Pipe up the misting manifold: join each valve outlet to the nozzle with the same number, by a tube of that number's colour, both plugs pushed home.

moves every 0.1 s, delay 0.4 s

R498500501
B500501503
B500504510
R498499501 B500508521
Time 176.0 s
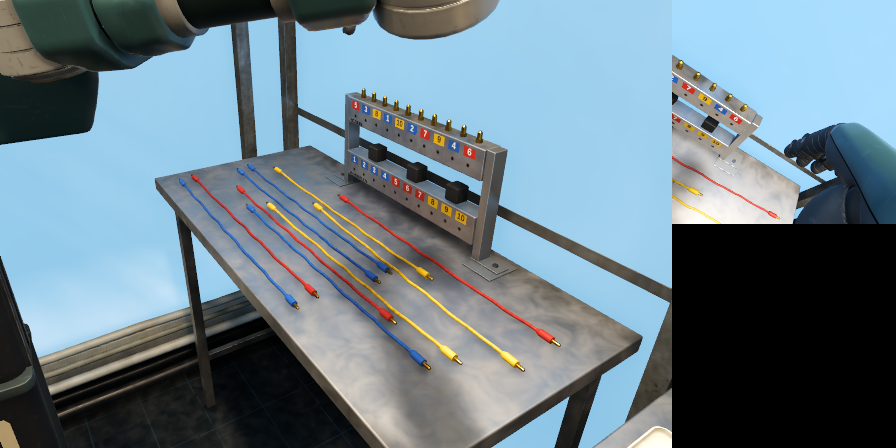C529 R514525444499600500587501549096t515488623i521606624m504606625r487607622l472604602e512500354

B500512533
B500515544
B500519553
B499522561
B499525568
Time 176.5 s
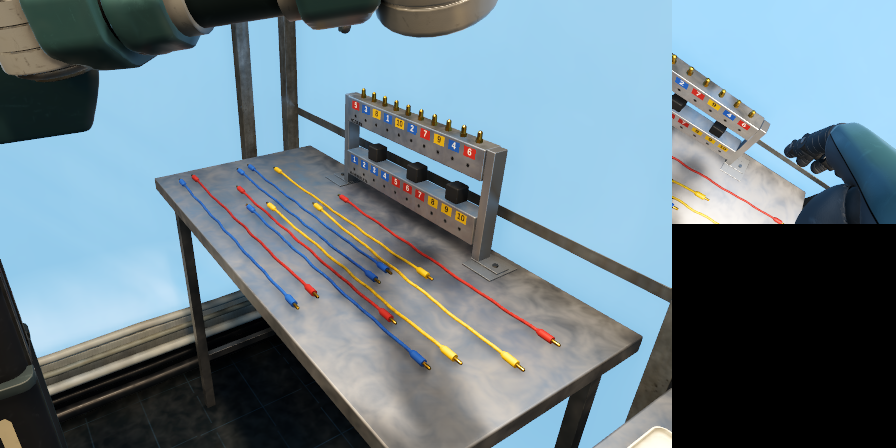C529 R511525450499600500585501552096t515488623i521606624m504606625r487607622l472604602e512500359

B498526574
B498528578
B498529582
B499530584
B498530584
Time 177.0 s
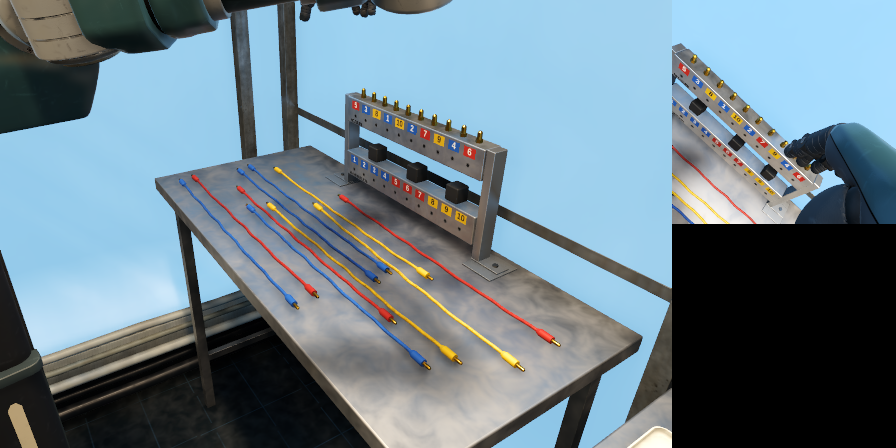C529 R492525482499600500572501569096t515488623i521606624m504606625r487607622l472604602e513500391

B498529582
B498528579
B499527575
B499525570
R499500499 B499522563
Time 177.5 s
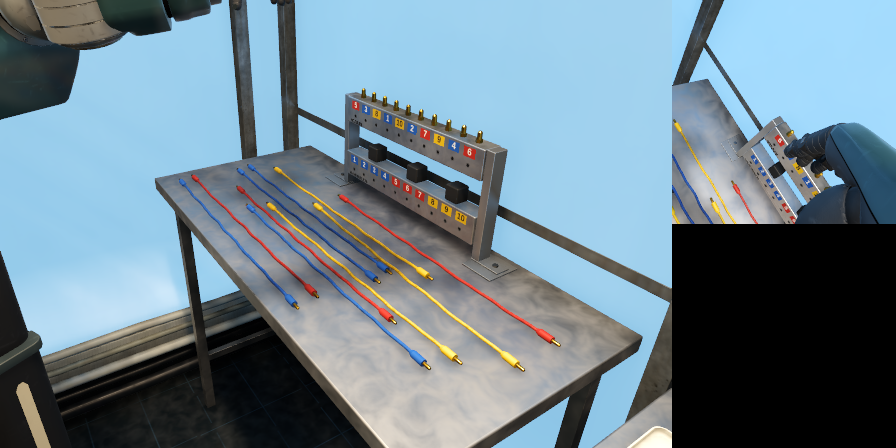C529 R456525519499600499549501587096t515488623i521606624m504606625r487607622l472604602e502500437

B499519555
B500516545
B500513536
B500509525
B500505514
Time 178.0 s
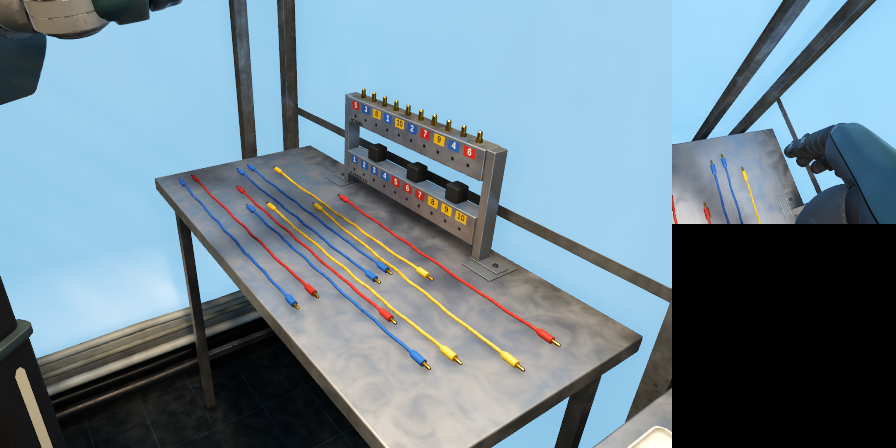C529 R416525541500600499525501597096t515488623i521606624m504606625r487607622l472604602e482500474

hold
hold
hold
hold
hold
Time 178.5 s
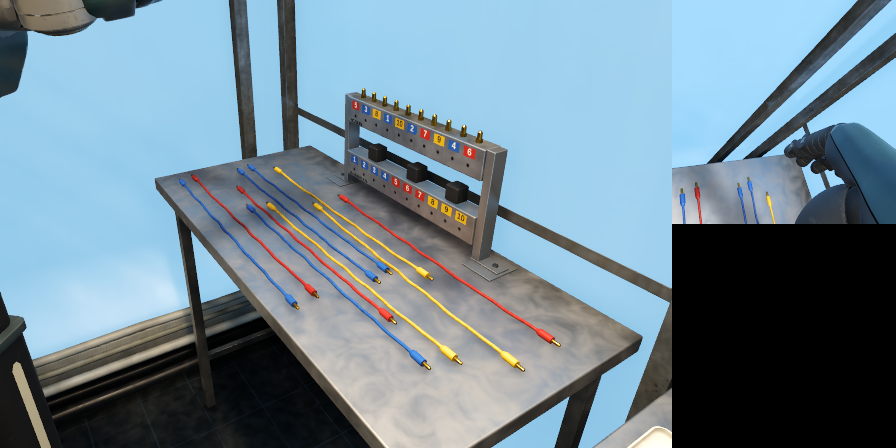C529 R400525546500600499515501599096t515488623i521606624m504606625r487607622l472604602e470500489

hold
hold
hold
hold
R498503499e501505499
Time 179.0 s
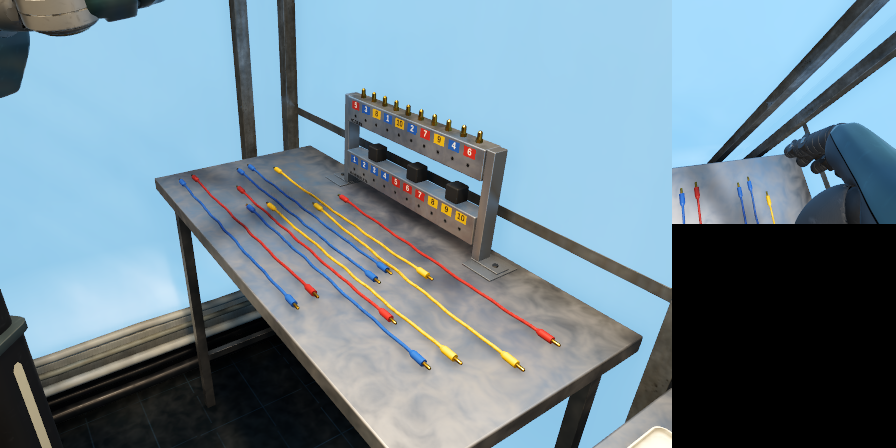C529 R400525546500600499515501599096t515488623i521606624m504606625r487607622l472604602e470500489

R498511499e501512499
R498519499e501520499
R499525499e501525499
R499528499e502527499
R498523499e502522499
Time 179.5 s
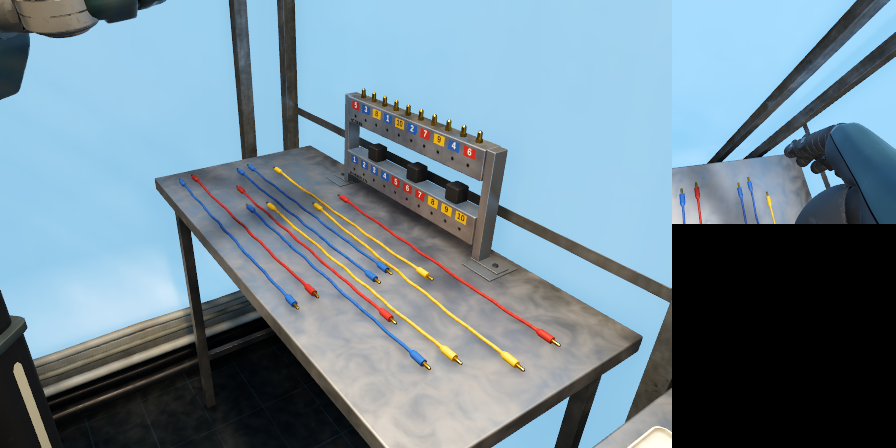C529 R400526546500600499515501599096t515488623i521606624m504606625r487607622l472604602e470500489

R498517499e501517499
R498514498e500516499
R498516498e501519499
R499517499e501519499
R499515500e501517499
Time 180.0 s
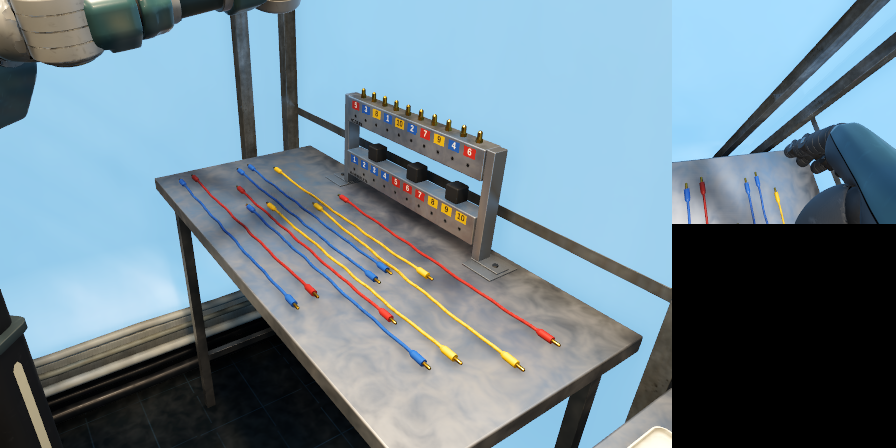C529 R400539546500600499515501599096t515488623i521606624m504606625r487607622l472604602e470512489

R499511499e500514499
Re500510499
hold
R498499499
hold
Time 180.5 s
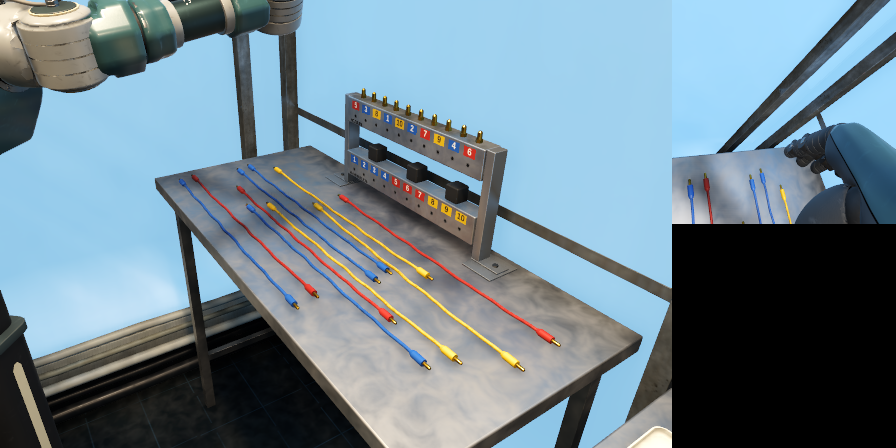C529 R400547546500600499515501599096t515488623i521606624m504606625r487607622l472604602e470520489

hold
hold
Ri499500500m500490500r500497501
Ri497500500m500466493r500476499l501488505
Ri495500500m501446471r501442481l505457504
Ri495500500m502453457r502442455l507438480
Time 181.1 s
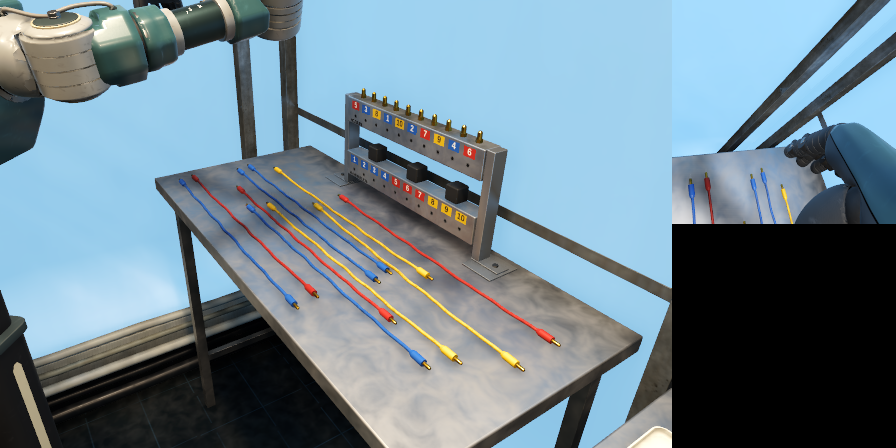C529 R400548546500600499515501599096t515488623i521606624m504606625r487607622l472604602e469522489

Rm501476463r503466451l505453456
Rr501491470l502481459
Rm501498493l500499478
Rm501500495r500500498l501500495
Rr500500498l501500498
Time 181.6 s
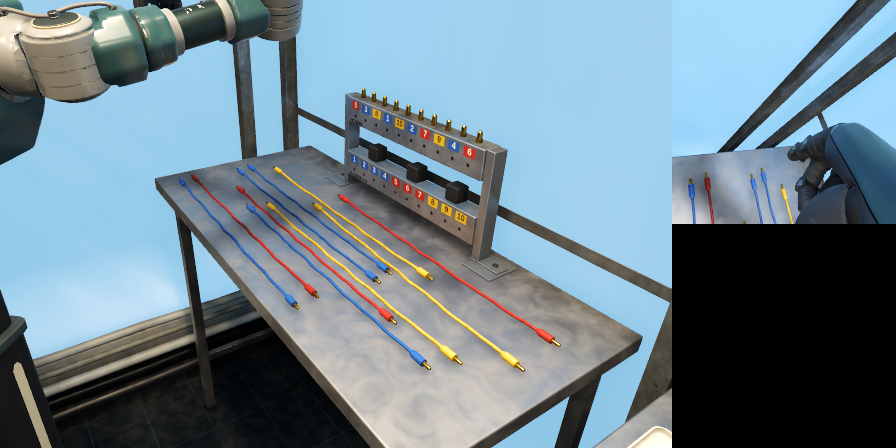C529 R400548546500600499515501599073t515488623i516605624m505547589r489542588l478546594e469522489

Rm500500498r500500498l501500498
Rr500500498
R497500499500500501500r500500498
R493502499499500504500l500501499
R487503499498500508500
R481504498498500512500r500501499
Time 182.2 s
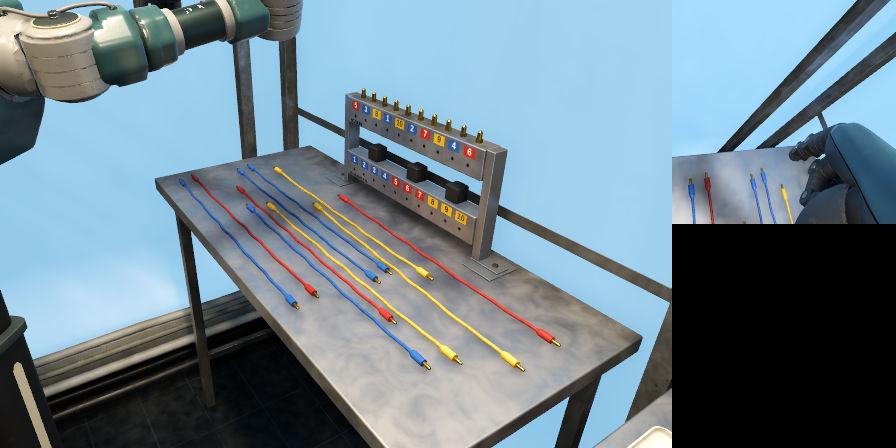C529 R400548546500600499515501599072t515488623i515605624m506544574r490539569l479538561e470522489

R477505498497500517500
R472505497495501521500
R468502496493502525500e503515499
R464499495491503529500e502515499
R462495494489504533500e503519498
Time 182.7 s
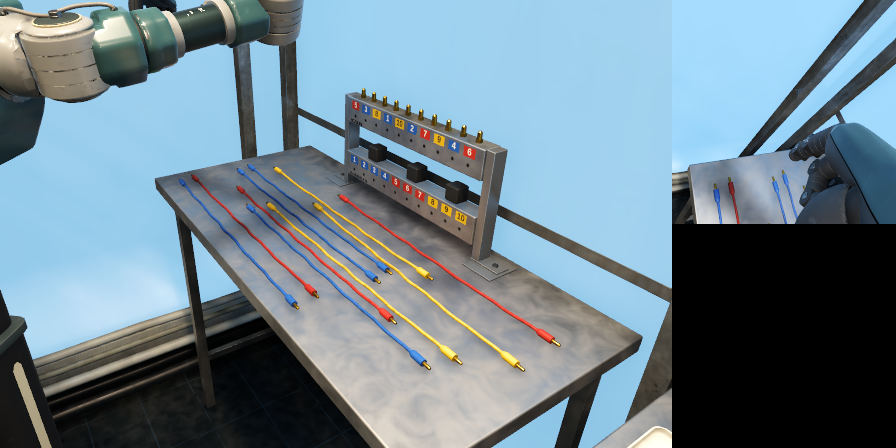C529 R394549546486599497515505599072t515488623i515605624m506544574r490540567l479539559e469524490

R461490494487505536500e503522498
R462483495484507540500
R466475497481509543500
R472467500478510546500
R481461504474511549500
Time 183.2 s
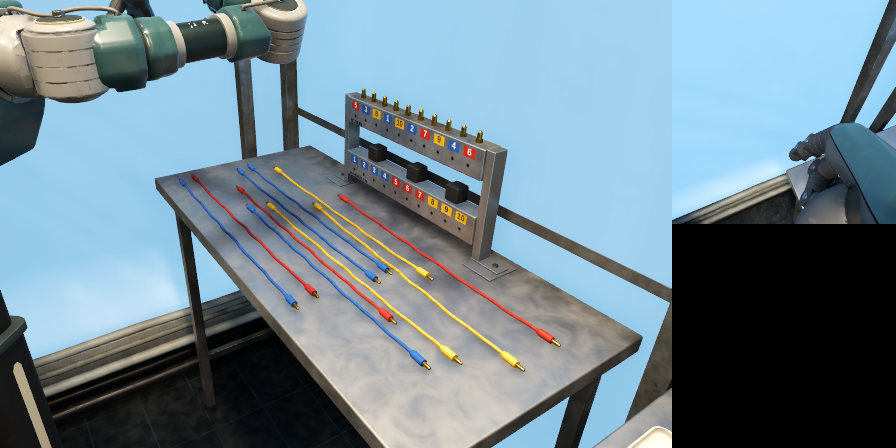C529 R375548543440578484512528595072t515488623i515605624m506544574r490540567l479539559e470532490

R492456510470512551500e502530491
R506454518467512553500e502529489
R521455526465512555500e501532487
R536461534463512556500e500534486
R551470540460512558500e499535484
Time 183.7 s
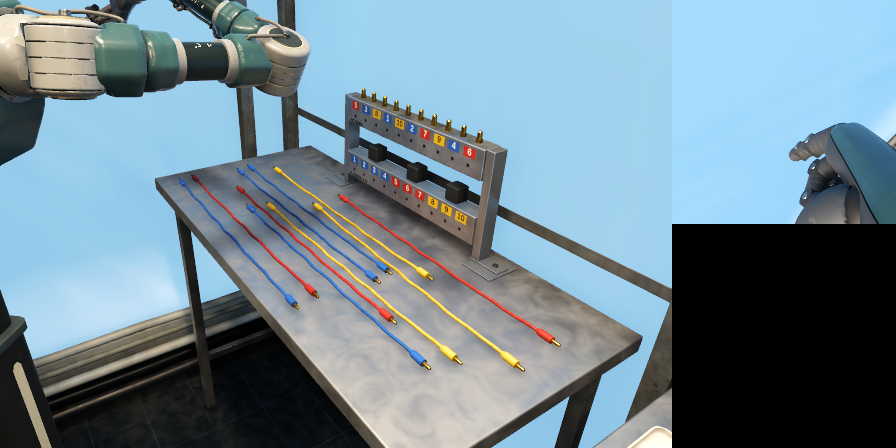C529 R360530544402503483489565575072t515488623i515605624m506544574r490540567l479539559e470546489

R558482541458509561500e496536485
R552496535456503563500e490538489
R539510528456495564500
R530522523457491565500
R526533521459489565500e477540494
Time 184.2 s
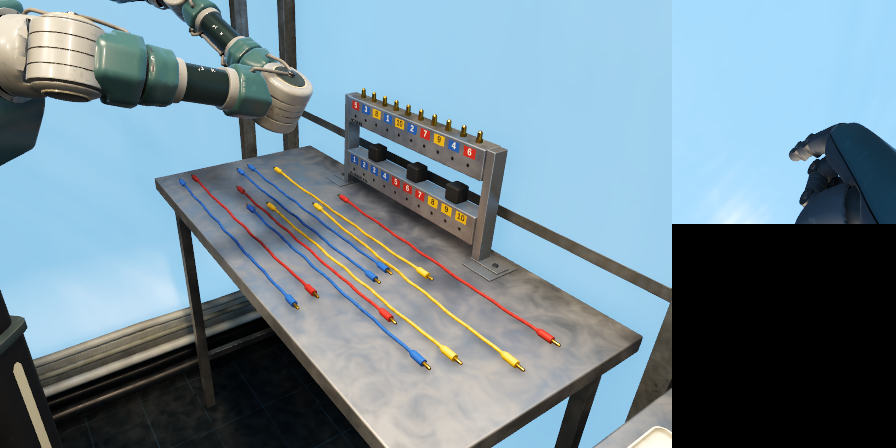C529 R379507563445422531431563536072t515488623i515605624m506544574r490540567l479539559e471561483

R524543518461490565500e476539492
R522551514463491564500e475538489
R521559510465494563500e477534486
R525564506466498562500e482529483
R533566501468504558500e489522481
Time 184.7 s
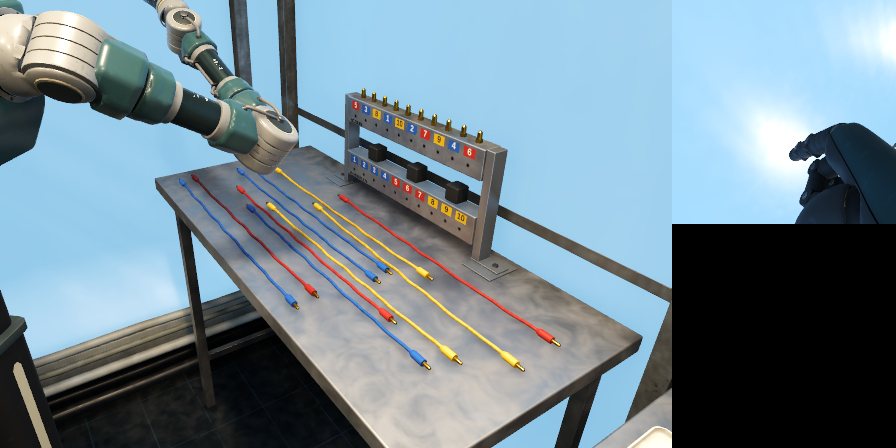C529 R400515578515447584402484508072t515488623i515605624m506544574r490540567l479539559e463580479

R540566496470510553500e496515479
R542565490472514547500e501510479
R538562484474517543500e503507480
R533557479477518539500e503505481
R527551476479519535500e503504482
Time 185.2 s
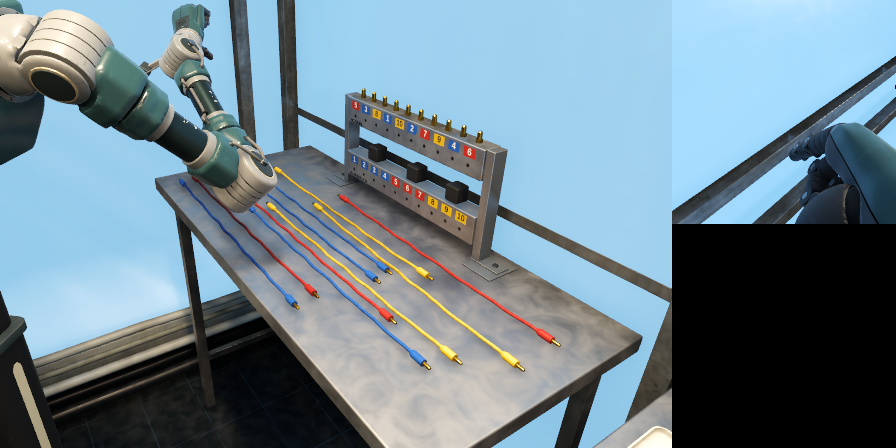C529 R417553583518540590475414544072t515488623i515605624m506544574r490540567l479539559e454596471

R523547474481518531500e503503484
R518541473483518527500e503503486
R515535473485517523500e503502487
R512530475487516519500e502501489
R509525477488514516500e502501491
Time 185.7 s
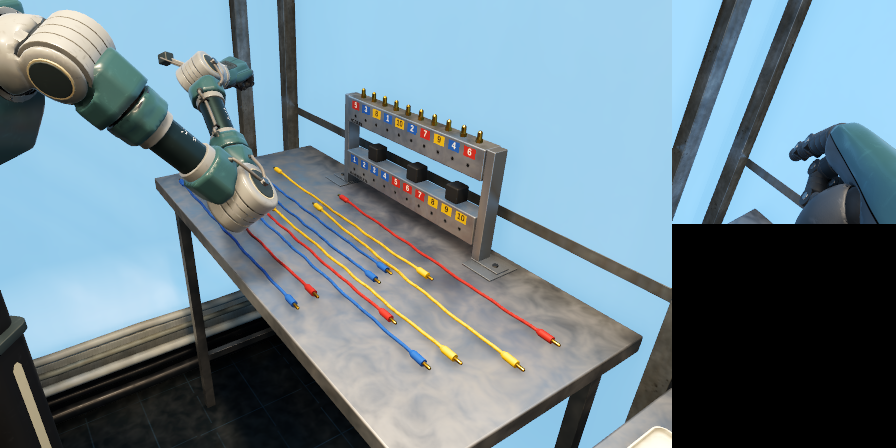C529 R434585573495579561548449571072t515488623i515605624m506544574r490540567l479539559e455600460

R507520481490511513500e502500493
R504515484492509509500e502500494
R503510488495507506500e501499496
R501505492497504503500
hold
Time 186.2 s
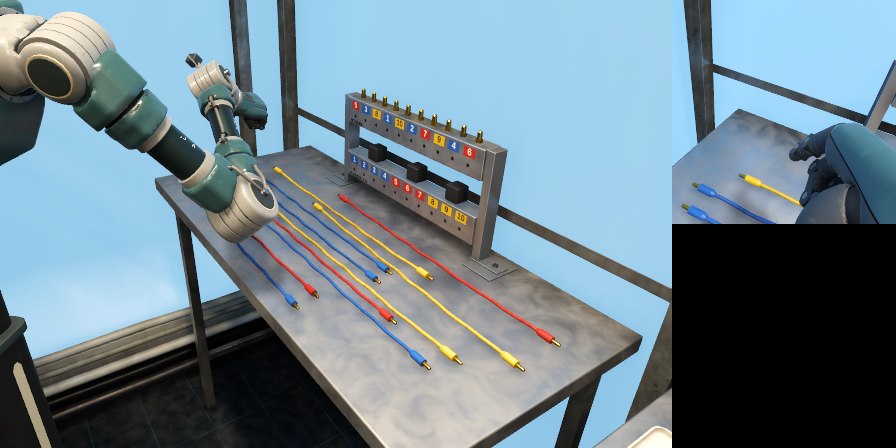C529 R441602559478587544579489560072t515488623i515605624m506544574r490540567l479539559e456601453

R499500499499500500500
hold
R499499500500500500500
hold
hold
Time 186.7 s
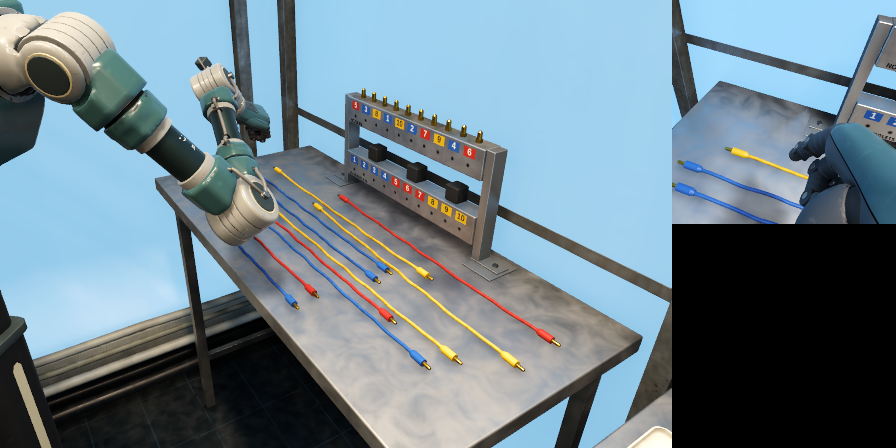C529 R442607555475588540584500554072t515488623i515605624m506544574r490540567l479539559e456601451

R498499498
hold
R498499498
hold
hold
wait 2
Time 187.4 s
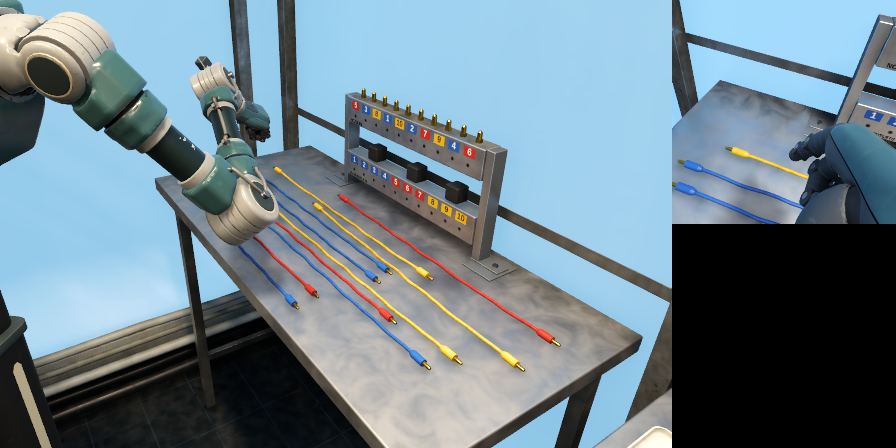C529 R442606555475588539584500554072t515488623i515605624m506544574r490540567l479539559e456601451

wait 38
R498500501i500498501
R496506509t500506502i500488502
R493514519t500511501i500483499
R490523531t500511501i500487496
R488529540t500510499i500490489
R487533543t500509495i501489484
R487535542t500511489i501489488
R488538538t500511484i501490494e480502525
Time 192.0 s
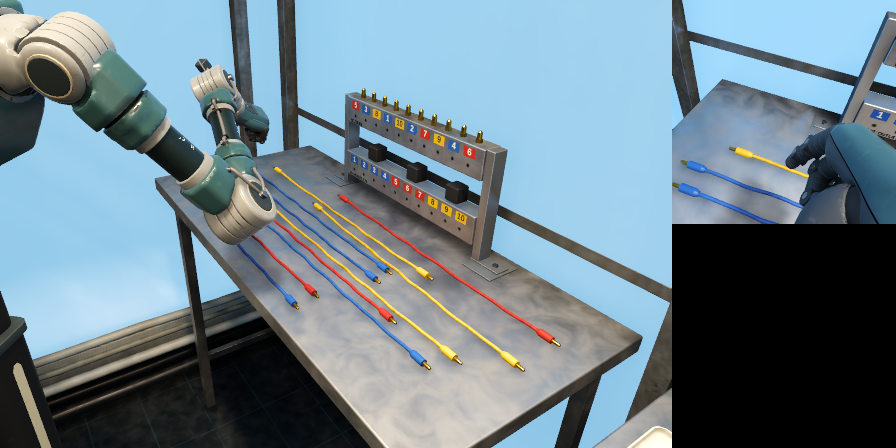C529 R441608557475588539584500554064t515491624i515596626m506544574r490540567l479539559e454602454

R490539533t500510487i501491499
R493534523t501511493i501495500
R495525514t501510498i500495500
R497513506t502511499i501496500
R498504501t500503498i501493497m500500499r500500498l500500499
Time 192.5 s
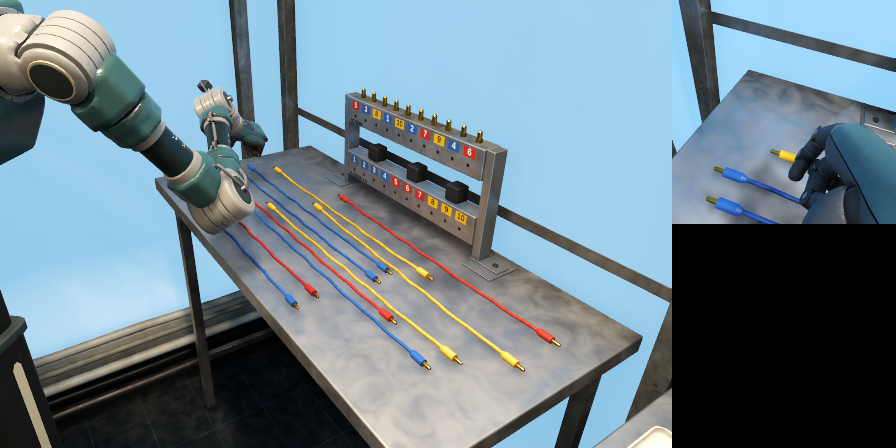C529 R435627580474589539584500554031t516512614i516574608m506544574r490540567l479539559e443605468

R499500499t499495500i500498500m499500500r500500499l500500501
Rt500499501m500500501l500500501
Rt501503500m500500501r500500501
Rt501504500
R499500499t500503498i500496498l500500499
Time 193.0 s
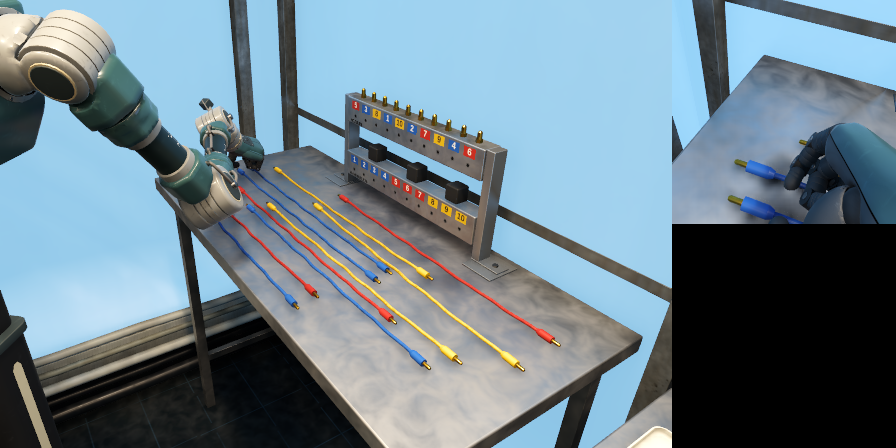C529 R433638587475588539584500554012t517527607i518566608m506543574r490540566l479539559e438605472

R500507500t501511495i502488494m500500497r500500497l500500498
R500514501t500502500i500499500m500500499r500500499l501500500
R500516501i499505502m500500501r500500501
R499514500
R499512499t500498501
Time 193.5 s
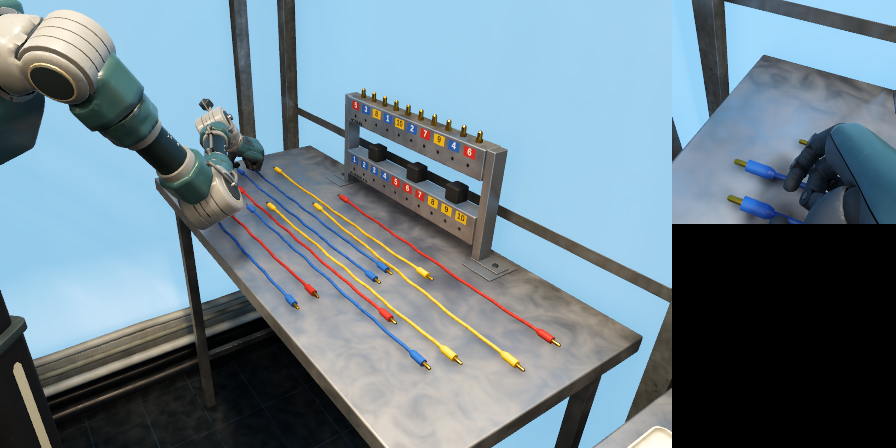C529 R433638587475588539584500554010t517528606i518564607m506543574r490540566l478539560e438606472

R499510499
hold
R499503499
hold
Ri500501501
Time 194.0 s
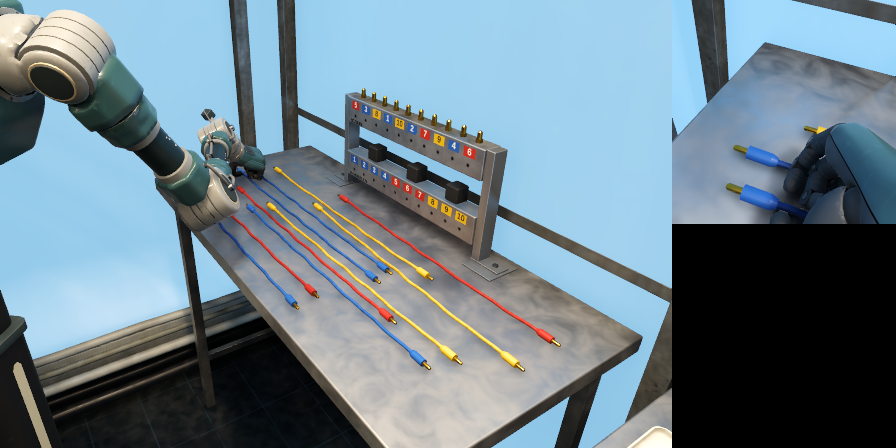C529 R433645588475588539584500554008t517530606i518564607m506543574r490540566l479539560e436606472

hold
hold
hold
Rt500502501i500498501
Rt500505500i500495500
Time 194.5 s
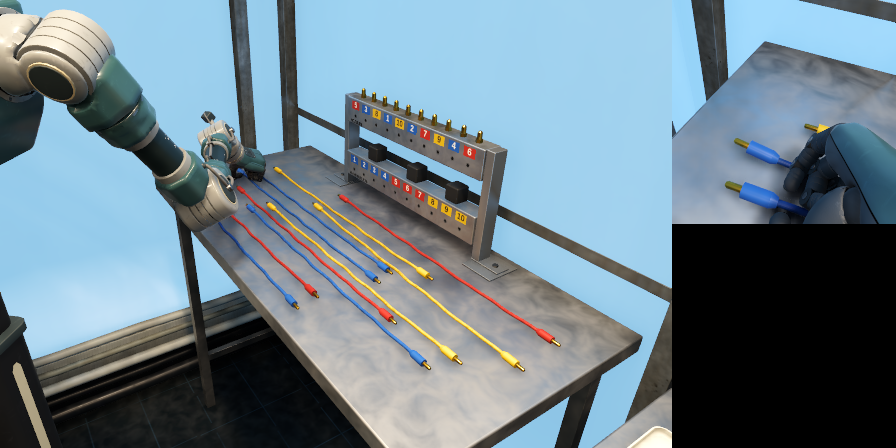C529 R433646588475588540584499554009t518530606i518564607m506543574r490540566l479539560e435607472

hold
Ri500495500
R497503498499500501500i501495500
R497503498t500501500i501495500
Rt500502500i501494499
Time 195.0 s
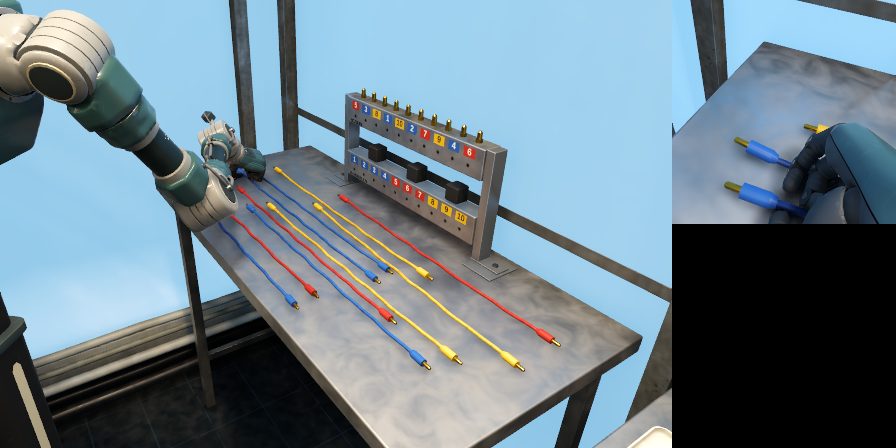C529 R433646588475588540584499554006t518532607i518563608m506543574r490540566l479539560e435607472

Rt500502500i500494499
Rt500502500i500495500
Rt499503500i500495500
Rt500503500i500500499
Rt500504499
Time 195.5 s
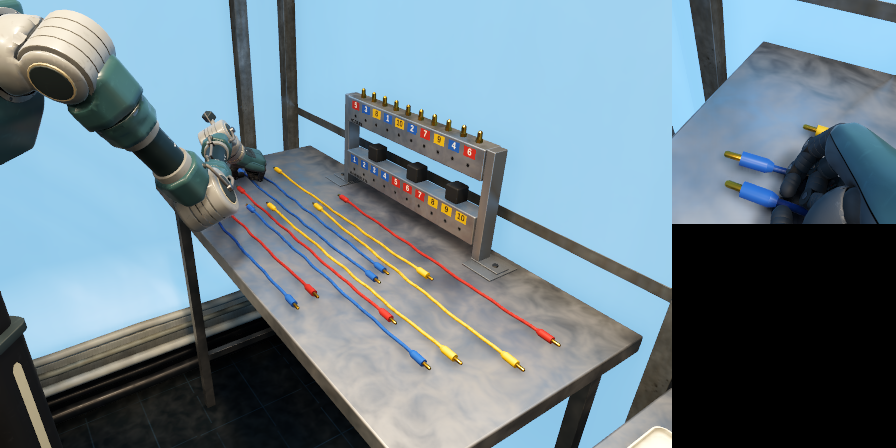C529 R434646588475588540584499554001t518535606i519559608m506543574r490540566l479539560e435607472

Rt500505499i500500499
Rt500504500
Rt500504500i500499500
Rt501504497i501495497m500500499r500500499
Rt502515490i503485490m500500497r500500497l500500498
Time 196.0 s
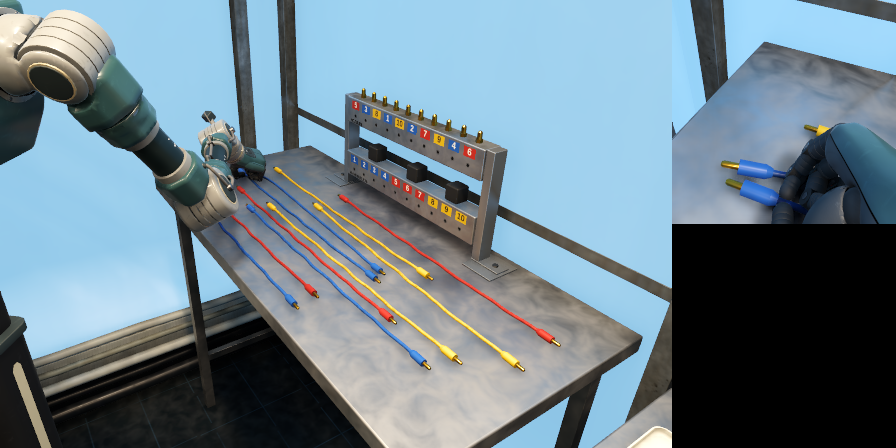C529 R433646588475588540584499554000t518538606i519556608m506543574r490540566l479539560e435607472

Rt504523482i505477483
Rt505525480i506476481m500500497r500500497l500500497
Rm500500497r500500497
R498502498m500500497r500500497l501501498
R498495498m500500497r500500497l501501498
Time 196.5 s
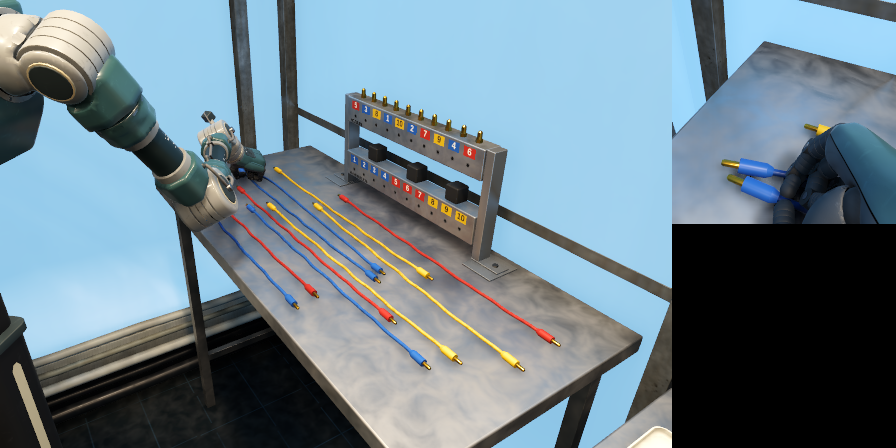C529 R433646588475588540584499554000t517540606i519556608m506543573r490540565l479539559e435607472

R500488496m500500497r500500497l500501498
R504484492500502501500m500500497l500500498e509498496
R510485485500504501500t504521484i505479485m500500497r500501497l500500498
R518487474499507501500t503517488i504483489m500500497l500501498
R524488465499509501500t503513491i503486492m500500497r500501497l500501498
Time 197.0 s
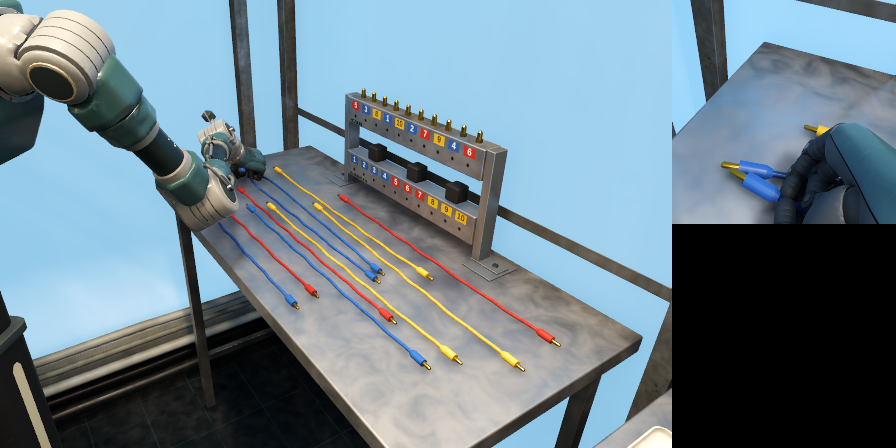C529 R433646588475588540584500554000t517541606i519556607m506544569r490540561l479540556e436606472

R530488459499510501500t502512493i502488494m500501498l500501498
R532489456499511501500t502515490i503486491r500501499
R532490455499512501500t503517488i503483489r499502500e518499465
R532490455499512501500t503520485i503481486m500501500e517497465
R533490455499513502500t504522483i505479484e515496466
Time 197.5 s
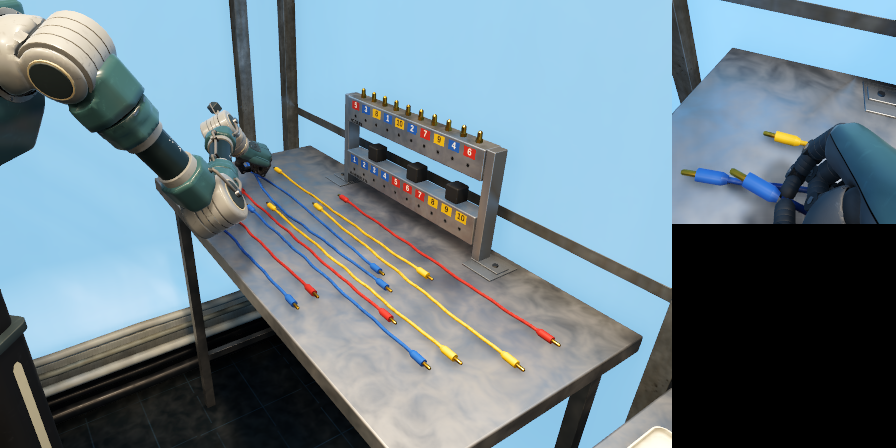C529 R441639578477588541589502546000t517541606i519556607m507544563r490541557l478541552e441607464

R534490456499514502500t505524481i506477482e512496468
R534492460499516502500t505525480i506477481e508497474
R533494466499518502500e504498481
R530496472500519502500e500500488
R528497476500520502500e498501494
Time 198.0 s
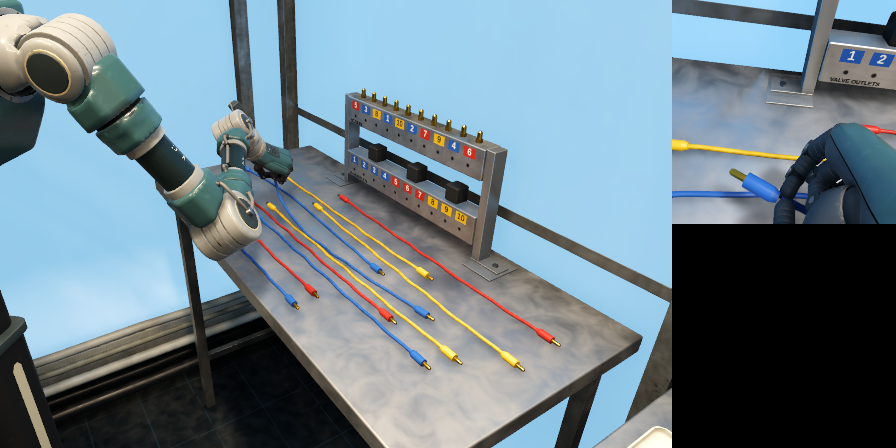C529 R458633556484588544596505526000t517541606i519555607m506545562r490543556l478542551e450607446

R526498479500520503500t504523483i505478484
R525498482500520503500t503520486i504481487r500501499
R523499485500519503500t503516489i503485490m500501498r500501498l500501499
R523499487500519502500t502513492i502488493m500500499r500501499
R523500487500519502500
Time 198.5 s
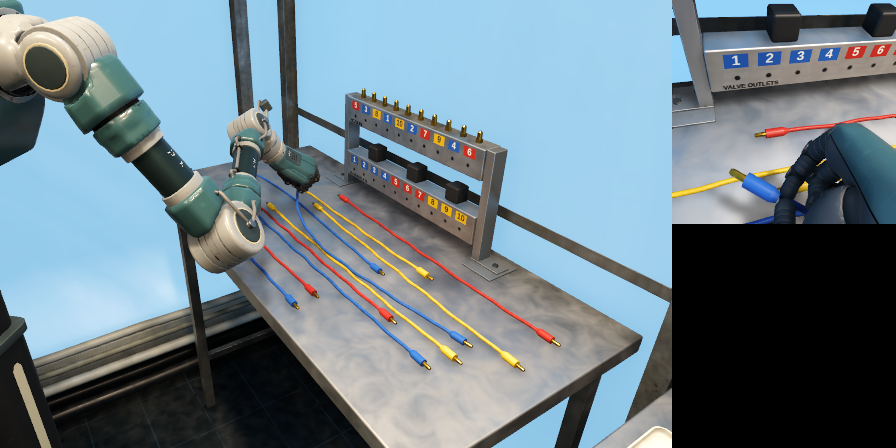C529 R476631539495588547599509495000t517541606i519555607m506545562r490543556l478542551e451606436

R522500487500519502500m500499501l501499501e500500511
R522500488500520502500r500500501e501499513
R523499489500520503500
R522500491500519503500
R521501494501519502500
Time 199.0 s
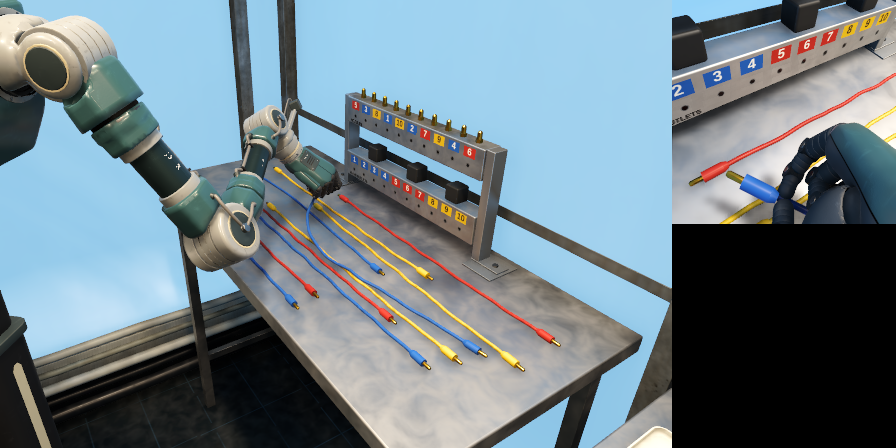C529 R490630531507588547591514461000t518540606i520555608m506545561r490544555l478543550e449608440

R521502499501519502500
R520503504501519502500
R516503508501515502500
R510503509501511501500
R504501505
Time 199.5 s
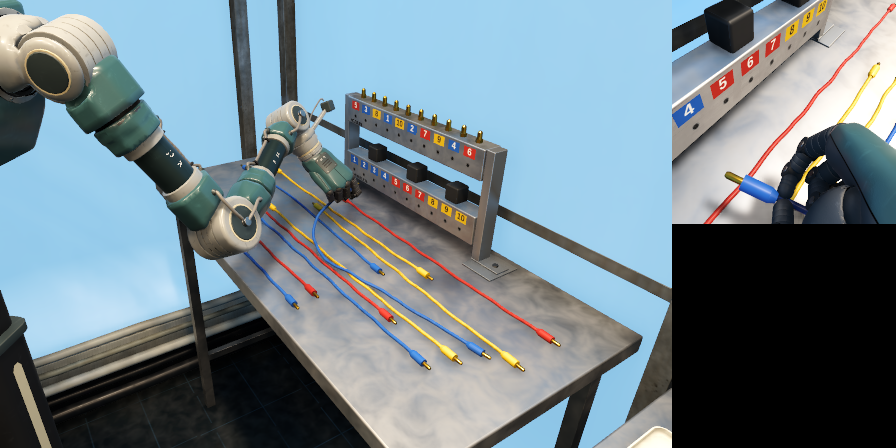C529 R501631527517588543574518435000t518540606i521555608m507545562r490544556l478542551e448607448

hold
hold
hold
hold
R505502503500499500500
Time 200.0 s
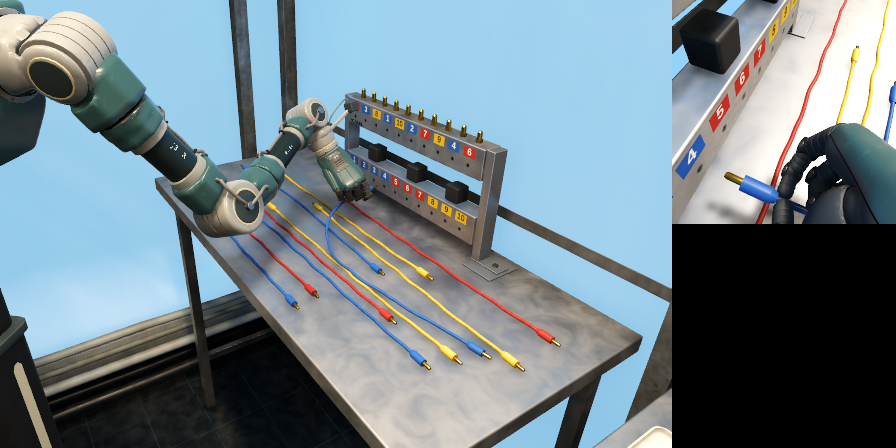C529 R510633530525588539553521418000t518540606i521555608m507545562r490544556l478542551e448605459

R509504506500498500500
R510503506500498500500
R507501504
R504499503
R503499502
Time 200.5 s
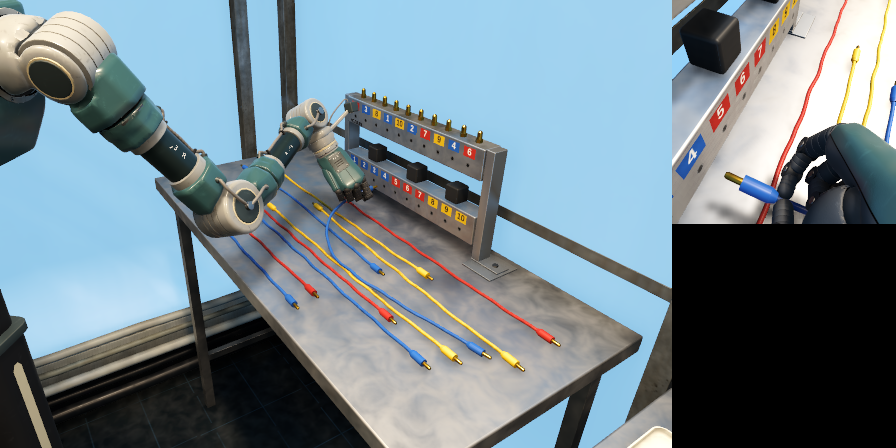C529 R511633530525588539554521418000t518540606i521555608m507545562r490544556l478542551e448605460

R502498501
R502498501
R502496501
R502494501
R504494502t502515491i501486491m500500501
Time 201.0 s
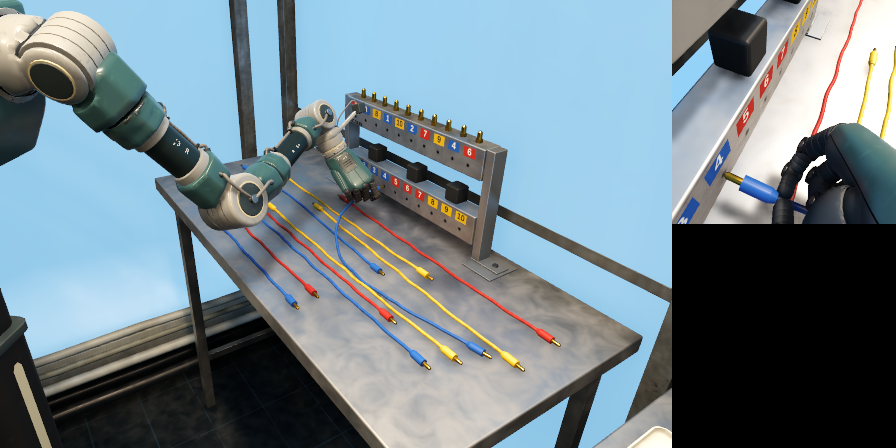C529 R515634533524588540555521419000t518540606i521555608m507545562r490544556l478542551e450603462

R506496504t502517488i502484489
R507498505t503520486i503482487
R509498505t504522484i505480485
R509498505t504524482i505478483
R511496506t505526480i506476481e507491506
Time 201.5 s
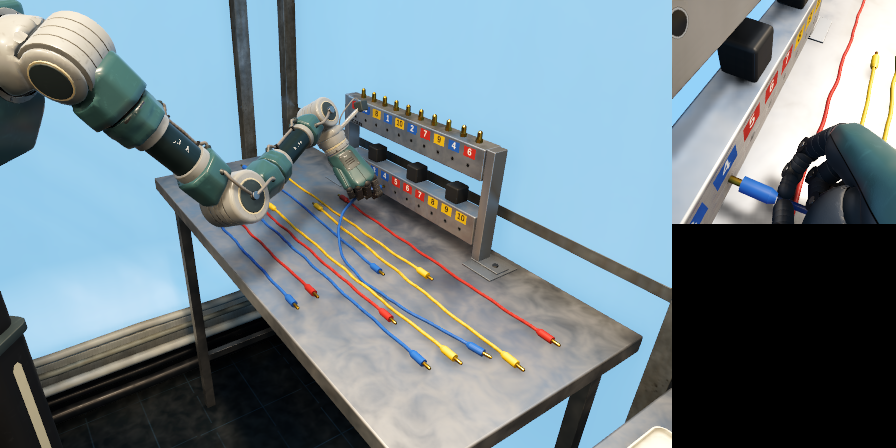C529 R516633534524589540555521419000t518540606i520555608m507545562r490544556l478542551e451602464

R512497507
R514497508
hold
hold
hold
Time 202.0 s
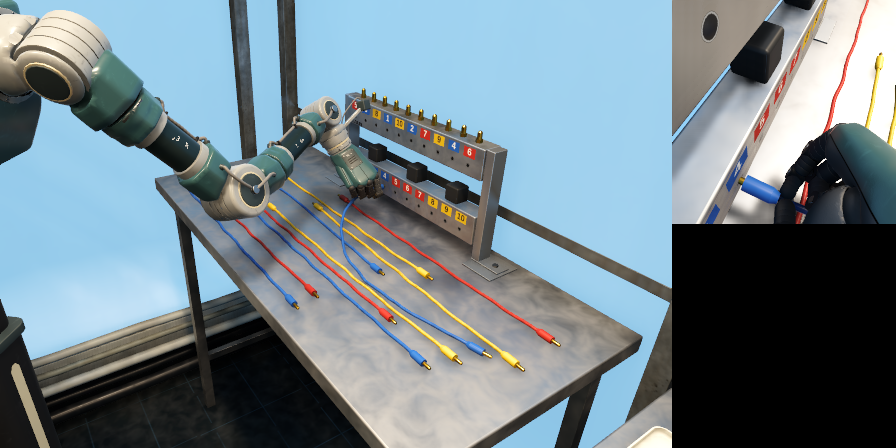C529 R517633535524589539555521419000t517541606i519555608m506545563r490544556l478542551e452600466

R504499502t505524481i506476482
R499499499t504517487i504483488m500499502r500499502l500499501
R497499498t502502497i501497496m500499506r500498506l501498505
R496497497t500490501i499508500m500498508r500496507l501498507
R493490496t500488502i498510501m500500508r500498507l501499506
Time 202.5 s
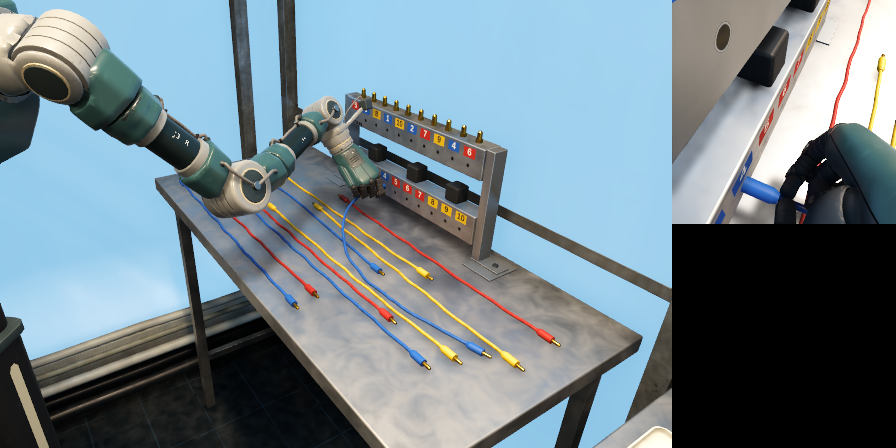C529 R518633535524589539555521419000t517541606i519556607m507545563r490544556l478542551e452599466

R489484494500499500500t500488502i499509501r500499505
R484485497500496499500t500495500i499503501m500500502r500500502l500500502
R480491502499491499500t500500499m500500502r500500501
R472494508498486498500i500499500
R466494510499483498500t500501500e497507488
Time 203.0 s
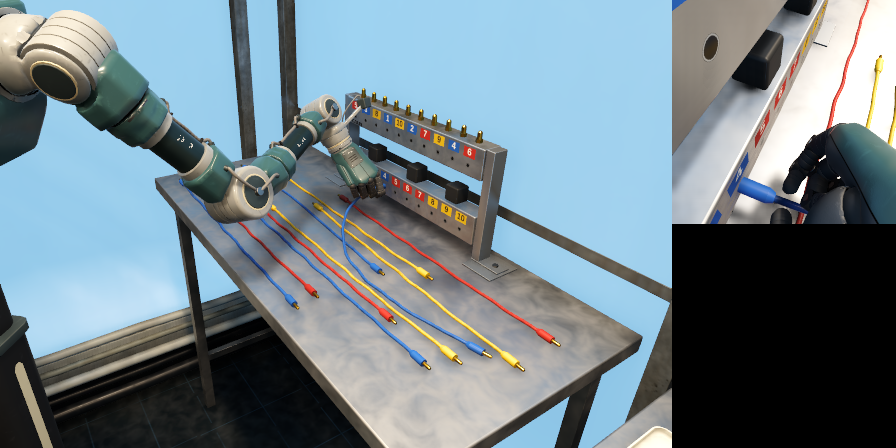C529 R517631535525588540555521419007t517531607i518564608m507543572r490540564l479539558e452600464

R463494512499481498500e497506488
R464494513499481498500e498505490
R465496517499481497500e497503494
R466497520499480497500
R467498522499480498500
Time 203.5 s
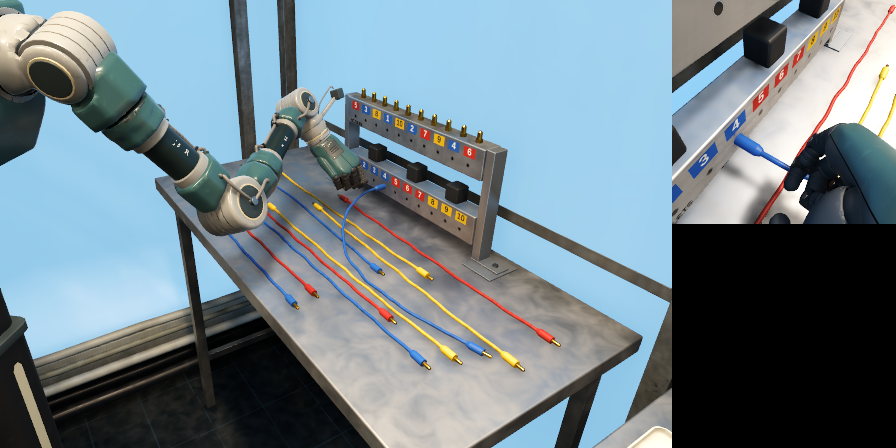C529 R503627537518589543572518433010t517529606i517565608m507543575r490540566l479539559e450604459

R468499524500481498500
R470500527500481498500
R470500528500480497500
R471500529500480497500
R471501528501481498500e501497509
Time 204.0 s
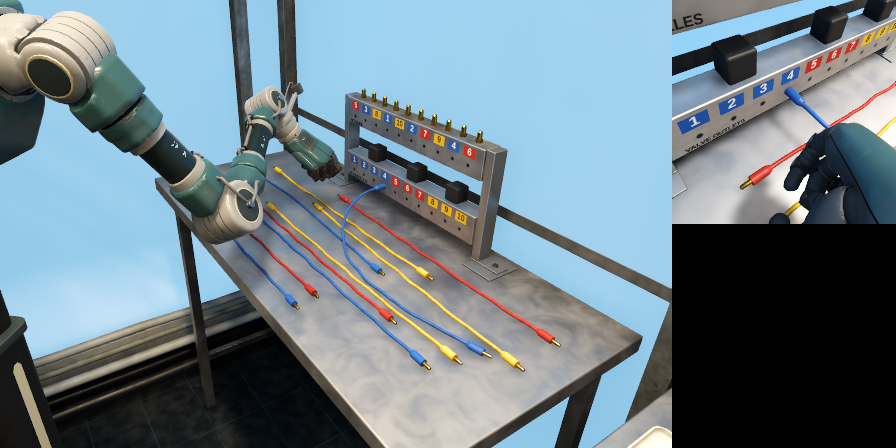C529 R486625547506589545591513461010t517529606i517565608m507543575r490540566l479539559e448605457

R471501529501481498500
R471501528501481497500
R470501529501480497500
R470501529501480498500
R470502528501481498500
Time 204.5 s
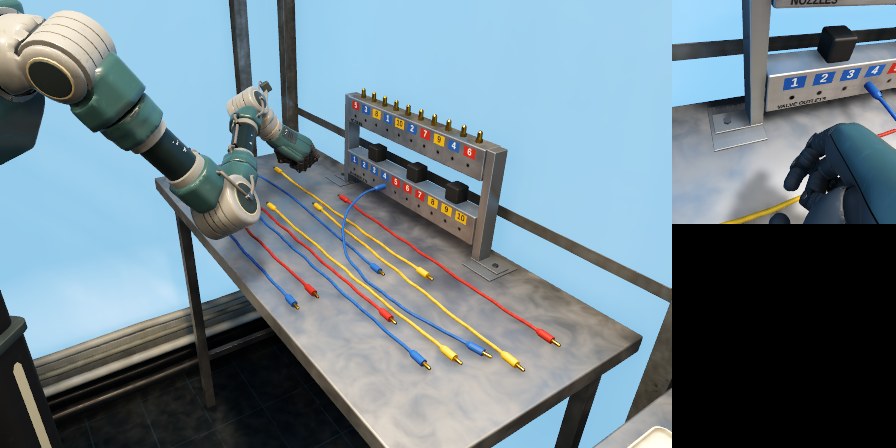C529 R472626561496589546599509491010t517529606i517565608m507543575r490540566l479539559e447605461

R471503528502481498500
R470507528502481498500
R470511527502481498500e498494514
R470517526502481498500
R472522523502482498500
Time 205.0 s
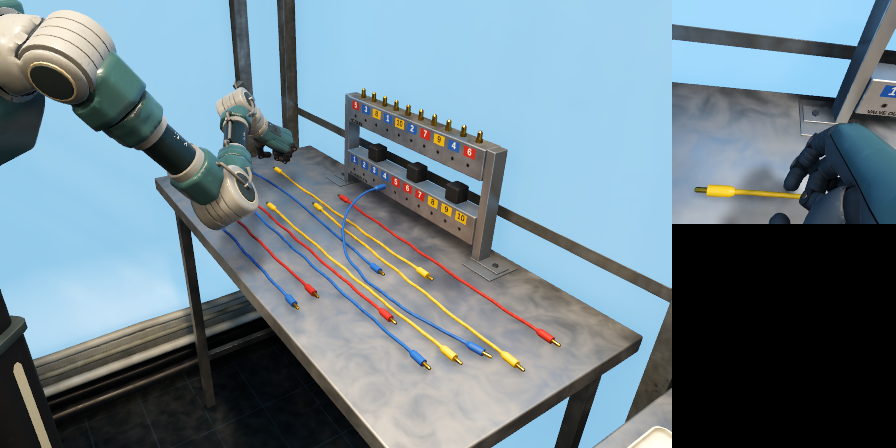C529 R455628578483589542596505529010t517529606i517565608m507543575r490540566l479539559e445603468

R475521518502485499500
R482515512501489499500
R491508506
hold
R499500499501500500500
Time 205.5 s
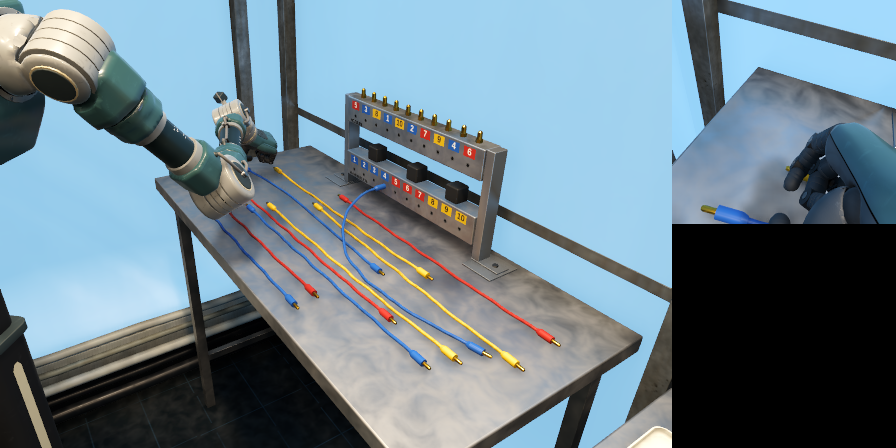C529 R439636591472589537581500559010t517529606i517565608m507543575r490540566l479539559e443601475

hold
hold
R500506499
R500513500499500500500
R499514500
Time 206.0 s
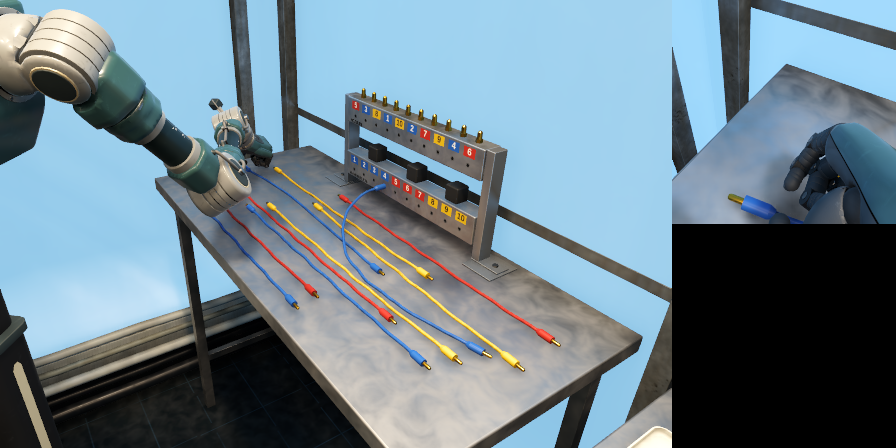C529 R436639594470588536576499565010t517529606i517565608m507543575r490540566l479539559e441601477

R499511500
R499510499500501500500
R499509498
R499505499
hold
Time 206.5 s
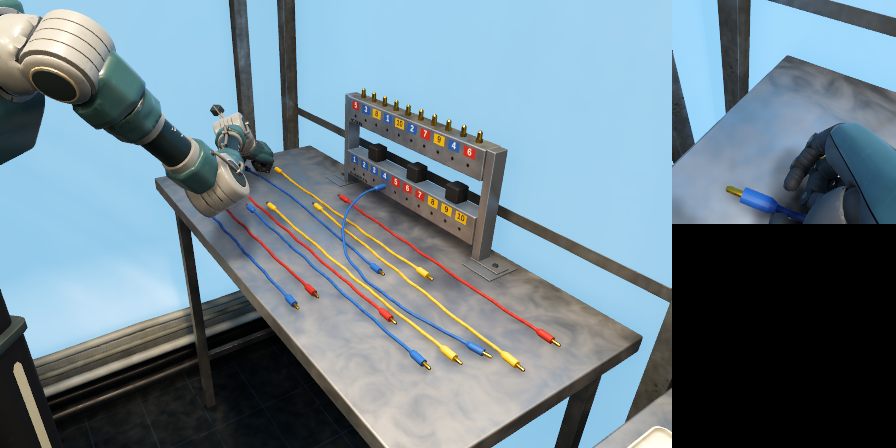C529 R436644594470588535576500565010t517529606i517565608m507543575r490540566l479539559e440602477

hold
R499503499t499502500i500497500
Rt500504500i501495500
hold
Rt499503500i500495500
R499502499i500496501
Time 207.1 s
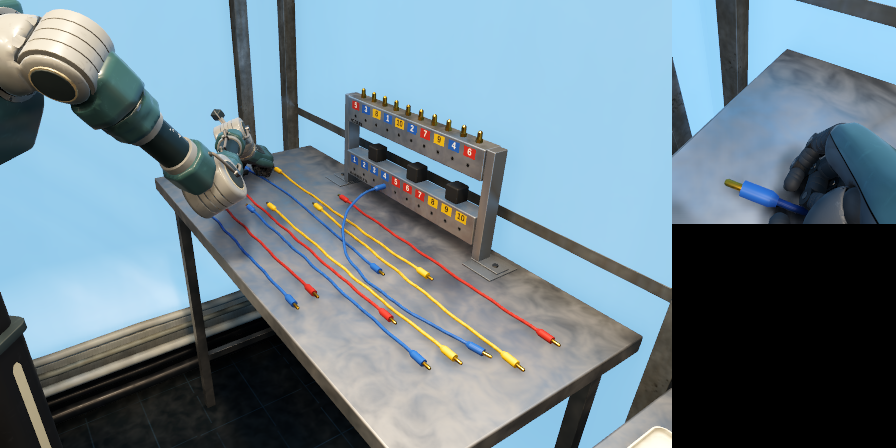C529 R436646594470588536577500564009t518529606i518564608m507543575r490540566l479539559e439602477

Rt499502501i500496501
Rt499503501i500496501
Ri501495500
Rt500503500i501495499
R499501498t500503500i501495499
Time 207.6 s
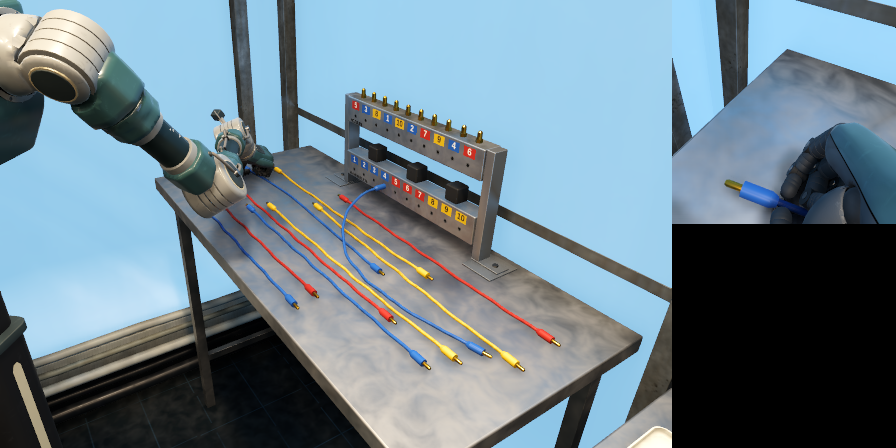C529 R437646594470588536577500564001t518534606i518557608m507543575r490540566l479539559e439602477

R499494498t500501500i501495499
R500487497t500505497i501494496m500500499
R504483492500502500500t502516490i503485489m500500497r500501498l500500498
R509484485500505500500t502519488i503483487r500500497l501500497
R517486475500509501500t501514492i502487491m500500497r500500497
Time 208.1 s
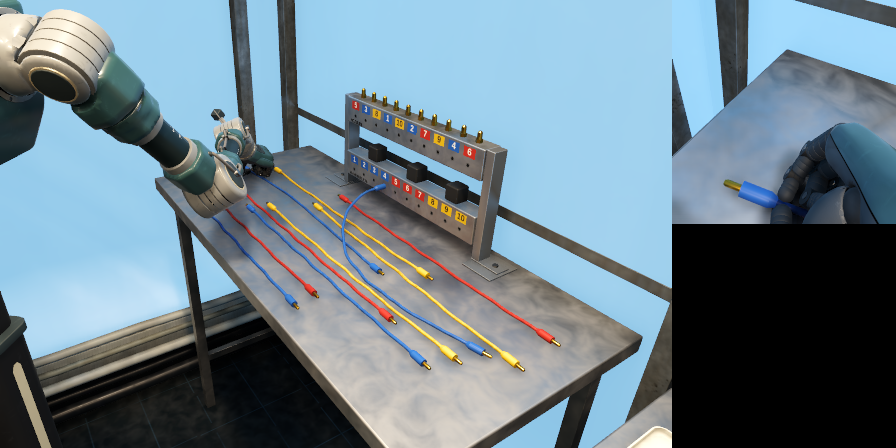C529 R437646594470588536577500564000t518536607i519553609m507543575r490540566l479539559e439602477

R524485467499511501500m500500497r500500497l501501497e516503475
R529486460499514502500t502515491i503486490m500500497r500500497e518503470
R531486457499515502500t502518489i503484488m500500497r500500497l500500498e517503468
R532488456499516502500t502520487i504482486m500500497r500500497l500500498e514503469
R532488457498517501500t503523485i505480484m500500497l500500498e512501471
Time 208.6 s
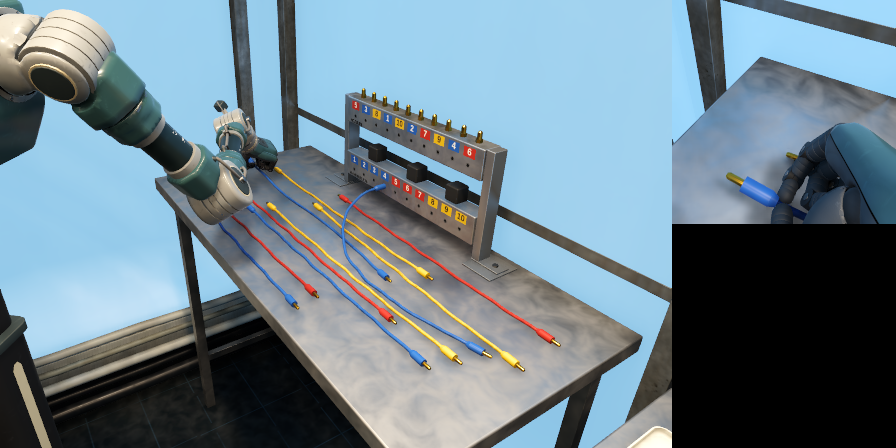C529 R442639587472588538582501557000t518536606i520552608m507544571r490540563l479539556e442603472

R530490463499518502500t504525482i506478481m500500497r500501498l500501498e508501477
R527492469499519502500t504527480i506476479m500500497r500501498e503501484
R524495475499519502500m500501498l500501499e499502491
R522496479499519502500m500501498r500501499l500501499e498502495
R520497481500520503500
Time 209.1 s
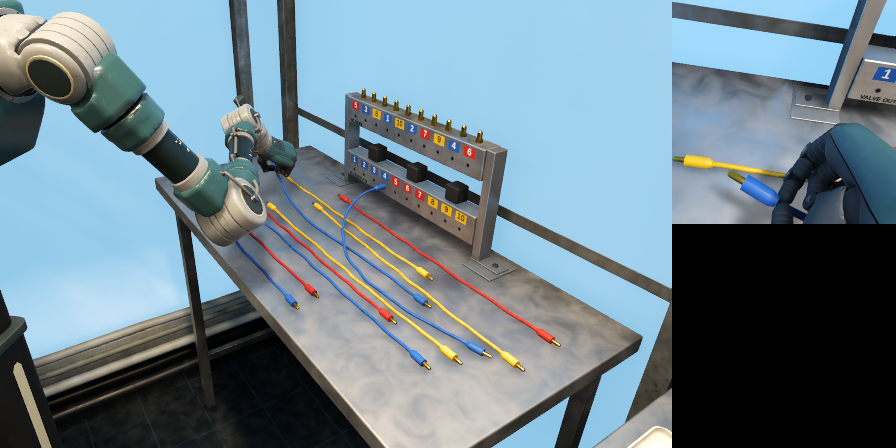C529 R458633567480588542594504535000t518537606i519552608m507544566r490540559l479540553e450605456

R520498483500520503500t503523483i505478482m500501499r499501499l500501499
R518499486500519502500t503520487i505481486m500501498r499501498l500501498
R518498488500519502500t502516491i503485490
R517499489500519502500t502514492i503486491r500501499
R516499490500519502500m500500501l500499501
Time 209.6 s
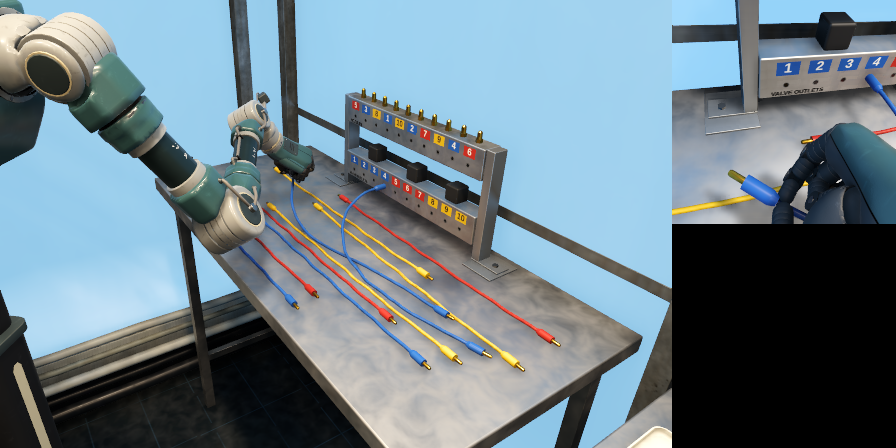C529 R471630555492588547600509501000t518538606i519552608m507545563r490541557l478542551e450606451

R516499491500519502500r500501500
R516499492500520502500e498498514
R517500492500520502500
R517500492500519502500
R516501494501519503500
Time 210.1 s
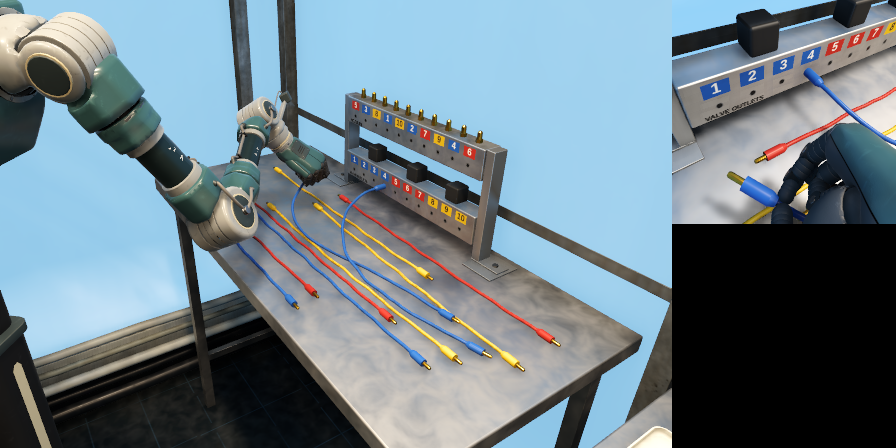C529 R482630549504588547594513467000t518537607i519552609m507546561r490543555l478542550e446607454

R515501496501519502500
R515503500501519502500
R514505504501518502500r500500501
R511505506501515502500
R507503506501511501500
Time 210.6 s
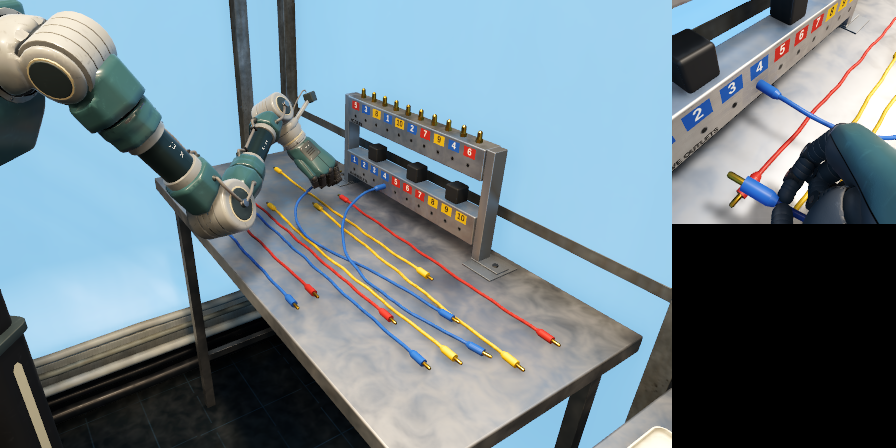C529 R492631545517588544574518435000t518537607i519552609m507546562r490543555l478542551e445606462

R503501504l501500500
hold
hold
hold
R506501501500494499500
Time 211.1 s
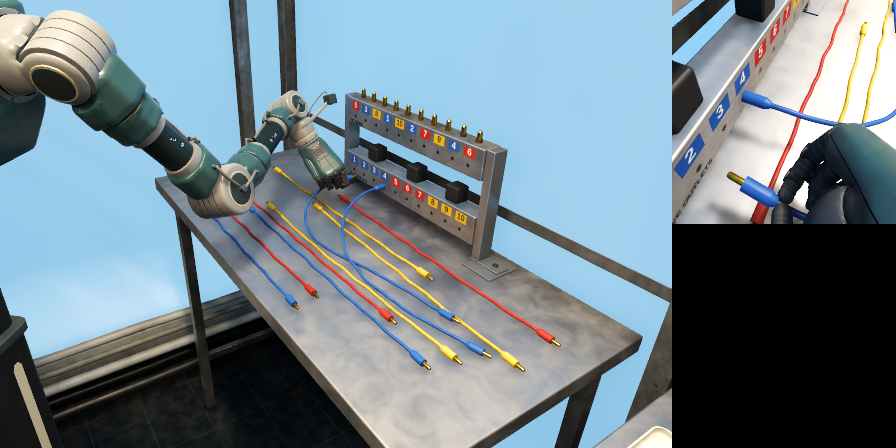C529 R498633547526588540555521419000t518537607i519552609m507546562r490543556l478542551e442603473

R511502503500488499500
R509501501500490500500
hold
R499498500500499500500
hold
hold
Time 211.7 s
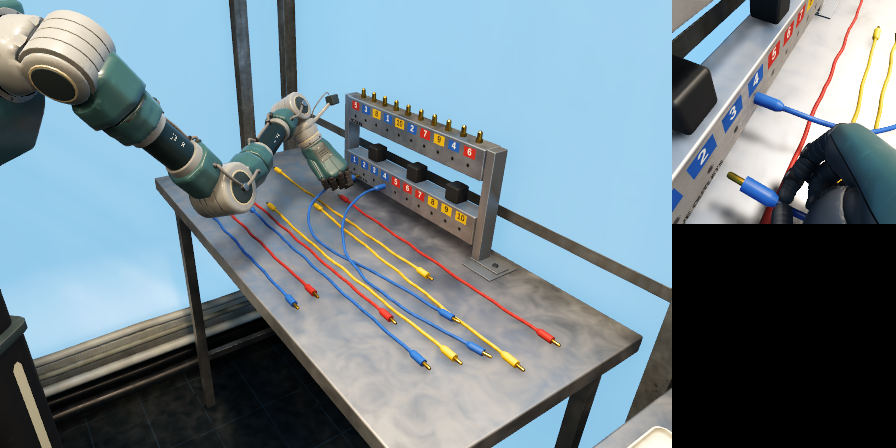C529 R501634549523588541560520423000t518537607i519552609m507546562r490543556l478542551e444602472

hold
R499499500
R500499501
R502499503
R503499503
R503499502
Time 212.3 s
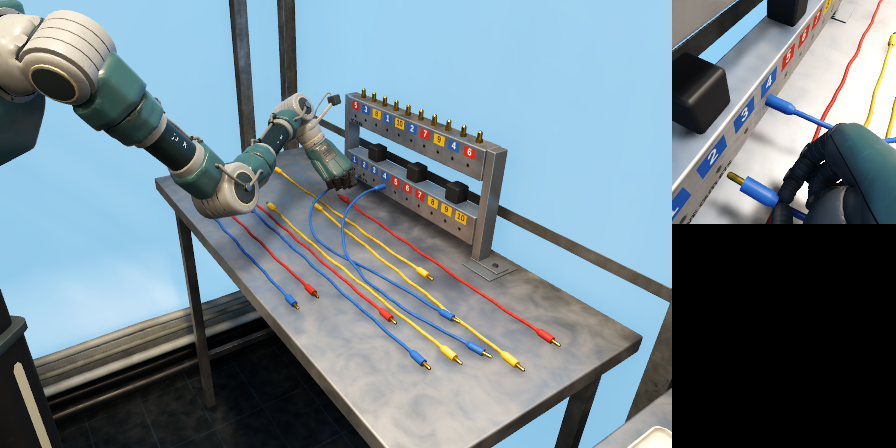C529 R502634549521588542563520425000t518537607i519552609m507546562r490543556l478542551e445602472

R502499501
R502498501
R502496501
R502495501
R504495502
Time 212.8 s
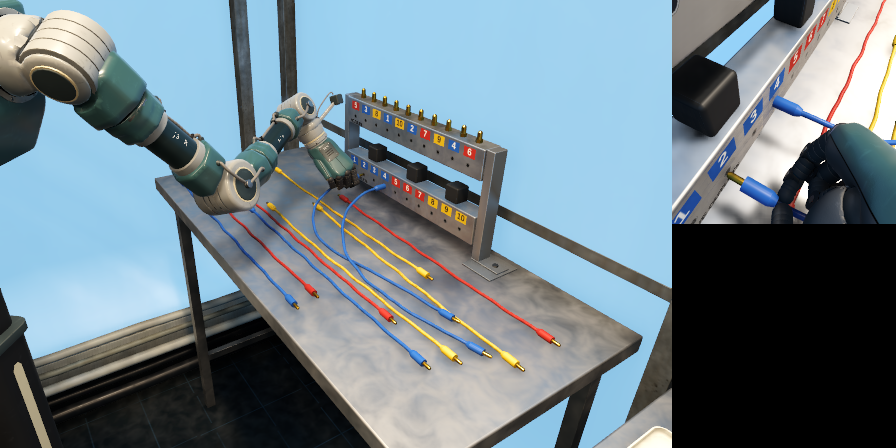C529 R504634550521588542563520425000t518537607i519552609m507546562r490543556l478542551e445601473

R507497504t502517489i504484488
R509498506t503520487i505482486
R509498506t503522485i505480483
R510496507t504524483i506478481
R512496508t504526481i506476479
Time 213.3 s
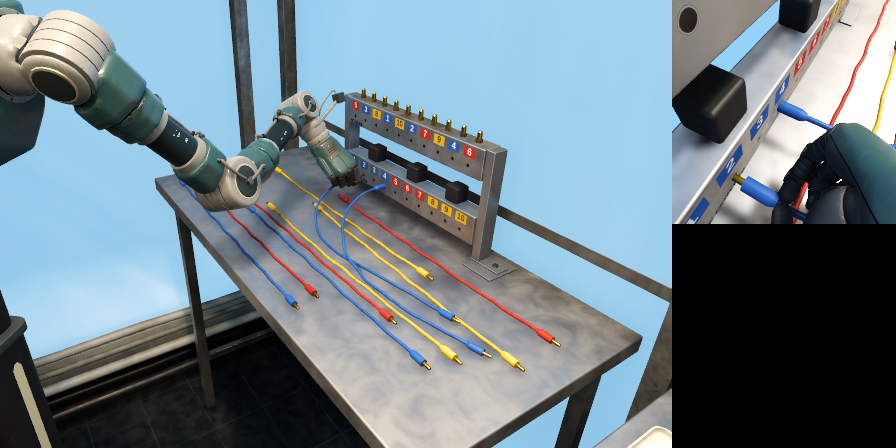C529 R505633551521588542563520425000t518537607i519552609m507546562r490543556l478542551e446599475

R511497507t504527480i506475478
hold
hold
R503498503m500499501
R498499500t503519487i504482486m500500502r500499502l500499501e502501495
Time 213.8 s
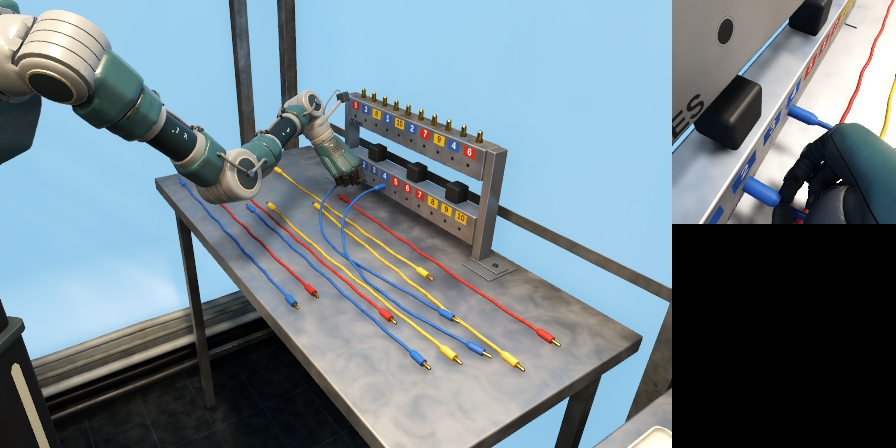C529 R507634553521589541563520425000t517538606i519552608m507546562r490543556l478542551e447597478

R496499499t501505496i501498495m500499507r500496504l501498505
R496497498t500493500i499511499m500497508r500498508l500499505
R493490496t500490502i498512500m499499508r500499507l501499507
R492484493t499489503i498511501m499500505
R494485489500496502500t500496500i499504500m500500502r500500502
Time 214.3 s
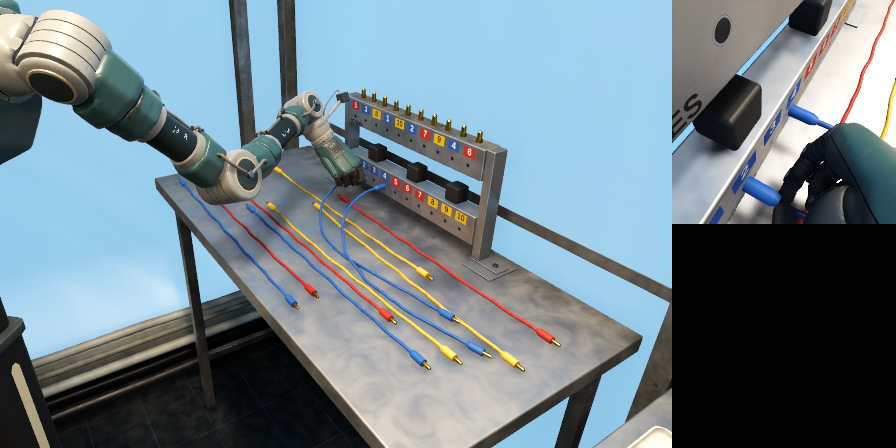C529 R507633553522588542563520425000t517538606i519552608m507545563r490543557l478541551e447598476

R498492484499491504500t500500499m500500502r500500501
R501496478498487506500i500499500
R502496474497484507500
R502495472497482508500
R501495471497481508500i500499500
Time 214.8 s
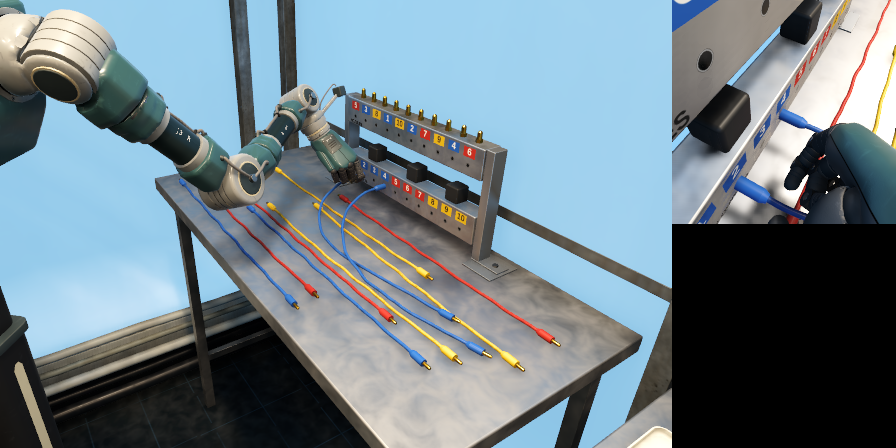C529 R505629551520588543564521426012t517528607i517566608m506543573r490540565l479539559e448599474

R501495471497482508500
R502496472497482508500
R504496472496482508500e516493473
R505496471496482507500
R507496469496482506500
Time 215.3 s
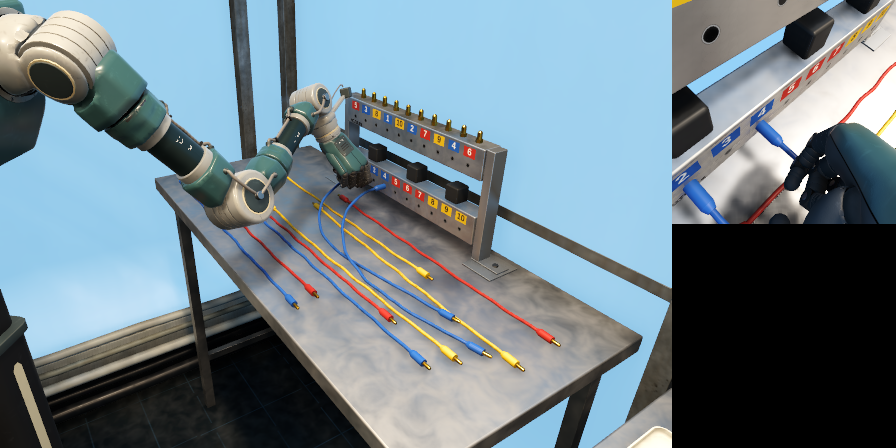C529 R505627538496591541580527446010t517529606i517565608m506543574r490540566l479539559e453601459

R508497469495481506500
R510497468494481506500
R512498467494482505500
R516498466493482503500
R519499465492482502500
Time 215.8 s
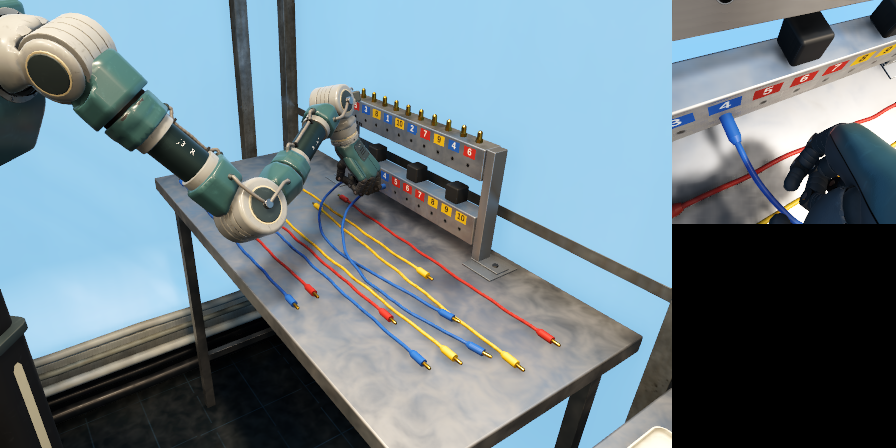C529 R507626523473592530589536471010t517529606i518565608m506543574r490540566l479539559e461598445

R522499464492482501500
R523500463492482500500
R524500463491482500500
R525501463491482499500
R526500462491482498500
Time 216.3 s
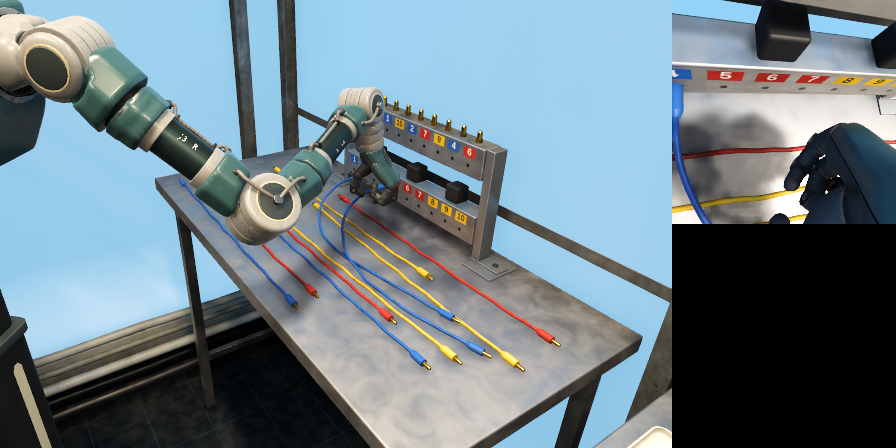C529 R514625505459591507591541497010t517529606i518565608m506543574r490540566l479539559e468592434

R526500459491482497500
R528500456491483495500
R529501454491484493500
R530501454492486491500
R530501453492487489500
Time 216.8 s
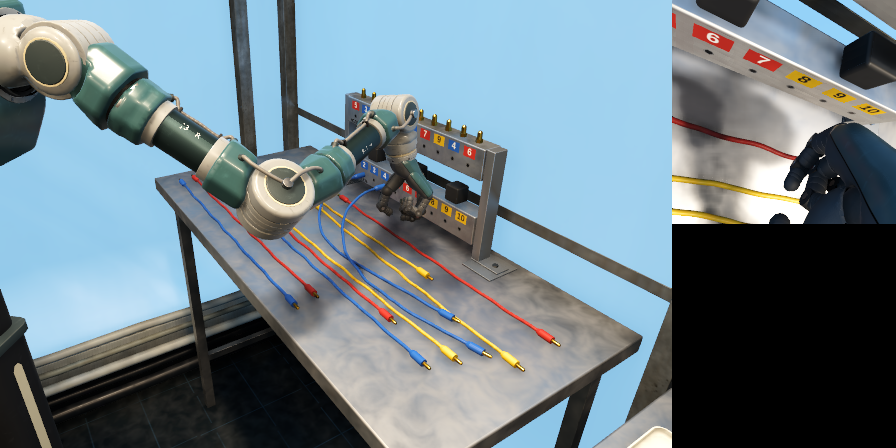C529 R528626485461590480588542520010t517529606i518565608m506543574r490540566l479539559e473583425

R530501453493488488500
R530501453493489487500e494495477
R531503454494490486500e494496479
R532505455494491486500
R534509457494492485500
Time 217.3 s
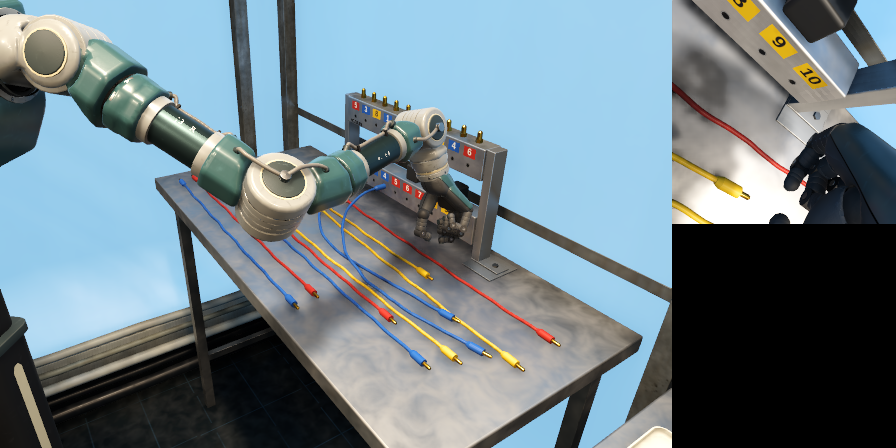C529 R545626461481589458585536538010t517529606i518565608m506543574r490540566l479539559e474577414

R536513461495494484500
R538518465496497483500
R537521469497498482500
R530518477499499485500
R521514484499500489500
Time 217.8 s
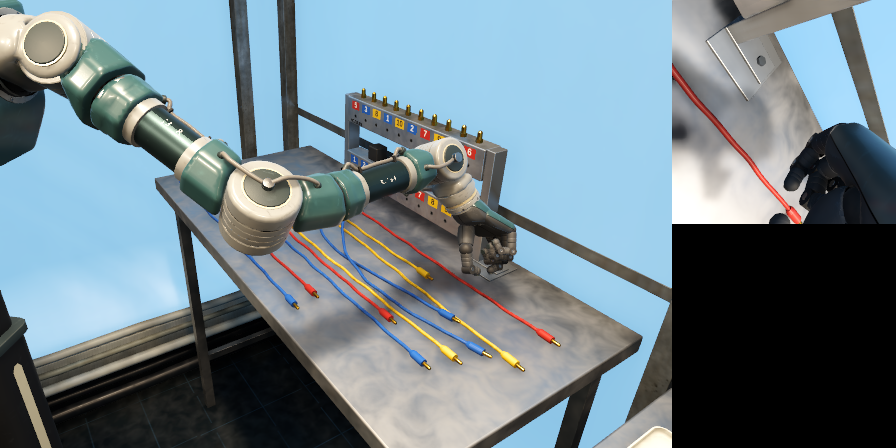C529 R563628437510585448584521550010t517529606i518565608m506543574r490540566l479539559e470576403

R511507493500500494500
R502502498500500497500
hold
hold
hold
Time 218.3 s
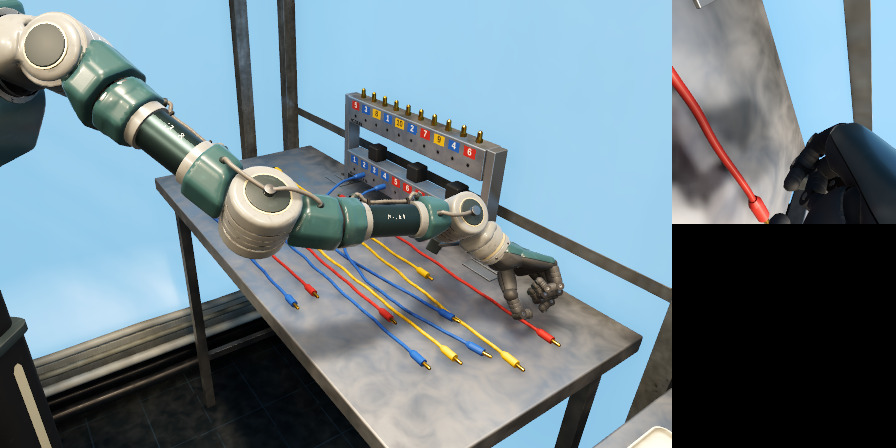C529 R581637422533577445585501552010t517529606i518565608m506543574r490540566l479539559e470579407

hold
R498499501
R498499502
hold
hold
hold
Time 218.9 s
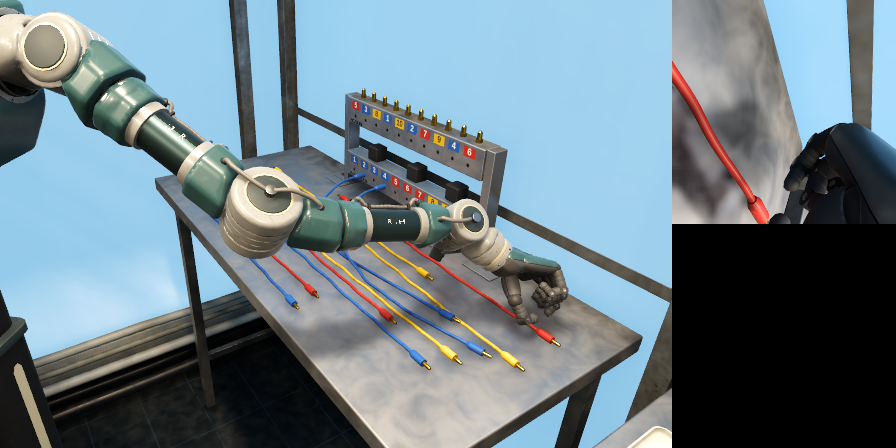C529 R583638421535576445585499552010t517529606i518565608m506543574r490540566l479539559e470579407

R497505501500499500500
R496511501499498501500
R496513501
R497510501
R497509501
R497508500
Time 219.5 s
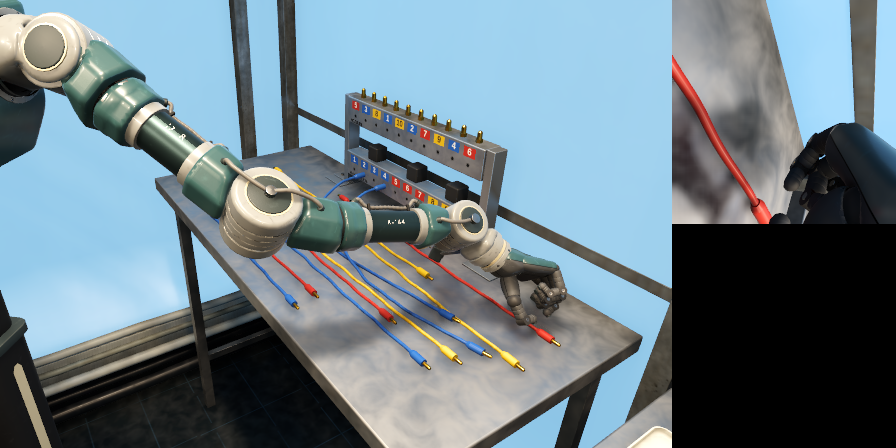C529 R582638422535576445585499553010t517529606i518565608m506543574r490540566l479539559e470580408

R498505500
hold
hold
Rt500502500i500497500
R498501500t500505500i500495500
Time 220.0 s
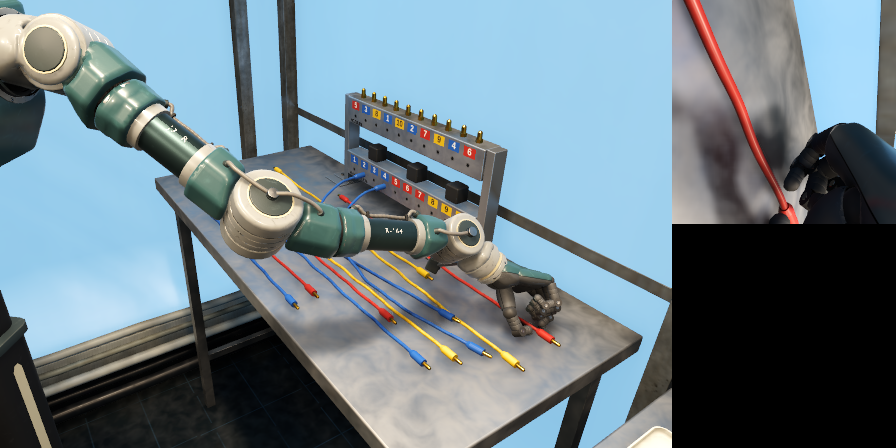C529 R582645422535575444584500554010t517529606i518565608m506543574r490540566l479539559e470582410

Ri501495500
Ri501495500
Ri501495500
Rt500501500i500495500
Rt500502500i500495500
Rt500503500i500496501
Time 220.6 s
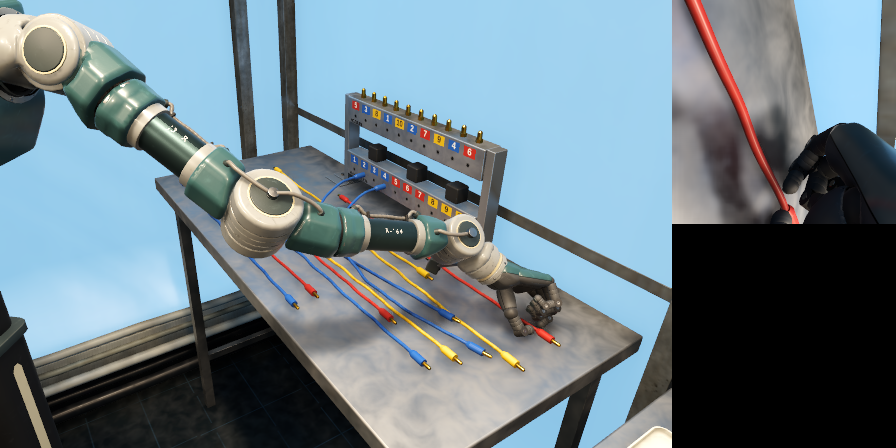C529 R582645422535576445584500554004t517533606i518561608m506543574r490540566l479539559e470582411

Rt501503500i501496500
R497500499t501503500i501495500
R497494499t501504500
R496486501499499500500t500505499i500495499
R492483507499496501500t500502499i500498499
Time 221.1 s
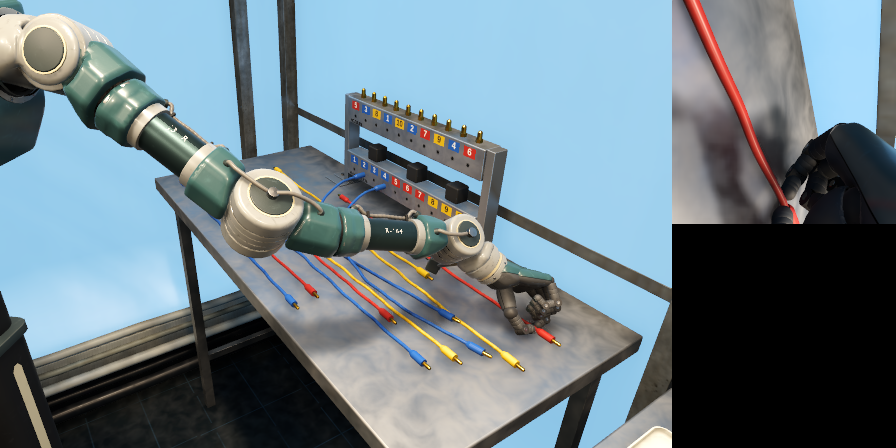C529 R582645423535576445584500554000t517536606i519555608m506543574r490540566l479539559e470582411

R486485515498493502500t501512492i502488492m500500498r500500499l500500499
R478487525495489503500t503520486i504481486m500500497r500500497l500500497
R473488534494486504500t502517489i503485489m500500497
R469490539493484505500t502516490i503486490m500500497r500500497l501500497
R467491541493482506500t502518488i503483488m500500497r500500497e503487490
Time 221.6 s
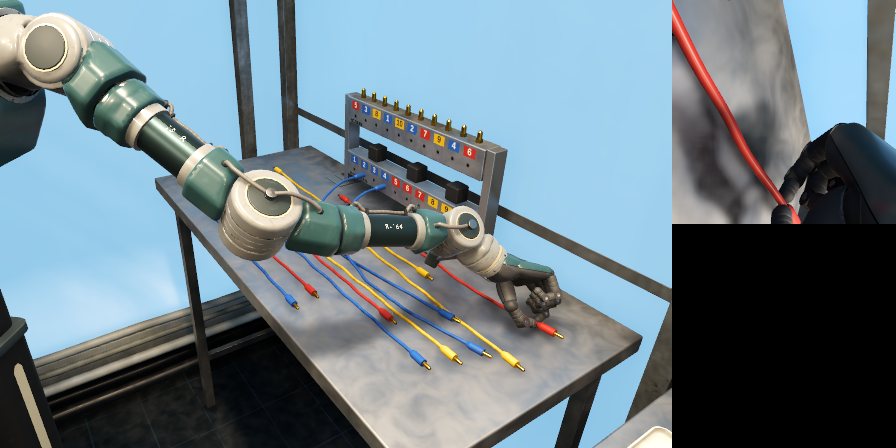C529 R581641423536575445583501556000t517536608i519554609m506543574r490540566l479539559e469581407

R466491542493482506500t503521486i505481486m500500497r500500497l501501498
R466491542493482506500t503523484i505479484m500500497r500500497l500500498
R467491542493482506500t504525481i506478481m500500497l500500498
R467491542493482506500t504527479i506476479m500500497r500501497l500500498
R468492540494481505500m500500497l500501498
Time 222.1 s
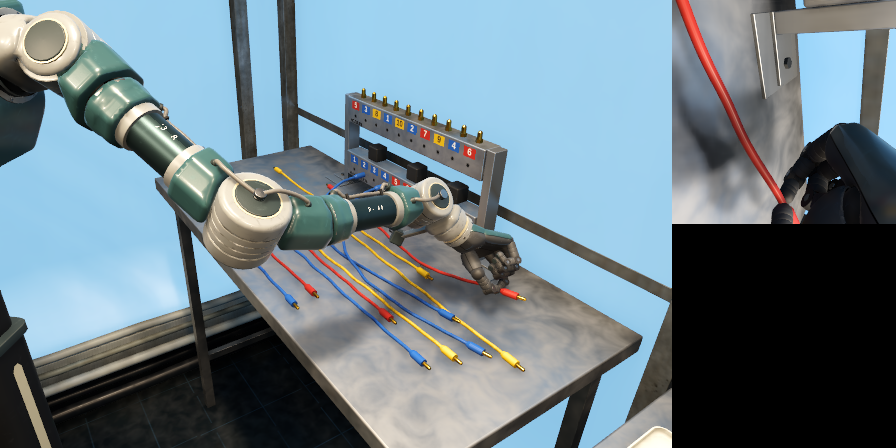C529 R568635440544572447566513574000t518537607i519553608m506543570r490540562l479539556e467578399

R470493538494481505500
R472494535496481504500m500501498r499501499l500501499
R474495534497480503500l500501499
R475497530498480502500m500501499r500501499
R477497529499480502500r500502499
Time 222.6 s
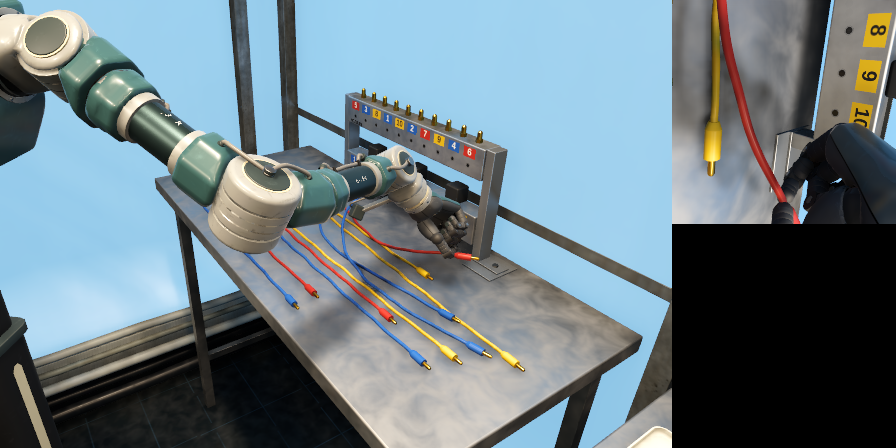C529 R552631462554571454537529588000t518538606i519553608m506544565r490541557l479540552e470571398

R478498527500480502500
R479498527500480501500e505494505
R480499525500480501500e503500505
R481499525501480501500
R483500525502480501500
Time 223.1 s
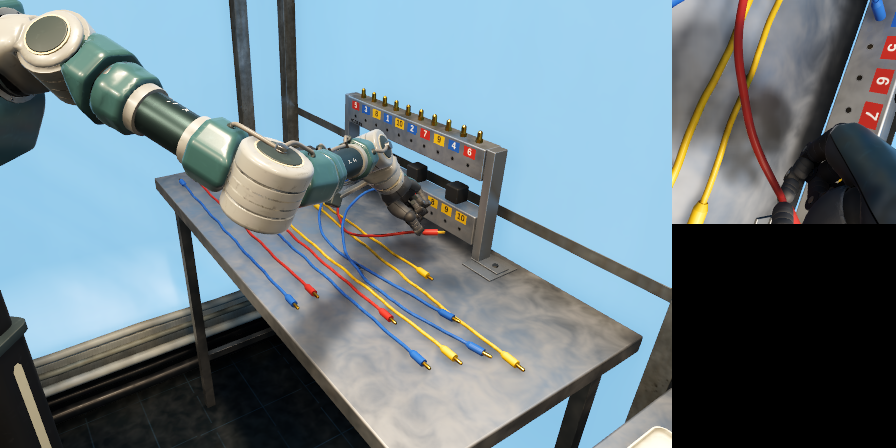C529 R539629479564571471503535594000t518538606i519553608m506545563r490542556l478542551e474565400

R484501524502480501500
R487503523504481502500
R492503520506483504500
R500505512508489505500
R506504505508495505500
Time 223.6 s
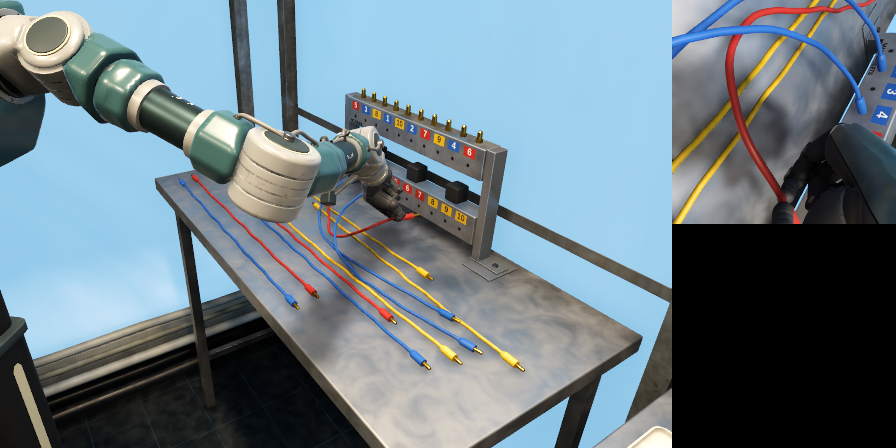C529 R530629492568573493472535590000t518538606i519553608m506545563r490543556l478542551e476563403

R505503500505498503500e499504502
hold
hold
hold
hold
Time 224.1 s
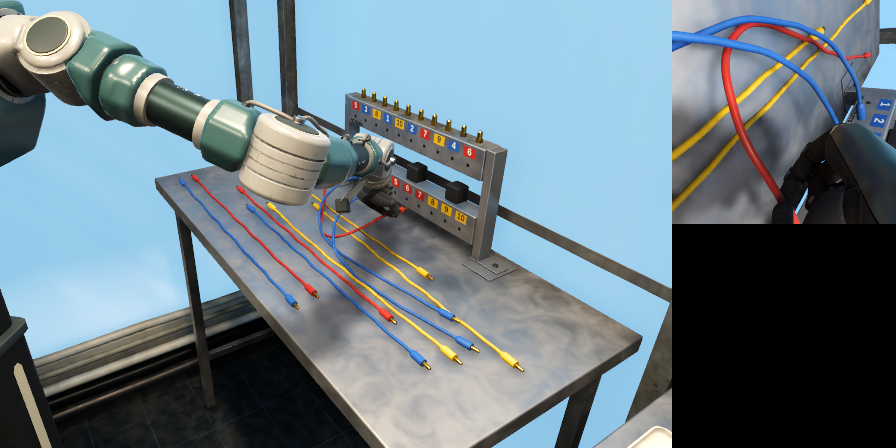C529 R528632503562576519447523582000t518538606i519553608m506545563r490543556l478542551e479560406

hold
hold
R498499499
hold
hold
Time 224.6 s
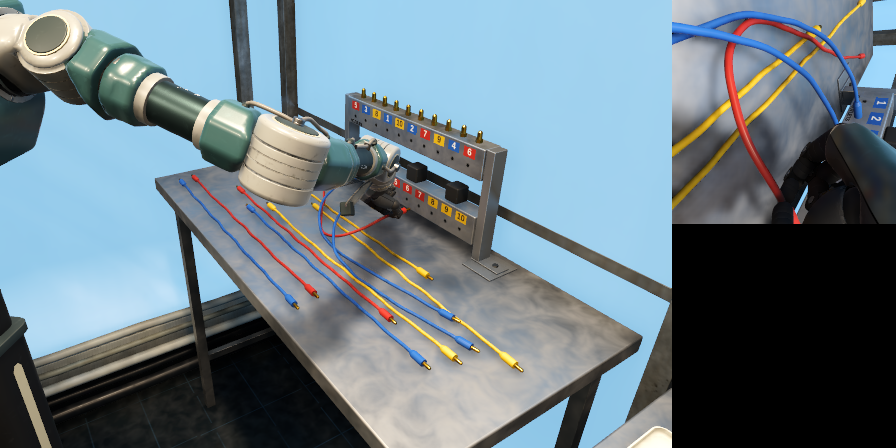C529 R528632503561576521446521582000t518538606i519553608m506545563r490543556l478542551e479560407

hold
R504498502
R510498504500499500500
R511498506
R508499505
R505499504
R504499503
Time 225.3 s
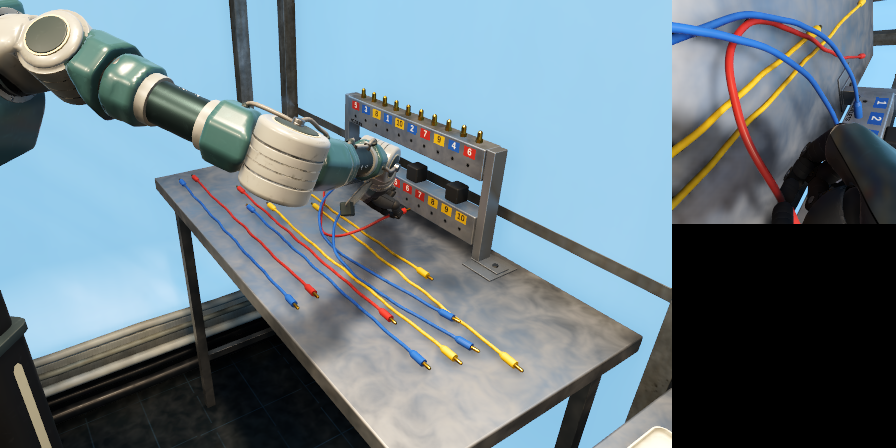C529 R528632503561576521446521582000t518538606i519553608m506545563r490543556l478542551e479560407

R503497502
R503497502
R503498502
R504498503
R505498504
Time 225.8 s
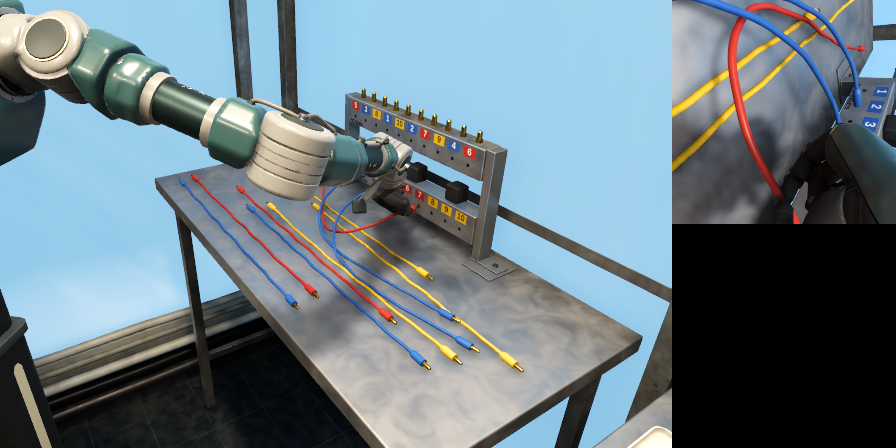C529 R534632506561576522445521581000t518538606i519553608m506545563r490543556l478542551e481560411

R507498505
R508498506
R509498507
R510497507
R511497508t504526481
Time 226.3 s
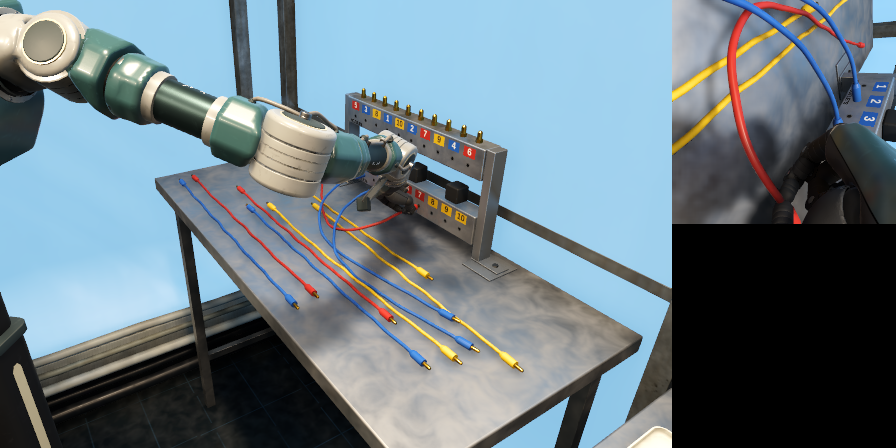C529 R536632507561577521445521581000t518539606i519552607m506545563r490543556l478542551e481561414

R511497508i506476481
hold
hold
R513496509
R514496510
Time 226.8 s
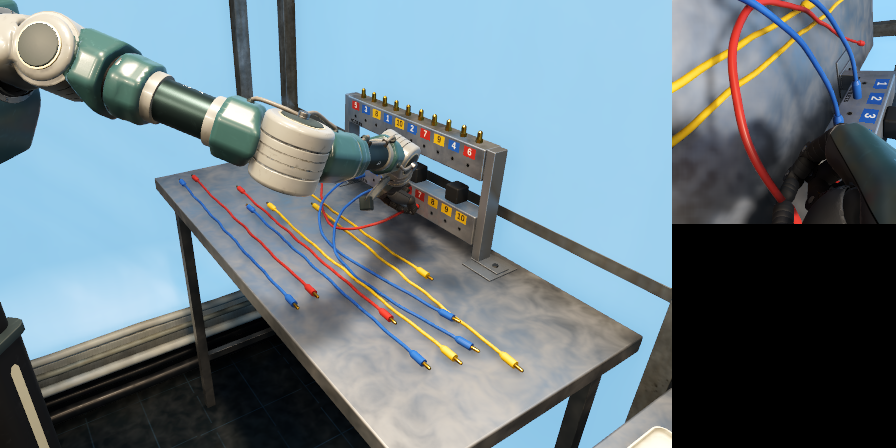C529 R537632508560577521445521581000t519539605i520552606m506545563r490543556l478542551e482561416

R514495510
Rt503526482
hold
R512495507
hold
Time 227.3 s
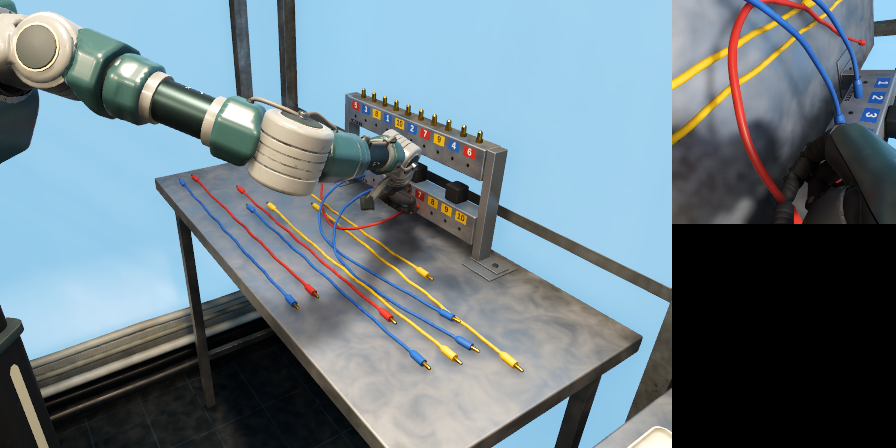C529 R537632508560577521445521581000t519539604i519552606m506545563r490543556l478542551e482562417

hold
R505497503t503525483i505477483
R499498499t502518489i504484489m500500502r500499502l500499501e500495493
R497499498t500503499i500499498m500499505r500499504l500499503e500495493
R496497498t499492502i498511501m500499509r500497507l501497506
R493489497t499489503i498513501m500499508r500498507l501498507
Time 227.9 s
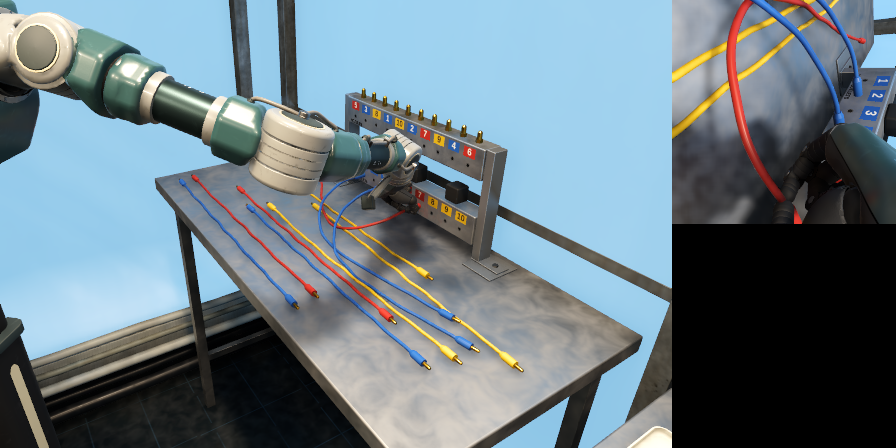C529 R538632509560577521445521581000t519539604i519552606m506545563r490543556l478542551e482562418

R489483494501500499500t499488503i498512501r500499505
R485485486503501497500t500495500i500504501m500500502
R483490478506502494500t500500498m500500502r500500502
R481491468510504491500t500502499i500498500r500500501e467530453
R481491463512507489500e451547450
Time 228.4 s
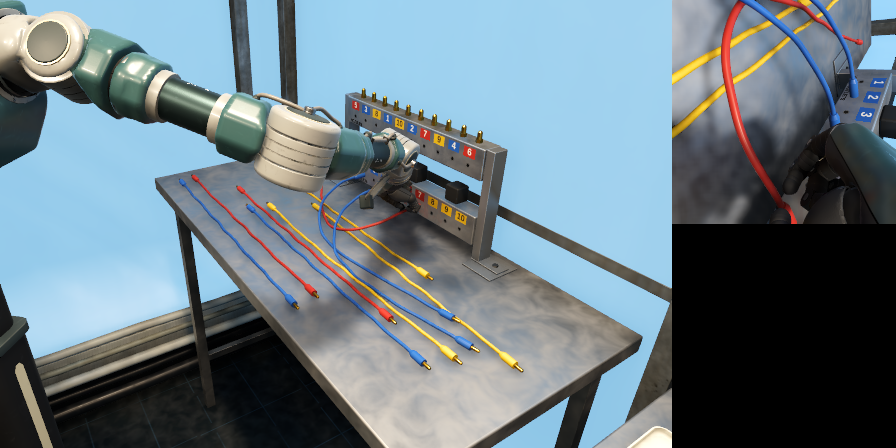C529 R537630508561576522445521581008t518531607i518564607m506543572r490540564l479539558e482559414

R488493465510512491500t500501500e451548463
R497497473507517494500
R506500481505520498500
R509502485504520500500
R509502487503520500500
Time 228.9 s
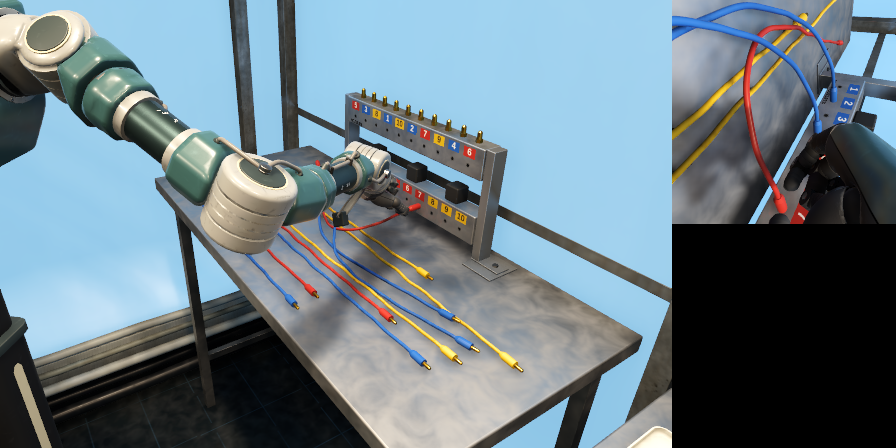C529 R529624494573563526455515588010t517529607i517565608m506543574r490540566l479539559e469569394

R508502488502521500500
R507501490502521500500
R507501490502520500500
R506501490502520500500
R506501491502521500500
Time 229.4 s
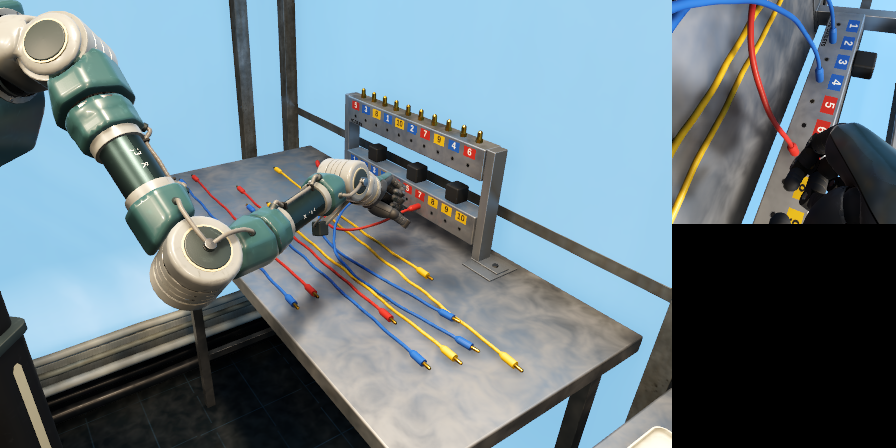C529 R532624484580560505488509599009t517530606i517565608m506543574r490540566l479539559e451590392

R506501492502521500500e482525537
R505502491502521500500
R504504491503520501500
R504506491503520501500
R504507491503520502500
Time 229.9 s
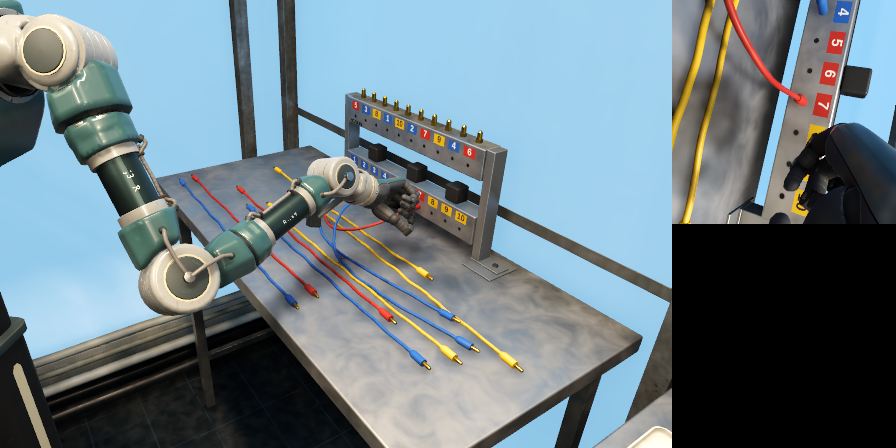C529 R536625478577561481521505598009t517530606i517565608m506543574r490540566l479539559e440606406

R503508492504520502500
R502511492505520503500
R501513492506519504500
R501514491506519504500
R501514492506518504500
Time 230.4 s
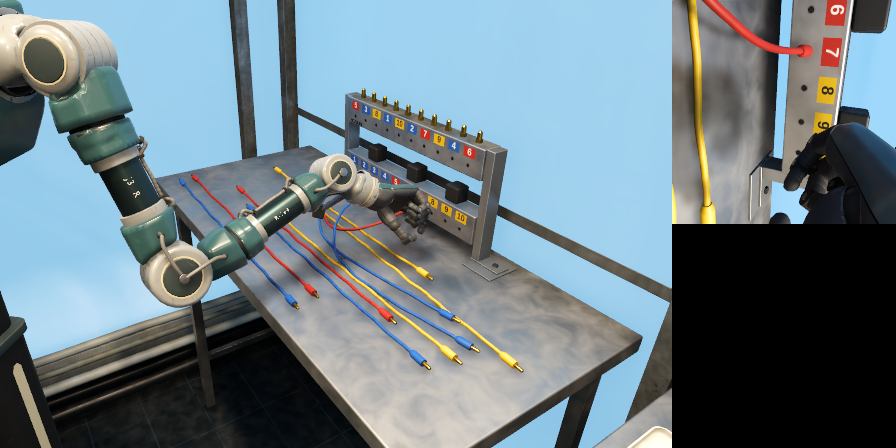C529 R538628473562565456557501582009t517530606i517565608m506543574r490540566l479539559e433615424

R500512494505515504500
R500507495503511503500
R499503497
R499500498501502500500
hold
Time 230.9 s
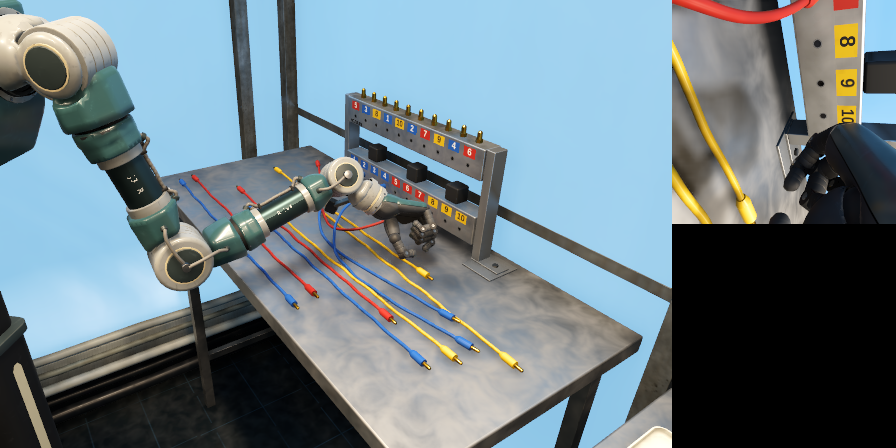C529 R539635469542573446579498561009t517530606i517565608m506543574r490540566l479539559e430617439

R499499499
hold
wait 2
R500499499
hold
hold
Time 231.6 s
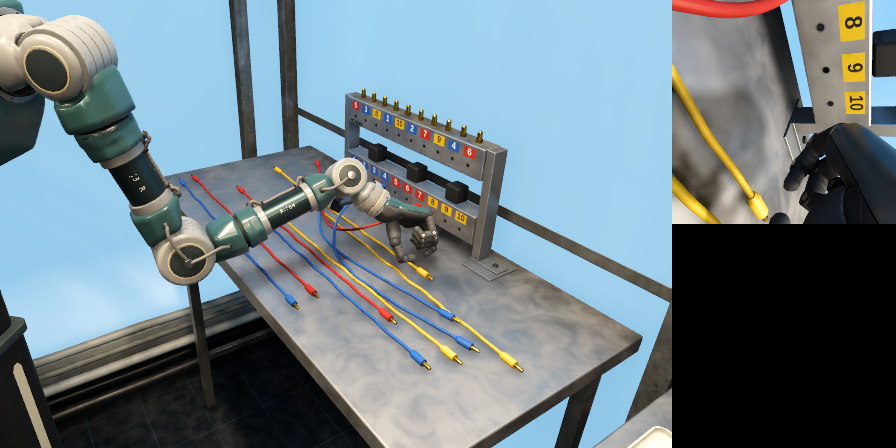C529 R539638467535576445585499552009t517530606i517565608m506543574r490540566l479539559e430616443

hold
R497505502499498501500
R495511505498496502500
R495514505498496502500
R496512503498498502500
R498510501
R499509500
R499505499
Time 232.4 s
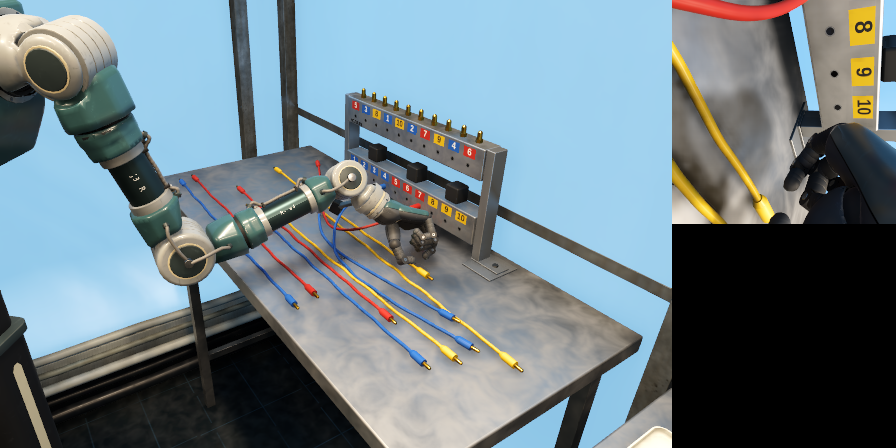C529 R538640468535576445584501554009t517530606i517565608m506543574r490540566l479539559e430616443

hold
hold
hold
R499502499
R499503499
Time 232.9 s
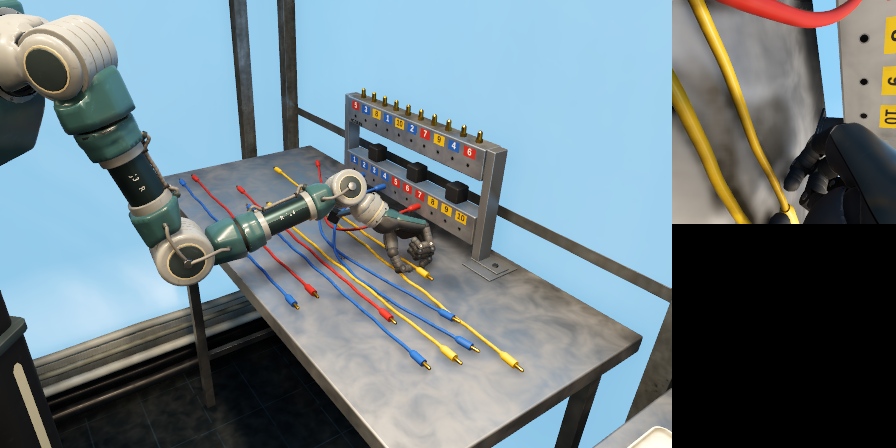C529 R538645469535575444583503556009t517530606i518565608m506543574r490540566l479539559e430617443

R498504499
hold
hold
Rt500504500i500496501
hold
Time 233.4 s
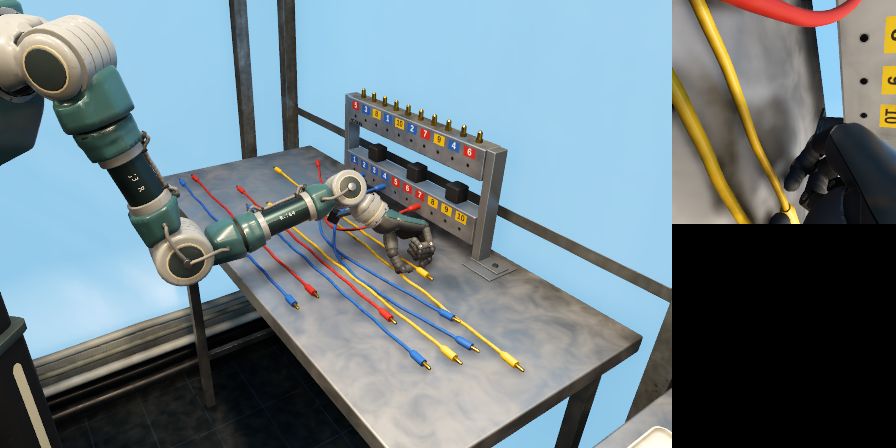C529 R538645469535575444583503556009t517530606i518564607m506543574r490540566l479539559e430617443

Ri500495500
Rt500502500i500495500
Rt500502500
Ri500495500
Rt500502500
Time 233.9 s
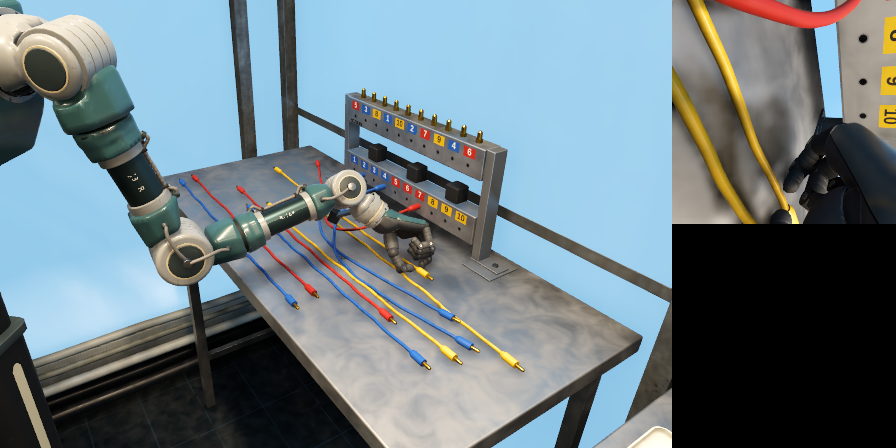C529 R538645469535575444583502556005t517533606i518563608m506543574r490540566l479539559e430617443

Rt500502500i500496501
Rt500503500i500496501
Ri501496501
Rt501503500i501495501
Ri501495500
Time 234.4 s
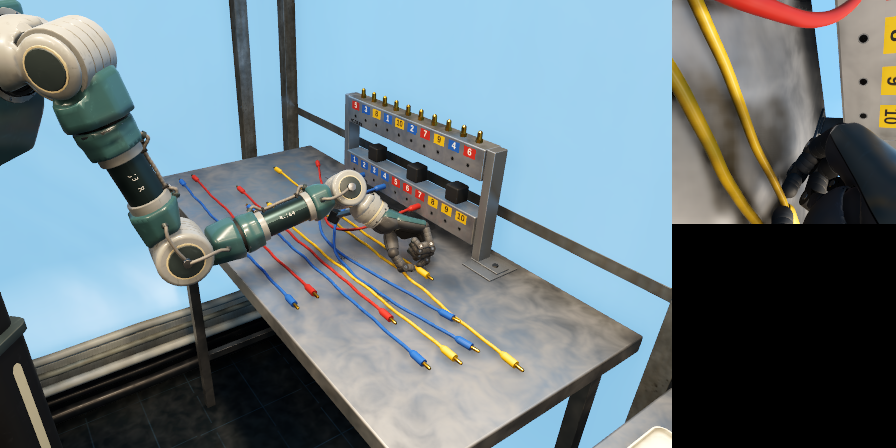C529 R538645469535575444583502556000t517535606i518558607m506543574r490540566l479539559e430617443

Rt500505499i500495499
Ri500499500
Rt501505497i501495498
Rt502515490i503485491m500500497r500501498l500501498
Rt504524482i505477483r500500497l501500497
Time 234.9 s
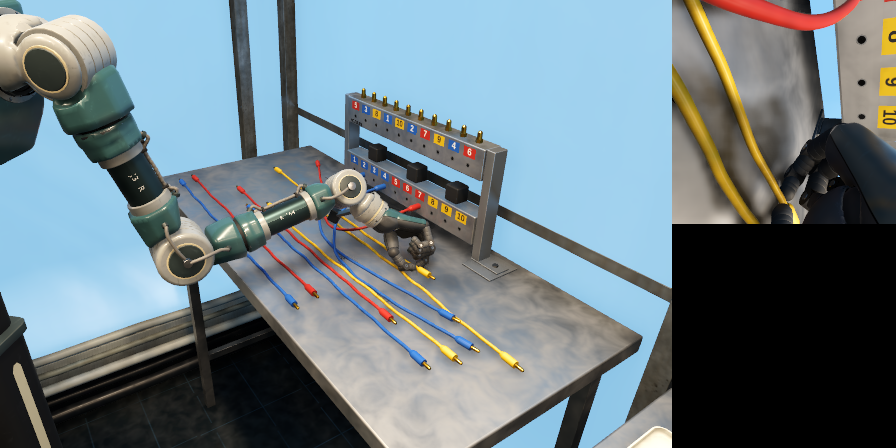C529 R538645470536575444583502556000t517537607i519555608m506543574r490540566l479539559e430617443

Rt505526479i506476480m500500497r500500497l501500497
Rm500500497r500500497l501501498
Rt504525480i506476481m500500497r500500497l500500498
R498499499m500500497r500500497l500500498
R498491500m500500497r500500497l500500498
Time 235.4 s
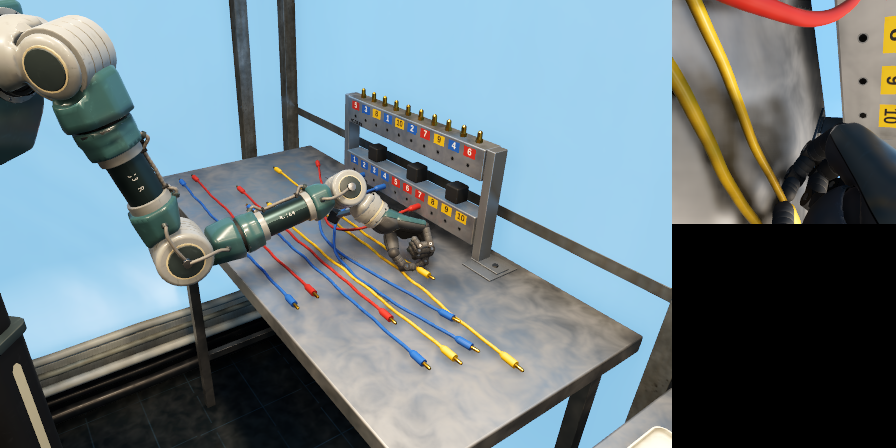C529 R538645469535575444583502556000t518539606i519554607m507543572r490540564l479539557e430617443

R497484502500497500500t504525480m500500497r500501497l500501498
R496479506500493499500t504522483i505479484m500500497r500501497l500501498
R493480509500488500500t503519487i504482488m500500497r500501497l500501498
R492480513501484500500t502515490i503486491m500500497l500501498
R491482515501482500500t502513492i503487493m500501498r499501498
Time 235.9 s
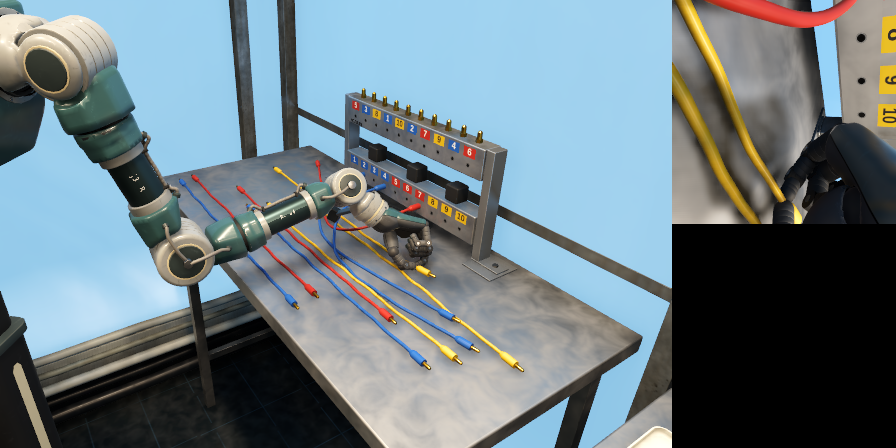C529 R537644469534575444583503556000t518540606i519553607m507543568r490540560l479540554e430617443

R491484515501481500500l500501499
R492487514501480500500m500502499r500502500
R493490512501480500500t502515490i503486491m500501500
R494493510501480501500r500501500
R495495509501480501500
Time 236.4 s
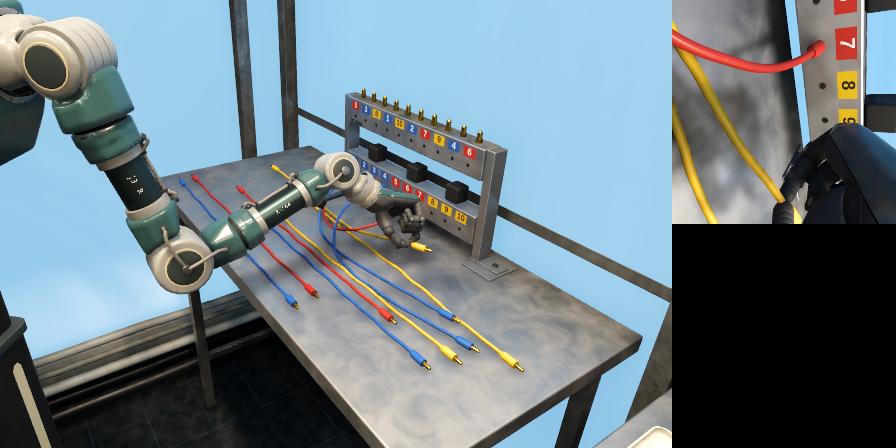C529 R534634476548576455566503575000t518539607i519553608m507544563r490542555l478541551e431616436

R496495508501480500500
R496496507501480500500
R497497506501481501500
R498499506501481501500l500500501e516486480
R498499506501480500500t502514491i503487492e516485482
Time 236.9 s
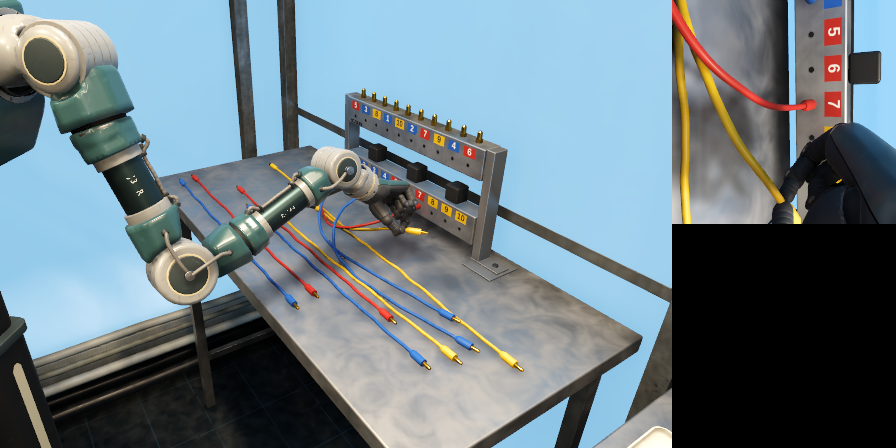C529 R532630483560577476535502593000t518539607i519553608m507545562r490543555l478542550e435614424

R498499506501480500500
R498499505500480501500
R499500506500480501500
R500500506501480501500
R500501506501480501500
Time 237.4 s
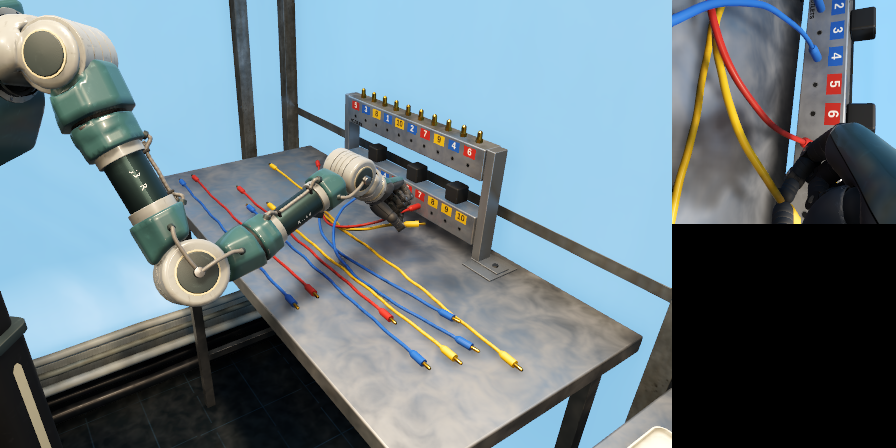C529 R532629487564577496505501600000t518539607i519553608m507545562r490543556l478542551e443607412

R501501506501481501500
R504503506500481501500
R506504506500483500500
R505503505500486500500
R503502503501491500500
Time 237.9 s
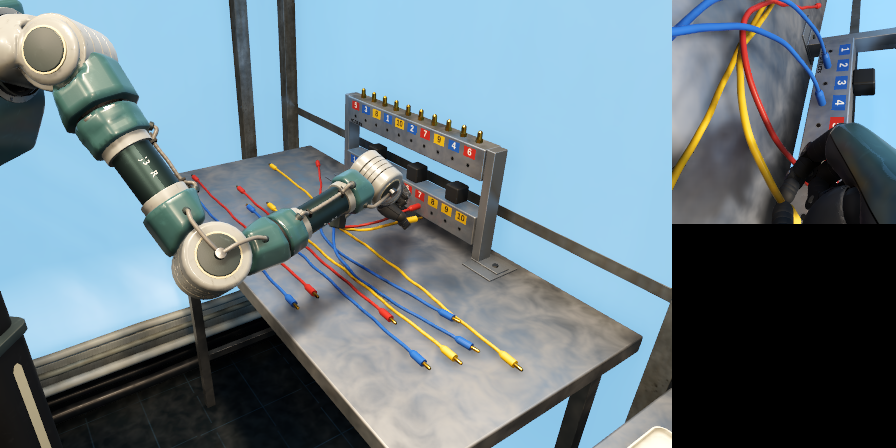C529 R532629491560578519470501595000t518539607i519553608m507545562r490543556l478542551e452598406

hold
hold
hold
hold
hold
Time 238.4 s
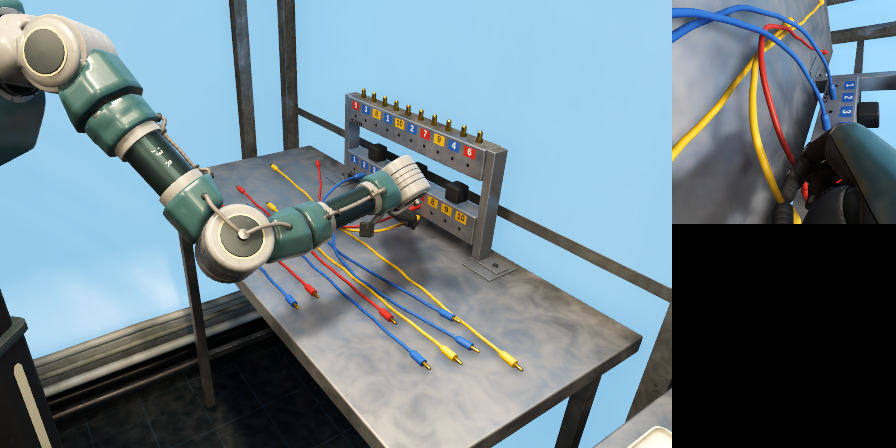C529 R534632494552578535445500584000t518539607i519553608m507545562r490543556l478542551e459594410

hold
hold
hold
hold
hold
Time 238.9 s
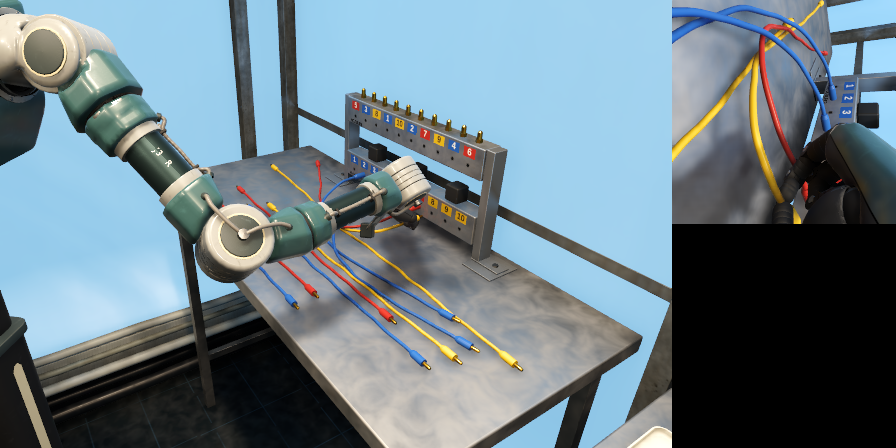C529 R534632494552578535445500584000t518539607i519553608m507545562r490543556l478542551e460594411

hold
hold
hold
hold
hold
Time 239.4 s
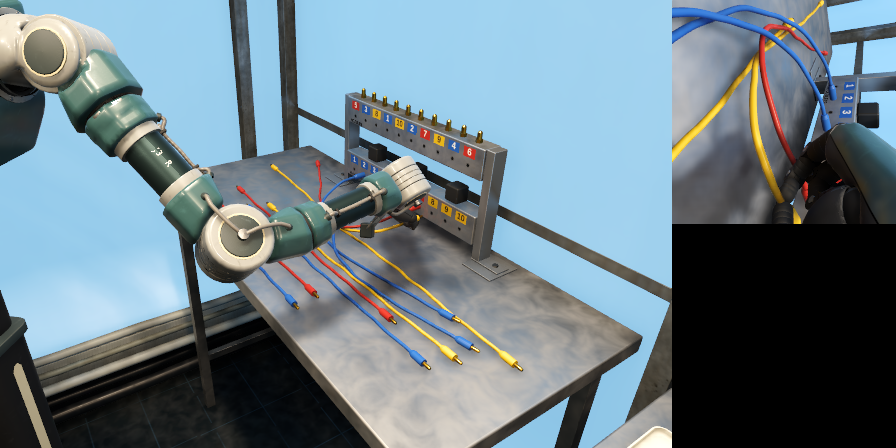C529 R534632494552578535445500584000t518539607i519553608m507545562r490543556l478542551e460594411

R503500506501506499500
R508501511501511498500
R509500511501509498500
R507499507
R506499504
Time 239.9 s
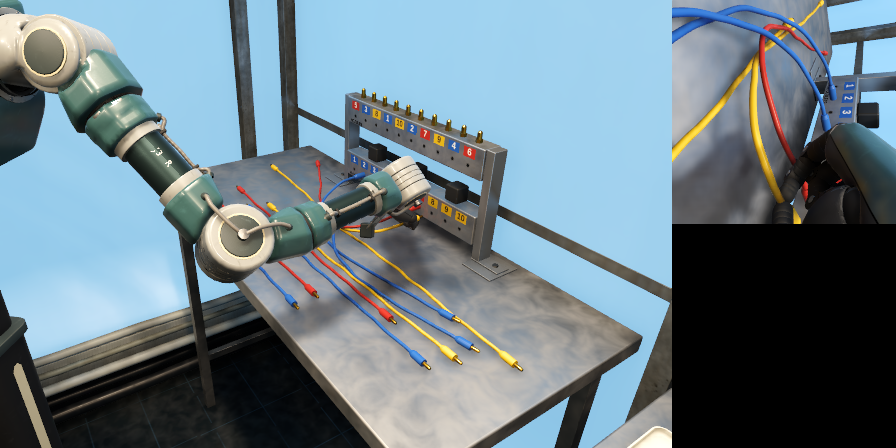C529 R535632494552578534446500584000t518539607i519553608m507545562r490543556l478542551e460594411

R505499503
R503499503
R502499503
R503499504
R505498505t502516490i503486491
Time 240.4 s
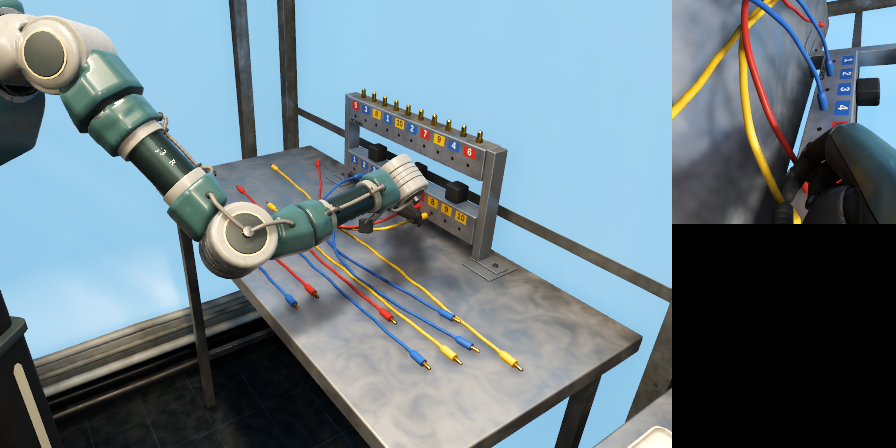C529 R539632498557577530454499589000t518539607i519553608m507545562r490543556l478542551e460595414

R507499505t502518488i503484489
R508499506t503521486i504482487
R508498506t503523484i504480485
R510497508t504525482i505478483
R512498509t504527480i505476481
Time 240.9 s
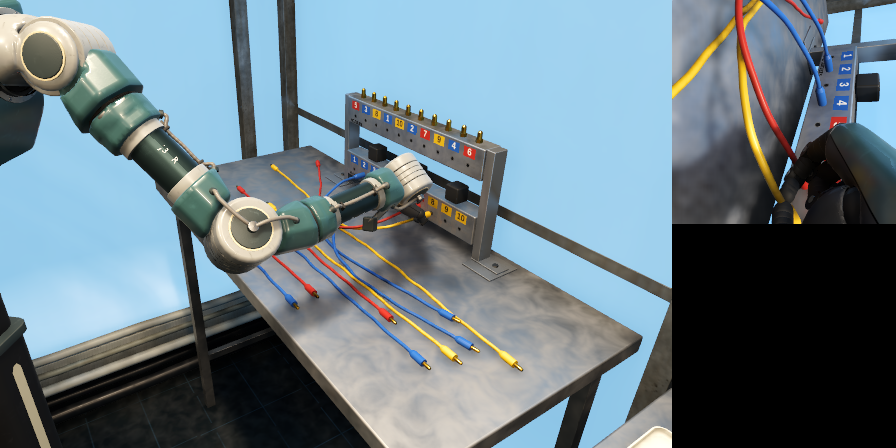C529 R541632500557577530454499589000t518539607i519553608m507545562r490543556l478542551e462594417

R512498509
R510498508
Ri505477482
hold
hold
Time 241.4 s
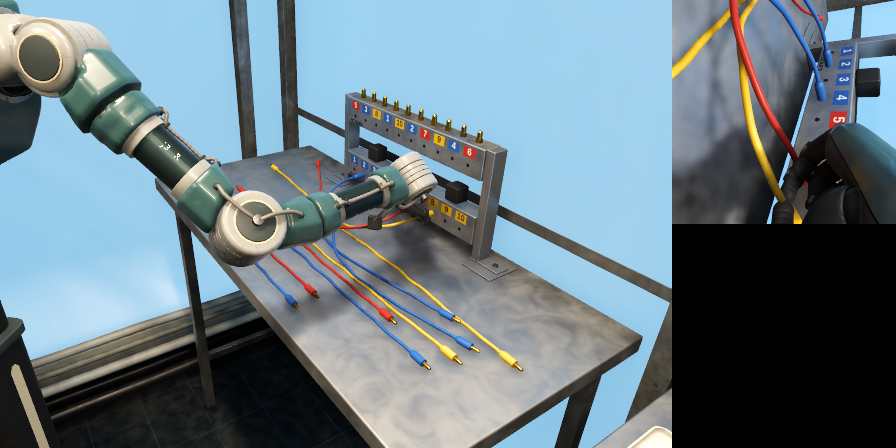C529 R543632501557577530454499589000t519539605i520552606m507545562r490543556l478542551e464593420

R504499503t503524484i504479485m500500501r500500501
R499500499t501512493i502491494m500499505r500500503l501498503
R497500498t499497500i499506500m500498510r500498507l501498506
R496498498t499490501i498512501r500497508l501498507
R493490497t499489502i498513502
R490484495500500499500t500490502i499508501m499500502r500499503
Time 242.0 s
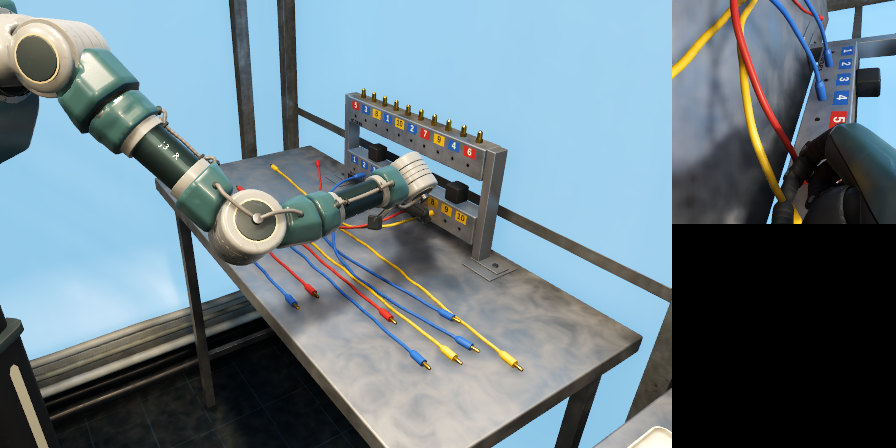C529 R543632501557577530454499589000t519539605i520552607m507545563r490543556l478542551e464593420

R491486489501503497500t500497500i500502500m499500502r500500502l500500501
R493492482501507496500t500501500i500499500
R494495475502512494500
R494494469503515492500
R494494465503517492500
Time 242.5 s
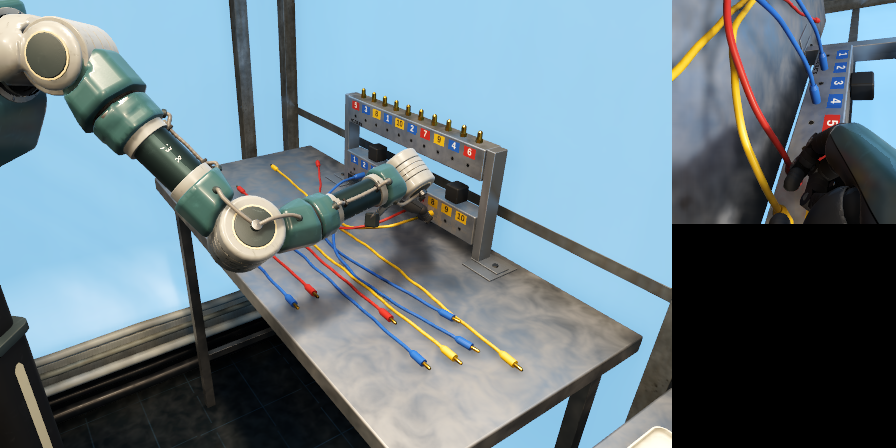C529 R541629500558576530454500589011t517528607i517566608m506543573r490540565l479539559e462593416

R496494464502517492500e467516484
R500495464502518493500e469516491
R503497464501518494500e472515497
R507498463501518496500e477513502
R509500463500519497500
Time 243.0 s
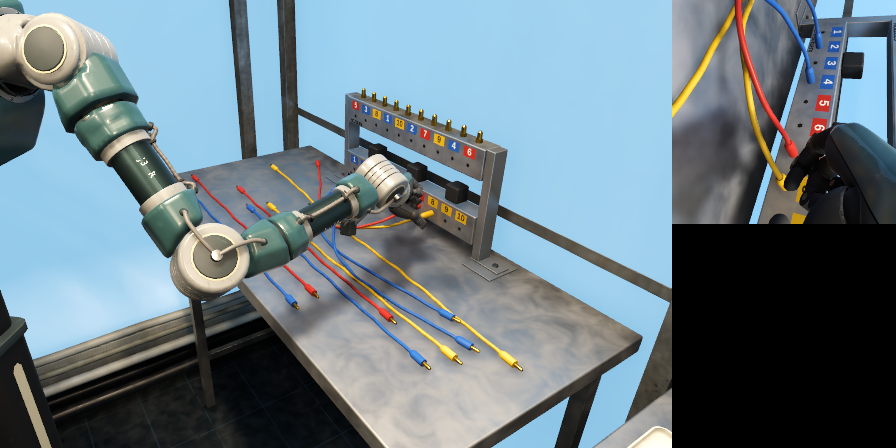C529 R539625486571568519474500597010t517529607i517565608m506543574r490540566l478539559e450599404

R512501463500519499500
R514501464500519500500
R516501463500519500500
R516502463500520500500
R516501463500520500500
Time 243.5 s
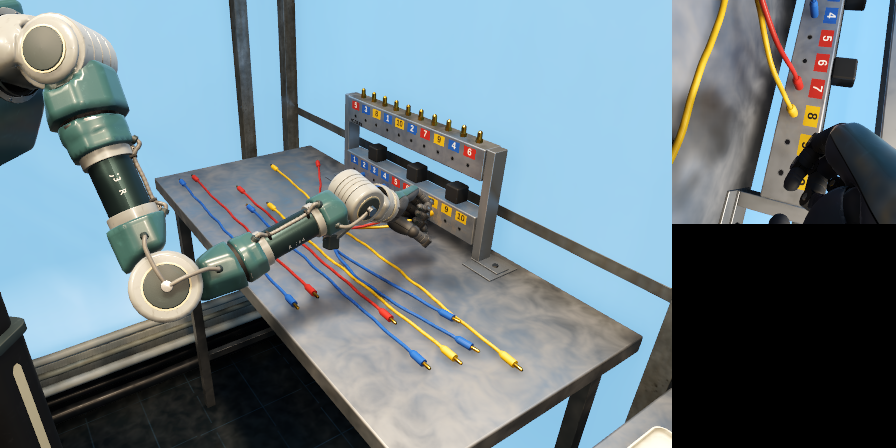C529 R542624466579561496506499600010t517529607i517565608m506543574r490540566l478539559e435606402

R516501464500519500500e503508523
R516502464499519500500e505506524
R516503463500519500500e508504524
R516503463501519500500
R515505464501519501500
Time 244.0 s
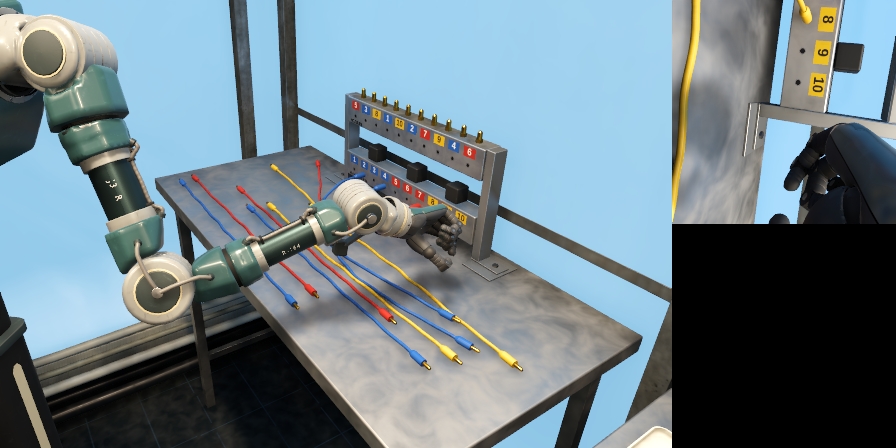C529 R550625445573561470540498592010t517529607i517565608m506543574r490540566l478539559e432611409

R514508465503518503500
R512512466505518504500
R510517468507516505500
R508519471507514506500
R506517477507511506500
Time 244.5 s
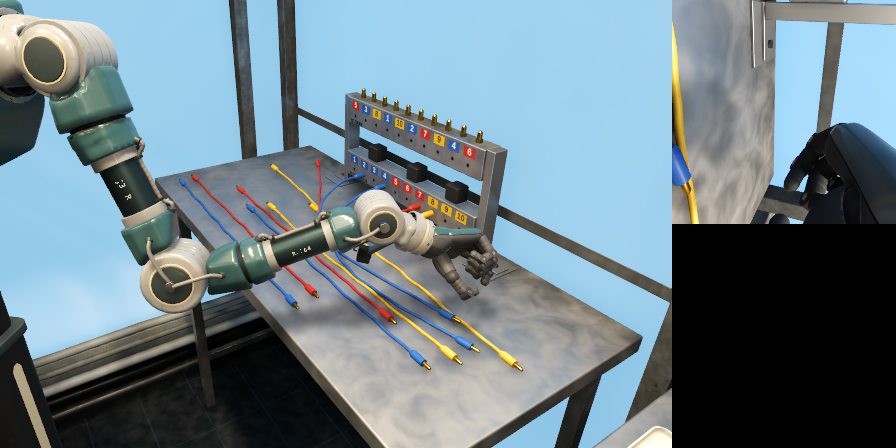C529 R558627425558563448568498573010t517529607i517565608m506543574r490540566l478539559e436613421

R504512484505508504500
R501505493503504502500
R499501498
hold
hold
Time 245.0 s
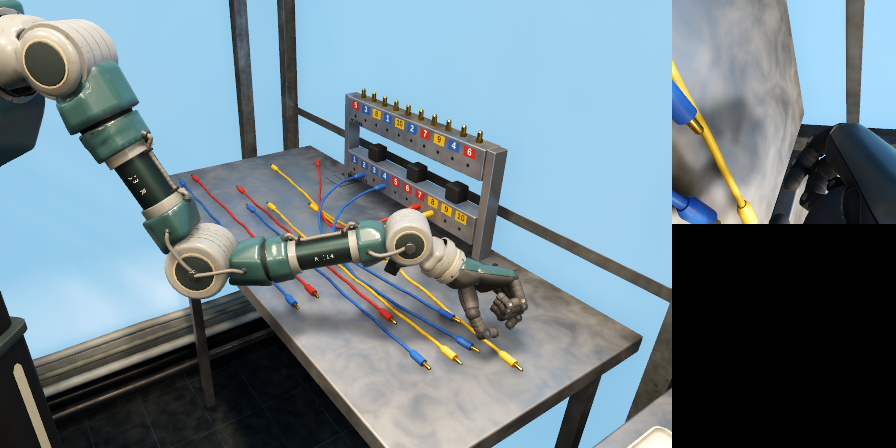C529 R563636409537574443585499553010t517529607i517565608m506543574r490540566l478539559e445610426

hold
hold
R499499501
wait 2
R498505503499500500500
R497512505
R496514505499499501500
R497512503
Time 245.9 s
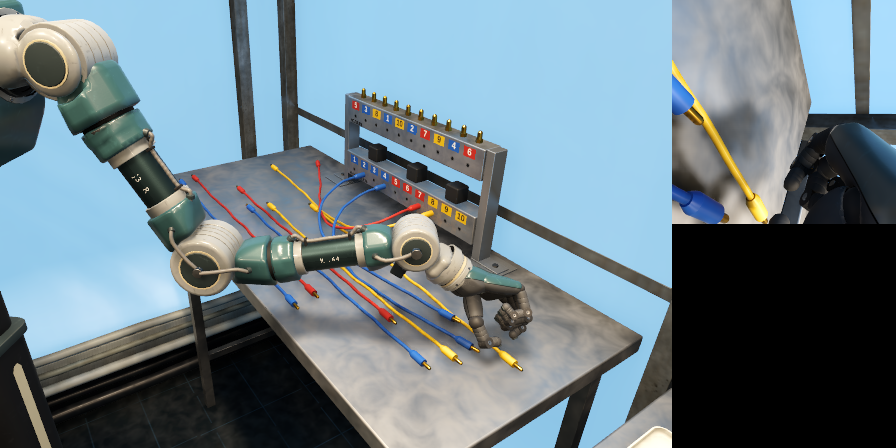C529 R564637407533576444587499549010t517529607i517565608m506543574r490540566l478539559e446609426

R498510501
R499509500
R499505500
hold
Rt501500500
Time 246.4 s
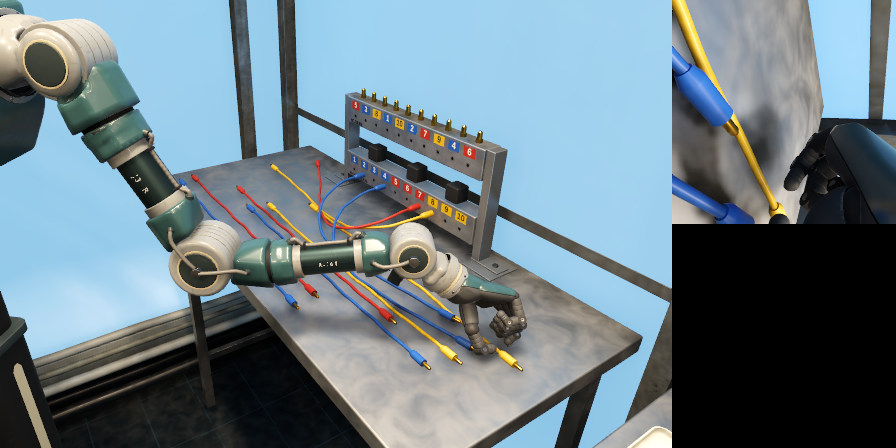C529 R563642409533575443586500550010t517529607i517565608m506543574r490540566l478539559e445609427

hold
Rt501502500i501497500
R499501500t501505500i501495500
R499502500
Rt500503500i500495500
Ri500495500
Rt500501500i500495500
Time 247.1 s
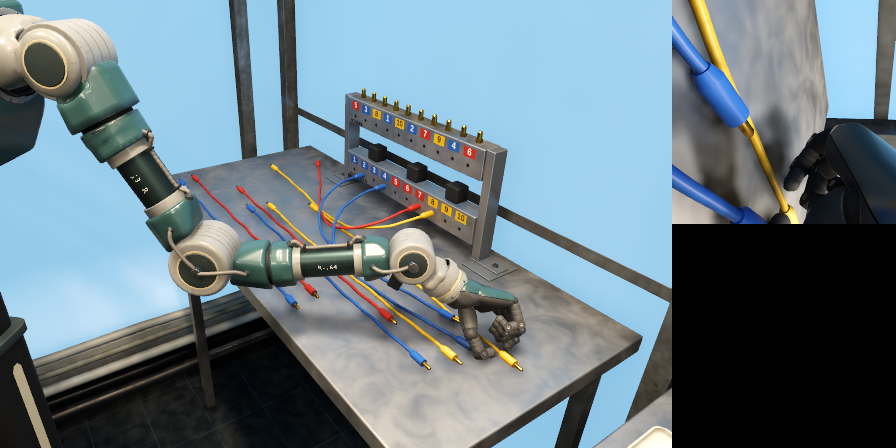C529 R563645409533575443586500550008t517530607i518564608m506543574r490540566l478539559e445609427

Rt500502500i500495500
Rt500503500i500495500
Rt500503500i500495500
Rt500501500i500499500
R497502499t501509494i502490494m500501499r500500499l501500499
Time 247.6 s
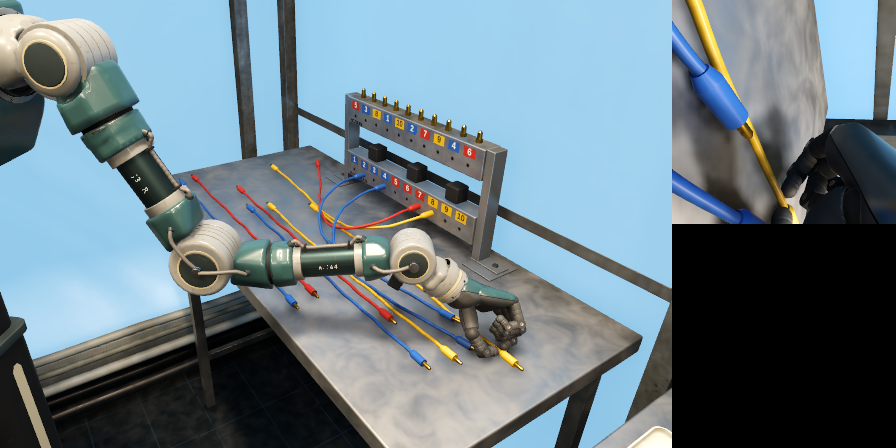C529 R563645409533575443586500550001t517535606i518558608m506543574r490540566l478539559e445609427

R497495500t503519487i504481487m500500497r500500497l501500497
R496486502500499500500t504525481i506476481m500500497
R494481508500497500500t503523483i505478483m500500497r500500497l501500497e498501502
R489484516500495500500t502519487i504482487m500500497r500500497
R483486529500491500500t501515491i503485491m500500497r500500497l500500498
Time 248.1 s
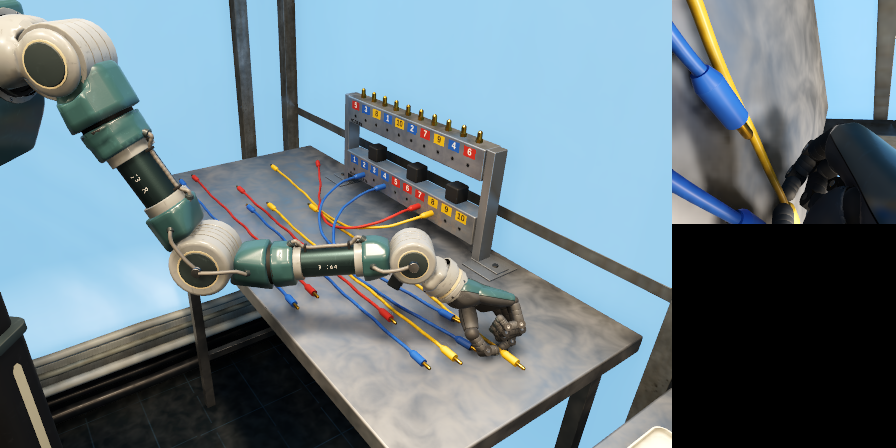C529 R563645409533575443586500550000t518538606i519554607m506543573r490540565l479539559e445609427

R477486540500488500500t501512494i502488494m500500497r500500497l500500498
R473486546500486500500i502488493m500500497r500500497l500500498
R471487549501485500500t501515491i503485491m500500497r500501497l500501498
R472488550501483500500t502518488i503483488m500500497l500501498
R473488550500482501500t502521486i504480486m500501498e487504499
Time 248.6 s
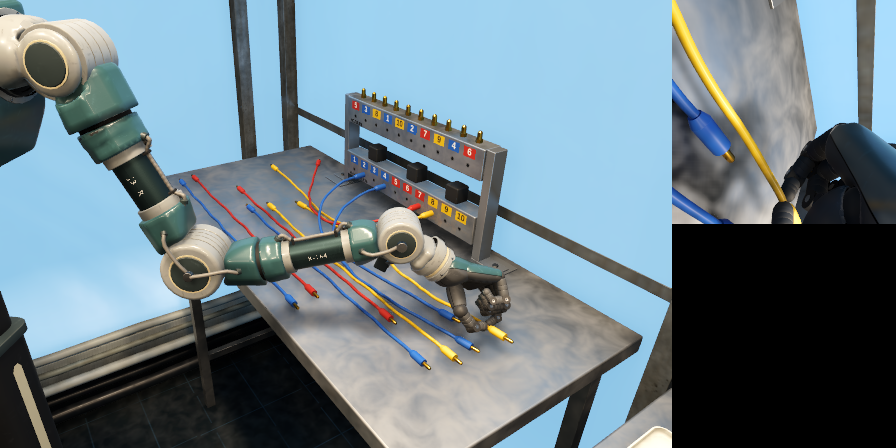C529 R558637418538575447581500559000t518538606i519553607m506543568r490540561l479539555e441612427

R477490545500481501500t503523483i505479483m500501498r499501499l500501499e492502496
R481493540501480501500t504525481i506477481m500501499
R486496534501480501500t504526480i506476480r500501499l500501499
R489496531501479500500r500502499
R491496528500479500500
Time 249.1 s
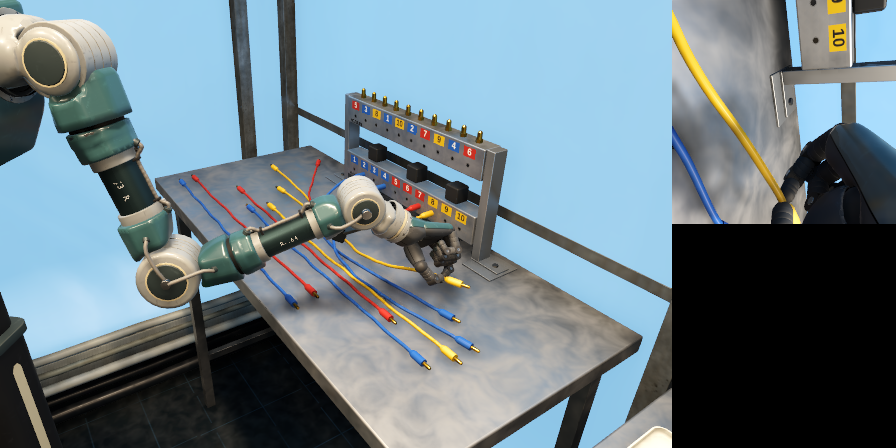C529 R545632441550575458564500577000t518538606i519553608m506544564r490541557l479540552e430616427

R492497525500479500500t504526480
R494498524501480501500t504525481i506477481
R495499523501480501500t503521485i505480485m500501499e516491490
R496499522500480501500t502517489i504483489r500501499l500501499e517491493
R496499521500479500500t501513492i503487492e519490494
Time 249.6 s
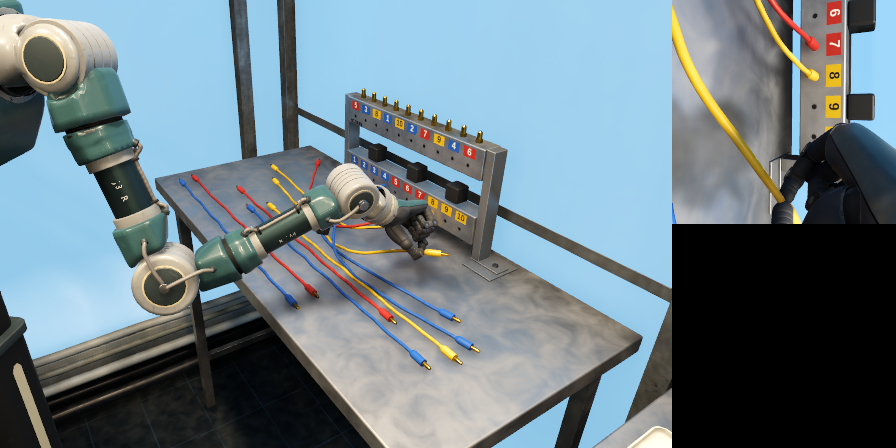C529 R538629462562576481529501596000t518539606i519553608m506545563r490543556l478542551e431615420

R497500520500479500500
R498500520501480501500t501515490i503486490l500499501
R499500520501480501500t501515491i503486491
R500501519500480500500t501514491i503487491
R503502516500480500500
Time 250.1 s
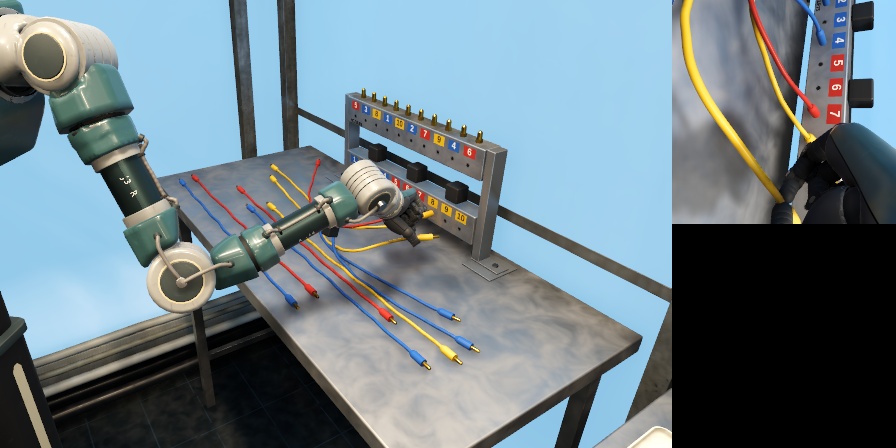C529 R536629474564577504492501600000t518538607i519552608m506546562r490544555l478543550e438610415

R507503513500481501500m500500501l501500500
R509504509500484501500r500499501
R508503504500488500500
R503501501
R500499500500498500500
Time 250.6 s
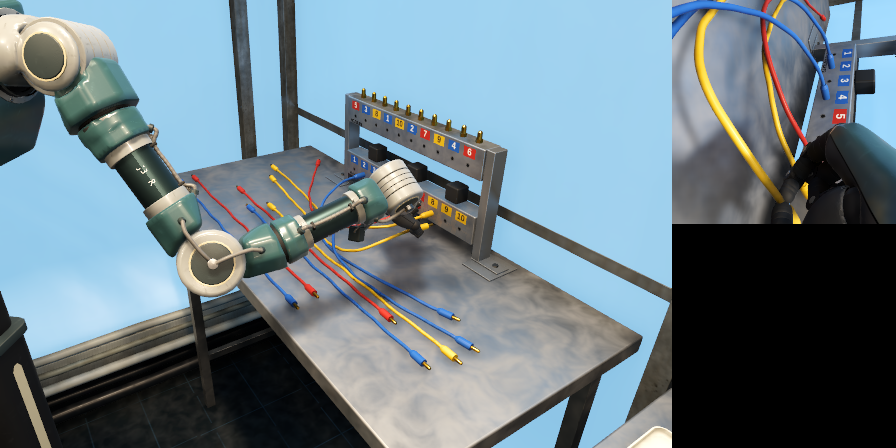C529 R537630484557577527458500591000t518538607i519552608m506546562r490544555l478542551e449604415

hold
hold
R504500503500506500500
R508500507500510500500
R509500508500508500500
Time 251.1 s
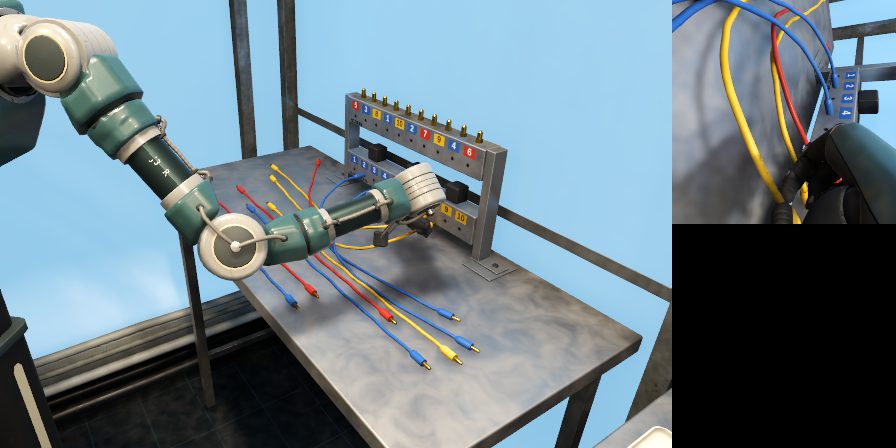C529 R540631486552578535445500584000t518538607i519552608m506545563r490543556l478542551e457599418

R507500507
R506499504
R505498503
R504499502
R502500503
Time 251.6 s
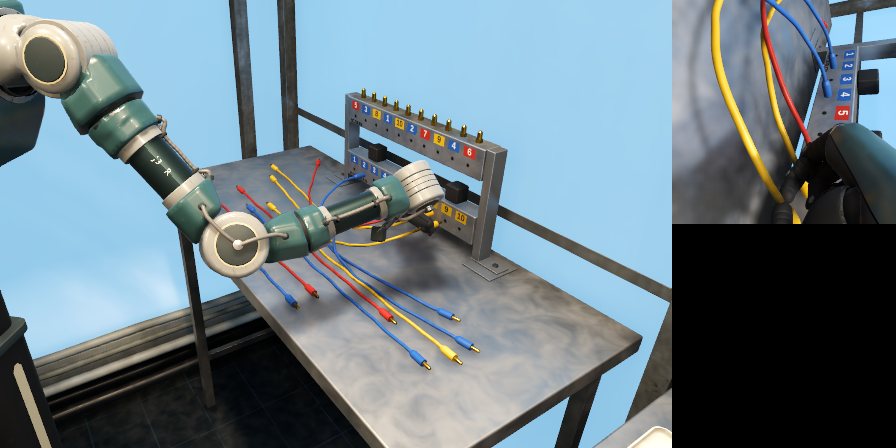C529 R543632489555578529454500589000t518538607i519552608m506545563r490543556l478542551e457600420

R503500503t501514492
R506499504t501517490i503485490
R508499505t502519487i504482487
R509498506t502522485i504480485
R508498506t503524483i505478483
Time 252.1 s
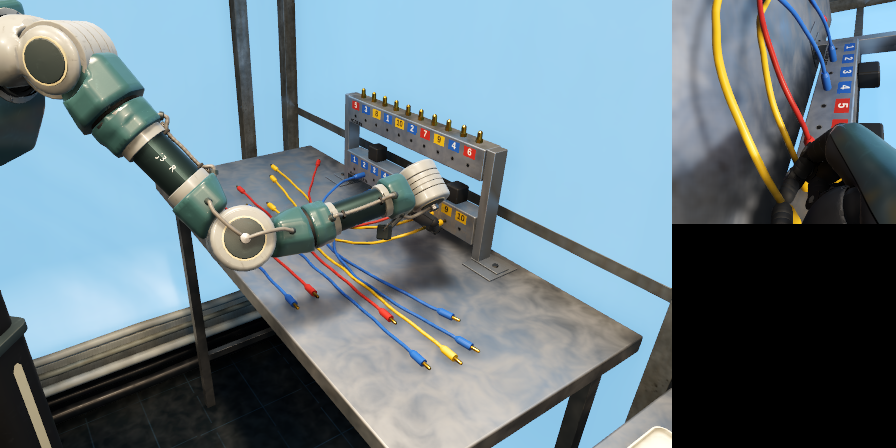C529 R546632491555578529453500589000t518538607i519552608m506545563r490543556l478542551e460598422

R510497507t503526481i505477481
R512498508t504527480i506476480
R514498509
hold
Rt503526481
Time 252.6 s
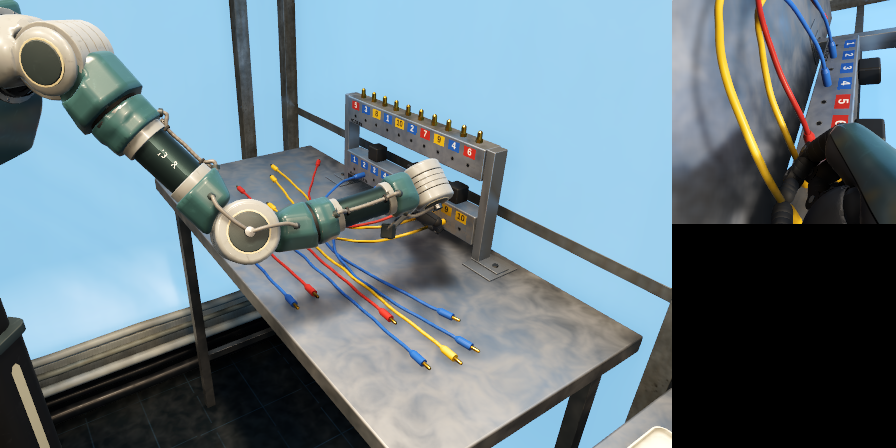C529 R547632491555578529453500588000t519538606i519552607m506546563r490543556l478542551e462597425

hold
hold
R504499502t502524487i504479487m500499501l500500501
R499500499t500508503i500496505m500499504r500498503
R497500498t497478515i496525515m500499508r500499505l501498505
R497499498t496472514i496535514m500499509r500499506l501498508
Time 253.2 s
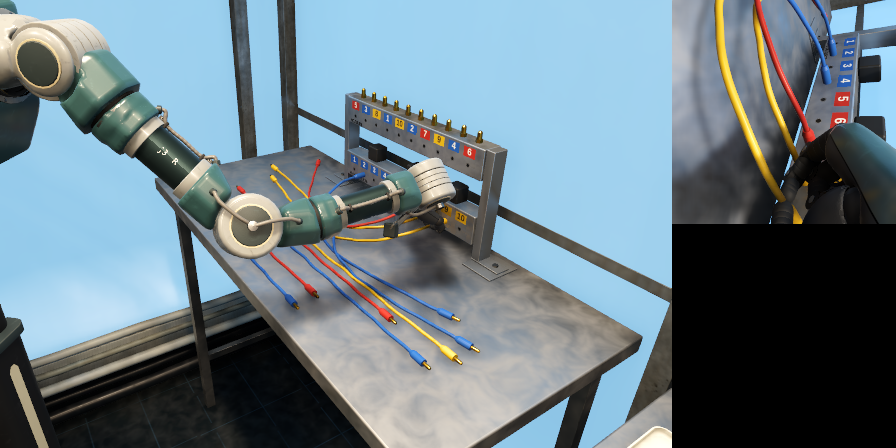C529 R548632492555578529453500588000t519539605i519552607m506546563r490543556l478542551e463595426

R496493498t494465511i496536508m500499507r500499504
R491485497500501500500t497480503i498526501r500500502l500499504
R488484494500504500500t499492501i499522499r500500502
R488490487500508500500t501499500i499517498r500500502
R489494478500513500500r500500502
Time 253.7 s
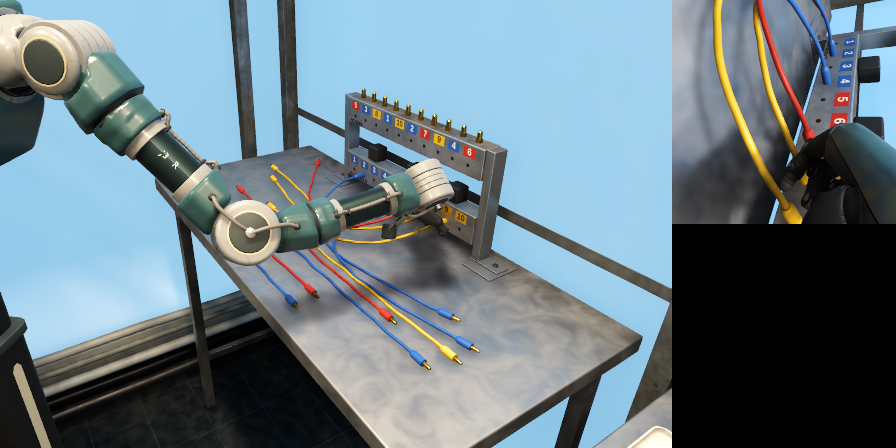C529 R548632491556578529454500589026t515517621i516573622m506544572r490541562l479539557e462597424

R489494470500517499500i500498500e474515484
R489493466501519499500i500492501r500499501
R490494466501519499500i500491501
R493496466500519500500
R495498466500519500500
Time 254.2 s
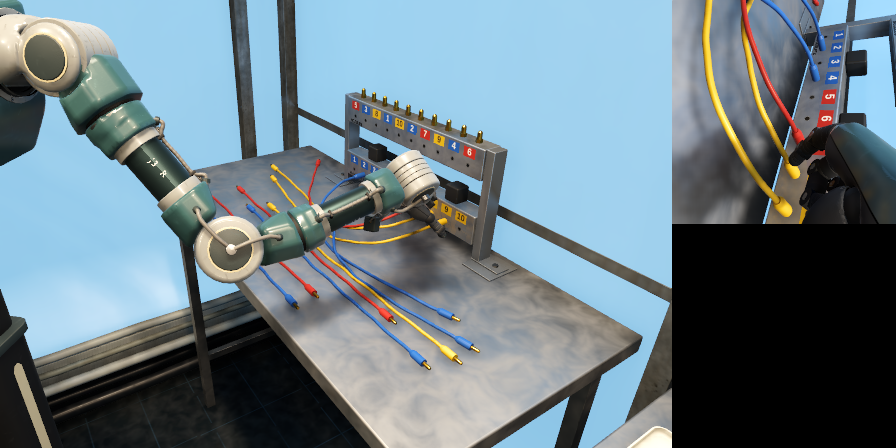C529 R543627484559578521466500594051t514505622i514599622m506543574r490541565l478539560e456600417

R497499466500519499500
R498501466500519499500
R499501467500519500500
R500501467500519500500e485509505
R501501466499519499500e487509508
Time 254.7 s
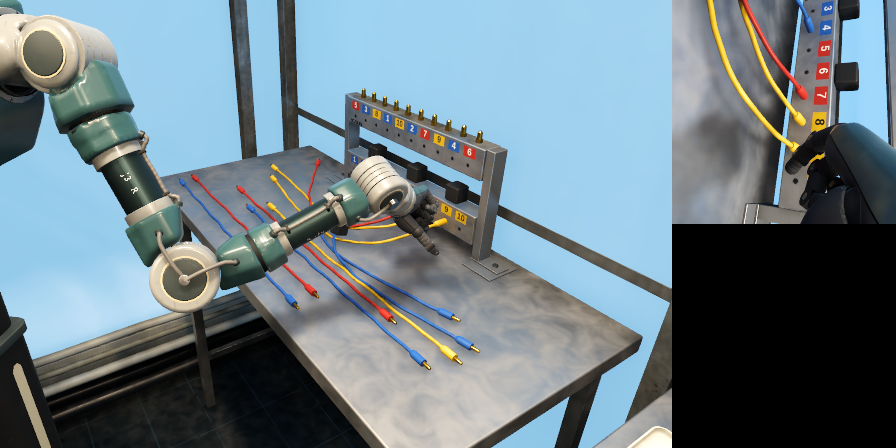C529 R540624465564577501500499600046t514505622i515589623m506543574r490540566l479539560e442607410

R500502466499519499500
R500502466500519500500
R500502467500519500500
R501503467499519500500
R500503467499519499500
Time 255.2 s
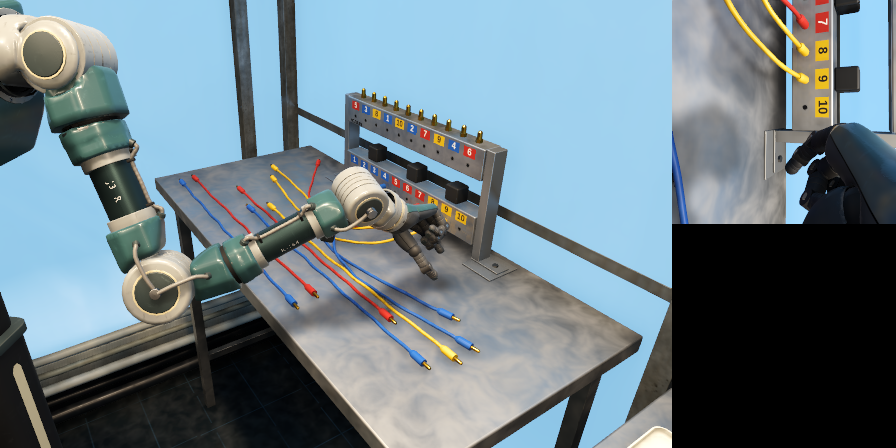C529 R541625446561576479533499594046t515505622i515589623m506543574r490540566l479539560e432611410

R500506466499519499500
R499508466500519499500e496505516
R499514467500519500500e496505518
R498519469499518500500e497505518
R498518475499514500500
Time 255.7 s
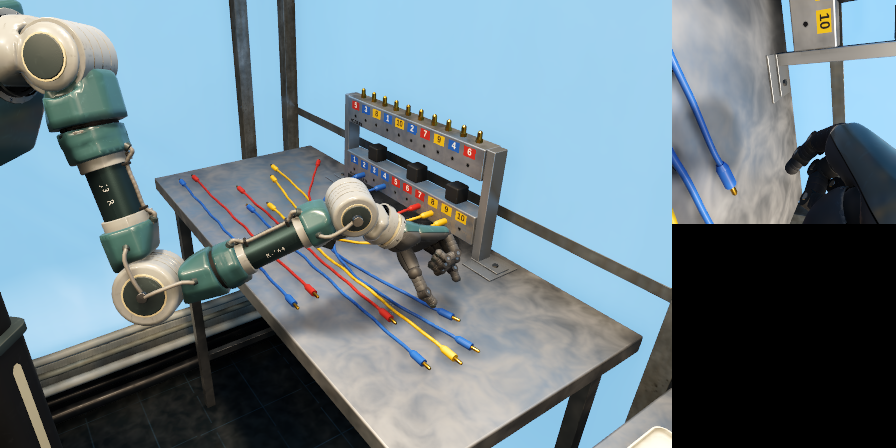C529 R541627428551576460563499578046t515505622i515589623m506543574r490540566l479539560e427614414

R498513482499510500500
R498507492
R498502497500502500500
R499499500
hold
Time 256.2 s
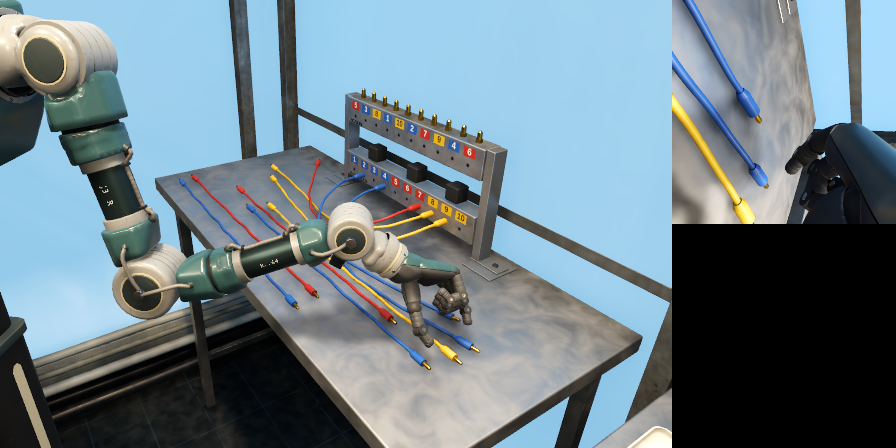C529 R540634412537576446583499556046t514505622i515589623m506543574r490540566l479539560e425617421

hold
hold
R504500507502500496500
R508501514504499492500
R510502518505498491500
R509502515505498492500
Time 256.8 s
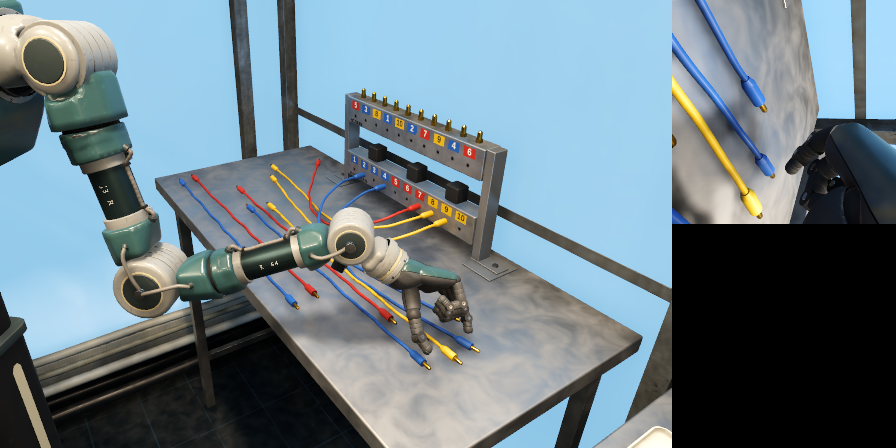C529 R540636410535576445585499553046t514505622i515589623m506543574r490540566l479539560e424617423

R506507509503499495500
R501511504
R499511501500500499500
R498508500
R497505499
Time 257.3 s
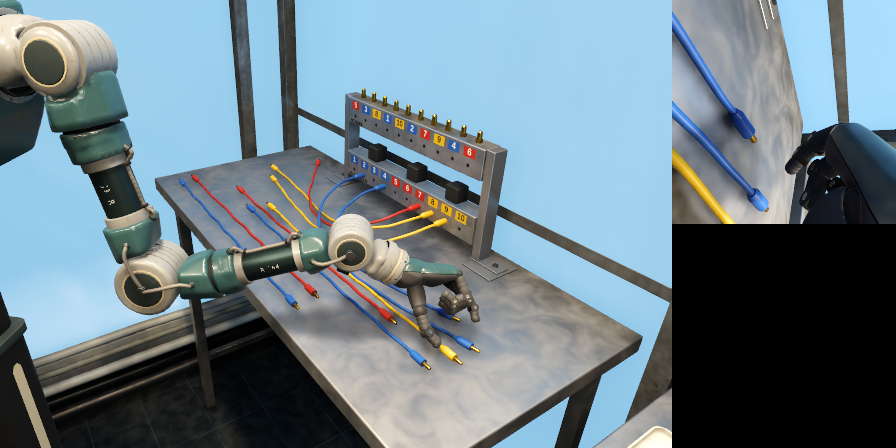C529 R545637417545575451583486555046t514505622i515589623m506543574r490540566l479539560e424618426

R495503497t499500500
R490502493
R486501490
R483501489
R483501489t502498500
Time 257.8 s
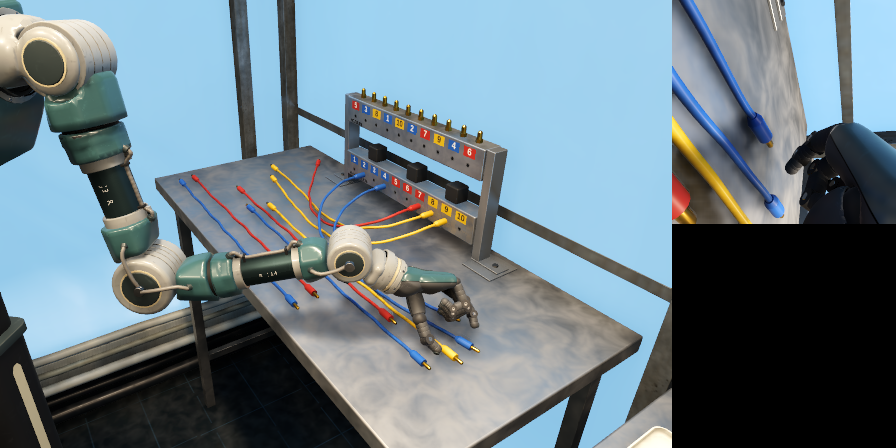C529 R545641417546574451582484555045t513506622i515589623m506543574r490540566l479539560e422618426

R489499493t503498500
R495496497
R500490501t503498500
R502486502t504499500
R503488500499500502500t502500500
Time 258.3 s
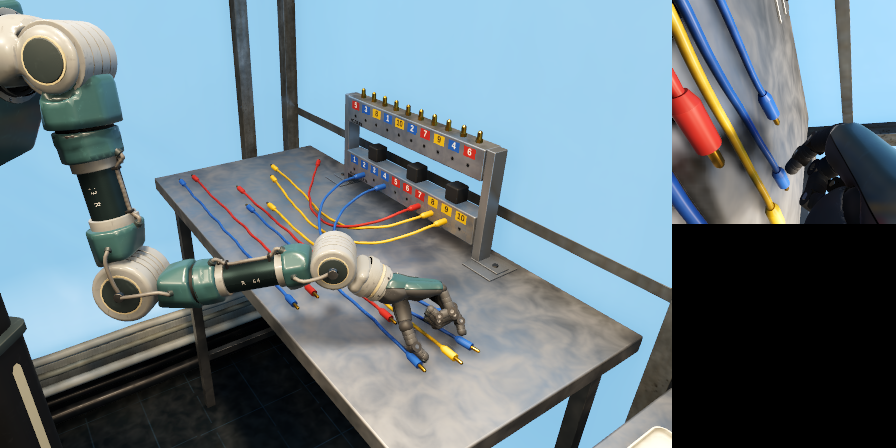C529 R538641412546574451582484555044t511506622i515589623m506543574r490540566l479539560e416619423

R503493498497501504500e513498503
R504495497496501506500t499500500e517497503
R505495497495501508500t499500500e519496501
R504496497495501507500
R503497497497501505500
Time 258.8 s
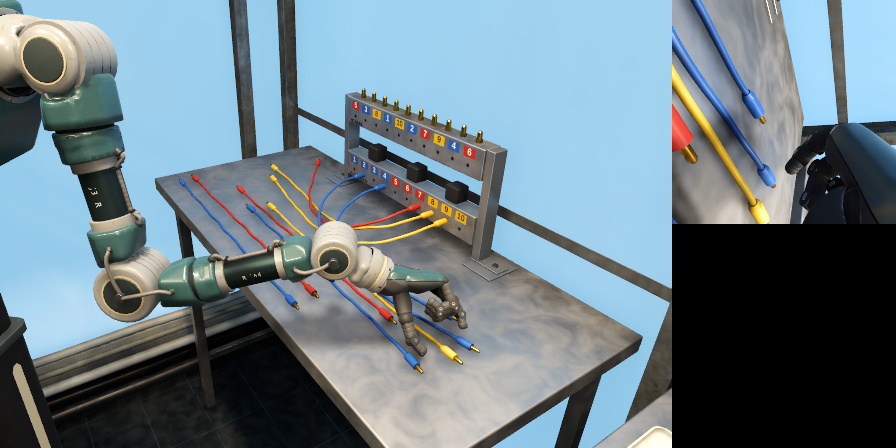C529 R539637412545575451583487555046t516505622i515589623m506543574r490540566l479539560e417618422

R501498499498500503500
hold
hold
hold
hold
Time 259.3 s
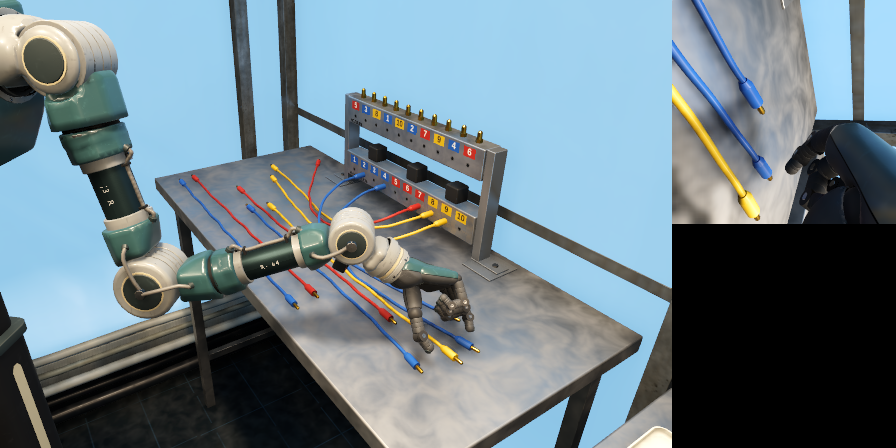C529 R541635410536575445584499554046t515505622i515589623m506543574r490540566l479539560e425617422

hold
hold
R499500501
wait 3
R499501500501500499500t500504496i500494492
R498502501t501509488i502489485
R498503501501500499500t501512486i502489487
R498502501501499499500t501511489i501490493
R498503501501499499500t501510495i501490498
R498502501t501510499i501492500
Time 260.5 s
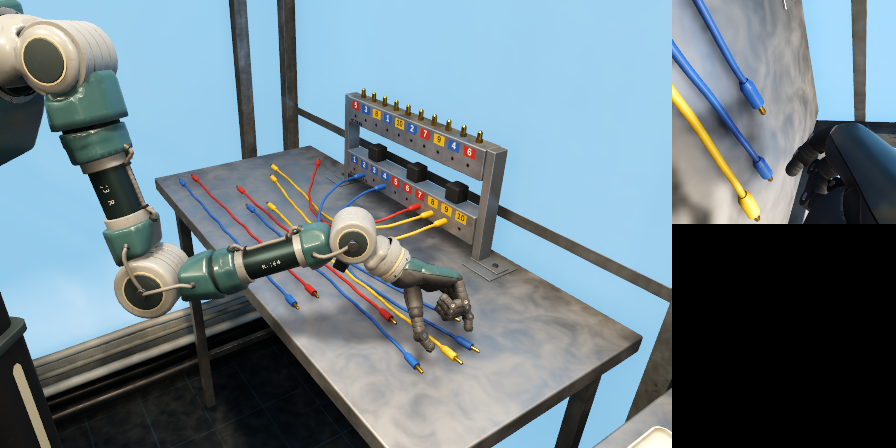C529 R541636410536575445584499554040t515508619i515583618m506543574r490540566l479539560e425617422

R498503501501500498500t501509500
R498502501t500502500i500499500
R498503501501499499500t500501498i501492497m500500499r500501499l500501499
R498502501501499499500t500496500i500498500m500501500r500501500l500501500
R498503501t501502500r500500501
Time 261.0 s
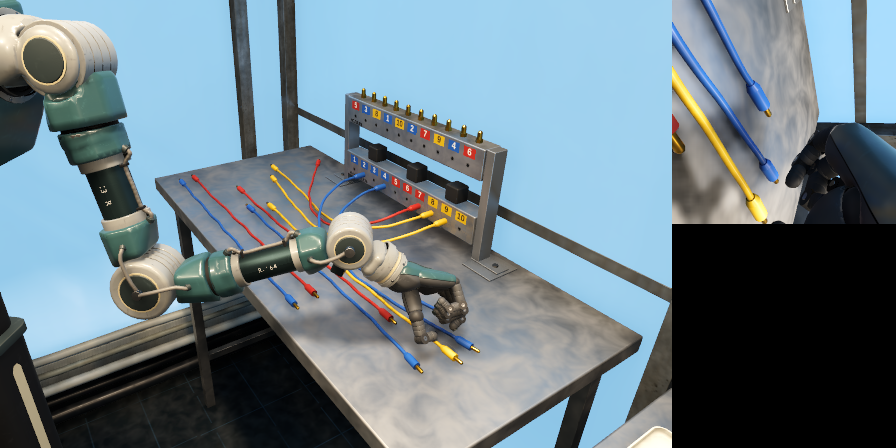C529 R540637411538575446584497555015t517525607i517568608m506543574r490540566l479539560e423617422

R498503501501500498500t501509497i501493497m500500499r500500499l501500499
R498503502t500501500i500500501m500500501r500499500l501500500
R498503501t500502499i500498499m500499500
R499506501501499499500t499498502i499504502m500500501r500500501
R499511500t500499501
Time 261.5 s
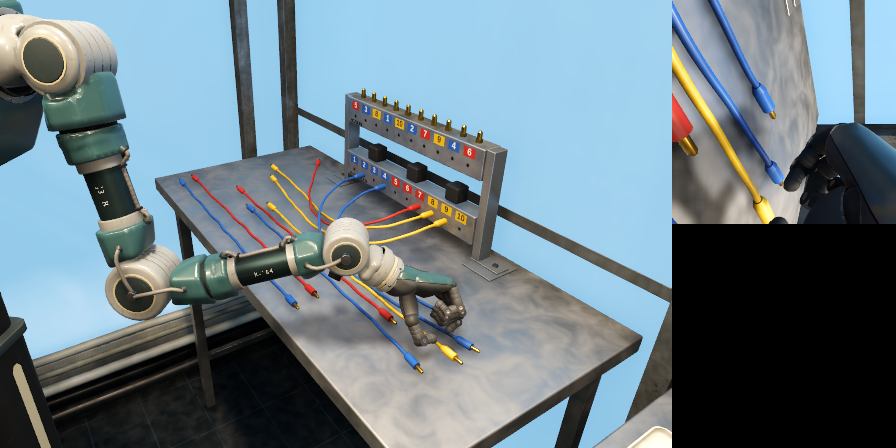C529 R540639411540576448583495555011t518528606i518564607m506544574r490540566l478540560e422618422

R499513500501500499500
R499511501
R498507501500500499500
hold
R499503500
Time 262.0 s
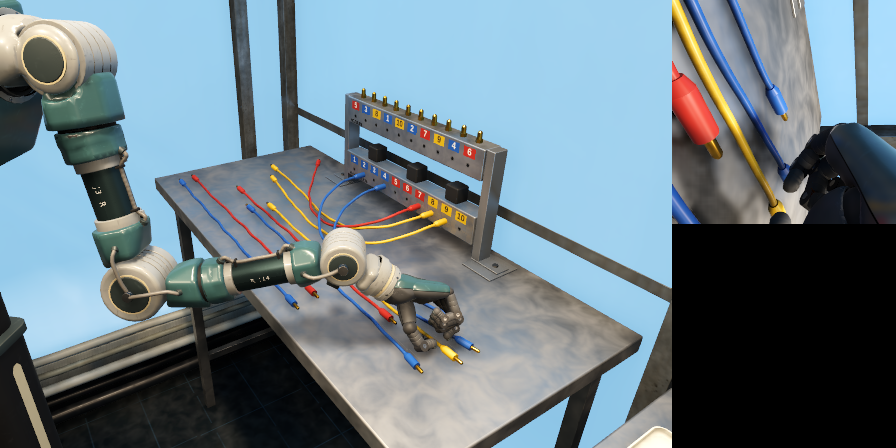C529 R540643412541576449583492556008t517530606i518564608m506543574r490540566l479540560e420618421

hold
Rt501502501i500497500
Rt501504501i501495500
Ri501495500
R499503500t501503500i500495500
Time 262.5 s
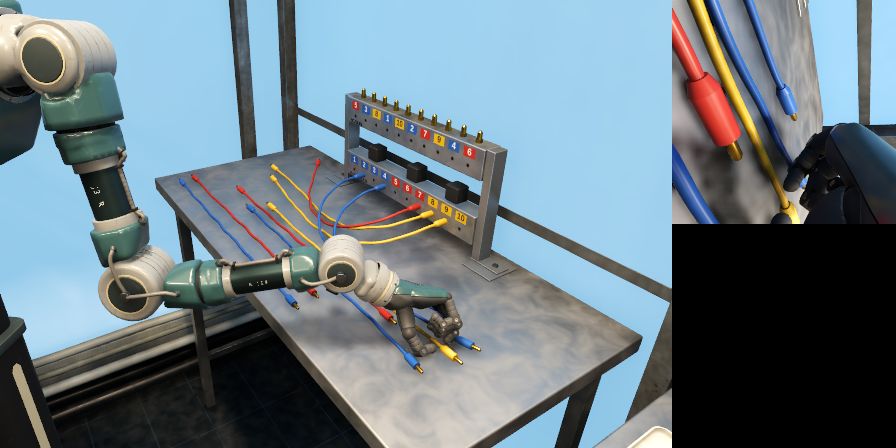C529 R540645412543575449583491556009t517530606i518564608m506543574r490540566l479540560e419618422

Rt501502500i500495500
Rt502502500i501495500
Rt501502500i501494499
Rt501503500i501494499
Rt501499500i500499499
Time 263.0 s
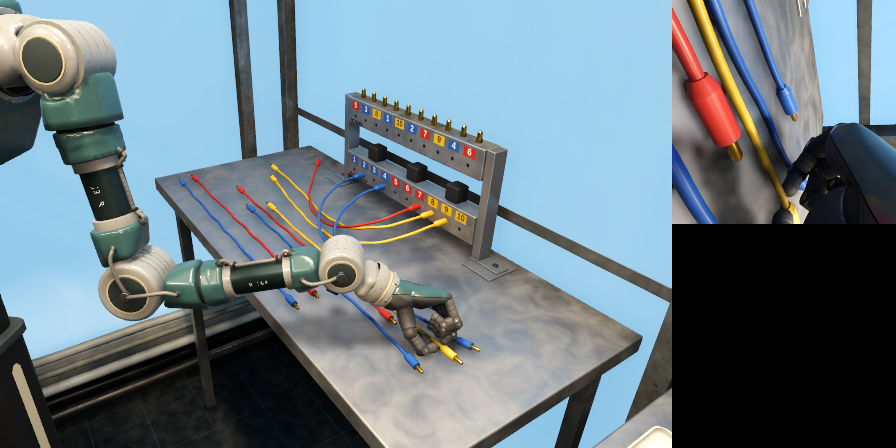C529 R540645412543575450582491556002t516534606i518559608m506543574r490540566l479540560e419618422

Rt502509495i502490494m500500499r500500498l500500499
Rt503519488i504481486m500500497r500500497l500500497
Rt504526482i506475480
Rm500500497r500500497l500500497
Rm500500497r500500497
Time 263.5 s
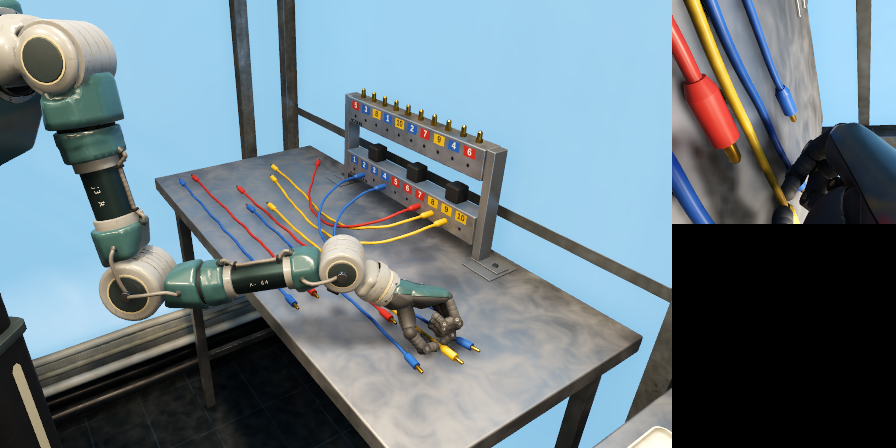C529 R540645412543575450582491556000t517535606i519556608m506543574r490540566l479540560e419618422

R498501500i506477482m500500497l501501498
R498494501m500500497r500500497l501501498
R497486502500499500500t504524483i506476481m500500497l500501498
R496481508500496500500t504523484i506477482m500500497r499500497l500500498
R492483516500493500500t503520488i505480486m500500497r499501497l500500498
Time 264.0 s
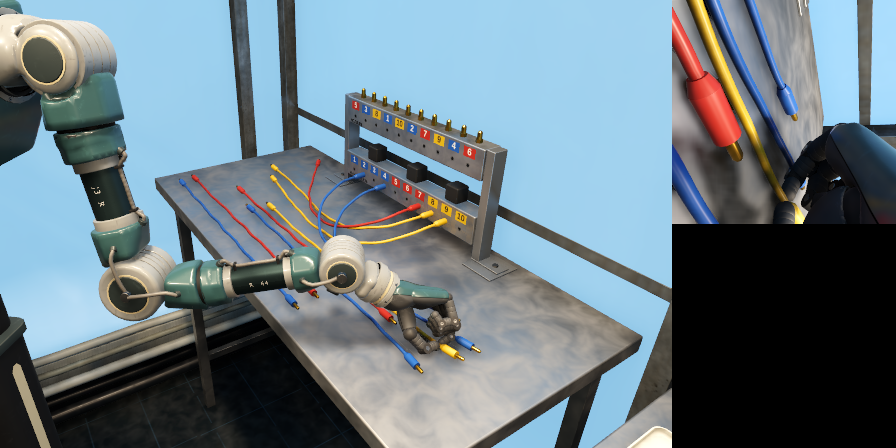C529 R540645412542575450583491556000t518538605i519554607m506543569r491540561l479540555e419618422

R487484528499489501500t503516490i504483489m500500497l500500498e494500495
R484483537499485501500t502512493i503487492m500500497r500501498l500501498e493499492
R483483543499482501500m500501498r500501499e495498487
R484486543500480501500t502515491i503484490r500502499l500501499e498496483
R488489540500479501500t502518489i504482488m500501500e503494481
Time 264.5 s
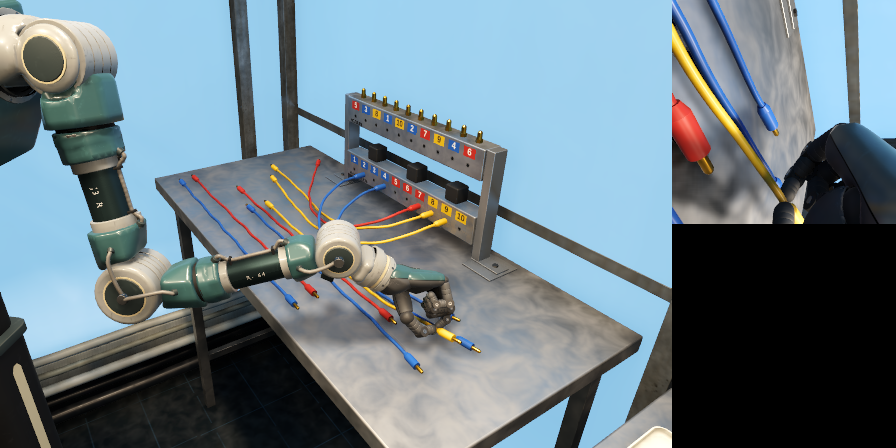C529 R539639415545575452580491560000t517538605i519554608m507544565r490540558l479541552e418618420

R492491535500479501500t503521487i505480485
R496493532499480501500t503523484i505478482
R498494529499480501500t504525482i506476480l500500501
R500496527499480501500
R502497525500479501500t503521486i505480484r500501500
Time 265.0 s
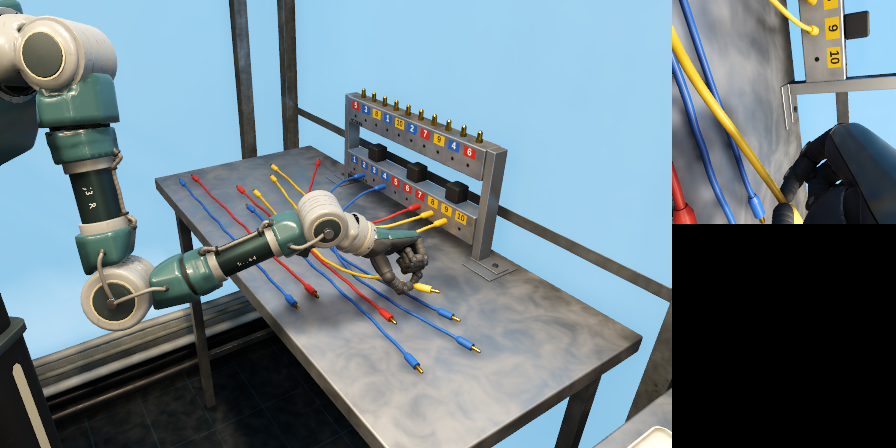C529 R531631438557576469554494584000t518537606i519553608m507545562r490542555l478542550e416617413

R504498524500479501500t503520487i505480485e525487486
R505498522499480500500t502516491i503484489m500501499l500500499
R506499522499480500500t502515491i503485490
R507499521499480500500t502513493i503487492
R507500521499480501500m500500501l501500500
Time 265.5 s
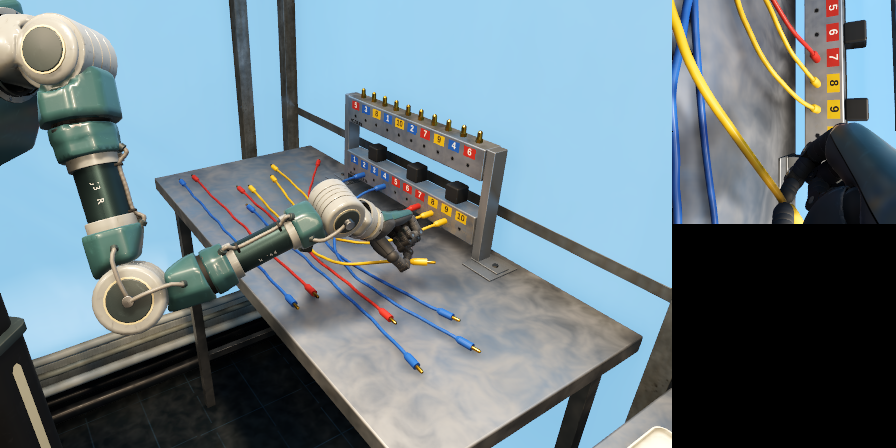C529 R531630452563576487524496597000t518538606i519553608m507545562r490543555l478542551e424611403

R508500521499480501500i503487491
R510500521499480500500
R511500521499480500500
R514502520499480501500
R518503519499481501500
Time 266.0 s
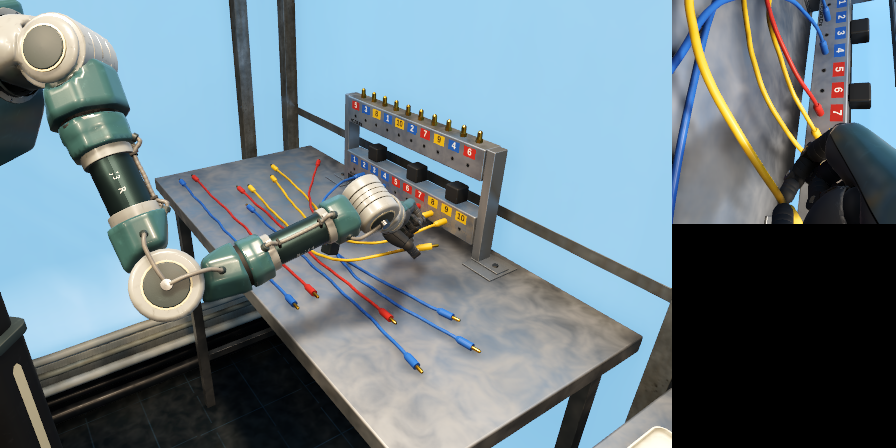C529 R535630465563577511485498599000t518537606i519553608m507546562r490543555l478542550e438604399

R518504514499484500500
R515503510499488499500
R507501505
R502499501500498500500
hold
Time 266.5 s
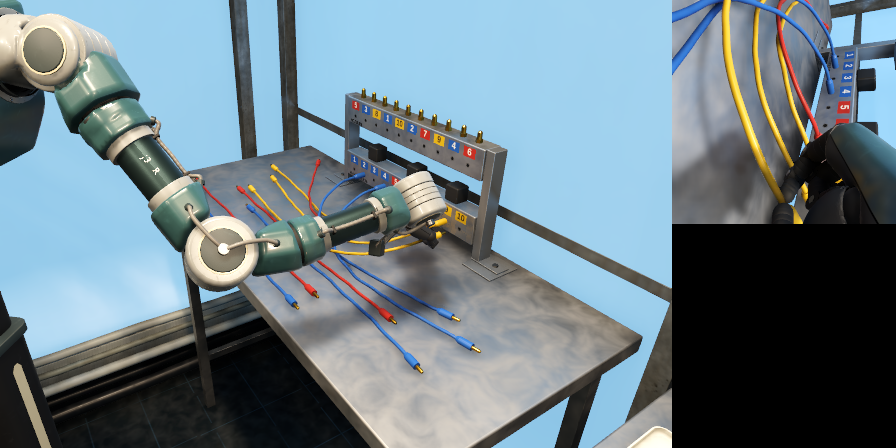C529 R543631476555578530452499588000t518537606i519553608m507546562r490543555l478542550e456596406

hold
hold
hold
R502499503499503501500
R506499506499506502500
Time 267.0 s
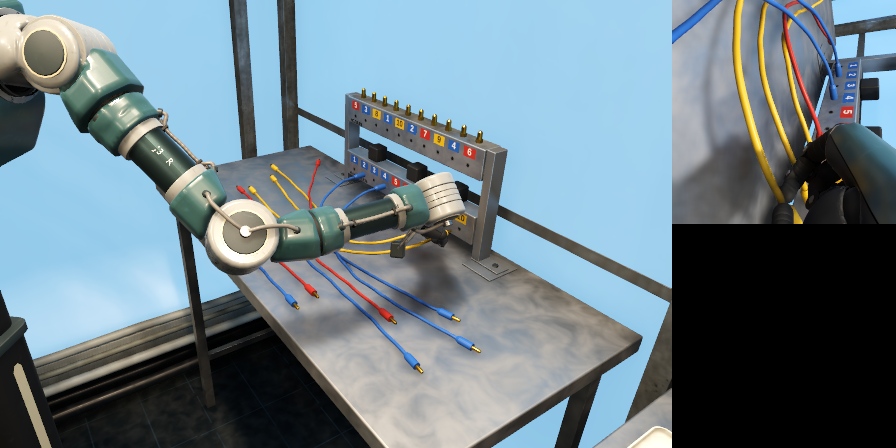C529 R546632478552578534445500584000t518537606i519553608m507546562r490543555l478542550e462592411

R508499507499505502500
R507500506
R506499504
R504499504
R503498503
R502498503
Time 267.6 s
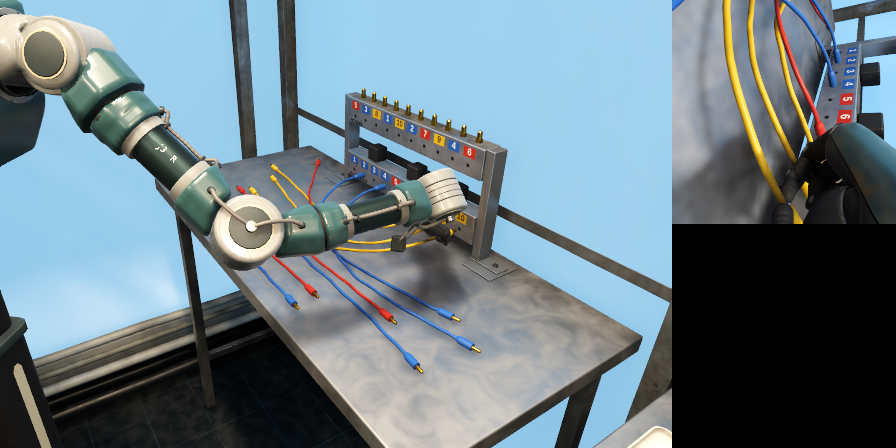C529 R549632480552580530450500587000t518537606i519553608m507546562r490543555l478542550e464591413

R503498503
R505498504t502515491i503485490
R507498505t502517489i504483488
R508498506t502520488i504481486
R508499506t503522486i505479484
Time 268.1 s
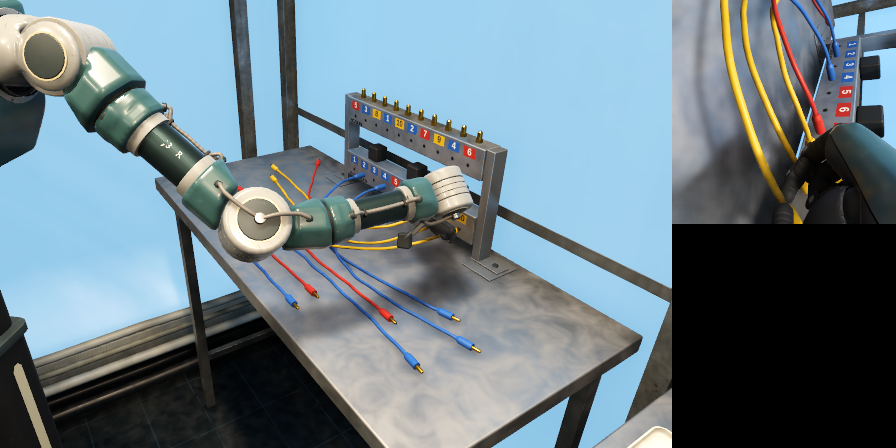C529 R551632481552580530450500587000t518537606i519553608m507546562r490543555l478542550e466589416

R509497507t503524484i505477482
R511497509t504526482i506476480
R513497510
hold
hold
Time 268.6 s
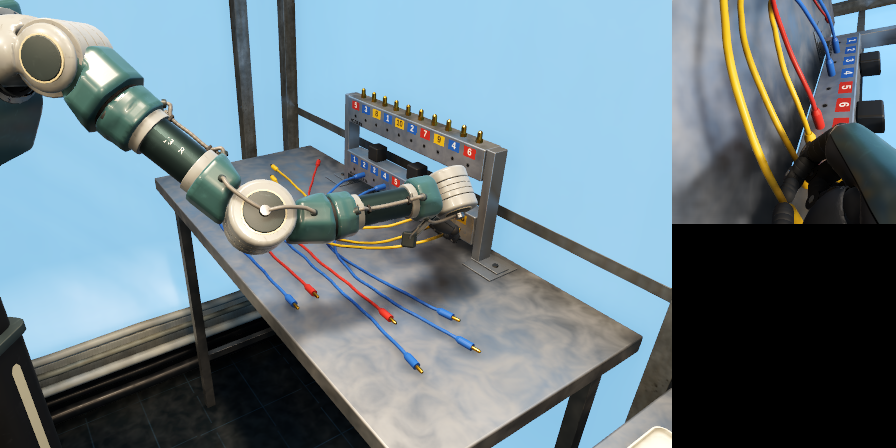C529 R553632482551580530450500587000t518537605i519553607m507546562r490543555l478542550e468588419

R503498503t503525484i505476482m500499500l500500501
R498499499t502517495i502484495m500499503r500499502l501499502
R496499499t499494512i498510512m500499506r500498506l501497504
R496498499t497472516i496531515m500498508r500499506l500499505
R495492498t497467513i496535511m500499508r500499504l500499507
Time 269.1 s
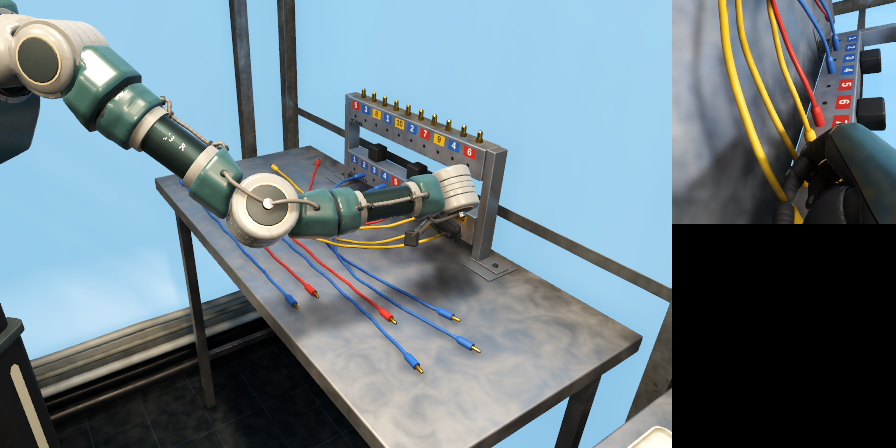C529 R554632483551580530450500586000t518538604i519553607m507546562r490543555l478542550e470587421

R491488498499500501500t496471506i497526503m500500506l500499505
R483485503499503503500t498488501i499521500r500500502
R475488509499507505500t500498500i499518499r500500502
R467493516498511508500t501501500i499518499
R459494520497513511500i500519499r500500502
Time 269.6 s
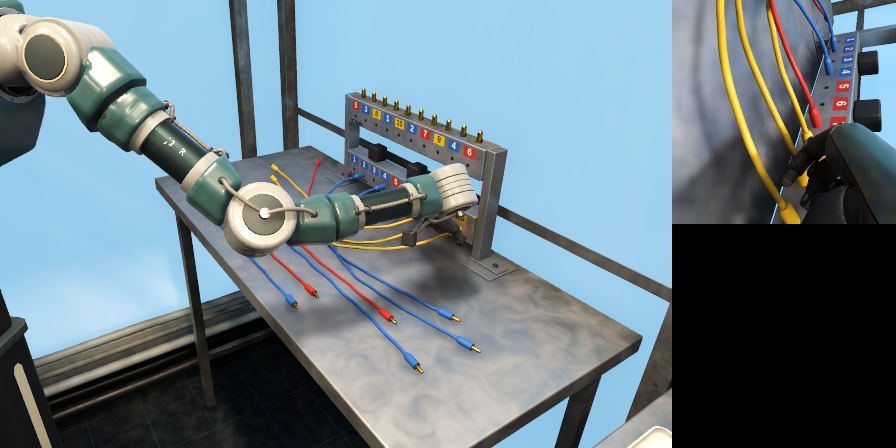C529 R553631482552580530450500587035t515510622i516577623m507543572r490541562l478540558e468588418

R458494520497515512500i501500500
R460495520497516512500i500492501r500499501
R460496521498516512500t499500500i500492501r500499501
R459497524498516512500i500495500
R458498526499516513500
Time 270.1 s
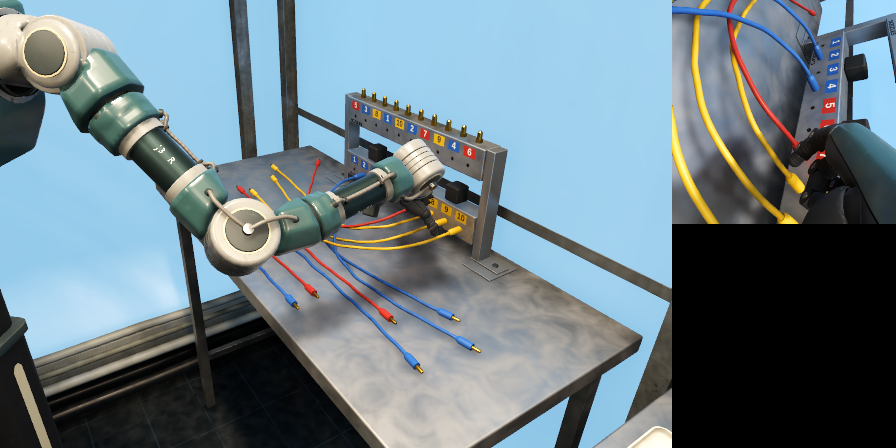C529 R538626488546587518466499594051t515505622i515598622m507544574r490541565l478539559e462592411

R458499528500516513500i500499500e492514516
R458500530501516513500e490516520
R458501532501516513500e489516522
R458501532502516512500
R457502531502516512500
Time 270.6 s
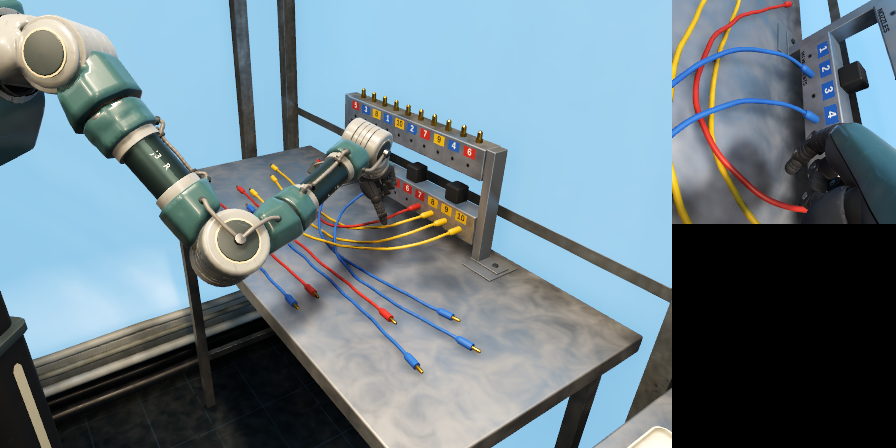C529 R517625499529596503494498600046t514505622i515589623m507544574r490540566l478539559e458596411

R457502531503516512500
R457501532504516512500
R457501532505516512500
R457501531505516511500
R458502531506516511500
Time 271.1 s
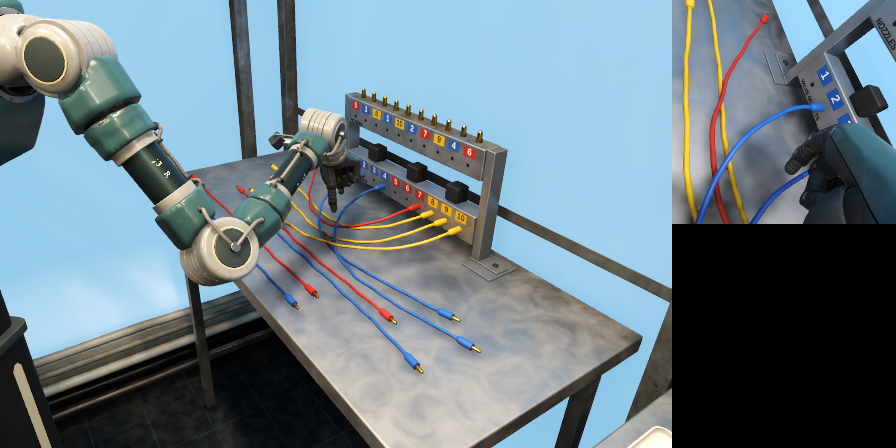C529 R495626515508600500524498597046t514505622i515589623m507544574r490540566l478539559e451605422

R458502531506516511500e464516529
R458503531507516510500
R457504531507516510500e467510521
R457507530507516510500e481505509
R458511529508516509500e491502502
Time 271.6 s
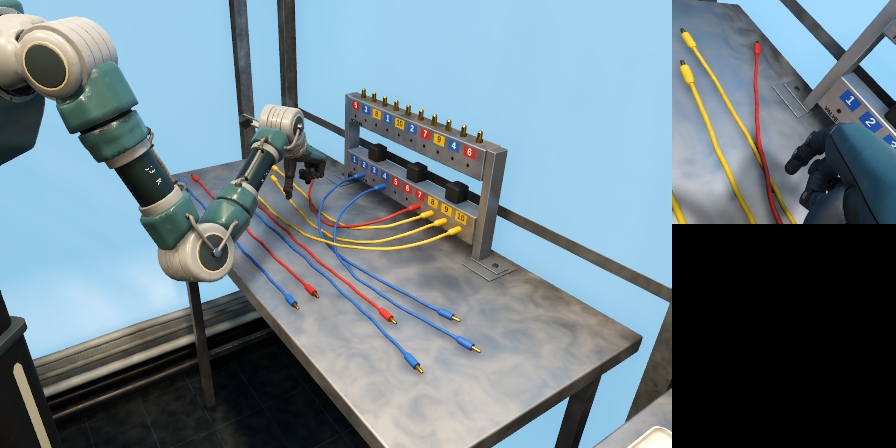C529 R475627531491599508548497587046t514505622i515589623m507544574r490540566l478539559e438613436

R459517527509515508500e493502499
R460520526509515508500e492502499
R467518521507512507500e493502501
R476513515506509505500e495501502
R487507507e498501501
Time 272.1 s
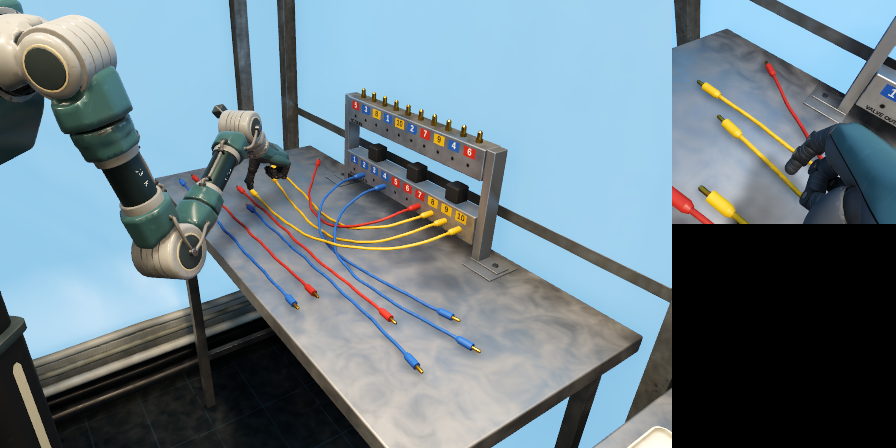C529 R450631549478594527574498568046t514505622i515589623m507544574r490540566l478539559e425618445

hold
hold
hold
hold
hold
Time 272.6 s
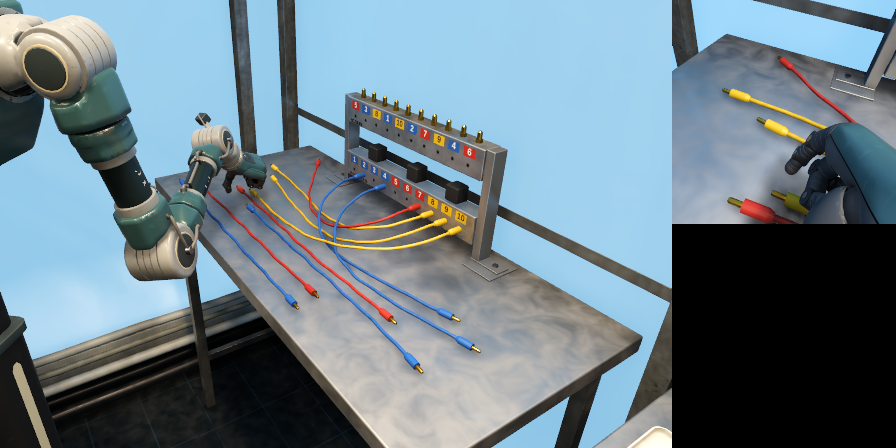C529 R438638558475589539584499555046t514505622i515589623m507544574r490540566l478539559e421619445

R499499498
R500499498500501500500
hold
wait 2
R496498496499500502500e506498498
R494498491497500504500e509498496
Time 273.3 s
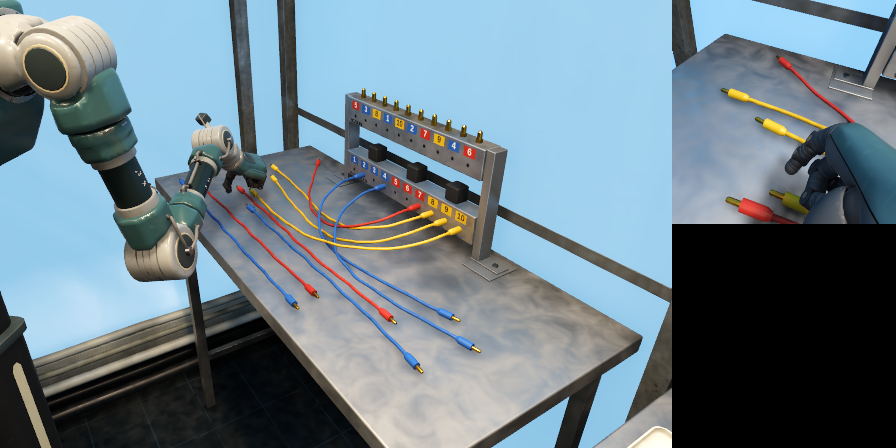C529 R438638557475588539584499555046t514505622i515589623m507544574r490540566l478539559e421619445

R492497486496500507500e507499495
R490497484495500509500e503500495
R491497486496500508500
R494499490497500505500
R496505494498500502500e507499497
R498511498499500501500e507498496
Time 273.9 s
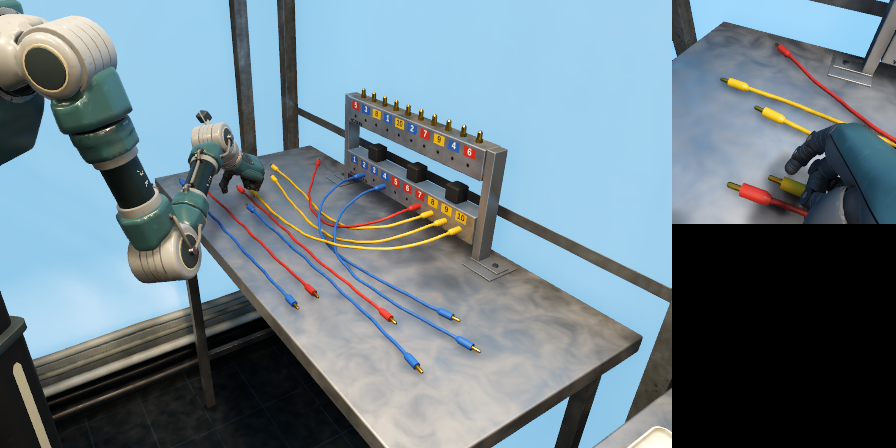C529 R436637553469588536584508554046t514505622i515589623m507544574r490540566l478539559e423619443

R499511499e504499496
R499508499
R497504498
R496503497
R491503495
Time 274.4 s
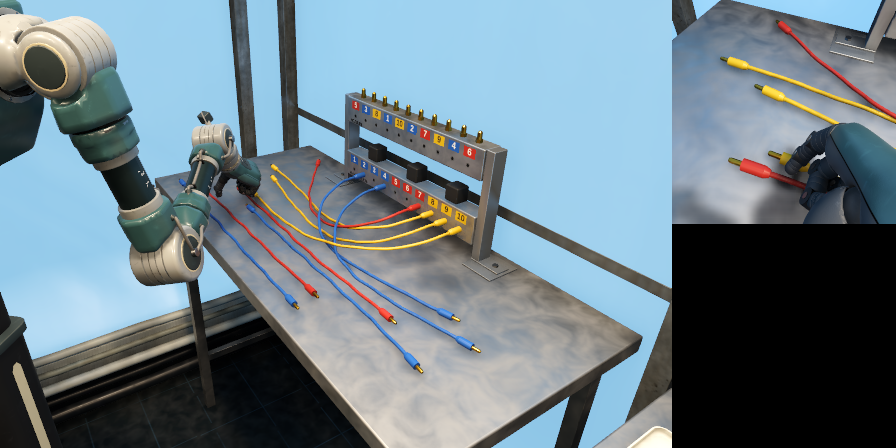C529 R434640550463587532583516553046t514505622i515588623m507544574r490540566l478539559e425618441

R487503492t501500500
R484503490
R485502491
R490501494i499497501
R495498497t499500500i499496501
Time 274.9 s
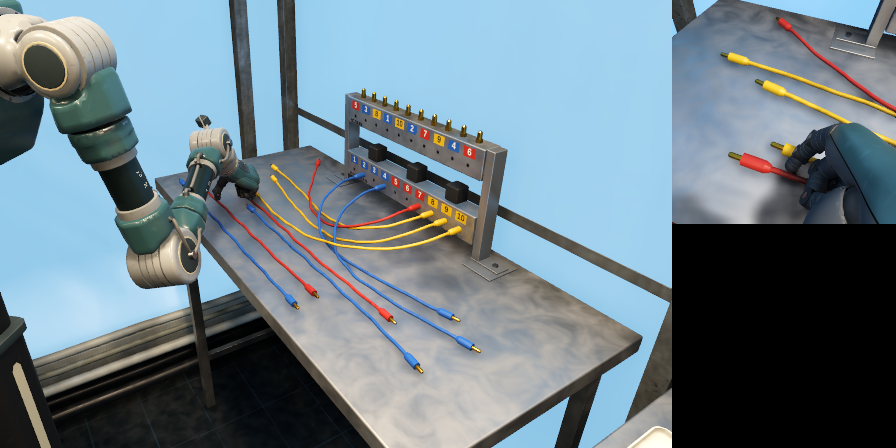C529 R432641549464587533583514553047t514505622i515591623m507544574r490540566l478539559e424618440

R499492499
R500487501i499497500
R502489504501500498500i500500499
R502495506502500496500i501501499
R502498510504499493500i501502500
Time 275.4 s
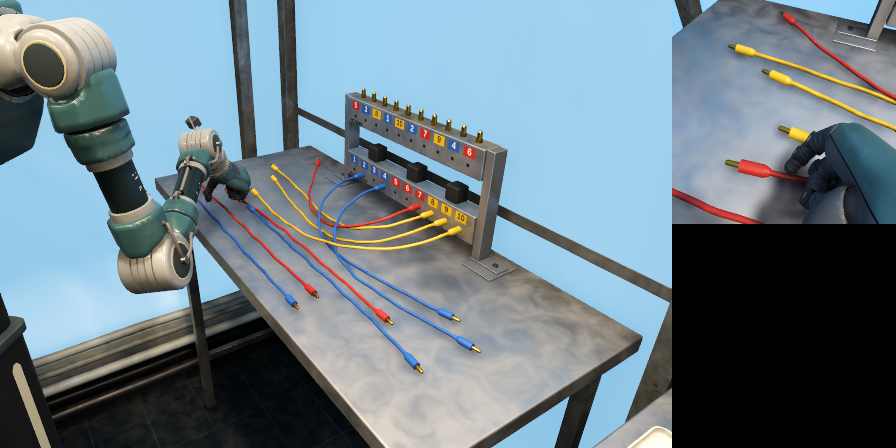C529 R428640546463587533583515553046t514505622i515588623m507544574r490540566l478539559e421619437

R503499512505499492500
R502499510505499493500
R502500507504500495500t501500500
R500500503502500497500
hold
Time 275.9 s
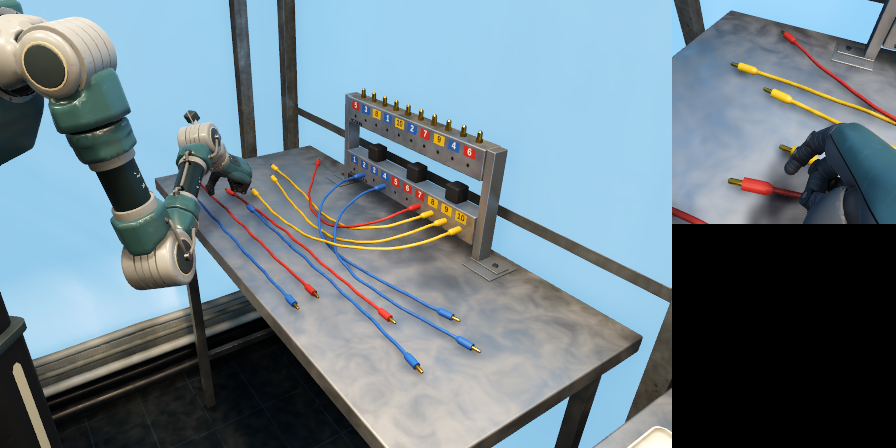C529 R429637550469588536584507554046t514505622i515588623m507544574r490540566l478539559e422619439

hold
hold
R500500500500499500500t501503495i500494491
R501502500500498500500t501509488i501489485
R501502501500498500500t501512486i501489487
R501503500500498500500t501511490i501490494
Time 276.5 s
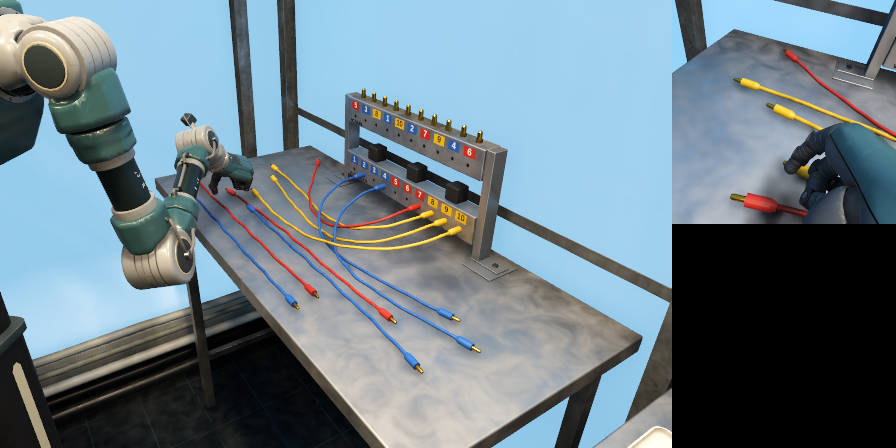C529 R430637553474588539584500555046t515505622i515589623m507544574r490540566l478539559e421619440

R501502501500498500500t501510495i501491498
R501503500500497500500t501509498i501494499
R500502501t501509500i501495500
R501502500501498500500t500502500i500499500
R500502501501497500500t500501498i501492497m500500498r500500499l501500499
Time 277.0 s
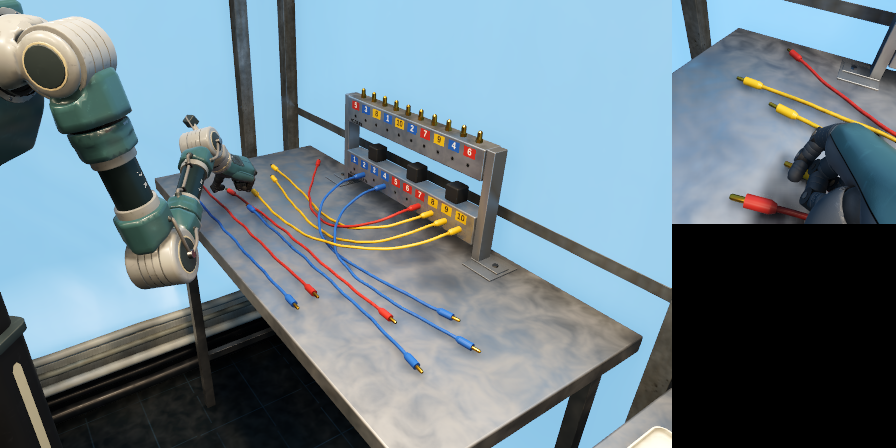C529 R431638553473588538582500557026t516518608i516574608m507544574r490540566l478539559e423619440

R501503500t500496500i500498500m499500500r499500500l501500500
R501502501500498500500t500502500i500499501
R501502500500498500500t501507498i501495498m500500499r500500499
R501502500500497500500t502517493i503485492m500500497r500500497l500500498
R500503500t500500501i500501500m500500501r500500501l500500501
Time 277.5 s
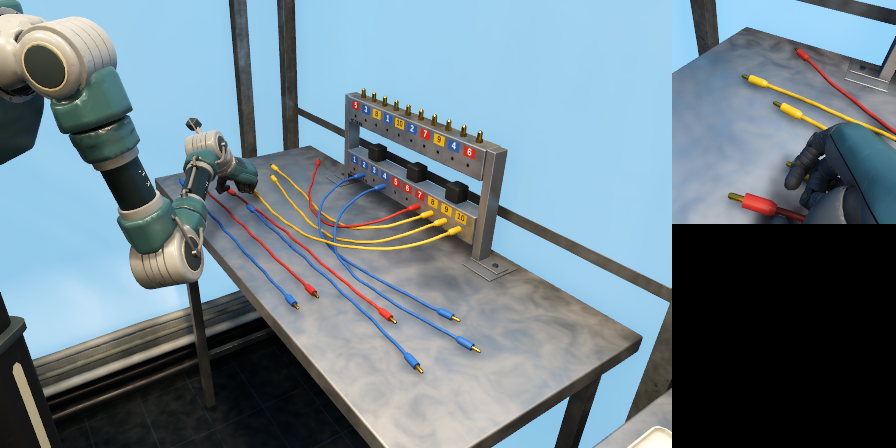C529 R432640554471588538579500561012t517527606i518564606m507544573r490540566l479539559e425618439

R500507500i498507504m500500502l500500501
R499511500500499499500r500500502
R499513499t500497501
R499511499500500500500
R498507499
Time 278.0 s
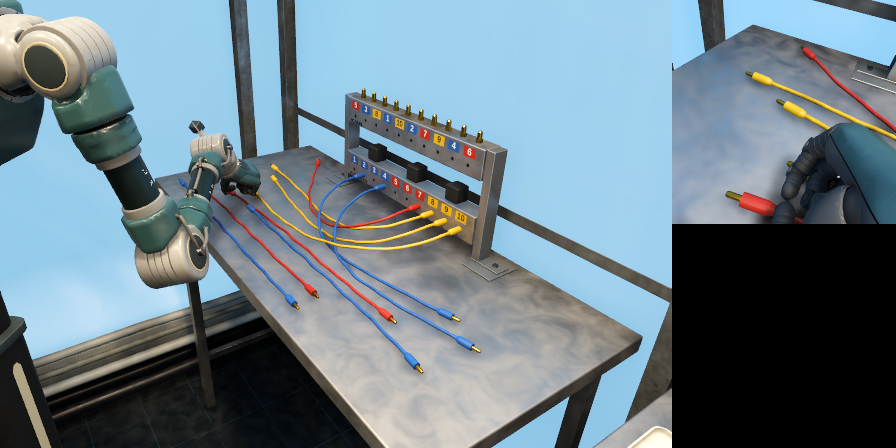C529 R433641554470588536577500564000t518537603i520555603m506543572r490540564l479539558e427618439

hold
hold
R499503500t500505500i501495500
hold
Ri500495500
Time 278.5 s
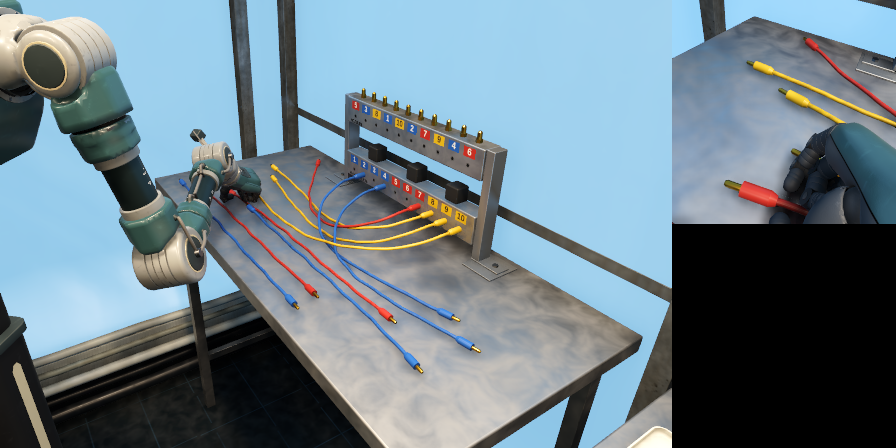C529 R433646554470588536577500564009t518530606i518564608m506544574r490540566l479539560e427618439

Ri500496501
Ri500496501
Rt499502501i500496501
R498502498t499503500i500495500
Ri500495500
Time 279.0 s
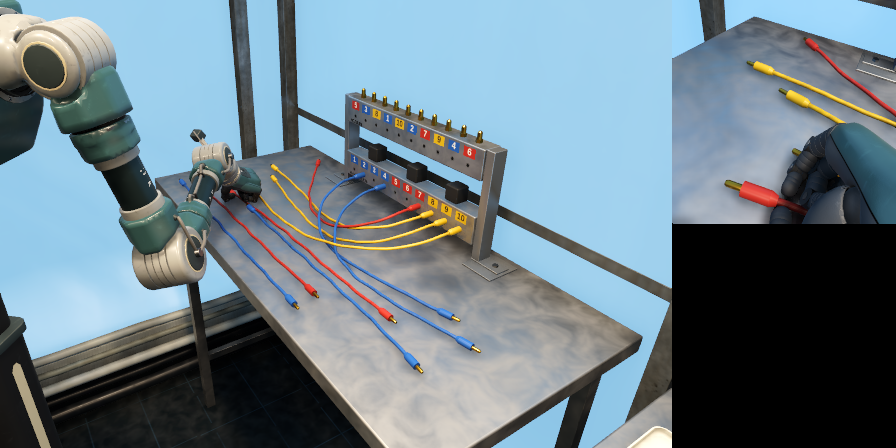C529 R433646555470588536577500564002t518534606i518560607m506544574r490540566l479539560e427618439

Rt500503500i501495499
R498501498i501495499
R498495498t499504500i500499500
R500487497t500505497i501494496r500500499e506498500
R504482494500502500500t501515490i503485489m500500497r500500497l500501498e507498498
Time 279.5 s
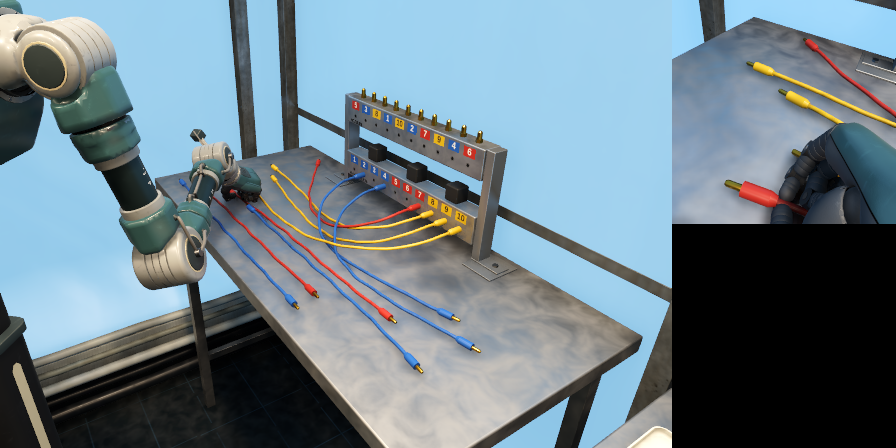C529 R433646555470588536577500564000t518536606i519554608m506543574r490540566l479539560e427618439

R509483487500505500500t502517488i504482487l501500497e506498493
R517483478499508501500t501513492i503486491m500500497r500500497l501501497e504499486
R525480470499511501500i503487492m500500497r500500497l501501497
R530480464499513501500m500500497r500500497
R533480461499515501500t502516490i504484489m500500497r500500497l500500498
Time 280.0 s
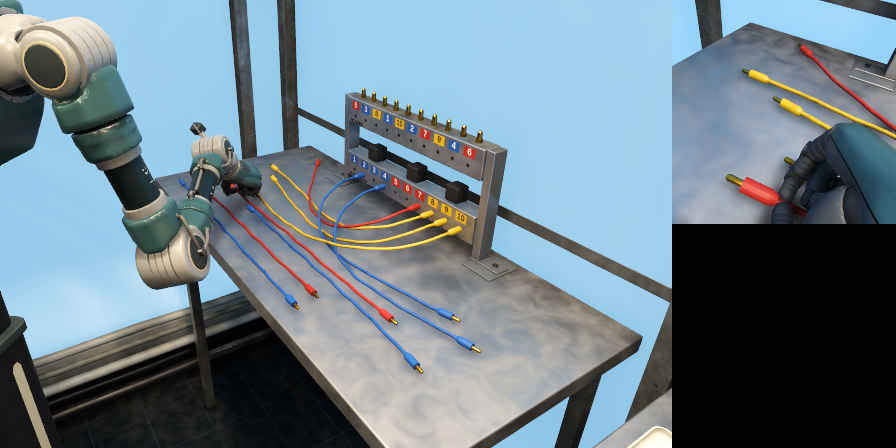C529 R434641553470588536578500563000t518538606i519553608m506544572r490540564l478539558e428617438

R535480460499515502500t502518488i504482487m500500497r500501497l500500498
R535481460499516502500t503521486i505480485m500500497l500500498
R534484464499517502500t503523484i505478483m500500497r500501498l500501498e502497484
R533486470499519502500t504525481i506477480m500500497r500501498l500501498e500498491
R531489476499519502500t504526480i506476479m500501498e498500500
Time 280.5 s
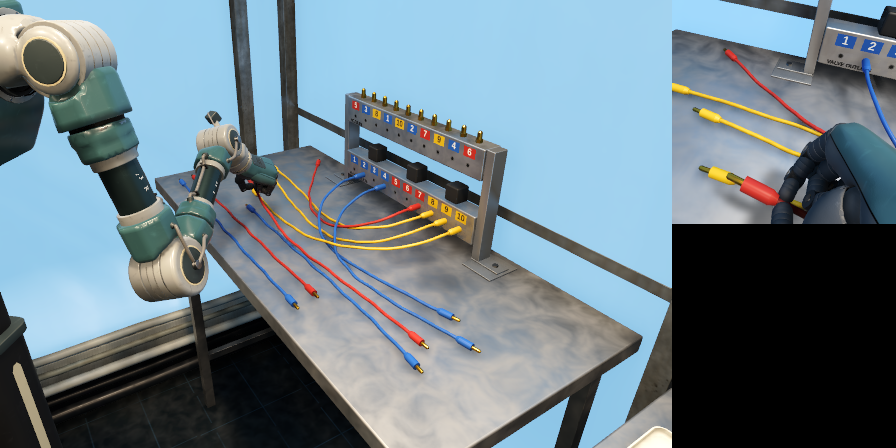C529 R449632536477588541590503544000t518538606i519553608m506544568r490540560l479540554e429617428

R529492481499520502500r500501499l500501499e496502506
R527495485500520502500t503524483i505478482m500501499r499501499e497503510
R526497488500520502500t503522485i505480484
R525498490500519502500t502518488i504482487m500501499r500501499l500500499
R524498492500519502500t502514492i503486491m500501499r500501498
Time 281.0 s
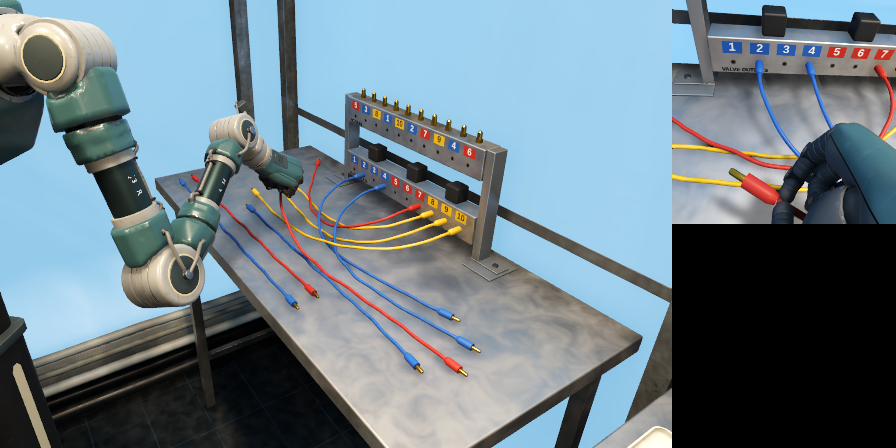C529 R468624521487588546599507514000t518538606i519552608m506544563r490542557l478541551e429615422

R523499494500519502500t501513493i503487492r500501499
R523499494500520503500t501513492
R522499494500520503500t501514492m500499501
R522500495500519502500e506499522
R523500496500519502500l501500501e508497522
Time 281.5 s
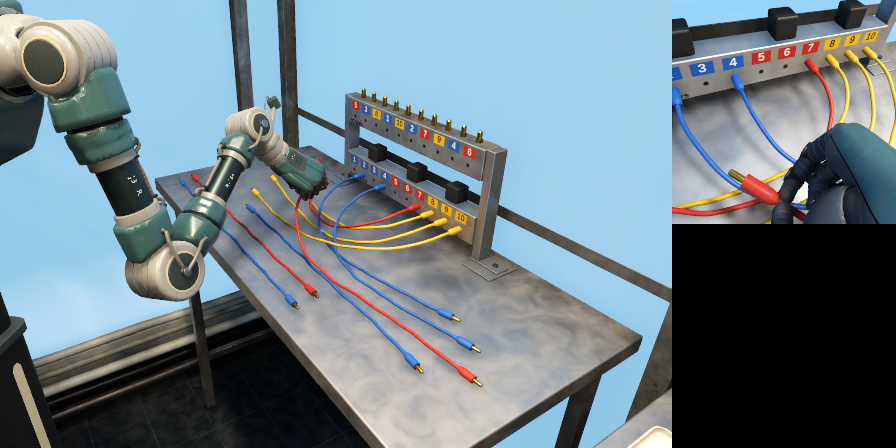C529 R482623515500588548597512479000t518538607i519552608m506546562r490543555l478542550e427617429

R524500496500520502500e508496524
R523501498500520502500e507495525
R522503500501519502500
R523505504501519502500
R523508509501519502500
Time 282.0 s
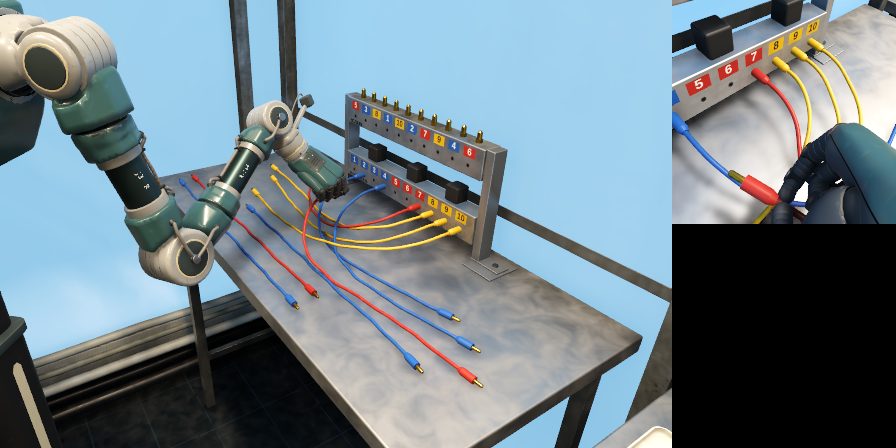C529 R495623513512588546583516447000t518538607i519552608m506545563r490543555l478542550e429617441

R523512513501516502500
R521515516501511501500t501515491i503485490
R518516514500506500500t502518489i504483488
R515514510t503520486i505481485
R509508504t503523484i505479483
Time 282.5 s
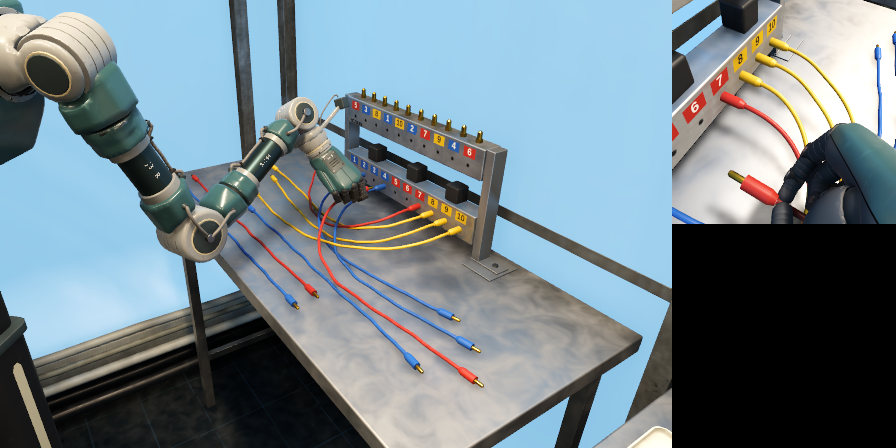C529 R508627516524588541560520422000t518538607i519552608m506545563r490543555l478542551e432614455

R502501501501500500500t502519488i504482487m500500499
Rt501515491i503486490m500501499l500500499
Rt501514492i503487491
R499500499
Rm500500501l500500501
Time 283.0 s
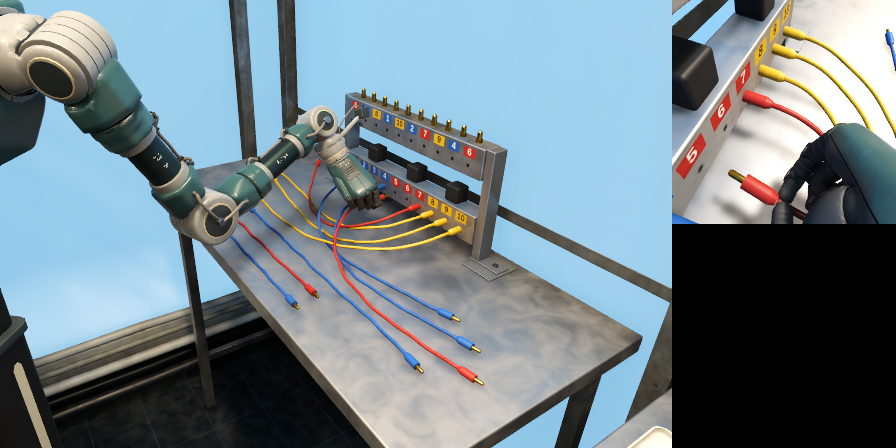C529 R516634521526588539554520418000t518538606i519552608m506545563r490543555l478542551e436610464

R501499500500498500500
R503499501500494500500
R505499501500491499500
R506499501500490500500l501500500
R507498502500492500500
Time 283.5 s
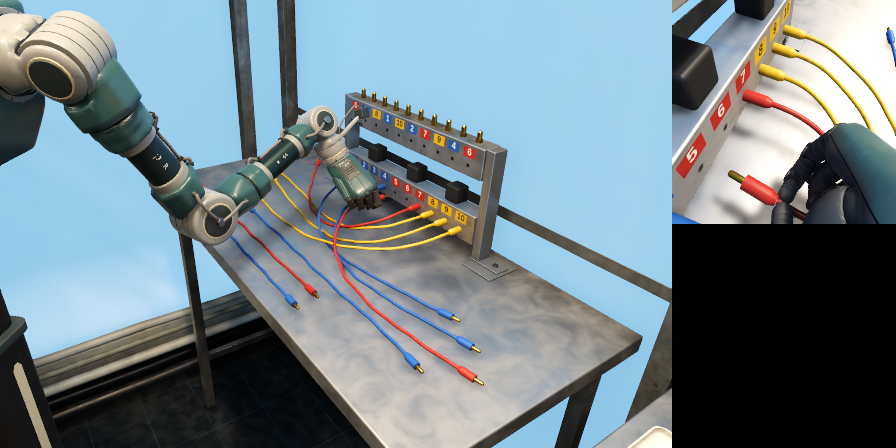C529 R516634521526588540554521418000t518538607i519552608m506546562r490543555l478542550e436610464

R507499503
R506499504
R504499504
R504498503
R503497502
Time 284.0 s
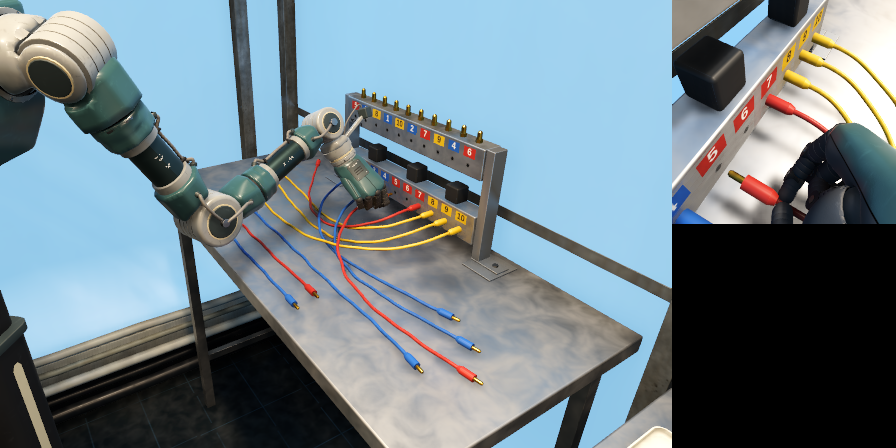C529 R519634523520588543565521427000t518538607i519552608m506546562r490543555l478542551e438610461

R504497501e507496500
R505497503t501515491i503485490
R506498504t502518489i504483488
R507498505t503520486i505481485
R507498505t503523484i505479483
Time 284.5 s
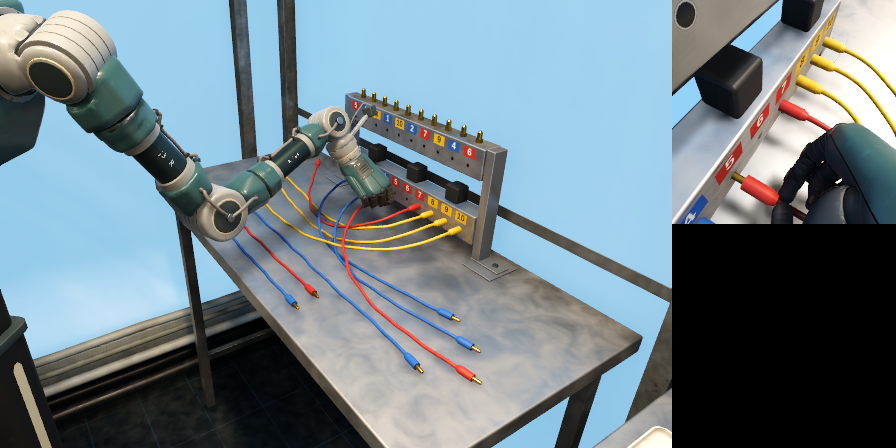C529 R522633525520588543565521427000t518538607i519552608m506546562r490543555l478542551e440608463

R509497505t504525482i506477481
R511497506t504527479i506476478
R511497507
R510497507i506476479
Rt504526480
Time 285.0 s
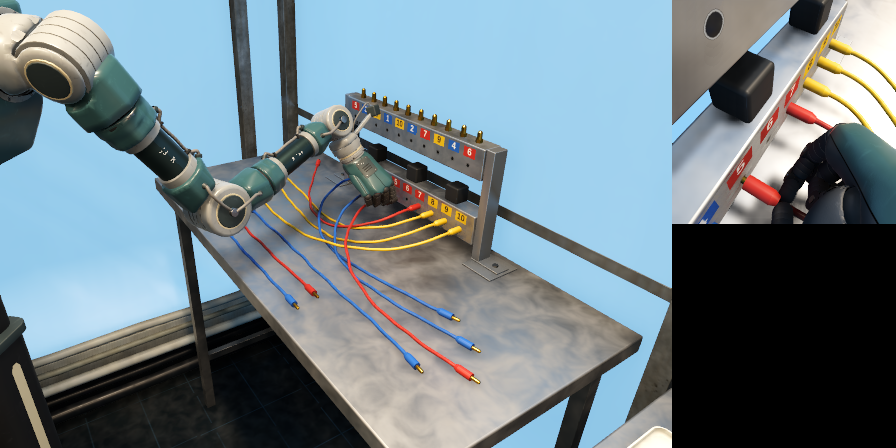C529 R523633526520588542565521427000t518538606i519552608m506546562r490543555l478542551e442606465

hold
hold
R504498502t504524483i506478482m500499501r500499501l500499501
R499500499t502512493i503490492m500500502r500497503l501498503
R497500498t500498499i499506498m500497507r500498508l501498506
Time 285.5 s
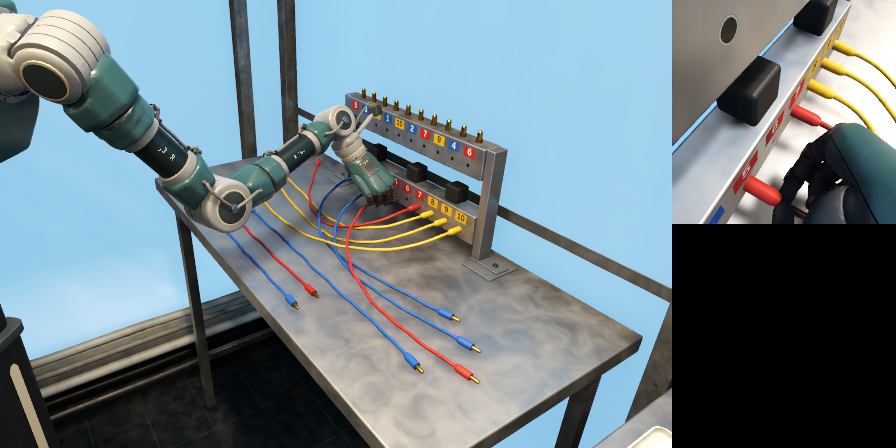C529 R524634526520588542565521427000t518538606i519552608m506546562r490543555l478542551e444605466

R496498498500500500500t500491500i499512500m500499510r500499506l501498507
R494491496t499490502i498513501
R490484493500499500500t500491502i499508501m500501504r500500502
R485484494500495499500t500497500i500502500m500500502r500500502l500500502
R480490496499491499500t500501500i500499500r500500502l500500501
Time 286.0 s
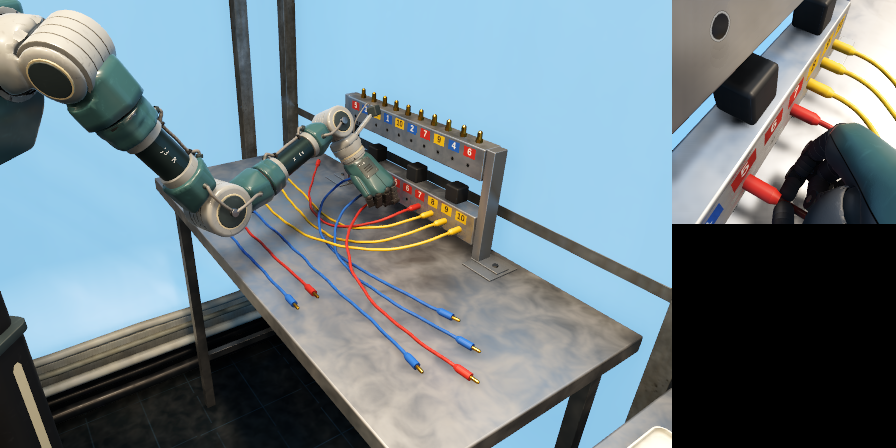C529 R524634526521588543565521427000t518537605i519556606m507543568r490541561l479540555e442606465

R473493497499486498500r500500502
R468492498499483497500t500501500e491511475
R465493498498481497500e492511472
R464494499498480497500
R464497500499480498500
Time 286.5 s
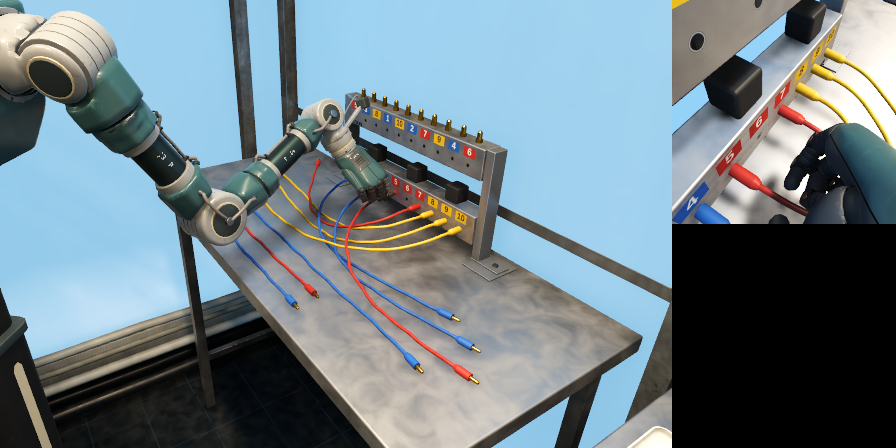C529 R518628524518588544571519433011t518529607i518565608m507544574r490541565l478539560e440609461

R464498502500480497500
R465499503500480497500
R464501504500480497500
R465502504500480497500e496502476
R465502504500480497500e498501476
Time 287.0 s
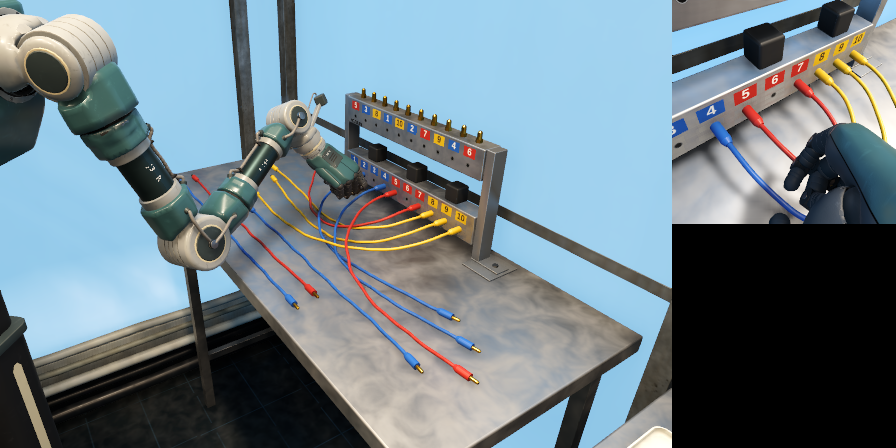C529 R501626524508589546589514457010t517529606i517565608m507544574r490541566l478539560e435614448

R465501504500480497500e499500477
R464502505501480497500e498499479
R465502505501480497500e499498479
R465503505501480497500e500497480
R465506504501480497500e501497480
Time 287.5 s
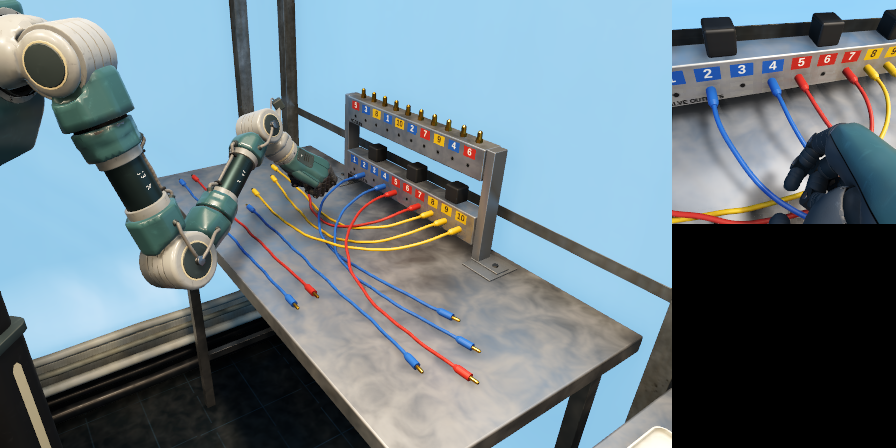C529 R481626526495589546600508495010t517529606i517565608m507544574r490541566l478539560e431616435

R465510504501481498500e502497480
R465518504502481498500
R467524504502481498500
R472524502501484498500
R480519501501489499500
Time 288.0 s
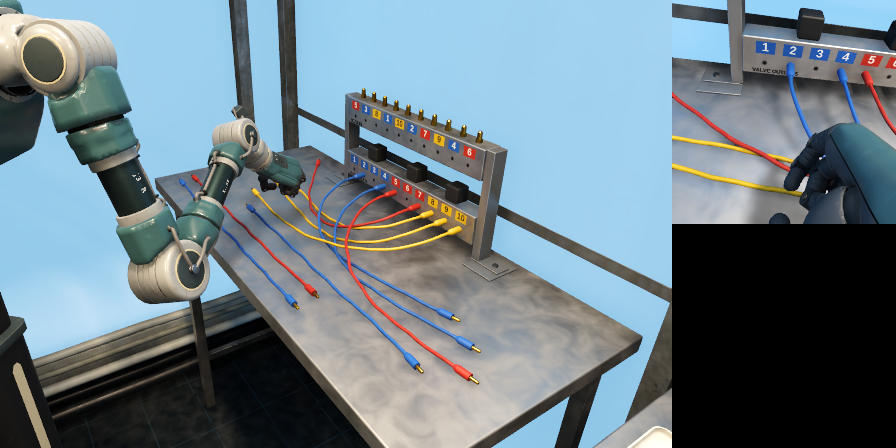C529 R463629529484589543595503530010t517529606i517565608m507544574r490541566l478539560e430616425

R489511500501494499500
hold
hold
hold
R499505500500501501500
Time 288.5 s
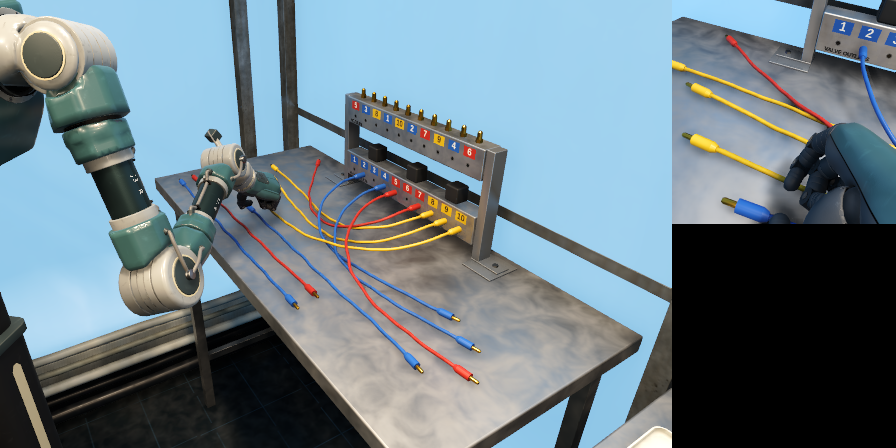C529 R449639530475588540584500554010t517529606i517565608m507544574r490541566l478539560e430614417

R498511501500502501500
R497512501
R498510501499501500500
R499509500
R500508500
R499505499
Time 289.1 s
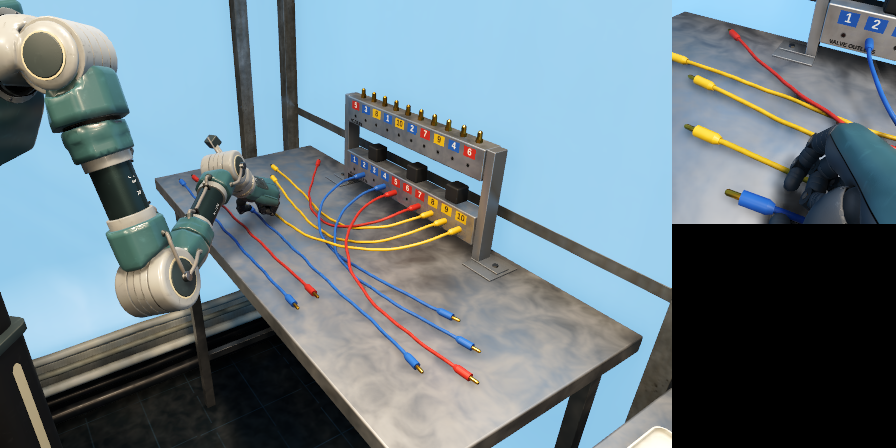C529 R448642530475588540584500554010t517529606i517565608m507544574r490541566l478539560e429614416

R499502499
hold
Ri500499500
Rt499502500i500497500
R499502499500500501500t500504500i501495500
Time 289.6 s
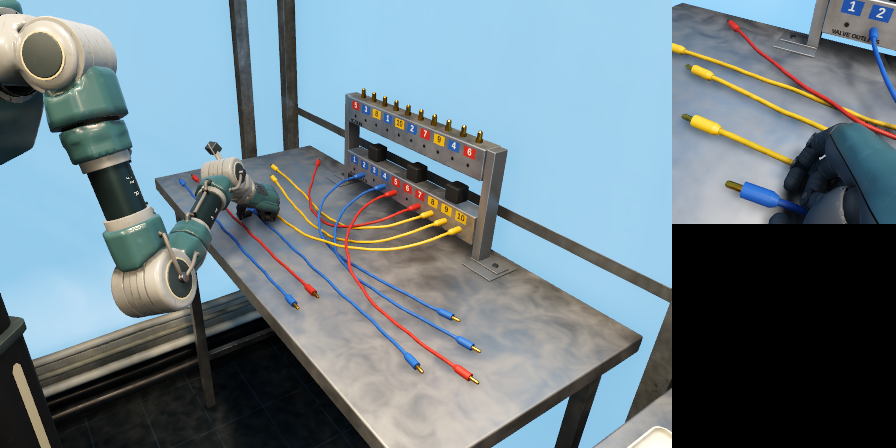C529 R448646531475588540584500554010t518530606i518565608m507544574r490541566l478539560e427615417

Rt500504500
Ri501495500
Rt499502500i500495500
Ri500495500
Rt499502500i500496500
Rt499503501i500496501
Ri500496500
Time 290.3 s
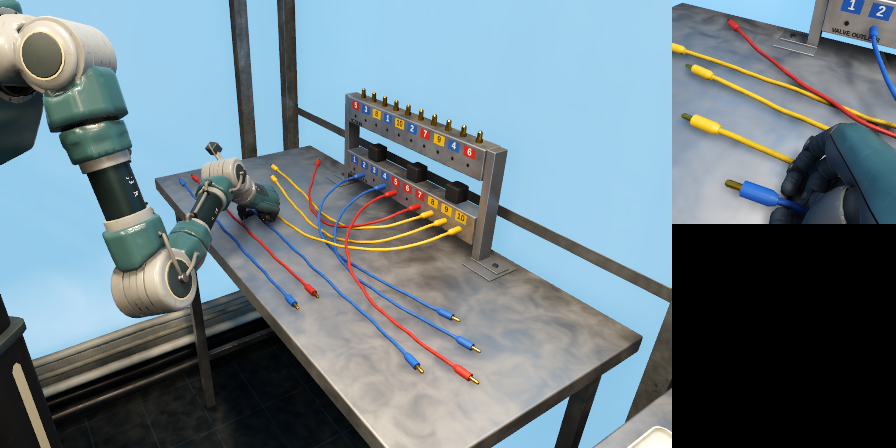C529 R448646531474588540584500554003t518534606i519559608m507544574r490541566l478539560e427615416

Rt500504500i501495499
Ri501495499
Rt499501500i500499500
Rt501510494i502490493m500500499r500500499l501500499
Rt502520487i504481486m500500497r500500497l501500497
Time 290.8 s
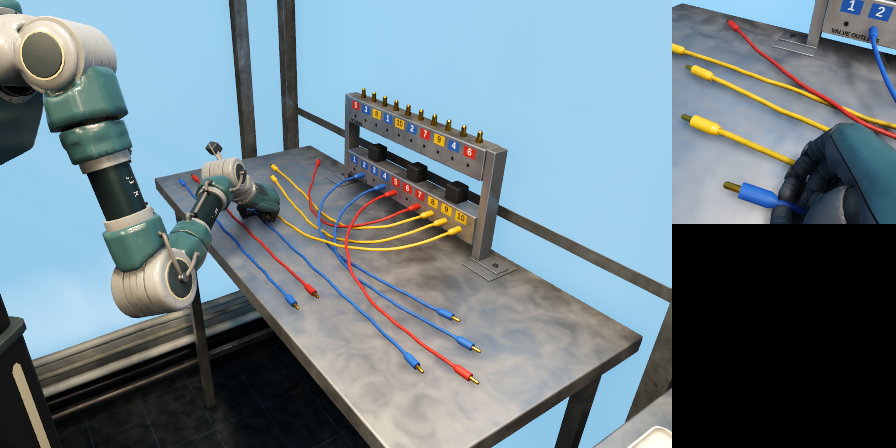C529 R448646531474588540584500554000t518536607i519554608m507544574r490541566l478539560e427615416

Rt503527480i506476479
Rm500500497r500500497l501500497
R499500500m500500497r500500497
R499493499m500500497l501501498
R500485499500501500500t504526481i506476480m500500497r500500497l500500498
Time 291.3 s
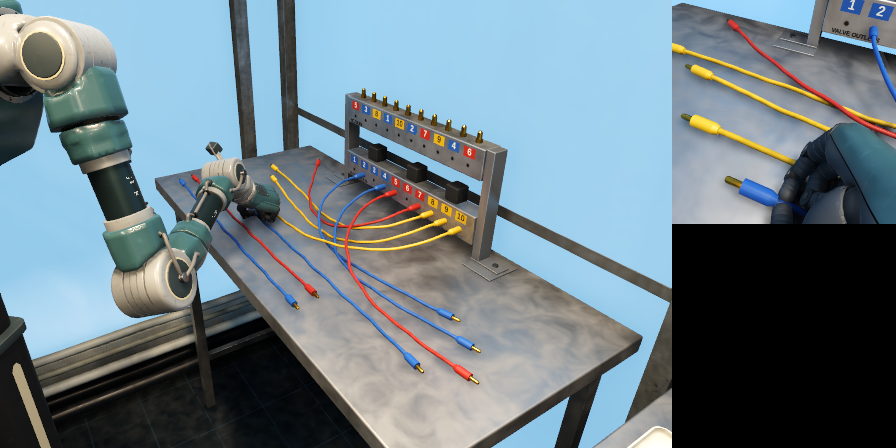C529 R448646531474588540584500554000t518537606i519553608m507544572r490541564l479539558e427615416

R503480497500504500500t503522484i505478483m500500497l500500498
R507479494500507500500t502519488i504481487m500500497r500501497l500500498e500500502
R512476491500512500500t501515491i503485490m500500497l500501498e497501503
R517474488500516500500t501513493i503487492m500500497r500501497l500501498
R520475488499518500500t501513492i503486491
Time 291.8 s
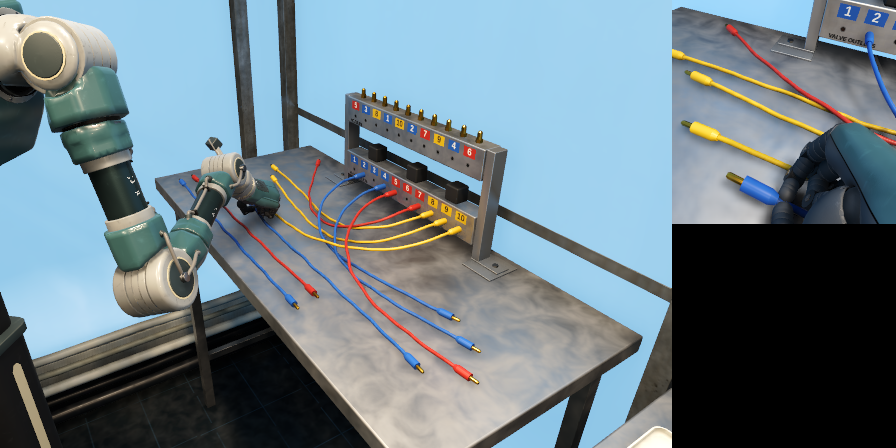C529 R448644530474588540585501553000t518538606i519553608m507544568r490541560l479539554e428615417

R521477489499519500500t502516490i504484489m500501498r499501499l500501499
R521481492499520501500t502519488i504482487r499502499
R520486494499520501500t503521486i505480485l500501500
R519490497499520501500t503524483i505478482r500501500
R519492499499520500500t503523484e499503525
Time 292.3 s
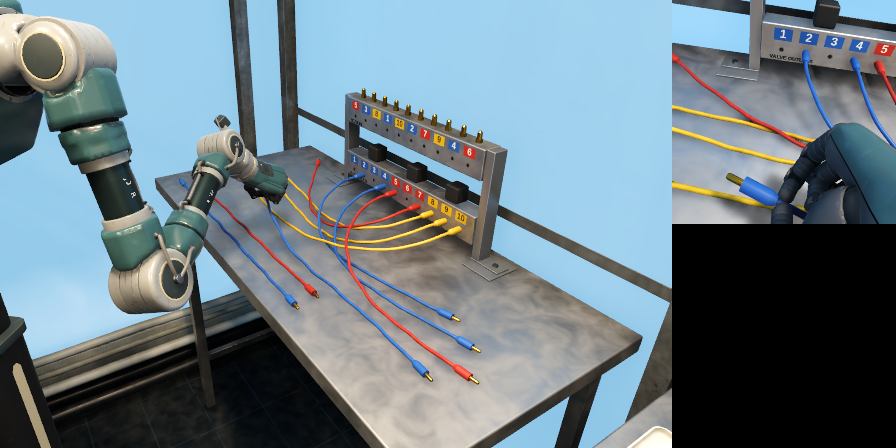C529 R457631526485588544595501530000t518537606i519553608m507544563r490542556l479540551e425616419

R519494501500520500500t502519488i504482487m500501499r500501499l500501499e511500522
R519495502500520500500t501515491i503485490e514498521
R519497503499520501500t501513492i503487491e508498526
R518498504499520501500m500500501
R518499505499520501500l501500501
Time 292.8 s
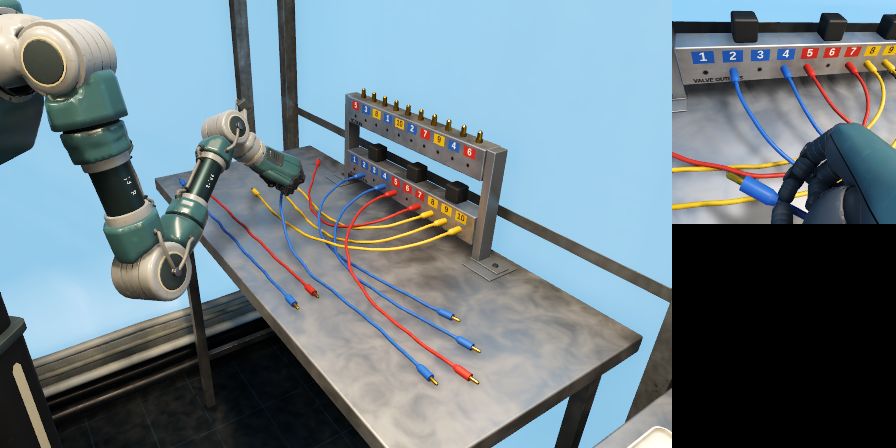C529 R469624524500589546600503494000t518537606i519552608m507545562r490543556l478542551e421619431

R518499505500520501500r500499501
R519500505500520500500
R519501505500520500500
R519501506500519501500
R520502508500519501500e508490532
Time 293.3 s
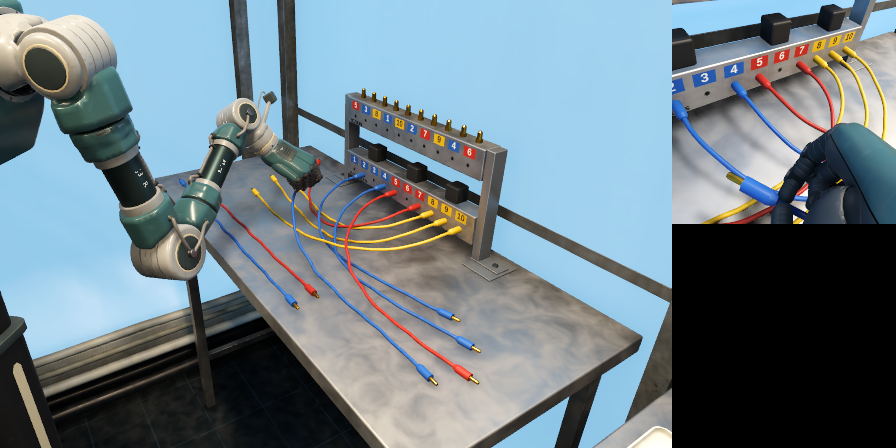C529 R479624526513589543593504463000t518537606i519552608m507546562r490544555l478542550e424618445

R521504510499520501500
R523508512499519500500
R523512515500516500500
R523516515501512500500
R520516513501507500500t502516490i504484489
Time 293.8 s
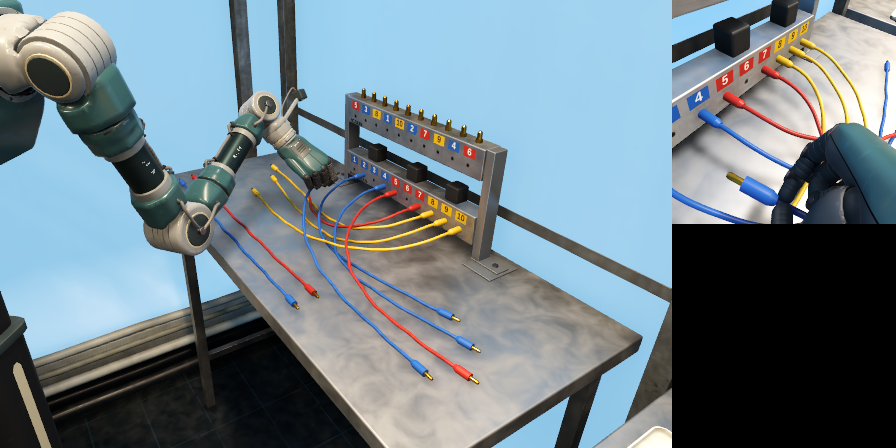C529 R491625530527590535572505430000t518537606i519552608m507546562r490543556l478542551e425615461

R516514510t502519488i504482487
R508508505t503521486i505480485e502494509
R502502501500500500500
Rt502517490i504484489m500500499r500501499l500500499
Rt501513492i503487491
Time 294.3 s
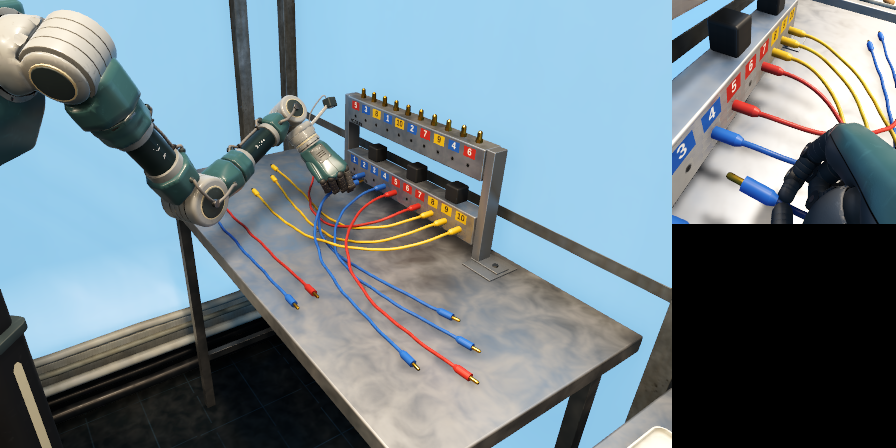C529 R503632537534590528554505416000t518537606i519552608m507546562r490543556l478542551e429607476

R500499500500499500500
R504499502500494500500m500500501
R509498505500490500500l500500501
R509498505
R508498504500497500500
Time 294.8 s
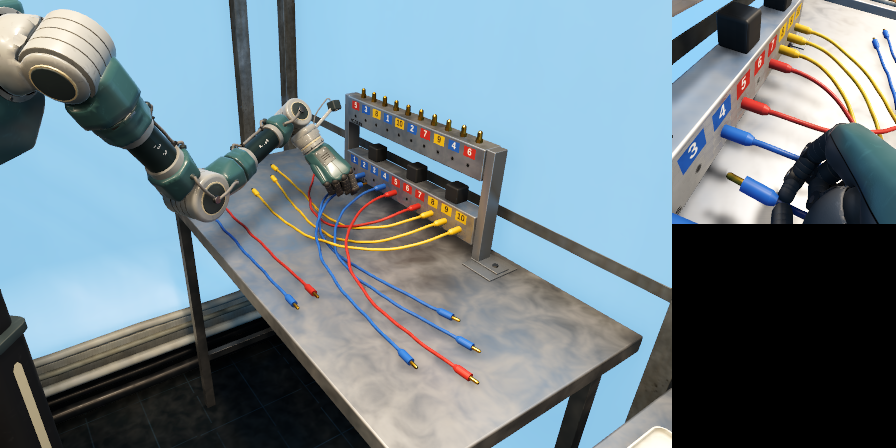C529 R505634538534590528554505416000t518537606i519552608m507546561r490544555l478542550e430606478

R505499503r500499500
R503499502
R502499501
R502498501
R502497501
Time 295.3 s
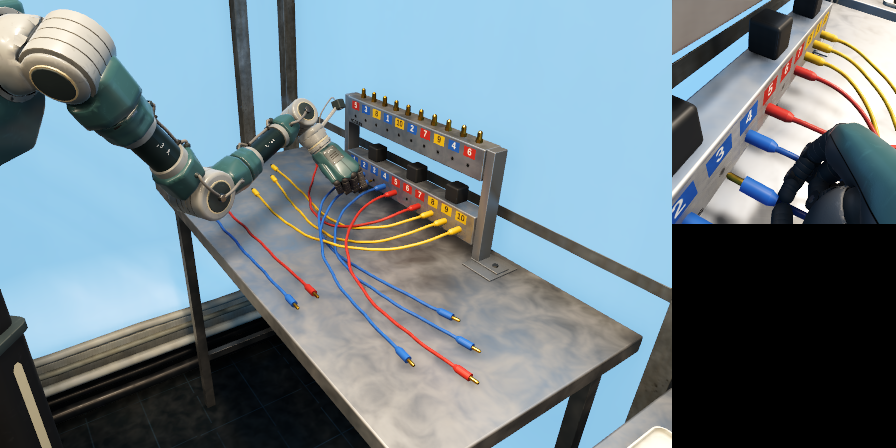C529 R509634541530590531562505422000t518537606i519552608m507546562r490544555l478542551e432605477

R502496501
R503496502
R505497504t502516490i504484489
R507498505501500499500t502519488i504482487
R508498505t503521486i505480485
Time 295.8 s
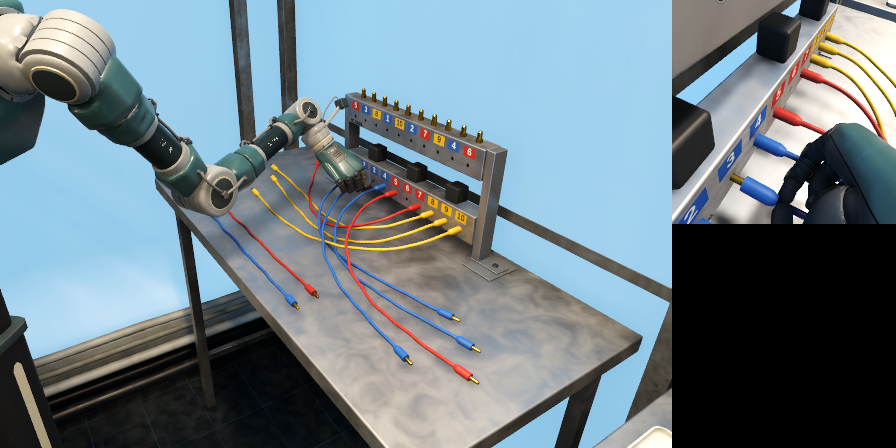C529 R510633542530590531562505422000t518537606i519552608m507546562r490543555l478542551e434604479

R508497505t503524483i505478482
R510497506t504526481i506476480
R511497507t504527480i506475479
R511497507
R509496507t504526480
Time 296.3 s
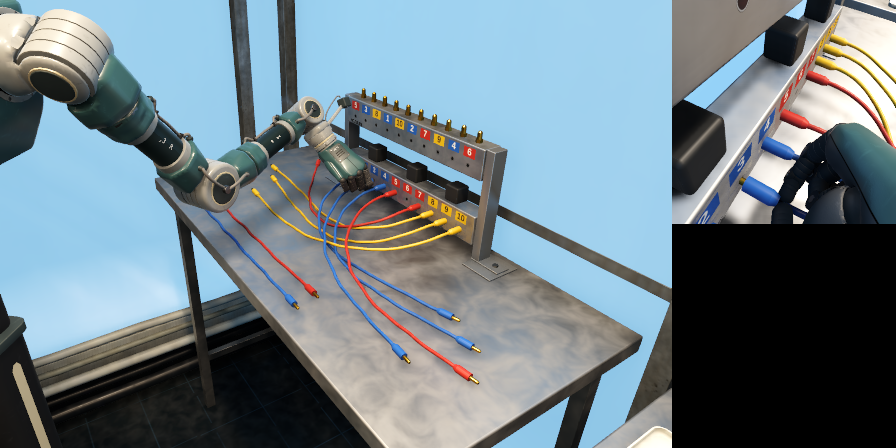C529 R512633543530590531562506422000t518537606i519552608m507546562r490543555l478542551e435602480

hold
hold
R504498503i506475479l500499500
R499499499t502519487i504482486m500499503r500499502l500499501
R497499498t501505496i501498496r500499504l501498503
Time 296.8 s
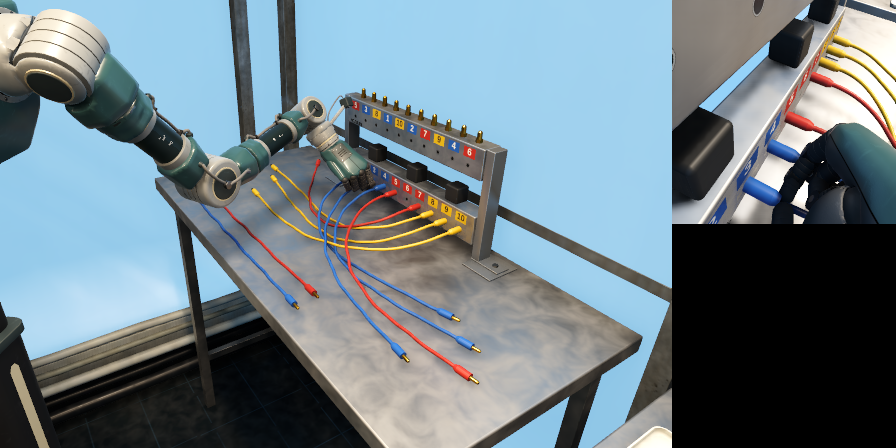C529 R513633544530590530562506422000t518538606i519553608m507546562r490543555l478542551e436600482

R496498498t500493500i499510500m499499509r500498508l502497506
R494490496t499491501i498512500m499500506r500499505l501498507
R491483493t499490502i498512501m500501504
R489484487500496500500t500496501i499505500m500500502r500500502
R489491481499491500500i500501500m500500502
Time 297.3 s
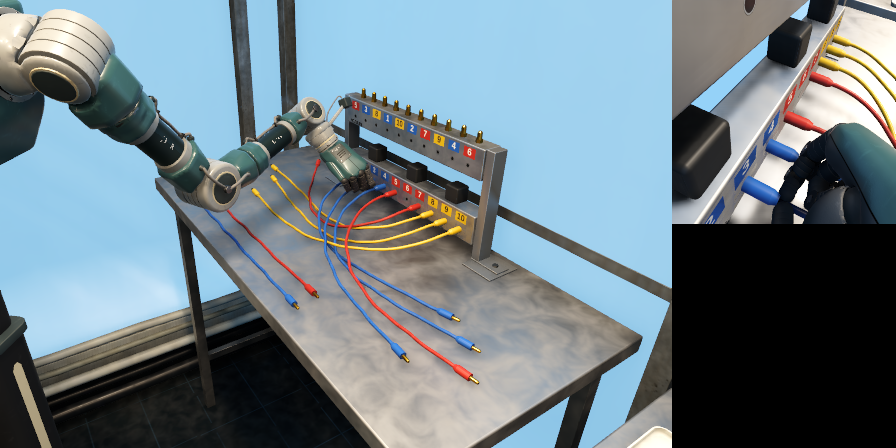C529 R513634544531590531563506422000t518538605i519554607m507545565r490542558l478540553e435602480

R488494472499486500500t500501500i500498500r500500502
R486493466499483499500m500500502r500500502e498521454
R485493462498481500500
R485494462497480500500m500499501
R486496463495481501500
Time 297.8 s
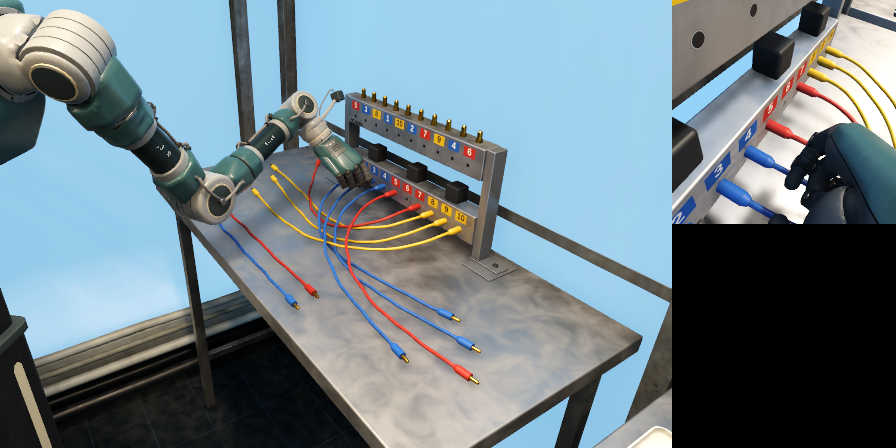C529 R509628539529590533567505426012t518529607i517566608m506544572r490541564l478539559e433606475

R487498463494481501500
R488499463492482502500
R489499463491483502500e507500457
R490500464490483502500e509497458
R490501465489484502500e508495460
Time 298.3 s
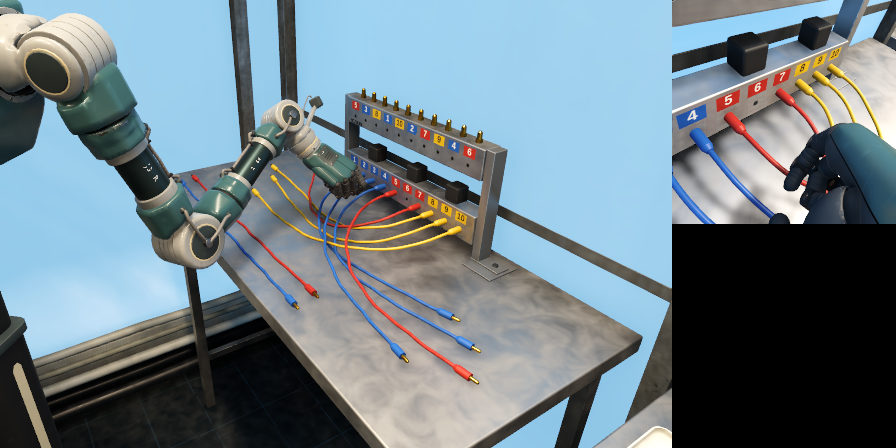C529 R501625519516592536589503454010t517529607i517565608m506543574r490541566l478539559e431615450

R490501466488484501500
R490500468487485500500
R491500469487486500500
R491501470486486500500
R491501471485487499500
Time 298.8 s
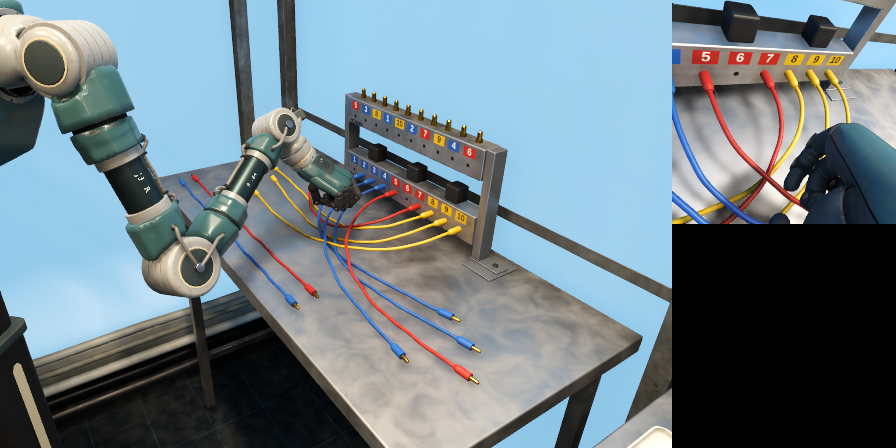C529 R496626502504597524598501480009t517529607i518565608m506543574r490541566l478539559e434615428

R492501472485487498500
R492501473485488498500e508484471
R492502474485488497500
R491503475485488497500
R491504475485488496500
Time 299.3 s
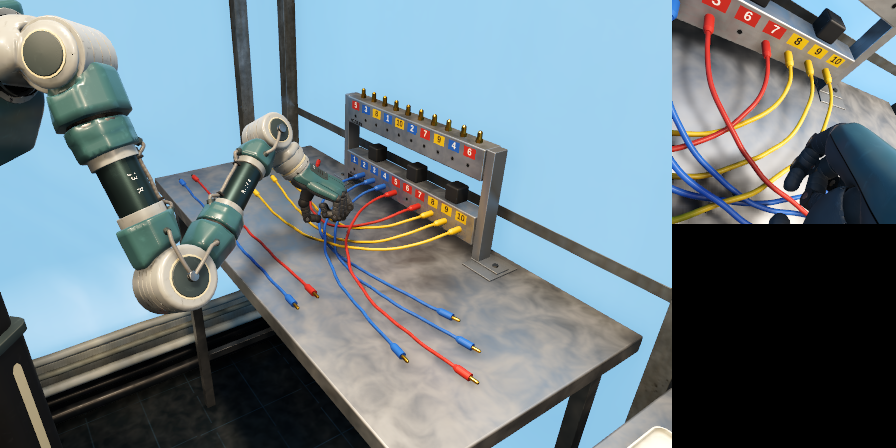C529 R491627483502600498600498509009t517529607i518565608m506543574r490541566l478539559e437610412

R491506476485489496500
R492509477484489495500
R492512478484489494500
R492514479485489494500e503482479
R492515480485490493500e503483481
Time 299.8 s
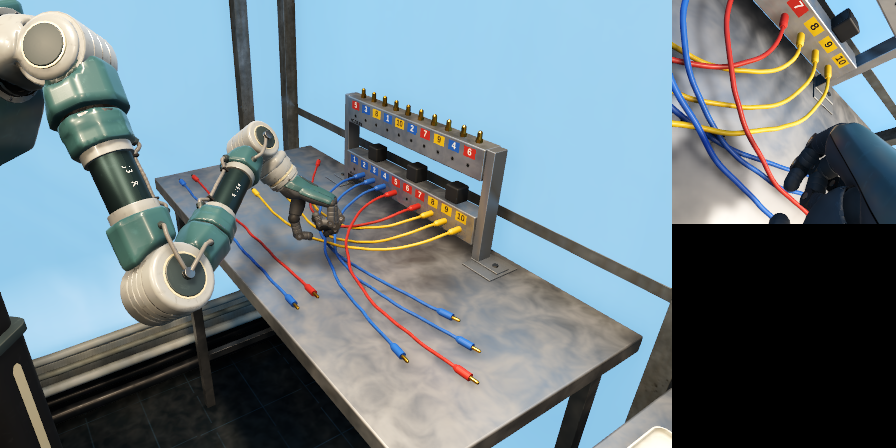C529 R488628469511595472595498531009t517529607i518565608m506543574r490541566l478539559e439602397

R493516481486491493500e503485485
R494514485488493494500
R495510489492495496500
R497505495496497497500
R498501498
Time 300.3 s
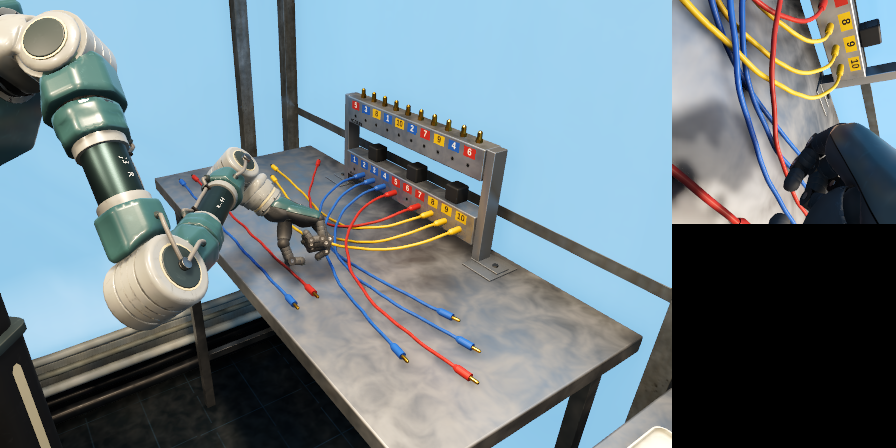C529 R485633457526584453588499547009t517529607i518565608m506543574r490541566l478539559e440593386

hold
hold
R499500501
hold
R499500502
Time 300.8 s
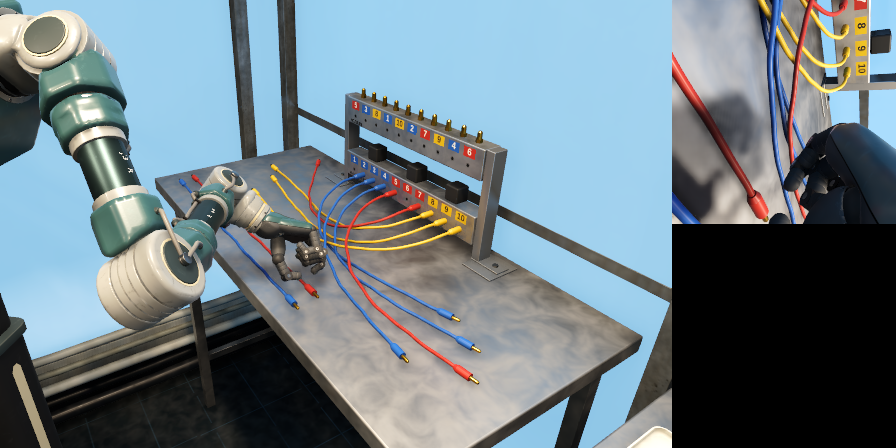C529 R484637452536576446584499555009t517529607i518565608m506543574r490541566l478539559e440590383

R499501502
hold
R499500501
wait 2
Re492505500
Re476516502
Re462525505
Re456527508
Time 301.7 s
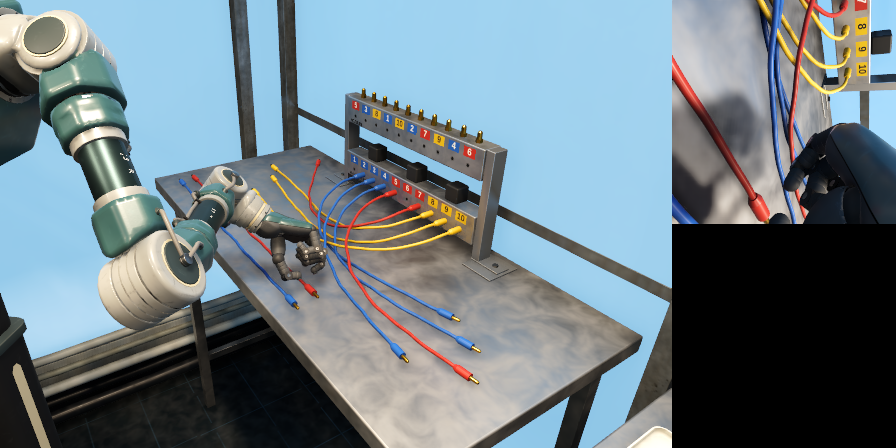C529 R484638453536576446584499554009t517529607i518565608m506543574r490541566l478539559e440590383

Re456525512
Re456523515
Re457522519
Re457520522
R499500500e459518526
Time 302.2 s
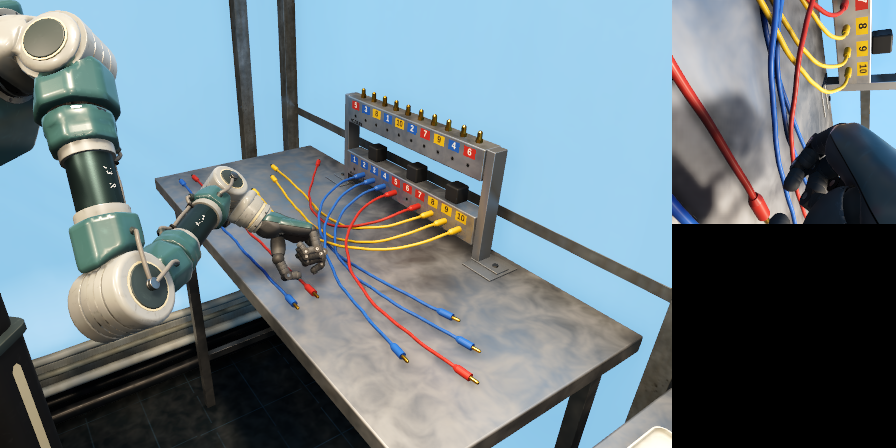C529 R484638453536576446584499554009t517529607i518565608m506543574r490541566l478539559e427599385

Re460516529
Re465513528
R499500500e479507519
Re493502507
hold
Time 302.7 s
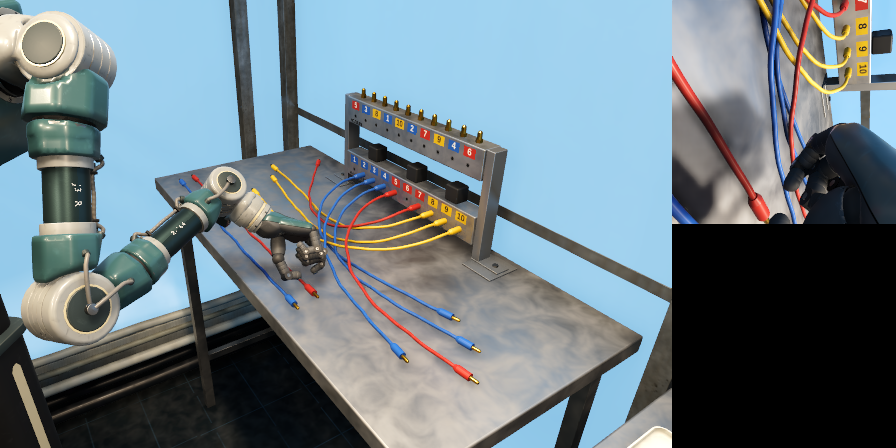C529 R484638453536576446584499554009t517529607i518565608m506543574r490541566l478539559e405610395

hold
hold
R498505503499500500500e507498495
R497511505499499501500e513497491
R497514505e514496490
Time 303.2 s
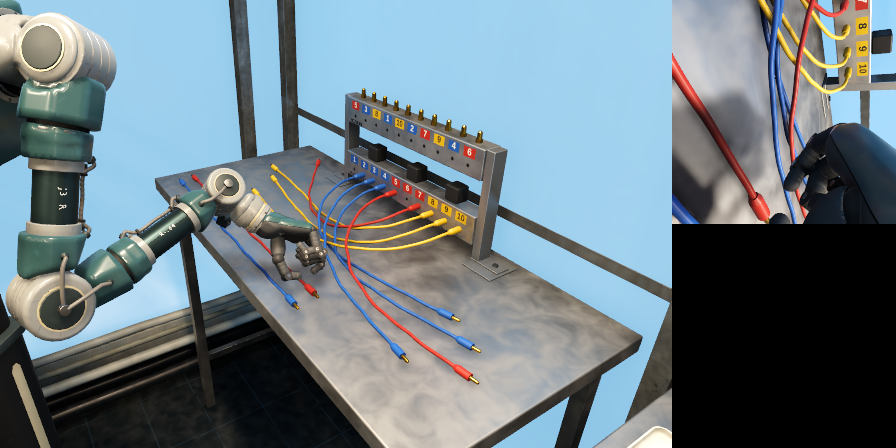C529 R484638453536576446584499554009t517529607i518565608m506543574r490541566l478539559e395614403

R497512503e511497492
R498510501e509497493
R499509501e508497494
Re506498497
R499502500
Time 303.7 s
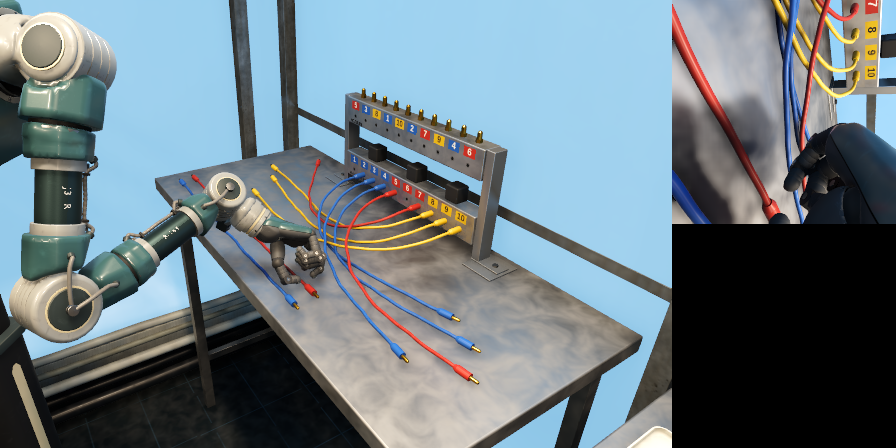C529 R483641454536575445583500555009t517529607i518565608m506543574r490541566l478539559e398612400

Rt501500500
hold
R499502500499500500500
Rt501503500i500497500
Rt501505500i501495500e504499497
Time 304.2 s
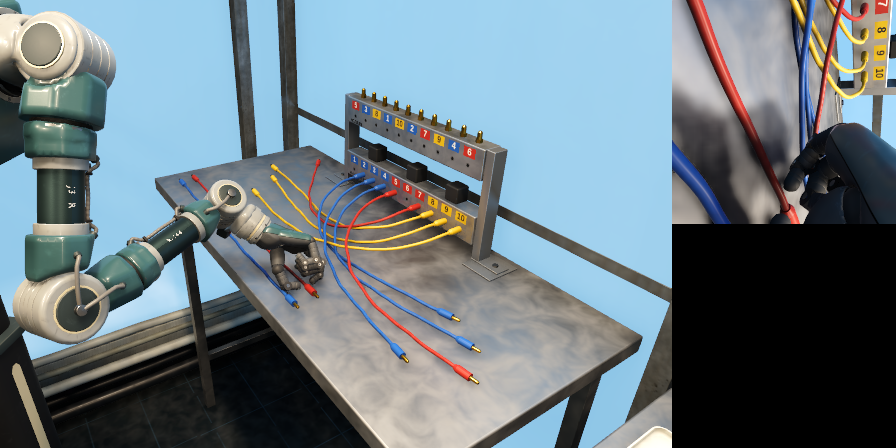C529 R483645454536576445583500555009t517529607i518565608m506543574r490541566l478539559e401611398

Re508497494
Ri501495500e510496493
Ri500496500e509497494
Rt500501500i500496501
Rt500502500i500496501
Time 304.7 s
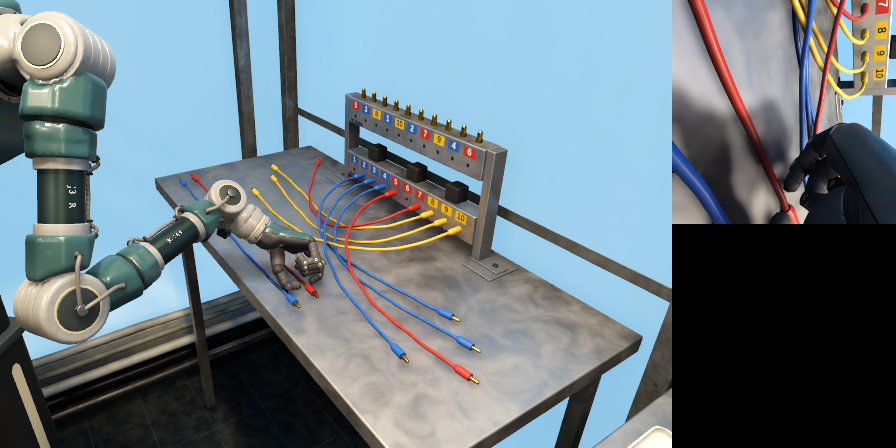C529 R483645454536575445583500555006t517531606i518563608m506543574r490541566l478539559e402611398

Rt500503500i500496500
Rt500503500i500495500
Rt500503500
R498501499i500495500
R498494499t501503500i501495500e511496494
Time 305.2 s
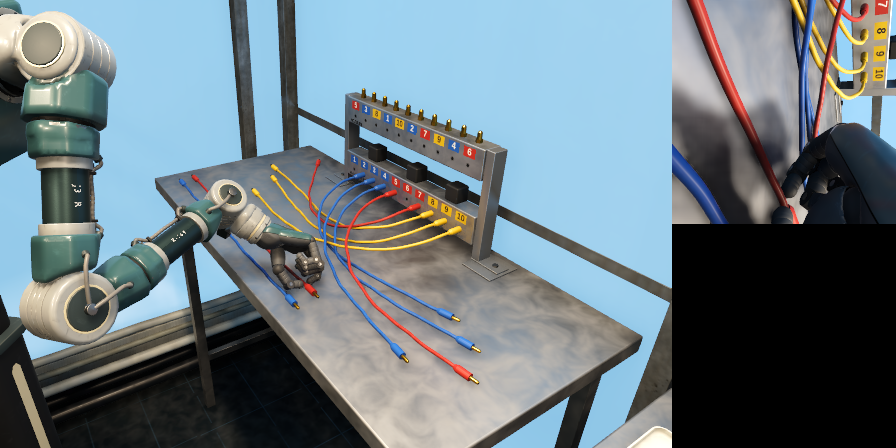C529 R483645454536575445583500555000t517535606i518557608m506543574r490541566l478539559e405610395

R499486501499500501500t500505499i501495499e522493491
R500480506498499502500t500506499i500499499e530494495
R498478513497498505500t501511493i502489493m500500499r500500499e529499506
R498474522494496509500t503519486i504481486m500500497r500500497l501500497e533507522
R499470530492494512500t502515490i503484490
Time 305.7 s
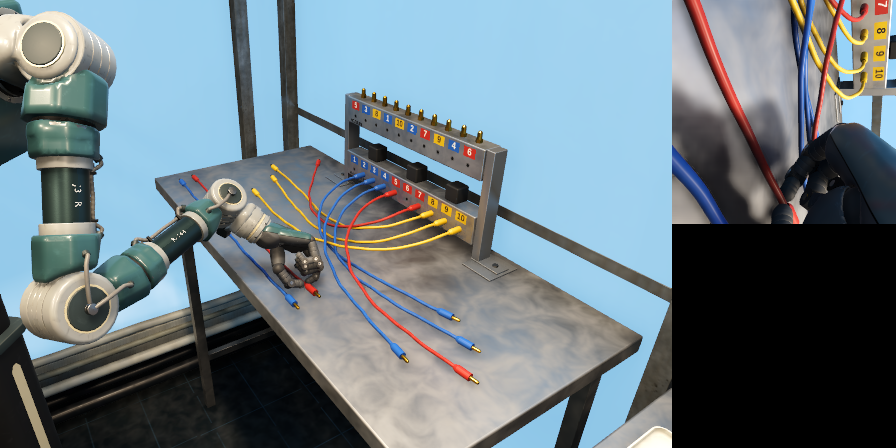C529 R483644454536575445583501555000t517537607i519554609m506543574r490541566l478539559e407610395

R502471535491490512500i503485490m500500497r500500497
R505474535492487510500m500500497r500500497l501501498
R508481532495484507500t502515490m500500497l501501498
R511487528497482505500t502516489i503484489m500500497r500500497l500500498
R513492524499480503500t502517488i504483488m500500497l500500498
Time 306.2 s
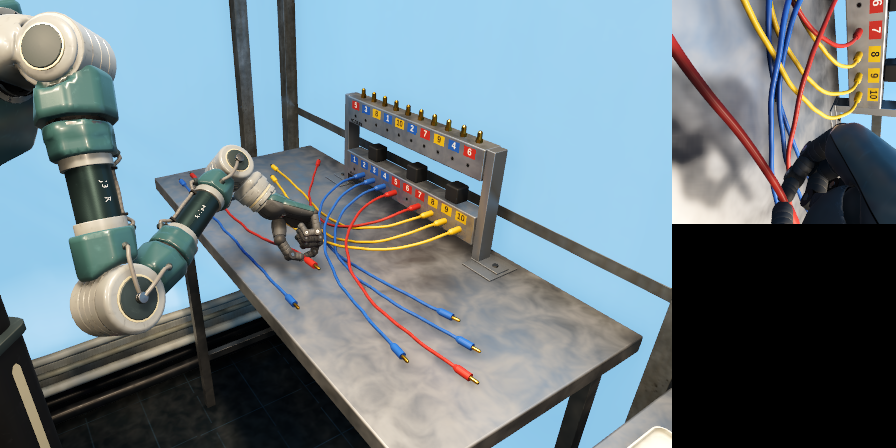C529 R483632462531575441579514559000t518539607i519554608m506543571r490541563l479539557e423611401

R514494522500480502500t502520486i504481486m500500497r499501497l500500498
R514497520502480501500t503522484i505479484m500500497l500501498
R514498519502481500500t504524482i506478482m500501498r500501498
R515499518503480500500t504526479i506476479r500501498l500501499
R516499517503480500500m500501499r500501499l500501499
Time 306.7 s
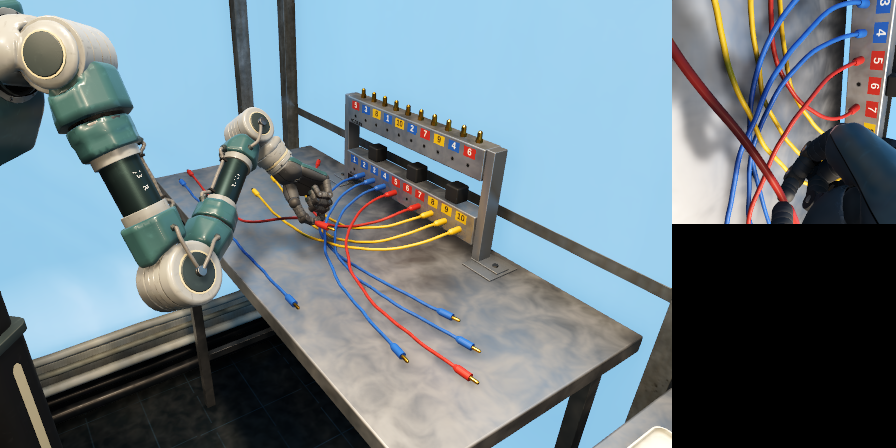C529 R488623478539573444557529577000t518539607i519553608m506543566r491540559l479540554e439610414

R516499516503480500500r500501499
R515500516503480500500
R515500516503480500500
R516500516504481499500
R516501516504481500500
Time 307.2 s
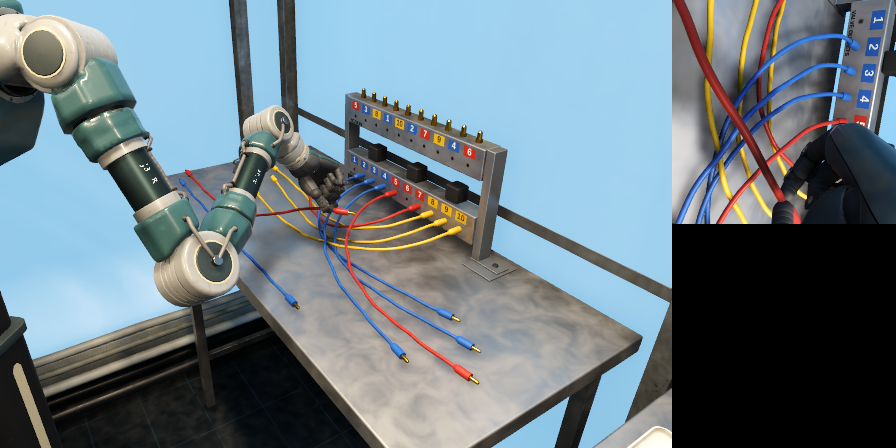C529 R496622488553575461529528592000t518539606i519553608m506544563r490542556l478541551e446605411

R516502515504480500500
R516502514504480501500i506475479
R515504513505480501500
R515505512506481502500
R516508510507482503500t504526479
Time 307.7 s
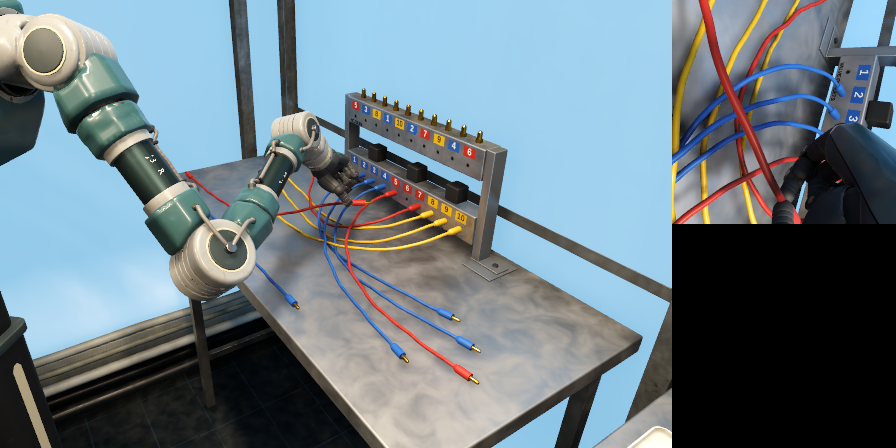C529 R506623499563576488492522597000t518540606i519553608m506545563r490542556l478541551e453598408

R517510510507483503500
R518512511507485502500
R518513512505490501500
R515513510502495501500
R508507506
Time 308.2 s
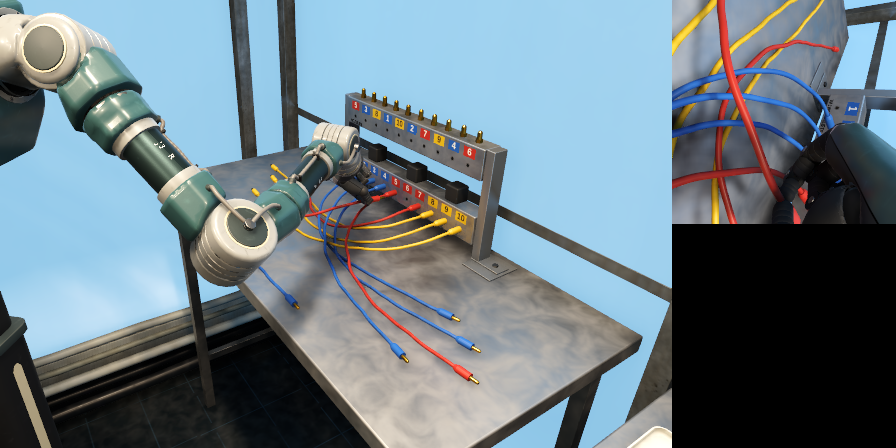C529 R515626507560578516459513590000t518540607i519553608m506545563r490542556l478541551e461590406

R502502502
hold
hold
R498499499
hold
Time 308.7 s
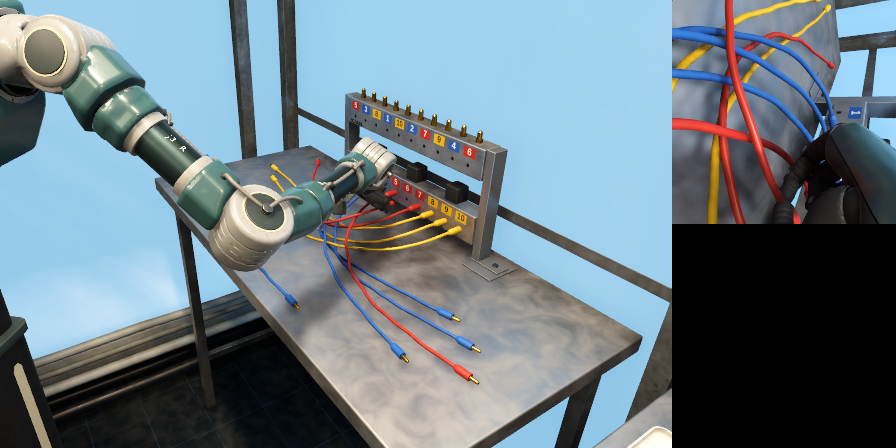C529 R523632512555578530445506584000t518540607i519553608m506545563r490542556l478541551e466588413

R501499501501503499500
R505499504502509497500
R508499507503510496500
R508498506
R507498505
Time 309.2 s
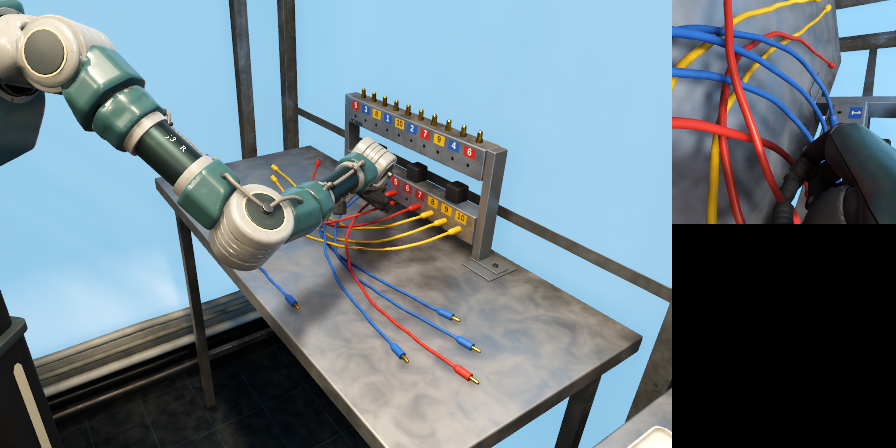C529 R523632513555578530446506584000t518540607i519553608m506545563r490542556l478541551e466588413

R506498504
R504499503
R502499502
R501499502
hold
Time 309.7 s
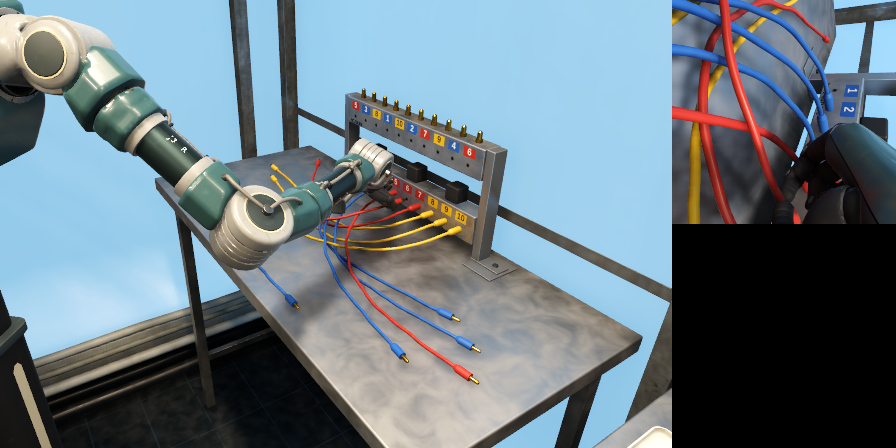C529 R527632515560575527454505589000t518540607i519553608m506545563r490542556l478541551e465590415

hold
hold
R503499502
R506499504
R508499506
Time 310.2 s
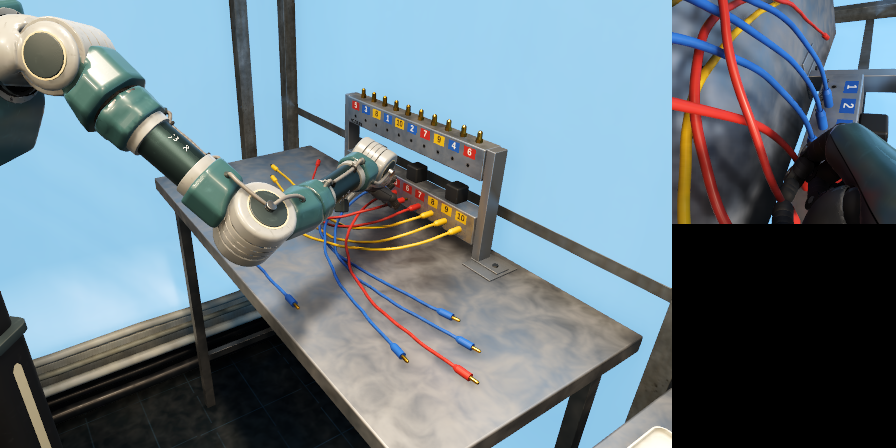C529 R529632517560575527454505589000t518540607i519553608m506545563r490542556l478541551e466589417

R508499506
R510497507
R512498508
R511498508
hold
hold
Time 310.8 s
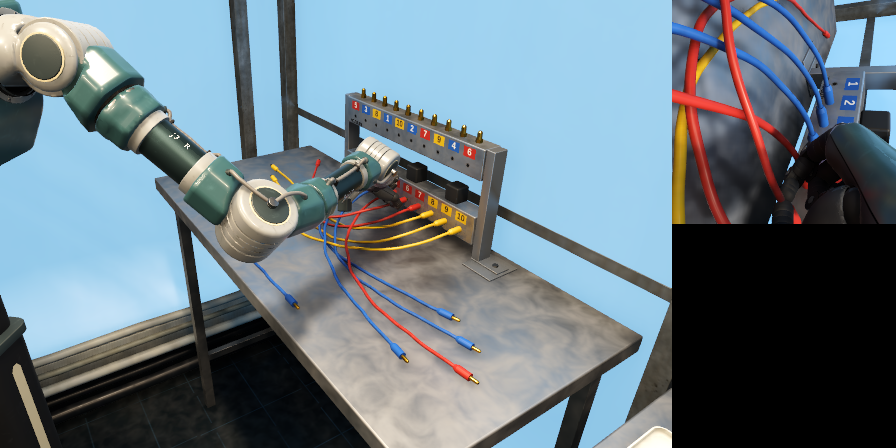C529 R530632518560575527454505589000t518540606i519553608m506545563r490542556l478541551e467589419

R503499502t504526481i506476481
R498499499t502517494i503484494m500500502r500500502l500499501
R496499498t498491512i498510512m500498507r500498506l501498506
R495498498t497470515i496532514m500499509l501498505
R495492497t494465512i496536511m500500507r500498504l500499503
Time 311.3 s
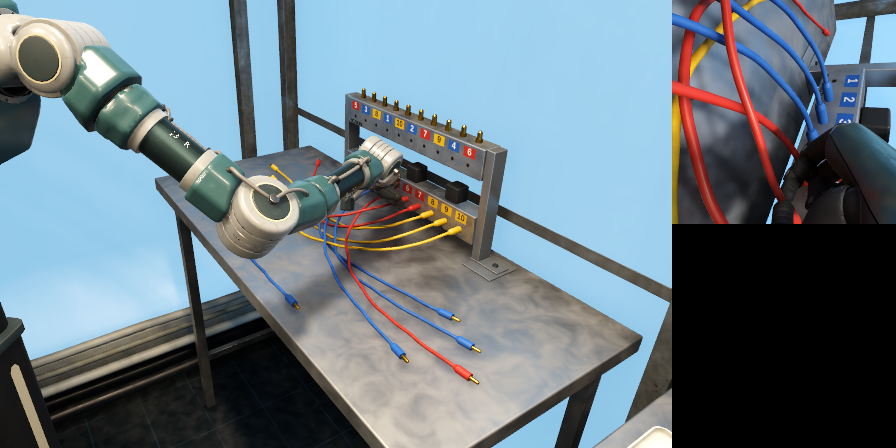C529 R531632518560576527454505589000t519539606i519553607m506545563r490542556l478541551e468589421

R492488497499501501500t496466506i498531503m500501505r500498503l500500502
R483485502499504503500t496484501i499525500r500499503
R474486505499507505500t496483500i499525499l500500502
R463490509499511509500t497487499i499525498l500500502
R454492514498514512500t500499499i501525497r500501501
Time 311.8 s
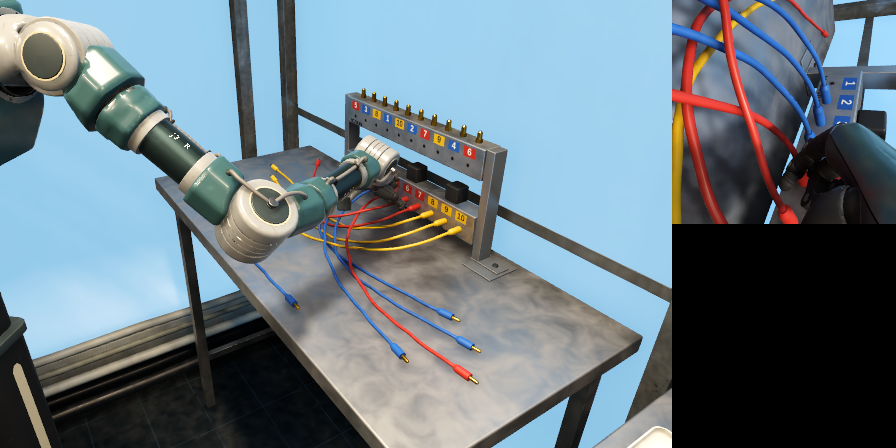C529 R530631517561575527454505589018t516523620i516569621m506543571r490540562l479539556e467589418

R443490517498514514500t501505500i502527497
R434489519499512515500i503530496e487518515
R423488522501510516500i503533495
R495494498500497497500t503500501i505534494 B499500503
Rt503500501i507526494
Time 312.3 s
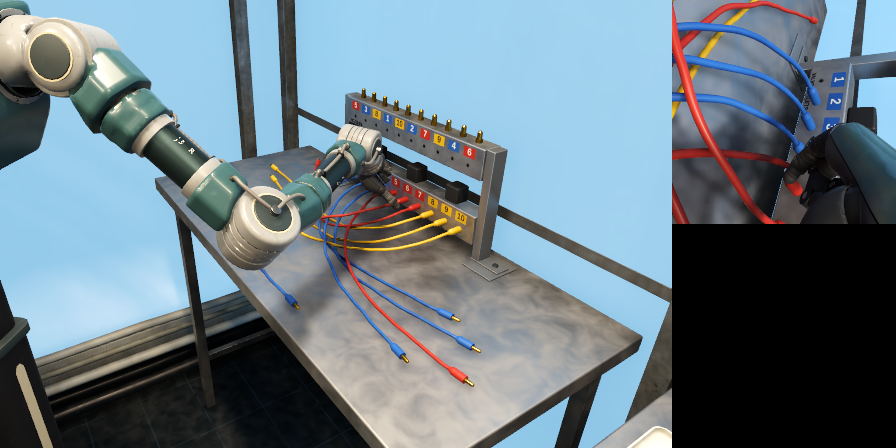C529 R523628517557581512472505596047t511499622i513579623m506544574r490539565l478539559e466591417

R514491490501489494500i506509498
Ri501491502
Ri498482504
Ri497483503
R503501505t500500499i499491500
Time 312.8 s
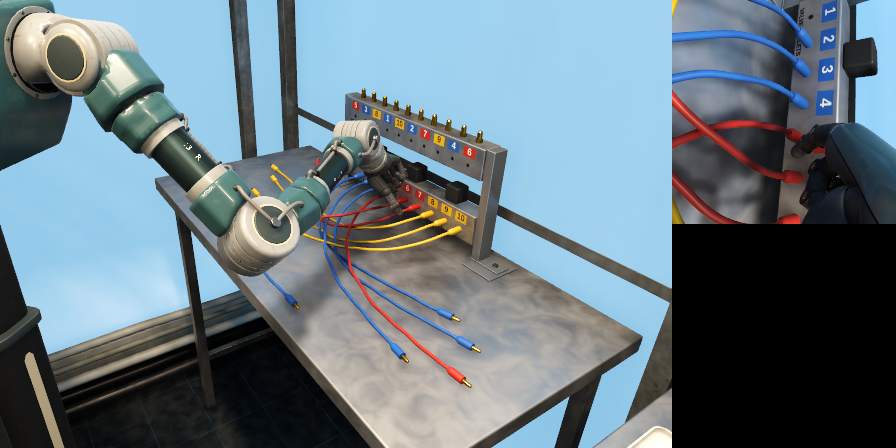C529 R528626512555584494499507600056t514504623i515606620m507544574r490540566l478539559e464593418

R493490502
R485482494i500498500
R481479487t499500500
R478484491501502502500
R475493501502505505500t499500500
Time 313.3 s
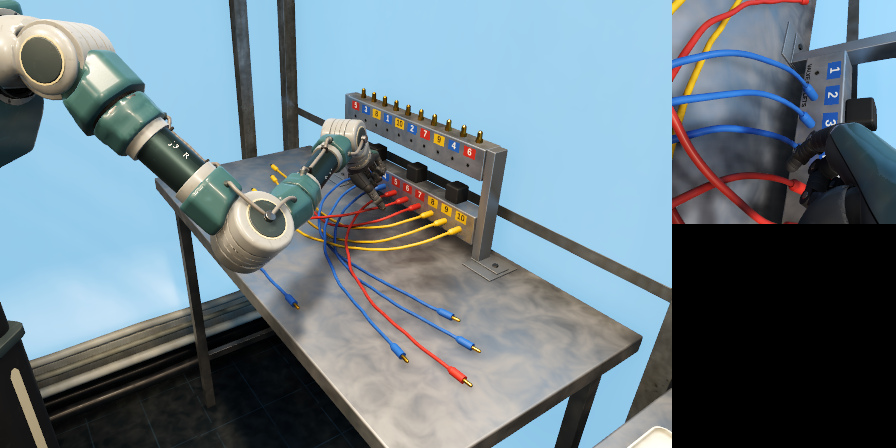C529 R519627516553584504485505599047t515505623i515590623m507544574r490540566l478539559e465592418

R468501513503509508500
R459503520504512511500t501500500
R453503523504513512500t500501500e481525524
R451503522505513513500
R451504522505514513500t499500500
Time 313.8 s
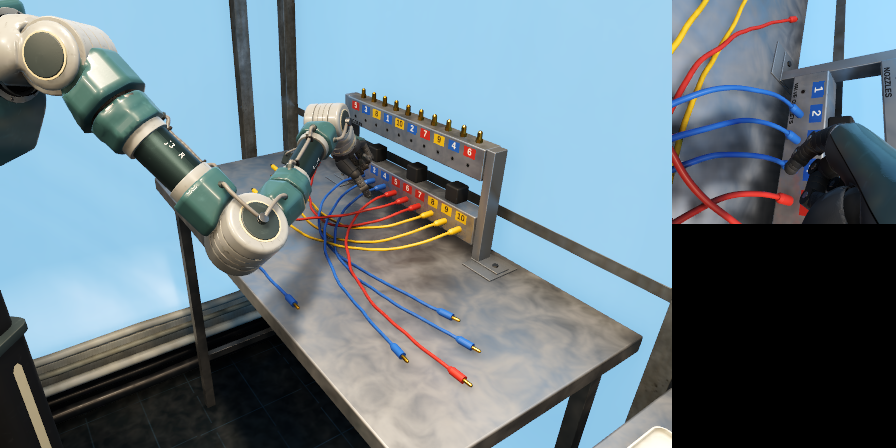C529 R510619515551586503488504599046t514505622i515588623m507544574r490540566l478539559e463593416

R451504522505514513500
R451504522505514513500
R452504522506514513500
R452504522506514513500
R451504521505514513500
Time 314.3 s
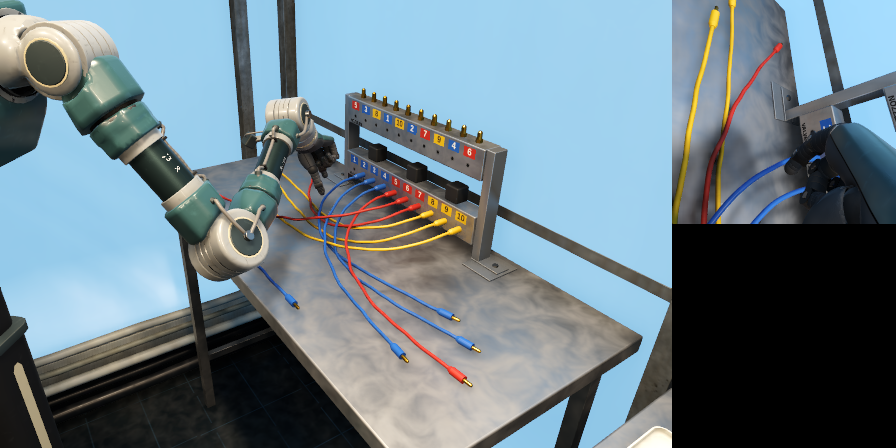C529 R486621526532595501511496599046t514505622i515588623m507544574r490540566l478539559e453605427

R451504521505514513500
R451504522505514513500
R451504522505514513500e474506517
R451505522505514513500e491501511
R453506520505514513500e501498509
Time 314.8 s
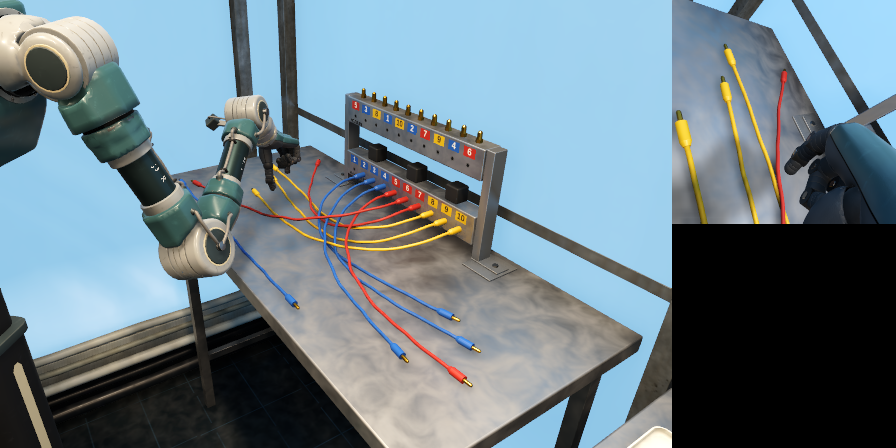C529 R461624538510599504537492593046t514505622i515588623m507544574r490540566l478539559e436615441

R452506521506514513500e501498511
R451507521507514513500e499498512
R450510522507514513500e497499512
R450515521508514511500e496499511
R452520521509514510500e496499511
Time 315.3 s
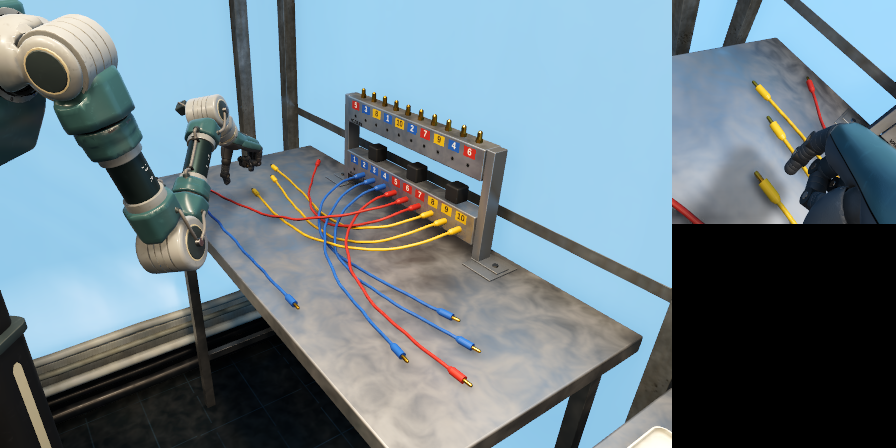C529 R435627550489599513561496579046t514505622i515588623m507544574r490540566l478539559e425617450

R459520517509512508500e496499509
R469516513507509506500e497498508
R481509507504506503500e498498506
Re500499503
R498500500
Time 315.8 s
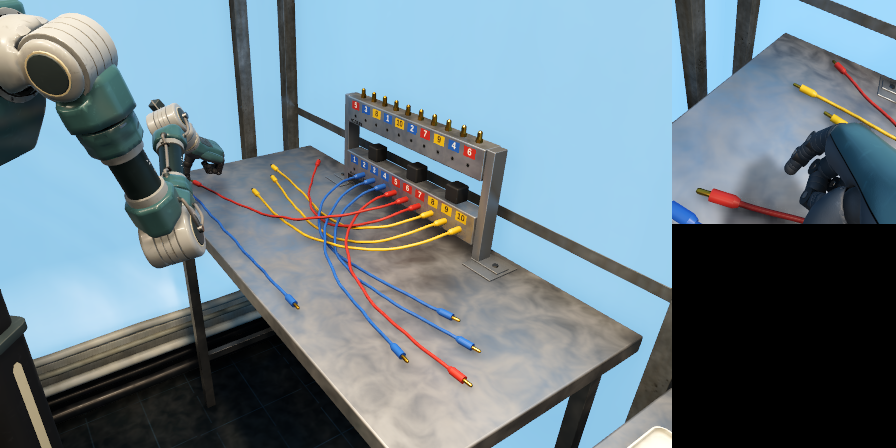C529 R409633562475592530579501562046t514505622i515588623m507544574r490540566l478539559e423617456

hold
hold
hold
R499499499
R498499498
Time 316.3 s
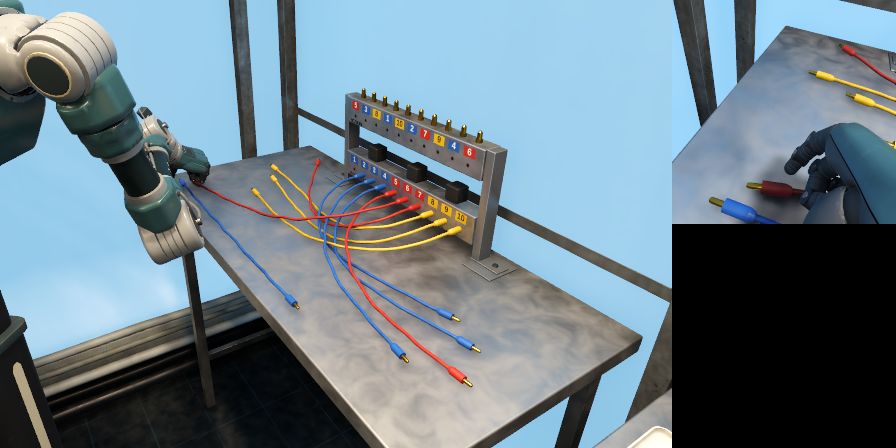C529 R400638566473588539584502554046t514505622i515588623m507544574r490540566l478539559e422616458

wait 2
R499499499501500500500
hold
R497499498500500501500
R490498496497501504500e503498505
R483497494495501507500e506496510
R481496494495501508500e508495512
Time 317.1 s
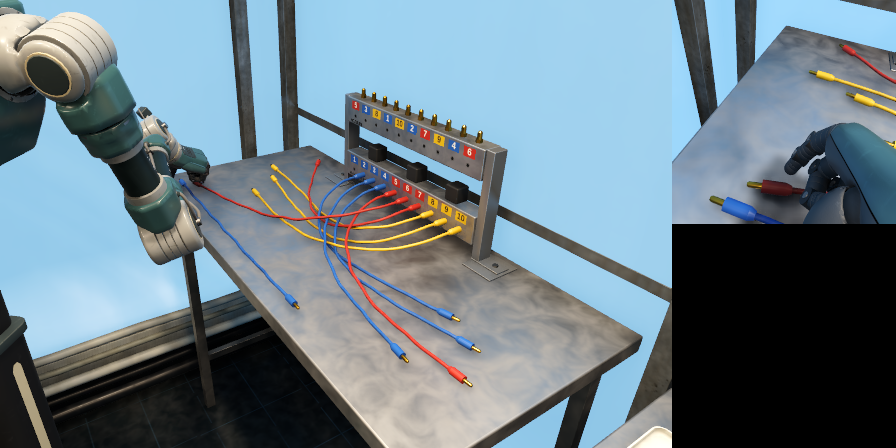C529 R400638566473588539584502554046t514505622i515588623m507544574r490540566l478539559e422616458

R483499494496501507500e507496509
R489505496497501504500e504498504
R495511498
R498511499
R499508499
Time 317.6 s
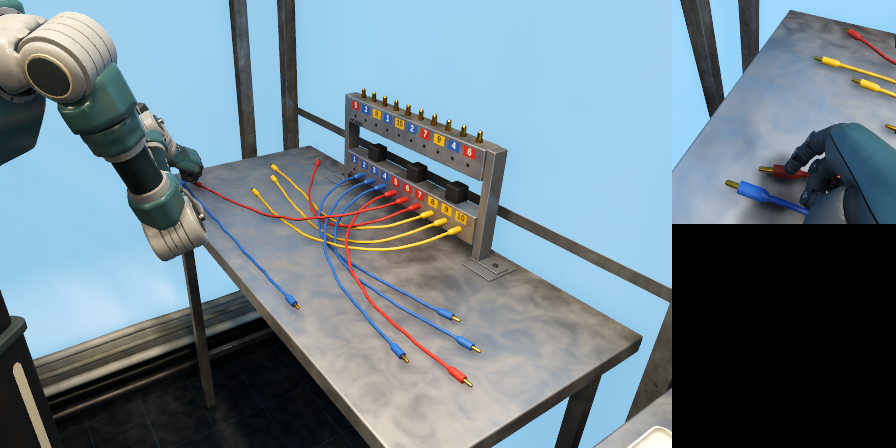C529 R395637564467587535584511553046t514505622i515588623m507544574r490540566l478539559e424615461

R501504500
R504503502
R509502506
R514502508i499503500e502499502
R517502510i499505500e502499502
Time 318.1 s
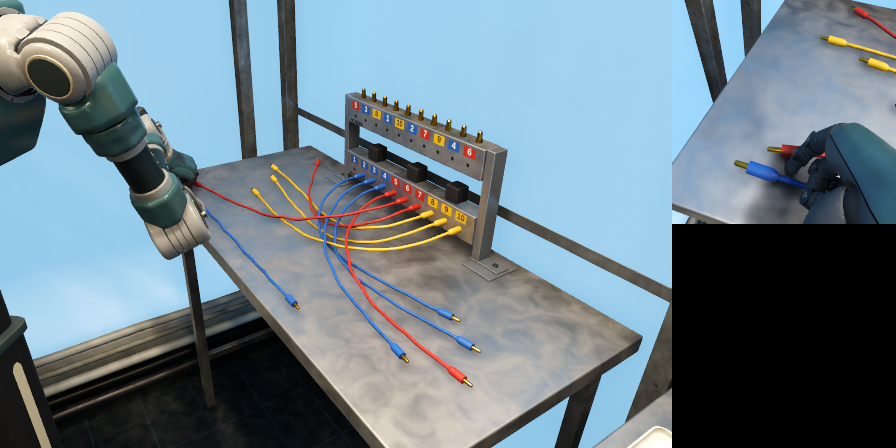C529 R392640563464587533584516552046t514505622i515588623m507544574r490540566l478539559e424615461

R515501508
R510500505t501500500i499506500
R503497501i499506500
R499491499
R497486498i499503499
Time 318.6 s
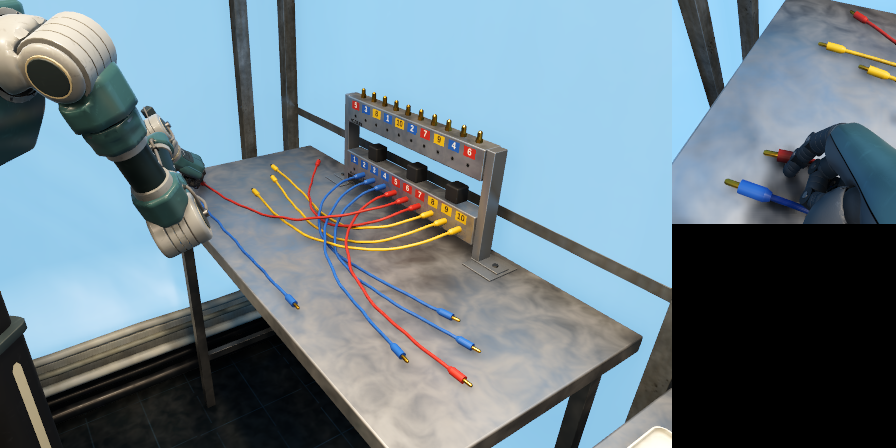C529 R397641566464587533584515552044t514505622i516585623m507544574r490540566l478539559e425614462

R495489498502500498500i500499500
R495496499503500495500i501497500
R494499500504499493500t499500500
R494499501505499492500t500499500
R495500500505500493500t501500500
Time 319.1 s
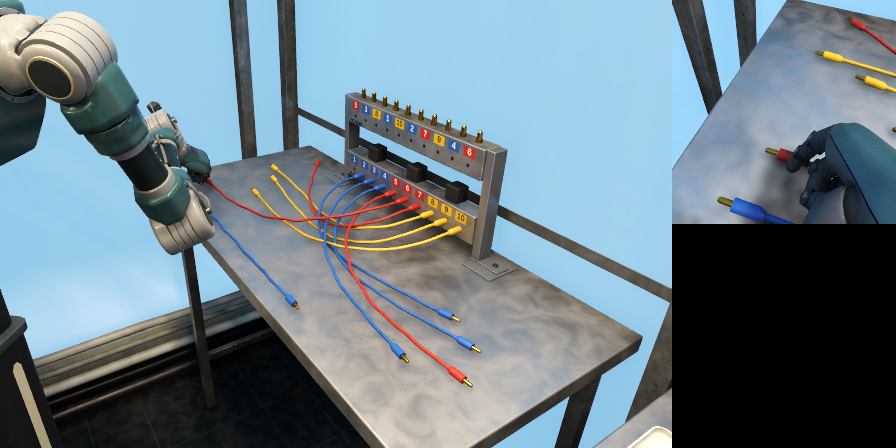C529 R399638567464587533584516552048t515505622i514591623m507544574r490540566l478539559e426614463

R496500500503500495500
hold
Rt499500500
hold
hold
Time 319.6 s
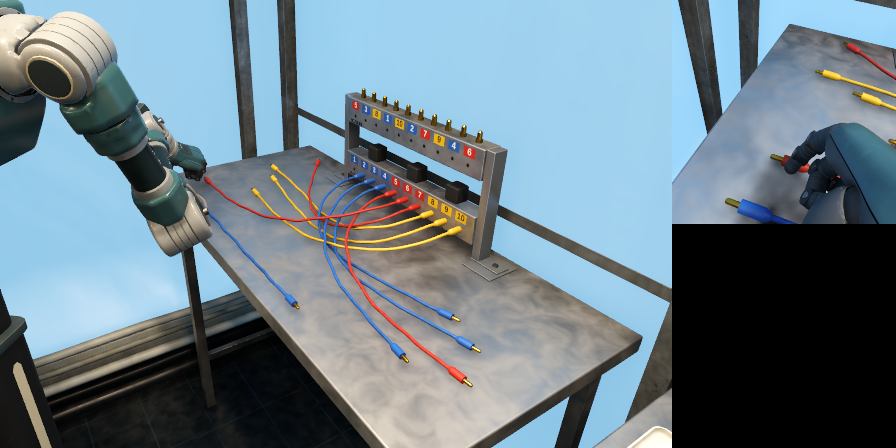C529 R397637568472588538585504553046t515505622i515589623m507544574r490540566l478539559e424614463

R499500499t500501498i499496495
R499502499t501506492i500491487
R499503499t501511485i501489486
R499503500t501512487i501490491
R499503500t501510493i501490497
R499503499t501509498i501490500
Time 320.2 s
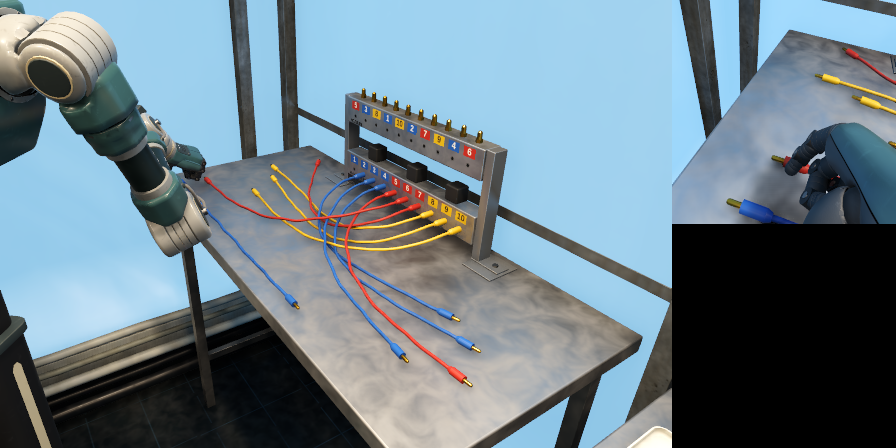C529 R397637568475588540585500553045t515505622i515587622m507544574r490540566l478539559e424615463

R499502499t502510499i501495500
R499502499t501505500i500499500
R499502500t500502498i501493497m500500499r500500499l501500499
R498503499t499496500i500497500m500499500r500500501l501500500
R498503499501501499500t500501500l500500501
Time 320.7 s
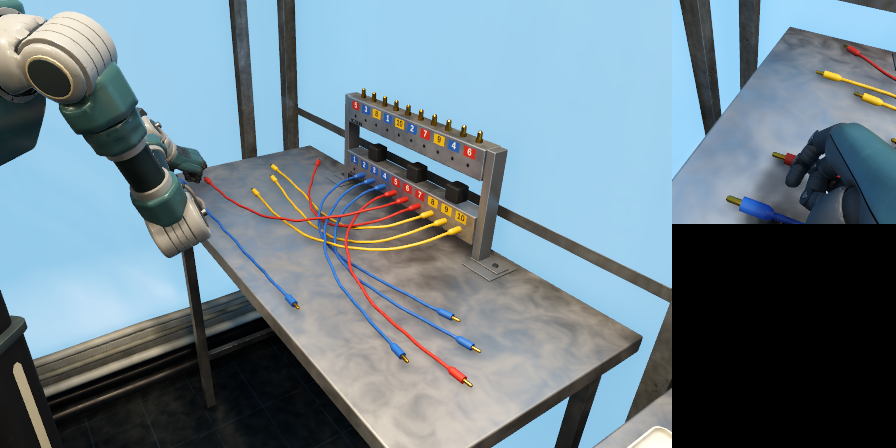C529 R397639568475588540585500553019t516522607i517569608m507544574r490540566l478539559e424615462

R498503499t500503499i500497499r499500500l500500501
R499502500t501514495i502488494m500500497r500500498l500500498
R500503500t500501500i500501500m500501500r500501500l500499500
R500507499t500498502r500500501l500500501
R499511499l500500501e503499499
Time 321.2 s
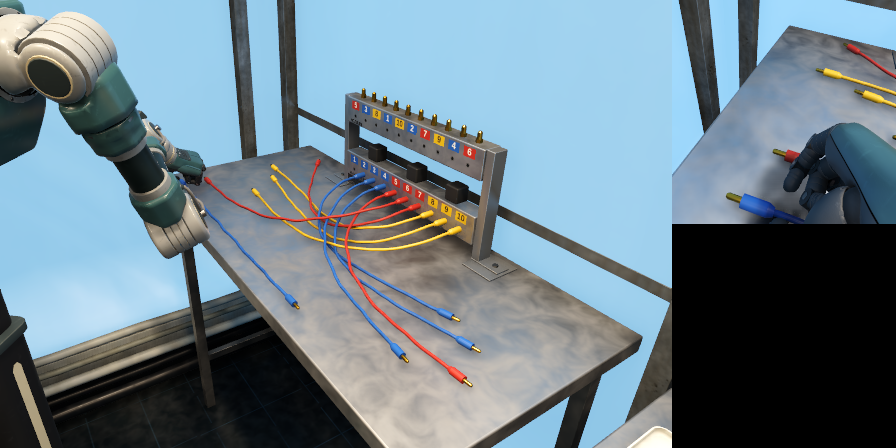C529 R397640568476588540585499552011t517527606i518564608m507543574r490540566l479539560e424615462

R499513499
R499511500
R499508499
hold
hold
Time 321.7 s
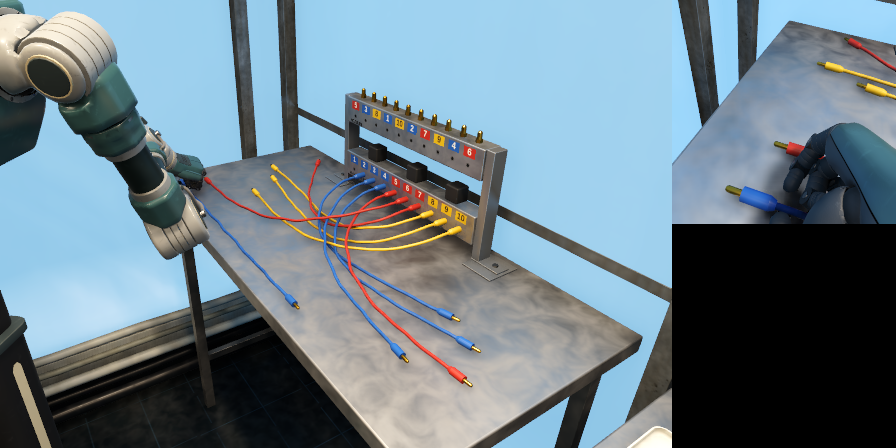C529 R397644568476588541585499552009t517530606i518564607m507544574r490540566l479539560e424615461

Rt500502501i500498501
R499503499t500504501i501496501
Ri501495500
R499502499t499503500i500495500
Ri500495500
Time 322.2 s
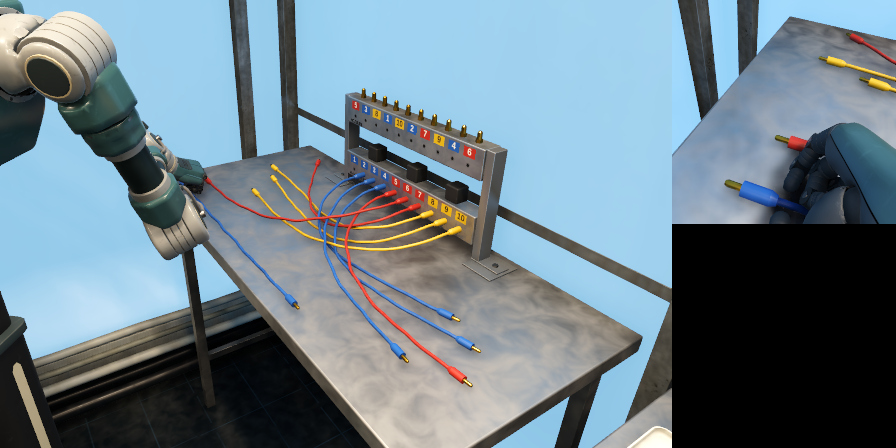C529 R397646568476588541585499552008t518530606i518564607m507544574r490540566l479539560e424615461

Rt499502500i500495500
Rt499502500i500495500
Rt499503501i500495500
Ri501495500
R498501499t500504500i501495499
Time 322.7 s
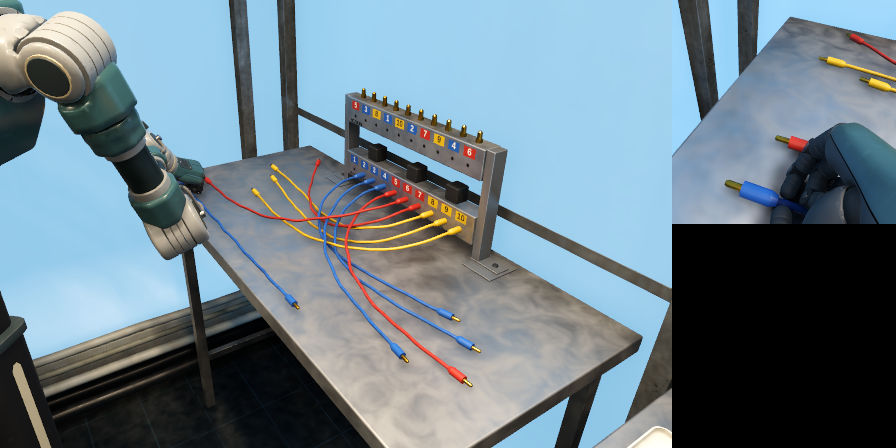C529 R397646568476588541585499552001t518535606i518557608m507544574r490540566l479539560e424615461

R499495498t499501499i500499499
R501487497t501511494i502489493m500499499r500500498l500500499
R506482493500501499500t502520487i504481485m500500497r500500497l501500497
R513483487501502498500t502519488i504482487m500500497r500500497
R523485477502502497500t501514492i503486491m500500497r500500497l501501497
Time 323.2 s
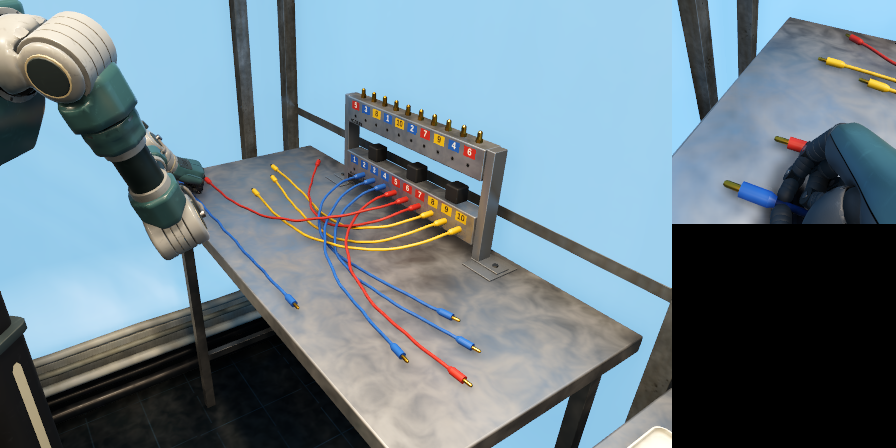C529 R397646568476588541585499552000t518536607i519553609m507544574r490540566l479539560e424615461

R532485469502503495500i503487491m500500497r500500497e526499473
R538485464502504494500m500500497r500500497l500500498e530496468
R541485463503506494500t502516490i504485489m500500497r500500497l500500498e529494466
R543487465502509495500t502519488i504482487m500500497l500500498e525493467
R545489470502512495500t503521486i505480485m500500497r500501497l500501498e519493472
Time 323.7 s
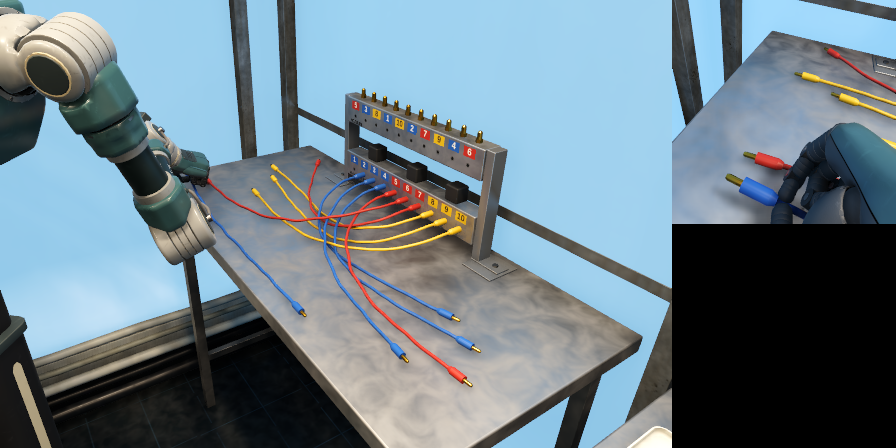C529 R405638562480588542586496550000t518537606i519552608m507544570r490540562l479540556e428615457

R545491478501516497500t503523483i505478482m500500497l500501498e511496482
R543494485500519498500t504526481i506477480m500500497e504499492
R538496492500520500500t503523483i505479482m500501498r500501499l500501499e498501502
R535498497500520500500t504525481i506477480l500501499e494502509
R532499500500521501500t503522485i505480484m500501499r499501499l500501499e492503514
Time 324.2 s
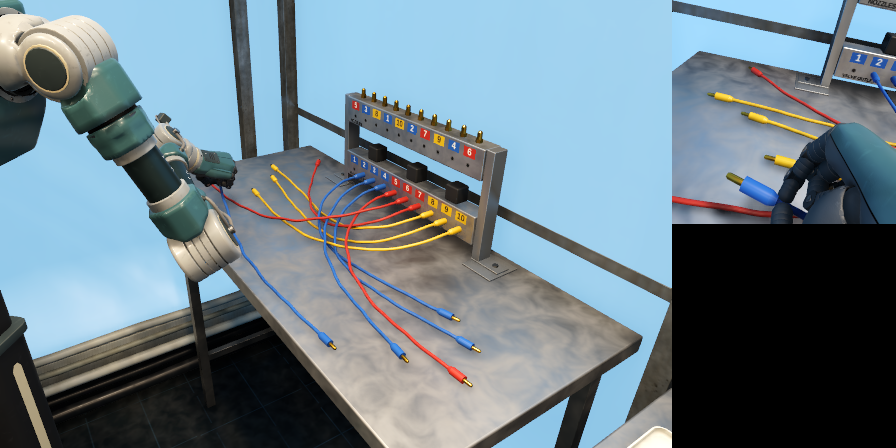C529 R428632545495588548592486536000t518537606i519552608m507544565r490540558l479540553e441612440

R530499501499521501500t502518489i504483488m500501498r499501498l500501498e492503518
R530499502499520501500t501514492i503486491e493502520
R530499502500520501500i503487491r500502499e493501522
R530499502500521502500m500500501l500500501e494499523
R530499503500521502500
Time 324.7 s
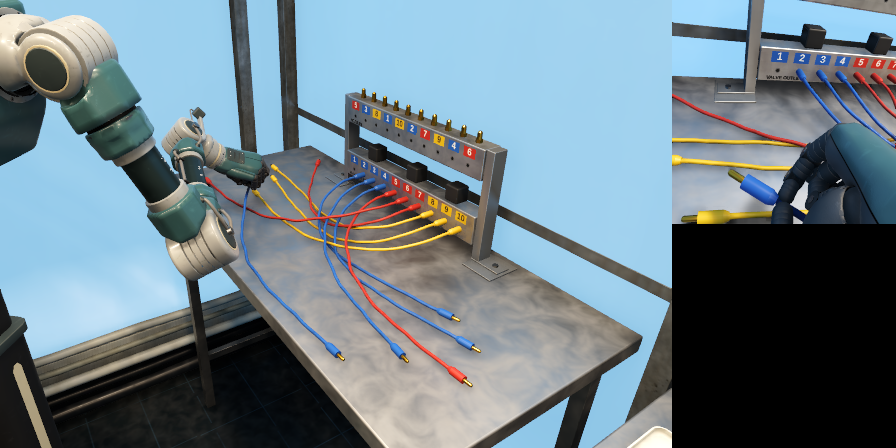C529 R448630542511588547599487501000t518538606i519552608m507545562r490542556l478542551e440613441

R530499504500520501500t501516491i503486490r500500501
R529500505500520501500t501514492i503487491
R530500506500520502500
R530501508500520503500
R529502510501520502500
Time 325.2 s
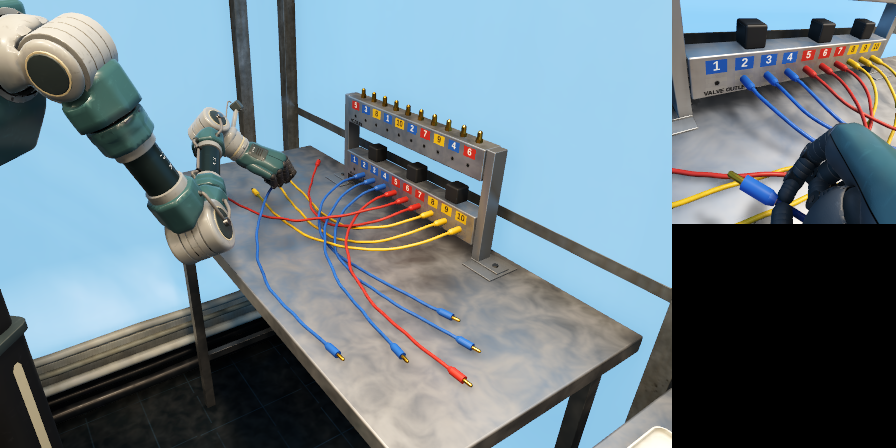C529 R464630544523589540594489469000t518537607i519552608m507546562r490544555l478543550e437613453

R529502513502520502500
R528503516503520503500t502517490i504484489
R526503518503519503500t502519487i504482486
R520503516503515503500t503522485i505480484
R514502511502510502500t503524483i505478482
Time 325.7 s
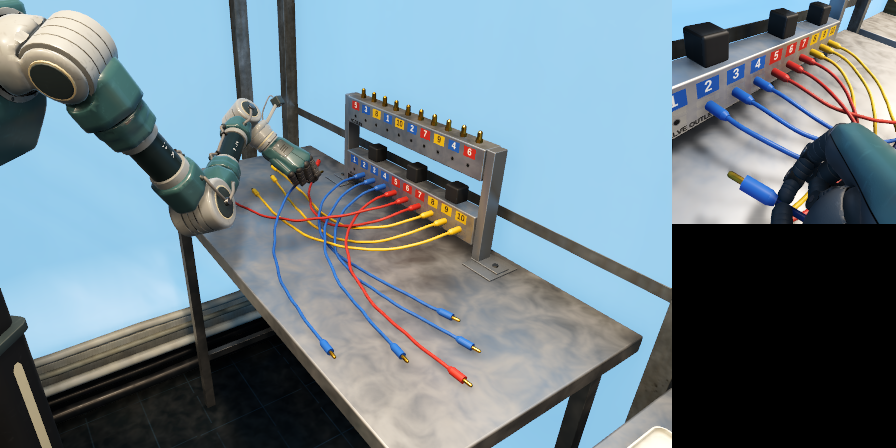C529 R481632548533590529575493435000t518537607i519552608m507546562r490543556l477542551e435609468

R507500504501505501500t504526480i506477479
Rt504526481i506477480
R499499499t503522485i505480484m500500499r500501499l501500499
Rt502518489i504483488m500500498r500501498l500500499
Rt501514492i503487491m500500499
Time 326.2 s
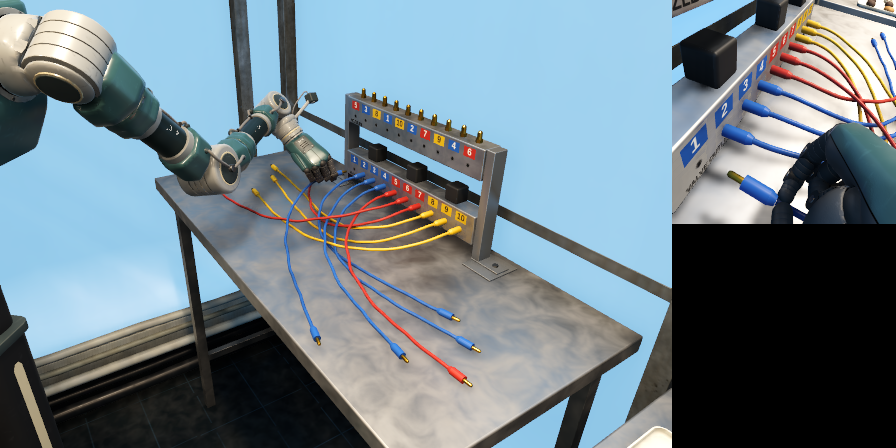C529 R493634556536590523556499417000t518538606i519552608m507546562r490543556l477542551e434598487

hold
Rm500500501r500500501l501500501
hold
R504498500500494500500
R509497502500487499500m500499501r500499500e512503489
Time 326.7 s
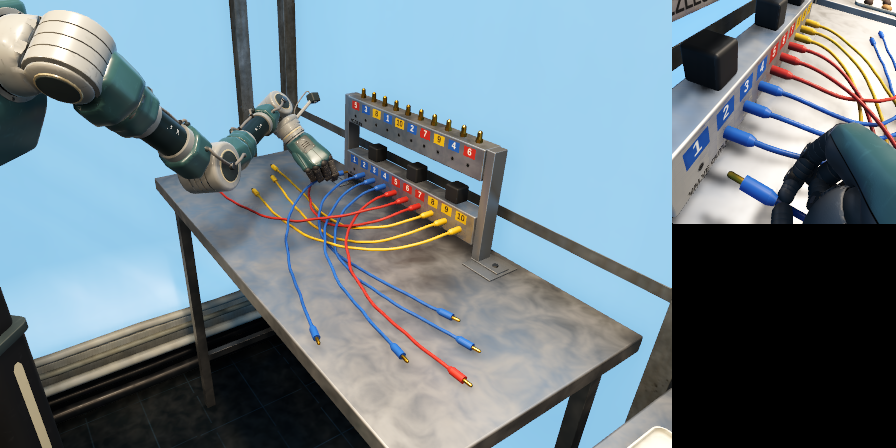C529 R493634556536590523555500417000t518537607i519552608m507546561r490544554l477543550e435597488

R511497503500489499500l500499500
R509499504
R506499504
R504499504
R503498502
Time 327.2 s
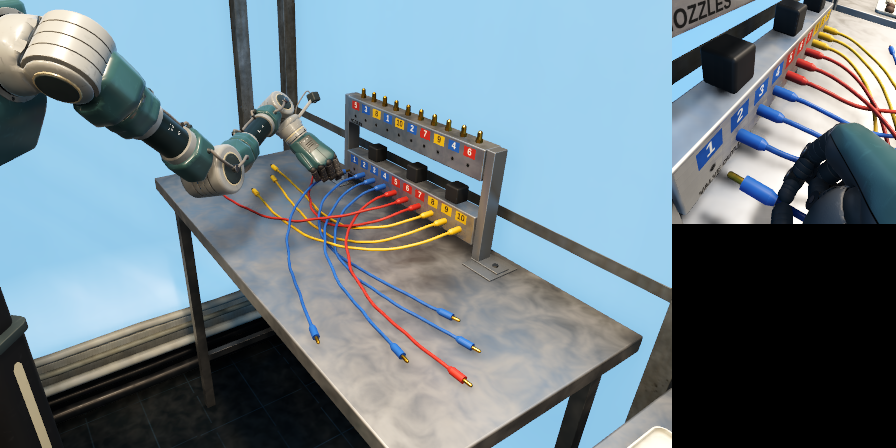C529 R496633557534590527564499423000t518537607i519552608m507545562r490543556l478542551e437598485

R503497501
R504497502
R505497503501500500500t501516491i503485490
R506498504t502518488i504483487
R507499504t503521486i505481485
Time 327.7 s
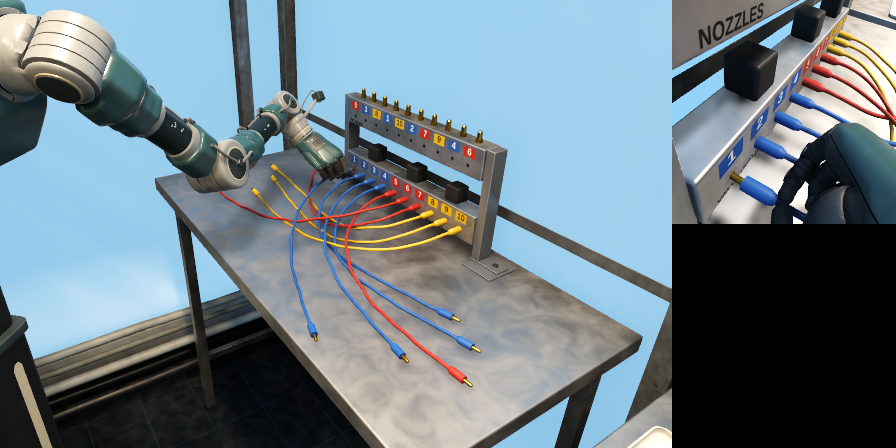C529 R499633559533590528565499424000t518537607i519552609m507545562r490543555l478542550e439596486

R508498504t503523484i505479483
R509497505t504525481i506477480
R511496506t504527479i506475478
R512496507
hold
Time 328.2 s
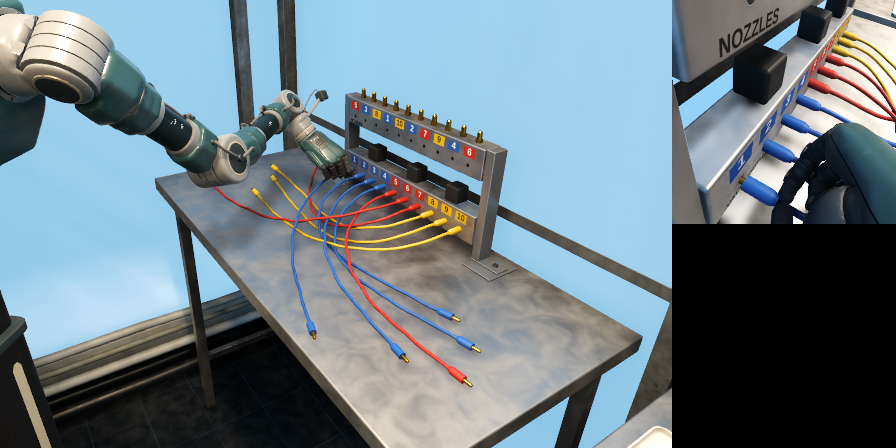C529 R501633560533590528565500424000t518538607i519552608m507545562r490543555l478542550e439594488

hold
hold
R503497501t504524482i506477481m500500501r500500501l501500501
R499498498t502514492i503488490m499499505r500499504l501499503
R497498497500500500500t500499499i500505498m499499506r500498508l501498507
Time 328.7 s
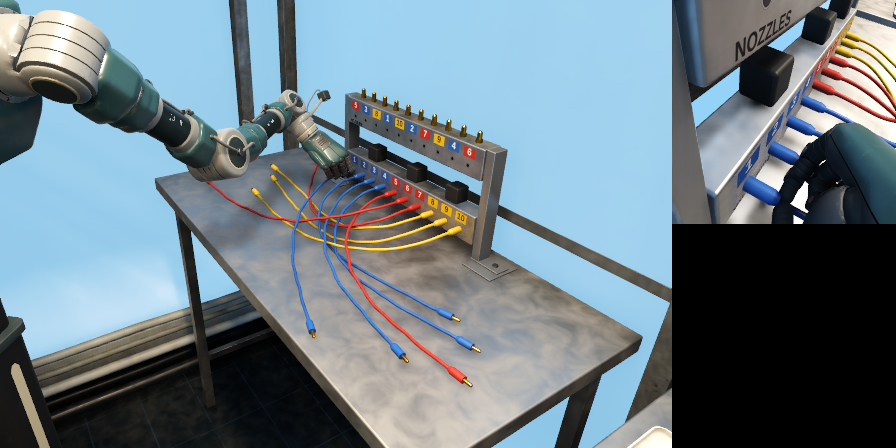C529 R502633561533590528565500424000t518538606i519552608m507545562r490543555l478542550e440592490

R496497497t500492500i499512500m500499506r500499505l500499505
R494489495t499490501i498513500m500500504l500499502
R491484492t499491502r500500502l500500502
R492485488501496502500t500497500i500502500m500500505
R494493483502491503500i500499500m500500504
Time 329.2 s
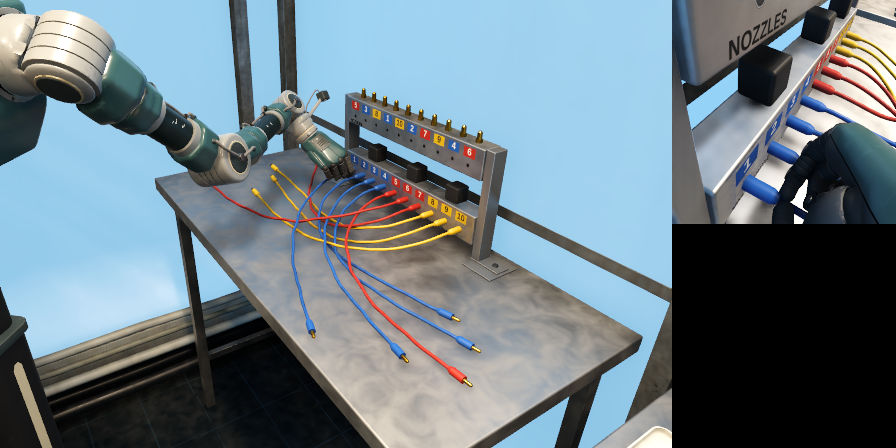C529 R502633561533590528566500425000t518538606i519554607m506544567r490541560l478540554e440593489

R495495476503487505500t500501499r500500502l501500501
R493496471504484507500t500501500
R493495469505482507500r500499501e512518452
R493495469505481507500r500499501l500499501
R493495468504481507500
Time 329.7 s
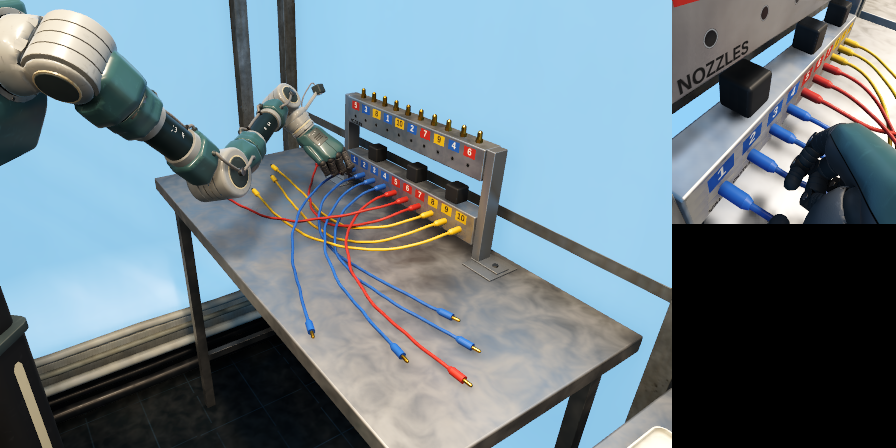C529 R499628557529590531570502428011t518528606i518565607m506543574r490541564l478540558e440598482

R493495466503481508500
R494496464501481507500
R495496461500481507500
R494498458498481506500e509498453
R495498455497481506500e510495453
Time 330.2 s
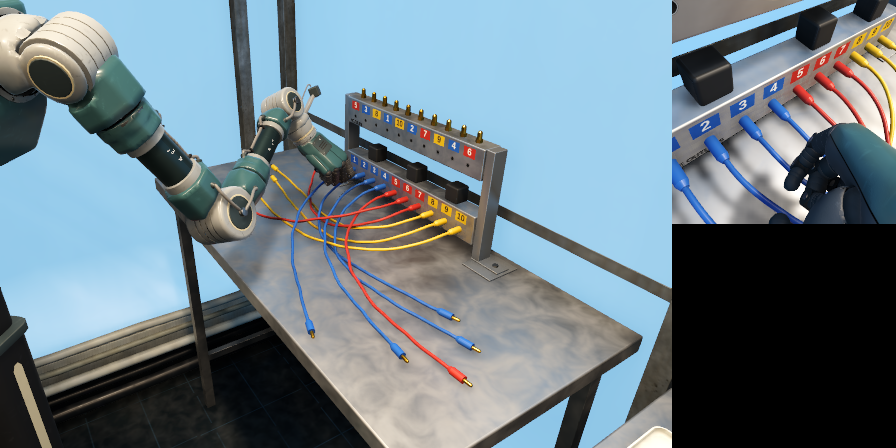C529 R494626540503590544588518457010t518529606i518565608m506543574r490540566l479539560e445607458

R496499453494481505500
R496500451493481504500
R496501450491482503500
R496502448490483503500
R496501447488483501500
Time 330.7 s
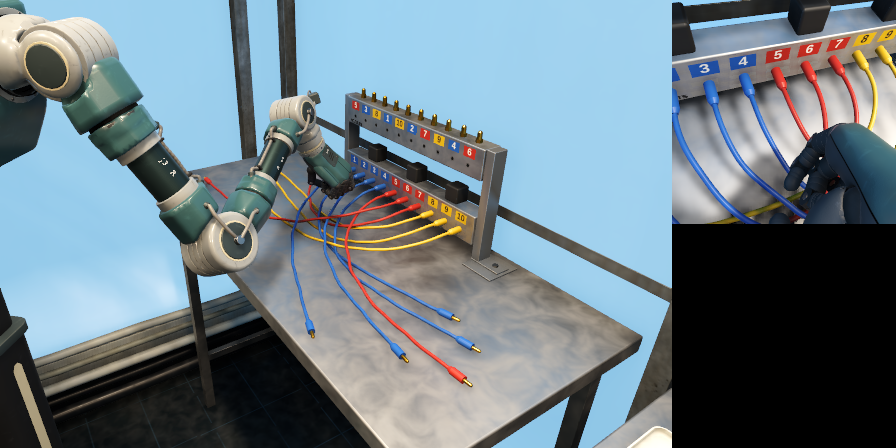C529 R491625518478589539595529488010t518529606i518565608m506543574r490540566l479539560e449608434

R496501447487484499500
R495501448486486496500e500481460
R495501448485488494500
R495501450484489492500
R496501452484491490500
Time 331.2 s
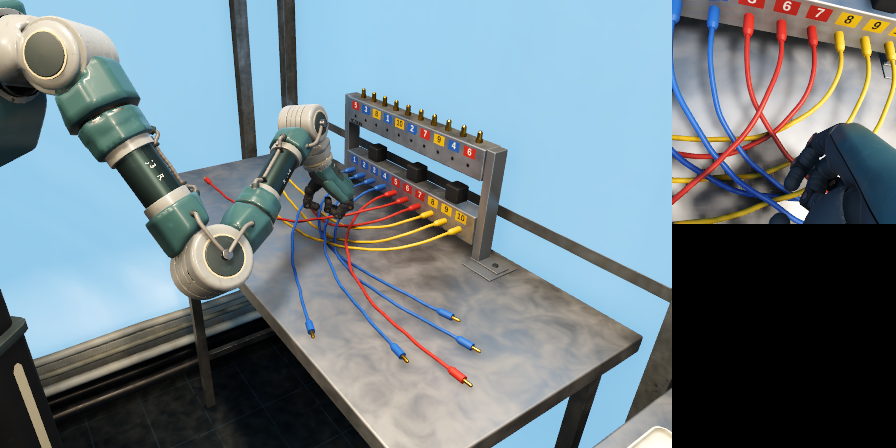C529 R489626491466593513594533513010t518529606i518565608m506543574r490540566l479539560e451603412

R496502453484492489500
R496504454484492489500
R495507456484494489500e488477468
R495509458484495489500
R495511461484497488500e485485477
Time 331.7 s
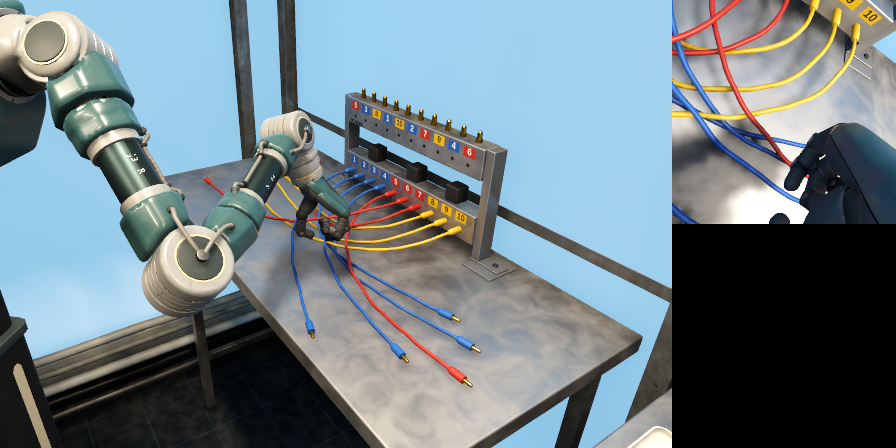C529 R488626463479596482594525523010t518529606i518565608m506543574r490540566l479539560e448593392

R495514463484498487500e475500484
R495517466485500486500e467511491
R495518469486501487500e470510493
R496515476488501489500
R498511483491501492500
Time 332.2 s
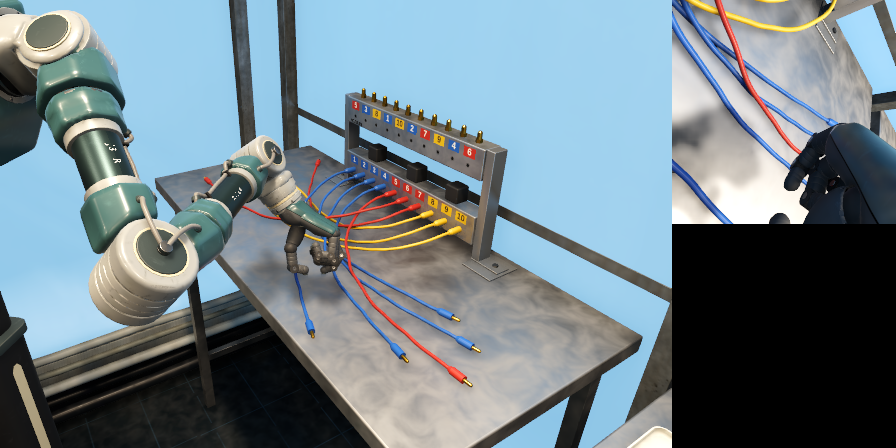C529 R487630440501589454595513527010t518529606i518565608m506543574r490540566l479539560e441583376

R499506491495500496500
hold
hold
hold
hold
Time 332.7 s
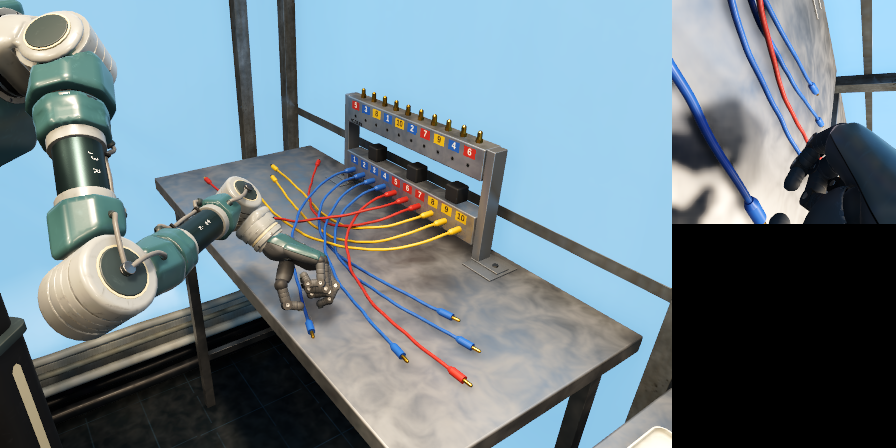C529 R486637426516576437597500525010t518529606i518565608m506543574r490540566l479539560e429586373

hold
R500500502
R500500503
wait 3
Re493505502
Re481514505
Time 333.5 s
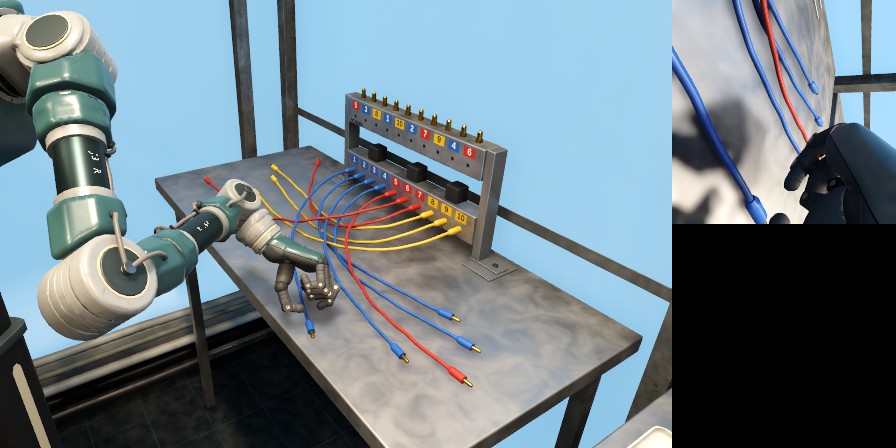C529 R486638426517576437597500525010t518529606i518565608m506543574r490540566l479539560e429586373

Re473521509
Re470523511
R499499500e472521512
Re482513509
hold
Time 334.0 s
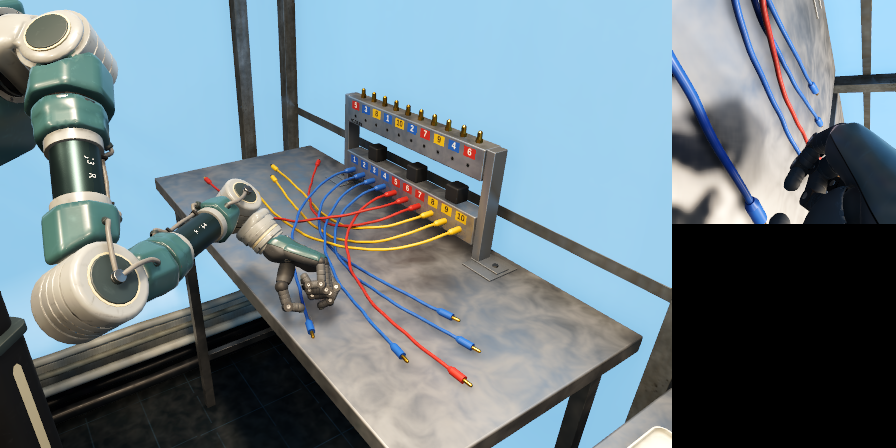C529 R486638426516576437597500525010t518529606i518565608m506543574r490540566l479539560e426588373

hold
hold
hold
R497506504
R496513506499501499500
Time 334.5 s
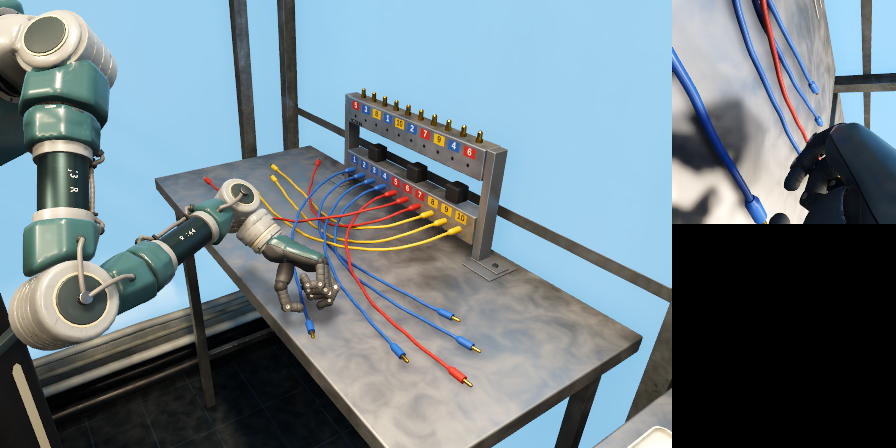C529 R486637426516576437597500525010t518529606i518565608m506543574r490540566l479539560e415596378

R496515506
R498512504
R498511502
R499509501
R499506500
hold
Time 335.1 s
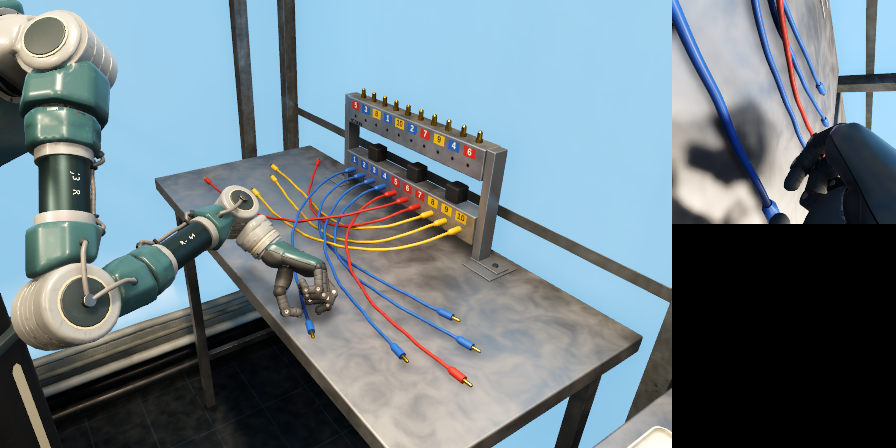C529 R486641427517575436597499524010t518529606i518565608m506543574r490540566l479539560e414598380

hold
R499501501t501504501i501496501
hold
Ri501495500
Rt500502500i500495500
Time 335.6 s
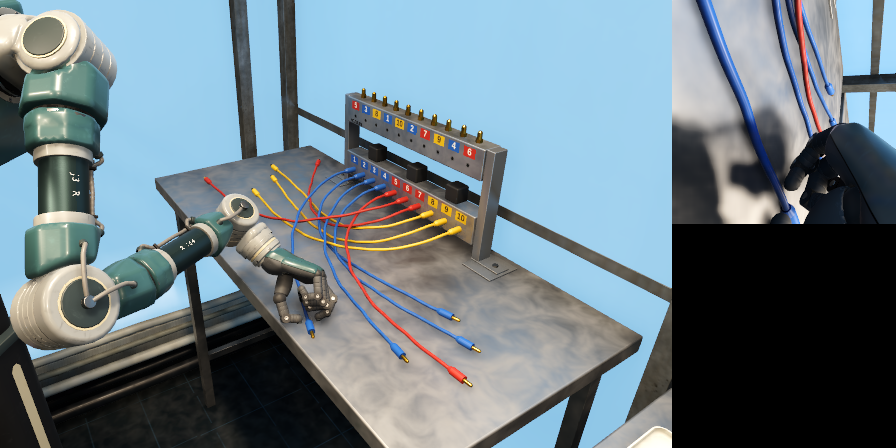C529 R485645428517575436597499524010t517529606i518565607m506543574r490540566l479539560e414599381

Ri500495500
Rt500502500i500495500
Rt501502500i501495500
Rt501503500i501495500
Ri501495500
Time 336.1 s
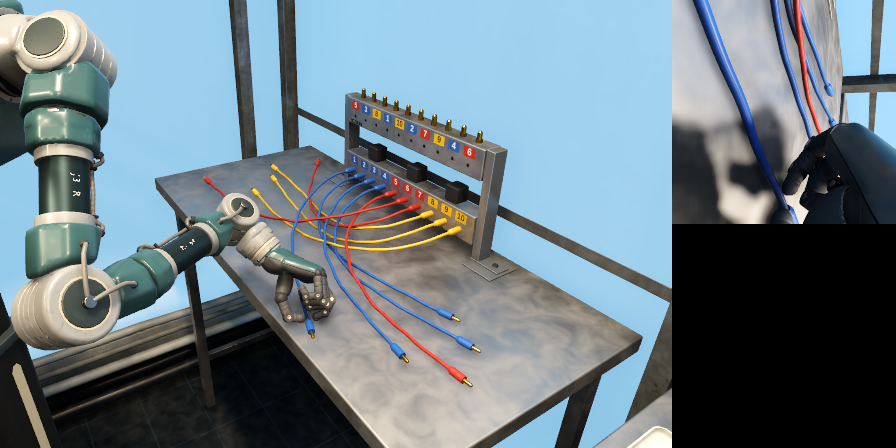C529 R485645428517575436597499524003t517534606i518560608m506543574r490540566l479539560e414599381

R498501500t500503500i500495500
R498494500t500503500
R499486501500499501500t500504499i500495499
R500481506500498501500t500506499i500499499e510496498
R501480513499497501500t501506496i501494496
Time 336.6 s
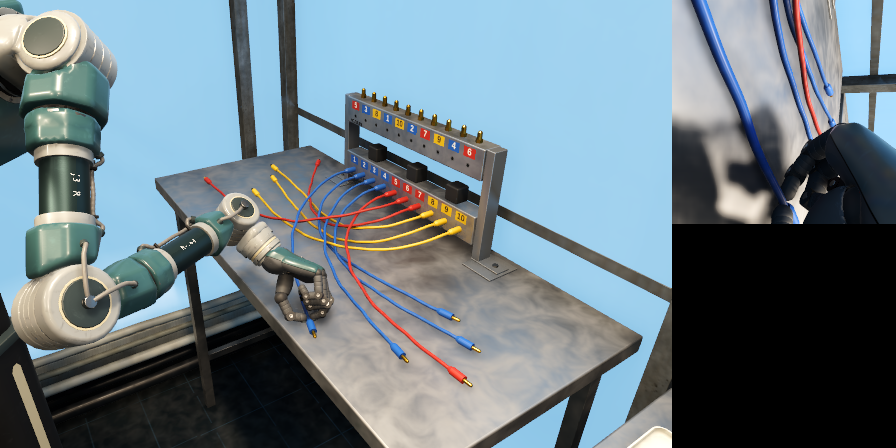C529 R486644428517575436597499524000t517536607i519555608m506543574r490540566l479539560e414599381

R502476523499494501500t502516490i503485490m500500497r500500497l500501498
R503471532499491502500t503518488i504482488l501500497
R504466539499489502500t502514491i503486491m500500497r500500497l501501497
R505465544500488502500m500500497r500500497l501501497e539506524
R505464546500488503500m500500497r500500497e542505528
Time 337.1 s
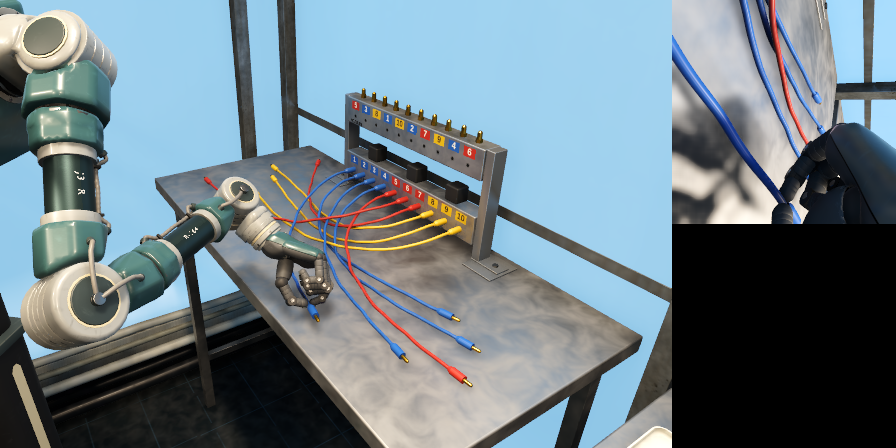C529 R486637431518575437596501528000t517538607i519554608m506543574r490540566l479539560e417598380

R505465546499487503500m500500497r500500497l500500498e542503532
R505466546499485503500m500500497r500500497l500500498e540500533
R505469545499483502500m500500497l500500498
R505474543499481502500m500500497r499501498l500501498
R505480540498481502500t502515490i503486490m500500497l500501498
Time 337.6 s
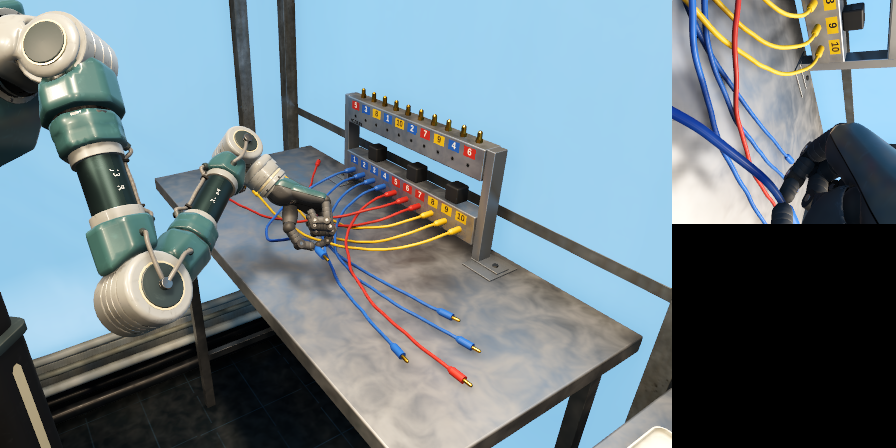C529 R489620452527576441588505547000t518538607i519553608m507544569r491540561l479540555e433601391

R505484536498481502500m500501498r500501498
R505487533499480501500t502518488i504483488r500501499l500501499
R504490531499480501500t502520486i504481486m500501499
R504491529499480501500t503522484i505479484r500502499
R504491528499480501500t504524482i506477482
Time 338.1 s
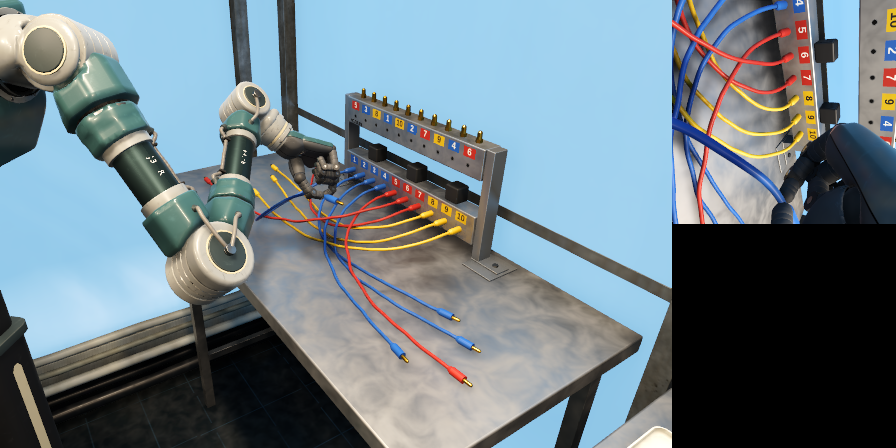C529 R493606475542575449569510572000t518538607i519553608m507544564r490541558l479541552e452599406

R505491528500480501500t504526479i506476479e515488504
R505491529499480501500t504526479e515487505
R505492528499481501500e514488506
R505492528499481501500t504526479
R505492528499480501500i506476479
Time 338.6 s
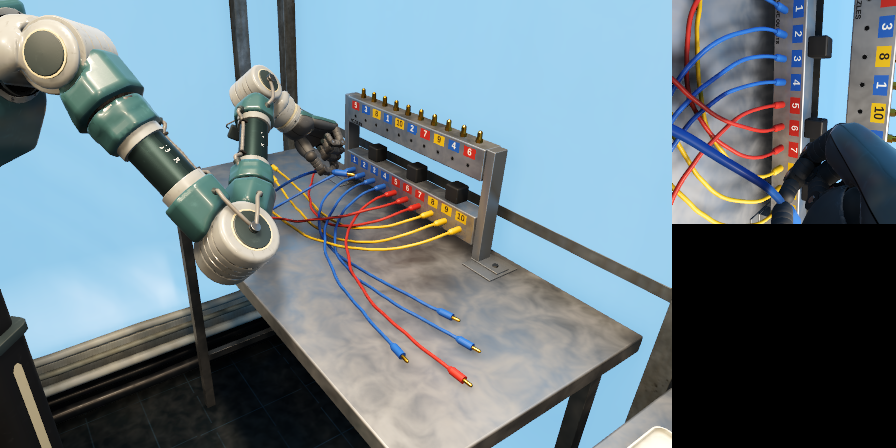C529 R496602490554575463543514589000t518538606i519552608m507545563r490543556l478542551e460595412

R505492528499480501500t504526479
R506492527499480501500
R507493526499480500500
R508493526499480500500
R509495524499480501500
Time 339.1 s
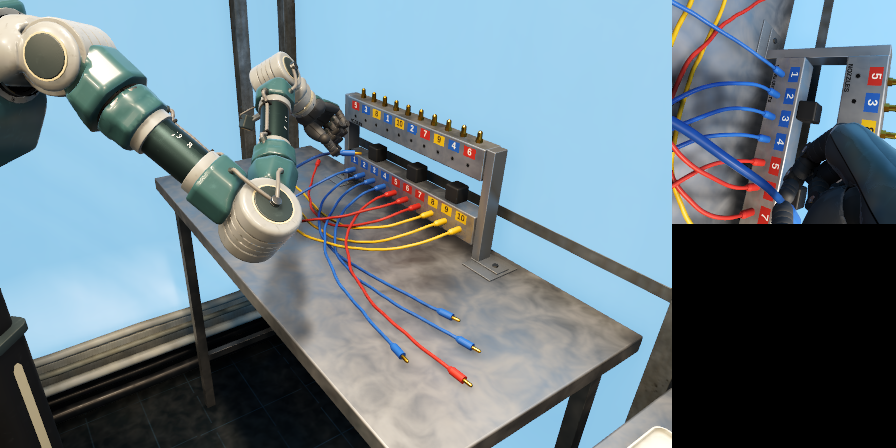C529 R500598507563576484505517598000t518539606i519552608m507545563r490543556l478542551e468588417

R511496523499480501500
R514501520499481500500
R516503517499482500500
R514504512500485500500
R511503507500489500500
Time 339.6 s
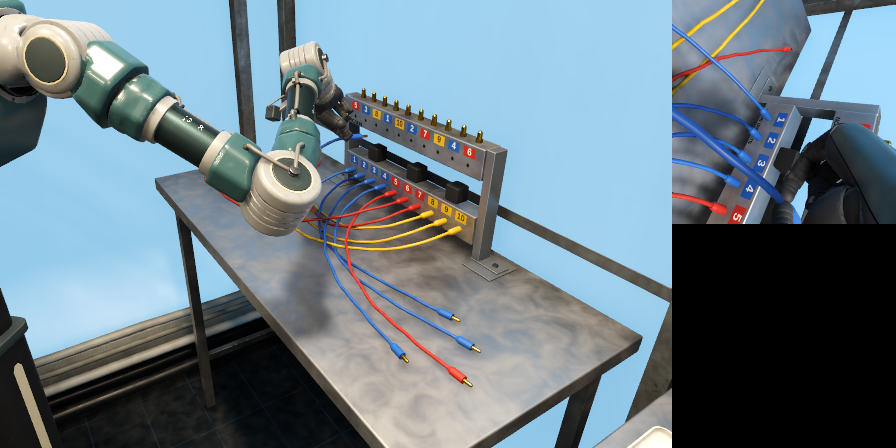C529 R504595521565576502474519595000t518539606i519552608m507545563r490543556l478542551e476579422

R505501503500494500500
Rt503523483i505478483
R498499499501499500500t502520487i504482487m500501498r499501498l500501499
Rt501516490i503485490l500501498
Rt501514491i503487491m500500499l500500499
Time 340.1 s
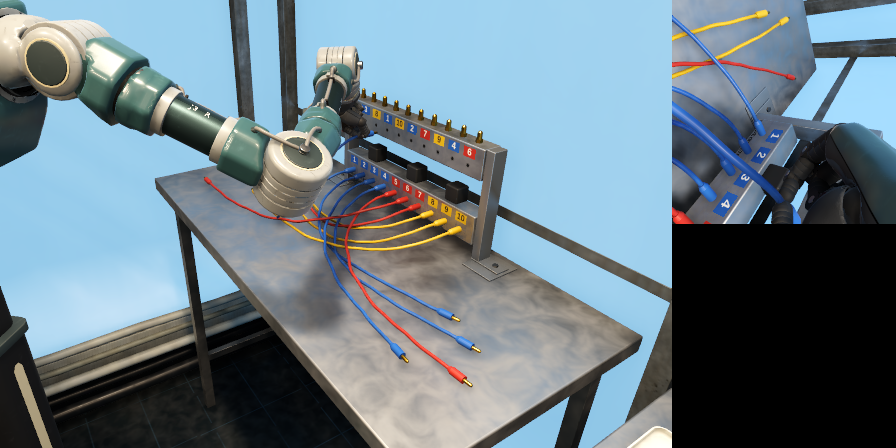C529 R512597530561577520447521582000t518539606i519552608m507545563r490543556l478542551e480573425

Rm500500501r500500501
Rl500499501
R498500498m500500501
R497499497
hold
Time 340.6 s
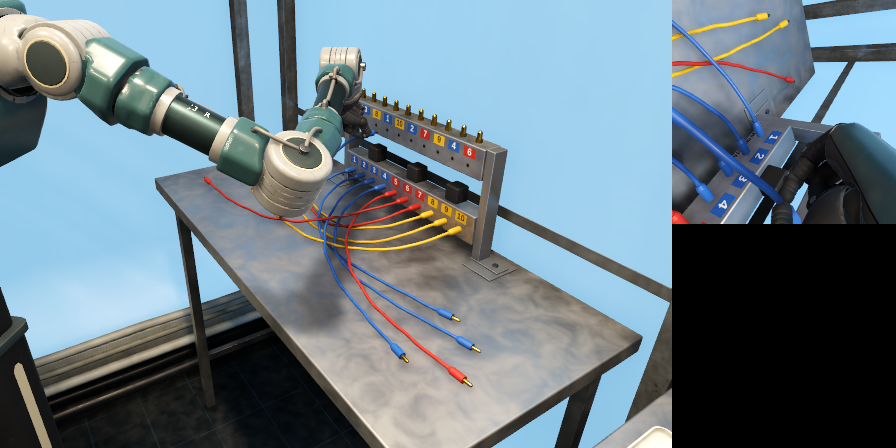C529 R512597530561577522446520582000t518538607i519552608m507546561r490544554l478542550e480573425

hold
hold
R505500505501506498500
R510500510502512497500
R510500510502510497500
R507499507
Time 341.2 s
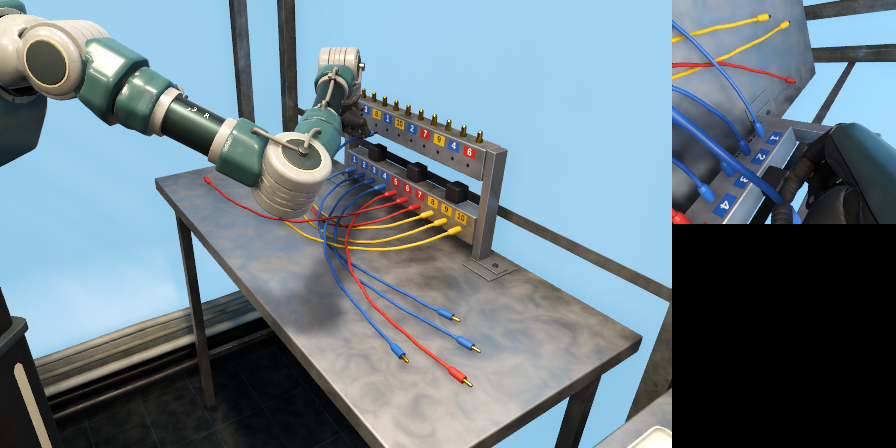C529 R511597529561577521446520582000t518538607i519552608m507545562r490544556l477542550e479574425

R506499504
R505499502
R503499502
R502499503
R504498504t501516490i503486490
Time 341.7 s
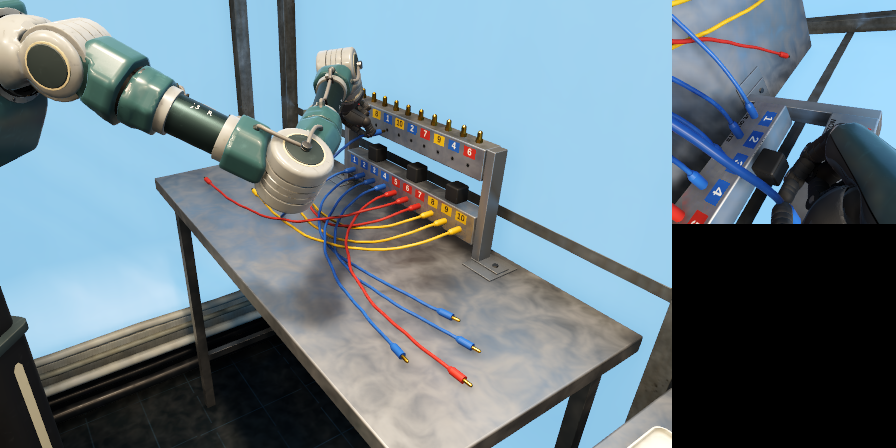C529 R516597533565574515457520588000t518538607i519552608m507545562r490544556l477542550e480573429

R507498504t502518488i504483488
R509498505t502521486i504481486
R509499506t503523484i505479484
R511498507t503525482i505478482
R513499508t504527480i506476480
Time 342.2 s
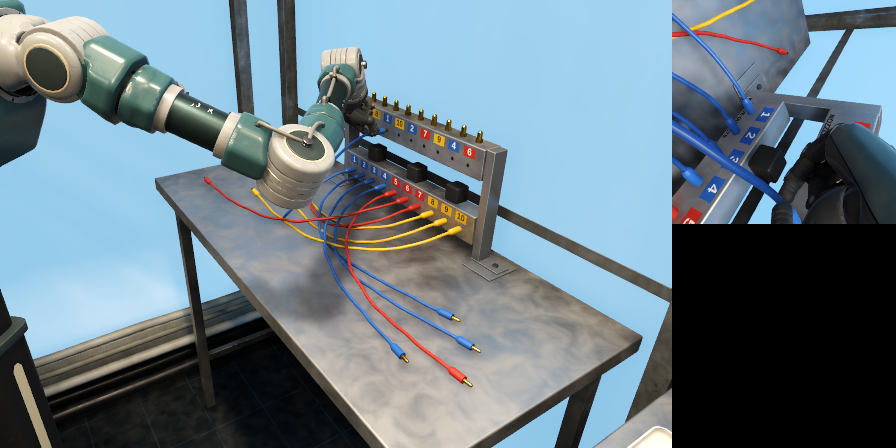C529 R518597535565574516456520588000t518538607i519552608m507545562r490544556l477542550e481573431

hold
hold
hold
R504499502m500500501
R499499499t502520488i504484488m500499503r500499502l501500501
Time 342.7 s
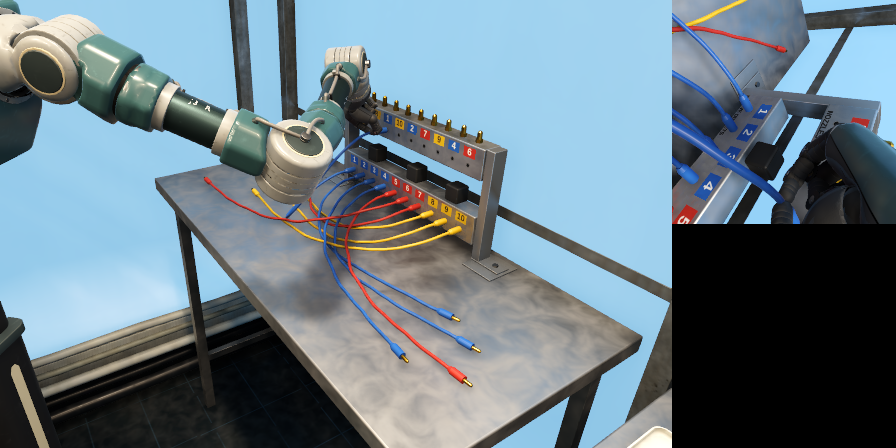C529 R519597536565575516456520588000t519538606i519552607m507546562r490544556l477542550e481572433

R497499498t500504498i501499497m500499504r500498506l501499503
R496497498t499493501i499511500m500499509r500496507l501498507
R493490497t499490502i498513501m500499505r500498507l501498505
R490483495t499489502i498512501m500500506r500499505
R492486495t499494500i499504501m500500504r500500502l500500502
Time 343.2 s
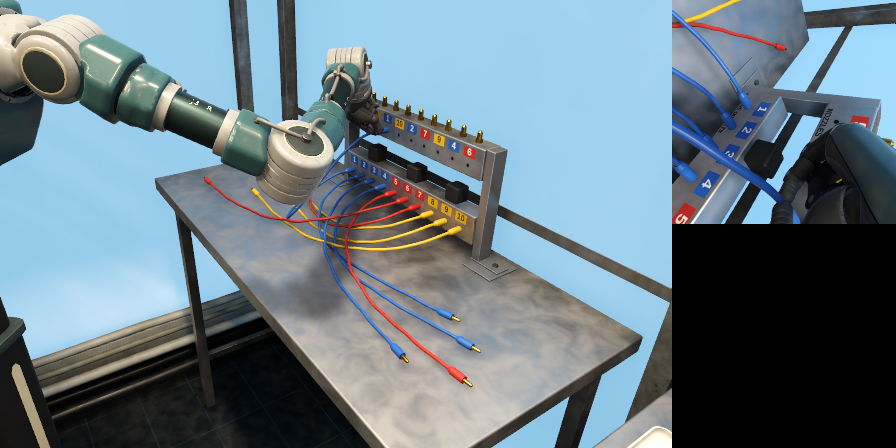C529 R520597536565574516456520588000t519539606i519552607m507545563r490543556l478542551e481572433

R496494497t500499499r500500501l500500502
Rt500502499
Rl501500501
hold
R498500499l500500501
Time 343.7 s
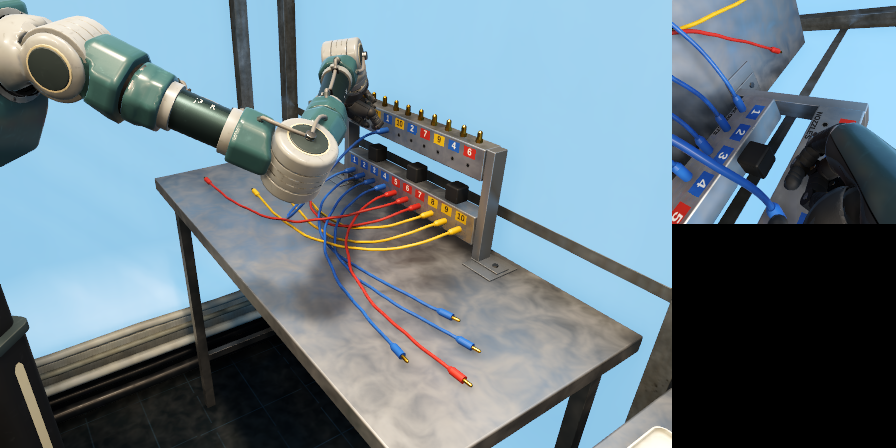C529 R518593535565574516456520588011t518528608i518566608m507544572r490540565l479539557e482570431

Re498498500
Re497495500
Re497493499
Re496492499
Re496490499
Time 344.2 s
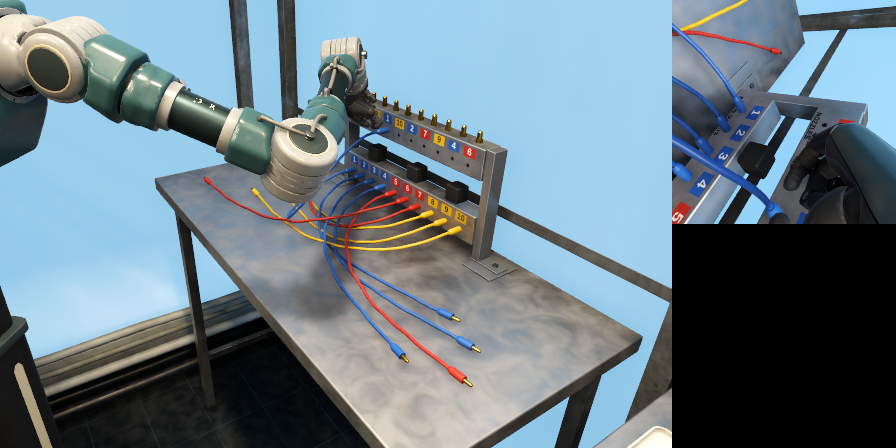C529 R518593535565574516456520588010t517530606i517565608m507544574r490540566l479539559e482570431

Re495489499
Re495489499
Re495488500
Re495488500
R499499499e496489500
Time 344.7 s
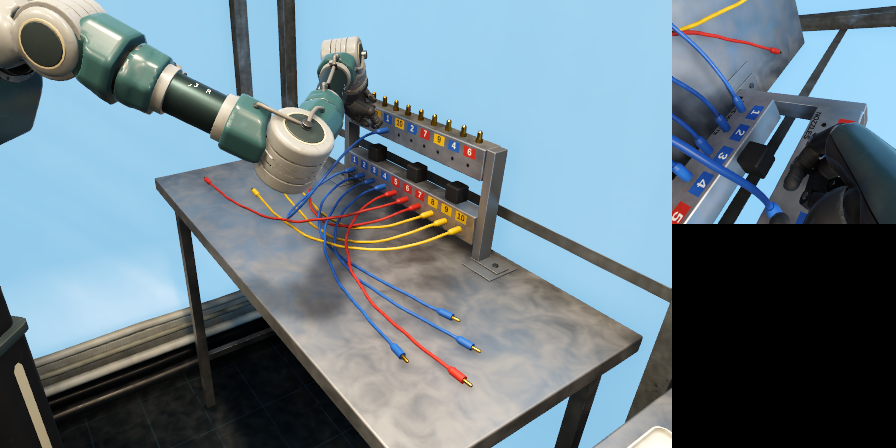C529 R518593535565574516456520588010t517530606i517565608m507544574r490540566l478539560e480566430

Re497491500
Re497493501
hold
hold
hold
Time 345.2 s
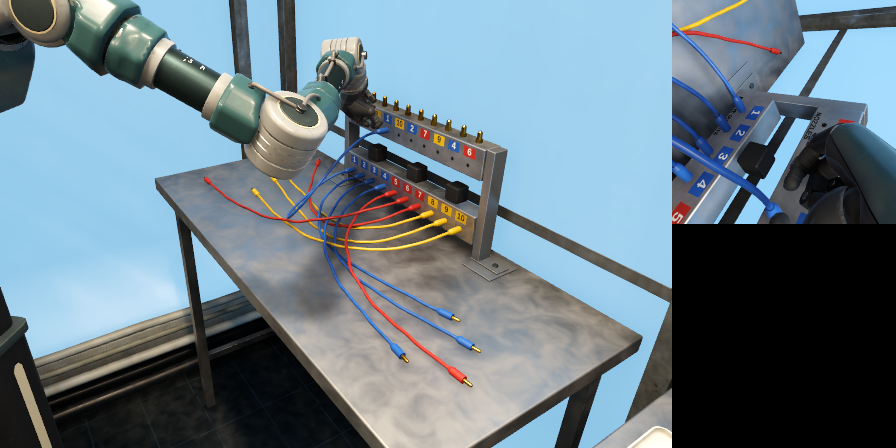C529 R518593535565574516456520588010t517530606i517565608m507544574r490540566l478539560e477560430

hold
hold
hold
R499498498 B500501500
R500498497 B502502500
R502499495 B504505500
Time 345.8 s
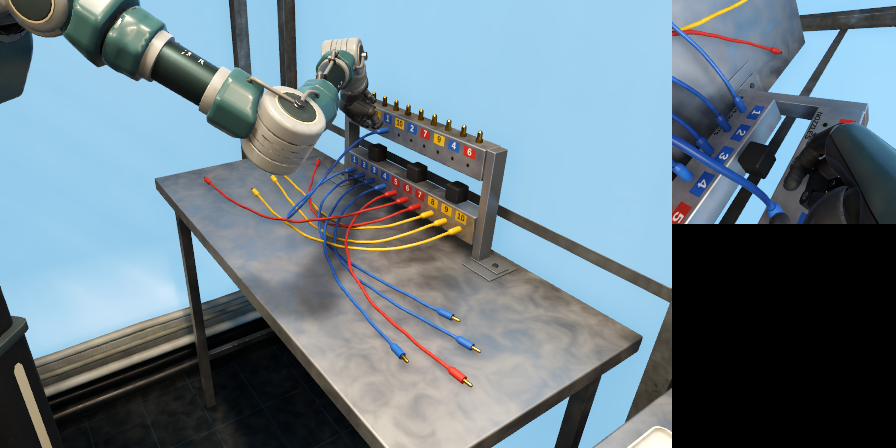C529 R518593535565574516456520588010t517530606i517565608m507544574r490540566l478539560e477559430

R504499493 B506507500
R505499491 B508509500
R506498490 B509510500
R507499489 B510511499
R508499488 B510511499
R508499488 B510511499
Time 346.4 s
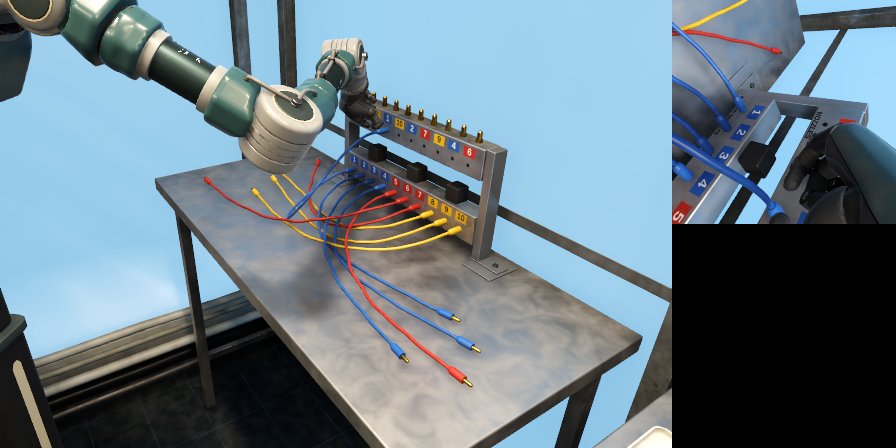C529 R518593535565574516456520588010t517530606i517565608m507544574r490540566l478539560e475558430

R507499489 B509511500
R506499490 B508510500
R505499491500499500500 B507508499
R504499492 B506506499
R503499495 B504504499
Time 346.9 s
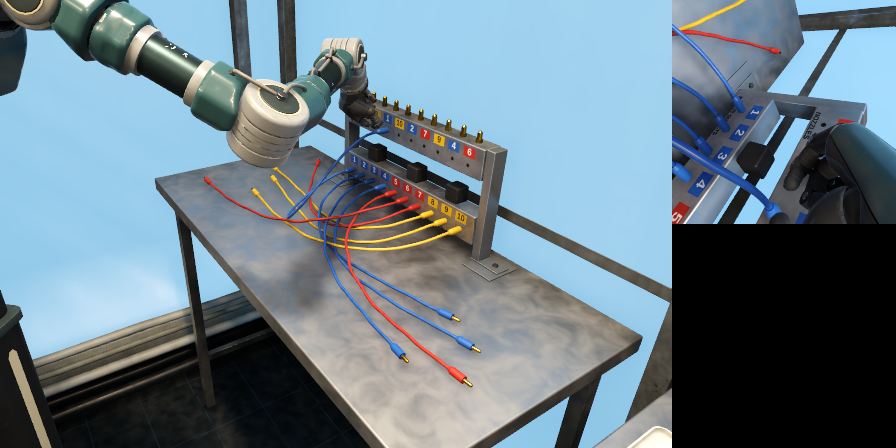C529 R518593535565574516456520588010t517530606i517565608m507544574r490540566l478539560e471557431

R501499497
hold
hold
hold
hold
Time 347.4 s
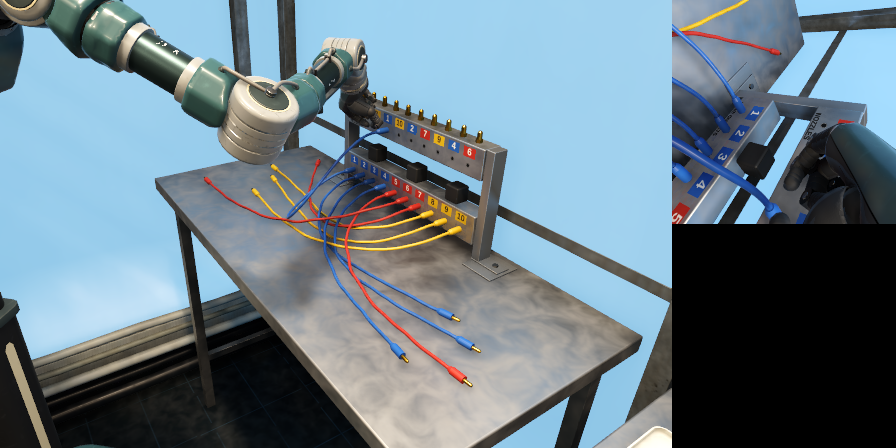C529 R518593535565574516456520588010t517530606i517565608m507544574r490540566l478539560e468556433

R486496497500503502500
R472492495499507505500
R458489494498511508500
R450488496499514510500
R448491502500516511500
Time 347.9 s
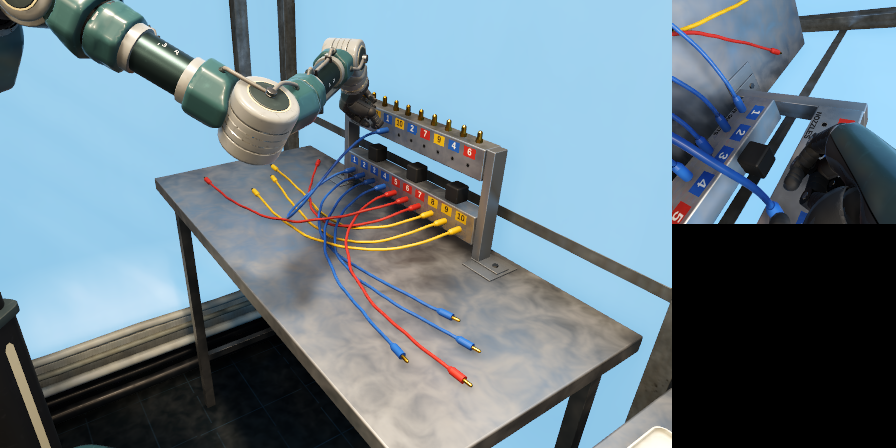C529 R518593535565574516456520588010t517530606i517565608m507544574r490540566l478539560e468556432

R451493508500517512500
R456496514501516513500
R458497518502516513500e494516527
R459499521503516512500e490519530
R460499522503516512500e488519532
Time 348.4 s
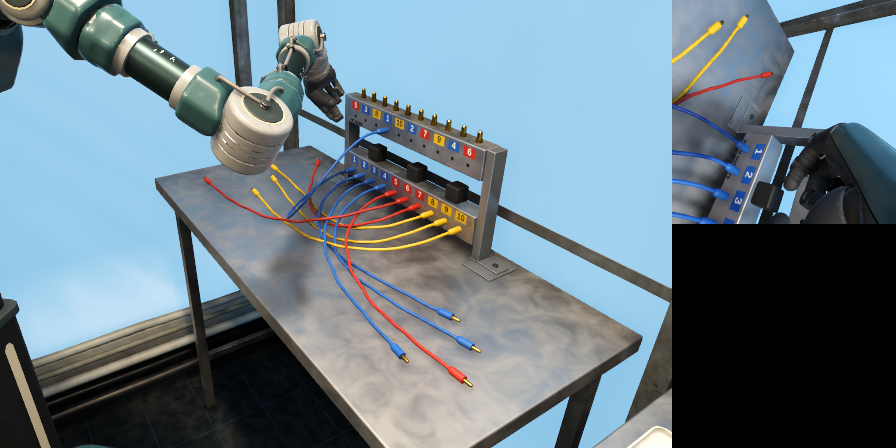C529 R495588533554584501474515595010t517530606i517565608m507544574r490540566l478539560e465559431

R461499521503516512500e487518532
R461499521503516513500e484518533
R461500521503516513500e482518533
R461500521503515512500e479517532
R461503520503515512500
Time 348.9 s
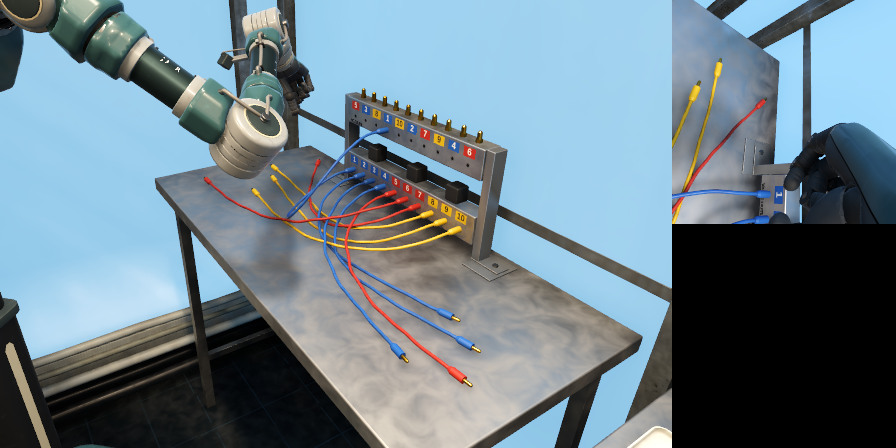C529 R473588543533594492500509600010t517530606i517565608m507544574r490540566l478539560e461567445

R462505519504516512500
R464510517505516511500
R466515515506516511500
R467521513507515511500
R468526511507515510500
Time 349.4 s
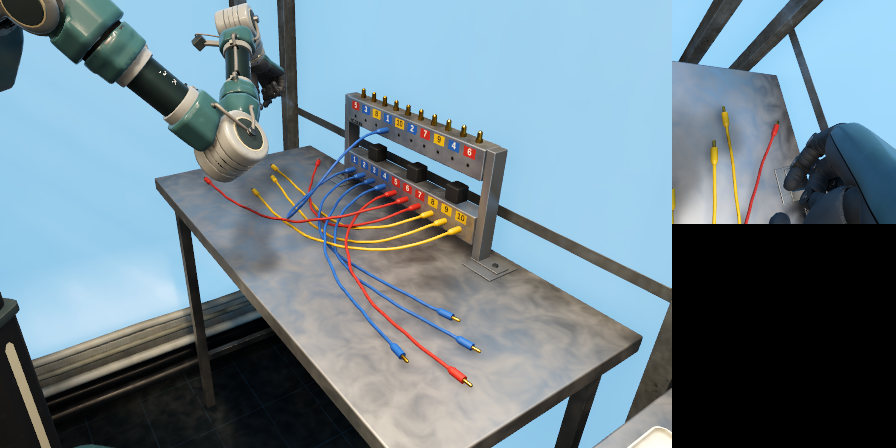C529 R452589554509599491526507596010t517530606i517565608m507544574r490540566l478539560e451577462

R471531509508515509500
R472535507509516509500
R473537506510516508500
R473538506510516508500
R473540506510515508500e464514484
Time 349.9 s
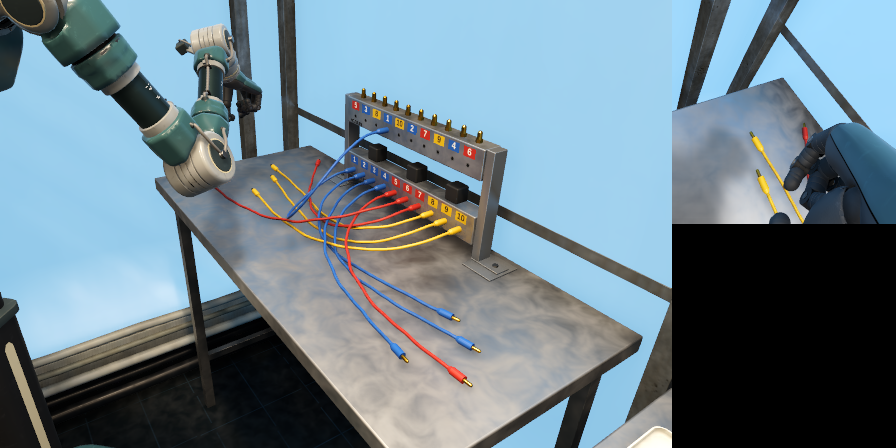C529 R435599562489599502551504586010t517530606i517565608m507544574r490540566l478539560e436587467

R473542507509515508500e478509485
R476545508509515507500e490504487
R480546509509514507500e493502492
R485540508508510505500e496501496
R491530506505506503500e501500500
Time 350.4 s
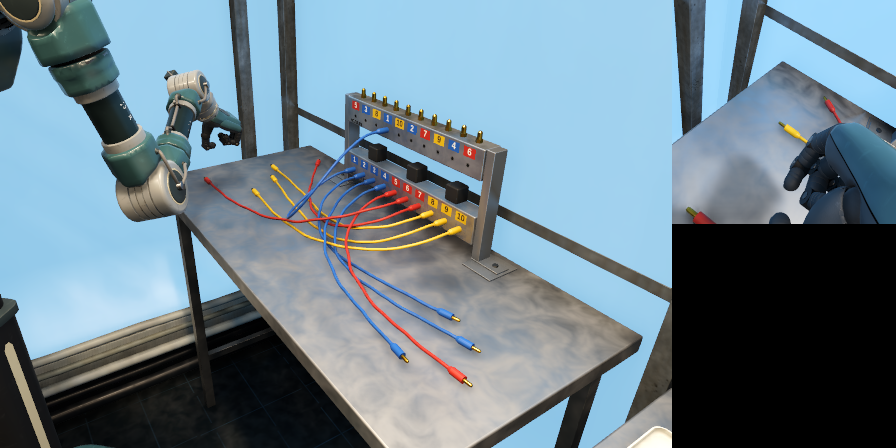C529 R421619567477594523573501568010t517530606i517565608m507544574r490540566l478539560e416596459

R497516503503503501500e503499501
Re502500501
R499499499
hold
hold
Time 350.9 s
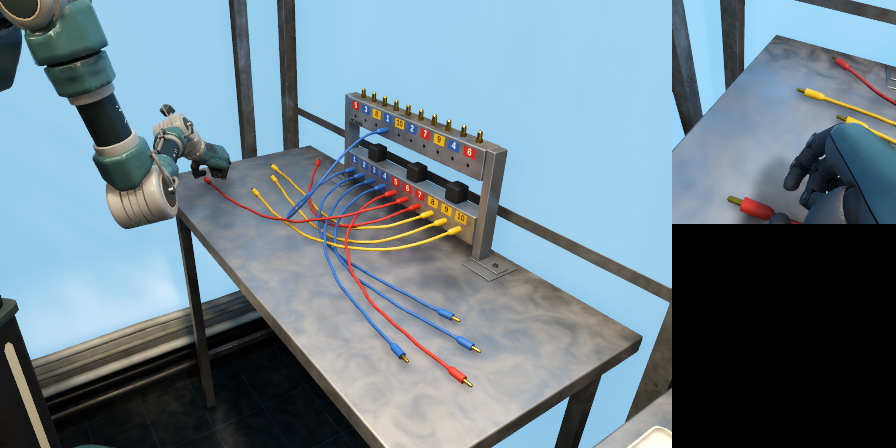C529 R413638571475589538584500555010t517530606i517565608m507544574r490540566l478539560e413598456

hold
hold
R500499499
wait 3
R499507500
R499514500
R499516500
R499512499
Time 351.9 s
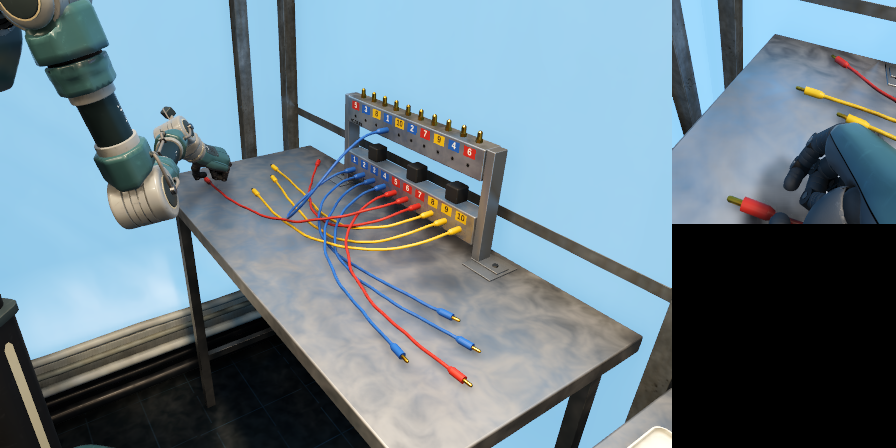C529 R413639572475588540584500554010t517530606i517565608m507544574r490540566l478539560e413598456

R500510499
R500509499
R499506499
R499504499499501499500
R499504499i500499500
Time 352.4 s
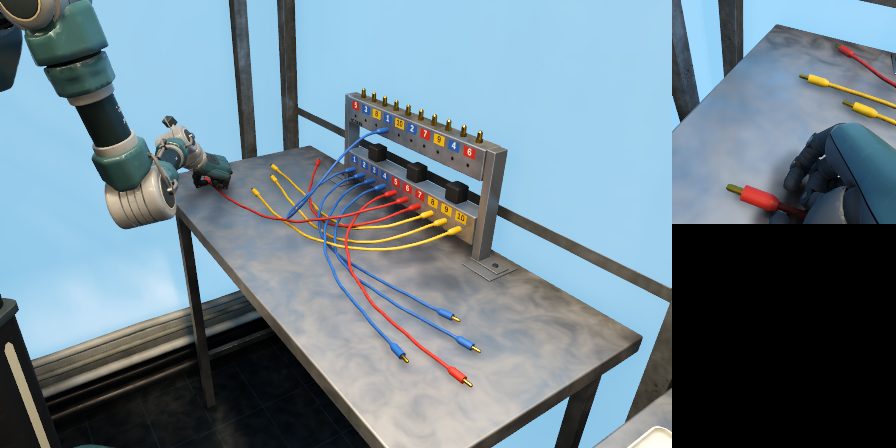C529 R413645572474588540584500554010t517530606i517565608m507544574r490540566l478539560e412598456

R499504499499500500500
hold
Rt499499501
hold
Rt499502501i500497500
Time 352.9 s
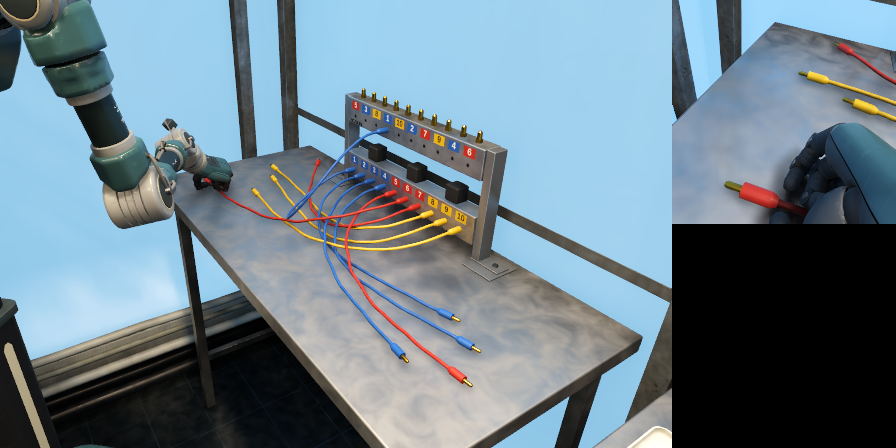C529 R413646572475588540585500553009t518530606i518565608m507544574r490540566l478539560e411598457

Rt499504501i500495501
R499502499i500495500
Rt500504500i501495500
Ri501495500
Rt499502500i500495500
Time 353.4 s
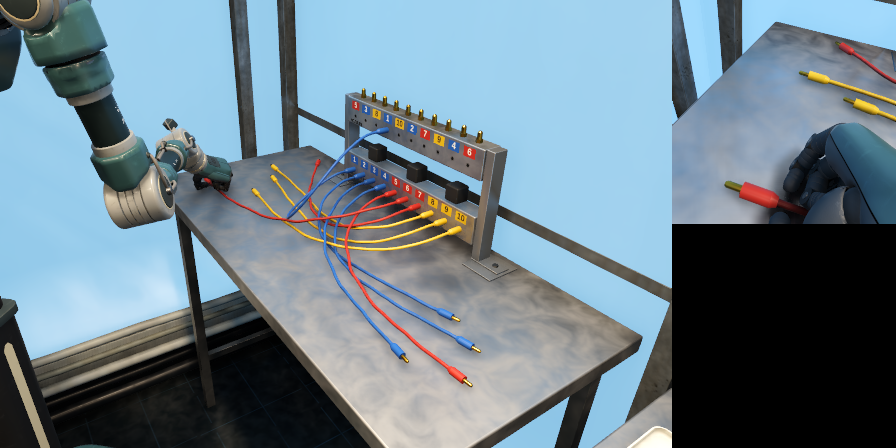C529 R413646572475588540584500554008t518530606i518563607m507544574r490540566l478539560e412598457

Rt499502500i500496500
Rt499503500i500496500
Ri500496500
Rt499501500i500495499
R498501498t499499500i501495499
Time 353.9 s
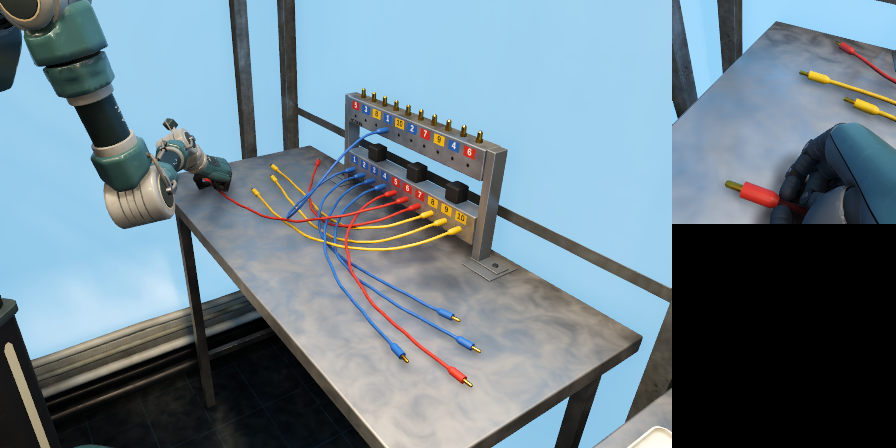C529 R413646572475588540584500554000t518535606i519555608m507544574r490540566l478539560e412598457

R498494497t499500499i500499499
R499486496499501501500t500512494i502490493m500500499r500501499l501500499e507498498
R504480494499501503500t502522487i504482486m500500497r500500497l501500497
R509479489497502505500t502519489i503484488
R515477480495504509500t501514492i502488492m500500497r500500497l501500497
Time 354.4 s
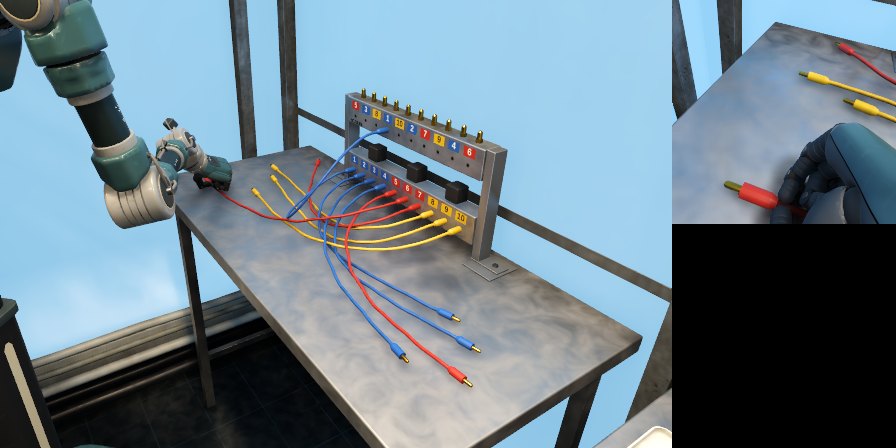C529 R413646572475588539584500554000t518534607i519552609m507544574r490540566l478539560e412598457

R522473472493505512500t501513493m500500497r500500497
R526470466492507515500t502514492i503487492m500500497r500500497l500500498
R529469463492508515500t502517490i503484489m500500497r500500497l500500498
R529469460493509513500t502520487i504482487m500500497r500501497l500500498
R530470457494510511500t503522485i505480484m500500497l500501498
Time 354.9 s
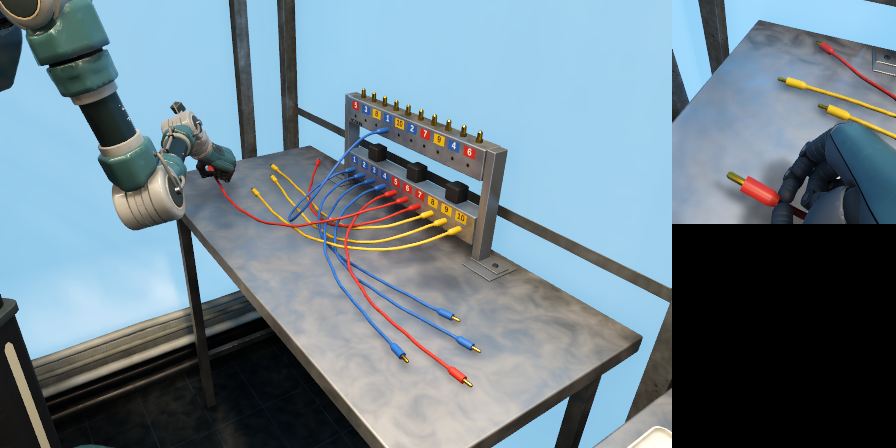C529 R417637567470588537586509550000t518537606i519552607m507544571r490540563l479539557e417597454

R529472455496512508500t503525483i505478482m500500497r500501498l500501498e514492471
R528473455498514505500t504527480i506476479m500500497e510492469
R528474454499514503500m500501498r500501499l500501499
R528474454499515502500l500501499
R528474453499515502500r499501499
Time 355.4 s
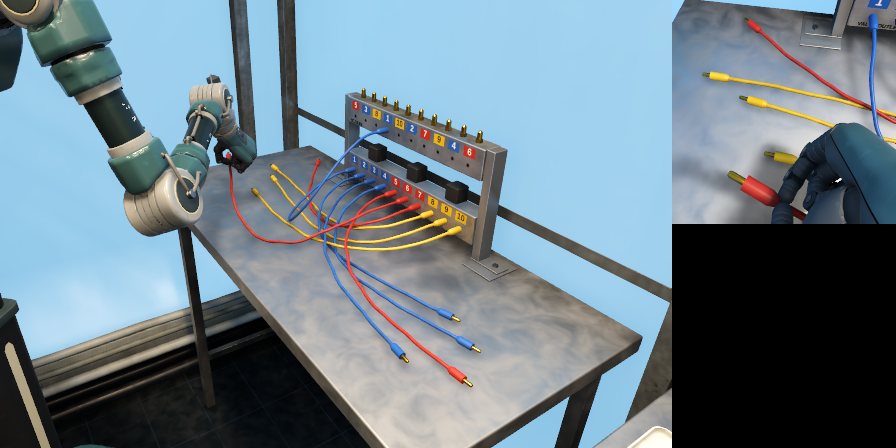C529 R433620546454583532587536532000t518537606i519552608m507544565r490541558l479540553e426594443

R528475454499515502500r499501499
R528475454499515501500r500501499
R528475454499515501500r500501499
R529475454499515501500
R531477456499515501500
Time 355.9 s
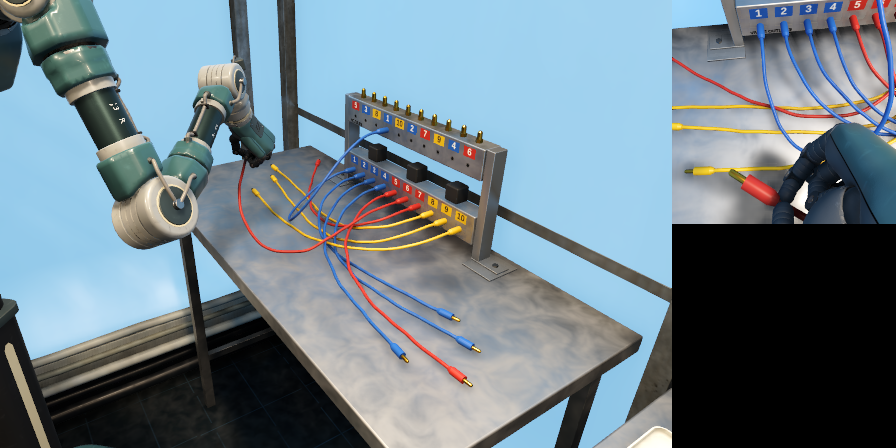C529 R449607523459581543591541508000t518538606i519552608m507545563r490542556l478541551e428590426

R535480459499516500500e503492486
R540484463498518499500e506492490
R545488467497518497500t504525481i506477480e510493495
R548492472496518496500t503521485i505480484m500500499l500501499e512494500
R549495475496519495500t503518488i504482487r500501499e515494503
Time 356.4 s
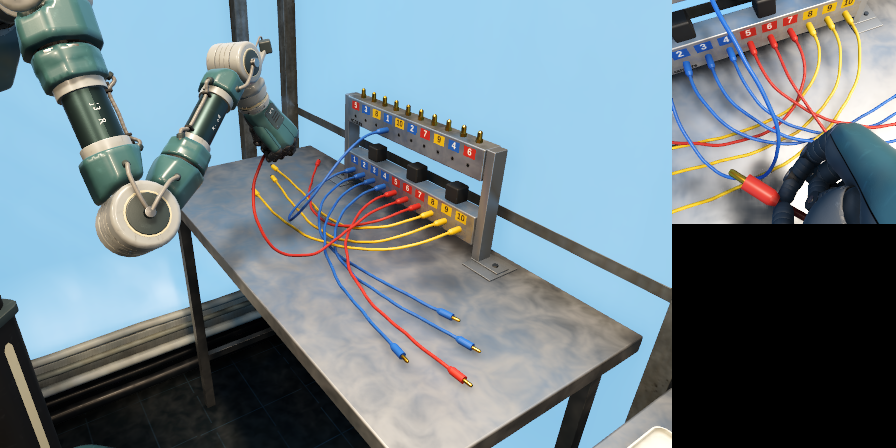C529 R463595502469581550589543486000t518538606i519552608m507545563r490543556l478541551e426586415

R551496478496519495500t503521486i505480485r500501500e517493504
R551497478496519495500t503524483i505478482e519492505
R552497478496519494500t504526481i506476480l501499501e520491507
R551498479496519494500t504527479i506476478e521491508
R551498480496518494500e522490510
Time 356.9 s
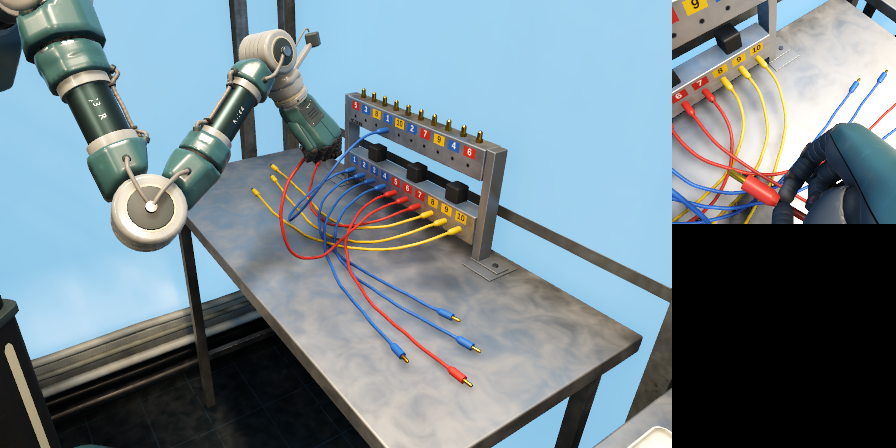C529 R490589484492585553581536453000t518538606i519552608m507545562r490543555l478542550e431583412

R548499484496516495500m500500501e522489511
R543502489496514496500e521489512
R537505495497511496500
R533509501498508497500
R529513508
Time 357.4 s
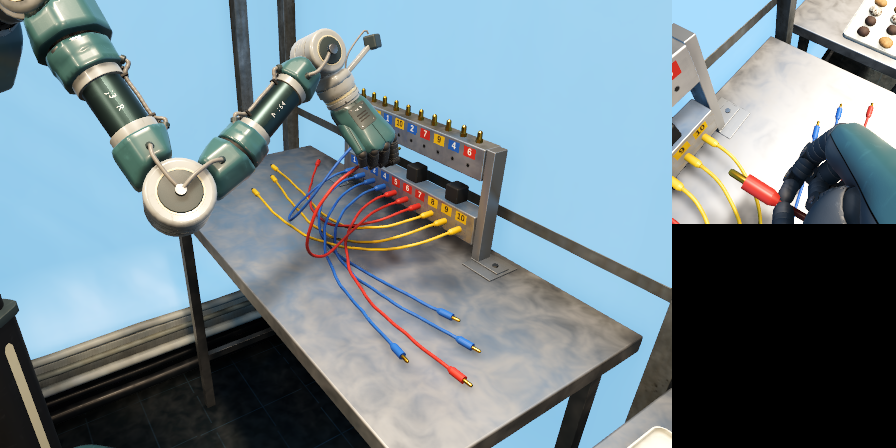C529 R519589473516588546564526427000t517538606i519552608m507545562r490544556l478542551e441579416

R526516512
R522515513500501499500
R518512512
R509507507
R502502502t504523483i505478482m500500499l500501500
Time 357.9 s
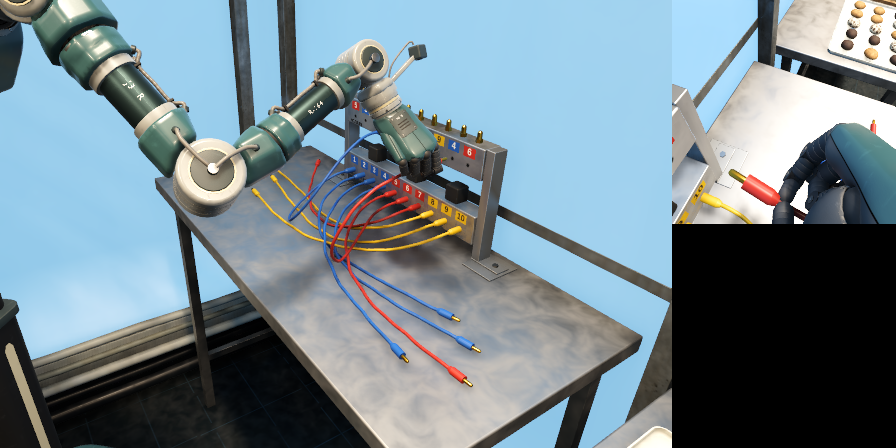C529 R538594473526588539554521418000t517538606i519552608m507545563r490544556l478542551e450574423

Rt503520487i504481486m500501498r500501498l500501499
Rt502516491i503485490
R499499500500499500500t502514492i503486491r500500499
R502499501498495503500m500500501
R505499502497492505500r500499501e512487500
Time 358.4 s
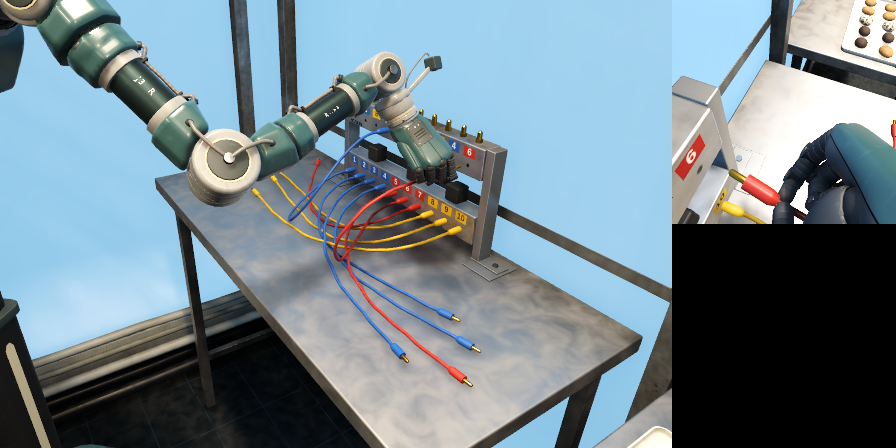C529 R544598477527588539553520418000t518538606i519552608m507545562r490544556l478542551e454573429

R507499503497490506500l500499501
R507499503497490506500
R506499503498493504500
R506499504
R505499504
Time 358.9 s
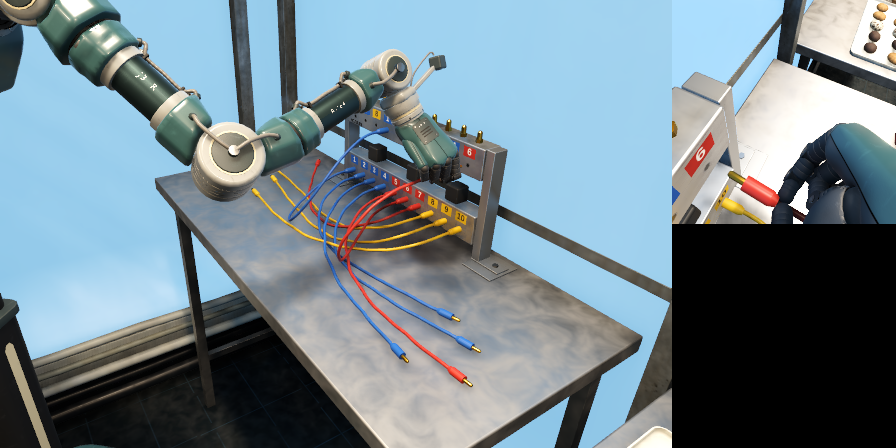C529 R546598477520590539558521422000t518537607i519552609m507546562r490543555l478542550e456570429

R504498504
R503499503
R503498502
R504498503
R506498504t502516490i503485489
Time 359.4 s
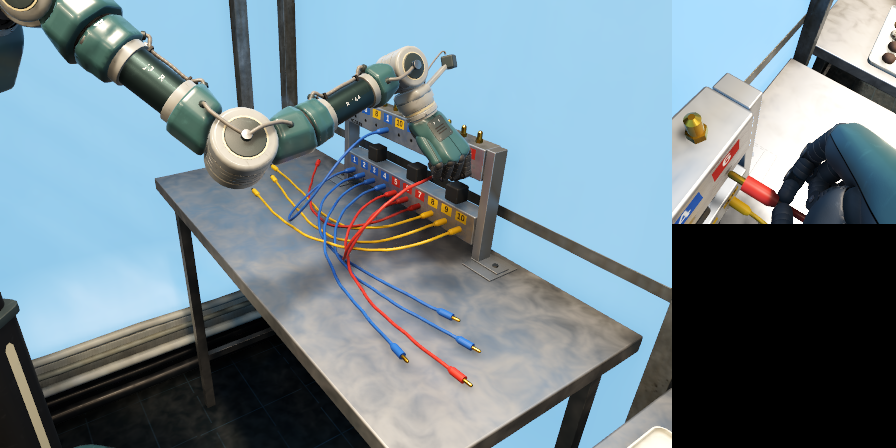C529 R549598479512592538564522426000t518537607i519552609m507546562r490543556l478542551e461566431

R508498506t502519488i504483487
R508498507t503521486i505481485
R509498508t503523483i505479482
R510498508t504525481i506477480
R510497508t505527479i507475478
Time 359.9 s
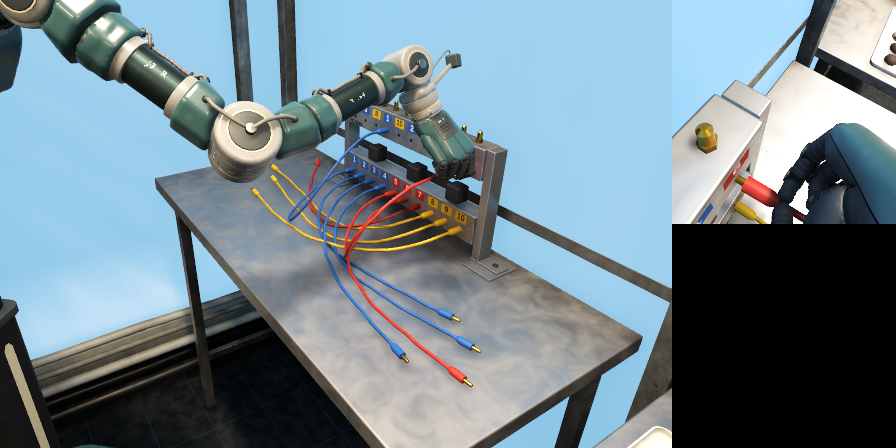C529 R552598480512592538563522426000t518537607i519552609m507546562r490543556l478542551e462564433

hold
hold
R502498502i506476478m500499501
R498499499t503520486i504483485m500500502r500499502l501500501
R496499498t501505496i501499495m499499507r500498506l501498505
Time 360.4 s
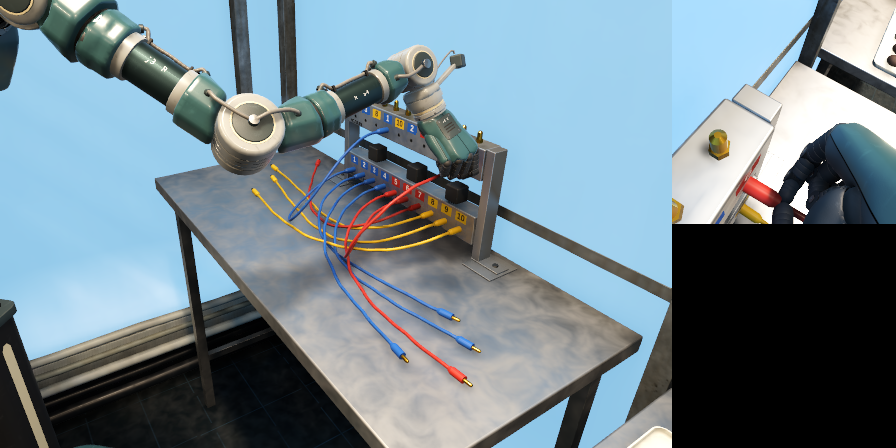C529 R553598482511592537563522426000t517538607i519552608m507546562r490543556l478542551e464563436

R495497498t500493500i499511499m499497508r500499506l500499505
R493490497t500490502i498512500m500499508r500499504l501498507
R489484493t500490502i498512501m500500505r500500502
R483483487500497499500t500496500i499504501m500500502r500500502
R476487479500493498500t500500499m500500502r500500502l500500501
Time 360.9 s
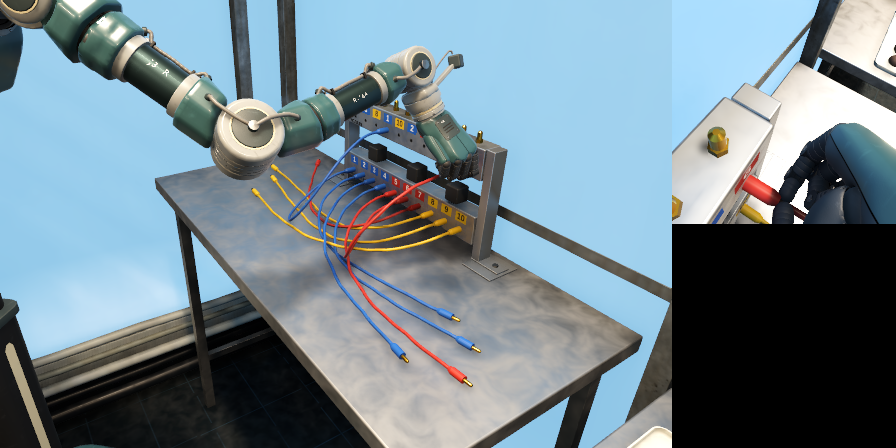C529 R553598482512592538564522426000t518538605i519554607m506544567r490541560l478540554e463564434

R470489468499489498500r500500502e478511463
R467489460498486498500i500499500e473510457
R471490457496483498500r500499501
R478494459493481499500r500499501
R484497462492481500500
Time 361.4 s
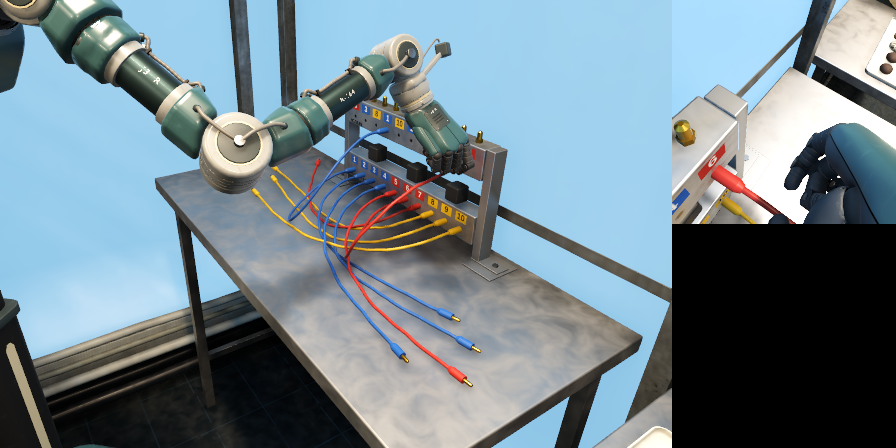C529 R545592475511592538568521430010t518529607i517565608m506543574r490541564l479539560e459567428

R487499465491481500500
R489499466491481500500e486490473
R490499467491482500500e487488474
R490502468490482500500
R491505470490482500500
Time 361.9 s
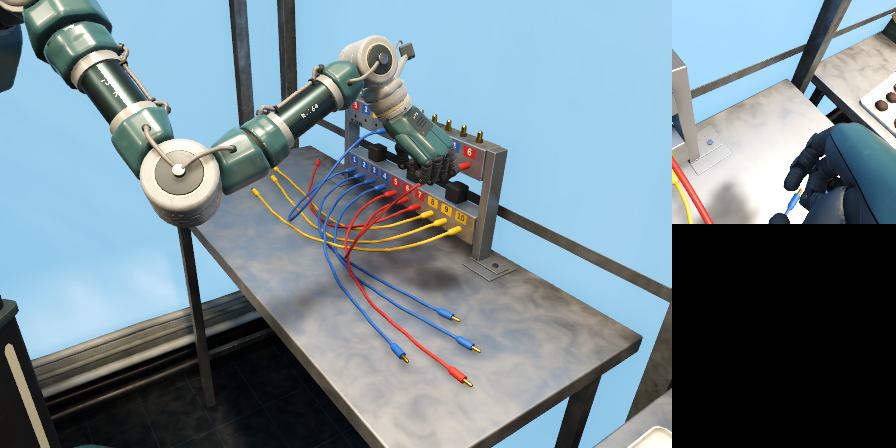C529 R533589453502595531587514453010t518529606i517565608m506543574r490540566l479539560e446569408

R491508473489483499500
R491511475488484499500
R491515477487485498500
R491518479486485497500e486500490
R491522483485486497500e485508497
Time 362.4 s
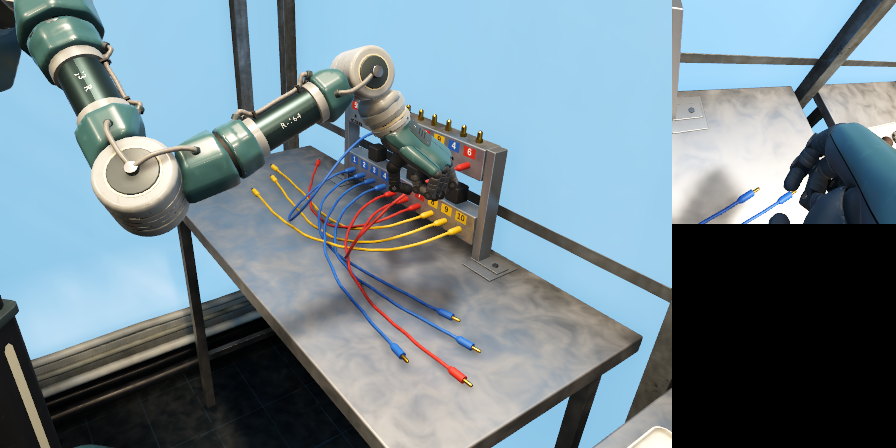C529 R528590436495599514598508482010t518529606i517565608m506543574r490540566l479539560e438565394

R491526486485487496500
R493529488485487495500
R493531489484488495500
R492532490484488495500
R492533490484488495500
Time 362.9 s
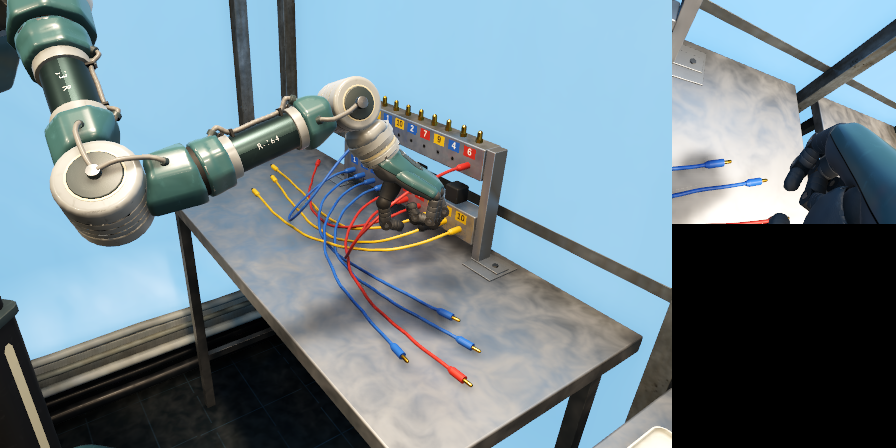C529 R524599423498599488600503508010t518529606i517565608m506543574r490540566l479539560e430564388

R493534490484489495500
R494535490484489494500
R495538491484489494500
R496541492485490494500
R498537496488492494500
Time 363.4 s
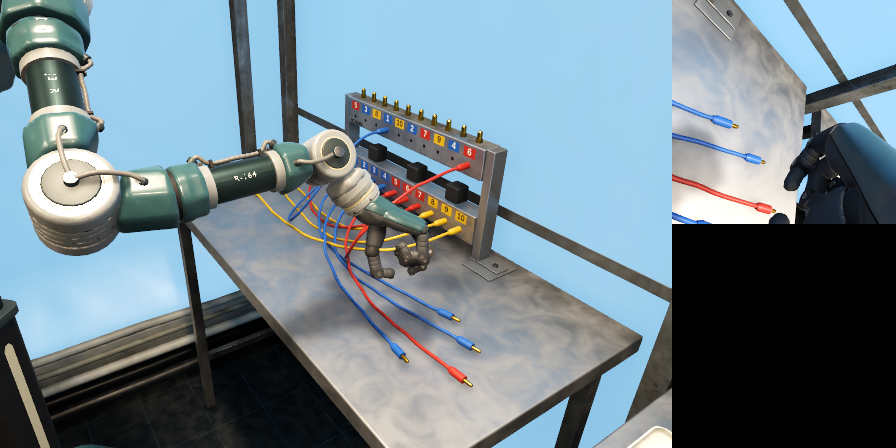C529 R522616416512592462596499529010t518529606i517565608m506543574r490540566l479539560e422565385

R499530498491494495500
R500517500495497497500
hold
hold
hold
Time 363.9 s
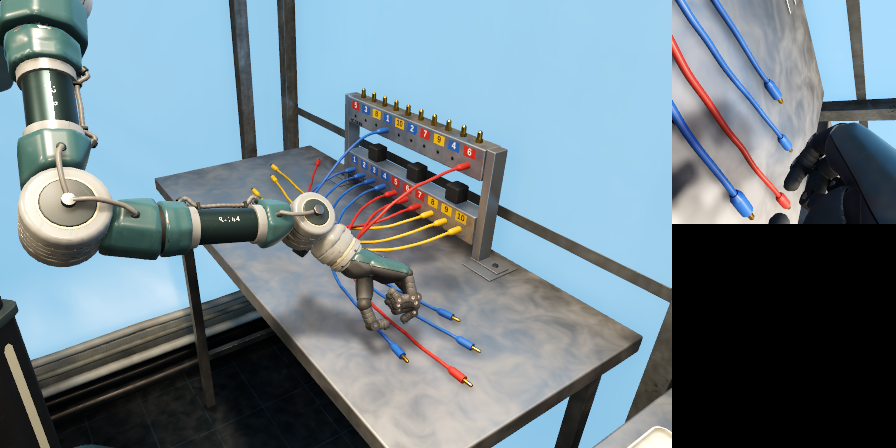C529 R521634411529578444589499545010t518529606i517565608m506543574r490540566l479539560e416572388

hold
R499499502
R500499503
hold
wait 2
R497506503
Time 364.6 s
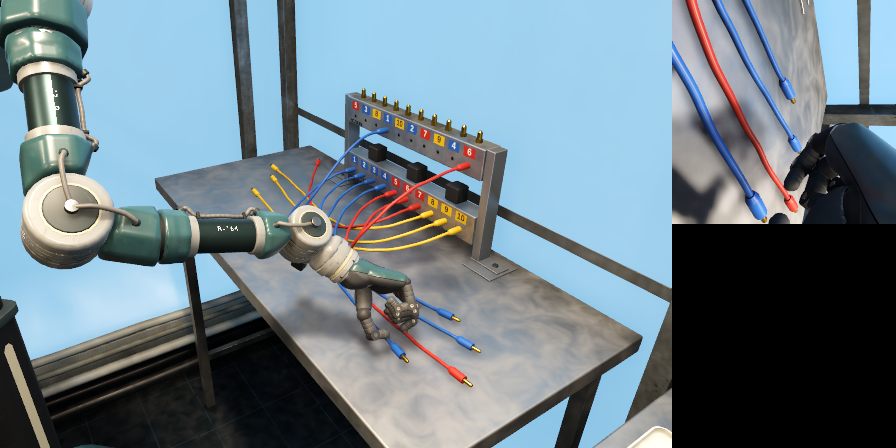C529 R521637411531576442588499547010t518529606i517565608m506543574r490540566l479539560e415575391

R496513505499499500500
R496515506
R497512504
R498510503
R499509501
R499506501
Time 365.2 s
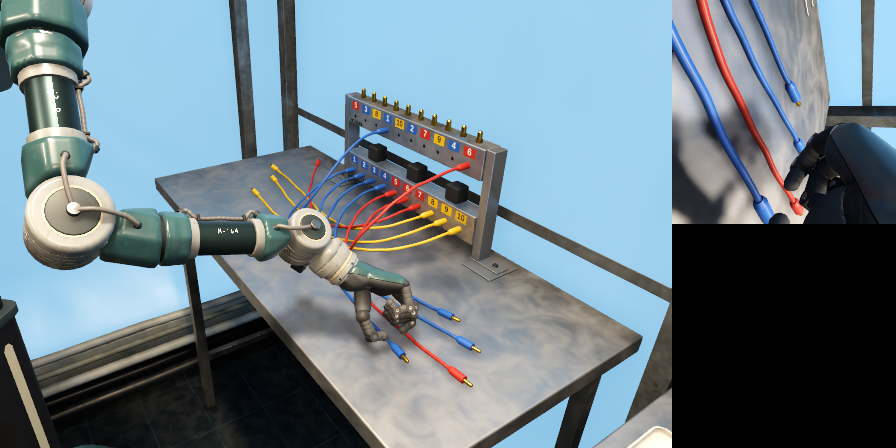C529 R521639412531576442588499547010t518529606i517565608m506543574r490540566l479539560e414576392

hold
hold
Rt500502500i500497500
Rt500504500i500495500
Ri501495500
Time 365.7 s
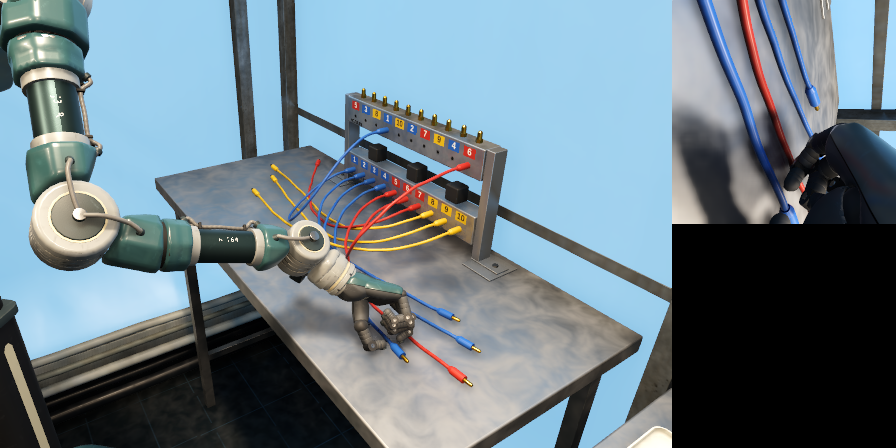C529 R520645413532575442588500548010t517529606i517565608m506543574r490540566l479539560e414579395

Rt501503500i501495500
Ri501494499
Rt500502500
Rt500502500i501494499
R498502499t500502500i501495500
Rt500502500i501495500
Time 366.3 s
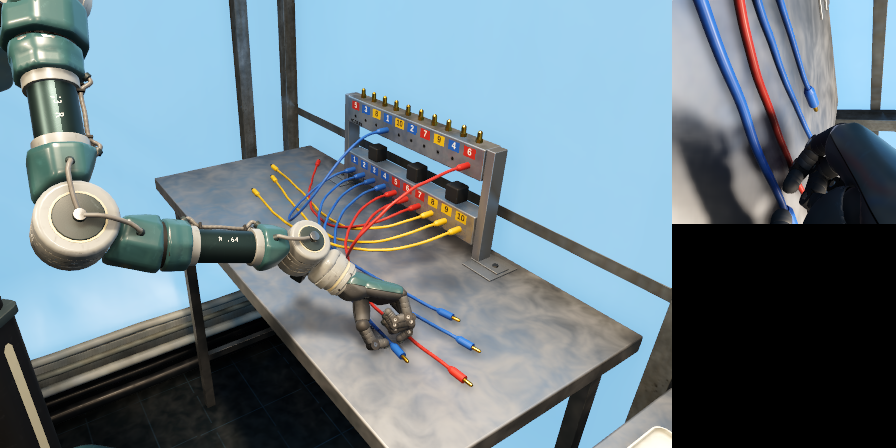C529 R520645413532575442588499548005t517533606i518562608m506543574r490540566l479539560e414579395

Rt500502500i501495500
Rt500503500i501494499
Ri501494499
Rt500498500i500498499
Rt501509494i502488493m500500498r500500499l500500499
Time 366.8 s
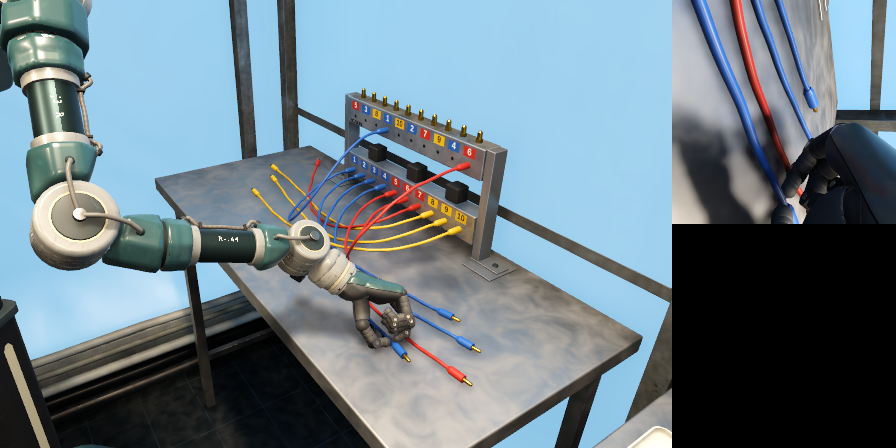C529 R520644413532575443588499548000t518536606i518558608m506543574r490540566l479539560e414579395

Rt503520487i505480485m500500497r500500497l501500497
Rt503526481i505475479m500500497
Rt503524482m500500497r500500497l501501497
Rm500500497r500500497l501500497
R498501498i506476481m500500497l500500498
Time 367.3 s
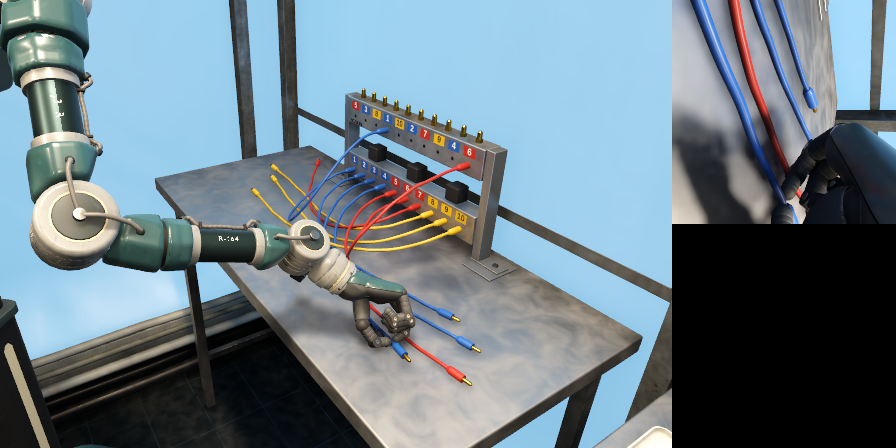C529 R520644413532575443588499548000t518537606i520555608m506543574r490540565l479539559e414579395

R498494498m500500497r500500497l500500498
R498486499499500502500t504524482m500500497l500500498e506489490
R498479503497499504500i506475480m500500497r499501497l500501498
R497476507496497506500t503521485i505478483m500500497l500501498
R495475511494495510500t502517489i504481487m500500497r500501497l500501498
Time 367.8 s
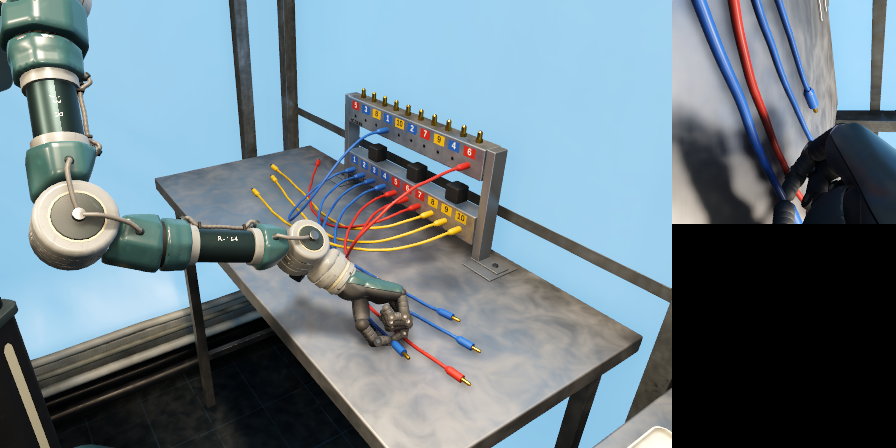C529 R520644413532575443588499548000t518539605i519555608m507543569r491540561l479539555e414579395

R493472515492493513500t501513492i503484490m500500497r500501498l500501498
R491470520491491515500t502512493i503485491m500501498r500501499
R488469524490489515500t502515491i504483489r499502500l500501499e522484497
R482468531491487513500t502518488i504481486m500501500l500501500e510500505
R477467537493485510500t503521486i505479484e506504506
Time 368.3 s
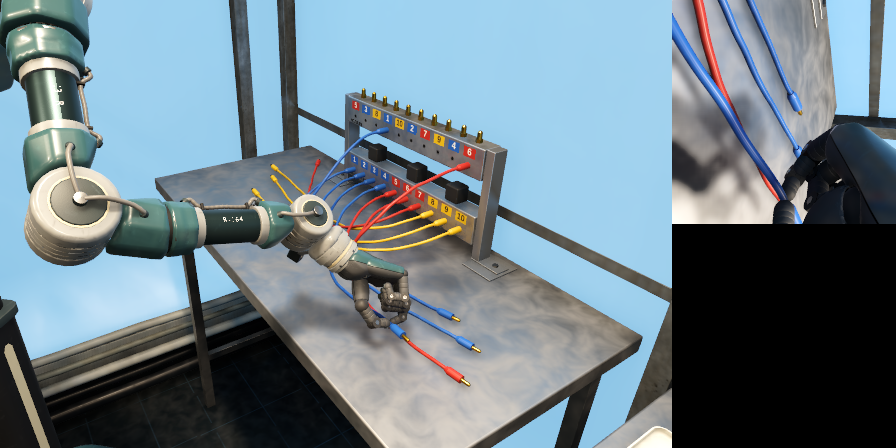C529 R519635415528575440586509551000t518539605i519555608m507544564r490541557l479540552e419571388

R473468541495484506500t504523483i506477481e502506506
R472470543497484503500t504525481i506475479e503504505
R472471545498483502500e508499504
R472471545498483502500
R471472545499483502500
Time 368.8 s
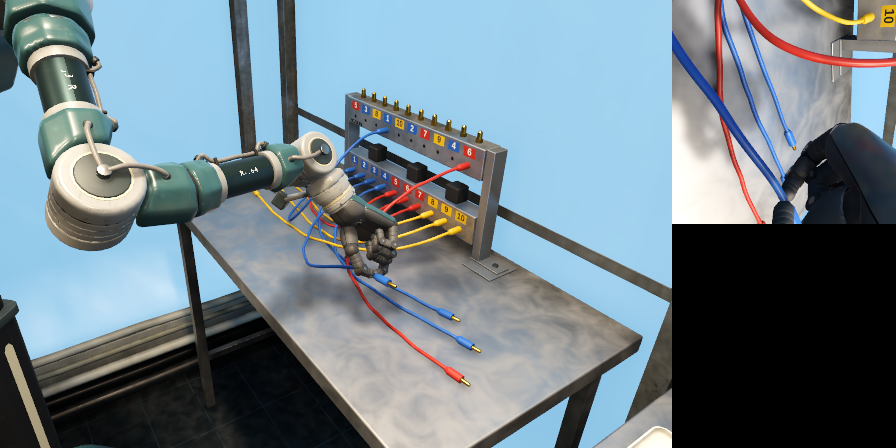C529 R511619428525571434568536564000t518539606i519554608m507545562r490543556l478542550e427564387

R471473544499483502500
R472473545499483502500
R473474546499483501500
R477476549500482501500
R482480552502481502500t504523483i506476481
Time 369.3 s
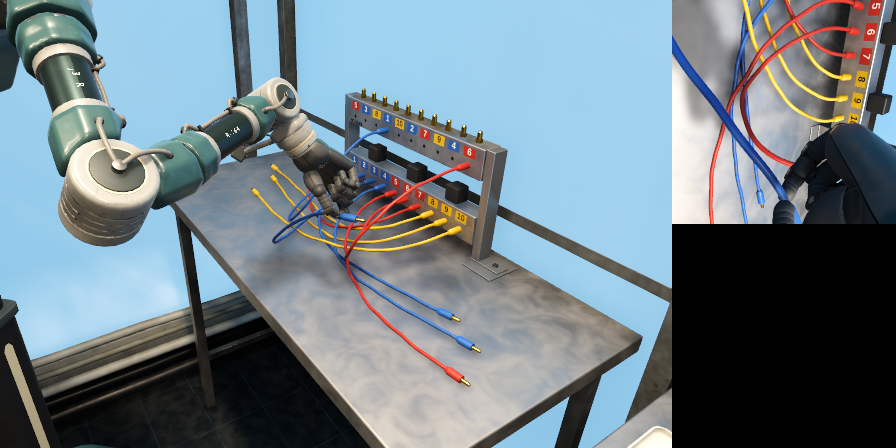C529 R498604451541569441544542579000t518539605i519554608m507545562r490543556l478542550e431563388

R488485554504481502500t503520487i505479485r500501499
R493490555505481502500t502517489i504482487
R498494554505481501500t503520487i505479485
R501496554506480501500t503522484i505477482e525490525
R502498554507480502500t504524482i506475480
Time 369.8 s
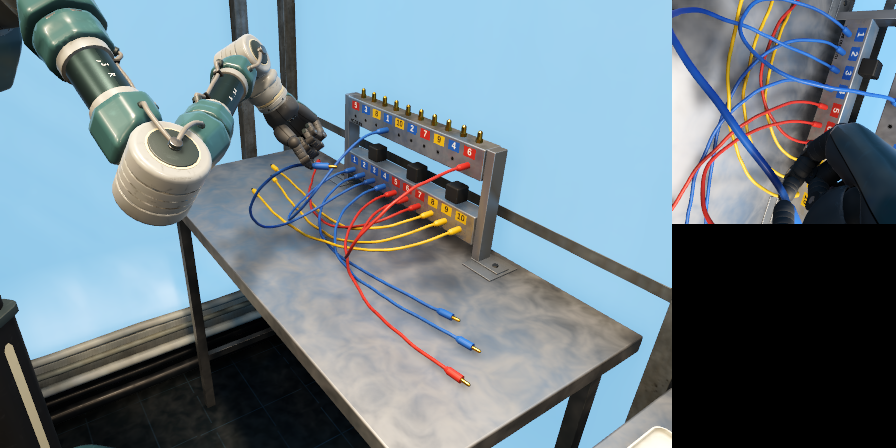C529 R486591476556570456516543589000t518539605i519554608m507545562r490543556l478542550e445561397

R503498554507481502500t504525481i506475479
R503497555507481502500
R504498554507481502500
R505500550507483502500
R508502545507485501500
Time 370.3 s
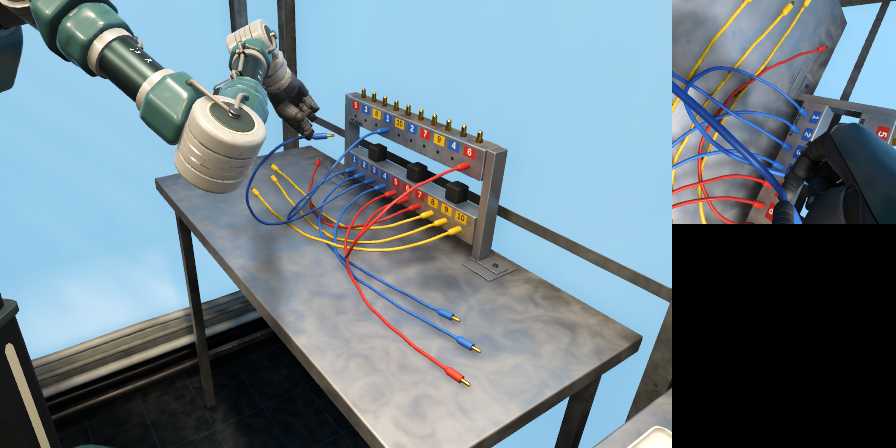C529 R485588502565574481486536592000t518539606i519554608m507545562r490544555l478542550e460556412

R511505538505488501500
R514508531504491501500
R519512525
R521515519502498500500
R521515515501499500500
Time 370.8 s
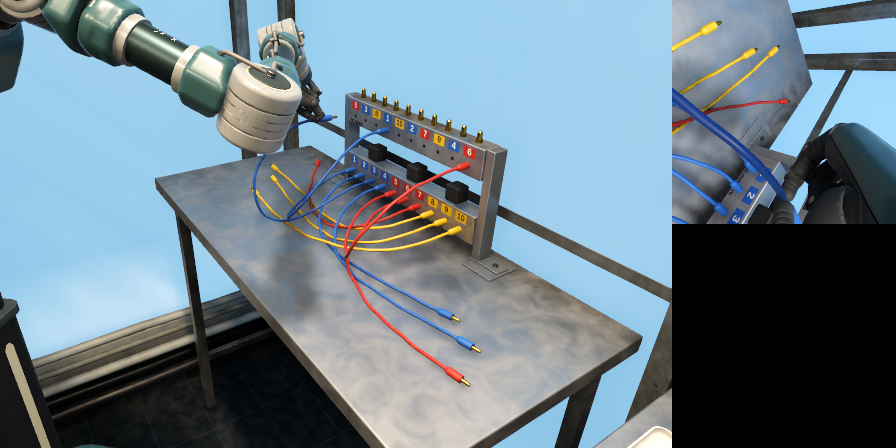C529 R488588533563577512454524585000t518539606i519554608m507545562r490544555l478542550e470548427

R517513511
R509508507t503522484i505477482
Rt502518488i504481486m500501499r500501499l500501499
Rt502514492i504484490m500501498
Rt501512493i503486491m500501499r500500499
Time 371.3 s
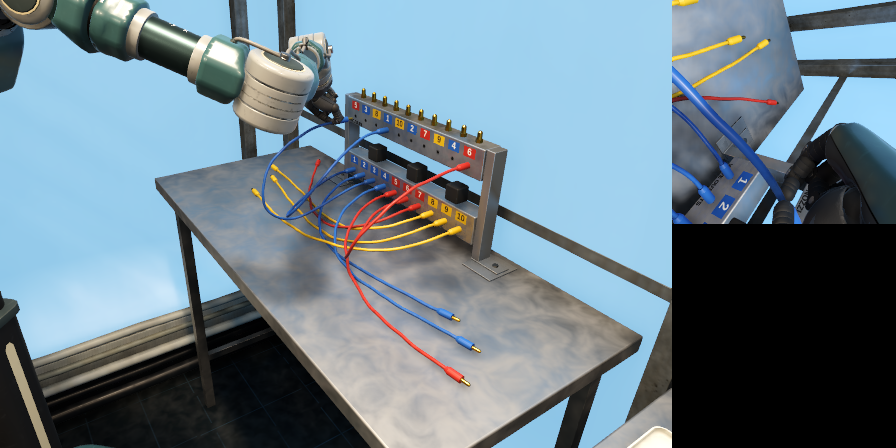C529 R498595546561577520447521582000t518539606i519554608m507545562r490544555l478542550e473547437

Rm500500501l501499501
R499499499r500499501
R499499498
R499499497
hold
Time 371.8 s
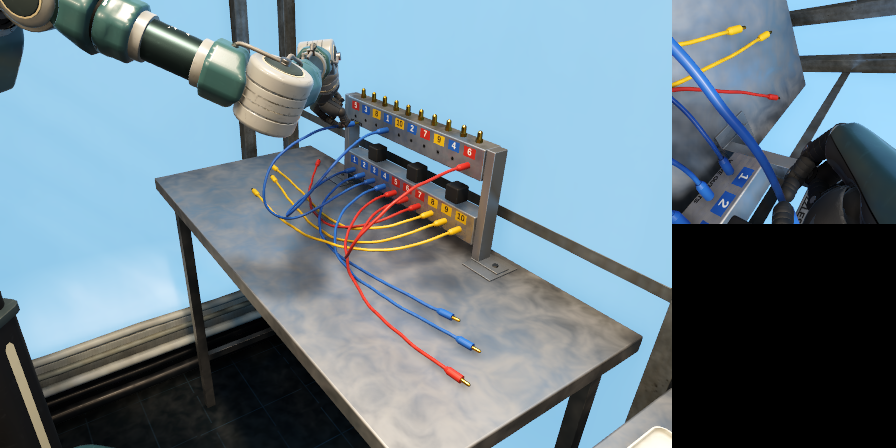C529 R501597548561577520447521582000t518538606i519554609m507546561r490544555l478543549e472549440

hold
hold
R502499502502499498500
R505499505503499496500
R507499506
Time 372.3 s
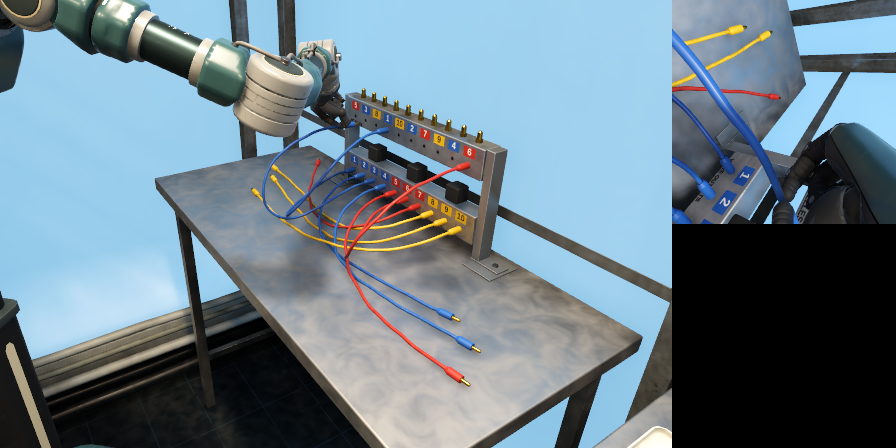C529 R501597548561577520447521582000t518538606i519554609m507546562r490543556l478542550e472548439

R506499506
R505499504
R504499503
R504498502
R503499501
R504499502500500499500
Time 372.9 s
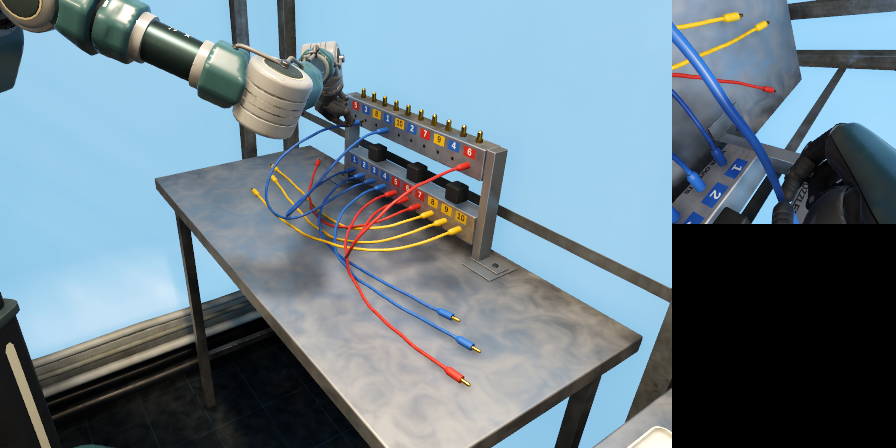C529 R504597550563574523447520582000t518538606i519554609m507546562r490543556l478542550e472550441

R506498504t502515491i504484489
R509498505t502518489i504482487
R511499506t503520487i505480485
R511499506t503523485i505478483
R513498507t504525483i506476481
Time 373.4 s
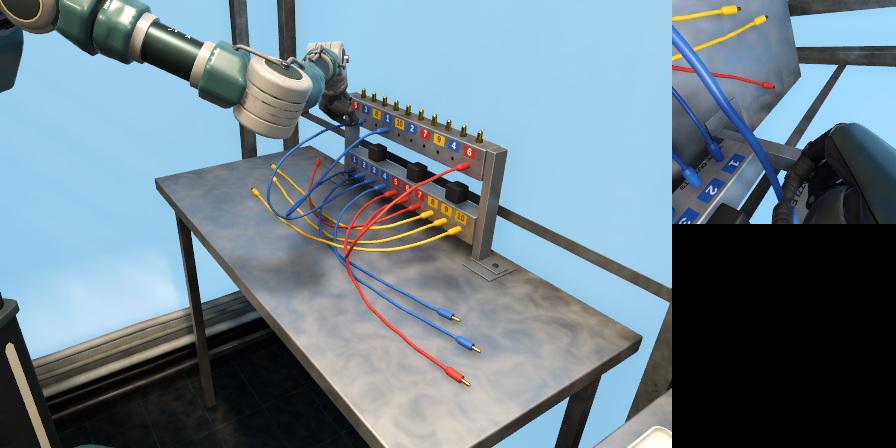C529 R506597552563574523446521582000t518538606i519554608m507546562r490543556l478542550e472550443

R513499507t504525482i506475480
Ri506475481
hold
hold
hold
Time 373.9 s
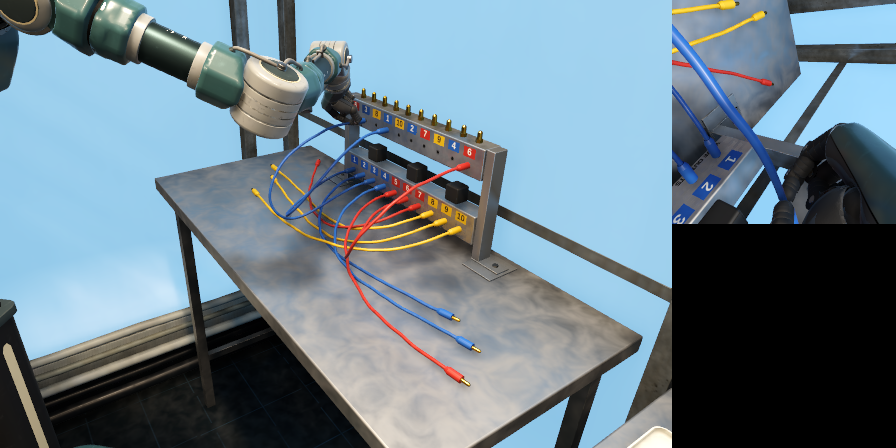C529 R508597553563574523446521582000t518539604i519554607m507546562r490543556l478542550e471551447

hold
hold
R503498502
R498499499t503521487i505480485m500499502r500500501l500499501
R497499498t501508496i502493494m500499506r500499504l501498503
R496497497t499495501i499507499m500498509r500498508l501498507
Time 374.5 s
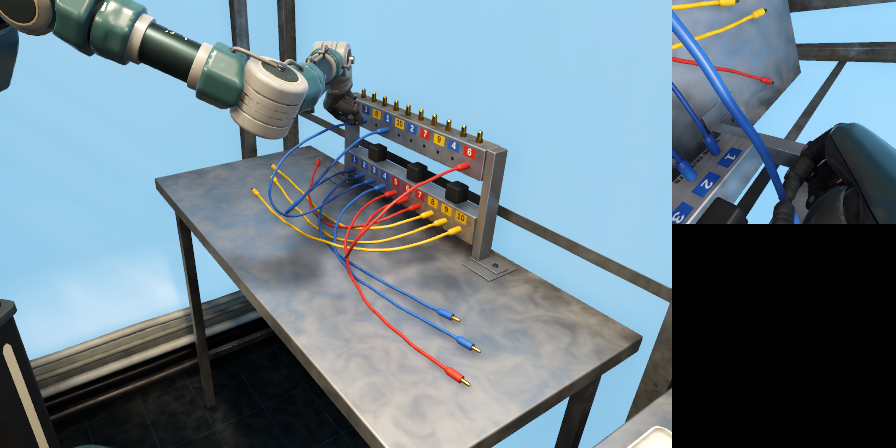C529 R509597554563574523446521582000t518539604i519554607m507546562r490543556l478542550e471552447

R492490496t499490503i498511500m500500506r500498505l501498507
R489483493t499489504i497511501m500500506r500500502
R488483484497503501500t500494501i499505501r500500502
R488488474494507502500t500499499l500500501
R487491463491510504500i500499500r500500502e505480479
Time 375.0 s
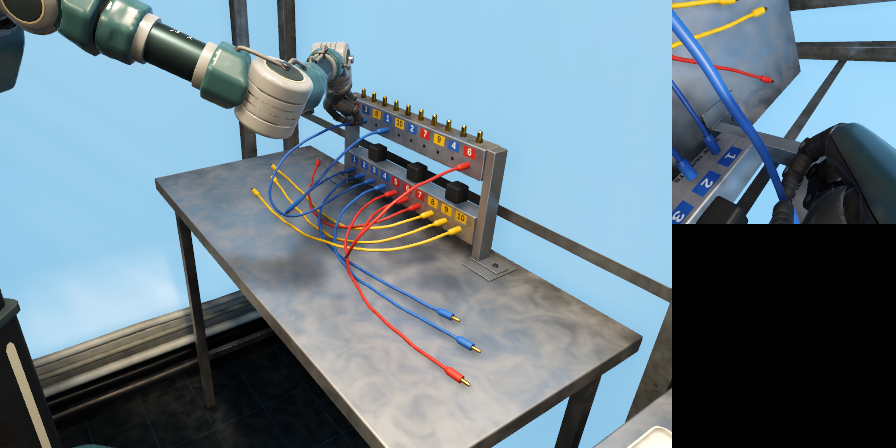C529 R509597553564573523447521582000t519538605i520556607m507544568r490541560l479540554e472551445

R486490454490513505500r500500502e503480475
R490491449490514505500e497492471
R496493446492514504500r500499501
R504496445494514504500
R511497444495514504500
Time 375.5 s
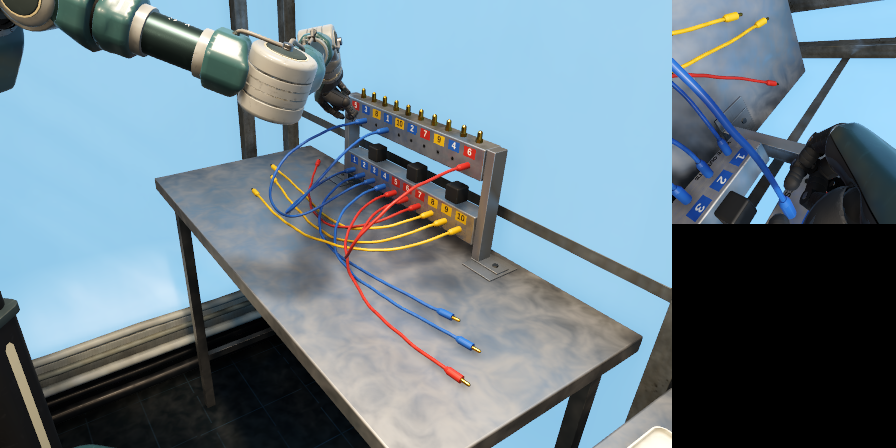C529 R503591543563577512453525584010t518529607i518565608m507544574r490541564l479539559e474543437

R516499444496513504500
R518500445497513503500
R518500445498513503500
R518500445498513503500
R518501445498513503500
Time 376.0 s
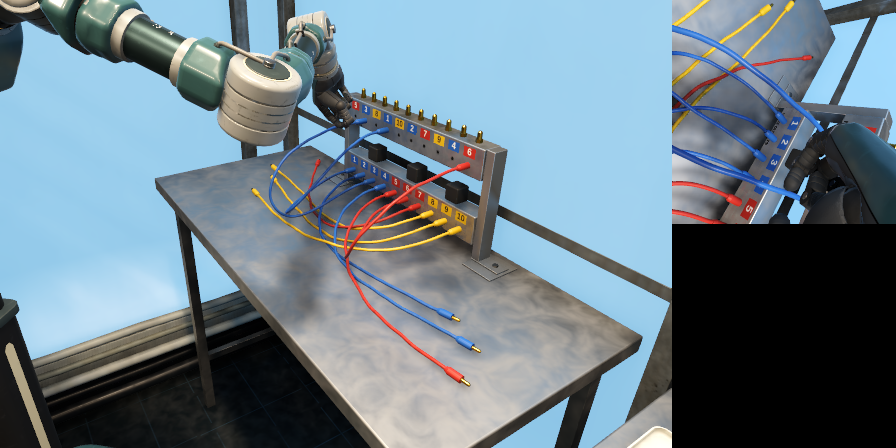C529 R503588515557581488472533590010t518529606i518565608m507544574r490540566l479539559e469547421

R518501446498513502500
R518500446498513503500
R518500447498512503500
R518500447498512503500e490498485
R518500447497513502500
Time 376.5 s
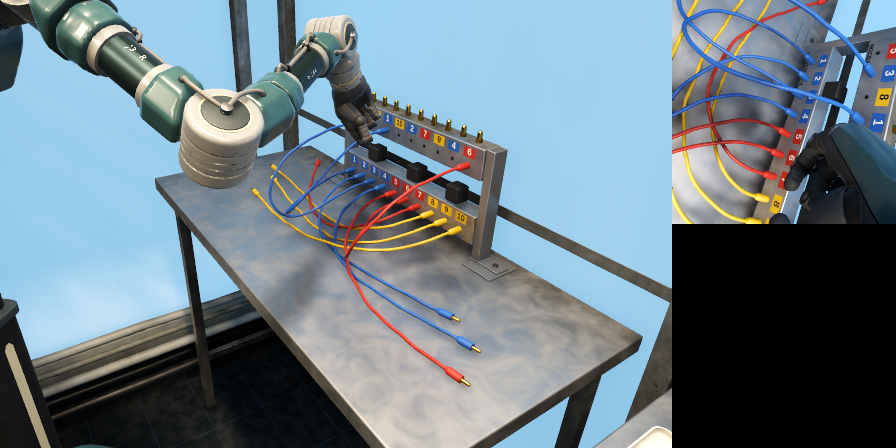C529 R513588487548584473491535593010t518529606i518565608m507544574r490540566l479539559e458555408

R518500447497513502500
R518501448498512503500
R517504448499513502500
R517509448499514499500
R515517450501514496500
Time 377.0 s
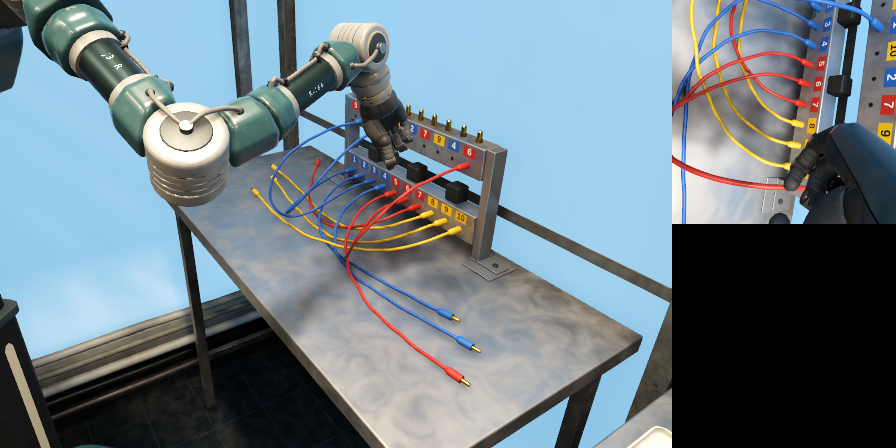C529 R522588458536585461510538592010t518529606i518565608m507544574r490540566l479539559e450556399

R512525454502514493500
R508533459503514490500
R506537465504514487500
R505540469505514486500
R504542472505513486500
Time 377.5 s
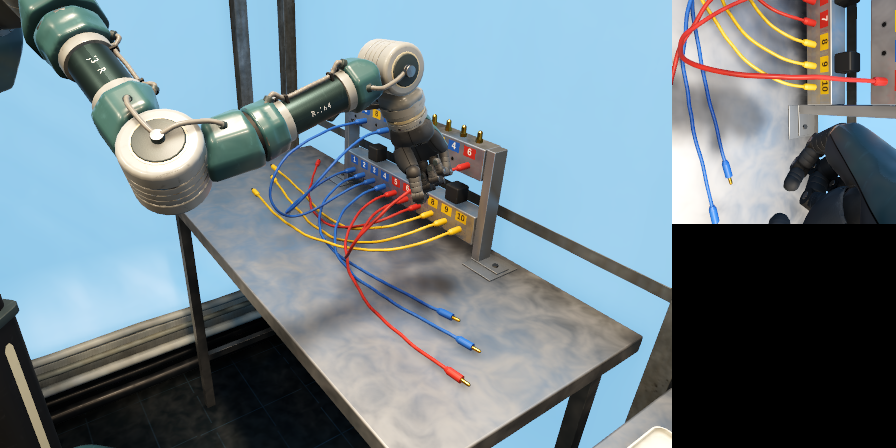C529 R531591433525585454528539587010t518529606i518565608m507544574r490540566l479539559e445557394

R504543473504512485500
R505544474504512485500
R505546476503512485500
R506546479502511485500
R505540486501508488500
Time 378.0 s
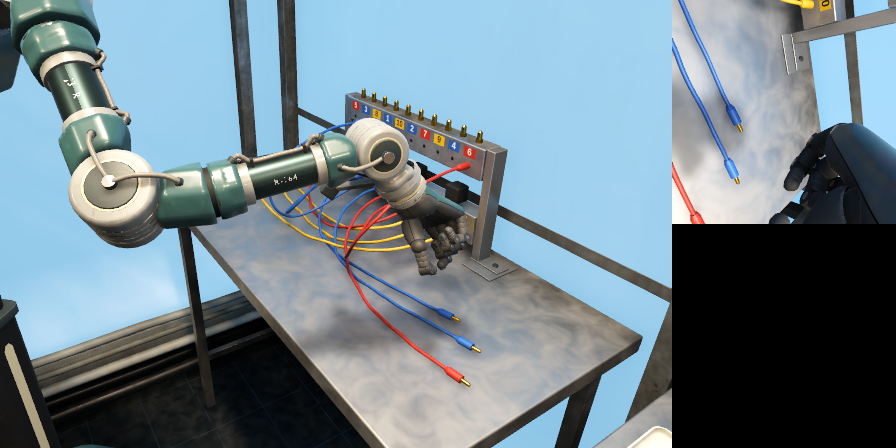C529 R535611411530583453558523578010t518529606i518565608m507544574r490540566l479539559e430569393

R504529493501505491500
R503514498
hold
R500499502
hold
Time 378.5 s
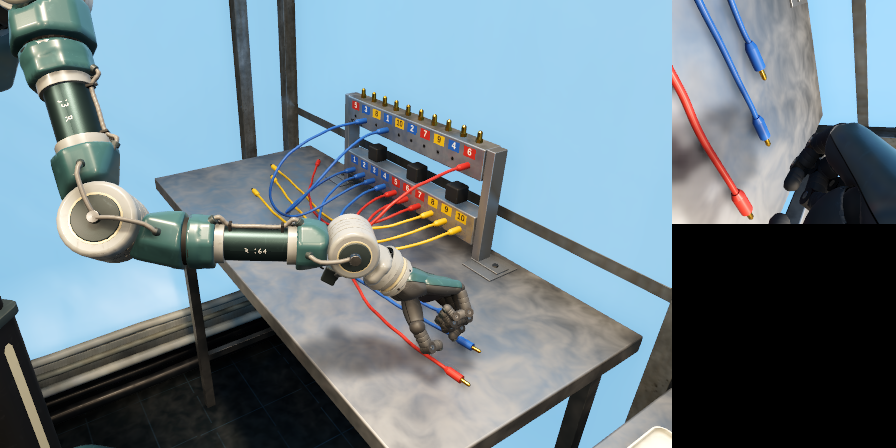C529 R539634398540577451575503566010t518529606i518565608m507544574r490540566l479539559e421581402

hold
hold
hold
R500499503
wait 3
R497505503499500500500
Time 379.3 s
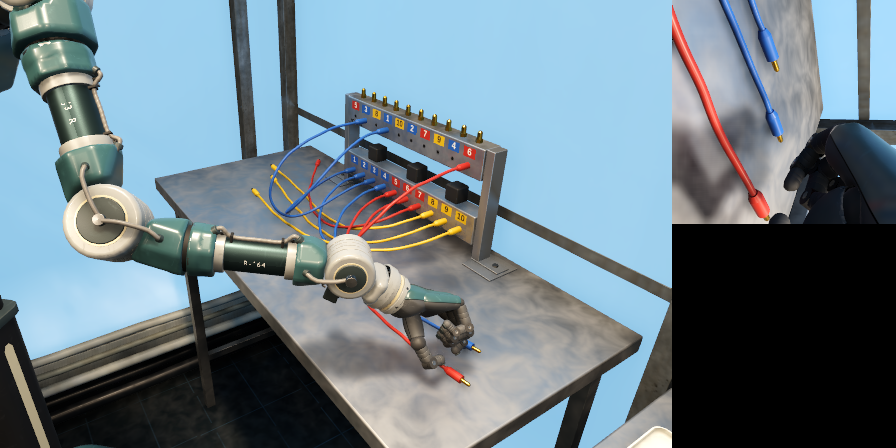C529 R540638398543576450577499564010t518529606i518565608m507544574r490540566l479539559e422582404

R496511505
R496514505
R498511504
R498510502
R499509502
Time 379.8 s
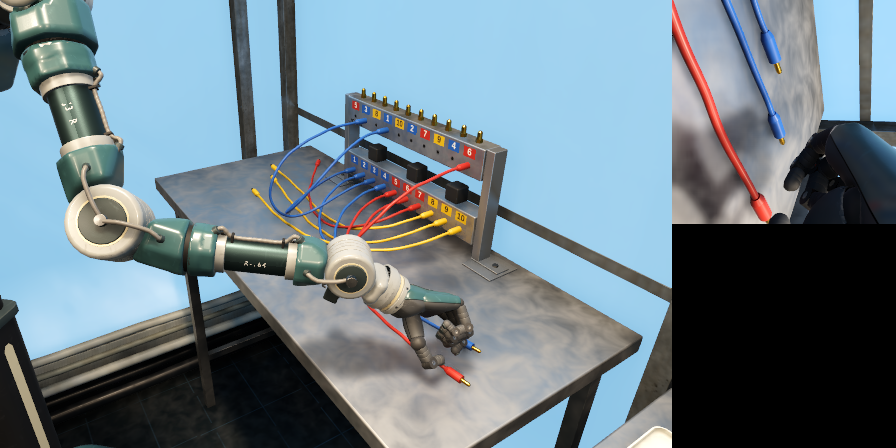C529 R540639399542575450576500564010t518529606i518565608m507544574r490540566l479539559e422583405

hold
hold
hold
R499502501t501505500i501495500
hold
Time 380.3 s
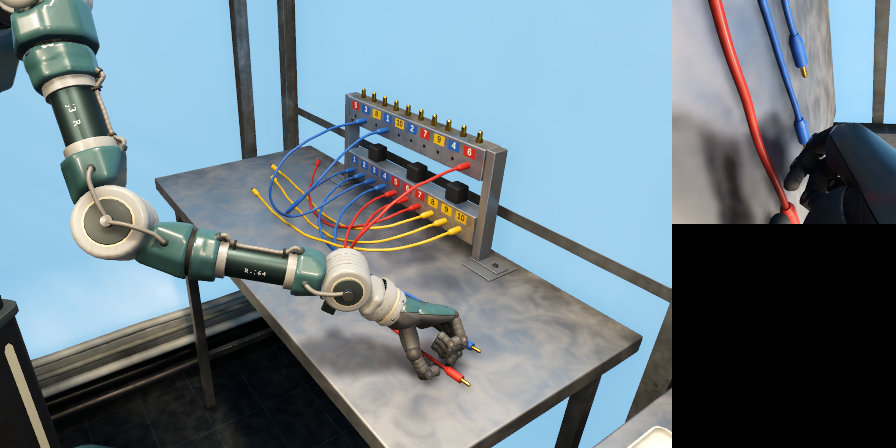C529 R539645400543575450576500564010t517529606i518565608m507544574r490540566l479539559e422584407

hold
Ri500495500
Rt500501500
Rt500502500i500496500
Rt500503500i500496500
Ri500496501
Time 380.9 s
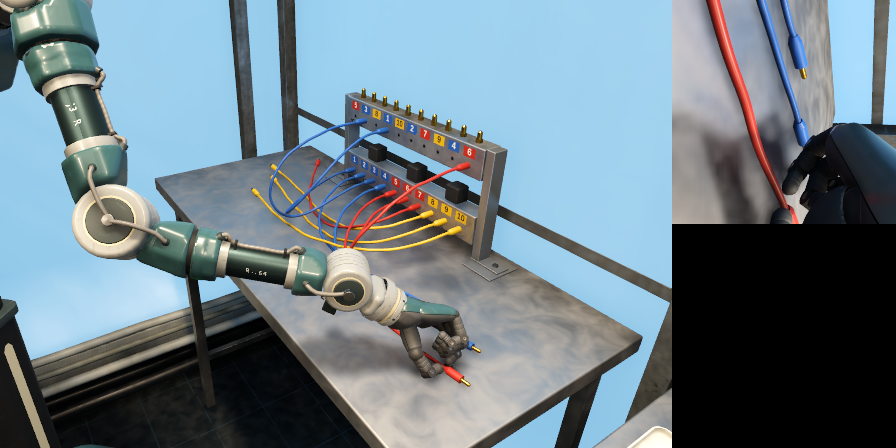C529 R539645400543575450576499565003t517534606i518560607m507544574r490540566l479539559e423584407

Rt500503501i500496501
R497501499499500501500t500503500i500495500
R497495499i501495500
R496487500499499501500t500499499i501494499
R493480506500496500500t501505497i501495497e492498492
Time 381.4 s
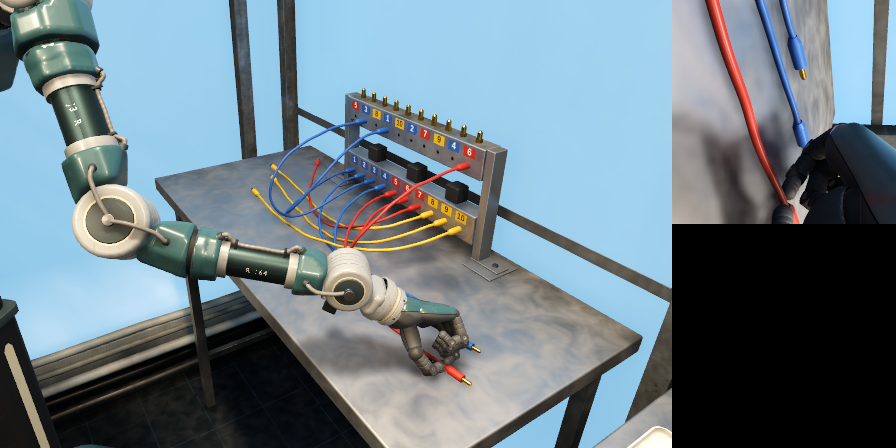C529 R539645400543575450576499565000t517536606i519556608m507544574r490540566l479539559e423584407

R487479512500493500500t501514492i502489492m500500497r500500497l500501498
R479477519499489501500t502517491i503488491l501500497
R473473526498485502500m500500497r500500497l501501497
R467472532498481502500t502517490i503485490m500500497r500500497l501501498
R465473534498481502500t502520487i504483487m500500497r500500497l500500498
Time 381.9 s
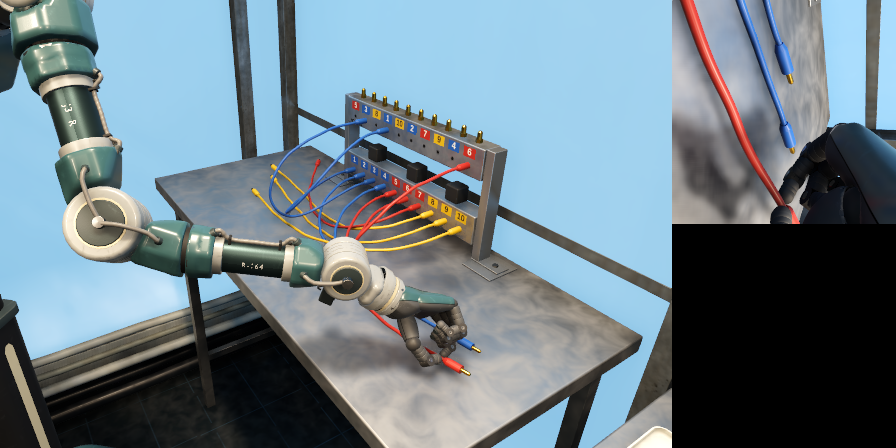C529 R538639401544575451574501567000t518536607i519553608m507544574r490540566l479539559e420584405

R471477530498484502500t503522485i505481485m500500497r500500497l500500498
R478482526499488502500t503524483i505479483m500500497r500500497l500500498
R482486523499490502500t504526481i506478481m500500497l500501498
R483486521499491501500m500500497r500501498l500501498e496492492
R483486522499491501500t503521485i505481485m500500497r500501498l500501498e496494494
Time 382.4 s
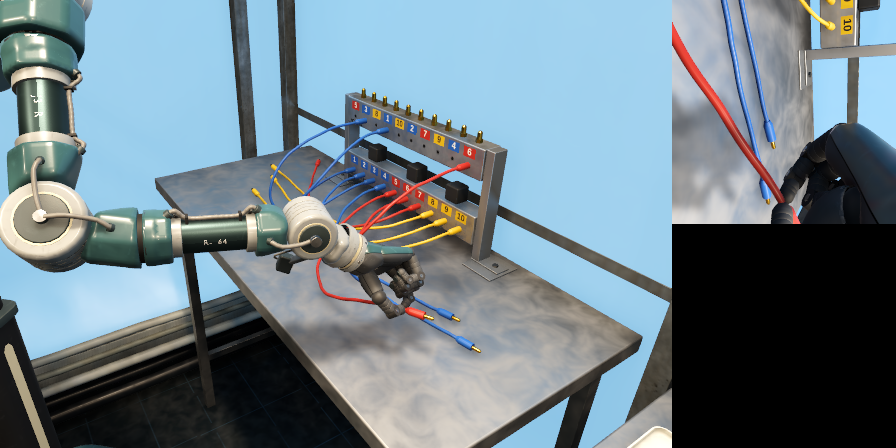C529 R523626415554575462552505585000t518538607i519552608m507544568r490540561l479540555e409577392

R483486522499492500500t502517489i504484489m500500497r500501497l500501498
R483487523499492500500t501513492i503488492l500501498
R484487523499493501500m500501499r499501499
R484487523499493501500r499502500
R485487523499493501500
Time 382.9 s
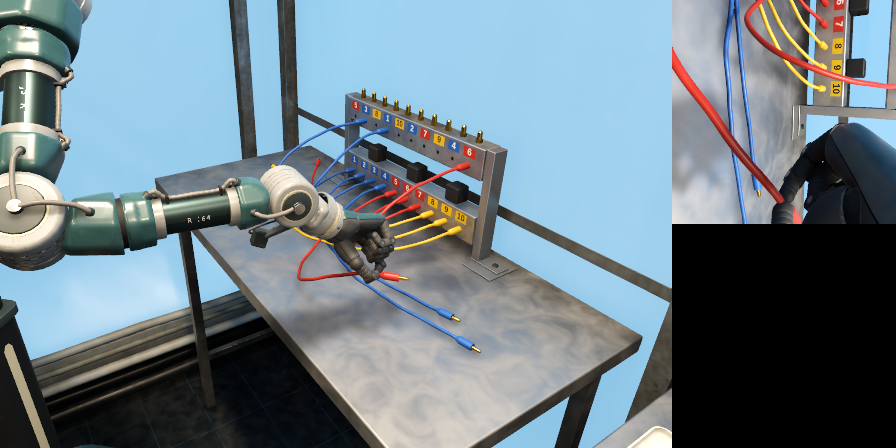C529 R514619427558576471537508593000t518539606i519552608m507544564r490541557l478541551e405572386

R485487524499493500500l500500501
R485487524500493500500
R484488524499493501500
R484488523499493501500
R485487524499493500500
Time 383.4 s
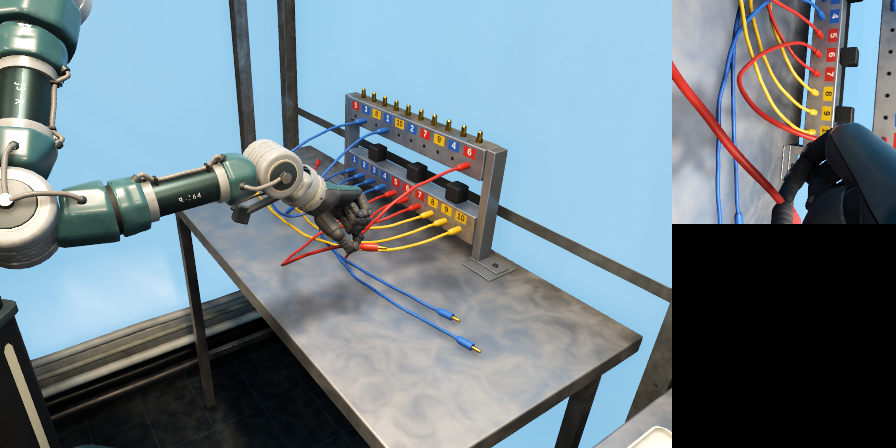C529 R506612439561576477524510596000t518538607i519552608m507545562r490543556l478542550e404570384

R485487524499493500500
R484487524499493501500
R484487524499493501500e508501502
R484487524499494501500e508503503
R484486525499493500500
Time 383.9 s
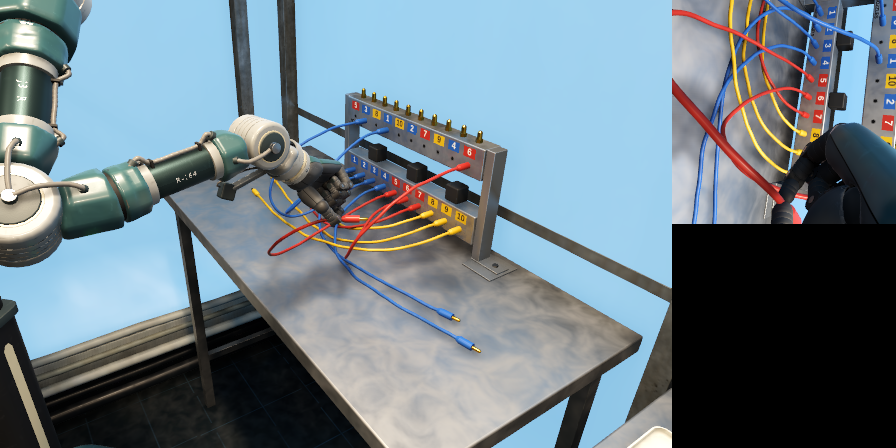C529 R500606449563576483513511598000t518538607i519552608m507545562r490543556l478542551e405568383

R480483533499491500500
R476479542499488501500
R476479550498487501500
R479482554498487501500
R485487557498487500500
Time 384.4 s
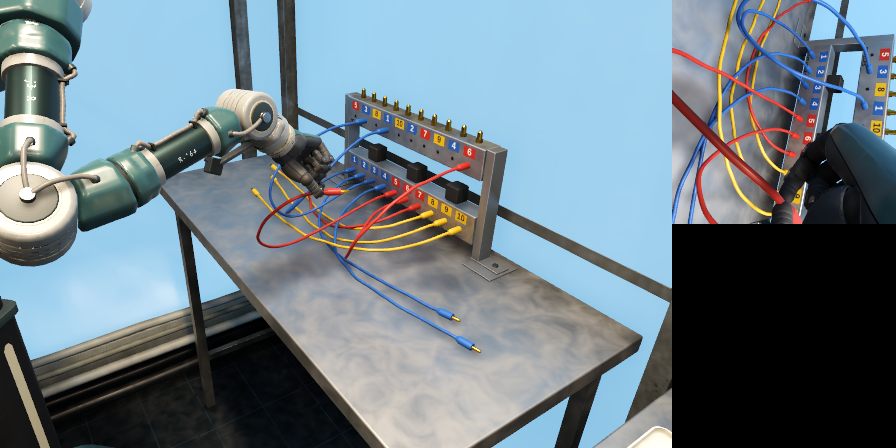C529 R491599463564576490500513599000t518538607i519552608m507545562r490543556l478542551e409569384

R491490557498488500500e548506535
R496494547499491500500e540504533
R498496537500494500500t501515491i503486491e530501526
R498498530500495500500t502518488i504484488e524499522
R498498527500495500500t501514492i503487492
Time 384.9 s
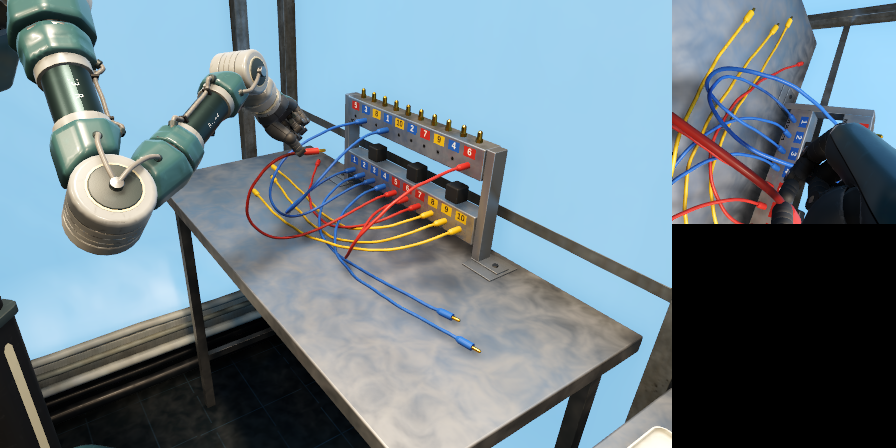C529 R481590490565576502477517596000t518538607i519552608m507545562r490543556l478542551e428570392

R499499517
R500499507500498500500
hold
R498499499
Ri503487491
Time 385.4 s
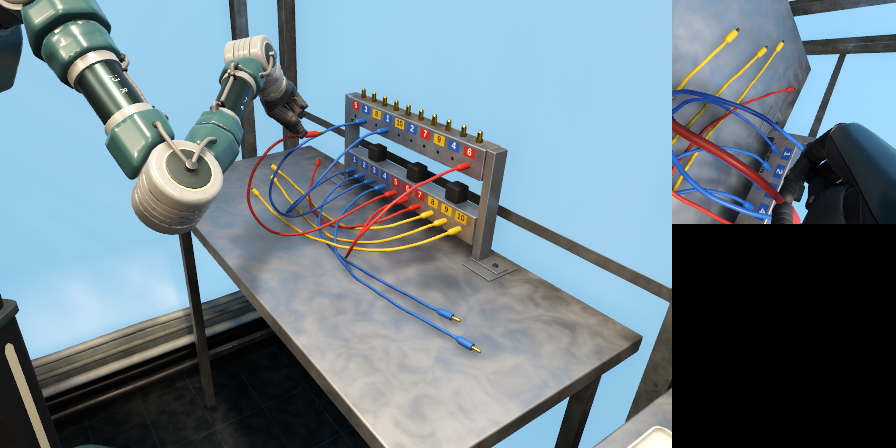C529 R480589508564576508467518593000t518538607i519552608m507545562r490543556l478542551e444570406

R499500502
R499499513500498500500
R499499524499496500500
R500499530499495500500
R500499531499495500500
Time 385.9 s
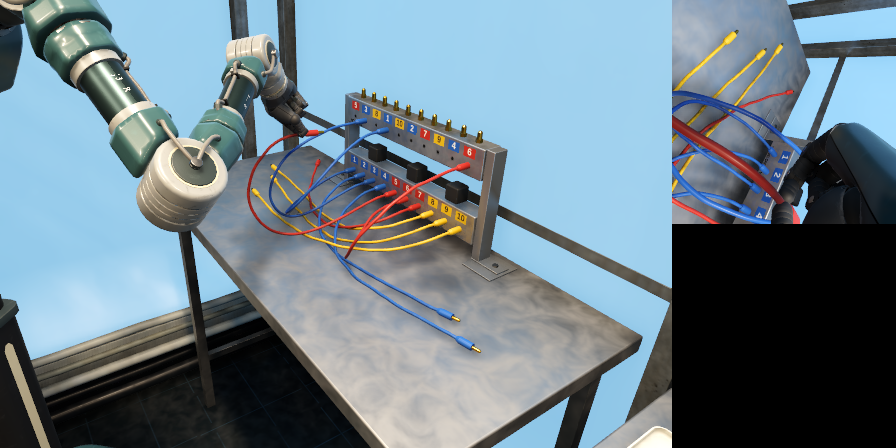C529 R481589509564576509466518592000t518538607i519552608m507545562r490543556l478542551e445570408

R499498530499495500500
R498498529500495500500
R499498529500494500500
R500499530500494500500e514494526
R503500537499494499500t502516490i503486490e514494533
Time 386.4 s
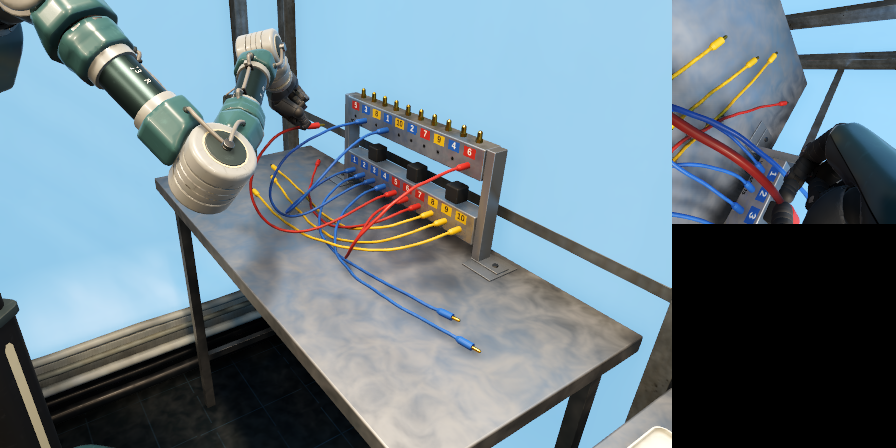C529 R481589522563577512460519590000t518538607i519552608m507545562r490543556l478542551e453568417

R505502542499493499500t502515491i503487491
R509504540500494500500t502515490i503486490
R512508532500496500500t502518488i504483488
R517512524500497500500t502520486i504481486
R521515519t503523483i505479483
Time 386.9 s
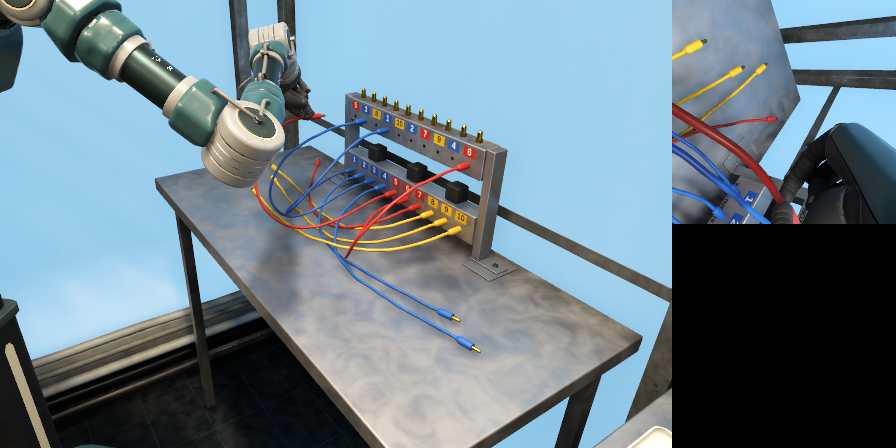C529 R481589537562577517452520585000t518539607i519552608m507545562r490543556l478542551e462564431

R521515515t504525481i506478481
R517512511t504527479i506476479
R508507506
Rt503523483i505479483r500501499
Rt502519487i504482487m500501499r500501498l500501499
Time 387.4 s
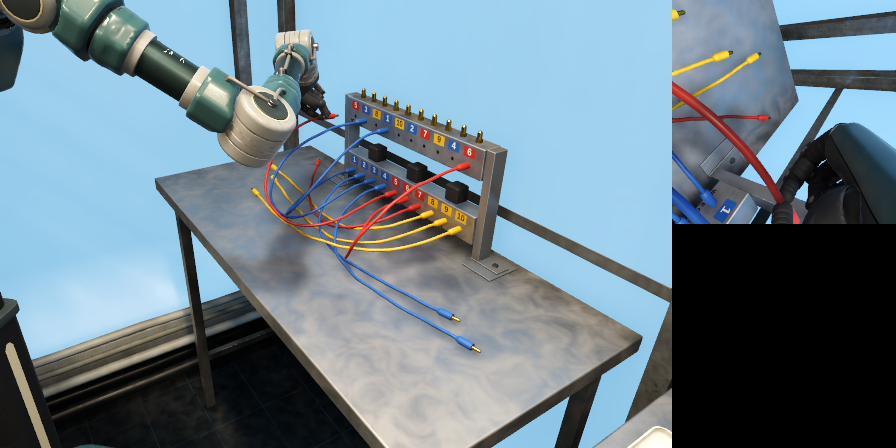C529 R491595554561577520446522581000t518539607i519552608m507545562r490543556l478542551e465563446

Rt501515490i503485490
Rt501514491i503487491r500500499
R499499499m500499501l501499500
R499499498r500500501l501499501
R498499497
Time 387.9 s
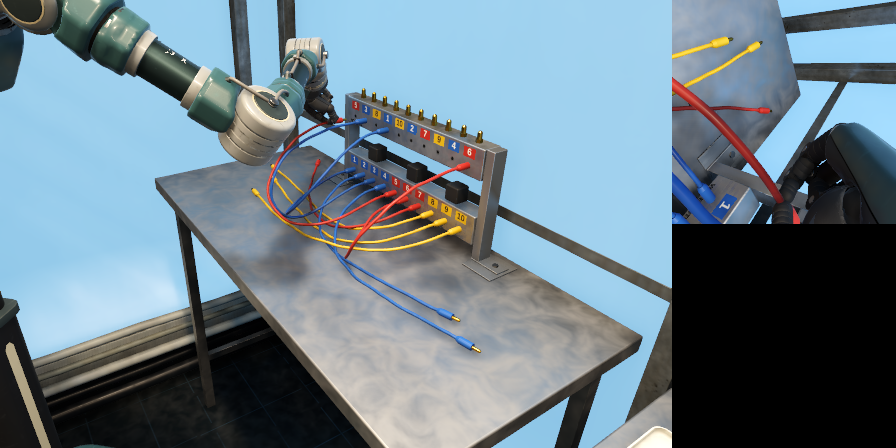C529 R494598557561577520446521581000t518539607i519552608m507546561r490544555l477543550e464563450

hold
hold
hold
R504498504502505497500
R508498508504510495500
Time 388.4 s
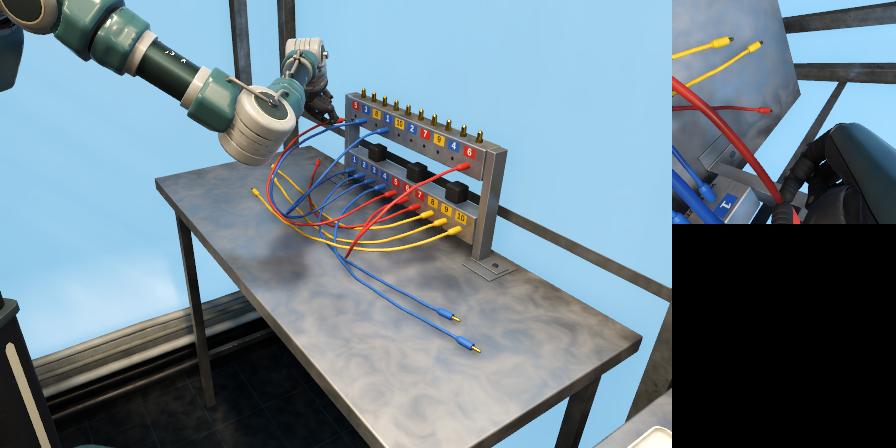C529 R494598556561577520446521581000t518539607i519552608m507545562r490543555l478542550e464563449

R509498508503508496500
R507498506
R506499503
R505499503
R504499502
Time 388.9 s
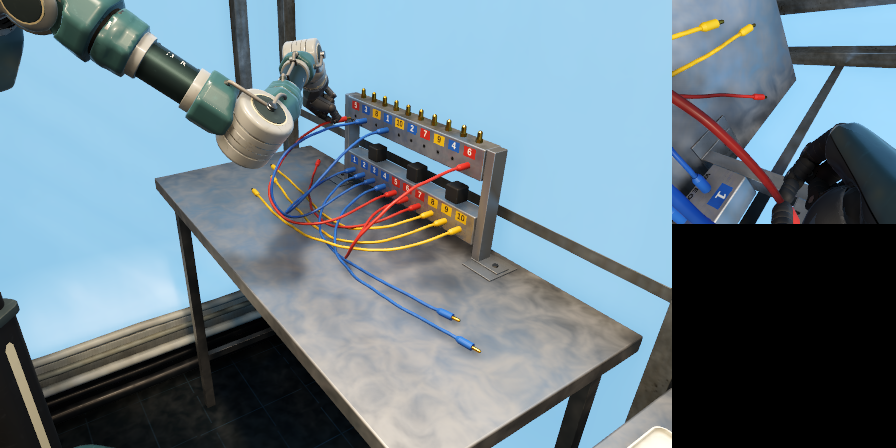C529 R497597559566573518454521586000t518539607i519552608m507545562r490543556l478542551e463565451

R503499502
R504498503
R506498504t502517489i504484489
R509499505t502519487i504482487
R509499506t503522485i505480485
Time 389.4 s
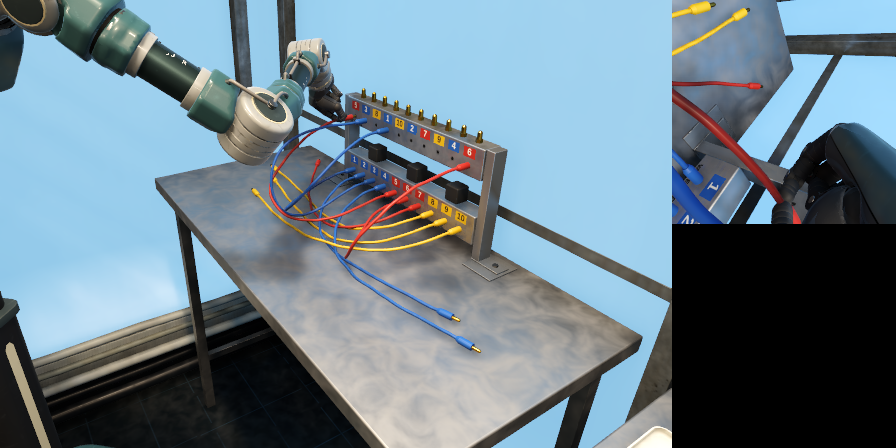C529 R500597561566573517455521587000t518539607i519552608m507545562r490543556l478542551e463565454

R511498506t503524483i505479483
R512498507t504526481i506477481
R512498507t504527480i506476480
hold
R509498505501501499500
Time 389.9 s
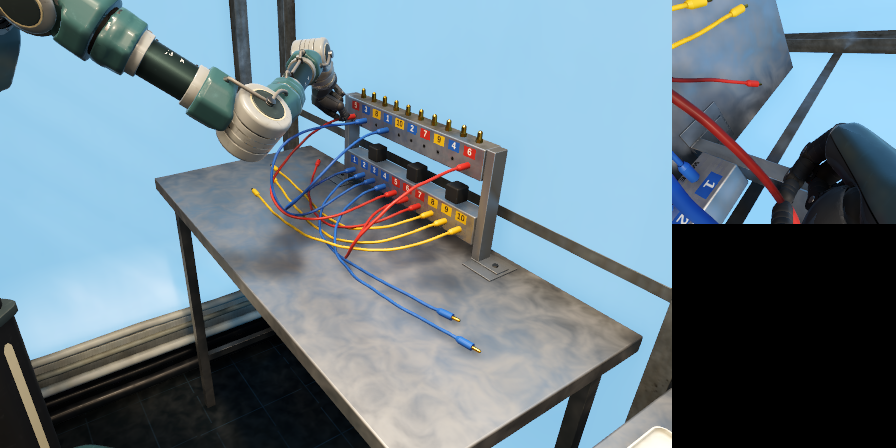C529 R502597562566573517455521587000t519539606i519552607m507545562r490543556l478542551e463565457

hold
hold
R503499502i506477481
R498499499t502519487i504484487m500499503r500499502l500499501
R497499498t500504498i500499497m499498507r500498505l501498505
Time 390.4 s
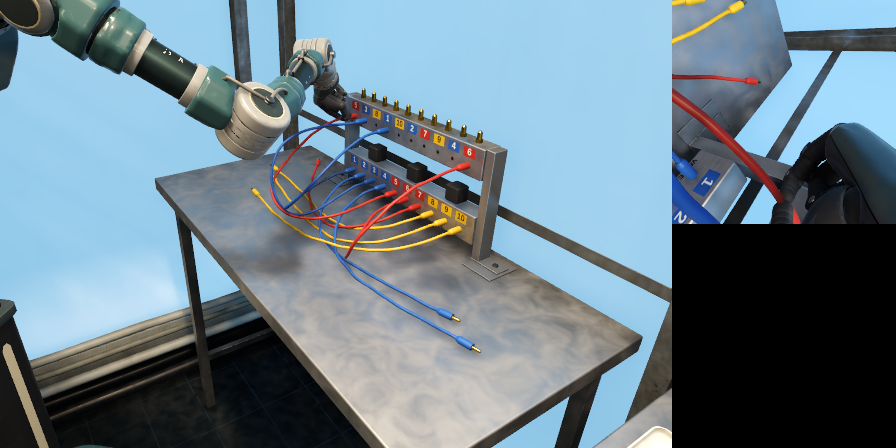C529 R503597563566573517455521587000t519539606i519552607m507545562r490543556l478542551e463564458

R495497498t499492501i498511500m499499506r500496507l500499506
R492489496t499489502i498513501m500500508r500498507l501498507
R489482494t499489502i498511501
R484482490500503502500t500495500i500504501m500500504r500501503e500501495
R478488488499507505500t500500499
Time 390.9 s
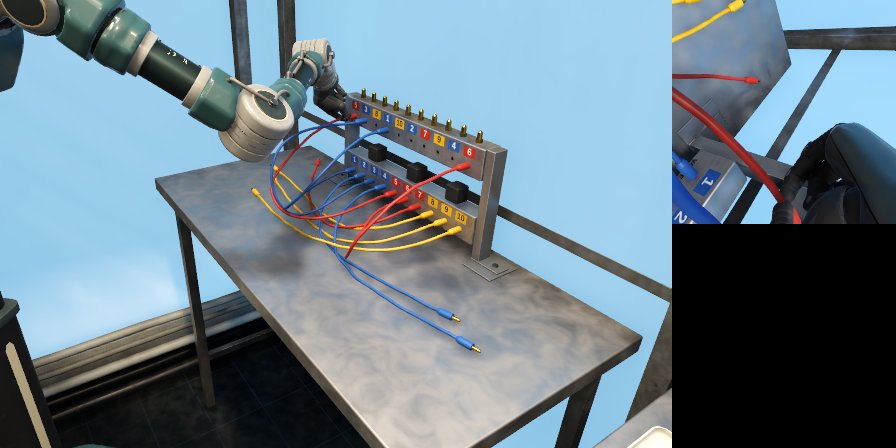C529 R503597562567573517456520587000t518539606i519554607m506543567r490542559l478540554e463565456

R471491486499511508500i500499500r500500501
R467490486499514510500
R467492488500516511500
R471494492501516511500
R474496495502516512500
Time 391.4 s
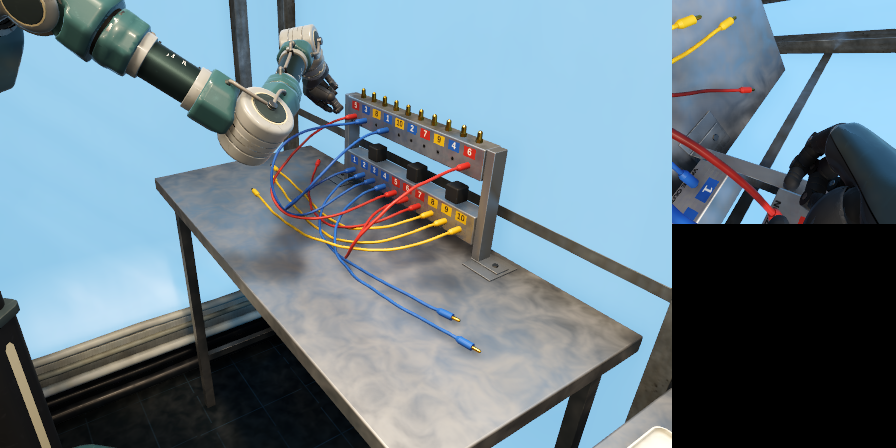C529 R496591559565575514459519589011t517528607i518565608m506543574r490540566l479539559e463565454

R476497496503515512500
R478498497503515511500
R478498497503515511500
R479498498504516511500
R479499499504516511500
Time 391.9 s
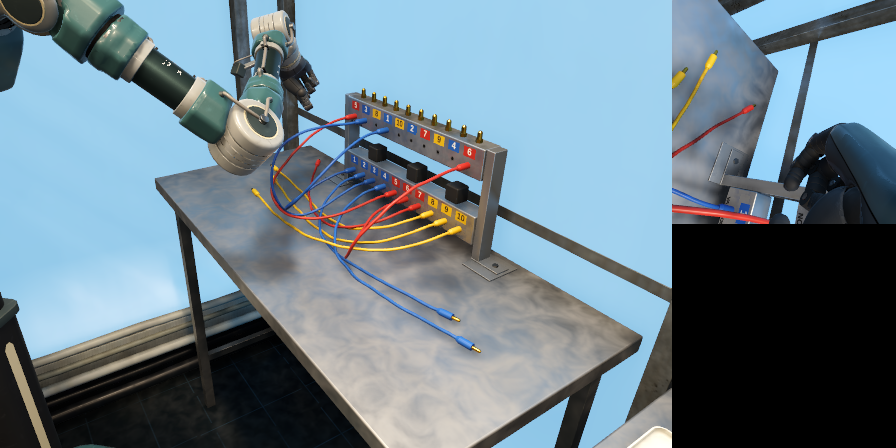C529 R481588554551586499481512597010t517529607i517565608m506543574r490540566l479539559e459570455

R480499499504515512500
R480500499504515512500
R481501499504515511500
R481501499504515511500
R482503499504515511500
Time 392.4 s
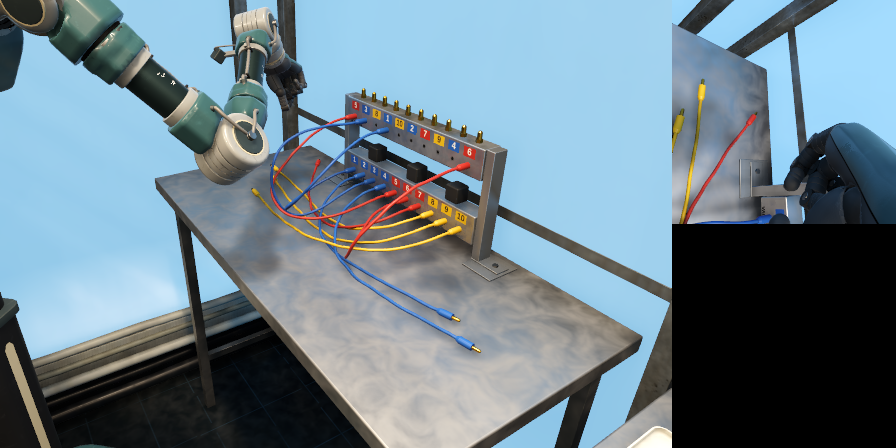C529 R468588552529595493510504599010t517529607i517565608m506543574r490540566l479539559e452577459

R482505499504515511500
R483507499505515510500
R483509498505515510500
R484513498505515510500
R486517498506515510500
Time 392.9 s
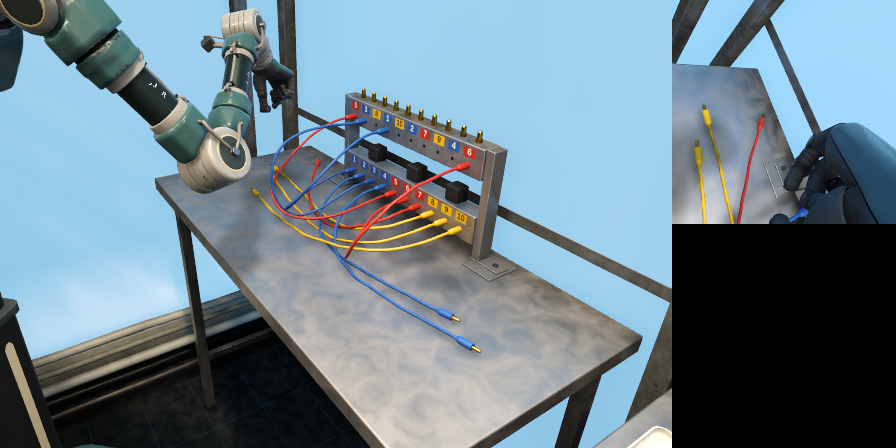C529 R458589552507600495536502593010t517529607i517565608m506543574r490540566l479539559e444583462

R488521499507515510500
R490527499508515509500
R493535499508515508500
R496543498509515507500
R498549499510515507500e470510476
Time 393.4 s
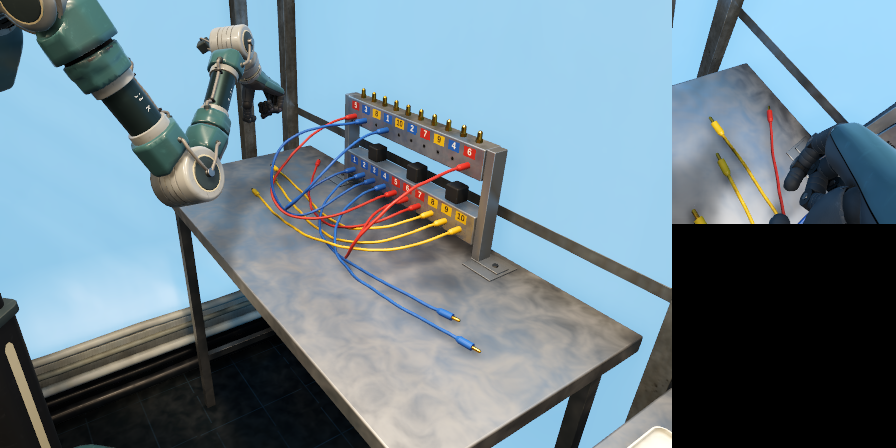C529 R450596552488599506559502580010t517529607i517565608m506543574r490540566l479539559e432590461

R499552499510515506500e485505471
R499554499510515505500e493502473
R499553498509514505500e496500478
R498543499508510504500e494501487
R499530500505506501500e497500493
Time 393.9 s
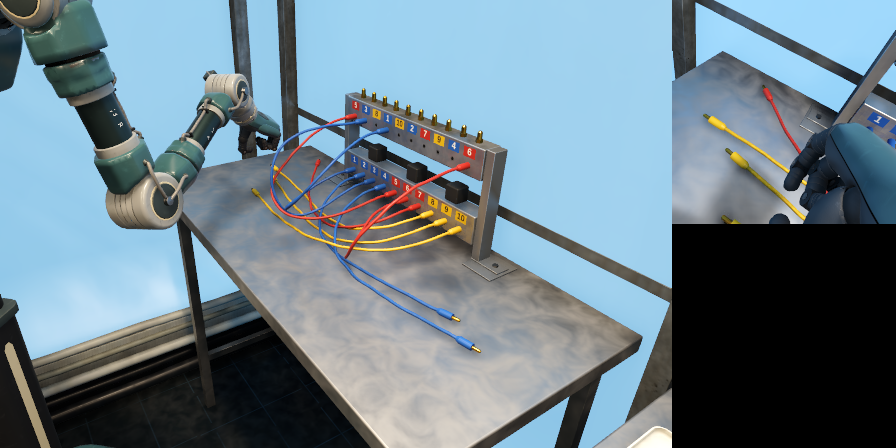C529 R448617553478594526579501562010t517529607i517565608m506543574r490540566l479539559e415597451

R499516500503503500500e499500497
R499505499
hold
hold
hold
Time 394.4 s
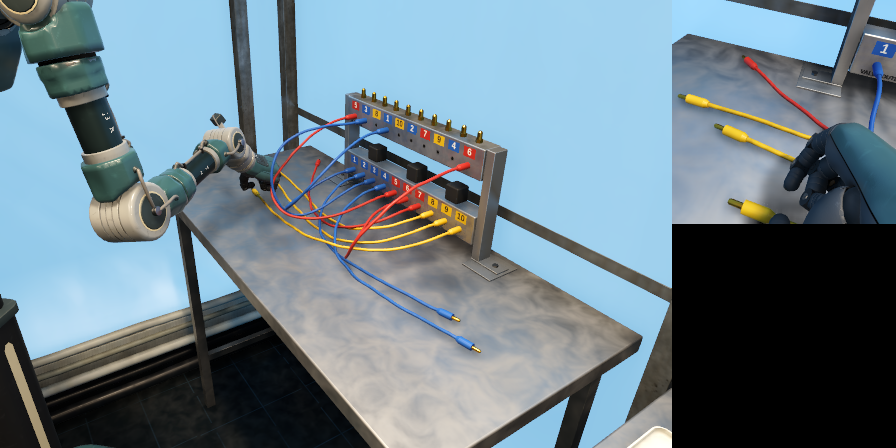C529 R448639554479589541588500547010t517529607i517565608m506543574r490540566l479539559e412598442

hold
R499505499499500500500
R499511499
R499513499
R499511499
R499510499e504499500
R499509499e507498499
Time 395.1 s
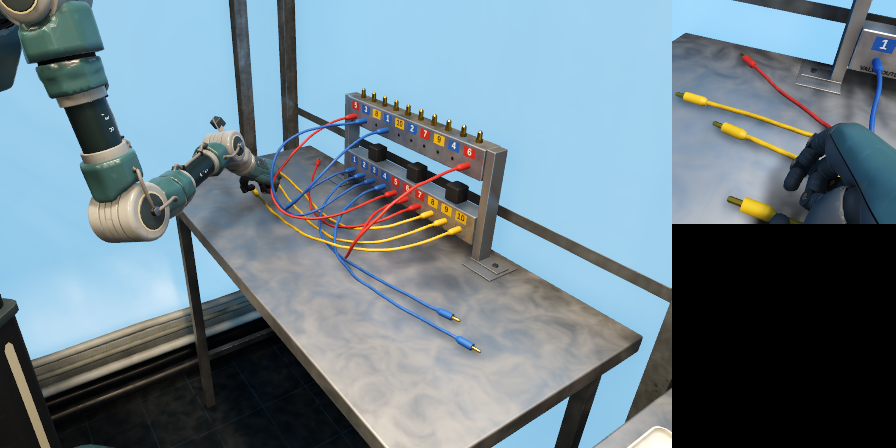C529 R448640553479588542589500546010t517529607i517565608m506543574r490540566l479539559e412598442

Re506499499
hold
hold
Rt499501500
Rt499502500i500497500
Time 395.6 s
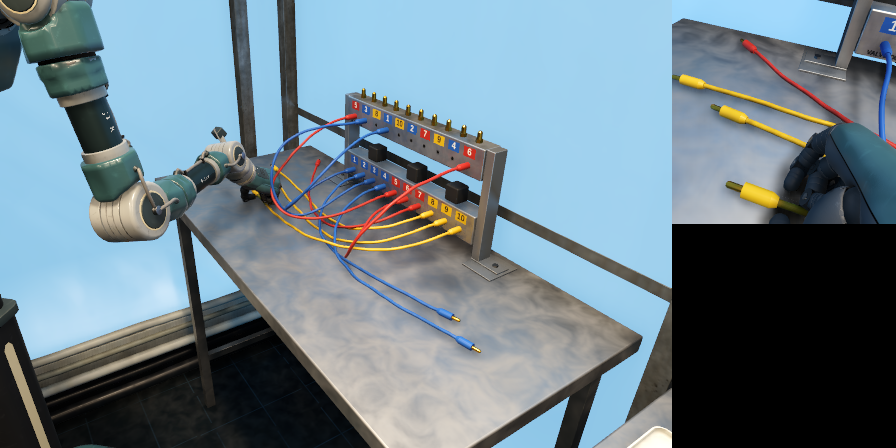C529 R448646553479588541589500546010t517529606i517565608m506543574r490540566l479539559e413598442

R499502499t500504500i501495500
Rt500504500i501495500
Ri501495500
Ri500495500
Rt499502500i500495500
Rt499503500i500495500
Ri500495500
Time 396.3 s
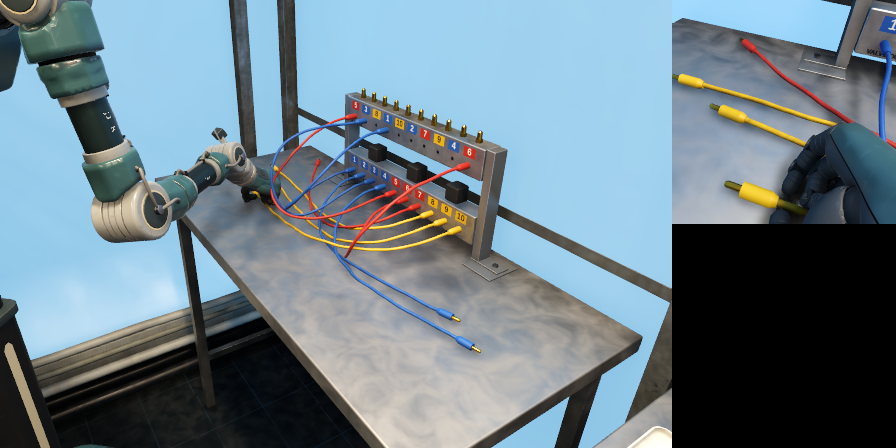C529 R448646553479588542589500546004t518532606i518561608m506543574r490540566l479539559e413598442

R498502499t499503501
Rt500504500i501495499
R498501499t499504500i501495499
R498494499t499500499i500499499
R498486498t500510494i502489493m500500499r500500499l500501499
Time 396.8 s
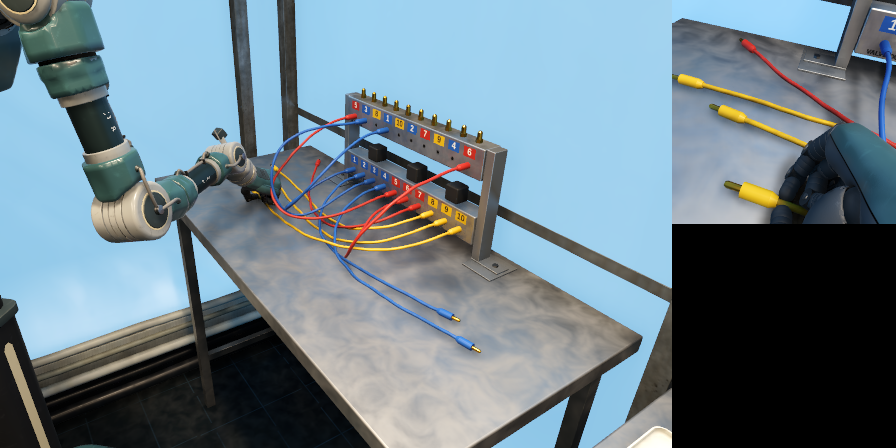C529 R448646553479588542589499546000t518535606i519554608m506543574r490540566l479539559e413598442

R496479494500501500500t502520487i504481485m500500497r500500497l501500497
R494476488501503498500t502519488i504482487m500500497l501500497e496499487
R490471478502505496500t501514492i503487491m500500497r500500497l501500497e498497476
R487465469502507495500m500500497r500500497l501500497e495496468
R489459464501510495500t501515492i503486491m500500497r500500497e496495468
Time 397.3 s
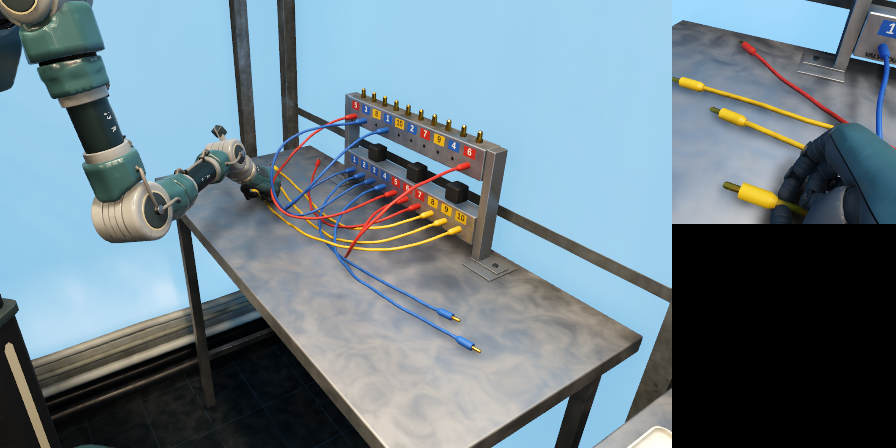C529 R448644553479589541589500546000t518536606i519553608m506543574r490540566l479539559e413598441

R493456464501514497500t502517489i504484488m500500497r500500497l500500498e492495475
R499457468500517499500t502520487i504481486m500500497r500501497l500500498e499495484
R505459471500519500500t503522485i505479484m500500497l500501498e500498494
R509461475499520502500t503525482i505478481m500500497r500501498e508499502
R511463478499520503500t504527480i506476479m500501498l500501499e507502510
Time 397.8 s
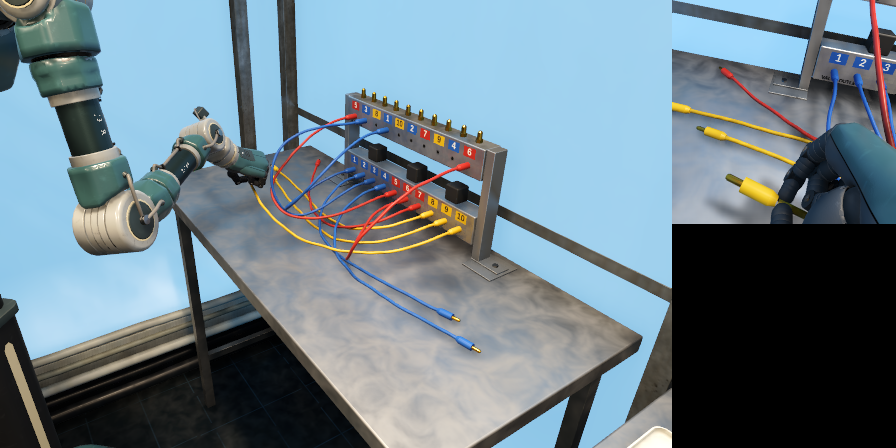C529 R444628541489589545593493536000t518537606i519552608m506543568r490540561l480539554e411596429

R514465480499520503500r499501499l500501499e503504517
R516468481499520503500i506476479m500501499r499501499e498506523
R519472483500520504500m500501499l500501499e499506527
R522476485501520504500r500501499e503505529
R527480487501520504500e506503530
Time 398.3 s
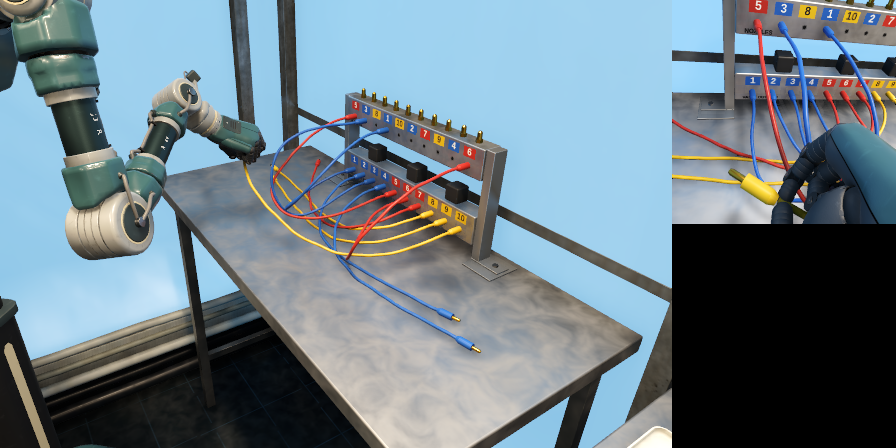C529 R448607527503589546600494504000t518538606i519552608m507544564r491541557l479540552e411595426

R531484488501520505500r500501499e509501530
R536490491502519505500t504525481i506477480e511499529
R539493492502519505500t503523484i505479483
R541495493503519505500t502519488i504482487m500501499r500501499l500501499e509498533
R542496494503520505500t502516490i504484489
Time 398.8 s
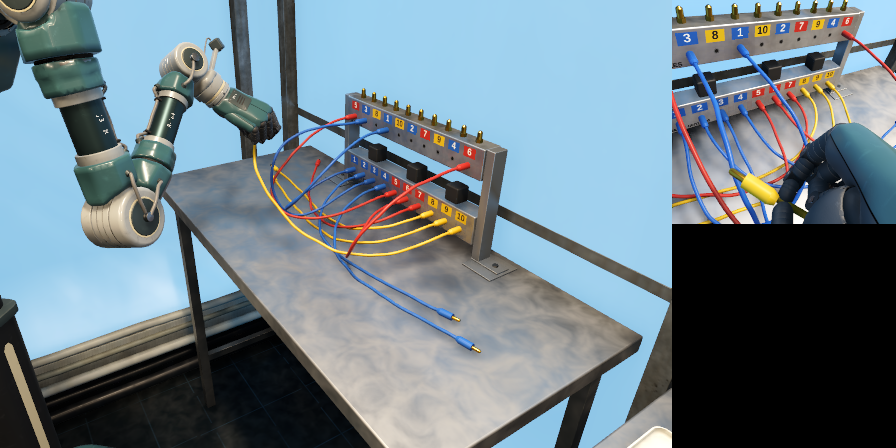C529 R459593518513589544595501469000t518538606i519552608m507545563r490542556l478542551e412598439

R543498494503520504500t501515491i503485490m500500499e509494537
R543498495503519504500t502518489i504483488m500499500l500500501e509491538
R541500497503517504500t501515491i503485490e509490537
R538502499502514503500t502518489i504483488e509488537
R535506502502511502500t502521486i504481485r500500501e510488529
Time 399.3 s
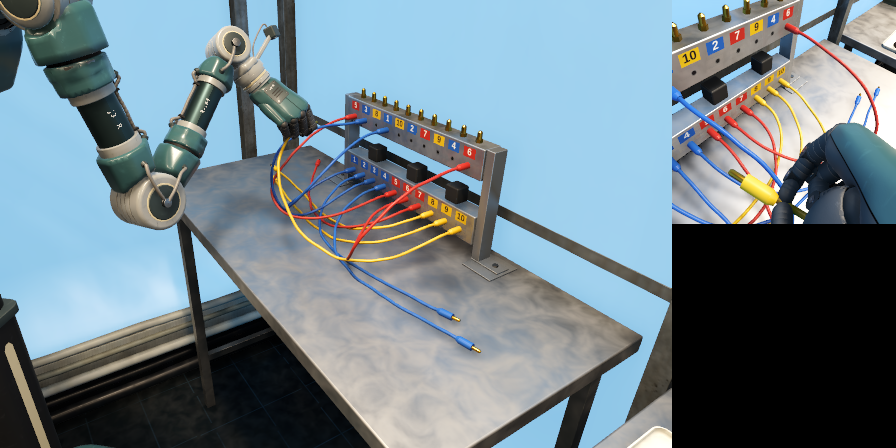C529 R480590515519588542579512439000t518538606i519552608m507546562r490543555l478542550e417597455

R532508505501509502500t503523484i505479483m500500501
R529512509501506501500t504525482i506477480
R525514512t504527479i506475477
R521515513i506475478
R517512510
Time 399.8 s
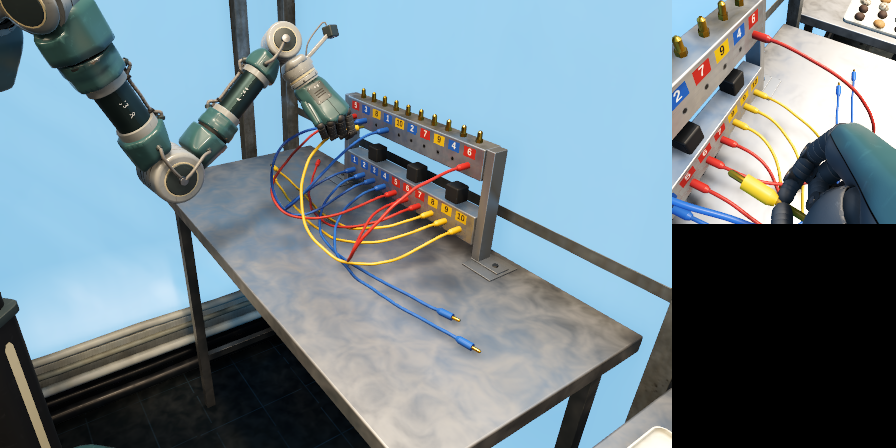C529 R502591514525588540558520421000t518537607i519552608m507545562r490543555l478542551e421592473

R509507506
Rt504525481i506476479
Rt503522485i505479484m500501499r500500499l500500499
Rt502518488i504483487m500501498r499501498
R499499499t501514492i503486491
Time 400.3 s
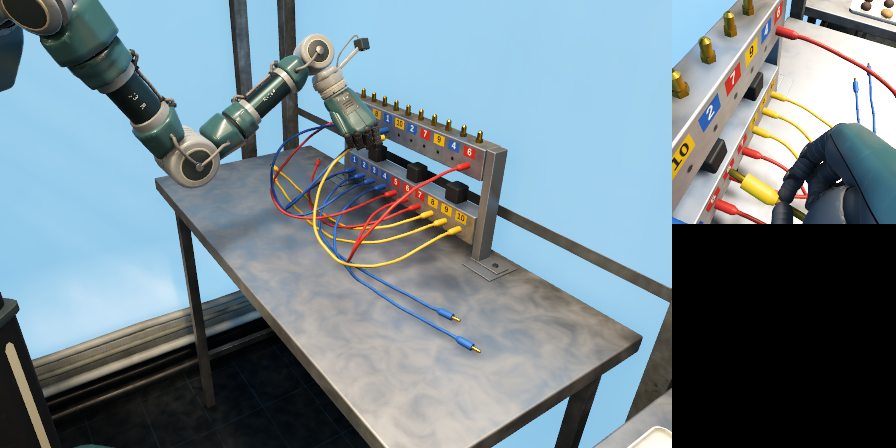C529 R515598520526588539553521418000t518538606i519552608m507545563r490543556l478542551e427587479

R502499500499495501500
R505498502499490502500m500499501r500500501
R506497502499488502500i503486490l501500501
R506497502499488502500
R506498503499492502500
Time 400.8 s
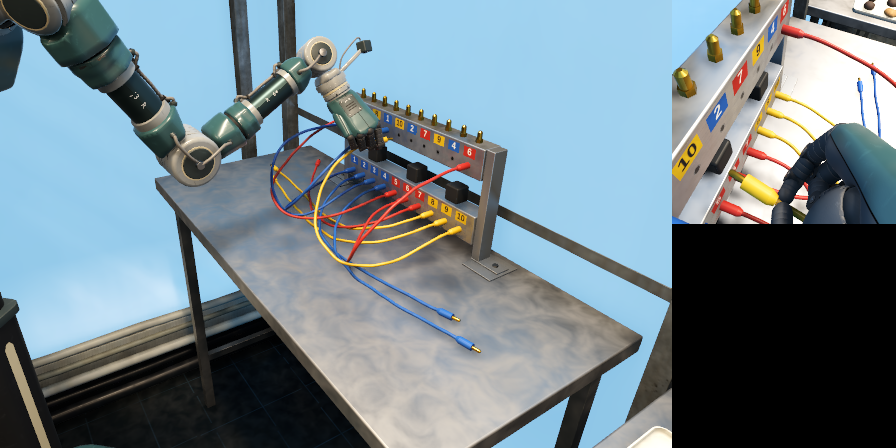C529 R516599521526588539553521418000t518538607i519552609m507546561r489544554l477542550e428587479

R506498504r500499500
R505499504
R505499503
R504498502m500500501
R503498502
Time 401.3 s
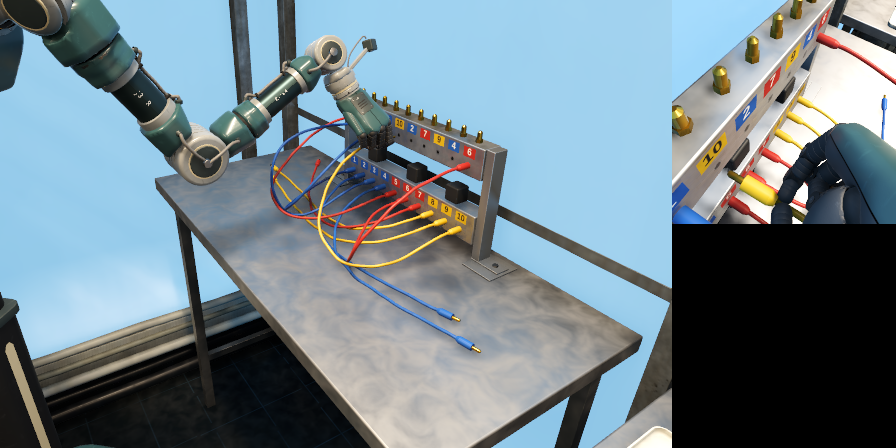C529 R519598522515590541566522428000t518537607i519552609m507545562r490544556l478542551e432585478

R504499503
R506499504t502517489i504484488
R508499506t502520487i504482486
R510498507t503522485i505480484
R510499507t503524482i505478481
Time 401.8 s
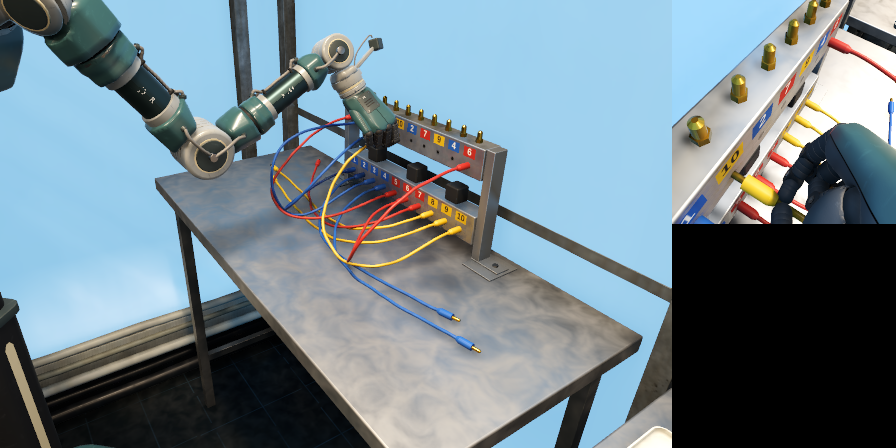C529 R522598524515590541566522428000t518537607i519552609m507545563r490543556l478542551e434583479

R511498508t504526480i506476479
R511498508t504527479i506475478
hold
hold
hold
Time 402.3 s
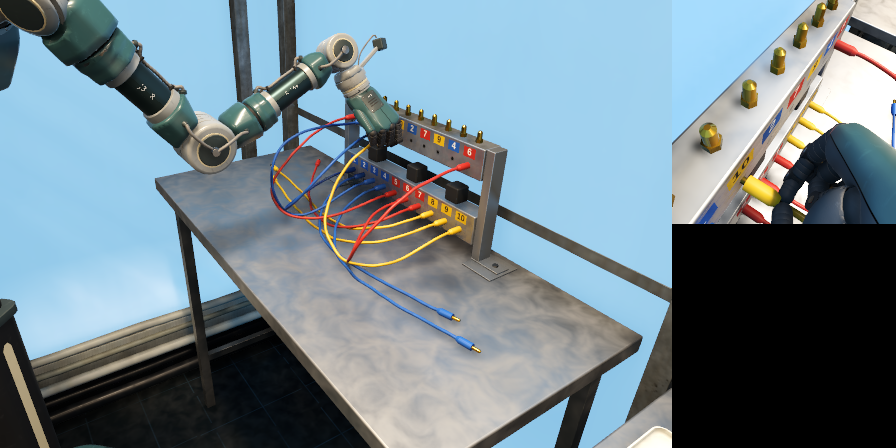C529 R524598525514590541566522428000t518538607i519552608m507545563r490543556l478542551e436581481

R503499501
R498499498t503523484i505480483m500500501r500500501l501499501
R497499498t501510493i502494493m500500502r500500503l501499502
R496497498t500496499i499509499m500497507r500499506l501497506
R494490496t499491502i498512500m500499506r500498508l501498505e502501497
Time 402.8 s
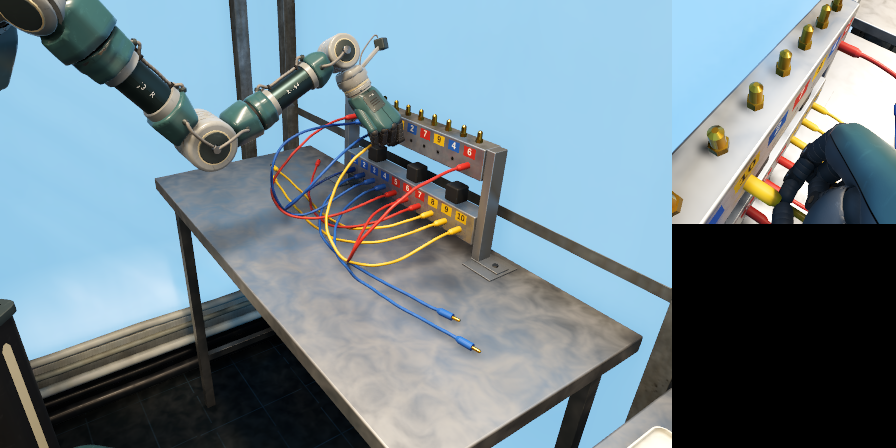C529 R524598526515590541566522428000t518538606i519552608m507545563r490543556l478542551e437581481

R491482492500499500500t498489503i496512501m500500506r500498506l500499503
R487483483498496501500t499494501i498506501m500501506l500500502
R485486474496492502500t500499499i499501500r500500502
R484488463493488504500i500499500r500500501l500500502
R485488454491485504500
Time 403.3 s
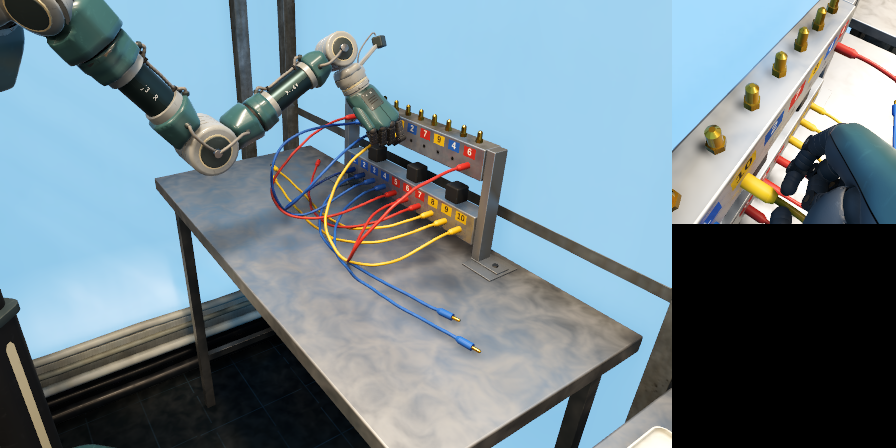C529 R523596526515590541566522428005t518532607i519562607m507543569r490541563l479539556e436582480

R492490451490483504500e511504462
R500493451489483503500l501500501
R509495452488483502500
R514497452488483501500
R517498453489483500500
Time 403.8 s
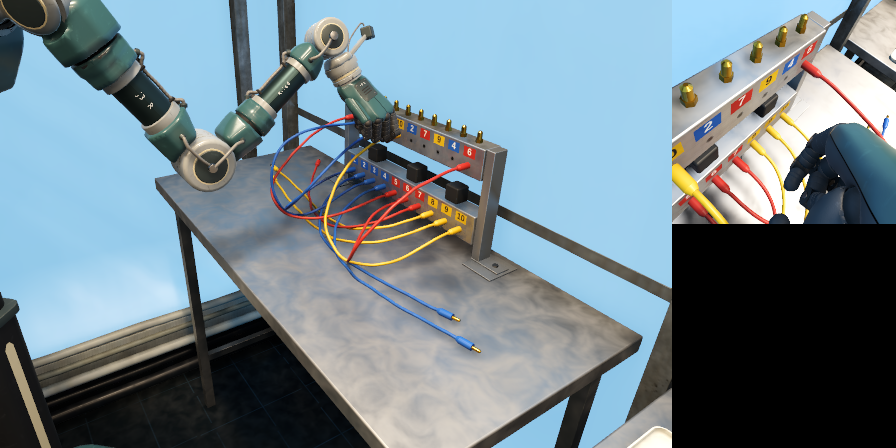C529 R516590508504594533578518440010t517529606i517565608m507544575r490541566l478539559e436586470

R518499453489483500500
R519499452488484500500
R519498452488484500500
R518498453488484500500
R518499453488483500500e508487465
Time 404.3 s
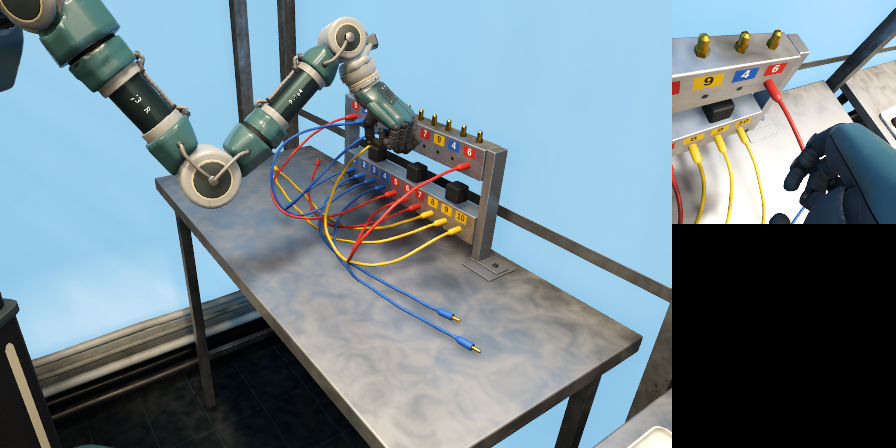C529 R522588483494599513593510464010t517529606i517565608m507544575r490541566l479539559e443585451

R518500453488483500500
R518501454489483500500
R516505457489484499500
R514509460488484498500
R511516464488484497500
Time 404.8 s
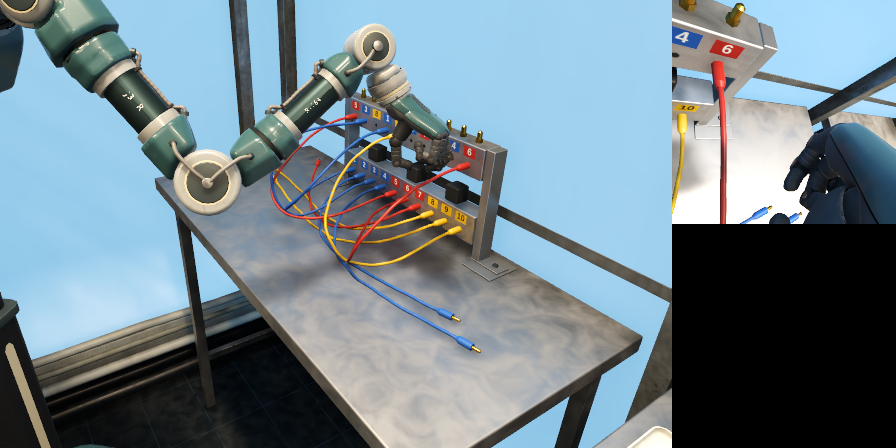C529 R533588457493599489599506491010t517529606i517565608m507544575r490541566l479539559e447580433

R509522469489483496500
R506529474490483495500
R505534477490484494500
R503538480490484493500
R502540482490484492500
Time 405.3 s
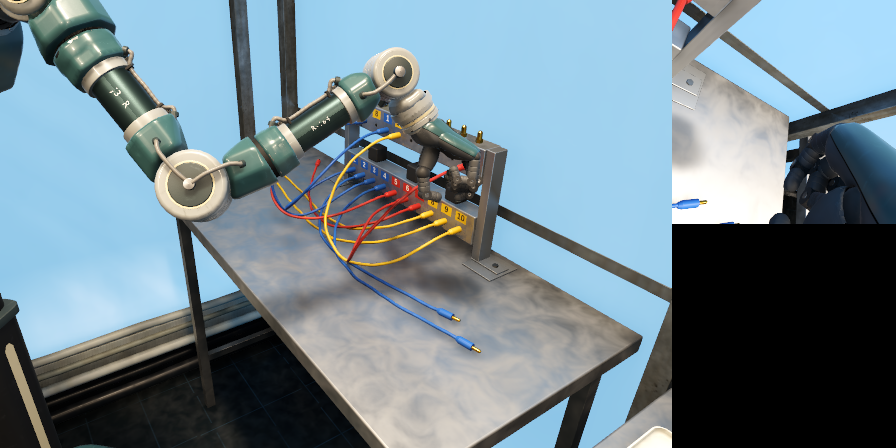C529 R541593435501595468598505519010t517529606i517565608m507544575r490541566l479539559e447575419

R502542483490483492500
R503544483490483493500
R503548484491484493500
R503549486492486493500
R503542490494489494500
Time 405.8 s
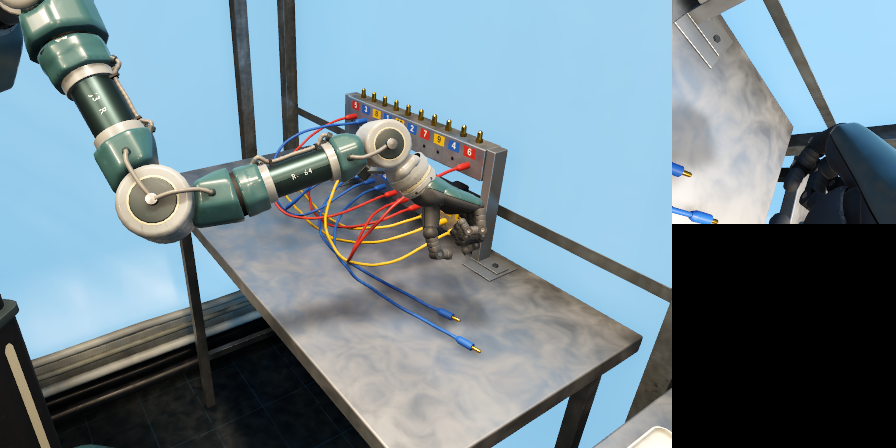C529 R545612423522586455589501547010t517529606i517565608m507544575r490541566l479539559e436578409

R503530495497492495500
R502516498
R500505500
R499499502
hold
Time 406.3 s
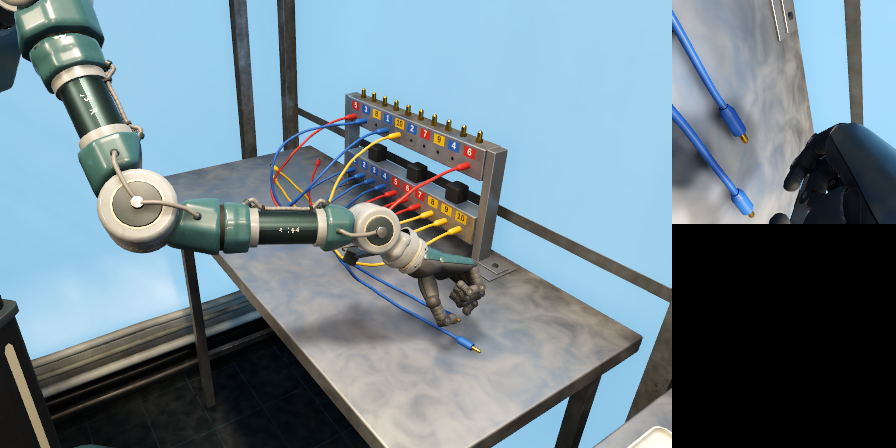C529 R548634416543576452574501567010t517529606i517565608m507544575r490541566l479539559e431578405

hold
hold
R499499502
R499499503
hold
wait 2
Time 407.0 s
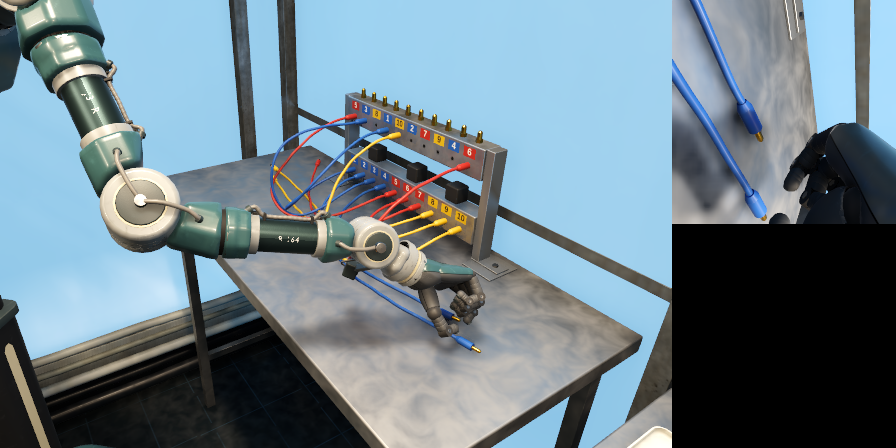C529 R548637415545576452573499568010t517529606i517565608m507544575r490541566l479539559e432578405

R497507503
R495513505499499500500
R495515505
R497512503499499500500
R498511502
R499510501
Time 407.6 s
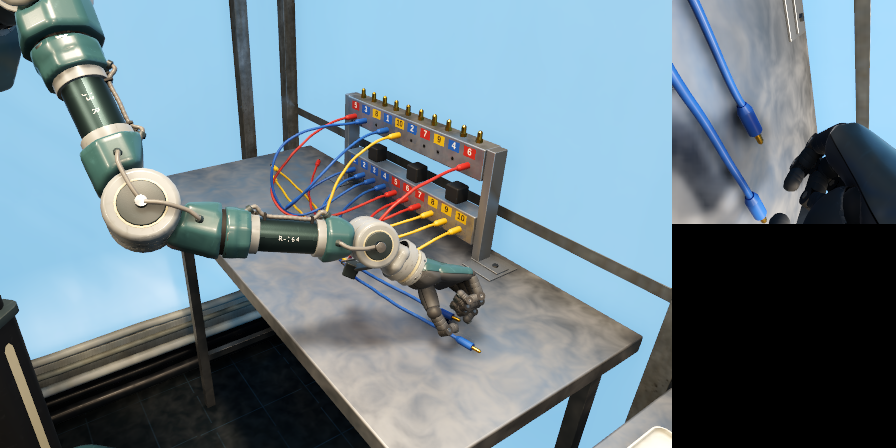C529 R548638416545576452573499568010t517529606i517565608m507544575r490541566l479539559e432579406

R499505501
hold
hold
R498503500t500503500i500498500
Rt501505500i501495500
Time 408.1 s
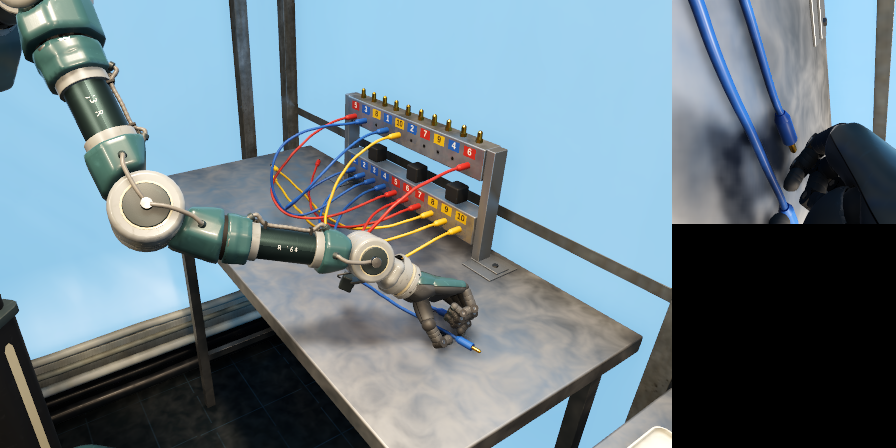C529 R547645417546575452572500569010t517529606i518564608m507544575r490541566l479539559e432580408

R498503500500500501500
Ri501495500
R497502499i500495500
Rt500501501
Rt500502501i500496501
Rt500503500i500496500
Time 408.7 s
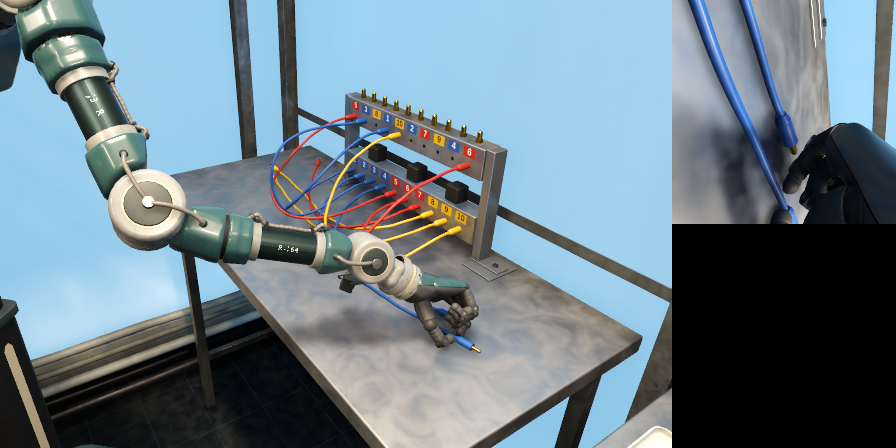C529 R547645418546575453572500569004t517533606i518561607m507544575r490541566l479539559e433580409

Ri500495500
R497502499t500499500i500499500
R497495499t502509495i502491495m500500498r500500499l500500499
R495486499499500501500t503520487i504482487m500500497r500500497l500500497
R491480500498499502500t504523484i505479484m500500497
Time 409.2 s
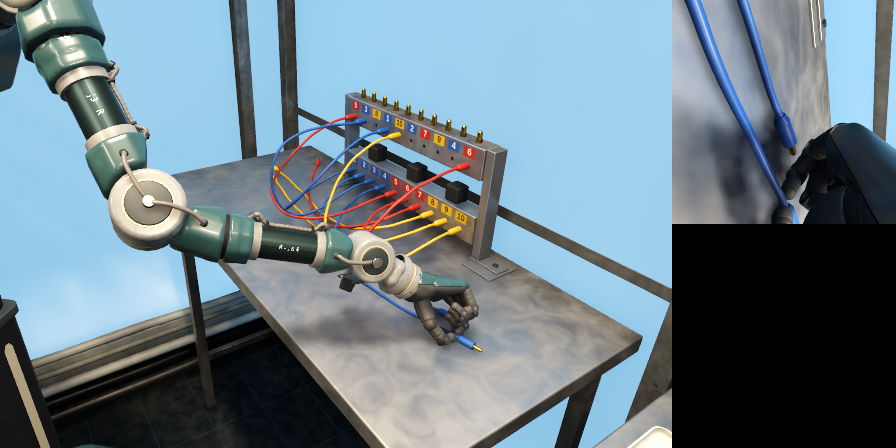C529 R547645418546575453572500570000t517536607i519556608m507544575r490541566l479539559e433580408

R484479502496499504500t502518488i503483488m500500497r500500497l501501497
R473478504493498507500t501514492i502487492m500500497r500500497
R463473505490497509500t501512494i502489494m500500497l501501498
R455469507488495511500t501513492i502487492m500500497r500500497l500500498
R453467509488493512500t502516490i503485490m500500497l500500498
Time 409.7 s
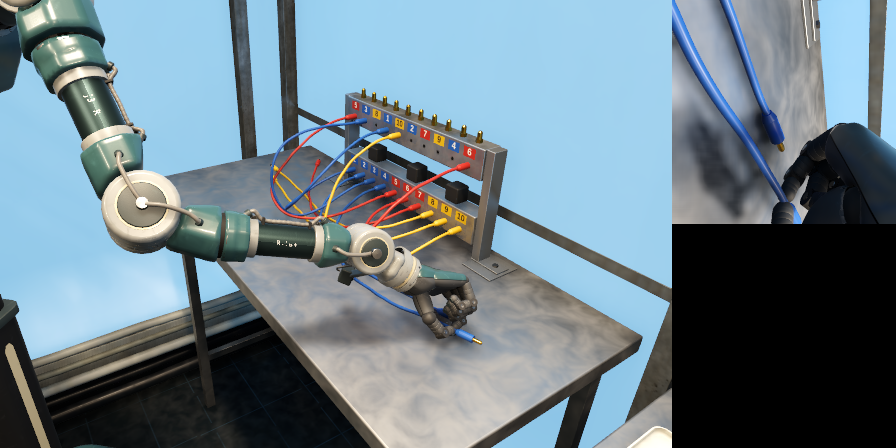C529 R546640417545575452572502570000t518538605i519553607m507544572r490540563l479539557e431579405

R455464513488490512500t502519488i504483488m500500497r500501497l500500498
R460461517490486510500t502521485i504481485m500500497l500501498
R467460521492483507500t503524483i505479483m500500497r500501498e500477479
R474459523494481505500t504526481i506477481m500501498r500501498l500501499e498488489
R479460525496480503500e498498498
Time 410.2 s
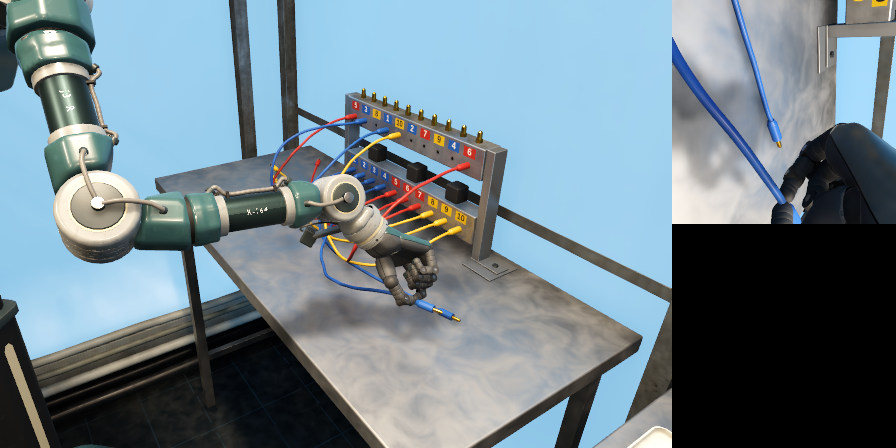C529 R527626419537573442564525572000t518538606i519553607m507544567r490540559l479540554e422574394

R484461526498480502500t504525480r499501499e501502502
R489465527499480502500i506476480r499501499e505504505
R493469528500480502500e511501505
R499475529501480502500e517494502
R503479530503480502500t503522484i505479484m500500499l500500499
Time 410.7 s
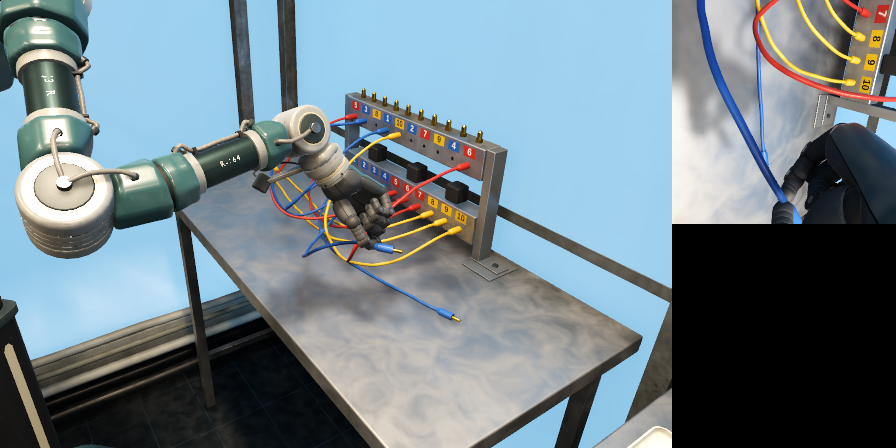C529 R512608428545569444541541582000t518539606i519553607m507545563r490542556l478542551e419566385

R509484531504480502500t502519487i504482487m500501498r500501498l500501498
R512489532505480501500t501515491i503485491
R516493534506481501500t501513492i503487492r500501499
R518495535507481502500m500500501r500500501l500499501
R520497535507481502500
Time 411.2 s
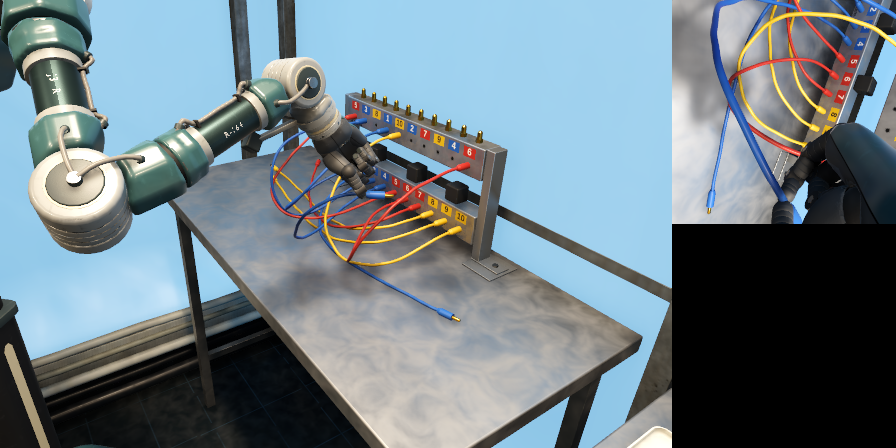C529 R510591444561572465504541591000t518539606i519553607m507545563r490543556l478542551e425565386

R521498534507481502500
R522499532507483501500
R522501531506485501500l501500500
R521505528504488501500
R522507525503490501500
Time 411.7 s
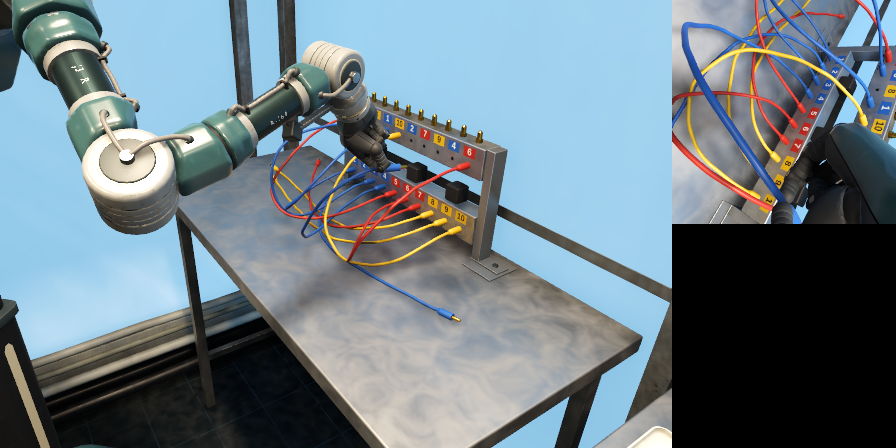C529 R518588461565575492474532591000t518538607i519553608m507546562r490543555l477542550e438561392

R523511522502494500500
R523514519
R521515516501499500500t502516489i504484489
R517512512t502519487i504482487
R509507507t503521485i505480485
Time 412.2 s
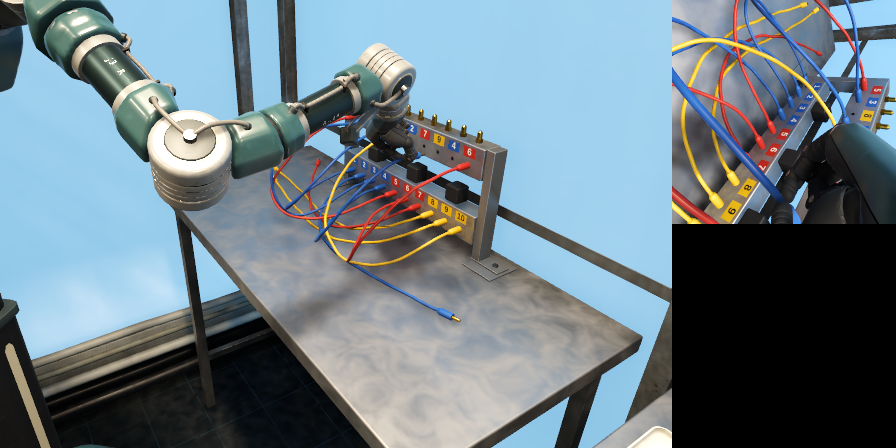C529 R531590478561577518448521583000t518538607i519553608m507546562r490543555l478542550e452559403

Rt502518488i504483488
Rt501514492i503487492
R498499499
hold
hold
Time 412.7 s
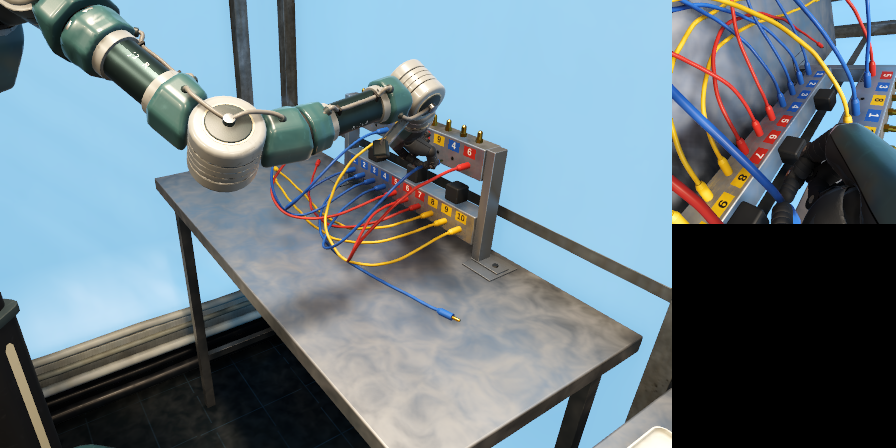C529 R541597486560577521446520582000t518539607i519553608m507546562r490543555l478542550e459558413

hold
Rt501514491
R500500502501504498500
R504501506503509496500
R506501508503510495500
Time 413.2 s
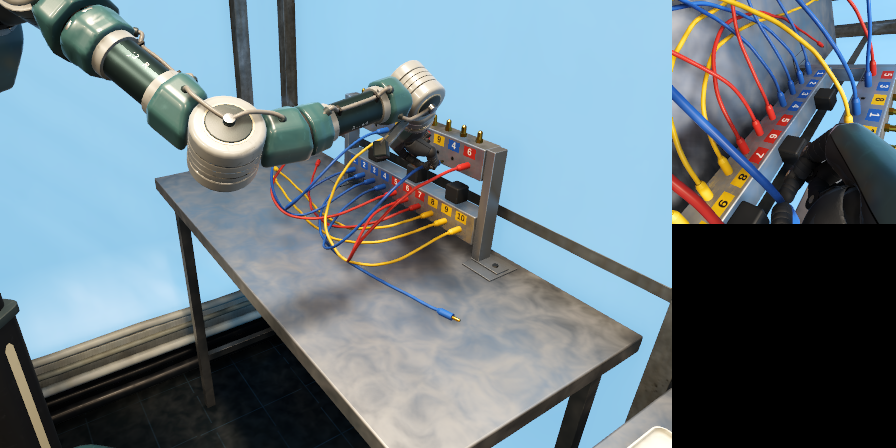C529 R541597486561577521446520582000t518538607i519553608m507546562r490543555l478542550e459558413

R507499507502506497500
R506499506
R506499504
R504499504
R502499503
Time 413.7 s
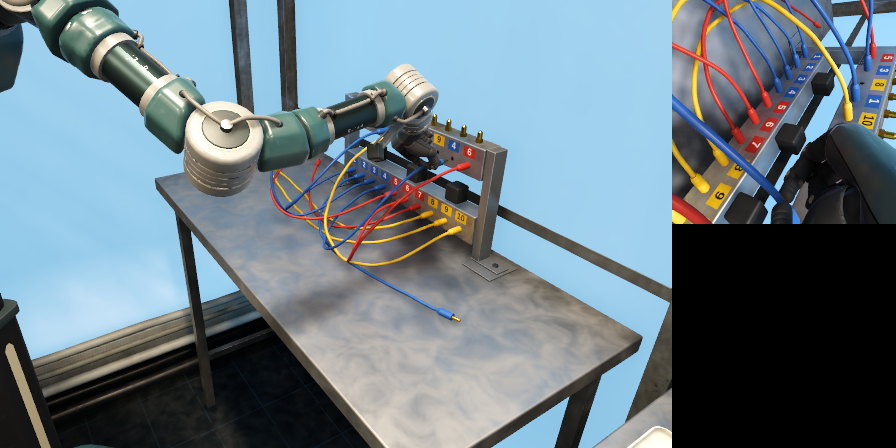C529 R543597488566573518455520587000t518538607i519553608m507546562r490543555l478542550e458560413

R503499503
R505498504t502517489i504485489
R508498506t502519487i504482487
R510498508t503522485i505480485
R510499508t503524483i505479483
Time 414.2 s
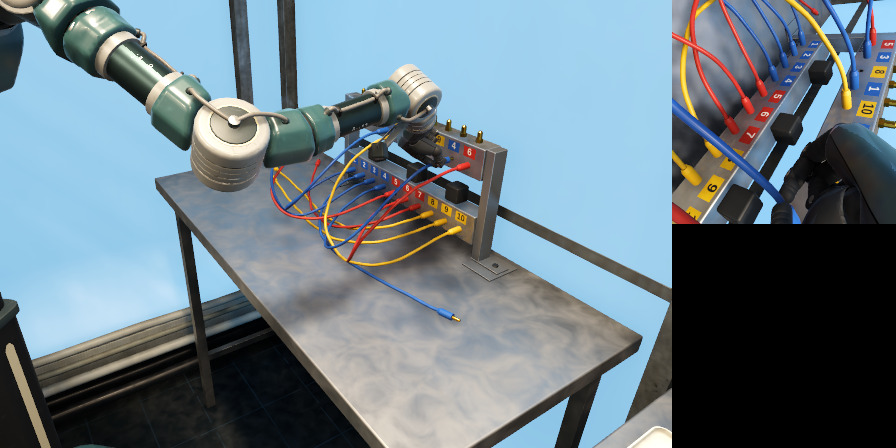C529 R546597490566573517456520588000t518538607i519553608m507546562r490543555l478542550e460559416

R511498509t503526481i505477481
R512498509t504527480i506476480
Ri505476481
R509499507t503526481
hold
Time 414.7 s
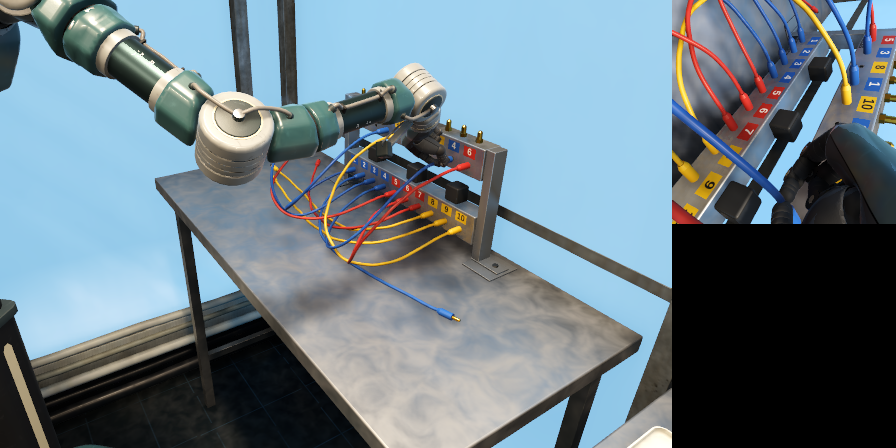C529 R548597491566573517456519588000t519538606i519552607m507546562r490543555l478542550e462558419

hold
R503499503t502524484i504479484m500499501r500500501l500500501
R499499499t501512493i502491493m500499505r500497503l501498502
R497499498t499497500i499506500m499498509r500497506l501498507
R496498498t499490502i498512501m499499509r500498509l501498505
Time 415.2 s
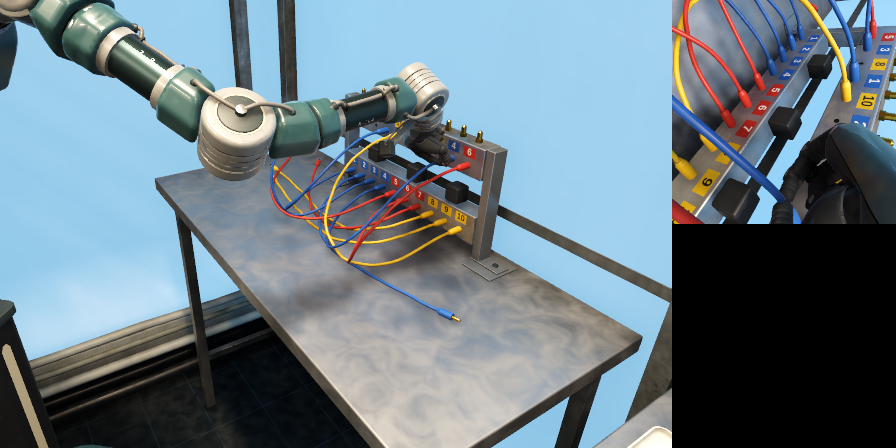C529 R549597492566573517456520588000t519539605i520552606m507546562r490543555l478542550e463557421

R492490498t499489503i498513502
R488483495t499491501i499508501r500501503l500500502
R484483488500503500500t500498499i500502500m500500502r500500502
R480487479501507501500t500501499i500499500r500500501l500500502
R478489468502512501500
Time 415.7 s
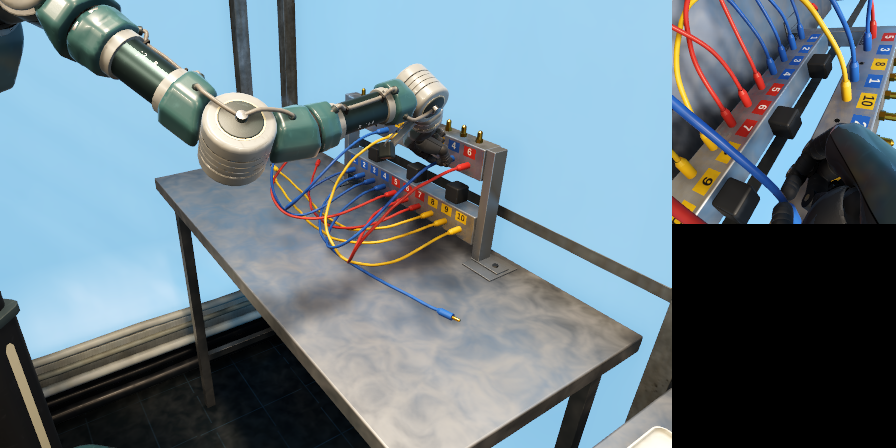C529 R549597492567573517456519588001t518535606i519558607m506543571r490540562l479539556e462558419

R479488460502515501500l501500501
R486491457503518500500
R494495458503519500500
R501498460503520501500l500500501
R506499462503519501500
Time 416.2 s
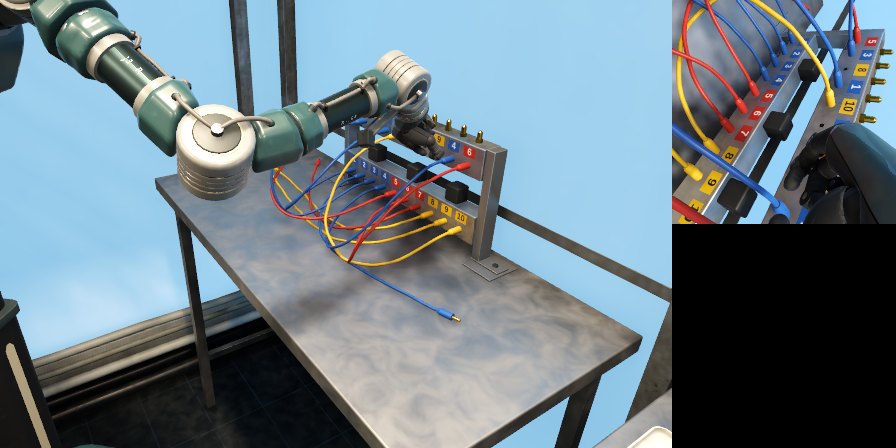C529 R541590483567573512465518592010t518529606i518565608m506543574r490540566l478539559e455560409

R508500462503519500500
R507501462503520500500
R506504464503520500500
R506510467503520499500
R506519471503520499500
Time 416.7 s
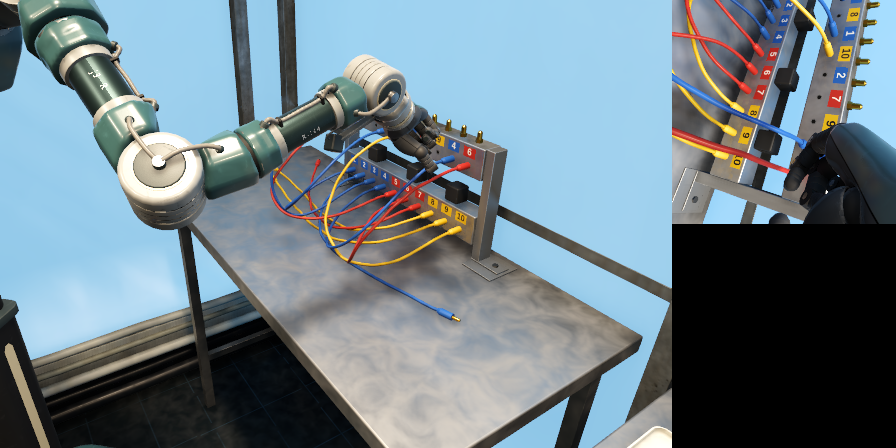C529 R539587460567574493497512599010t518529606i517565608m506543574r490540566l479539560e442565399

R505528476503519500500
R504540483503518499500
R502550489502517499500
R500556495502516499500
R500557499502514499500
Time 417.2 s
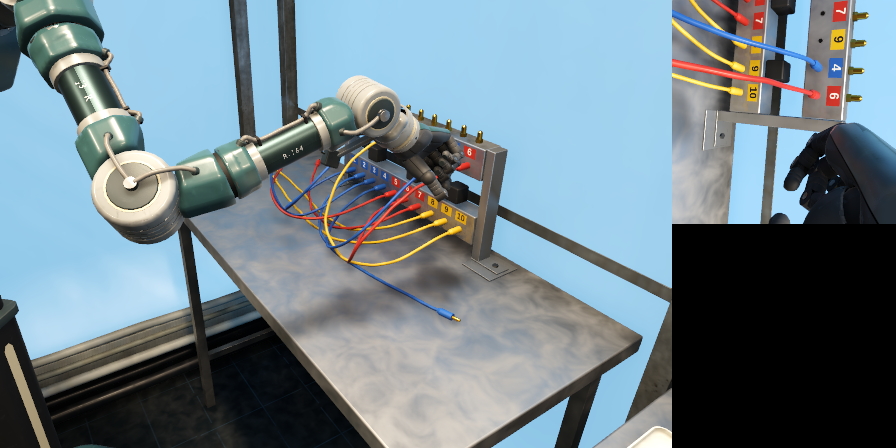C529 R543592441562574474532506595010t518529606i517565608m506543574r490540566l479539560e435571398

R499557500501512499500
R499554500501511499500
R499544500501508499500e497515529
R499531501501505499500
R499516501500502499500
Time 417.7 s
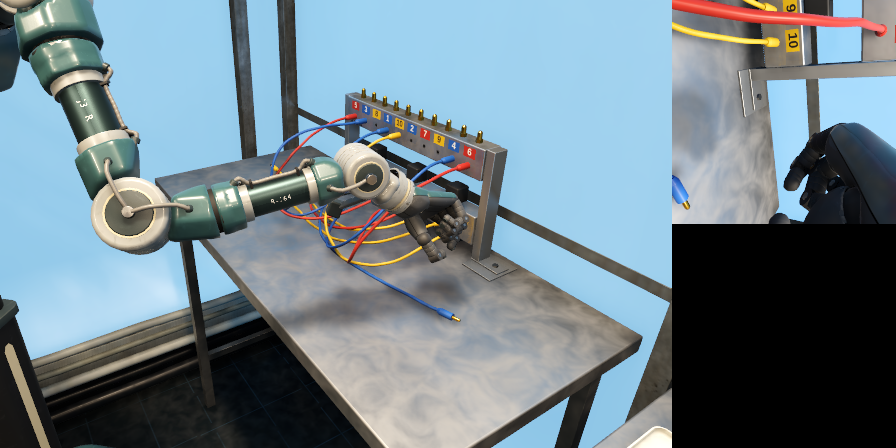C529 R544617435553575461558501581010t518529606i517565608m506543574r490540566l479539560e428583409

hold
hold
hold
hold
R499499500
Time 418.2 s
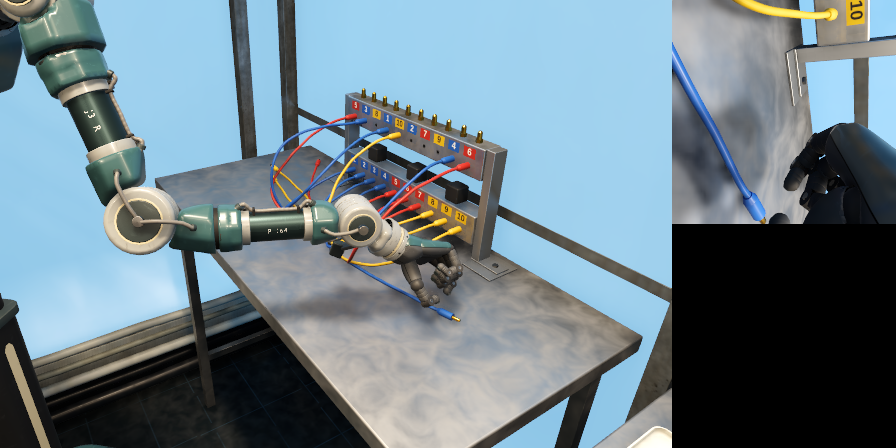C529 R544637435548576456568499574010t518529606i517565608m506543574r490540566l479539560e425590421

R499499499
hold
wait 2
R497506503
R495513506500501501500
R495515506
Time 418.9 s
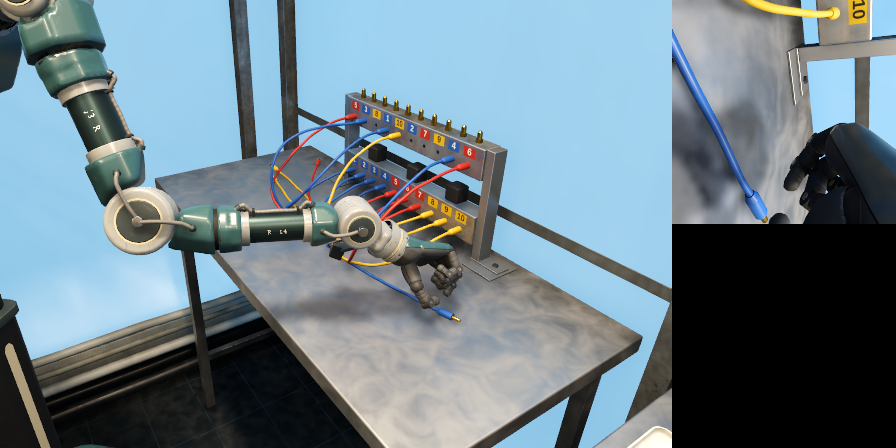C529 R544637434549575456568499574010t518529606i517565608m506543574r490540566l479539560e425590421

R497512504
R498511501
R498509500
R499505500
hold
hold
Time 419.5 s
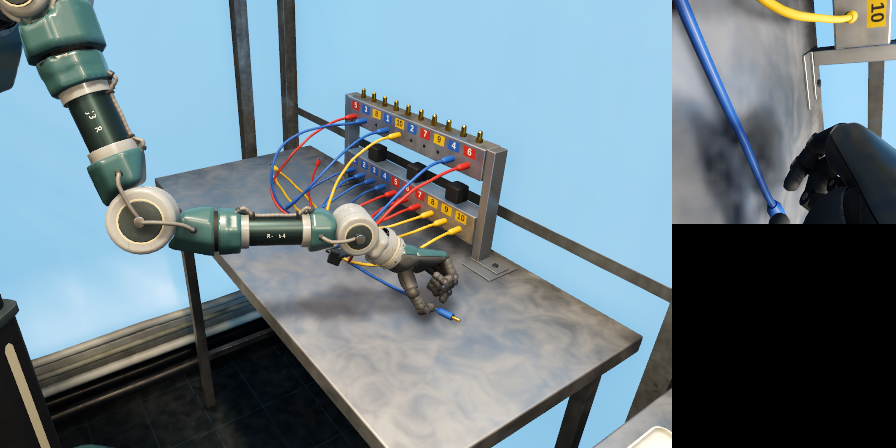C529 R543643436548576455568500573010t518529606i517565608m506543574r490540566l479539560e425591424

R499502501t500502500i500497500
Rt500505500i500495500
hold
Ri500495500
R497503499i500495500
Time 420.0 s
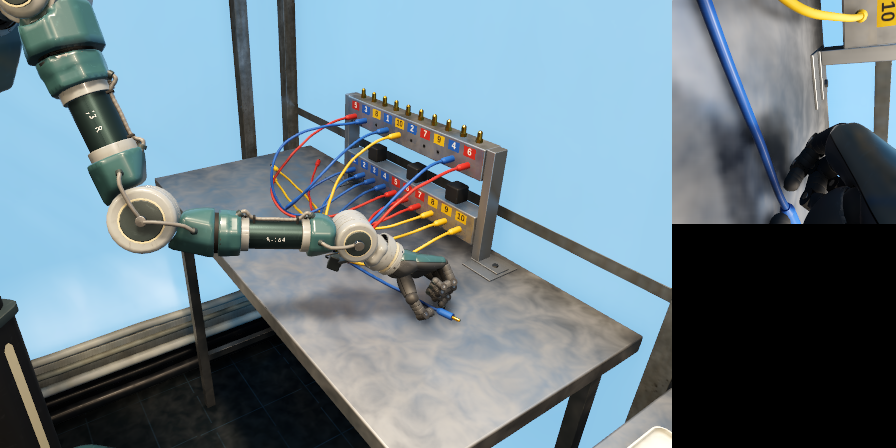C529 R542645436548576455568500573010t517529606i518565608m506543574r490540566l479539560e425591424

Rt500501500i500495500
Rt500502500i500495500
Rt500503500i500495500
Ri500495500
R497501499t500501500i500498500
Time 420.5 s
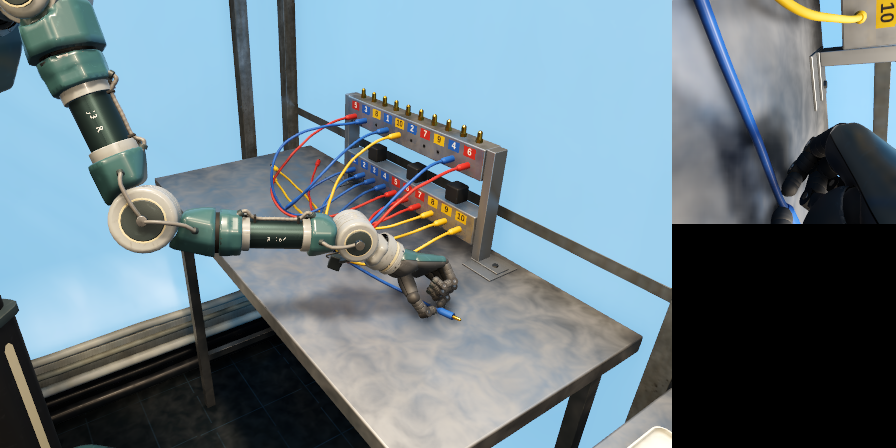C529 R543645436548575456568499573002t517534606i518559608m506543574r490540566l479539560e425591424

R497495499t501509495i502491495m500500499r500500498l500500499
R496487498499500501500t503519487i504482487m500500497r500500497l500500497
R491480498498500501500t504522484i505479484m500500497r500500497l501500497
R484480496496499503500t502518488i503483488m500500497r500500497l501501497
R472478494494498505500t502514492i503486492m500500497r500500497
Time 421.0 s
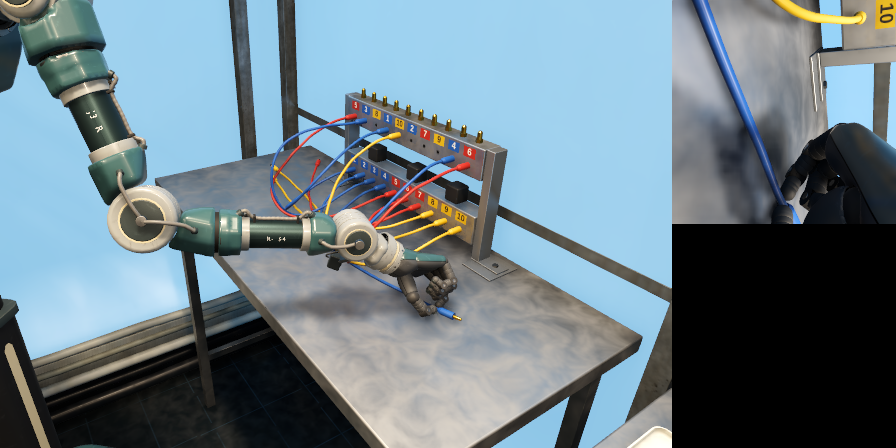C529 R542645436548576456568500573000t517536607i519555608m506543574r490540566l479539560e425591424

R463473492491497508500t501511494i502488494m500500497r500500497l500500498e480500483
R455471491490496509500t502513492i503487492m500500497r500500497l500500498
R452468493490495510500t502517490i503484490m500500497l500500498
R452465500491492509500t502519487i504482487m500500497r500501497l500501498
R456462509492488507500t503522485i505480485m500500497l500501498
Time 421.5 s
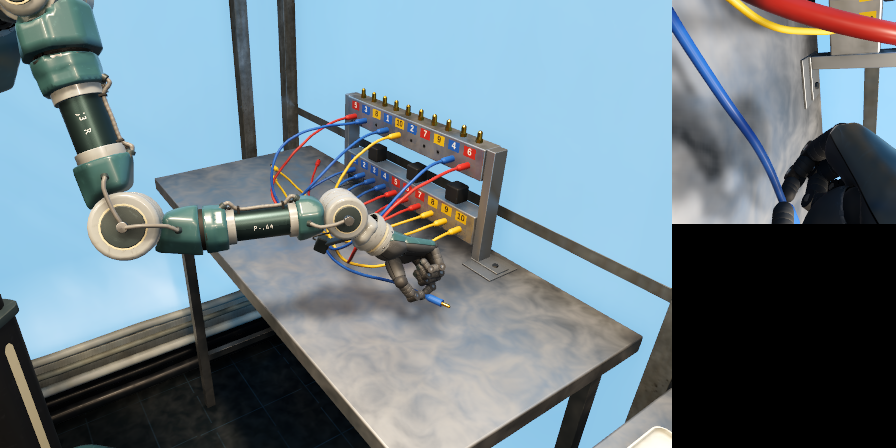C529 R534635434545575451567508574000t518538606i519554607m506544569r490540561l479540555e420591419

R462460519494484505500t503524483i505478483l500501498
R468458527497482503500t504526480i506476480m500501498r500501499
R474458532499480502500e507488484
R478460534500479502500m500501499r499501499e512488487
R483463536501479501500r499501499
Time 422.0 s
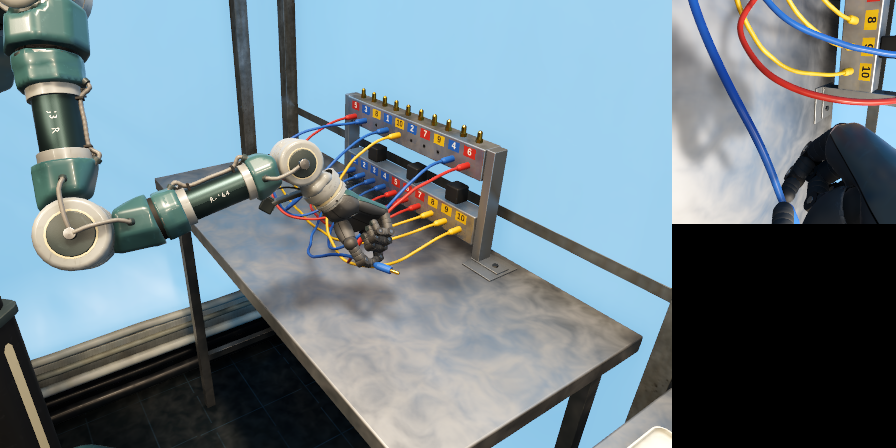C529 R511617433543572446552529580000t518538606i519554608m506544564r490541557l478541552e408588407

R487467537503479501500r500502499
R492474539504480501500
R497479541505480502500
R503485543507481502500t504524482i506477481
R507490544508481502500t503521486i505480485l500501499e529498513
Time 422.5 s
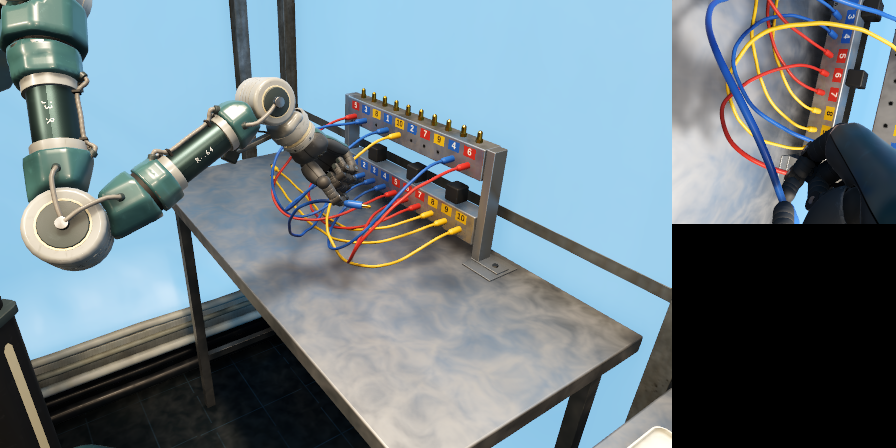C529 R500597450557573463521531593000t518539606i519554608m506545563r490542556l478541551e411582398

R510494544508481502500t503520487i505480486e529499517
R512496545508481502500t502516490i503484489m500501499r499500499
R513497545509481502500i503484490
R513498544509482502500t503518488i504482487
R515500542508483502500t503521486i504480485
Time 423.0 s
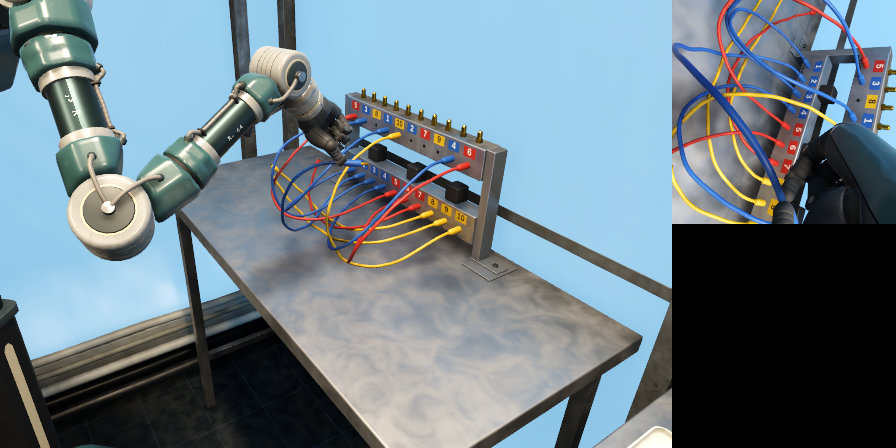C529 R501589473563578492486520597000t518538606i519554608m506545563r490543556l478542551e425578400

R516502539507485502500t504523483i505478482m500499501r500500501
R517504534506488501500t504525481i506476480l501499501
R518507529504491501500t504526480i506475479
R520511524502495500500
R522514520501498500500
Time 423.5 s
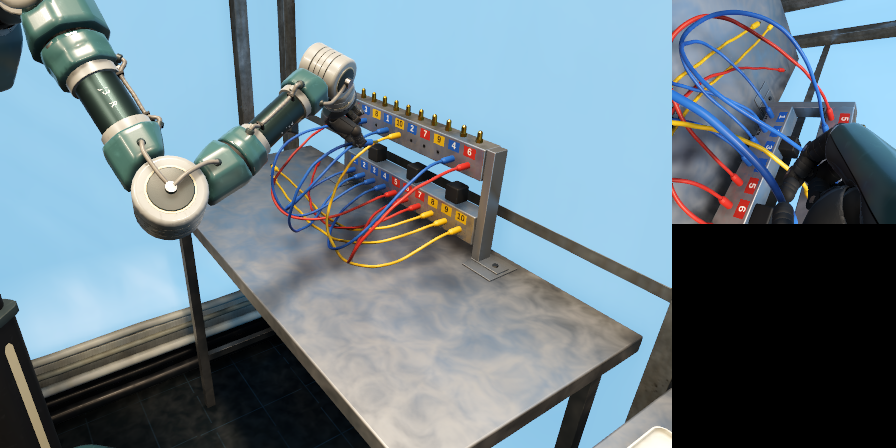C529 R509588497557579523456506589000t518538606i519554608m506546562r489543555l478542550e440576410

R521515516501499500500
R517513512
R509507506
Rt503523484i505478483m500501499r500500499
Rt503519488i504481487m500501498r500501498l500501499
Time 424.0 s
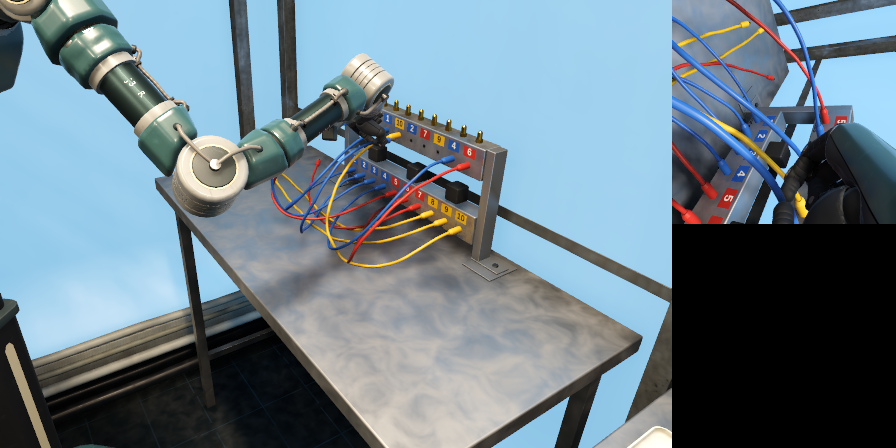C529 R519594511552578533446501584000t518539606i519554608m506545563r490543556l478541551e451573422

Rt502515491i503485490
R499499499t502513492i503486491
Rt502514492m500500501
R502499502501501498500r500500501
R505499505503502495500
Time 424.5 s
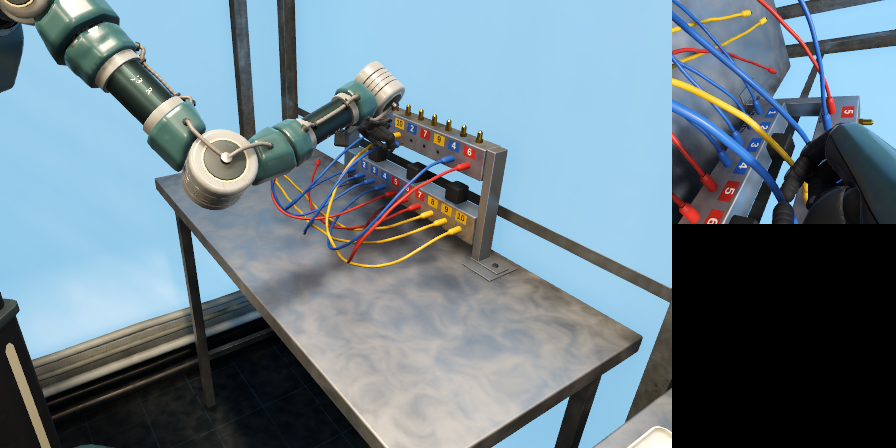C529 R523597513552578534445500584000t518538606i519554608m506546561r490544555l478542550e453572426

R507499506504502495500r500499501l501499501
R508499505
R507499504m500499501
R506499504500500499500
R504499503
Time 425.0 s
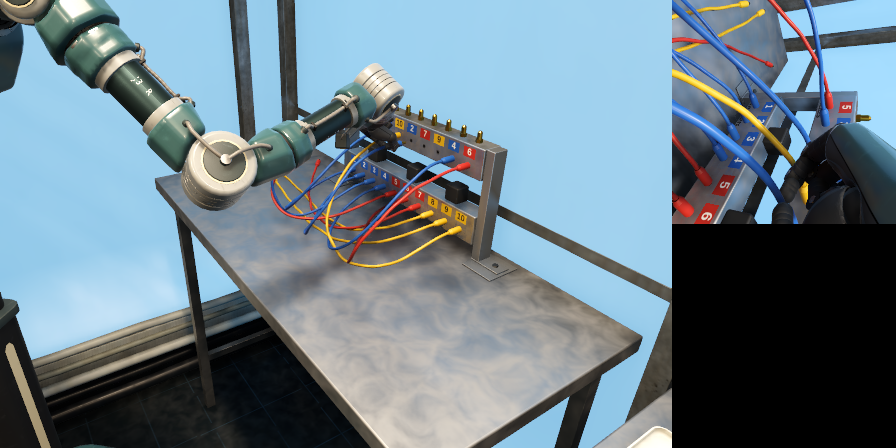C529 R525597514555576535446500584000t518538607i519554608m506546562r490544555l478542550e453573427

R503499502
R503498503t502515491i503485490
R506499505t502518489i504483488
R508499506t503521487i505481486
R510499507t503523485i505479484
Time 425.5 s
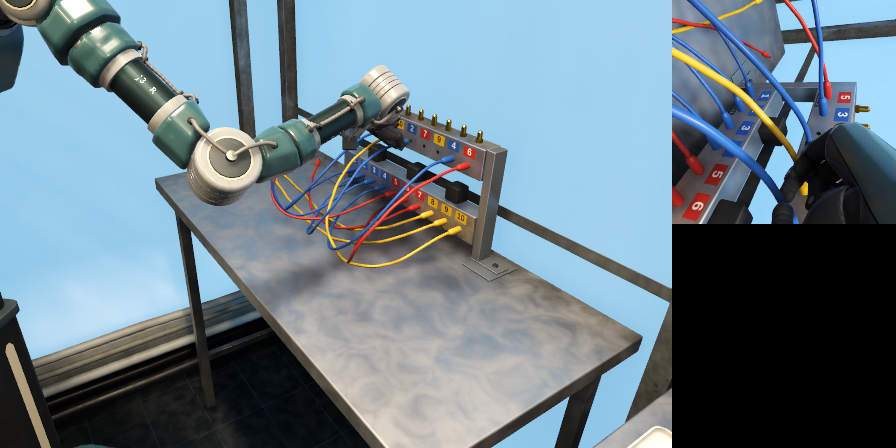C529 R529597517557574536447500585000t518538607i519553608m506545563r490543556l478541551e454573430

R510498508t504525483i506477482
R512498509t504527481i506475480
R513499510
R512499509
Rt504526482
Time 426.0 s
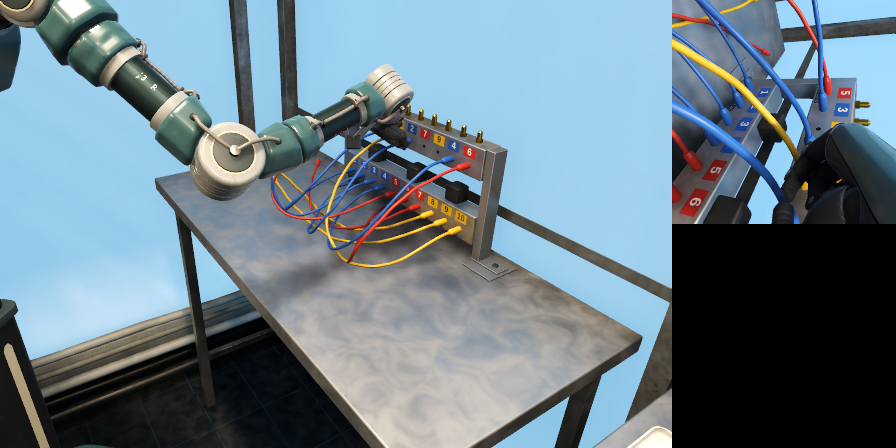C529 R530597517557574535447500585000t518538605i519553607m506545563r490543556l478541551e456571432

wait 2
R504499503t503524485i505478484m500500501r500500501l500500501
R499499500t501512494i502490494m500499505r500498503l501498502
R498499499t500497502i499505500m500499509r500499505l501498505
R496497498t500491502i499511501m500499506r500499505l501498507
R493490497t499490502i498512501
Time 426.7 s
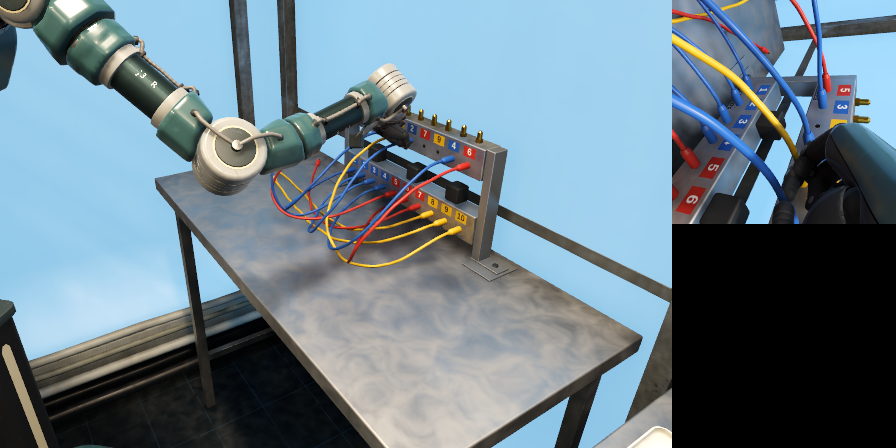C529 R532597518557574535447500585000t518538604i519553606m506545563r490543556l478541551e457570434

R489484496500501501500t499491502i499508501m500500502r500500502
R481483495499504503500t500498500i500502500m500500504r500500502l500500502
R473487496498507505500i500499500r500500502
R463489500497511508500r500500502e490508492
R457489505496514511500e490509496
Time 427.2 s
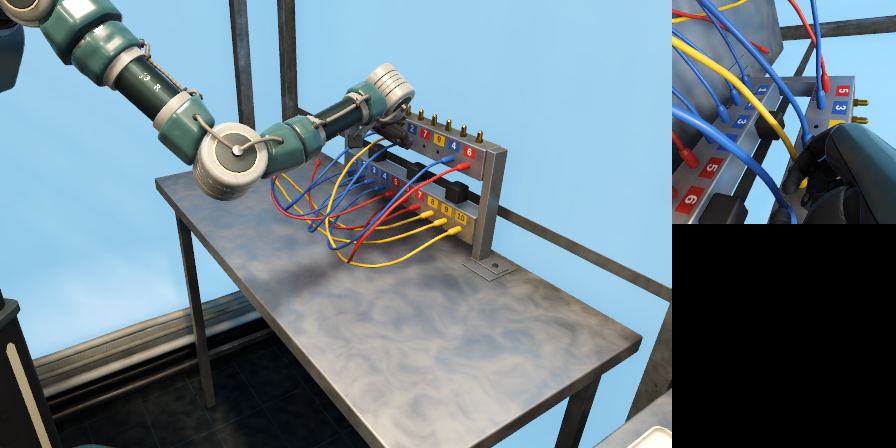C529 R531596518558574536447500585004t518533606i518561607m506543570r490541562l479539557e456571431

R457491513497516512500r500499501
R461494521499516513500r500499501
R465496528501516513500
R467498531501516513500
R467499533501515513500
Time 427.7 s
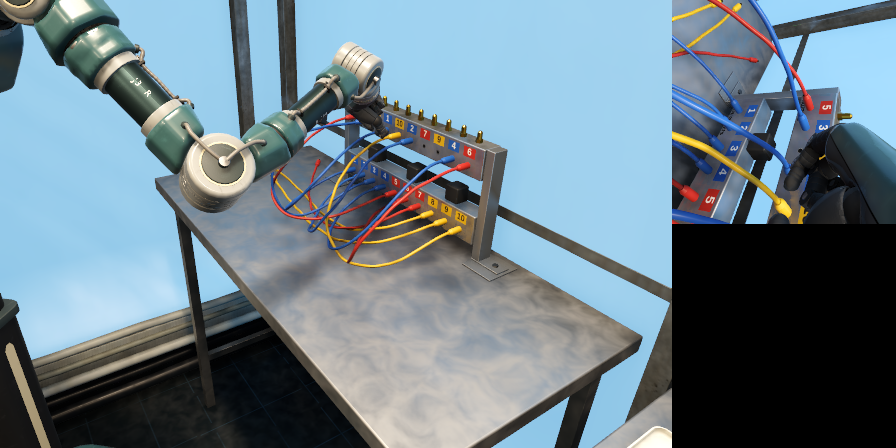C529 R516589517554581524461499592010t518529607i517565608m506543574r490541565l479539560e452574426

R468499534502515513500e495510535
R469499534502516513500e492511538
R469499534502516513500
R469499534502515513500
R469499534502515513500
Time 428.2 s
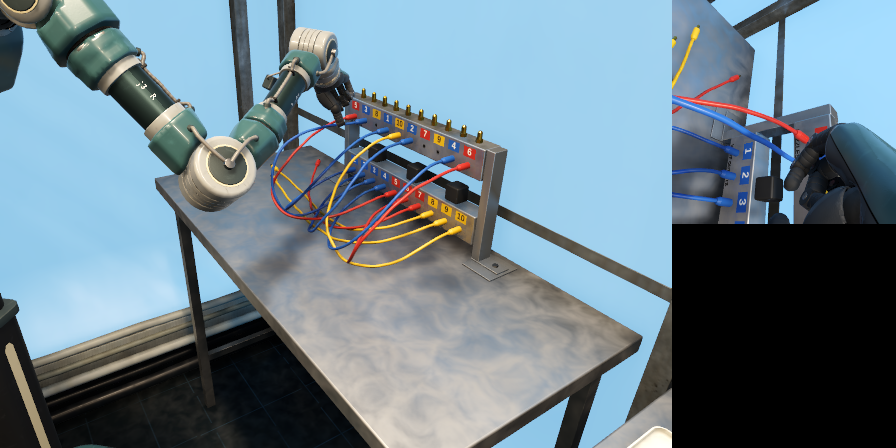C529 R497588530539591510489494599010t518529607i517565608m506543574r490540566l479539560e450578436

R469500533502516513500
R470500533502516513500
R470501533502515513500
R471503531503515512500
R474508527503516512500
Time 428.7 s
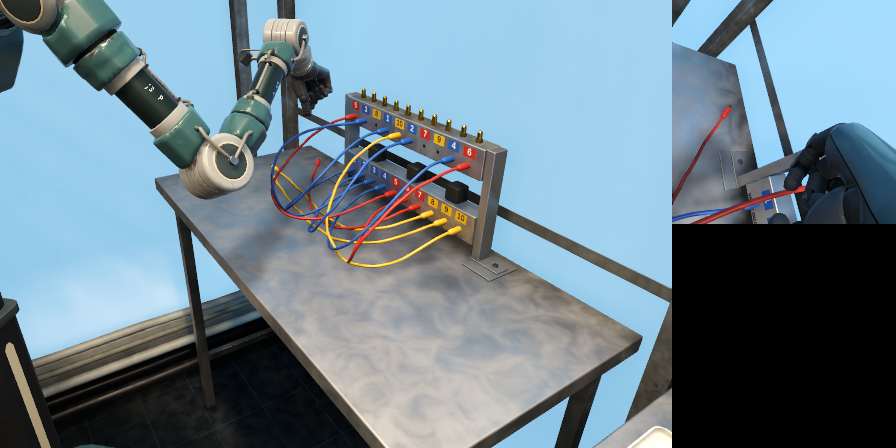C529 R481588548519598505519492598010t518529607i517565608m506543574r490540566l479539560e445583456

R477515523504516512500
R482523518505516511500
R487531514506516510500
R492540508508516510500
R495546503509516509500
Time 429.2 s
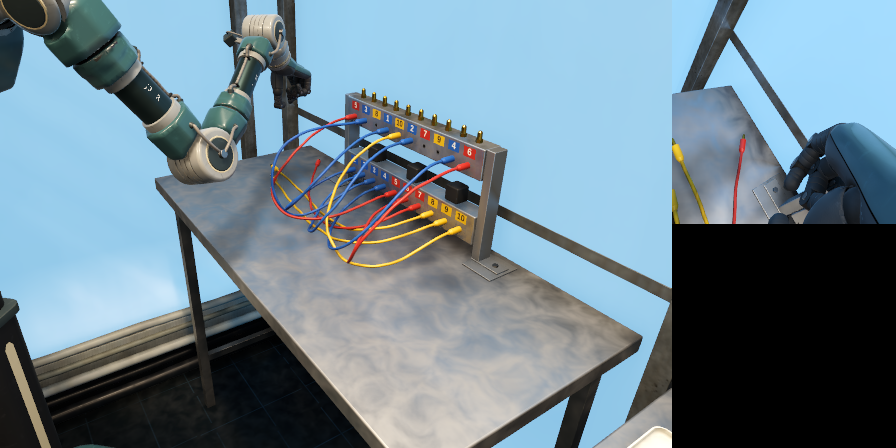C529 R467590564500600506544495590010t518529607i517565608m506543574r490540566l479539560e435586474

R497551499509516509500e480513481
R499553499509516508500e491509478
R499556499509515507500e495507479
R499555499508514506500e497505482
R498546499507510505500e497503489
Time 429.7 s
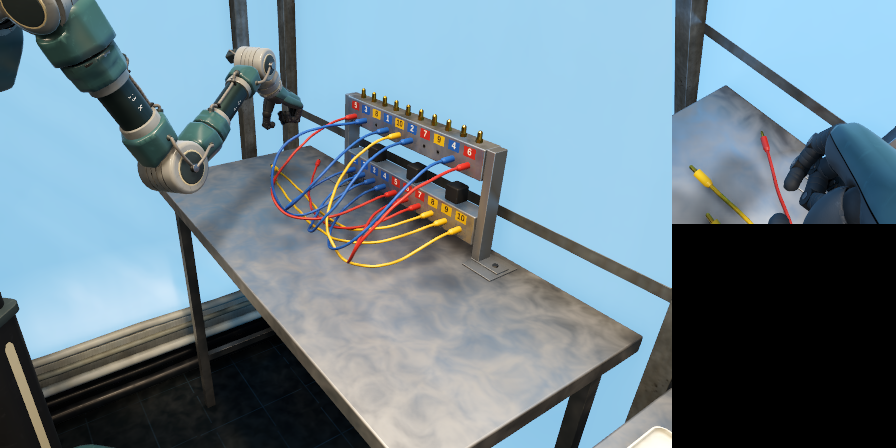C529 R459608573482596520571498571010t518529607i517565608m506543574r490540566l479539560e420592474

R499532499505507503500e499501494
R499516499e500501498
R499504499e502500500
hold
R499499499
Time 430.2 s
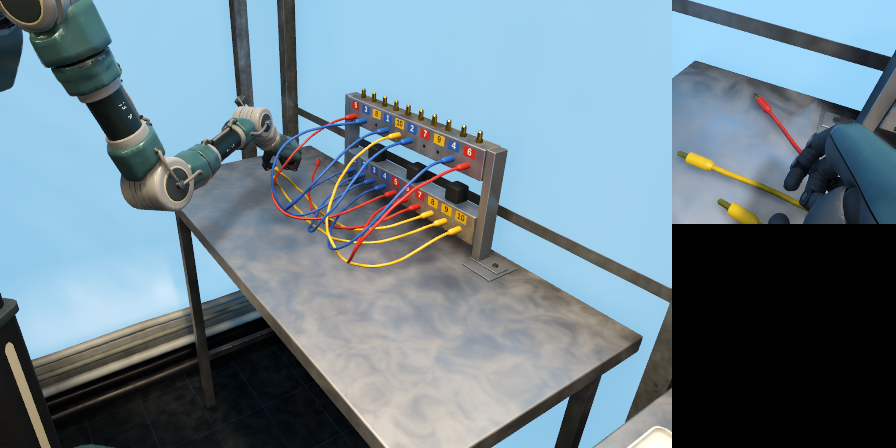C529 R459635573478589539586500551010t518529607i517565608m506543574r490540566l479539560e416595465

R499500500500501500500
R496504502500504500500e498500503
R493508504500507500500e497500505
R493512504500508500500e495500506
R494512503500507500500e495500506
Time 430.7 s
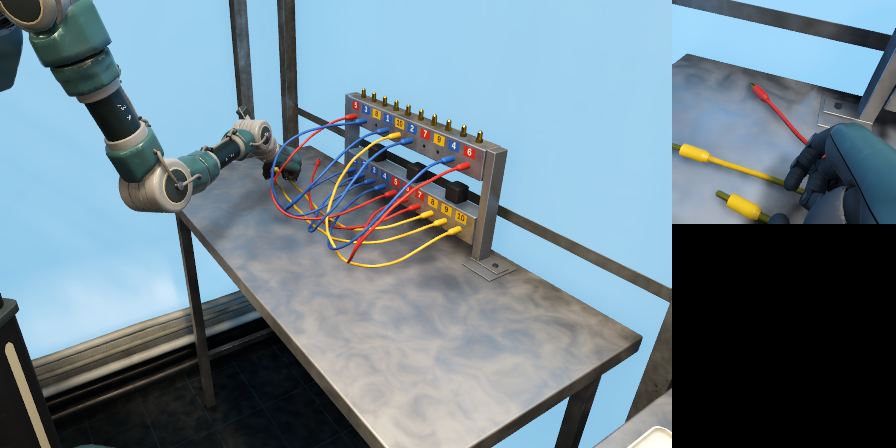C529 R459639573478588541588500548010t518529607i517565608m506543574r490540566l479539560e416596464

R495512501500505500500e499499504
R497511500e503499502
R499507499
R499503499
hold
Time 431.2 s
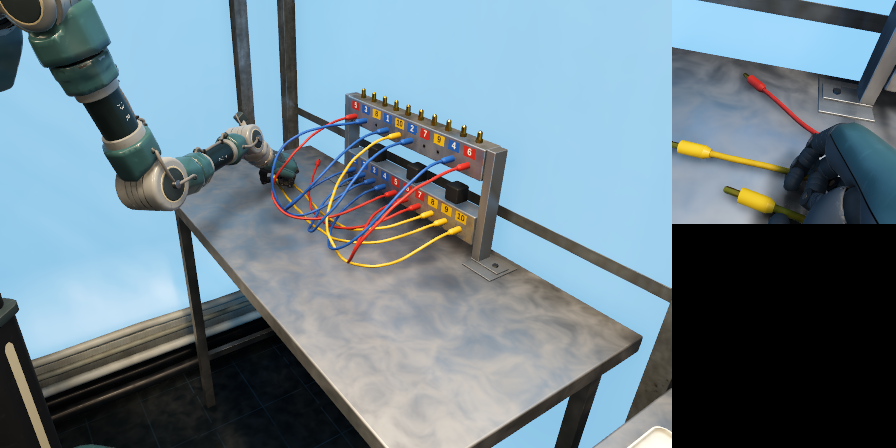C529 R457644575482588543592500538010t518529607i517565608m506543574r490540566l479539560e414596466

hold
Rt499505500i500495501
Ri500495500e506498499
Ri501495500
Rt500502500i501494500
Ri501494500
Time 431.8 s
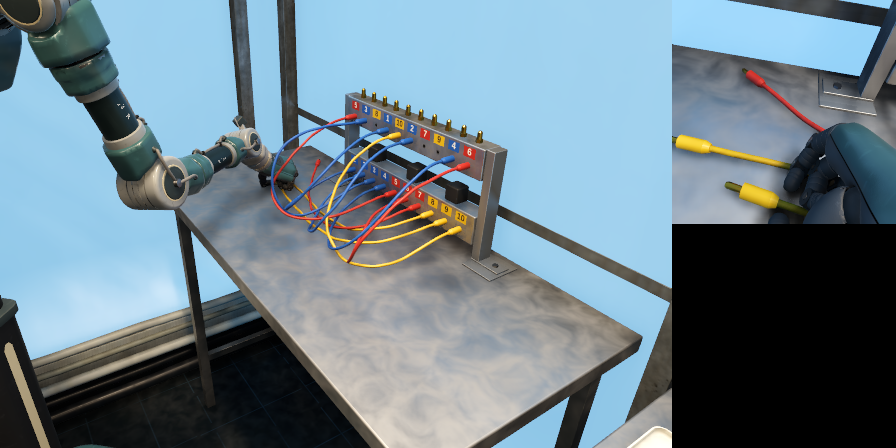C529 R457646575483588544593499537010t518529607i518564607m506543574r490540566l479539560e415596466

Rt500502500i500494499
Rt500502500i500494499
Rt500503500i500496499
Rt500503500i500500499
hold
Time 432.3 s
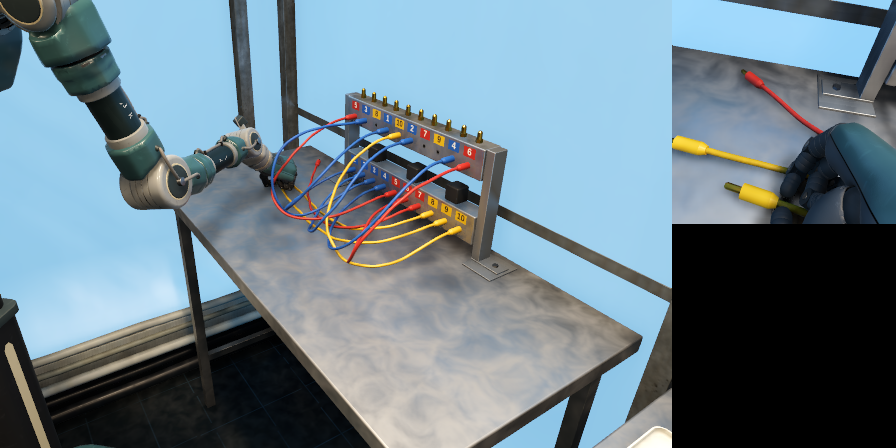C529 R457646575484588544593499537001t517534607i518559609m506543574r490540566l479539560e416595466

Rt500503500
Rt500504500
hold
Rt500504500
Rt500504500i500499500
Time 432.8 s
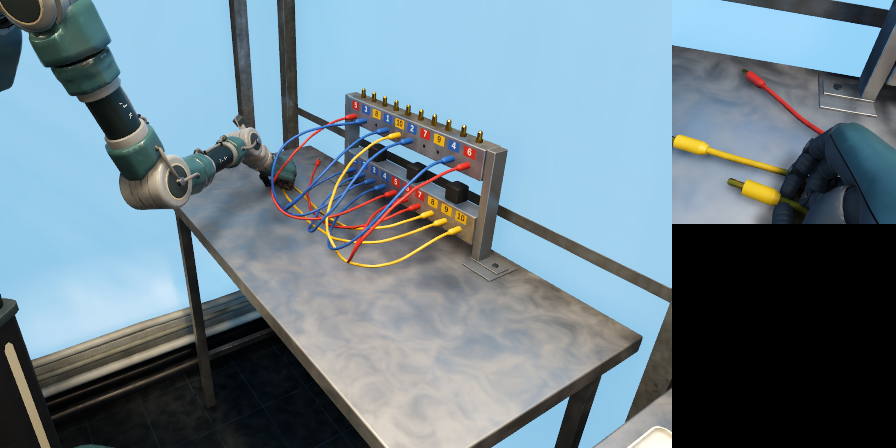C529 R457646575483588544593499537000t517538607i518557608m506543574r490540566l479539560e416595466

Rt500504500
Rt501505496i501494497m500500499l500500499
Rt503515489i503484490m500500497r500500498l501501498
Rt505524480i506476482r500500497l501500497
Rt505525479i505476481m500500497r500500497l501500497
Rm500500497r500500497
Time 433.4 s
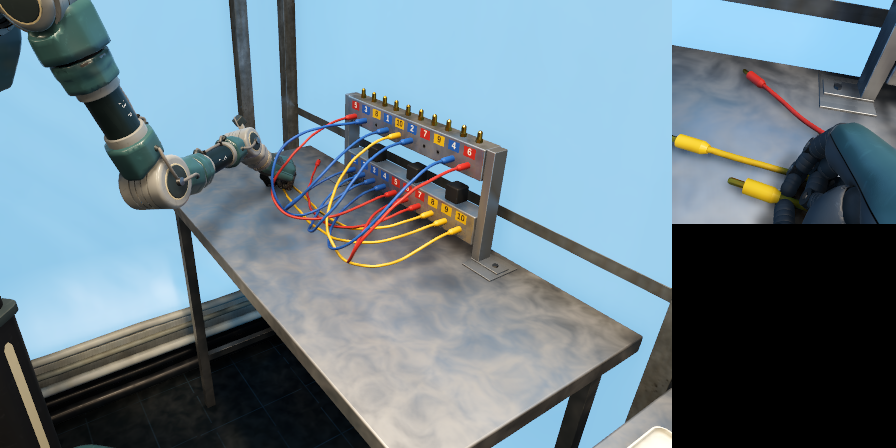C529 R456646575483588544593499537000t517541607i518559609m506543574r490540566l479539560e416595466

Rm500500497r500500497l501500497
R498498498i505477482m500500497r500500497
R497490497m500500497r500500497l500500498
R495484495499500502500m500500497r500501497l500501498
R492481491499501503500t504521484i504479486m500500497
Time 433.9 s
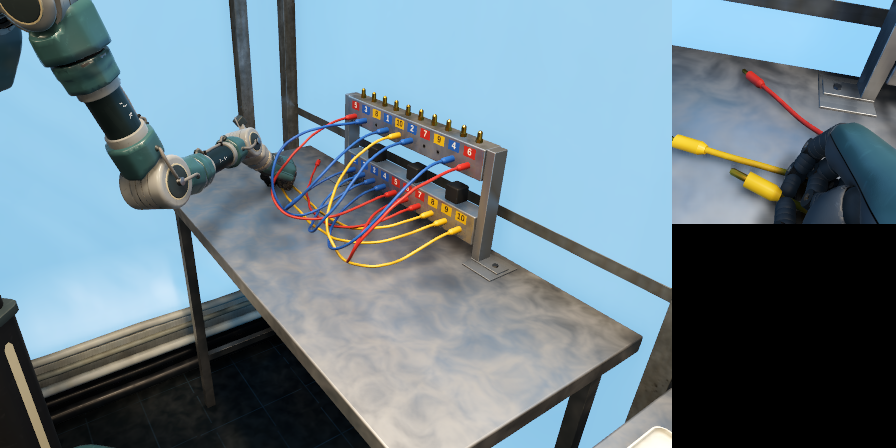C529 R457646575483588544593499537000t517543606i519557607m507543570r490540562l479539556e416595466

R486481483498501505500t504517488i504483490m500500497r500501497l500501498e505502484
R478478475497502508500t503513491i503486492m500500497l500501498e504503477
R472476467496503511500t503513492i503487493m500501498r499501498
R467474463496503512500t503516489i503484490l500501499
R469473459496504512500t504519486i504482488m500501500r499502500e491503473
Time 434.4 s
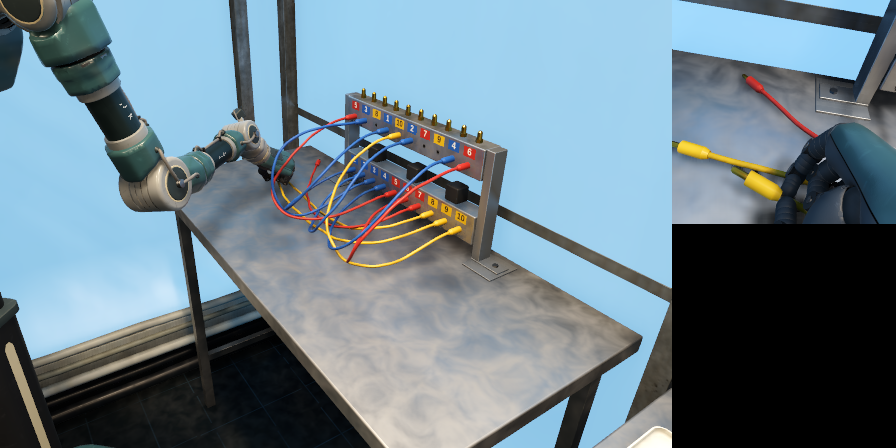C529 R455641574481588543593502537000t517543606i519557607m507544565r490541558l479540553e416596464

R475471456496506511500t504521484i504480486l500501500e500500470
R486469454496509510500t505523482i505478484e507498469
R498468452497511508500t505525480i505476482e504498472
R509468453498513505500e500498475
R517468455498515502500
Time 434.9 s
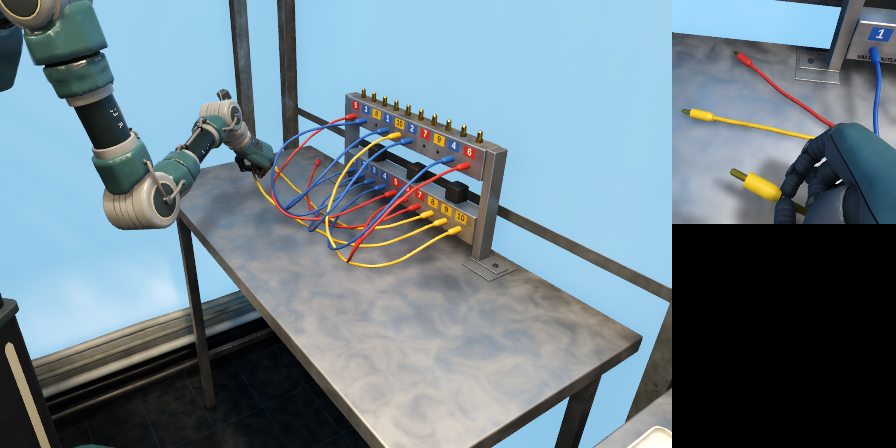C529 R443630559470587539593518532000t517542606i519557607m507544562r490542555l478541550e413598451

R523468456499516500500
R526469457499516500500
R527469457499516500500
R527469458499516500500
R530471459499516499500e510496491
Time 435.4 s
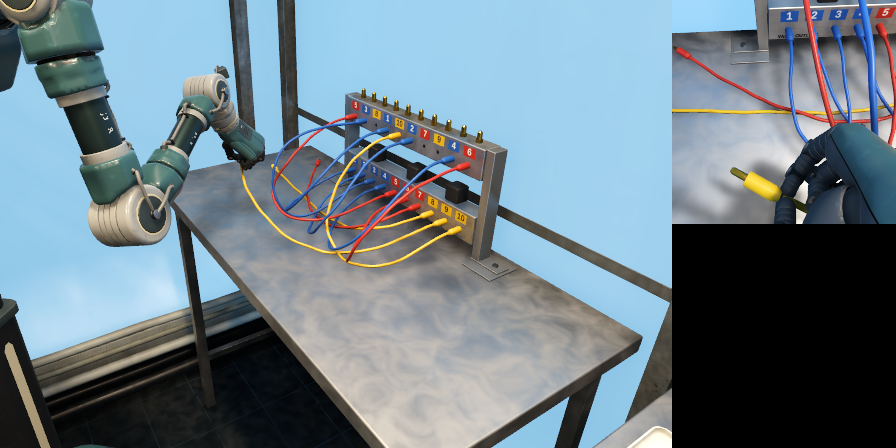C529 R442612534467584543594531510000t517542606i519556607m507545562r490543556l478542550e414597436

R534475461498517498500e514495494
R539479465497519496500e516495498
R544484470496519495500e518495503
R547489476496519495500e521494505
R549493480495519494500t505524481i505478483e519496511
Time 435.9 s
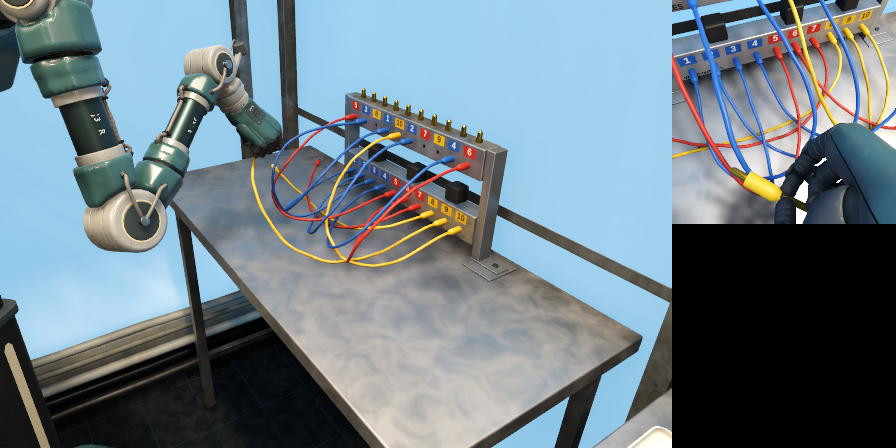C529 R455598514479585549594531485000t517542606i519556607m507545562r490543556l478542550e415596430

R549496483494519493500e518496514
R549497484494518493500t505525480i505477482e520494513
R550498485494518493500e523491510
R551498484495519493500e525490510
R549499486495517493500e524489511
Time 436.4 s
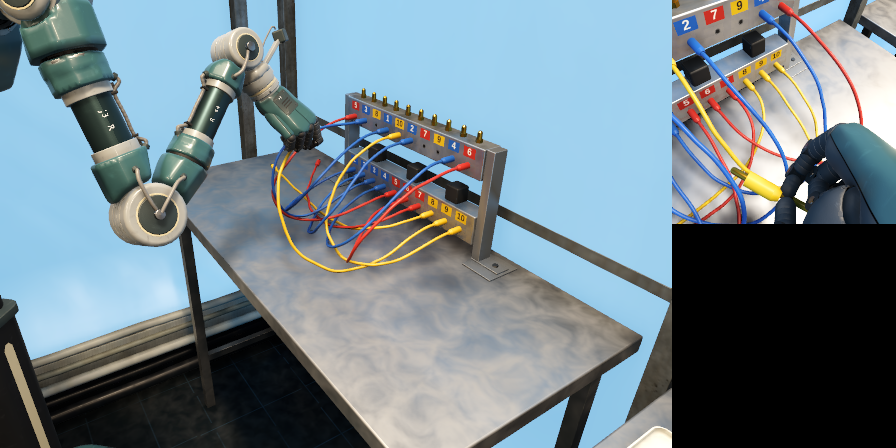C529 R481590498504589546584522451000t517542606i519556607m507545562r490543556l478542550e424593432

R544501490495515494500e522490512
R539504496496512495500e519490513
R534507501498509496500e516491513
R530511506499505498500
R526515511499502499500
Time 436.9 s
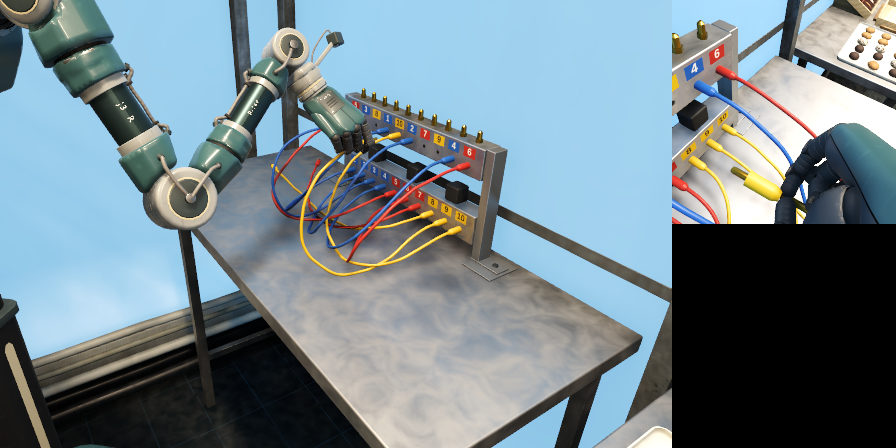C529 R506589490525591534568509427000t517542606i519556607m507545562r490543556l478542550e436589438

R523515513
R519514512
R513509508
R505504503
R500500500t505522483i505479485
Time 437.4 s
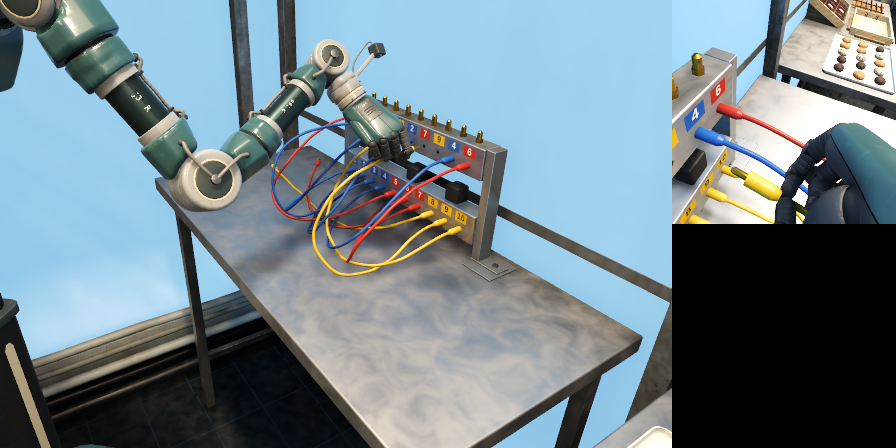C529 R528594491535590524555501417000t517542606i519556607m507545562r490543556l478542550e443584445

Rt504518487i504483489m500501498r500501498l500501499
Rt503514491i503486492
Rt503512492i503488493m500500499
Rm500500501r500500501l500499501
R498500499
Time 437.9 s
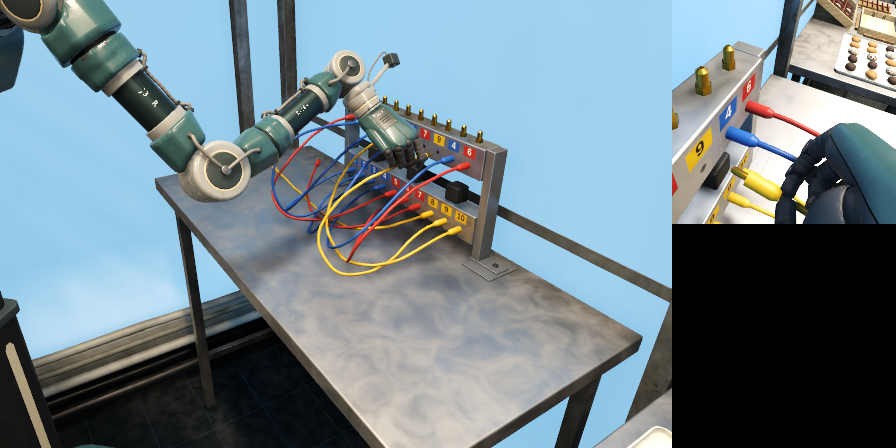C529 R534599495536590524555500417000t517542606i519556607m507545562r490543556l478542550e446583449

Rm500500501l501499501
hold
hold
R503497502498495504500
R507495505496491507500
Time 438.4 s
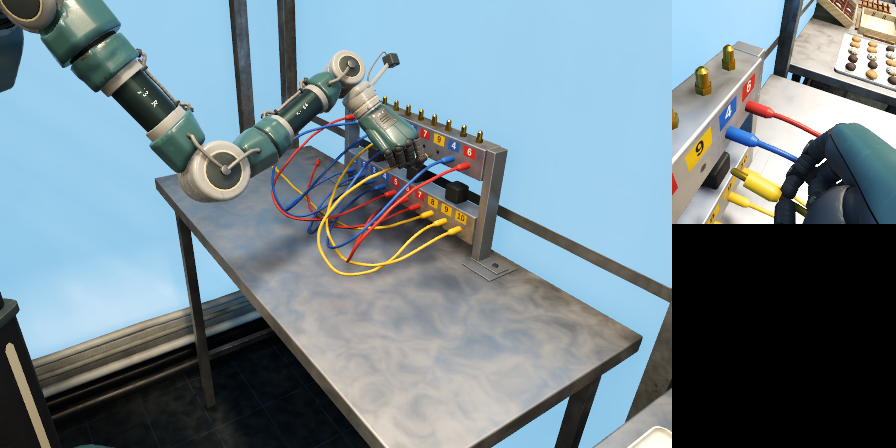C529 R534599495536590524555500417000t517541606i518556608m507546562r490544555l477542550e446583449

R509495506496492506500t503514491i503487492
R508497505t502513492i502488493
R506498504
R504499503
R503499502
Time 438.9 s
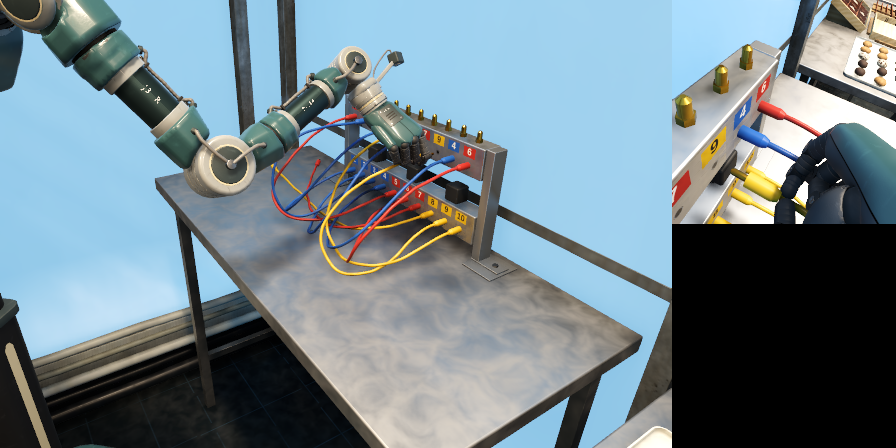C529 R536598496528593523562501421000t517541606i519556608m507545562r490544556l478542551e448581450

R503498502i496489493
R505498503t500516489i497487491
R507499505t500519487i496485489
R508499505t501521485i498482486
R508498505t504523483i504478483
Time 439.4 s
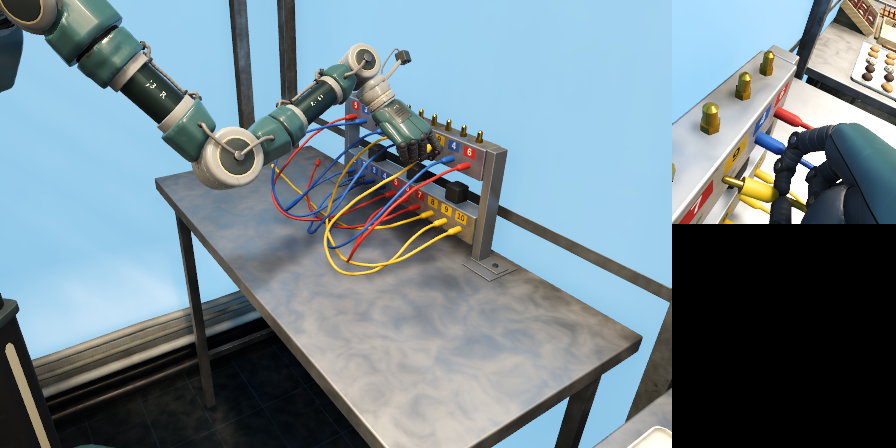C529 R539598498526594522563501422000t520541607i525556608m507545562r490544556l478542551e451578452

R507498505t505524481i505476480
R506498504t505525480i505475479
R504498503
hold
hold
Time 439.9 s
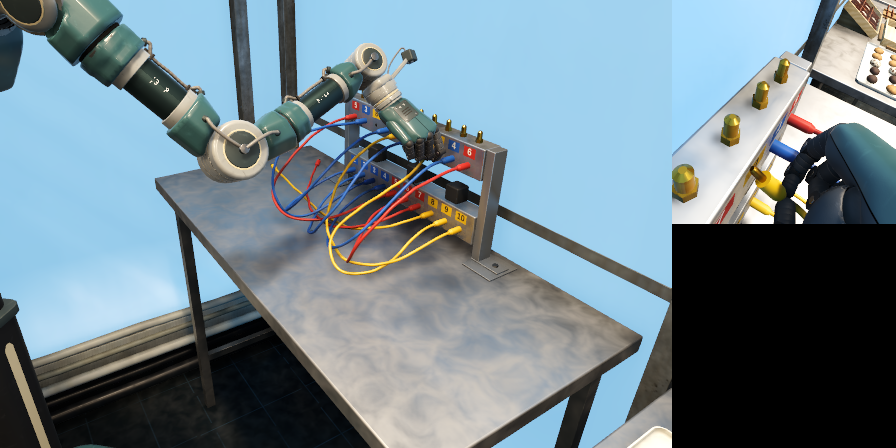C529 R542598500527594523563501422000t517542606i519557609m507545562r490544556l478542551e453576455

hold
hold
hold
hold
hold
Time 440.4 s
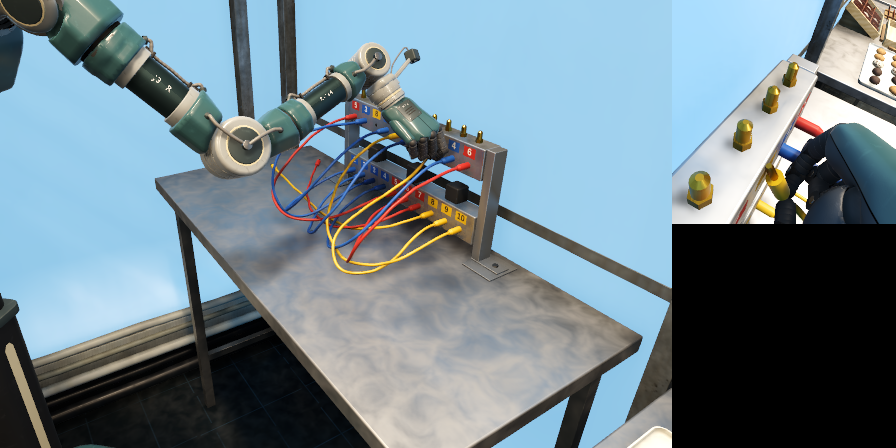C529 R544598502527594523563501422000t517542606i519557609m507545562r490544556l478542551e454575457

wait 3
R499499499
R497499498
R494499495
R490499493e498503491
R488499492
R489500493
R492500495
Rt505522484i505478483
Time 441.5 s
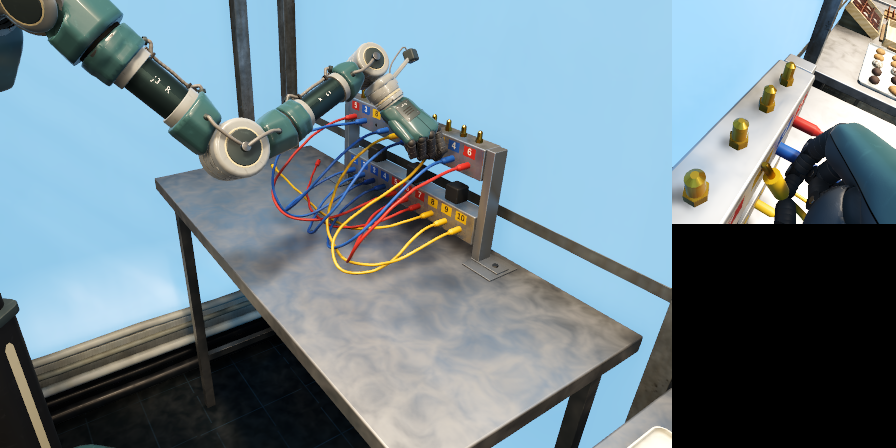C529 R543598501527593523563501422000t517542606i519557609m507545562r490544556l478542551e453576456

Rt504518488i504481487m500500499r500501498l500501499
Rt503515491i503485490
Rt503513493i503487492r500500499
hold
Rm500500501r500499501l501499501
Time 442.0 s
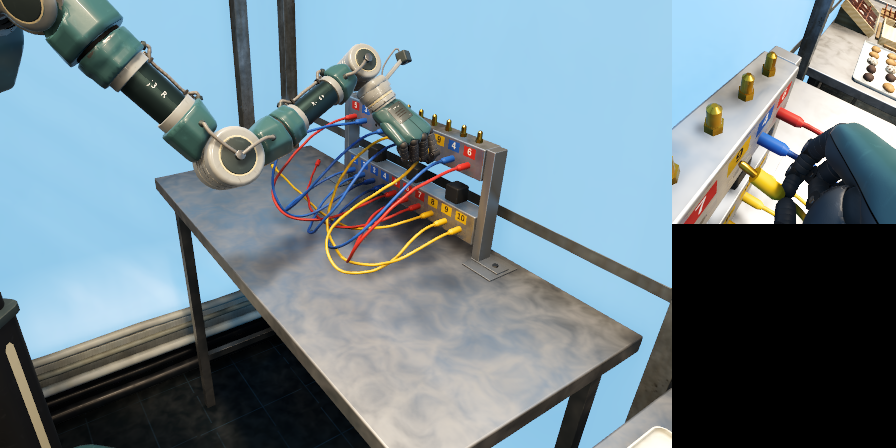C529 R539598498527594523563501422000t517542606i519557609m507545562r490544556l478542551e451578452

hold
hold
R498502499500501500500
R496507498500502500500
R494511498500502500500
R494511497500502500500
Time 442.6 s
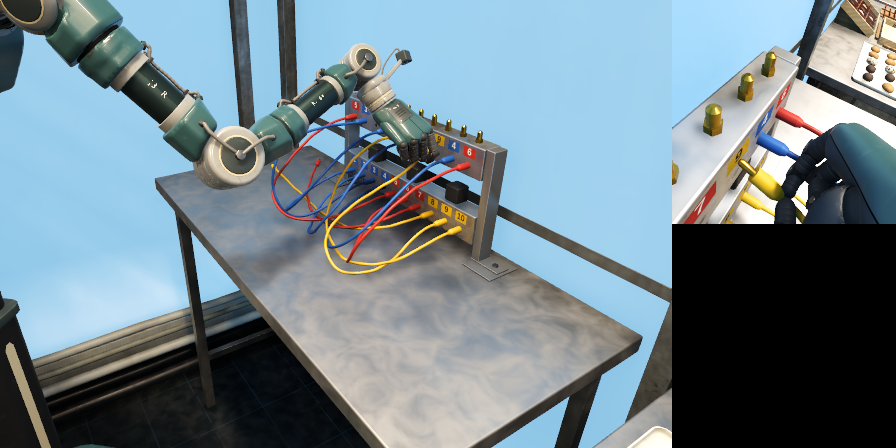C529 R539598498527594522563501422000t517542606i518557609m507545562r490543555l478542550e452578452

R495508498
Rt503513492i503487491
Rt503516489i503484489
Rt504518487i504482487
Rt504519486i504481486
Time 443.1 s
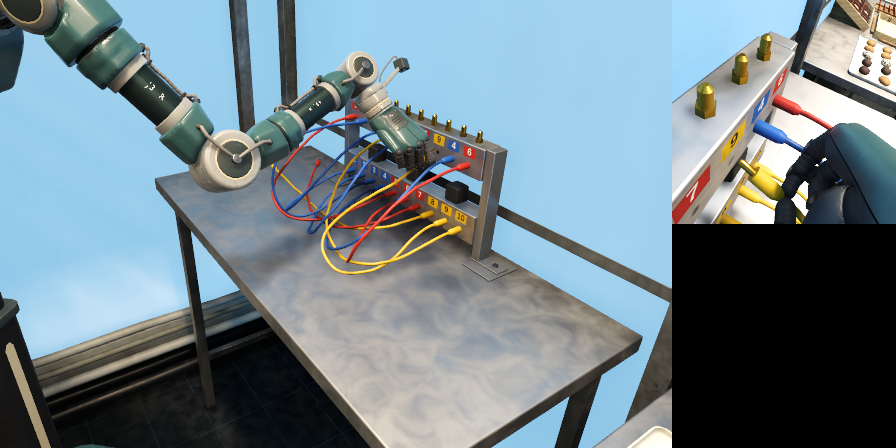C529 R537602498527594522560501420000t517542606i518557609m507545562r490543556l478542550e450580452

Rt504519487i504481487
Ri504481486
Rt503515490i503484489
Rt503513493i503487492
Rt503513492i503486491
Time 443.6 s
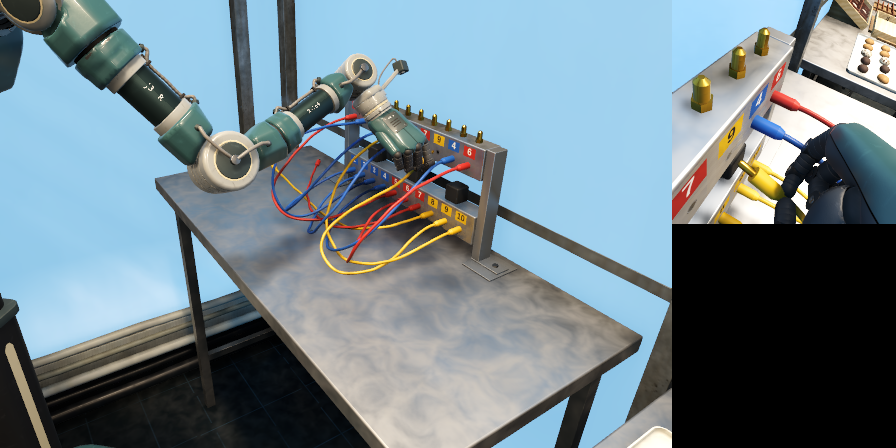C529 R537603498527594521560501420000t517542606i519557609m507545562r490543556l478542550e449580452

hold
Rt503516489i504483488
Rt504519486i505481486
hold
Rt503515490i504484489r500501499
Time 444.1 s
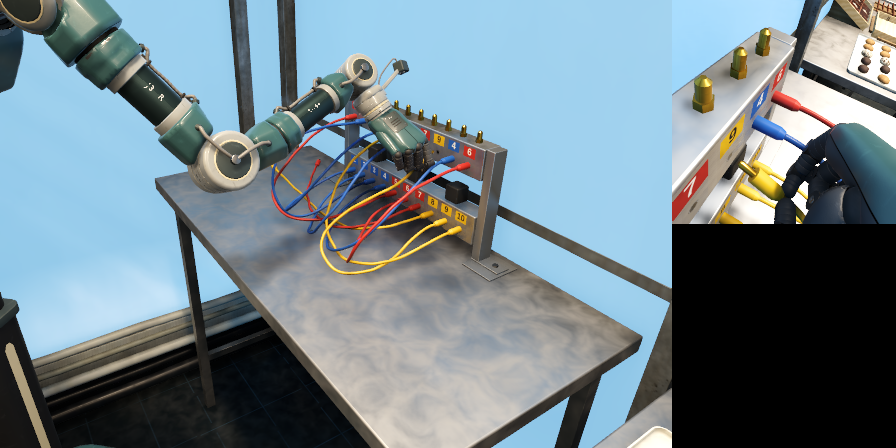C529 R537603498527594521560501420000t517542606i518557609m507545562r490543556l478542550e449580452

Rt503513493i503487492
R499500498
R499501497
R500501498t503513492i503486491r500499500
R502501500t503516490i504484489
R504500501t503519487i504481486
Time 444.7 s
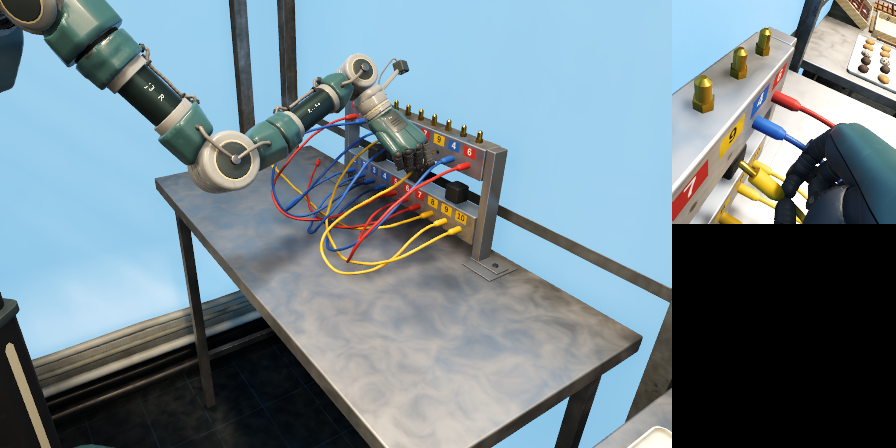C529 R537603498527594521560501420000t517542606i518557609m507545562r490544555l478542550e449580452

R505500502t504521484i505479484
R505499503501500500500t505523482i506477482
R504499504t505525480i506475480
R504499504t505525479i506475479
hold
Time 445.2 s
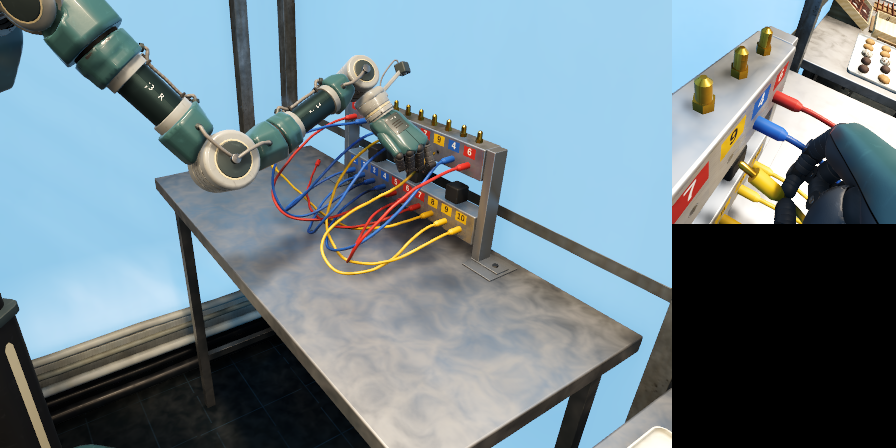C529 R538603497527594521560501420000t517542606i518557609m507545562r490543555l478542550e450580453

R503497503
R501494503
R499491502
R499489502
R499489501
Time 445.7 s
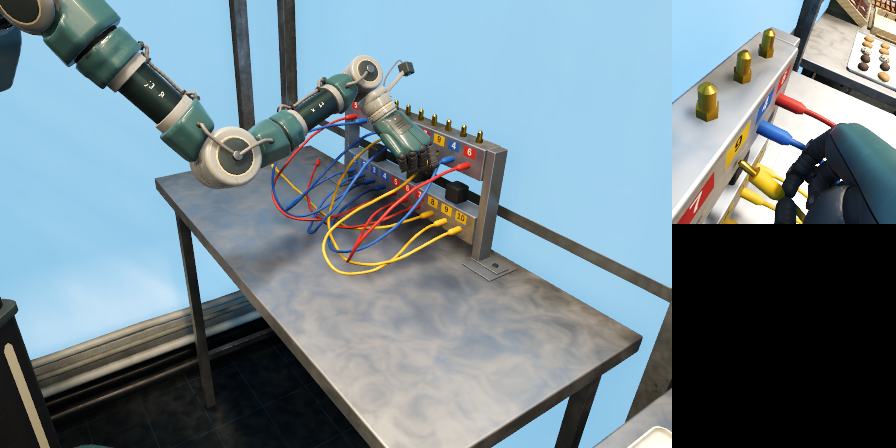C529 R539604498528594521559501419000t517542606i518557609m507545562r490543555l478542550e450579454

R498489500
R497490499t505525480i506475480
R498493499t504521484i505478484r499501500
R499496500t503518488i504481487m500500498r499501499l500501499
Rt503514491i503485490
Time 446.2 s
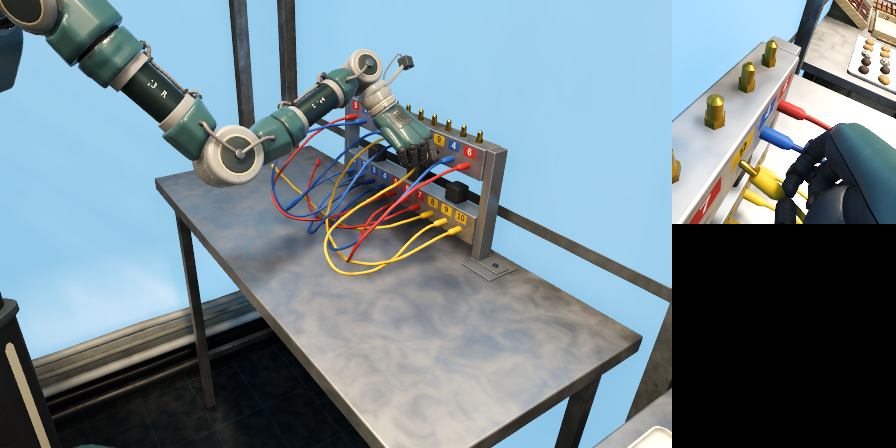C529 R539601499528594522559501419000t517542606i518557609m507545562r490543555l478542550e451578454

Rt503513492i503486491m500500499
R499499499m500500501l500500501
Rt502513492m500500502r500500501
Rl501499501
hold
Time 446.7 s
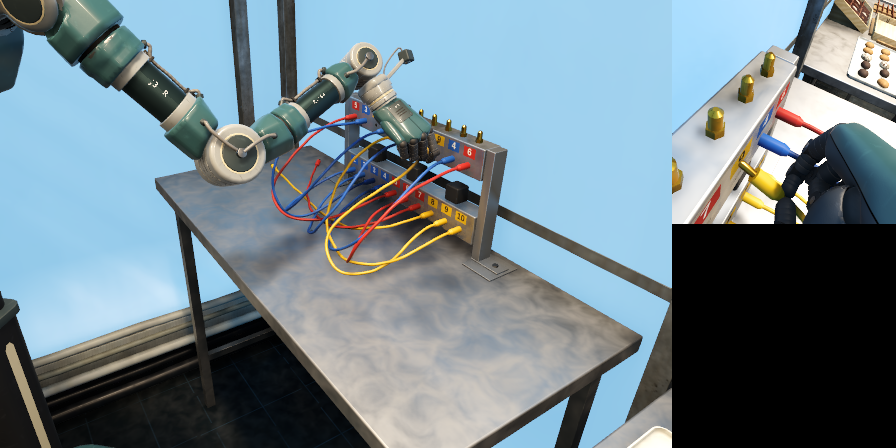C529 R539598499527594522560501420000t517542606i519557609m507545561r489544555l478543550e452578454

hold
R497499498
R494499496
R491499494
R489499493
R490500494e498502492
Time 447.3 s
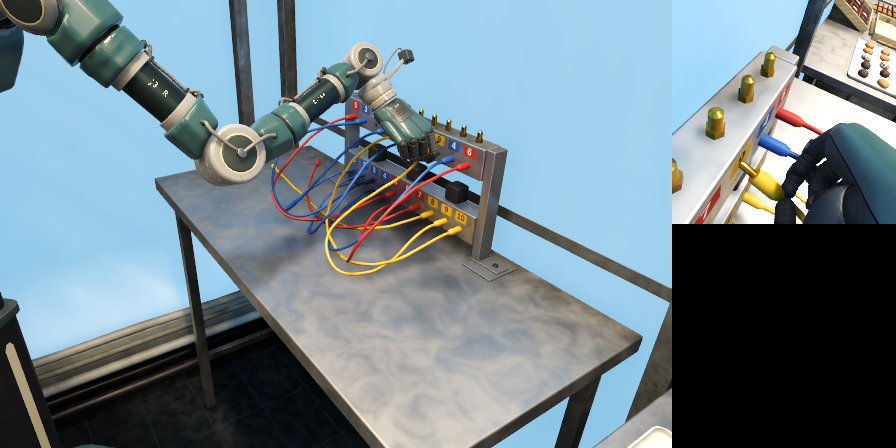C529 R539598499527594522560501420000t517542606i518557609m507545562r490544556l478542551e452578454

R494500496
hold
hold
hold
hold
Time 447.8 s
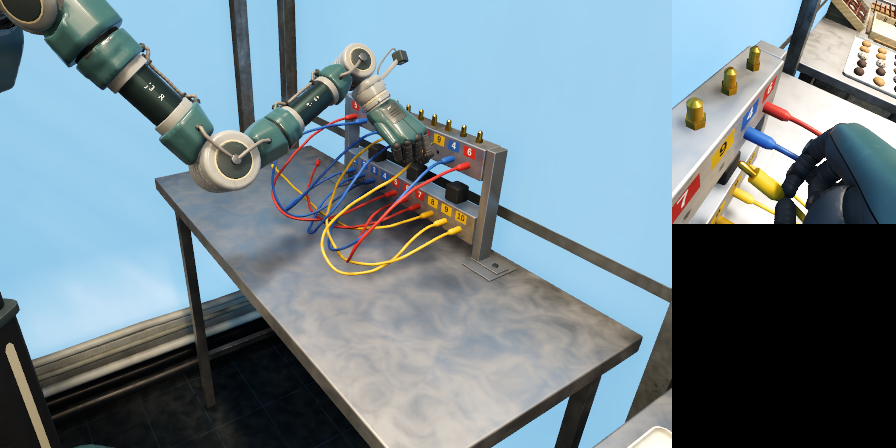C529 R536598497527594522560501420000t517542606i518557609m507545562r490544556l478542551e450580451

hold
R500504501
R501509502
R502512502
R502510502
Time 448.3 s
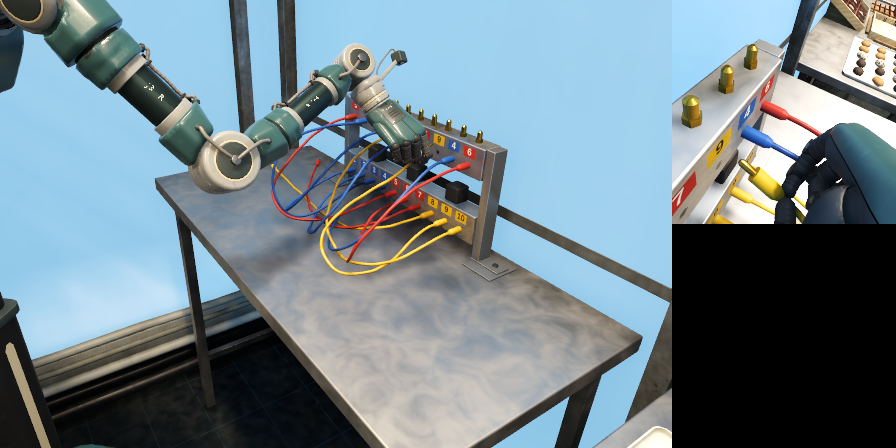C529 R535598496527594522560501420000t517542606i518557609m507545562r490544556l478542551e450580451

R501506501
hold
Rt503515490i503484490
Ri503485490
Rt503514491
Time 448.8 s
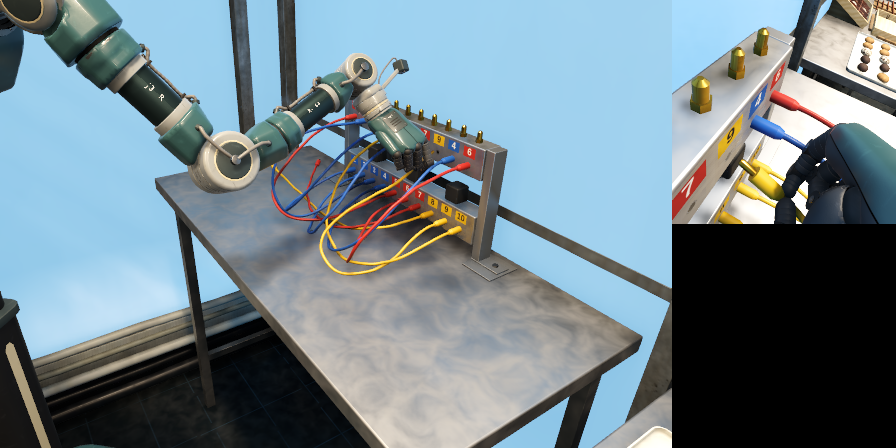C529 R537603498527594522560501420000t517542606i518557609m507545562r490544556l478542551e449580452

Rt503517489i503483488
Rt504520485i504479485
R500500498
R501501495t503516489i503483488r500500499
R503501496t503513492i503487491
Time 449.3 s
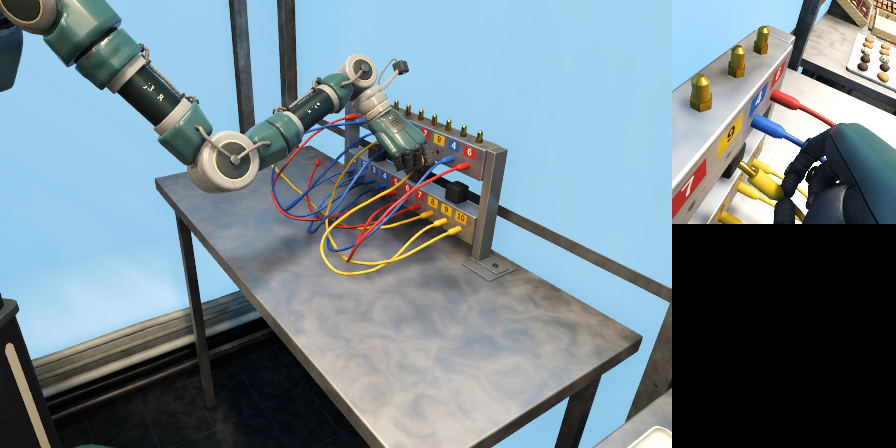C529 R537603498527594522560501420000t518542606i519557609m507545562r490544556l478542551e449580452

R504500500t503515490i503484489
R504500502t503518488i504482487
R504499502t504520485i505480485
R505499502t505523483i506478483
R504499503t505525481i506476481
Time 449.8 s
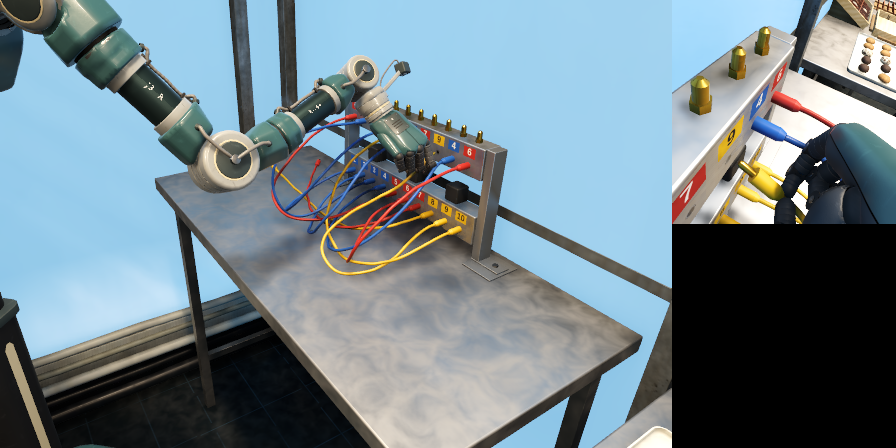C529 R538603497527594522560501420000t517542606i519557609m507545562r490544555l478542551e449580452

R503499503t505525479i506475479
R503498503
R502496502
R500494502
R499492502
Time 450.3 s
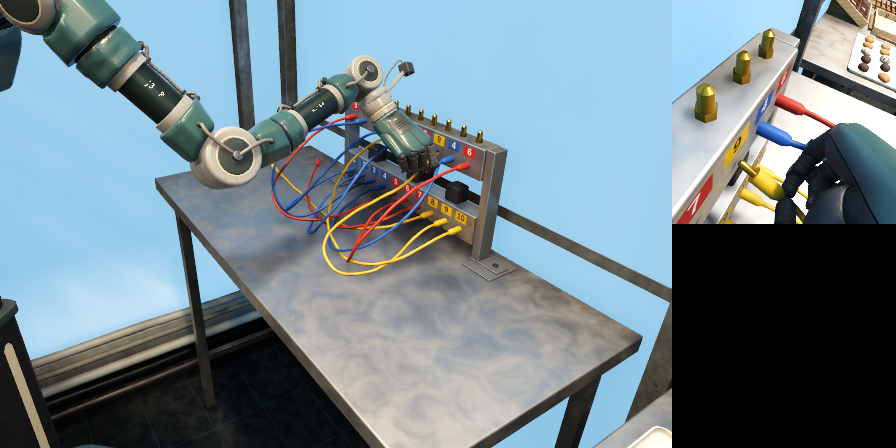C529 R539604497528594521559501419000t517542606i518557609m507545562r490543555l478542551e451579453

R498491502
R498490501
R498490500
R498491499
R497491499t504522483i505477483
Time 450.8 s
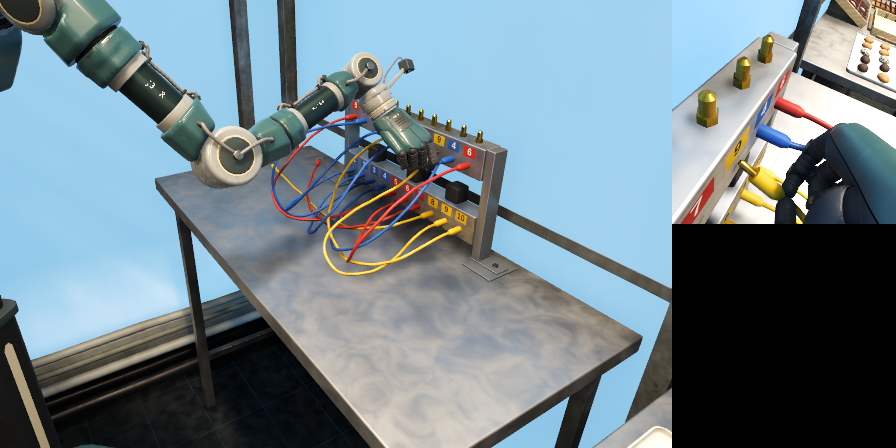C529 R539602498528594522559501419000t517542606i518557609m507545562r490543555l478542551e451579454

R498493500t504519487i504480486m500500499r500501499l500501499
Rt503515490i503484489m500500498
R500499500t502513492i502486491m500500499
hold
Ri501486491m500500501r500499501l500499501
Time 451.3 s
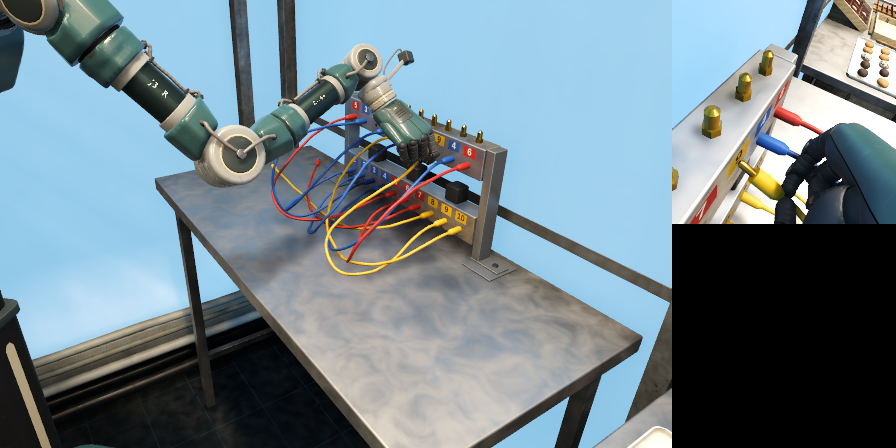C529 R539598498527594522560501420000t517542606i519557609m507545562r490544555l478542550e451578454

hold
R498499499m500500501
Rt502513492l501500500
hold
hold
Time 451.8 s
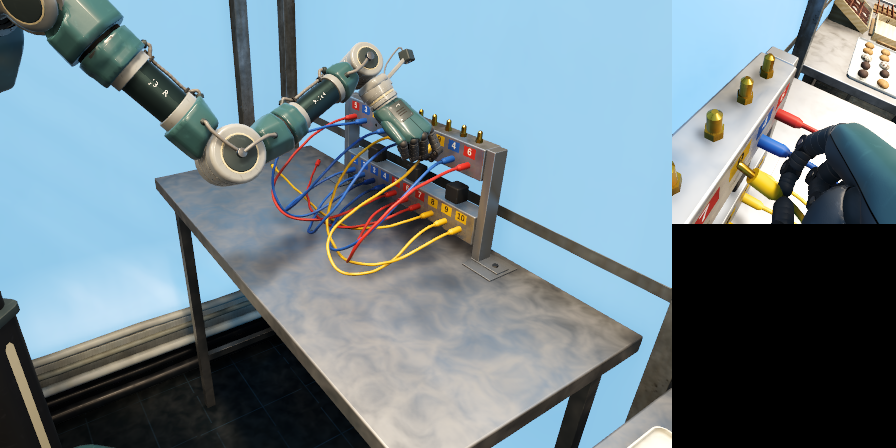C529 R539598499527594522560501420000t518542606i520557609m507545561r490543555l477542550e452578454

R495499497498500502500
R492499495495500505500
R491499494491500508500
R492499495489501510500t503514491i503485491
R494500496488501511500
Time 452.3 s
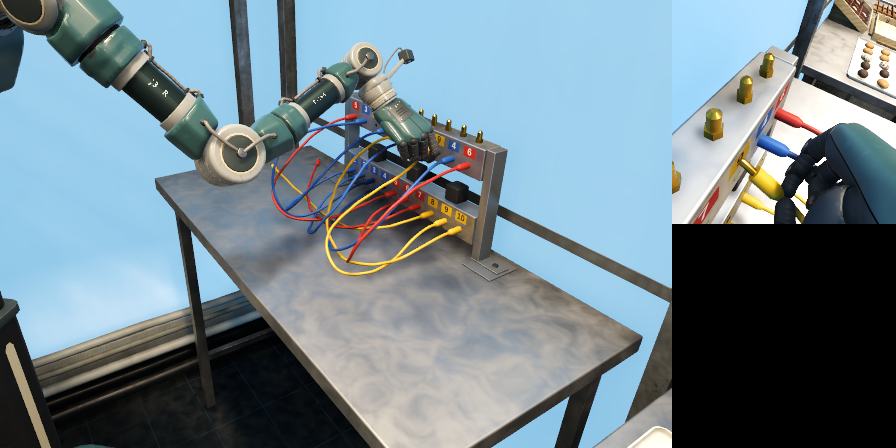C529 R539598499527594522560501420000t517542606i519557609m507545562r490543556l478542550e452578454

R496499498487501511500t503514491i503486491
R496499498487500511500t503513492i503487492
R497498498488500510500
R498498498491500508500
R498498498493501506500
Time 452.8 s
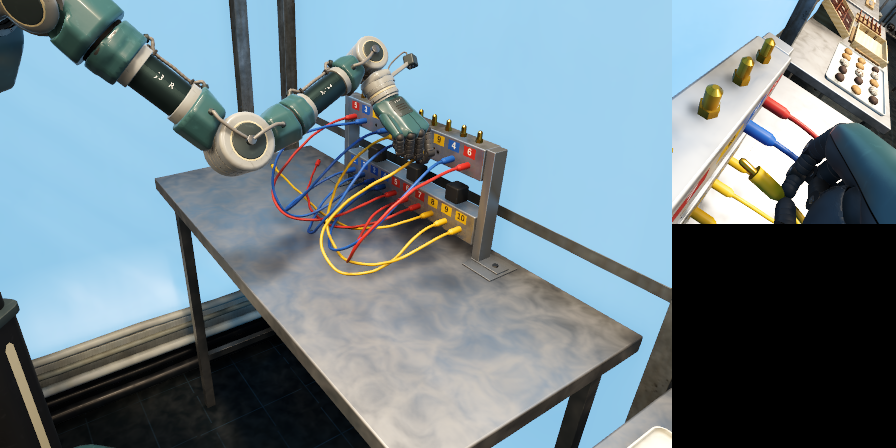C529 R535598496512599505559497420000t517542606i518557609m507546562r490543556l478542550e455574457

hold
hold
hold
hold
R501499502
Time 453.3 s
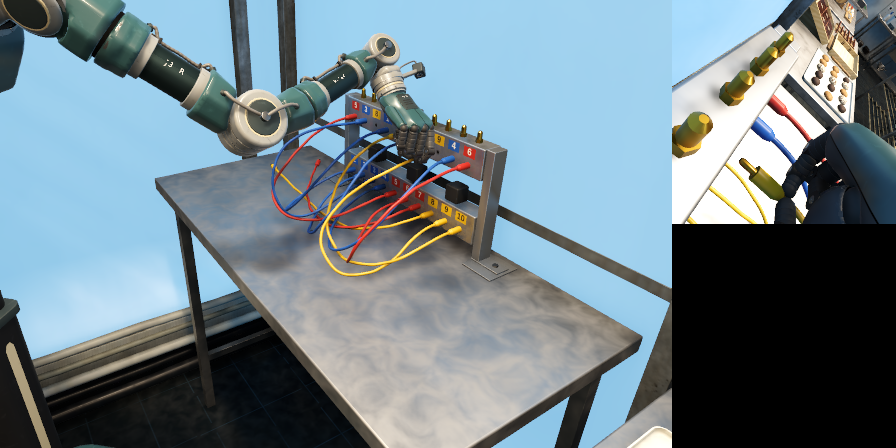C529 R534598495498599488560491420000t517542606i518557609m507546562r490543556l478542550e460567464

R504499504
R505499504
R505499503
R504498502
R503498502
R502499501
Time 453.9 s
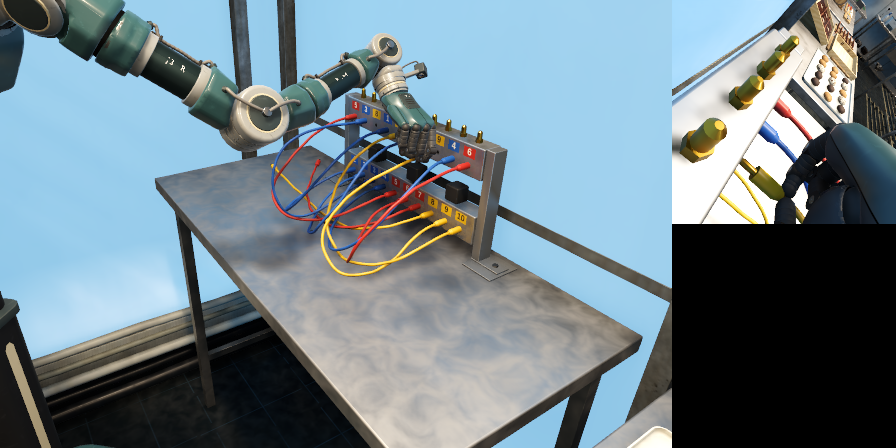C529 R535598496497599487559491420000t517542606i518557609m507546562r490543556l478542550e460566466

R501499501
R501499501
R502499501t503514491i503485491
Rt503517489i504483489
Rt504519486i504481486
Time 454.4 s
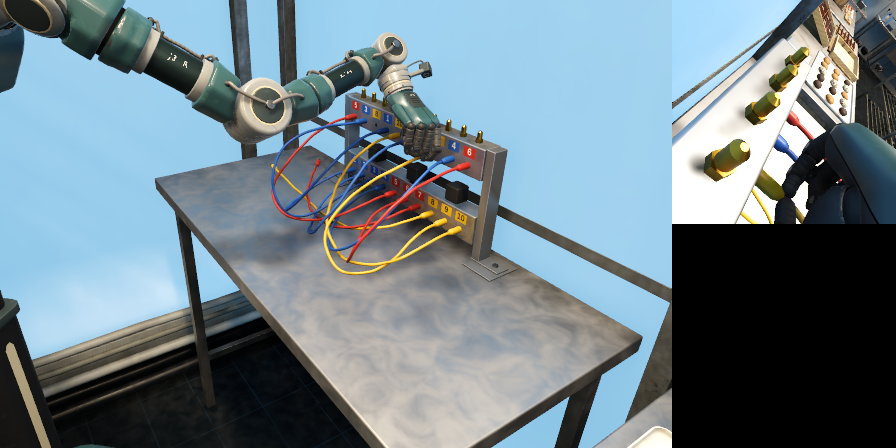C529 R538598498497599487559491420000t517542606i518557609m507546562r490543556l478542550e461563469

Rt504521484i505479484
Rt505523482i506477482
Rt505525479i506475479
R502499501
R503499502
R504499503502500498500
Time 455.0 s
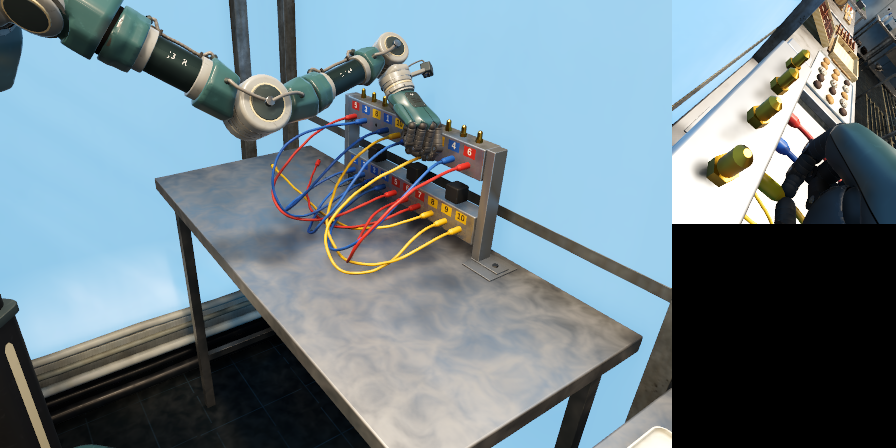C529 R538598498497599487559491420000t517542606i518557609m507546562r490543556l478542550e462562470

R504499504504499495500
R502500503506499490500
R501499502508499487500e495514482
R501499502509500485500
R501499501509500485500i506475480
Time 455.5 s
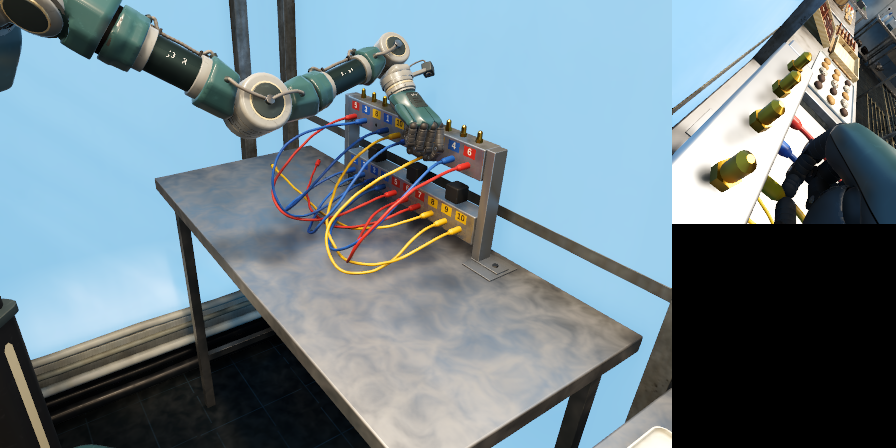C529 R539598498498599487559491420000t517542606i518558609m507546562r490543556l478542550e462562470

R501499501509500487500
R501498501508500489500
R501497501505500493500
R502497501
hold
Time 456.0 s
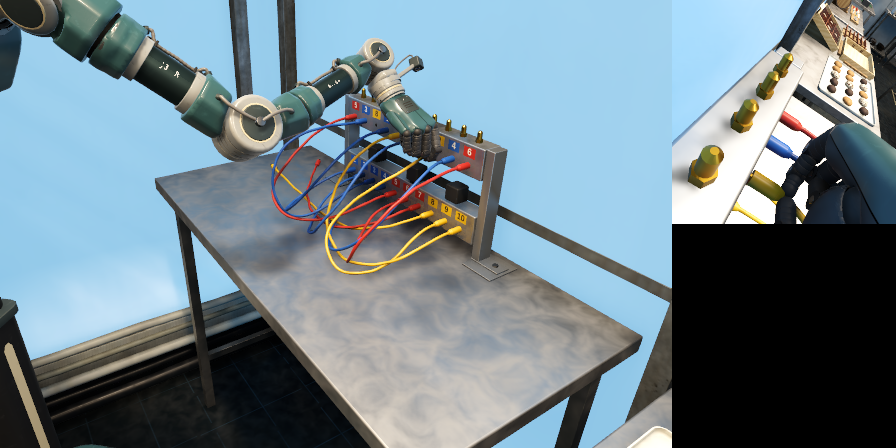C529 R540598499518598500557489419000t517543606i518557608m507546562r490543556l478542550e458570461

hold
R504497503
R506497505
R508497506
R510497506t506525479
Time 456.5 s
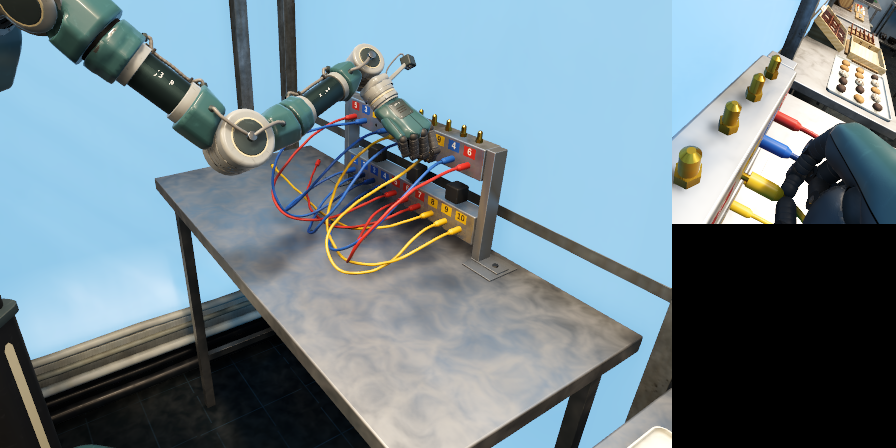C529 R540599499527596507556490418000t517543606i518557608m507546562r490543556l478542550e455573458

hold
R509497506
hold
hold
R510497508
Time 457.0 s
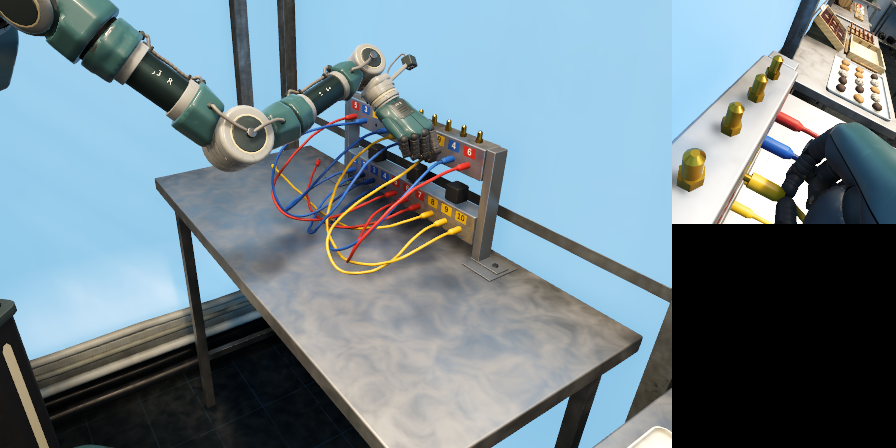C529 R541599499527596507556490418000t517543606i518557608m507546562r490543556l478542550e456573459

R512497509
hold
hold
hold
R504499502
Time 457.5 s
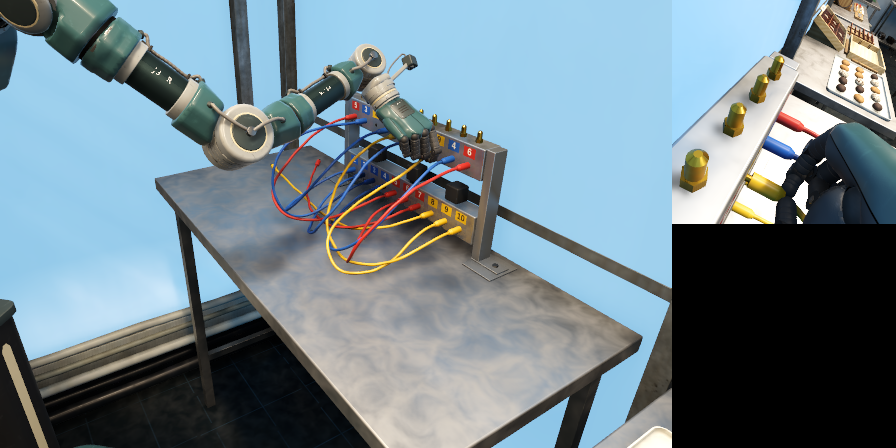C529 R541599499527596507556490418000t517543606i518558608m507546562r490543556l478542550e456572460

R499499499t504517486i504481486m500499503r500499502l500499501
R497499498t501501497i501495495m500499506r500499504l501499503
R496497498t501489501i500506499m500499509r500498508l501498508
R493489498t500486502i499508500m500499509r500499505l501499505
R490483496t500486503i499508501
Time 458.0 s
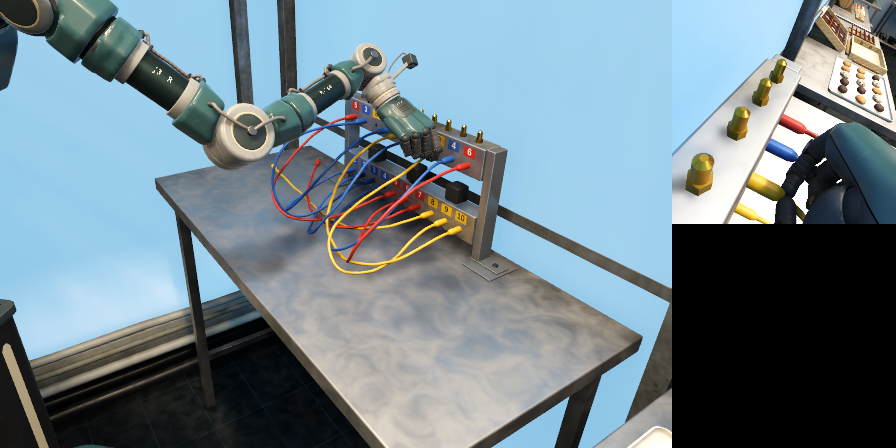C529 R541599500528596507556490418000t517543606i518557608m507545562r490543556l478542550e456572460

R492486495t500494500i499503501r500500502l500500502
Rt500500499
Ri500499500r500500502
Rl500500501
Rr500499501
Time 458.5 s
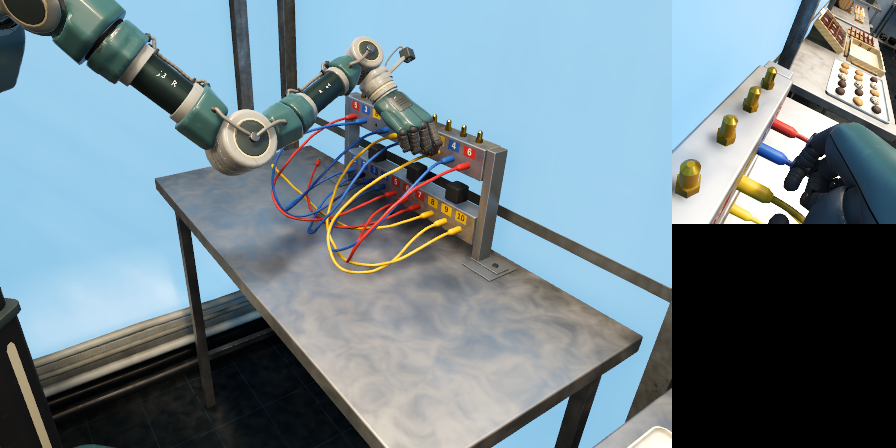C529 R539594499528596507556490418011t517528607i518565608m507543574r490541563l479540557e456573458

hold
R499499496 B501500501
R501499492500501499500 B502501503
R502499488 B503502506
R503499484500502500500 B504503509
R505499479500502500500e504497488 B506504511
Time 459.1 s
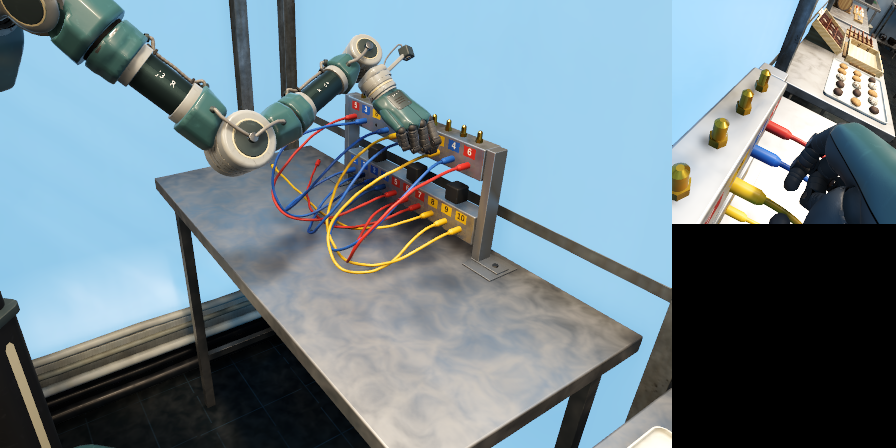C529 R539594499528596507556490418010t517529606i517565608m507543574r490540566l478540559e456573457

R507499475500503500500e505497485 B507505513
R508499471500503500500 B508505515
R508499468500503500500 B509506518
R510499464500504500500 B510507519
R511499462500504500500 B510507521
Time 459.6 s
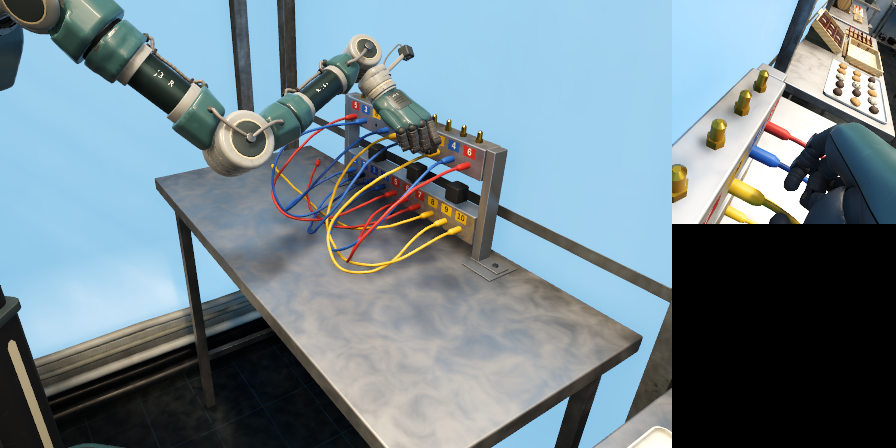C529 R539594498529596507556490418010t517529606i517565608m507543574r490540566l478540559e455573457

R511498460500504500500 B511507522
R512499457500505499500 B512508523
R513500456499505499500e502496480 B512509524
R512500456499505500500e502495479 B512509524
R513498455500505500500 B512508525
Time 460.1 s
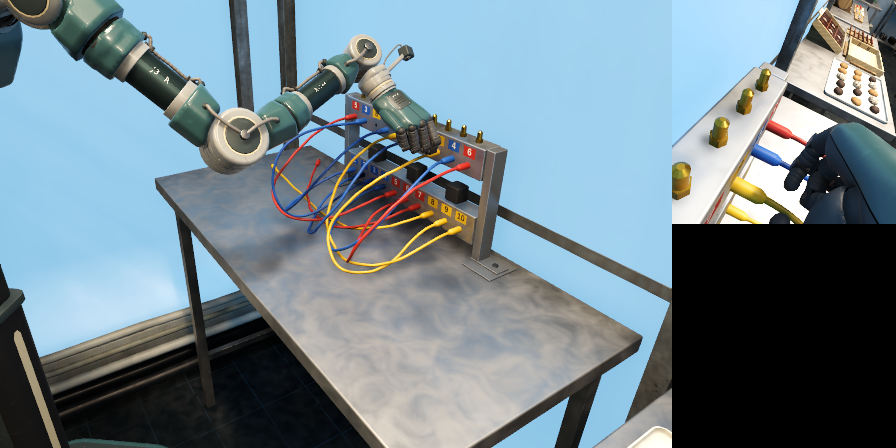C529 R539594499528596508556490418010t517529606i517565608m507543574r490540566l478540559e452573460

R513499454500505500500 B513508524
R513500455500505500500 B513509525
R513500456500505500500 B513509524
R512499458500505499500e503495484 B512508524
R511499460499504499500 B511507522
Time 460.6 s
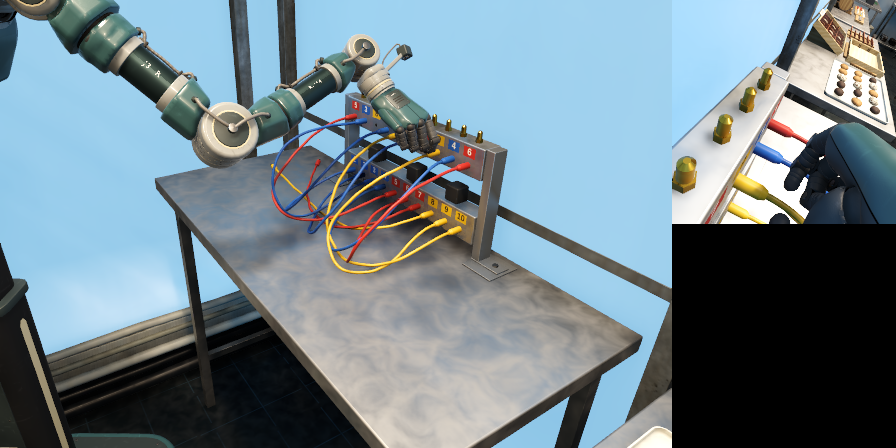C529 R539594499528596508557490418010t517529606i517565608m507543574r490540566l478540559e448573465

R511500461499504500500 B510507521
R511500464500504500500 B510507519
R509499468500504500500 B509506518
R508499472500503499500 B508506516
R507499476500502499500 B507505514
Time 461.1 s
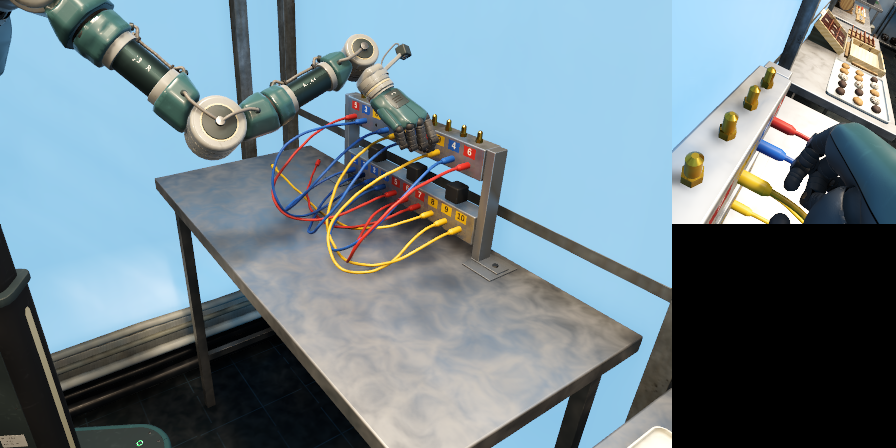C529 R538594501529596508557490418010t517529606i517565608m507543574r490540566l478540559e443571471

R506500479500502500500 B506504511
R504499483500502500500 B505503509
R503500488 B503502507
R501500492 B502501504
R499499496500501500500
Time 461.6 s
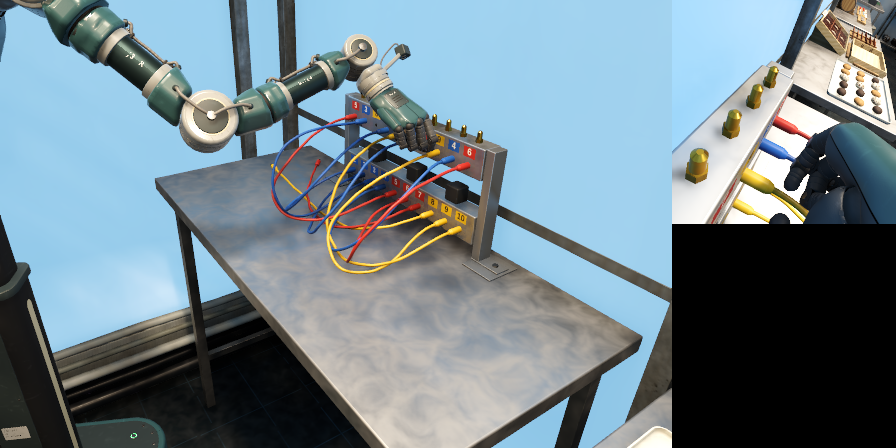C529 R538594501529596508557490419010t517529606i517565608m507543574r490540566l478540559e438570477

R499499499
hold
hold
R498499500
Re503496498
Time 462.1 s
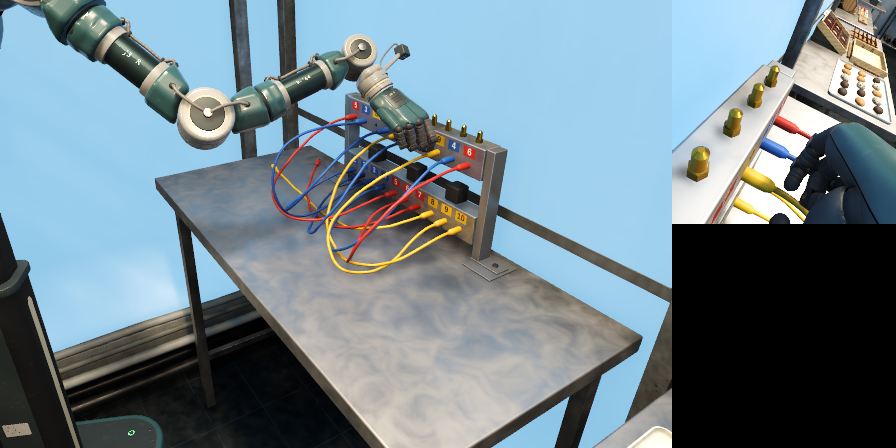C529 R538594501528596508557490419010t517529606i517565608m507543574r490540566l478540559e437570479

hold
hold
hold
R487495502500498500500
R473491504501496499500
R459489509502493499500
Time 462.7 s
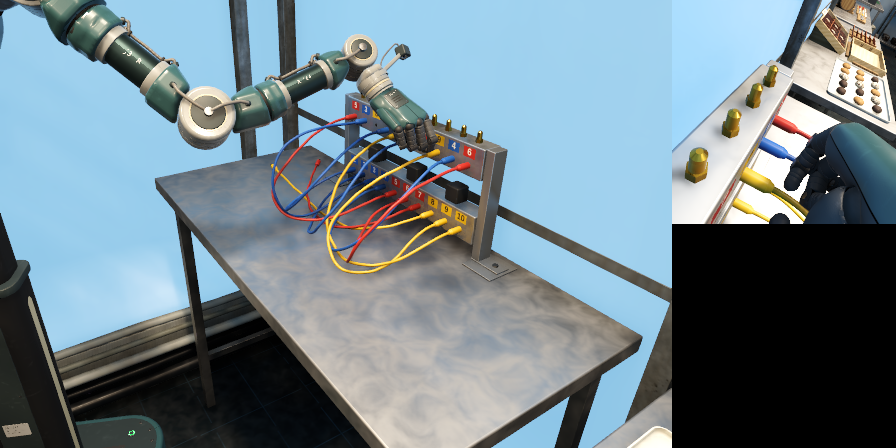C529 R538594501528596508557490418010t517529606i517565608m507543574r490540566l478540559e438569478

R453488516502491499500
R453490527502490500500e482515492
R458494537502490500500e487511500
R463497544502491500500e491509507
R466499547503491500500e494508513
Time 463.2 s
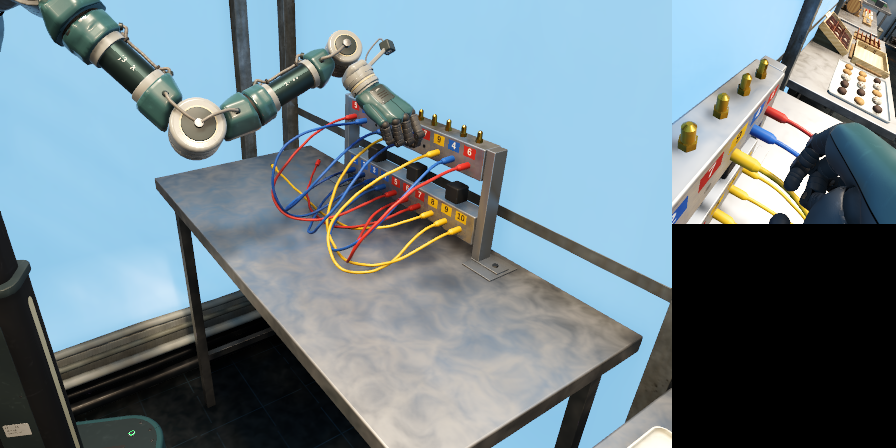C529 R529591503529595511561490421010t517529606i517565608m507543574r490540566l478540559e432575474

R467500548503491500500e496506515
R467499547502491500500e497505516
R468499547502491500500e498504518
R468499547502491500500e498504519
R468499547503491500500e498503520
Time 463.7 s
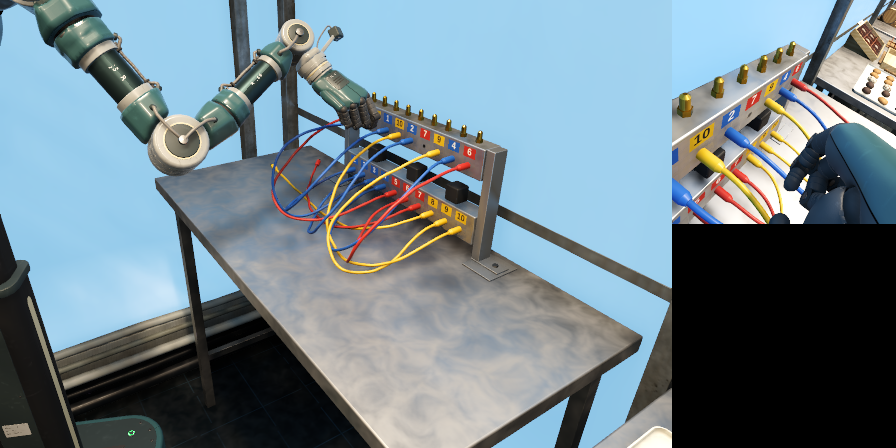C529 R508588522527594519573492432010t517529606i517565608m507543574r490540566l478540559e425581474

R468499547503492500500e498502521
R468499546503492500500e498502522
R468500546502491500500e498502523
R469504546503490500500e496502522
R470509545503490500500e494503520
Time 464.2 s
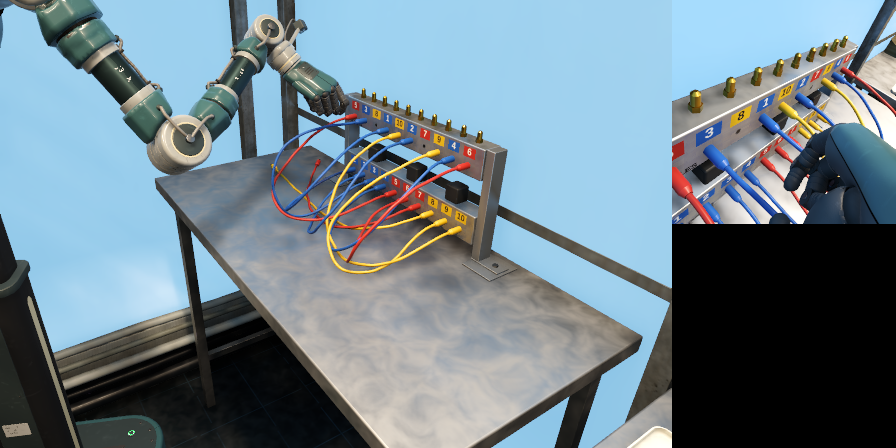C529 R493588544525593526582494443010t517529606i517565608m507543574r490540566l478540559e423584483

R474520542503489500500e490505514
R478531537503489500500e488507507
R484542529503488501500e488508498
R490548522504488501500e489508493
R496553518504489501500e490506492
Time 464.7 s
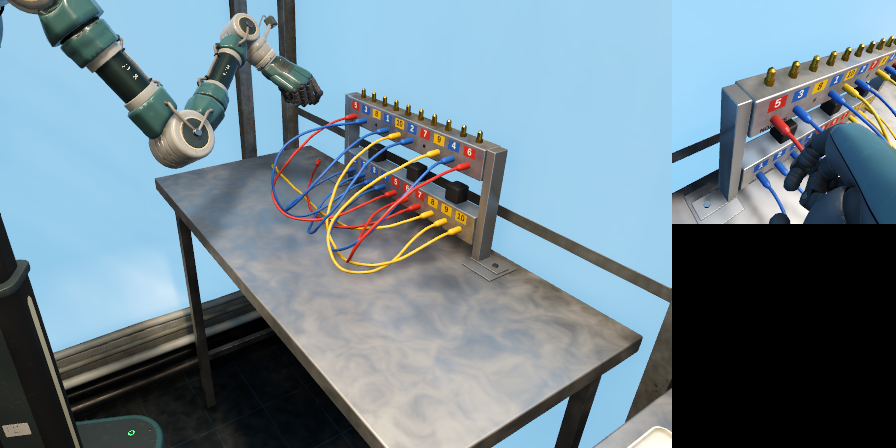C529 R476590571520592534591496458010t517529606i517565608m507543574r490540566l478540559e421585494

R500553518503490500500e494504496
R507551520503491500500e498501505
R515547523503492500500e503497514
R525540526502494500500
R531533526502496500500
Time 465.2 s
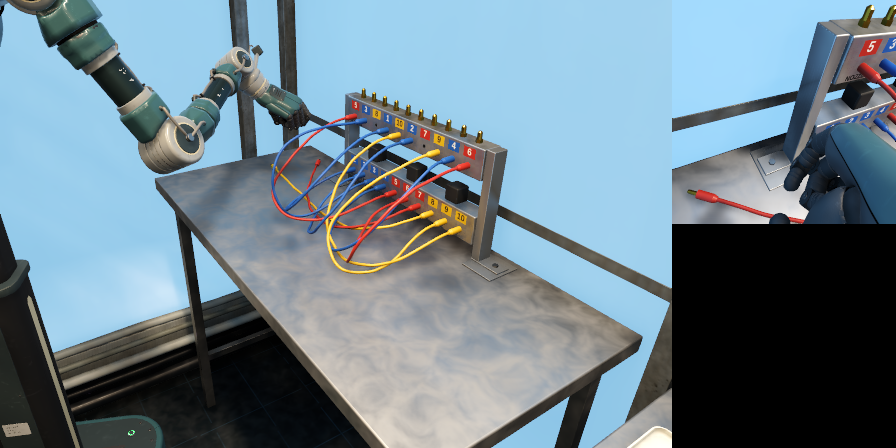C529 R468612587511590542597499477010t517529606i517565608m507543574r490540566l478540559e415588495

R529523521501497500500
R522516514501498500500
R512507506
hold
hold
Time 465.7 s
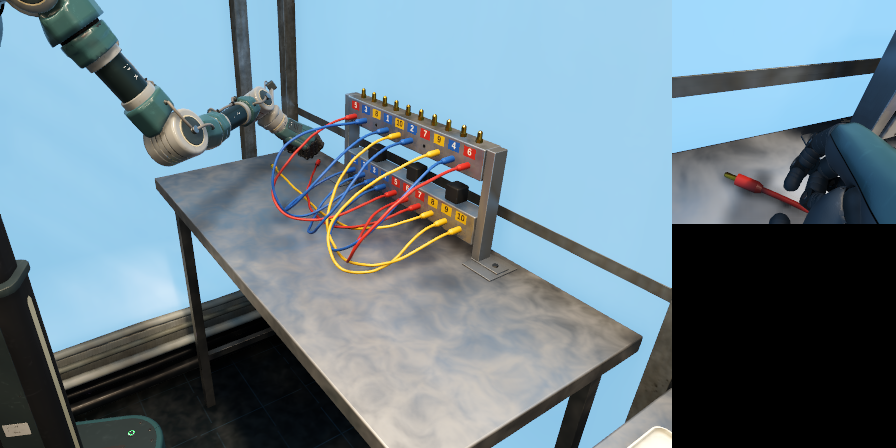C529 R477635601505589546599500490010t517529606i517565608m507543574r490540566l478540559e416586504

hold
hold
hold
R500505498500503500500
R500512496500505500500
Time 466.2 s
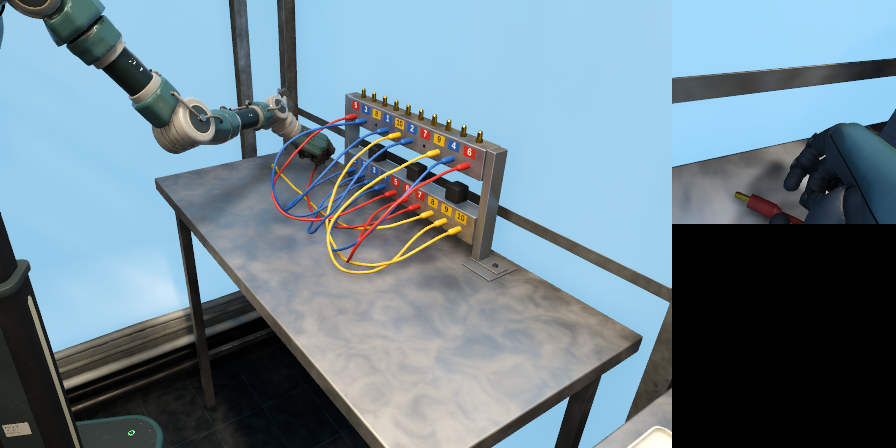C529 R482639605504588547600500492010t517529606i517565608m507543574r490540566l478540559e418583510

R500515496500505500500
R500513497500504500500
R499510498
R499509498
R499505498
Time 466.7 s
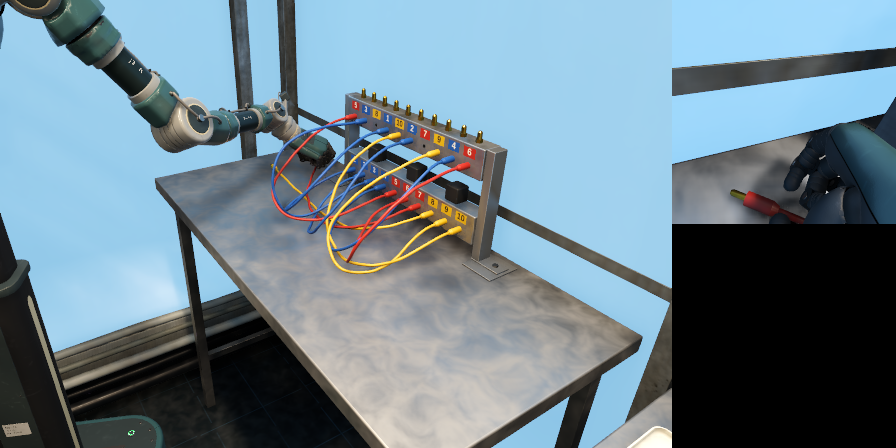C529 R483643604506588546599500487010t517529606i517565608m507543574r490540566l478540559e417584512

hold
hold
Rt499504501i500496501
R499502498
Rt500504500i501495500
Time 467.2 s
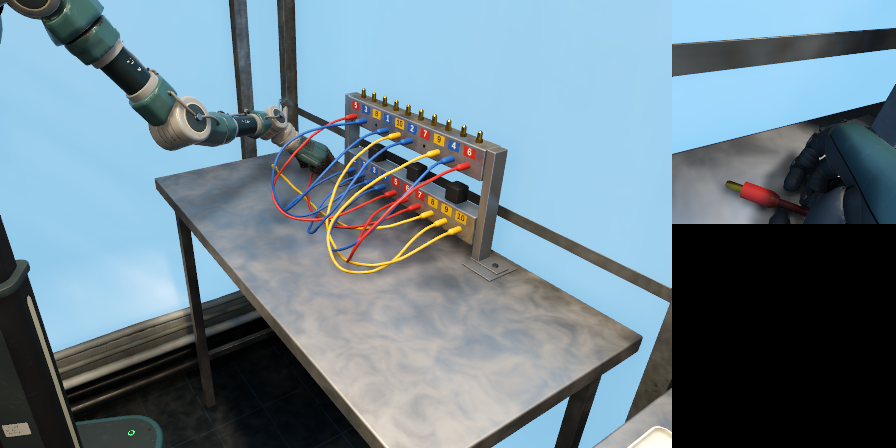C529 R483646604507588547599500485009t518529606i518564607m507543574r490540566l478540559e415583514

R499503498i501495500
Rt499502500i500495500
Rt499502500i500496500
Rt499503501i500496501
Ri500496501
Rt499503500i500496500
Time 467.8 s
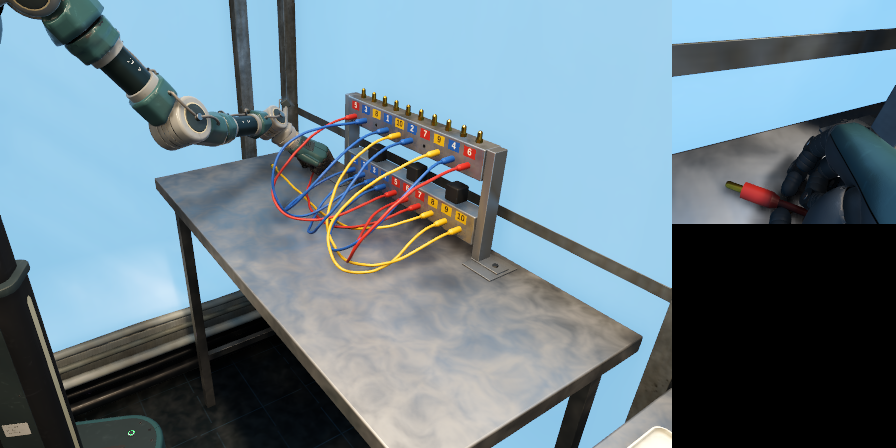C529 R483646604507588546599500485003t518533606i519559607m507543574r490540566l478540559e415583515

R498501498t500504500i501495499
R498495498t500499500i501495499
R497487496t500510495i502490494m500500499r500500499l501500499
R492482492500499501500t502520487i504482486m500500497r500500497l501500497
R486482485501499502500
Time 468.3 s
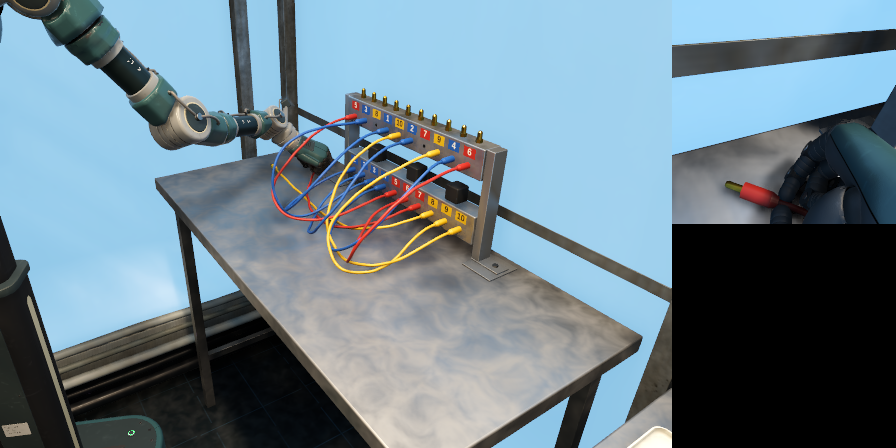C529 R483646604507588547599500485000t518536607i519554608m507543574r490540566l478540559e415583515

R476484476501499504500t501515492i502487491m500500497r500500497l501500497e500509466
R468484468501499506500t502515491i503486490m500500497r500500497
R462485462500498507500t502518489i504484488m500500497r500500497l500500498
R460485460501498508500t502521487i504482486m500500497r500500497l500500498
R459486459501498508500t503523484i505480483m500500497l500500498
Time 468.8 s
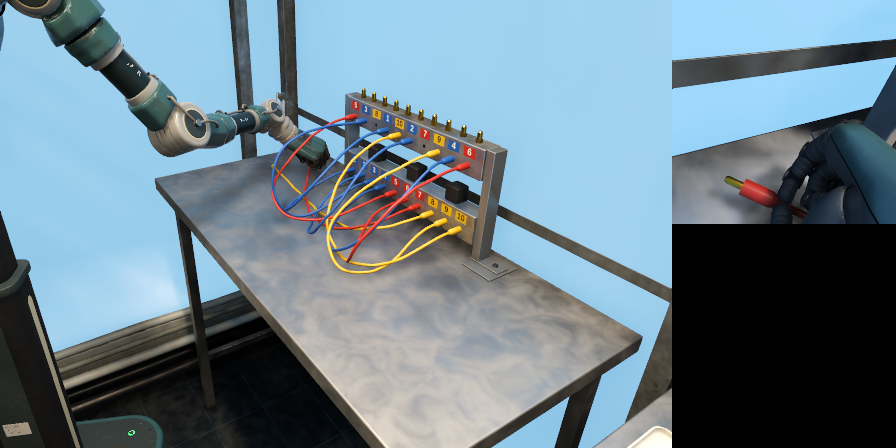C529 R480641601505588546599502485000t518536607i519552608m507543572r490540563l479540557e415586508

R459487459501498508500t504525482i506478481m500500497r500501497l500501498e487504455
R459487459500498508500t504527480i506476479m500500497l500501498e487501456
R459486459500498508500e485499457
R459486459500498508500t504527480m500501498r499501499l500501499e483497458
R461485458501499508500i506476479e482495458
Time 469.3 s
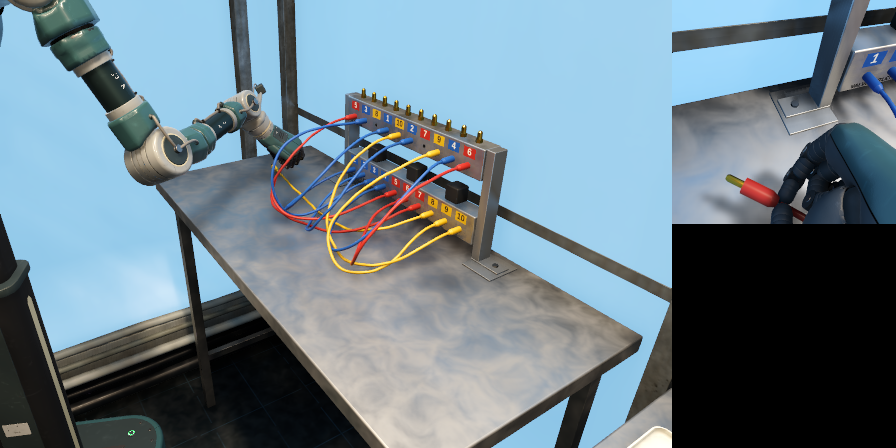C529 R462633583494588548598514488000t518537607i519552608m507544567r490540559l479540553e410591484

R469481455501501507500r500502499e486490456
R480477452501502506500e499479452
R495473451500505505500t504527479e507473453
R509471452500507503500e514466456
R519470455500509502500e512468462
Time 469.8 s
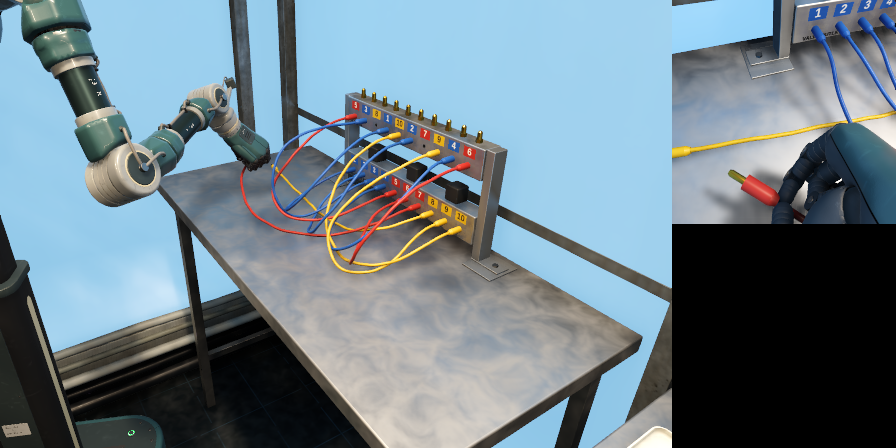C529 R441626561481586548596527490000t518538606i519552608m507544563r490541557l478541551e402591461

R524469457499509501500e505473469
R525469458499510501500t504525482i506477481e499478475
R526469459499510500500t503522484i505479483m500501499r499501499e493485480
R528470460499510500500e493489485
R530472461499511500500t502519488i504483487m500501498l500501499e497488487
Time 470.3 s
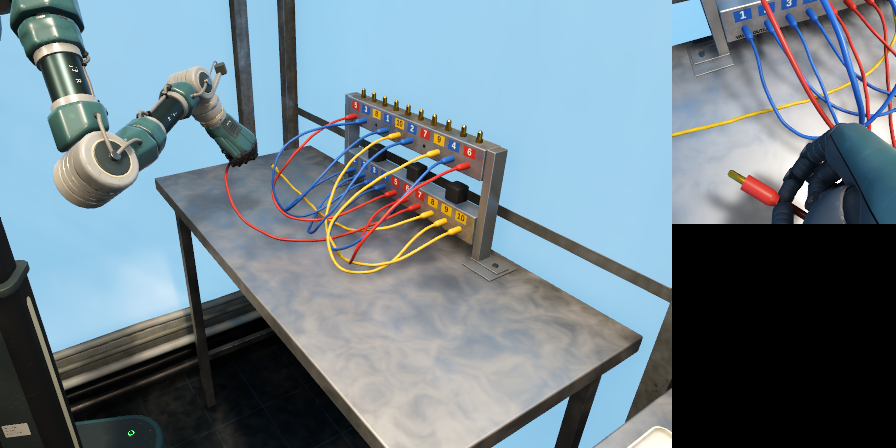C529 R439613539480584551593533482000t518538606i519552608m507545563r490543556l478542551e404577438

R536476464498513498500t502514492i503486491m500500499e506486491
R542480468497514497500
R547486475495515495500m500500501
R551491481495515494500l500499500e520508518
R553495485494516494500t502516490i504485489e523511524
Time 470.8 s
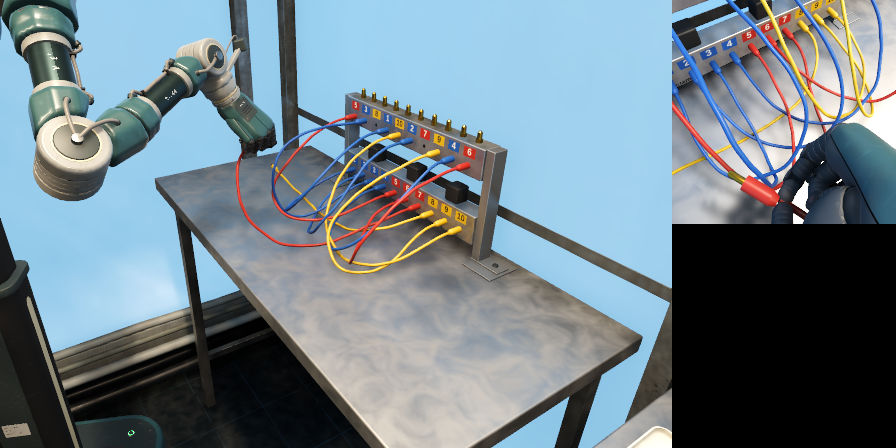C529 R456596515489584553587534464000t518538607i519552608m507546562r490543555l478542551e401568428

R553497487493516494500t502519488i504483487e528504522
R553497488493517493500t503521485i505481484e531495519
R553498488494516493500t503524483i505479482r500500501e531494520
R550500491494514493500t504526481i506477480e530494521
R545503495494512494500t504527479i506475478e528494522
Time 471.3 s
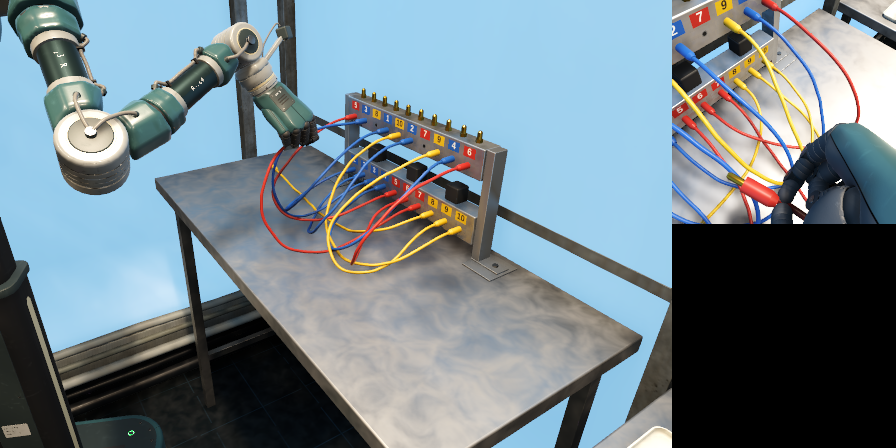C529 R482589502509588547576524440000t518537607i519552609m507546562r490543555l478542550e409568432

R539506501496510495500e524495522
R534508505497507496500
R529512510
R524514513499502499500
R514510510
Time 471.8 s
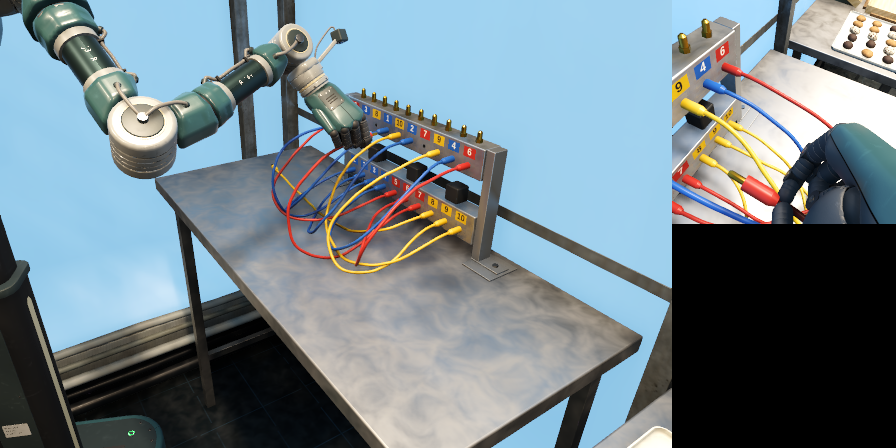C529 R509589496529590532560509421000t518538607i519552608m507546562r490543556l477542550e424565442

hold
Rt504526480i506476479r500500499
Rt503522484i505479483m500500499l501501500
Rt503518488i504483487m500500498r500501498l500501499
Rt502514492i503486491m500500499
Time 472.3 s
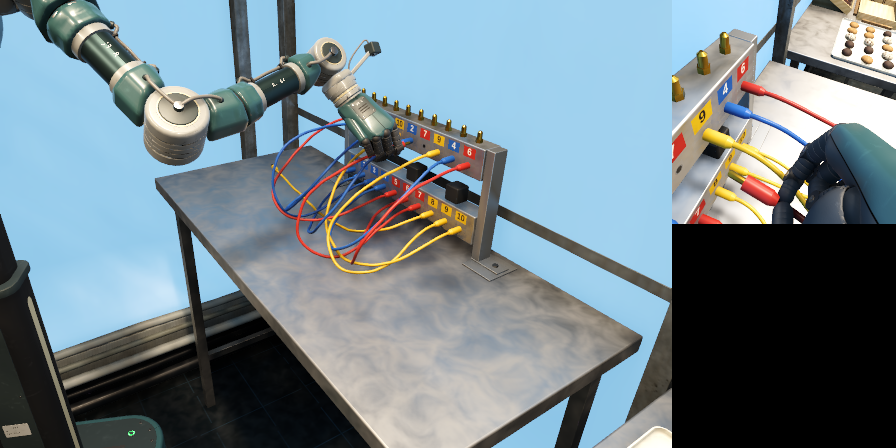C529 R524595500533590528554506416000t518538607i519552608m507546562r490543556l477542550e432564452

R499500502
R499500502m500500501r500500501l501500501
R499500502t502515491i503486490
hold
Rm500499501r500499500
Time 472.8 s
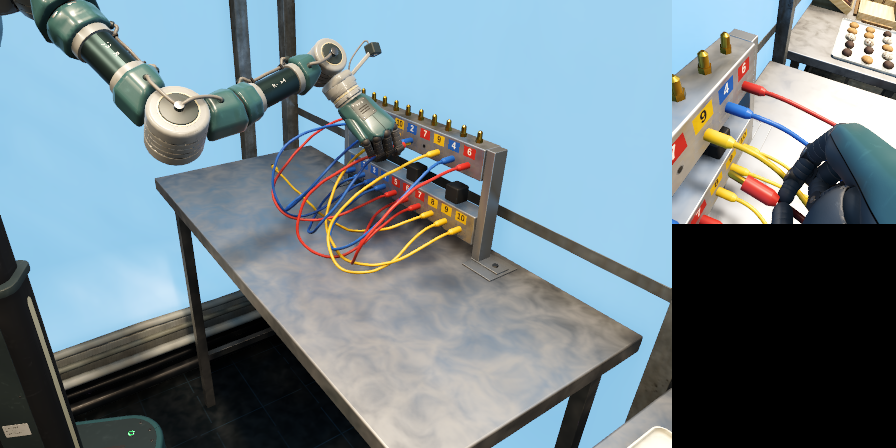C529 R524595500534590528554505416000t518538607i519552609m507546561r490544555l477543549e432564452

hold
R502502503
R509507508
R511509509
R506505505
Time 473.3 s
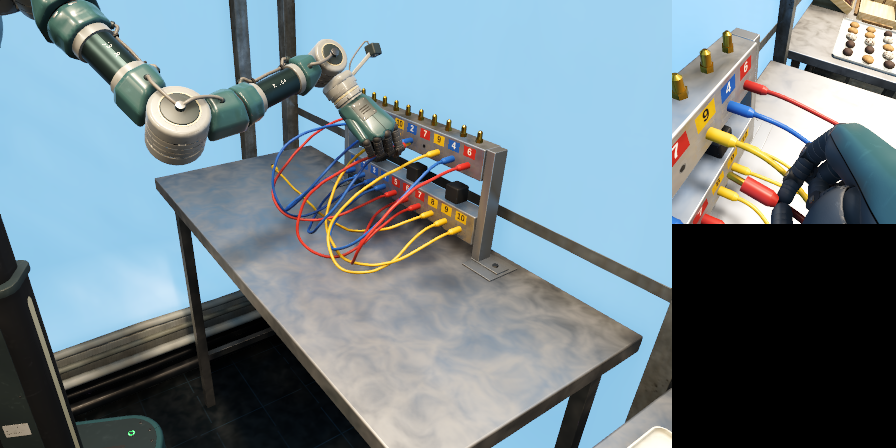C529 R524595500534590528554505416000t518537607i519552609m507546562r490544556l478543550e432564452

hold
hold
R498499500
hold
R500500502499499500500
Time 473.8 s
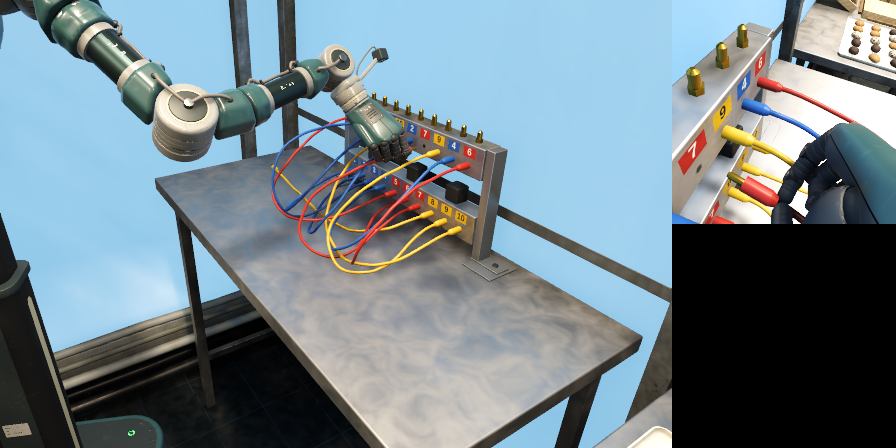C529 R528598503534590528554505416000t518537607i519552609m507545562r490543556l478543550e435564456

R503499503498497502500
R506498504497494505500e512488506
R508497505497493506500e514486508
R508498505497494506500e513487509
R505499503498496503500
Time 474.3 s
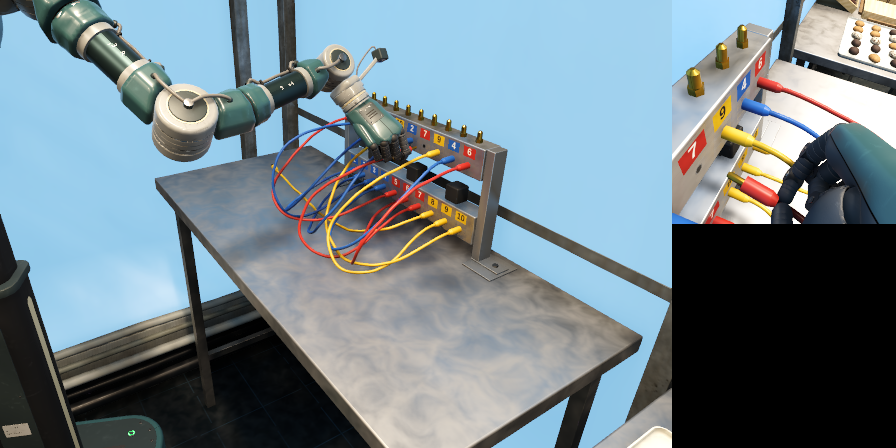C529 R528598503534590528555505416000t518537607i519552609m507545562r490543556l478543550e435564456

R501499502499498501500
hold
hold
hold
hold
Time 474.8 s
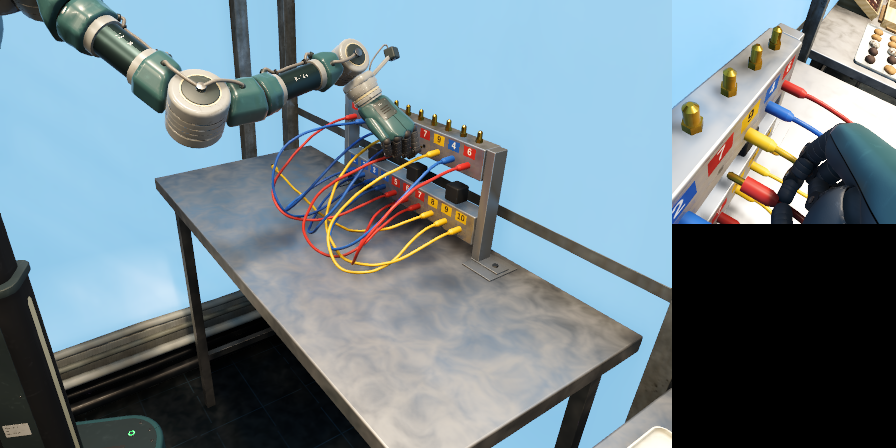C529 R531598504523594526562506422000t518537607i519552609m507545562r490543556l478543550e440559458

hold
R498498501500501500500
R499498501
R501498502
R503499503
R504499504
R503499504
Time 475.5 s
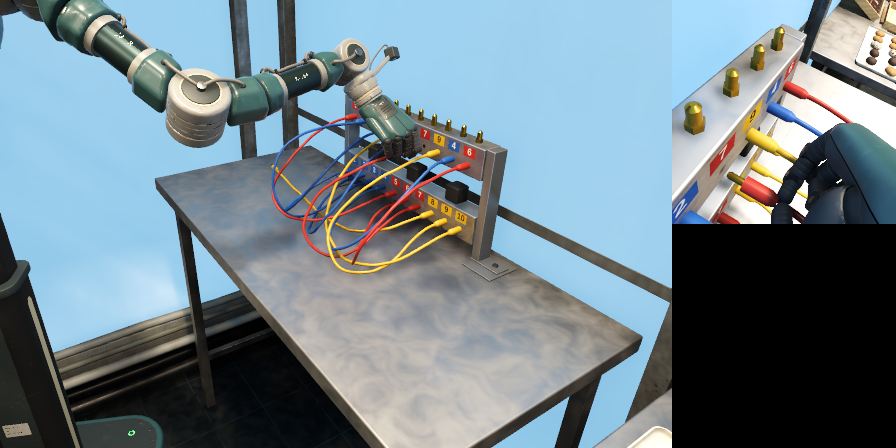C529 R532598504523594526562506422000t518537607i519552609m507545562r490543556l478543550e440559458

R503498503
R503497504
R505498505t502517489i504484488l500499501
R506499507t502520486i504482485
R508499508t503522484i505480483
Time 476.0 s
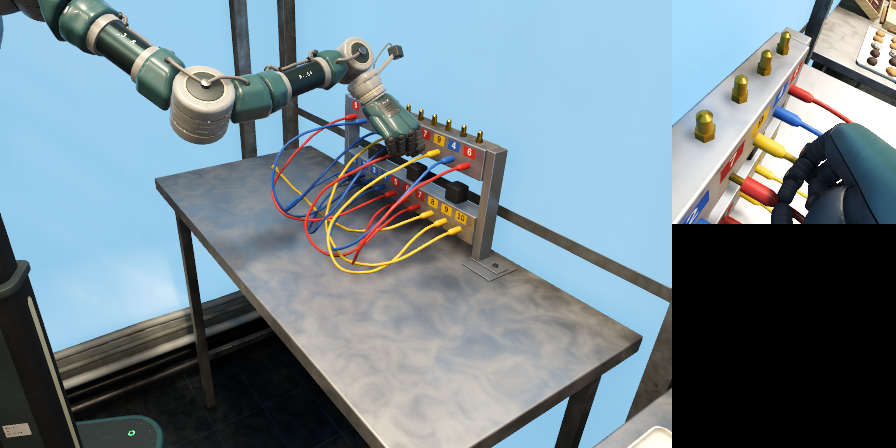C529 R533598506523594526562506422000t518537607i519552609m507545562r490543556l478543550e441558460

R507499508t504525482i506478481
R508497509t504527480i506476479
R511497511t505528478i507475477
R512497512
hold
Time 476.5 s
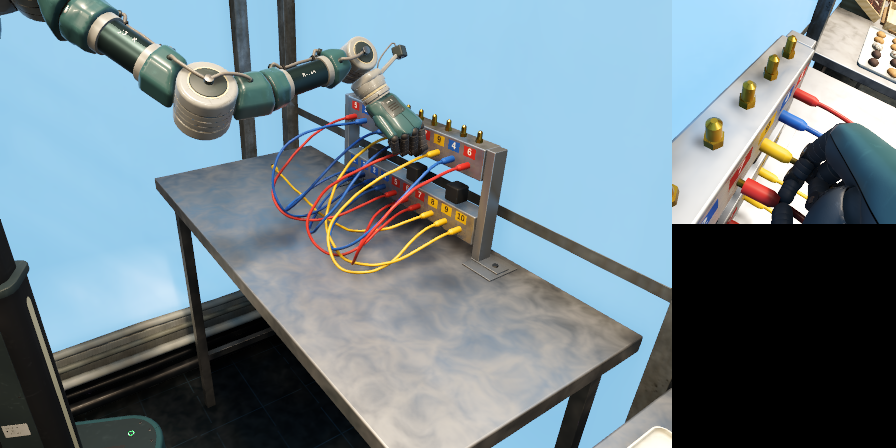C529 R535598506523594525561506421000t518538607i519552608m507545562r490543556l478542551e443557463

hold
hold
R503498504t504527479i506476478
R498499500t503520486i504483485m500500502r500499502l501500501
R497499499t501505495i501499495m500499504r500498506l501498503
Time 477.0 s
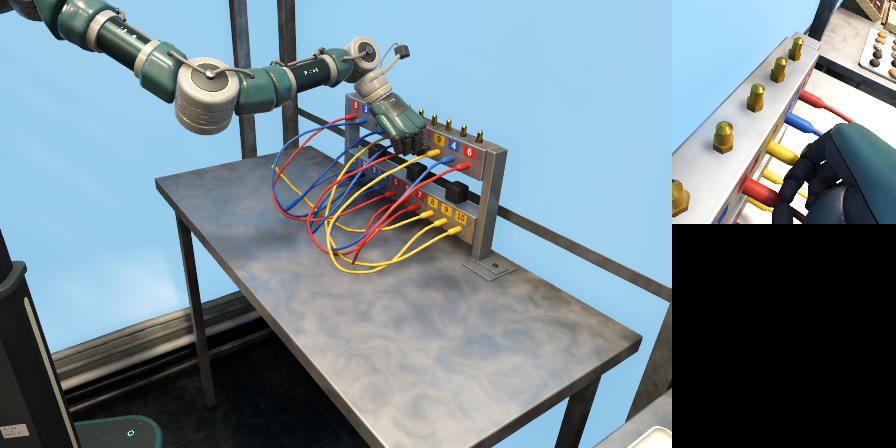C529 R537598507522594525561506421000t517538607i519552608m507545562r490543556l478542551e444557466

R496497499t500493499i499511499m499499509r500499506l501498507
R493489497t499491500i498513500m499501508r500498505l500499504
R489482495t499490501i498512501m500501504r500498504l500500502
R480483496502497502500t500496501i499504501m500500502r500499503l500500502e495499486
R471488500505493504500e490503482
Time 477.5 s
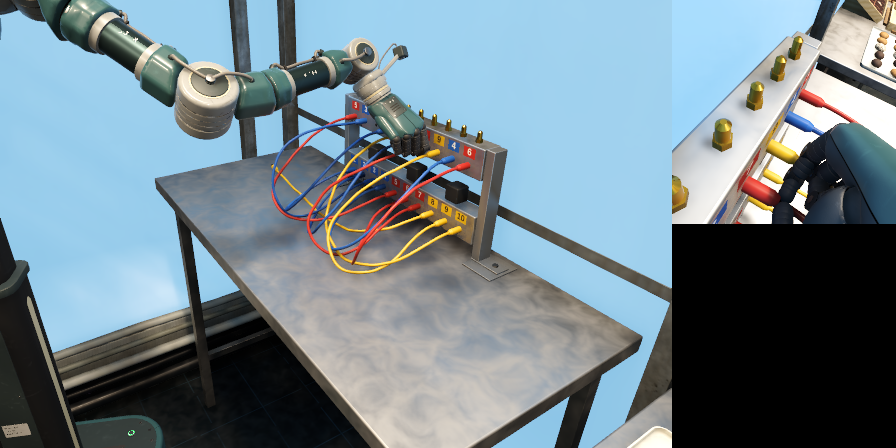C529 R536598507523594526562506422000t518538606i519553607m507544564r490542558l478541552e443558464

R460490506507489505500t500501500i500498500m500500502r500501501e485509479
R452489513508487506500m500500502l501500501e483511481
R452491525507485506500r500500501e487510489
R457494536506485505500e493507499
R462498545504485504500
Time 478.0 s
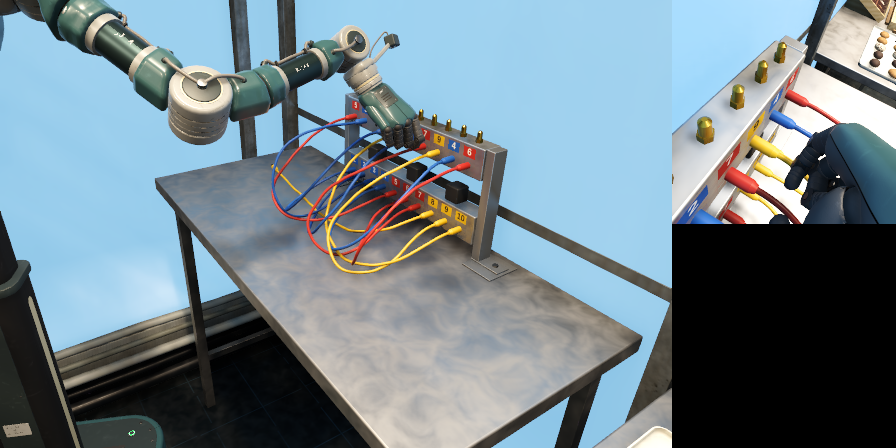C529 R531593506521594528564509424012t517528606i517566608m506544572r490540565l478539558e440558457

R466499548503485504500
R468499549503485503500
R468499549503486503500e509501517
R468498549503486503500e510499518
R468499549502486503500e511498521
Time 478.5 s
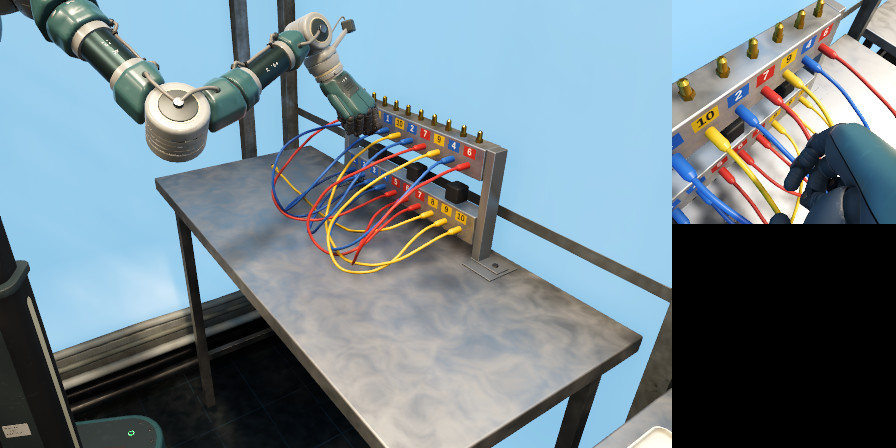C529 R506588520502590542580524445010t517529606i517565608m506544574r490540566l479539559e433563452

R468499549502486502500e510499523
R468499549503486502500e510498524
R469500548503486502500e510497525
R469502548503485502500e510497526
R469509546503484500500e507498524
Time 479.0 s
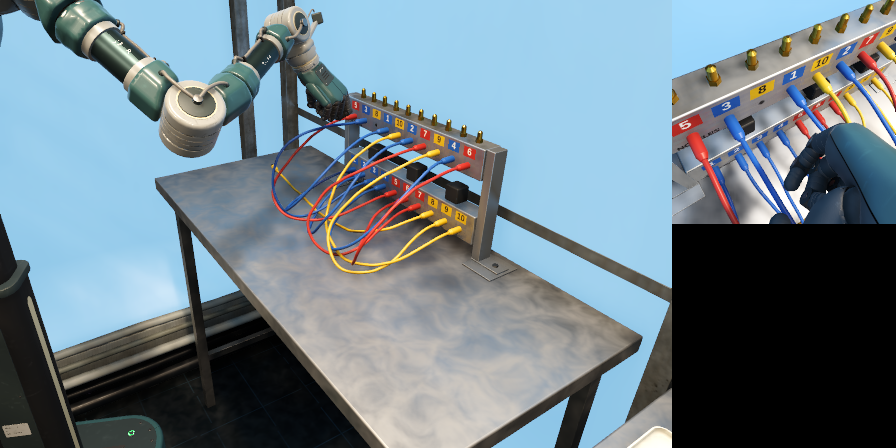C529 R489588546486588545590530468010t517529606i517565608m506544574r490540566l479539559e437564461

R470517544504483498500e504500520
R473528537504483495500
R477537529504482493500
R481544522504483491500
R484547518505484490500
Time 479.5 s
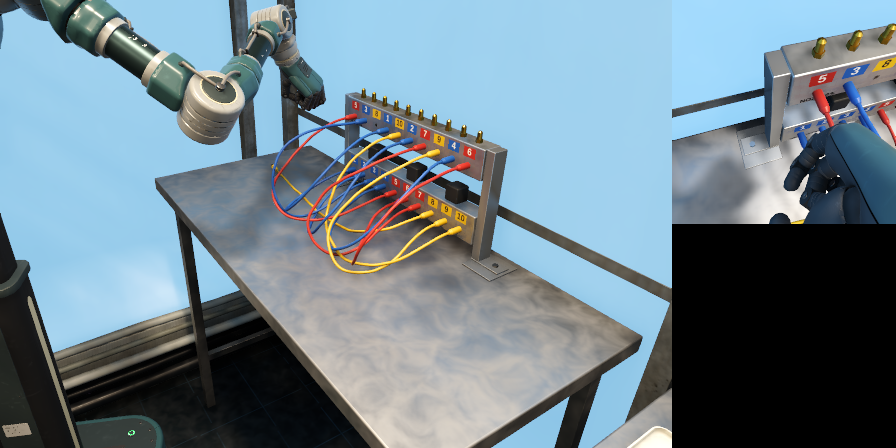C529 R473590571472586543594534493010t517529606i517565608m506544574r490540566l479539559e442563473

R485549516505484489500e490513502
R485551515505484489500e489514504
R486553514505485489500e487517507
R488552513505487490500e484519509
R491543509505491492500e485517509
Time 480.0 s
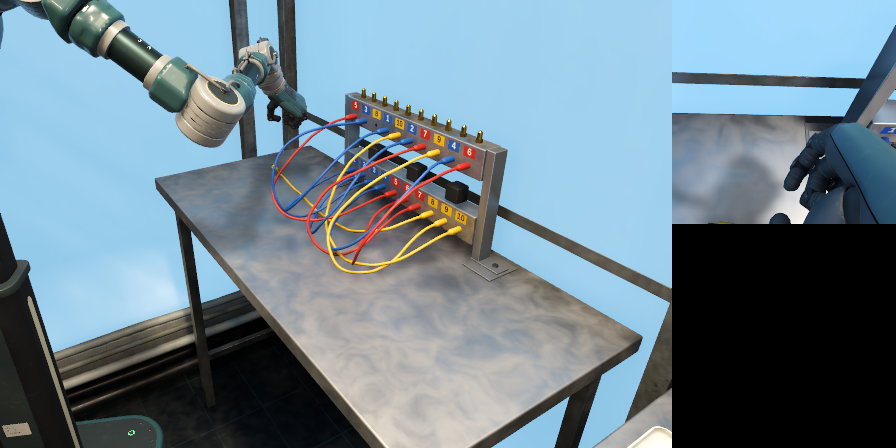C529 R462609586470587540595521525010t517529606i517565608m506544574r490540566l479539559e440567478

R495531506504494494500
R497517502
hold
hold
hold
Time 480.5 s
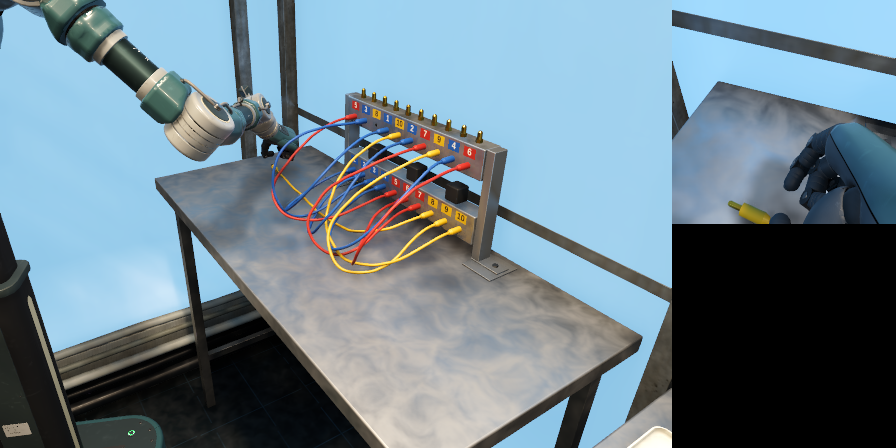C529 R456635594475588540588503548010t517529606i517565608m506544574r490540566l479539559e433575481

hold
hold
R500499497
hold
R500499498
hold
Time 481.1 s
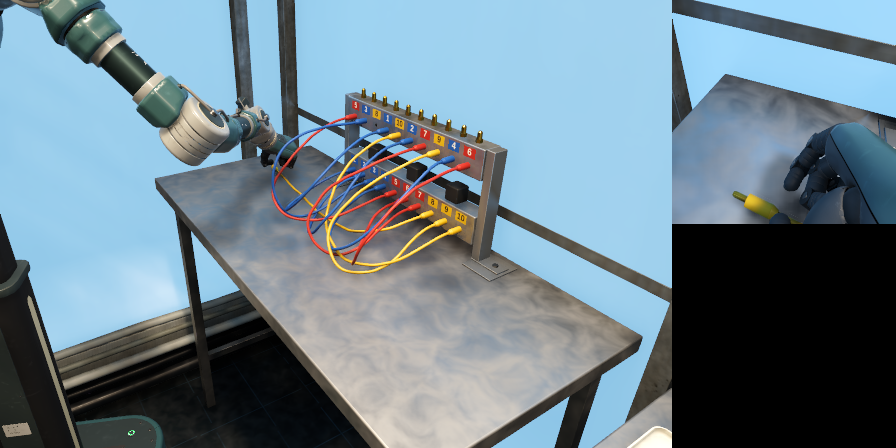C529 R455639594477588541586500550010t517529606i517565608m506544574r490540566l479539559e431577482

hold
R500504500500504500500
R500510500500507500500
R499514500500507500500
R499513500500506500500
R499513499
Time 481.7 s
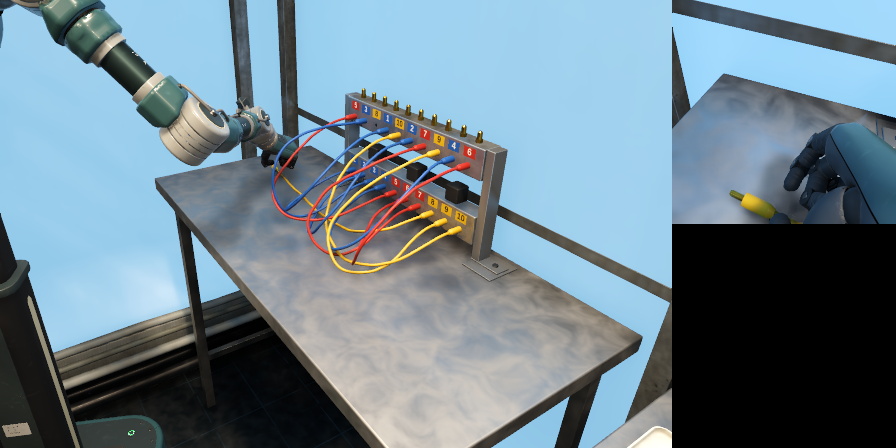C529 R455639594477588541586500550010t517529606i517565608m506544574r490540566l479539559e431577482

R499511499
R499507499
hold
Rt500500501
hold
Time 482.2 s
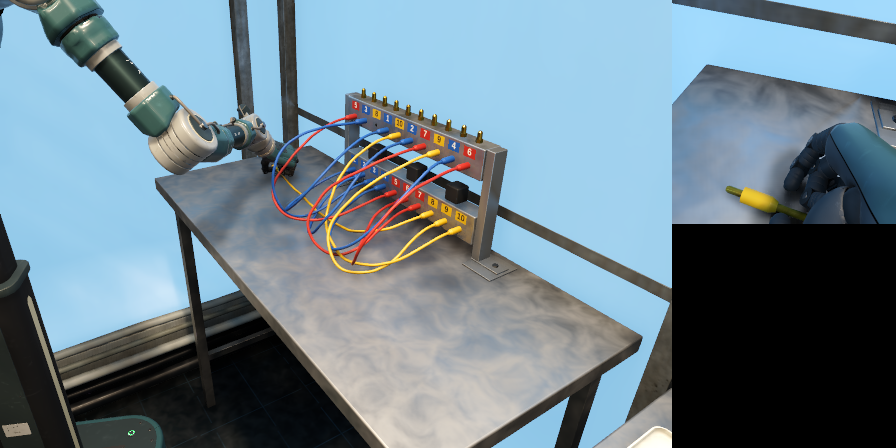C529 R456645594480588543591500542010t517529606i517565608m506544574r490540566l479539559e424583484

Rt499502501i500498501
R498502499t499504501i500496501
Ri501495500
Rt500503500i501495500
Rt500502500i501495500
Rt499502500i500495500
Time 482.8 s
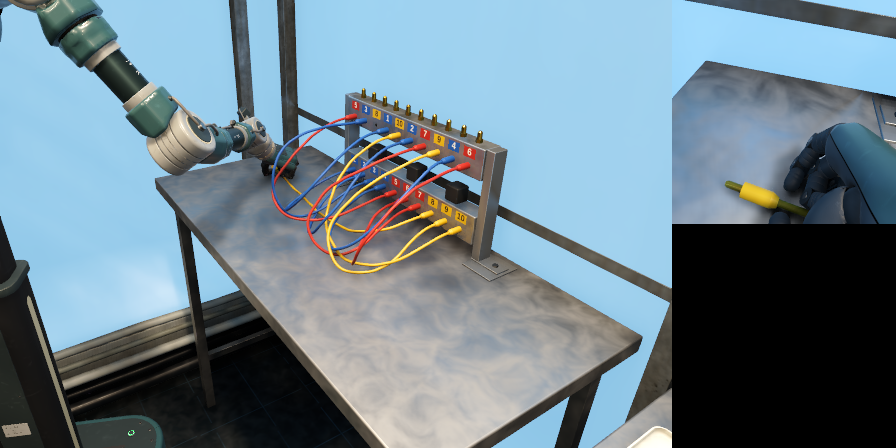C529 R456646594481588543591500541009t518530606i518564608m506544574r490540566l479539559e424583485

R499502499t499502500i500495500
Rt499503500i500495500
Ri500496500
Rt500503500i501495499
R498501498t500499500
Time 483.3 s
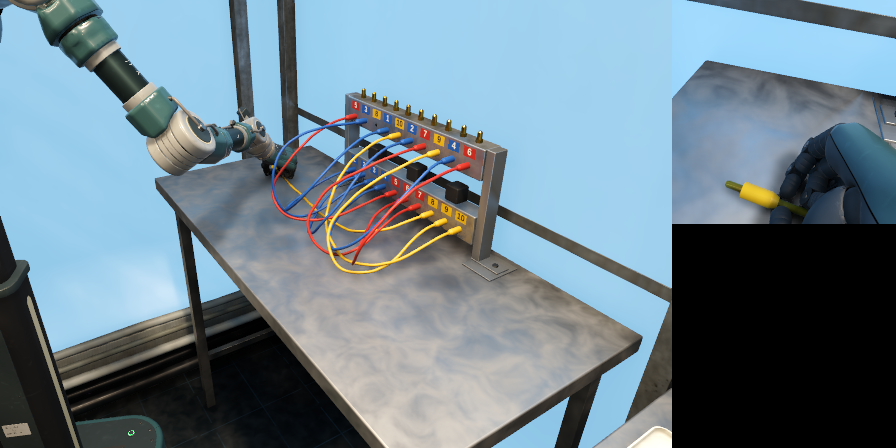C529 R456646594481588543591500541001t518534606i519557608m506544574r490540566l479539559e424583485

R498494498t499500500i500499500
R497486497t501511494i502490493m500500498r500500498l500500499
R495481493499501501500t502521487i504482486m500500497r500500497l500500497
R490482485498501503500t502519489i504483488m500500497r500500497
R484482474498501505500t502514493i503488492m500500497r500500497l501501497e508490475
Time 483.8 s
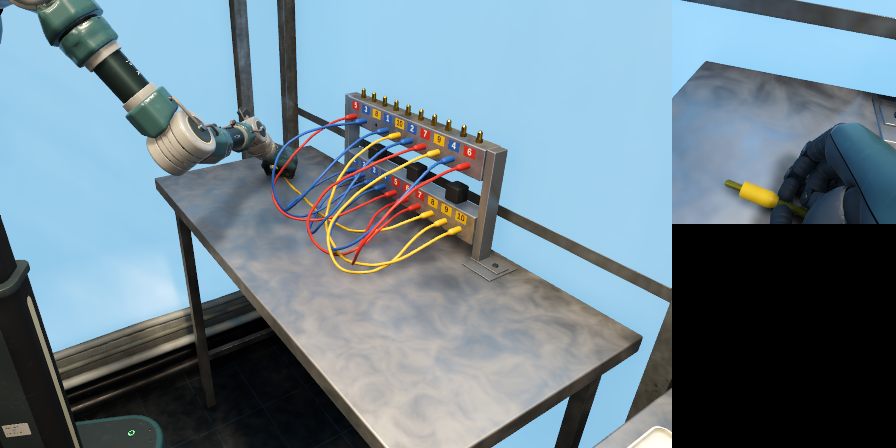C529 R456646594481588543591499541000t518535607i519553609m506544574r490540566l479539559e424583485

R478481465497502507500t502514492i503487491m500500497r500500497
R474480458496503509500t502517490i504484489m500500497r500500497l501501498
R472480454496503510500t502520488i504482487m500500497r500500497l500500498
R471481453496503510500t503522485i505480484m500500497l500500498
R472480453496503510500t504525482i506478481m500500497r500501497l500500498e497484459
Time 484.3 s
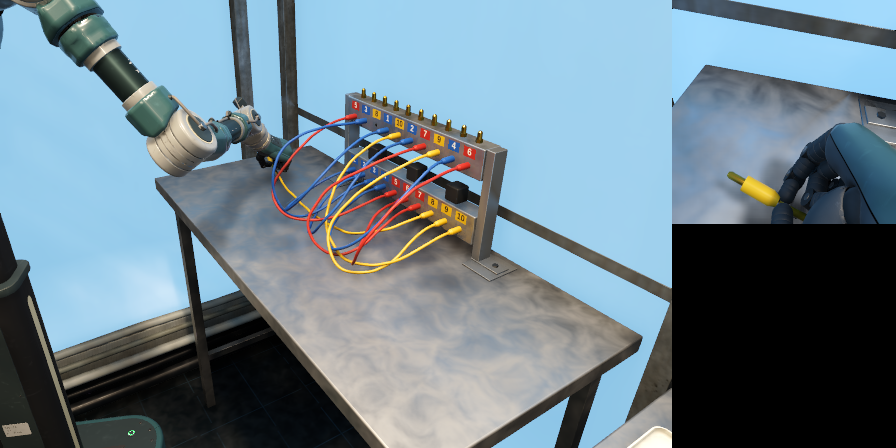C529 R453640590479588542591503540000t518537606i519552608m506544571r490540563l479540556e426581477

R476477453496506510500t504527480i506476479m500500497l500501498e495482460
R482473452496509509500m500500497e491483460
R491468454497513507500m500501498r499501499e487485462
R500464457498516506500e485486466
R508462463499518504500r500502499e486488473
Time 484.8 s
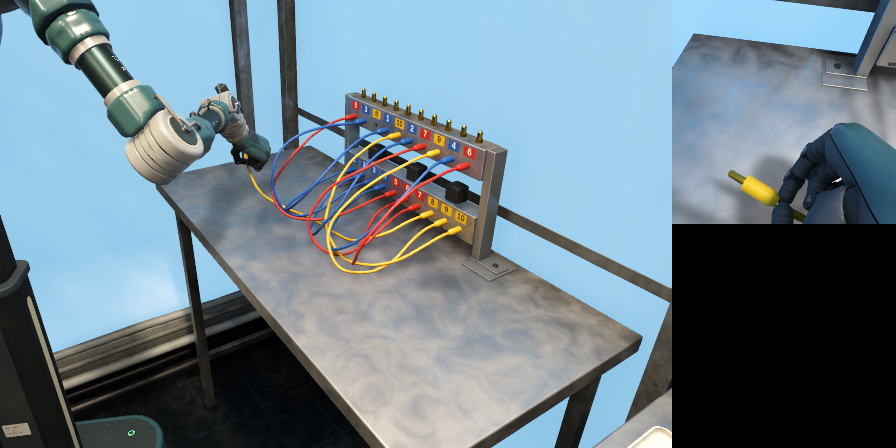C529 R438628566466586537592521534000t518537606i519552608m507544566r490540558l479541553e424575456

R513462468499519502500e481499483
R517463472499520500500e480508491
R519466475499520500500e486507496
R522470478498520499500e498502501
R525474482498520498500e506500505
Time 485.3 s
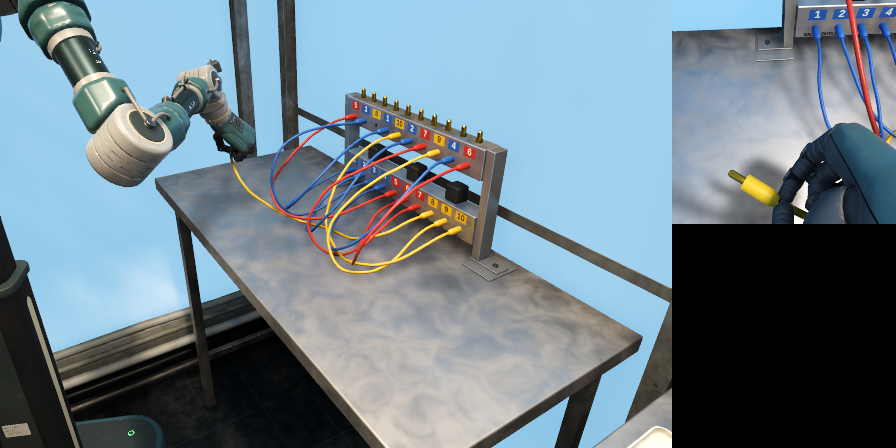C529 R436611543466584542594533510000t518538606i519552608m507545563r490542556l478542551e418567437

R528480488497520497500e512501511
R530484492497520496500e516502516
R533489496496520495500e520502519
R535492498496519494500t504525481i506477480e523499521
R536495501495518494500t503521485i505480484m500500499r499501499l500501499e528493521
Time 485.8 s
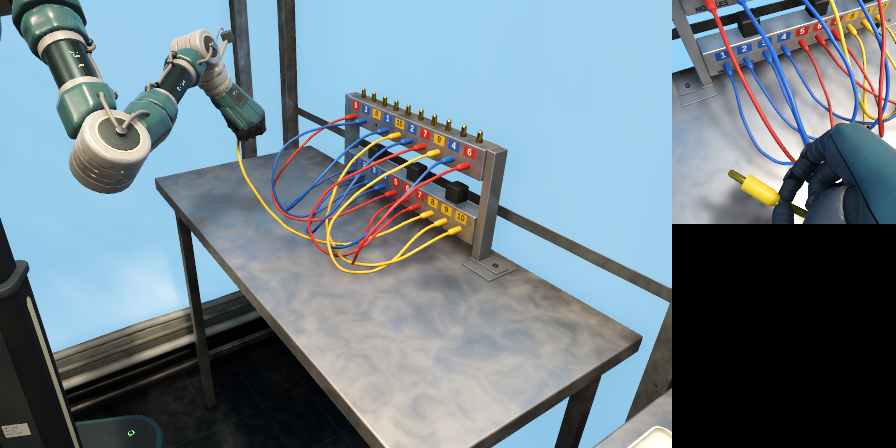C529 R447594530483585549592532476000t518538606i519552608m507545563r490543556l478541551e413569435

R537497502495518494500t503518489i504483488m500501498r499501498l500501498e528492523
R538498503495519494500t502513492i503487491e526494527
R539498504495518494500t502514492e523495529
R537500505495516494500t502515491i503485490m500499501r500500501l500500501e521495528
R535502506495514494500t502518488i504483487e519495527
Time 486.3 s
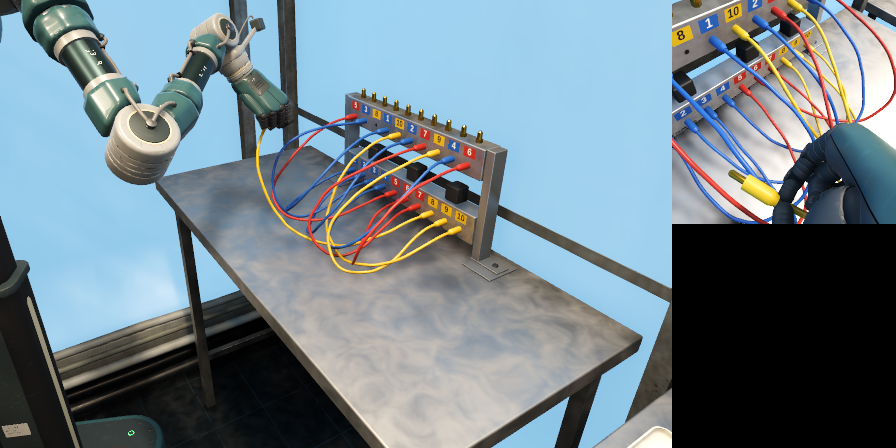C529 R464589528505588547582523447000t518538606i519552608m507545563r490543556l478542551e423568444

R532505508497512495500t503521486i505481485e517495525
R530508510498509497500t502517489i503484488
R528512512499505498500t502514492i503486491
R526514514499502499500t502517490i503484489
R521515514t502520487i504482486
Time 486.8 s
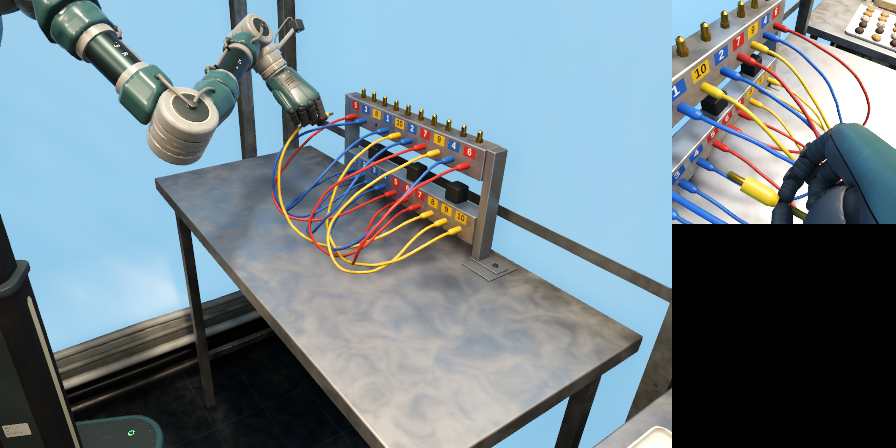C529 R487589529528590532562508422000t518537607i519552608m507545562r490543555l478543550e434566458

R516513512t503522485i505480484m500500501l501499500
R509507507t503524482i505478481
Rt503524483i505478482e503497503
Rt503520487i505482486m500501499r500501499l500501499
Rt502515490i503485489m500501498
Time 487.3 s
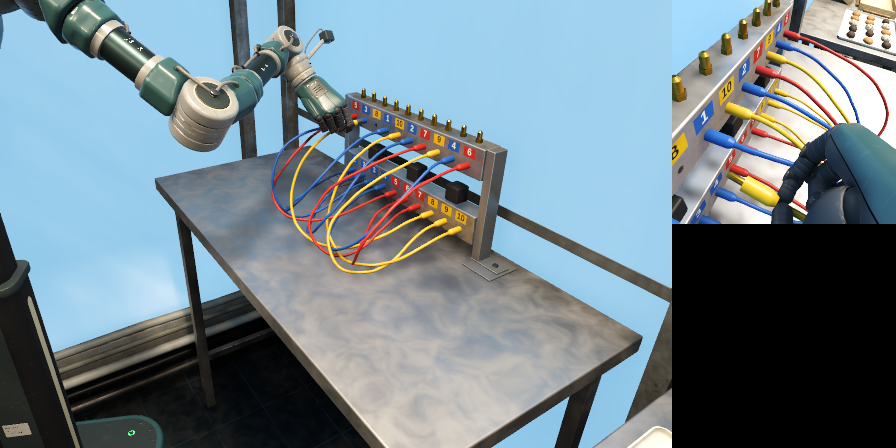C529 R502596536534590527555505416000t518538607i519552608m507545562r490543556l478543550e440564469

Rt502514492i503487491m500500499
Rl500500501
Rm500500501r500499501
R498500500m500500501l501499501
hold
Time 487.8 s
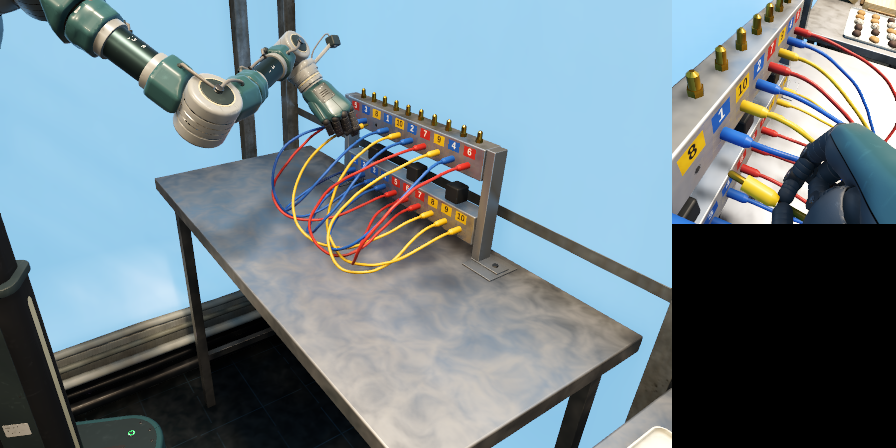C529 R505598537534590527555505416000t518538607i519552608m507546562r490544555l478543550e441564470

hold
hold
R503499502499497502500
R508499504497494505500
R511499505497493506500
R509499505497493505500
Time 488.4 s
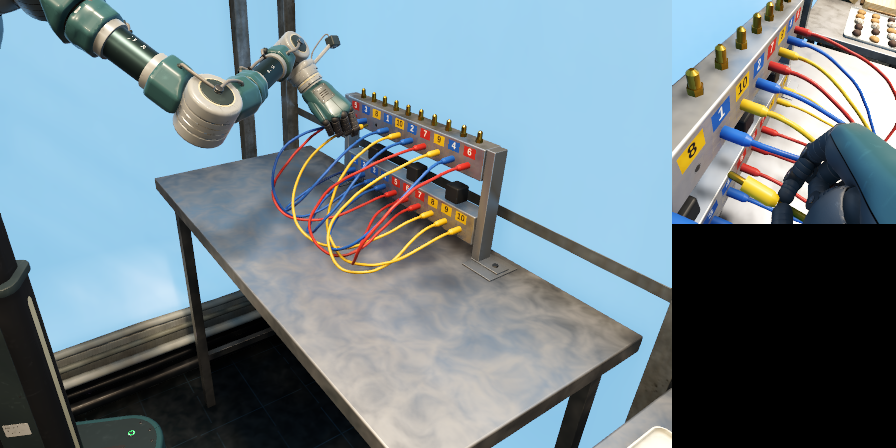C529 R504598538534590527555505416000t518537607i519552608m507545562r490543556l478542551e441564470

R505499503498495503500
R501499501
hold
hold
hold
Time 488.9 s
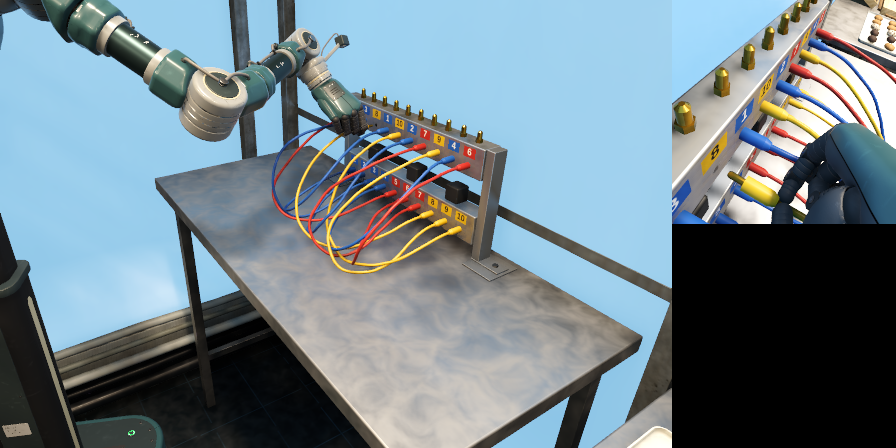C529 R508598540525593526562506421000t518537607i519552608m507545562r490543556l478542551e443561473

R499498500
R500498500
R501498501
R502499502
R503499503
R504499503
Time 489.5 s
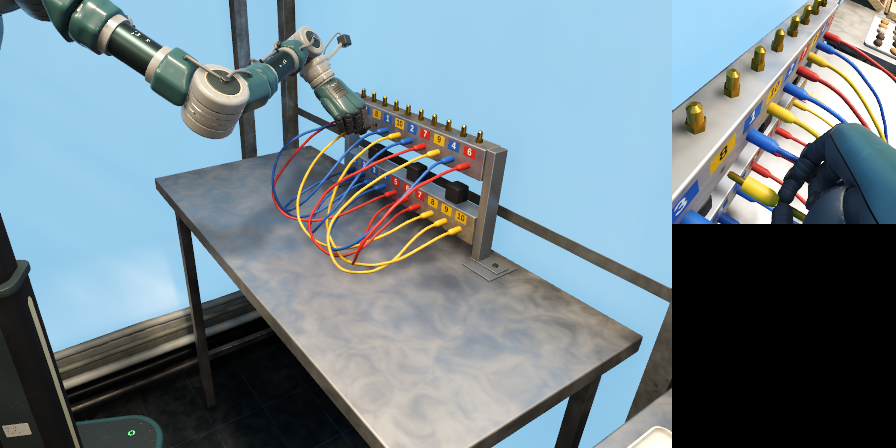C529 R509598540523594526563506423000t518537607i519552608m507545562r490543556l478542551e443560473

R503498503
R504498503
R505498504t502516490i503485489
R506498505t502518488i504483487
R507498507t503521486i505481485
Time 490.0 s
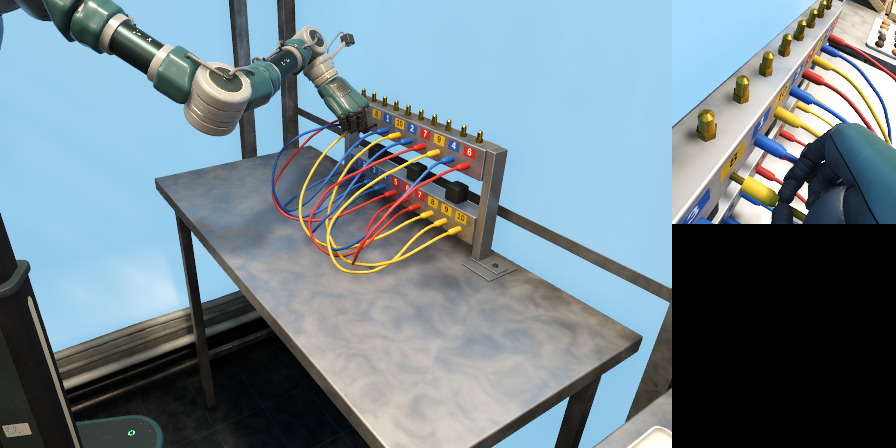C529 R511598541523594526563506422000t518537607i519552609m507545562r490543556l478542551e444560475

R507499507t503523483i505479482e505493509
R508498508t504525481i506477480
R510497509t505527479i507475478
R512497510
R511497510
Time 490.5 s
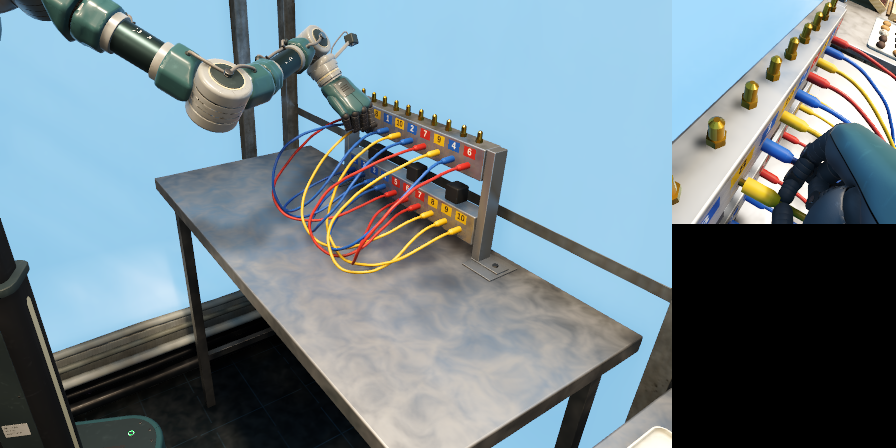C529 R512598542523594525563506422000t517538607i519552608m507545562r490543556l478542551e445559477

hold
hold
R503498503i506476478
R498499499t503518489i504485487m500499503r500499502l500499501
R496499498t499498499i499507497m500497505r500499504l501499503
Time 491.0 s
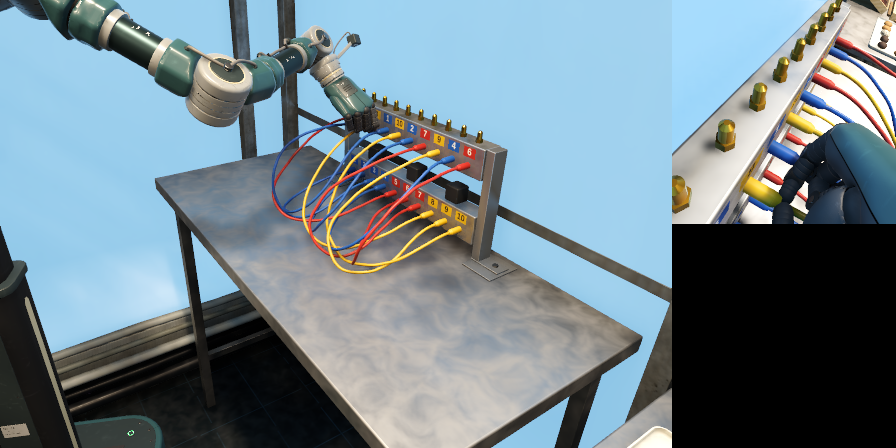C529 R514598543523594525563506422000t517538607i519552608m507545562r490543556l478542551e446557479

R495497498t498482501i497524499m500500507r500497507l501498507
R493490496t497478502i497526500m500500509r500498507l500499504
R490483493t498480501i497520501r500499505
R489477492t498486499i498515501l500500502e502495494
R488473492t501497499i500503500r500500502e503494493
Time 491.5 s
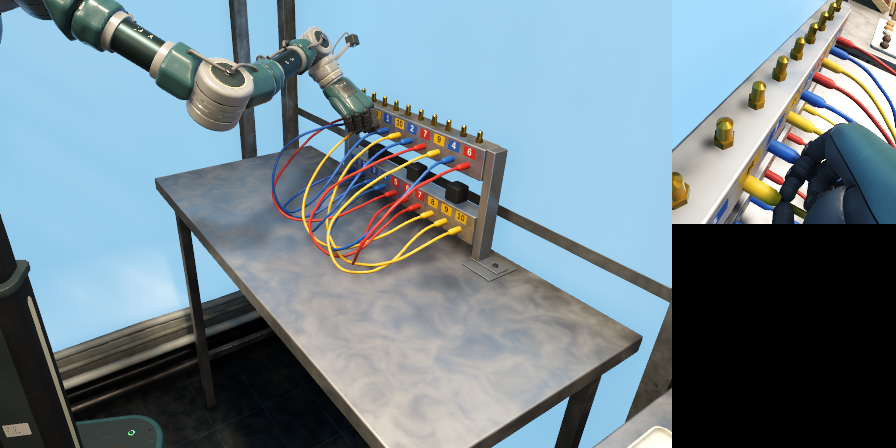C529 R513598543524594526563506423000t517537606i519556606m507543566r490542559l478541553e445558477

R485466489499498500500t501501499i500498500e502494490
R480462485499495501500t501502499i500496500l501500501e499496485
R476466479497490501500e495497476
R474474474496485501500i500499500e491500469
R474481473495483500500e488501466
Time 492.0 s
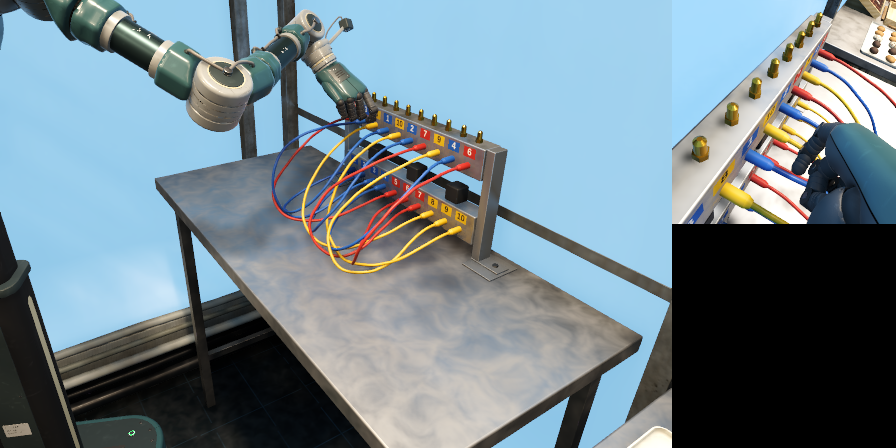C529 R509588539523594526563506423033t515514607i516581607m507544574r490540566l478540558e445557474

R475486474496483501500e487500467
R476487476495483501500
R476488476495482501500
R476488476496483501500
R477488477496484501500
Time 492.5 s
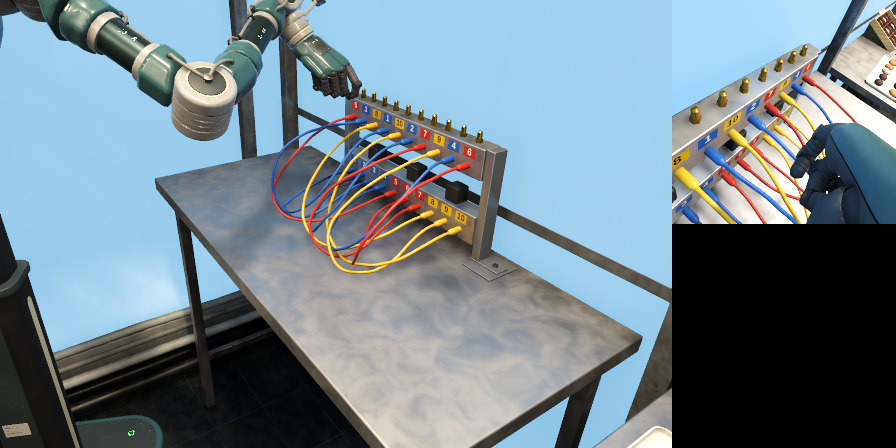C529 R497573528517595525579502438030t516516607i516578608m507544574r490540566l479540559e442557460

R481490483497487500500
R487493488497491500500
R493497494498495501500
Re499496496
R499500502500500500500
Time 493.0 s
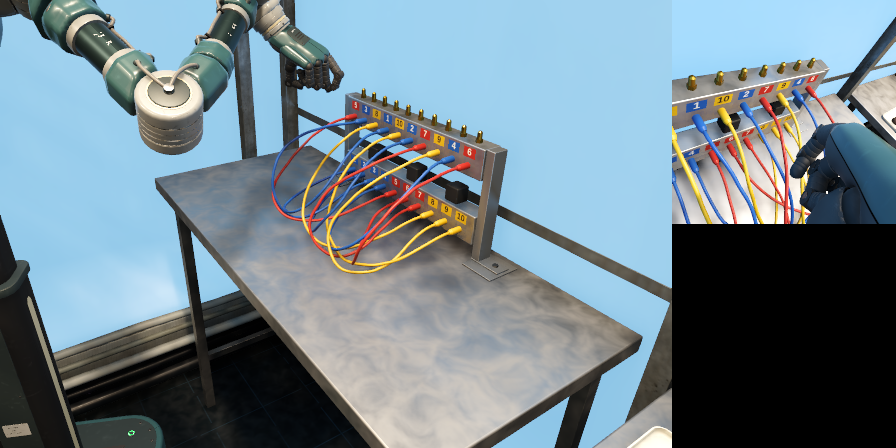C529 R485567515508597521593500464030t516516607i516578608m507544574r490540566l479540559e433557444

hold
hold
hold
hold
hold
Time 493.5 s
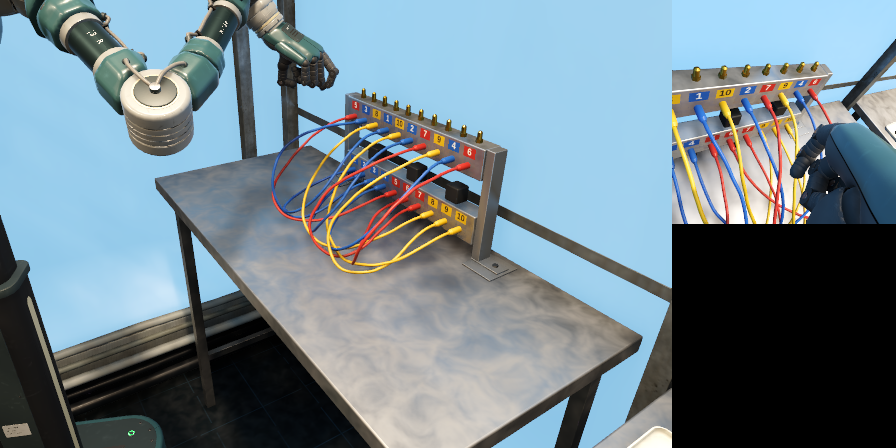C529 R483566513506598520595500470030t516516607i516578608m507544574r490540566l479540559e430555440

hold
hold
hold
hold
hold
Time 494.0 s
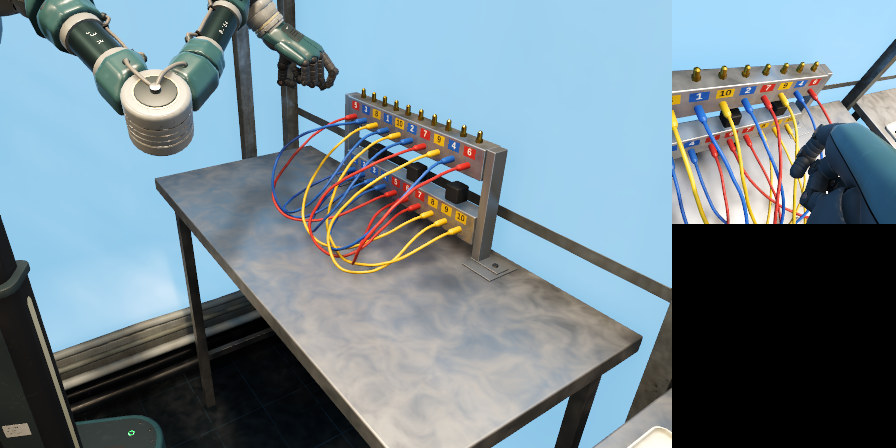C529 R483566513506598520595500470030t516516607i516578608m507544574r490540566l479540559e430555440

hold
hold
hold
hold
hold
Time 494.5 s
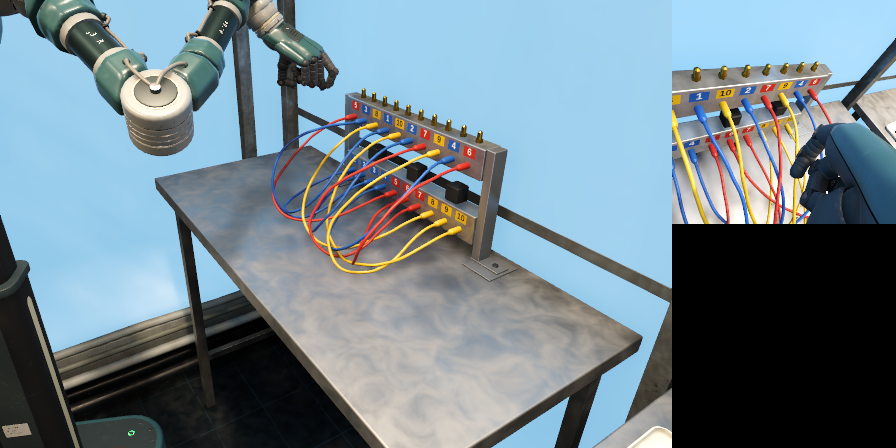C529 R483566513506598520595500470030t516516607i516578608m507544574r490540566l479540559e430555440

done
